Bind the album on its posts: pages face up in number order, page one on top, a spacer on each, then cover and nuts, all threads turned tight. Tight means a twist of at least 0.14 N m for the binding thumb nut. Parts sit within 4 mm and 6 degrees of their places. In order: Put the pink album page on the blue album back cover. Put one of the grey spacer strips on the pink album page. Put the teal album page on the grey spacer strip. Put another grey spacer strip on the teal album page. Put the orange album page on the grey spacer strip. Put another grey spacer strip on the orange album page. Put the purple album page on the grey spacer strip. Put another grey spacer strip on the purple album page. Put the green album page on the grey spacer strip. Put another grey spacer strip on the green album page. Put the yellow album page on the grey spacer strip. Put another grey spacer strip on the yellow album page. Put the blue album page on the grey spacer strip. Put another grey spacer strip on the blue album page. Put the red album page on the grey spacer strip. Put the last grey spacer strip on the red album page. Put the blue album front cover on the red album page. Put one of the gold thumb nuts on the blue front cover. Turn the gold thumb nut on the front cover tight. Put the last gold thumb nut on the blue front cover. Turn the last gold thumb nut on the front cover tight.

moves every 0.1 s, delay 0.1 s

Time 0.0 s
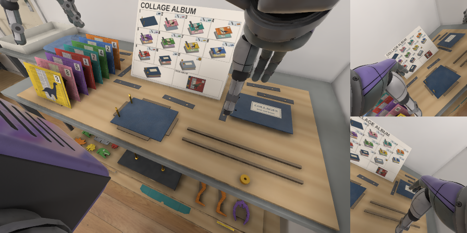C547 R530543306500600500558500582096t515488623i521606624m504606625r487607622e583496251 L437528337500600500443500418096t515512623i521394624m504394625r487393622e384531282 E535548

hold
R500497500e501503502 L500497500
R500491500e501505505 L500491499e503501508
R500484500e501502506 L500484499e505498513
R500477500501500499500e499496504 L500477500501500500500e505490512
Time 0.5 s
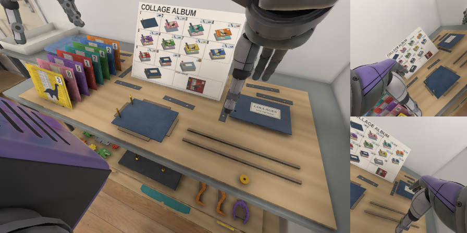C547 R531542306500600500558500582096t515488623i521606624m504606625r487607622e584500252 L438528338500600500443500418096t515512623i521394624m504394625r487393622e385534284 E535548

R500471499e497494504 L499472500e506485513
R499473499e497492502 L499474499500500500500e505483510
R499479500e497489500 L500479499e502484504
R500483500e498490499 L500482500500500500500e501485502
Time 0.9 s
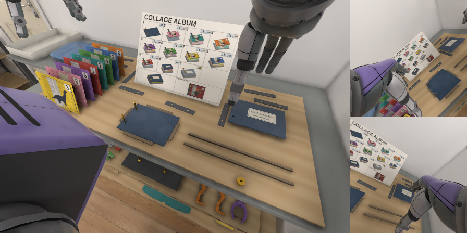C547 R532540309501600501558499582096t515488623i521606624m504606625r487607622e585506256 L439526340501600501443501418096t515512623i521394624m504394625r487393622e389537292 E535548

R500482500e498489498 L500481500e500483501
R500483500e497490498 L500483500e500484500
R500482499e497491498 L500482500500500500500e501484501
R500481500e496491497 L500481500e500482500
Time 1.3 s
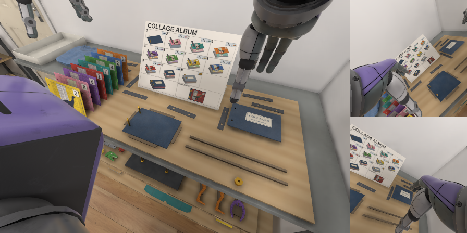C547 R534541312501600501557499582096t515488623i521606624m504606625r487607622e586511259 L441527343501600501442502418096t515512623i521394624m504394625r487393622e392539296 E535548

R500485501e496496497 L501485501e500483499
R501493501e496500496 L501491502499500501500e499486497
R501500501499500501500e497508499 L501498502e501494500
R501504501e499510501
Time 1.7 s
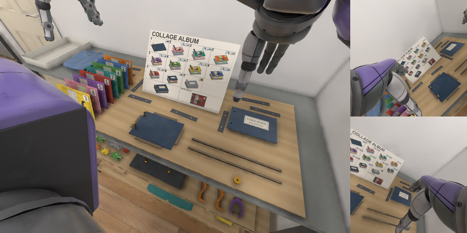C547 R538546316500600500558500582096t515488623i521606624m504606625r487607622e587520262 L445532348500600500442500418096t515512623i521394624m504394625r487393622e395542300 E535548

hold
L500498499
hold
hold
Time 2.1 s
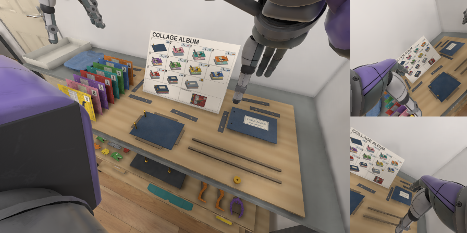C547 R538547316500600500557500582096t515488623i521606624m504606625r487607622e587521262 L445532348500600500442500418096t515512623i521394624m504394625r487393622e395542300 E535548

B500502501
B500505501
B501509502
B501512503
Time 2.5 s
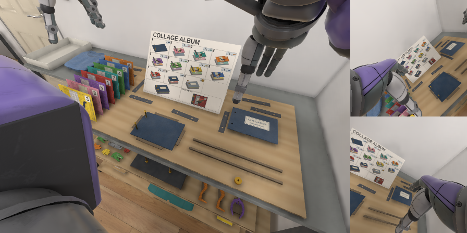C547 R538547316500600500557500582096t515488623i521606624m504606625r487607622e587521262 L445532348500600500443500418096t515512623i521394624m504394625r487393622e395542300 E535548

B502515505
B502519505
B502522506
B502524507
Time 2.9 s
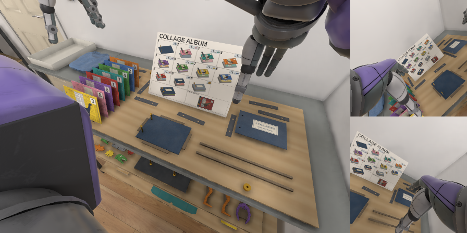C547 R538547316500600500557500582096t515488623i521606624m504606625r487607622e587521262 L445532348500600500443500418096t515512623i521394624m504394625r487393622e395542300 E535548

B502527508
B502529508
B503532508
B503534509
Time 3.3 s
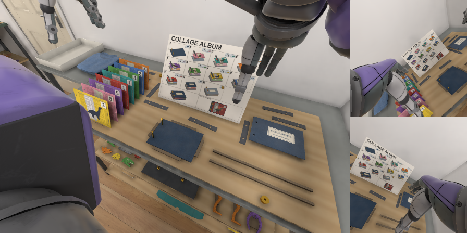C547 R538546316500600500557500582096t515488623i521606624m504606625r487607622e588521261 L445532348500600500443500418096t515512623i521394624m504394625r487393622e396542299 E535548

B503535510
B503536510
B503537510
B503537511
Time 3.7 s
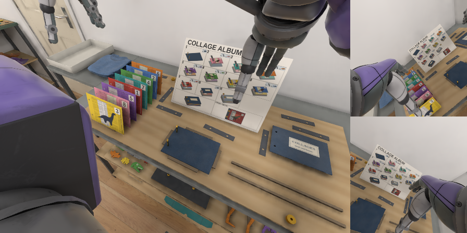C547 R538546316500600500557500582096t515488623i521606624m504606625r487607622e587521262 L445532348500600500442500418096t515512623i521394624m504394625r487393622e395542300 E535548

B503538511
B503538510
B503538510
B503537510
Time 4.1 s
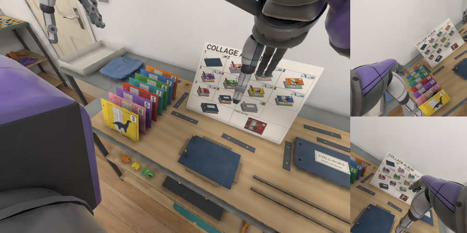C547 R538546316500600500557500582096t515488623i521606624m504606625r487607622e587521262 L445532348500600500442500418096t515512623i521394624m504394625r487393622e395542300 E535548

B503536510
B503535510
B503533509
B502532509
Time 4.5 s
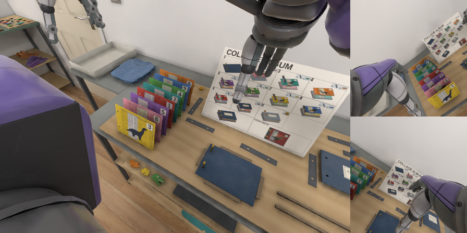C547 R538546316500600500557500582096t515488623i521606624m504606625r487607622e589521260 L445532348500600500442500418096t515512623i521394624m504394625r487393622e397542299 E535548

B502529508
B502527508
B502525507
B502521506
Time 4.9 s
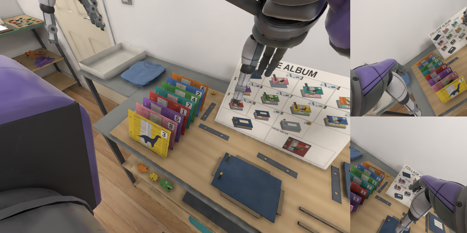C547 R538546316500600500557500582096t515488623i521606624m504606625r487607622e587521262 L445532348500600500442500418096t515512623i521394624m504394625r487393622e395542300 E535548

B502518505
B501515504
B501512503
B501509502
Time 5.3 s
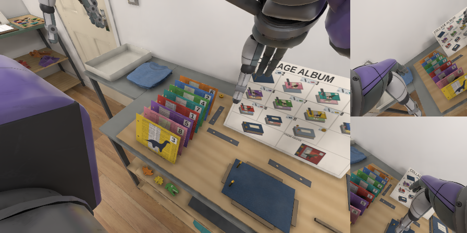C547 R538546316500600500557500582096t515488623i521606624m504606625r487607622e587521262 L445532348500600500442500418096t515512623i521394624m504394625r487393622e395542300 E535548

B501505501
hold
hold
hold
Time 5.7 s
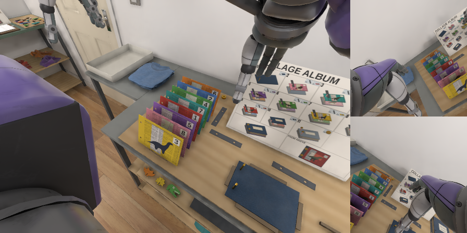C547 R538546316500600500557500582096t515488623i521606624m504606625r487607622e587521262 L445532348500600500442500418096t515512623i521394624m504394625r487393622e395542300 E535548

hold
hold
hold
hold
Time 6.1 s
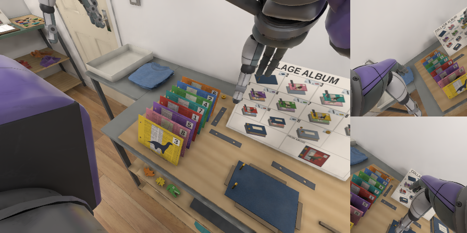C547 R538546316500600500557500582096t515488623i521606624m504606625r487607622e587521262 L445532348500600500442500418096t515512623i521394624m504394625r487393622e395542300 E535548

hold
E488502
E462506
E428510
E399514
E384517
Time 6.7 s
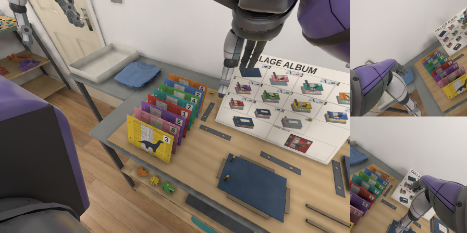C549 R521546322500600500541500591096t515488623i521606624m504606625r487607622e580521278 L424531336500600500459500409096t515512623i521394624m504394625r487393622e384541279 E524549

E386517
E407514
E441508
hold
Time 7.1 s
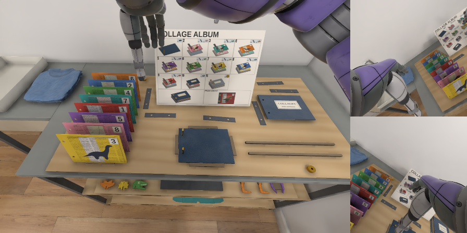C553 R478545323500600500495500600096t515488623i521606624m504606625r487607622e550519310 L385530291500600500505500400096t515512623i521394624m504394625r487393622e375540223 E497553

hold
hold
hold
hold
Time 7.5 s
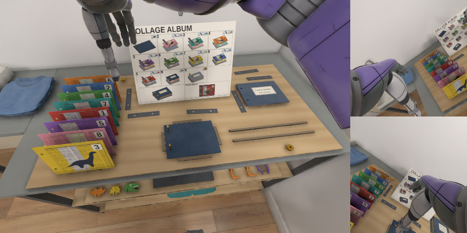C553 R472545321500600500489500599096t515488623i521606624m504606625r487607622e545519313 L382530284500600500511500401096t515512623i521394624m504394625r487393622e376540215 E493554

hold
R500498500499501506500t500502501i500498501m500498500r500498500e509498500
R500496499497502513500t500507501i500493501m500492500r500492500e520496500
R501493498496503520500t500511501i500489501m500488500r500488500e530497499
R501492497494504524500t500512500i500487500m500488500r500488500e534506499
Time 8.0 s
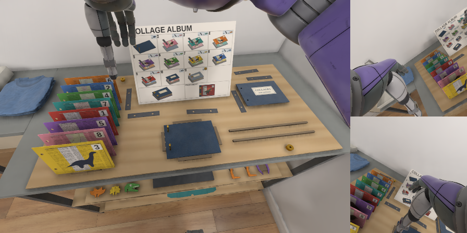C553 R471543321487599497491501600092t515493624i521600626m504601625r488601622e549518313 L382530284500600500511500401096t515512623i521394624m504394625r487393622e376540215 E493554

R501492497494504527500t500512500i500489500m500488500r500488500e532517498
R499494497493504528500t500512500i500489500m500488500r500488500
R499494496493504528500t500514500i500488500m500488500r500488500
R498495495493504529500t500513500i500489500m500488500r500488500e522543494
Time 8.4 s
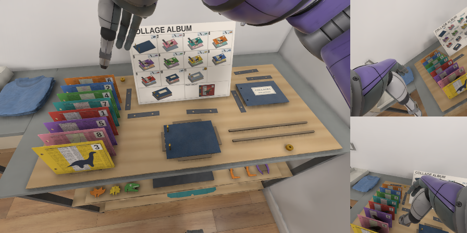C553 R470540319448585491495508600061t515508624i521585626m504585625r488585622e563525312 L381530284500600500511500401096t515512623i521394624m504394625r487393622e376540215 E493554

R497498495493503529500t500511500i500488500m500488500r500488500
R495501494492503528500t500509500i500488500m500488500r500488500
R493504492492503528500t500509500i500487500m500488500r500488500
R492510491492502528500t500509500i500494500m500490500r500495500
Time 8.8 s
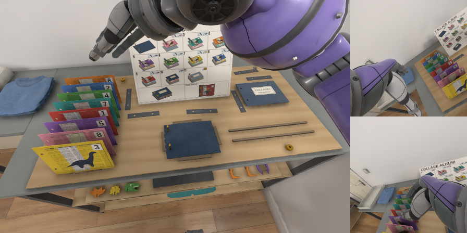C553 R466538316414549486495518598029t515524624i521567626m504568626r488568622e573549307 L381530284500600500511500401096t515512623i521394624m504394625r487393622e376540215 E493554

R492525492492502525500t500509500i500494500m500495500r500494500
R493541494493502521500t500504500m500497500
R495549495496501513500i500499500m500499500e512549465
R497552496499500506500t500505498i500495498m500497499e512535468
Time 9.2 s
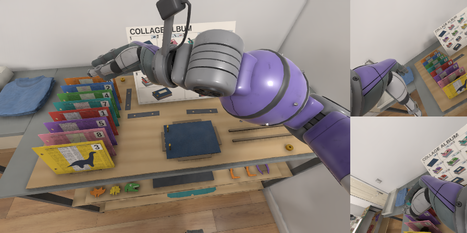C553 R463549313403521485490525596016t515531624i521562626m504562626r488562622e576568297 L381530284500600500511500401096t515512623i521394624m504394625r487393622e376540215 E493554

R498553498500500502500t500502500i500499500m500499500e510528470
R498553498499500501500e507525470
R499553498499500501500e506523471
R499551498e504520473
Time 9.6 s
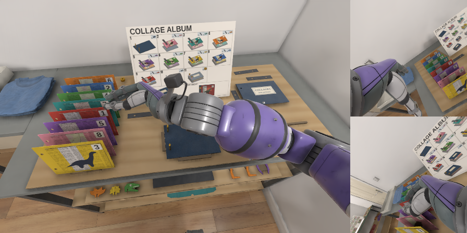C553 R462575312403517484489525596013t515533624i521561626m504561625r488562622e581584280 L381530284500600500511500401096t515512623i521394624m504394625r487393622e376540215 E493554

R498553499499500501500e501519474
R498552499499500502500e499517475
R499549498e497515478
R497545498500501501500e494514480
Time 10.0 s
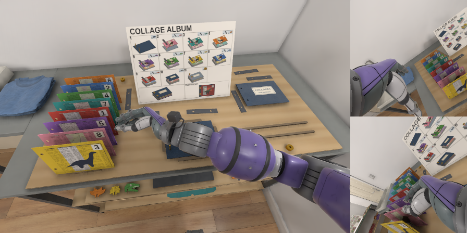C553 R461597311402515484488526596013t515533624i521561626m504561625r488562622e581591270 L381530284500600500511500401096t515512623i521394624m504394625r487393622e376540215 E493554

R490535497
R484522497
R481511497
R482505497
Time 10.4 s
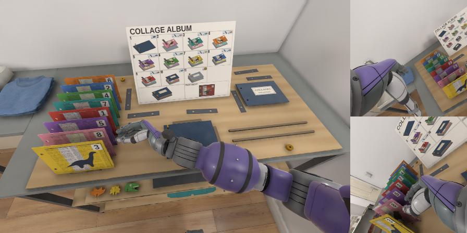C553 R456608310402514485489526596013t515533624i521561626m504561625r488562622e576596265 L381530284500600500511500401096t515512623i521394624m504394625r487393622e376540215 E493554

R489501498
hold
hold
hold
hold
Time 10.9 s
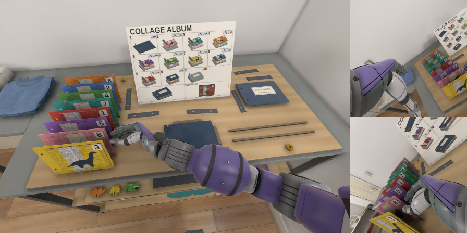C553 R452608310402514485489526596013t515533624i521561626m504561625r488562622e571598265 L381530284500600500511500401096t515512623i521394624m504394625r487393622e376540215 E493554

R495501500
R491501499500500501500
R489501498
R490502498
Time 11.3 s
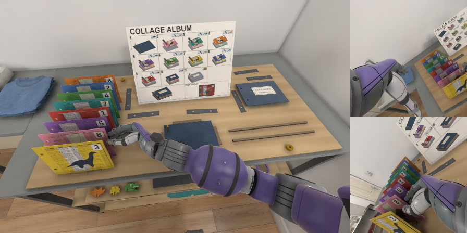C553 R450609309402513485489526596013t515533624i521561626m504561625r488562622e569599264 L381530284500600500511500401096t515512623i521394624m504394625r487393622e376540215 E493554

R489502498
R491502499499500500500t500503500i500496500m500497500r500497500
R494501499t500505500i500494500m500495500r500494500
Rt500505500i500494500m500494500
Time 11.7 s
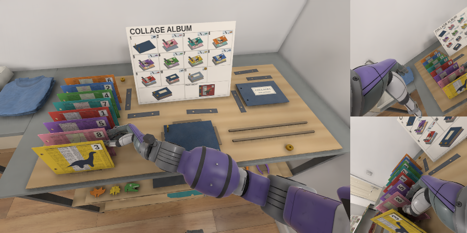C553 R446609309402513485489526596008t515535624i521558626m504558626r487559622e564600264 L381530284500600500511500401096t515512623i521394624m504394625r487393622e376540215 E493554

Rt500505500i500493500m500494500r500494500
Rt500505500m500494500r500494500
Rt501508497i499494497m500497498r500493500
Rt503525489i499486493m501494496r501496498
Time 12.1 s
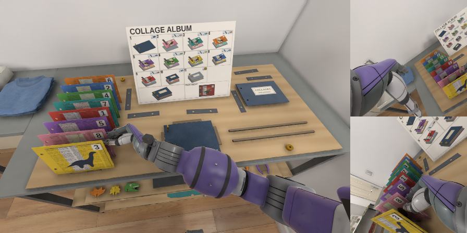C553 R445609309402513485489526596001t515537625i521553626m504553626r487553623e564600264 L381530284500600500511500401096t515512623i521394624m504394625r487393622e376540215 E493554

Rt506540477i498479488m501490493r501493496
Rt506542473i498476486m501488493r501491496
Rt506542474i497475487r501493497
R501498500500500500500r502492496
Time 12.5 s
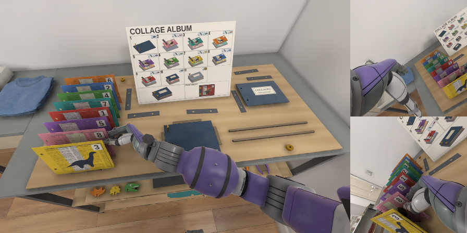C553 R445610309402513485489526596000t515540624i521552625m505553625r487553622e564600264 L381530284500600500511500401096t515512623i521394624m504394625r487393622e376540215 E493554

R502490502r502491496
R505481505i498475486r501492496
R508473507e511489518
R510466509i498473485r501497499
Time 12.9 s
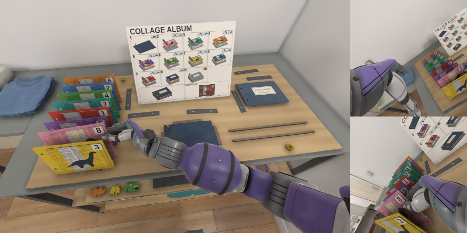C553 R448602311402513485489526596000t516540624i521553626m506552624r487549620e567598268 L381530284500600500511500401096t515512623i521394624m504394625r487393622e376540215 E493554

R513458512
R516451514
R519449512e518475528
R523451509e522473524
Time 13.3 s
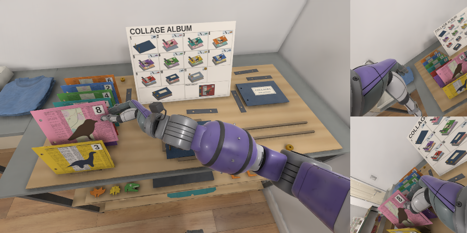C553 R453584315402513485489526596000t517540624i521553626m506552624r488549621e572592276 L381530284500600500511500401096t515512623i521394624m504394625r487393622e376540215 E493554

R533459500e531475512
R542470491e541477498
R549480488496500500500e550473489
R552491490491500499500e554465483
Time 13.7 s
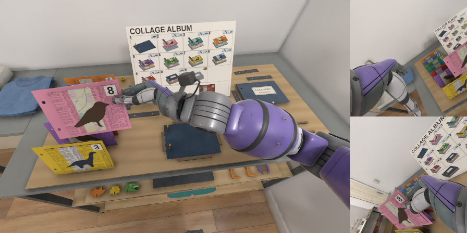C553 R472567313402513485489529595000t517540624i521553626m506552624r488549621e591577280 L382530283500600500511500401096t515512623i521394624m504394625r487393622e376540215 E493554

R551507499485499498500e552458482
R549519507479499497500e546453483
R548526513475500496500
R547528516474501495500
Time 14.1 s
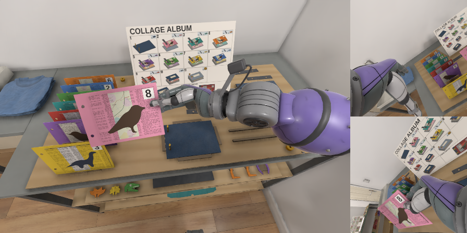C553 R494574314403513481491555583000t517540624i521553626m506552624r488549621e611558272 L381530284500600500511500401096t515512623i521394624m504394625r487393622e376540215 E493554

R547530517473502495500
R546530517474501495500
R546529516474501495500t504541474m499490495
R545529515474501496500
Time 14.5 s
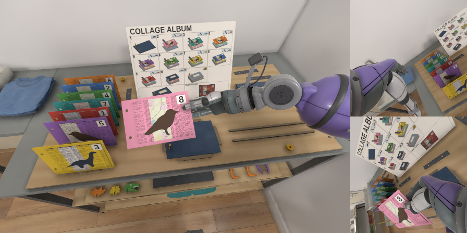C553 R514587322403512478498583555000t516540624i521553626m505552624r488549621e617549268 L381530284500600500511500401096t515512623i521394624m504394625r487393622e376540215 E493554

R545529514473500496500
R543529514474500496500
R535529512479500496500
R526530508484500497500
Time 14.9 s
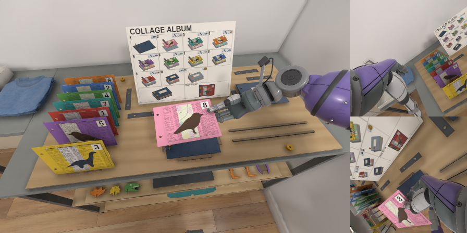C553 R533599327404509475503598521000t516540624i521553626m504552625r488550621e615552270 L381530284500600500511500401096t515512623i521394624m504394625r487393622e376540215 E493554

R514529504491500498500
R504526501
R500515500
hold
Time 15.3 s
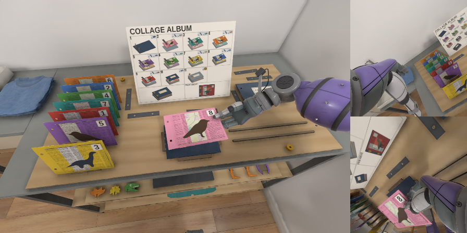C553 R536609328404508474505599513000t516540624i521553626m504552625r488550621e612556272 L381530284500600500511500401096t515512623i521394624m504394625r487393622e376540215 E493554

Rt504540475i498472484m501491495
hold
R499501500500501500500
R499504499501502499500
R499506498502502499500
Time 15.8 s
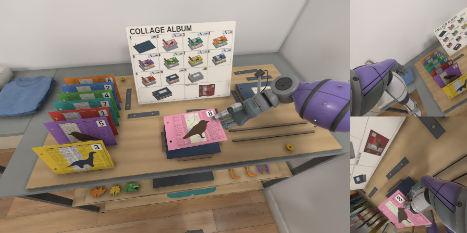C553 R536610328404508475505599513000t516540624i521553626m504552625r488550621e612556272 L381530284500600500511500401096t515512623i521394624m504394625r487393622e376540215 E493554

R499507499502502499500
R499508499502502499500
R499508499
R500507500
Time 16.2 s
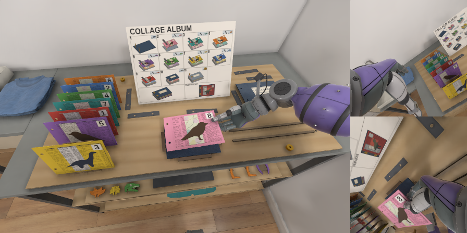C553 R536613328403511478507598516000t516540624i521553626m504552625r488550621e612557270 L381530284500600500511500401096t515512623i521394624m504394625r487393622e376540215 E493554

R501505501500501500500
R502504500
R501503500
R500503500
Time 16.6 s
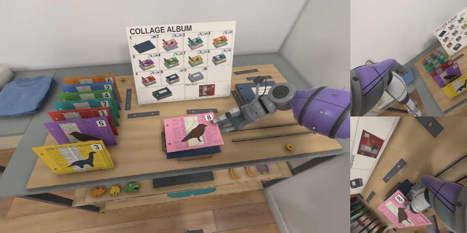C553 R536616328403511479508598517000t516540624i521553626m504552625r488550621e612558270 L381530284500600500511500401096t515512623i521394624m504394625r487393622e376540215 E493554

R499503500
R499502500
R499501500t503540475m501491496
hold
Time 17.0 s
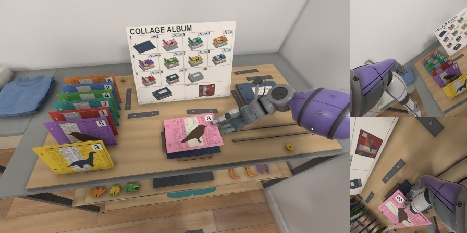C553 R536617328403511479508598517000t516540624i521553626m504552625r488550621e612558271 L381530284500600500511500401096t515512623i521394624m504394625r487393622e376540215 E493554

hold
hold
R499501500501500497500
R499502500501500494500
R498502499501500493500
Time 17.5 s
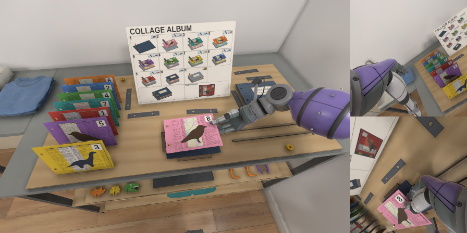C553 R535617328403514479511598517000t516540624i521553626m504552625r488550621e612558271 L381530284500600500511500401096t515512623i521394624m504394625r487393622e376540215 E493554

R498503499501500493500
R498503499500500494500
R497502499500500494500t501531484i498478489m501493496e500495505
Rt500511496i500492497m500497499r500498499
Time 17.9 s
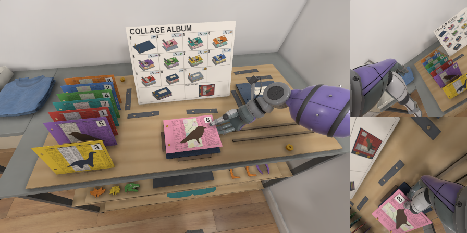C553 R535619328405524479520596518000t516541623i521554626m504552625r488551622e612557272 L381530284500600500511500401096t515512623i521394624m504394625r487393622e376540215 E493554

Rt500499500i499500500m499500500r500500499
Rt500499500i499501500m500501500r500501500
Rt500498500i499501500m500502500r500501500
Ri500502499m500502499r500502500
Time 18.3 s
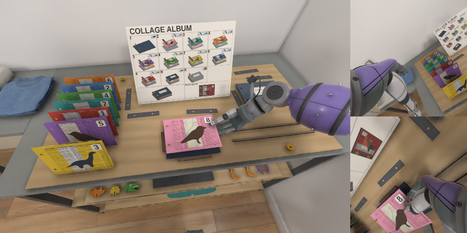C553 R535619328406526479522596518002t516538624i521556626m504554626r487553622e612555272 L382530283500600500511500401096t515512623i521394624m504394625r487393622e376540215 E493554

Rt500497499i500503499m500503499r500504500
Rt500497500i500504500
Rt500499500i500502500m500502500r500502500
hold
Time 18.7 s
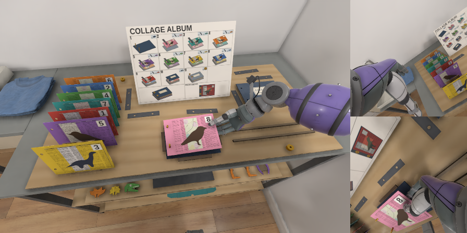C553 R535619327406526479522596518008t516536623i521559626m504557625r487557622e612555272 L382530283500600500511500401096t515512623i521394624m504394625r487393622e376540215 E493554

hold
R500501500501500494500
R502502500502500489500
R506501501501500490500r501499500
R511500502500500494500
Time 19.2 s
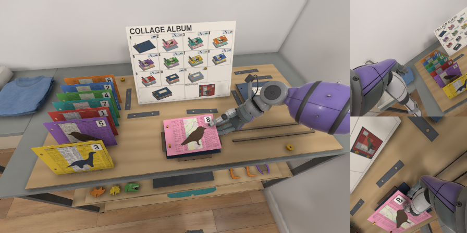C553 R536620328409535480532593520007t516536624i521559626m504558625r487557622e612554273 L382530283500600500511500401096t515512623i521394624m504394625r487393622e376540215 E493554

R514498502
R516495502500500499500r500498499
R517487502r500499499
R515480502m500501500r500502500
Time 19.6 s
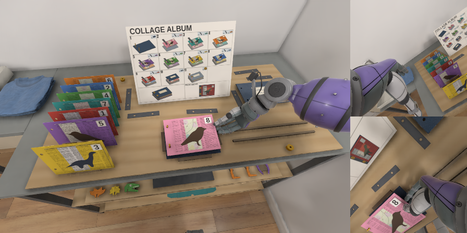C553 R542618328410539480536591520008t516536624i521559626m504558625r488555622e614551271 L382530283500600500511500401096t515512623i521394624m504394625r487393622e376540215 E493554

R509477501t499500500r499504500
R503478500t499499500
R500487500t499499501
Ri500499500
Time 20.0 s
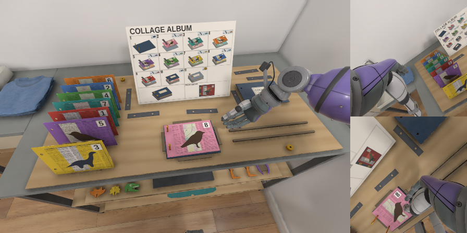C553 R545609329410539480536591520008t515536624i521559626m504559625r487559621e616547270 L382530283500600500511500401096t515512623i521394624m504394625r487393622e376540215 E493554

hold
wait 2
Rt500495501i500507502m500497498r500499500
Rt500481502i499523503m501487485r501490492
Rt500465501i496537500m502483467r503479473
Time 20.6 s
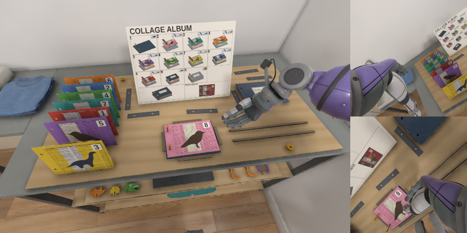C553 R545609329410539480535591520010t515534625i521560626m504558625r487559621e616547270 L382530283500600500511500401096t515512623i521394624m504394625r487393622e376540215 E493554

Rt500461498i495537496m502489457r503481455
Rt500471496i496524495m501499468r501494458
Rm500503484r500501478
Rr500501493
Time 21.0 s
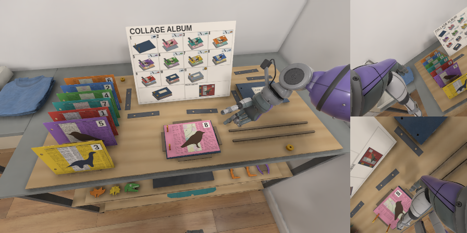C553 R545609329410539480535591520068t515491624i516604624m506543577r490539572e616547270 L382530283500600500511500401096t515512623i521394624m504394625r487393622e376540215 E493554

Rr500501496
hold
hold
hold
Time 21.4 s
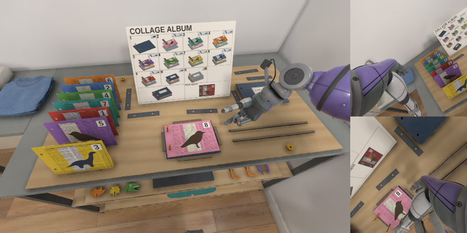C553 R545609329410539480535591520072t515488623i515606624m506544575r490540566e616547270 L382530283500600500511500401096t515512623i521394624m504394625r487393622e376540215 E493554

R489501503505497497500t501502501i500492502
R476501506511493493500t500507502i499486502
R463501508516489489500t500511501i499484496
R455502510519486487500t500513501i500488493e480508526
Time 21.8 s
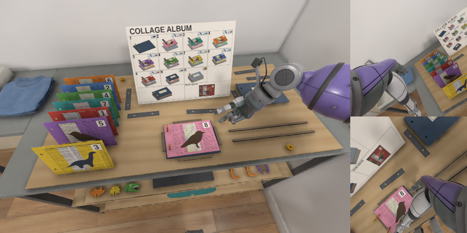C553 R536610331417551477541584536059t515494624i515591625m506544575r490540566e613550275 L382530283500600500511500401096t515512623i521394624m504394625r487393622e376540215 E493554

R451502511522485486500i501490486e474509531
R450502511522485485500i501489487
R448503511522484485500t500502497i501489491
R448502512521483485500t500506492i501491496
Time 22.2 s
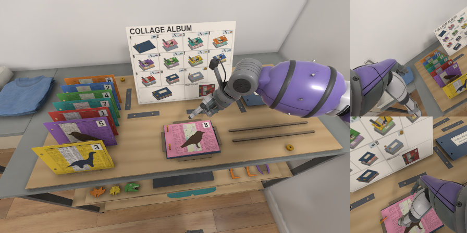C553 R518611335434572479544560566042t515503625i516577610m506544575r490540566e603553285 L382530283500600500511500401096t515512623i521394624m504394625r487393622e376540215 E493554

R446503511520481484500t500510485i500498499e450508534
R447504511517480483500t500510484i500498499e446503532
R447504511515479483500t501510489i500499500e443501528
R447505511514477483500t501508497i500499500e440498524
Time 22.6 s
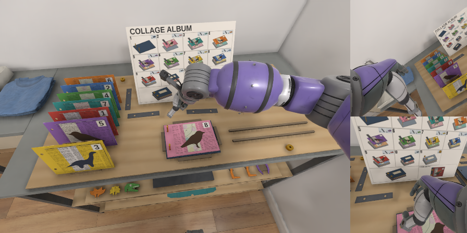C553 R492614342463592486528525593026t516517608i517572608m506544575r490540566e576557303 L382530284500600500511500401096t515512623i521394624m504394625r487393622e376540215 E493554

R448505511512477482500t500505500i501493498m500500498r500500499e439494519
R450504510511478483500t500500499i500499500m500499500r500500499e440493513
R454506509510480484500t500501499i500499500e445494507
R460510507509482486500t501507497i501495498m500500499r500500499e451497502
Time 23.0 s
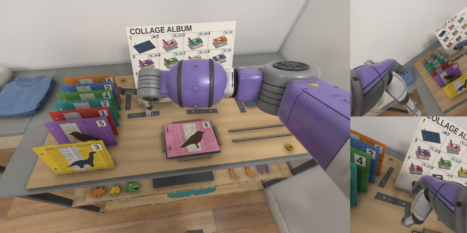C553 R472617347491599495499505600020t516521607i517569607m506543574r490540565e550554309 L382530284500600500511500401096t515512623i521394624m504394625r487393622e376540215 E493554

R475517505506488491500t501500499i500502500m500501500r500500501e468503498
R490522502503495496500t501500500r500500501e484509495
R497524501m500500501e492511495
R500521500t500500501
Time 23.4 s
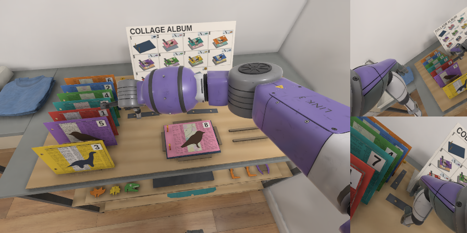C553 R465624348501600500488500599019t517523606i517570607m506544574r490540566e540556308 L382530284500600500511500401096t515512623i521394624m504394625r487393622e376540215 E493554

R501514500
hold
hold
hold
R500503500
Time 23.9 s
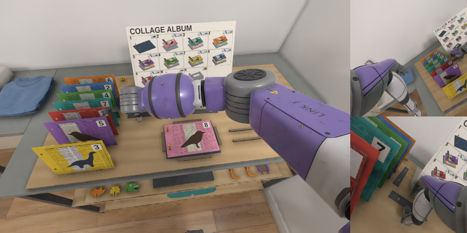C553 R465628348500600500488500599019t517523607i517571607m506544574r490540566e539559307 L382530283500600500511500401096t515512623i521394624m504394625r487393622e376540215 E493554

R500508500500500501500
R500510499
R501510500
R500507500
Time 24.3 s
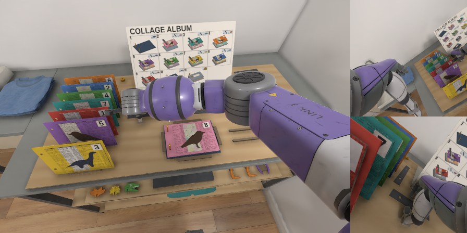C553 R465631348500600500488500599019t517523607i517571607m506544574r490540566e539560306 L382530283500600500511500401096t515512623i521394624m504394625r487393622e376540215 E493554

R500504500
hold
hold
R500502500i500500501
R500501500
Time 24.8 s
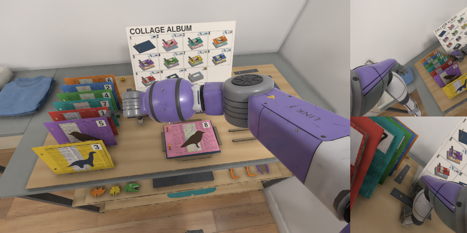C553 R465632348499600500488500599019t517523606i517571607m506544574r490540566e539561306 L382530283500600500511500401096t515512623i521394624m504394625r487393622e376540215 E493554

Rt500505500i500496501
Ri500496501
R500501499i500495500
Ri501495500
Rt501501500i501495500
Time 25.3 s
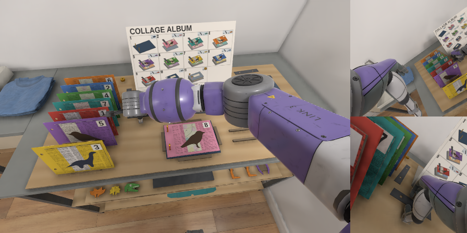C553 R465632348499600501488499599012t517528606i517566607m506543574r490540566e539561306 L382530283500600500511500401096t515512623i521394624m504394625r487393622e376540215 E493554

Rt501502500i501495500
Rt500503500i500496500
Rt500500499i500499499r500500499
Rt500502498i500497498m500500497r500500497
hold
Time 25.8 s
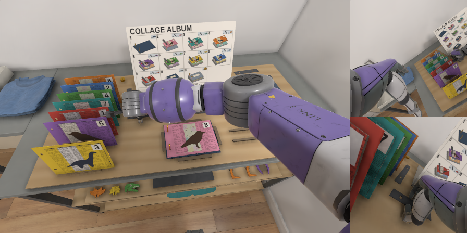C553 R465632348499600500488500599010t517528606i518563607m506543574r490540566e539561306 L382530283500600500511500401096t515512623i521394624m504394625r487393622e376540215 E493554

Rt500504499i500496499m500500497r500500497
Rm500500497r500500497
Rt500503499i501495499m500500497
Rm500500497r500500497
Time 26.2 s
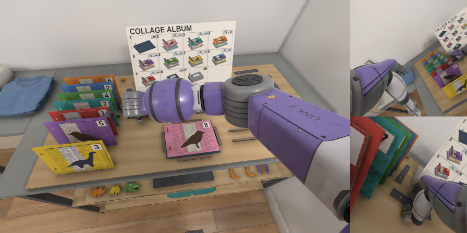C553 R465632348499600500488500599010t517529606i518564608m506544570r490540561e539561306 L382530283500600500511500401096t515512623i521394624m504394625r487393622e376540215 E493554

hold
R500498500t500505497i501493497m500500497r500501498
R500495501t500506497i501492497m500500497r500501498
R500491502t500507497m500500497r500501498
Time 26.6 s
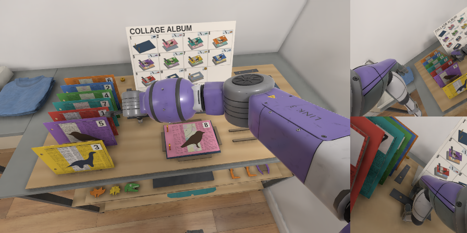C553 R465631348500600500488500599009t517529607i518564608m506544566r490541558e539561306 L382530283500600500511500401096t515512623i521394624m504394625r487393622e376540215 E493554

R500489501499500499500i501491496m500501498r500501498
R500484501
R499476500500500500500
R502471497500496500500
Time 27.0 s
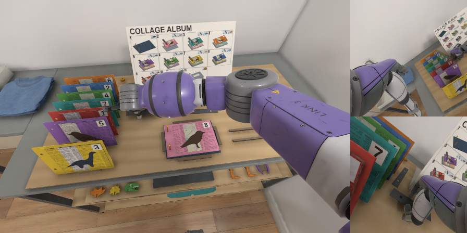C553 R465625348500600500488501599010t517529607i518563608m506545564r490542556e539559307 L382530283500600500511500401096t515512623i521394624m504394625r487393622e376540215 E493554

R506469493500490500500e520481508
R511475486500482500500e531481508
R517486479500472500500m500501499r500501499e541485504
R521493475499466500500e547488500
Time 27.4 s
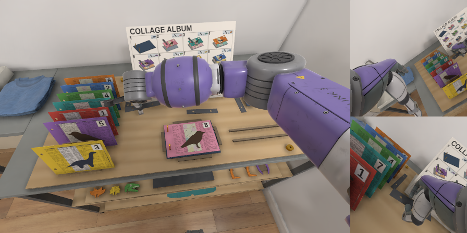C553 R468614344500600500468500595010t517529607i518563608m506545564r490542556e548551310 L382530283500600500511500401096t515512623i521394624m504394625r487393622e376540215 E493554

R522494473499464500500e546486498
R521496473499464500500e541484496
R521495473499463500500e537480495
R521494473499463500500
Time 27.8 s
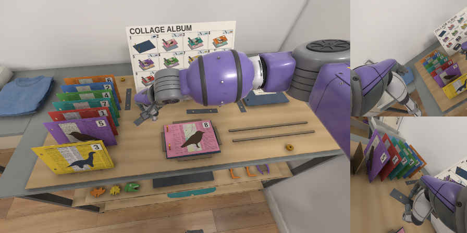C553 R479611331500600501419500559010t517529607i518563608m506546563r490543555e571543309 L381530283500600501511501401096t515512623i521394624m504394625r487393622e376540215 E493554

R522495473499463500500
R521494474499464500500
R519495475499466500500
R517500479499471500500
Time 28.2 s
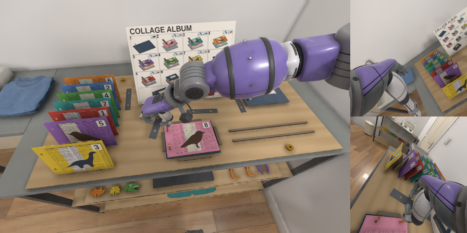C553 R488608319501600501400500508010t517529607i518563608m506546563r490543555e580534307 L381530283500600500511500401096t515512623i521394624m504394625r487393622e376540215 E493554

R512508485499480500500
R507516491499487500500
R503520497
R500517499
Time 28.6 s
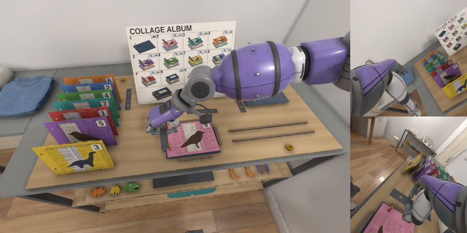C553 R491614314500600500401500488010t517529607i518563608m506546563r490543555e582537306 L382530283500600500511500401096t515512623i521394624m504394625r487393622e376540215 E493554

R500509500
hold
hold
hold
R505502501e503498499
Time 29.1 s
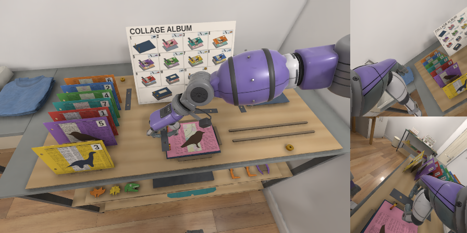C553 R491616315500600500401500488010t517529607i518563608m506546563r490543555e581539306 L382530283500600500511500401096t515512623i521394624m504394625r487393622e376540215 E493554

R509504501e506499497
R509506501e506502497
R506506500
R503506500
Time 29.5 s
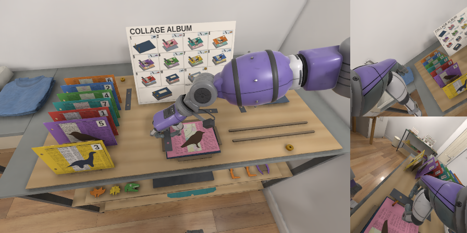C553 R495618315500600500401500488010t517529607i518563608m506546563r490543555e583539305 L382530283500600500511500401096t515512623i521394624m504394625r487393622e376540215 E493554

R500505501
R500506500
R500505500
R500503500
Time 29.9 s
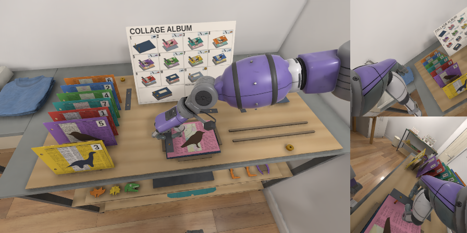C553 R495620315500600500401500488010t517529607i518563608m506546563r490543555e583540304 L382530283500600500511500401096t515512623i521394624m504394625r487393622e376540215 E493554

hold
hold
R500506500501499500500
R500512500
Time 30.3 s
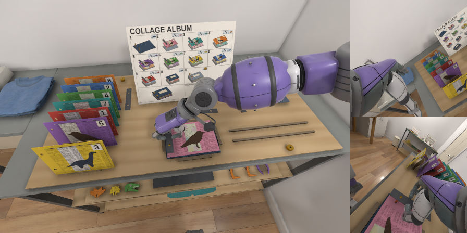C553 R495621315500600500401500488010t517529607i518563608m506546563r490543555e583541304 L382530283500600500511500401096t515512623i521394624m504394625r487393622e376540215 E493554

R500515500
R500514501500500501500
R500513500
R500511500500499500500t499505497i501493497
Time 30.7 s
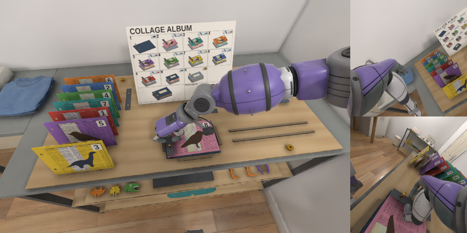C553 R495627315500600500401500487010t517529607i518563608m506546563r490543555e582546304 L382530283500600500511500401096t515512623i521394624m504394625r487393622e376540215 E493554

R500507500t500502499i501498499
R500502500t500499500i500501500
Rt500498500
Rt500497500i500502500
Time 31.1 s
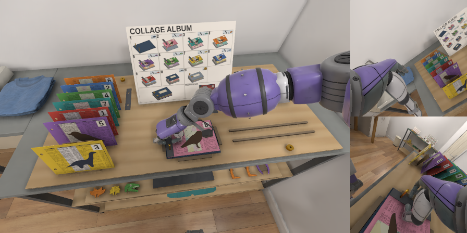C553 R495630315500600500401500486011t517529607i518564608m506546563r490543555e581547304 L382530283500600500511500401096t515512623i521394624m504394625r487393622e376540215 E493554

Rt500496500i500503500
Rt499494501i499507500m500499502r500499502
Rt499494501i499505500m500499505r500499505
Rt499495500m500500506r500497506
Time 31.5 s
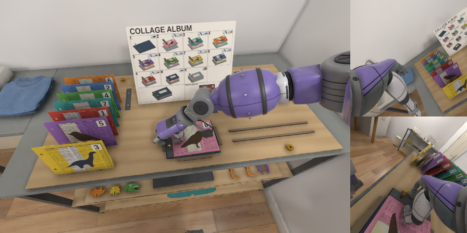C553 R495630315500600500401500486016t517525606i518568608m506545563r490543556e581547304 L382530283500600500511500401096t515512623i521394624m504394625r487393622e376540215 E493554

Rm500500506r500498506
Rm500500505r500499505
Ri500500499m500499505r500500504
hold
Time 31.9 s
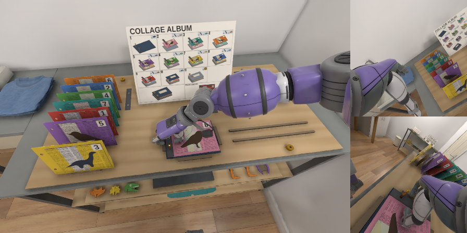C553 R495630315500600500401500486022t516520606i517570608m506545571r490540563e581547304 L382530283500600500511500401096t515512623i521394624m504394625r487393622e376540215 E493554

Rt500501500
hold
R500498500
R500488500e502490501
R500477500t501502500e504483501
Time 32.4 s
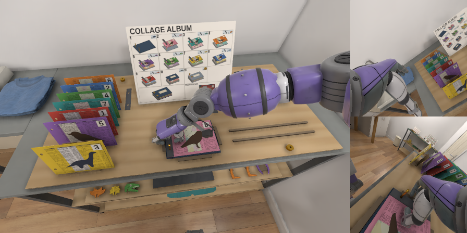C553 R495629315500600500401500486021t516521606i517570607m506544574r490540566e582545304 L382530283500600500511500401096t515512623i521394624m504394625r487393622e376540215 E493554

R500470500e506482501
R500470500e507483500
R500480500
hold
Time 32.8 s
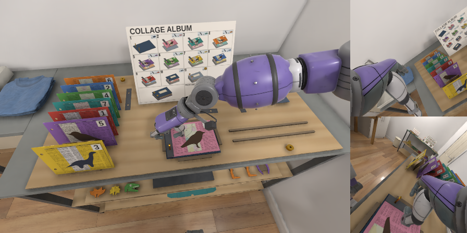C553 R495617315500600501401500486019t517523606i517570607m506544574r490540566e584538304 L382530283500600500511500401096t515512623i521394624m504394625r487393622e376540215 E493554

hold
hold
R500500500
Rt500498503i499504506m500500504r500500501
Rt500489513i500515515m499501521r500498513
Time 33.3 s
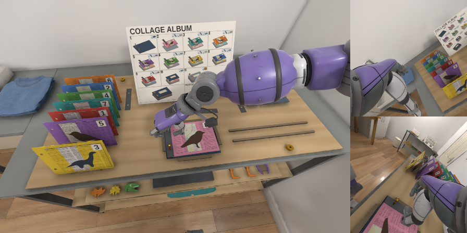C553 R495616315500600500401500486019t517523606i517570607m506544574r490540566e584538304 L382530283500600500511500401096t515512623i521394624m504394625r487393622e376540215 E493554

Rt501477517i501527516m498522542r498512541
Rt499471513i503528509m498555544r497544553
Rt499477504i505517502m499553527r497561539
Rt498489499i504507499m500537508r500548514
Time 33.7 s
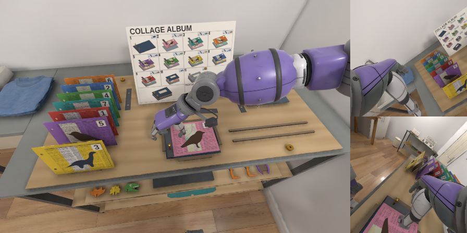C553 R495616315500600500401500486080t517496625i518603625m504580624r487566618e584538304 L382530283500600500511500401096t515512623i521394624m504394625r487393622e376540215 E493554

Rt498495499m500517500r501525500
Rr500512498
hold
R500499500500501501500t500502501i500497501m500498500r500499499
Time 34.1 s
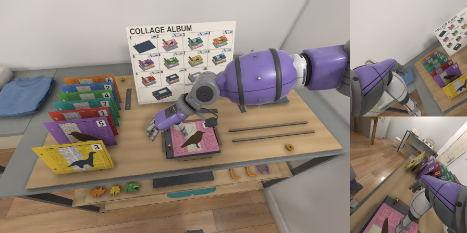C553 R495616315500600500401500486096t515488623i521606624m504606626r488605622e584538304 L382530283500600500511500401096t515512623i521394624m504394625r487393622e376540215 E493554

R497497499498505503500t500508501i500492501m500491499r500491500
R495495497495509506500t500511501i500489501m500489500r500489500
R493493496493513510500t500513501i500488500m500488500r500488500
R491490495492517513500i500489500m500488501r500489500
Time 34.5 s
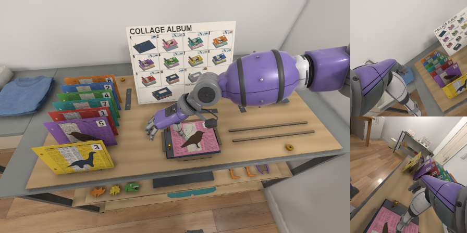C553 R494615314495600497400495494089t515494624i521597626m504598625r487597622e586539303 L382530283500600500511500401096t515512623i521394624m504394625r487393622e376540215 E493554

R489489494490520514500i500488500m500488500r500489500
R488489492489521515500t500503498i500488500m500488500r500488500
R488489491489521515500t500508500i500489500m500488500r500488500
R488489492489521515500t500510500i500488500m500488500r500488500
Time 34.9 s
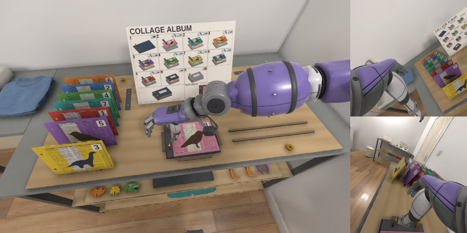C553 R487610311469594487408474528060t515505625i521580626m504581626r488581622e593546297 L382530283500600500511500401096t515512623i521394624m504394625r487393622e376540215 E493554

R488490494489521515500t500511500i500488500m500487500r500488500
R488491496488521515500t500510500i500487500m500487500r500487500
R487493501486521515500t500511500i500494500m500494500r500494500
R486496507485519515500t500511500i500494500m500495500r500495500
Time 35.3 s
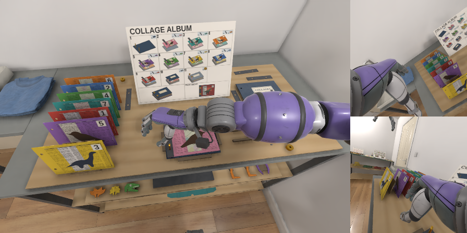C553 R481604308445582485429463560032t515518625i521565626m504565626r487565622e597568283 L381530283500600500511500401096t515512623i521394624m504394625r487393622e376540215 E493554

R485499513483518514500t500512500
R484501519481516514500t500503499i500496499m500496499
R483504524480513513500t500507498i500495499m500497499
R482506528478512513500t500501500i500500499m500500499
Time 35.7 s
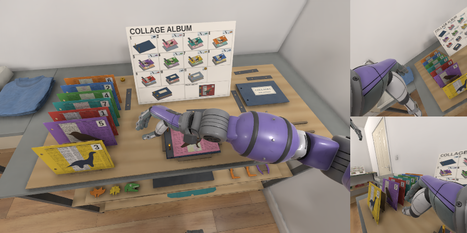C553 R475603314427566482452469582017t515529625i521561625m504561626r487562622e592579277 L381530283500600500511500401096t515512623i521394624m504394625r487393622e376540215 E493554

R482506530478512513500t500506499i500499499m500499499
R482506531478511513500t501508498i500497499m500498499
R482507530478511513500t501512497i499495499
R482507530478511512500t501508498m500498500
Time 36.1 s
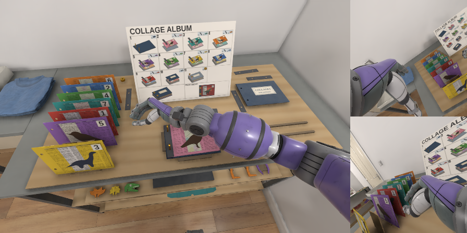C553 R465605328411539477473495596006t516537623i521557624m504559624r488562622e578586280 L382530283500600500511500401096t515512623i521394624m504394625r487393622e376540215 E493554

R483507528480510511500t499494502i500505501m500503501
R482506525481510511500i501506502m500503501
R479506516486507508500
R478505507492504504500
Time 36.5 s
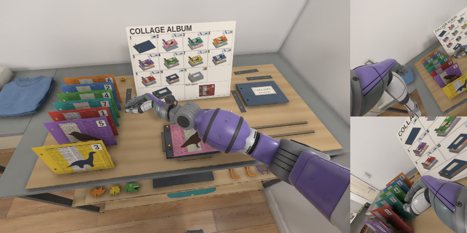C553 R457607340403516482486521597011t515534624i521560625m504561625r488562622e566590281 L382530283500600500511500401096t515512623i521394624m504394625r487393622e376540215 E493554

R479503502
R482503498
R489501498
hold
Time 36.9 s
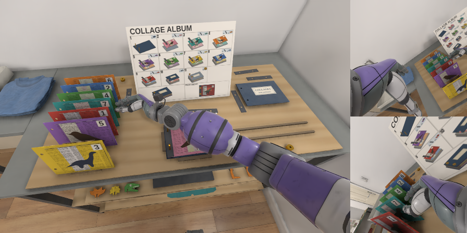C553 R448608340402513484487525596013t515533624i521561626m504561625r488562622e558592280 L382530283500600500511500401096t515512623i521394624m504394625r487393622e376540215 E493554

hold
hold
R494501500500501500500
R488502499
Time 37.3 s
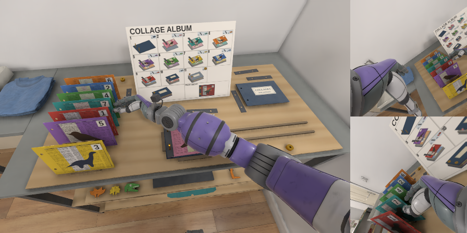C553 R448608340402514484488525596013t515533624i521561626m504561625r488562622e556593279 L382530283500600500511500401096t515512623i521394624m504394625r487393622e376540215 E493554

R485502498
R487502499t500502500i500497500m500498500r500496500
R492502499499501500500t500504500i500495500m500496500r500494500
Rt500504500i500494500m500496500r500494500
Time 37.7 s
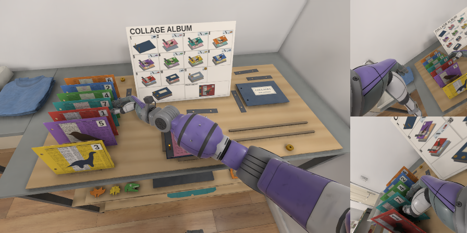C553 R442609340402513485488525596012t515533624i521560626m504561625r487561622e552594279 L382530283500600500511500401096t515512623i521394624m504394625r487393622e376540215 E493554

R500500500500500500500t500504500i500494499m500496500r500494499
Rt500504500i500494499m500496500r500494499
Rt500504500i500496500m500495500
Rt500499500i499500500m500495500r501500500
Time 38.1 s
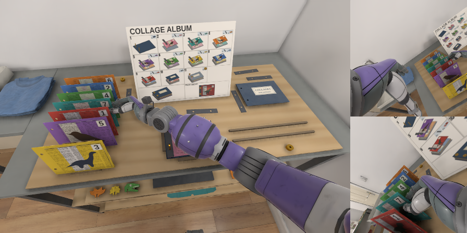C553 R442609340402513485489526596002t515537625i522553625m504555625r487553622e551594278 L382530283500600500511500401096t515512623i521394624m504394625r487393622e376540215 E493554

Rt501510497i499496498m500499499r501498499
Rt503527488i499486493m500495496r501496498
Rt506541477i498478489m501491494r500494497
Rt506542475i497476487m501489494
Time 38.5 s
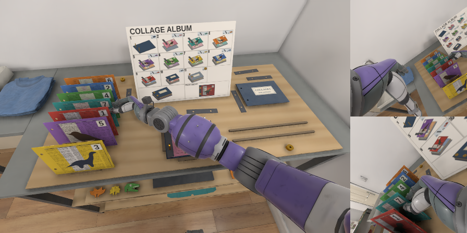C553 R442609340402513485489526596000t515538624i522552625m504553625r488553622e551594278 L382530283500600500511500401096t515512623i521394624m504394625r487393622e376540215 E493554

Rt506541475i496476487m501488494r501494497
R501499500i497475486r501493497
R506494502
R513487504e514496505
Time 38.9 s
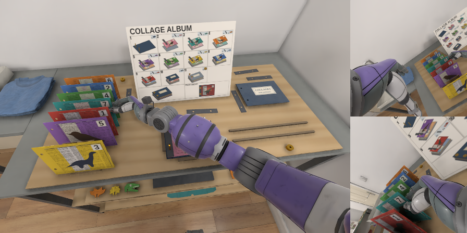C553 R442609340402513485489526596000t515540624i521552625m503553625r487553621e551594278 L382530283500600500511500401096t515512623i521394624m504394625r487393622e376540215 E493554

R520484505
R526485506
R535484508i498474485m501490494r501497499
R544483509
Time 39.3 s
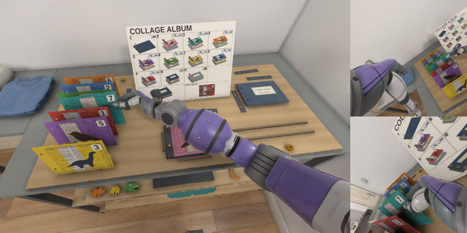C553 R450603342402514485489526596000t516540624i521553625m503551624r487550620e559592280 L382530283500600500511500401096t515512623i521394624m504394625r487393622e376540215 E493554

R549483509
R550483509
R550482509e547468507
R549483508499500500500e545465504
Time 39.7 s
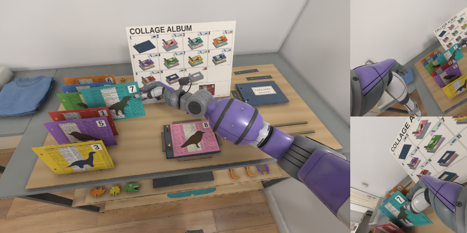C553 R473595346402514485489526596000t516540624i521553625m502551624r488550620e584580283 L381530283500600500511500401096t515512623i521394624m504394625r487393622e376540215 E493554

R551487505494500499500e541469496
R550492500489500499500e536475489
R544498492483500498500
R538504487478500496500
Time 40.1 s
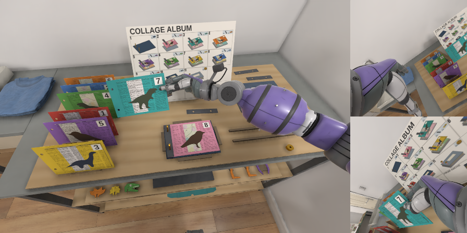C553 R493590348402514485490534593000t516540624i521553625m502551624r488550620e597571281 L381530283500600500511500401096t515512623i521394624m504394625r487393622e376540215 E493554

R534507485476500496500
R532508485475501496500t504540475i498473485r500498499
R532510485475501495500
R532510484475500496500
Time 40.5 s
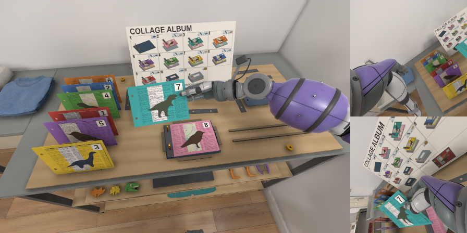C553 R509593341403513482494565576000t516540624i521553625m502551624r488550620e607562275 L382530283500600500511500401096t515512623i521394624m504394625r487393622e376540215 E493554

R533509484475500496500
R532509484475500496500
R532510485474501495500
R530511486476500495500
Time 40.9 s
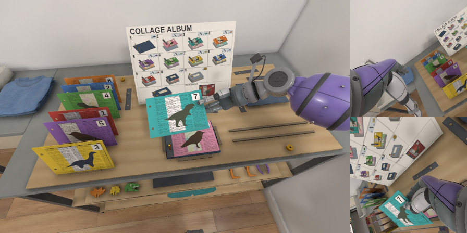C553 R525597333403511478501591542000t515540624i521553625m502551624r487550621e613555271 L381530283500600500511500401096t515512623i521394624m504394625r487393622e376540215 E493554

R527515487479500496500
R521520490484500497500
R510523495491500499500
R502523498
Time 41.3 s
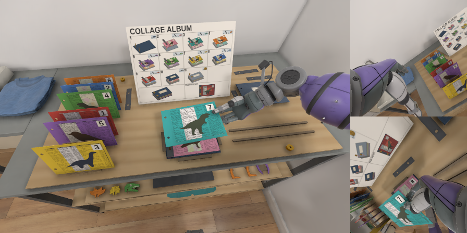C553 R535603329403510476505598517000t515540624i521553625m502551624r487550621e614555270 L381530284500600500511500401096t515512623i521394624m504394625r487393622e376540215 E493554

R500515500
Rt504540476i498472484r501498500
R500501500
R500500500500500499500
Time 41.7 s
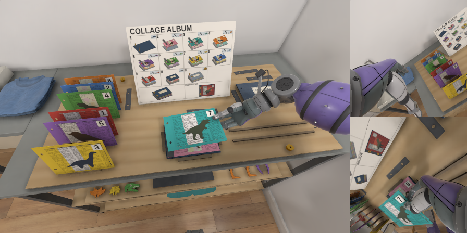C553 R536609328403509475505599514000t515540624i521553625m502551624r487550621e612558271 L382530283500600500511500401096t515512623i521394624m504394625r487393622e376540215 E493554

R500500500
Rt503540475r500497498
R500501500
R499504500
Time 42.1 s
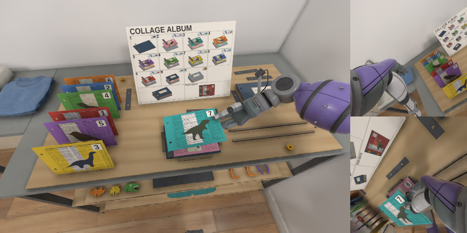C553 R536609328404510475506599514000t515540624i521553625m502551624r488550621e612557271 L382530283500600500511500401096t515512623i521394624m504394625r487393622e376540215 E493554

R499508500499501501500e499501502
R499509500499502501500
R499509501
R499508501500501500500
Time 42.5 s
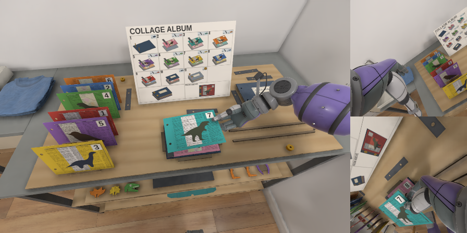C553 R536612328403509477506599513000t515540624i521553625m502551624r487550621e611558271 L382530283500600500511500401096t515512623i521394624m504394625r487393622e376540215 E493554

R500507500
R501505500t503540476r501498500
R501504500
R501503500
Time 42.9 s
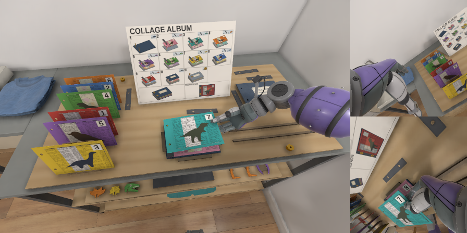C553 R536615328403509477506599513000t515540624i521553625m502551624r487550621e611559271 L382530283500600500511500401096t515512623i521394624m504394625r487393622e376540215 E493554

R501503500m503489494r500496498
R500503500
R499502500
R499501500
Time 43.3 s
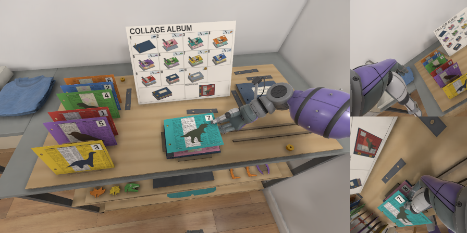C553 R536616328403509477506599513000t515540624i521553625m503552624r487550621e611560271 L382530283500600500511500401096t515512623i521394624m504394625r487393622e376540215 E493554

Ri498471483m502490495r501497499
hold
hold
R499500500500500498500m500491495
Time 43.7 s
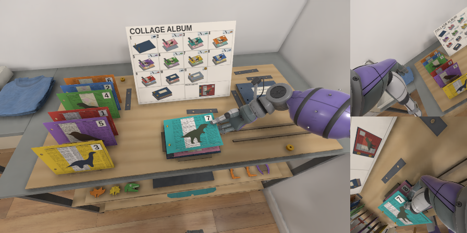C553 R536617328403509477506599513000t515540624i521553625m505552624r487551622e610560271 L382530283500600500511500401096t515512623i521394624m504394625r487393622e376540215 E493554

R499500500500500495500
R498501500500500493500
R498502500500500493500
R497501500501500494500
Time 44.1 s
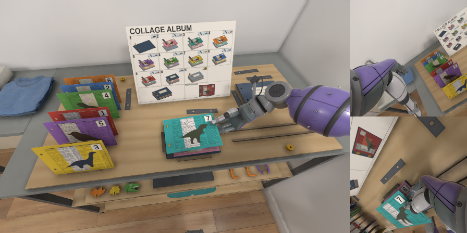C553 R535617328404516477514598513000t515540624i521553625m504552625r487551622e611559272 L382530283500600500511500401096t515512623i521394624m504394625r487393622e376540215 E493554

R497501499501501494500t502531484i498478488m501492496
Rt500511496i500492497m500497499r500498499
R497500500t500499500i500501500m500501500r500500499
Rt500499500i499501500r500501500
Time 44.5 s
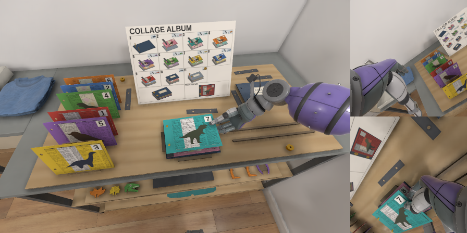C553 R535618328405523478520597514000t515539624i522553626m504553625r487552622e611558273 L382530283500600500511500401096t515512623i521394624m504394625r487393622e376540215 E493554

Rt500499500i499502500m500502500r500502500
Rt500498500i500502500m500502500r500502500
Rt500497500i500503500m500503500r500503500
hold
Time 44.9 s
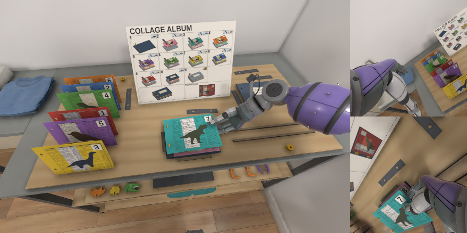C553 R535618328405523478520597514004t515537624i521556626m504555625r487554622e611558273 L382530283500600500511500401096t515512623i521394624m504394625r487393622e376540215 E493554

Rt500499500
Rt500501500
hold
hold
R500502500500500495500
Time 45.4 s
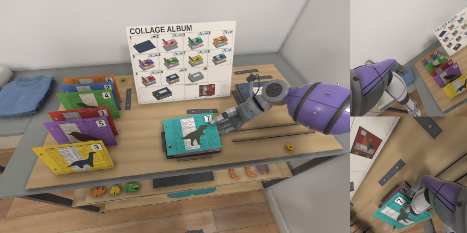C553 R535618328405523478520597514007t515536624i521558626m504557625r487557622e611558273 L382530283500600500511500401096t515512623i521394624m504394625r487393622e376540215 E493554

R500503500501500490500
R500503500501499488500
R500503500501500488500
R501503500502500488500
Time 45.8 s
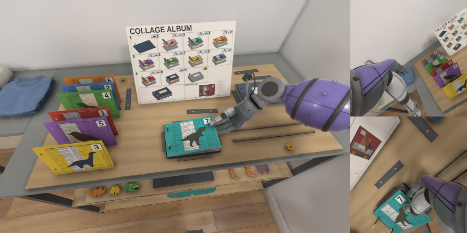C553 R535620328410538478536592515007t515536624i521559626m504557625r487556622e610556275 L382530283500600500511500401096t515512623i521394624m504394625r487393622e376540215 E493554

R503503500502500489500
R507502501501500493500
R512500501500500497500
R514497502
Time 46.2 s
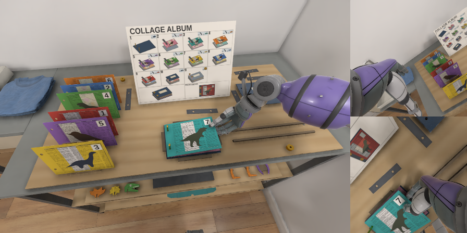C553 R537621328415548479546587517007t515536624i521558626m504557625r487557622e610555276 L382530283500600500511500401096t515512623i521394624m504394625r487393622e376540215 E493554

R514493502
R514487502
R514481502t500499500m500501500r501503500
R508479501
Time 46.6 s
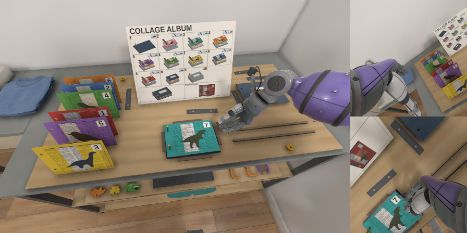C553 R544616329415549479546587517007t515536624i521558626m504558625r487557622e613551273 L382530283500600500511500401096t515512623i521394624m504394625r487393622e376540215 E493554

R502480500
R500488500r500501499
hold
hold
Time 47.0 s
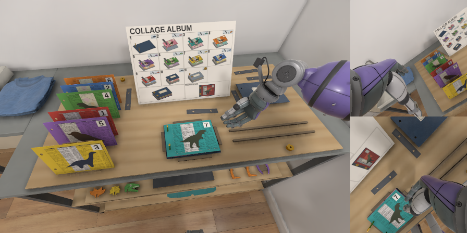C553 R545610329415549479546587517008t515535624i521558626m504558625r488559621e614549272 L382530283500600500511500401096t515512623i521394624m504394625r487393622e376540215 E493554

R500500500
Ri500501500
Rt500495501i500507501m500497498r500499500
Rt500481503i499522503m501487485r501489492
Rt500465502i496537501m502483466r502480474
Rt501461498i495537496m502490457r502482458
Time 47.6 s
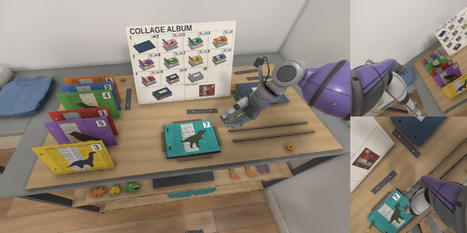C553 R545610329415549479546587517016t514529625i521568628m504553620r488556619e614549272 L382530283500600500511500401096t515512623i521394624m504394625r487393622e376540215 E493554

Rt501471496i496524495m501499468r501492460
Rm500503484r500502475
Rr500502488
hold
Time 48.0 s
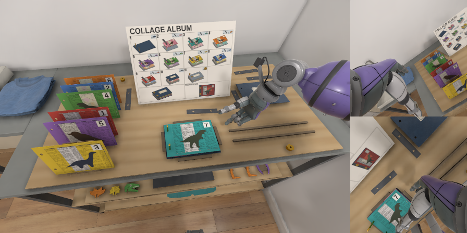C553 R545610329415549479546587517069t515489624i516604624m506543576r490539571e614549272 L382530283500600500511500401096t515512623i521394624m504394625r487393622e376540215 E493554

R499500501501499500500t500502501i500497501
R499500504505496497500t500508501i500491501r500500499
R498500507509493494500t500511501i500489501
R497501510514489491500t500513501i500488499e497497506
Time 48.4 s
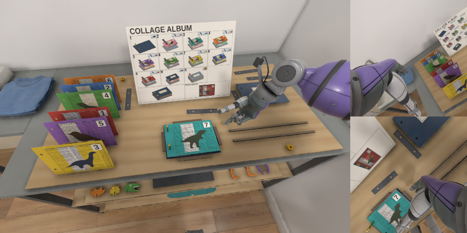C553 R545610331418552478548585523064t515492624i516598625m506544574r490540566e614549273 L382530283500600500511500401096t515512623i521394624m504394625r487393622e376540215 E493554

R496502512518486488500i500487490
R495502514520485487500i500486483
R495502514520484487500t500501497i501489485
R496502514519483487500t500505493i501491492
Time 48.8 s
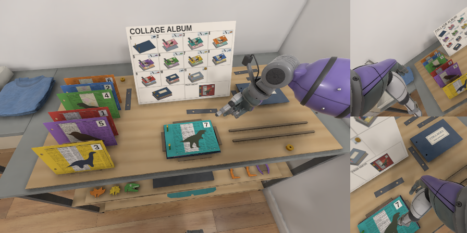C553 R544612336433572479553565555043t515503625i516579612m506544574r490540566e612549276 L382530283500600500511500401096t515512623i521394624m504394625r487393622e376540215 E493554

R495503514519481486500t500510485i500497498
R495503514518480485500t500511484i500496500
R495503514515480486500t500510488i500497500
R494503514514478485500t501508496i500499500
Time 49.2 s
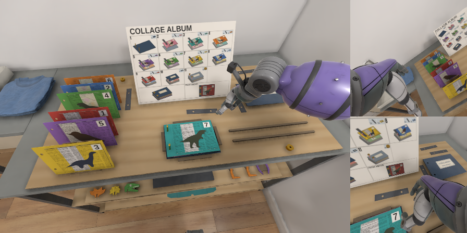C553 R543614343457589485543535583028t516515609i516573608m506544574r490540566e609551280 L382530283500600500511500401096t515512623i521394624m504394625r487393622e376540215 E493554

R495503514512478484500t500505499i501492498m500500499r500500499
R495503514511478484500t500500499i500499500m500499500r501500500e491500511
R495504513511479485500t501502499r501500500e492499510
R496507512510481487500t501505499i501496499m500500499r500500499
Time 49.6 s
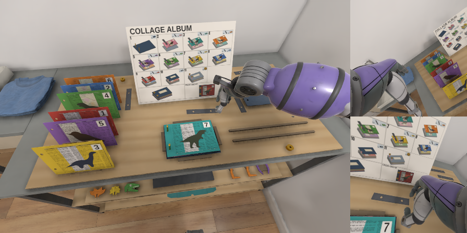C553 R542616349484598492516511598020t516521606i517569607m506543574r490540566e605552285 L382530283500600500511500401096t515512623i521394624m504394625r487393622e376540215 E493554

R497510509507484489500t500499500i500501500m500501500r499500500
R498516505505489492500t500501500m500500501
R499522503503495496500m500500501
R499523501t500501500
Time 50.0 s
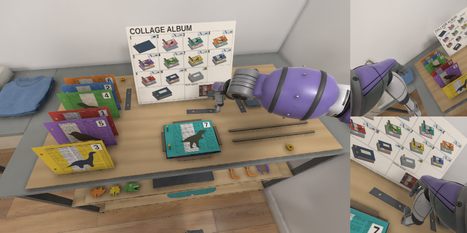C553 R541621353500600500496500600019t517523606i517570607m506544574r490540566e602555286 L382530283500600500511500401096t515512623i521394624m504394625r487393622e376540215 E493554

R500519500
R500511499
hold
R500500500
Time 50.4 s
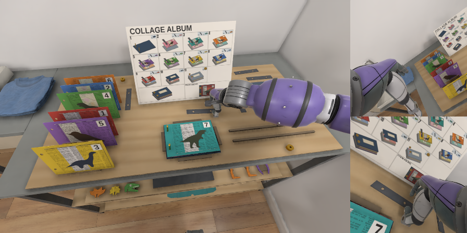C553 R541628353500600500496500600019t517523606i517571607m506544574r490540566e601557286 L382530283500600500511500401096t515512623i521394624m504394625r487393622e376540215 E493554

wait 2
R500504500
R500509500
R500510500500499500500
R501508500
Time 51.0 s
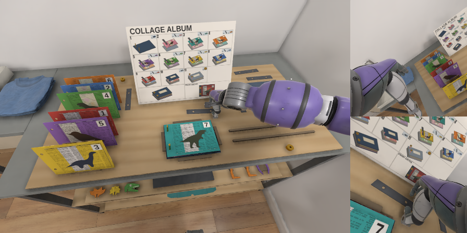C553 R541631353500600500496500600019t517523606i517571607m506544574r490540566e600559286 L382530283500600500511500401096t515512623i521394624m504394625r487393622e376540215 E493554

R500506500
R500504500
hold
R500502500
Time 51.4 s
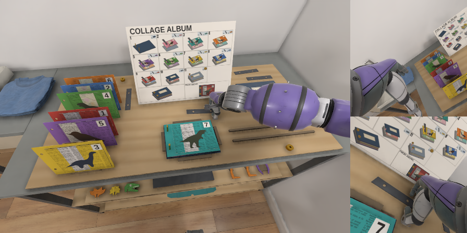C553 R541632354500600500495500600018t517523606i517570607m506544574r490540566e600559286 L382530283500600500511500401096t515512623i521394624m504394625r487393622e376540215 E493554

Ri500501501
R500501500t501502500i500498501
Rt501505500i500496501
hold
R500501499i500496500
Ri500496500
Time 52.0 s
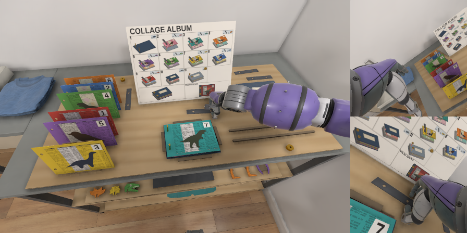C553 R541632354500600500495500600013t518528606i517567607m506543574r490540566e600559286 L382530283500600500511500401096t515512623i521394624m504394625r487393622e376540215 E493554

Rt500501500i501496500
Rt500502501i500496501
Rt500503501i500498501
Rt500501499i500499499
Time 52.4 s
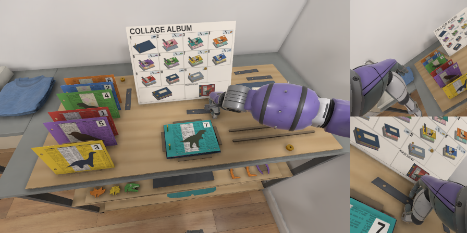C553 R541632353500600500495500600010t518529606i518564607m506543574r490540566e600559286 L382530283500600500511500401096t515512623i521394624m504394625r487393622e376540215 E493554

Rt500503498i500497498m500500497r500500497
hold
Rt500504499i500496499m500500497r500500497
Rm500500497r500500497
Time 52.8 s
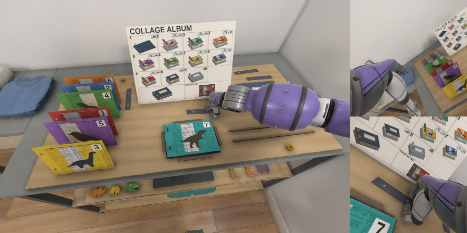C553 R541632353500600500495500600009t518529606i518564607m506543571r490540563e600559286 L382530283500600500511500401096t515512623i521394624m504394625r487393622e376540215 E493554

Rm500500497
Rm500500497r500501497
R500500500t500504498i501495498m500500497r500501497
R500497500t500506497i501493497m500500497
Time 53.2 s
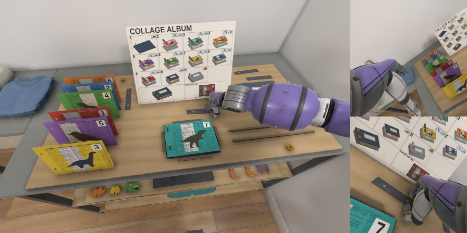C553 R541632353500600500495500600009t517529607i518564607m506544568r490540560e600559286 L382530283500600500511500401096t515512623i521394624m504394625r487393622e376540215 E493554

R500493500m500500497r500501498
R500490500t500507497i501492497r500501498
R500489500m500501498
R500483500499501500500
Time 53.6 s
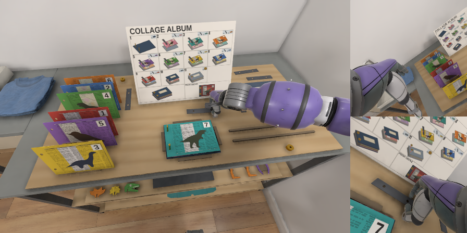C553 R541629353500600500495500600009t517529607i518564608m506544564r490542557e601558286 L382530283500600500511500401096t515512623i521394624m504394625r487393622e376540215 E493554

R499476500499500500500
R496470499500496500500
R491469496500491500500
R481477490500482500500m500501499r500501499
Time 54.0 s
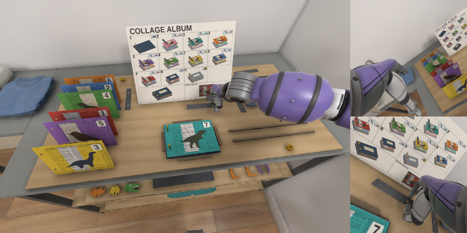C553 R540618353500600500491500600010t517529607i518564608m506545563r490542556e603553286 L382530283500600500511500401096t515512623i521394624m504394625r487393622e376540215 E493554

R471488485500473500500e500490504
R465492483500468500500
R463493483500467500500
R462494482499466501500
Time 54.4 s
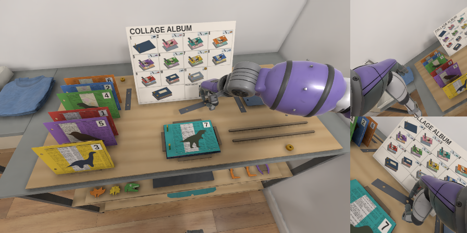C553 R529612347500600500458500591010t517529607i518564608m506546562r490543556e603550287 L382530283500600500511500401096t515512623i521394624m504394625r487393622e376540215 E493554

R464494482499467501500
R464494482500466501500
R463494482500466500500
R463493482500466500500
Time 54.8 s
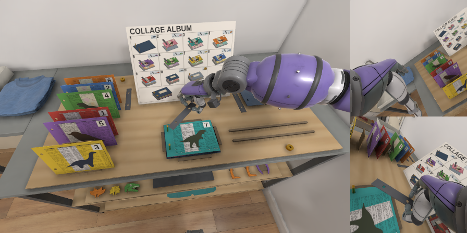C553 R511609338500600500415500553010t517529607i518564608m506546562r490543556e596548295 L382530283500600500511500401096t515512623i521394624m504394625r487393622e376540215 E493554

R464494482500467500500e474496520
R466494484500468500500e472498519
R468495485499470501500e471502516
R477504488499478501500
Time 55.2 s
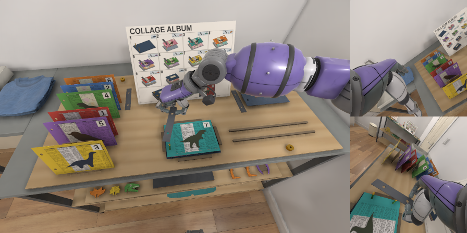C553 R495606331500600500400500505010t517529607i518564608m506546562r490543556e584547303 L382530283500600500511500401096t515512623i521394624m504394625r487393622e376540215 E493554

R486513493500487500500
R494519496500494500500
R498519499
R500512500
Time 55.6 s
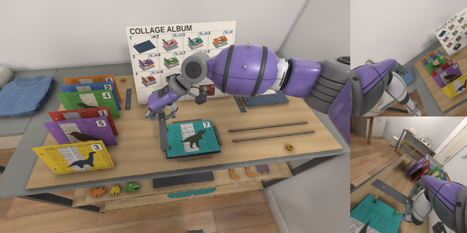C553 R489612328500600499401500488010t517529607i518564608m506546562r490543556e579552304 L382530283500600500511500401096t515512623i521394624m504394625r487393622e376540215 E493554

hold
hold
hold
R505505501498500499500
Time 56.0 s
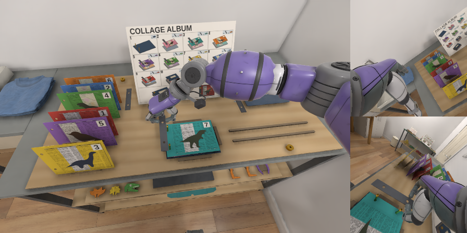C553 R489614328500600500401500488010t517529607i518564608m506546562r490543556e579552304 L382530283500600500511500401096t515512623i521394624m504394625r487393622e376540215 E493554

R510509501495499499500
R510509501495499499500
R507508501497499500500
R504507501
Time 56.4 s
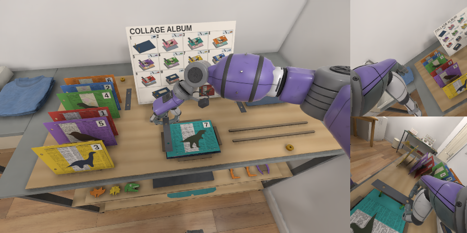C553 R493618328501600494401500487010t517529607i518564608m506546562r490543556e579554303 L382530283500600500511500401096t515512623i521394624m504394625r487393622e376540215 E493554

R501507500499500499500
R500507500
R500506500
R500504500
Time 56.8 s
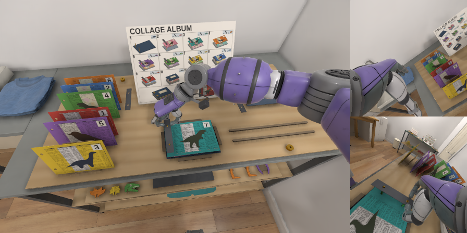C553 R493621328502600493401500487010t517529607i518564608m506546562r490543556e578556302 L382530283500600500511500401096t515512623i521394624m504394625r487393622e376540215 E493554

hold
hold
hold
R500504500
R500509500
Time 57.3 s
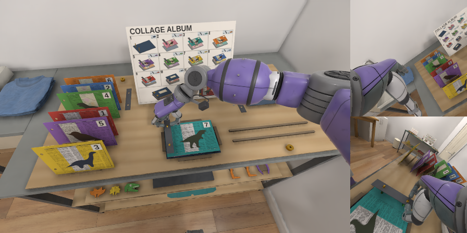C553 R493622328501600493401500487010t517529607i518564608m506546562r490543556e578556302 L382530283500600500511500401096t515512623i521394624m504394625r487393622e376540215 E493554

R500513500
R500513500500500501500
R500511500
R500509500t500505498i501494498
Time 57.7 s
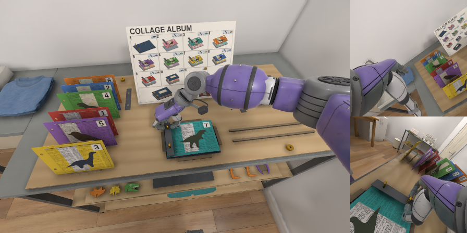C553 R493627328501600493401500487010t517529607i518564608m506546562r490543556e577559301 L382530283500600500511500401096t515512623i521394624m504394625r487393622e376540215 E493554

R500505500499500500500t500502499i500498499e498499501
Rt500499500i500501500
R500500501t500498500i500502500
Rt500497500i500502500
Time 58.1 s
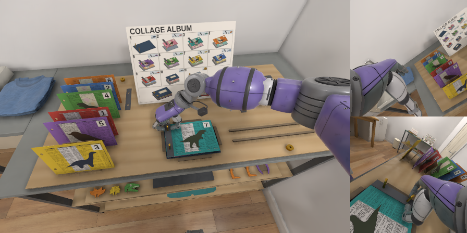C553 R493628328501600492401499486011t517529607i518564608m506546562r490543556e577559302 L382530283500600500511500401096t515512623i521394624m504394625r487393622e376540215 E493554

Rt499494501i499506500m500499504r500499503
Rt499496500m500498507r500497506
Rm500498507r500498508
Rt500499499m500499507
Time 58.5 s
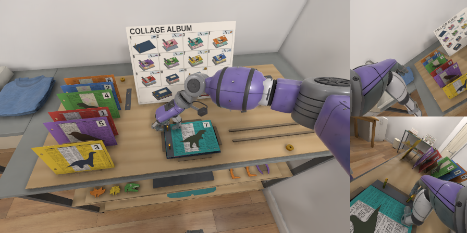C553 R493629328501600492401500486018t517523607i517570608m506544568r490541560e576559302 L382530283500600500511500401096t515512623i521394624m504394625r487393622e376540215 E493554

Rr500500504
Rm500500503
Rr500500502
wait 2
R500489500
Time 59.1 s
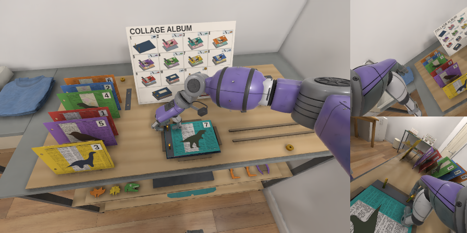C553 R493629328501600492401500486019t517523606i517570608m506543574r490541566e576559302 L382530283500600500511500401096t515512623i521394624m504394625r487393622e376540215 E493554

R500478500
R500471500
R500470500
R500472500
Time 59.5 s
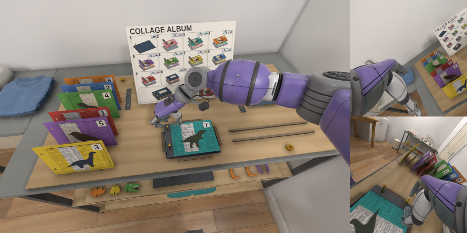C553 R493620328501600492401499487019t517523606i517570608m506543574r490541566e578556302 L382530283500600500511500401096t515512623i521394624m504394625r487393622e376540215 E493554

R500474500500500500500
R500471500e505484503
R500468500e504482504
R500471500e503485503
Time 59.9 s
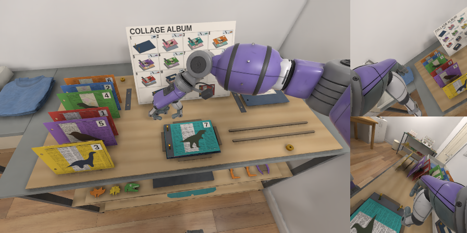C553 R493606328501600492401500487019t517523606i517570608m506543574r490541566e581547304 L382530283500600500511500401096t515512623i521394624m504394625r487393622e376540215 E493554

R500479500
R500489500
R500497500
hold
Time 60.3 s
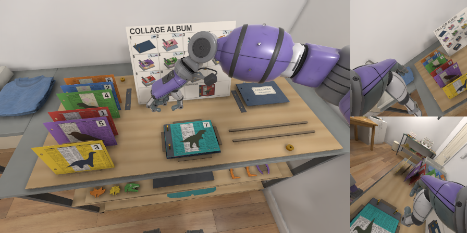C553 R494598328501600492401500487019t517523606i517570608m506543574r490541566e582545304 L382530283500600500511500401096t515512623i521394624m504394625r487393622e376540215 E493554

hold
B500502497
B499508488
B499516476
R498500500 B499524465
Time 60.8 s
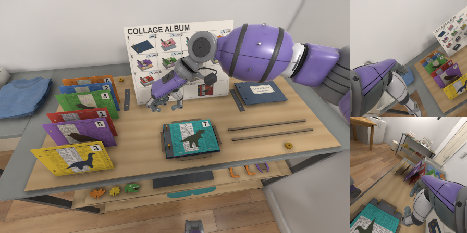C553 R493598328500600492401499487019t517523606i517570608m506543574r490541566e581545304 L381530283499600500511500401096t515512623i521394624m504394625r487393622e375540215 E493554

B499529459
B498529458
B498526461
B499522467
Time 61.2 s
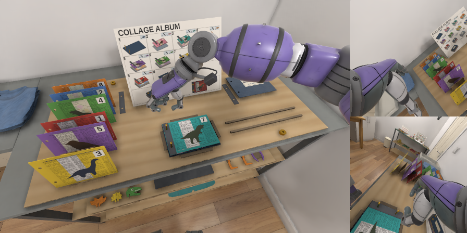C553 R494598328501600492401500487019t517523606i517570608m506543574r490541566e582545304 L382530283500600500511500401096t515512623i521394624m504394625r487393622e376540215 E493554

B499515478
B500507490
hold
hold
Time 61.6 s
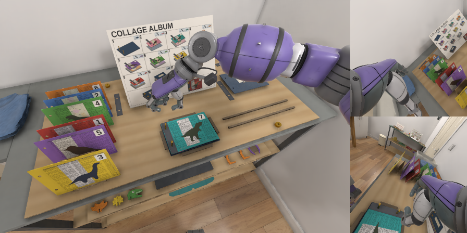C553 R494598328501600492401500487019t517523606i517570608m506543574r490541566e582545304 L382530283500600500511500401096t515512623i521394624m504394625r487393622e376540215 E493554

hold
hold
hold
hold
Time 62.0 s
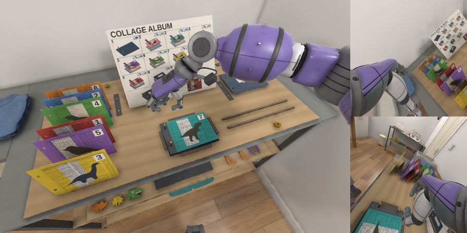C553 R494598328501600492401500487019t517523606i517570608m506543574r490541566e582545304 L382530283500600500511500401096t515512623i521394624m504394625r487393622e376540215 E493554

hold
R500501500
R500508499499500500500e499523498 L500507501499500500500e500509506
R500518499e498549497 L499517502e499522514
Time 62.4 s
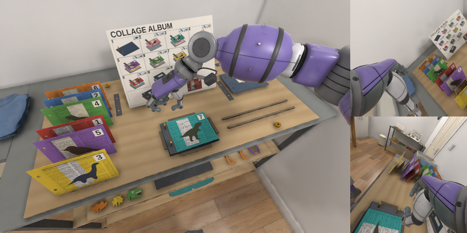C553 R493599328500600492401499486019t517523606i517570608m506543574r490541566e581548304 L382531283500600500511500401096t515512623i521394624m504394625r487393622e376541215 E493554

R500526499e497562497 L499523503499500500500e499532518
R500523500500500500500e496557498 L500522501e500533517
R500518500e494549498 L501519498e499528513
R500511501501500500500e494541500 L500513497501500500500e499520507
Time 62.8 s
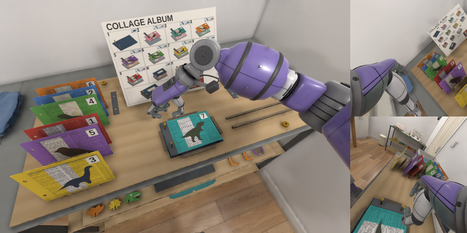C553 R494599322501600491401499487019t517523606i517570608m506543574r490541566e581558297 L382530278500600499511499401096t515512623i521394624m504394625r487393622e376542216 E493554

R500502501e493527499 L500504498
R500498500501500500500e495512498 L500499499501500500500
hold
hold
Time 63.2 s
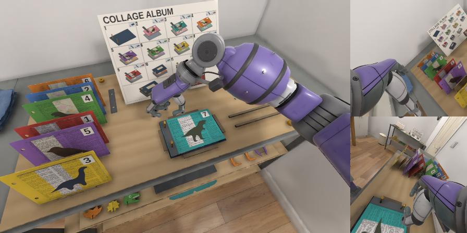C553 R494596321500600492401499487019t517523606i517570608m506543574r490541566e579566294 L382527276500600501511501401096t515512623i521394624m504394625r487393622e376543215 E493554

hold
hold
Rt500499503i500503504m500500503
Rt501492512i500512513m499503519r500498509
Rt501479517i501525516m498523541r500502532
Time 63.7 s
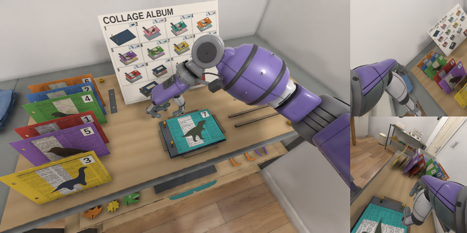C553 R494596320500600492401499487021t517522608i517573611m506543576r490540567e579566294 L382528276500600501511501401096t515512623i521394624m504394625r487393622e376543215 E493554

Rt501470513i503526511m498545544r498534552
Rt500474505i505520503m499553530r496562544
Rt498486499m500541510r498556521
Rt497495499i502503499m500522501r501534501
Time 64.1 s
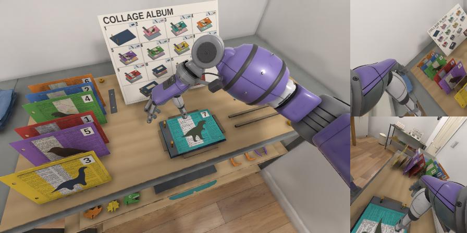C553 R494596320500600492401499487093t518490624i520604625m504592626r486584624e579566294 L382528276500600501511501401096t515512623i521394624m504394625r487393622e376543215 E493554

Rr501514498
Lt500499500i500501500m500502500r500502500
Ri500503499r500503499 L503498508t500493501i500507501m500507500r500507500
L506496519499499500500t500488501i500512501m500512500r500512500
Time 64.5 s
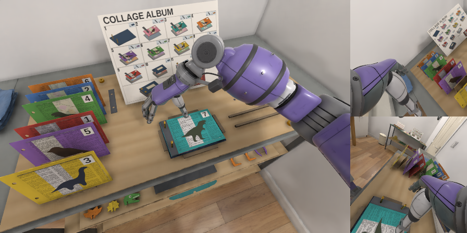C553 R494596320500600492401499487096t515488623i521603625m504606625r487607622e579566294 L383527277500600501511501401096t515510624i521397625m504397625r488396622e376542216 E493554

L508493531t500485501i500514501m500512500r500512500
L511491540499499499500t500487500i500512500m500512500r500512500
L513490544498499499500t500488500i500511500m500512500r500512500
L513490548498498499500t500487500i500511500m500512500r500512500
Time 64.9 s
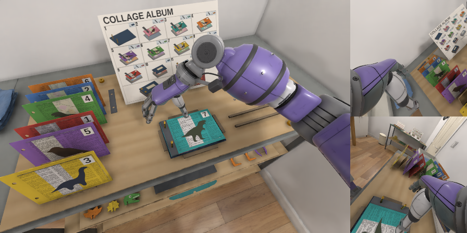C553 R494596320500600492401499487096t515488623i521605625m504606625r487607621e579566294 L387524293501600497513497401064t515492624i521414626m504413625r488413622e375525218 E493554

L513492550498497499500t500487500i500512500m500512500r500512500
L514494550498497499500t500490500i500512500m500512500r500512500
L514496551497496499500t500491500i500513500m500512500r500512500e514455532
L514498550496496499500t500491500i500512500m500512500r500512500
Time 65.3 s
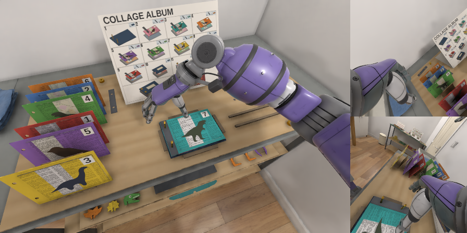C553 R494596321500600492401499487096t515488623i521605625m504606625r487607621e579566295 L393521315502600491517491402034t515479624i521430626m504428625r488428622e379502229 E493554

L514502550496496499500t500490500i500506500m500505500r500505500
L513507550496495499500t500497500i500504500m500505500r500505500
L512517546496495499500t500496500
L511528540496496499500t500496499i500504499m500503500
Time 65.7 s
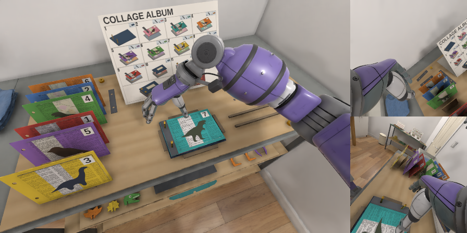C553 R494596320500600492401499487096t515488623i521605625m504606625r487607621e579566294 L399524336505599484524483404019t515471625i521437626m504436626r488436622e390490248 E493554

L508538530497497499500t500499500i500500499
L505545521498497499500t500499500i500499500
L504548516498497499500
L504549513498498499500
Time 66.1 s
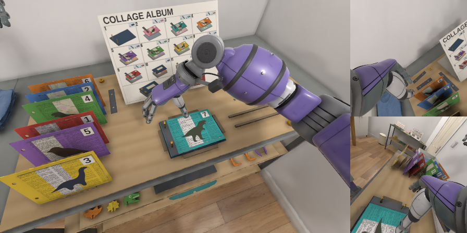C553 R494596320500600492401499487096t515488623i521605625m504606625r487607621e579566294 L402540345507598479527478406016t515469624i521437625m504437625r488437622e393492257 E493554

L503550512498499500500
L502550511498498500500
L502545509
L503539506499499500500
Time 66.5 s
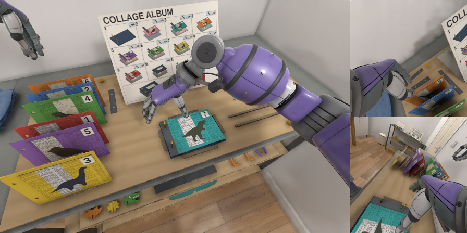C553 R494596320500600492401499487096t515488623i521605625m504606625r487607621e579566294 L404564351508597476530474408016t515469624i521437626m504438625r488437622e395500266 E493554

R500500500 L503533502
L502527499
L502523496
L501519495
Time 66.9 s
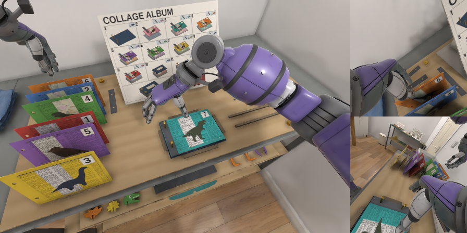C553 R494596321500600492401499487096t515488623i521605625m504606625r487607621e579566294 L405577351508596475530474408016t515469624i521437626m504438625r488437622e395504269 E493554

L501511497
L500505499
hold
hold
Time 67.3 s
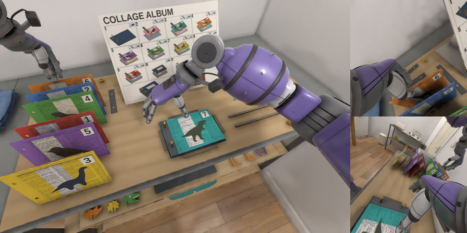C553 R494596321500600492401499487096t515488623i521605625m504606625r487607621e579566294 L405580350508597475530474408016t515469624i521437626m504438625r488437622e394505269 E493554

Rt500506502i500498501m500498500r500498500 L500505498
Rt500512502i500493501m500493500r500492500 L501510497500499499500
Rt500515501i500488501m500488500r500487500 L501513496
Rt500511500i500488500m500488500r500487500 L501512497t500497500i500503500m500503500r500503500
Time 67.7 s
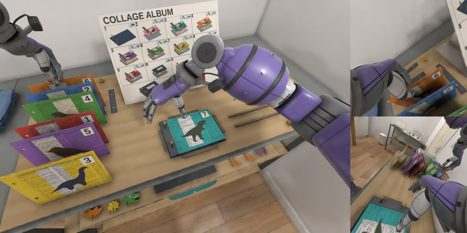C553 R494596321500600492401499487083t515499625i521597626m504599625r487599621e579566294 L405584349509596475531474409016t515469624i521437626m504438625r488437622e393506268 E493554

Rt500508499i500490499m500488500r500487500 L501507498t500495500i500506500m500505500r500505500
Rt500510500i500490500m500488500r500487500 Li500506500m500505500r500505500
Rt500513500i500488500m500488500r500488500 L500500500t500495500i500506500m500506500r500505500
Rt500512500i500488500m500488500r500488500 Lt500496500i500506500m500506500r500505500
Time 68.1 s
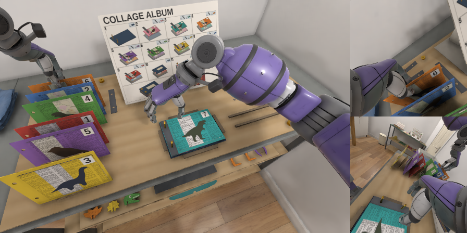C553 R494596321500600492401499487056t515512625i521582626m504583625r487582621e579566294 L406586348509596475531474409005t515463624i521444626m504443626r488443622e393507268 E493554

Rt500510500i500488500m500488500r500488500 Lt500496500i500506500m500506500r500506500
R500499500499501500500t500509500i500488500m500488500r500488500 Lt500493498i500505498m500502499r500507500
R498495501497505502500t500509500i500495500m500489500r500495500 Lt503475489i499513493m500506496
R496491502494510506500t500503500i500494500m500494500r500495500 L500499500t505461477i498520488m501510493r501506497
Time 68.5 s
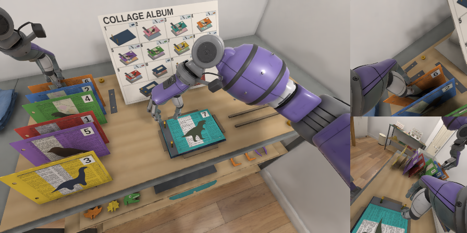C553 R494595321499599490401498490029t515524625i521568626m504568626r487568621e579566294 L405586348509596475531474409000t515462625i521447625m504447625r487448623e393507268 E493554

R495486503491515509500t500504500m500497500 L500491502t506458473i498523487m501512493r502509496
R494482504489519511500t500504499i500496499m500498499 L499481504t506459474i497524487r502510495
R493481503487521512500t501513497i500493498m500496499 L498473506t506460475i498525487r501508496e501495499
R492480503486522513500t500501500i500501500m500499500 L497467508i498528485r501506497
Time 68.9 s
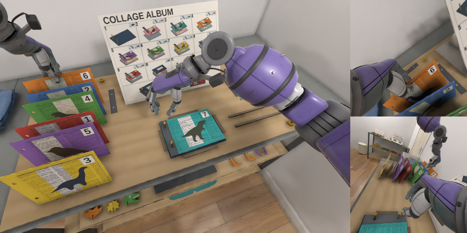C553 R490588322479595477403483519017t515531624i521563625m504564625r487565621e582569291 L405579350509596475531474409000t517458623i521445626m504448625r488451621e393505268 E493554

R492479503486523514500i500502501 L496458511t504462476
R493479503486522514500m500502500 L496451513
R493479503484521513500m500501500 L496448513
R492480503483521512500 L497450511
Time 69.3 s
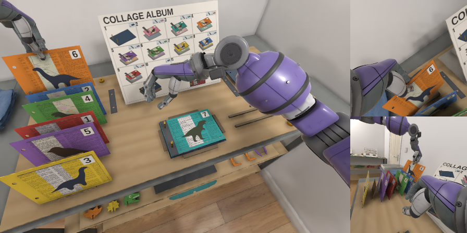C553 R486579323454584470418473550020t515529624i521565626m504564625r487565621e585572287 L403561354509597475531474409000t517458623i521445626m504448624r488451621e396501269 E493554

R491480503481520511500 L503456501
R491480503478517511500 L511465489
R491479502476515511500 L519480475
R491481502476514510500 L525495464
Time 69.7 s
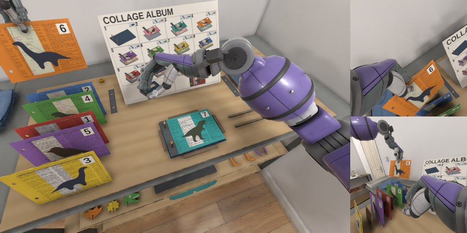C553 R481568324430560462442484580021t515529624i521565626m504565625r487565621e585575284 L408543351509597476531474408000t517458623i521445626m504448624r488451621e398493266 E493554

R490481503475514510500 L527502460t503462477i498530484r500503498
R490481502475513510500 L527503461
R491481502476512510500 L527503461
R491483502477512509500 L528503460
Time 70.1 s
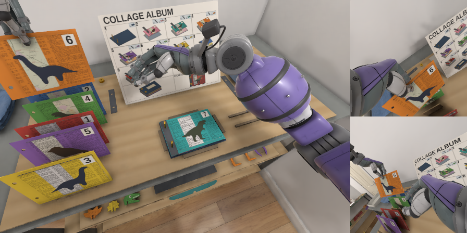C553 R477558325415533460461509591021t515529624i521565626m504565625r487565621e582578284 L420544333508597476531475408000t517458623i521445626m504448624r487451621e392490253 E493554

R488487499481510507500 L527503461e491501481
R484491496486507506500 L527503462e492502483
R482497494493504503500 L523502468
R482501493 L517502476499500500500
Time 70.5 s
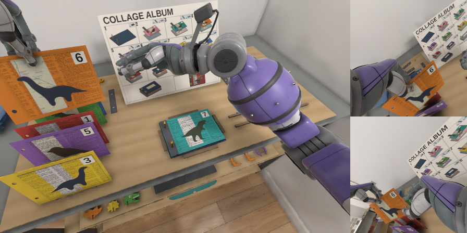C553 R470554324408517464469526592021t515529624i521565626m504565625r487565621e576581285 L431545317508597476531475408000t517458623i521445626m504448624r487451621e389490245 E493554

R489502496 L509501487
hold
hold
Lt502462476
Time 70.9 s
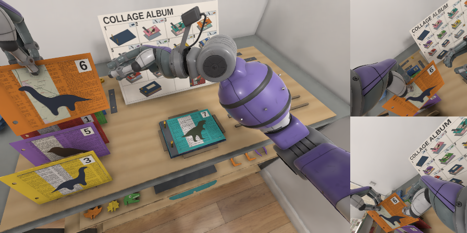C553 R467554323408517464469526592021t515529624i521565626m504565625r487565621e573582285 L433545313508597475531474409000t517458623i521445626m504448624r487451621e389489244 E493554

R499500500499499500500
R495502501496496501500
R490504503494494502500
R488505503493492503500
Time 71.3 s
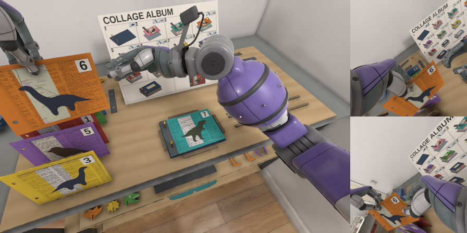C553 R465555323410514459464530588021t515529624i521565626m504565625r487565621e571581286 L433545313508597475531474409000t517458623i521445626m504448624r487451621e389489244 E493554

R488506503493492503500
R488506503493492502500
R487505502494492502500 Lt501462477i498530483m501510495
R488503500495494502500
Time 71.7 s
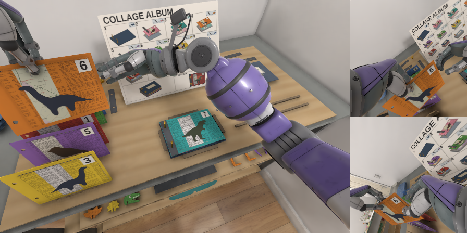C553 R460557324415507448454537581021t515529624i521565626m504565625r487565621e567581288 L433545313508596475531474409000t517458623i521445626m504448624r487451621e389489244 E493554

R488503498496496501500
R489502495
R490501494t500503500i500496500m500497500r500498500
R495500496t500506500i500494500m500495500r500495500
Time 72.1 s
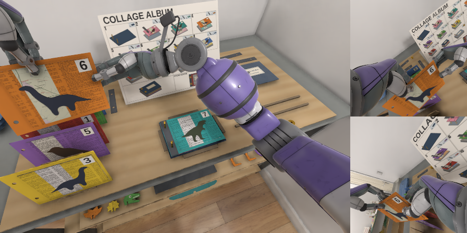C553 R455558322418503443449539576021t515529624i521565626m504565625r487565621e562581289 L433545313508596475531474409000t516459623i521445626m506448625r487451621e389489244 E493554

R499500499i500494500m500495500
Rt500505500i500494500m500495500r500495500
Rt500505500i500494500m500495500r500495500
Rt500505500i500494500m500495500r500495500
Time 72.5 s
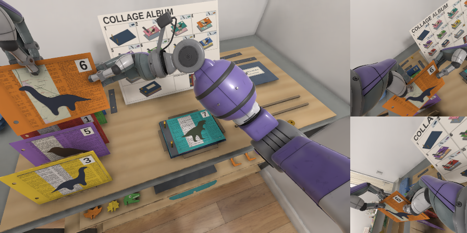C553 R454558322418503444449539576007t515535625i521557626m504558625r487559622e561581289 L433545313508596475531474409000t516459623i521445626m506448625r487451621e389489244 E493554

Rt500505500i500494500m500495500r500495500
Rt500500499i500498499m500495500r500495500
Rt502517494i499489496m500496498r500493500
Rt504533483i498481490m501493495
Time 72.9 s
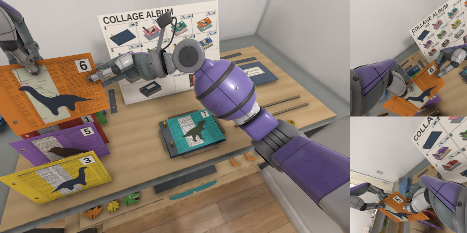C553 R454558322417503444449539577001t515537625i521553626m504553626r487553622e561581289 L433545313508596475531474409000t516459623i521445626m506448625r487451621e389489244 E493554

Rt507544473i498475486m501490493r501493497
Rr502491496
Rt506542474i497474486 Lt499471485i498524488m499508496r501503499
R500500500r502492496 Lt499490496i500509497m500503499r500501500
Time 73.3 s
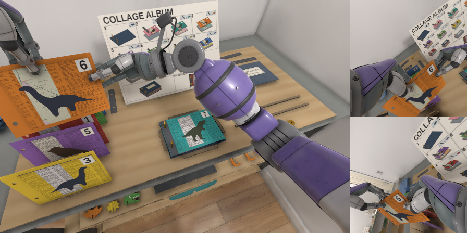C553 R454558322417503444449539577000t516540624i521552626m505552624r487551622e561581289 L433545314508596475531474409000t517459623i521445626m505448625r487451621e389489244 E493554

Lt500501500i499500500m500499500r500499500
Lt500501500i499499500m501498500r500498500
Lt499501500i499499500m501498500r500497500
Rt505540475i497472485r501494497 Lt499501499i500498499m501498499r500497500
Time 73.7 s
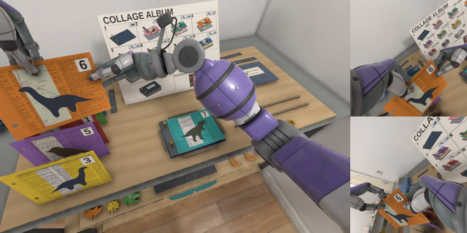C553 R454558322417503444449539577000t516540624i521553626m505552624r488550621e561582289 L433545313508596475531474409002t517461624i520442627m506446625r487449621e389489244 E493554

Lt499505500i500495499m500495500r500493500
Lt499511500i501491498m500491500r500488500
Lt499509501m498492500
Lt499505501i500497500m498495500r500493501
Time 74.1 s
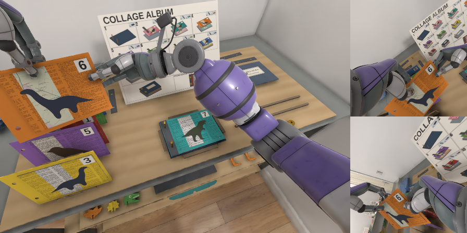C553 R454558322417503444449539577000t516541623i521554626m505552624r488549621e561581289 L433545314508596475531474409019t516470624i521435625m506437625r487438621e389489244 E493554

L500499500r500497501
L499490502
L498479505i500501500r500499500
L495474503
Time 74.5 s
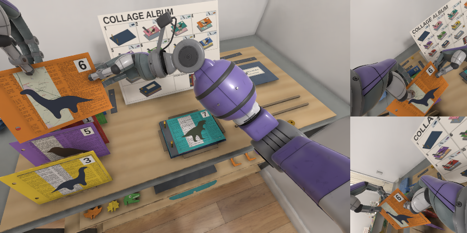C553 R454558322417503444449539577000t516541623i521554626m505552624r488549621e561581289 L433541315509597475531474409021t515471624i521435625m504436625r487435622e390488244 E493554

R502500500t504540476i497471484m500491496r500495498 L492475496
R509501503 L484477483
R517502506 L477481472
R524503507499500499500e519497498 L478486471
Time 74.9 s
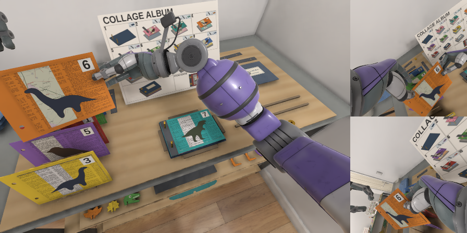C553 R457558323417503444449539577000t516541624i521554626m504552624r487549621e562581289 L427532310509597475531474409021t515471624i521435625m504436625r487435622e388488239 E493554

R529505508497500498500 L483490476
R535508508494501496500 L491495487
R541512506489502493500
R548515505484503489500t503540476r502494497 L500500500
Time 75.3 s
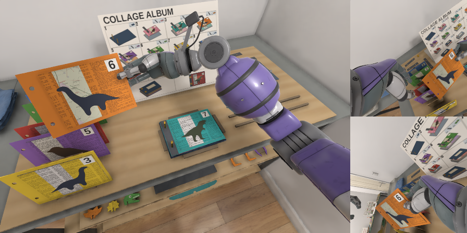C553 R471561326417503445453547574000t516541624i521554626m504552624r487549621e571580287 L421528302509597476531474409021t515471624i521435625m504436625r487435622e383494230 E493554

R553518504481503487500
R554519503481503486500
R554519503480503486500
R553519504480503486500
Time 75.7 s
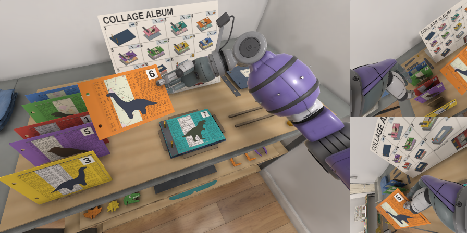C553 R497570328414505449471577556000t516541624i521554626m504552624r488549621e590573282 L421528302508596475531474409021t515471624i521435625m504436625r487435622e383493230 E493554

R551519504481503487500
R551518503481503487500
R550518503481504488500
R547518503482504488500
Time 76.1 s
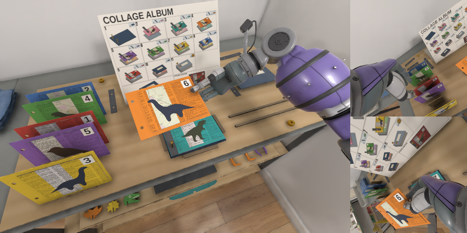C553 R519578329413507452489594533000t516541624i521554626m504552624r488549621e600567278 L421528302508596475531474409021t515471624i521435625m504436625r487435622e383493230 E493554

R544520503483503489500
R530522503489502493500i497470483r500495497
R516526501494501496500
R506527500
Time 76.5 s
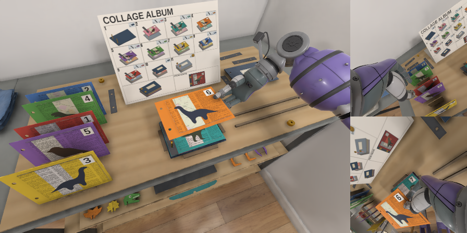C553 R533586330412508454501599516000t516541624i521554626m504552624r488549621e602564277 L421528302508596475531474409021t515471624i521435625m504436625r487435622e383493230 E493554

R501523500
R499514500
R499505500500500499500
hold
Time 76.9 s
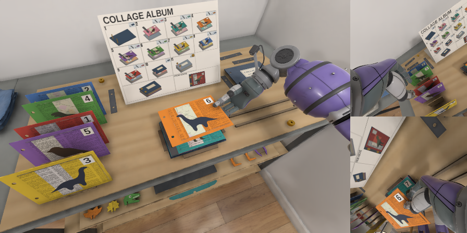C553 R534594330412509454502599515000t516541624i521554626m504552624r487549621e601567277 L421528302508596475531474409021t515471624i521435625m504436625r487435622e383493230 E493554

hold
R500503500502501499500t502539476
R500507500504502499500
R500508499504502499500
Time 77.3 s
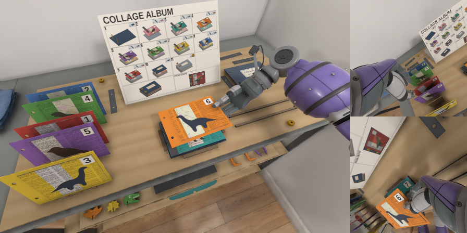C553 R534596330411511455504598517000t516540624i521554626m504552624r487549621e602567276 L421528302508596475531474409021t515471624i521435625m504436625r487435622e383493230 E493554

R500508499504502498500
R500507500
R500507499
R501506500
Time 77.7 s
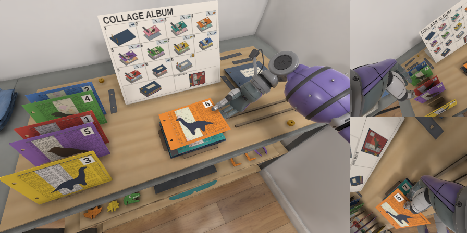C553 R533599330411515457506598521000t516540624i521554626m504552624r487549621e603568274 L421528302508596475531474409021t515471624i521435625m504436625r487435622e383493230 E493554

R502504501
R502503501
R501503500
R499503500
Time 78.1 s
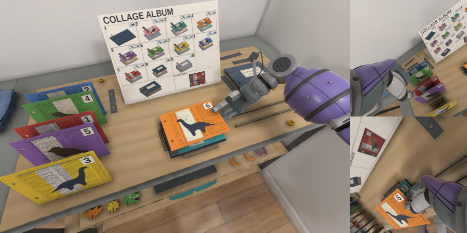C553 R534601330411515457506598521000t516540624i521554626m504552624r487549621e602568274 L421528302508596475531474409021t515471624i521435625m504436625r487435622e383493230 E493554

R499502500
R499501500
hold
hold
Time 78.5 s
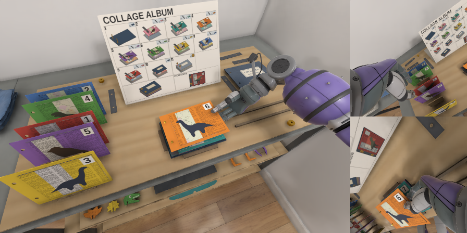C553 R534602330411515457506598521000t516540624i521554626m504552624r487549621e602569274 L421528302508596475531474409021t515471624i521435625m504436625r487435622e383493230 E493554

hold
R499501499501500497500e502495501
R498502499502500494500t501539477e503494502
R498502499502500493500
R498503499502500493500t500531484i498476488m501494497r501496498
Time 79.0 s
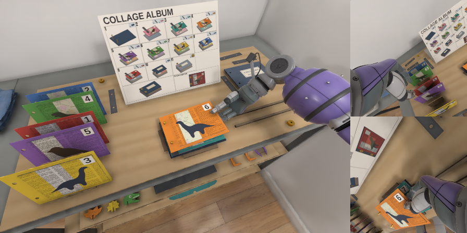C553 R533603330412521458512597523000t515540624i521553626m504552624r487549621e603567274 L421528302508596475531474409021t515471624i521435625m504436625r487435622e383493230 E493554

R499500500501500495500t500511496i499492497m500498499r500499499
Rt500499500i500501500m500501500r500501500
R500500500500500500500i500501500m500501500r500501500
Rt500499500i500502500m500502500r500502500
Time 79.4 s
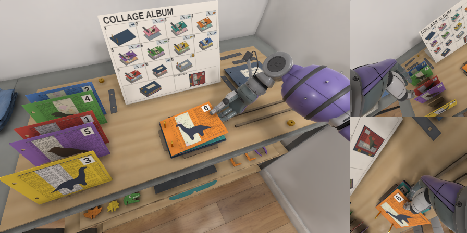C553 R533603330413526458518596524001t516538624i521555626m503553625r487550621e603566275 L421528302508596475531474409021t515471624i521435625m504436625r487435622e383493230 E493554

Rt500499500i500502500m500502500r500502500
Rt500497500i500503500m500504500r500504500
Ri500503499r500503500
Rt500499500m500502500
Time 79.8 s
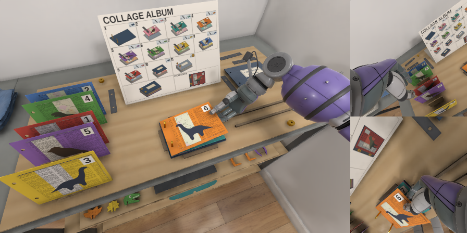C553 R533603330413526458517596524006t515536624i521558626m504556625r487554621e603566275 L421528302508596475531474409021t515471624i521435625m504436625r487435622e383493230 E493554

hold
hold
Ri500499501
hold
Ri500499500
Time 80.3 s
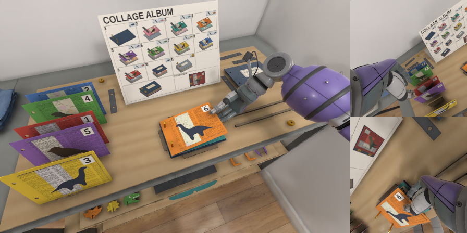C553 R533603330413526458517596524008t516536624i521560626m504558625r487555621e603566275 L421528302508596475531474409021t515471624i521435625m504436625r487435622e383493230 E493554

hold
hold
hold
R500501500502500495500i500499500
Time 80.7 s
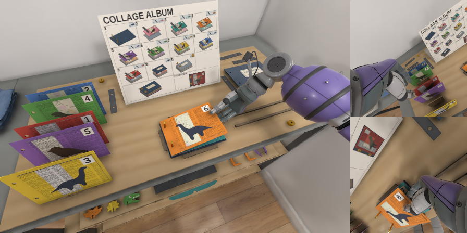C553 R533603330413526458517596524008t516536624i521560626m504558625r487555621e603566275 L421528302508596475531474409021t515471624i521435625m504436625r487435622e383493230 E493554

R500502500503500490500
R501503500504500488500
R502503501504500489500
R506502502503500492500
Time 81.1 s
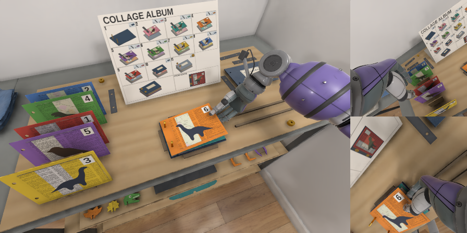C553 R533605330418540460531591528007t516536624i521559626m504558625r487555621e603565276 L421528302508596475531474409021t515471624i521435625m504436625r487435622e383493230 E493554

R511500503501500496500
R514497504
R515493505
R514487505
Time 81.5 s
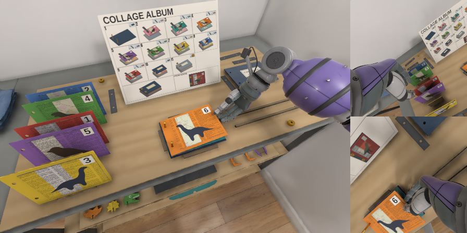C553 R539604331420545460535589530007t516536624i521559626m504558625r487555621e605562276 L421528302508596475531474409021t515471624i521435625m504436625r487435622e383493230 E493554

R513483505i500501500r500504500
R508488503m500501500
Rt500499500i500500499
Rr501501501
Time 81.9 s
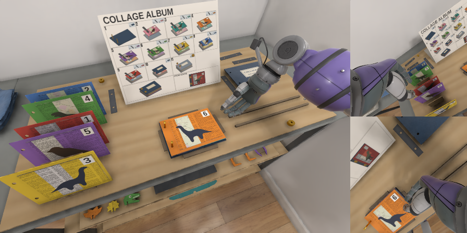C553 R543599333420545460535589530008t515535624i521559625m504558625r487559621e606560276 L421528302508596475531474409021t515471624i521435625m504436625r487435622e383493230 E493554

hold
R500499500 L500499500
R500493501501500500500e497497499 L500492499501500500500e503488494
R500482501e494492498 L500483498e508470487
R500475501501500500500e492487497 L500476498501500500500e511458485
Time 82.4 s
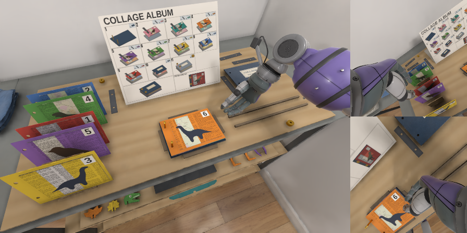C553 R543598334420546461535588531009t515535624i521559625m504558625r488559622e605562277 L421527302508597476531475408021t515471624i521435625m504436625r487435622e385490229 E493554

R500475500e490485497 L501475499e513456486
R500479500e489486496 L500479500e512459489
R500489499e488489496 L499487502e510465493
R499500498498500500500e490498497 L500498503499500500500e507479499
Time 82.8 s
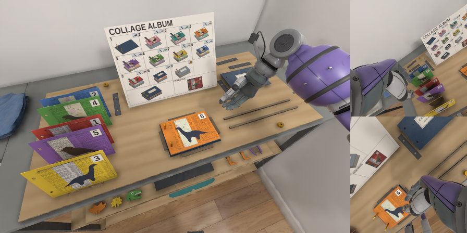C553 R542600340420546461535588531009t515535624i521559625m504558625r488559622e599566281 L420529308509597476531475408021t515471624i521435625m504436625r487435622e389483230 E493554

Re495504499 L500504502e504493502
R500503500
hold
hold
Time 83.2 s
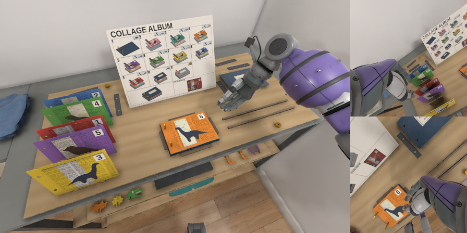C553 R542602340420545460535589529009t515535624i521559625m504558625r488559622e598568281 L420530309509597475531474409021t515471624i521435625m504436625r487435622e390482231 E493554

hold
B500498493
B501496478
B501493462
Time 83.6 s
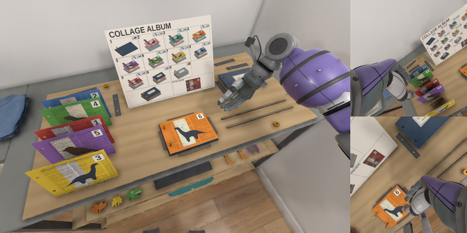C553 R542601340420545460535589530009t515535624i521559625m504558625r488559622e598568282 L420530309509597476531474408021t515471624i521435625m504436625r487435622e390482231 E493554

B501490449
B501488438
B502487434
B502487432
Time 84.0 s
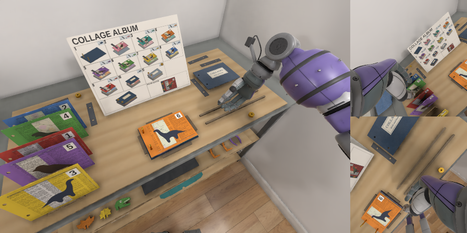C553 R542601340420545460535589530009t515535624i521559625m504558625r488559622e595568284 L420530309508597475531474409021t515471624i521435625m504436625r487435622e389482228 E493554

B501488437
B501490445
B501492457
B501494471
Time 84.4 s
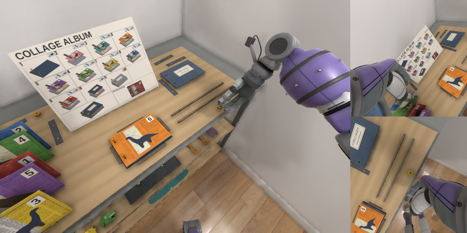C553 R542601340420545460535589530009t515535624i521559625m504558625r488559622e598568282 L420530309508597475531474409021t515471624i521435625m504436625r487435622e390482231 E493554

B500498488
hold
hold
hold
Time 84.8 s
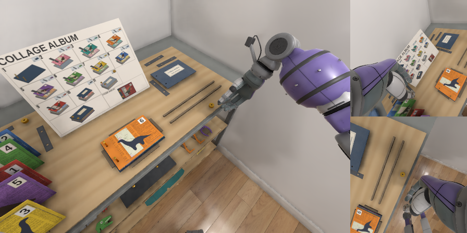C553 R542601340420545460535589530009t515535624i521559625m504558625r488559622e598568282 L420530309508597475531474409021t515471624i521435625m504436625r487435622e390482231 E493554

hold
hold
hold
hold
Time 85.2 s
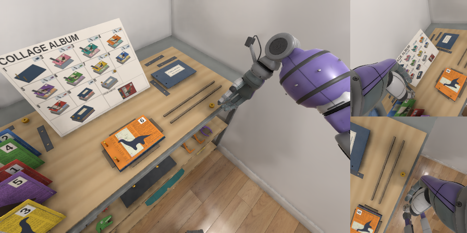C553 R542601340420545460535589530009t515535624i521559625m504558625r488559622e598568281 L420530309508597475531474409021t515471624i521435625m504436625r487435622e390482231 E493554

Lt500501500i500499501
Lt500508501i500489502m500507495r500504498
Lt500523502i498475502m501518479r501518486
Lt500534500i495466499m501518464r502524468
Lt500532497i495472496m502510461r503519453
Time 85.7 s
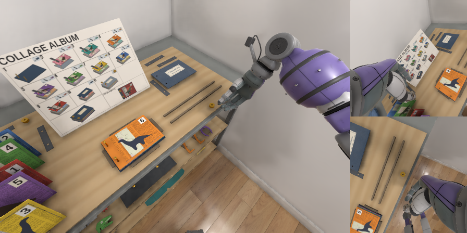C553 R542601340420545460535589530009t515535624i521559625m504558625r488559622e598568282 L420530309508597476531474409038t515486627i520416628m504450610r488448612e390482231 E493554

Lm501504476
Lr501501482
Lm500501494r500500494
Lr500499496
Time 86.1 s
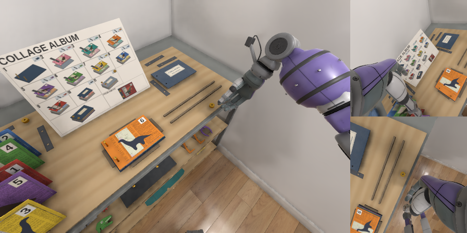C553 R542601340420545460535589530009t515535624i521559625m504558625r488559622e598568282 L420530309508597476531474409069t515512623i515397625m506457578r490461570e390482231 E493554

hold
Lr500499498
hold
L496500499500499500500t500492502i499504501
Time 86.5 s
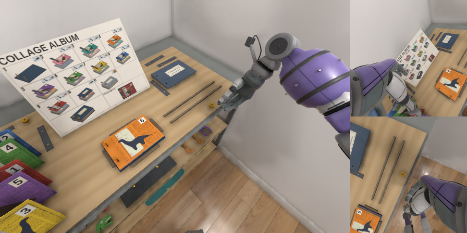C553 R542601340420545460535589530009t515535624i521559625m504558625r488559622e598568282 L420530309508597476531474409070t515512623i515397625m506457574r490460566e390482231 E493554

L484497495502496501500t500486502i499510501
L470495490503493503500t500485500i500511500
L456493485504490504500t500490496
L448495483505488504500t500492491i500502497
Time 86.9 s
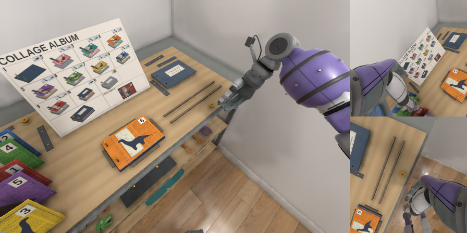C553 R542601340420545460535589530009t515535624i521559625m504558625r488559622e598568282 L408528305507598481541479411047t515496624i515410626m506457574r490460566e386488224 E493554

L444504486505488505500t501489484i500506490
L444516492504489505500t501490486i501511483
L451530500503491504500t501488491i501510485
L458541506503493503500t500494497i501509492
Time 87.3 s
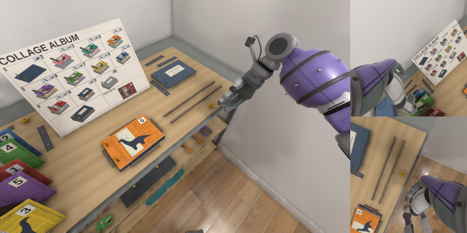C553 R542601340420545460535589530009t515535624i521559625m504558625r488559622e598568282 L385535302505599489556488418028t516483608i516422610m506457574r490460566e378506218 E493554

L463548510502495502500t500497499i500503498e490542503
L467550513501496502500t500497499i500503499e496520499
L467550513502496502500i500504500
L466551512502496502500
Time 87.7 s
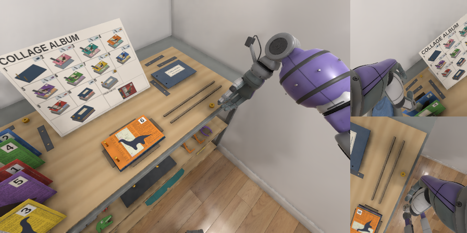C553 R542601341420545460535589530009t515535624i521559625m504558625r488559622e598568282 L371554307504600491561491421022t516478606i516426608m506457574r490460566e375518218 E493554

L467551512502496502500i500504499
L466551513502496502500t500502500i500501499
L466551513502495501500t500501501i500499500
L466551513503495501500t500500501i500499500
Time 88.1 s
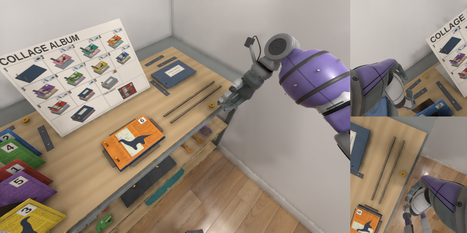C553 R542602341420545460535589530009t515535624i521559625m504558625r488559622e598568282 L354579314503600494567493426019t516478606i517430607m506457574r490460566e374527223 E493554

L466550512503496502500t500499500
L466551512502496502500
L466551513502496502500
L467549512502496502500
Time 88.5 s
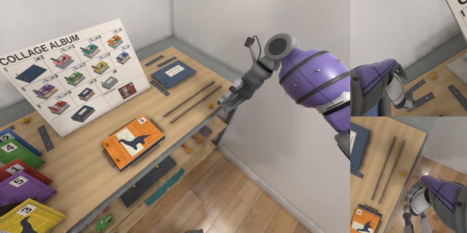C553 R542602341420545460535589530009t515535624i521559625m504558625r488559622e598568282 L340600320502600497571497430019t516477606i517429607m506457574r490460566e376545231 E493554

L469548511502496502500
L475545509502497502500
L484538505501498502500
L492532502
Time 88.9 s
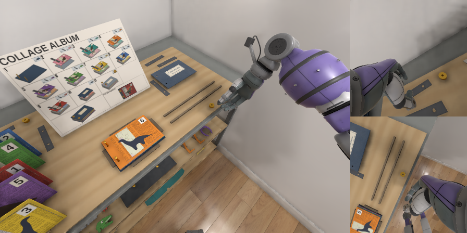C553 R542602341420545460535589530009t515535624i521559625m504558625r488559622e598568282 L330619323501600499574498433019t516477606i517429607m506457574r490460566e382558242 E493554

L497527500501499502500
L499522500
L499512500
hold
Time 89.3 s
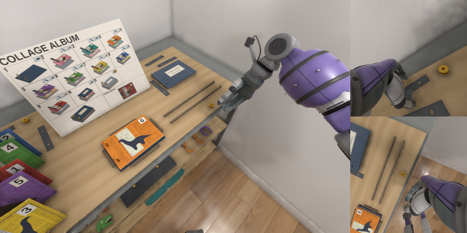C553 R542602341420545460535589530009t515535624i521559625m504558625r488559622e598568282 L329628324500600500574500433019t516477606i517429607m506457574r490460566e384562245 E493554

L500500500
hold
L500502499
L501506499
L501510500
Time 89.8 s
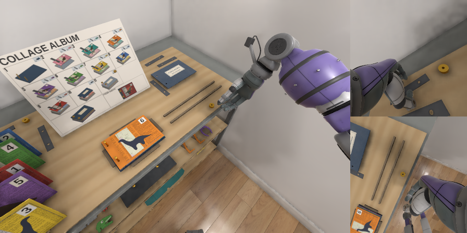C553 R542602341420545460535589530009t515535624i521559625m504558625r488559622e598568282 L329630324500600500574500433019t516477606i517429607m506457574r490460566e385563245 E493554

L500510500
L500507500
L500505500
L500504500i500500501
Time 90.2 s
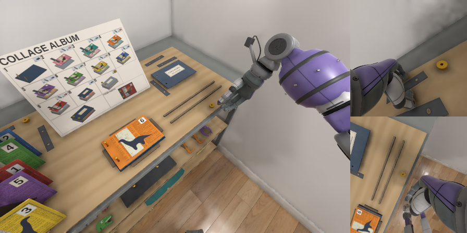C553 R542602341420545460535589530009t515535624i521559625m504558625r488559622e598568282 L329633324500600500574500433019t516477606i517430607m506457574r490460566e386564247 E493554

L500503500499500499500
hold
L501502500t501500500
Lt501496500i500503501
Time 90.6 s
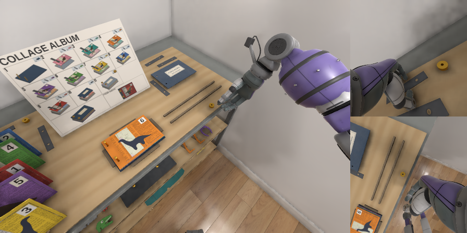C553 R542602341420545460535589530009t515535624i521559625m504558625r488559622e598568282 L329633324500600500574500433018t516477606i517430607m506457574r490460566e386564247 E493554

Lt501495500i500504501
Li500504501
Lt500497500i500504501
L500501499i501504500
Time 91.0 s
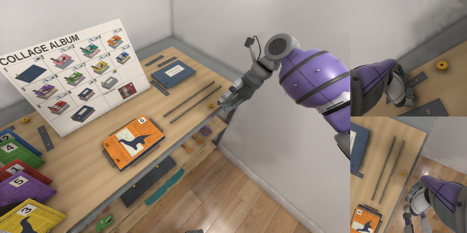C553 R542602341420545460535589530009t515535624i521559625m504558625r488559622e598568282 L329632324500600500574500433011t518472606i517434607m506457574r490460566e386564247 E493554

Lt500498500i501505500
Lt500498500i500505500
Lt500501500i500501500
Lt500498499i500502499m500499498r500500498
Lt500497498i500503498m500500497r500500497
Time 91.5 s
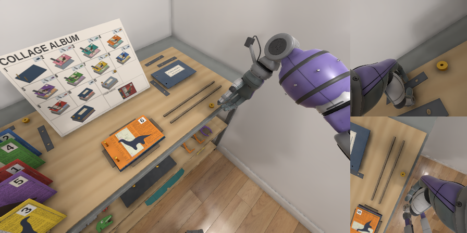C553 R542602341420545460535589530009t515535624i521559625m504558625r488559622e598568282 L329632324500600500574499433010t517472607i518437607m506457574r490460566e386564247 E493554

Lt500496498i500504499m500500497r500500497
Lm500500497r500500497
Lm500500497r500500497
Lm500500497r500500497
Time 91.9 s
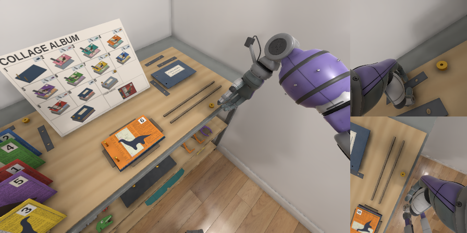C553 R542602341420545460535589530009t515535624i521559625m504558625r488559622e598568282 L329632324500600500574499433009t517471607i518436608m506457570r490460562e386564247 E493554

Lm500500497r500500497
L500499500t500495498i501506498m501500497r500499498
L500496500t500493497i501507497m501500497r500499498
L500493500500500501500
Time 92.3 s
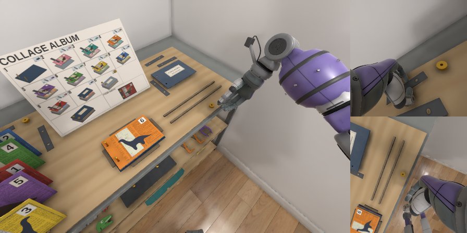C553 R542602341420545460535589530009t515535624i521559625m504558625r488559622e598568282 L329632324500600499574499433009t518471607i518436608m506457566r490459559e386564247 E493554

L500490500i501508497m500499498r500499498
L500486500
L500477500
L502470500500501500500m500499499r499499499
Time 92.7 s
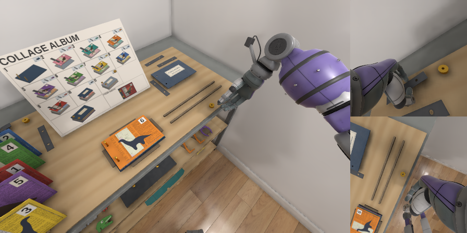C553 R542602341420545460535589530009t515535624i521559625m504558625r488559622e598568282 L329626324499600500574500433010t517471607i518436608m507456564r490458556e385562245 E493554

L507466499500504500500
L517464497500509499500
L531462495500516499500
L544465493500521500500
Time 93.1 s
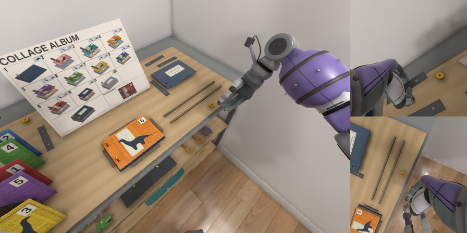C553 R542602341420545460535589530009t515535624i521559625m504558625r488559622e598568282 L334611323499600500567501426010t517471607i518436608m507455563r489457556e380555237 E493554

L552469492500524500500
L557474492500525499500
L560482492499525498500
L562490491499525498500
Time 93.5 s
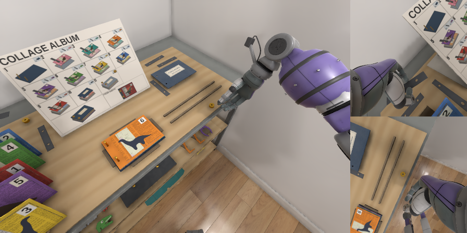C553 R542602341420545460535589530009t515535624i521559625m504558625r488559622e598568282 L361598319498600500533501405010t517471607i518437608m507455563r489457556e374531223 E493554

L562497491500524498500
L563499491500523499500e502484496
L563500491500523499500
L563500491500523499500
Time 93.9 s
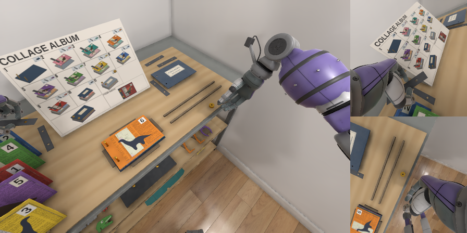C553 R542602341420545460535589530009t515535624i521559625m504558625r488559622e598568282 L385597315498600500502500400010t517471607i518437608m507455563r489457556e375523222 E493554

L562501491499522499500
L564502491499523499500
L563503491500523499500
L562505491500523499500
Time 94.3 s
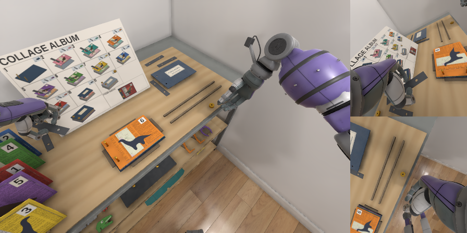C553 R542602341420545460535589530009t515535624i521559625m504558625r488559622e598568282 L416597310499600500464500407010t517471607i518437608m507455563r489457556e374532223 E493554

L559510491500523499500
L558516492500523499500
L556521493500522499500
L549523493500519499500
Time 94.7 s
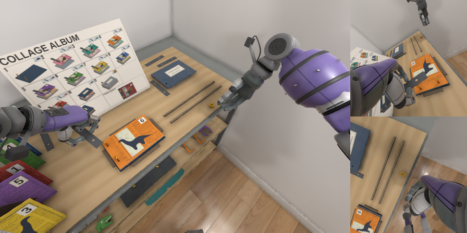C553 R542602341420545460535589530009t515535624i521559625m504558625r488559622e598568282 L442604306500600500434500425010t517471607i518436608m507455563r489457556e379556231 E493554

L532523495500512500500
L518524497500507500500
L507523499i502508496
L501519500
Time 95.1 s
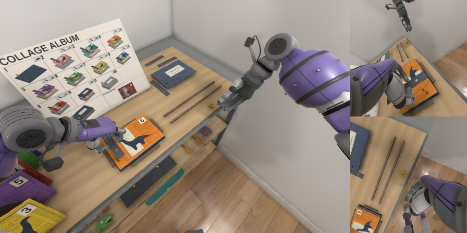C553 R542602341420545460535589530009t515535624i521559625m504558625r488559622e598568282 L451613305500600500425500434010t517471607i518436608m507455563r489457556e384565234 E493554

L499511499
L500503500500500500500
hold
hold
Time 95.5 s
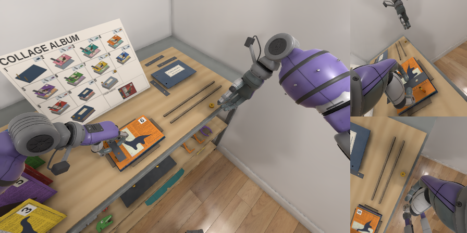C553 R542602341420545460535589530009t515535624i521559625m504558625r488559622e598568282 L451617305500600500425500434010t517471607i518437608m507455563r489457556e385567233 E493554

L495501497500499501500
L491502495501498501500
L491503495
L494504497501499500500
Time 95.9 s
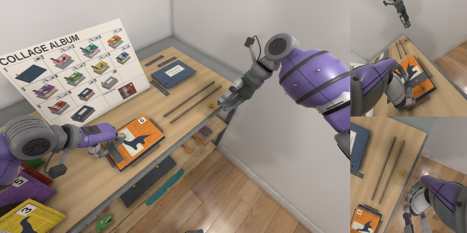C553 R542602341420545460535589530009t515535624i521559625m504558625r488559622e598568282 L449618304499600501426500432010t517471607i518437608m507455563r489457556e384565232 E493554

L497506499
L500506500
L501506500
L500505500
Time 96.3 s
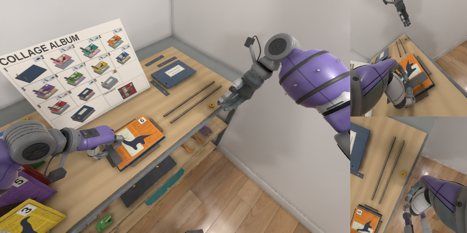C553 R542602341420545460535589530009t515535624i521559625m504558625r488559622e598568282 L448620303499600501427500432010t517471607i518437608m507455563r489457556e383565230 E493554

L500504500
hold
L500500500
hold
L500500500
L500504500
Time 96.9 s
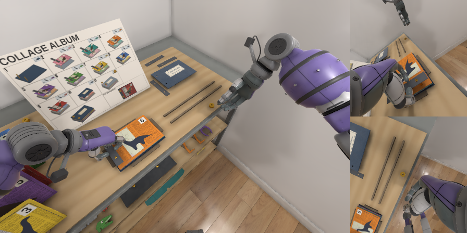C553 R542602341420545460535589530009t515535624i521559625m504558625r488559622e598568282 L448621303499600501427500432010t517471607i518437608m507455563r489457556e384565230 E493554

L500508499
L500510499
L500511500
L500510500500500501500
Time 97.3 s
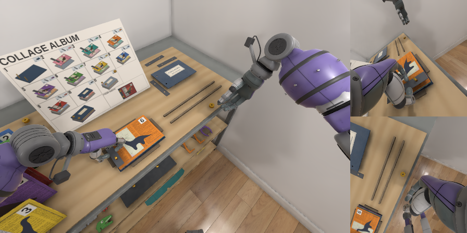C553 R542602341420545460535589530009t515535624i521559625m504558625r488559622e598568282 L448625303499600501427500432010t517471607i518437608m507455563r489457556e384567229 E493554

L500508500t501495498i501506497
Lt500498499i500502499
Lt500501500i500499500
L500500500t500502500i500498500
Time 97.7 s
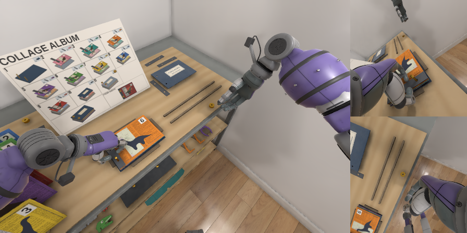C553 R542602341420545460535589530009t515535624i521559625m504558625r488559622e598568282 L448628303498600501427499432010t518471607i519437608m507455563r489457556e385568229 E493554

Lt500503500i500497500
Lt499506500i499494500m500501504r500501503
Lt499504500i499494500m500502507r500501505
Lm500502508r500501506
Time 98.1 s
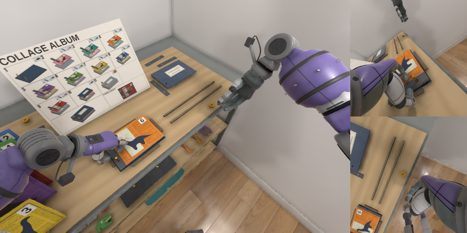C553 R542602341420545460535589530009t515535624i521559625m504558625r488559622e598568282 L448628303498600501427499432017t517476607i518432608m507456565r489458557e385568229 E493554

Lm499500506r501501506
Li499500499m499500504r501501505
hold
Lm500500502
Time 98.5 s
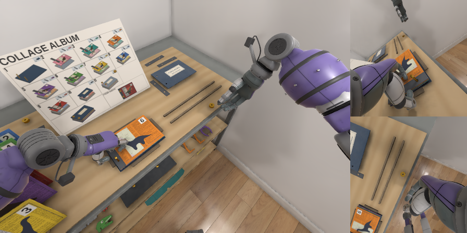C553 R542602341420545460535589530009t515535624i521559625m504558625r488559622e598568282 L448628303498600501427499432019t517477607i517429608m506457573r490459565e385568229 E493554

Lr500500501
R498499499501499501500t500498500i500502500m500503500r500503500 L500499500
R491494496504495504500 L500490500
R481489492508492508500 L500481500
R466492486509492510500 L500475500
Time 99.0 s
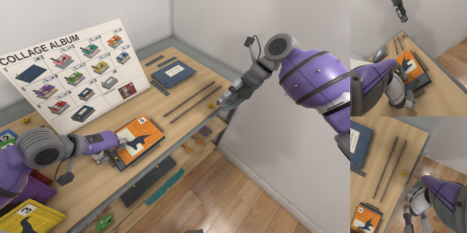C553 R540601340420544459532589533012t515533624i521560625m504561625r488561622e598568281 L448626303498600502427499432019t517477607i517429607m506457574r490459566e385567229 E493554

R452497480509492510500 L498471500
R447499478508493510500 L490472494499501499500
R445500476508493510500 L481472489499502499500
R445501476508493510500 L473467484499503500500
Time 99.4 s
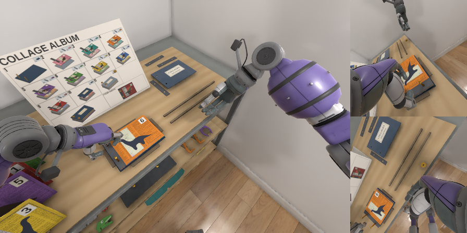C553 R521598332419538455514587548013t515533624i521561625m504561625r488562622e595575278 L446614302498600501426500432019t517477607i517429607m506457574r490459566e381560229 E493554

R446501477508494510500 L468462480499504500500
R445501477508494510500 L466459479499504499500
R446500477508493510500 L466460480499504499500e505404481
R444501476508493511500 L465459481499503499500e514427473
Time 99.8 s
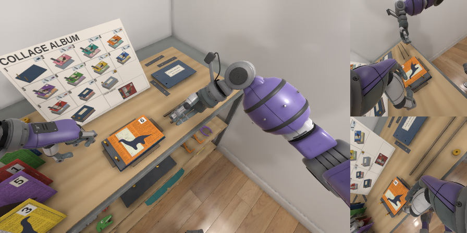C553 R494598321419531450494579560013t515533624i521561625m504561625r488562622e583586276 L431596293498600500422499437019t517477607i517429607m506457574r490459566e376515220 E493554

R445501477508494510500 L467462482500503499500
R444501476508494510500 L474470485
R445499477508494510500 L482479489499502499500
R445501477508494510500 L491490495
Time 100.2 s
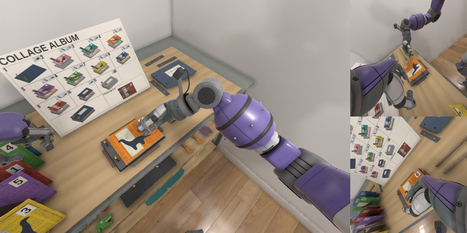C553 R469598310420525445475569568013t515533624i521561625m504561625r488562622e569593275 L419581286499600501420500440019t517477607i517429607m506457574r490459566e381502208 E493554

R446501478508494510500 L497497499
R446501477508494509500
R446501477508494509500
R445501477508493510500
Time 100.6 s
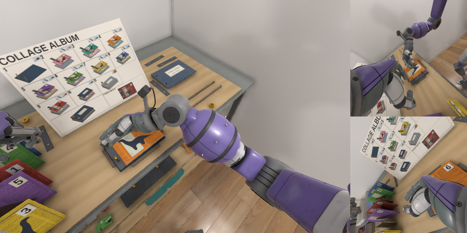C553 R445598299423521440459555572013t515533624i521561625m504561625r488562622e552598272 L417579285500600500420500441019t517477607i517429607m506457574r490459566e381502207 E493554

R445503477508493510500
R448509479509494511500
R453517480509494512500e470496498
R465523483507495510500e482493506
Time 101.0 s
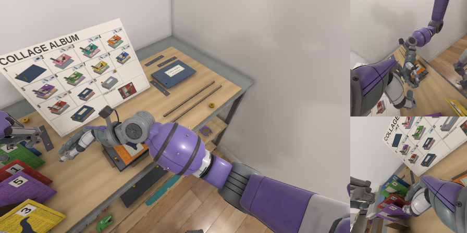C553 R424599291426517435444540573013t515533624i521561625m504561625r488562622e539598270 L417579285500600499420499441019t517477607i517429607m506457574r490459566e381502207 E493554

R475524486506497508500e488493508
R481518486503499505500e490494506
R485510486e491495505
R491504492e495497503
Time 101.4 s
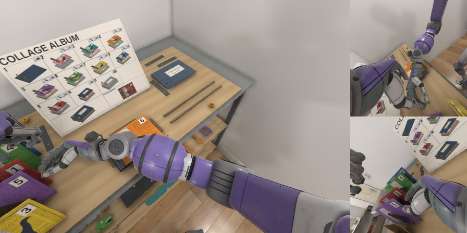C553 R411607283428513431436526572013t515533624i521561625m504561625r488562622e532596273 L417579285500600499420499441019t517477607i517429607m506457574r490459566e381502207 E493554

hold
R500500501
hold
R499501499
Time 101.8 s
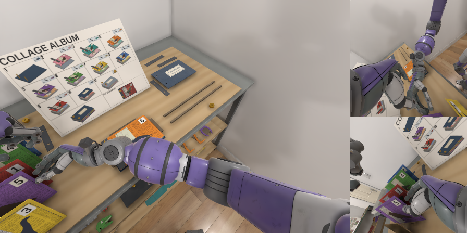C553 R408608281428513432436526572013t515533624i521561625m504561625r488562622e530595273 L417579285500600499420500441019t517477607i517429607m506457574r490459566e381502207 E493554

R496502496e498497503
R492502492e495494507
R490502490501500500500e493493508
R490503491t500503500i500498500m500498500r500496500e493494507
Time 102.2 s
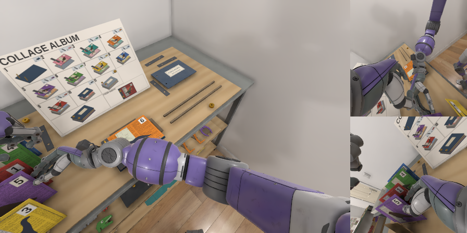C553 R407609279428513432436526572013t515533624i521561625m504561625r488562622e529594275 L417579285500600499420500441019t517477607i517429607m506457574r490459566e381502207 E493554

R494502495t500505500i500496500m500496500r500494500
R499500498500500499500i500496500m500496500r500494500
Rt500504500i500496500m500496500r500494499
R500500500t500504500i500496500m500496500r500494499
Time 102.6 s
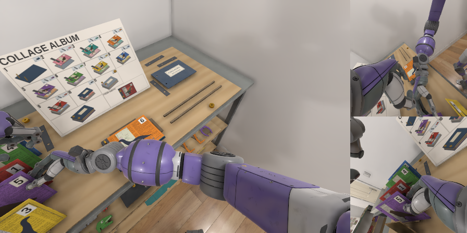C553 R404610277428514432436526573005t515537624i521557625m504558625r488556622e527592277 L417579285500600499420500441019t517477607i517429607m506457574r490459566e381502207 E493554

Ri500496500m500496500r500499500
Rt500499500i500495500m500495500
R500500500t500508497i500496498m501498499r500498499
Rt502526489i499487494m501495497r500496498
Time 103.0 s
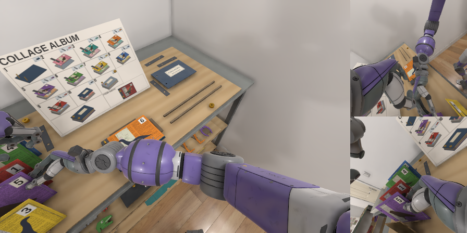C553 R404610277428514432436526573002t515537625i521553626m503553626r488554622e527592276 L417579285500600499420499441019t517477607i517429607m506457574r490459566e381502207 E493554

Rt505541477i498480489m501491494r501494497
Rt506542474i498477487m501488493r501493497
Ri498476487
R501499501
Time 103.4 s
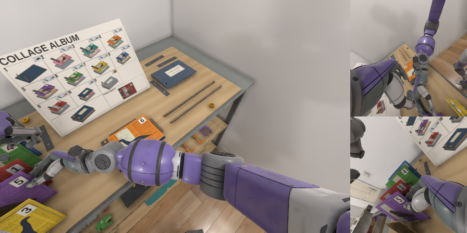C553 R404610277428514432436526573000t516541624i521553625m505554625r487554622e527592277 L417579285500600499420500441019t517477607i517429607m506457574r490459566e381502207 E493554

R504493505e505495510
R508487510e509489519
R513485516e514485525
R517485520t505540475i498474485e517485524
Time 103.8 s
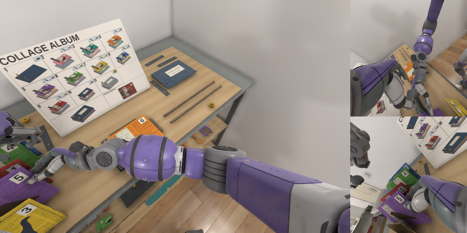C553 R406606280428514432436526573000t517542623i521554626m505553624r488550620e531588284 L417579285500600500420500441019t517477607i517429607m506457574r490459566e381502207 E493554

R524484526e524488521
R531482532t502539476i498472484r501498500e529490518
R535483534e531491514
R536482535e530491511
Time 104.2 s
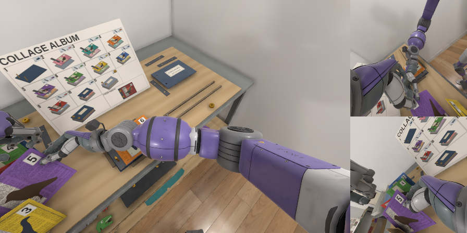C553 R418599292428515432437526573000t520543623i521555626m505552624r488549620e543583292 L417579285500600499420500441019t517477607i517429607m506457574r490459566e381502207 E493554

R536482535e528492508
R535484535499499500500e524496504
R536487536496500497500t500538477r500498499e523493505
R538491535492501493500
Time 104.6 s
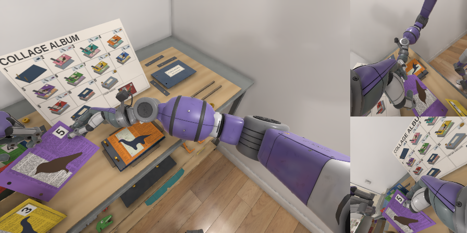C553 R434592308428514432437527572000t520543623i521555626m505552624r488549621e555580295 L417579285500600499420500441019t517477607i517429607m506457574r490459566e381502207 E493554

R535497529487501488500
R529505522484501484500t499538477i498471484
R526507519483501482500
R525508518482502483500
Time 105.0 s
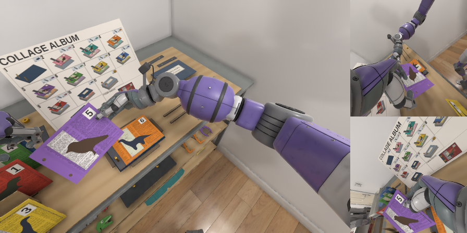C553 R449592319430514430446553565000t520543623i521555626m505552624r488549620e562571300 L417579285500600499420500441019t517477607i517429607m506457574r490459566e381502207 E493554

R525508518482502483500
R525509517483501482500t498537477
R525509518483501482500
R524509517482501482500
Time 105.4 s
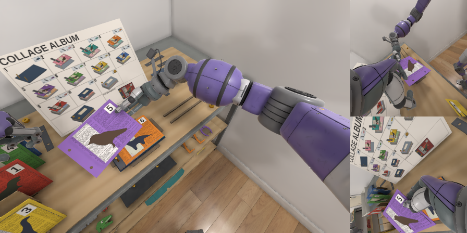C553 R460595327431513428466581548000t519543623i520555626m505552624r488549620e561564304 L417579285500600499420500441019t517477607i517429607m506457574r490459566e381502207 E493554

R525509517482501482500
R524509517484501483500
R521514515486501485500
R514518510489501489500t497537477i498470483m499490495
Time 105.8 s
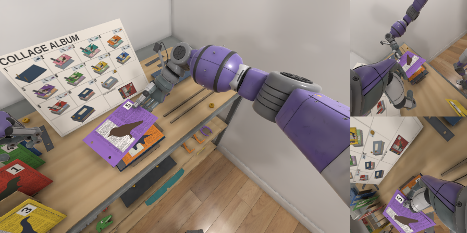C553 R470599334433512427487595527000t519543623i520555626m505552624r488549620e557559307 L417579285500600499420499441019t517477607i517429607m506457574r490459566e381502207 E493554

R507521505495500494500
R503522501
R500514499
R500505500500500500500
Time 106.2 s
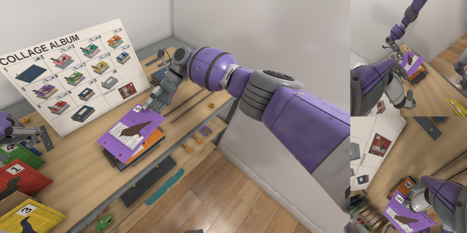C553 R474608336434511426498598517000t518543623i521555626m502552624r488549621e549560307 L417579285500600499420499441019t517477607i517429607m506457574r490459566e381502207 E493554

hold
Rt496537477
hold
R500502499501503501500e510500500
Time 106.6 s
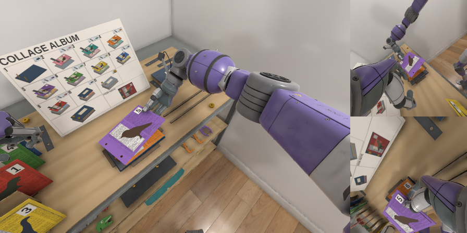C553 R474609337434511426498598517000t518543623i521555626m502552624r488549621e548560307 L417579285500600499420499441019t517477607i517429607m506457574r490459566e381502207 E493554

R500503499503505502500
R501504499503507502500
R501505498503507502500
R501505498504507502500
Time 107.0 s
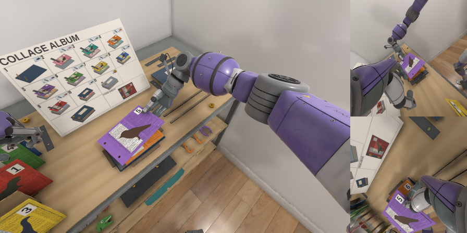C553 R474611336428513432497598521000t518543623i521555626m502552624r488549621e557562306 L417579285500600499420500441019t517477607i517429607m506457574r490459566e381502207 E493554

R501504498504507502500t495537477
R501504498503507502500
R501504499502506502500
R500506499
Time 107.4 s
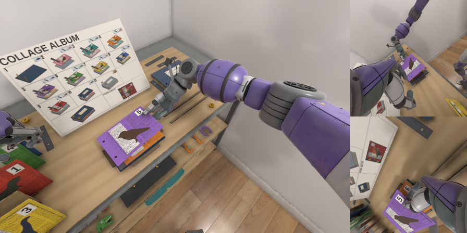C553 R474613336421514440497596527000t518543623i521555626m502552624r488550621e564565303 L417579285500600499420500441019t517477607i517429607m506457574r490459566e381502207 E493554

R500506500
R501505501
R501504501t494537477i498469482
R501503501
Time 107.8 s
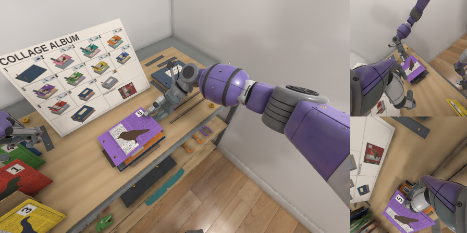C553 R474615336420514442497596527000t518543623i521555626m502552624r488550621e564566303 L417579285500600499420500441019t517477607i517429607m506457574r490459566e381502207 E493554

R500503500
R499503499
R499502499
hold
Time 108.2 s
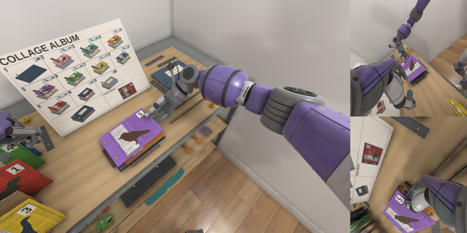C553 R474616336420514442497596527000t517542623i520555626m502552624r488550621e563566302 L417579285500600499420500441019t517477607i517429607m506457574r490459566e381502207 E493554

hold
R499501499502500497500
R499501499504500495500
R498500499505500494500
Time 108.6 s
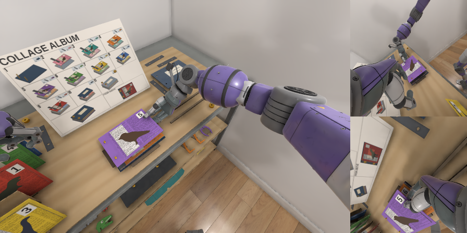C553 R474617336421519442500595530000t517543623i520555626m502552624r488550621e564565303 L417579285500600499420499441019t517477607i517429607m506457574r490459566e381502207 E493554

R498500499504500494500t498528486i499476488m502492496r500498500
R498500499502500496500t497510496i500491497m501497499r500499500
Rt500499500i500501500m500501500r500500499
Rt499499500i500501500r500501499
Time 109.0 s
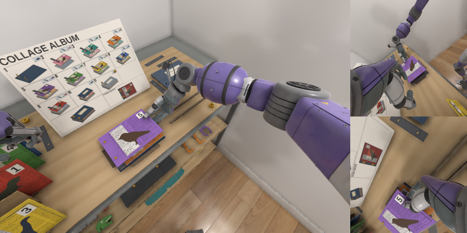C553 R474617336422525443506594534000t518542624i520556626m503553625r488551622e564564304 L417579285500600499420499441019t517477607i517429607m506457574r490459566e381502207 E493554

Rt499498500i500501500m499502500r500502500
Rt499498500i500502500r500503500
Rt500498499i500502499m500502499
Ri500502499
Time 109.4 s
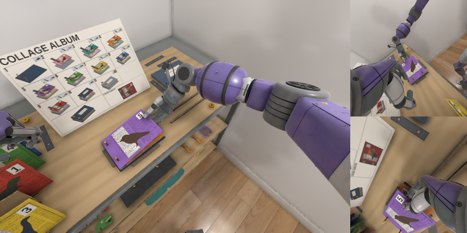C553 R473617336422525443506594534004t517539624i520559626m502556624r488553621e564564304 L417579285500600499420500441019t517477607i517429607m506457574r490459566e381502207 E493554

Rt500499500
hold
Ri500499500
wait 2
R500500500504500496500
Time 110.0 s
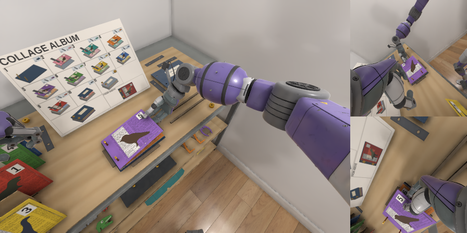C553 R473617336422525443506594534006t517538624i520560625m502557624r488554621e564564304 L417579285500600499420500441019t517477607i517429607m506457574r490459566e381502207 E493554

R501501501508500492500
R505500504507500493500
R509500507504500495500
R510498510
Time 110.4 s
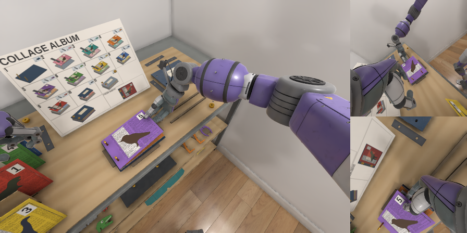C553 R475618337425537446514590542006t517538624i520560625m502557624r488554621e565561305 L417579285500600499420500441019t517477607i517429607m506457574r490459566e381502207 E493554

R511495510
R512487511e506490503
R512479510t499499500m500501501r500504500
R507472507i500499500m501502501
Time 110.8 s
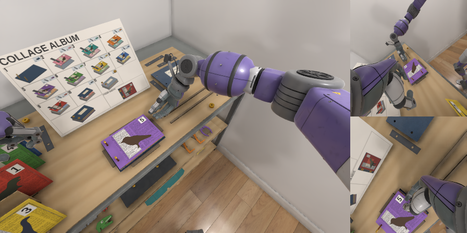C553 R480614341425539446516589542005t517538624i520560625m502557624r488554621e567558306 L417579285500600499420500441019t517477607i517429607m506457574r490459566e381502207 E493554

R503467501501499500500t498498501r500504501
R510459496505495499500m501501501
R520454492510489498500
R532466486516482497500t500499500m501500500e533475494
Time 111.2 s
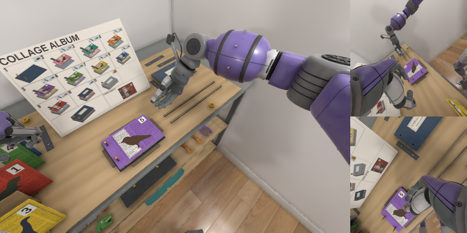C553 R486595341430544444513585551008t515535625i520559625m503559625r488559622e575548306 L417579285500600499420500441019t517477607i517429607m506457574r490459566e381502207 E493554

R541479482521476497500e539479487
R545486480523473497500
R546487479524473496500
R546487478524473496500
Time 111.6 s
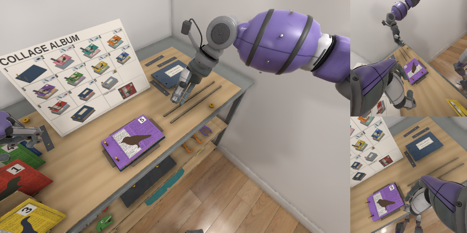C553 R506589332456568442492562578009t515535624i520559625m504559625r488559622e593540298 L417579285500600499420500441019t517477607i517429607m506457574r490459566e381502207 E493554

R546486478523473496500
R546487477523474496500
R546488477523474497500
R545488477523474497500
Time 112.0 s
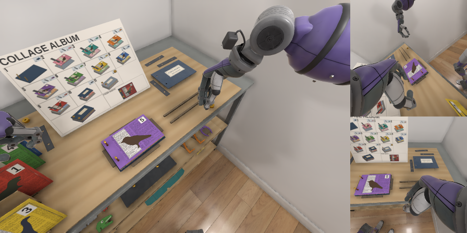C553 R525584323478587456465535587009t515535624i520559625m504559625r488559622e607537287 L417579285500600499420500441019t517477607i517429607m506457574r490459566e381502207 E493554

R546488477523474496500
R547488476523474496500
R543490477521475496500
R535492482517480497500
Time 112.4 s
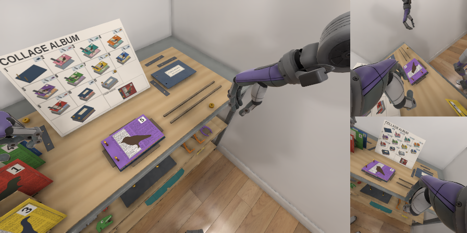C553 R546579314496599485434508575009t515535624i520559625m504559625r488559622e622531262 L417579285500600499420500441019t517477607i517429607m506457574r490459566e381502207 E493554

R525495488512486498500
R513498494506493499500
hold
hold
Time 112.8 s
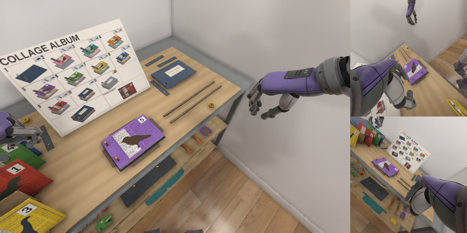C553 R555577310500600501422499563009t515535624i520559625m504559625r488559622e626527243 L417579285500600499420500441019t517477607i517429607m506457574r490459566e381502207 E493554

R500500501
hold
B502497498
B507493495
B512488492
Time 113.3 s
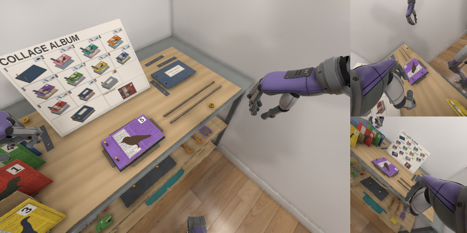C553 R555577310500600500422500563009t515535624i520559625m504559625r488559622e627527244 L417579285500600500420500441019t517477607i517429607m506457574r490459566e382502209 E493554

B516483489
B520478486
B524473484
B527470482
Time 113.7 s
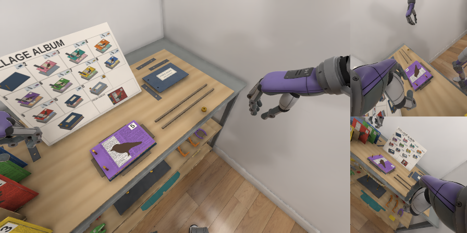C553 R555577310500600500422500563009t515535624i520559625m504559625r488559622e627527243 L417579285500600500420500441019t517477607i517429607m506457574r490459566e381502208 E493554

B529468480
B531466477
B532465477
B533464477
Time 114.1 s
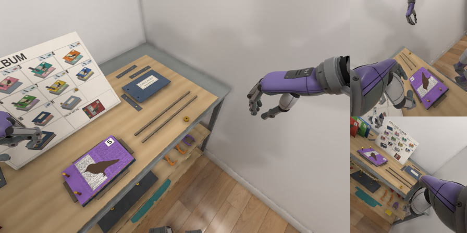C553 R555577310500600500422500563009t515535624i520559625m504559625r488559622e628527244 L417579285500600499420499441019t517477607i517429607m506457574r490459566e383502210 E493554

B533463477
B532464477
B530466478
B529468480
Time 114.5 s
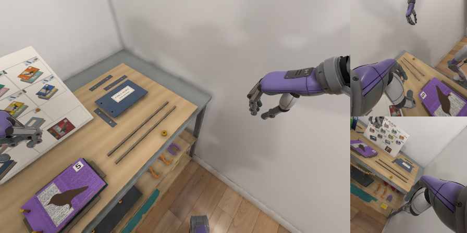C553 R555578310499600500422500563009t515535624i520559625m504559625r488559622e628527243 L417579285500600499420499441019t517477607i517429607m506457574r490459566e382502210 E493554

B527471482
B524474483
B520478485
B516482489
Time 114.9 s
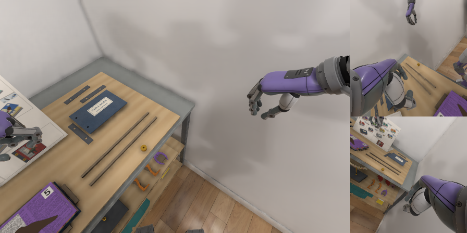C553 R555578310499600500422500563009t515535624i520559625m504559625r488559622e627527243 L417579285500600499420499441019t517477607i517429607m506457574r490459566e382502208 E493554

B512487492
B508492494
hold
hold
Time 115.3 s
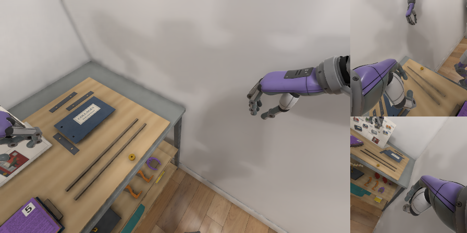C553 R555578310499600500422500563009t515535624i520559625m504559625r488559622e626527243 L417579285500600499420499441019t517477607i517429607m506457574r490459566e381502207 E493554

hold
hold
hold
hold
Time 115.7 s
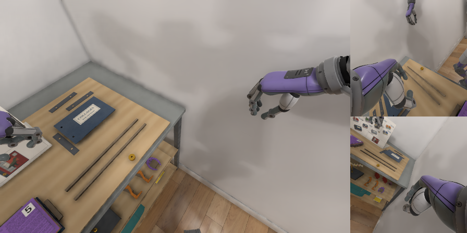C553 R555577310500600500422500563009t515535624i520559625m504559625r488559622e626527243 L417579285500600499420500441019t517477607i517429607m506457574r490459566e381502207 E493554

hold
hold
hold
Le498508497
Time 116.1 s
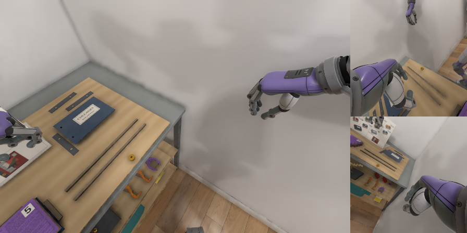C553 R555577310500600500422500563009t515535624i520559625m504559625r488559622e626527243 L417579285500600499420500441019t517477607i517429607m506457574r490459566e381502207 E493554

Le496515494
Le496517494
Le496517495
Le497517496
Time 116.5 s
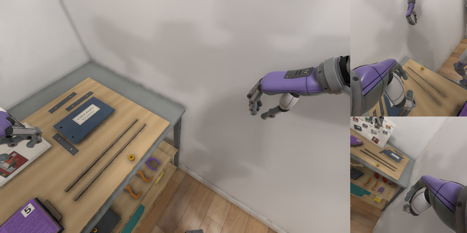C553 R555577310500600500422500563009t515535624i520559625m504559625r488559622e626527243 L417579285500600500420500441019t517477607i517429607m506457574r490459566e379509205 E493554

Le497516496
hold
hold
hold
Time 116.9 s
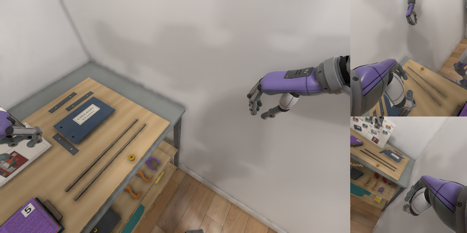C553 R555578310500600500422500563009t515535624i520559625m504559625r488559622e626527243 L417579285500600500420500441019t517477607i517429607m506457574r490459566e379514204 E493554

hold
hold
L493505510500492500500
L485511522500483500500
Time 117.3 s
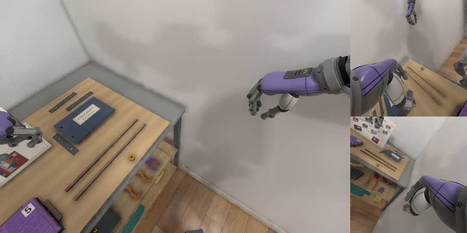C553 R555578310500600500422500563009t515535624i520559625m504559625r488559622e626527243 L417580285500600499420499439019t517477607i517429607m506457574r490459566e379514204 E493554

L479517532500475500500
L474520539500470500500
L471522543501466500500
L470523544501465501500
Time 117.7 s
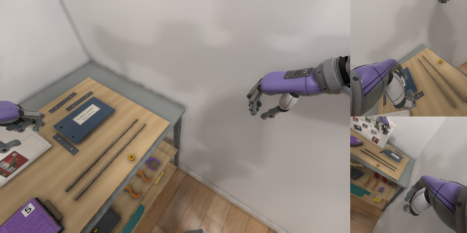C553 R555578310500600500422500563009t515535624i520559625m504559625r488559622e626527243 L405589303501600499457499410019t517477607i517429607m506457574r490459566e376520214 E493554

L471522544501465501500
L471522545501465501500
L469523546501464501500
L469523546501464501500
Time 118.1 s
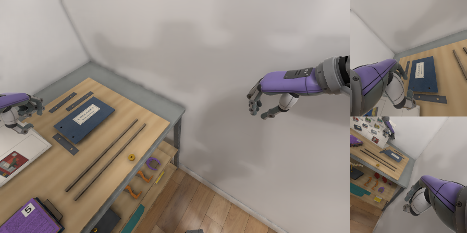C553 R555578310500600500422500563009t515535624i520559625m504559625r488559622e626527243 L394598320501600499501499400019t517477607i517429607m506457574r490459566e374531223 E493554

L470522545501465502500e510539543
L470522545501465502500e515536547
L470522545501465502500e521534550
L470523545501465501500e528531555
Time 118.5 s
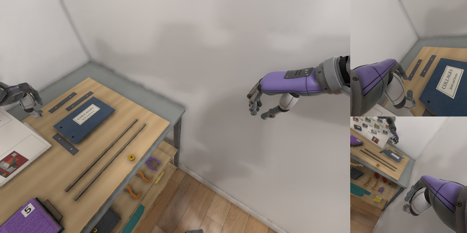C553 R555577310500600500422500563009t515535624i520559625m504559625r488559622e626527243 L379609342501600499557499418019t517477607i517429607m506457574r490459566e381552247 E493554

L472523543501467501500e534524557
L476522536500471502500e537516554
L485524524500480502500e532511540
L493527513500489502500
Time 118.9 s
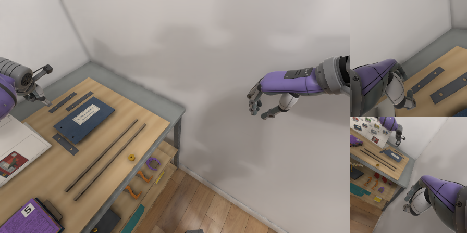C553 R555578310500600500422500563009t515535624i520559625m504559625r488559622e626527243 L369619357502600499585498448019t517477607i517429607m506457574r490459566e396560269 E493554

L497525505
L499523501
L500514500
hold
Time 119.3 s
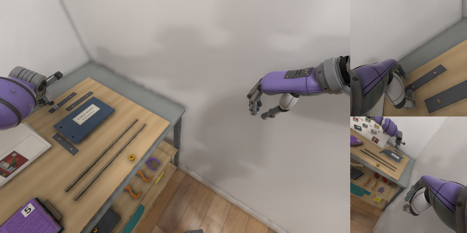C553 R555577310500600500422500563009t515535624i520559625m504559625r488559622e626527243 L368628358500600499587499451019t517477607i517429607m506457574r490459566e401562273 E493554

L500500500
hold
L500501500
L499505500
L499509500501500500500
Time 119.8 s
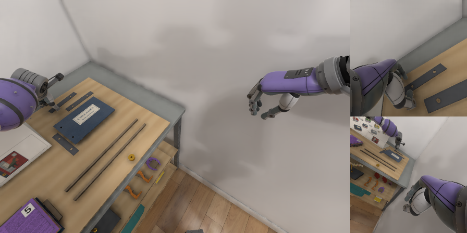C553 R555578310500600500422500563009t515535624i520559625m504559625r488559622e626527243 L368629358500600500587500451019t517477607i517429607m506457574r490459566e401563273 E493554

L500510500
L500508500
L500505500
L500504500
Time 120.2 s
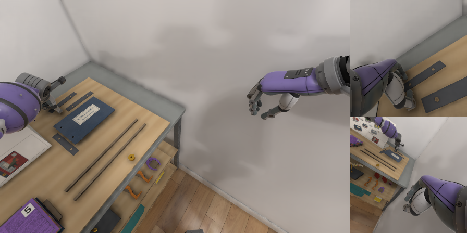C553 R555578310500600500422500563009t515535624i520559625m504559625r488559622e626527243 L368633358500600501587500451019t517477607i517429607m506457574r490459566e403564274 E493554

L500503500i500500501
L500502500
hold
L500501499t501497500i500502501
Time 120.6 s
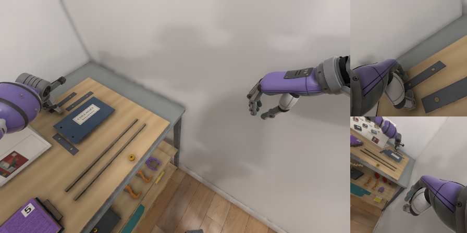C553 R555578310500600500422500563009t515535624i520559625m504559625r488559622e626527243 L368633358500600501587500451019t517477607i517430607m506457574r490459566e403564274 E493554

Lt501495500i501505501
hold
Lt500497500i500505500
L500501500i500505500
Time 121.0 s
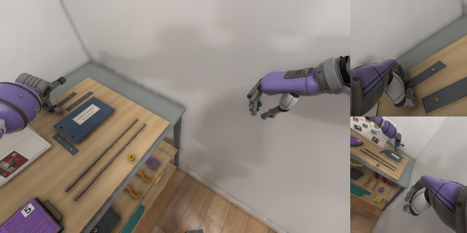C553 R555578310500600500422500563009t515535624i520559625m504559625r488559622e626527243 L368633358500600501587500451012t517472607i518434608m506457574r490459566e403564274 E493554

Lt500498500i500505500
Lt500498500i500505500
Lt500500499i500501499
Lt500498498i500503498m500500498r500500498
Lt500497498m500500497r500500497
Li501504499m500500497
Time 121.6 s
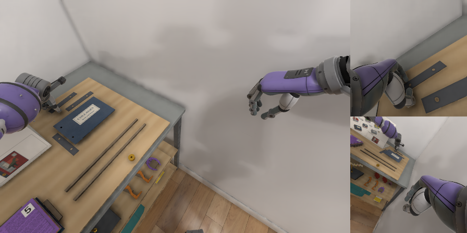C553 R555578310500600500422500563009t515535624i520559625m504559625r488559622e626527243 L368633358500600501587500451010t517472606i518437607m506457573r490459565e403564274 E493554

Lt500497499m500500497r500500497
Lm500500497r500500497
Lm500500497
Lm500500497r500500497
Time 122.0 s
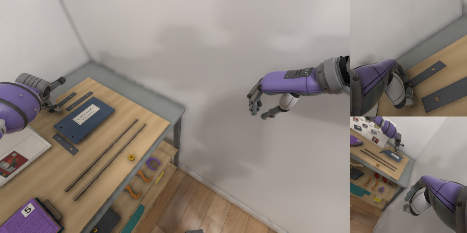C553 R555577310500600500422500563009t515535624i520559625m504559625r488559622e626527243 L368633358500600501587500451009t518471607i518437608m506457569r490459561e403564274 E493554

L500500500t500496498i501506498m500500497
L500496500t500494497i501508497m500500497r500499498
L499492500r500499498
L499489500499499500500t500493497i501509496m500499498
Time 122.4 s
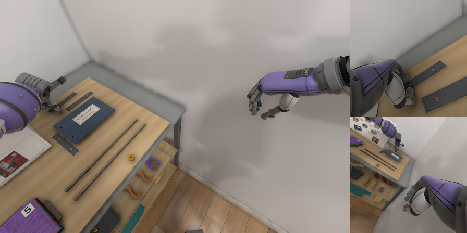C553 R555578310500600500422500563009t515535624i520559625m504559625r488559622e626527243 L368632358500600500587500451009t518471607i518437608m506457566r490459558e402564273 E493554

L500487500r499499498
L501480501
L502471500m500499499r500499499
L509468494
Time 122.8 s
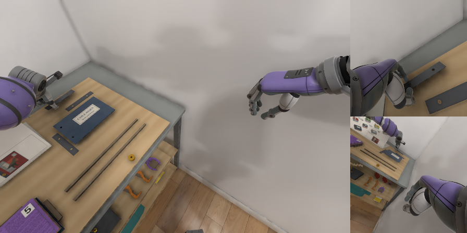C553 R555577310500600500422500563009t515535624i520559625m504559625r488559622e626527243 L368624358500600500588500452010t518471607i518437608m506456564r489458556e399561272 E493554

L518470487
L529476480
L536483474500502499500
L532486467499509499500e477492467
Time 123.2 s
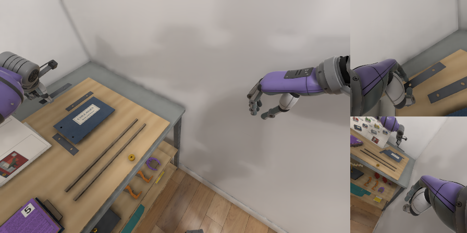C553 R555578310500600500422500563009t515535624i520559625m504559625r488559622e626527243 L378611352500600500587501451010t518471607i518437608m506455563r490457556e391560262 E493554

L523485460499518499500e472483458
L511486455499527499500e469472445
L501487453499534499500
L497488451499537499500
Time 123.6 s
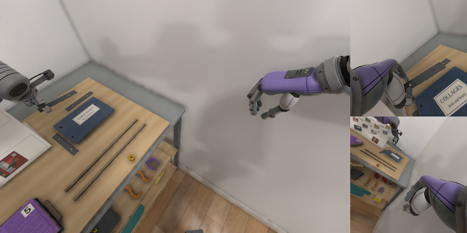C553 R555577310499600500422500563009t515535624i520559625m504559625r488559622e626527243 L386605334499600500568501426010t518471607i518437608m506455563r490457556e378548239 E493554

L497487449499536498500
L497488444499536498500
L497491442500533498500
L496494449500525499500
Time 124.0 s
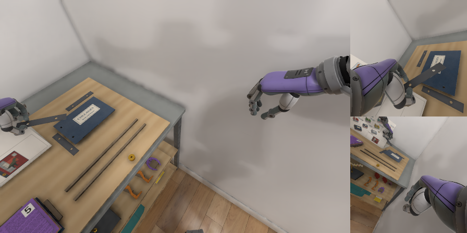C553 R555578310499600500422500563009t515535624i520559625m504559625r488559622e626527243 L384600310500600499520499402010t518471607i518437608m506455563r490457556e375521216 E493554

L496497458500517499500
L497499463500514499500
L495499463500514499500e510482477
L495499460500514500500e510500465
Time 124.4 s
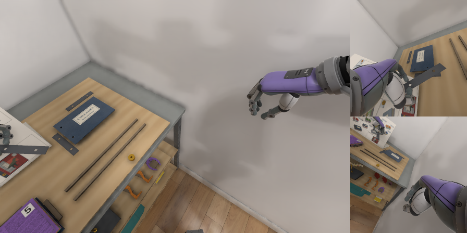C553 R555578310500600500422500563009t515535624i520559625m504559625r488559622e626527243 L383599294500600499495499400010t518471607i518437608m506455563r490457556e379507209 E493554

L497500459500514500500
L497501452500516499500
L495501445500518499500
L496503440500519499500
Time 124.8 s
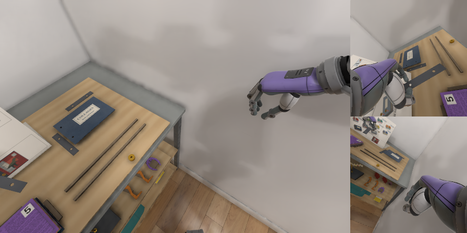C553 R555577310499600500422500563009t515535624i520559625m504559625r488559622e626527243 L381598274500600500473500404010t518471607i518437608m506455563r490457556e384509192 E493554

L496507437499517500500
L495511438499513500500
L495515442499509500500
L496519451499506500500
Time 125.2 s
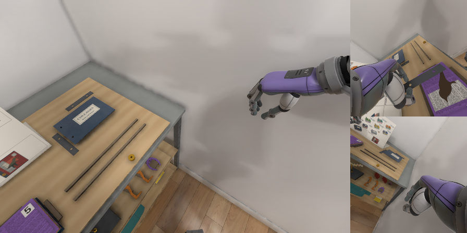C553 R555577310499600500422500563009t515535624i520559625m504559625r488559622e626527243 L379602245500600501449501414010t518471607i518437608m506455563r490457556e398516170 E493554

L497521468499504500500
L497523483
L498523494
L499517498
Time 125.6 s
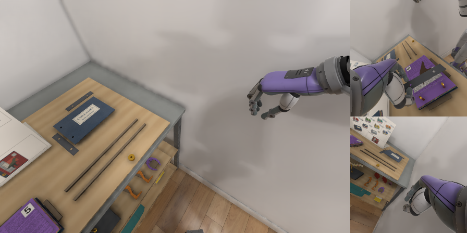C553 R555577310500600500422500563009t515535624i520559625m504559625r488559622e626527243 L379610233500600501445501416010t518471607i518437608m506455563r490457556e400520168 E493554

L500507499
hold
L500500500
hold
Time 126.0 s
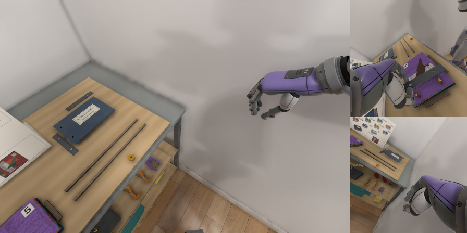C553 R555577310500600500422500563009t515535624i520559625m504559625r488559622e626527243 L378614232500600500445500416010t518471607i518437608m506455563r490457556e398522169 E493554

L498502498499500498500
L495506495497500495500
L493509493496500494500
L493509494496500495500
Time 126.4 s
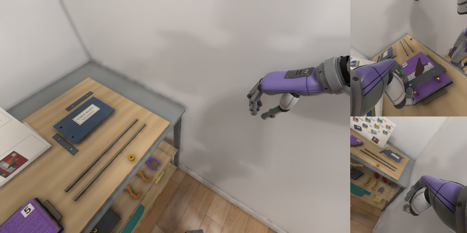C553 R555577310500600500422500563009t515535624i520559625m504559625r488559622e626527243 L377616231505600497445500416010t518471607i518437608m506455563r490457556e397523170 E493554

L495508496497500497500
L499508498
L500507499
L500506500
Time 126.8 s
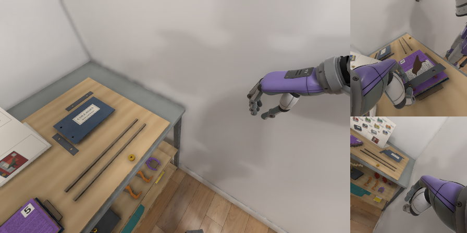C553 R555577310500600500422500563009t515535624i520559625m504559625r488559622e626527243 L376620229509599494445500417010t518471607i518437608m506455563r490457556e394526173 E493554

L500505500
hold
hold
hold
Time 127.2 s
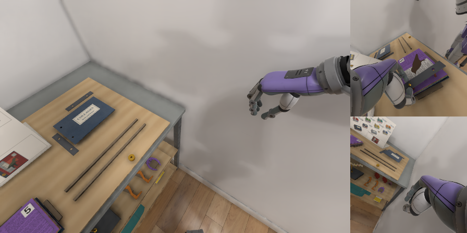C553 R555577310500600500422500563009t515535624i520559625m504559625r488559622e626527243 L376621229509599494445500417010t518471607i518437608m506455563r490457556e393527173 E493554

L500500500501501501500
L501499500
L501499500501501502500
L500499500502501502500
hold
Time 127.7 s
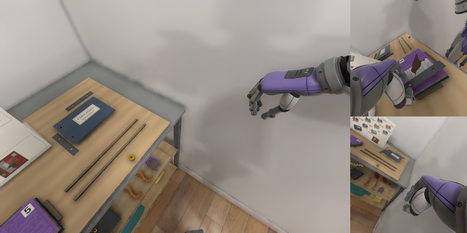C553 R555577310500600500422500563009t515535624i520559625m504559625r488559622e626527243 L376621229507600495444500417010t518471607i518437608m506455563r490457556e394527173 E493554

L500500500500499500500
L500501500500498500500
hold
L500501500500500500500
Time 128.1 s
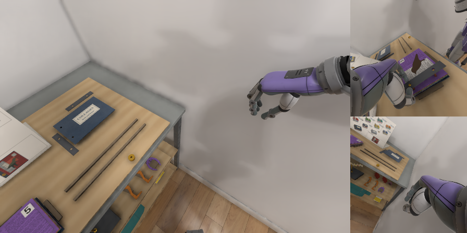C553 R555577310500600500422500563009t515535624i520559625m504559625r488559622e626527243 L376621229506600496445500417010t517471607i518437608m506455563r490457556e395527172 E493554

L500501500500503500500
L500501501500504500500
L500501501500504500500
L501501500500502500500
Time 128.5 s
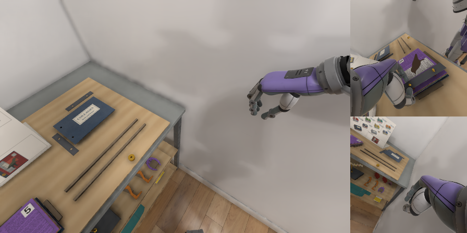C553 R555577310500600500422500563009t515535624i520559625m504559625r488559622e626527243 L376622229506600496442500418010t517471607i518437608m506455563r490457556e394528172 E493554

L500501500500499500500
L500501500500498500500
L500500500500498501500
L500499500502499503500
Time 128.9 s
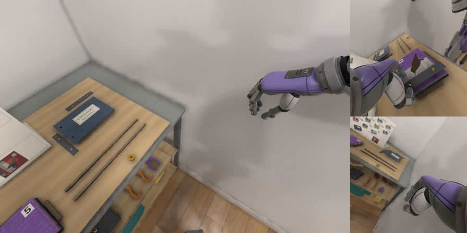C553 R555577310500600500422500563009t515535624i520559625m504559625r488559622e626527243 L376622230506600496442500419010t518471607i518437608m506455563r490457556e394528173 E493554

L500498500503499504500e505496494
L501498500502500503500
hold
L500500500500500500500
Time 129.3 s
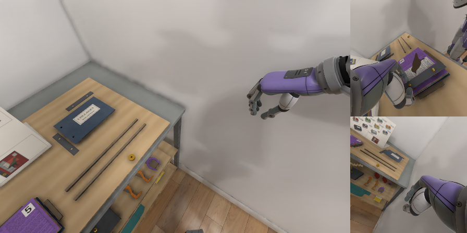C553 R555578310500600500422500563009t515535624i520559625m504559625r488559622e626527243 L376622230501600499443500418010t517471607i518437608m506455563r490457556e396527171 E493554

hold
hold
L500500500500499499500
L500500499499498499500
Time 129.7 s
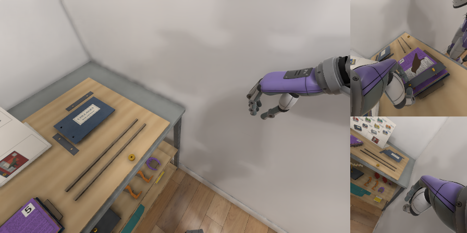C553 R555578310500600500422500563009t515535624i520559625m504559625r488559622e626527243 L376622230502600499443500418010t517471607i518437608m506455563r490457556e396527171 E493554

L500500499499497499500
L500499500499497499500
L500500500500497499500
L500501500500498499500
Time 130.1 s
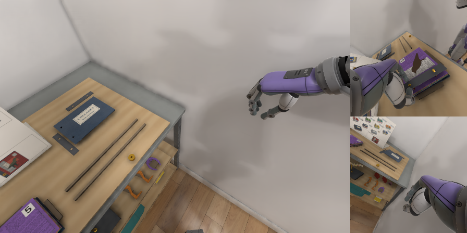C553 R555578310500600500422500563009t515535624i520559625m504559625r488559622e626527243 L376621230503600498446500416010t517471607i518437608m506455563r490457556e396527171 E493554

L500501500500498500500
hold
L500500500500500500500
L500501500500503500500
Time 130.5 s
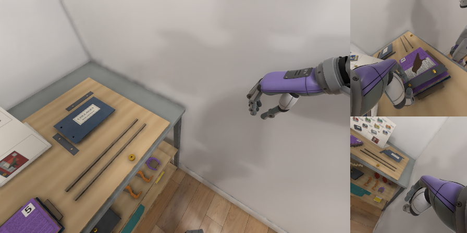C553 R555578310500600500422500563009t515535624i520559625m504559625r488559622e626527243 L376622230504600498448500414010t516471607i518437608m506455563r490457556e396527171 E493554

L500501501500504500500
L500501500500504500500
hold
L500501500500499500500
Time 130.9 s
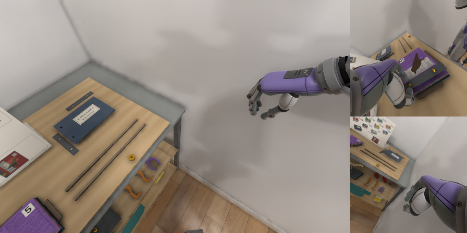C553 R555578310500600500422500563009t515535624i520559625m504559625r488559622e626527243 L376622230504600498444500417010t517471607i518437608m506455563r490457556e395527171 E493554

L500501500500498500500
L500501500500498500500
L500499500501498502500
L501498500503499504500
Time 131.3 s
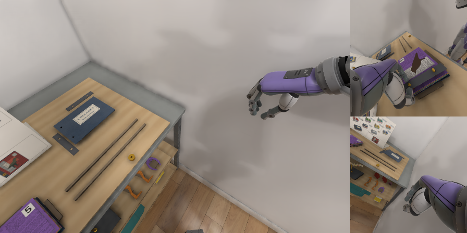C553 R555578310500600500422500563009t515535624i520559625m504559625r488559622e626527243 L376623230504600498446500416010t517471607i518437608m506455563r490457556e396527171 E493554

L501498500502500504500
hold
hold
hold
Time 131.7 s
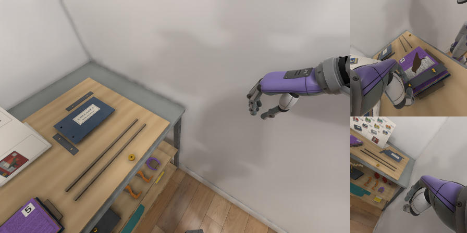C553 R555578310500600500422500563009t515535624i520559625m504559625r488559622e626527243 L376622230499600500446500416010t517471607i518437608m506455563r490457556e397527169 E493554

L500506500499500498500
L500512500498500496500
L499513500497500495500
L499511500497500496500t500494497i501506498
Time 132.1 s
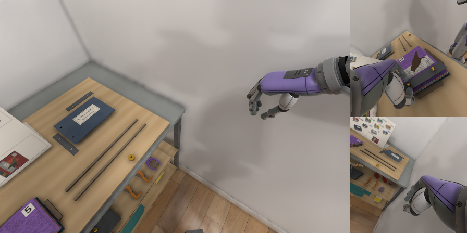C553 R555578310500600500422500563009t515535624i520559625m504559625r488559622e626527243 L376625230503600498446500416010t517471607i518437608m506455563r490457556e395530172 E493554

L500507500t500498499i500502499
Lt500501500i500499500
Lt500502500
Lt500503500i500497500
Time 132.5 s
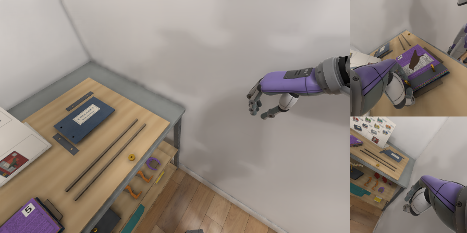C553 R555578310500600500422500563009t515535624i520559625m504559625r488559622e626527243 L376628230506600496446500416011t517472607i518437608m506455563r490457556e393531173 E493554

Lt500503500i500496500
Lt499505500i499492500m500501502r500501502
Lt500503499i499492500m500501505r500501505
Li499493500m500502507r500501505
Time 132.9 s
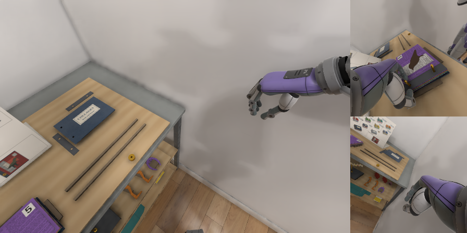C553 R555578310500600500422500563009t515535624i520559625m504559625r488559622e626527243 L376628230506600496446500416018t516477607i517431607m506455564r490458557e394531173 E493554

Lm500501507r500501506
Li499498501m500500506r500501505
Lr500501504
Li499500501
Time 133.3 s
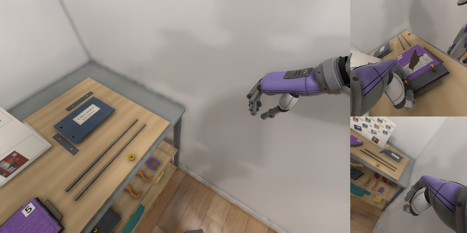C553 R555578310500600500422500563009t515535624i520559625m504559625r488559622e626527243 L376628230506600496446500416020t517477606i517427607m506457572r490459564e394530173 E493554

hold
Li500501501
L500499500
L500492500
L500483500500500499500i500501500
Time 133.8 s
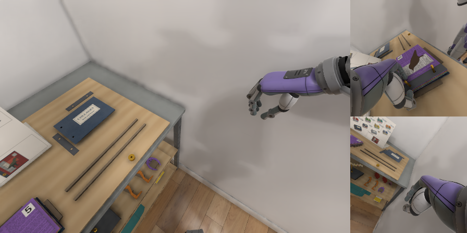C553 R555578310500600500422500563009t515535624i520559625m504559625r488559622e626527243 L376627229506600496446500416020t517477606i517428608m506456574r490460566e394530173 E493554

L500476500
L501474501
L507476502
L516480504
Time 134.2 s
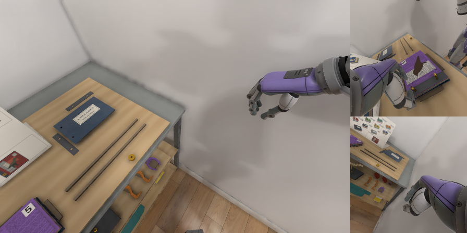C553 R555578310500600500422500563009t515535624i520559625m504559625r488559622e626527243 L377615230506600496446500416019t517477606i517429608m506456574r490460566e397523170 E493554

L531484507
L543489509e511480494
L539492509
L529494507
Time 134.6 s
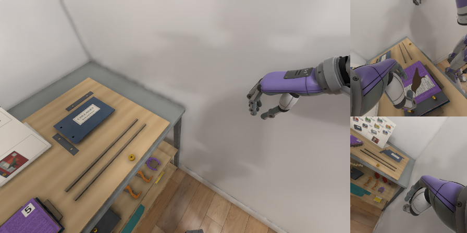C553 R555577310500600500422500563009t515535624i520559625m504559625r488559622e626527243 L393610233506600496446500416019t517477606i517429608m506456574r490460566e401515167 E493554

L514498503
L504500501
hold
hold
hold
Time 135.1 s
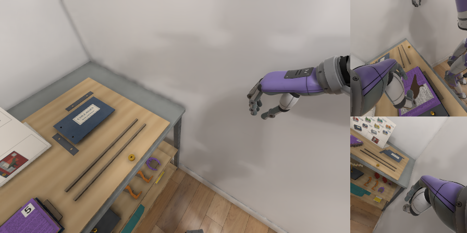C553 R555577310500600500422500563009t515535624i520559625m504559625r488559622e626527243 L397609234507600496446500416019t517477606i517429608m506456574r490460566e402514167 E493554

B500501501
B499502503
B498502505
B498503507
B498505509
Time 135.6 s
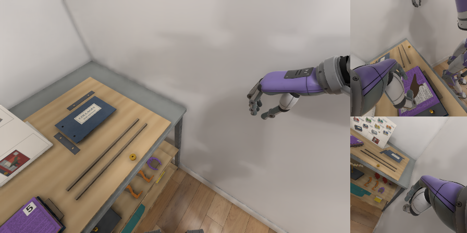C553 R555577310500600500422500563009t515535624i520559625m504559625r488559622e626527243 L397609234507600496446500416019t517477606i517429608m506456574r490460566e402514167 E493554

B497506511
B497507513
B497507514
B496508515
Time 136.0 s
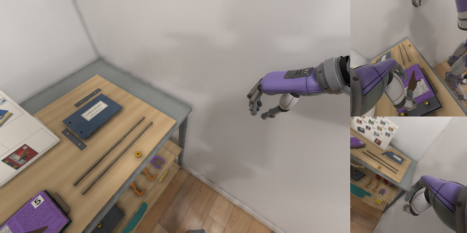C553 R555577310500600500422500563009t515535624i520559625m504559625r488559622e626527243 L397609234507600496446500416019t517477606i517429608m506456574r490460566e402514166 E493554

B496508516
B496509516
B496509516
B495509517
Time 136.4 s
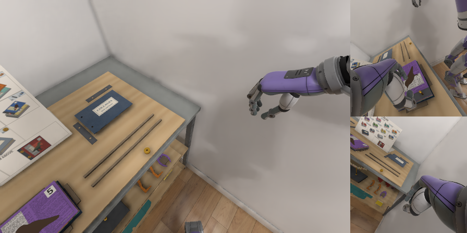C553 R555577310500600500422500563009t515535624i520559625m504559625r488559622e626527243 L397609234507600496446500416019t517477606i517429608m506456574r490460566e402514167 E493554

B495508517
B496508516
B496508515
B496508515
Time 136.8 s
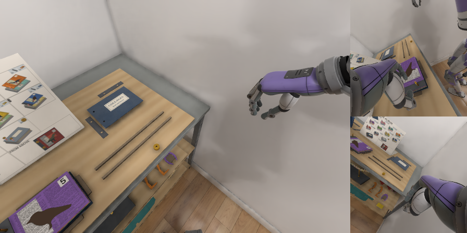C553 R555577310500600500422500563009t515535624i520559625m504559625r488559622e626527243 L397609234507600496446500416019t517477606i517429608m506456574r490460566e402514167 E493554

B497507513
B497506512
B497505510
B498504508
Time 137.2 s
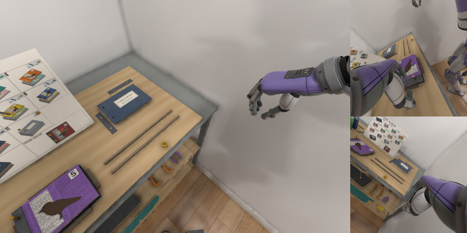C553 R555577310500600500422500563009t515535624i520559625m504559625r488559622e626527243 L397609234507600496446500416019t517477606i517429608m506456574r490460566e402514167 E493554

B499503506
L500500500 B499503504
hold
hold
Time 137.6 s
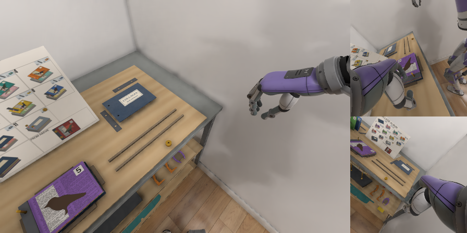C553 R555577310500600500422500563009t515535624i520559625m504559625r488559622e626527243 L397609234507600496446500416019t517477606i517429608m506456574r490460566e402514167 E493554

hold
hold
hold
hold
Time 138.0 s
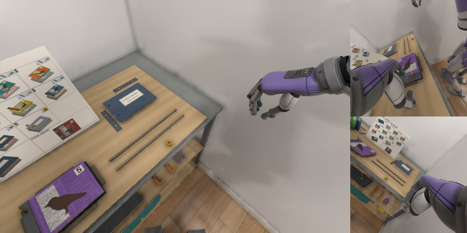C553 R555577310500600500422500563009t515535624i520559625m504559625r488559622e626527243 L397609234507600496446500416019t517477606i517429608m506456574r490460566e402514167 E493554

hold
hold
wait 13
L500492500
L500484500
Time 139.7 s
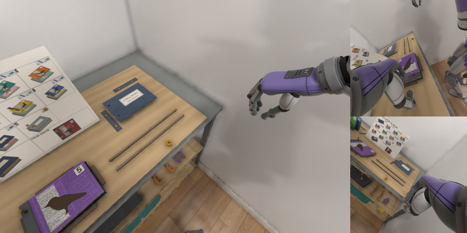C553 R555577310500600500422500563009t515535624i520559625m504559625r488559622e626527243 L397609234507600496446500416019t517477606i517429608m506456574r490460566e402514167 E493554

L500483500
L500485500
L500491500
hold
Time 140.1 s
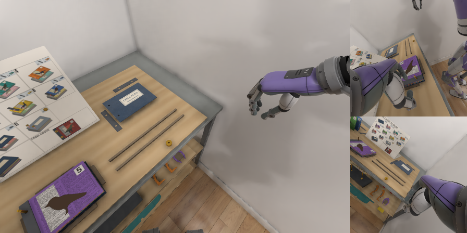C553 R555577310500600500422500563009t515535624i520559625m504559625r488559622e626527243 L397601234506600496446500416019t517477606i517429608m506456574r490460566e405510165 E493554

hold
B499500501
B496503509
B488509525
B480515542
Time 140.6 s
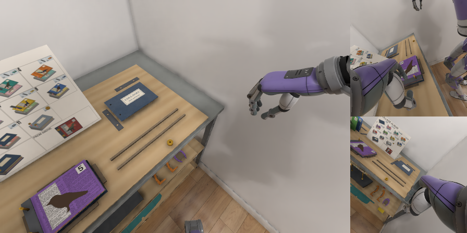C554 R555578310499600500422500563009t515535624i520559625m504559625r488559622e626527242 L397601234506600496446500416019t517477606i517429608m506456574r490460566e404510164 E493554

B473518554
B469521562
B468521564
B470520560
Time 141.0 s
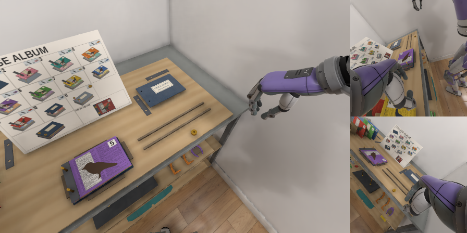C553 R555577310500600500422500563009t515535624i520559625m504559625r488559622e627527243 L397602234507600496446501416019t517477606i517429608m506456574r490460566e405510166 E493554

B474517553
B482512538
B490507521
B497504509
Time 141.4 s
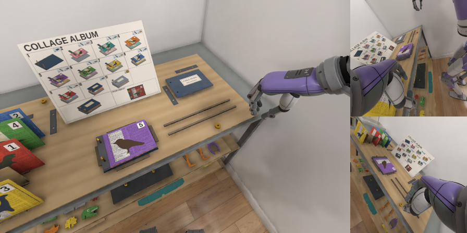C553 R555577310500600500422500563009t515535624i520559625m504559625r488559622e627527244 L397602234507600497446501416019t517477606i517429608m506456574r490460566e405510166 E493554

B501506511
B502513524
B501521538
B500527547
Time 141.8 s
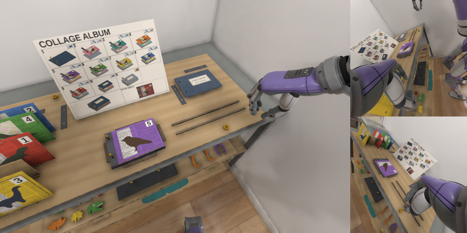C553 R555578310499600500422500563009t515535624i520559625m504559625r488559622e626527243 L397601234506600496446500416019t517477606i517429608m506456574r490460566e405510165 E493554

B499531554
B499532557
B500531556
B500527549
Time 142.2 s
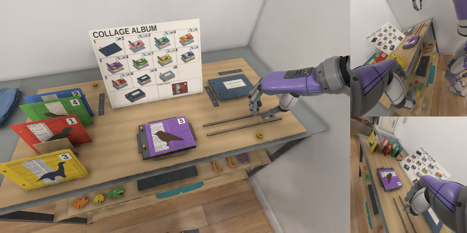C553 R555577310500600500422500563009t515535624i520559625m504559625r488559622e627527243 L397602234507600496446501416019t517477606i517429608m506456574r490460566e405510165 E493554

B500523541
B500516529
B500508515
hold
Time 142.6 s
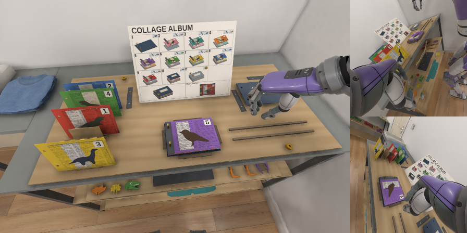C553 R555577310500600500422500563009t515535624i520559625m504559625r488559622e628527242 L397602234507600496446501416019t517477606i517429608m506456574r490460566e406510166 E493554

hold
hold
hold
hold
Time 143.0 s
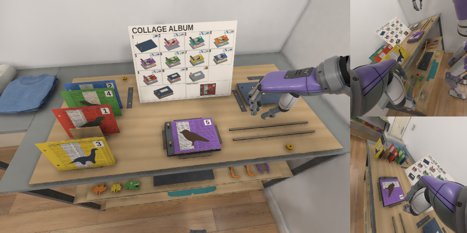C553 R555577310500600500422500563009t515535624i520559625m504559625r488559622e626527243 L397601234507600496446500416019t517477606i517429608m506456574r490460566e405510165 E493554

hold
hold
hold
hold
Re499496500
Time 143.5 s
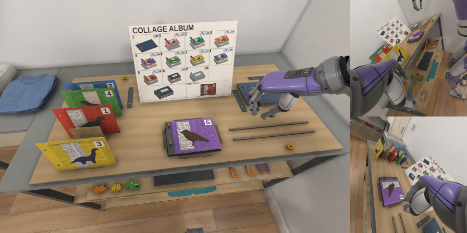C553 R555577310500600500422500563009t515535624i520559625m504559625r488559622e626527243 L397601234507600496446500416019t517477606i517429608m506456574r490460566e405510165 E493554

hold
Re500492500 Le500500500
hold
Re499492500
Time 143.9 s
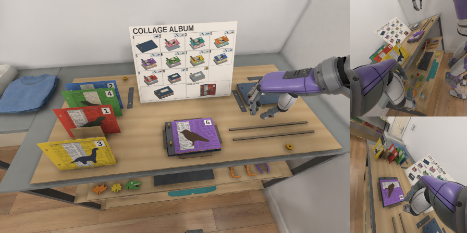C553 R555578311500600500422500563009t515535624i520559625m504559625r488559622e626525243 L397602234507600496446500416019t517477606i517429608m506456574r490460566e405510166 E493554

hold
Re499492501
Re499488500
Re498487501
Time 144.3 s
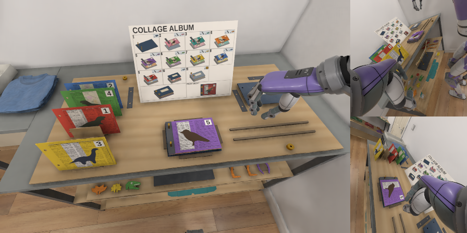C553 R555577310500600500422500563009t515535624i520559625m504559625r488559622e626520243 L397601234507600496446501416019t517477606i517429608m506456574r490460566e405510165 E493554

Re498487501
Re498484500
hold
hold
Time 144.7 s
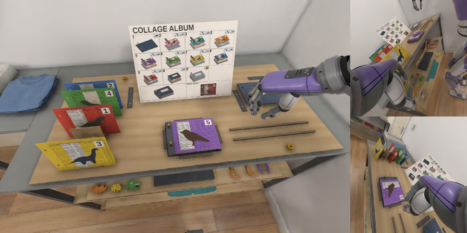C553 R555577310500600500422500563009t515535624i520559625m504559625r488559622e625515243 L397601234507600496446500416019t517477606i517429608m506456574r490460566e405510165 E493554

hold
hold
R488504506498504505500t500498500i501502500m500502500r500503500
R473509514495508511500
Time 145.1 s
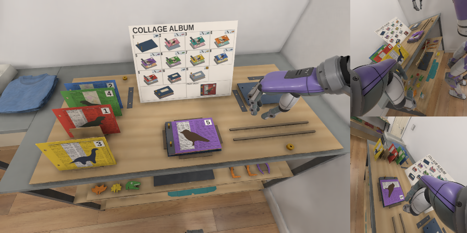C553 R553578311497600499424498565010t515534624i521559625m504559625r488560622e625517245 L397601234507600496446500416019t517477606i517429608m506456574r490460566e405510166 E493554

R461514520493511516500m500502500
R454516524492514519500i500501500
R449517525491516521500
R446518526491516522500
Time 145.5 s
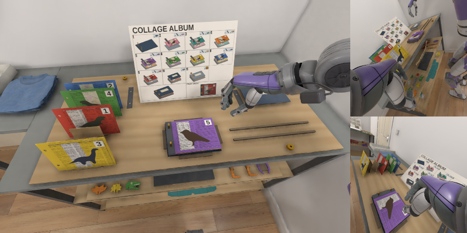C553 R533584320468594490440488579013t515533624i521561625m504561625r488562622e620548259 L397601234507600496446500416019t517477606i517429608m506456574r490460566e405510165 E493554

R446518526491516522500
R447518525491515521500
R447519525489514521500
R446520526487513521500
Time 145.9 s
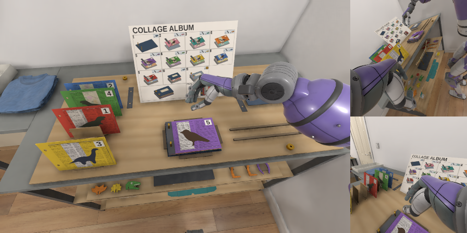C553 R508592332437577487464487593013t515533624i521561625m504561625r488562622e603573269 L397601234507600496446500416019t517477606i517429608m506456574r490460566e405510165 E493554

R447520526485512520500
R446521526484511521500
R445521526483509521500
R446521525482509520500
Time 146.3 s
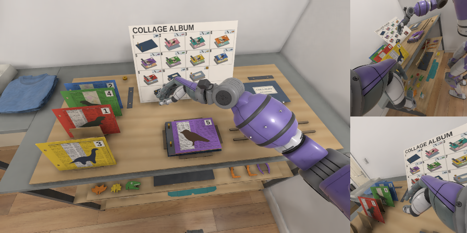C553 R483599343415549482481502598013t515533624i521561625m504561625r488562622e580589274 L397601234507600496446500416019t517477606i517429608m506456574r490460566e405510165 E493554

R445521525482509520500
R446521524483509520500
R452517519487507515500
R461513512492505510500
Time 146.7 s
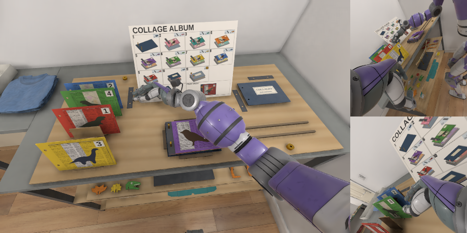C553 R462606352404521483487522597013t515533624i521561625m504561625r488562622e561594277 L397601234507600496446500416019t517477606i517429608m506456574r490460566e405510165 E493554

R467509505496504505500
R475505500499502501500
R487502499
hold
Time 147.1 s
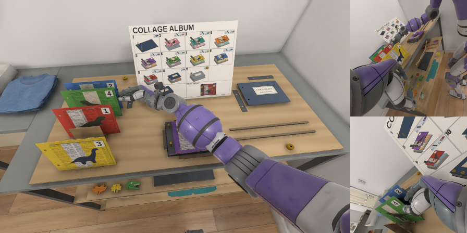C553 R448608354402513485489526596013t515533624i521561625m504561625r488562622e545594279 L397601234507600496446500416019t517477606i517429608m506456574r490460566e405510165 E493554

hold
hold
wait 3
R500500501
hold
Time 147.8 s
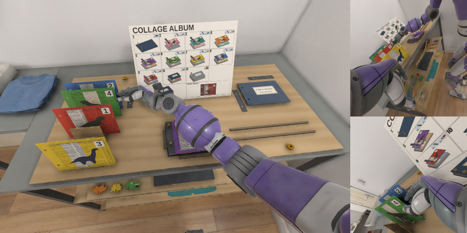C553 R449609354402514486490526596013t515533624i521561625m504561625r488562622e545594279 L397601234507600496446500416019t517477606i517429608m506456574r490460566e405510165 E493554

hold
hold
R494501499
R488502497
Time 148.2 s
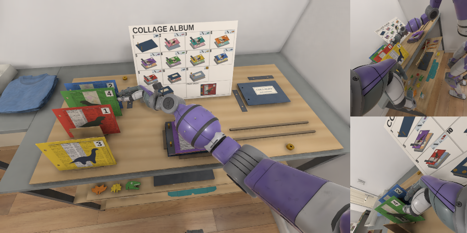C553 R447609354402513486490526596013t515533624i521561625m504561625r488562622e544594279 L397601234507600496446500416019t517477606i517429608m506456574r490460566e405510165 E493554

R485502497
R485501497t500503500i500497500m500498500r500497500
R492501498t500505500i500495500m500496500r500495500
Rt500505500i500495500m500496500r500494500
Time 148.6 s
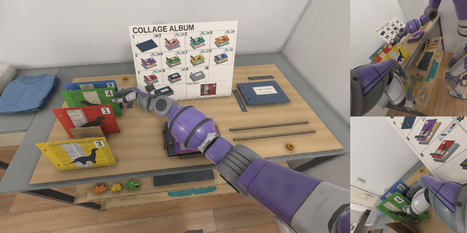C553 R442610353402513486489526596008t515535624i521559625m504559625r488559622e540593279 L397601234507600496446500416019t517477606i517429608m506456574r490460566e405510165 E493554

Rt500505500i500495500m500495500r500494500
R500500501t500504500i500495500m500495500r500494500
Ri500494500m500495500
Rt500502499i500498499m500500499r500498499
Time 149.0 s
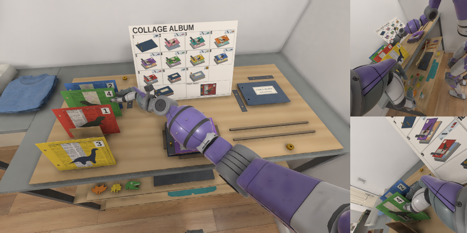C553 R442610353402514486490526596001t515537625i521554626m504554626r487554623e540593279 L397601234507600496446500416019t517477606i517429608m506456574r490460566e405510165 E493554

Rt502519493i499491496m500497498r500496498
Rt504535482i498482490m501492495r501494497
Rt507545472i498477486m501488494r501493497
hold
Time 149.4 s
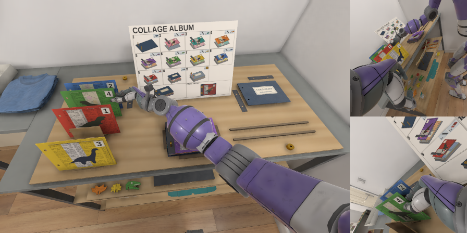C553 R442610353402514486490526596000t515539624i521552626m504553624r487553622e540593279 L397601234507600496446500416019t517477606i517429608m506456574r490460566e405510165 E493554

Rt507543474i498475486m500488494
R501499500i498474486
R506494502
R513487504
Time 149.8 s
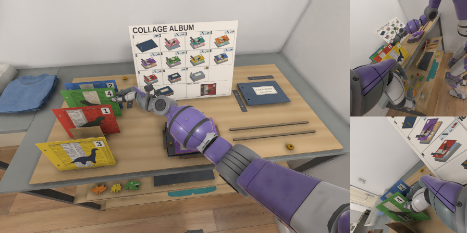C553 R442609353402514486490526596000t515541624i521553626m502553624r487553622e540593279 L397601234507600496446500416019t517477606i517429608m506456574r490460566e405510165 E493554

R519484505e518499503
R525484506t506541474i498471484e523499503
R535484507e529499501
R543484508e534498500
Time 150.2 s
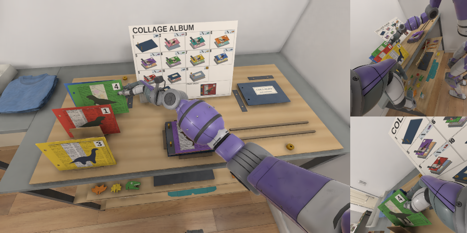C553 R452603356402514486490526596000t516541624i521554626m502552624r488550621e547593280 L397601234507600496446500416019t517477606i517429608m506456574r490460566e405510165 E493554

R547483508e536496499
R549483508e536495499
R549483508e534493498
R551484508499500500500t504541474r501498499e534492497
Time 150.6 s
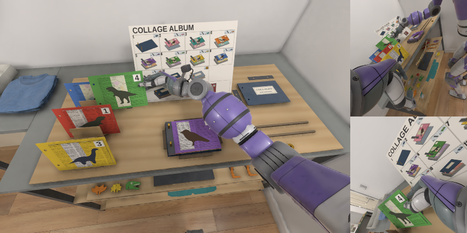C553 R476594360402514486490526596000t516541624i520554626m502552624r488550621e566591280 L397601234507600496446500416019t517477606i517429608m506456574r490460566e405510165 E493554

R551486503495501500500e535490495
R549491497490501499500
R545497488484501498500
R541504480479502497500
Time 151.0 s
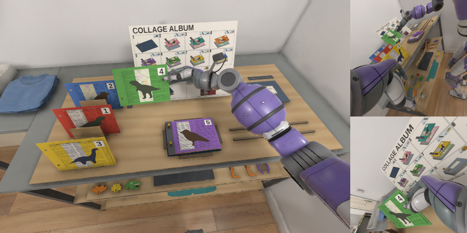C553 R495590359402514486492537593000t516541624i520554626m502552624r488550621e578587278 L397602234507600496446500416019t517477606i517429608m506456574r490460566e405510165 E493554

R536507477477503497500
R535508476475503496500
R533508476475502496500
R533509475475503496500
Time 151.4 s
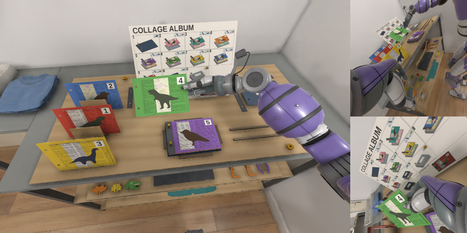C553 R513594348402514486500570571000t516541624i520554626m502552624r488550621e596580270 L397602234507600496446500416019t517477606i517429608m506456574r490460566e405510165 E493554

R534509475475503497500t504541475m503488494r500499500
R534508475475502497500
R533508476476502496500
R532510476477502496500m496489494r500497499
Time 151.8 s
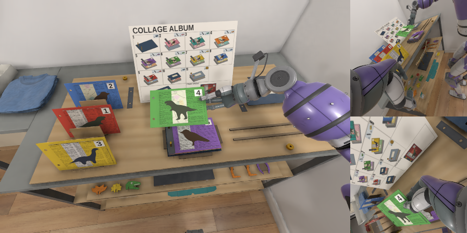C553 R528597336402514485507591541000t517541624i521554626m509552625r488551622e606573265 L397602234507600496446500416019t517477606i517429608m506456574r490460566e405510165 E493554

R528514480480502497500
R521519485484502498500
R511522492491501499500m501488493
R503522498
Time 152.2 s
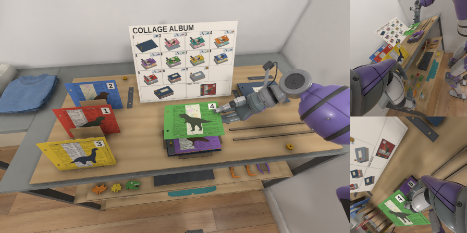C553 R537605330402514485511598518000t516541624i521554626m505553625r487551622e610570262 L397602234507600496446500416019t517477606i517429608m506456574r490460566e405510165 E493554

R500515500
hold
hold
hold
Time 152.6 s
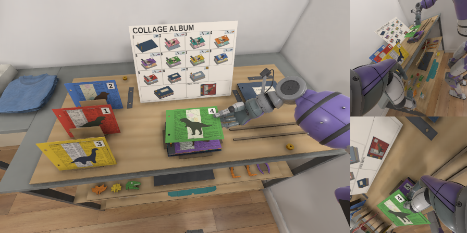C553 R537609330402514485511598518000t516541624i521554626m508553625r487550622e609571261 L397602234507600496446500416019t517477606i517429608m506456574r490460566e405510165 E493554

hold
R499504500499497500500
R499508501498494501500
R499509501498494502500t503541475m497487493r501497499
R499509501498494501500
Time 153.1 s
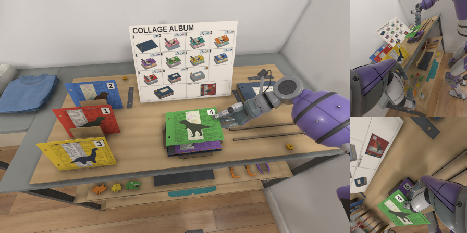C553 R537611330403513479509598517000t516541624i521554626m508553625r488550622e606573264 L397602234507600496446500416019t517477606i517429608m506456574r490460566e405510165 E493554

R499508500
R500507500i497471484m496486492
R501505500
R502504500
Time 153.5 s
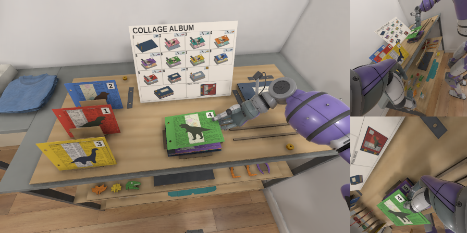C553 R537614330404512475508598516000t516541624i521554626m507552625r488550622e604575266 L397602234507600496446500416019t517477606i517429608m506456574r490460566e405510165 E493554

R502503500
R500503500
R499503500
R499502500
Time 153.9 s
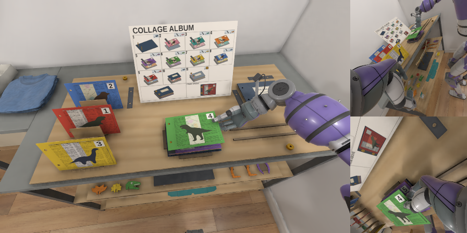C553 R537615330404512475508598516000t516541624i522554626m506552625r488550622e604575265 L397602234507600496446500416019t517477606i517429608m506456574r490460566e405510165 E493554

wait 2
R500500500
hold
R499500500500500499500
R499500500501500496500
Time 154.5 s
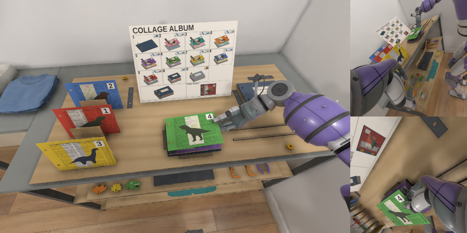C553 R537616330404512475509598516000t516541624i522554626m506552625r488550622e604575266 L397602234507600496446500416019t517477606i517429608m506456574r490460566e405510165 E493554

R499500500501500494500
R498499499501499493500
R499499500500499495500t501522490i498484493m499493496r500498499
R499500500500500498500t501500500i500499500m500499500r500499500
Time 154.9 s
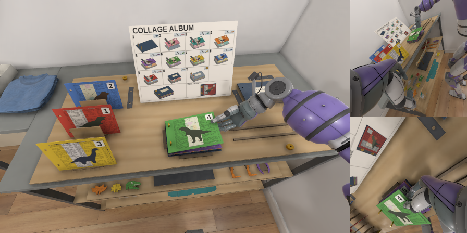C553 R537616330406521474517597517000t516541624i521554626m505552625r488550622e604574267 L397602234507600496446500416019t517477606i517429608m506456574r490460566e405510165 E493554

Rt500499500i501501500m500501500r500501500
Rt500499500i501502500m501502500r500502500
R500500500t500499499i500502499m501502499r500503500
Ri500502500m501503500r500503500
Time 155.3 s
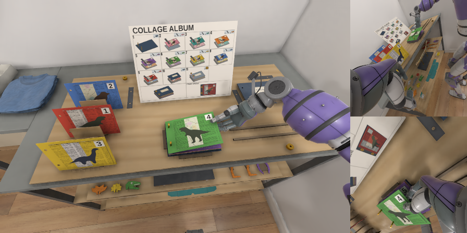C553 R536616330406522475518597517003t516538624i522557626m506555625r488552622e604574267 L397602234507600496446500416019t517477606i517429608m506456574r490460566e405510165 E493554

Rt499496499i500504499m500505500r500507500
Rt499497500i500502499m499505500
Rm498502501
Ri499499500
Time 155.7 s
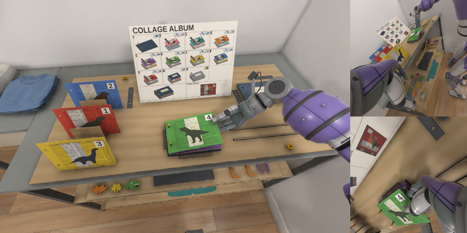C553 R536616330406522475518597517010t516535624i522560625m505560625r488559622e604574267 L397602234507600496446500416019t517477606i517429608m506456574r490460566e405510165 E493554

hold
Ri499498500
hold
hold
hold
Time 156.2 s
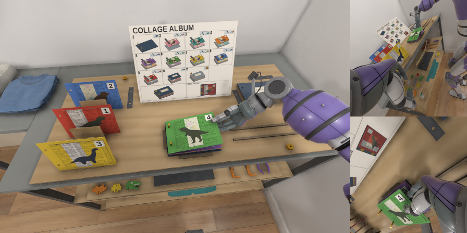C553 R536616330406522475518597517009t515535624i520559625m504559626r488559622e604574267 L397602234507600496446500416019t517477606i517429608m506456574r490460566e405510165 E493554

R500500499i501499500
hold
hold
hold
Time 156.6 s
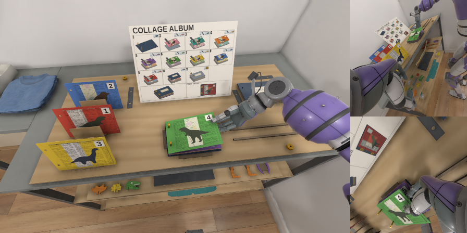C553 R536616329406522475518597517009t515535624i521558626m504559626r488559622e605574266 L397602234507600496446500416019t517477606i517429608m506456574r490460566e405510165 E493554

R500501500500500495500
R500502500501500489500
R500502500502500487500
R502503501501500488500i499500500
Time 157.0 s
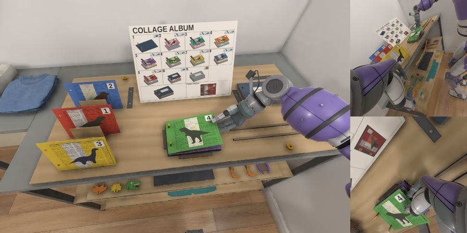C553 R536617329409532475528594518009t515535624i521558626m504559626r488559622e605573267 L397602234507600496446500416019t517477606i517429608m506456574r490460566e405510165 E493554

R507502501501500492500
R512500501501500496500
R514497502i500500499
R514493502
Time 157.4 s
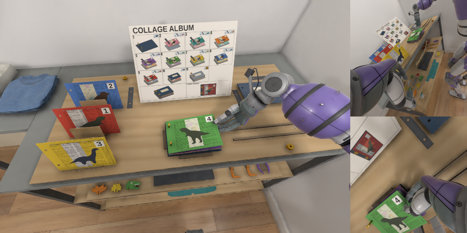C553 R541618330412541476537591520009t515535624i521559625m504559626r488559622e606570268 L397602234507600496446500416019t517477606i517429608m506456574r490460566e405510166 E493554

R515487501
R514481501i500500501
R509479501
R503479501
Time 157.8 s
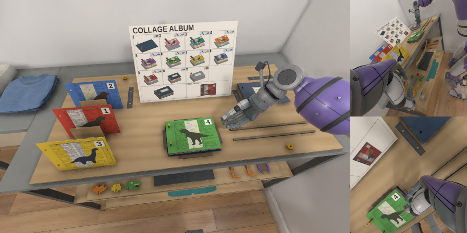C553 R546612330412542476538591520009t515535624i521559626m504559626r488559622e609567267 L397602234507600496446500416019t517477606i517429608m506456574r490460566e405510165 E493554

R500487500
hold
R500500500
hold
hold
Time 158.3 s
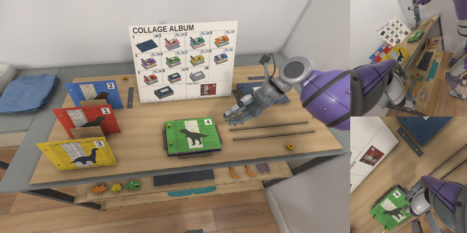C553 R547607330412541476537591520009t515535624i521559626m504559626r488559622e610564268 L397602234507600496446500416019t517477606i517429608m506456574r490460566e405510165 E493554

Rt499495502i500507502m500497497r500499499
Rt499481503i499522503m501487485r501490492
Rt499466501i496537500m501482466r502480473
Rt500461498i495537496m501490459r502482457
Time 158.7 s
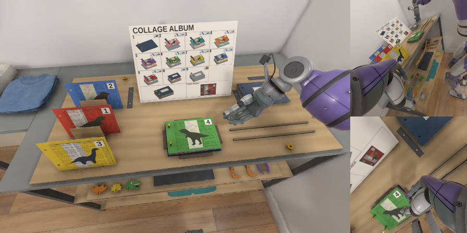C553 R547607330412541476537591520032t514516627i519581629m505545608r489547610e610565268 L397602234507600496446500416019t517477606i517429608m506456574r490460566e405510165 E493554

Rt501471496i498525495m500499470r501494459
Rt501485497i498511497m501502484r500502476
Rm501501493r500501489
Rr500500495
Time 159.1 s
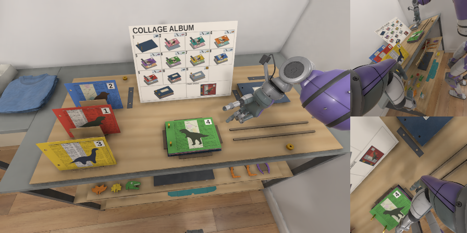C553 R547607330412541475537591520071t515488623i516605624m506544576r490541570e610565268 L397602234507600496446500416019t517477606i517429608m506456574r490460566e405510165 E493554

Rm500500499
R500500501501499500500t500503501i500492502
R503500503505494499500t500508502i500490502
R507500506512489497500t500511501i500491501
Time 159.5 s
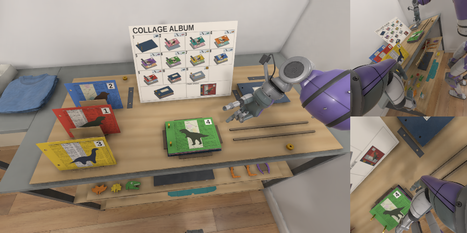C553 R547607331413542474537590522068t515489624i515601625m506544574r490540566e610565268 L397602234507600496446500416019t517477606i517429608m506456574r490460566e405510165 E493554

R510499510518484496500t500511500i500495500
R512499512522480495500t500503500i500496500
R514499512525478495500t500501500i500499500e507491495
R514500512526477495500t500506501i500492501m500500499r500500499
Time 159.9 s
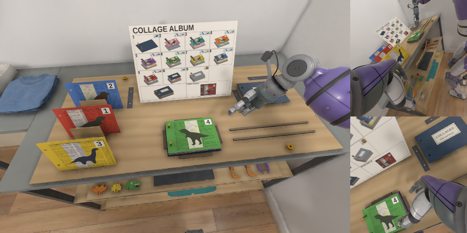C553 R552608335424556467532577556054t515500625i516593626m506544574r490540566e611563267 L397602234507600496446500416019t517477606i517429608m506456574r490460566e405510165 E493554

R514500512526477495500t500501500i500499500m500499500r501500500
R514500511526477495500t500504500i500495500m500500499r500500499
R514499511526477494500t500512500i500488500m500500497r500500498
R514499510525477494500t500501500i500499500m500501500r500500501
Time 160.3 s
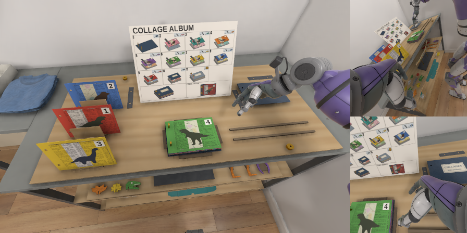C553 R560608341444577470507541591043t515506625i516585626m506544573r490540565e615560263 L397602234507600496446500416019t517477606i517429608m506456574r490460566e405510166 E493554

R514500510524476495500t500496499i500507499m500500501
R515501511523474495500m500500502
R515501512519472494500
R515500513516470493500
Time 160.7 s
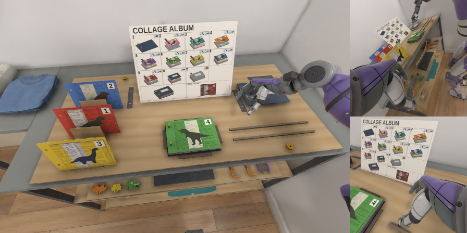C553 R567609346461590479471510595050t515503624i515592625m506544574r490540566e615560262 L397602234507600496446500416019t517477606i517429608m506456574r490460566e405510166 E493554

R513501513512468492500
R513501512509467490500
R513501512507467489500
R513501512507467489500
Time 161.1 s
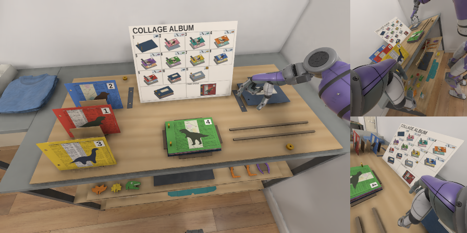C553 R574610351484597480430503572050t515502624i515592625m506544574r490540566e608563273 L397602234507600496446500416019t517477606i517429608m506456574r490460566e405510166 E493554

R513501511507467489500
R513501511506467489500
R513501511506467489500
R513501511506467489500
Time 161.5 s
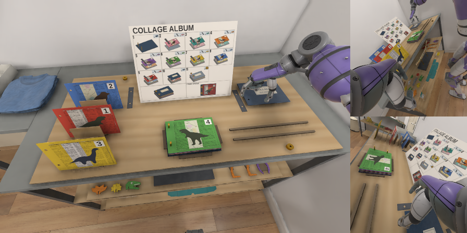C553 R581610357508599487405511530050t515502624i515592625m506544574r490540566e599560286 L397602234507600496446500416019t517477606i517429608m506456574r490460566e405510166 E493554

R513502510506469490500
R512505508506473491500
R508513505504482494500
R504521503502490496500
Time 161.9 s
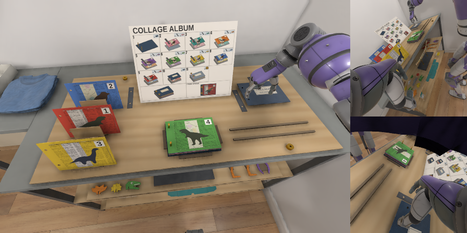C553 R586613361522597501403522493050t515502624i515592625m506544574r490540566e593557294 L397602234507600496446500416019t517477606i517429608m506456574r490460566e405510166 E493554

R502524502
R500522500
R500514499500500500500
hold
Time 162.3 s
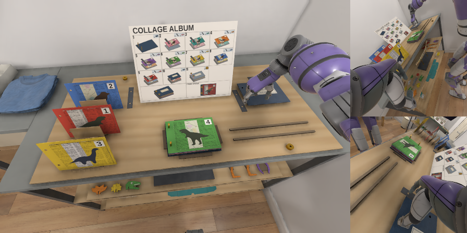C553 R587622361524597502403524490050t515502624i515592625m506544574r490540566e590558295 L397602234507600496446500416019t517477606i517429608m506456574r490460566e405510166 E493554

hold
hold
R500500501
R500504501
R499507501
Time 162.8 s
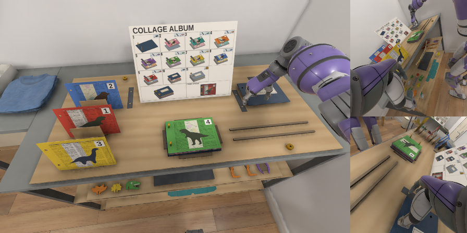C553 R587622361524597503403524490050t515502624i515592625m506544574r490540566e589559295 L397602234507600496446500416019t517477606i517429608m506456574r490460566e405510166 E493554

R500508501
R500507501
R500505500
R500503500
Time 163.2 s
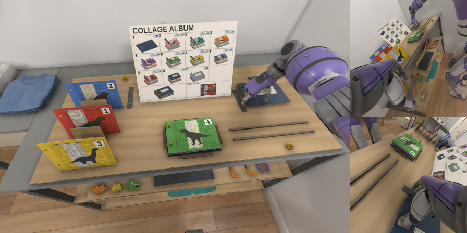C553 R586625362524597503403524489050t515502624i516591625m506544574r490540566e587559297 L397602234507600496446500416019t517477606i517429608m506456574r490460566e405510166 E493554

Ri499500500
hold
R501502500i499501501
R501501499
R499501495
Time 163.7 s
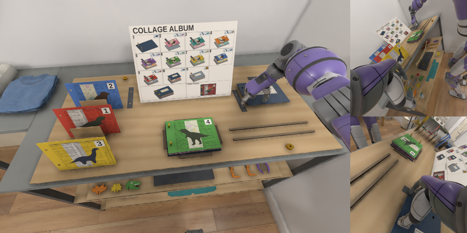C553 R586625361523597503403523489050t515502624i515591626m506544574r490540566e587559296 L397602234507600496446500416019t517477606i517429608m506456574r490460566e405510166 E493554

R498502491i500502500
R497502487
R496501484
R496501483i502502499
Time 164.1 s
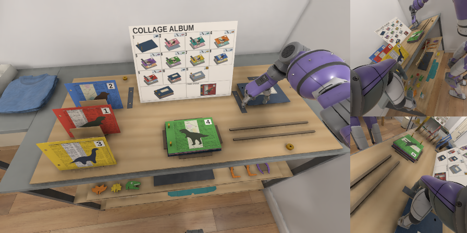C553 R585625357524597503403524490050t515502624i514591626m506544574r490540566e594563290 L397602234507600496446500416019t517477606i517429608m506456574r490460566e405510166 E493554

R496501483
R495501482
R495501484
R496501486
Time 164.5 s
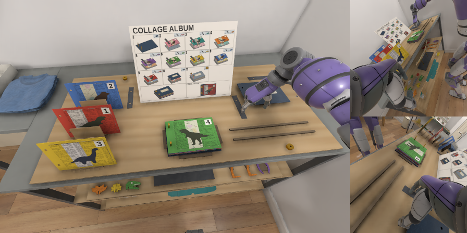C553 R583625350524597503403524490051t515502624i515592625m506544574r490540566e600565282 L397602234507600496446500416019t517477606i517429608m506456574r490460566e405510166 E493554

R497501489
R499501494
R500501497
hold
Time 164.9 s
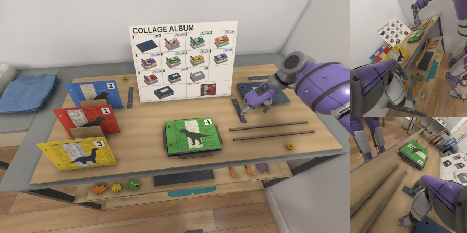C553 R582625346524597503403524490051t515502624i515592625m506544574r490540566e602565280 L397602234507600496446500416019t517477606i517429608m506456574r490460566e405510166 E493554

hold
R500494500t500501499i500496497
R499488501500500500500t500506495i500489488
R492487506500500505500t501512486i501487483
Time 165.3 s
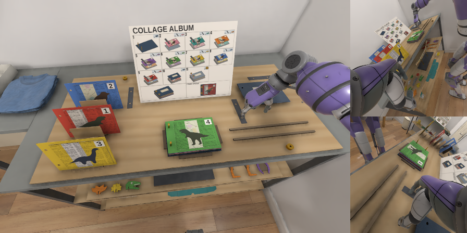C553 R582623346524597503403524490048t515503623i515589623m506544574r490540566e602565279 L397602234507600496446500416019t517477606i517429608m506456574r490460566e405510166 E493554

R483490511498500511500t500511484i501490487
R478494515497500515500t500509488i501491494
R477498515498500515500t500509495i500497499
R485509509499500510500t500503499i500496500
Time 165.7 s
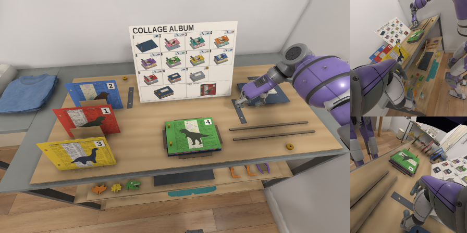C553 R573620351504600500401504489025t516519607i516573608m506544574r490540566e596565286 L397602234507600496446500416019t517477606i517429608m506456574r490460566e405510165 E493554

R495519503t501504500
R499522500
R500519500t500500499
R500512500t500502499i501495499m500500499r500500499
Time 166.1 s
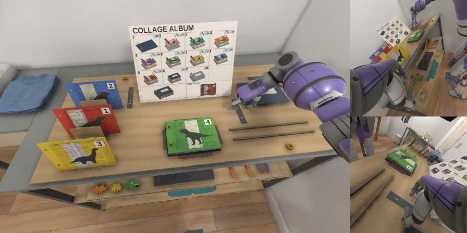C553 R571628352501600499401500489020t517522607i517571608m506544574r490540566e591568288 L397602234507600496446500416019t517477606i517429608m506456574r490460566e405510166 E493554

Rt500501500i500499500m500499500
Rt500503500i500497499m500500499
Rt501500500i499502500m500500501
Rt500499500i500502500
R500504498500501501500t500499500
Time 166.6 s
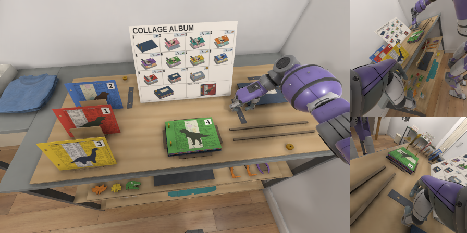C553 R571629352501600500401501489017t517524606i517569607m506543574r490540566e591568288 L397602234507600496446500416019t517477606i517429608m506456574r490460566e405510166 E493554

R499508497500502501500
R499509498
R499507499
R500506500
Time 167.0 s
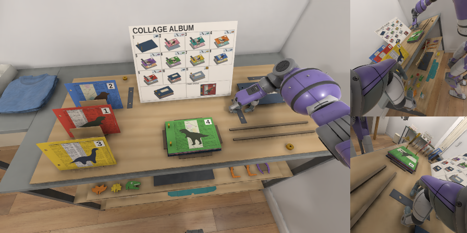C553 R571632352500600500400500491019t517523606i517571607m506543575r490540566e591569287 L397602234507600496446500416019t517477606i517429608m506456574r490460566e405510166 E493554

R500504500
hold
R500502500
R500502500500500500500
R501501500t500502500i500498501
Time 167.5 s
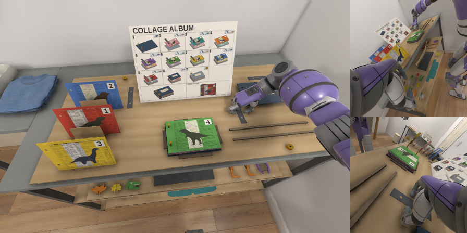C553 R570633352500600500400500491019t517523606i517570607m506543575r490540566e591570287 L397602234507600496446500416019t517477606i517429608m506456574r490460566e405510166 E493554

Rt500505500i500496501
hold
Ri500496501
Ri500496501
Rt500501500i500496500
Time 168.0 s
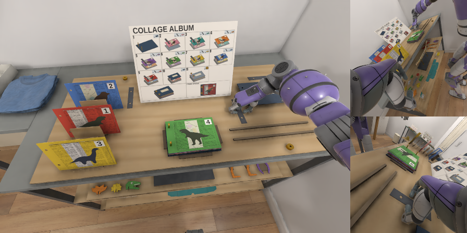C553 R570633352500600500400500491012t517528606i517567607m506543575r490540566e591570287 L397602234507600496446500416019t517477606i517429608m506456574r490460566e405510166 E493554

Rt501502500i501495500
Rt501503500i501495500
Rt500500499i500499500
R501501499t500503498i500497498m500500497r500500498
Rr500500497
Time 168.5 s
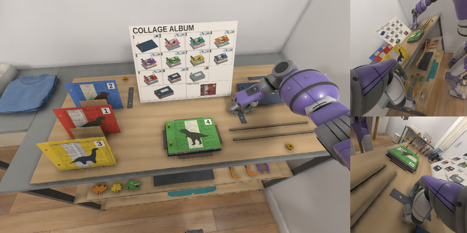C553 R570633352500600500400500491010t517528606i518563608m506543574r490540565e591570287 L397602234507600496446500416019t517477606i517429608m506456574r490460566e405510166 E493554

Rt500504499i500496499m500500497
R500501500m500500497r500500497
Ri501495499m500500497r500500497
Rm500500497
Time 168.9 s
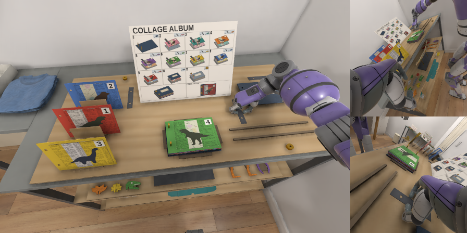C553 R571633352500600500400500491009t517529606i518564608m506544570r490540562e591570287 L397602234507600496446500416019t517477606i517429608m506456574r490460566e405510166 E493554

R500500500t500504498i501495498m500500497r500501497
R500497500t500506497i501493497m500500497
R500493500m500500497r500501498
R499490500t500507497i501492497m500500497r499501498
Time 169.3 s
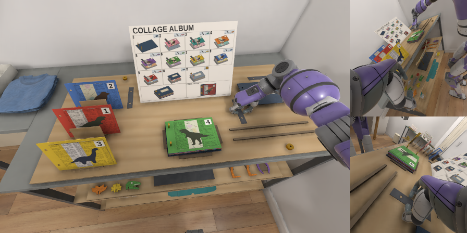C553 R571632351500600500400500491009t518529607i518564608m506544567r490541558e591570287 L397602234507600496446500416019t517477606i517429608m506456574r490460566e405510166 E493554

R499489500m500501498
R500482500
R499473500m500501499r500501499
R492470497
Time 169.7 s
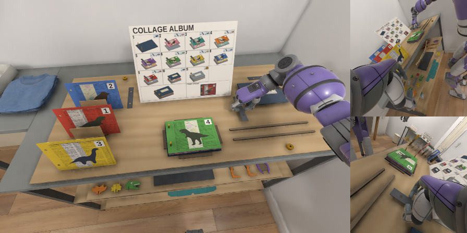C553 R570625351500600500400500491010t518529607i518564608m506544564r489542557e594568285 L397602234507600496446500416019t517477606i517429608m506456574r490460566e405510165 E493554

R483471492500499500500
R468481485
R455490480
R446495476
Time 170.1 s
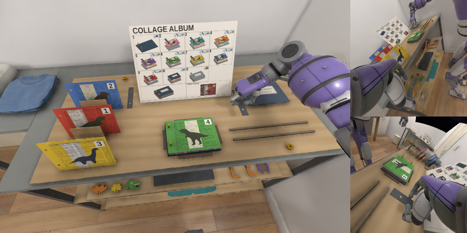C553 R563615348501600500400501490010t518529607i518564608m506545563r490543556e597568282 L397602234507600496446500416019t517477606i517429608m506456574r490460566e405510166 E493554

R445495476
R445496476e494509498
R446495476
R445495475500499501500
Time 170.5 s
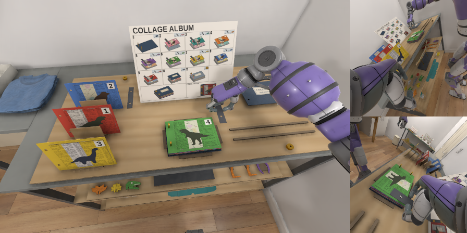C553 R536612336501600500400501490010t518529607i518564608m506545563r490543556e595573280 L397602234507600496446500416019t517477606i517429608m506456574r490460566e405510166 E493554

R445495475
R446495476
R446495476
R447496477
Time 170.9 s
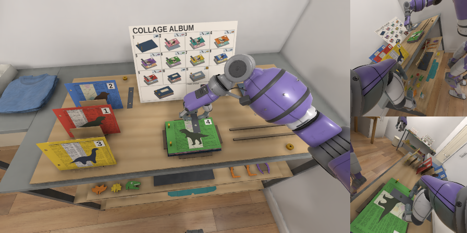C553 R514610327501600500401501490010t518529607i518564608m506545563r490543556e588578282 L397602234507600496446500416019t517477606i517429608m506456574r490460566e405510166 E493554

R453497479
R465504484
R480513491500499500500
R491519496
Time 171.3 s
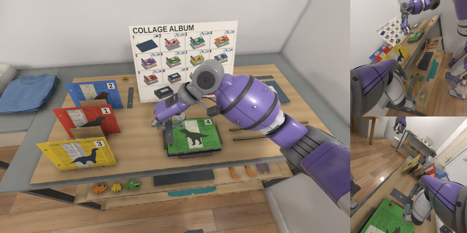C553 R493611317501600500401501489010t518529607i518564608m506545563r490543556e576583285 L397602234507600496446500416019t517477606i517429608m506456574r490460566e405510166 E493554

R498519499
R500512500
hold
R500500500
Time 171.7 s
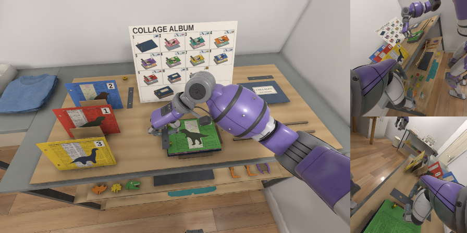C553 R492617317501600500401501489010t518529607i518564608m506545563r490543556e575585283 L397602234507600496446500416019t517477606i517429608m506456574r490460566e405510166 E493554

hold
R501500500
R506502501500499501500
R511504502
R510505501499499500500
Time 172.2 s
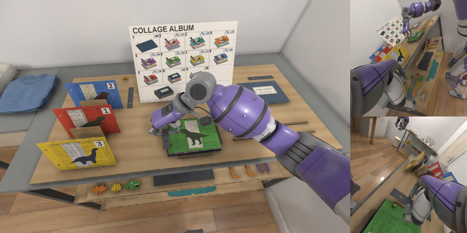C553 R493617317500600500401500488010t518529607i518564608m506545563r490543556e576585283 L397602234507600496446500416019t517477606i517429608m506456574r490460566e405510166 E493554

R507505500499499500500
R504506501
R501506501
R499506500
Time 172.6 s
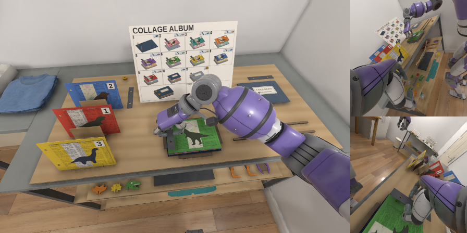C553 R496620318500600499401499487010t518529607i518564608m506545563r490543556e578585281 L397602234507600496446500416019t517477606i517429608m506456574r490460566e405510166 E493554

R499506499
hold
hold
hold
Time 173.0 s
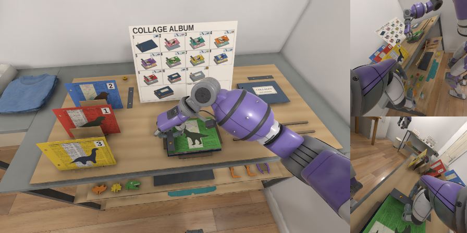C553 R496622317500600499401499487010t518529607i518564608m506545563r490543556e578585281 L397602234507600496446500416019t517477606i517429608m506456574r490460566e405510166 E493554

R501505501
R501510501500499500500
R500511500
R500509500t499505498i501494497
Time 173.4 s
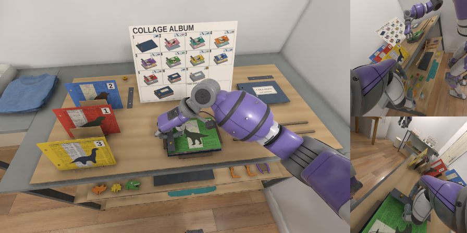C553 R496624318500600499401499486010t518529607i518564608m506545563r490543556e578586281 L397602234507600496446500416019t517477606i517429608m506456574r490460566e405510166 E493554

R500505501t500502499i501498499
Rt500499500i500501500
Rt500498500
Rt500497500i499502500
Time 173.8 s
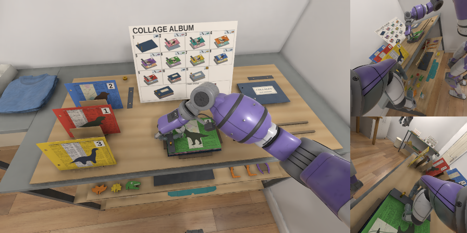C553 R496626318500600499401499486010t517529607i518564608m506545563r490543556e577586280 L397602234507600496446500416019t517477606i517429608m506456574r490460566e405510166 E493554

Rt500497500i500503500
Rt499494500i499506500m500500502r500499502
Rt499496500m500499505r500499505
Rm500500506r500497506
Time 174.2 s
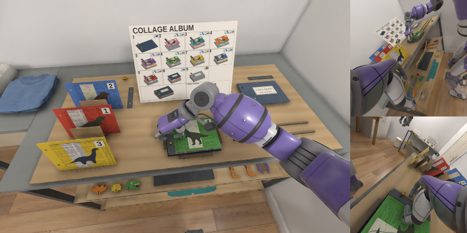C553 R496626318500600499401499486018t517523607i517569608m506545564r490542557e577586280 L397602234507600496446500416019t517477606i517429608m506456574r490460566e405510166 E493554

Rm500500506r500498506
Rm500500505r500499505
Rm500499505
Rt500501500
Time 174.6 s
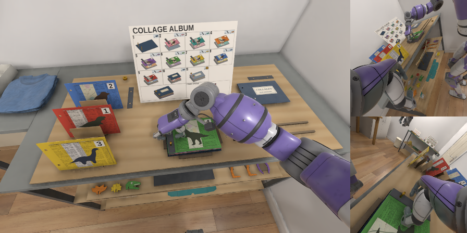C553 R496626318500600499401499486020t517522607i517571608m506544572r490540565e577586280 L397602234507600496446500416019t517477606i517429608m506456574r490460566e405510166 E493554

Rr500500501
hold
R500499500
R500492500
R500484500
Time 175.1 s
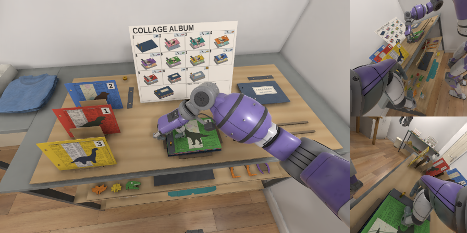C553 R496626318500600499401499486019t517523607i517571608m506543574r490540566e577586280 L397602234507600496446500416019t517477606i517429608m506456574r490460566e405510166 E493554

R500479500
R500478500
R500486500
R500496499
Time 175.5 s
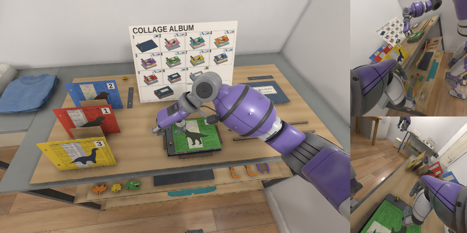C553 R496617318499600500401499486019t517523607i517571608m506543574r490540566e578584282 L397602234507600496446500416019t517477606i517429608m506456574r490460566e405510166 E493554

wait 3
Rt501498504i500504505m500500504r500500501
Rt501489513i500514514m499502520r500498513
Rt502476517i501527516m498522542r499507537
Rt498469511i503528509m498555544r498544553
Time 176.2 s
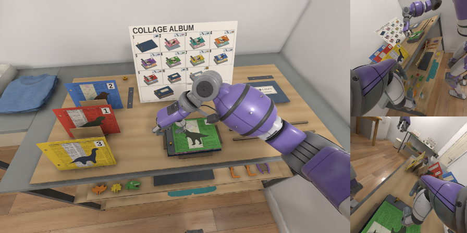C553 R496617318500600499401499486031t518516616i516582620m506543589r490538575e578584283 L397602234507600496446500416019t517477606i517429608m506456574r490460566e405510166 E493554

Rt498477503i505517501m499553527r498561540
Rt497489499i504507499m500537508r499551516
Rt499496499m500517500r500524500
Rr500513498
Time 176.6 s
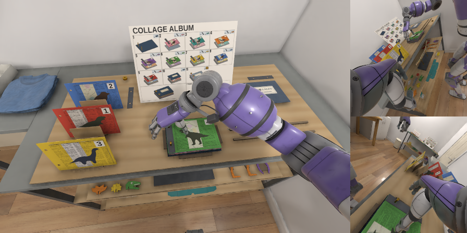C553 R496617318500600499401499486096t516489623i521605624m504598626r488594624e578584283 L397602234507600496446500416019t517477606i517429608m506456574r490460566e405510166 E493554

hold
hold
Re505491506
Re511483512
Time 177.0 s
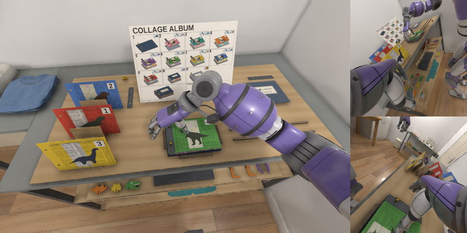C553 R496617317499600499401499486096t515488623i521606624m504606626r488607622e579582284 L397602234507600496446500416019t517477606i517429608m506456574r490460566e405510166 E493554

R500500501e512479514
Re511479513
R500499500500500500500e509480511
R501500500e505489506
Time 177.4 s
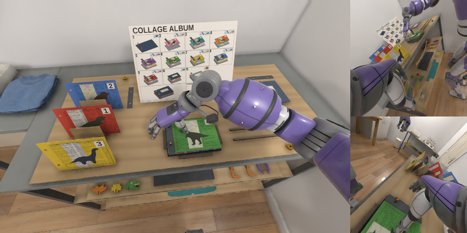C553 R496617318500600500401500486096t515488623i521606624m504606626r488607622e583575288 L397602234507600496446500416019t517477606i517429608m506456574r490460566e405510165 E493554

hold
hold
R500499500500501501500r500499500
R499497500498505503500t500506501i500494501m500494499r500494500
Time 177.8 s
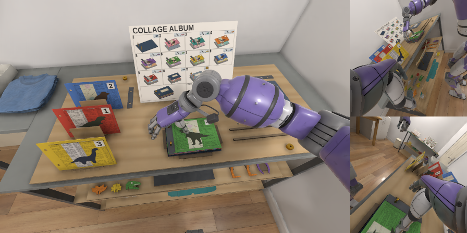C553 R496617318500600499401500486096t515488623i521606624m504606626r488607622e584572290 L397602234507600496446500416019t517477606i517429608m506456574r490460566e405510166 E493554

R497494499495509506500t500511501i500489501m500488499r500488500
R496491498492514510500t500513501i500486501m500488500r500489500
R496490498490518513500t500513500i500488500m500487500r500489500
R495488498489521514500t500512500i500488500m500487501r500489500
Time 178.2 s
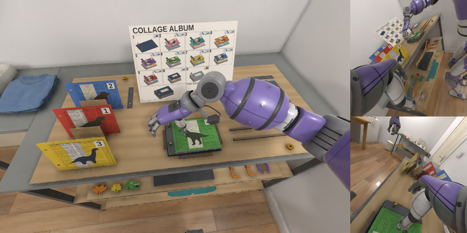C553 R494613317487599492401488504078t515500624i521592626m504594625r488595622e589575285 L397602234507600496446500416019t517477606i517429608m506456574r490460566e405510165 E493554

R495488498489522515500t500512500i500489500m500488500r500489500
R495488497489522515500t500513500i500488500m500488500r500488500
R494488496488522515500t500511500i500488500m500488500r500488500
R494488496488522515500t500510500i500488500m500488500r500488500
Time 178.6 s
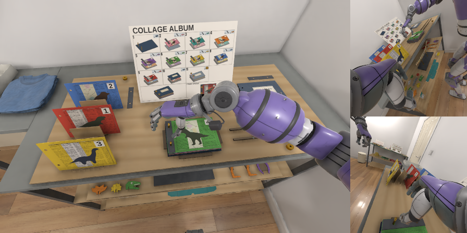C553 R491607315461591484413470540047t515516624i521577626m504578625r488580622e594578275 L397602234507600496446500416019t517477606i517429608m506456574r490460566e405510165 E493554

R494489496488522515500t500509500i500487500m500488500r500488500
R493490496487521515500t500509500i500494500m500489500r500488500
R491492495486520515500t500510500i500494500m500495500r500494500
R489494494483518514500t500504500m500497500r500495500
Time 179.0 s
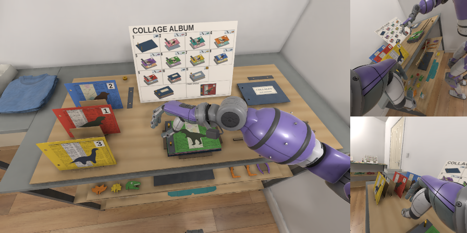C553 R487602314437576484439464571022t515527625i521565626m504563625r488564622e595585264 L397602234507600496446500416019t517477606i517429608m506456574r490460566e405510165 E493554

R487496493481516514500t500504500
R485499493479515514500t500503499i500497499m500497499
R484501493479513514500t500502500i500499500m500499500
R482502492478513514500
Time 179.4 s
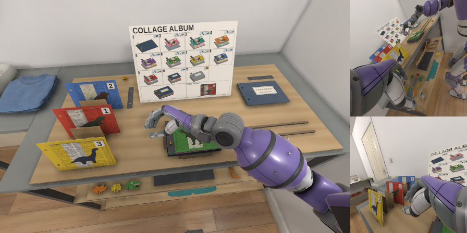C553 R481600311418555482465478591013t515533624i521561625m504561625r488561622e585596251 L397602234507600496446500416019t517477606i517429608m506456574r490460566e405510166 E493554

R482503492477512514500
R482504491477511514500
R481506491478510513500
R477514489480509512500
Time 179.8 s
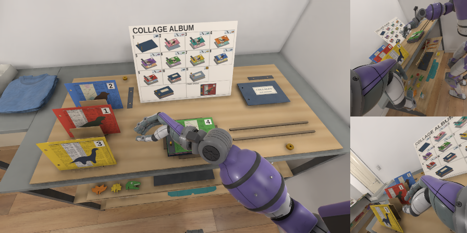C553 R473600308407532482482502598013t515533625i521561626m504561625r488561622e574603241 L397602234507600496446500416019t517477606i517429608m506456574r490460566e405510166 E493554

R473521488484506509500
R472520490490503506500e477504489
R475513493496501503500e486502501
R478507495498500501500e486502502
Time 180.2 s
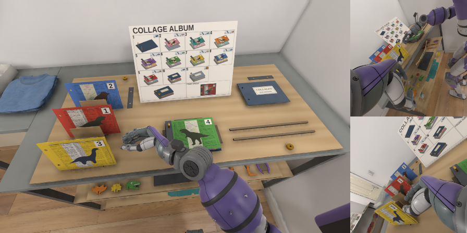C553 R462607304402514486490525596013t515533625i521561626m504561625r488561622e561606231 L397602234507600496446500416019t517477606i517429608m506456574r490460566e405510166 E493554

R482503497
R489502498
hold
hold
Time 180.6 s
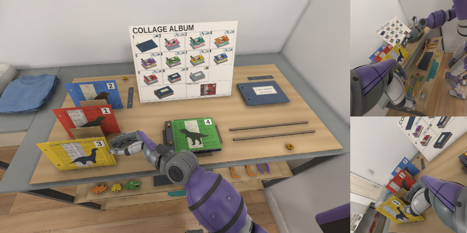C553 R454609302402513486489526596013t515533625i521561626m504561625r488561622e555607231 L397602234507600496446500416019t517477606i517429608m506456574r490460566e405510166 E493554

hold
hold
R496500500
R491501499
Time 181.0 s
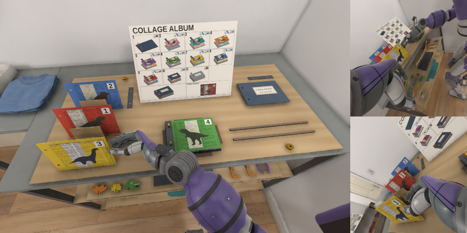C553 R454609302402513486489526596013t515533625i521561626m504561625r488561622e555607231 L397602234507600496446500416019t517477606i517429608m506456574r490460566e405510166 E493554

R489501498
R490501499501501499500
R491502499
R491502499t500503500i500496500m500497500r500496500
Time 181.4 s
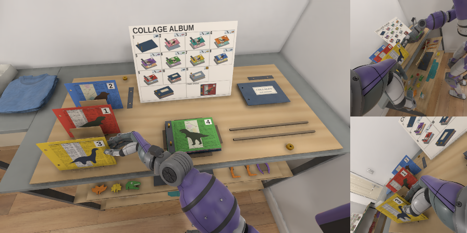C553 R450609301402514486490526596013t515533625i521561626m504561625r488561622e551607230 L397602234507600496446500416019t517477606i517429608m506456574r490460566e405510165 E493554

R494500499t500505500i500494500m500495500r500494500
Rt500505500i500493500m500495500r500494500
Rt499505500i500493500m500494500r500494500
Rt499505500m500494500r500495499
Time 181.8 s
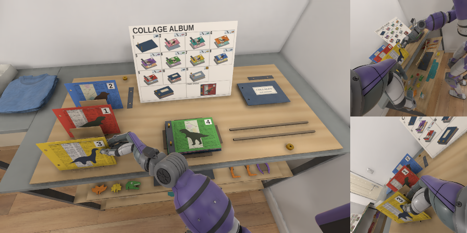C553 R447610301402514486490526596003t516537625i521555626m504556626r488555622e548607230 L397602234507600496446500416019t517477606i517429608m506456574r490460566e405510165 E493554

Rt500508498i499494498m500498499r500494499
Rt503525488i498485493m500495496r501496498
Rt506540477i498478488m501491494r501494497
Rt507543473i498474486m501489494r501492496
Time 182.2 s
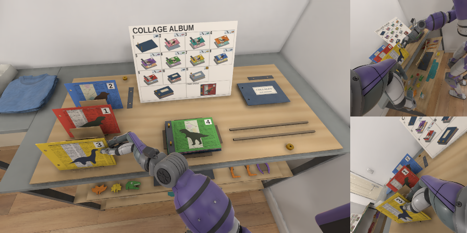C553 R447610301402514486490525596000t515538625i521552626m504553625r487553622e548607230 L397602234507600496446500416019t517477606i517429608m506456574r490460566e405510165 E493554

Ri498473485m501488493r501493497
R502499500
R506494502r502492497
R512488504m500488494e513500507
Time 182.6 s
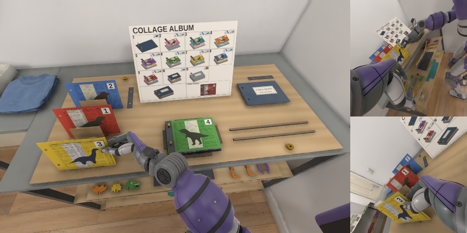C553 R448609301402514487490525596000t516540624i521552626m505553624r487553622e549607230 L397602234507600496446500416019t517477606i517429608m506456574r490460566e405510165 E493554

R519485505e522499512
R525484506e529498513
R535484507t505541474i497471484m502491495r500497498e536496512
R544483508e543492510
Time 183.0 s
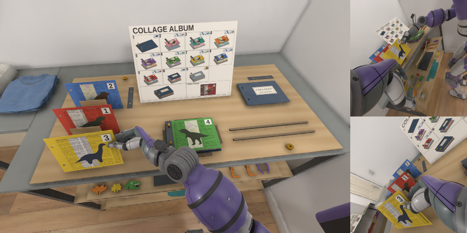C553 R457603304402514487491526596000t517540624i521553626m502551624r488549621e561606235 L397602234507600496446500416019t517477606i517429608m506456574r490460566e405510166 E493554

R548483508
R549483509
R548483509
R548483509499500501500
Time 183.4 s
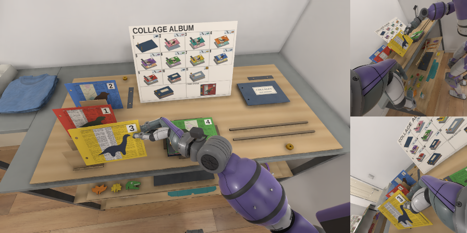C553 R476596307402514487491526596000t517541624i521553626m503551624r488549620e577602237 L397602234507600496446500416019t517477606i517429608m506456574r490460566e405510166 E493554

R549487510495500500500
R549490512490501499500
R543497515484502497500
R537503516478502496500t503541474r500498499
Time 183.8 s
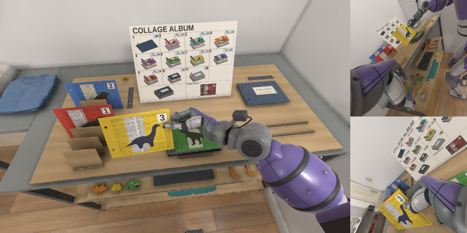C553 R500590312402514486492536593000t517541624i521554626m503551624r488549620e601586242 L397602234507600496446500416019t517477606i517429608m506456574r490460566e405510166 E493554

R532506516476502496500
R530507515476503496500
R529508515476503496500
R529508516476503495500
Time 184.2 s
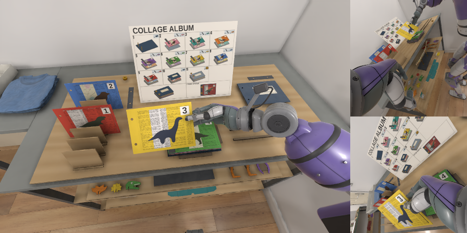C553 R514593318402515485499567574000t516541624i521554626m502551624r487550621e609577249 L397602234507600496446500416019t517477606i517429608m506456574r490460566e405510166 E493554

R529508516476502495500
R529507515476502496500
R530507515475503496500
R528508514477503495500t503540475i497470483
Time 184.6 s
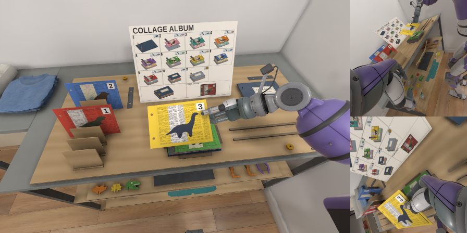C553 R527596325403515483506589544000t516541624i521554626m502552624r487550621e610572257 L397602234507600496446500416019t517477606i517429608m506456574r490460566e405510166 E493554

R524513513481502496500
R518518509485501497500
R509521504492500498500
R502521501
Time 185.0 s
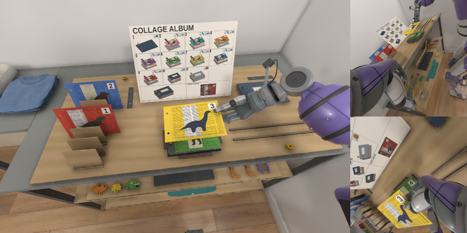C553 R537603330403515482512598519000t516541624i521553626m502552624r487550621e608572263 L397602234507600496446500416019t517477606i517429608m506456574r490460566e405510165 E493554

R500514500
R500505500500501500500
hold
hold
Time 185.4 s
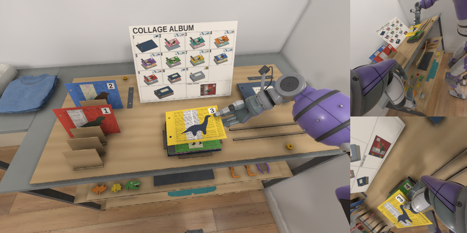C553 R537608330403515482512598518000t516541624i521553626m502552624r487550621e607573262 L397602234507600496446500416019t517477606i517429608m506456574r490460566e405510166 E493554

R499504501500499500500
R498509501499498499500
R498511501499497499500
R498510501499497499500
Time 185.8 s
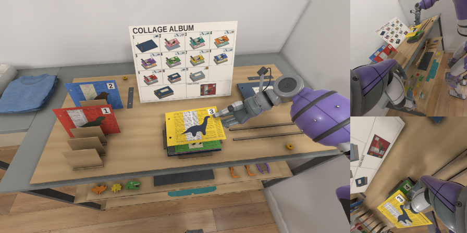C553 R537610330403516480512598518000t516541624i521553626m502552624r487550621e605574264 L397602234507600496446500416019t517477606i517429608m506456574r490460566e405510166 E493554

R499509500t502540475i497469482r501498500
R500508500
R501506500
R502504500r500496498
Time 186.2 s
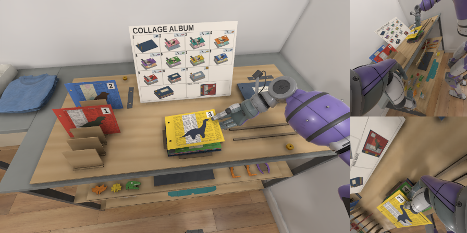C553 R536614330404516478513598517000t516541624i521553626m502552624r488551622e604576265 L397602234507600496446500416019t517477606i517429608m506456574r490460566e405510166 E493554

R502503500
R501502500
R499502500
R498502500
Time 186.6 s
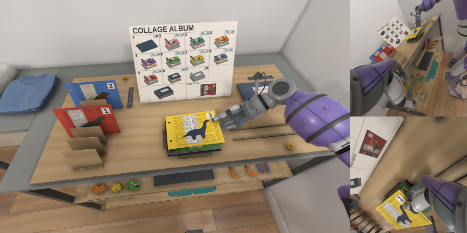C553 R537615330404516478513598517000t516541624i521553626m502552624r487550621e604576264 L397602234507600496446500416019t517477606i517429608m506456574r490460566e405510166 E493554

hold
hold
R500500500
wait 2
R500497500t501540475
R500494500
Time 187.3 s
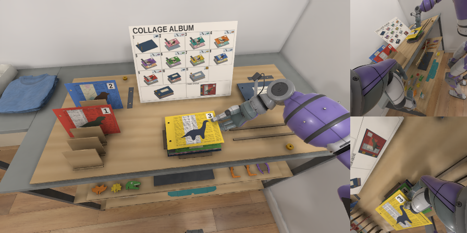C553 R537615330404516478513598517000t516541624i521553626m502552624r487550621e604576264 L397602234507600496446500416019t517477606i517429608m506456574r490460566e405510166 E493554

R500493500500500498500
R500495500500499497500
R499500500500499498500
R500504500
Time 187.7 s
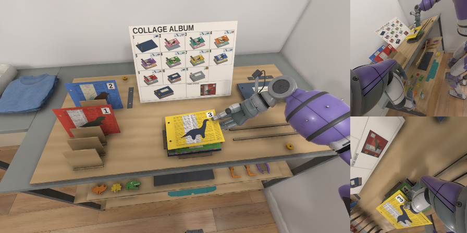C553 R536613330404519477515597517000t515541624i521553626m502552624r487550621e604575265 L397602234507600496446500416019t517477606i517429608m506456574r490460566e405510166 E493554

R501505501
R501503501
R501502500
R502502499
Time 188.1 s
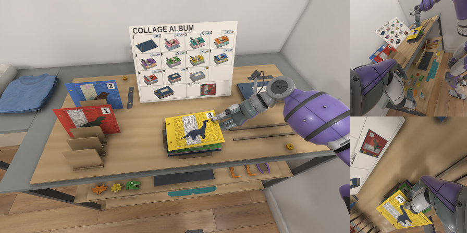C553 R537615330405519477515597517000t515541624i521553626m502552624r487550621e604576265 L397602234507600496446500416019t517477606i517429608m506456574r490460566e405510166 E493554

R501502499
R500501499t501540475i497468481m502490495r501496499
R500502499
R500503501
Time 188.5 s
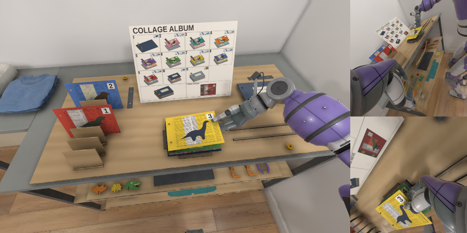C553 R537616330405519477515597517000t515541624i521553626m502552625r487551622e604576265 L397602234507600496446500416019t517477606i517429608m506456574r490460566e405510166 E493554

hold
Rr501494498
hold
hold
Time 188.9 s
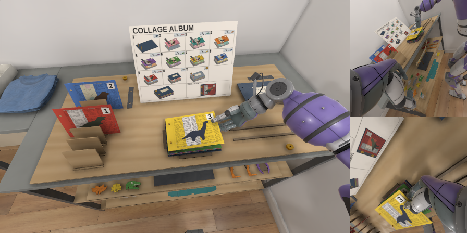C553 R537616330405519477515597517000t515541624i521553626m502552625r487550622e603576265 L397602234507600496446500416019t517477606i517429608m506456574r490460566e405510166 E493554

R499498500500500497500
R498497500499500494500
R498497500499500493500
R498498500499500493500t500532483i498475487m502492496r501495498
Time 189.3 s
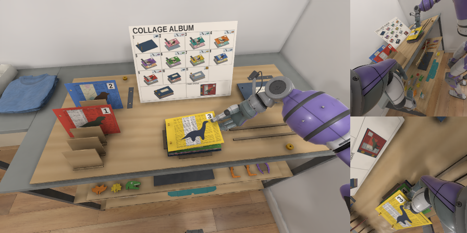C553 R536616330406525477521596517000t515540624i521553626m502552625r487550622e604575266 L397602234507600496446500416019t517477606i517429608m506456574r490460566e405510166 E493554

R499498500t499511496i499491497m501497499r500498499
Rt500499500i500501500m500501500r500501500
Rt500499500i500501500r500502500
Rt500499500i500502500m499502500r500502500
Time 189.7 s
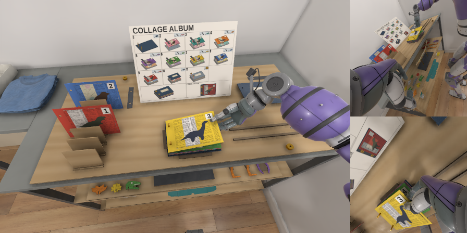C553 R536615330407529477526595516001t515538624i521555626m502553625r486551622e604574267 L397602234507600496446500416019t517477606i517429608m506456574r490460566e405510166 E493554

Rt500499500i500502500m499502500r500502500
Rt500497499i500504499m499504499r500504500
hold
Rt500499500i500502500m500502500
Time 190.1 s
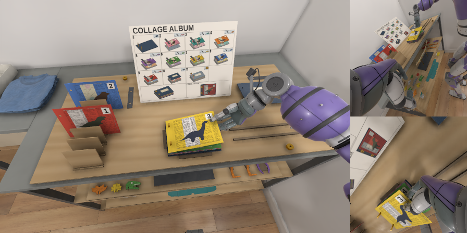C553 R536615330407529477526595516006t515536624i521558626m501556624r486554622e604574267 L397602234507600496446500416019t517477606i517429608m506456574r490460566e405510166 E493554

hold
Rt500501500
hold
hold
R500501500501500495500
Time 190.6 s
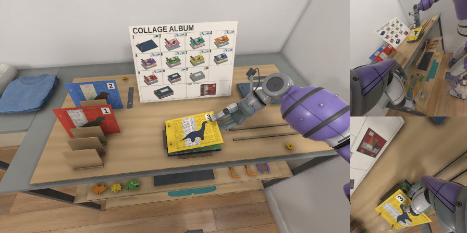C553 R536615330407529477526595516008t515536624i521560626m501558625r486556623e604574267 L397602234507600496446500416019t517477606i517429608m506456574r490460566e405510166 E493554

R500502500501500489500
R501503500501500487500
R502503500501500488500
R506502501501500492500
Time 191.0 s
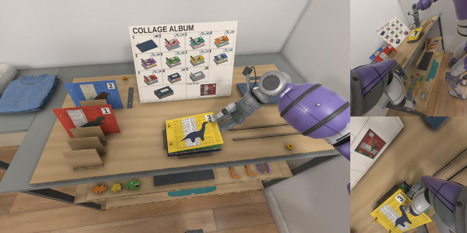C553 R536617330413543477539590517007t515536624i521559626m501558625r486556623e604573270 L397602234507600496446500416019t517477606i517429608m506456574r490460566e405510166 E493554

R512500501501500496500
R514497502
R514493502
R515487502
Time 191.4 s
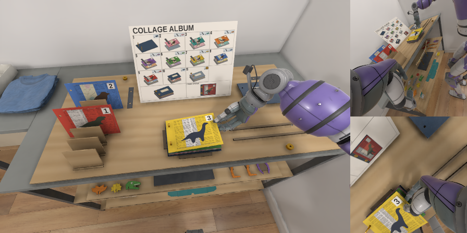C553 R541617331415548478544588518007t515536624i521559626m501558625r486556623e606570269 L397602234507600496446500416019t517477606i517429608m506456574r490460566e405510166 E493554

R514483501i500501499m501501500r501502499
R509488501i500500499m502501500r501504499
Rt500499501
R500500500
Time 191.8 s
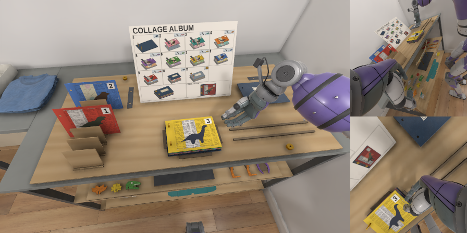C553 R546611331415548478544588518008t515536624i521559625m503558625r487559622e608567268 L397602234507600496446500416019t517477606i517429608m506456574r490460566e405510166 E493554

Ri500499500
hold
Rr500499500 B499498507
Rm501500501 B498494519
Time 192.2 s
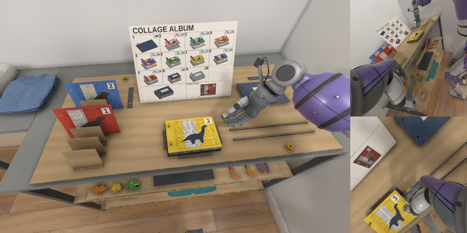C553 R546611331415548478544588518008t515535625i521559625m503558625r487560622e608567268 L397602234507600496446500416019t517477606i517429608m506456574r490460566e405510165 E493554

B497490532
B496486544
B495482555
R501500500 B494479563
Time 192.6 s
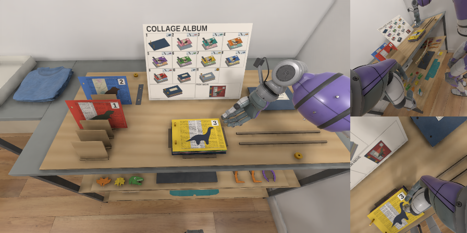C553 R546611331415548478544588518008t515535625i521559625m504559626r487559622e608567268 L397602234507600496446500416019t517477606i517429608m506456574r490460566e405510166 E493554

B494478568
B494477573
B494477573
R500500500500500499500 B494477572
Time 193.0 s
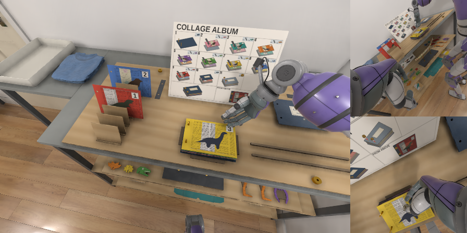C553 R546611331415548478544588518008t515535625i521559625m504559626r487559622e608567268 L397602234507600496446501416019t517477606i517429608m506456574r490460566e405510166 E493554

R500500500 B495478568
B495480562
B495483555
B496486544
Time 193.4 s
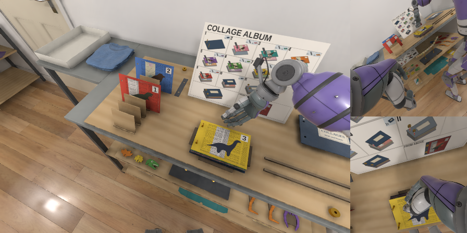C553 R546611331415548477545587518008t515535625i521559625m504559626r487559622e608567269 L397602234507600496446501416019t517477606i517429608m506456574r490460566e405510165 E493554

B497490531
B498494519
hold
hold
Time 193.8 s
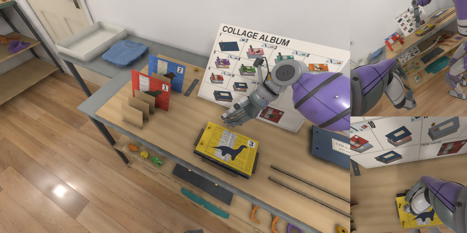C553 R546611331415548477545587518008t515535625i521559625m504559626r487559622e608567269 L397602234507600496446500416019t517477606i517429608m506456574r490460566e405510166 E493554

hold
hold
hold
R500490500
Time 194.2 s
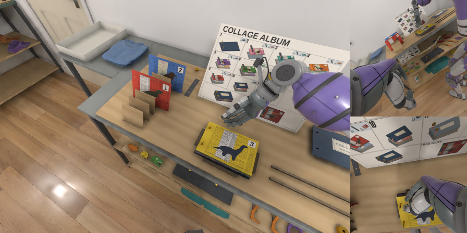C553 R546611331415548478545587518008t515535625i521559625m504559626r487559622e608567269 L397602234507600496446500416019t517477606i517429608m506456574r490460566e405510166 E493554

R500482500
R500487500
R500496500
hold
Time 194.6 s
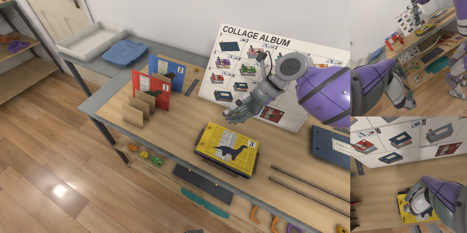C553 R546606331415549478545587518008t515535625i521559625m504559626r487559622e609566269 L397602234507600496446500416019t517477606i517429608m506456574r490460566e405510166 E493554

hold
Ri500501500
Rt499495501i500507502m500497497
Rt499481503i499522504m501487485r501490492
Rt499465501i496536501m501483466r503479472
Rt501461497i495537496m501489457r503481455
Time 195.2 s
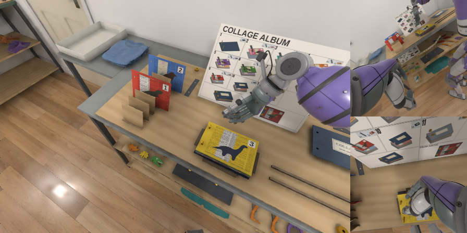C553 R546606331415548478545587518031t514516627i520582629m505545608r489546610e609566269 L397602234507600496446500416019t517477606i517429608m506456574r490460566e405510166 E493554

Rt501471496i498524495m500500469r501494458
Ri498511497m501501487r500501478
Rm501501496r500501492
Rm501500497r500501496
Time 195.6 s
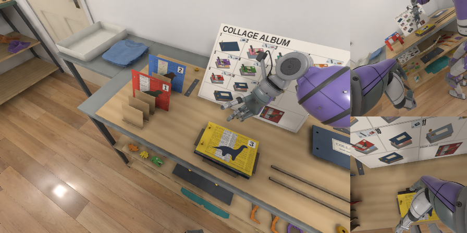C553 R546606331415548478545587518070t515488623i516604624m506543577r490539570e609566269 L397602234507600496446500416019t517477606i517429608m506456574r490460566e405510166 E493554

hold
hold
hold
R502500499t500503501i500499500
R512498494502498497500t500510502i500494501
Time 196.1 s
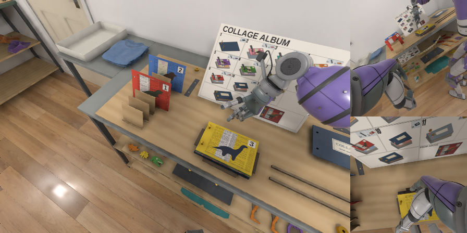C553 R546606331415548478545587518071t515488623i516604624m506543574r490540566e609566269 L397602234507600496446500416019t517477606i517429608m506456574r490460566e405510166 E493554

R524496488505495495500t500509501i500490500
R537495481507493492500i499493499
R546494475508492490500t499504500i499499499
R549493473509491489500
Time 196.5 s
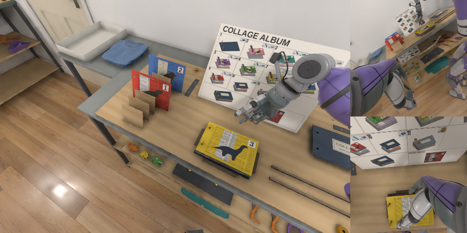C553 R562605323424560475553579531055t515498624i515592625m506543574r490540566e619554259 L397602234507600496446500416019t517477606i517429608m506456574r490460566e405510166 E493554

R549493474509490489500t500509501i500493501m500500499r500500499
R549493475508490490500t500503500i500498500m499500500r500500499e512404480
R550494477508490489500t501511501i501490501m500500499r500500499e499406487
R555495483509490489500t500498499i500503499m500500501r500500501e492431487
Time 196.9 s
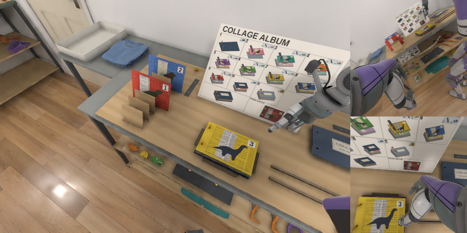C553 R581603313437573474558566547048t515504625i515590626m506543574r490540565e625526250 L397602234507600496446500416019t517477606i517429608m506456574r490460566e405510166 E493554

R557498489508490489500t500507500i500494500m500500499r500500499
R558502497506491490500t500495499i500505499m500500501r500500501
R558504504505491490500
R558506509505491490500r500500501
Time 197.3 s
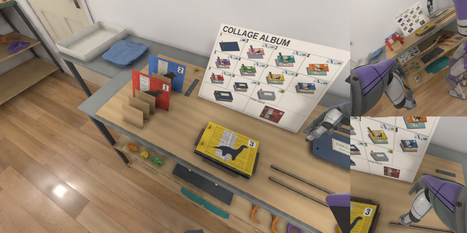C553 R607603309453585475559551562045t515506625i515588626m506543574r490540566e622506246 L397602234507600496446500416019t517477606i517429608m506456574r490460566e405510166 E493554

R557507511505491491500
R556508512504490491500
R555508512504491491500
R555508512504491491500
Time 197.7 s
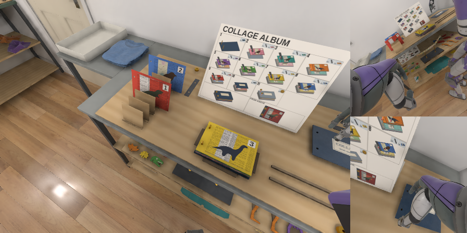C553 R636607315471592475554538575050t515502624i515591625m506543575r490540566e624513246 L397602234507600496446500416019t517477606i517429608m506456574r490460566e405510166 E493554

R555508512504491491500
R551510511504491491500
R543512509504493492500
R528517506503496495500
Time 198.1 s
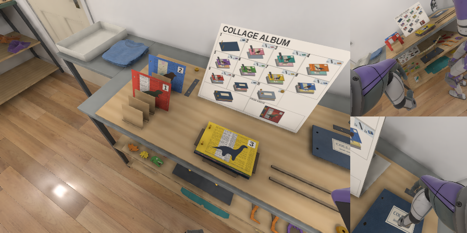C553 R656610319484596477549528583050t515502624i515591625m506543575r490540566e625523248 L397602234507600496446500416019t517477606i517429608m506456574r490460566e405510166 E493554

R514522504501498497500
R504524502
R500522501
R499514500
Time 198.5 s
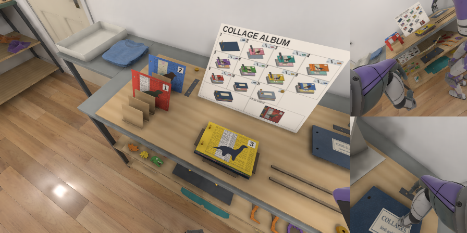C553 R662621320488597478547525585050t515502624i515591625m506543575r490540566e625536251 L397602234507600496446500416019t517477606i517429608m506456574r490460566e405510166 E493554

R500505500
R500501500
hold
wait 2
R499502500501499500500
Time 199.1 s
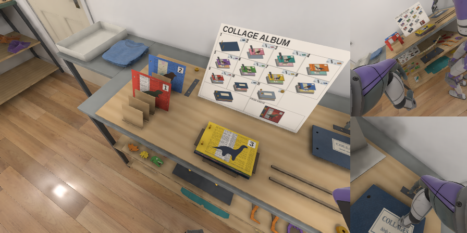C553 R662622320488597478547525585050t515502624i515591625m506543575r490540566e625537251 L397602234507600496446500416019t517477606i517429608m506456574r490460566e405510166 E493554

R498506500
R499508500
R499508500
R500506500
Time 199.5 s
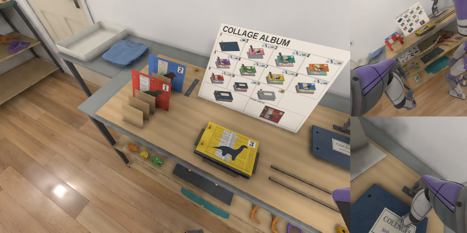C553 R662625320488597479546524585050t515502624i515591625m506543575r490540566e624538252 L397602234507600496446500416019t517477606i517429608m506456574r490460566e405510166 E493554

R500504499
hold
R500503499i500502500
R500502499
hold
R501501501
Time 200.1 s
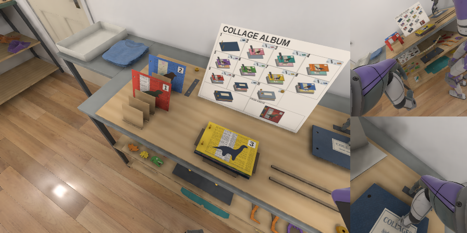C553 R662625321489597480547523585050t515502624i515591626m506543575r490540566e624539252 L397602234507600496446500416019t517477606i517429608m506456574r490460566e405510166 E493554

R504501506
R506501511i499503500
R506501513i500501500
R505501510i500501500
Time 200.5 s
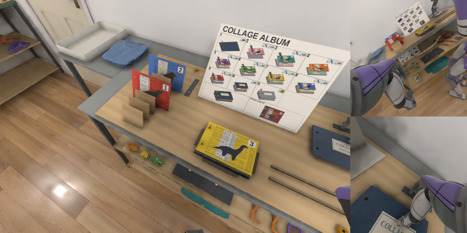C553 R664625324488597479546524585050t515502624i515592626m506543575r490540566e622544255 L397602234507600496446500416019t517477606i517429608m506456574r490460566e405510166 E493554

hold
Ri500502499
hold
Ri500503499
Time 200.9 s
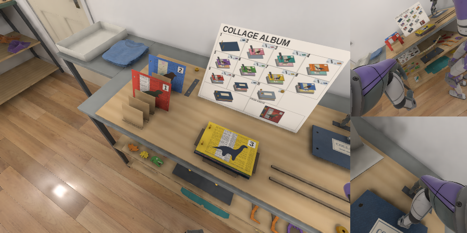C553 R665625325488597479546524585050t515502624i515591625m506543575r490540566e622546257 L397602234507600496446500416019t517477606i517429608m506456574r490460566e405510166 E493554

R500497500t500503497i500496494
R500491500t500508491i500489486
R503489502502500499500t500512483i501487484
R507495504505500498500t501510486i502489489
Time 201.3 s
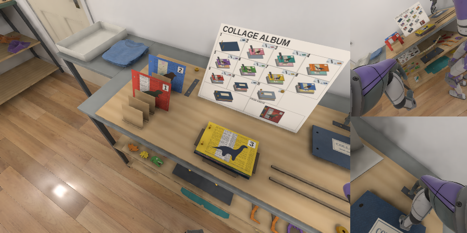C553 R665623325489597480546523585038t516509618i515582615m506543575r490540566e622545256 L397602234507600496446500416019t517477606i517429608m506456574r490460566e405510166 E493554

R510502507507500496500t501511491i502491496
R512506508508501495500t499502500i500499500m500500499
R512508508508501495500t500512497i501490497m500500497r500500498
R510511507507500496500t500503499i500498500m500500499r500500499
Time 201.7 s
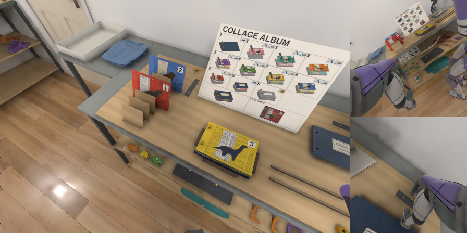C553 R670624329495600491548510587022t516521608i517572608m506543574r490540566e622546256 L397602234507600496446500416019t517477606i517429608m506456574r490460566e405510166 E493554

R509512506507500497500t501501499i500499500m500500501r500500501
R507510505506500497500t500499499i500498499m500500501r500500501
R505508503504500497500t501500500i500501500m500500501
hold
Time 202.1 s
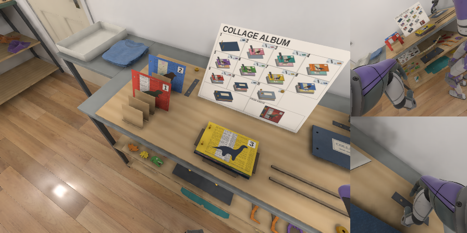C553 R674629332500600500548500588017t517523606i517568607m506543574r490540566e620552257 L397602234507600496446500416019t517477606i517429608m506456574r490460566e405510166 E493554

R501501501t500500501
hold
hold
hold
R499501500500502500500
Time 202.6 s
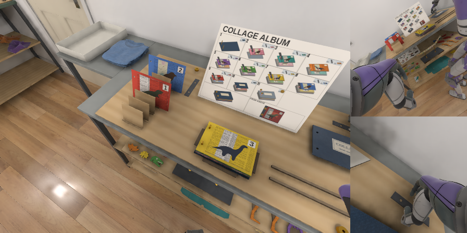C553 R674629332500600500549500587018t517524607i517571607m506543574r490540566e620552258 L397602234507600496446500416019t517477606i517429608m506456574r490460566e405510166 E493554

R499503500500504500500
R499503499500504500500
R499502500500504500500
R499502500500504500500
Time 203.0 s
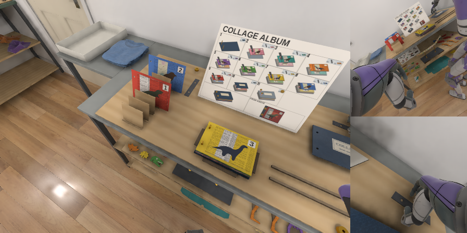C553 R673630332500600500552500585018t517524607i517571607m506543574r490540566e620552257 L397602234507600496446500416019t517477606i517429608m506456574r490460566e405510166 E493554

R499504500
R499506500500501500500
R499508500
R500507500
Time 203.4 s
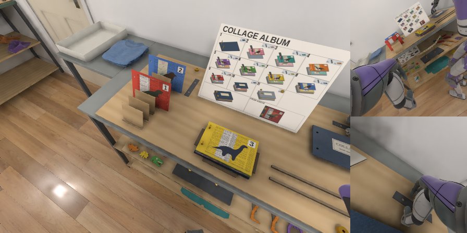C553 R673632332500600500556500583018t517524607i517571607m506543574r490540566e619553258 L397602234507600496446500416019t517477606i517429608m506456574r490460566e405510166 E493554

R501506500
R500505500
R500504500499500500500
R500503500t500499500
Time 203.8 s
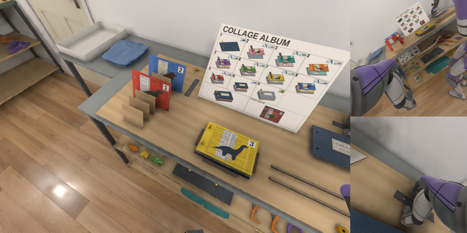C553 R673633332500600500556500583018t517524606i517570607m506543574r490540566e619554259 L397602234507600496446500416019t517477606i517429608m506456574r490460566e405510166 E493554

Ri499501501
R499502500
R499501500t501504500i500496501
hold
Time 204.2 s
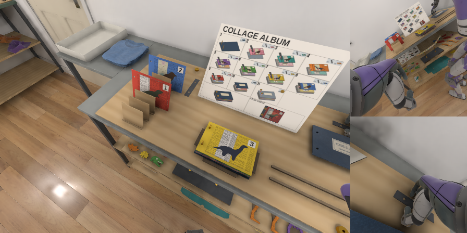C553 R673633332500600500556500583018t517523606i517570607m506543574r490540566e619554259 L397602234507600496446500416019t517477606i517429608m506456574r490460566e405510166 E493554

Rt501504500
Rt500503500i500496500
Ri501496501
Rt500502500i500496501
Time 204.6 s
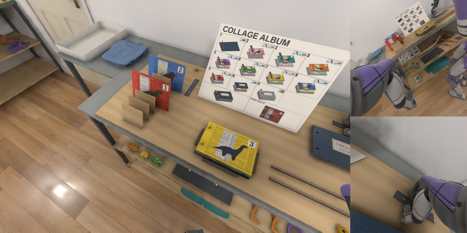C553 R673633332500600500556500583012t518528606i517565607m506543574r490540566e619554259 L397602234507600496446500416019t517477606i517429608m506456574r490460566e405510166 E493554

Rt500500501i500500501
R500502499t500501499i500499499m500500499r500500499
R500502499t500502498i500497498m500500497r500500497
hold
Rt500503499i501496499m500500497r500500497
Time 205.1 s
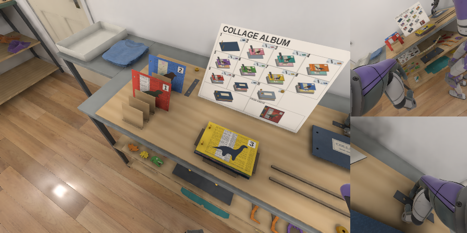C553 R673633332500600500556500583010t518529606i518564607m506543572r490540564e619554259 L397602234507600496446500416019t517477606i517429608m506456574r490460566e405510166 E493554

Rm500500497r500500497
Rm500500497
Rm500500497r500500497
hold
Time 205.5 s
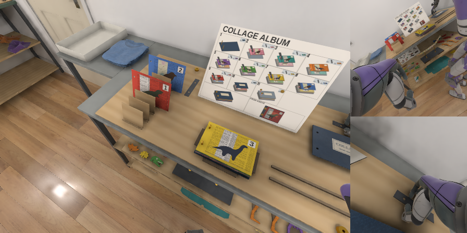C553 R673633332500600500556500583009t518529606i518564607m506543569r490540561e619554259 L397602234507600496446500416019t517477606i517429608m506456574r490460566e405510166 E493554

R500499500t500505498i501494498m500500497r500501498
R500495500t500506497i501492497m500500497r500501498
R500491500t500507497r500501498
R500489500m500501498r500501498
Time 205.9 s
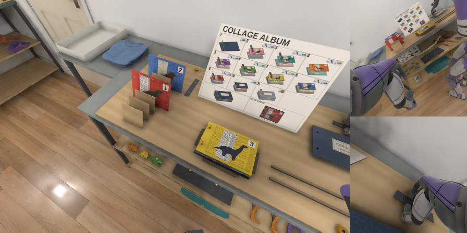C553 R673632332500600500556500583009t518529607i518564608m506543566r490541558e619553258 L397602234507600496446500416019t517477606i517429608m506456574r490460566e405510166 E493554

R500486499
R500477500
R497469500500499500500
R491466499500497501500
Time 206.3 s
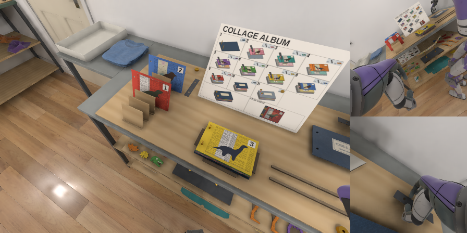C553 R673625332500600500556500583010t518529607i518564608m506544564r490542556e622547255 L397602234507600496446500416019t517477606i517429608m506456574r490460566e405510166 E493554

R480464498500492501500
R464464497500485500500
R451468496500481500500
R445470494500479501500
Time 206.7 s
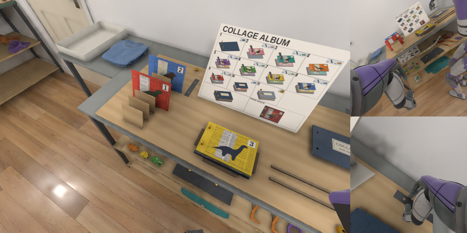C553 R664610331501600500545500589010t518529607i518563608m506544564r490542556e625528249 L397602234507600496446500416019t517477606i517429608m506456574r490460566e405510166 E493554

R444475494500479501500
R442480494500479501500
R439486494499480501500
R438493494499481501500
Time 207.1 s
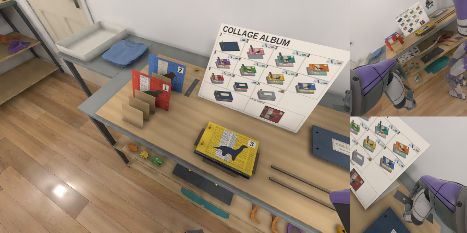C553 R636597328501600500512500599010t518529607i518563608m506544564r490542556e623507243 L397602234507600496446500416019t517477606i517429608m506456574r490460566e405510166 E493554

R437498495500481501500
R436499495500481502500
R436499494500481501500
R436500494500481501500
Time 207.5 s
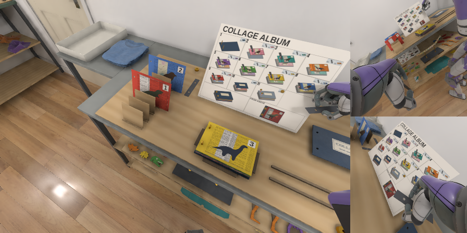C553 R613596326500600500487500599010t518529607i518563608m506544564r490542556e622503244 L397602234507600496446500416019t517477606i517429608m506456574r490460566e405510166 E493554

R437501494500482501500
R437501494500482501500
R438500494500482501500
R436500494500481501500
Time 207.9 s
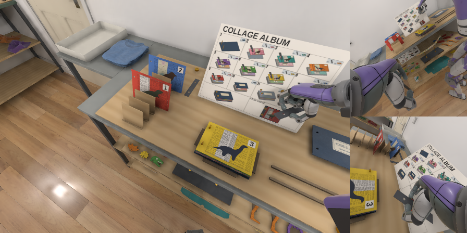C553 R585596323500600500460500592010t518529607i518563608m506544564r490542556e622505247 L397602234507600496446500416019t517477606i517429608m506456574r490460566e405510166 E493554

R438502494500482501500
R440505494500482501500e503589509
R443509494500483500500e490601513
R441512494500482500500e476590523
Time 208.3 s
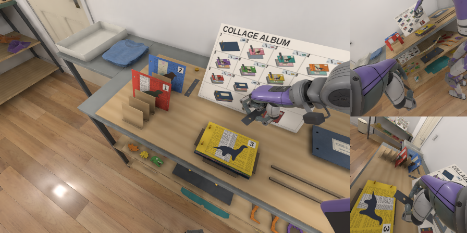C553 R558597320500600499436500577010t518529607i518563608m506544564r490542556e625533251 L397602234507600496446500416019t517477606i517429608m506456574r490460566e405510166 E493554

R440516494500481500500
R442519494500482501500
R451520495500485501500
R468521496500490500500
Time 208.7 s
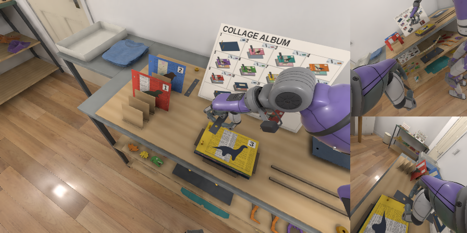C553 R532604318500600500418500557010t518529607i518563608m506544564r490542556e612565262 L397602234507600496446500416019t517477606i517429608m506456574r490460566e405510166 E493554

R483522497500495500500
R494523499
R499519500
R500510499
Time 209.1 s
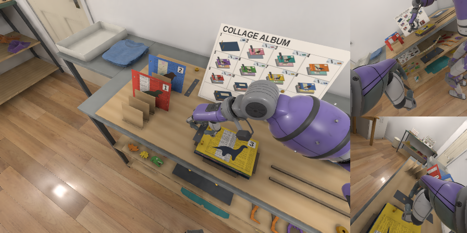C553 R523613317500600499412500548010t518529607i518563608m506544564r490542556e605574265 L397602234507600496446500416019t517477606i517429608m506456574r490460566e405510166 E493554

R500502500
hold
hold
R505503497502499499500
R510507495503498498500
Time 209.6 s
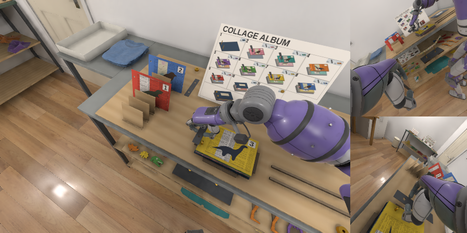C553 R523616317500600499412500548010t518529607i518563608m506544564r490542556e605575264 L397602234507600496446500416019t517477606i517429608m506456574r490460566e405510166 E493554

R510507495503499499500
R506506496502499499500
R503506499
R501507500
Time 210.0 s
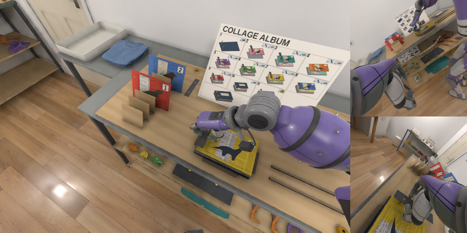C553 R526619315502600504412500547010t518529607i518563608m506544564r490542556e608573261 L397602234507600496446500416019t517477606i517429608m506456574r490460566e405510166 E493554

R500507500
R500506500
R500503500
hold
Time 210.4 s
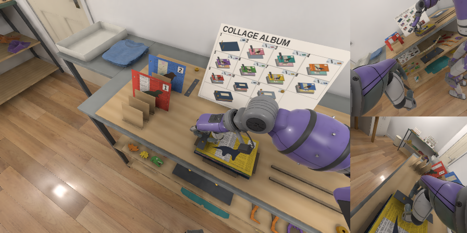C553 R527622315502600503411500546010t518529607i518563608m506544564r490542556e608574260 L397602234507600496446500416019t517477606i517429608m506456574r490460566e405510166 E493554

hold
R500504500
R500507500500501500500
R499508500
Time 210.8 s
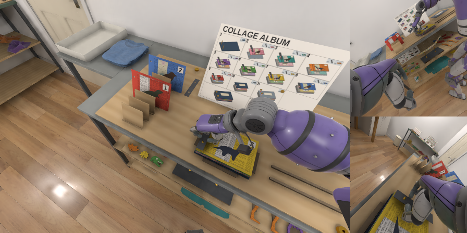C553 R526623315502600504411500547010t518529607i518563607m506544564r490542556e607574260 L397602234507600496446500416019t517477606i517429608m506456574r490460566e405510166 E493554

R499511499t500506497i501494498m500501499r500501499
Rt500502499i500499500m500500499r500501500
Rt500499500i500501500m500499500r500499500
R500503500t500498501i500502500m500499501r500499501
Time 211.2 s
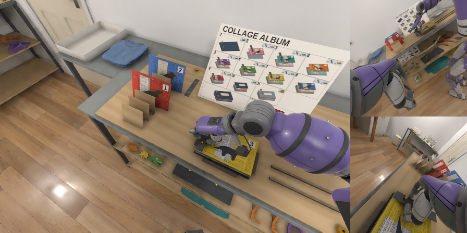C553 R526625315502600504412500547009t518530606i518564607m506545563r490543556e607575260 L397602234507600496446500416019t517477606i517429608m506456574r490460566e405510166 E493554

Rt500496501i500502500
Rt500496501i500503500
Rt499495500i499505500m500500502r500500501
Rt499495500m500500506r500499505
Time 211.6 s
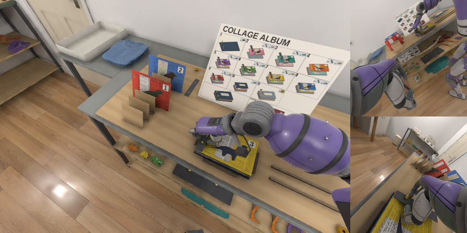C553 R526625315502600503412500547016t517525607i518567607m506544564r490542557e607575259 L397602234507600496446500416019t517477606i517429608m506456574r490460566e405510166 E493554

Rm500500506r500498506
Rt500499500m500500506r500499506
Rt500501500m500500505r500500504
Rr500500503
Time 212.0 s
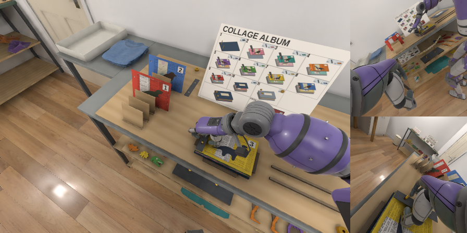C553 R526625315502600503412500547020t517522607i517570607m506544571r490540563e607575259 L397602234507600496446500416019t517477606i517429608m506456574r490460566e405510166 E493554

hold
Rm500500501
hold
R500499500
R500493500
R500486500
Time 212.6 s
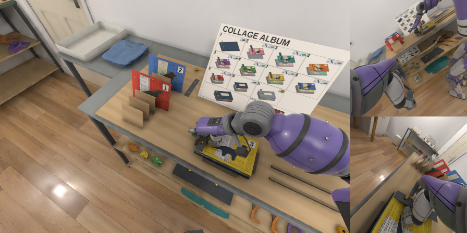C553 R526624315502600504412500547019t517523607i517570607m506544574r490540566e607575260 L397602234507600496446500416019t517477606i517429608m506456574r490460566e405510166 E493554

R500481500
R500480500
R500486500
hold
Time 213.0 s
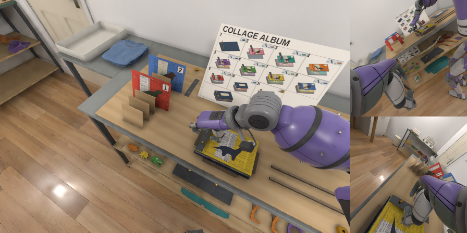C553 R526617315502600504412500547019t517523607i517570607m506544574r490540566e608572261 L397602234507600496446500416019t517477606i517429608m506456574r490460566e405510166 E493554

hold
hold
B500501497
B501504488
B503508475
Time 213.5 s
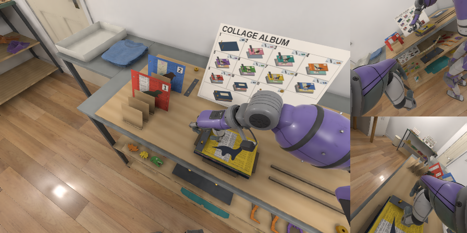C553 R526617315502600504412500547019t517523607i517570607m506544574r490540566e608572261 L397602234506600496446500416019t517477606i517429608m506456574r490460566e404510166 E493554

B505512462
B506516451
B508519441
B509521435
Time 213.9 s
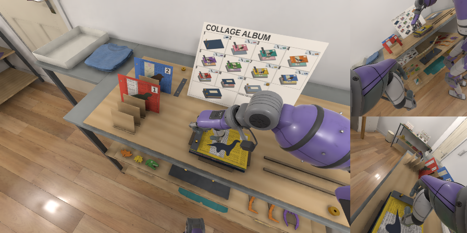C553 R526617315502600503412500547019t517523607i517570607m506544574r490540566e608572263 L397602234507600496446500416019t517477606i517429608m506456574r490460566e407510163 E493554

B509523429
B509523427
B510523428
B510522430
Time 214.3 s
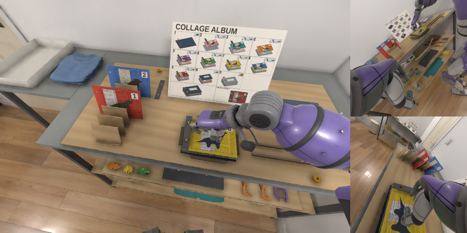C553 R526617315502600504412500547019t517523607i517570607m506544574r490540566e608572261 L397602234507600496446500416019t517477606i517429608m506456574r490460566e405510166 E493554

B509521434
B507518441
R501500500 B506516450
B505513461
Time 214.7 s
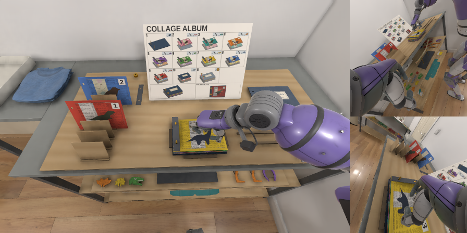C553 R526617315502600504412500547019t517523607i517570607m506544574r490540566e609572263 L397602234507600496446500416019t517477606i517429608m506456574r490460566e407510164 E493554

B503509473
B501504487
hold
hold
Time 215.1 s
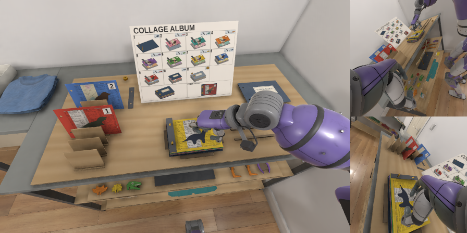C553 R527617315502600503412500547019t517523607i517570607m506544574r490540566e609572261 L397602234507600496446500416019t517477606i517429608m506456574r490460566e405510166 E493554

hold
hold
hold
hold
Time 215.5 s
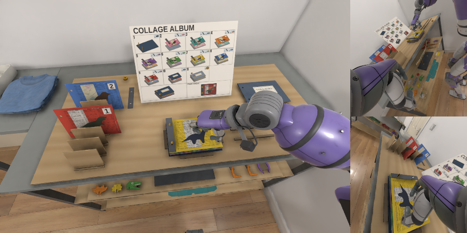C553 R526617315502600503412500547019t517523607i517570607m506544574r490540566e608572261 L397602234507600496446500416019t517477606i517429608m506456574r490460566e405510166 E493554

hold
Rt500500501i500502503m500500501
Rt501494509i499510512m499501513r500499506
Rt501482516i501523517m498513534r499500526
Rt501471515i502529512m498543546r498526551
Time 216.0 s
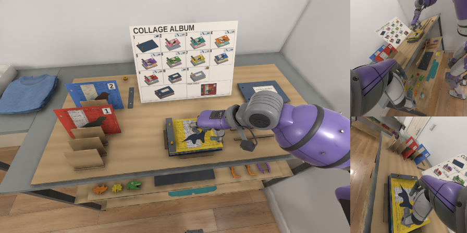C553 R526617315502600503412500547026t517519613i516578617m506543583r490539570e608572261 L397602234507600496446500416019t517477606i517429608m506456574r490460566e405510166 E493554

Rt499473507i505522504m499553535r498563547
Rt498484501m500546515r498564525
Rt498493498i502504499m500525501r500534504
Rm500511499r500514498
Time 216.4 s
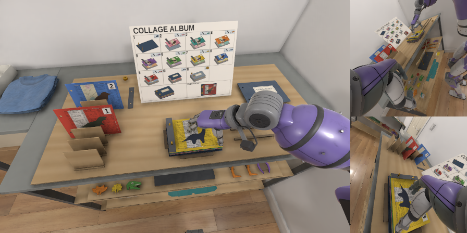C553 R526617315502600503412500547096t516489623i521605624m504602626r488601623e608572261 L397602234507600496446500416019t517477606i517429608m506456574r490460566e405510166 E493554

hold
hold
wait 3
Lt500501502i500499503m500500502r500500501
Lt501507511i500490512m499498516r500502508
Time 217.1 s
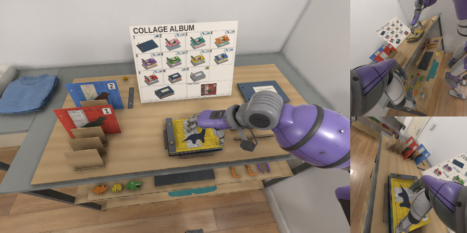C553 R526617315502600503412500547096t516488623i521606624m504606625r488607622e608572261 L397602234507600496446500416019t517477606i517429608m506456574r490460566e405510166 E493554

Lt500519517i501477516m498484537r499498529
Lt500529514i503470511m498452546r497469551
Lt498526505i505481504m499443532r497442545
Lm500461512r499443523
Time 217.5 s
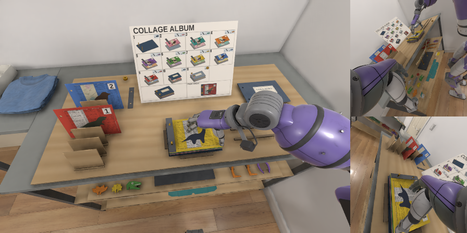C553 R526617315502600503412500547096t515488623i521606624m504606625r488607622e608572261 L397602234507600496446500416074t517502625i518399625m504426621r488445611e405510166 E493554

Lt498506498i502497499m500480500r500468505
Lm500492499r500484498
Lm500495500r500492499
Lt500501500
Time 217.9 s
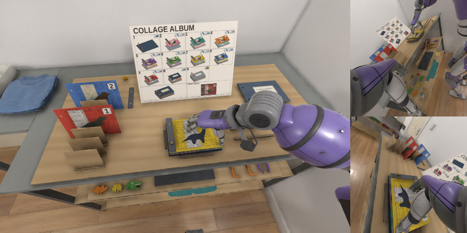C553 R526617315502600503412500547096t515488623i521606624m504606625r488607622e608572261 L397602234507600496446500416096t515512623i521395624m504395625r487397622e405510166 E493554

hold
hold
L502494512500499500500t500489502i500510502m500505500r500505500
L504488527t500483502i500515502m500511500r500510500
L506483540499498500500t500484501i500515501m500512500r500511500
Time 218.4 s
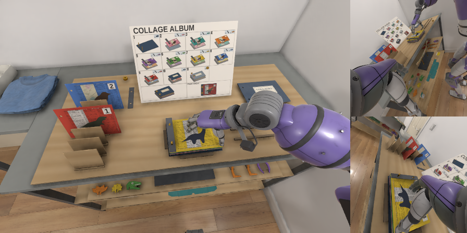C553 R526617315502600504412500547096t515488623i521606624m504606625r488607622e608572261 L397601236507600496447500415096t515510623i521397625m504395625r488395622e404510167 E493554

L507479548499497500500t500489500i500510500m500512500r500511500
L507477551499497501500t500490500i500510500m500512500r500511500
L508477553499497501500t500487500i500510500m500512500r500511500
L509477554499497500500t500488500i500510500m500512500r500511500
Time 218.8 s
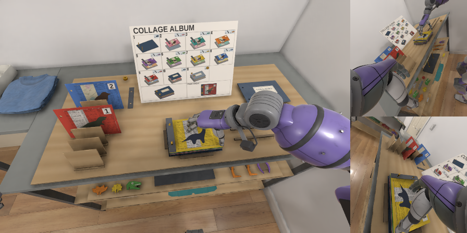C553 R526617315502600504412500547096t515488623i521606624m504606625r488607622e608572261 L400592256506600494450498414064t515492625i521414626m504411625r488410622e395505178 E493554

L508477555500497500500t500490500i500511500m500512500r500512500
L508479556499496500500t500491500i500513500m500512500r500512500
L508482557499495501500t500491500i500513500m500512500r500513500
L509487558498493501500t500491500i500507500r500512499
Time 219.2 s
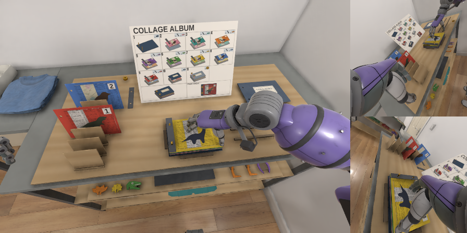C553 R526617315502600504412500547096t515488623i521606624m504606625r488607622e608572261 L404581283506599492455495411031t515477625i521431626m504429626r488427622e382505201 E493554

L510491559498492501500t500496500i500504500m500506500r500506499
L508495555498492502500t500499499i500502499m500501499r500504500
L506498551498491502500t501495498i500504498m500502499
L506500552498490502500t500498500i500501500m500502500r500501500e501580558
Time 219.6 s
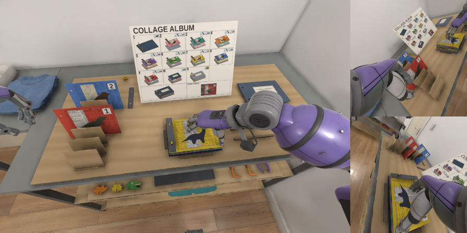C553 R526617315502600503412500547096t515488623i521606624m504606625r488607622e608572261 L408578307505599488465491407019t515471624i521438625m504436625r488436622e374528223 E493554

L507500557497489502500t500497500i500502500m500501500e514571569
L509499561496490503500t500494498i500504499m500502499e523548574
L511500561496490504500t500501500i500499500m500500501
L510502559496489504500m500500501
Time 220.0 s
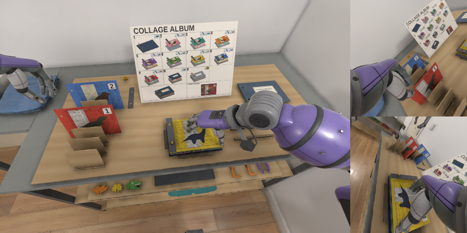C553 R526617315502600503412500547096t515488623i521606624m504606625r488607622e608572261 L412578332506598483481485403010t515465623i521441624m504438624r488437621e383551254 E493554

L509505559496488504500
L509511558496488505500
L508515554496487506500
L506519541497489505500
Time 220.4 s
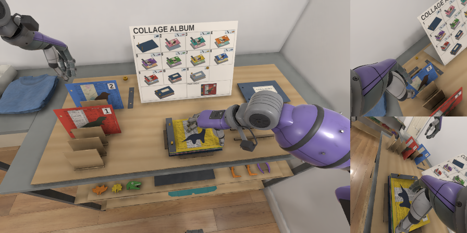C553 R526617315502600504412500547096t515488623i521606624m504606625r488607622e608572261 L416582357505597477500477403016t515469624i521438625m504437626r488437621e400551278 E493554

L504523524498493504500
L501524508500497503500
L500523499501499502500
L499517496
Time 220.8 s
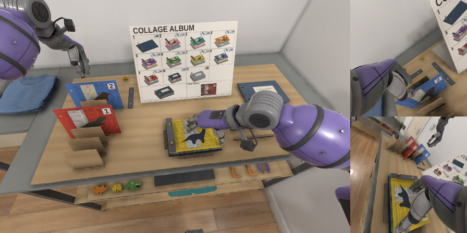C553 R526617315502600503412500547096t515488623i521606624m504606625r488607622e608572261 L418590366504596474510473404016t515469624i521438625m504437626r488437621e407552283 E493554

hold
hold
hold
hold
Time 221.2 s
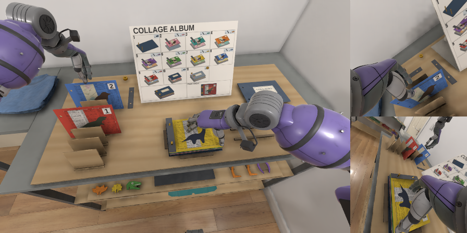C553 R526617315502600503412500547096t515488623i521606624m504606625r488607622e608572261 L417595365503597474511474404016t515469624i521438625m504437626r488437621e406555282 E493554

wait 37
Rm500499500
Ri499500500m500485500r500492501
Ri497500500m500453485r500462496
Ri495499500m501446465r502437470
Rm502460454r502448450
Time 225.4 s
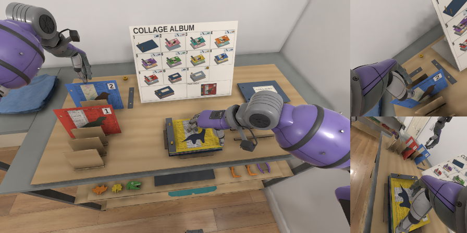C553 R526617315502600503412500547080t515488623i518606624m504560609r487564615e608572261 L417595365503597474511474404016t515469624i521438625m504437626r488437621e406555282 E493554

Rm502483466r503475455
Rm501495484r501496475
Rm500499495
Rm500500498r500500496
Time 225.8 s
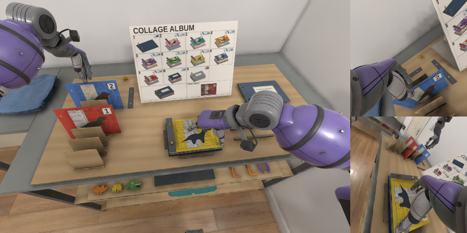C553 R526617315502600504412500547072t516488623i516605624m506544575r490540568e608572261 L417595365503597474511474404016t515469624i521438625m504437626r488437621e406555282 E493554

hold
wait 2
R488492501498499497500t499509502i499492502
R475483502495497493500t499512502i499490502
R465476502493496490500i500491501
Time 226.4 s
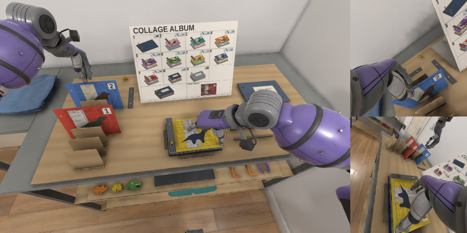C553 R523614315505600501411504546065t515492624i515601625m506544574r490540567e602575268 L417595365503597474511474404016t515469624i521438625m504437626r488437621e406555282 E493554

R462476502492496488500t500506500i500495500
R467486502493497490500t500504500i500497500
R477502501495498493500t500504500i500497500r500501499
R489514500t500501500i500499500
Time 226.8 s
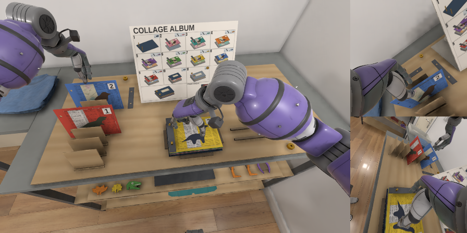C553 R510607316519598492411521540052t515501624i515593626m506544574r490540567e588578282 L418595365503597474511474404016t515469624i521438625m504437626r488437621e406555282 E493554

R498518500t500504500i500497500r500500499
R501513500t500499500i500500499r500500501
Ri500501500r500500501
Ri500501500
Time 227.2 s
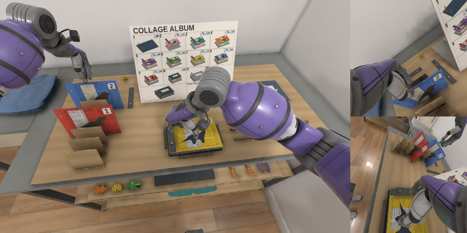C553 R508613316522597490411524539048t515504624i515590625m506544574r490540566e584580283 L417595365503597474511474404016t515469624i521438625m504437626r488437621e406555282 E493554

hold
R500501500
R500503500
R500505500
R500506500
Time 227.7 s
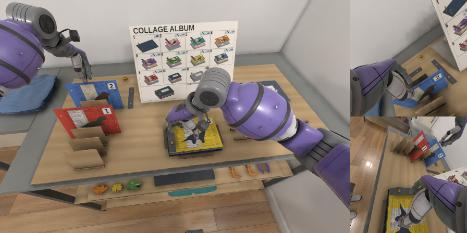C553 R508614316522597490411524539051t515502624i515591625m506544574r490541566e584580282 L417595365503597474511474404016t515469624i521438625m504437626r488437621e406555282 E493554

R500506500
R500504500
R500502499
R500501498
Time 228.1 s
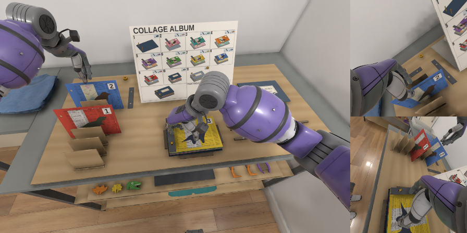C553 R508616316522597490411524539051t515502624i515591625m506544574r490541566e584581282 L417595365503597474511474404016t515469624i521438625m504437626r488437621e406555282 E493554

R500501497
R500501497
R500501499
R498501502
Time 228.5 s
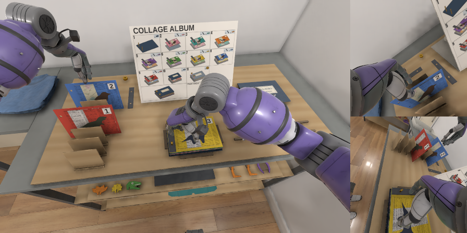C553 R508616315522597491411524539051t515502624i515591625m506544574r490541566e584581281 L417595365503597474511474404016t515469624i521438625m504437626r488437621e406555282 E493554

R496502503
hold
R499501501
R501501503
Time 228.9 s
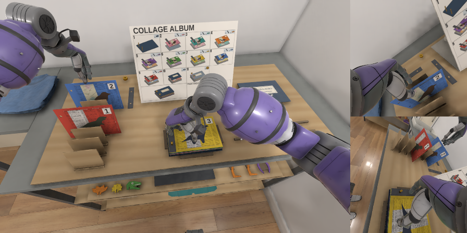C553 R507617315522597490411524539051t515502624i515591625m506544574r490541566e583582282 L417595365503597474511474404016t515469624i521438625m504437626r488437621e406555282 E493554

R503501504
hold
R501501501
R502501499
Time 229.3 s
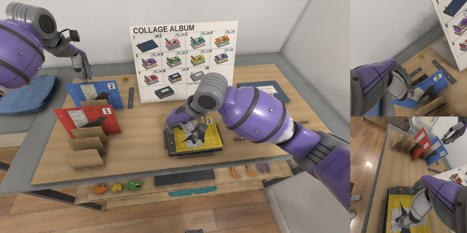C553 R507617317522597490411524539051t515502624i515591625m506544574r490541566e583581282 L417595365503597474511474404016t515469624i521438625m504437626r488437621e406555282 E493554

R504501497
R503501497
R501502499
R498501500
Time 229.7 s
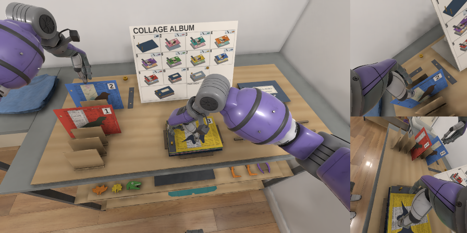C553 R509618316522597491411524539051t515502624i515591625m506544574r490541566e585581281 L417595365503597474511474404016t515469624i521438625m504437626r488437621e406555282 E493554

R496501499
hold
R500501500
hold
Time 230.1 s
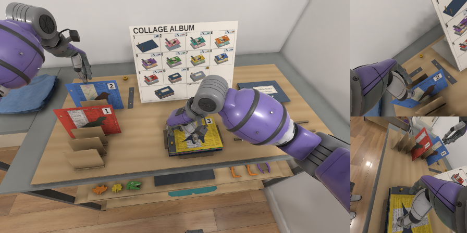C553 R508618316522597491411524539051t515502624i515591625m506544574r490541566e584582281 L417595365503597474511474404016t515469624i521438625m504437626r488437621e406555282 E493554

hold
R500501500
hold
R500498500i500501500
R500490500
R500481500500499499500
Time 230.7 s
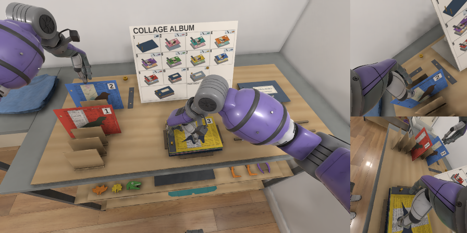C553 R508617316522597490411524539051t515502624i515592625m506544574r490541566e584582281 L417595365503597474511474404016t515469624i521438625m504437626r488437621e406555282 E493554

R499478500
R499480501
R500488501
R500496500
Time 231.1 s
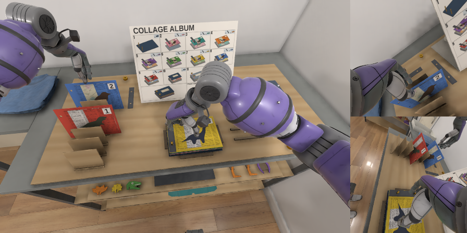C553 R508609316523597491411524539051t515502624i515592625m506544574r490541566e583579284 L417595365503597474511474404016t515469624i521438625m504437626r488437621e406555282 E493554

hold
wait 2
Rt500498500i501502500m500500504
Rt500494500i502506500m499504521r500498513
Rt500490500i504510500m498526543r499507537
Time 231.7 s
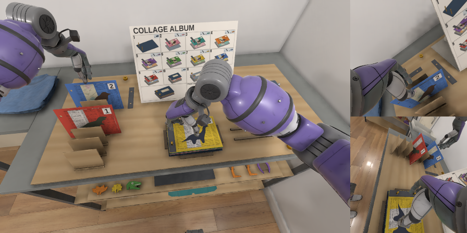C553 R508608316523597491411525538052t515501624i515593625m506544575r490541566e583579285 L417595365503597474511474404016t515469624i521438625m504437626r488437621e406555282 E493554

Rt501491499i505510499m498552544r497544553
Rt500492498i504506499m499551526r498561540
Rt500496499i502503499m500532507r499550515
Rm500516499r500523500
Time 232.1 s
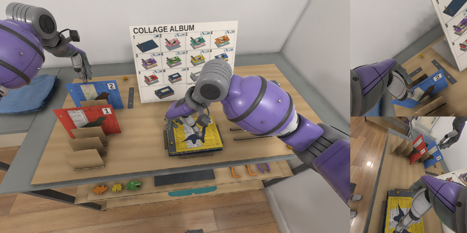C553 R507608316523597491411525538095t515489623i521604625m504594626r488588624e583579285 L417595365503597474511474404016t515469624i521438625m504437626r488437621e406555282 E493554

Rm500509500r500512498
Rt500502501i500497501m500496500r500500499 L500501500
Rt500508501i500492500m500488500r500492499 L500505499
Rt500512501i500489500r500489500 L500508498
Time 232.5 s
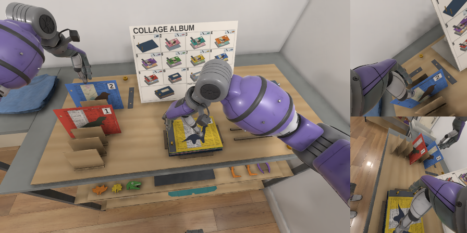C553 R507608316523597491411525538096t515488623i521603625m504604625r488603622e583579285 L417595365503597474511474404016t515469624i521438625m504437626r488437621e406555282 E493554

Rt500513501i500490500m500489500r500489500 L500509498
Ri500489500m500488500r500488500 L501510497
Ri500488500m500488500r500489500 L501510497
Rt500503498i500490500m500488500r500488500 L500509498t500498500i500502500m500503499r500502500
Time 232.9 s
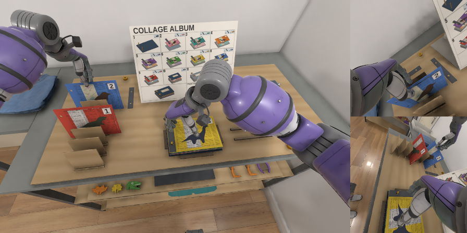C553 R507608316523597491411525538070t515503626i521589626m504587625r488587622e583579285 L418599364503597474511474404016t515469624i521438625m504437626r488437621e406557281 E493554

Rt500508499i500489500m500488500r500488500 L500505499t500496500i500505500m500506499r500505500
Rt500510500i500488500m500488500r500488500 Lm500505500
Rt500512500i500488500m500490500r500489500 Lt500496500i500505500m500504500r500505500
Rt500512500i500494500m500495500r500494500 Lt500497500i500505500m500504500r500505500
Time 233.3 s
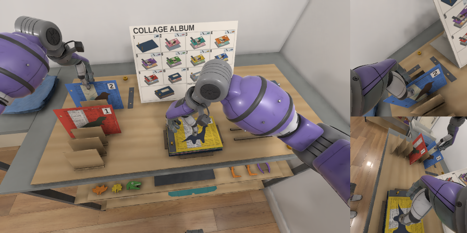C553 R507608316523597491411525538044t515512624i521572626m504569625r488570622e583579285 L418601364503597474511474404008t515465624i521442625m504443625r488441621e405558280 E493554

Rt500511500i500495500m500497500r500497500 Lt500497500i500505500m500505500r500505500
Rt500511500 Lt500497500i500505500m500504500r500505500
Rt501509498i500492498m500496499 Lt500499500i500501500m500499500r500506500
Rt500501500i500499500m500499500 Lt502483494i499509496m500503498
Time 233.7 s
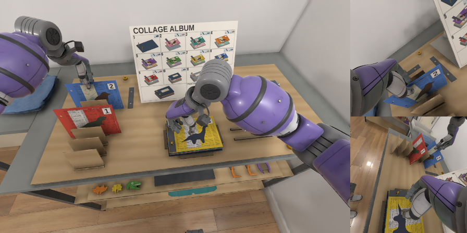C553 R507608316523597491411525538026t515524625i521566626m504565625r488566622e583579285 L418601364503597474511474404002t515464624i521447626m504447625r488447622e405558280 E493554

Rt500503500i500498500m500499500 Lt504467484i498517491m501508495r501505498
R500499500499501501500t501515496i500493498m500496499 Lt506458474i498523486m501512493r501508496
R498495503498504504500t500501500i500501500m500501500 Lt506460475i497523487m501510494
R495491506497508509500 L500499500t506459475i496523487m500511494
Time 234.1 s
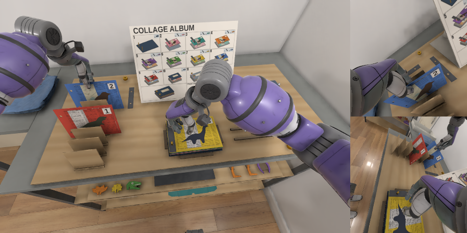C553 R507608316521597489411524539009t516536622i521559624m504562625r488566622e583579285 L418601364503597474511474404000t516461624i522449625m505448624r487449622e405558280 E493554

R492487508496513513500 L499491502r502508496
R491483510495517516500 L499481504i498524487r502509496
R490480511495519519500 L500471506m500511495r502508496
R489481511494519520500 L500467508
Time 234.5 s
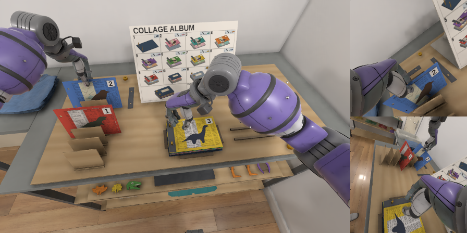C553 R503602319501598482417511554020t515529624i521564625m504564625r488566622e584580283 L418597365503597474510474404000t516460623i521447625m504448624r487450621e406556281 E493554

R488481511493520520500 L499457512t505461476i498527485r502505498
R488480511493520520500 L498451514
R488480511492519520500 L498447514
R488481511490519520500 L500448512
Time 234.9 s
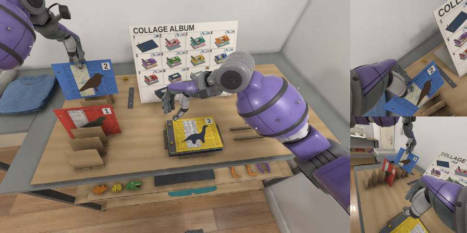C553 R496592324461589477439493579020t515529624i521564625m504565625r488565622e583586276 L417576370503597474511474404000t516460623i521446626m503450624r488452621e410542289 E493554

R488482511488517519500 L505457500
R488482511487516519500 L510468486
R487482511485515519500 L515483471e481506486
R487482510484513519500 L519497461e475517480
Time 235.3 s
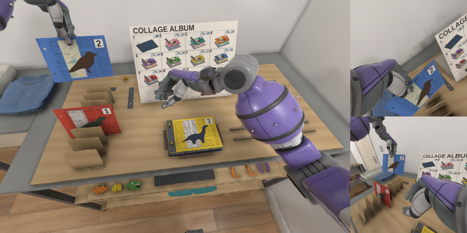C553 R490583329431569476463496593020t515529624i521564625m504565625r488565622e576592273 L420559368503597475511475404000t517460623i521446626m503450624r488452621e408538288 E493554

R486483510484512519500 L521503456e477520479
R486483510483513519500 L522505455e478514478
R487482510483513519500 L521502456t503461476i498528484r500503498e476501476
R487485509484511518500 L520504458e476492477
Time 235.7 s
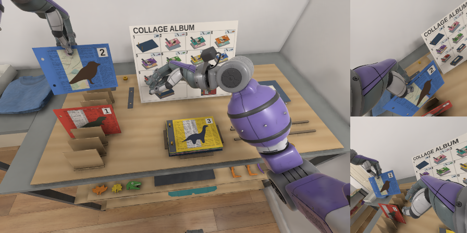C553 R484575333413543477479510597020t515529624i521564625m504565625r488565622e569595271 L428560351502597475511475404000t517460623i521446626m503450624r488452621e400543281 E493554

R484489506488509514500 L518504464e481491481
R481493503492507510500e483504497 L514503472e488495487
R480498499495503505500e493500501 L508502485
R482502498e494500503
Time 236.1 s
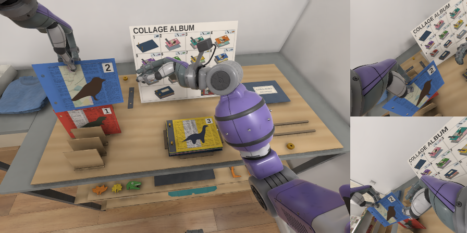C553 R476569337403519483488525596020t515529624i521564625m504565625r488565622e560599269 L435561335502597475511475404000t516460623i521446626m503450624r488452621e392541273 E493554

R489502499e495501501
Re498501500
hold
hold
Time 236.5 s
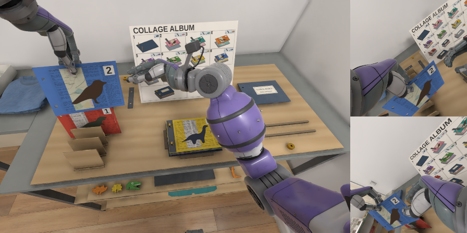C553 R471569336403517484488526596020t515529624i521564625m504565625r488565622e558599270 L436561334503597474511474404000t516460623i521446626m503450624r488452621e392541273 E493554

R495502502498497502500e506495507
R489505505496494503500e509491514 Lt502462476m502510494
R488506507495492503500e503491515
R488506506495492503500e496494512
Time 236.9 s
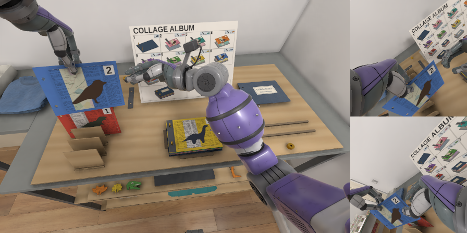C553 R469570337403514479483529594020t515529624i521564625m504565625r488565622e560597273 L436561334503597474511474404000t516460623i521446626m502450624r488452621e392541273 E493554

R487506505494492503500e493494511
R488506505495493503500e496493512
R488503503497495503500e499493511
R489503500498497501500e499495507
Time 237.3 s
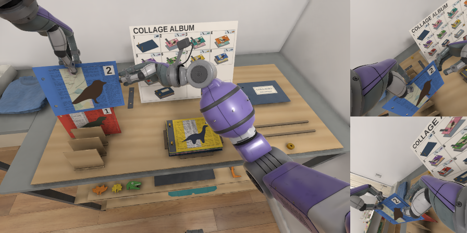C553 R464572339406507466470535589020t515529624i521564625m504565625r488565622e558593279 L436561334503597474511474404000t516460623i521446626m502450624r488452621e392541273 E493554

R490502497e497498503 Lt502462477i498529484m503510494r500502499
R490500496t500502500i500498500m500498500r500496500
Rt500504500i500495500m500495500r500494500
R498500499r500494500
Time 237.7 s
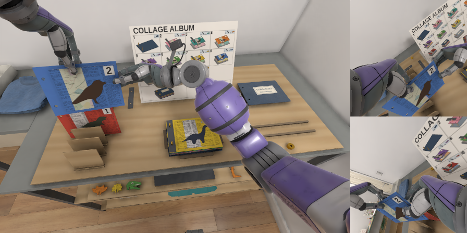C553 R458573338407505463468536587019t515530624i521563625m504563625r488563622e556592281 L436561334503597474511474404000t516460623i521447626m502450624r487452621e392541273 E493554

Rt500504500i500495500m500495500r500494500
Rt500503500i500495500m500495500r500494500
Rt500503500i500495500m500495500r500494500
Rt499504500i500495500m500495500r500494499
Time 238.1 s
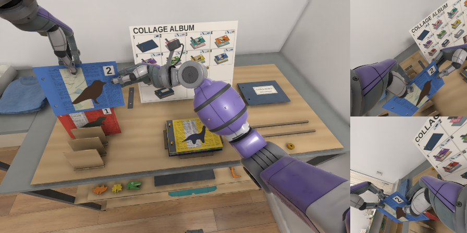C553 R458573338407506463468536587007t516534624i521557625m504557625r488555622e556592281 L436561334503597474511474404000t516460623i521447626m502450624r487452621e392541273 E493554

Ri500495500m500495500
Ri500496500m500496500 Lt501462477i498529483m503511493
Rt502515494i499492496m500497497r500498499
Rt504532485i499484491m501493495r501496498 Lm501510494
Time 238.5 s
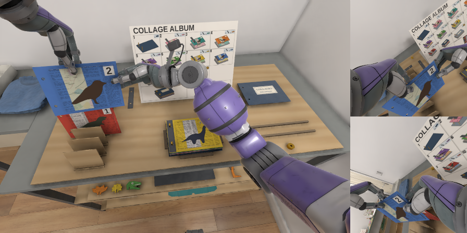C553 R458573338407506464468536587002t515536625i521552626m504552626r488552622e556592281 L436561334503597474511474404000t516460623i521447626m504449624r487452621e392541273 E493554

Rt506542474i498478486m501490493r501494497 Lm497507497
Rt506539476i500477487m501489494
Rt506539477i501476487 Lm500510495
Lt500471485i498523488m500508496r501502499
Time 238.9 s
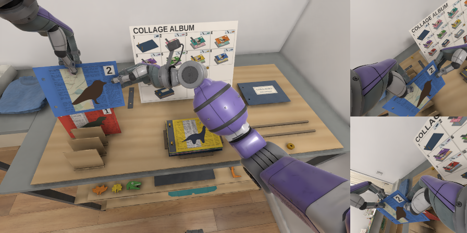C553 R458573338407506463468536587000t516539623i520552625m505552624r488551621e556592281 L436561334503597474511474404000t516459623i521446626m505448625r487452621e392541273 E493554

Rm499488494 L500500499t499489496i500508497m500503499r500501500
Lt500501500i500499500m500499500r500499500
Li499499500m500498500r500498500
Lt499502500i499499500m500498500r500498500
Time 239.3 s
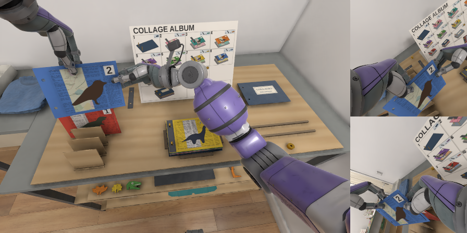C553 R458573338407506464468536587000t516539623i521552625m503551624r488550621e556592281 L436561334503597474511474404001t517461624i521444626m505447625r487451621e392541273 E493554

Lt499502500i500499500m500498500r500497500
Lt499506500i500495499m500494500r500493500
Lt499509500i500490498m500490500r500489500
Lm499491500r500490500
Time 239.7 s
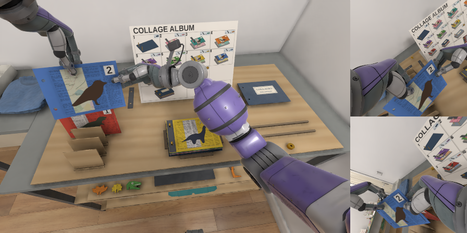C553 R458573338407506463468536587000t516539623i521552625m503551624r488549620e556592281 L436561334503597474511474404009t516465623i521440626m505443625r487445621e392541273 E493554

Lt500504501i500496500r500492501
L500498501i500500501r500495501
L500489503i500502501e501490503
L499480505e500481504
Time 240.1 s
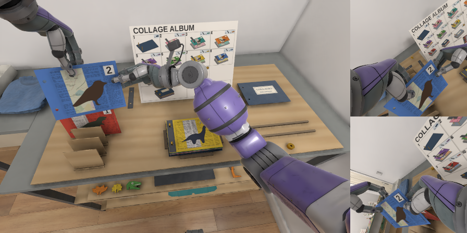C553 R458573338407506464468536587000t516540623i521553625m503550624r488549620e556592281 L436561334503597474511474404022t515471624i521434625m504435625r487436622e392541273 E493554

L495476503e498478501
R502500500t503538477i498474486m502490495r500498499 L489477497e494480495
R509500501 L477483485e485487481
R518502502 L465491473e478495467
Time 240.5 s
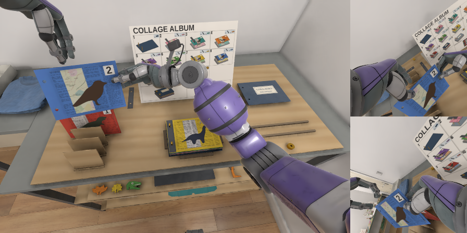C553 R459573338407506463468536587000t516540623i521553625m504551624r488549620e557592280 L432550334503597474511474404021t515471624i521435626m504435625r487435622e389531270 E493554

R525502502499500500500 L460494466
R530503502497501499500 L459495466
R535509499493502497500 L466497472
R540510497488502495500 L476497480
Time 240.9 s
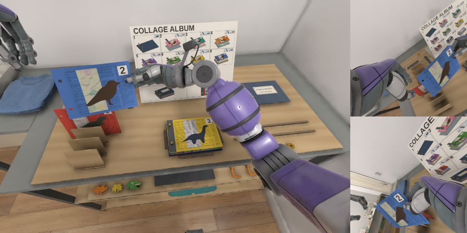C553 R469575339407506464469539587000t516540623i521553625m504551624r488549620e564592279 L417549322503597475511475404021t515471624i521435626m504435625r487435622e381531256 E493554

R547514494483503492500 L488498490
R552516493479505490500
R556517492477505490500
R555516492478505490500
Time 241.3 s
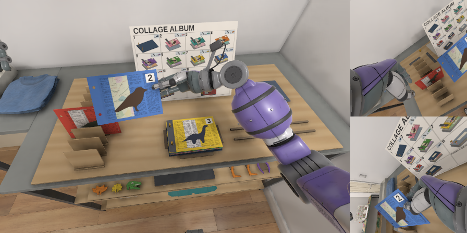C553 R492582336405509469482565574000t516540623i521553625m504551624r488549620e583589272 L410548316503597474511474404021t515471624i521435626m504435625r487435622e378530248 E493554

R554516492478505490500
R552516492478505491500t502538478i498474485m501490494
R550516492479505491500
R549516492479505492500
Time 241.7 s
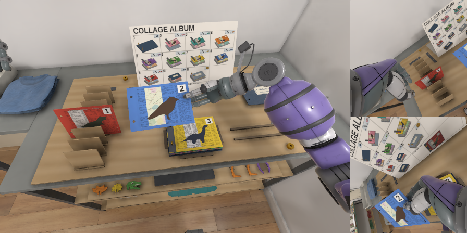C553 R515589332404512473498587549000t516540623i521552625m505551624r488549620e597582267 L410548316503597474511474404021t515471624i521435626m504435625r487435622e378530248 E493554

R549517493479506492500
R544517494482505493500
R530521495487503495500
R517526497492502497500
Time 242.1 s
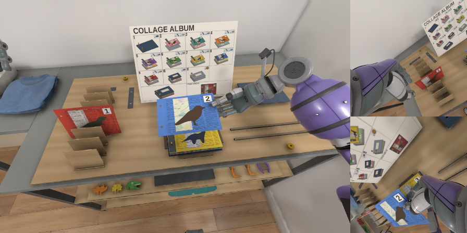C553 R535596329404516477511597522000t516540623i521552625m505551624r488549620e604576264 L410548316503597474511474404021t515471624i521435626m504435625r487435622e378530248 E493554

R506526499
R501523500
R500514500
R500505500
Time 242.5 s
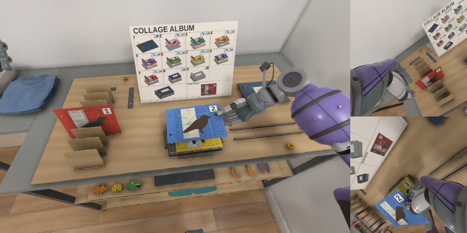C553 R538606329404516477512598518000t516540623i521552625m505551624r488549620e603578262 L410548316503597474511474404021t515471624i521435626m504435625r487435622e378530248 E493554

hold
Rt501538478
hold
R499504501499498499500
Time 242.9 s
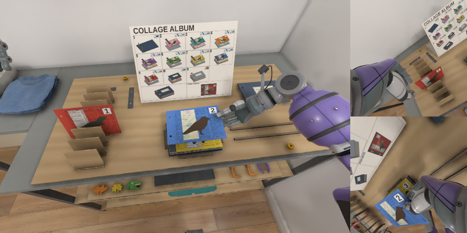C553 R538607329404516478513598518000t516540623i521552625m505551624r488549620e603578262 L410548316503597474511474404021t515471624i521435626m504435625r487435622e378530248 E493554

R499508502498497498500
R499509502498497498500
R499509501499497498500
R499508500
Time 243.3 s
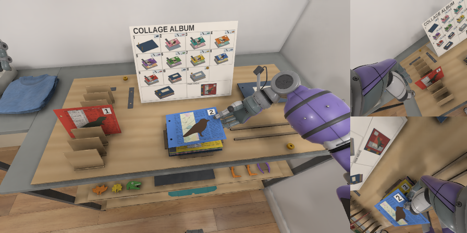C553 R538611329405518473514598516000t516540623i521552625m505551624r488549620e601579265 L410548316503597474511474404021t515471624i521435626m504435625r487435622e378530248 E493554

R500507500
R501506501
R502504501
R502503500
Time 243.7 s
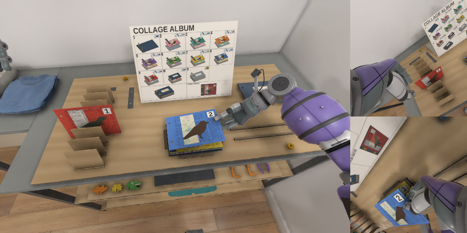C553 R538614330406519472515598516000t516540623i521552625m505551624r488549620e600579265 L410548316503597474511474404021t515471624i521435626m504435625r487435622e378530248 E493554

R501503500
R500503500
R499502500
hold
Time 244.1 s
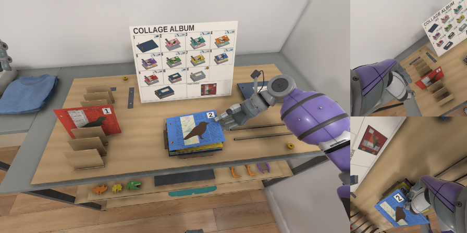C553 R538615330406519472515598517000t516540623i521552625m505551624r488550620e600580265 L410548316503597474511474404021t515471624i521435626m504435625r487435622e378530248 E493554

hold
Rt500537478i498474485
hold
hold
R499500499500500498500
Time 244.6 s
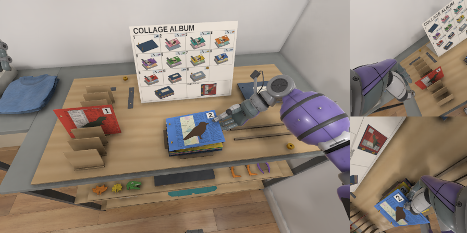C553 R538615330406519472515597516000t516539623i521552625m505551624r488550620e600580265 L410548316503597474511474404021t515471624i521435626m504435625r487435622e378530248 E493554

R499499499500500497500
R499499500500500496500
R499499500500500496500t499529486i498479490m500492496r501498499
R499499500t499511496i500493497m500497498r500499500
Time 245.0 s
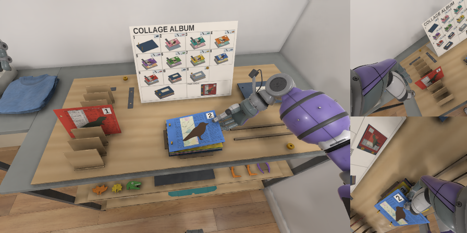C553 R537615329407524473521596516000t516539623i521552625m505551624r488550621e600579266 L410548316503597474511474404021t515471624i521435626m504435625r487435622e378530248 E493554

Rt500499500i500501500m500501500r500501500
Rm500501500r500501500
Rt499499500i499502500m500502500r500502500
Rt499499500i500502500m500502500r500503500
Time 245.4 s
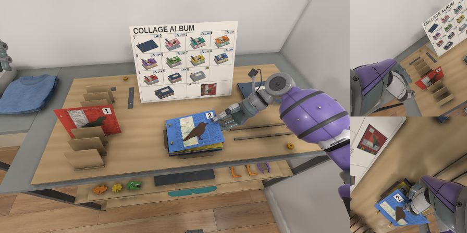C553 R537615329407525472521596516002t516537624i521554626m505553625r488551621e600579266 L410548316503597474511474404021t515471624i521435626m504435625r487435622e378530248 E493554

Rt499498500i500502500m500503500r500503500
hold
Rt500500499m500501500
hold
Ri500500499
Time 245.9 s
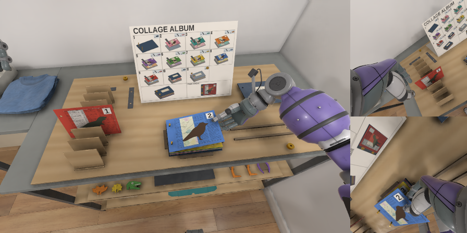C553 R537615329407525473521596516005t516536623i521557626m505556625r488554621e600579266 L410548316503597474511474404021t515471624i521435626m504435625r487435622e378530248 E493554

hold
hold
R500501500500499495500
R500502500501499489500
R501503500502500487500
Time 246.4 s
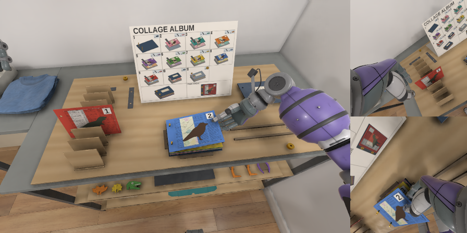C553 R537615329409530472526595517005t516536623i521557625m505556625r488554621e600578267 L410548316503597474511474404021t515471624i521435626m504435625r487435622e378530248 E493554

R502503500502500488500
R507502501501500492500
R512500501500500496500
R514497502
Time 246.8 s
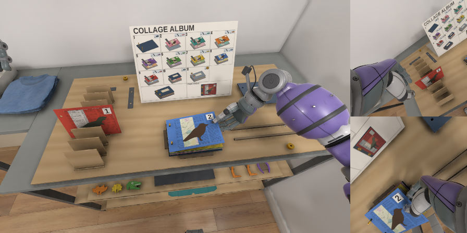C553 R539617329414543473539590519005t516536623i521557625m505556625r488554621e601577268 L410548316503597474511474404021t515471624i521435626m504435625r487435622e378530248 E493554

R515493502
R515487502
R514483502t500499501i500501500m500502500r500504500
R508488501m499502500
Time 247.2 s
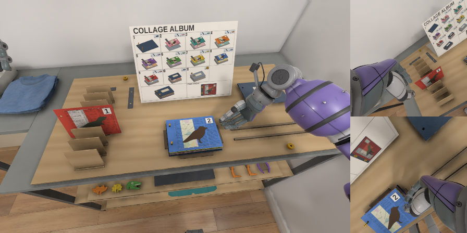C553 R546613330414544473540590519005t516536623i521557625m505556625r488554621e605573268 L410548316503597474511474404021t515471624i521435626m504435625r487435622e378530248 E493554

Rm499502500
R500500500i500501501r500502501
hold
B500500499
Rt499500501 B500502490
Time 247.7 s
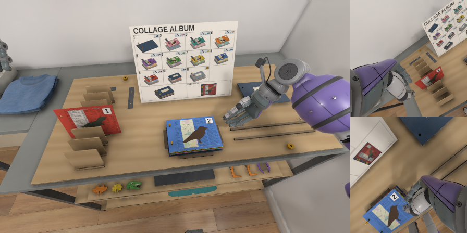C553 R547611330415544473540590519008t516535624i521559626m504558625r488559622e605572268 L410548316503597474511474404021t515471624i521435626m504435625r487435622e378530248 E493554

B500504474
B500507457
B500509445
B501511439
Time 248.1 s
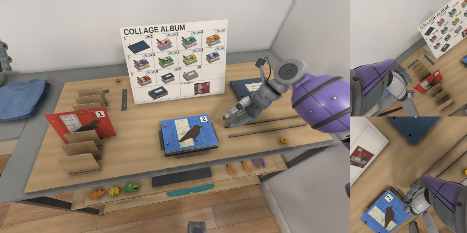C553 R547611330414544473540590519009t515535625i521559626m504558625r488559622e605572265 L410548316503597474511474404021t515471624i521435626m504435625r487435622e378530251 E493554

B501511438
B500509444
B500507453
B500505469
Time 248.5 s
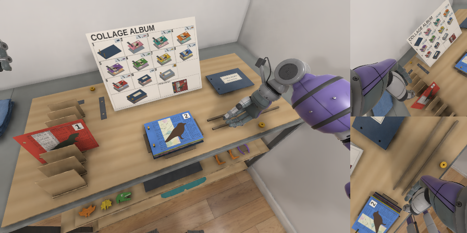C553 R548611330415544473540590519009t515535625i521559626m504558625r488559622e605572268 L410548316503597474511474404021t515471624i521435626m504435625r487435622e378530248 E493554

hold
hold
hold
hold
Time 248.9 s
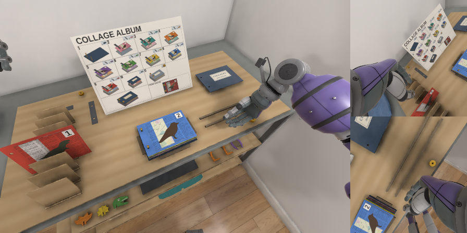C553 R547611330414544473540590519009t515535625i521559626m504558625r488559622e605572268 L410548316503597474511474404021t515471624i521435626m504435625r487435622e378530248 E493554

hold
hold
Lt500501500i500498500m500501500
Lt499510502i499488502m500507496r501505497
Lt499524502i497473502m501520476r502518484
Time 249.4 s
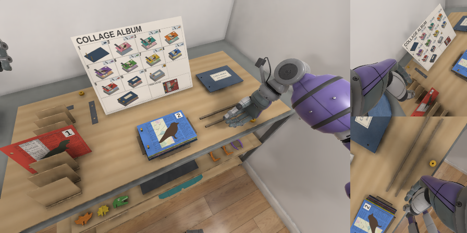C553 R547611330415544473540590519009t515535625i521559626m504558625r488559622e605572268 L410548316503597474511474404024t515474625i520431626m504438624r488436621e378530248 E493554

Lt500534499i495466498m502521459r502526465
Lt501530496i496473495m502511460r502519456
Lm501501476r501505467
Lm500499490r500498482
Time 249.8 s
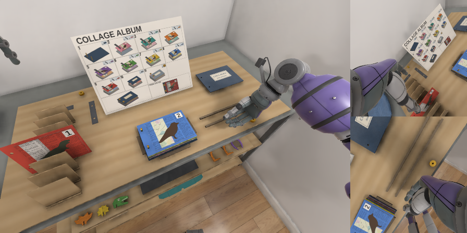C553 R547611330415544473540590519009t515535625i521559626m504558625r488559622e605572268 L410548316503597474511474404068t515509623i516396624m506457578r490461575e378530248 E493554

Lt500503500r500499492
Lr500500496
hold
hold
hold
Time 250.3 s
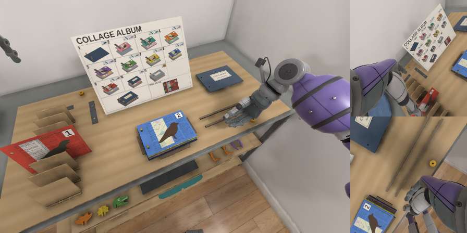C553 R547611330415544473540590519009t515535625i521559626m504558625r488559622e605572268 L410548316503597474511474404071t515512623i516394623m506457575r490460567e378530248 E493554

L490493505502497501500t500492501i500511502
L478486511504494502500t500486501i500516501
L463489519506493502500t500486499i500517495
L452497526507493502500t500488494i500514488
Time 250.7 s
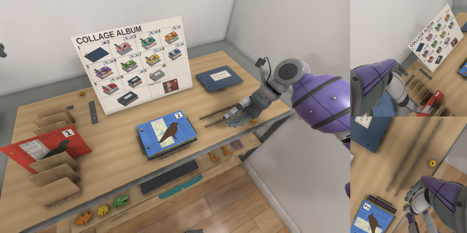C553 R547611330414544473540590519009t515535625i521559626m504558625r488559622e605572268 L404544320503598478517478404054t515501624i516408625m506457575r490460566e378529249 E493554

L446500528506492502500t500489488i501512484
L443500530506492502500t501489485i501510489
L443501530507492502500t501490488i501509495
L445504529507492503500t501489494i500502499
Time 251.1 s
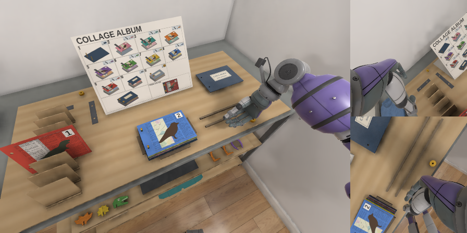C553 R547611330415544473540590519009t515535625i521559626m504558625r488559622e605572268 L380544333503599487528487405030t516486610i517425608m506457575r490460566e379530251 E493554

L449516526507492503500t500497498i500504500
L455532524506493503500t500496499e503508505
L471548516505495502500e499513496
L485558508t499501500e497519488
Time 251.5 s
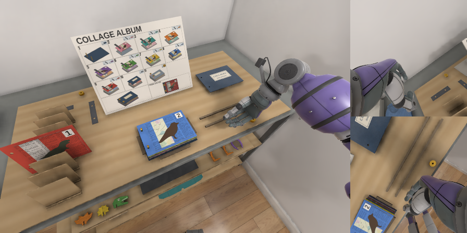C553 R547611331415544473540590519009t515535625i521559626m504558625r488559622e605572268 L359557345501600497539496408020t517478606i517430608m506457575r490460566e381533256 E493554

L493564503502499501500t500499499i501504498m500500498r500500499e496519486
L498565501501499501500t500499500i500500499m500500499e498520488
L499563500502499501500i500499500e500520491
L499564501e502520495
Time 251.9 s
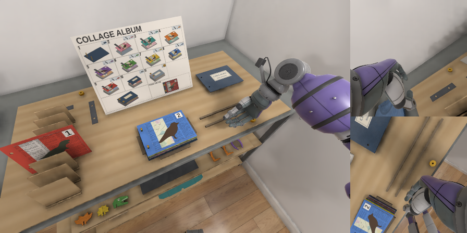C553 R547611330415544473540590519009t515535625i521559626m504558625r488559622e605572268 L357581346500600498540498409018t516477606i517431607m506457574r490460566e380539252 E493554

L499564501501499500500e504520500
L500565501
L500560501501499500500
L503554502
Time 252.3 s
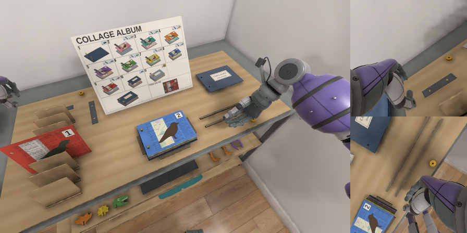C553 R547611330415544473540590519009t515535625i521559626m504558625r488559622e605572268 L356612346500600499542499409019t516477606i517430608m506457574r490460566e383551253 E493554

L511541505
L518524509
L523516511
L524511511
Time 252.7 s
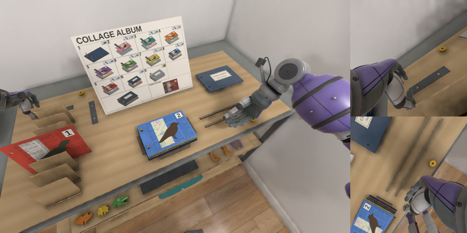C553 R547611330415544473540590519009t515535625i521559626m504558625r488559622e605572268 L363625350500600500542500409019t516477606i517430608m506457574r490460566e387558257 E493554

L524510511
L521508510
L513505506
hold
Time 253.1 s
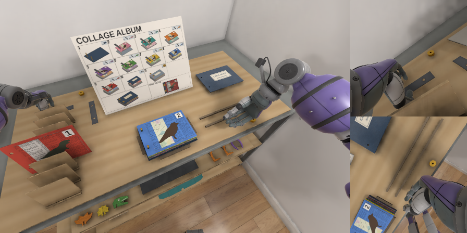C553 R547611330415544473540590519009t515535625i521559626m504558625r488559622e605572268 L372629354500600500542500409019t516477606i517430608m506457574r490460566e390560260 E493554

L500500500
hold
L500500500
L500505500501499500500
L500509499
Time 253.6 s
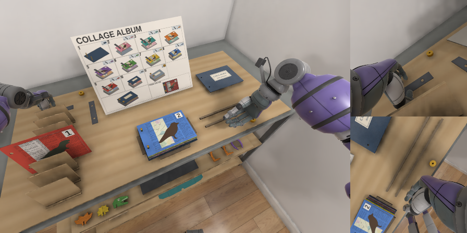C553 R547611330415544473540590519009t515535625i521559626m504558625r488559622e605572268 L372630354500600500542500409019t516477606i517430608m506457574r490460566e390561260 E493554

L501510500
L500508501
L500506500
L500504499
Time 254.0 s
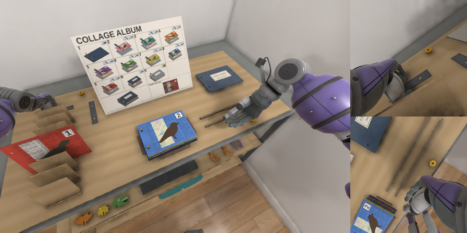C553 R547611330415544473540590519009t515535625i521559626m504558625r488559622e605572268 L372633354500600501543501410018t516477606i517430607m506457574r490460566e391562261 E493554

hold
L500503499
L500502499t501500501i500499501
Lt501498501i500502501
Lt501495501i500504501
Lt501495500
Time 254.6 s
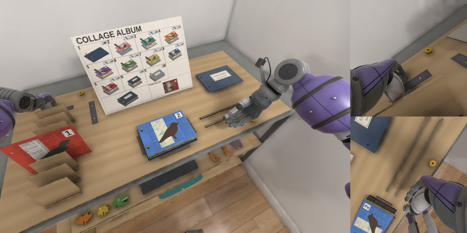C553 R547611330414544473540590519009t515535625i521559626m504558625r488559622e605572268 L372633354500600501543501410016t517475607i517431607m506457574r490460566e391562260 E493554

L500502500i501505500
L500501500i500505500
Lt500498500i500505500
Lt500498500i500504500
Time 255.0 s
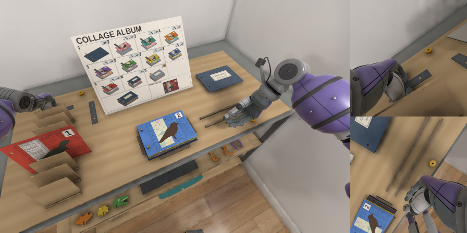C553 R547611330415544473540590519009t515535625i521559626m504558625r488559622e605572268 L372633354500600501543501410010t517472606i518436608m506457574r490460566e391562260 E493554

Lt500501500i500501500
L500502499t500498499i500503499m500499498r500500498
Lm500500497r500500497
Lt501496499i501504499m500500497r500500497
Lm500500497r500500497
Lt500497498i501505498m500500497r500500497
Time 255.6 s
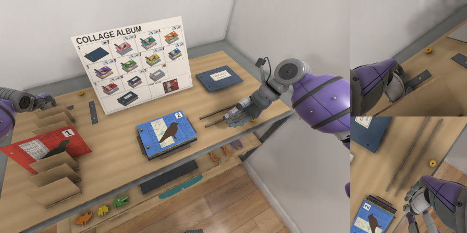C553 R547611330415544473540590519009t515535625i521559626m504558625r488559622e605572268 L372633354500600501543501410009t517471607i518436608m506457570r490460562e391562260 E493554

Lm500500497
Lm500500497r500499497
L500500500t500496498i501506498m500500497
L500497500t500494497i501508497r500499498
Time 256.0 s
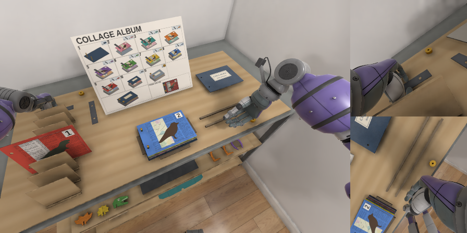C553 R547611330415544473540590519009t515535625i521559626m504558625r488559622e605572268 L372633354500600501543501410009t518471607i518436608m506457566r490459559e391562260 E493554

L500493500499500500500m500499498r500499498
L499489500t500493497i501509496
L500487500m500499498r500499499
L500479500
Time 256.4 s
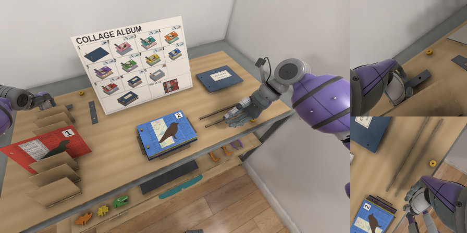C553 R547611330415544473540590519009t515535625i521559626m504558625r488559622e605572268 L372629354500600500543500410010t518471607i518437608m506456564r490458557e390560259 E493554

L501470500499501500500
L507466498499504500500
L515463495500508500500
L528462491500515500500
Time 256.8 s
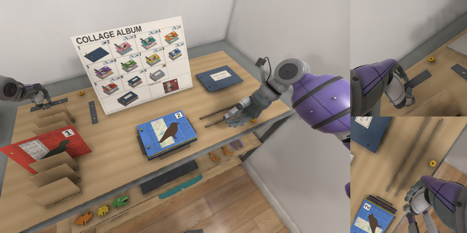C553 R547611330414544473540590519009t515535625i521559626m504558625r488559622e605572268 L374616353500600500539500408010t518471607i518437608m506455563r490457556e385555255 E493554

L541463487500521500500
L550468484499525499500
L554474482499526499500
L558483481499526499500e494490491
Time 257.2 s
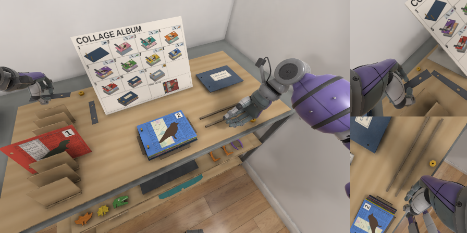C553 R547611330414544473540590519009t515535625i521559626m504558625r488559622e605572268 L392601347499600500508500400010t518471607i518437608m506455563r490457556e381549248 E493554

L560493480499525499500
L561498480500525499500
L560500480499525499500
L562501480499525499500
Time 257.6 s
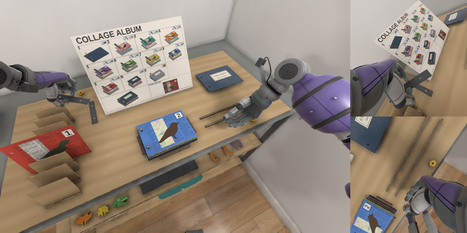C553 R547611330415544473540590519009t515535625i521559626m504558625r488559622e605572268 L415597339499600500475500403010t518471607i518437608m506455563r490457556e380548247 E493554

L562501481499524499500
L561501481499524499500
L561502480500524499500e511509519
L560508480500524499500
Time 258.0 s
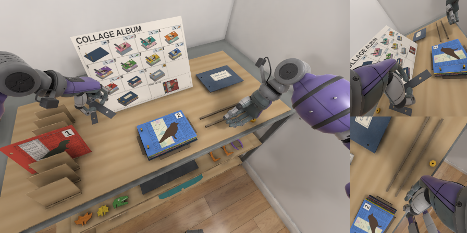C553 R547611330415544473540590519009t515535625i521559626m504558625r488559622e605572268 L445597329499600500438499422010t518471607i518437608m506455563r490457556e384553254 E493554

L557514482499523499500
L554521482499522499500
L547523484500520499500
L534525488500515499500
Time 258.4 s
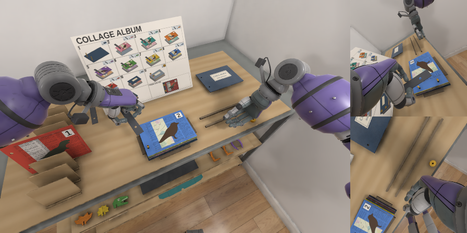C553 R547611330415544473540590519009t515535625i521559626m504558625r488559622e605572268 L470605321499600499415499448010t518471607i518437608m506455563r490457556e393561264 E493554

L520525493500509500500
L508524497
L502521499
L499512500500500499500
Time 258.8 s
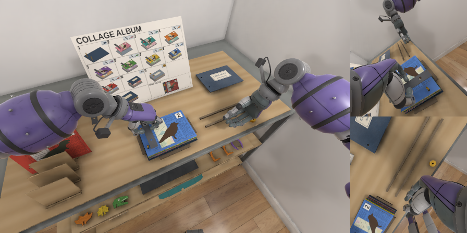C553 R547611330415544473540590519009t515535625i521559626m504558625r488559622e605572268 L478615318499600499409499458010t518471607i518437608m506455563r490457556e397566265 E493554

hold
hold
L500500501
L499500500
L495501498
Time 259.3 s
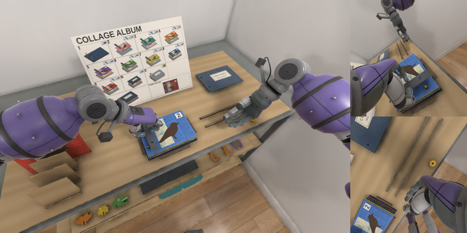C553 R547611330415544473540590519009t515535625i521559626m504558625r488559622e605572268 L477617318500600499409500458010t518471607i518437608m506455563r490457556e397567264 E493554

L491503496500501500500
L491504496
L494505498
L497505499499500500500
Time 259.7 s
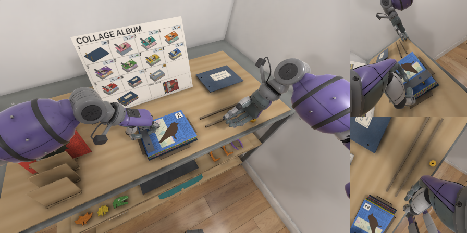C553 R547611330415544473540590519009t515535625i521559626m504558625r488559622e605572268 L474619317500600499409500459010t518471607i518437608m506455563r490457556e395566262 E493554

L499506500
L500506500
L500505500
L500503500
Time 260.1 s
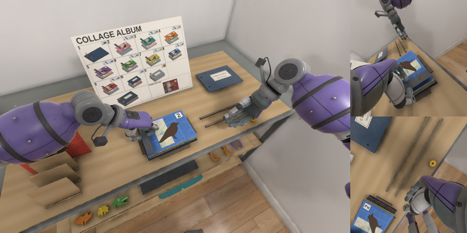C553 R547611330415544473540590519009t515535625i521559626m504558625r488559622e605572268 L474621317500600498409500459010t518471607i518437608m506455563r490457556e395567262 E493554

hold
hold
hold
L500505500500501499500
L500509500500502499500t500494497i501506497
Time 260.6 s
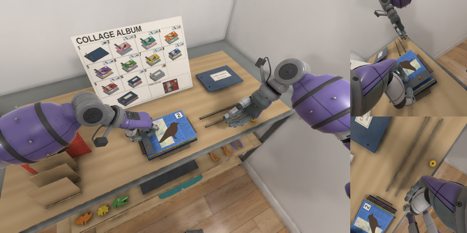C553 R547611330415544473540590519009t515535625i521559626m504558625r488559622e605572268 L474622317500600498409500459010t518471607i518437608m506455563r490457556e395567261 E493554

L500507500t500498499i500502499
Lt500501500i500499500
Lt500502500
Lt500503500i500498500
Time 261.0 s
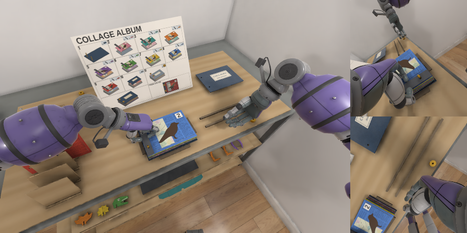C553 R547611330415544473540590519009t515535625i521559626m504558625r488559622e605572268 L474624317501600498408500461010t518472607i518436608m506455563r490457556e396568261 E493554

Lt499506500i499494500m500501504r500501503
Lt499504500i499494500m500500506r500501505
Lm500500506r500501505
Lt500500499m500500506r500501505
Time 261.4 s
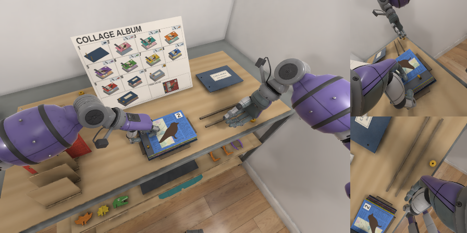C553 R547611330415544473540590519009t515535625i521559626m504558625r488559622e605572268 L474624317501600498408500461018t517477607i517431608m506456566r490458559e396568261 E493554

Lm500501505r500501505
hold
Lm500500502
hold
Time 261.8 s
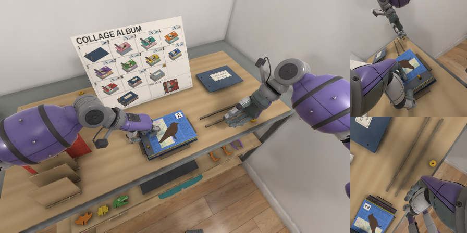C553 R547611330415544473540590519009t515535625i521559626m504558625r488559622e605572268 L474624317501600498408500461018t517477606i517430608m506457574r490460566e395568261 E493554

hold
R488496499506497504500t500498500i500502500m500503501r500502500 L500494500
R473492497512493509500 L500488500e496492502
R460489495518489513500 L500483499
R452487495522486515500m500501500 L497481499
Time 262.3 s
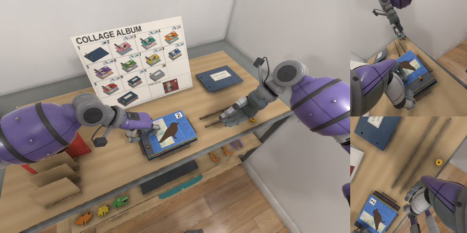C553 R539608330413540471530590532012t515533625i521561626m504561626r488561622e604575265 L474621317501600498408500461019t517477606i517430608m506456574r490460566e394566262 E493554

R445485495524486517500 L487480493500499500500
R443486494523487517500 L476481486500497500500
R442490493521488516500 L466479481500496500500
R441493493518490514500 L459475477500496500500
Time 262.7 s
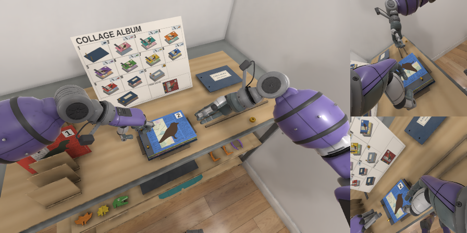C553 R518603327411531466503578562013t515533625i521561626m504561626r488561622e598582263 L468613314501600499409500459019t517477606i517430608m506456574r490460566e389561258 E493554

R442496494515493512500 L457474476500495500500
R441499494514495511500 L456474475500495500500
R440501494513495510500 L455473475500495500500
R441501494512495510500 L456473475499495500500
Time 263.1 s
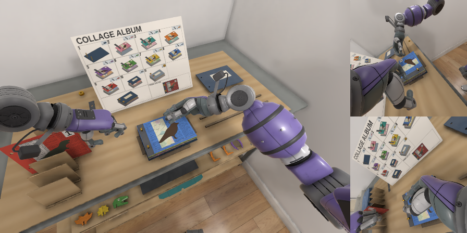C553 R489600324411522461479556580013t515533625i521561626m504561626r488561622e580594265 L447600302501600500413501451019t517477606i517430608m506456574r490460566e376541234 E493554

R441501493512496510500 L456473475499495500500
R442503493511496509500 L457473476500496500500
R440506493510496508500 L458473476500496500500e507458455
R442509494508498506500e462504507 L461476478500496500500e510468460
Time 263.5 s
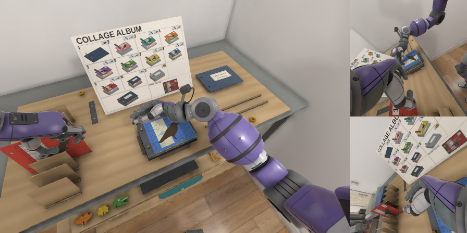C553 R466600322411517458467539586013t515533625i521561626m504561626r488561622e566599265 L430589292501600500416501446019t517477606i517430608m506456574r490460566e375525217 E493554

R442514494506498505500e470496516 L468481483500496500500
R446517494505499504500e470494515 L478487488
R454517493 L488494494499499500500
R463511491501500501500
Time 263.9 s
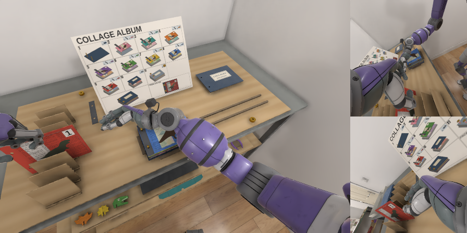C553 R441605319411514456460527588013t515533625i521561626m504561626r488561622e551599271 L416581284501600501419501442019t517477606i517430608m506456574r490460566e379514203 E493554

R470508490
R478506491
R488503494500501499500
hold
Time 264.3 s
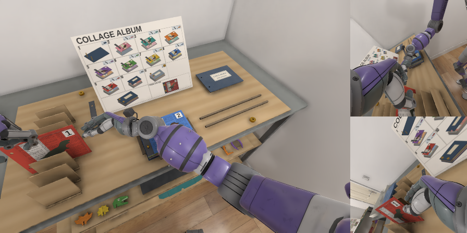C553 R427609315411513456460526588013t515533625i521561626m504561626r488561622e539599269 L415580284501600500419501441019t517477606i517430608m506456574r490460566e379513203 E493554

R500500500
hold
hold
hold
R494501497
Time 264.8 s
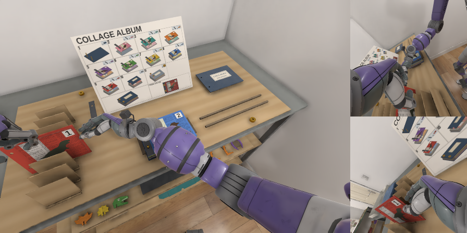C553 R426609314411514456460526588013t515533625i521561626m504561626r488561622e539599269 L415580284501600500419501441019t517477606i517430608m506456574r490460566e379513203 E493554

R489502494
R487503493e494498503
R488502494t500504500i500496500m500497500r500497500e497496508
R493501497t500506500i500494500m500495500r500495500
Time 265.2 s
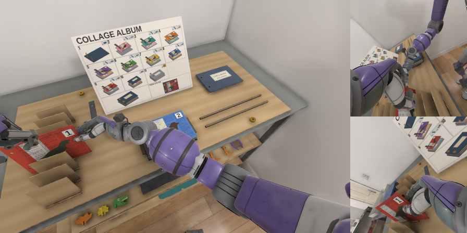C553 R422610312411514456460526588013t515533625i521561626m504561626r488561622e537598269 L415580284501600500419501441019t517477606i517430608m506456574r490460566e379513203 E493554

Rt500506500i500493500m500494500r500494500
Rt500506500i500493500m500494500r500494500
Rt500505500m500494500r500494500
Rt501510496i499493497m500498498r500493500
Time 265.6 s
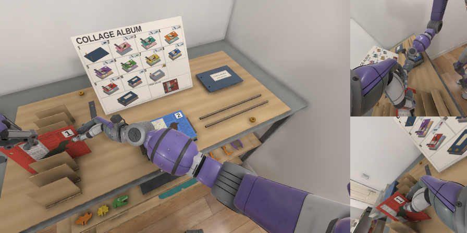C553 R421610312411514456461526588001t515538625i521554627m504555626r487555622e536598271 L415580284501600500419501441019t517477606i517430608m506456574r490460566e379513203 E493554

R501499501t504528487i498485493m500494496r501495498
R505494504t506542475i498478487m501490493r501492496
R510488508t507545472i499475486m501489494r502491495
R516485511t507543473i499474486m500488494r501492496
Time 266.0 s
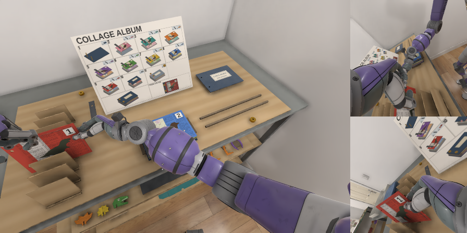C553 R422608313411514456460526588000t515541624i520554626m505553624r487551622e537598271 L415580284501600500419501441019t517477606i517430608m506456574r490460566e379513203 E493554

R523484514i498471484r501496498
R532484517
R539483521m503491495
R543483524
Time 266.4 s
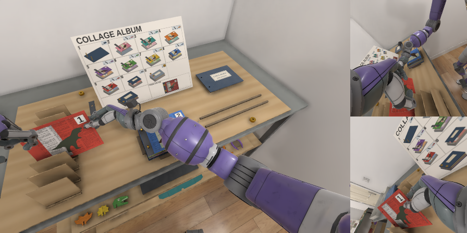C553 R436600321411514456461526588000t516541624i521555626m503552624r488550621e548596275 L415580284501600500419501441019t517477606i517430608m506456574r490460566e379513203 E493554

R545483525
R545483524
R544483522499499500500t503542473r500497499
R546486522495500498500e532486510
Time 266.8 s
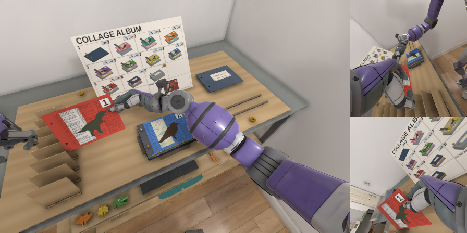C553 R456593331411514456461526588000t517542624i521555626m506552624r488550621e562592279 L415580284501600500419501441019t517477606i517430608m506456574r490460566e379513203 E493554

R547490519491501495500
R543496512486502491500
R538501506481502488500
R534504503479503487500
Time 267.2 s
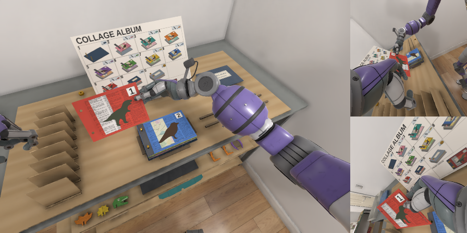C553 R473591336412516456466545583000t517542624i521555626m506553624r488550621e573587282 L415580284501600500419501441019t517477606i517430608m506456574r490460566e379513202 E493554

R532505502479503487500t503541474r501496498
R532506502479502487500
R532506502479502487500
R532506502478503487500
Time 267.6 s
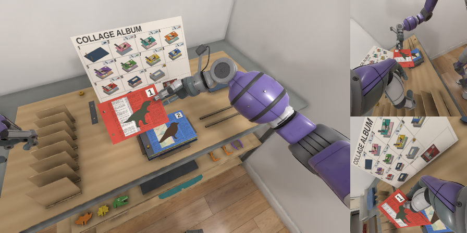C553 R489593337413518454484577562000t517542624i521555626m506553624r488550621e583578286 L415580284501600500419501441019t517477606i517430608m506456574r490460566e379513202 E493554

R532506502479503487500
R532506502479502487500
R532506502479502487500
R526511501483502489500
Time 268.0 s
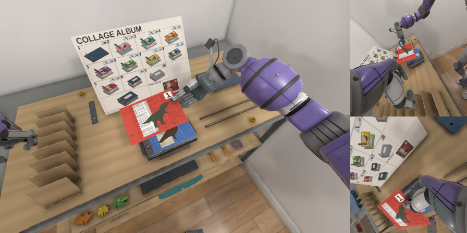C553 R504596338415520452503594534000t517542624i521555626m506553624r488550621e586571289 L415580284501600500419501441019t517477606i517430608m506456574r490460566e379513203 E493554

R520517501487501492500t502541474
R510521501493500495500
R503521500
R500514499
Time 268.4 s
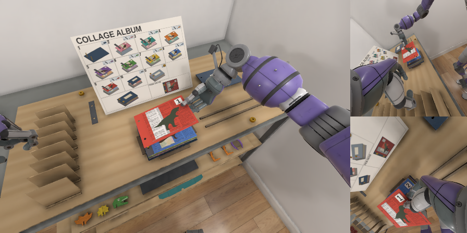C553 R509605338416521450511597522000t517542624i521555626m506553624r488550621e585571290 L415580284501600500419501441019t517477606i517430608m506456574r490460566e379513202 E493554

hold
hold
hold
R500505500500500501500
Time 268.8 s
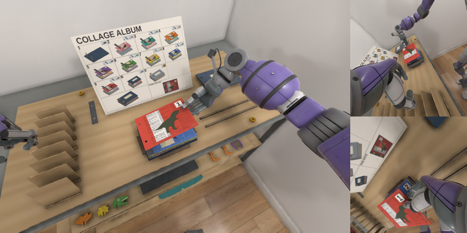C553 R509606338416521450511597522000t517542624i521555626m506553624r488550621e584572290 L415580284501600500419501441019t517477606i517430608m506456574r490460566e379513203 E493554

R500510500500499502500t501541474m499491495
R500511499500499502500
R500510499501499502500
R500509499
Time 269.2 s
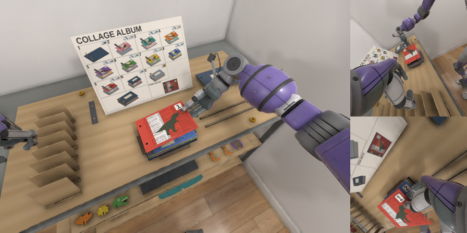C553 R509610338416519449508597523000t516542624i521555626m504553624r488550621e584573289 L415580284501600500419501441019t517477606i517430608m506456574r490460566e379513202 E493554

R500507500
R501506501
R502504501
R502503500
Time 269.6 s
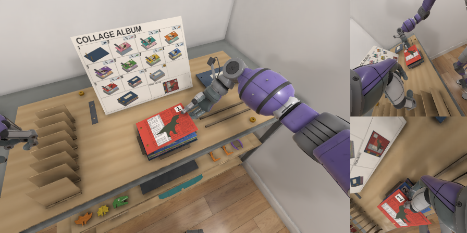C553 R510613338416519449508597523000t516542624i521555626m504553624r488550621e583575289 L415580284501600500419501441019t517477606i517430608m506456574r490460566e379513202 E493554

R501503500
R499502500
R498502500
R499501499t500541475i497470484m501491496
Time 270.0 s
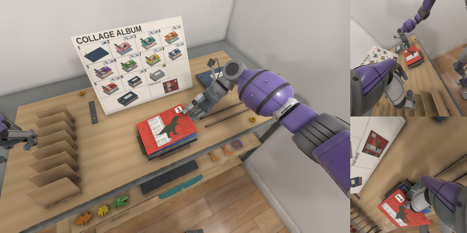C553 R509614338416519449508597523000t516542624i521555626m504553624r488550621e582575289 L415580284501600500419501441019t517477606i517430608m506456574r490460566e379513203 E493554

hold
hold
hold
R499498500500500497500
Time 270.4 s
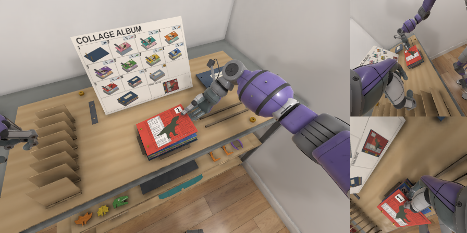C553 R509614338416519449508597523000t516541624i521554626m505553625r488550621e582575289 L415580284501600500419501441019t517477606i517430608m506456574r490460566e379513203 E493554

R499497500500500494500t500533483i498477489m500493497
R499498500t499512496i499492497m500498499r500499499
Rt500499500i500501500m500501500r500501500
Rr500502500
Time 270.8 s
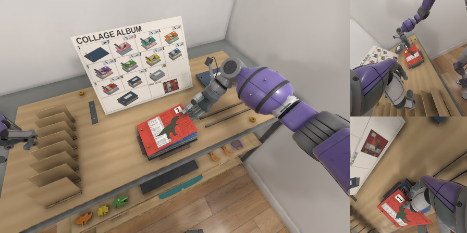C553 R509614338417523449513596523000t516540625i521555626m505554625r488551621e582574290 L415580284501600500419501441019t517477606i517430608m506456574r490460566e379513203 E493554

Rt500499499i500502500m500502500r500502500
Rt500499500i500502500m500502500r500503500
Rt499495499i500504499m500505499r500506500
Rt499496500m500505500r500506500
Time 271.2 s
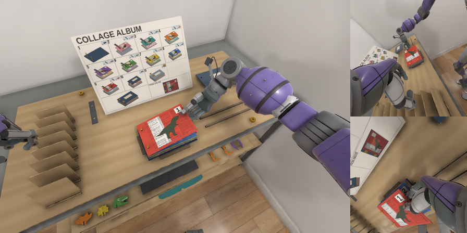C553 R509613338417523449513596523004t516538624i521558626m505556625r488554621e582574290 L415580284501600500419501441019t517477606i517430608m506456574r490460566e379513203 E493554

Ri500501499m499503500
Rm499500501
Ri500498499
Ri500498500
Ri500498500
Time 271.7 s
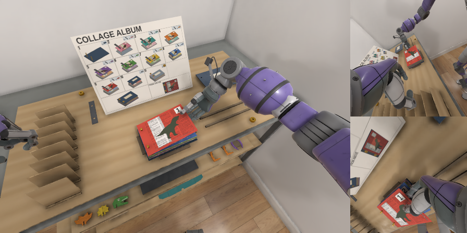C553 R509613338417523449513596523010t515534624i521560625m504559626r488559621e582574290 L415580284501600500419501441019t517477606i517430608m506456574r490460566e379513203 E493554

Ri500498500
hold
R500500500500500499500 L500501502t500503500i500497499
R500501500502500495500e502494503 L502506512500503499500t499508501i499492499
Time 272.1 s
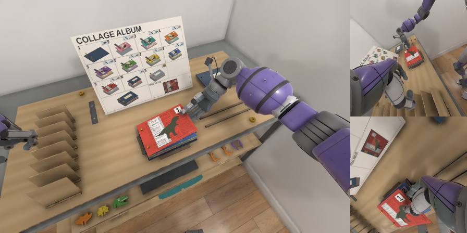C553 R509614338417523449513596523009t515534624i521558625m504559626r488559621e582574290 L415580284501600500419501441019t517477606i517430608m506456574r490460566e379513203 E493554

R500502500504500491500 L504512524500507497500t498513509i498487508
R501503501505500489500 L506519537501511496500t498514514i498484517
R502503501505500489500 L508524547501515495500t498513515i499488515
R506501504504500492500 L509525551501516494500t500508509
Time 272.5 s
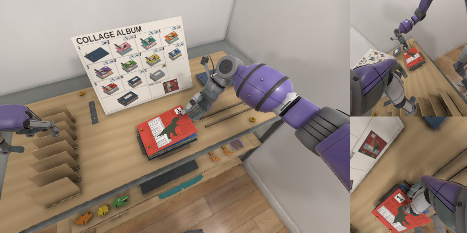C553 R510615338422539451528591530009t515534624i521558625m504559626r488559621e584571291 L418588300507600500411506455046t515494620i514410623m506456574r490460566e374529222 E493554

R511500505502499496500 L509525552502515495500t502503504i501498502
R513498506 L509525551503515495500t502501501
R514494506500500500500 L509525552503515495500t500501500
R514487506i500501500 L509526553503516495500e530532565
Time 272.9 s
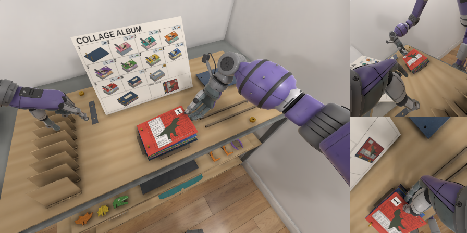C553 R515614340424543452531590532009t515534624i521558625m504559626r488559621e585569292 L422600322516599500404516478050t516498624i515408625m506456574r490460566e381549248 E493554

R513483506i500501500 L509526551503515495500e537523565
R508488504 L508524544503513496500
L506522535503510497500
L504523523502506498500
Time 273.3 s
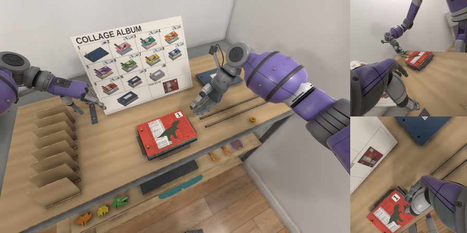C553 R518609342424543452531590531009t515534624i521559625m504559626r488559621e587567292 L426610341525597500403525498051t515498624i515408625m506456574r490460566e399557274 E493554

L501524513501503500500
L499523505
R500499500 L499522501
L499515500
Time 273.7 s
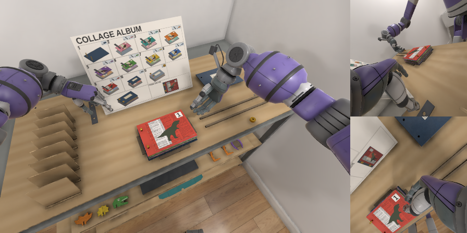C553 R518609342424543452531590531009t515534624i521559625m504559626r488559621e587567292 L427619345525597500403525501051t515498624i515408625m506456574r490460566e407559281 E493554

R500500500
L500501500
hold
hold
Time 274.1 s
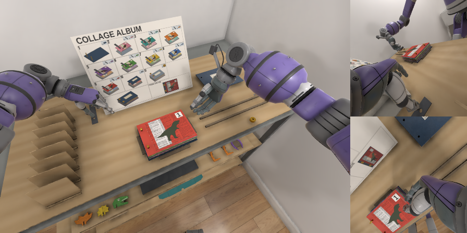C553 R518609342424543452531590531009t515534624i521559625m504559626r488559621e587567292 L427622345525597500403525501051t515498624i515408625m506456574r490460566e410560282 E493554

L499503501500501500500
L499507500
L500508500500500501500
L500508500
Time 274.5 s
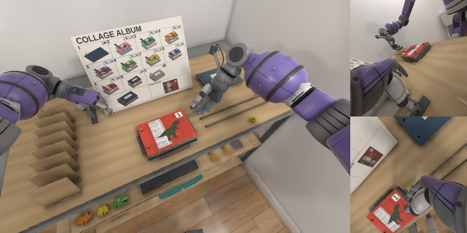C553 R518609342424543452531590531009t515534624i521559625m504559626r488559621e587567292 L427624344525597500403525502051t515498624i515408625m506456574r490460566e412560284 E493554

L500506500
L500504500
hold
L500502499
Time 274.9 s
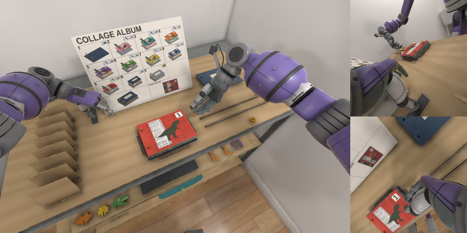C553 R518609342424543452531590531009t515534624i521559625m504559626r488559621e587567292 L427625345523597500403523501050t516498624i515408625m506456574r490460566e414560286 E493554

Lt499501500
L500501499
L502501496t499501501
L504501492
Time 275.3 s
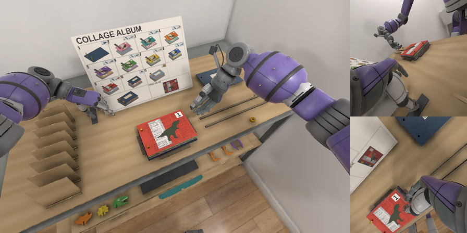C553 R518609342424543452531590531009t515534624i521559625m504559626r488559621e587567292 L427625345523597500403523502051t515498624i515408625m506456574r490460566e413560285 E493554

L505501488
L506501485
L506501485
L505501487t503499500
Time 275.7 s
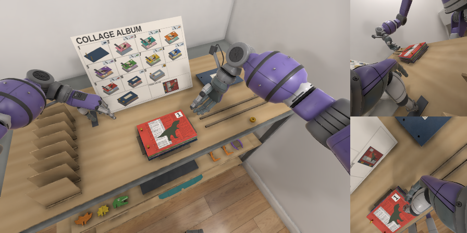C553 R518609342424543452531590531009t515534624i521559625m504559626r488559621e587567292 L429625339523597500403523502052t512499625i515408625m506456574r490460566e403563274 E493554

L503501492
Lt504499500
L501501499
Lt504499500
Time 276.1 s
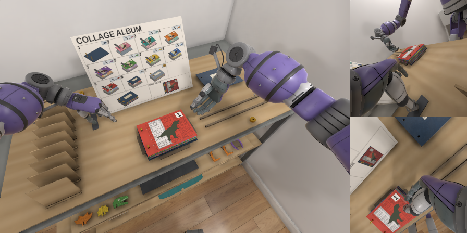C553 R518609342424543452531590531009t515534624i521559625m504559626r488559621e587567292 L430625337523597500403523502051t514499625i515408625m506456574r490460566e401564272 E493554

hold
hold
hold
L500494500t501499500i500502500
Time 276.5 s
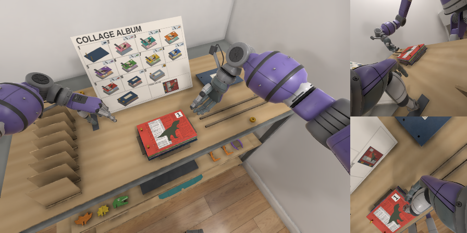C553 R518609342424543452531590531009t515534624i521559625m504559626r488559621e587567292 L430625337523597500403523502051t516498625i515408625m506456574r490460566e401564272 E493554

L499489500500499500500t500496497i500507492
L494494502499494503500t499492491i500512484
L488503504498488506500t499488483i501511484
L485508505498485507500i501510490
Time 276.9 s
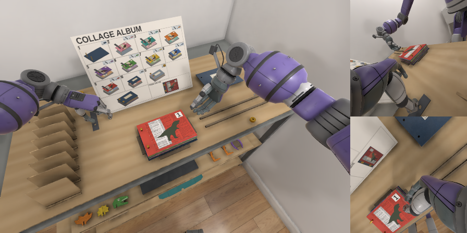C553 R518609342424543452531590531009t515534624i521559625m504559626r488559621e587567292 L428623338520598500402520495037t516491619i515420613m506456574r490460566e399563271 E493554

L485509505498484508500t500490491i501508497
L485509505498485508500t501492497i501503499
L486508505499486508500t500497499i500503500
L487508505499487507500t500498499
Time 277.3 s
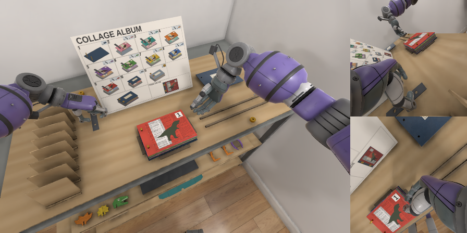C553 R518609342424543452531590531009t515534624i521559625m504559626r488559621e587567292 L420627340507600500405506469021t517478607i517428607m506456574r490460566e395562266 E493554

L489507505499488506500t500499500
L493504502499493504500t500501500i500501500
L498501500500498501500t501498499i501504498m500500498r500500498
Lt500499500i500499500m500500501r500500501
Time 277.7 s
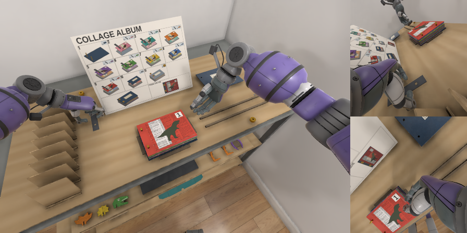C553 R518609342424543452531590531009t515534624i521559625m504559626r488559621e587567292 L417629341501600499409501459020t517478606i517431607m506456574r490460565e394562264 E493554

Li500499500m500500501r500500501
hold
L500504499500500501500
L501509498
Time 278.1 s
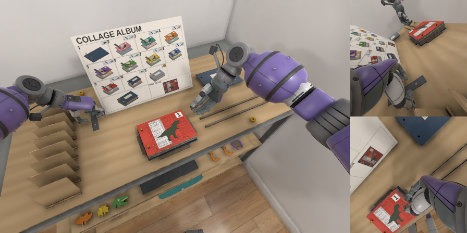C553 R518609342424543452531590531009t515534624i521559625m504559626r488559621e587567292 L417629341501600500409501459019t517477606i517430607m506456574r490460566e394562264 E493554

L501510498
L500508499
L500505500
L500504500
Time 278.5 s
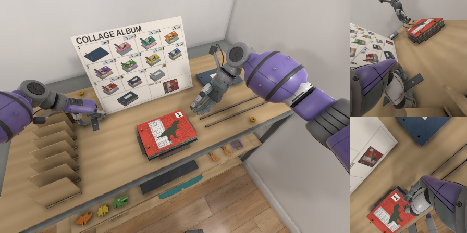C553 R518609342424543452531590531009t515534624i521559625m504559626r488559621e587567292 L417633341500600500409500459019t517477606i517430607m506456574r490460566e394563264 E493554

L500503500
L500502500i499499501
hold
L500501500t501497500i500502501
Lt501495500i500504501
hold
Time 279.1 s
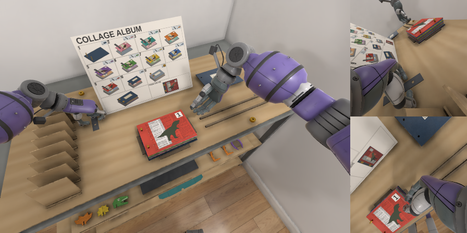C553 R518609342424543452531590531009t515534624i521559625m504559626r488559621e587567292 L417633341500600500409500459018t517477606i517430607m506456574r490460566e395563265 E493554

Li500504500
Lt500498500i500504500
L499501499i500504500
Lt500498500i500504501
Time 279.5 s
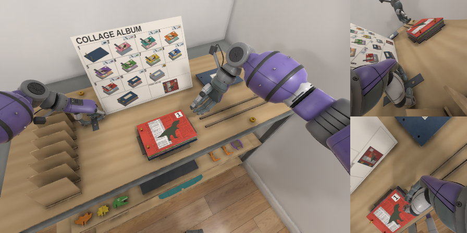C553 R518609342424543452531590531009t515534624i521559625m504559626r488559621e587567292 L417633341500600500409500459011t517472606i518435607m506456574r490460566e395563265 E493554

Lt500501500i500500501
Lt500499499i500502499m500500499r500500499
Lt500497499i500503499m500500497r500500497
Lt501496499i501504499
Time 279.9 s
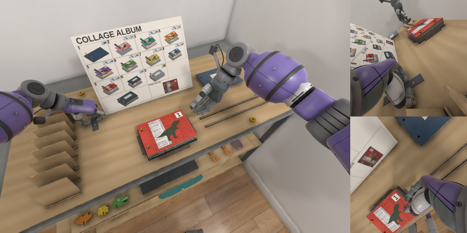C553 R518609342424543452531590531009t515534624i521559625m504559626r488559621e587567292 L417633341500600500409500459010t517472606i518436607m506456574r490460566e395563264 E493554

Lm500500497r500500497
Lm500500497r500500497
Lt500497499m500500497
Lm500500497r500500497
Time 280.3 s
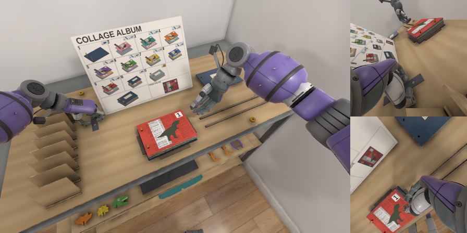C553 R518609342424543452531590531009t515534624i521559625m504559626r488559621e587567292 L417633341500600500409500459010t518471606i518436608m506456570r490460562e395563264 E493554

L500500500t500496498i500505498m500500497
L500497500t500494497i501507497m500500497r500499497
L500493500501500501500m500500497
L500489500t500493497i501508497r500499498
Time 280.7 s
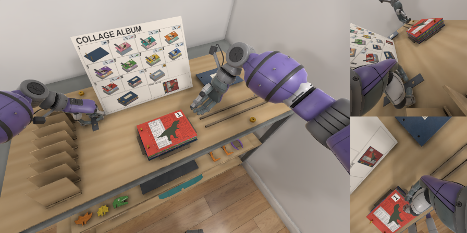C553 R518609342424543452531590531009t515534624i521559625m504559626r488559621e587567292 L417632341500600499409500459009t518471607i518436608m506456566r490459559e394563264 E493554

L500487499i501508497m500499498r500499498
L500481500
L501473499
L507469494
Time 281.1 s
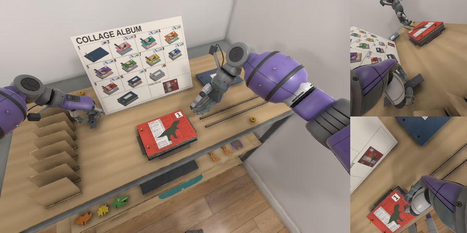C553 R518609342424543452531590531009t515534624i521559625m504559626r488559621e587567292 L417624341499600501409500459010t518471607i518436608m506455563r490458556e391559262 E493554

L515468487
L528476477
L540483467
L545486462e487489479
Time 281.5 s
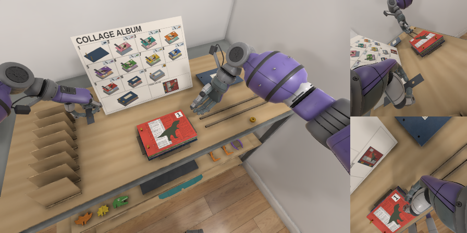C553 R518609342424543452531590531009t515534624i521559625m504559626r488559621e587567292 L427612333499600501409499459010t518471607i518436608m506455563r490458556e385554254 E493554

L546486461e490489484
L548486460e493492488
L549488462499500499500
L552492472
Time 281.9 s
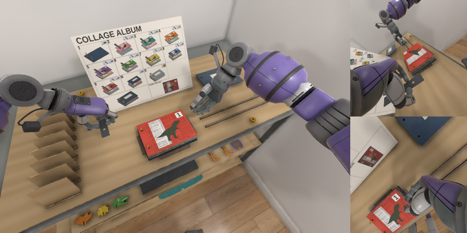C553 R518609342424543452531590531009t515534624i521559625m504559626r488559621e587567292 L444607318499600501409499458010t518471607i518436608m506455563r490458556e381551249 E493554

L556497484
L557503497
L553509508
L537515510
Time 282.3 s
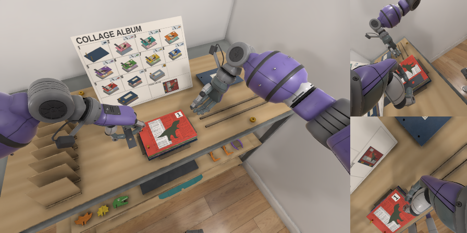C553 R518609342424543452531590531009t515534624i521559625m504559626r488559621e587567292 L468605310499600500409499458010t518471607i518436608m506455563r490458556e387557257 E493554

L522520507
L510522503
L503521501
L500512500
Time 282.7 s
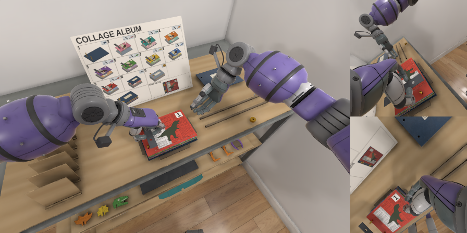C553 R518609342424543452531590531009t515534624i521559625m504559626r488559621e587567292 L480614313499600500409499458010t518471607i518436608m506455563r490458556e396566264 E493554

hold
hold
L494503498501500500500
L490505496
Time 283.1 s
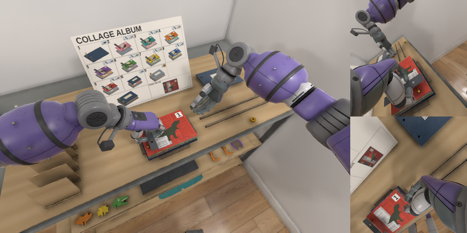C553 R518609342424543452531590531009t515534624i521559625m504559626r488559621e587567292 L480616313499600500409500459010t518471607i518436608m506455563r490458556e395566262 E493554

L491506496501501500500
L494506498
L496506499
L499506500
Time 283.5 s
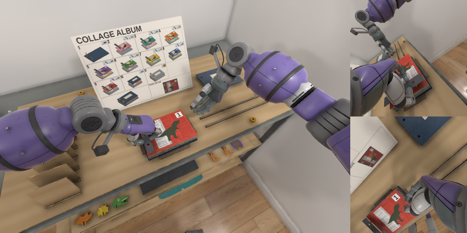C553 R518609342424543452531590531009t515534624i521559625m504559626r488559621e587567292 L476619311499600502409500459010t518471607i518436608m506455563r490458556e393566260 E493554

L500506500
L500506500
hold
hold
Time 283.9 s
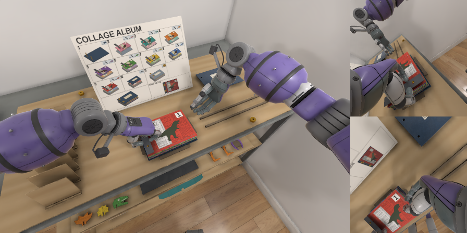C553 R518609342424543452531590531009t515534624i521559625m504559626r488559621e587567292 L476622311499600502409500459010t518471607i518436608m506455563r490458556e394567259 E493554

hold
L500503499
L500506499501500500500t500495497i501506497r500499500
Lt500498499i500502499r500499500
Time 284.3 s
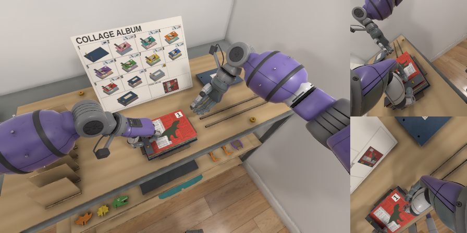C553 R518609342424543452531590531009t515534624i521559625m504559626r488559621e587567292 L476623311499600502409500459010t518471607i518436608m506455563r490457556e394567259 E493554

L500501500t500501500i500499500r500501500
Lt500502500r500501500
Lt500503500i500498500
Lt500503500i500497500
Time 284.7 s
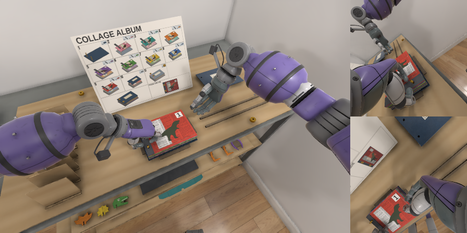C553 R518609342424543452531590531009t515534624i521559625m504559626r488559621e587567292 L476623311499600502409500459012t517473607i518435608m506455563r490458556e394568259 E493554

Lt499505500i499493500m500500502r500500502
Lt499503500m500501505r500501505
Lm500502507r500501505
Lm500501507r500501506
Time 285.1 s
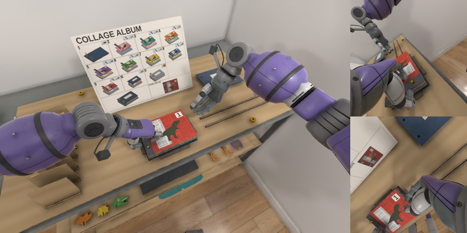C553 R518609342424543452531590531009t515534624i521559625m504559626r488559621e587567292 L476623311499600502409500459019t517477607i517429608m506457568r490459560e394568259 E493554

Lm500500505r500501505
Li500499500m500499503
Lr500500502
Lm500500501
hold
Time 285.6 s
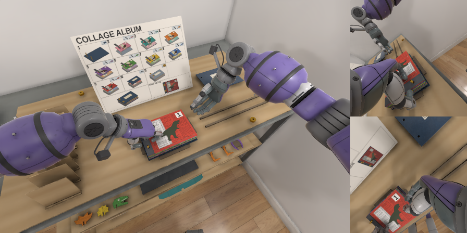C553 R518609342424543452531590531009t515534624i521559625m504559626r488559621e587567292 L476623311499600502409500459019t517477607i517428608m506456574r490460566e394568259 E493554

L501498500
L501487500
L500477501i500501500e496488505
L499483500
hold
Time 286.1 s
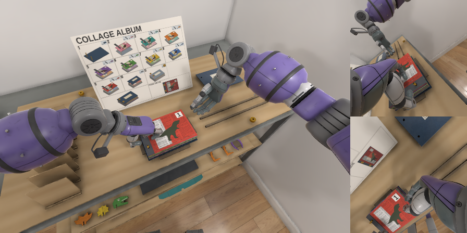C553 R518609342424543452531590531009t515534624i521559625m504559626r488559621e587567292 L476617312499600503409501459019t517477607i517429608m506457574r490460566e392564260 E493554

hold
hold
hold
B501497500
B503492499
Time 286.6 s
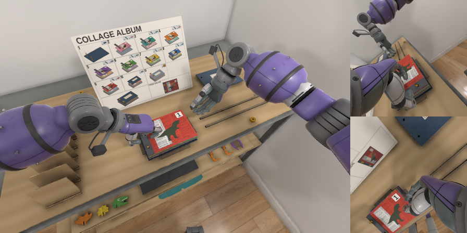C553 R518609342424543452531590531009t515534624i521559625m504559626r488559621e587567292 L476617311499600502409500459019t517477607i517429608m506457574r490460566e392564260 E493554

B505486498
B507480498
B508475498
B509471497
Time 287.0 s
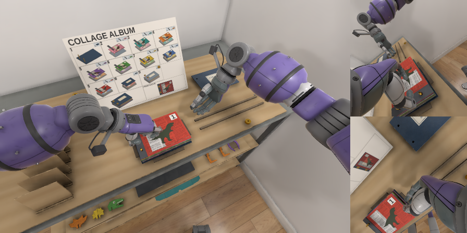C553 R519609342424543452531590531009t515534624i521559625m504559626r488559621e587567292 L476617311500600502409501459019t517477607i517429608m506457574r490460566e393564260 E493554

B510468496
B511467496
B512465496
B512465496
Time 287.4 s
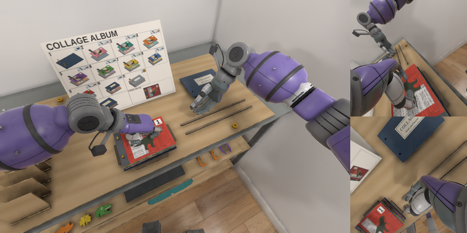C553 R518609342424543452531590531009t515534624i521559625m504559626r488559621e585567291 L476617311499600502409500459019t517477607i517429608m506457574r490460566e391564259 E493554

B512466496
B511468496
B510469497
B508474497
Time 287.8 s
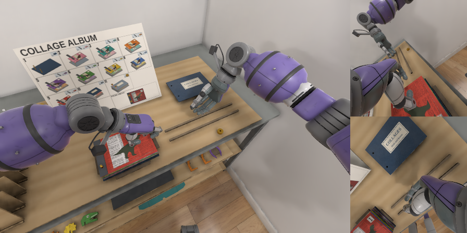C553 R518609342424543452531590531009t515534624i521559625m504559626r488559621e585567291 L476617311499600502409500459019t517477607i517429608m506457574r490460566e391564259 E493554

B507478498
B506483498
B504488499
hold
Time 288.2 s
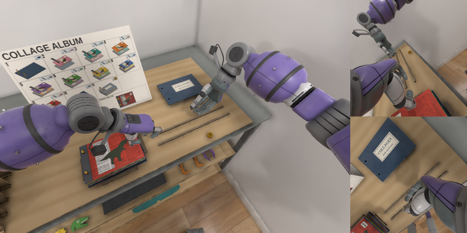C553 R518609342424543452530590531009t515534624i521559625m504559626r488559621e586567292 L476617311499600502409500459019t517477607i517429608m506457574r490460566e392564260 E493554

hold
hold
hold
hold
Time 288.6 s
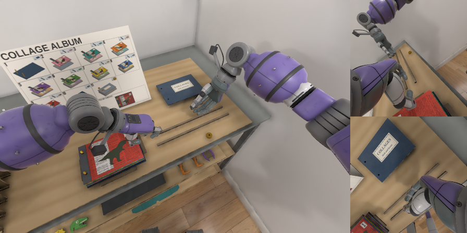C553 R519609342424543452531590531009t515534624i521559625m504559626r488559621e587567292 L476617311499600502409500459019t517477607i517429608m506457574r490460566e393564260 E493554

hold
hold
hold
hold
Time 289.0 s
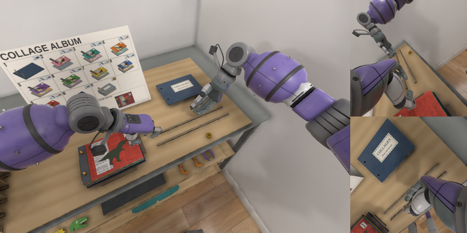C553 R518609342424543452531590531009t515534624i521559625m504559626r488559621e587567292 L476617311499600502409500459019t517477607i517429608m506457574r490460566e393564260 E493554

Re495509497
Re489517495
Re487519494
Re485518495
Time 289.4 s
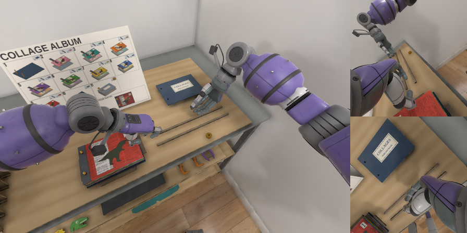C553 R519609342424543452531590531009t515534624i521559625m504559626r488559621e585571291 L476617311499600502409500459019t517477607i517429608m506457574r490460566e392564260 E493554

Re484518495
Re483516495
hold
hold
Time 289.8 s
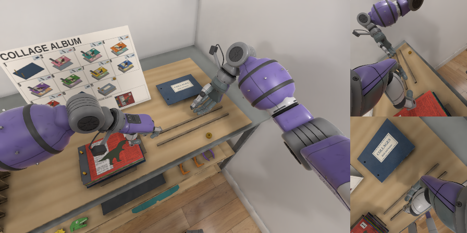C553 R518609342424543452530590531009t515534624i521559625m504559626r488559621e578578289 L476617311499600502409500459019t517477607i517429608m506457574r490460566e393564260 E493554

hold
R506498511500506502500t500496500i500504500m500504500r500504500 L503498512498494501500t500505500i500495500
R514496524501514503500 L505495527497487501500t498511504i498490504
R521495537502520505500 L508493540495480502500t498514512i498485513
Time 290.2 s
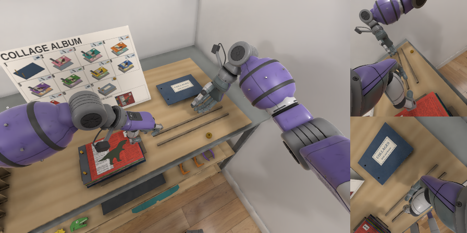C553 R520609346420541457531590529013t515532624i521561625m504561626r488561621e578579289 L477616315499600500411499454023t516480607i517426608m506457574r490460566e394565262 E493554

R525494544502524506500 L510492548494476503500t499514515i499487516
R526494547502527507500r500501500 L511491553494474503500t500511512
R526494548502528508500 L511491556494472504500t501506506i500496505
R524496544502525508500 L511490556494472505500t502502502
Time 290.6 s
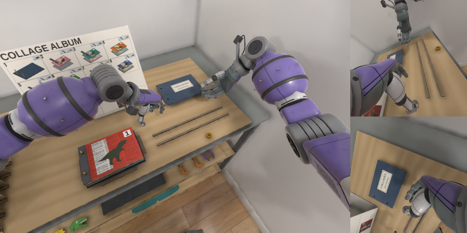C553 R530606366406534490531593520017t515531624i521563625m504563626r488564621e578576290 L481613336496599490434490425048t515497623i515411624m506457574r490460566e406567275 E493554

R521500539502522507500 L511490555494473506500t500501501
R515510527501515504500 L510494550495475506500t500501500e546484533
R509518515500508502500 L508499542496480505500t499501500
R506521508 L504509527498487503500
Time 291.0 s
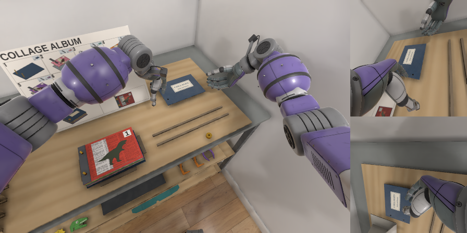C553 R539608381405525516528595514017t515530624i521563625m504563626r488564621e576573293 L485610358495597478468478408050t516498625i515409626m506457574r490460566e426562290 E493554

R504520505 L502518512500494502500
R501512502 L500522503
L500520501
L500512500
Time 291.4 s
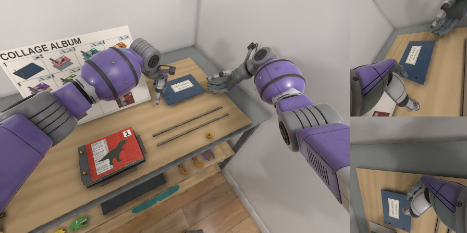C553 R540614383405525518527595513017t515530624i521563625m504563626r488564621e574573295 L486618363494597476477475406051t515498625i515409626m506457574r490460566e436563293 E493554

L500504500
hold
hold
L499502500500499500500
L499507499
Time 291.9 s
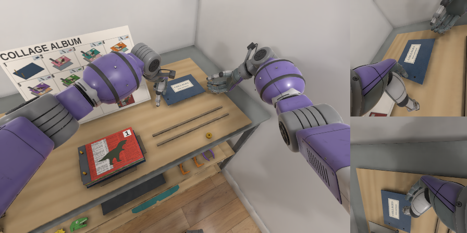C553 R540614383405525518527595513017t515530624i521563625m504563626r488564621e574573295 L486619363494597477477476406051t515498625i515409626m506457574r490460566e436563293 E493554

L499509499
L500509500
L500507500
L500506500
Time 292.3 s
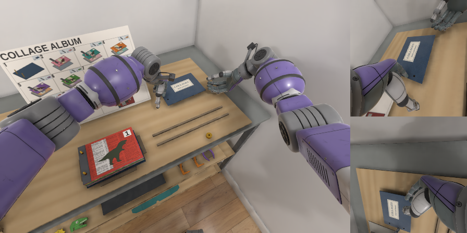C553 R540614383405525518527595513017t515530624i521563625m504563626r488564621e574573295 L486622363494597477478476406050t515498625i515409626m506457574r490460566e436565293 E493554

Li501499500
L500502500i501499499
hold
Li501498499
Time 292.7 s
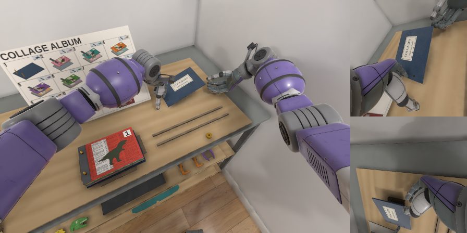C553 R540614383405525518527595513017t515530624i521563625m504563626r488564621e574573295 L486624363494597477478476406050t515498625i515409625m506457574r490460566e437565292 E493554

hold
hold
R493503501
R486505502 Li500499501
R483505503
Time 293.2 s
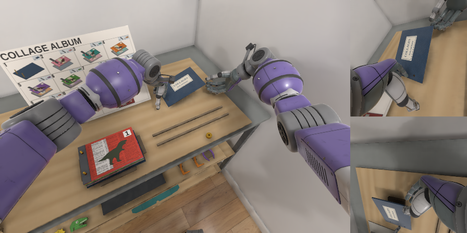C553 R537616383405525518527595513017t515530624i521563625m504563626r488564621e572573296 L486624363494597477478476405051t515498625i515409625m506457574r490460566e436565292 E493554

R484505504 L500501500
R485505503 Li500498500
R486504503t500502500i500498500m500496500r500498500
R491502502501501500500t500505500i500495500m500494500r500495500
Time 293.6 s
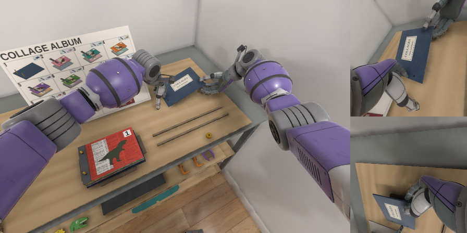C553 R530618385405525518527595513016t515531624i521562625m504562626r488563621e568573297 L486624363495597477478476405050t515498625i515409626m506457574r490460566e436565292 E493554

hold
Rt500504500i500495500m500494499r500495500
Rt500504500i500495500m500494499r500495500 Li501497500
Rt500504500i500495500m500495500r500495500
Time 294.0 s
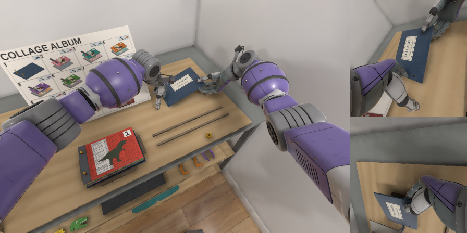C553 R529618385405525519527595514005t515536624i521557625m504555625r488558622e568574297 L486624363495597477478476405050t515498625i515409626m506457574r490460566e436565292 E493554

Rt500504500i500495500m500496500r500495500
Rt500508497i499496498m500498498r500494500 Li501497499
Rt503525489i499487494m500493496
Rt505538478i498480489m501489493r501494497
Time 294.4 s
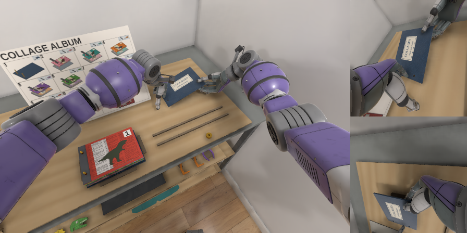C553 R529618385405525519527595514000t515539624i521552625m504553625r487552623e568574296 L486624363495597477478476405051t515498625i515409625m506457574r490460566e436565292 E493554

Rt506541475i498478488m501488493r501492496
Rt506541475i497477487m501486492 Li500497500
Rm501487493 L501499500
L500489500
L500478500
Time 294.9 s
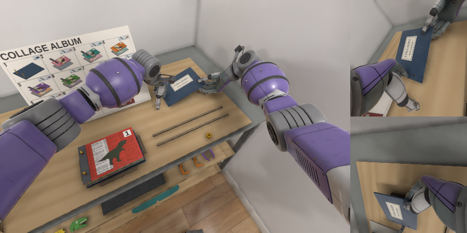C553 R529618385405525519528595514000t516539624i522552625m507552625r487551622e568574296 L486623363494597477478476406051t515498625i515408625m506457574r490460566e436565292 E493554

L498471498i500499500
R500498500 L494471493500502500500i500502500
R500494499 L484475483501505499500
R501489497 L474480472501507498500i500502500
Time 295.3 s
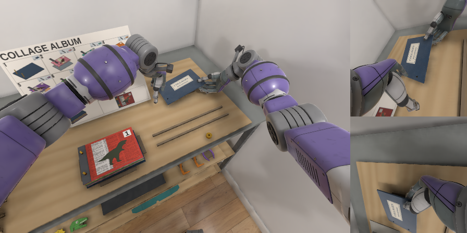C553 R529617385405525519527595514000t517540624i522553625m507551624r487549621e568574296 L484611360494597478475477406052t515498625i515407625m506457574r490460566e432562293 E493554

R503486489 L467483463502509497500
R506485479 L463483458503511497500e444497467
R508485468 L462483456502511497500
R506483462 L461483455502511497500
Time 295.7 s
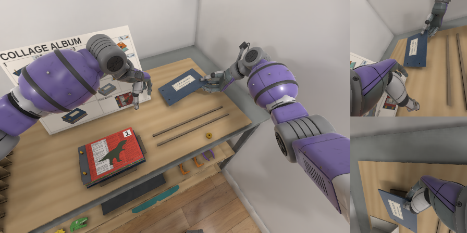C553 R531611378405525519528595514000t517539624i522553625m507551624r487548620e573578291 L469603344495598483461483409051t515498625i515408625m506457574r490460566e411562282 E493554

R494485459 L461484456502511497500
R480487456501499501500 L461484456502512497500
R467490456502499501500 L461484456502512497500
R460492457502499501500 L461484456502511498500
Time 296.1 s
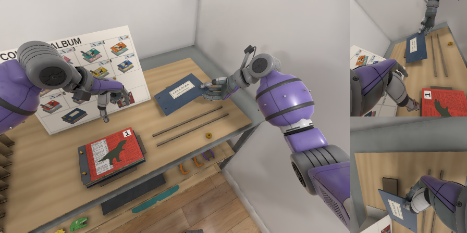C553 R524605358405525520529595515000t517539624i522553625m507551624r487548620e582588274 L450594323497599489444489418051t515498625i515408625m506457574r490460566e386554256 E493554

R456493456502499502500 L461484456502511498500
R456493457502499502500 L462484457502511498500
R456493457502499501500 L461484456503511498500
R458492458502499500500t503541475m498487493 L461484456503512498500
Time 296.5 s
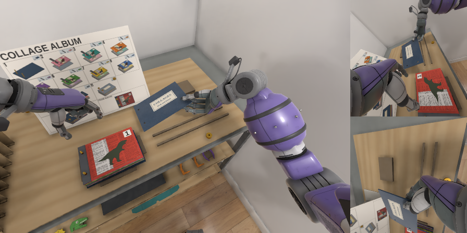C553 R505601339405524520528594519000t517539624i522553625m507551624r487548620e578595264 L434587304498600495431495428051t515498625i515408625m506457574r490460566e375536230 E493554

R460493460502499501500 L462484458502511498500
R463494464502499501500 L465485462502510498500e509451450
R465494465m501491495 L472487470502508498500e511467461
R465494466501500501500 L479491479502505499500e509482473
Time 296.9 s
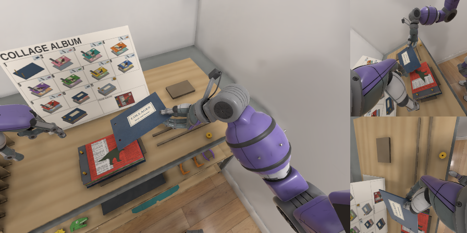C553 R488598322405523520527594522000t516539624i521553625m503550624r487548620e570601258 L419581288500600499421499439051t515498625i515408625m506457574r490460566e377515208 E493554

R465495466502500501500 L488496489
R465494465502499501500e478508490
R467496467501499501500e478508491
R471499471501500500500e479506489
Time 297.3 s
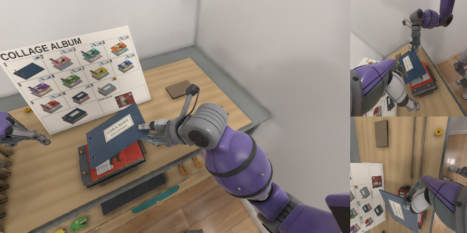C553 R473596307405522521526593524000t516539624i521553625m503550624r487548620e560604253 L416580285500600500420500440051t515498625i515408625m506457574r490460566e379513204 E493554

R481509481501500500500
R492518492
R499514498
hold
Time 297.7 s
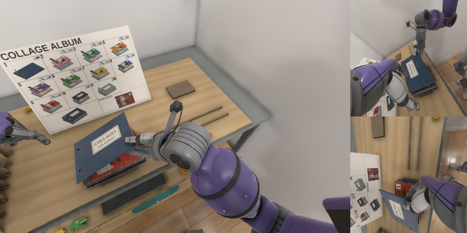C553 R468601302405522521527593525000t516539624i521553625m503550624r487548620e558605249 L416580285500600500420500440051t515498625i515408625m506457574r490460566e379513204 E493554

hold
R500500500
R500501500501500501500
R500506500502500503500
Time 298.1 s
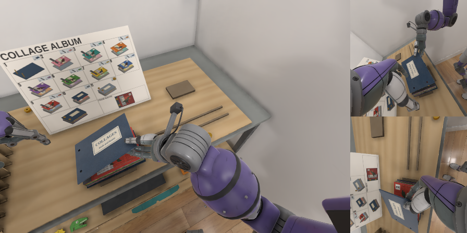C553 R468601302404521521526593525000t516539624i521553625m503550624r487548620e559606248 L416580285500600500420500440051t515498625i515408625m506457574r490460566e379513204 E493554

R500511500503499506500t503541475i497476487r501497499
R500513500503499507500
R500512500503500506500
R500511500
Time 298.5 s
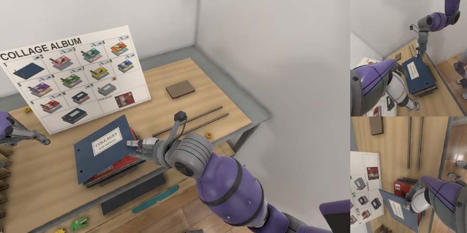C553 R468605302403513521519594529000t516539624i522553625m503550624r488548621e563605243 L416580285500600500420500440051t515498625i515408625m506457574r490460566e379513204 E493554

R501508500
R502505501
R502504501
R502504501
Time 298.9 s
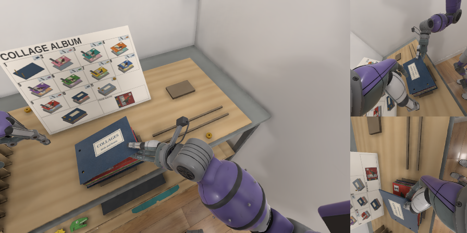C553 R468609302403511521517594530000t516539624i522553625m503550624r488548621e565605240 L416580285500600500420500440051t515498625i515408625m506457574r490460566e379513204 E493554

R501503500
R499502499e502500501
R498502499
hold
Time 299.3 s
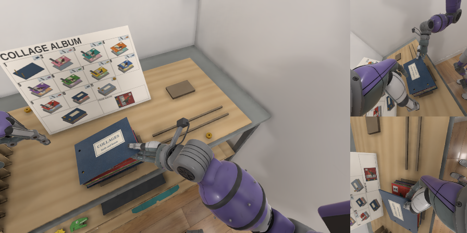C553 R468610302403511521517594530000t516539624i522553625m503550624r488548621e566605240 L416580285500600500420500440051t515498625i515408625m506457574r490460566e379513204 E493554

R499500500t502541475i497475486m502490494
hold
hold
R499499499500500499500
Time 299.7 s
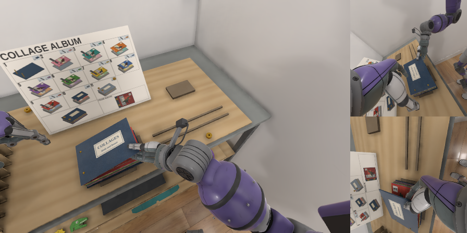C553 R468610302403511521517594530000t516539624i521553625m502550624r488548621e565605240 L416580285500600500420500440051t515498625i515408625m506457574r490460566e379513204 E493554

R499498498500500497500t501532484i498481491m503492496r500498499
Rt500512496i499493498m501497499r500499500
Rt500499500i500501500m499500500r500501500
R499500500t500499500i500501500m499501500
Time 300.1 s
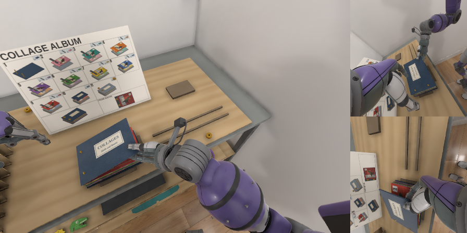C553 R468610302403514521520593530000t516538624i521553626m502551624r487548621e564605241 L416580285500600500420500440051t515498625i515408625m506457574r490460566e379513204 E493554

Rt499499499i500502499m499502499r500502500
Rt499499499i500502499m500503499r500503500
Rt499497500i500504500m499504500r500505500
Rt500497500i500504500
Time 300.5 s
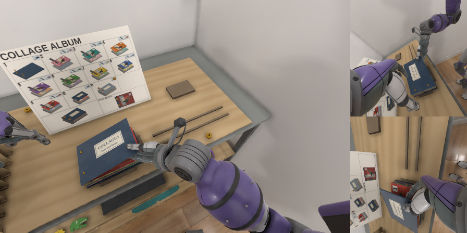C553 R467610302403514521520593530005t516536624i521557625m501554624r488552621e564605241 L416580285500600500420500440051t515498625i515408625m506457574r490460566e379513204 E493554

Rt500499500r500502500
hold
Ri500499500
hold
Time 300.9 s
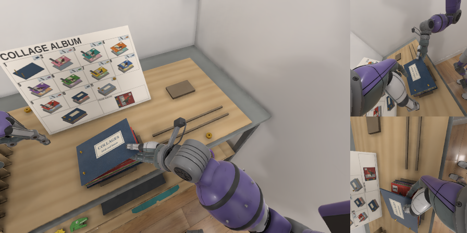C553 R467610302403514521520593530008t516534624i521560625m501556624r487553621e564605241 L416580285500600500420500440051t515498625i515408625m506457574r490460566e379513204 E493554

hold
R500501500503501495500
R501502501506501490500
R505501503505500491500i500499500
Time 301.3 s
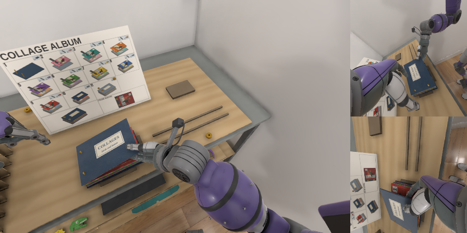C553 R468610302404518522525591533008t516534624i521559625m501556624r487553621e563606241 L416580285500600500420500440051t515498625i515408625m506457574r490460566e379513204 E493554

R510500505503500494500
R513498506
R514495507i500499500
R514488507e511496510
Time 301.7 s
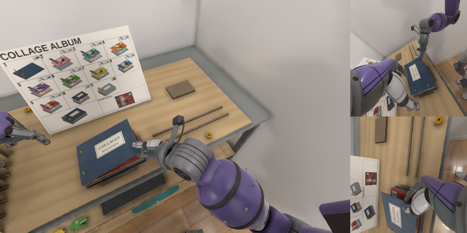C553 R473610304406524523532588536008t516534624i521559625m501556624r487553621e565605243 L416580285500600500420500440051t515498625i515408625m506457574r490460566e379513204 E493554

R513482507i500499500
R508487505
R503496501m500501500r500502500
Ri500501500m501503500r500505501
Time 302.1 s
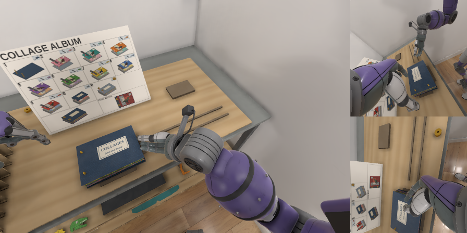C553 R477604306406524523531588536007t516534624i521558625m501556624r487554621e568604246 L416580285500600500420500440051t515498625i515408625m506457574r490460566e379513204 E493554

Rt500500501m502503501r500506501
hold
Lt500501500i501498500m500500504
Rm502500500 Lt500506500i503493500m499495523
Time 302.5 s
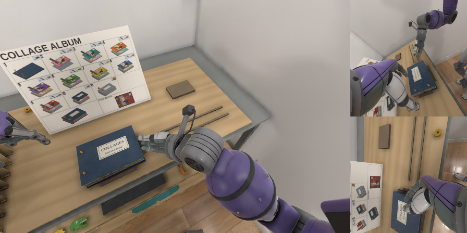C553 R477604306406524523531588536010t516534624i521559625m502559625r487559622e568604246 L416580285500600500420500440051t515498625i515408625m506457574r490460566e379513204 E493554

Rt499500500 Lt500510499i506489500m499472544
Rm501500500 Lt500511499i506492500m500448543
Lt500508499i505494499m501446525
Lm502467506
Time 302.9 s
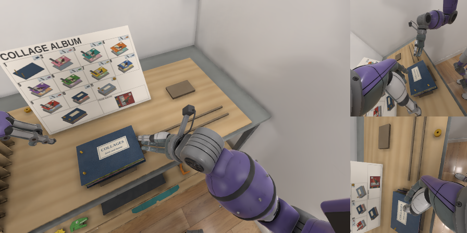C553 R477605306406524523532588536010t515534625i521559625m504559625r487560622e568604246 L416580285500600500420500440087t515510624i522397625m505419623r490460566e379513204 E493554

Lm501484500
hold
hold
hold
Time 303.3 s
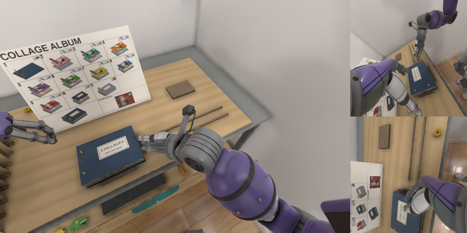C553 R477605306406524523532588536010t515534625i521559625m504559625r487560622e568604246 L416580285500600500420500440096t515512623i523394624m506394625r490460566e379513204 E493554

R514492505502499500500 L513503504t500493501i500503501m500503500
R530484510504497499500 L527507509500498500500t500487501i500508501m500509500
R543478514505496499500e542482510 L540511513500496500500t500485501i500511501m500512500
R550475516507495499500e553474508 L550513516500496500500t500487500i500512500m500512500
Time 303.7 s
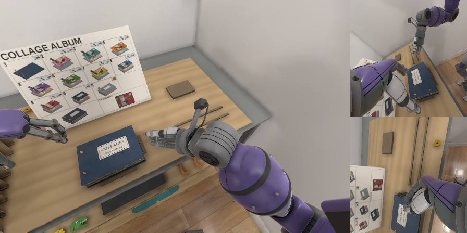C553 R486600309405524521531586540010t515534625i521559625m504559625r487560622e574602248 L424582288500600499421499439086t515502624i523401626m506400625r490460566e377515208 E493554

R554477517510493500500e560466500 L555514518500496500500t500487500i500511500m500512500
R555483517512491500500 L554514518500495500500t500486500i500511500m500512500
R557487518516488500500 L555514518501495500500t500491500i500511500m500512500
R557492519519487501500 L555513518501495500500t500495500i500511500m500512500
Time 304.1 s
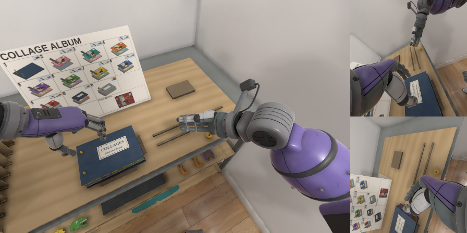C553 R510591316404523514526578557010t515534625i521559625m504559625r487560622e599588248 L448589295500600499425499434054t515485624i523416626m506416625r490460566e375534227 E493554

R549497516519488501500 L547512515501495500500t500497500i500510500m500505500e521546549
R541499513517489501500e532448494 L538510512501496500500i500505500m500505500e522534540
R537500513516490501500e522457499 L534509511501497500500t500497500i500503500m500503500
R534505514516490501500e505492492 L534510511500497500500t500497499i500503499
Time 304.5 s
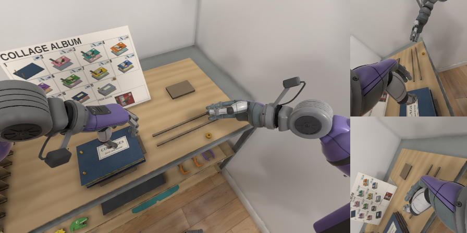C553 R532589323402519500511557581010t515534625i521559625m504559625r487560622e620559242 L469594302500600499430499429040t515481624i523426626m506426625r490460566e386559253 E493554

R532509513516490501500e485533482 L534508512500497500500t500501500i500501500
R530512509516490503500e473550482 L534509511500498500500t499500500i500499500
R526513507517489503500 L539511512501497500500
R521513507516490503500 L547513515501496500500t500499500
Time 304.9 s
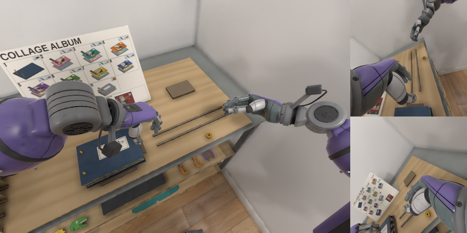C553 R544593327402518491499538592010t515534625i521559625m504559625r487560622e614571237 L483598307500600499433499426039t515481624i523427625m506427625r490460566e396567263 E493554

R514510506511493502500 L553514518500495500500
R506505502 L555514518500495500500
R501501500501499500500 L557514517501496500500
L556515517501496500500e554509520
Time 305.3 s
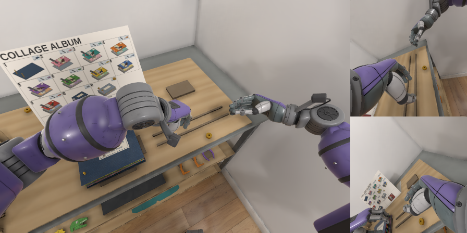C553 R549597328403517485490526596010t515534625i521559625m504559625r487560622e607580238 L506604314500600499438499421038t515480624i523426625m506427625r490460566e418577276 E493554

L554515518501495499500e552506516
L551516517501495499500e549504511
L539518513e538504504
L521522507501498500500e520506497
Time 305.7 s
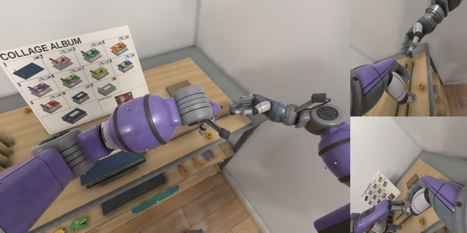C553 R549597328403517485490526596010t515534625i521559625m504559625r487560622e607580238 L531612322500600499444499417038t515480624i523426625m506427625r490460566e445580283 E493554

L509526503i500501500
L502526501500500499500
R500500500 L500519500
L499509500
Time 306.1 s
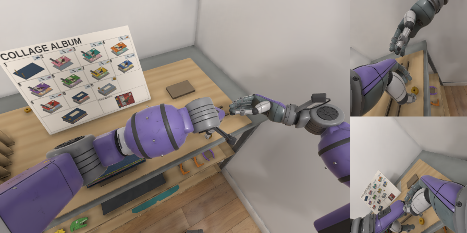C553 R549597328403517485490526596010t515534625i521559625m504559625r487560622e607580238 L533621322500600499444499417038t515480624i523427625m506427625r490460566e448583281 E493554

hold
hold
hold
L499506500
L499512500
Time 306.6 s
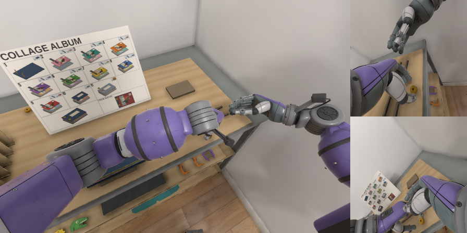C553 R549597328403517485490526596010t515534625i521559625m504559625r487560622e607580238 L533622323500600500444500417038t515480624i523427625m506427625r490460566e447584280 E493554

L499513500
L499510500
L500506500
hold
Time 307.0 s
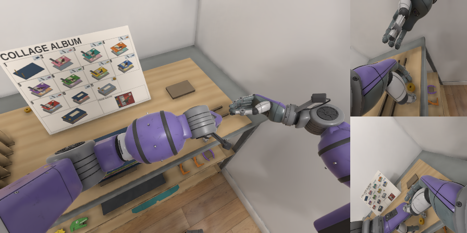C553 R549597328403517485490526596010t515534625i521559625m504559625r487560622e607580238 L533627322500600499444500417038t515480624i523427625m506427625r490460566e447585279 E493554

hold
Lt500498500i500503500m500503500
Lt500495500i500505500m500505500
Li500505500m500505500
Lt500496500i500505500m500505500
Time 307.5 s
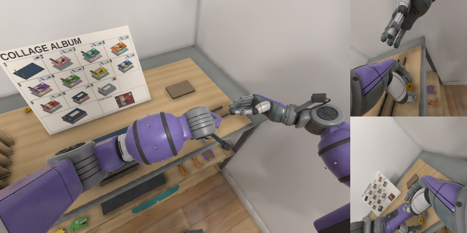C553 R549597328403517485490526596010t515534625i521559625m504559625r487560622e607580238 L533628322500600500444500417031t515477624i523431625m506430625r490460566e447585279 E493554

Lt500496500i500505500m500505500
Lt500496500i500505500m500505500
Lt500496500i500505500m500505500
Lt500496500i500506500m500505500
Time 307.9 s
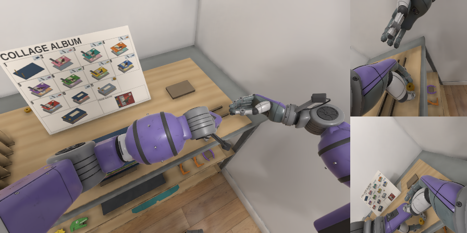C553 R549597328403517485490526596010t515534625i521559625m504559625r487560622e607580238 L533628322500600500444500417020t515472624i523437626m506437625r490460566e447585279 E493554

Lt500501500i500504500m500505500
Lt500498499i500502499m500501499
Lt501491498i500503498m500502498r500500499
Lt501485496i499504498m500503498r500500497
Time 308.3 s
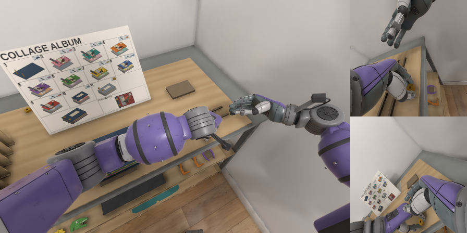C553 R549597328403517485490526596010t515534625i521559625m504559625r487560622e607580238 L533628322500600500444500417018t515473624i524440626m506439625r490460566e447585279 E493554

L500499500i499505498m499505498
L500496500i499507498m499506498r500500497
L500492500r500500497
L500490500t502489497
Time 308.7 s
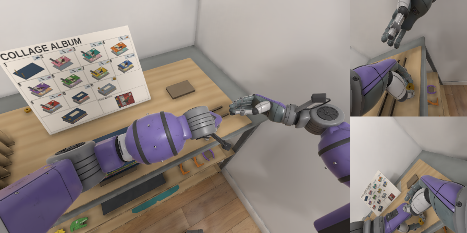C553 R549597328403517485490526596010t515534625i521559625m504559625r487560622e607580238 L533627322500600500444500417015t515470624i524439625m506439625r490460563e447585279 E493554

L500489500r500500497
L500483500
L500476500t502488497r500499497
L500469500e501488511
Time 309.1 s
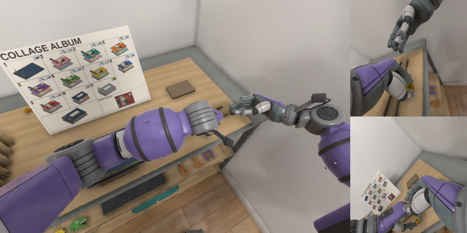C553 R549597328403517485490526596010t515534625i521559625m504559625r487560622e607580238 L533621322500600500444500417015t515470624i524440625m506439625r490459559e447584280 E493554

L501465500e502486513
L501468500i498507498r500499499e503488511
L500473500e503490509
L500485500
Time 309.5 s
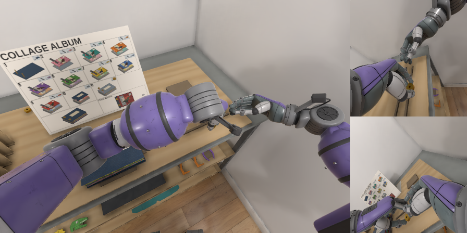C553 R549597328403517485490526596010t515534625i521559625m504559625r487560622e607580238 L533606323500600500444500417015t515470624i524440625m506439625r490458557e448578286 E493554

L500495500
hold
hold
B500502502
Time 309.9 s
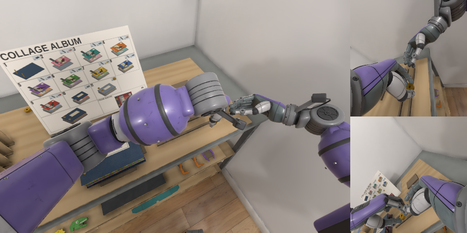C553 R549597328403517485490526596010t515534625i521559625m504559625r487560622e607580238 L533603322500600500444500417015t515470624i524440625m506440625r490458556e448577286 E493554

B499507510
B497513521
B495520531
B493526539
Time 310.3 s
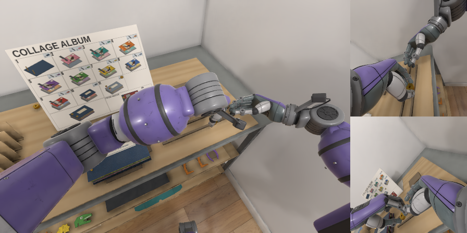C553 R549597328403517485489526596010t515534625i521559625m504559625r487560622e607580238 L533603322500600499444500417015t515470624i524440625m506440625r490458556e448577286 E493554

B493529544
B492531548
B492533551
B492533550
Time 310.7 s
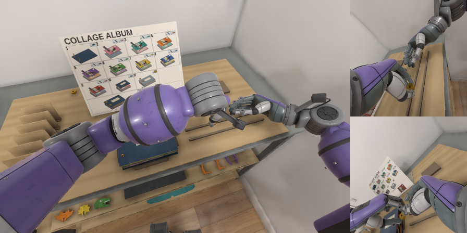C553 R549597328403517485489526596010t515534625i521559625m504559625r487560622e609580236 L533603322500600499444500417015t515470624i524440625m506440625r490458556e451577288 E493554

B492530546
B493526540
B495520532
B497514523
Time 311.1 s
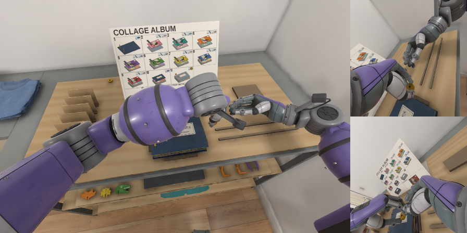C553 R549596328403517485490526596010t515534625i521559625m504559625r487560622e609580237 L533603322500600500444500417015t515470624i524440625m506440625r490458556e451577287 E493554

B498508513
hold
hold
hold
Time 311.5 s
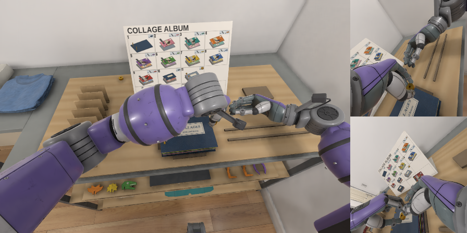C553 R549597328403517485490526596010t515534625i521559625m504559625r487560622e607580238 L533603322500600500444500417015t515470624i524440625m506440625r490458556e448577286 E493554

hold
hold
hold
hold
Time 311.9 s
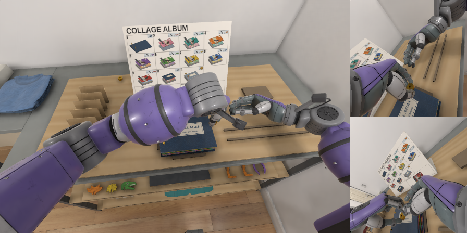C553 R549597328403517485490526596010t515534625i521559625m504559625r487560622e607580238 L533603322500600500444500417015t515470624i524440625m506440625r490458556e449577286 E493554

hold
R495501499504497493500t500506500i500496500m500495500r500495500 L488494503500501500500
R489502498509495485500 L474487505500502500500
R484503498513493479500t500506500i500495500m500495500r500495500 L461483508500503500500
R481503497515490474500t500505500i500495500m500495500r500495500 L451482510500505500500
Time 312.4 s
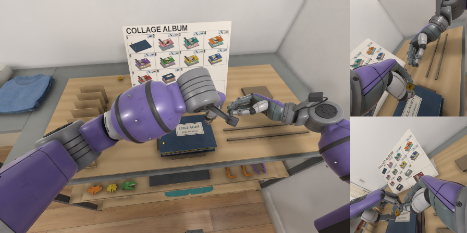C553 R547598328406528483488521597002t515538625i521556625m504556625r487556622e609579239 L527601324500600500443500418015t515470624i524440625m506440625r490458556e443576286 E493554

R479504497516489471500t500502500i500498500m500499500r500496500 L444487512500509500500
R477505496516488471500t501506498i500497499m500498499 L443496512500511500500
R476505496516486471500t501511496i499495498m500497499 L448509511500512500500t500488497r500499499
R476506496514485470500t502514495i499493497m500496498 L458521509500512500500
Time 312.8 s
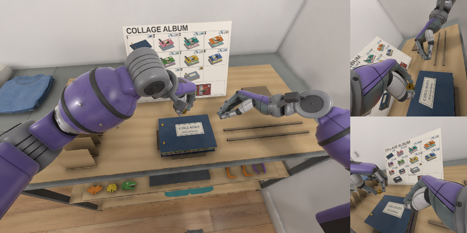C553 R539601326429568480477505597000t515542625i521553626m504552625r487551622e614571246 L504596329500600500434500425015t515470624i523440625m506440625r490458556e423572283 E493554

R477506496512485471500t501505499i499497499m500499500 L475525506499508500500
R477506496511484471500t501503499 L488526503
R478507496509484471500i500497499 L496524501500501500500
R479508497508485474500i500497499 L499520500
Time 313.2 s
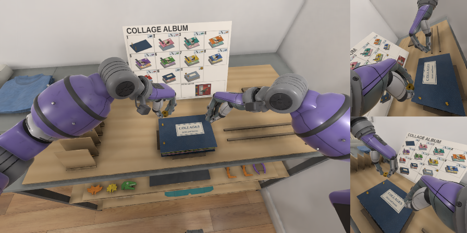C553 R529606324477596485453503588000t514544624i521554626m504552625r487551622e606574264 L492607331500600499425500434015t514470624i523440625m506439625r490457556e413574275 E493554

R483512497506488480500t501503499 L500512500
R490517498504492487500 L500504500t503488497m501505498
R496521498502496493500
R499520499
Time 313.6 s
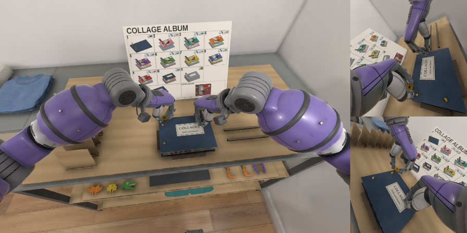C553 R524611323505599491442510581000t515544624i521553626m504552625r487551622e599577271 L492611331500600500425500434015t514470624i523440625m506439625r490457556e413575274 E493554

R500513500
R500505500
hold
hold
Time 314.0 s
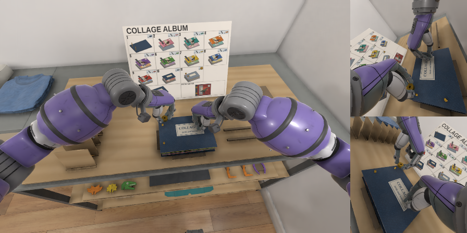C553 R524617323507599491441511580000t515544624i521553626m504552625r487551622e598579269 L492611331500600500425500434015t515470624i523440625m507439625r490457556e413575274 E493554

R500502500
R500507500
R500511500
R500511499i500498499
R501511498
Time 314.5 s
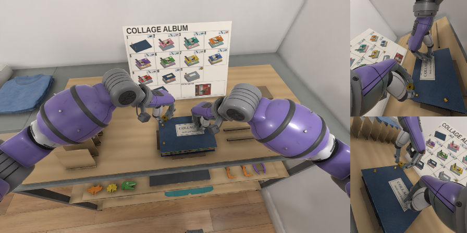C553 R523618324506600492441510580000t514542624i521551625m504551625r487551622e598580269 L492611332500600500425500434015t515470624i523440625m507439625r490457556e413575274 E493554

Rt501507498
Rt502512496i500497499m500499499
R502509498t502514495i500495499m500498499
R502508498i499495498
Ri499495498
hold
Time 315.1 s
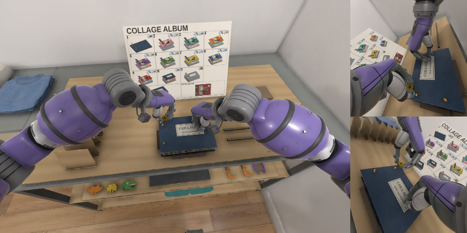C553 R523618324505600492441509581000t513543624i521550624m504550625r487551622e598580269 L492611331501600500425500434015t515470624i523440625m507439625r490457556e413575274 E493554

hold
L499502499
L496506497
L495508496500500501500
L495508497
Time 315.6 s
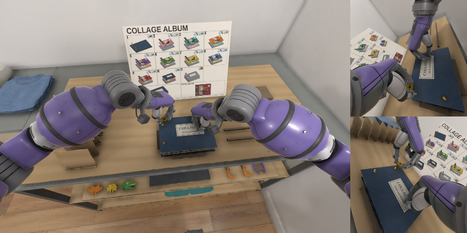C553 R523618324505600492441509580000t513543624i521550624m504550625r487551622e598580269 L491613331500600500425500434015t515470624i523440625m507439625r490457556e412576272 E493554

R502508498 L497507498t503487496m499505498
L499507499
L500507500
L500506501
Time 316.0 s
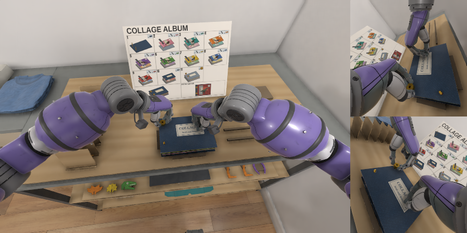C553 R523618324505600492441509580000t513543624i521550624m504550625r487551622e598580269 L489616330500600500425500434015t516470624i523440625m506439625r490457556e411577271 E493554

L500504500
hold
hold
hold
L500503500500522501500
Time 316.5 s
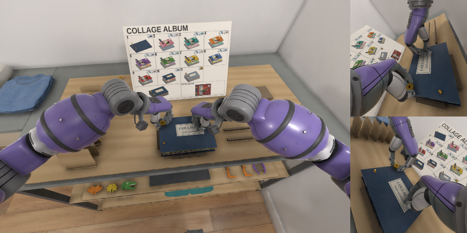C553 R523618324505600492441509580000t513543624i521550624m504550625r487551622e598580269 L489617330500600500425500434015t516470624i523440625m506440625r490457556e411577271 E493554

L500503500500544501500t501488497m500504499
L500503500499552500500
L500503500499552500500
L499503500499553500500
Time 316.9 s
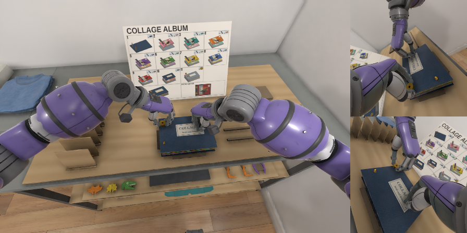C553 R523618324506600492441509580000t513543624i521550624m504550625r487551622e598580269 L489617330499600501400499490015t516470624i523440625m506440625r490457556e415570280 E493554

L499503500499553500500
L499503500499554500500
L499503500499554501500t500492498i499505498m500503499
L499503500500552501500t500497500i500502500m500501500
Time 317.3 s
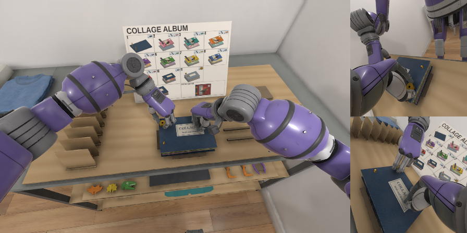C553 R523618324506600492441509580000t513543624i521550624m504550625r487551622e598580269 L489617329500600501418500557015t516470624i523440625m506440625r490457556e427566289 E493554

L499502501500549501500t500501500i500499500m500499500e543481519
L499502501499531501500t500501500i500499500
Lt500501500i500498500m500498500
Lt500502500i500498500m500497500
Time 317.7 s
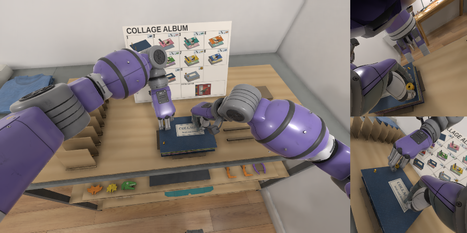C553 R523618324505600492441509580000t513543624i521550624m504550625r487551622e598580269 L489617329500600500470500595018t516472624i524438626m506438625r490457556e443559297 E493554

Lt500505500i500494500m500493500r500501502
Lt500504500i500494500r500501505
Lt499501500r500501505
L501500501m500499500r500501505
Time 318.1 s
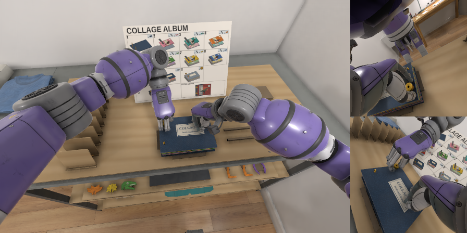C553 R523618324506600492441510580000t513543624i521550624m504550625r487551622e598580269 L489617329500600500471500596028t516476624i524433626m506432625r490458558e444559297 E493554

Lr500501505
L501501501r500501504
Lr500501503
hold
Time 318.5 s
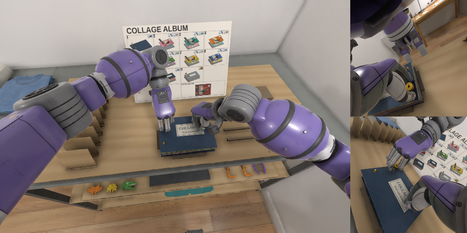C553 R523618324506600492441510580000t513543624i521550624m504550625r487551622e598580269 L489617330500600500471500596029t515475624i524431626m506431625r490459565e445559297 E493554

hold
L500500501501477500500
L500500501501454500500e457513485
L499501500500446500500
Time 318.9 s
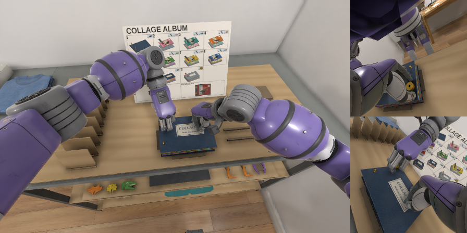C553 R523618324505600492441509580000t513543624i521550624m504550625r487551622e598580269 L489617330499600501449499586029t515475624i524431626m506431625r490460566e441560296 E493554

L500500500500445499500
L500500500500445499500
L499500500500444499500e457511470
L499501500500445499500
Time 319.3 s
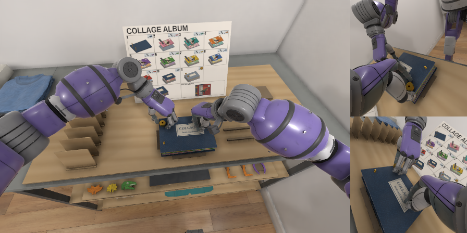C553 R523618324505600492441509580000t513543624i521550624m504550625r487551622e598580269 L489618330498600500401498511029t515475624i524431626m506431625r490460566e416568282 E493554

L501500500500447498500e478518470
L502500500501447499500e495532468
L500501500501445500500
L500500501501444500500
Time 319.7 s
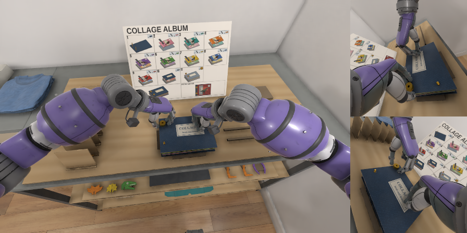C553 R523618324505600492441510580000t513543624i521550624m504550625r487551622e598580269 L489618329499600499424499435029t515475624i524431626m506431625r490460566e412578270 E493554

L500500502501445500500t500498500i500503500m500502500
L501500501501445500500t500495500i500506500m500505500
L500500501501447500500t500495500m500505500
L500499500501465501500t500495500i500506500m500505500
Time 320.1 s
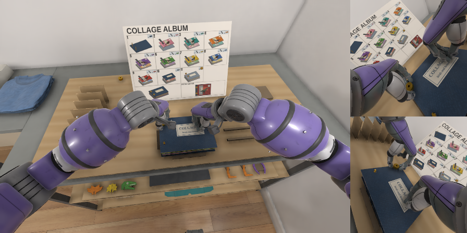C553 R523618324506600492441510580000t513543624i521550624m504550625r487551622e598580269 L489618330501600500495500400021t515471624i524436626m506435625r490460566e426590266 E493554

L500500500501486501500t500498500i500506500m500505500
Lt500501500i500504500m500505500
Lt500498499m500501499
L501501500500503501500t501493498i499504498m500501498
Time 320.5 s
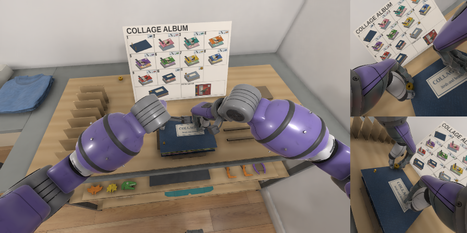C553 R523618324506600492441510580000t513543624i521550624m504550625r487551622e598580269 L489617330500600501507501400017t515471625i524439626m506439626r490460566e429591266 E493554

L501501500499521501500t501488497i499506498m500503498r500500497
L500501501499543500500t501487497i499507498m500505499
L500500501499553500500m500505499r500500497
L500500500500555499500r500500497
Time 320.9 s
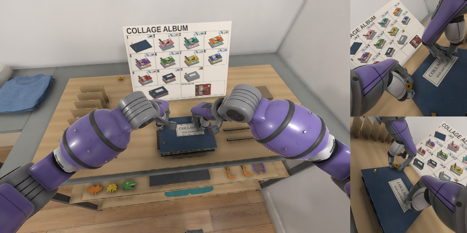C553 R523618324506600492441510580000t513543624i521550624m504550625r487551622e598580269 L489618330499600500465499406015t515469624i524440626m506439625r490460563e422588267 E493554

L500501500499556499500m500505498
L500501501499555499500r500500497
L499501501499555499500
L499500501499556499500r500499497
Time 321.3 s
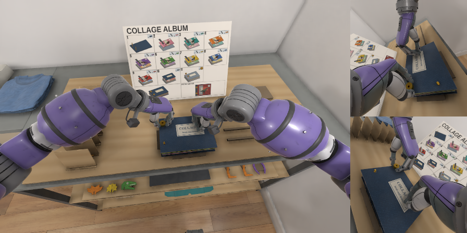C553 R523618324506600492441510580000t513543624i521550624m504550625r487551622e598580269 L489618329499600500404499472015t515469624i525440626m506439625r490460559e412573275 E493554

L500500501499555499500
L500500501499555500500
L500500501500556500500i498507497r500499499
L501501501500555500500t501491498i498506498m500504499
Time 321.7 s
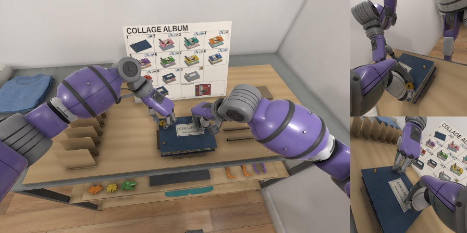C553 R523618324506600492441510580000t513543624i521550624m504550625r487551622e598580269 L489618330499600500410499543015t515469624i525439626m506439625r490459557e422569285 E493554

L501500501499555501500t500497499i499502499m500502499
L501500500499552501500t499500500i501500500m500499500r500501501e546476523
L500500501500534501500t499501500i501499500m500498500
L500499501500513501500t499501500i500498500m500497500
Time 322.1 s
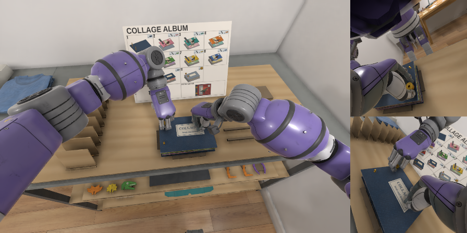C553 R523618324505600492441510580000t513543624i521550624m504550625r487551622e598580269 L489617329500600500469500595018t516471625i525438626m506438625r490459557e443559297 E493554

Lt500502500i500498500m500497500
Lt500505500i500494500m500495500r500500501
Lt500505500i499493500m500495500r500501504
Lt500502500r500501506
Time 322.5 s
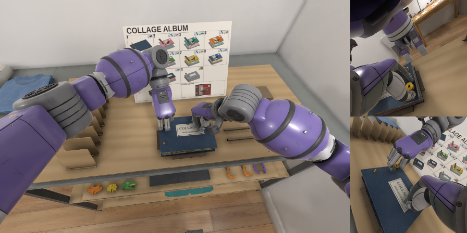C553 R523618324506600492441510580000t513543624i521550624m504550625r487551622e598580269 L489617329500600500471500596028t515475625i525432626m506432625r490459559e444559297 E493554

Li499498500r500500506
L500501501500497500500r500500504
L500501501500479500500i500501500
L500501500500458500500r500500501e461511487
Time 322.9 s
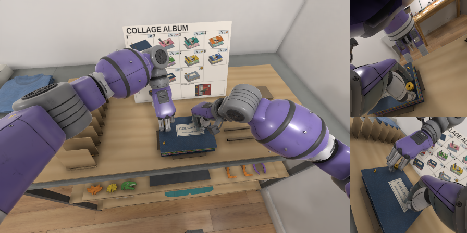C553 R523618324505600492441510580000t513543624i521550624m504550625r487551622e598580269 L489617330500600500465499594029t515475625i524430626m507431625r490460565e444559297 E493554

L499501500500448500500
L499500500500445499500
L500500500500445499500
L500500501500445499500e458509471
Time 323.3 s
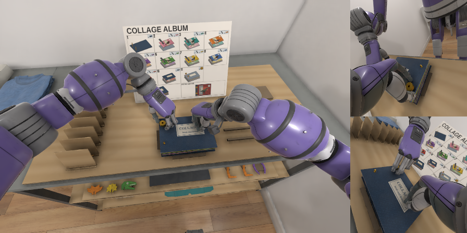C553 R523618324506600492441510580000t513543624i521550624m504550625r487551622e598580269 L489618330499600500406499533029t515475625i524431626m506431625r490460566e421566286 E493554

L500500501501445499500
L500500499501448499500e477515471
L501501499500447499500e492532468
L501501500500446499500
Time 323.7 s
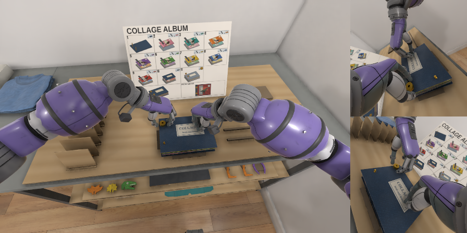C553 R523618324506600492441510580000t513543624i521550624m504550624r487551622e598580269 L489618329499600499411499453029t515475625i524431626m506431625r490460566e411574273 E493554

L500500501501446500500e513530480
L500500502501446500500t500497500i500503500m500502500
L501500501501444500500t500494500i500507500m500505500
L501500501501446501500
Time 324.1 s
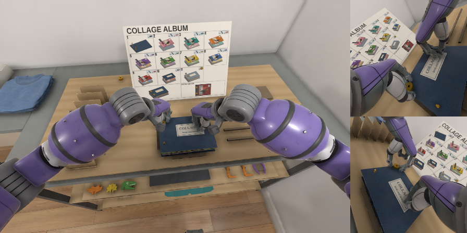C553 R523618324506600492441510580000t513543624i521550624m504550625r487551622e598580269 L489618330500600499464499407026t515474625i524433626m506432625r490460566e416584268 E493554

L500500501501463501500t500495500i500507500m500505500
L500500500501485501500t500499499i500507499m500505500
Li500502499m500505500
Lt500497499i499503499m500501500
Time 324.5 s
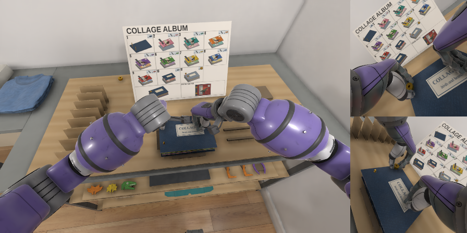C553 R523618324506600492441510580000t513543624i521550624m504550624r487551622e598580269 L489617330500600500508500400017t515471625i525440626m507438626r490460566e429591266 E493554

L500500500500502501500t501492499i499505499m500501499
L500501500500519501500t501488497i499507498m499503498r500500497
L500501501499541500500t501488497i499508498m499505498e463481502
L500500501499553500500t501488497i498508497r500500497
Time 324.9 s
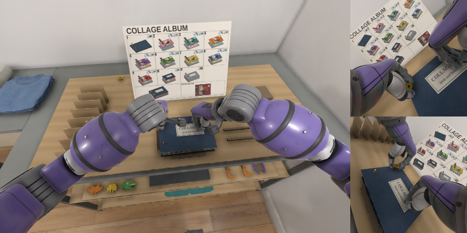C553 R523618324505600492441509580000t513543624i521550624m504550625r487551622e598580269 L489618330499600500478500403015t515469624i525440626m506438625r490460563e421587267 E493554

L500500500499555500500t501488497r500500497
L500500500499554499500i498508497
L499500501499553499500r500500497
L499500501499553499500
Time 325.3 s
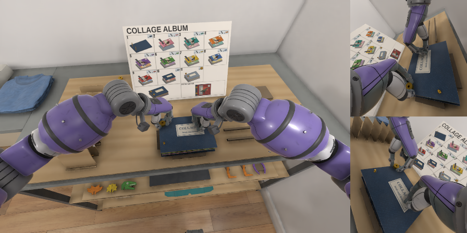C553 R523618324506600492441510580000t513543624i521550624m504550625r487551622e598580269 L489618329498600500419499442015t515469624i524440626m506439625r490460561e412578270 E493554

L500500501499552499500t500488497r500499497
L500500502499552499500
L500500502499555499500
L500500501499555500500r500499499
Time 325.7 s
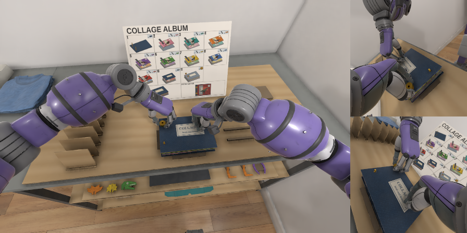C553 R523618324506600492441510580000t513543624i521550624m504550625r487551622e598580269 L489618330499600500402499517015t516469625i524440626m506439625r490459557e416570281 E493554

L501500501500555500500t499489497r500499499
L501500501500554500500t500495499i499504499m500502499
L501500501499556500500t501500500i500499500m500499500r500501501
L501500501499541501500t500501500r500501501e538481516
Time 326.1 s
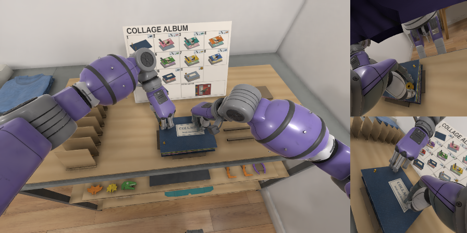C553 R523618324506600492441510580000t513543624i521550624m504550624r487551622e598580269 L489618330501600500456500590016t516470625i524439626m506438625r490458557e440561295 E493554

L501500501500518501500t500501500i500499500m500498500
Lt499502500i500498500m500497500
Lt499503500i500497500m500496500
Lt499506499i500493499m500495500r500501503
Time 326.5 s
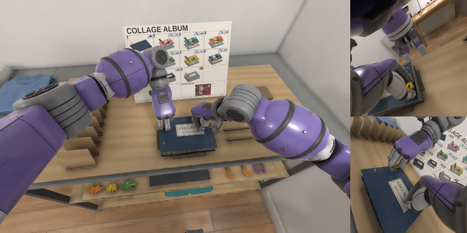C553 R523618324506600492441510580000t513543624i521550624m504550624r487551622e598580269 L489618330500600500471500596022t516472625i524436626m506435625r490459557e444559297 E493554

Lt499503499r500501506
L500500500i499497499
Lm501499500r500500505
L500501501500486500500
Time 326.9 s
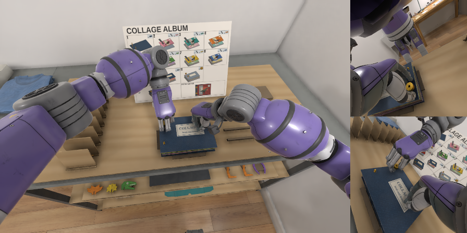C553 R523618324506600492441510580000t513543624i521550624m504550624r487551622e598580269 L489617330500600500471499596029t515475624i524431625m506432625r490460563e444559297 E493554

L500501501500463500500r500500502
L499501501500449500500r500500501
L499500500500445499500e449516476
L500500500500445499500
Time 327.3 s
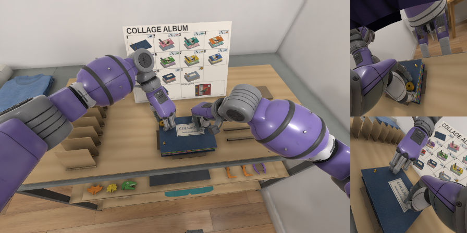C553 R523618324506600492441510580000t513543624i521550624m504550624r487551622e598580269 L489618330499600501417499556029t515475624i523431625m507431625r490460566e427565290 E493554

L500500500500445499500
L500500500500445499500
L500500500500448499500
L501500500501448499500e489526469
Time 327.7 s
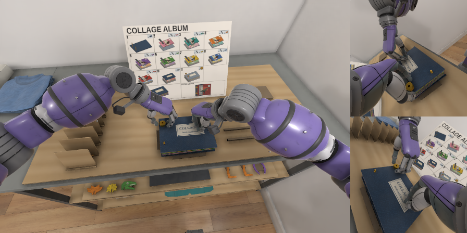C553 R523618324506600492441510580000t513543624i521550624m504550624r487551622e598580269 L489618330498600500401498488029t515475624i523431625m507431625r490460566e414569280 E493554

L501500500501446499500e503536468
L500500501501445499500
L500500501501446500500
L501500501501445500500t500496500i500503500m500505500
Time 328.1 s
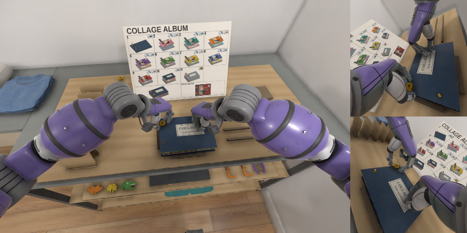C553 R523618324506600492441510580000t513543624i521550624m504550624r487551622e598580269 L489618330500600499450499414029t515475624i523431625m507431625r490460566e416584267 E493554

L501500501501445501500
L501500501501457501500i500503500m500505500
L500500500501479501500t500497500i500503500m500505500
L500500500500494501500t500497500i500503500m500505500
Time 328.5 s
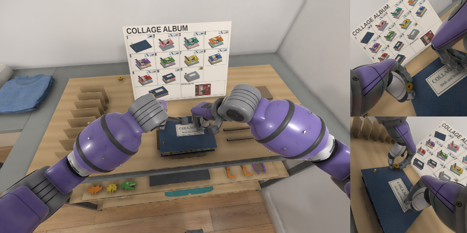C553 R523618324505600492441510580000t513543624i521550624m504550625r487551622e598580269 L489618330500600500507500400020t515472624i523435625m507437625r490460566e429592266 E493554

Lt500497500i500503500m500505500
Lt500502500i500503500m500500499
L501501501500513500500i500504500
L500502501500535500500
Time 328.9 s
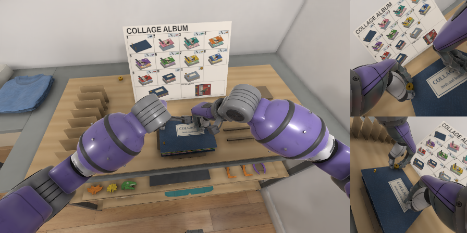C553 R523618324506600492441510580000t513543624i521550624m504550625r487551622e598580269 L489618330500600500500500400019t515472624i524438625m507437625r490460566e428591266 E493554

L499501500499550500500i500504500
L500500500499555500500t500497500i500500499
L500500500500556500500t500492499i499503499m499503499r500500499
L499500500500556499500t501489497i499504498m499505498r500500497
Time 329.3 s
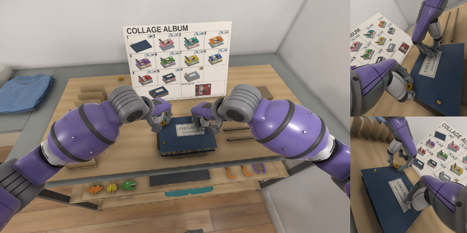C553 R523618324506600492441510580000t513543624i521550624m504550624r487551622e598580269 L489618330498600500428499431017t516471624i524439625m506438625r490460566e413580269 E493554

L499500501499554499500t500490497i499506498
L499500501499554499500i499507498m500505498r500500497
L500499501499555499500r500500497
L500499502499556500500
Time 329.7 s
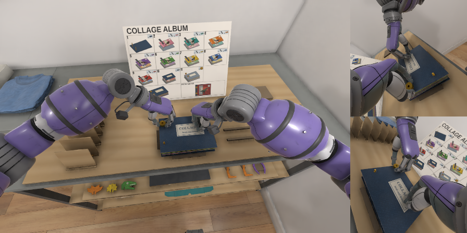C553 R523618324506600492441510580000t513543624i521550624m504550625r487551622e598580269 L489618329499600501400499495015t516469624i524439625m506438625r490460562e414573277 E493554

L500499501499555500500r500500497
L500499501499555500500
L501499501500556500500t500496499i499503499m500503499r500500499
L501499501500556500500t501500500i500499500m500501500r500500502e549476525
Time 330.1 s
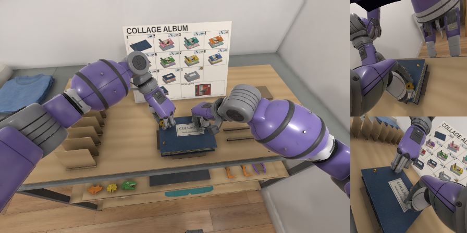C553 R523618324506600492441510580000t513543624i521550624m504550624r487551622e598580269 L489618330500600501437500578016t516470624i524439625m506439624r490460559e435564292 E493554

L501499501499542501500t500501500m500499500r500500502e537477519
L500499501499521501500t499501500i500498500m500498500
L500500501500506501500t499502500i500498500m500497500
Lt499502500i500498500m500497500
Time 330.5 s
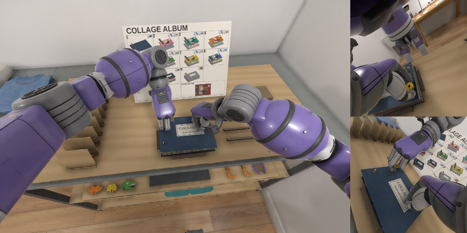C553 R523618324506600492441510580000t513543624i521550624m504550624r487551622e598580269 L489617329500600500471500596020t516472624i524436625m506437625r490460561e444559297 E493554

L500500500t500503500i500498500m500497500
Lt499502500i500496500m500497500r500500502
Lm500497500r500500504
Lr500500504
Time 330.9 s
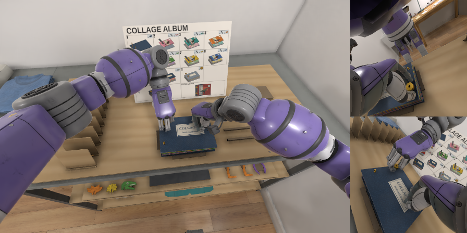C553 R523618324506600492441510580000t513543624i521550624m504550624r487551622e598580269 L489617329500600500471500596027t516474624i524432625m506433625r490460563e444558297 E493554

hold
L500501501t500501500
Lr500500501
L500501500
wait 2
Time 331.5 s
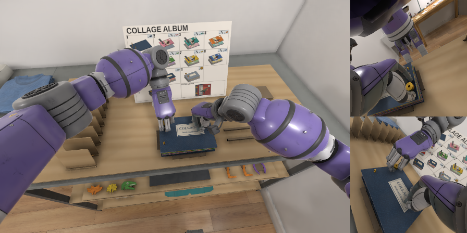C553 R523618324506600492441510580000t513543624i521550624m504550624r487551622e598580269 L489617329500600500471500596028t515475624i524431625m506432625r490460566e444558297 E493554

L500500501500477500500
L500501501500454500500
R501507499 L498500501500446500500e449515478
L499500500500444499500
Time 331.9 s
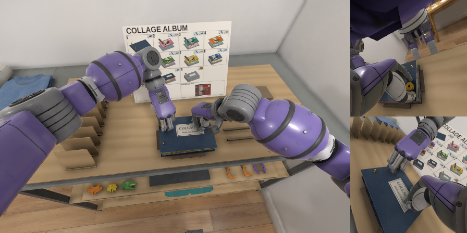C553 R523618324506600492441510580000t513543624i521550624m504550624r487551622e598580269 L489618329499600500433499575028t515475624i524432625m506432625r490460566e430563292 E493554

L500500500500444499500
L500500501500445499500
L500500501501445499500
R501508498 L501500499501447499500e477515471
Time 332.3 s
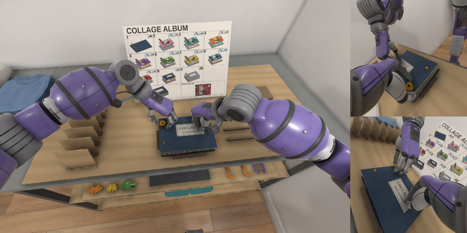C553 R523618324506600492441510580000t513543624i521550624m504550624r487551622e598580269 L489618330498600500400498500028t515475624i524432625m506432625r490460566e413568279 E493554

L501500499501447499500e493529469
L501500501501446499500
L501500501501445499500
L500500501501444500500t500499500i500502500m500501500
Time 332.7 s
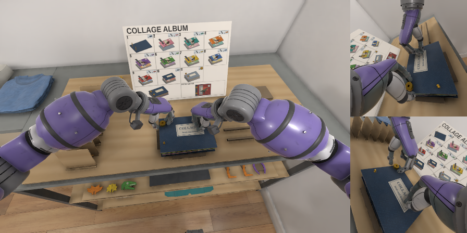C553 R523618324506600492441510580000t513543624i521550624m504550624r487551622e598580269 L489618329499600499431499427028t515475624i524432625m506432625r490460566e413580269 E493554

L500500502501445500500t500496500i500505500m500504500
L501500501501448500500
L501500500501466501500t500497500i500505500m500504500
L500500500500486501500t500497500i500505500m500504500
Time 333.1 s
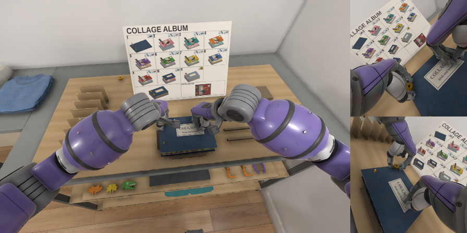C553 R523618324506600492441510580000t513543624i521550624m504550624r487551622e598580269 L489618329501600500501500400021t515472624i524436625m506435625r490460566e427590267 E493554

Li500505500m500504501
L500501501500500501500t499497501i500501500m500504501
Lt499500500i499502499m501500500
L500501500500503500500t500495499i499504499m500501499r500500499
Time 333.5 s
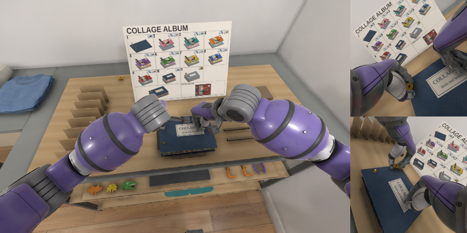C553 R523618324506600492441510580000t513543624i521550624m504550624r487551622e598580269 L489617330500600500507500400017t515471625i524439626m506439626r490460566e429590267 E493554

L500501500499521500500t501492498i499506499m500503498r500500497
L500501500499542501500t501492498
L500501500500552500500i499506498r500500497
L500501500500555499500t500491497m500504498r500500497
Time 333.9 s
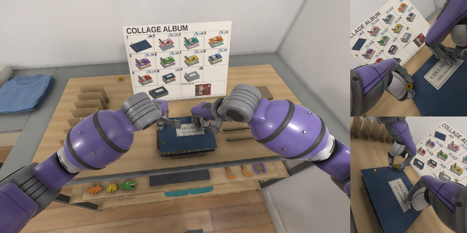C553 R523618324506600492441510580000t513543624i521550624m504550624r487551622e598580269 L489618329499600500465500406016t516470624i524439626m506439625r490460563e417584267 E493554

R502508499 L499501500499554499500t501490497i499507498
L499500501499553499500t501490497r500500497
L499500501499552499500i499507498
L500500501499553500500r500499497
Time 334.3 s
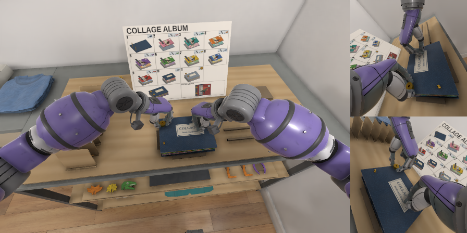C553 R523618324506600492441510580000t513543624i521550624m504550624r487551622e598580269 L489618329499600500408499461015t516469624i524439626m506438625r490460560e412573275 E493554

L500501501499553500500
L500500501499554499500
L500500501500556500500r500499499
L500500501500556500500t501492498i499506498
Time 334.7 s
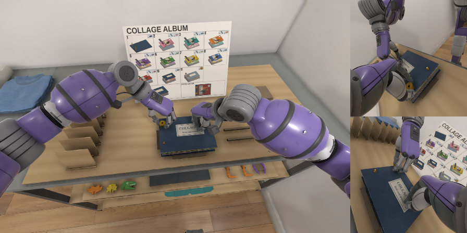C553 R523618324506600492441510580000t513543624i521550624m504550624r487551622e598580269 L489618329500600500408500540015t516469624i524439626m506438625r490459557e425567288 E493554

L500500501500554500500t500496499i499503499m500502499
L500500500500555501500t500501500i500499500m500499500r500501501e549478523
L500500500500538501500i500499500
L500500501500515501500t500501500i500498500m500498500
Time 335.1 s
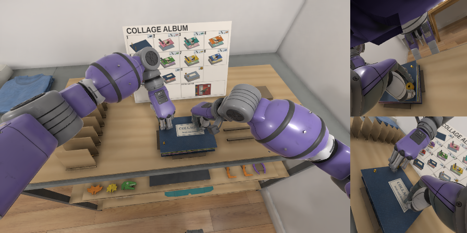C553 R523618324506600492441510580000t513543624i521550624m504550624r487551622e598580269 L489618329500600500465500594018t516471624i524438626m506438625r490459557e443559296 E493554

Lt500501500i500498500m500497500
Lt500503500i500496500m500496500
L501500501500500500500t500505500i500493500m500495500r500501504
Lt499503500r500501506
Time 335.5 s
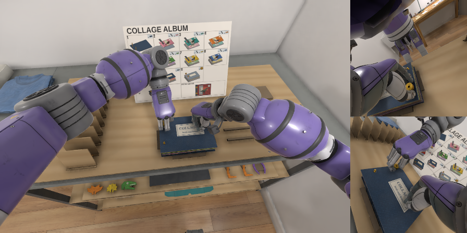C553 R523618324506600492441510580000t513543624i521550624m504550624r487551622e598580269 L489618329500600500471500596024t516473624i524435626m506434625r490459558e444559297 E493554

Li500497499r500501506
L500501501500483500500r500500504
L500501501500461500500e463511488
L499501500500449500500r500500502
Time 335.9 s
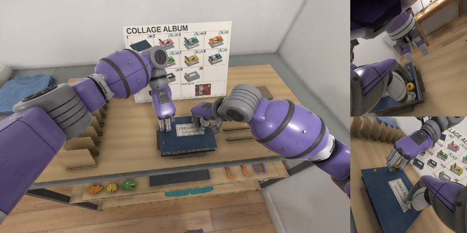C553 R523618324505600492441510580000t513543624i521550624m504550624r487551622e598580269 L489618330499600500454499589029t515476624i524431625m506431625r490460565e437562294 E493554

L499500500500445500500r500500501
L500500500500445499500
L500500501501444499500e456511469
L500500500501445499500
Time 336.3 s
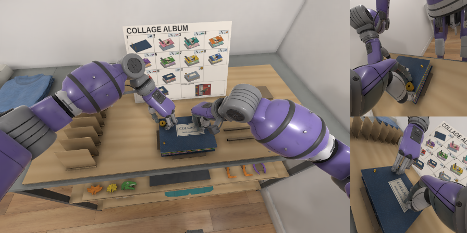C553 R523618324506600492441510580000t513543624i521550624m504550624r487551622e598580269 L489618329498600500404498527029t515475624i524431625m506431625r490460566e417568283 E493554

L500500499500447498500i500501500e473514471
L501501499500447498500e490530468
L501501500501445499500e503535470
L500500501501445500500
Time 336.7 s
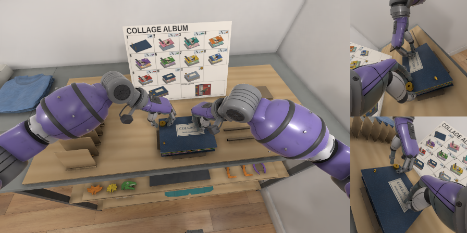C553 R523618324506600492441510580000t513543624i521550624m504550624r487551622e598580269 L489618329499600499410499457029t515475624i524431625m506431625r490460566e411574273 E493554

L500500501501445500500i500499500
L501500502501446500500t500495500i500503500m500504500
L501500501501446500500
L500499500501458500500m500504500
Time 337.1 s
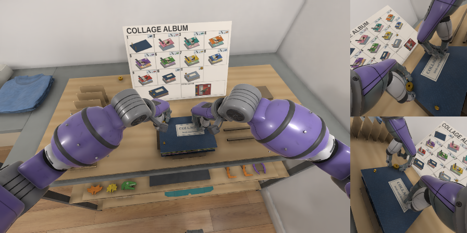C553 R523618324506600492441510580000t513543624i521550624m504550624r487551622e598580269 L489618329500600499469499405027t515474624i524432625m506432625r490460566e420587266 E493554

L500499500501481501500t500496500i500504500m500504500
Lm500504500
L500501501t500499500i500504500m500504500
Lt500501500i499504500m500499500
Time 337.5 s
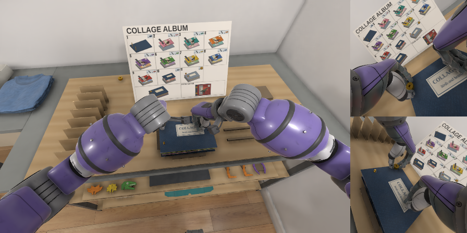C553 R523618324506600492441510580000t513543624i521550624m504550624r487551622e598580269 L489617329500600501507500400018t515470625i524437625m506437625r490460566e429592266 E493554

L501501501499515500500t500497499i499500500m500501500
L501501501499537500500t501491498i499501499m500502499r500499499
L499501500500550500500t501488497i499503499m500505498r500500497
L499500500500554500500t500488497i499504499m500505498
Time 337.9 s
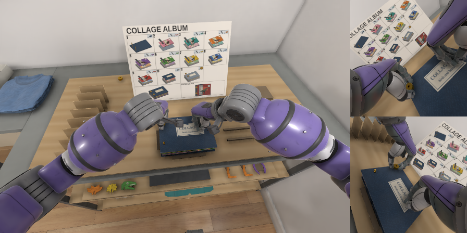C553 R523618324506600492441510580000t513543624i521550624m504550624r487551622e598580269 L489618329499600500481499402017t516470624i523438625m506438625r490460566e423589266 E493554

L500500501500556499500t499490497i500505499r500500497
L500500501499555499500r500500497
L499500501499555499500r500500497
L500500501499555499500r500500497
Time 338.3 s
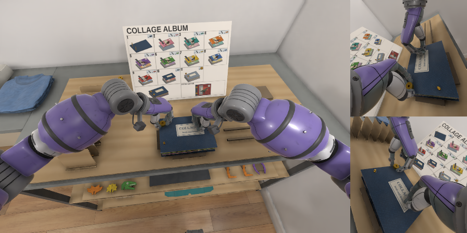C553 R523618324506600492441510580000t513543624i521550624m504550624r487551622e598580269 L489618329498600500410498457015t515468624i524438625m507438625r490460561e412574274 E493554

L500500501499555499500
L500500501499555499500m499506498r500499497
L501500501500556500500
L501500501500554500500
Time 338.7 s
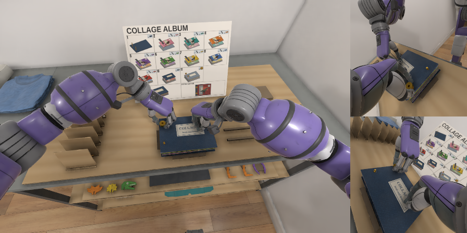C553 R523618324506600492441510580000t513543624i521550624m504550624r487551622e598580269 L489618329499600500404499529015t515468624i524438625m506438625r490459558e421570284 E493554

L501500501499554500500t500496499i499502499m500502499
L501500500499555501500t499500500i500499500m501499500r500501501e549475524
L501499500500541501500t500501500m501498500
L500499501500517501500t499501500i500498500m500497500e515489507
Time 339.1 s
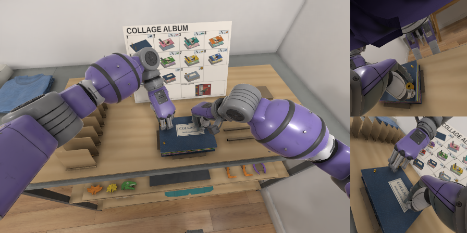C553 R523618324506600492441510580000t513543624i521550624m504550624r487551622e598580269 L489618329500600500463500593018t516470624i524437625m506437625r490459557e443560296 E493554

Lt499501500i500498500m500497500
Lt499502499i500496500m500496500
Lt500503499i500496500
Lt500503500m500497500r500500502
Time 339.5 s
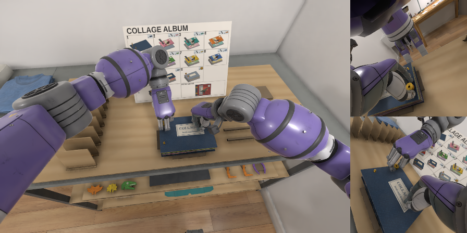C553 R523618324506600492441510580000t513543624i521550624m504550624r487551622e598580269 L489617330500600500471500596023t515472624i524434625m506433625r490460558e444558297 E493554

Li500498500r500500505
L500501500500486500500r500500505
L500502500500464500500r500500505
L499501501500449500500e452515481
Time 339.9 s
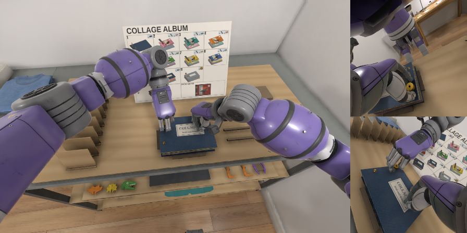C553 R523618324505600492441510580000t513543624i521550624m504550624r487551622e598580269 L489618329499600500456499590028t515475624i524432625m506431625r490460563e437561295 E493554

L499500501500445500500r500500502
L500500501500444499500
L500500500501444499500r500500501
L500500500501446499500
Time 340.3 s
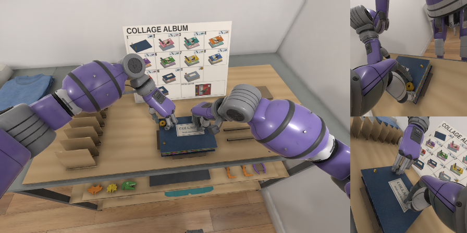C553 R523618324506600492441510580000t513543624i521550624m504550624r487551622e598580269 L489618330498600500404498529028t515475624i524431625m506431625r490460565e418567283 E493554

L500500500500447499500
L501500500500447499500e487525470
L501500500501447499500e501534470
L500500501501445499500
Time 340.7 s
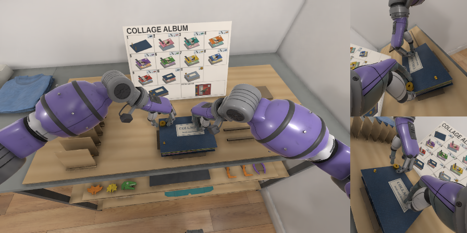C553 R523618324506600492441510580000t513543624i521550624m504550624r487551622e598580269 L489618329499600499409498460028t515475624i524432625m506431625r490460566e411573274 E493554

L500500502501445500500
L500501501501444500500t500496500i500504500m500504500
L500500501501445501500
L500499501501457501500t500496500i500504500m500505500
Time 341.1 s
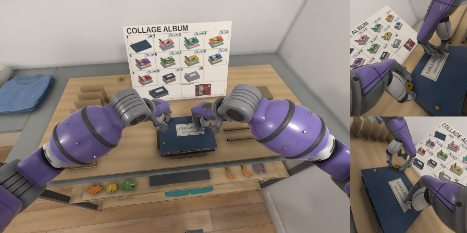C553 R523618324506600492441510580000t513543624i521550624m504550624r487551622e598580269 L489618329501600499478499402024t515473624i524434625m506433625r490460566e423588267 E493554

L501500500501478501500t500496500i500504500m500505500
Li500504500m500505500
Lt500501500i500504500m500505500
Lt500499500i499500500m500501500
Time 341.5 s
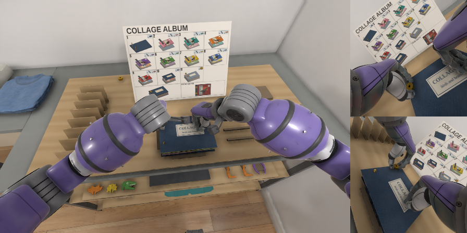C553 R523618324506600492441510580000t513543624i521550624m504550624r487551622e598580269 L489618329500600500508500400017t515470624i524437625m506438625r490460566e429591266 E493554

L500501501500513501500t500493498i499501499m500502498r500500499
L500501501499535501500t501488497i499503499m500503498r500500497
L500501500499550500500m500504498
L500500500499554499500t500489497i499505499r500500497
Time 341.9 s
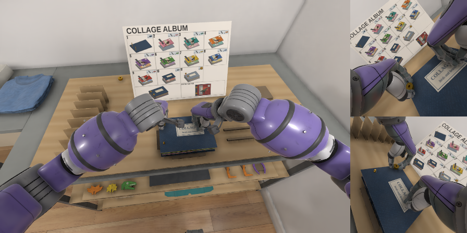C553 R523618324506600492441510580000t513543624i521550624m504550624r487551622e598580269 L489618329498600500473499404016t516469624i523438625m506438625r490460564e419586267 E493554

L500500501499554499500r500500497
L500500501500552499500m500505498
L500500501500553499500r500500497
L500500501499552499500
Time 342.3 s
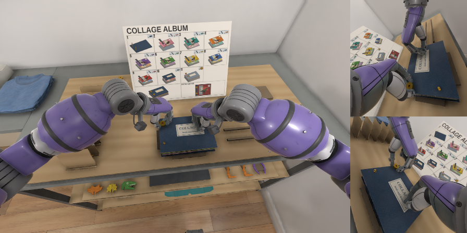C553 R523618324506600492441510580000t513543624i521550624m504550624r487551622e598580269 L489618329498600501411499454015t516468624i523438625m506438625r490460561e411574274 E493554

L500500501499552499500i500505498r500499497
L500500501499553500500
L500500501499554500500
L501500501499555500500t499491497r500499499
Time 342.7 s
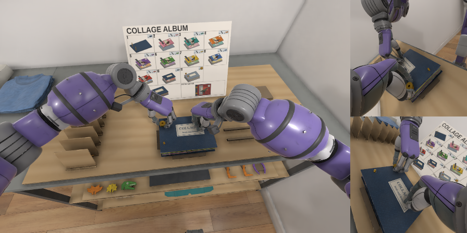C553 R523618324506600492441510580000t513543624i521550624m504550624r487551622e598580269 L489618330499600500405499533015t516468624i524438625m506438625r490459557e424568286 E493554

L501500500500554500500t500494498i499503499m500503499
L500500500500554500500t500499500i500501500m500501500r500500501
L500500500500546501500t501500500i500499500m500499500r500501501e540479518
L500500501500524501500t500501500i500498500m500498500
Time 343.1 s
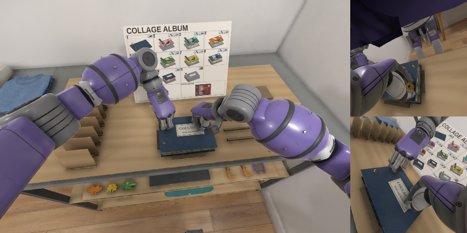C553 R523618324506600492441510580000t513543624i521550624m504550624r487551622e598580269 L489618329501600500451501587016t515470624i524438625m507438625r490458557e439562294 E493554

L500500501501507501500t500501500i500497500m500497500
Lt499501500i500497500m500497500
Lt499503500i500496500m500496500
L500500501500500500500
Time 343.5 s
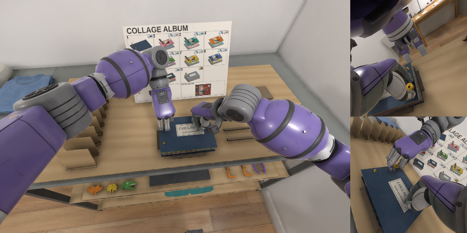C553 R523618324506600492441510580000t513543624i521550624m504550624r487551622e598580269 L489618329500600500471500596022t516472624i524435625m507435625r490459558e444559297 E493554

Lr500500502
L500501501500491500500t500501500m500499500r500501505
L501501501500470500500t500501500i500499500m500499500r500501506
L500501500500453500500r500500505
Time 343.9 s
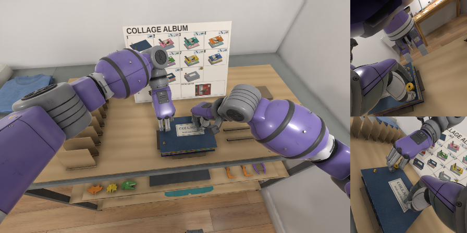C553 R523618324506600492441510580000t513543624i521550624m504550624r487551622e598580269 L489618330500600501460499592027t515474624i524432625m507432625r490460561e439561295 E493554

L499501500500446500500r500500503e450516477
L499500501500445499500
L500500501500446499500r500500501
L500501500500446499500
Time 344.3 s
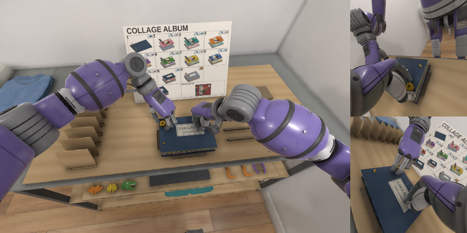C553 R523618324506600492441510580000t513543624i521550624m504550624r487551622e598580269 L489618330499600500410499544028t515475624i524431625m507431625r490460565e424566287 E493554

L500500500501446499500
L500500500501447499500e480517471
L501500499500448499500
L501500500501448499500e503524479
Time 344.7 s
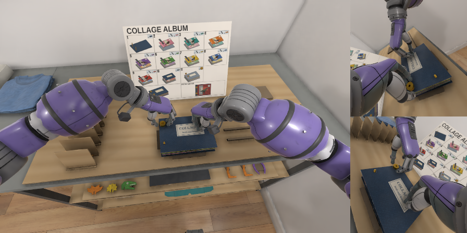C553 R523618324506600492441510580000t513543624i521550624m504550624r487551622e598580269 L489618329499600499410499456028t515475624i524431625m507431625r490460566e410574273 E493554

L501500501501447500500
L501500501501445500500t500497500i500502500m500503500
L500500501501444500500t500495500i500503500m500504500
L500500501501450500500m500504500
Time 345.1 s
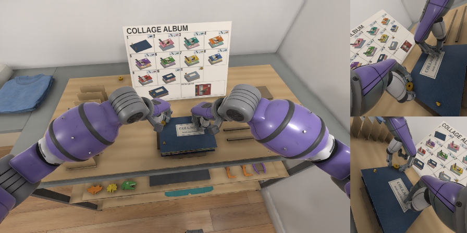C553 R523618324506600492441510580000t513543624i521550624m504550624r487551622e598580269 L489618329500600499461499408027t515474624i524432625m507432625r490460566e416583268 E493554

L501500501501470501500t500495500i500503500m500504500
Lt500496500i500503500m500504500
Lt500501500i500503501m500504501
Li500503500m499500500
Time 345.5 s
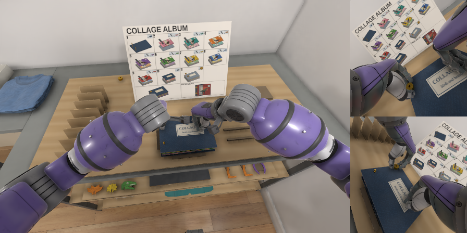C553 R523618324506600492441510580000t513543624i521550624m504550624r487551622e598580269 L489618330500600500507500400018t515470625i524436625m507437625r490460566e428590268 E493554

L500501501500505500500i500505500
L500501500500525500500i500506500
L500501500500545501500t500497500i499500500m500501500
L500501500499555500500t500493498i499501499m501503499r500500499e459471506
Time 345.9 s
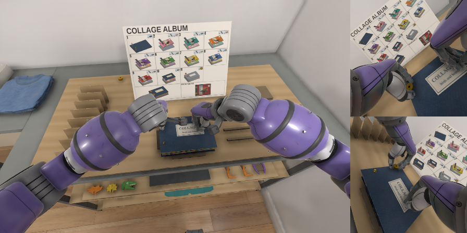C553 R523618324506600492441510580000t513543624i521550624m504550624r487551622e598580269 L489618330499600500482500402018t515472625i524439626m506437625r490460566e419586268 E493554

L499501500499556499500t500489497i499504498m500505498r500500497
L499500501499553499500t500488497i499506498m500506498
L499500501499553499500r500500497
L500500501500553499500t499490497r500500497
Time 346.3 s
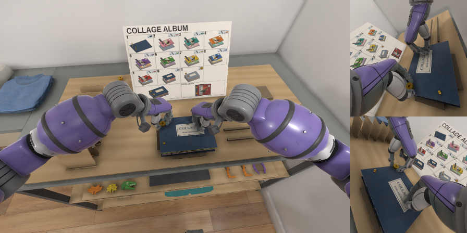C553 R523618324506600492441510580000t513543624i521550624m504550624r487551622e598580269 L489618329499600500422499438015t516469624i524438625m506439625r490460563e411575272 E493554

L500500501500553499500
L500500501499553500500r500500497
L500500501499554500500
L500500501499554500500r500499497
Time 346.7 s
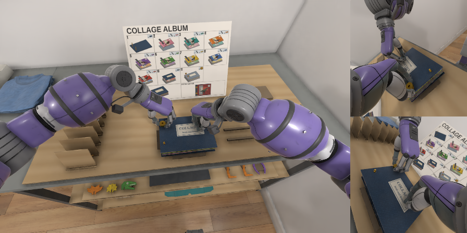C553 R523618324506600492441510580000t513543624i521550624m504550624r487551622e598580269 L489618330499600501401499514015t516469624i523438625m506439625r490460560e417568282 E493554

L500500501499556500500t499492498i500505498m500505498
L500500500500557500500t499497499i500502499m500502499r500500501
L500500500500552501500t500501500i500499500m500499500
L500499501499535501500t500501500i499498500
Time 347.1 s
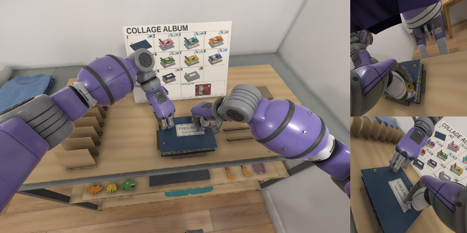C553 R523618324506600492441510580000t513543624i521550624m504550624r487551622e598580269 L489618329501600501452500587016t516470624i524438625m506438625r490459558e441561295 E493554

L500499501499513501500t500501500i500498500m500498500
L500500500t500502500i500498500m500497500
Lt500505500i500495500m500494500r500500501
Lt499505500r500500504
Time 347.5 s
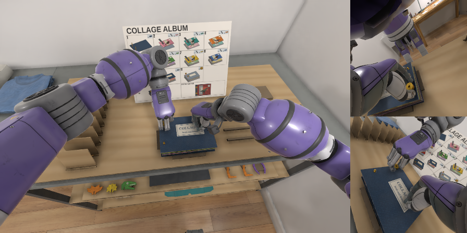C553 R523618324506600492441510580000t513543624i521550624m504550624r487551622e598580269 L489618329500600500471500596020t516471624i524436625m506436625r490460559e444560297 E493554

Lt499502500r500500505
L500500501500498500500r500500505
L500501501500480500500t499500500
L500501500500458500500e461512487
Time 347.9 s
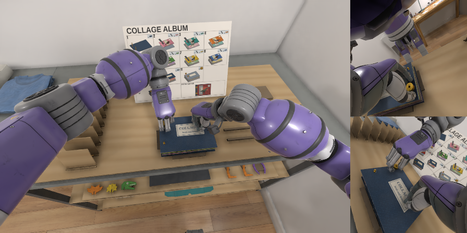C553 R523618324506600492441510580000t513543624i521550624m504550624r487551622e598580269 L489617329500600500470500595029t515475624i523431625m506431625r490460564e444560296 E493554

L499501500500447500500r500500501
L499500500500445500500
L500500500500445499500
L500500501500445499500
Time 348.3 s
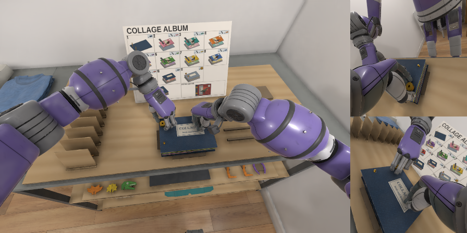C553 R523618324506600492441510580000t513543624i521550624m504550624r487551622e598580269 L489618330498600500414498552029t515475624i523431625m506431625r490460566e426566289 E493554

L500501501501445499500
L501501500501447499500
L501500499501447499500e487519473
L500500500501448499500
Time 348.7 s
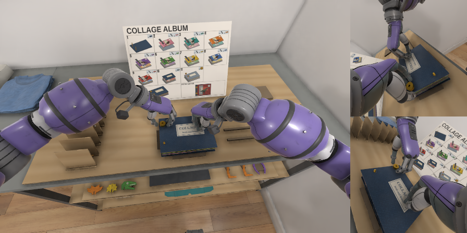C553 R523618324506600492441510580000t513543624i521550624m504550624r487551622e598580269 L489618330498600500404498472029t515475624i523432625m506431625r490460566e411571276 E493554

L501500500501446499500
L501500501501446499500t500499500m500501500
L501500501501446500500t500495500i500504500m500505500
L500500501501446500500
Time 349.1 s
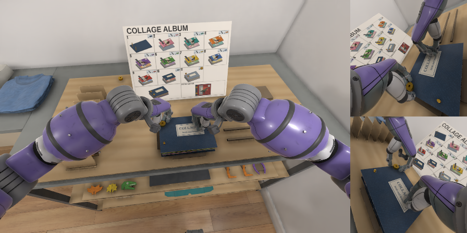C553 R523618324506600492441510580000t513543624i521550624m504550624r487551622e598580269 L489618330500600500463500407028t515475624i523432625m506432625r490460566e419585268 E493554

L501500500501461500500t500496500i500504500m500505500
L501500500500483501500t500496500i500504500m500505500
Lt500501500i500504500m500505500
Li500505500m500501500
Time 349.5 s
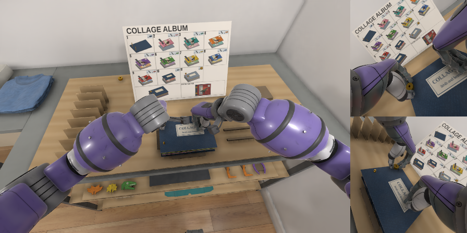C553 R523618324506600492441510580000t513543624i521550624m504550624r487551622e598580269 L489617329500600500507500400018t515471625i524437625m506438626r490460566e428590267 E493554

Lt501496499i500501500m500502499
L500501500500517500500t501491498i500502499m500504498r500500498
L500501500500539500500t501490498i499503499r500500497
L500501501499551500500i499504498m500505498r500500497
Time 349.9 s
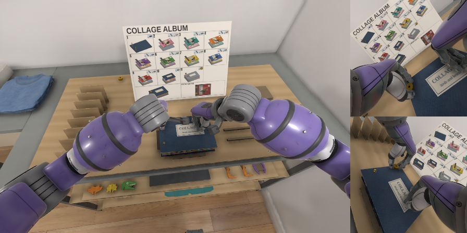C553 R523618324506600492441510580000t513543624i521550624m504550624r487551622e598580269 L489618329500600500497500400017t515470624i524438626m506438625r490460566e425589267 E493554

L500501501499555500500t500491498r500500497
L500500500500555499500t499490497i499505498m500505498r500500497
L500500500500553499500r500500497
L499501501499552499500r500500497
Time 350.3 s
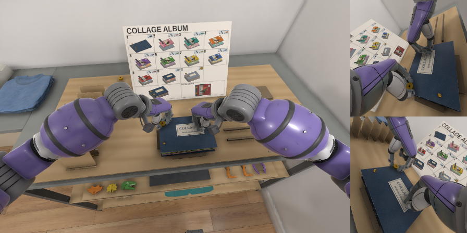C553 R523618324506600492441510580000t513543624i521550624m504550624r487551622e598580269 L489618329499600500420499440015t516469624i523438625m506439625r490460561e411575272 E493554

L500500501499553499500r500499497
L500500501499553499500r500499497
L500500501499554500500
L500500501500555500500
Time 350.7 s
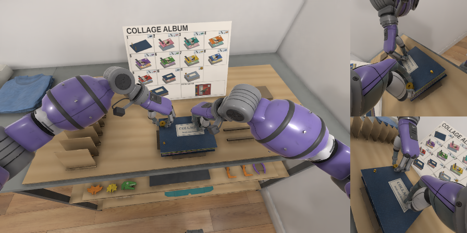C553 R523618324506600492441510580000t513543624i521550624m504550624r487551622e598580269 L489618330499600500400499505015t516469624i523438625m506439625r490459558e415570280 E493554

L500500501500556500500r500499499
L500500500499556500500t499495499i500503499m500503499
L501500500499556501500t501500500i501500500m500501500r500500501
L500500501500542501500t500501500i500499500m500499500r500501501
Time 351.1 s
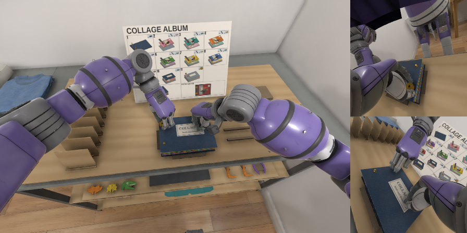C553 R523618324506600492441510580000t513543624i521550624m504550624r487551622e598580269 L489618329501600500445500584016t515469624i524438625m506439625r490458556e440562295 E493554

L500500501500520501500t500501500i500498500m500498500
Lt499501500i499497500m500497500
Lt499502500i500497500m500497500
Lt500504500i500497500m500496500
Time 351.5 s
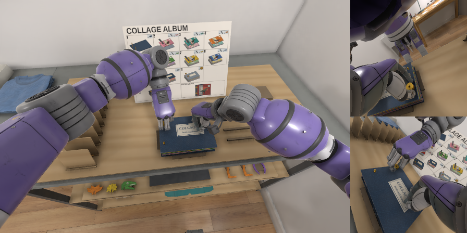C553 R523618324506600492441510580000t513543624i521550624m504550624r487551622e598580269 L489618330500600500471500596020t516471624i523435625m506436625r490459557e445560297 E493554

Lt500503500m500496500r500500502
Lt500502500i500498500r500501505
L500501500500488500500r500501506
L500501500501466500500r500501506e467509490
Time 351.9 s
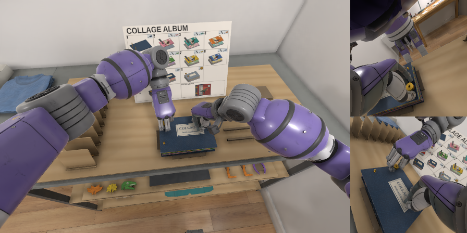C553 R523618324506600492441510580000t513543624i521550624m504550624r487551622e598580269 L489618330499600500468500595027t516474624i524432625m506432625r490459561e443561296 E493554

L500501500501451500500
L499500501500446499500
L500500501500445499500
L500500501500444499500e456513470
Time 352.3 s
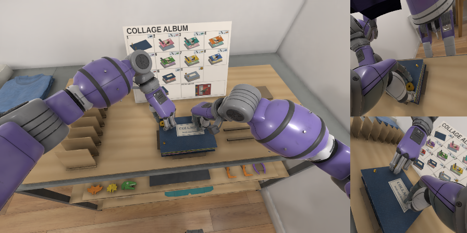C553 R523618324506600492441510580000t513543624i521550624m504550624r487551622e598580269 L489618330499600500414499550028t516474624i524432625m506432625r490460565e424568287 E493554

L500500500500444499500r500500501
L500500500501447499500
L501500500501448499500i500499500e484520471
L501500500501448499500
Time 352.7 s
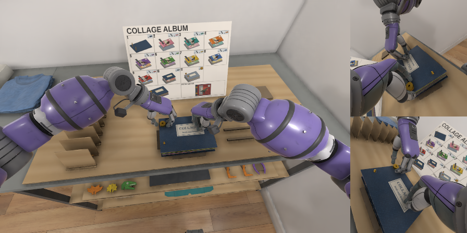C553 R523618324506600492441510580000t513543624i521550624m504550624r487551622e598580269 L489618330498600500404498471028t516475624i524432625m506432625r490460566e411573274 E493554

L500501501501447499500e506527479
L501500501501446500500
L501500501501445500500t499496500i500503500m500505500
L500500502501445500500t499495500
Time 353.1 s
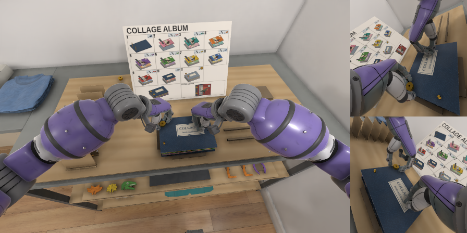C553 R523618324506600492441510580000t513543624i521550624m504550624r487551622e598580269 L489617329500600499454499411028t516474624i524431625m506432625r490460566e418585267 E493554

L500500501501452500500i500503501m500505500
L501500500501475501500t500496500i500504500m500505500
L501500501t501501500i500505500m500505500
L500501501500499501500i500506500m500500499
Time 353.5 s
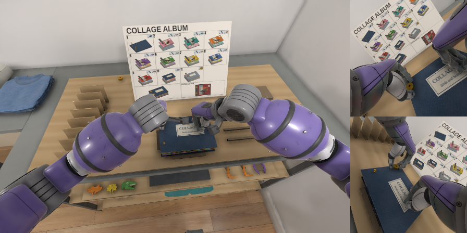C553 R523618324506600492441510580000t513543624i521550624m504550624r487551622e598580269 L489617329501600500507500400018t514470625i524436625m506438626r490460566e428591267 E493554

Li500505500m500499499
L501501500500505501500t500496499i500500499m500503499
L500501500500518501500t501492498i499502498m500505499r500499498
L500500500499528500500t501491498m500505499r500500497
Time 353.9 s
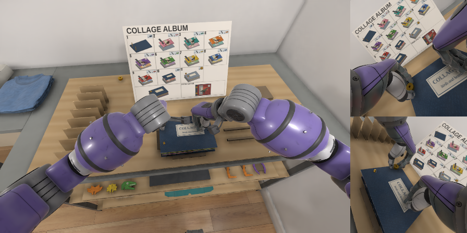C553 R523618324506600492441510580000t513543624i521550624m504550624r487551622e598580269 L489617329500600500504501400018t515472624i524438626m506438625r490460566e428590267 E493554

L500500501499531499500i499504499m500505498r500500497
L500500501500532499500t499492498i499505499r500500497e474482502
L500500500500532500500t499493498i500504499r500500497
L500500500500532500500t499492498i500504499r500500497
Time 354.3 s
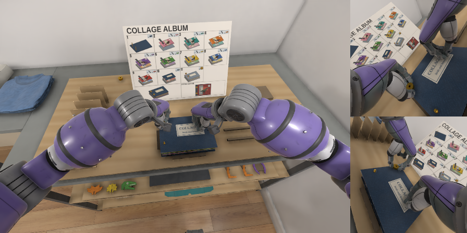C553 R523618324506600492441510580000t513543624i521550624m504550624r487551622e598580269 L489618329499600500461500408016t516470624i523438625m506440625r490460563e417585267 E493554

L500500501499531499500t499491498i500505499m500506498r500500497
L500500501499532499500t499489498r500499497
L500500500500531500500t499489497
L500500500500531500500r500499498
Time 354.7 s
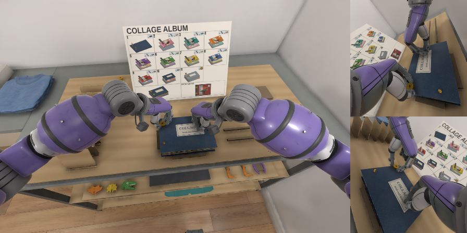C553 R523618324506600492441510580000t513543624i521550624m504550624r487551622e598580269 L489618330499600500418500443015t516469624i524438625m506440625r490459558e411575272 E493554

L500500500499532500500m500507497r500499498
L500500500499532500500
L500500500500532500500
L500500500500532500500
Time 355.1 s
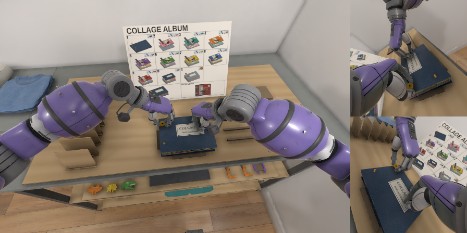C553 R523618324506600492441510580000t513543624i521550624m504550624r487551622e598580269 L489618330499600500401499487015t516469624i524438625m506439625r490458556e414571278 E493554

L500500500499532500500
L500500501499532500500
L500500501500532500500
L500500500500532500500
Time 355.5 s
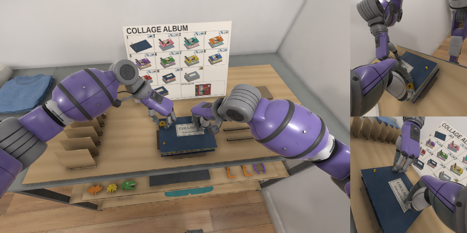C553 R523618324506600492441510580000t513543624i521550624m504550624r487551622e598580269 L489618330500600500404500529015t515469624i524439625m507439625r490458556e421569284 E493554

L500500500500532501500t499493498i499503499m499505498r499499500
L500500501500532501500
L500500501500531501500r500499500
L500500500500532500500t499496499i500502500m500503499
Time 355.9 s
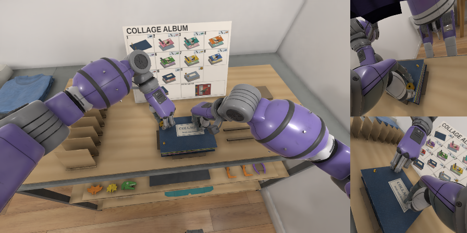C553 R523618324506600492441510580000t513543624i521550624m504550624r487551622e598580269 L489618330500600500434500575015t515469624i524438625m506439625r489457556e435564293 E493554

L500500500500532500500t500499500i500501500m500501500r500501500
L500500501500526501500t500501500i500499500m500499500r500501500e521485510
L500500501500514501500t500501500i500498500m500498500
Lt500502500i500497500m501497500
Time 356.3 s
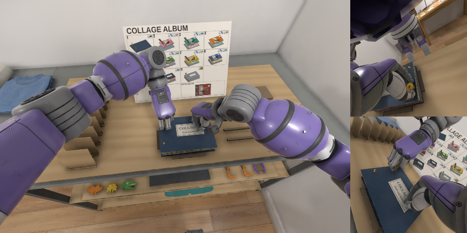C553 R523618324506600492441510580000t513543624i521550624m504550624r487551622e598580269 L489618329500600500468500595017t516471625i524438626m506439626r490458556e444560296 E493554

Lt500502500i500497500m500497500
Lt500504500i500495500m500493500r500501503
Lm500495500r500501505
Lt500502500r500501505
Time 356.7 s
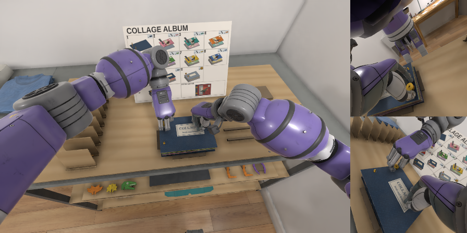C553 R523618324506600492441510580000t513543624i521550624m504550624r487551622e598580269 L489617329500600500471500596026t515474625i524433626m506433626r490458558e444559297 E493554

L500501501500492500500r500501506
L500501501501470500500r500501505
L500501500501452500500
L499500500500446499500r500500502e449516476
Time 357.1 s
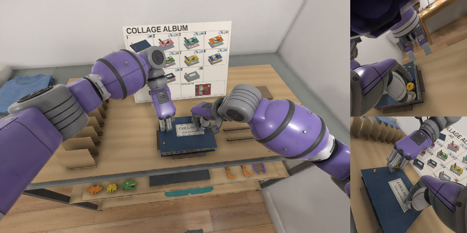C553 R523618324505600492441510580000t513543624i521550624m504550624r487551622e598580269 L489618330499600501444499583029t515476625i524432626m506431626r490460565e434563293 E493554

L499500501500445499500
L500501501500445499500
L500501500500446499500
L500500499500446499500
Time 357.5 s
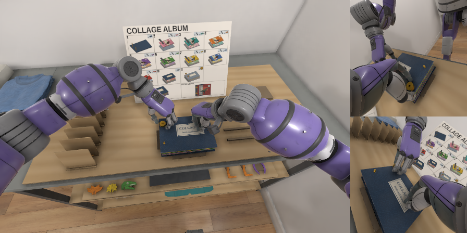C553 R523618324506600492441510580000t513543624i521550624m504550624r487551622e598580269 L489618330499600500403498525029t515476625i524432626m506431626r490460566e419567284 E493554

L501500499500447499500e483522469
L501501500501447499500e499533469
L500501501501446500500
L500500501501444500500
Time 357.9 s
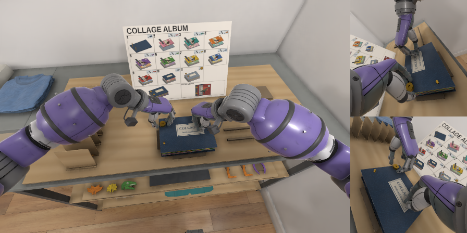C553 R523618324506600492441510580000t513543624i521550624m504550624r487551622e598580269 L489618329499600499415499447029t515476625i524432626m506431626r490460566e411576272 E493554

L500500501501444500500t500495500i500505500m500505500
L501500501501445500500t500494500i500506500m500506500
L501500501501453500500i500506500m500506500
L501500501501473501500t500495500i500506500m500506500
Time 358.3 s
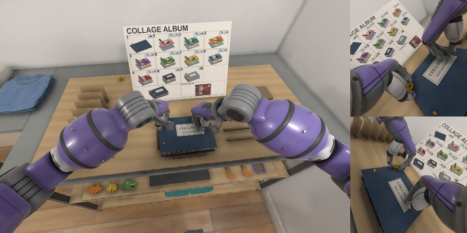C553 R523618324506600492441510580000t513543624i521550624m504550624r487551622e598580269 L489618329501600500491500400020t515471625i524436626m506436626r490460566e427590266 E493554

L500500501500490501500t500500499i500506500m500506500
L500501500500498501500t501497499i499502499m500502499
L500501500t501492498i499502499m500503498r500500499
Lt502487497i499504498m500504497r500500497
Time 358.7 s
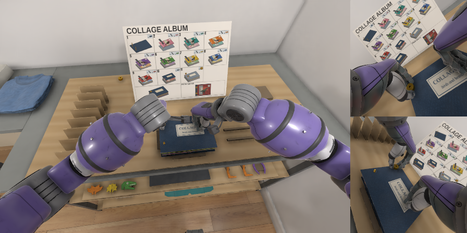C553 R523618324506600492441510580000t513543624i521550624m504550624r487551622e598580269 L489618330500600500508500400017t515472624i524440626m506439626r490460566e429591266 E493554

L500500500500504500500t501487497i499506498
L500500501500516500500i499507498m500506498r500500497
L500500501500527500500r500500497
L500500501500532500500
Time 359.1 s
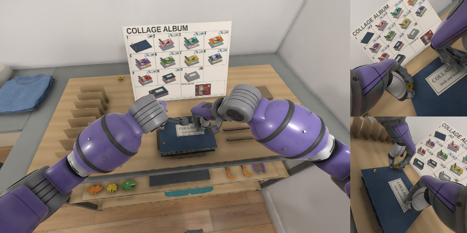C553 R523618324506600492441510580000t513543624i521550624m504550624r487551622e598580269 L489618329500600500497500400015t515469624i524439626m506439625r490460563e427590266 E493554

L500500501499532500500r500500497
L500500501499532500500
L500500500500532499500r500499497
L501501500500531499500
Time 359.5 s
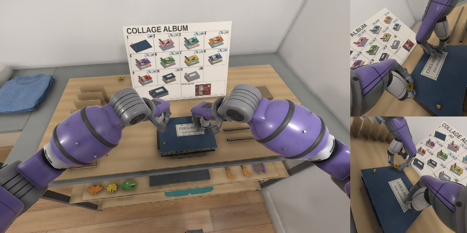C553 R523618324506600492441510580000t513543624i521550624m504550624r487551622e598580269 L489618330499600500450499413015t518469625i524439626m506440625r490460559e416584267 E493554

L501500500500529500500t495488496m500503498r500499498
L500500500500491500500
Lt492489496r500499499
hold
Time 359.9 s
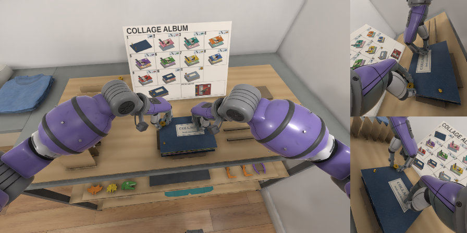C553 R523618324506600492441510580000t513543624i521550624m504550624r487551622e598580269 L489618329500600500436500423014t518469624i525439626m506439625r490458557e414582268 E493554

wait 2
Lt497494499i499504499m500503499
Lt500499500i500501500m500501500
Lt500501500i500499500m500499500
Lt500501500i500498500m500498500
L500500501t499502500i500498500m500497500
Lt499502500i500498500m500497500
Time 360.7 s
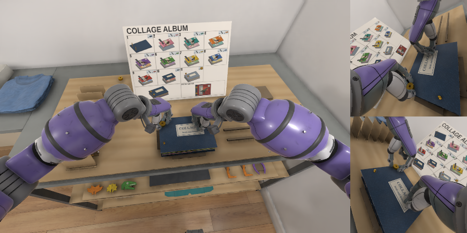C553 R523618324506600492441510580000t513543624i521550624m504550624r487551622e598580269 L489618330500600501438500422019t517471625i525437626m506437625r490458556e414582268 E493554

Lt499506500i500494500m500494500r500501503
Lt499504500i499495500r500501505
Lt499502500r500502506
Lt499500500i499499499r500501506
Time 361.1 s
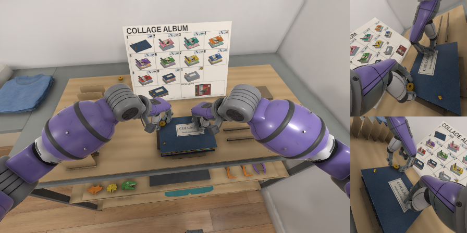C553 R523618324506600492441510580000t513543624i521550624m504550624r487551622e598580269 L489618330499600501438500422029t516476625i524431626m506431625r490459561e414581268 E493554

hold
Lr500500503
hold
hold
L500501500500523500500
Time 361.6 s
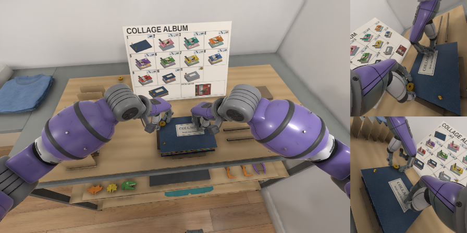C553 R523618324506600492441510580000t513543624i521550624m504550624r487551622e598580269 L489618330499600501437500422029t515476625i524431625m506431625r490460566e414581268 E493554

L500501501500542500500
L499499502500529500500
L500499501500510499500
L500500500
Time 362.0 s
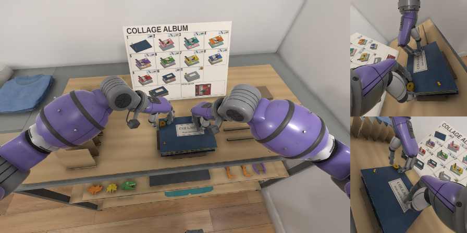C553 R523618324506600492441510580000t513543624i521550624m504550624r487551622e598580269 L489618330499600501413500451029t515476625i524431625m506431625r490460566e411576272 E493554

hold
hold
hold
L500501501499500500500
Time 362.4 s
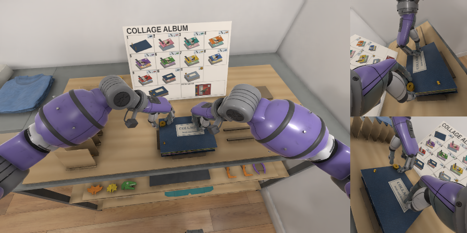C553 R523618324506600492441510580000t513543624i521550624m504550624r487551622e598580269 L489617330500600501412501453029t515476625i524431625m506431625r490460566e411576272 E493554

Lt500496500i500502500m500503500
L500500501t500494500i500504500m500505500
Lm500505500
Lt499495500i500504500m500505500
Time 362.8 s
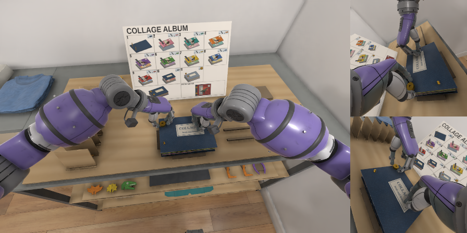C553 R523618324506600492441510580000t513543624i521550624m504550624r487551622e598580269 L489618330500600500412500453021t516471625i524434625m506435625r490460566e411576272 E493554

Lt499495500i500504500m500505500
Lt500500499i500504500m500505500
Lt500497499i499500500m500501499
Lt502481494i499507498m500508496r500500499
Lt504464485i498515494m499515492r500500497
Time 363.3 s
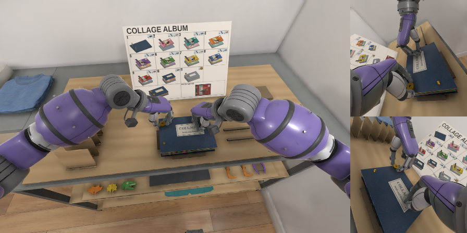C553 R523618324506600492441510580000t513543624i521550624m504550624r487551622e598580269 L489618330500600500412500453017t515470624i523436625m506439625r490460566e411576272 E493554

Lt506456476i497521491m499520489
L501500501500501500500r500500497
L501500501500505500500i496522491m500520489r500500497
L501500501500510500500
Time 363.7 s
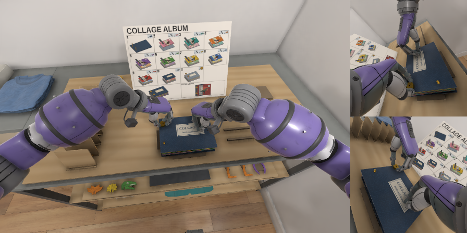C553 R523618324506600492441510580000t513543624i521550624m504550624r487551622e598580269 L489618330500600500412500453013t516466624i524437625m506440625r490460563e411576272 E493554

L501500501500511500500t504458477r500500497
L501500501499511500500i498523490m502517491
L502500501499512500500i498525489m502514492r500499497
L502500500500511500500
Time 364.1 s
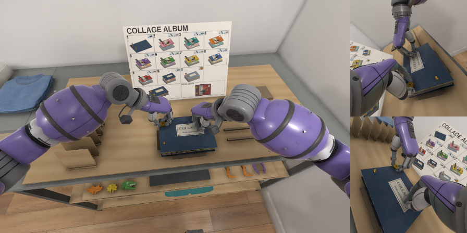C553 R523618324506600492441510580000t513543624i521550624m504550624r487551622e598580269 L488618330500600500406500467010t518465624i524436625m503444623r490460559e412574274 E493554

L502499501500507499500t500461477i491520491r500499498
L504499501500503499500t503463478i490513495m504514492r500499499
hold
Li492518492r500499499
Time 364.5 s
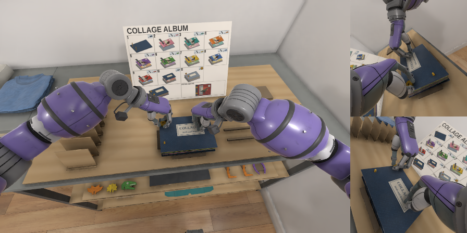C553 R524618324506600492442510581000t513543624i521550624m504550624r487551622e598580269 L488618329500600499403500477004t518460623i528439625m500443623r490458557e412573275 E493554

Lt503466480r500499499
L502500502t501475487i494514494m505511494r500500502
L500500502500500500500t498498498i495502498m505500498r500502506
Lt497514502i496495500m505491501r500503507
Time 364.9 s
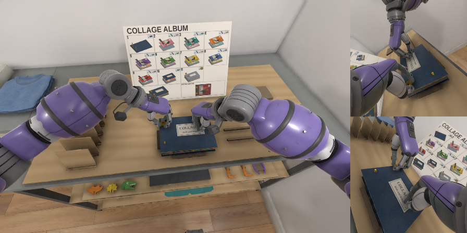C553 R524618324506600492441510581000t513543624i521550624m504550624r487551622e598580269 L487618330500600500402500478005t519460622i528437625m501441624r490458557e412573275 E493554

Lt496517502i495495500m504490501r500501506
L501500499t497516502m503488502r500500505
Lt499506500i498500499m503492501
Lm502497501
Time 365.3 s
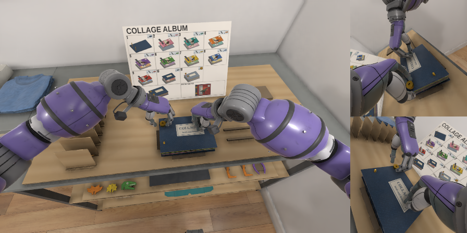C553 R523618324506600492441510580000t513543624i521550624m504550624r487551622e598580269 L487618330500600499403500478032t515477624i524430625m506429625r490460566e412573275 E493554

Lt500498500i499501500m500501500
L499500501i499502500m499503500
hold
Li500503500
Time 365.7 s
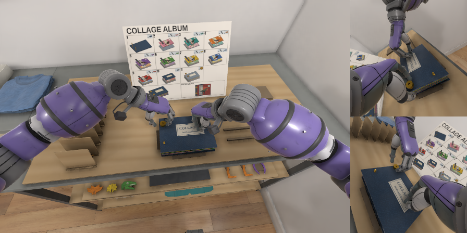C553 R523618324506600492441510580000t513543624i521550624m504550624r487551622e598580269 L487618330500600499403500478031t515475624i523429625m506430626r490460566e412573275 E493554

hold
Li500504500m500502499
hold
L499500501500489500500i500504499
L500501500500470501500i500504499
R501507498 L501501499500458501500i500504499
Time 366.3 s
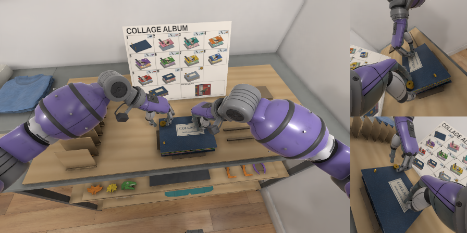C553 R523618324506600492441510580000t513543624i521550624m504550624r487551622e598580269 L487618330499600499409499458029t515475624i524430626m506431625r490460566e410574273 E493554

L502500500500454500500
R501508499 L502499501500454500500i499504499m500500501e516524487
L502499501500453500500
L502500501501453501500t500495500i500501500m500505500
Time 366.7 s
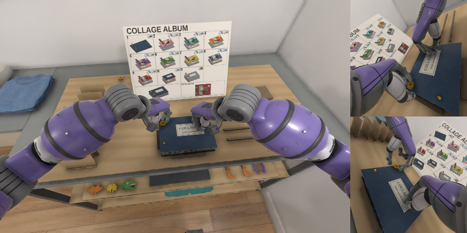C553 R523618324506600492441510580000t513543624i521550624m504550624r487551622e598580269 L488617329500600498458499409028t515475624i523433625m506431626r490460566e416584267 E493554

L502500502501454501500i500499500
L503500502500464501500t500495500m500506500
L502500501500483501500t500496500m500505500
R501508498 Lt501500500m500505500
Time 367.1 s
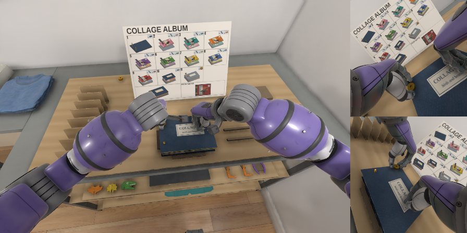C553 R523618324506600492441510580000t513543624i521550624m504550624r487551622e597580269 L489617330500600500507499400021t514471625i523432625m506438626r490460566e429591267 E493554

L500501500m500506500
Lt500498499i500499500m500501499
Lt500492499i500501500m500501499r500500499
Li500502500r500500497
L501501500m500502499
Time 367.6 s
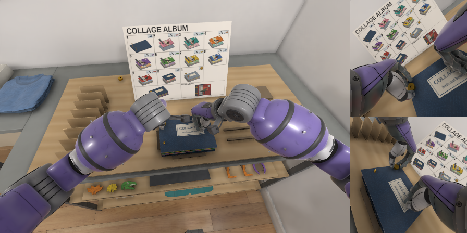C553 R523618324506600492441510580000t513543624i521550624m504550624r487551622e598580269 L489617330500600500507500400020t515471624i523431625m506440625r490460566e429591267 E493554

L502501500m500503499r500500497
Lt501494498m500504498r500500497
Lt501493498i500501500m500505498
Lt501492498r500500497
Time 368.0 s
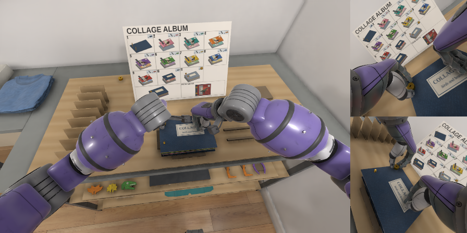C553 R523618324506600492441510581000t513543624i521550624m504550624r487551622e598580269 L489617330500600500507500400018t514469625i523433625m506439626r490459562e429591267 E493554

L501501501500502500500t501490497i500502499m499506497
L501501501500513500500t502489497i500502499m499507497r500499497
L501501501500526499500e475489501
L501500501499531499500r500499498
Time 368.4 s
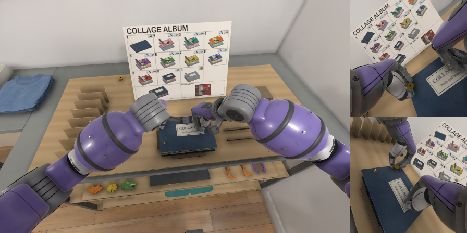C553 R523618324506600492441510581000t513543624i521550624m504550624r487551622e598580269 L489617330499600500499499400016t515468624i523435624m506440625r490459559e427590267 E493554

L501500501499532499500t500490497r500499498
L502500501500532499500
L502500500500532499500t497491497i499503500m501503499r500499499
L503500500500533499500
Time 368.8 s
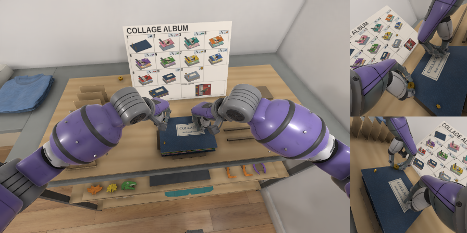C553 R524618324506600492441510581000t513543624i521550624m504550624r487551622e598580269 L488617330499600499448499415014t518467624i524434625m505443624r490458556e414581268 E493554

L504500499500533499500
L504500498499532498500t499491498i500506498
L504500498499533498500
L504500498499533499500
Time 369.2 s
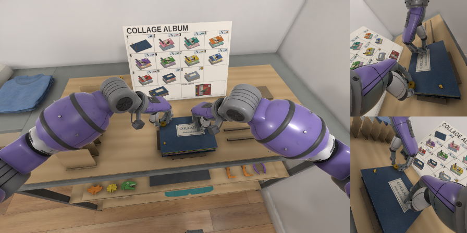C553 R524618324506600492441510580000t513543624i521550624m504550624r487551622e598580269 L488617330499600500414499449010t514465624i523434625m506446623r490457556e411575272 E493554

L504500497499532500500i499507498m500499501
L504499497499533499500
R502507498 L504499497499532499500
L500500500500488501500t500491497i499509498m501495503
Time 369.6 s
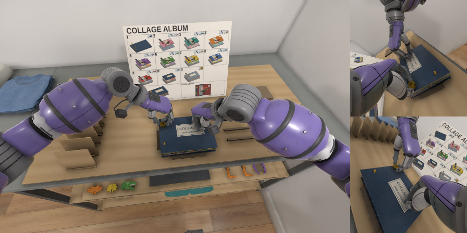C553 R523618324506599492441510580000t513543624i521550624m504550624r487551622e598580269 L489617330500600500400500494009t514465624i523433625m505449622r490457556e416571279 E493554

L499501499500475501500
R501507498 L499500498m500498501
Lt503493499m500501500
Lt504494499i499510498
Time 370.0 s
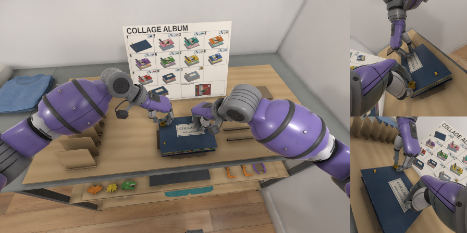C553 R523618324506600492441510580000t513543624i521550624m504550624r487551622e598580269 L488617331499600500402499478009t512463623i523434625m506445624r490457556e413572276 E493554

hold
Lt502496499i500505499
Lt500499500i500500499
Lt500501500i500499500m500499500
R501508498 Lt500501500i499498500m500498500
Lt500502500i499498500m500497500
Lt500503500i500498500m500496500
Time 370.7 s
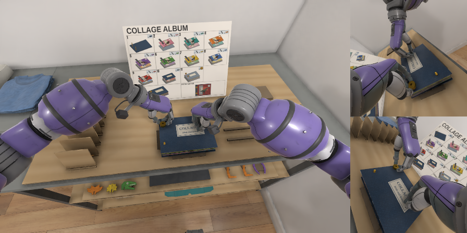C553 R523618324506600492441510580000t513543624i521550624m504550624r487551622e598580269 L488617331499600500402499478012t512466624i523432625m506445624r490457556e412572276 E493554

Lt501508500i500494500m500487501r500501503
Lt502508500m500484501r500501505
Lt502506500i500498500m500486500r500501505
Lt502503500i500501500m500497500r500501506
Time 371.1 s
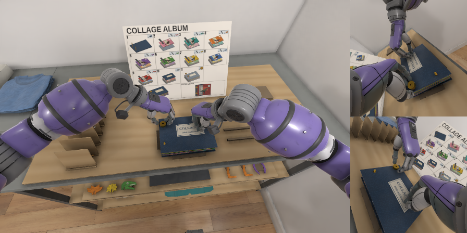C553 R523618324506600492441510580000t513543624i521550624m504550624r487551622e598580269 L488617330499600500402499478027t513472624i523427625m506433625r490458559e412572276 E493554

Li500503500m500502500r500501505
Li500504500r500501504
hold
hold
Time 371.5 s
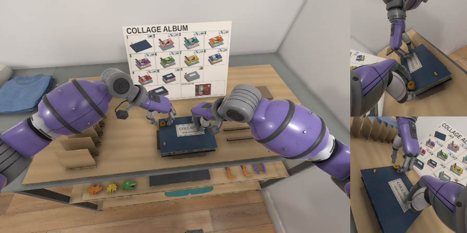C553 R523618324506600492441510580000t513543624i521550624m504550624r487551622e598580269 L488617330499600500402499478029t515475624i523430625m506431625r490460565e412572276 E493554

hold
hold
L500500501
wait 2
L500501501500485500500
L500501501500473500500
L500501500500480500500
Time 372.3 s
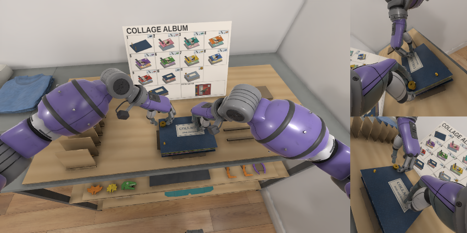C553 R523618324506600492441510580000t513543624i521550624m504550624r487551622e598580269 L488617331499600500407499464029t515475624i523431625m506431625r490460566e411574274 E493554

hold
L500500501500499500500
hold
hold
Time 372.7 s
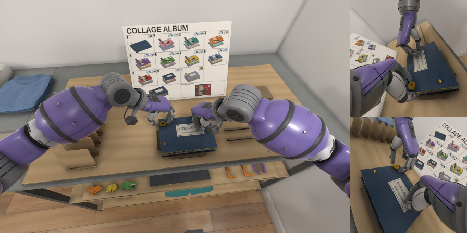C553 R523618324506600492441510580000t513543624i521550624m504550624r487551622e598580269 L488617331499600500412499453029t515475624i523431625m506431625r490460566e411574273 E493554

L501501498
L503501496500500499500t500499500i501503500m500502500
Lt500497500i501505500m500504500
Li500505500
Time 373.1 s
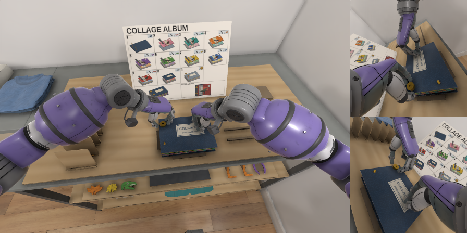C553 R523618324506600492441510580000t513543624i521550624m504550624r487551622e598580269 L489617329500600500412500453026t515474624i524434625m506433625r490460566e410575273 E493554

Lt500497500i500505500m501504500
Lt500497500i500505500m501504500
Lt500497501i500501500m500504501
Lt500497500m500504500
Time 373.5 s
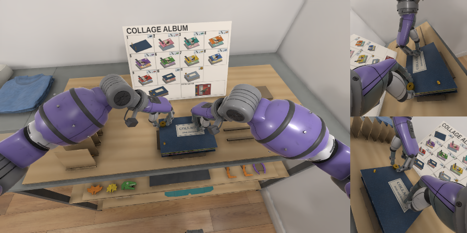C553 R523618324506600492441510580000t513543624i521550624m504550624r487551622e598580269 L489617329500600500412500453019t515471624i524437626m507437625r490460566e410574273 E493554

Lt500501500m500505500
Lt501491497i499506498m500504498
Lt503475491i498514495m499511494r500500498
L500501500500501500500t504467486i497518493m499515492r500500497
L500500500500505500500i497517494m499514493r500500497
L500500501500509500500i497517494r500500497
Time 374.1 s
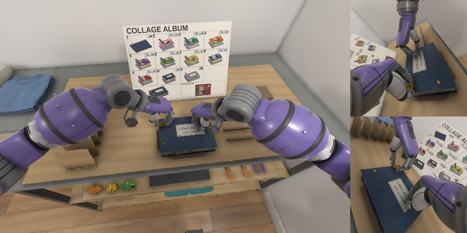C553 R523618324506600492441510580000t513543624i521550624m504550624r487551622e598580269 L489618329500600500411500454014t515468624i524438625m506440625r490460564e411574273 E493554

L500500501500511500500t503467485i497519493m499515493r500500497
L501500500500512500500t503466484i496520492
L501500500499512500500t503471487i496518493m499512494r500499497
L500500499499511500500t504466484i496520492m499513493
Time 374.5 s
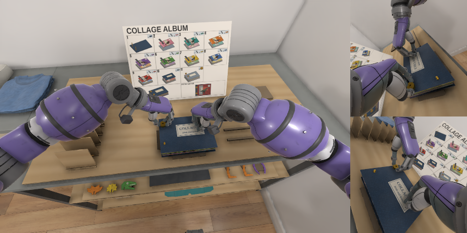C553 R523618324506600492441510580000t513543624i521550624m504550624r487551622e598580269 L489617330500600500405500468012t515467624i525438625m506442624r490460560e411573275 E493554

Lt504463481i496523491m499515492r500499497
L501500500500502500500t505460478i495525489m500517491
L501500500r500499498
hold
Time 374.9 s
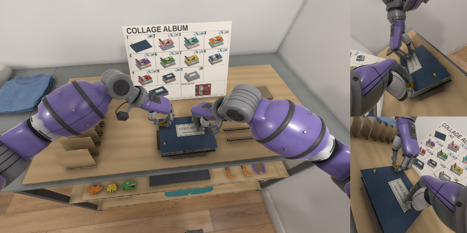C553 R523618324506600492441510580000t513543624i521550624m504550624r487551622e598580269 L489617330500600500403500478012t516467624i525438626m507442625r490458557e412572276 E493554

Lt501468485i496519492m497513493
L500500498t499488496i499507498m498504498
L500500499t499500500i500499500m500499500r500501501
L500500500500501500500t500501500i500499500m501499500
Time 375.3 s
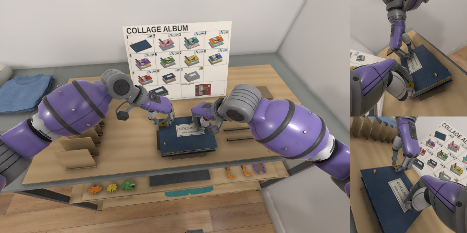C553 R523618324506600492441510580000t513543624i521550624m504550624r487551622e598580269 L489617330500600500403500478014t517468624i525437626m507441625r490458556e412572276 E493554

Lt500501500i499498500m501498500
Lt500502500i500498500m501498500
Lt499505500i500495500m501493500r500500501
Lt499506500i499495500m500491500r500501505
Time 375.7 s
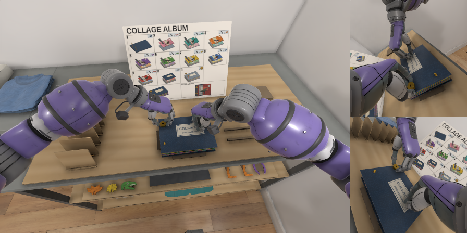C553 R523618324506600492441510580000t513543624i521550624m504550624r487551622e598580269 L489617330500600500402500479019t517471624i525434626m508438625r490459557e412572276 E493554

Lt499504500i499498500m499491500r500501506
L499501501500497500500m498497500r500501506
L499501501500484500500t499500500r500500504
L500501501500474500500m499502500
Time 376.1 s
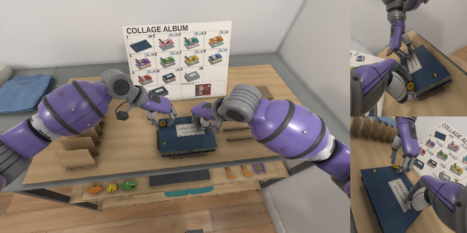C553 R523618324506600492441510580000t513543624i521550624m504550624r487551622e598580269 L489617330500600500403500477030t516475624i524431626m507429625r490460563e412572276 E493554

L500500501500481500500
L500500501500493500500r500500501
hold
hold
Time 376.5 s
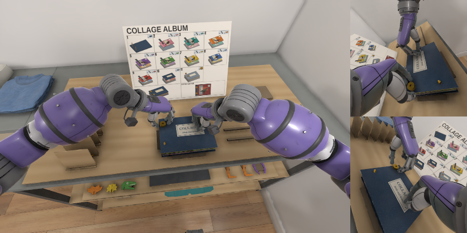C553 R523618324506600492441510580000t513543624i521550624m504550624r487551622e598580269 L489618330500600500412500453029t515475624i524431626m506431625r490460566e410574273 E493554

L501500498
L502500497t500498500i500505499m500502500
L501501498500500501500t500496500i500507499m500504500
Lm500504500
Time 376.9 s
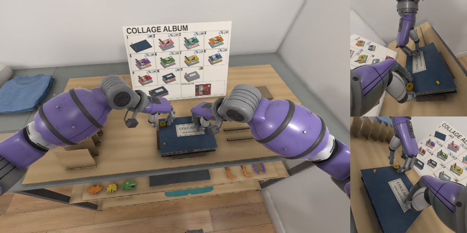C553 R523618324506600492441510580000t513543624i521550624m504550624r487551622e598580269 L489618329500600500412500453024t515474624i524435625m506433625r490460566e410575272 E493554

Lt500496500i500504500m500504500
Lt500497500i499499500m500504500
Lt500497500m500504500
Lt500497500m500499500
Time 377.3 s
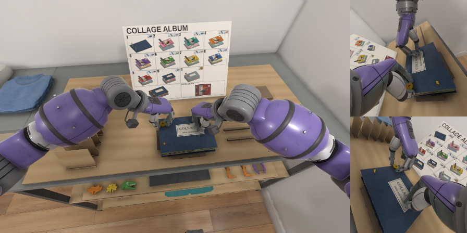C553 R523618324506600492441510580000t513543624i521550624m504550624r487551622e598580269 L489618329499600500412499453018t515470624i523436625m506437626r490460566e410575273 E493554

Lt500495499i500503500m500503499
Lt502481493i499510497m500510495r500500498
Lt503471487i498516494m499517492r500500497
Lt503471487r500500497
L501500501500505500500i498515495r500500497
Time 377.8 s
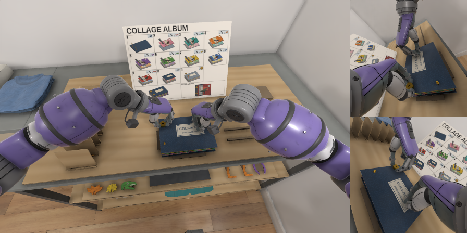C553 R523618324506600492441510580000t513543624i521550624m504550624r487551622e598580269 L489618329499600500412499453013t516467623i524438625m506438624r490460564e410575272 E493554

L501500501500510500500m500515494r500500497
L501500501500511500500r500500497
L501500500499511499500t502468485i496516494m500516493r500499497
L501500500499512500500t502464482i496518493m499518491r500499497
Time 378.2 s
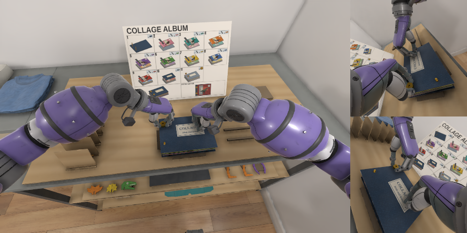C553 R523618324506600492441510580000t513543624i521550624m504550624r487551622e598580269 L489618329499600500406499465013t518467624i525439625m506439625r490460560e411573274 E493554

L501500500500511500500t502461478i496520491m499520489r500499497
L500500500500506500500m501519490r500499498
hold
L501500500t499461479r500499499
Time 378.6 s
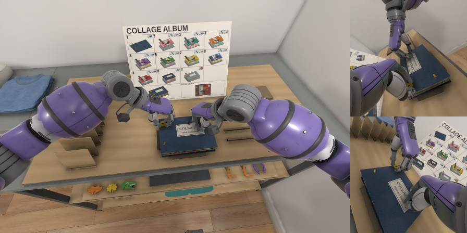C553 R523618324506600492441510580000t513543624i521550624m504550624r487551622e598580269 L489618329500600500403500477013t519467624i523439625m509438625r490458557e412572276 E493554

L500500500t498464482i498517493m495519491r500499499
Lt499460478i498519492m495521489
hold
L500500501500504500500i497517493
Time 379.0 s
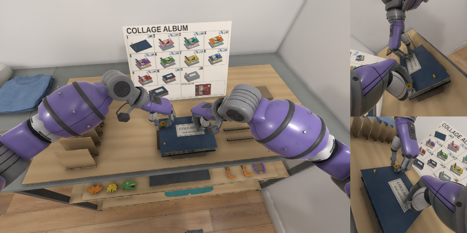C553 R523618324506600492441510580000t513543624i521550624m504550624r487551622e598580269 L489618329499600499403499477011t517466623i524442624m504438625r490457556e412573276 E493554

L500500503500509500500i496515493
L500500504500512500500i497511495m503523488
L500500504500513500500
L500500503500510500500
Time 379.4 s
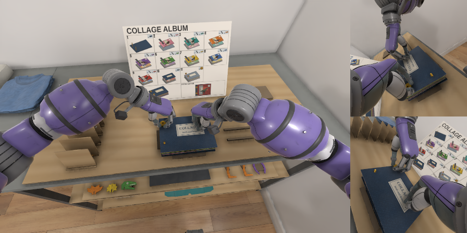C553 R523618324506600492441510581000t513543624i521550624m504550624r487551622e598580269 L489618329500600499400500491010t517465623i523443624m505438625r490457556e414572278 E493554

L500500502500505500500t499462479i497514494m499522488
L500500501500502500500
hold
Lt498464480m502523488
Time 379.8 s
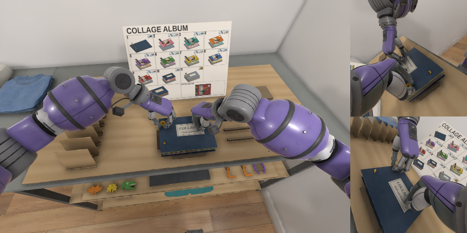C553 R523618324506600492442510581000t513543624i521550624m504550624r487551622e598580269 L489618329500600499400500498008t518464623i524443624m502438625r490457556e415571279 E493554

L501500503500502500500
L501500502500506500500
L501500501500510500500t496463479m499523487
L500500503500511500500i497511495m497523488
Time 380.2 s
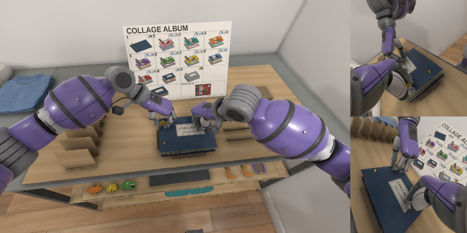C553 R523618324506600492441510581000t513543624i521550624m504550624r487551622e598580269 L489618328500600499400500505008t519465623i523445623m508437625r490457556e416571280 E493554

L500500503500510500500
L501499503501510500500t497464480m501524487
L501499504501508500500
Lt496465480i499508496m501525485
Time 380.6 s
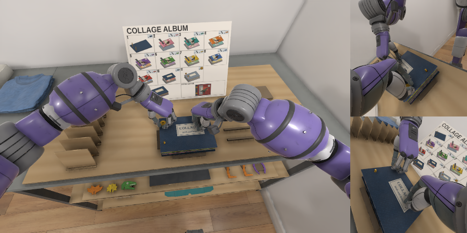C553 R523618324506600492442510581000t513543624i521550624m504550624r487551622e598580269 L489618328500600500402500519006t518463622i522446623m503438625r490457556e418570282 E493554

L501499504500501500500
Lt494466481m500525486
hold
L501499504500502501500
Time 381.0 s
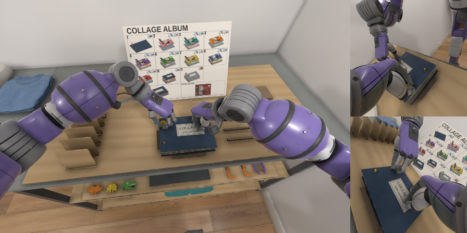C553 R523618324506600492442510581000t513543624i521550624m504550624r487551622e598580269 L489618328500600499403500522006t519463623i522447622m506437625r490457556e419570282 E493554

L501499504500507501500i499507497m499524486
L501499504501510500500
L501499504501511500500
L502499504500509500500t492466480m501525485
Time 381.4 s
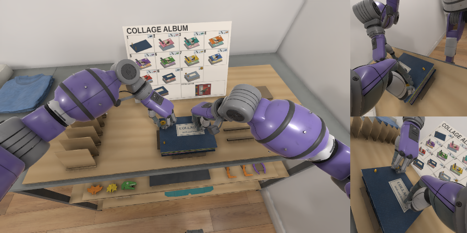C553 R523618324506600492442510581000t513543624i521550624m504550624r487551622e598580269 L489618328500600499405500531005t519462622i523447622m504438625r490457556e421570284 E493554

hold
hold
L502499504501504500500t491467481i499505498
L502499504501508500500
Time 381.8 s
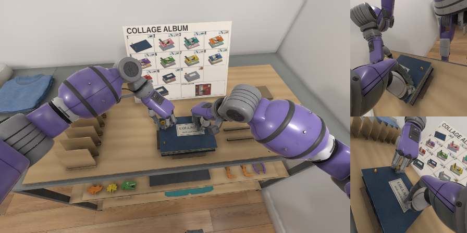C553 R523618324506600492442510581000t513543624i521550624m504550624r487551622e598580269 L489618328499600499408500539003t520461622i522448622m505438625r490457556e423569285 E493554

L502499505501509500500
L502499506500509500500
Lt501466480i498512495m500523489
L503498506501501500500
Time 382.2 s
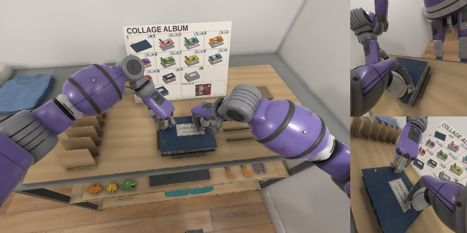C553 R524618324506600492442510581000t513543624i521550624m504550625r487551622e598580269 L489618328499600499414500551000t521455620i523448622m505439624r490457556e426568288 E493554

R501508499 Lt499474484i496516493m500522490
Li494519492
L500501502500500500500t498476485i496520491m500521489
Lt498476484i498522490m499521488
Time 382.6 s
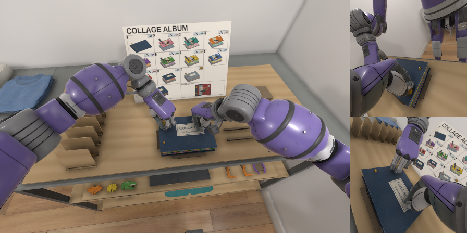C553 R523618324506600492441509581000t513543624i521550624m504550625r487551622e598580269 L489618328499600499415500552000t523449618i521443625m505443625r490457556e426568288 E493554

Lt499477485m499519489
Lt503484490i493515493m498518490
hold
L500501501500500500500m498519489
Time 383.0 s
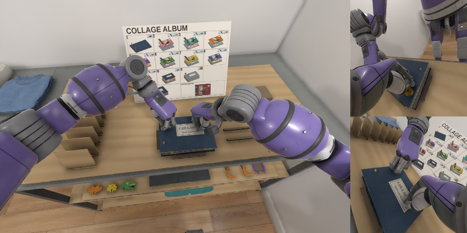C553 R523618324506600492441510580000t513543624i521550624m504550624r487551622e598580269 L490618327500600499415501553000t518440614i525453622m506447624r490457556e426568288 E493554

Lt503484489m498520489
Ri500496499 Lt502483488i494511494
Rt503512495i500497499 L497500502i495510494
L500500501500500500500t502485489i496511493
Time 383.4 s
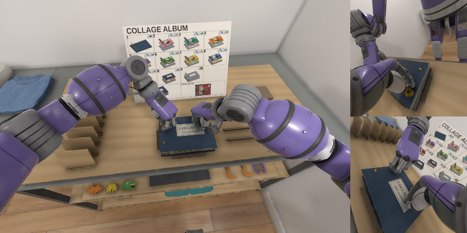C553 R523618324506600492441510581000t513543624i521550624m504550624r487551622e598580269 L491618327500600499415501553000t516439615i523453622m505450623r490457556e427568287 E493554

Rt502511495i500498499 Lt504485490i499513492m499517489
Rm500499499 Lt505486490i501512492m499516489
Rt502511495 Lt505486490i502510493
Lt504486490m499515489
Ri500498499 L498500502t502494497i503504497m500510493r500501502
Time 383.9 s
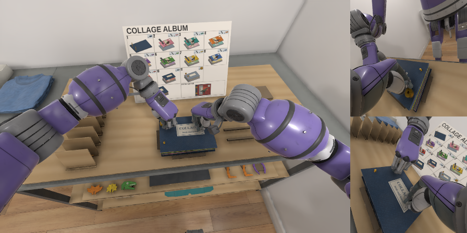C553 R523618324506600492442510581000t513543623i521549624m504550624r487551622e598580269 L491618326500600499415501553000t514440615i520455619m505450623r490457556e427569287 E493554

Rt503512496 Lt499516508i505490501m499494500r500501505
Ri500497499 Lt497535512i506475505m499481503r500503509
Lt493539512i504475505m498479503r500502508
R501508498i499497499 Li504480504m499482504
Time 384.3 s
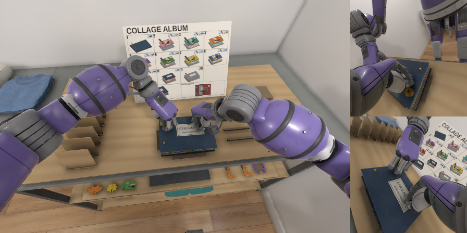C553 R523618324506600492442510581000t513544623i522550624m504550624r487551622e598580269 L492618326501600498415502553000t515449621i526436622m504435625r490460564e427569287 E493554

Rt503513496i499496499 Lt497532506i501492502m500493501r500500502
L495503504t498533504i499499501m501499500
Lt499536503i498501501m501501500
Rm501498499 Lt500539502
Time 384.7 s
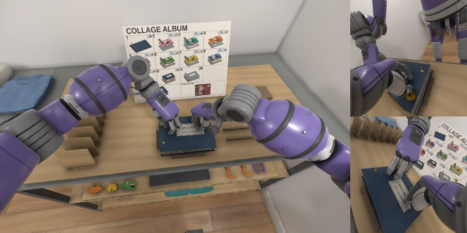C553 R523618324505600493441509580000t513544624i521550624m503551624r487551622e597580269 L493618326501600498416502554012t515456621i527429624m505429626r490460566e427569288 E493554

Lt500539503i498501501m501501500
Lt500538504
Lt500538505i499501500m501501499
Lt500539505
Lt500540505
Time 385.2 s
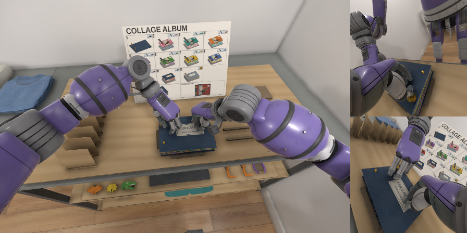C553 R523618324505600493441509580000t513544624i521550624m504551624r487551622e597580269 L493617326501600498416502554015t517460619i525430625m506430625r490460566e427569288 E493554

Lt500542505i499501501m500501500
Lt500543505
L489504506500497501500t500545504
L487504510501481502500t500546504
L483503516501463503500t500547503
L481502516501455503500t499548503
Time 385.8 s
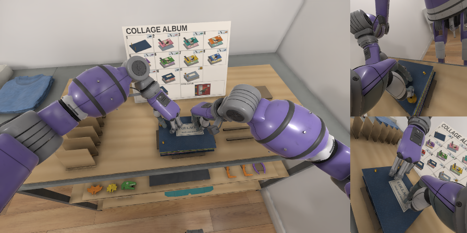C553 R523618324505600493441509580000t513544624i522550625m504551624r487551622e597580269 L493617327501600499407501537015t520462621i524431626m506431625r490460566e421570284 E493554

Rm500497499 L486502512501454501500t494546501
L494501507501454499500t493518499
L501499503500456500500t497480500
L502499501500470499500t499471501
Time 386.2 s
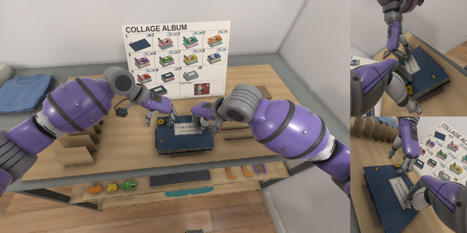C553 R523618324505600492441509580000t513544624i521550624m504551625r487551622e598580269 L489617331499600499405499469058t516504624i524431626m506431625r490460566e412574275 E493554

L501500501501488499500t500477499
hold
Lt500495499
hold
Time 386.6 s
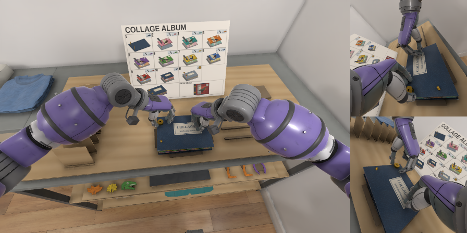C553 R523618324505600493441509580000t513545624i521550625m504551625r487551622e598580269 L489617331500600500412500452030t516477624i524431626m506431625r490460566e412575273 E493554

hold
L501501497500495500500t499498500
Rt503508497i499497499m500498499 L501501495500491500500
Rt502502499i500501500m500500501 L501501496500494500500
Rm500500501 L500501499500498500500
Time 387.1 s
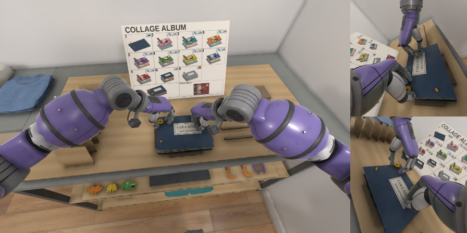C553 R523618324505600493441509580000t513544624i521550625m504551625r487551622e598580269 L489618329500600500416500445028t515475624i524431626m506431625r490460566e411576271 E493554

Rm500501500 Lt500501500
R503508498m500501500 L501500501
Rt502508497i500498500m500499500 Lt500498500i500504500m500503500
Rt502512495i499495498m500497499 Lt500495500i500506500m500505500
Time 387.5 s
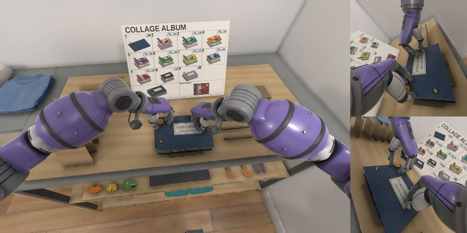C553 R523618324505600493441509580000t513543624i522551624m504551625r487551622e598580269 L489618329500600500417500444029t515475624i524431626m506431625r490460566e411576271 E493554

Li500506500m500505500
Rt503512496 Lt500496500i500506500m500505500
Lt500496500i500506500m500505500
Lt500496500i500506500m500505500
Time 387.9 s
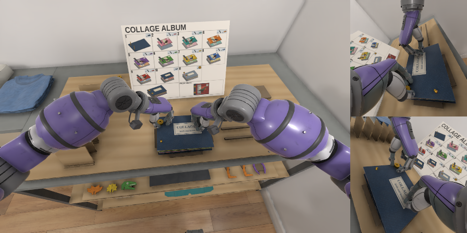C553 R523618324505600493441509580000t513545623i521551624m504551624r487551622e598580269 L489618329500600500417500444018t515471624i524438626m506437625r490460566e411576271 E493554

Lt500501500i500507500m500501500
R503509498t503507497i499497499m501499499 Li500507500
Rt502502499i500501500m501500500 Lt500497499i500503499m500502499
Rt502502499 Lt501492498i499502498m500504498r500500499
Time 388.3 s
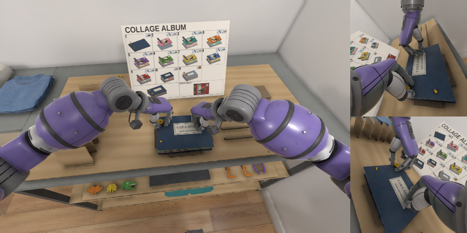C553 R523618324505600493441509580000t513545623i521551624m504551624r487551622e598580269 L489617329500600500417500444013t515471625i524446626m506439626r490460566e411576271 E493554

Rt502507498i500498500m500499500 Lt501492498r500500497
Rt503512496i499495499m500497499 Lm500504499
Lt499496499m500504499r500500497
Rt503512496 Lm500505498r500500497
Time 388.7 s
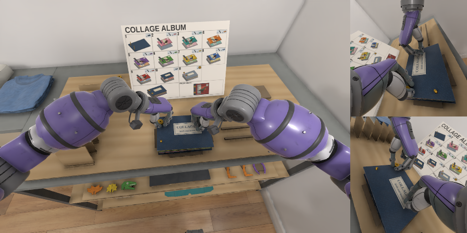C553 R523618324505600493441509580000t513544624i521550624m504551625r487551622e598580269 L489618329500600500417500444008t516467624i523448624m507439625r490460563e411576271 E493554

Lt498496499
Lt499497500m499504499
Lt500499500m500501500r500500501
Lt500501500m500499500
Ri499495498 Li500498500m500498500
Rt503508497i499497499m500498499 Lt500502500i500497500m500498500
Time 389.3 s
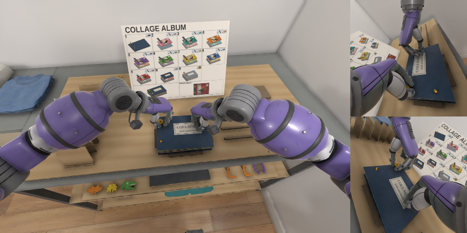C553 R523618324505600493441509580000t513544624i521550624m504551625r487551622e598580269 L489618329500600500417500444010t517468624i523448624m507438626r490460562e411576271 E493554

Rt502502499i500501500m500500501 Lt500503500i500496500m500497500
Rt503507498i500498500m500499500 Lt499507500i500492501m500495500r500500501
Rt503512495i500496498m500498499 Lt499507500i501487501m500494500r500500503
R504508498t503513496 Lt499504500r500500503
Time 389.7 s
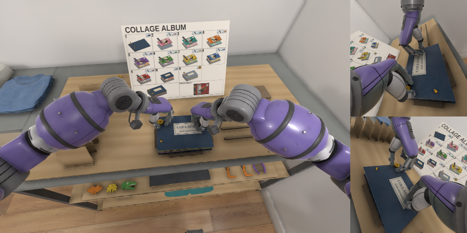C553 R523618324505600493441509580000t513544624i521550624m504551625r487551622e598580269 L489618329500600500417500444023t516474624i523438625m507433626r490460563e411576271 E493554

Ri499496498m500498499 Li500493500
R503508498 Lr500500502
Lr500500501
L500500501
L497500503
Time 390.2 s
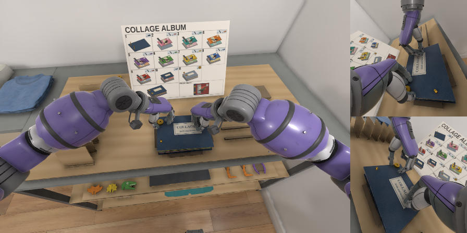C553 R523618324505600492441509580000t513545624i521551624m504551625r487551622e598580269 L489618329500600500417500444029t515476624i523432625m507431626r490460566e411576271 E493554

L495501505
L495501505
L496500504
L497500503
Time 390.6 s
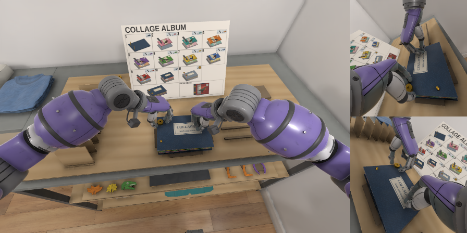C553 R523618324505600492441509580000t513545624i521551624m504551625r487551622e598580269 L487618331500600500417500445029t515476624i523432625m507431626r490460566e410576271 E493554

hold
hold
Lt500498500i500501500m500504499
Lt500496500i500504500m500506499
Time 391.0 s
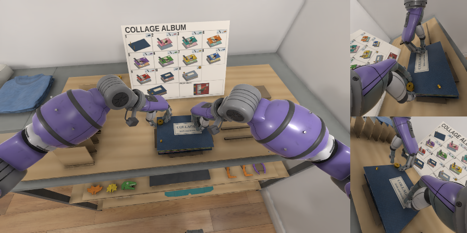C553 R523618324505600492441509580000t513545624i521551624m504551625r487551622e598580269 L487618331500600500417500444028t515475624i523432625m507432626r490460566e410575271 E493554

Lt500496500
Lt500496500i500504500m500505500
Lt500496500i500504500m500504500
Li500504500m500499500
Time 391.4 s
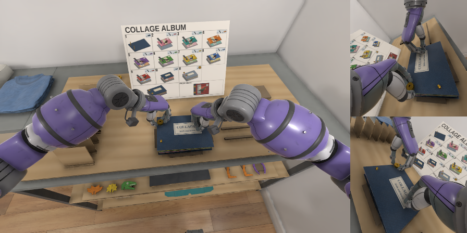C553 R523618324505600492441509580000t513545624i521551624m504551625r487551622e598580269 L487618331500600500417500444018t515470624i523436625m507437625r490460566e410575271 E493554

Lt500501500i500499500m500501500
Lt500496499i500501499m499503499
Lt500492498i499504499m499506498r500500497
Lt500494498i500503499m500504498
Lt500494498i500503499m500504498r500500497
Lt501493498i500503499r500500497
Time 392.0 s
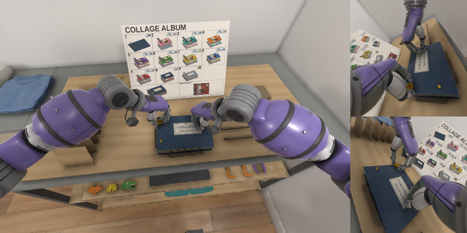C553 R523618324505600492441509580000t513545624i521551624m504551625r487551622e598580269 L487618331500600500417500445016t515469624i524437625m506438625r490460563e410575271 E493554

Lm500505498
Li499504499r500500497
Lt501492498r500499497
Lt501489497i499505499m499506498
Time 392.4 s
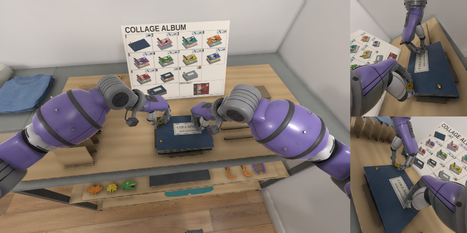C553 R523618324505600492441509580000t513545624i521551624m504551625r487551622e598580269 L487618331500600500417500444016t515469624i524437625m507438625r490460560e410575271 E493554

Lt502480493i498509497m499510496
L500500500500501500500t503474490i498513496m499514494r500499499
L500500500500505500500r500499498
L501500501500509500500t503474489i498514495m500514494
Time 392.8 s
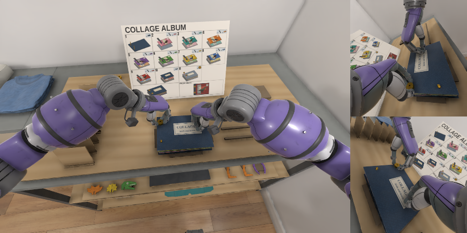C553 R523618324505600492441509580000t513545624i521551624m504551625r487551622e598580269 L487618331500600500415500447014t515467623i524438625m506439625r490458557e410575271 E493554

L501500501500511500500t503473489m500514494r500499499
L501500500499512500500i498514495
L501500500499512500500
L501500500500511500500t501472488
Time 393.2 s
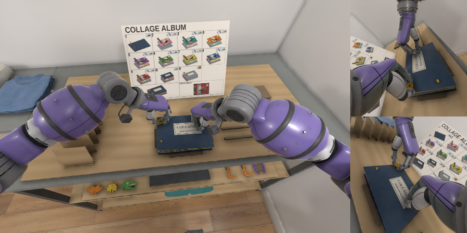C553 R523618324505600492441509580000t513545624i521551624m504551625r487551622e598580269 L487618332500600500408500461013t518468624i524438625m507440625r490457556e410574273 E493554

L501500499500507500500t500469486i497516494m499514493
hold
Lt499469486
Lt498469486
L501500500500501500500
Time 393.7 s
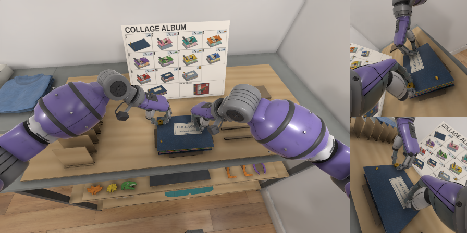C553 R523618324505600492441509580000t513545624i521551624m504551625r487551622e598580269 L487618332500600500405500468013t519467624i523438625m507441624r490457556e411573274 E493554

L501500500500505500500e500496503
L501500499500509500500
L501500500500510500500
L501500500499510500500
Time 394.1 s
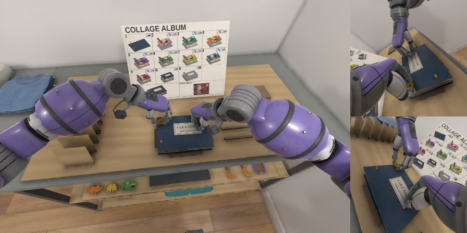C553 R523618324505600492441509580000t513545624i521551624m504551625r487551622e598580269 L487618332500600500402500478013t520467624i523438625m506441624r490457556e412572276 E493554

L501500499499507500500t495469486
L501500499500503500500m499512495
hold
hold
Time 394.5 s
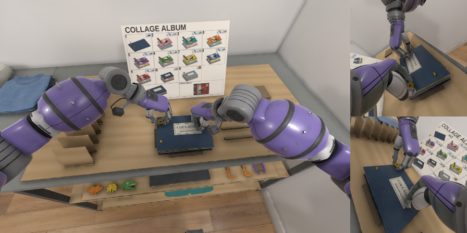C553 R523618324505600492441509580000t513545624i521551624m504551625r487551622e598580269 L487618332500600500401500484012t520467624i523437625m506442624r490457556e413571277 E493554

Lt496484494i499509497m500506497
Lt501500500i500501500m501500500
Lt500501500i500499500m501499500
Lt499501500i500498500m500498500
Lt499501500i500498500m500498500
Lt499502500i500498500m500497500
Lt497507500i500495500m500491500r500501504
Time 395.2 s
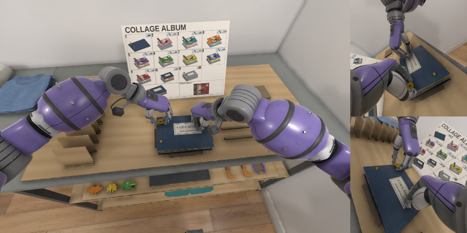C553 R523618324505600492441509580000t513545624i521551624m504551625r487551622e598580269 L487618332500600500401500485018t521470624i523435625m506439625r490457556e413571277 E493554

Lt495507500i500496500m501490500r500502506
Lt496504500r500502507
Lt497501500m500498500r500501505
R503506498 L500497501t498501500i500498500m500499500r500501504
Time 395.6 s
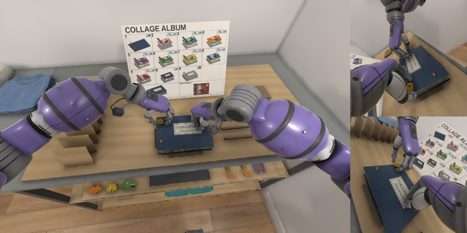C553 R523618324505600492441509580000t513545624i521551624m504551625r487551622e598580269 L487618332500600500401500485032t517476624i523430625m507429625r490459563e413571277 E493554

R503501498 L500491501r500500502
R503496499m501497499 L500486500
R502491500i499494498 L500484500t500501500
R500490500 L500487500
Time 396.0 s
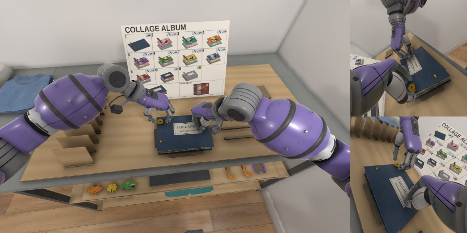C553 R524617323506599491441511580000t513546624i521552625m504552625r487551622e598579269 L487614331500600500401500485033t515477624i523429625m506428625r490460566e412570277 E493554

L500494500
hold
R500500500 L500501500
Rt502503499i500498499m500498499
Rt502501499m500499499
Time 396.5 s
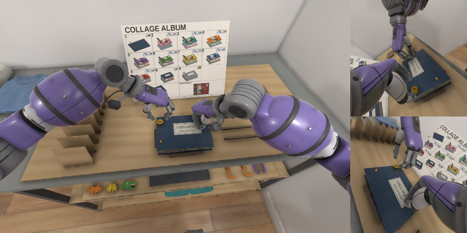C553 R524615323506599491442511580000t513545624i521552625m504552625r487551622e598579270 L487611331500600500401500485034t515478624i523429625m506428625r490460566e411569278 E493554

Ri500499500m500499500
hold
L500501499
hold
Rm500499499
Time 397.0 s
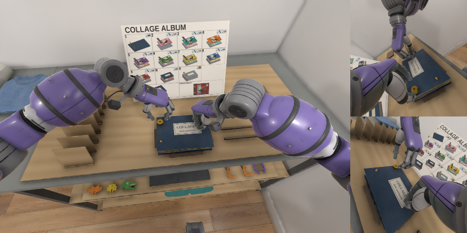C553 R524615323506599491442511580000t513544624i521553626m504552626r487551622e598579270 L487611331500600500401500485034t515478624i523429625m506428625r490460566e411569278 E493554

hold
hold
B499503493
B498508481
B497514468
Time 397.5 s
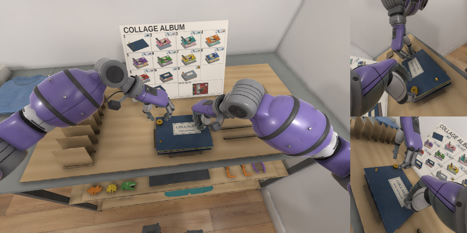C553 R523615323506599491441511580000t513544624i521553626m504552625r487551622e597579270 L486611331500600500401500485034t515478624i523429625m506428625r490460566e411569278 E493554

Rt501502499 B496519457
B496523446
B495526438
B494529432
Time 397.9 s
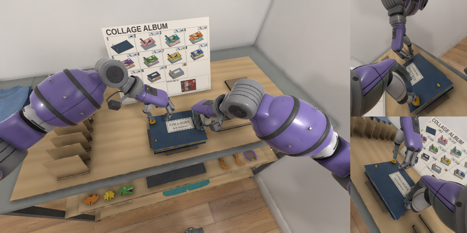C553 R524615323506599491441511580000t513543623i521552625m504552625r487551622e598579270 L487611331500600500401500485034t515478624i523429625m506428625r490460566e411569278 E493554

B494531427
B495532426
B495531427
B495530430
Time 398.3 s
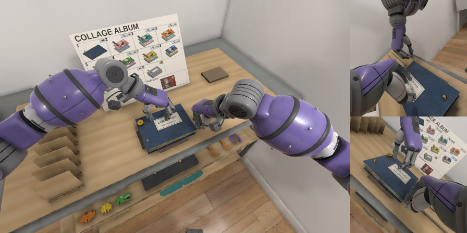C553 R524615323506599491441511580000t513543623i521552625m504552625r487551622e598579270 L487611331500600500401500485034t515478624i523429625m506428625r490460566e412569278 E493554

B495527436
B495524443
B496519455
B497514466
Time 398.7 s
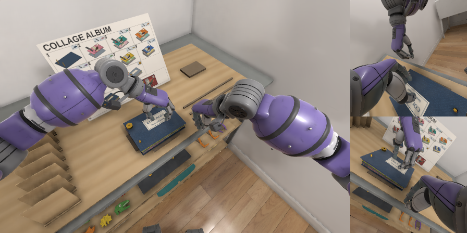C553 R524615323506599492442511580000t513543623i521552625m504552625r487551622e598579270 L487611331500600500401500485034t515478624i523429625m506428625r490460566e412569278 E493554

B498509479
B499503492
hold
hold
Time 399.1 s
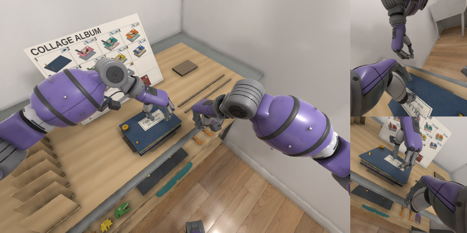C553 R524615323506599491442511580000t513543623i521552625m504552625r487551622e598579270 L487611331500600500401500485034t515478624i523429625m506428625r490460566e412569278 E493554

hold
hold
L486497495500493500500t500502500i500499500m500499500
L471494491500486500500
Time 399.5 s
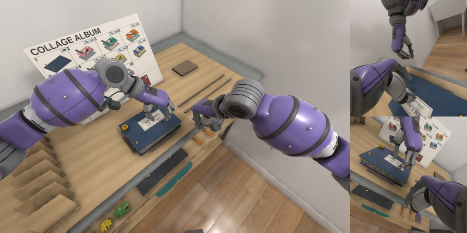C553 R524615323506599491442511580000t513543623i521552625m504552625r487551622e598579270 L484610330500600500402500480035t515478624i523428625m506428625r490460566e409569276 E493554

L457492487500480500500i500499500m500499500
L446490483500475500500
L442489481500472500500
L443489482500472500500
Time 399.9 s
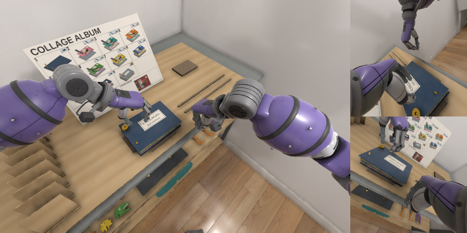C553 R524615323506599491441511580000t513543623i521552625m504552625r487551622e598579270 L462606324500600500415500447037t515479624i523427625m507427625r490460566e391564258 E493554

L442488482499472500500
L443489482499473500500
L441489482500472500500
L441489482500471500500
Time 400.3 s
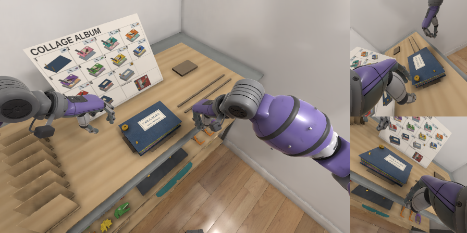C553 R524615323506599491441511580000t513543623i521552625m504552625r487551622e598579270 L436601316500600500445500416037t515479624i523427625m507427625r490460566e378549236 E493554

L441489483500472500500
L441490486499473500500
L440492494499475500500
L441495505500479500500
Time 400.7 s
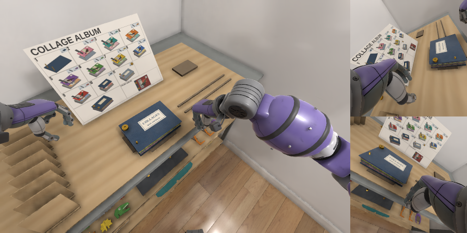C553 R524615323506599491441511580000t513543623i521552625m504552625r487551622e598579270 L413597310501600500479500402037t515480624i523427625m507427625r490460566e374532224 E493554

L443500519500484501500
L448504531500489501500
L454508541500494500500
L460510546500498501500e505543535
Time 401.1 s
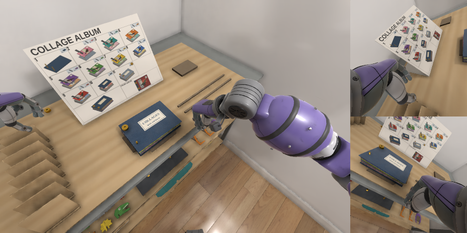C553 R524615323506599491442511580000t513543623i521552625m504552625r487551622e598579270 L387598323501600500502500400037t515480624i523427625m507427625r490460566e375536226 E493554

L463511549
L464511551500500501500
L466513548
L468513544
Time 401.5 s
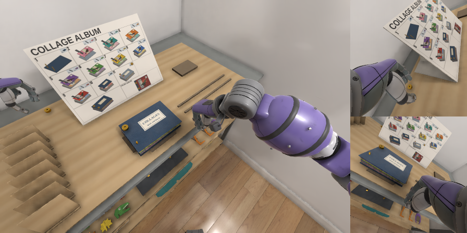C553 R524615323507599491442511580000t513543623i521552625m504552625r487551622e598579270 L372602341501600499503499400037t515480624i523427625m507427625r490460566e379549241 E493554

L476518535
L486524524
L494527512
L499529505
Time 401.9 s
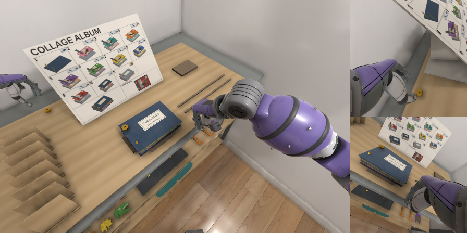C553 R524615323507599491442511580000t513543623i521552625m504552625r487551622e598579270 L363611354501600499503499400037t515480624i523427625m507427625r490460566e389555262 E493554

L500529502
L501526501
L501515501
hold
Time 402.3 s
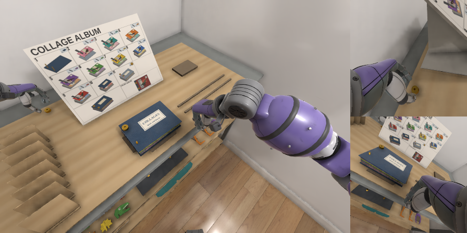C553 R524615323506599491442511580000t513543623i521552625m504552625r487551622e598579270 L363622355500600500503499400037t515480624i523427625m507427625r490460566e394559266 E493554

hold
L500500500
L500501500
L501506500
L502511500
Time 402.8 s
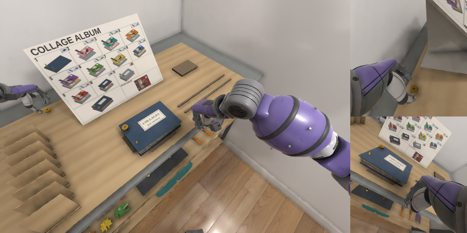C553 R524615323506599491442511580000t513543623i521552625m504552625r487551622e598579270 L363623355500600500503500400037t515480624i523427625m507427625r490460566e394560267 E493554

L501513500
L500511500t500498500i500502500m500502500
L501506500t500495500i500505500m500505500
L500502500i500505500
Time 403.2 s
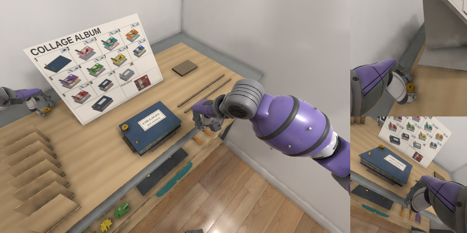C553 R524615323506599491442511580000t513543623i521552625m504552625r487551622e598579270 L363628355500600500503500400033t515478624i523429625m506429625r490460566e397561269 E493554

Lt500496500i500505500m500505500
Lt500497500i500505500m500505500
Lt500497500i500505500m500505500
Lt500497500i500505500m500505500
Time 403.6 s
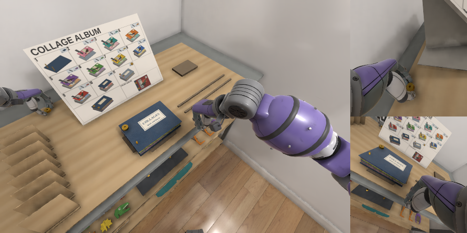C553 R524615323506599491442511580000t513543623i521552625m504552625r487551622e598579270 L363628355500600500503500400022t515473624i523436626m506436625r490460566e397561269 E493554

Lt500497500i500505500m500505500
Lt500496500i500506500m500505500
Lt500501500i500501500m500502500
Lt500495499i500502499m500501499
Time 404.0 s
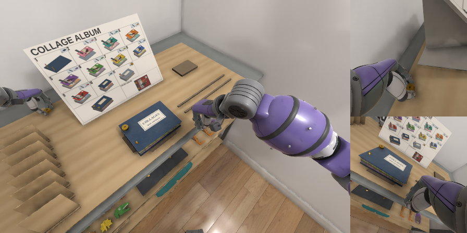C553 R524615323506599491442511580000t513543623i521552625m504552625r487551622e598579270 L363628355500600500503500400018t515473625i524440626m507440626r490460566e397561269 E493554

Lt501490497i499504498m500503498r500500498
R499500501 Lt501486496i499506497m499505497r500500497
R490498504500495500500 L500496500i499506498r500500497
R479496509500490500500 L500492500i499507498m500506498r500500497
R467494514500485500500 L500491500r500500497
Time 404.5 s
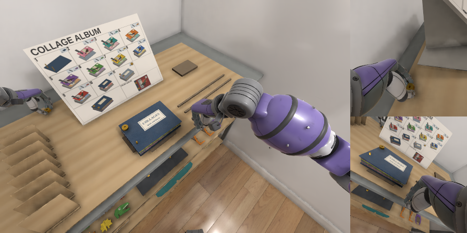C553 R522615324507599492439511579000t513543623i521552625m504552625r487551622e597579271 L363627355500600500503500400015t516470624i524440625m506440625r490460563e396561269 E493554

R459492518500481500500 L500490500
R453490521500478500500 L500483500r500499497
R452491521500477501500 L500476500
R455492520500478501500 L504471496e484489483
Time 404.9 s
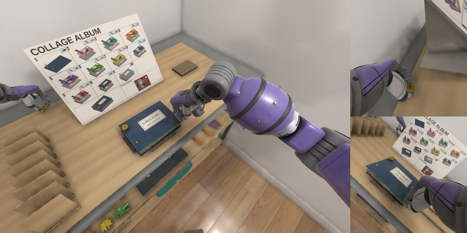C553 R502611333509599494417511555000t513543623i521552625m504552625r487551622e577579288 L363620355500600500503500400015t516470624i524440625m507440625r490459559e393559265 E493554

R461494517500481500500 L509469489r500499498
R473502512501487500500 L518475478
R485512506501493501500 L527483470
R494517502 L533486468500501499500
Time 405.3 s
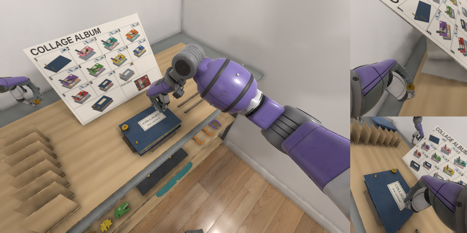C553 R488610339511599496407511534000t513543623i521552625m504552625r487551622e566576295 L367610350499600500503500400015t516470624i524440625m507440625r490458557e385555254 E493554

R499518500 L537485470500502499500
R500512500 L543484476500505499500
L550482481499507499500
L554483484499508499500
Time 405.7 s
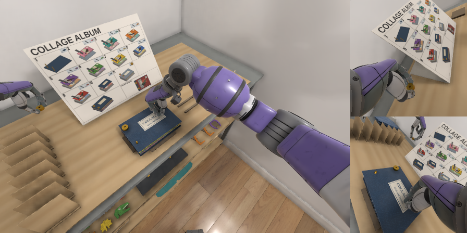C553 R486616340510599496406510532000t513543623i521552625m504552625r487551622e564578294 L386602336499600500498500400015t516470624i524440625m507440625r490458557e378547237 E493554

L556484486500508499500
L558488486500507499500
L557493485499505499500
L559496485499505499500e504508510
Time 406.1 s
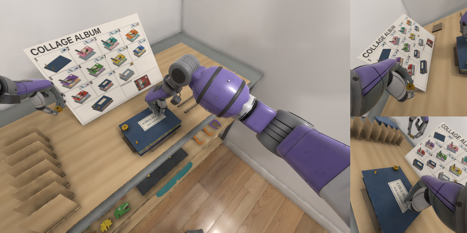C553 R486616340510599497406510532000t513543623i521552625m504552625r487551622e564578294 L408596330499600501488501401015t516470624i524440625m507440625r490458557e377546236 E493554

L559498485500505500500e506512515
L558499486500504500500
L559502485499504499500
L557503486500504499500
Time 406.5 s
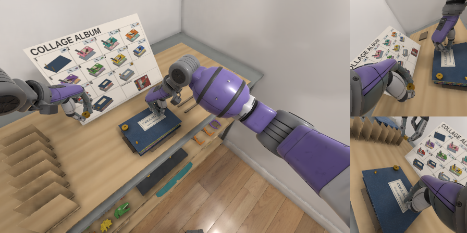C553 R486616340510599496406510532000t513543623i521552625m504552625r487551622e564578294 L437595322500600500481500402015t516470624i524440625m507440625r490458557e382555245 E493554

L555508486500503500500
L553513486500502500500
L547517488500502500500
L535521491
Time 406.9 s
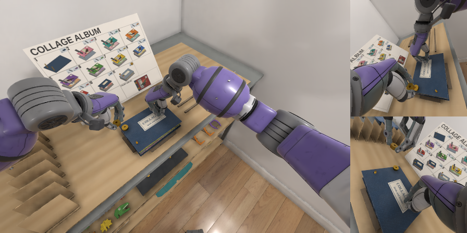C553 R486616340510599497406510532000t513543623i521552625m504552625r487551622e564578294 L461599316500600500477500403015t516470624i524440625m507440625r490458557e393569255 E493554

L519522495
R500500500 L508523498
L502520499e501504495
L500513500
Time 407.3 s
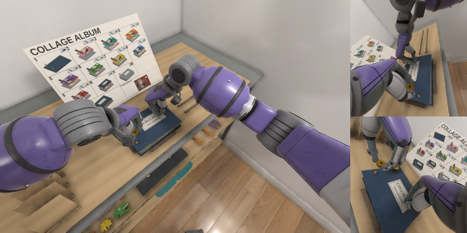C553 R486616340510599497406510532000t513543623i521552625m504552625r487551622e564578294 L468608314500600500476500403015t516470624i524440625m507440625r490458557e397574255 E493554

hold
hold
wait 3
L500499500
hold
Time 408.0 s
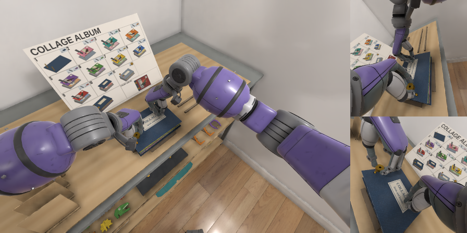C553 R486616340510599497406510532000t513543623i521552625m504552625r487551622e564578294 L468611314500600500476500403015t516470624i524440625m507440625r490458557e396574255 E493554

hold
Rt502503499
hold
R500501500
R500504500
R500509500
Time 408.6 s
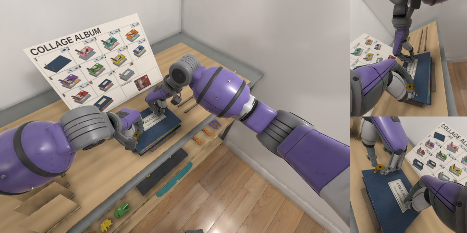C553 R486617340510599497406510532000t513544623i521552625m504552625r487551622e564578294 L468611314500600500476500403015t516470624i524440625m507440625r490458557e396574255 E493554

R500511500
R501512500
Rt501503499
R503511499i501503501
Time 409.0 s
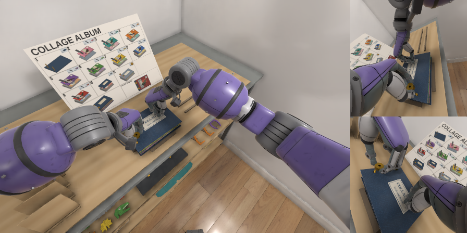C553 R486618341508600497406509532000t513542624i521549624m504551624r487551622e564579294 L468611314500600500476500403015t516470624i524440625m507440625r490458557e396574255 E493554

R503510499t502508498i500501500m500499500
Rt503513496i500498499m500498500
Rm500498499 L500499501
Rt503513495i500497499
hold
Rt503513496i499496499
hold
R503509499 Le505508495
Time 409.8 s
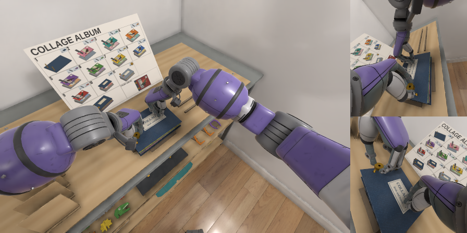C553 R486618341509600497406509532000t513544624i521549624m504551624r487551622e564579294 L468611314500600500476500403015t516470624i524440625m507440625r490458557e396574255 E493554

R503509499 Le511518490
L500500501e514522488
Le516522488
Le516521488
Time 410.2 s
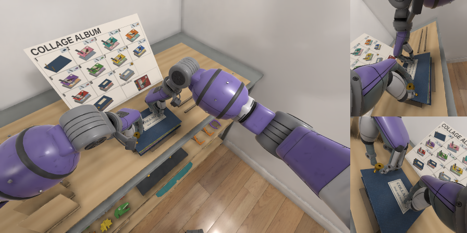C553 R486618341509600497406509532000t513544624i521549624m504551624r487551622e564579294 L469611314500600500476500403015t516470624i524440625m507440625r490458557e402583250 E493554

R503508499
hold
L500500501
R502509499
hold
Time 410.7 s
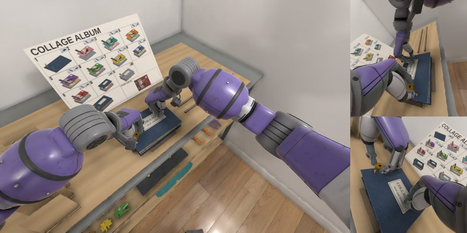C553 R486618341509600497406509532000t512544624i521549624m504551625r487551622e564579294 L468611314500600500476500403015t516470624i524440625m507440625r490458557e404586248 E493554

L500501500
L499505497
L497509494
L497510494t501488497i498507498m499507497r500499499
L498508496
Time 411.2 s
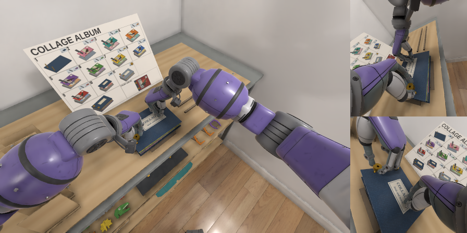C553 R486618341509600497406509532000t512544624i521549624m504551625r487551622e564579294 L468614312500600500476500403015t516470624i524440625m507440625r490458556e403586245 E493554

L499507498
L500507500
L500507501
L500506500
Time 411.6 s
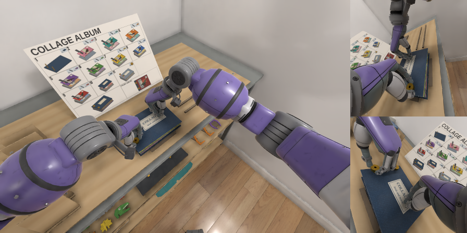C553 R486618341509600497406509532000t512544624i521549624m504551625r487551622e564579294 L467616312500600500476500403015t516470624i523440626m506441625r490457556e403586244 E493554

L500502500
L500501500
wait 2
L500502500499522500500
L500502499499543500500
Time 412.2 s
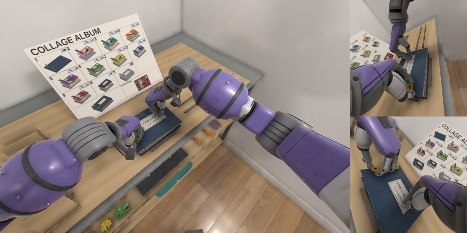C553 R486618341509600497406509532000t512544624i521549624m504551625r487551622e564579294 L468617312500600500471500404015t516470624i523440626m506441625r490457556e400584244 E493554

L500501499499550500500t500489497m500505498
L500501499499552500500
L500501499499551499500
L499501500499552499500
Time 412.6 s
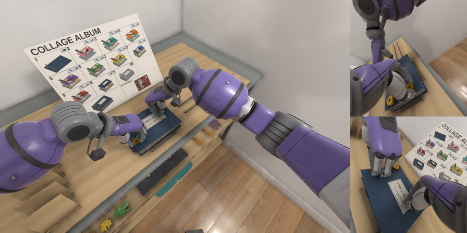C553 R486618341509600497406509532000t512544624i521549624m504551625r487551622e564579294 L468617311499600500419499441015t516470624i523440626m506440625r490457556e393574249 E493554

L499501500500551499500
L499501499500551499500
L499501499499551500500
L499501500499552500500t500493498i499505498m500504498
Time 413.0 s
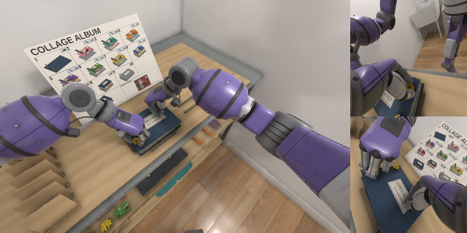C553 R486618341509600497406509532000t512544624i521549624m504551625r487551622e564579294 L468617311500600501403500525015t515470624i523440626m506440625r490457556e400570266 E493554

L499501500499552500500t501497500i500501500m500502500
L499501500500548501500t501500500i500499500m500499500
L499501500500528501500t501501500i500498500m500498500
L500501501500510500500t500501500i500498500m500498500
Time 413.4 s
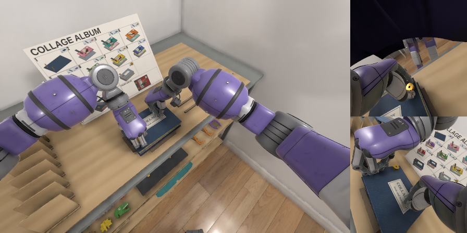C553 R486618341509600497406509532000t512544624i521549624m504551625r487551622e564579294 L467617311500600500439500579017t515471624i523439626m506440625r490457556e410569277 E493554

Lt500502500i500497500m500498500
L500500501500500500500t500505500i500493500m500493500r500501502
Lr500501505
Lt500502500r500501505
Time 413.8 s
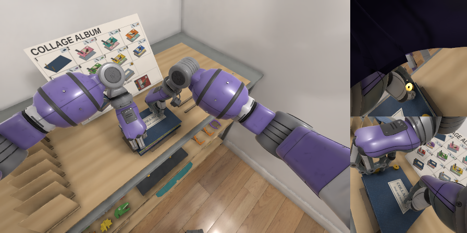C553 R486618341509600497406509532000t512544624i521549624m504551625r487551622e564579294 L467617311500600500447500585026t515475624i523434626m506434625r490457557e412569278 E493554

L500500501500496500500t500499500r500501505
L500500501500477501500r500501505
L500501500500456501500r500501504
L499501500500446500500r500501503
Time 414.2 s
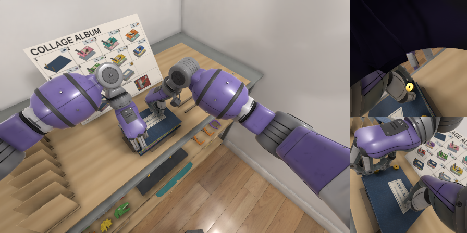C553 R485618341509600497406509532000t512544624i521549624m504551625r487551622e564579294 L467617311499600500428499569029t516476624i523431626m506431625r490459564e406570272 E493554

L499500501500446499500
L500500501500445499500
L500501500500445500500
L500500500501446500500
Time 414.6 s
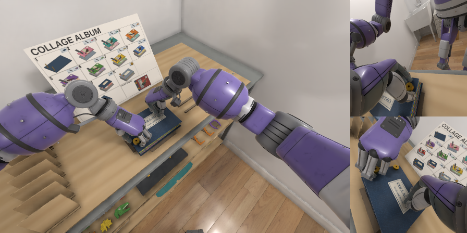C553 R486618341509600497406509532000t512544624i521549624m504551625r487551622e564579294 L467617311499600499400499493029t516475624i523431626m506431625r490460566e395572256 E493554

L500500500501448499500
L501500500501447499500
L501500501501446500500
L501500501501445500500
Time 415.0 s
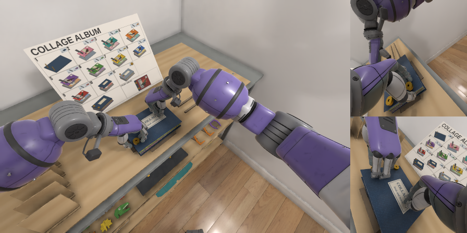C553 R486618341509600497406509532000t512544624i521549624m504551625r487551622e564579294 L467617311499600499428499430029t516475624i523431626m506431625r490460566e393575247 E493554

L500499502501445500500t499498500i500503500m500502500
L500499502501444501500t499495500i500505500m500505500
L500500501501447501500i500505500
L501500500500465501500t500496500i500506500m500505500
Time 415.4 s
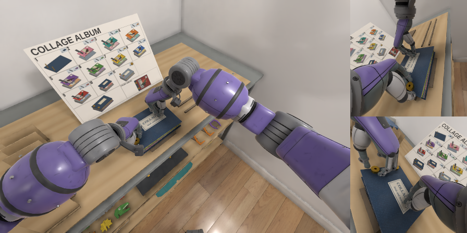C553 R486618341509600497406509532000t512544624i521549624m504551625r487551622e564579294 L467617311500600499503499400025t515473624i523434626m506433625r490460566e409590245 E493554

L501500500500487501500t500496500i500506500m500505500
Lt500496500i500501499m500505500
Lt500499500i500503499m500501500
L500501500500503500500t501495498i499505498m500502498r500500499
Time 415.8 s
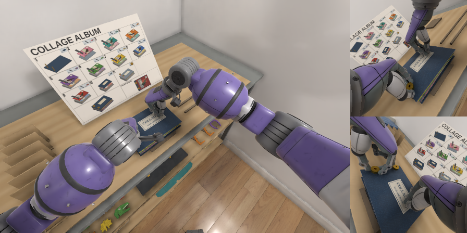C553 R486618341509600497406509532000t512544624i521549624m504551625r487551622e564579294 L467617311500600500534500406017t515470625i524437626m506438626r490460566e418596246 E493554

L500501500500521500500t501493498i499507499m500503498r500500497e475487497
L500501500499542500500t501493498m500504498
L500501500499553500500t500493498i499506498r500500497
L500501500500556499500t500492498i499507498m500504499r500500497
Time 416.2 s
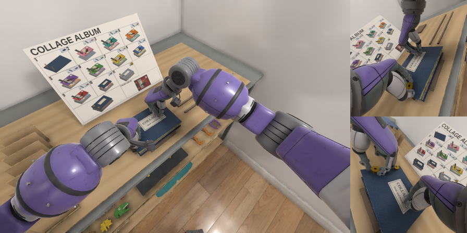C553 R486618341509600497406509532000t512544624i521549624m504551625r487551622e564579294 L468617311499600499491499400016t515469624i524438626m506438625r490460563e403586245 E493554

L500500500500555499500t500491497m500505498
L500500500499554499500i499507498r500500497
L500501500499553499500
L499500500499553498500r500499497
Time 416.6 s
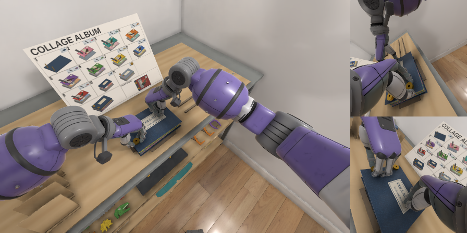C553 R486618341509600497406509532000t512544624i521549624m504551625r487551622e564579294 L467617311498600500427499431015t515468624i524438626m506438625r490460560e393574248 E493554

L499500500499553498500
L500500500499554499500
L500500500500555500500r500499499
L500500500500555500500t502492498i499505498m500504498
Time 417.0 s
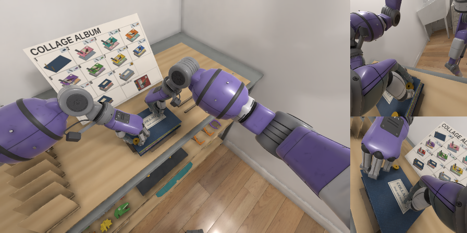C553 R486618340509600497406509532000t512544624i521549624m504551625r487551622e564579294 L467617311500600500401500515015t514469624i524439626m506438625r490459557e398569264 E493554

L500500500499555500500t501496499i500502499m500502499
L500500500499553500500t500499500i500499500m500499500r500501501
L500500500500537500500t500501500i500498501m500498501
L501500501500515501500i500497500m500497500
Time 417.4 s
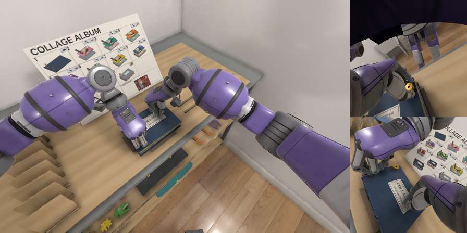C553 R486618340509600497406509532000t512544624i521549624m504551625r487551622e564579294 L467617311501600499436501577017t515470624i524439625m506438625r490458557e409568276 E493554

Lt499501499i500497500m500497500
Lt499503499i500495500m500496500
hold
Lm500498500
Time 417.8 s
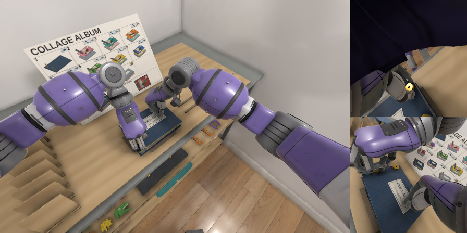C553 R486618341509600497406509532000t512544624i521549624m504551625r487551622e564579294 L467617311500600499447500585025t515474623i524434626m506433625r490459558e412568279 E493554

Lt500500501i500497500m500499500r500501503
L500501501t500500501i500498500m500499500r500501506
Lr500501506
L500501501r500500505
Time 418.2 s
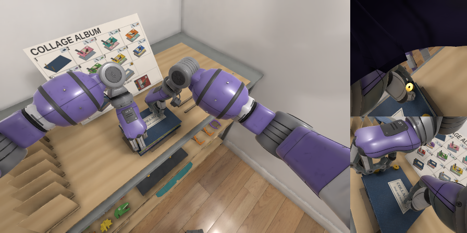C553 R486618341509600497406509532000t512544624i521549624m504551625r487551622e564579294 L468617311500600500446500584028t514475624i524431626m506432625r490460562e412568279 E493554

Lt501501500
hold
L500501501500492500500
L500501501500470500500
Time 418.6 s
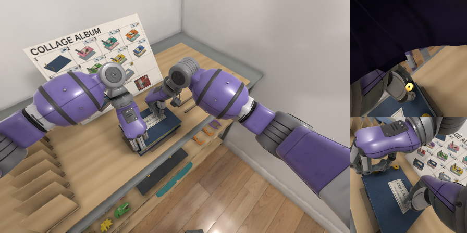C553 R486618341509600497406509532000t512544624i521549624m504551625r487551622e564579294 L468617311500600500445500584029t515475624i524431626m506431625r490460565e411568278 E493554

L499500500500452500500
L499500500500446500500e467502462
L499500501501445500500
L500500501501444499500
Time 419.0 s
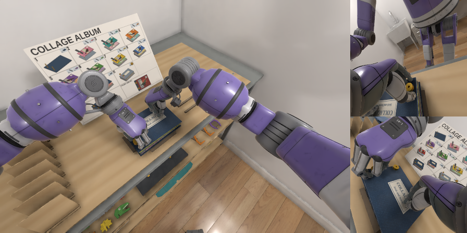C553 R486618341509600497406509532000t512544624i521549624m504551625r487551622e564579294 L467617311499600500404499529029t515476624i524431626m506431625r490460565e398570264 E493554

L500501500500445499500
L500500500500448499500e488506467
L501500500501448499500e499518469
L501500501501446500500
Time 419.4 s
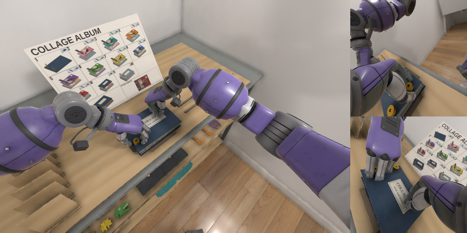C553 R486618341509600497406509532000t512544624i521549624m504551625r487551622e564579294 L467618311499600499413499450029t515476624i524431626m506431625r490460565e393573249 E493554

L500500501501445500500
L500499502501444500500
L500500502501444501500t500496500i500505500m500503500
L500500501501444501500t500495500i500506500m500504500
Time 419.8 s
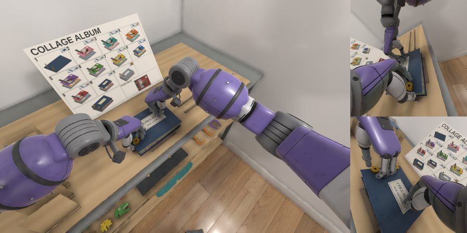C553 R486618341509600497406509532000t512544624i521549624m504551624r487551622e564579294 L467617311501600499478499402029t515475624i524431626m506432625r490460566e405588244 E493554

L500500500500452501500i500506499m500505500
L501500500500471501500t500496500i500506499m500505500
Lt500496500i500505500m500505500
Lt500499500i499500500m500505500
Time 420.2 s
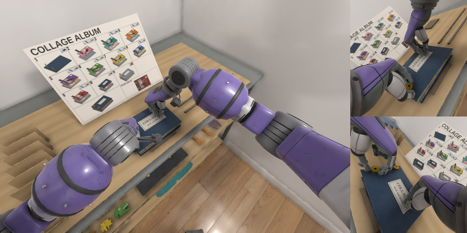C553 R486618341509600497406509532000t512544624i521549624m504551625r487551622e564579294 L467617311501600500533500405018t515471624i524437625m506437625r490460566e418596245 E493554

Lt500497499i499501499m500501499
L500501500500507500500t500493498i499503498m500502498r500500498
L500501501500527500500t500492498i499505499m500503498r500500497
L499501501499546500500r500500497
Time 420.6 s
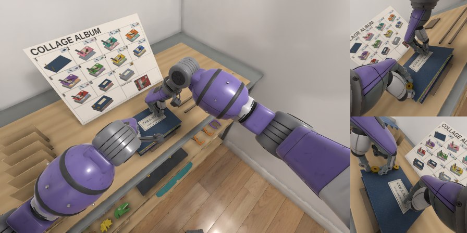C553 R486618341509600497406509532000t512544624i521549624m504551625r487551622e564579294 L468617311500600500523500403016t515469624i524438625m506438625r490460564e413594244 E493554

L499500500499554500500m500504499r500500497e449461497
L500500500500556499500t500491498i500505499r500500497
L500501500500555499500t500491497i499506498m500505498
L500500500499555499500r500499497
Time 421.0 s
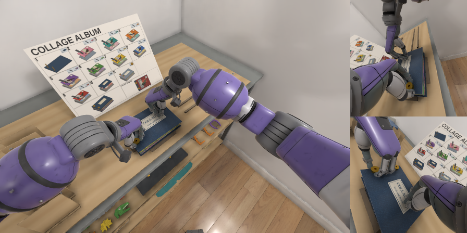C553 R486618341509600497406509532000t512544624i521549624m504551624r487551622e564579294 L468618311499600500456499410015t516469624i524438626m506438625r490460561e398582245 E493554

L499500501499553498500
L499500501499552498500r500499497
L500500501499553499500r500499498
L500500501500554499500
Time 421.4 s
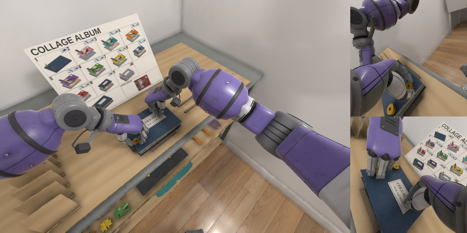C553 R486618341509600497406509532000t512544624i521549624m504551625r487551622e564579294 L467618311499600500402499480015t515468624i523438625m506438625r490459557e395570258 E493554

L500500501500555499500
L500500501499554500500t500493499i500504499m500503499r500499499
L501500500499555500500t500498500i500501500m500501500r500499500
L501500500500550500500t500501500i500499500m500499500r500501500
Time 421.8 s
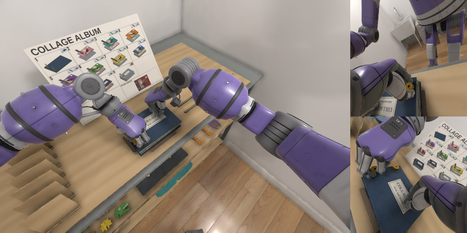C553 R486618341509600497406509532000t512544624i521549624m504551624r487551622e564579294 L467618311500600500419500559016t515469624i524439625m506438625r490457556e407569274 E493554

L500500501500530501500i500498500m500498500r500501501
L500500501t499501499i500497500m500497500
Lt499501499i500497500m500497500
Lt499503500i500496500m500496500
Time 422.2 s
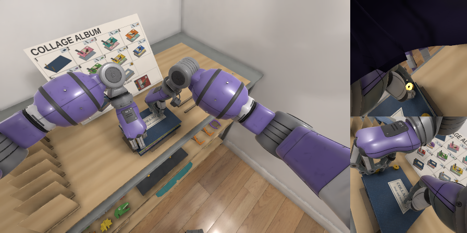C553 R486618341509600497406509532000t512544624i521549624m504551625r487551622e564579294 L467617311500600499447500585021t516472624i524436625m506436625r490458557e412568279 E493554

L500500501500500500500
L500500501500495500500i500497500r500501502
L500501501500475500500m500499500r500501505
L500501500500454500500m500499500r500501506
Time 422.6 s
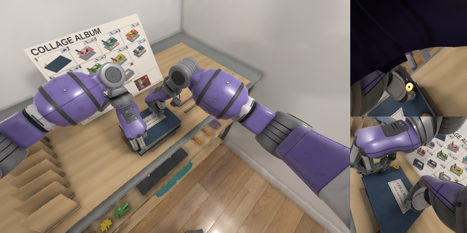C553 R486618341509600497406509532000t512544624i521549624m504551625r487551622e564579294 L467617311500600500444500583026t515474624i524433625m506433625r490459557e411568279 E493554

L499501500500445500500t500501500r500501506
L499501501501444500500r500500504
L500500501501446500500
L500500501500445499500r500500501e476497463
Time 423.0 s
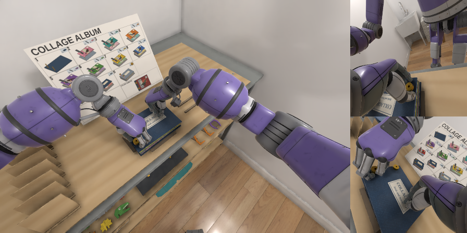C553 R486618341509600497406509532000t512544624i521549624m504551624r487551622e564579294 L467618311499600500403499523028t515475624i524432625m506432625r490460565e399571264 E493554

L500500500500446499500r500500501
L500500500501447499500
L501500500501448500500
L501500501501448500500
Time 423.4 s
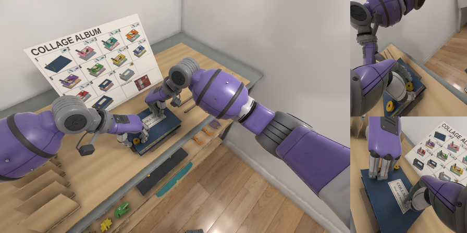C553 R486618341509600497406509532000t512544624i521549624m504551625r487551622e564579294 L467618311499600499422499437028t515475624i524431625m506432625r490460566e393574248 E493554

L500500502501446500500
L500500502501445500500t500499500i500502500m500502500
L500500501501445501500t500496500i500505500m500504500
L500500501501447501500m500504500
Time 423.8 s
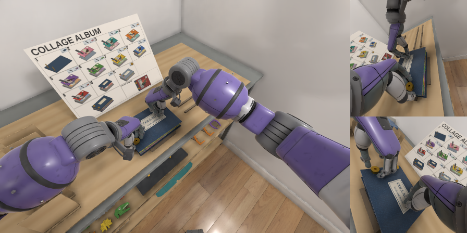C553 R486618341509600497406509532000t512544624i521549624m504551625r487551622e564579294 L467618311501600499482499402028t515475624i524432625m506432625r490460566e402585246 E493554

L500499500501465501500t500496500i500505500m500504500
L500500500500487501500t500497500i500505500m500504500
Lt500497500i500505500m500504500
Lt500501500i500499500m500505500
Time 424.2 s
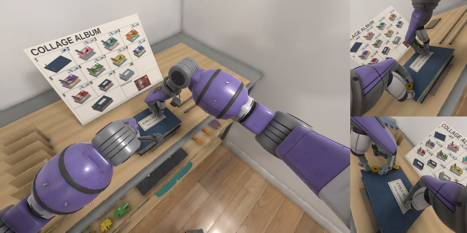C553 R486618341509600497406509532000t512544624i521549624m504551624r487551622e564579294 L467617311501600500533500406018t515471624i524438626m506438625r490460566e417595247 E493554

L500501500500502501500t500498499i500502499m500500499
L500501500500521500500t501493499i499504499m500502499r500500498
L500501501499542500500t501490498i499507498m500503498r500500497
L500500500499553500500m500504498r500500497
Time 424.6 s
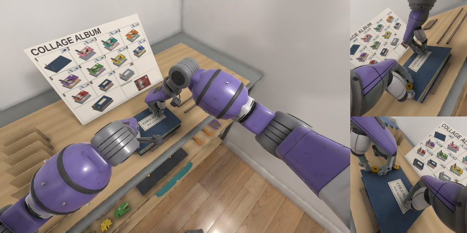C553 R485618341509600497406509532000t512544624i521549624m504551625r487551622e564579294 L467618311500600500512500401016t516469624i524438626m506438625r490460565e408590246 E493554

L500500500500555499500t500490497m500504498r500500497
L500500500500556498500r500500497
L500500500499554498500r500500497
L499500501499554499500r500500497
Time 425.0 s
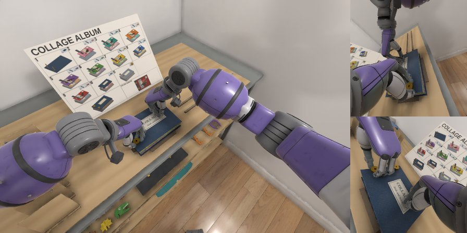C553 R486618341509600497406509532000t512544624i521549624m504551624r487551622e564579294 L467618311499600500435499424015t515468624i524438625m506438625r490460561e393574248 E493554

L500500501500553499500
L500500501500554498500i499507498r500499497
L500500501499554499500
L500500501499555499500
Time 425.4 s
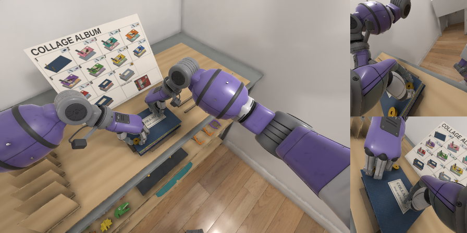C553 R486618341509600497406509532000t512544624i521549624m504551624r487551622e564579294 L467618311499600500400499495015t515469624i524439625m506438625r490459557e396569261 E493554

L500500500500555499500t500493498i499505499m500504499r500499499
L500500500500554500500t500497499i499502499m500502499
L500500500500554501500t501500500i500499500m500499500r500500501
L500500501500536501500t501500500i500498500m500498500r500501501
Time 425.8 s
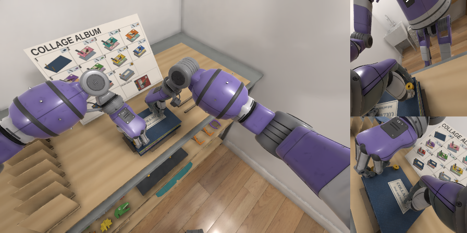C553 R486618341509600497406509532000t512544624i521549624m504551624r487551622e564579294 L467618311501600500429500571016t515470624i524439625m506439625r490458556e409568277 E493554

L500500501500514501500t500501500i500497500m500497500
Lt499501500i500497500m500497500
L500500501500500500500t499503500i500496500m500496500
Lt499503500
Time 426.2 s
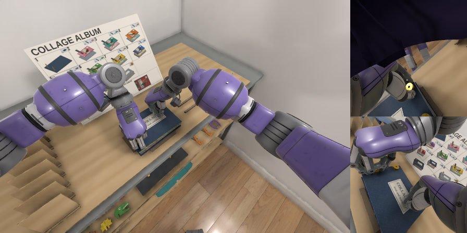C553 R486618341509600497406509532000t512544624i521549624m504551625r487551622e564579294 L467618311500600500447500585021t516472624i524436625m506436625r490459557e411568279 E493554

Li500497500
L500501501500498500500i500497500m500499500r500501504
L500501500500481500500i500498500m500499500r500501506
L500501500500459500500r500501506e474503475
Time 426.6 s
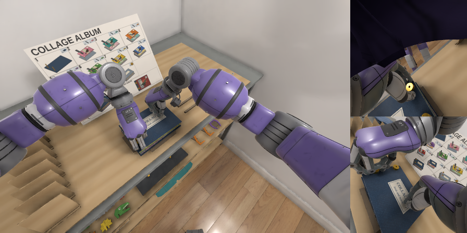C553 R486618341509600497406509532000t512544624i521549624m504551625r487551622e564579294 L468617311500600500446500584027t515474624i524432625m506433625r490459558e411568279 E493554

L499501501500448500500r500500505
L499500501500446500500t500501500
L500500500500444500500
L500500500500444500500
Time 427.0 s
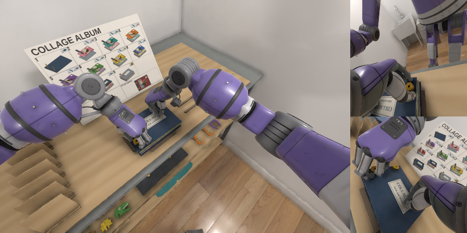C553 R486618341509600497406509532000t512544624i521549624m504551624r487551622e564579294 L467618311499600500402499519028t515475624i524431625m506432625r490460566e397569262 E493554

L500500501501445499500
L501500501501447499500e492512467
L501500500501446499500
L500500500501445500500e513529478
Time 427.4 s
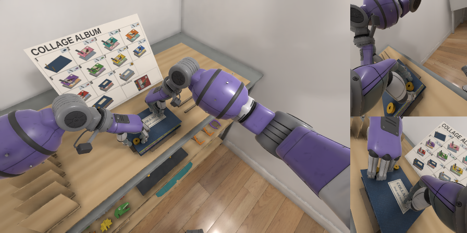C553 R486618341509600497406509532000t512544624i521549624m504551624r487551622e564579294 L467618311499600499419499442029t515475624i524431625m506432625r490460566e393574248 E493554

L500499501501445500500
L501499502501444500500t500499500i500501500
L500499502501444501500t500495500i500505500m501504500
L500500501501445501500
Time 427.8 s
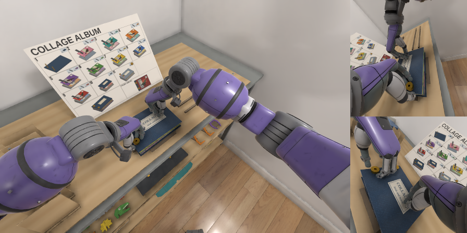C553 R486618341509600497406509532000t512544624i521549624m504551624r487551622e564579294 L468617311500600499478499402028t515475624i524431625m506432625r490460566e402585245 E493554

L501500500501461501500t500496500i500505500m500504500
L501500500500483501500t500496500i500505500m500504500
Li500505500m500504500
Lt500501500i499501500m500504500
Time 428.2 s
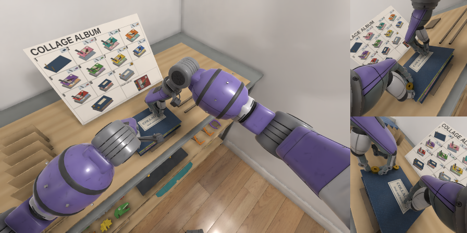C553 R486618341509600497406509532000t512544624i521549624m504551625r487551622e564579294 L467617311500600500533500406018t515470624i524437626m506436625r490460566e418596246 E493554

Lt500497499i499502499m500500499
L500501501500516500500t501492498i499504499m500502499r500500498
L500501501500539500500t501488497i499507498m499504498r500500497e457475493
L499501500500552500500i499506498r500500497
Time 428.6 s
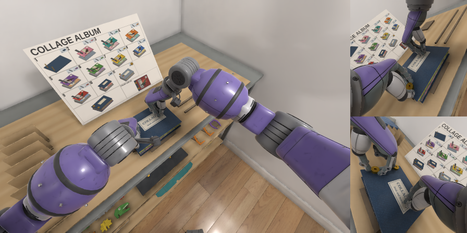C553 R485618341509600497406509532000t512544624i521549624m504551625r487551622e564579294 L467617311500600500516500401016t515469624i524438626m507438625r490460565e415595246 E493554

L500501500499555499500t500489497i499507498m500504499r500500497
L500500501499556499500r500500497
L499500501500556499500r500500497
L499500501500554498500
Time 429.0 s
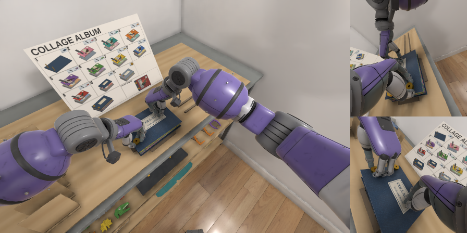C553 R486618341509600497406509532000t512544624i521549624m504551624r487551622e564579294 L468618311498600500430499428015t515468624i524439626m506438625r490460560e393575248 E493554

L499500501499553498500m500505498r500499497
L500500501499554499500
L500501501500555499500
L500500501499555499500r500499499
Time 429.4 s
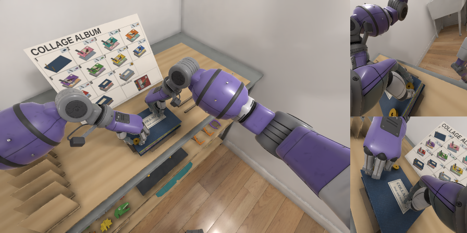C553 R486618341509600497406509532000t512544624i521549624m504551624r487551622e564579294 L467618311500600500400499502015t515468624i524439626m506438625r490459557e395569260 E493554

L500500501499554500500t500490497i499506498
L501500500500555500500t500495499i499503499m500502499
L501500500500554500500t501500500i500499500m500499500r500501501
L500500501500541500500t500501500
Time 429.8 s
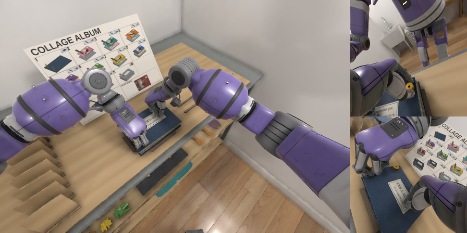C553 R486618341509600497406509532000t512544624i521549624m504551624r487551622e564579294 L468617311501600500434500575017t515470624i524439626m506438625r490458557e408568276 E493554

L500500501500518501500i500498500m500498500
Lt499501500i500498500m500497500
Lt499502500i500496500m500496500
L500501501500500500500t499505500i500494500m500496500r500500503
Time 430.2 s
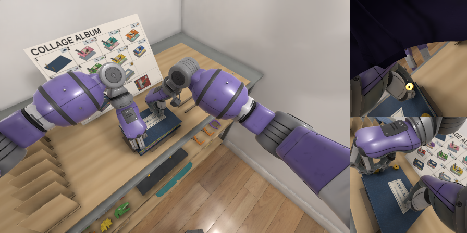C553 R486618341509600497406509532000t512544624i521549624m504551624r487551622e564579294 L467617311500600500446500584022t516472625i524436626m506434625r490459558e411568279 E493554

Lr500501505
Lt500502500r500501506
L500500501500485500500r500500505
L500500501500463500500m500499501
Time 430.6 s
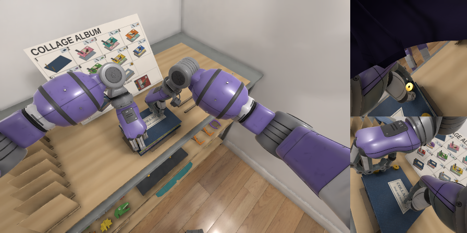C553 R486618341509600497406509532000t512544624i521549624m504551625r487551622e564579294 L467617311500600500440500580029t515476625i524431626m506432625r490460564e410568278 E493554

L499501500500449500500
L499501500500446500500r500500501
L500500501500445500500e470499461
L500500501500444499500
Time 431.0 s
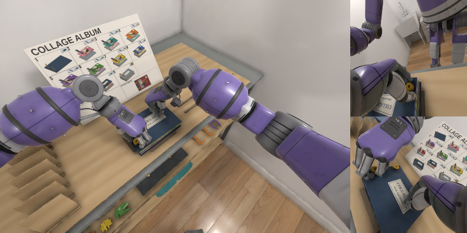C553 R486618341509600497406509532000t512544624i521549624m504551625r487551622e564579294 L467618311499600500401499512029t515475625i524431626m506431626r490460566e397570262 E493554

L500500500501446499500
L501500500501447499500e491511467
L501500500501447499500e502522471
L500500501500446500500
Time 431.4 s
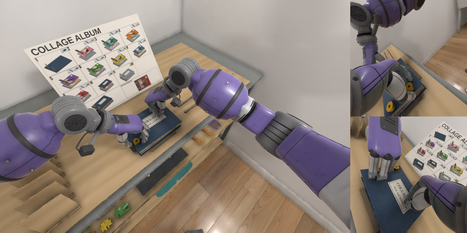C553 R486618341509600497406509532000t512544624i521549624m504551624r487551622e564579294 L467618311499600499423499436029t515475625i524431626m506431626r490460566e393574248 E493554

L500500501501445500500
L500500502501445500500
L500500502501445501500t500494500i500506500m500506500
L500500501500445501500
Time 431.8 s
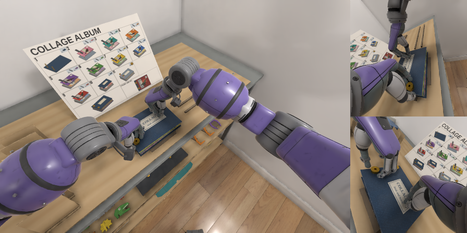C553 R486618341509600497406509532000t512544624i521549624m504551624r487551622e564579294 L467617311501600499495499400027t515474625i524432626m506432626r490460566e407589244 E493554

L501500500500458501500t500494500i500506500m500506500
L501500500500479501500t500495500i500506500m500506500
Lt500500499i500506500m500506500
Lt501496499i499502499m500502499
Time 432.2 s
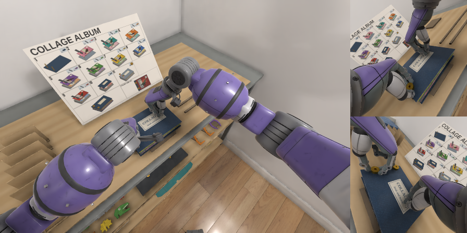C553 R486618340509600497406509532000t512544624i521549624m504551624r487551622e564579294 L467617311501600500534500406017t515470625i525439626m507438627r490460566e418596246 E493554

L500501500500500501500t501491497i499503498m499503497r500500498
Lt501486497i499505498m499505497r500500497
Li499506498r500500497
L500500501500513500500t501489497r500500497
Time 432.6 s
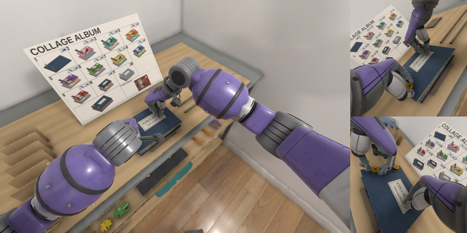C553 R486618340509600497406509532000t512544624i521549624m504551624r487551622e564579294 L467617311500600500534500406015t515468624i524438626m506438626r490460563e419596246 E493554

L500500501500535500500m500506497r500500497
L500500501500550500500r500500497
L500501501499555499500r500500497
L500500500499555499500
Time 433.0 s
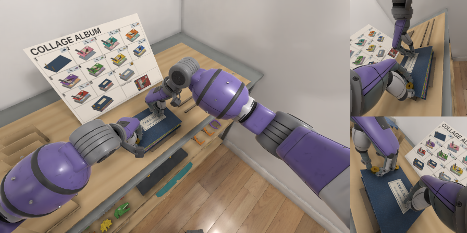C553 R486618341509600497406509532000t512544624i521549624m504551624r487551622e564579294 L468617311499600499468499405015t515469624i524439625m506439625r490460559e401584244 E493554

L500500500500554499500m500505498r500499497
L500500500500553498500
L500500501499553498500
L500500501499553499500r500499499
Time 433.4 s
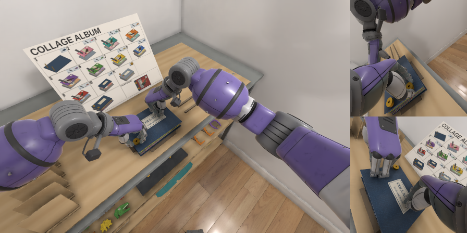C553 R486618340509600497406509532000t512544624i521549624m504551624r487551622e564579294 L467617311499600500410499457015t515468624i524438625m506438625r490459557e393572251 E493554

L500500501499554499500
L500500500499554499500
L500500500500556499500
L500500500500555500500t500494498i499503499m500503499
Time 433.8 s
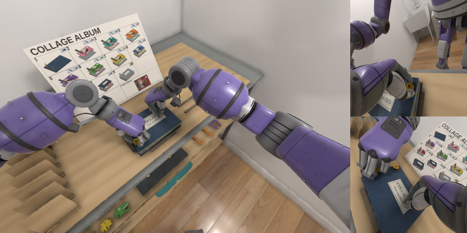C553 R486618340509600497406509532000t512544624i521549624m504551624r487551622e564579294 L467617311500600500407500538015t515469624i524439625m506438625r490458556e401570267 E493554

L500500500500555500500t500499500i500501500m500501500
L500500501500545500500t501500500i500499500m500499500
L500500501500522501500t501501500i500498500m500498500
Lt500501500i500497500m500497500
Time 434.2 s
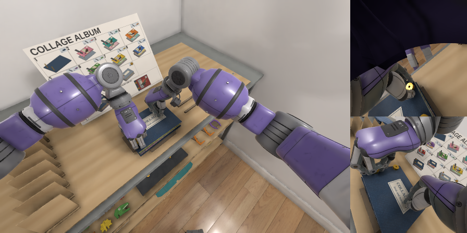C553 R486618340509600497406509532000t512544624i521549624m504551624r487551622e564579294 L467617311500600500446501584018t516471625i524437625m506437625r490458556e411568278 E493554

Lt499502500i500497500m500497500
Lt499505500i500494500m500495500r500501503
Lt500504500r500501505
Lt500502500i500497500r500501505
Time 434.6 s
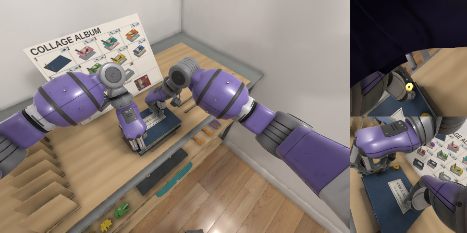C553 R486618340509600497406509532000t512544624i521549624m504551624r487551622e564579294 L467617311500600500447500585028t515475625i524432625m506432625r490459559e412568279 E493554

L500500501500489500500r500501506
L500500500500468500500r500501505
L499501500500452500500e471504468
L499501501500446500500
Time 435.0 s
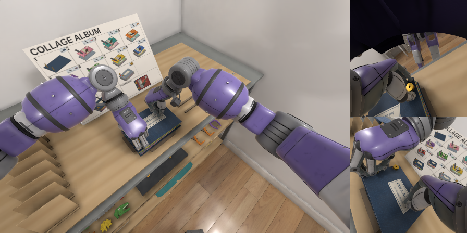C553 R486618340509600497406509532000t512544624i521549624m504551624r487551622e564579294 L467617311499600500422500563029t515475625i524431625m506431625r490460565e408569275 E493554

L500500501500445500500r500500501
L500501500500445499500
L500500500501446499500
L500500500501446500500
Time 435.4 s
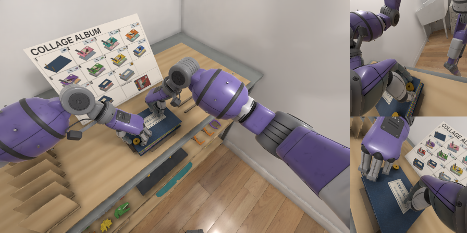C553 R486618341509600497406509532000t512544624i521549624m504551624r487551622e564579294 L467618311499600499401499485029t515475625i524431625m506431625r490460566e396571259 E493554

L500500501501448500500
L501500501501449499500
L500500501501447499500
L500500501501447500500
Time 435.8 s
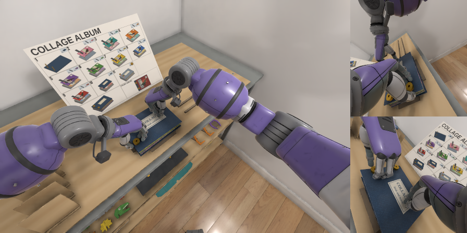C553 R486618341509600497406509532000t512544624i521549624m504551624r487551622e564579294 L467618311500600499450499413029t515475625i524431625m506431625r490460566e395578246 E493554

L500500502501446501500t500495500i500504500m500504500
L500500502500445501500t500494500i500505500m500505500
L500500501500451501500t500494500i500505500m500505500
L500500500500473501500t500495500i500505500m500505500
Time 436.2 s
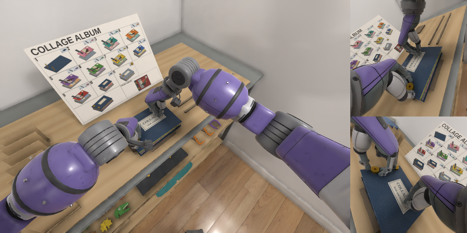C553 R486618341509600497406509532000t512544624i521549624m504551625r487551622e564579294 L467617311501600499526499404020t515471625i524436625m506436625r490460566e415594247 E493554

L500500500500491501500t501500500i500505500m500505500
Li500501500m500505500
L500501501500500501500t501494498i499502499m500502499
L501501500t501488497i499503499m500502498r500500498
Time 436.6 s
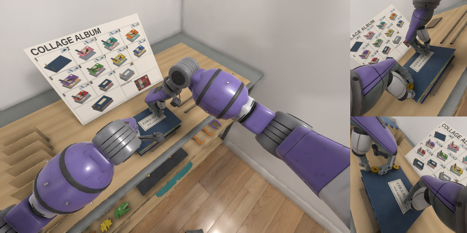C553 R486618341509600497406509532000t512544624i521549624m504551624r487551622e564579294 L467617311500600500534500406017t515471625i524438626m506439626r490460566e417595247 E493554

Lt501486496i499505498m500503497r500500497
L500500501500507500500t501490498i499504499m500503498r500500497
L500501501500528500500r500500497
L500501501500547500500m500504499r500500497e451468493
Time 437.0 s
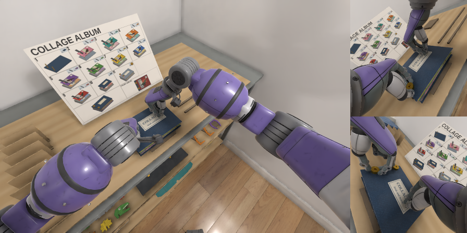C553 R486618341509600497406509532000t512544624i521549624m504551625r487551622e564579294 L467617311500600500516500401016t515469625i524438625m506438625r490460563e412593246 E493554

L499500501500554500500t501490497i499505498r500500497
L500500501499555499500t500489496m500505498r500500497
L500501500499555499500t500488496i499506498r500499497
L500500501499554498500
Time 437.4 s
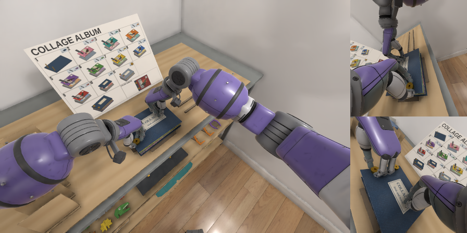C553 R486618341509600497406509532000t512544624i521549624m504551624r487551622e564579294 L467618311498600500438499421015t515468624i523438625m506438625r490459559e394576247 E493554

L500500501499554498500r500499498
L500500501500553499500r500499498
L500500501500553499500
L500500500499554499500
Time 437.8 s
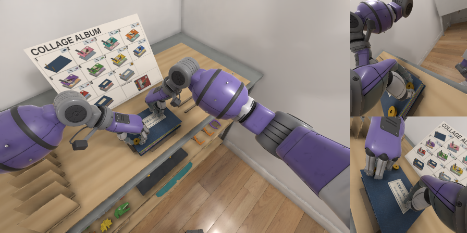C553 R486618341509600497406509532000t512544624i521549624m504551624r487551622e564579294 L467618311499600500401499490015t515468624i524438625m506438625r490458556e394569258 E493554

L500500500499556499500t500489497r499499500
L501500500500555500500t500492498i500504499m500504499r500499500
L501500500500556500500t500498500i500501500m500501500r501500500
L500500500499549500500t501500500i500499500m500499500r501501500
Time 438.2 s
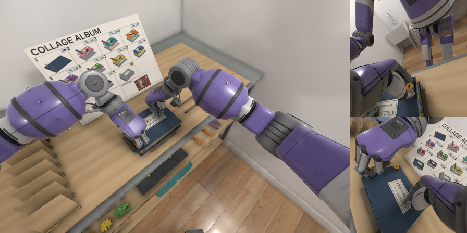C553 R486618341509600497406509532000t512544624i521549624m504551624r487551622e564579294 L467618311500600500420500560015t515469624i524438625m506438625r490457556e403568270 E493554

L500500500500528501500t500500499i500498500m500498500r500501500
L500500500500510501500t500501499i500497500m500497500
Lt499501500i500497500m500497500
Lt499504500i500496500m500496500r500501502
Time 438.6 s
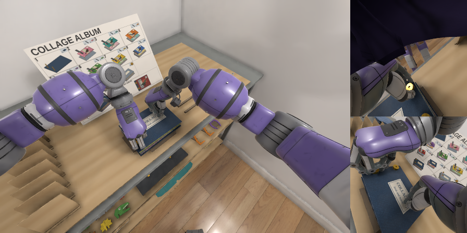C553 R486618341509600497406509532000t512544624i521549624m504551624r487551622e564579294 L467617311500600499447501585021t515472624i524435625m506435625r490458556e411567279 E493554

Lt499504500i500496500m500496500r500501505
Lt500503500r500500507
L500501501500494500500r500501506
L500501501500474500500r500501505
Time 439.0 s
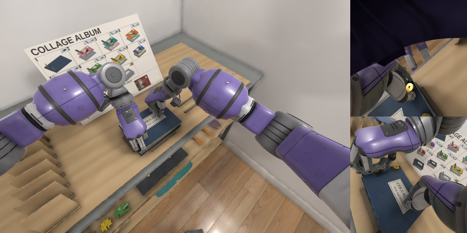C553 R486618341509600497406509532000t512544624i521549624m504551624r487551622e564579294 L468617311500600500446500584029t515475624i524431625m506431625r490459562e411567279 E493554

L500501501500455500500
L499500501500446500500
L499500501500446500500e468500461
L500500501501445500500
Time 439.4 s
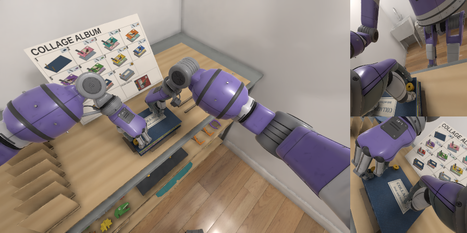C553 R486618341509600497406509532000t512544624i521549624m504551624r487551622e564579294 L467618311499600499403499522029t515476624i524431625m506431625r490460566e398569265 E493554

L500500500501445500500
L500500500501447499500
L501500500501448499500e496516469
L501500501501447499500
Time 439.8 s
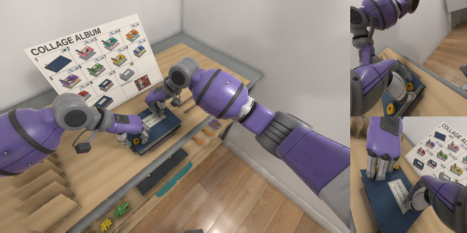C553 R486618341509600497406509532000t512544624i521549624m504551624r487551622e564579294 L467618311499600499416499445029t515476624i524431625m506431625r490460566e392571250 E493554

L500500501501445500500
L500499502501446500500
L500499502501444500500t500497500i500502500m500502500
L500500502501444501500t500495500i500504500m500505500
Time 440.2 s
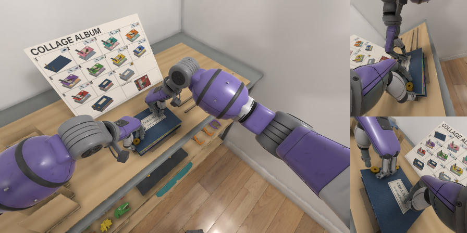C553 R486618341509600497406509532000t512544624i521549624m504551624r487551622e564579294 L467617311500600499484499401028t515475624i524432625m506432625r490460566e403586245 E493554

L500500501500448501500t500495500i500504500
L501499500500468501500t500496500i500504500m500505500
Lt500496500i500504500m500505500
L500500501500498501500t500496500i500505500m500505500
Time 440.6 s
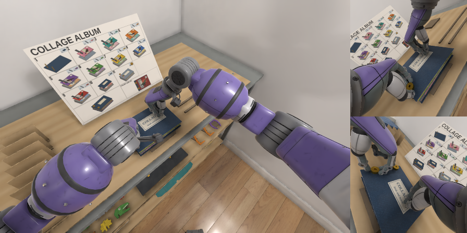C553 R486618341509600497406509532000t512544624i521549624m504551624r487551622e564579294 L467617311500600500533500406018t515470625i524436625m506437626r490460566e417595247 E493554

Lt500499500i500501500m500501500
L500501501500504500500t500495498i499501499m500502498
L500501501500523500500t501490497i499503499m500504498r500500497
L499501501500544500500t501488496i499505498m500505497
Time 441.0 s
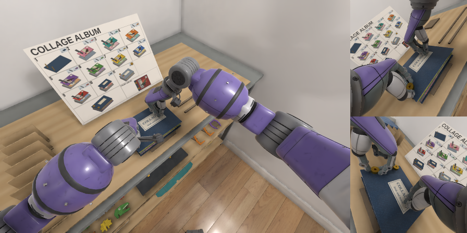C553 R486618341509600497406509532000t512544624i521549624m504551624r487551622e564579294 L467617311500600499519500402016t515469624i523437625m506438625r490460565e413593246 E493554

L499500501500553500500m500505498r500500497
L500500501500555499500r500500497
L500500501500556499500r500500497
L500500500499555499500t499489497r500500497
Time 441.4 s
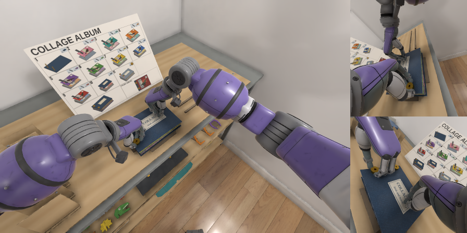C553 R486618341509600497406509532000t512544624i521549624m504551624r487551622e564579294 L468618311499600500450499413015t516468624i524438625m506439625r490460561e398582245 E493554

L500500501499554498500
L500500501499552498500r500499497
L500500501500553499500
L500500501500555499500
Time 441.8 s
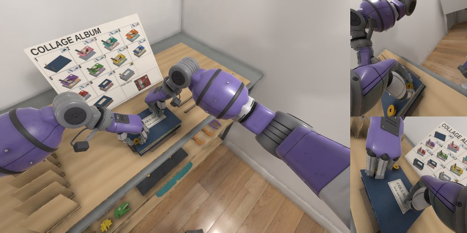C553 R486618341509600497406509532000t512544624i521549624m504551624r487551622e564579294 L467618311499600500401499486015t515468624i524438625m506438625r490459557e394570257 E493554

L500500500499556499500t500490497r500499499
L501500500499555500500t500492498i500504499m500504499
L501500500500554500500t500497500i500501500m500502500
L500500500500551500500t501500500i500499500m500499500r500501501
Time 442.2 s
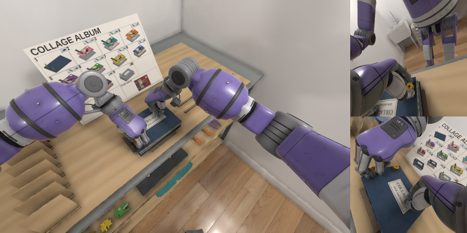C553 R486618340509600497406509532000t512544624i521549624m504551624r487551622e564579294 L468617311500600500424500565016t515469624i524438625m506438625r490458556e406569273 E493554

L500500500500533500500t500500499i500498500m500498500
L500500501500513501500t500501499i500497500m500498499
Lt499501500i500497500m500497500
Lt499503500i500496500m500496500
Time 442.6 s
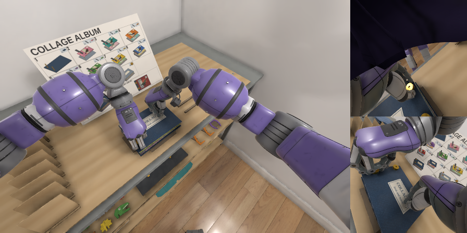C553 R486618341509600497406509532000t512544624i521549624m504551624r487551622e564579294 L467617311500600500447500585020t516471624i524436625m506436625r490459557e411568279 E493554

Li500498500
L500501501500498500500m500497500r500500502
L500501501500479500500t500501500i500499500r500500505
L500501500500457500500t500501500r500501506
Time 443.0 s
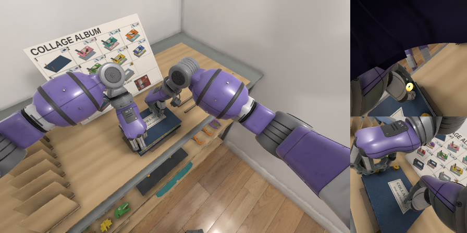C553 R486618341509600497406509532000t512544624i521549624m504551624r487551622e564579294 L468617311500600500442500581026t515474624i524433625m506432625r490459559e411568279 E493554

L499500500500448500500r500500505e468503464
L499500501500445500500r500500504
L500500501500444500500
L500501500500446499500
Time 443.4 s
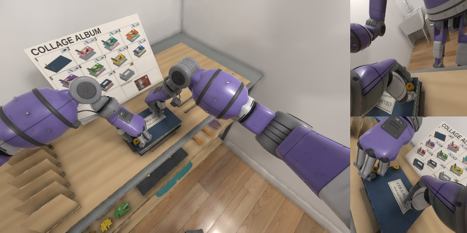C553 R486618341509600497406509532000t512544624i521549624m504551624r487551622e564579294 L467618311499600499400499506028t515475624i524432625m506431625r490460566e396570261 E493554

L500500500501446499500i500499500
L501500500501447499500e494512468
L501500501501448500500
L500500501501445500500e515530479
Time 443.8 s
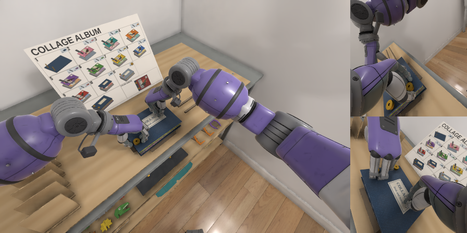C553 R486618341509600497406509532000t512544624i521549624m504551624r487551622e564579294 L467618311499600499426499432028t515475624i524431625m506431625r490460566e393574248 E493554

L500499501501444500500
L500500501501445500500m500501500
L500500502501445501500t500496500i500503500m500504500
L500500502501445501500
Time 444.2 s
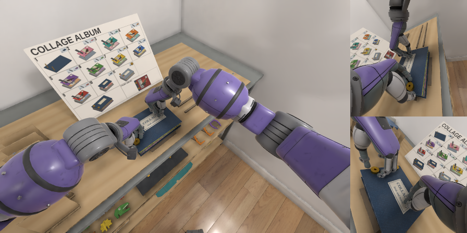C553 R486618341509600497406509532000t512544624i521549624m504551624r487551622e564579294 L467617311501600499500499400026t515474624i524432625m506433625r490460566e408590244 E493554

L501499500500462501500m500504500
L501500500500485501500t500497500i500503500m500504500
Lt500497500m500504500
Lt499502500i500503500m500504500
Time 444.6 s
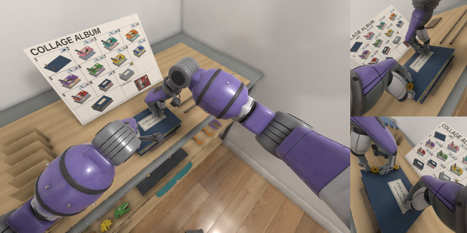C553 R486618341509600497406509532000t512544624i521549624m504551624r487551622e564579294 L467617311501600500534500406019t516471624i524435625m506437625r490460566e419596246 E493554

L500501501500502501500i500503500m501500500
L500501501500519500500i500503501
L500501500499541500500i500504500m500499500e456474493
L500500500499553500500i500505500
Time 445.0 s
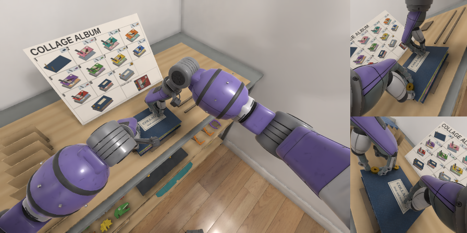C553 R485618341509600497406509532000t512544624i521549624m504551624r487551622e564579294 L467617311500600500513500401020t515473624i524438626m507438625r490460566e415595245 E493554

L500500500500554499500t501497499i499502499m500502499
L500500499500554499500t501492499i499504499m500504499r500500498
L499500499499556499500t501489498i499505498m500506498r500500497
L499500500499554498500i499507498
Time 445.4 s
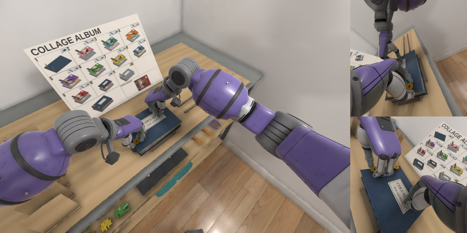C553 R486618341509600497406509532000t512544624i521549624m504551624r487551622e564579294 L468618311498600500437499423016t515470624i524438626m506438625r490460565e396579246 E493554

L499500501499553498500r500500497
L499500501499553499500r500500497
L500500501499555499500
L500500500499554499500r500500497
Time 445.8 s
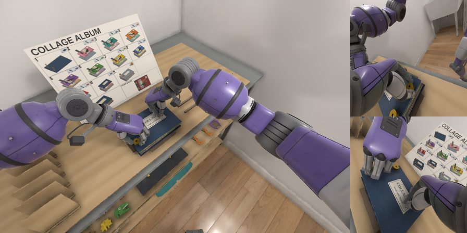C553 R486618341509600497406509532000t512544624i521549624m504551624r487551622e564579294 L467618311499600500400499503015t515469624i524438626m506438625r490460561e396570260 E493554

L500499500500555499500t501493498i499506498
L500500500500555500500t500497499i500502499m500502499r500500499
L500500501499554500500t501500500i500499500m500499500r500500502
L500499501499538500500t501500500i500498500
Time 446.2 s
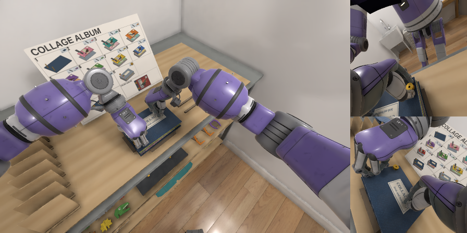C553 R486618341509600497406509532000t512544624i521549624m504551624r487551622e564579294 L468618311500600500428500569017t515470624i524439625m506438625r490460559e405569272 E493554

L500499501500516501500t500501500i500498500m500498500
Lt499502500i500497500m500497500
Lt499503500i500496500m500496500
Lt500504500i500494500m500495500r500500502
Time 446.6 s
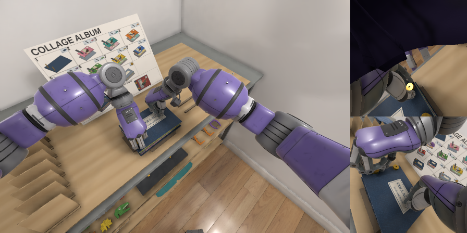C553 R486618341509600497406509532000t512544624i521549624m504551624r487551622e564579294 L467617311500600500447500585022t515472624i524435626m506435625r490460561e412568279 E493554

Lt500502500i500496500r500500504
Lt500501500r500500504
L500501500500483500500
L500501500500461500500r500500502
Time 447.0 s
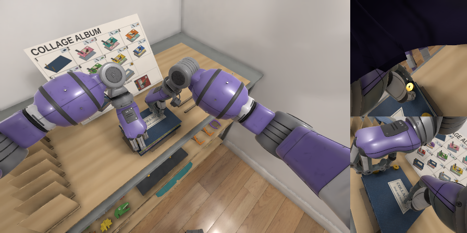C553 R486618341509600497406509532000t512544624i521549624m504551624r487551622e564579294 L468617311500600500444500583029t515475624i524431626m506431625r490460565e412568279 E493554

L499501500500449500500
L499500501500444499500
L499500501500444499500e469500460
L499501500500444500500
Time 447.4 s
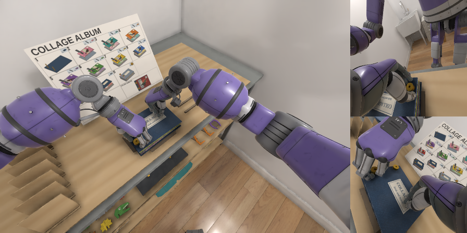C553 R486618341509600497406509532000t512544624i521549624m504551624r487551622e564579294 L467618311499600500400499510029t515475624i524431626m506431625r490460566e397570261 E493554

L500500500500446500500
L500500500501447499500
L500500501501448499500
L501500501501448500500
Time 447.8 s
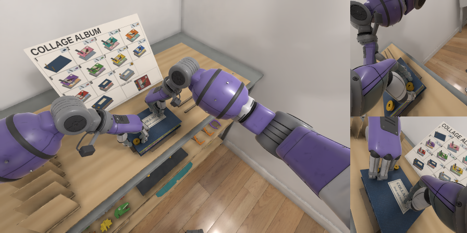C553 R486618341509600497406509532000t512544624i521549624m504551624r487551622e564579294 L467618311499600499418499443029t515475624i524431626m506431625r490460566e392571251 E493554

L501500501501447500500
L500500501501444500500
L500500501501444500500t500496500i500506500m500505500
L500499502501445501500
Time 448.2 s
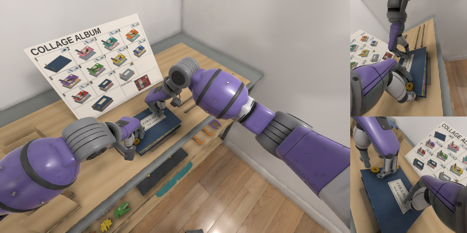C553 R486618341509600497406509532000t512544624i521549624m504551624r487551622e564579294 L467617311501600499495499400027t515474624i524432626m506432625r490460566e405587246 E493554

L500500501500457501500t500496500i499506500m500505500
L501500500500478501500t500496500i499506500m500505500
L500501500t500496500i500506500m500505500
Lt500501500i500501500m500506500
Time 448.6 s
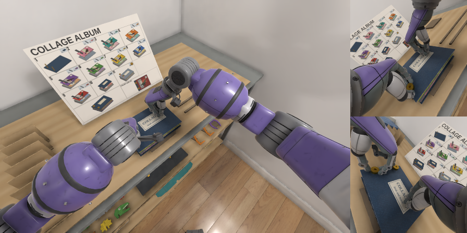C553 R486618341509600497406509532000t512544624i521549624m504551624r487551622e564579294 L468617311501600500534500406018t515471624i524438626m506437626r490460566e416595247 E493554

Lt500497499i499503499m500502499
L500501500500508501500t501492498i499505498m500503498r500500498
L500501500500520500500t501487497i499507498m499504497r500500497
L500501500499529500500t501489497
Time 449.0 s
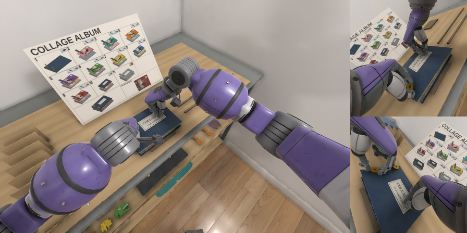C553 R486618341509600497406509532000t512544624i521549624m504551624r487551622e564579294 L467617311500600500520500402015t516470624i524439626m506439625r490460564e413593247 E493554

L500500500500532500500r500500497
L500500501500531499500t500490497m500504498r500500497
L499500501500532499500i499507497r500500497
L499500501500532499500
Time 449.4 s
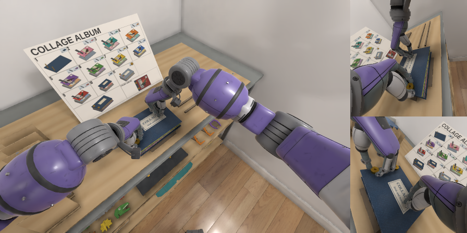C553 R486618341509600497406509532000t512544624i521549624m504551624r487551622e564579294 L468617311499600500472500404015t516469624i524439626m506439625r490460561e400584245 E493554

L500500501500532499500r500500497
L500500500500532500500
L500500500500532500500
L499500501499532499500r500499498
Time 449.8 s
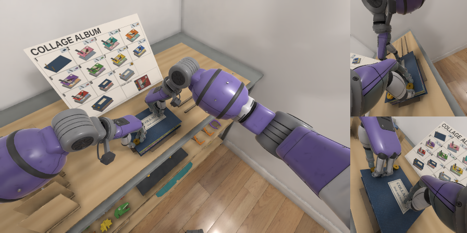C553 R486618341509600497406509532000t512544624i521549624m504551624r487551622e564579294 L468617311499600500431500428015t515469624i524439625m506439625r490460558e393574247 E493554

L499500501499532499500
L500500501500532499500
L500500501500532500500r499498499
L500500501499532500500
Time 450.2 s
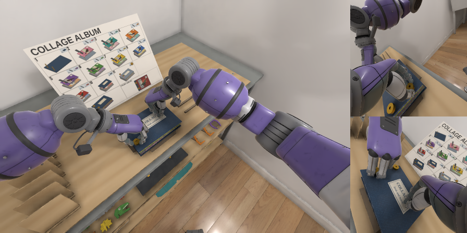C553 R486618341509600497406509532000t512544624i521549624m504551624r487551622e564579294 L467617311500600500407500464015t515469624i524439625m506439625r490459556e392570252 E493554

L500500501499532500500
L500500500500531500500
L500500500500531500500
L500500500500532500500t500492498i498506499m500504499
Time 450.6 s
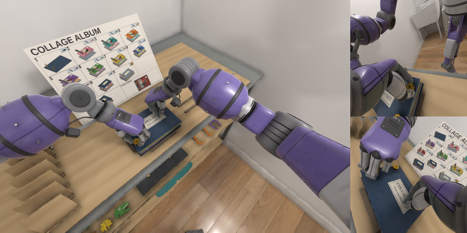C553 R486618341509600497406509532000t512544624i521549624m504551624r487551622e564579294 L467617311500600500401500511015t515469624i524439625m506439625r489457556e396569260 E493554

L500500501500532500500t500494498i499505499m500503499
L500500501500532500500
L500500501500532500500
L500500501500532501500t499496499i499503499m500501499
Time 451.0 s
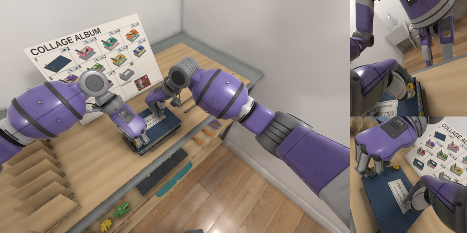C553 R486618341509600497406509532000t512544624i521549624m504551624r487551622e564579294 L468617311501600500421500562015t517470624i524439626m506439625r489457556e405569273 E493554

L500500500500531501500t498500500i499500500m500499500
L500500501500524500500t498501500i500498500m500499500e514494516
L500500501500512500500t498501500i500497500m500498500
Lt499502500i500497500m500498500
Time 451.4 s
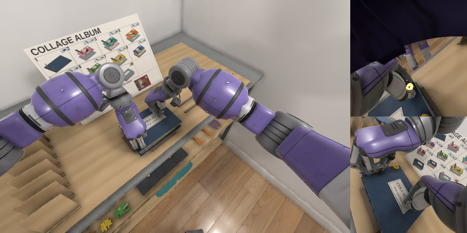C553 R486618341509600497406509532000t512544624i521549624m504551624r487551622e564579294 L467617311501600500446500584018t516471624i524438626m506437625r489457556e411568279 E493554

Lt499503500i500497500m500497500
L500501501t499505500i500494500m500495500r500502504
Lt499503500r500501505
Lt500501500i500497500r500501505
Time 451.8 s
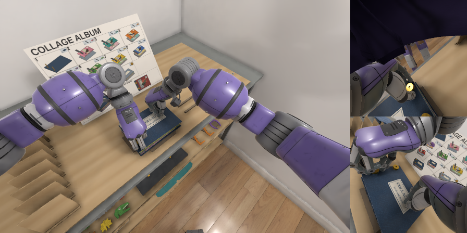C553 R486618341509600497406509532000t512544624i521549624m504551624r487551622e564579294 L467617311500600500447500585027t515475624i524432626m506433625r489458558e411567279 E493554

L500501501500487500500m501499500r500501506
L500501501500465500500
L499500500500451500500r501501504
L499500500500446500500
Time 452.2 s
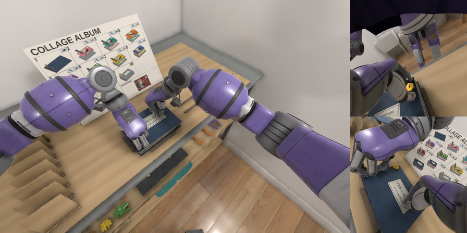C553 R486618341509600497406509532000t512544624i521549624m504551624r487551622e564579294 L467618311499600500415499553029t515475624i524431626m507431625r490460565e404569271 E493554

L500500501500445500500e470499462
L500500501500445499500
L500500501500446499500
L501500500500447499500e490509467
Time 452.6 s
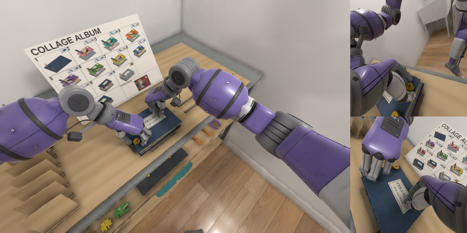C553 R486618341509600497406509532000t512544624i521549624m504551624r487551622e564579294 L467618311499600499404499473029t515475624i524431626m507431625r490460566e393569255 E493554

L501500500501447500500e501520470
L500500501501447500500
L500500501501446500500
L501500501501444500500
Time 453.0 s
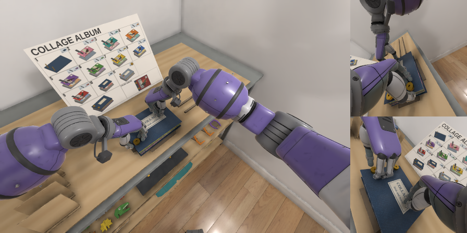C553 R486618341509600497406509532000t512544624i521549624m504551624r487551622e564579294 L467618311500600499452499412029t515475624i524431626m507431625r490460566e396579245 E493554

L501499502501444501500t500496500i500506500m500505500
L500499502501444501500
L500500501501455501500t500496500i500506500m500505500
L500500500500477501500t500496500i500506500m500505500
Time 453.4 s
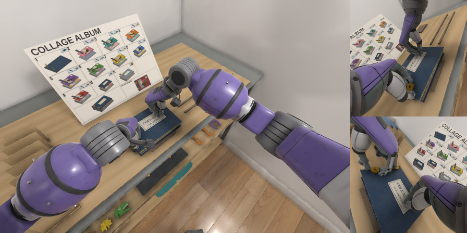C553 R486618341509600497406509532000t512544624i521549624m504551624r487551622e564579294 L467617311501600500528500404020t515472624i524437626m507436625r490460566e416595246 E493554

L500500500500494501500i500506500m500505500
Lt500499500i500502499m500501500
Lt500494498i499503498m499501498r500500499
L500501500499506501500t501490497i499505498m499503498r500500497
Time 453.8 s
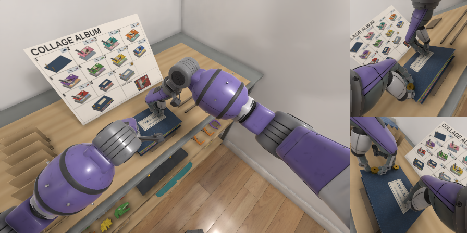C553 R486618341509600497406509532000t512544624i521549624m504551624r487551622e564579294 L468617311500600500533500406018t515471624i524438626m507437625r490460566e418596246 E493554

L500501501499519500500t501490497i499506498m499505498
L499500501500528500500t501490497i499507498r500500497
L499500501500531500500r500500497
L500500501500533499500t498491498i498507498e467476498
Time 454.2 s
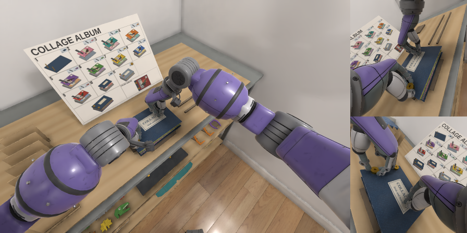C553 R486618341509600497406509532000t512544624i521549624m504551624r487551622e564579294 L467618311499600500498500400015t518469624i524438626m505440624r490460562e408590245 E493554

L500500501500533499500m501503499r500500497
L500500500500528499500
L500500501500499500500t495491497r500499497
hold
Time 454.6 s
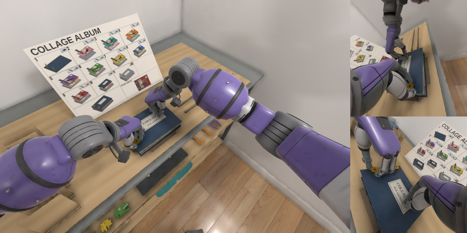C553 R486618341509600497406509532000t512544624i521549624m504551624r487551622e564579294 L467617311499600500470499405015t520469624i523438626m506440624r490459559e400584245 E493554

Lt493491497i499509497m500502499
Li499508498r499499499
hold
Lt494491497i499507498r500499499
Lt498496499i500503499m500501500
Lt501500500i500500499m500499500r501501501
Lt500501500i500499500r500501501
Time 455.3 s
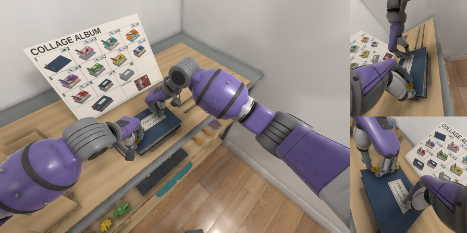C553 R486618341509600497406509532000t512544624i521549624m504551624r487551622e564579294 L467617311499600500474500403017t519470624i524437626m506439625r490459557e401585245 E493554

Lt499502500i500498500m500498500
Lt499502500i500498500m500498500
Lt499504500i500496500m500496500
Lt498504500i500495500m500494500r500501504
Lt498502500r500501506
Lt498501500r500501506
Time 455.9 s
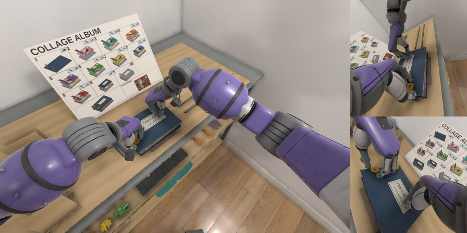C553 R486618341509600497406509532000t512544624i521549624m504551624r487551622e564579294 L467617311499600500474500403027t517475624i524432626m506433625r490459560e401585245 E493554

Lr500500504
Lr500500503
hold
hold
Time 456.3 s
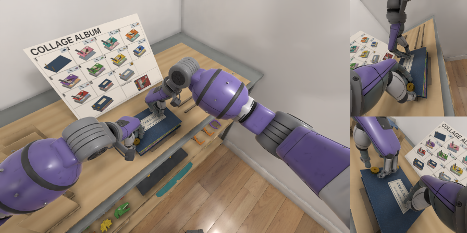C553 R486618341509600497406509532000t512544624i521549624m504551624r487551622e564579294 L467617311499600500474500403029t516475624i524431626m506431625r490460565e401585245 E493554

L500501500500505500500
L500501500500510500500
L500501501500507500500
hold
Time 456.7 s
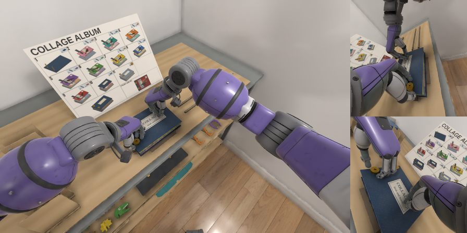C553 R486618341509600497406509532000t512544624i521549624m504551624r487551622e564579294 L467618311499600500465500406029t516475624i524431626m506431625r490460566e399583245 E493554

hold
hold
L499500501500500499500
Lt499498500i500504499m500502500
Lt499496500i500506499m500504500
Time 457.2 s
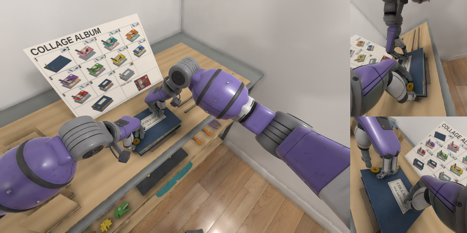C553 R486618341509600497406509532000t512544624i521549624m504551624r487551622e564579294 L467617311500600500465500406029t516475624i524431626m506431625r490460566e399583244 E493554

Lt500496500i500505500
Lt500496500i500504500m501504500
Lt500496500i500504500m501504500
Lt500496500i500503500m500504500
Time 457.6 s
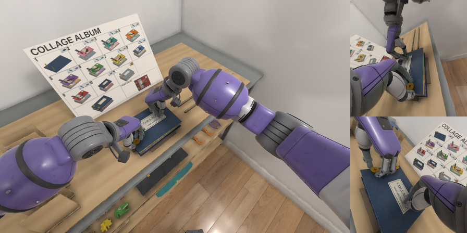C553 R486618341509600497406509532000t512544624i521549624m504551624r487551622e564579294 L467617311500600500465500406018t515471624i524437625m507437625r490460566e399582244 E493554

Lt500501500i499500500m500504500
Lt500498500i499502500m499500500
Lt501493498i499504499m500502499r500500499
L500501500t501489497i499506498m500503498r500500497
hold
Lm500504499r500500497
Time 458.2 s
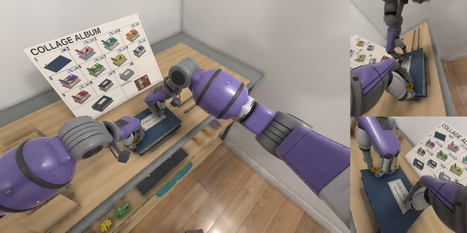C553 R486618341509600497406509532000t512544624i521549624m504551624r487551622e564579294 L467617311500600500465500406016t515469624i524438625m506438625r490460564e399583244 E493554

Li499506499r500500497
hold
Lr500500497
L500501501t501489497i499507498m500505498
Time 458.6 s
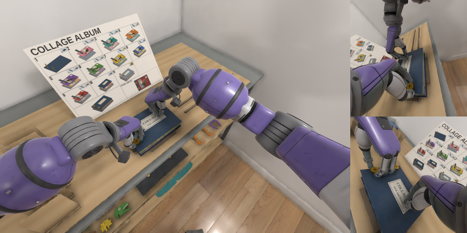C553 R486618341509600497406509532000t512544624i521549624m504551624r487551622e564579294 L467617311500600500465500406016t515469624i524438626m506439625r490460559e399583244 E493554

Lt502481494i498511496m499509496r500499498
L500501501499501500500t503476491i498513495m499511495r500499498
L500501501499505500500
L500500501500509500500t503476491r500499498
L500500501500511500500t503476491
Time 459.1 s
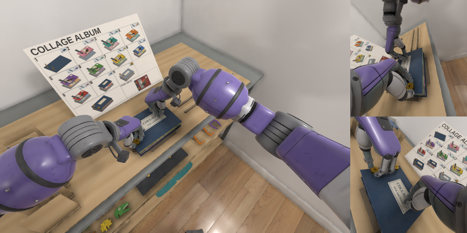C553 R486618341509600497406509532000t512544624i521549624m504551624r487551622e564579294 L467618311500600500460500408013t515468624i524439625m506440624r490459557e398581245 E493554

L500500501500512499500i497513495r500499499
L500500501500512499500
L500500501500511500500t501476491r500499500
L500501501500511500500t500476491
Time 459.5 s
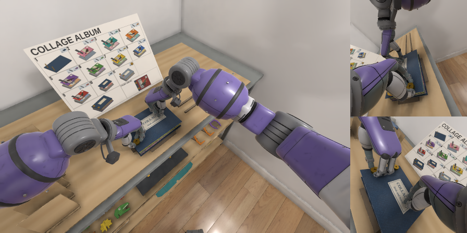C553 R486618341509600497406509532000t512544624i521549624m504551624r487551622e564579294 L467618311500600500447500415014t517468624i524438625m506441624r490458556e395578245 E493554

L500501501500511500500t499473489i498515494m500510495
L500500501500507500500t499469487i498517494m500511495
Lt499466485i497519493m500512494
Lt498467485
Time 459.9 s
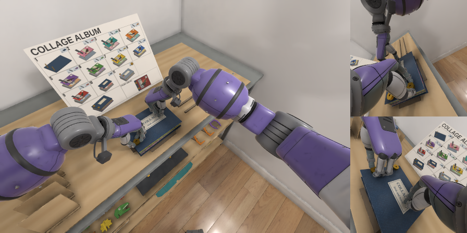C553 R486618341509600497406509532000t512544624i521549624m504551624r487551622e564579294 L467618311500600500435500424013t519468624i523438626m506442624r490457556e394576246 E493554

hold
L501501500500501500500
L501501500500506500500
L501500501500511500500t496467485
L501500501499512500500
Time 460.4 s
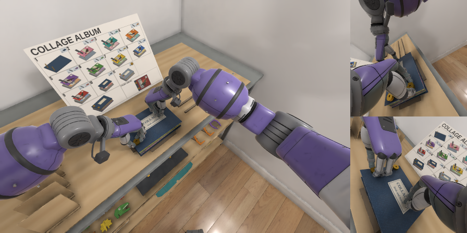C553 R486618341509600497406509532000t512544624i521549624m504551624r487551622e564579294 L467618311500600500431500427013t519468624i523438626m506442624r490457556e393575246 E493554

L501500501500512500500
L501500500500508500500
hold
Lt494467485m500511495
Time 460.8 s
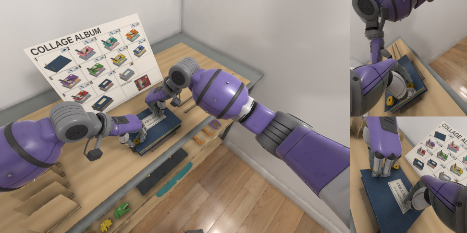C553 R486618341509600497406509532000t512544624i521549624m504551624r487551622e564579294 L467618311500600500422500437013t519468624i523438626m506442624r490457556e392573248 E493554

hold
Lt497475490i499515494m500509496
Lt498491498i500505499m500503499
Lt500501500i500499500m499500500
Li499498500m500499500
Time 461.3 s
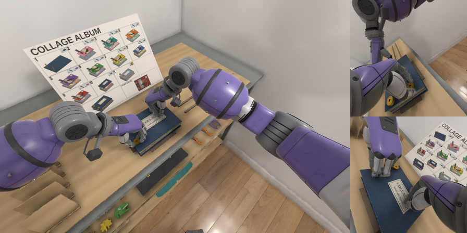C553 R486618341509600497406509532000t512544624i521549624m504551624r487551622e564579294 L467617312500600500422500437015t519469625i524437626m506441625r490457556e392573248 E493554

L500501500t499501500i499498500m500498500
Lt499502500i499498500m500497500
Lt499505500i500495500m500494500r500501501
Lt497507500i501495500m500490500r500501505
Lt497505500r500501505
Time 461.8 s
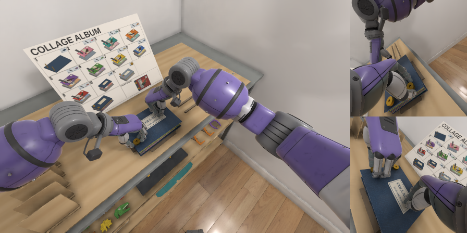C553 R486618341509600497406509532000t512544624i521549624m504551624r487551622e564579294 L467618311500600500422500437024t519474625i523433626m506435625r490458557e392573248 E493554

Lt497502500m500496501r500501505
R503508499 L500499501t499501500i500498500r500501505
R503504499 L500494501t499501500m500499501r500501504
R502499499 L500488501m500499500r500501503
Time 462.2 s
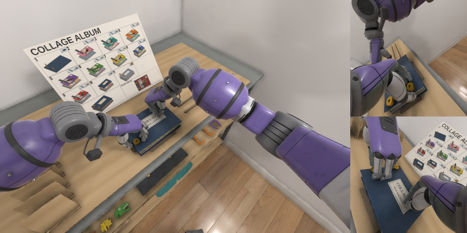C553 R486618340509600497406509532000t512544624i521549625m504552625r487551622e564579294 L467617311500600500422500437033t516477625i523429626m506429626r490459564e392573249 E493554

R502494500 L500485500
R501488500t504511496 L500483500t500501500i500499500m500499500
R500479500t503500499i500504500m500505501r499509501 L500479500t500507500i500493500m500493500
R501472501t502479502i501522502m500521502r499520502 L500474500t500512500i500488500m500488500
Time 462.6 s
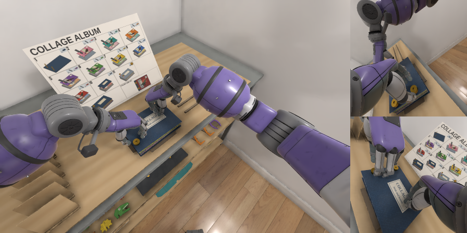C553 R486615340510599497406510532000t513545624i521551625m504552625r487551622e564578294 L467611311500600500422500437034t515478625i523428626m506428626r490460566e391571249 E493554

R508467504t503470501i500532500m499533501r500530500 L500469500t500512500i500488500m500488500
R515464506t501467501m500525500r501522499 L500464500
R520460507t500479499i499515498m501514498 L500459500
R522459508m501504499r501507499 L500458500
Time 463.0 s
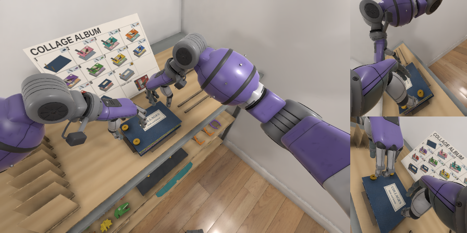C553 R491598342510599497406510532053t515514625i521582626m503583626r487581622e568570299 L467595311500600500422500437060t515491625i523415626m506415626r490460566e390565255 E493554

R519466507i500502500 L500465500t500501500
R514476506t500499500r500503500 L500475500
R507487503 L500487500
hold
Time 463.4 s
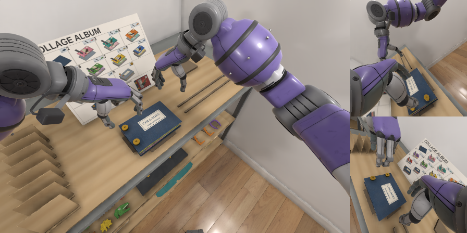C553 R498585345509600497406510532063t515508624i521586625m504586625r488586622e571565301 L467581311500600500422500437062t515492625i523415626m506415626r490460566e390561260 E493554

R500500500
hold
hold
hold
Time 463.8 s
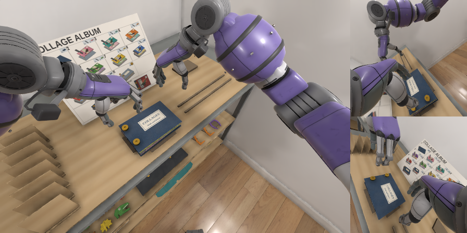C553 R499584345510599497406510532062t515508625i521586625m504586625r488586622e571565301 L467581311500600500422500437062t515492625i523415626m506415626r490460566e390561260 E493554

hold
hold
hold
hold
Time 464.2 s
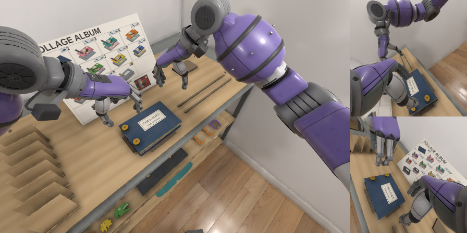C553 R499584345510599497406510532062t515508625i521586625m504586625r488586622e571565301 L467581311500600500422500437062t515492625i523415626m506415626r490460566e390561260 E493554

done
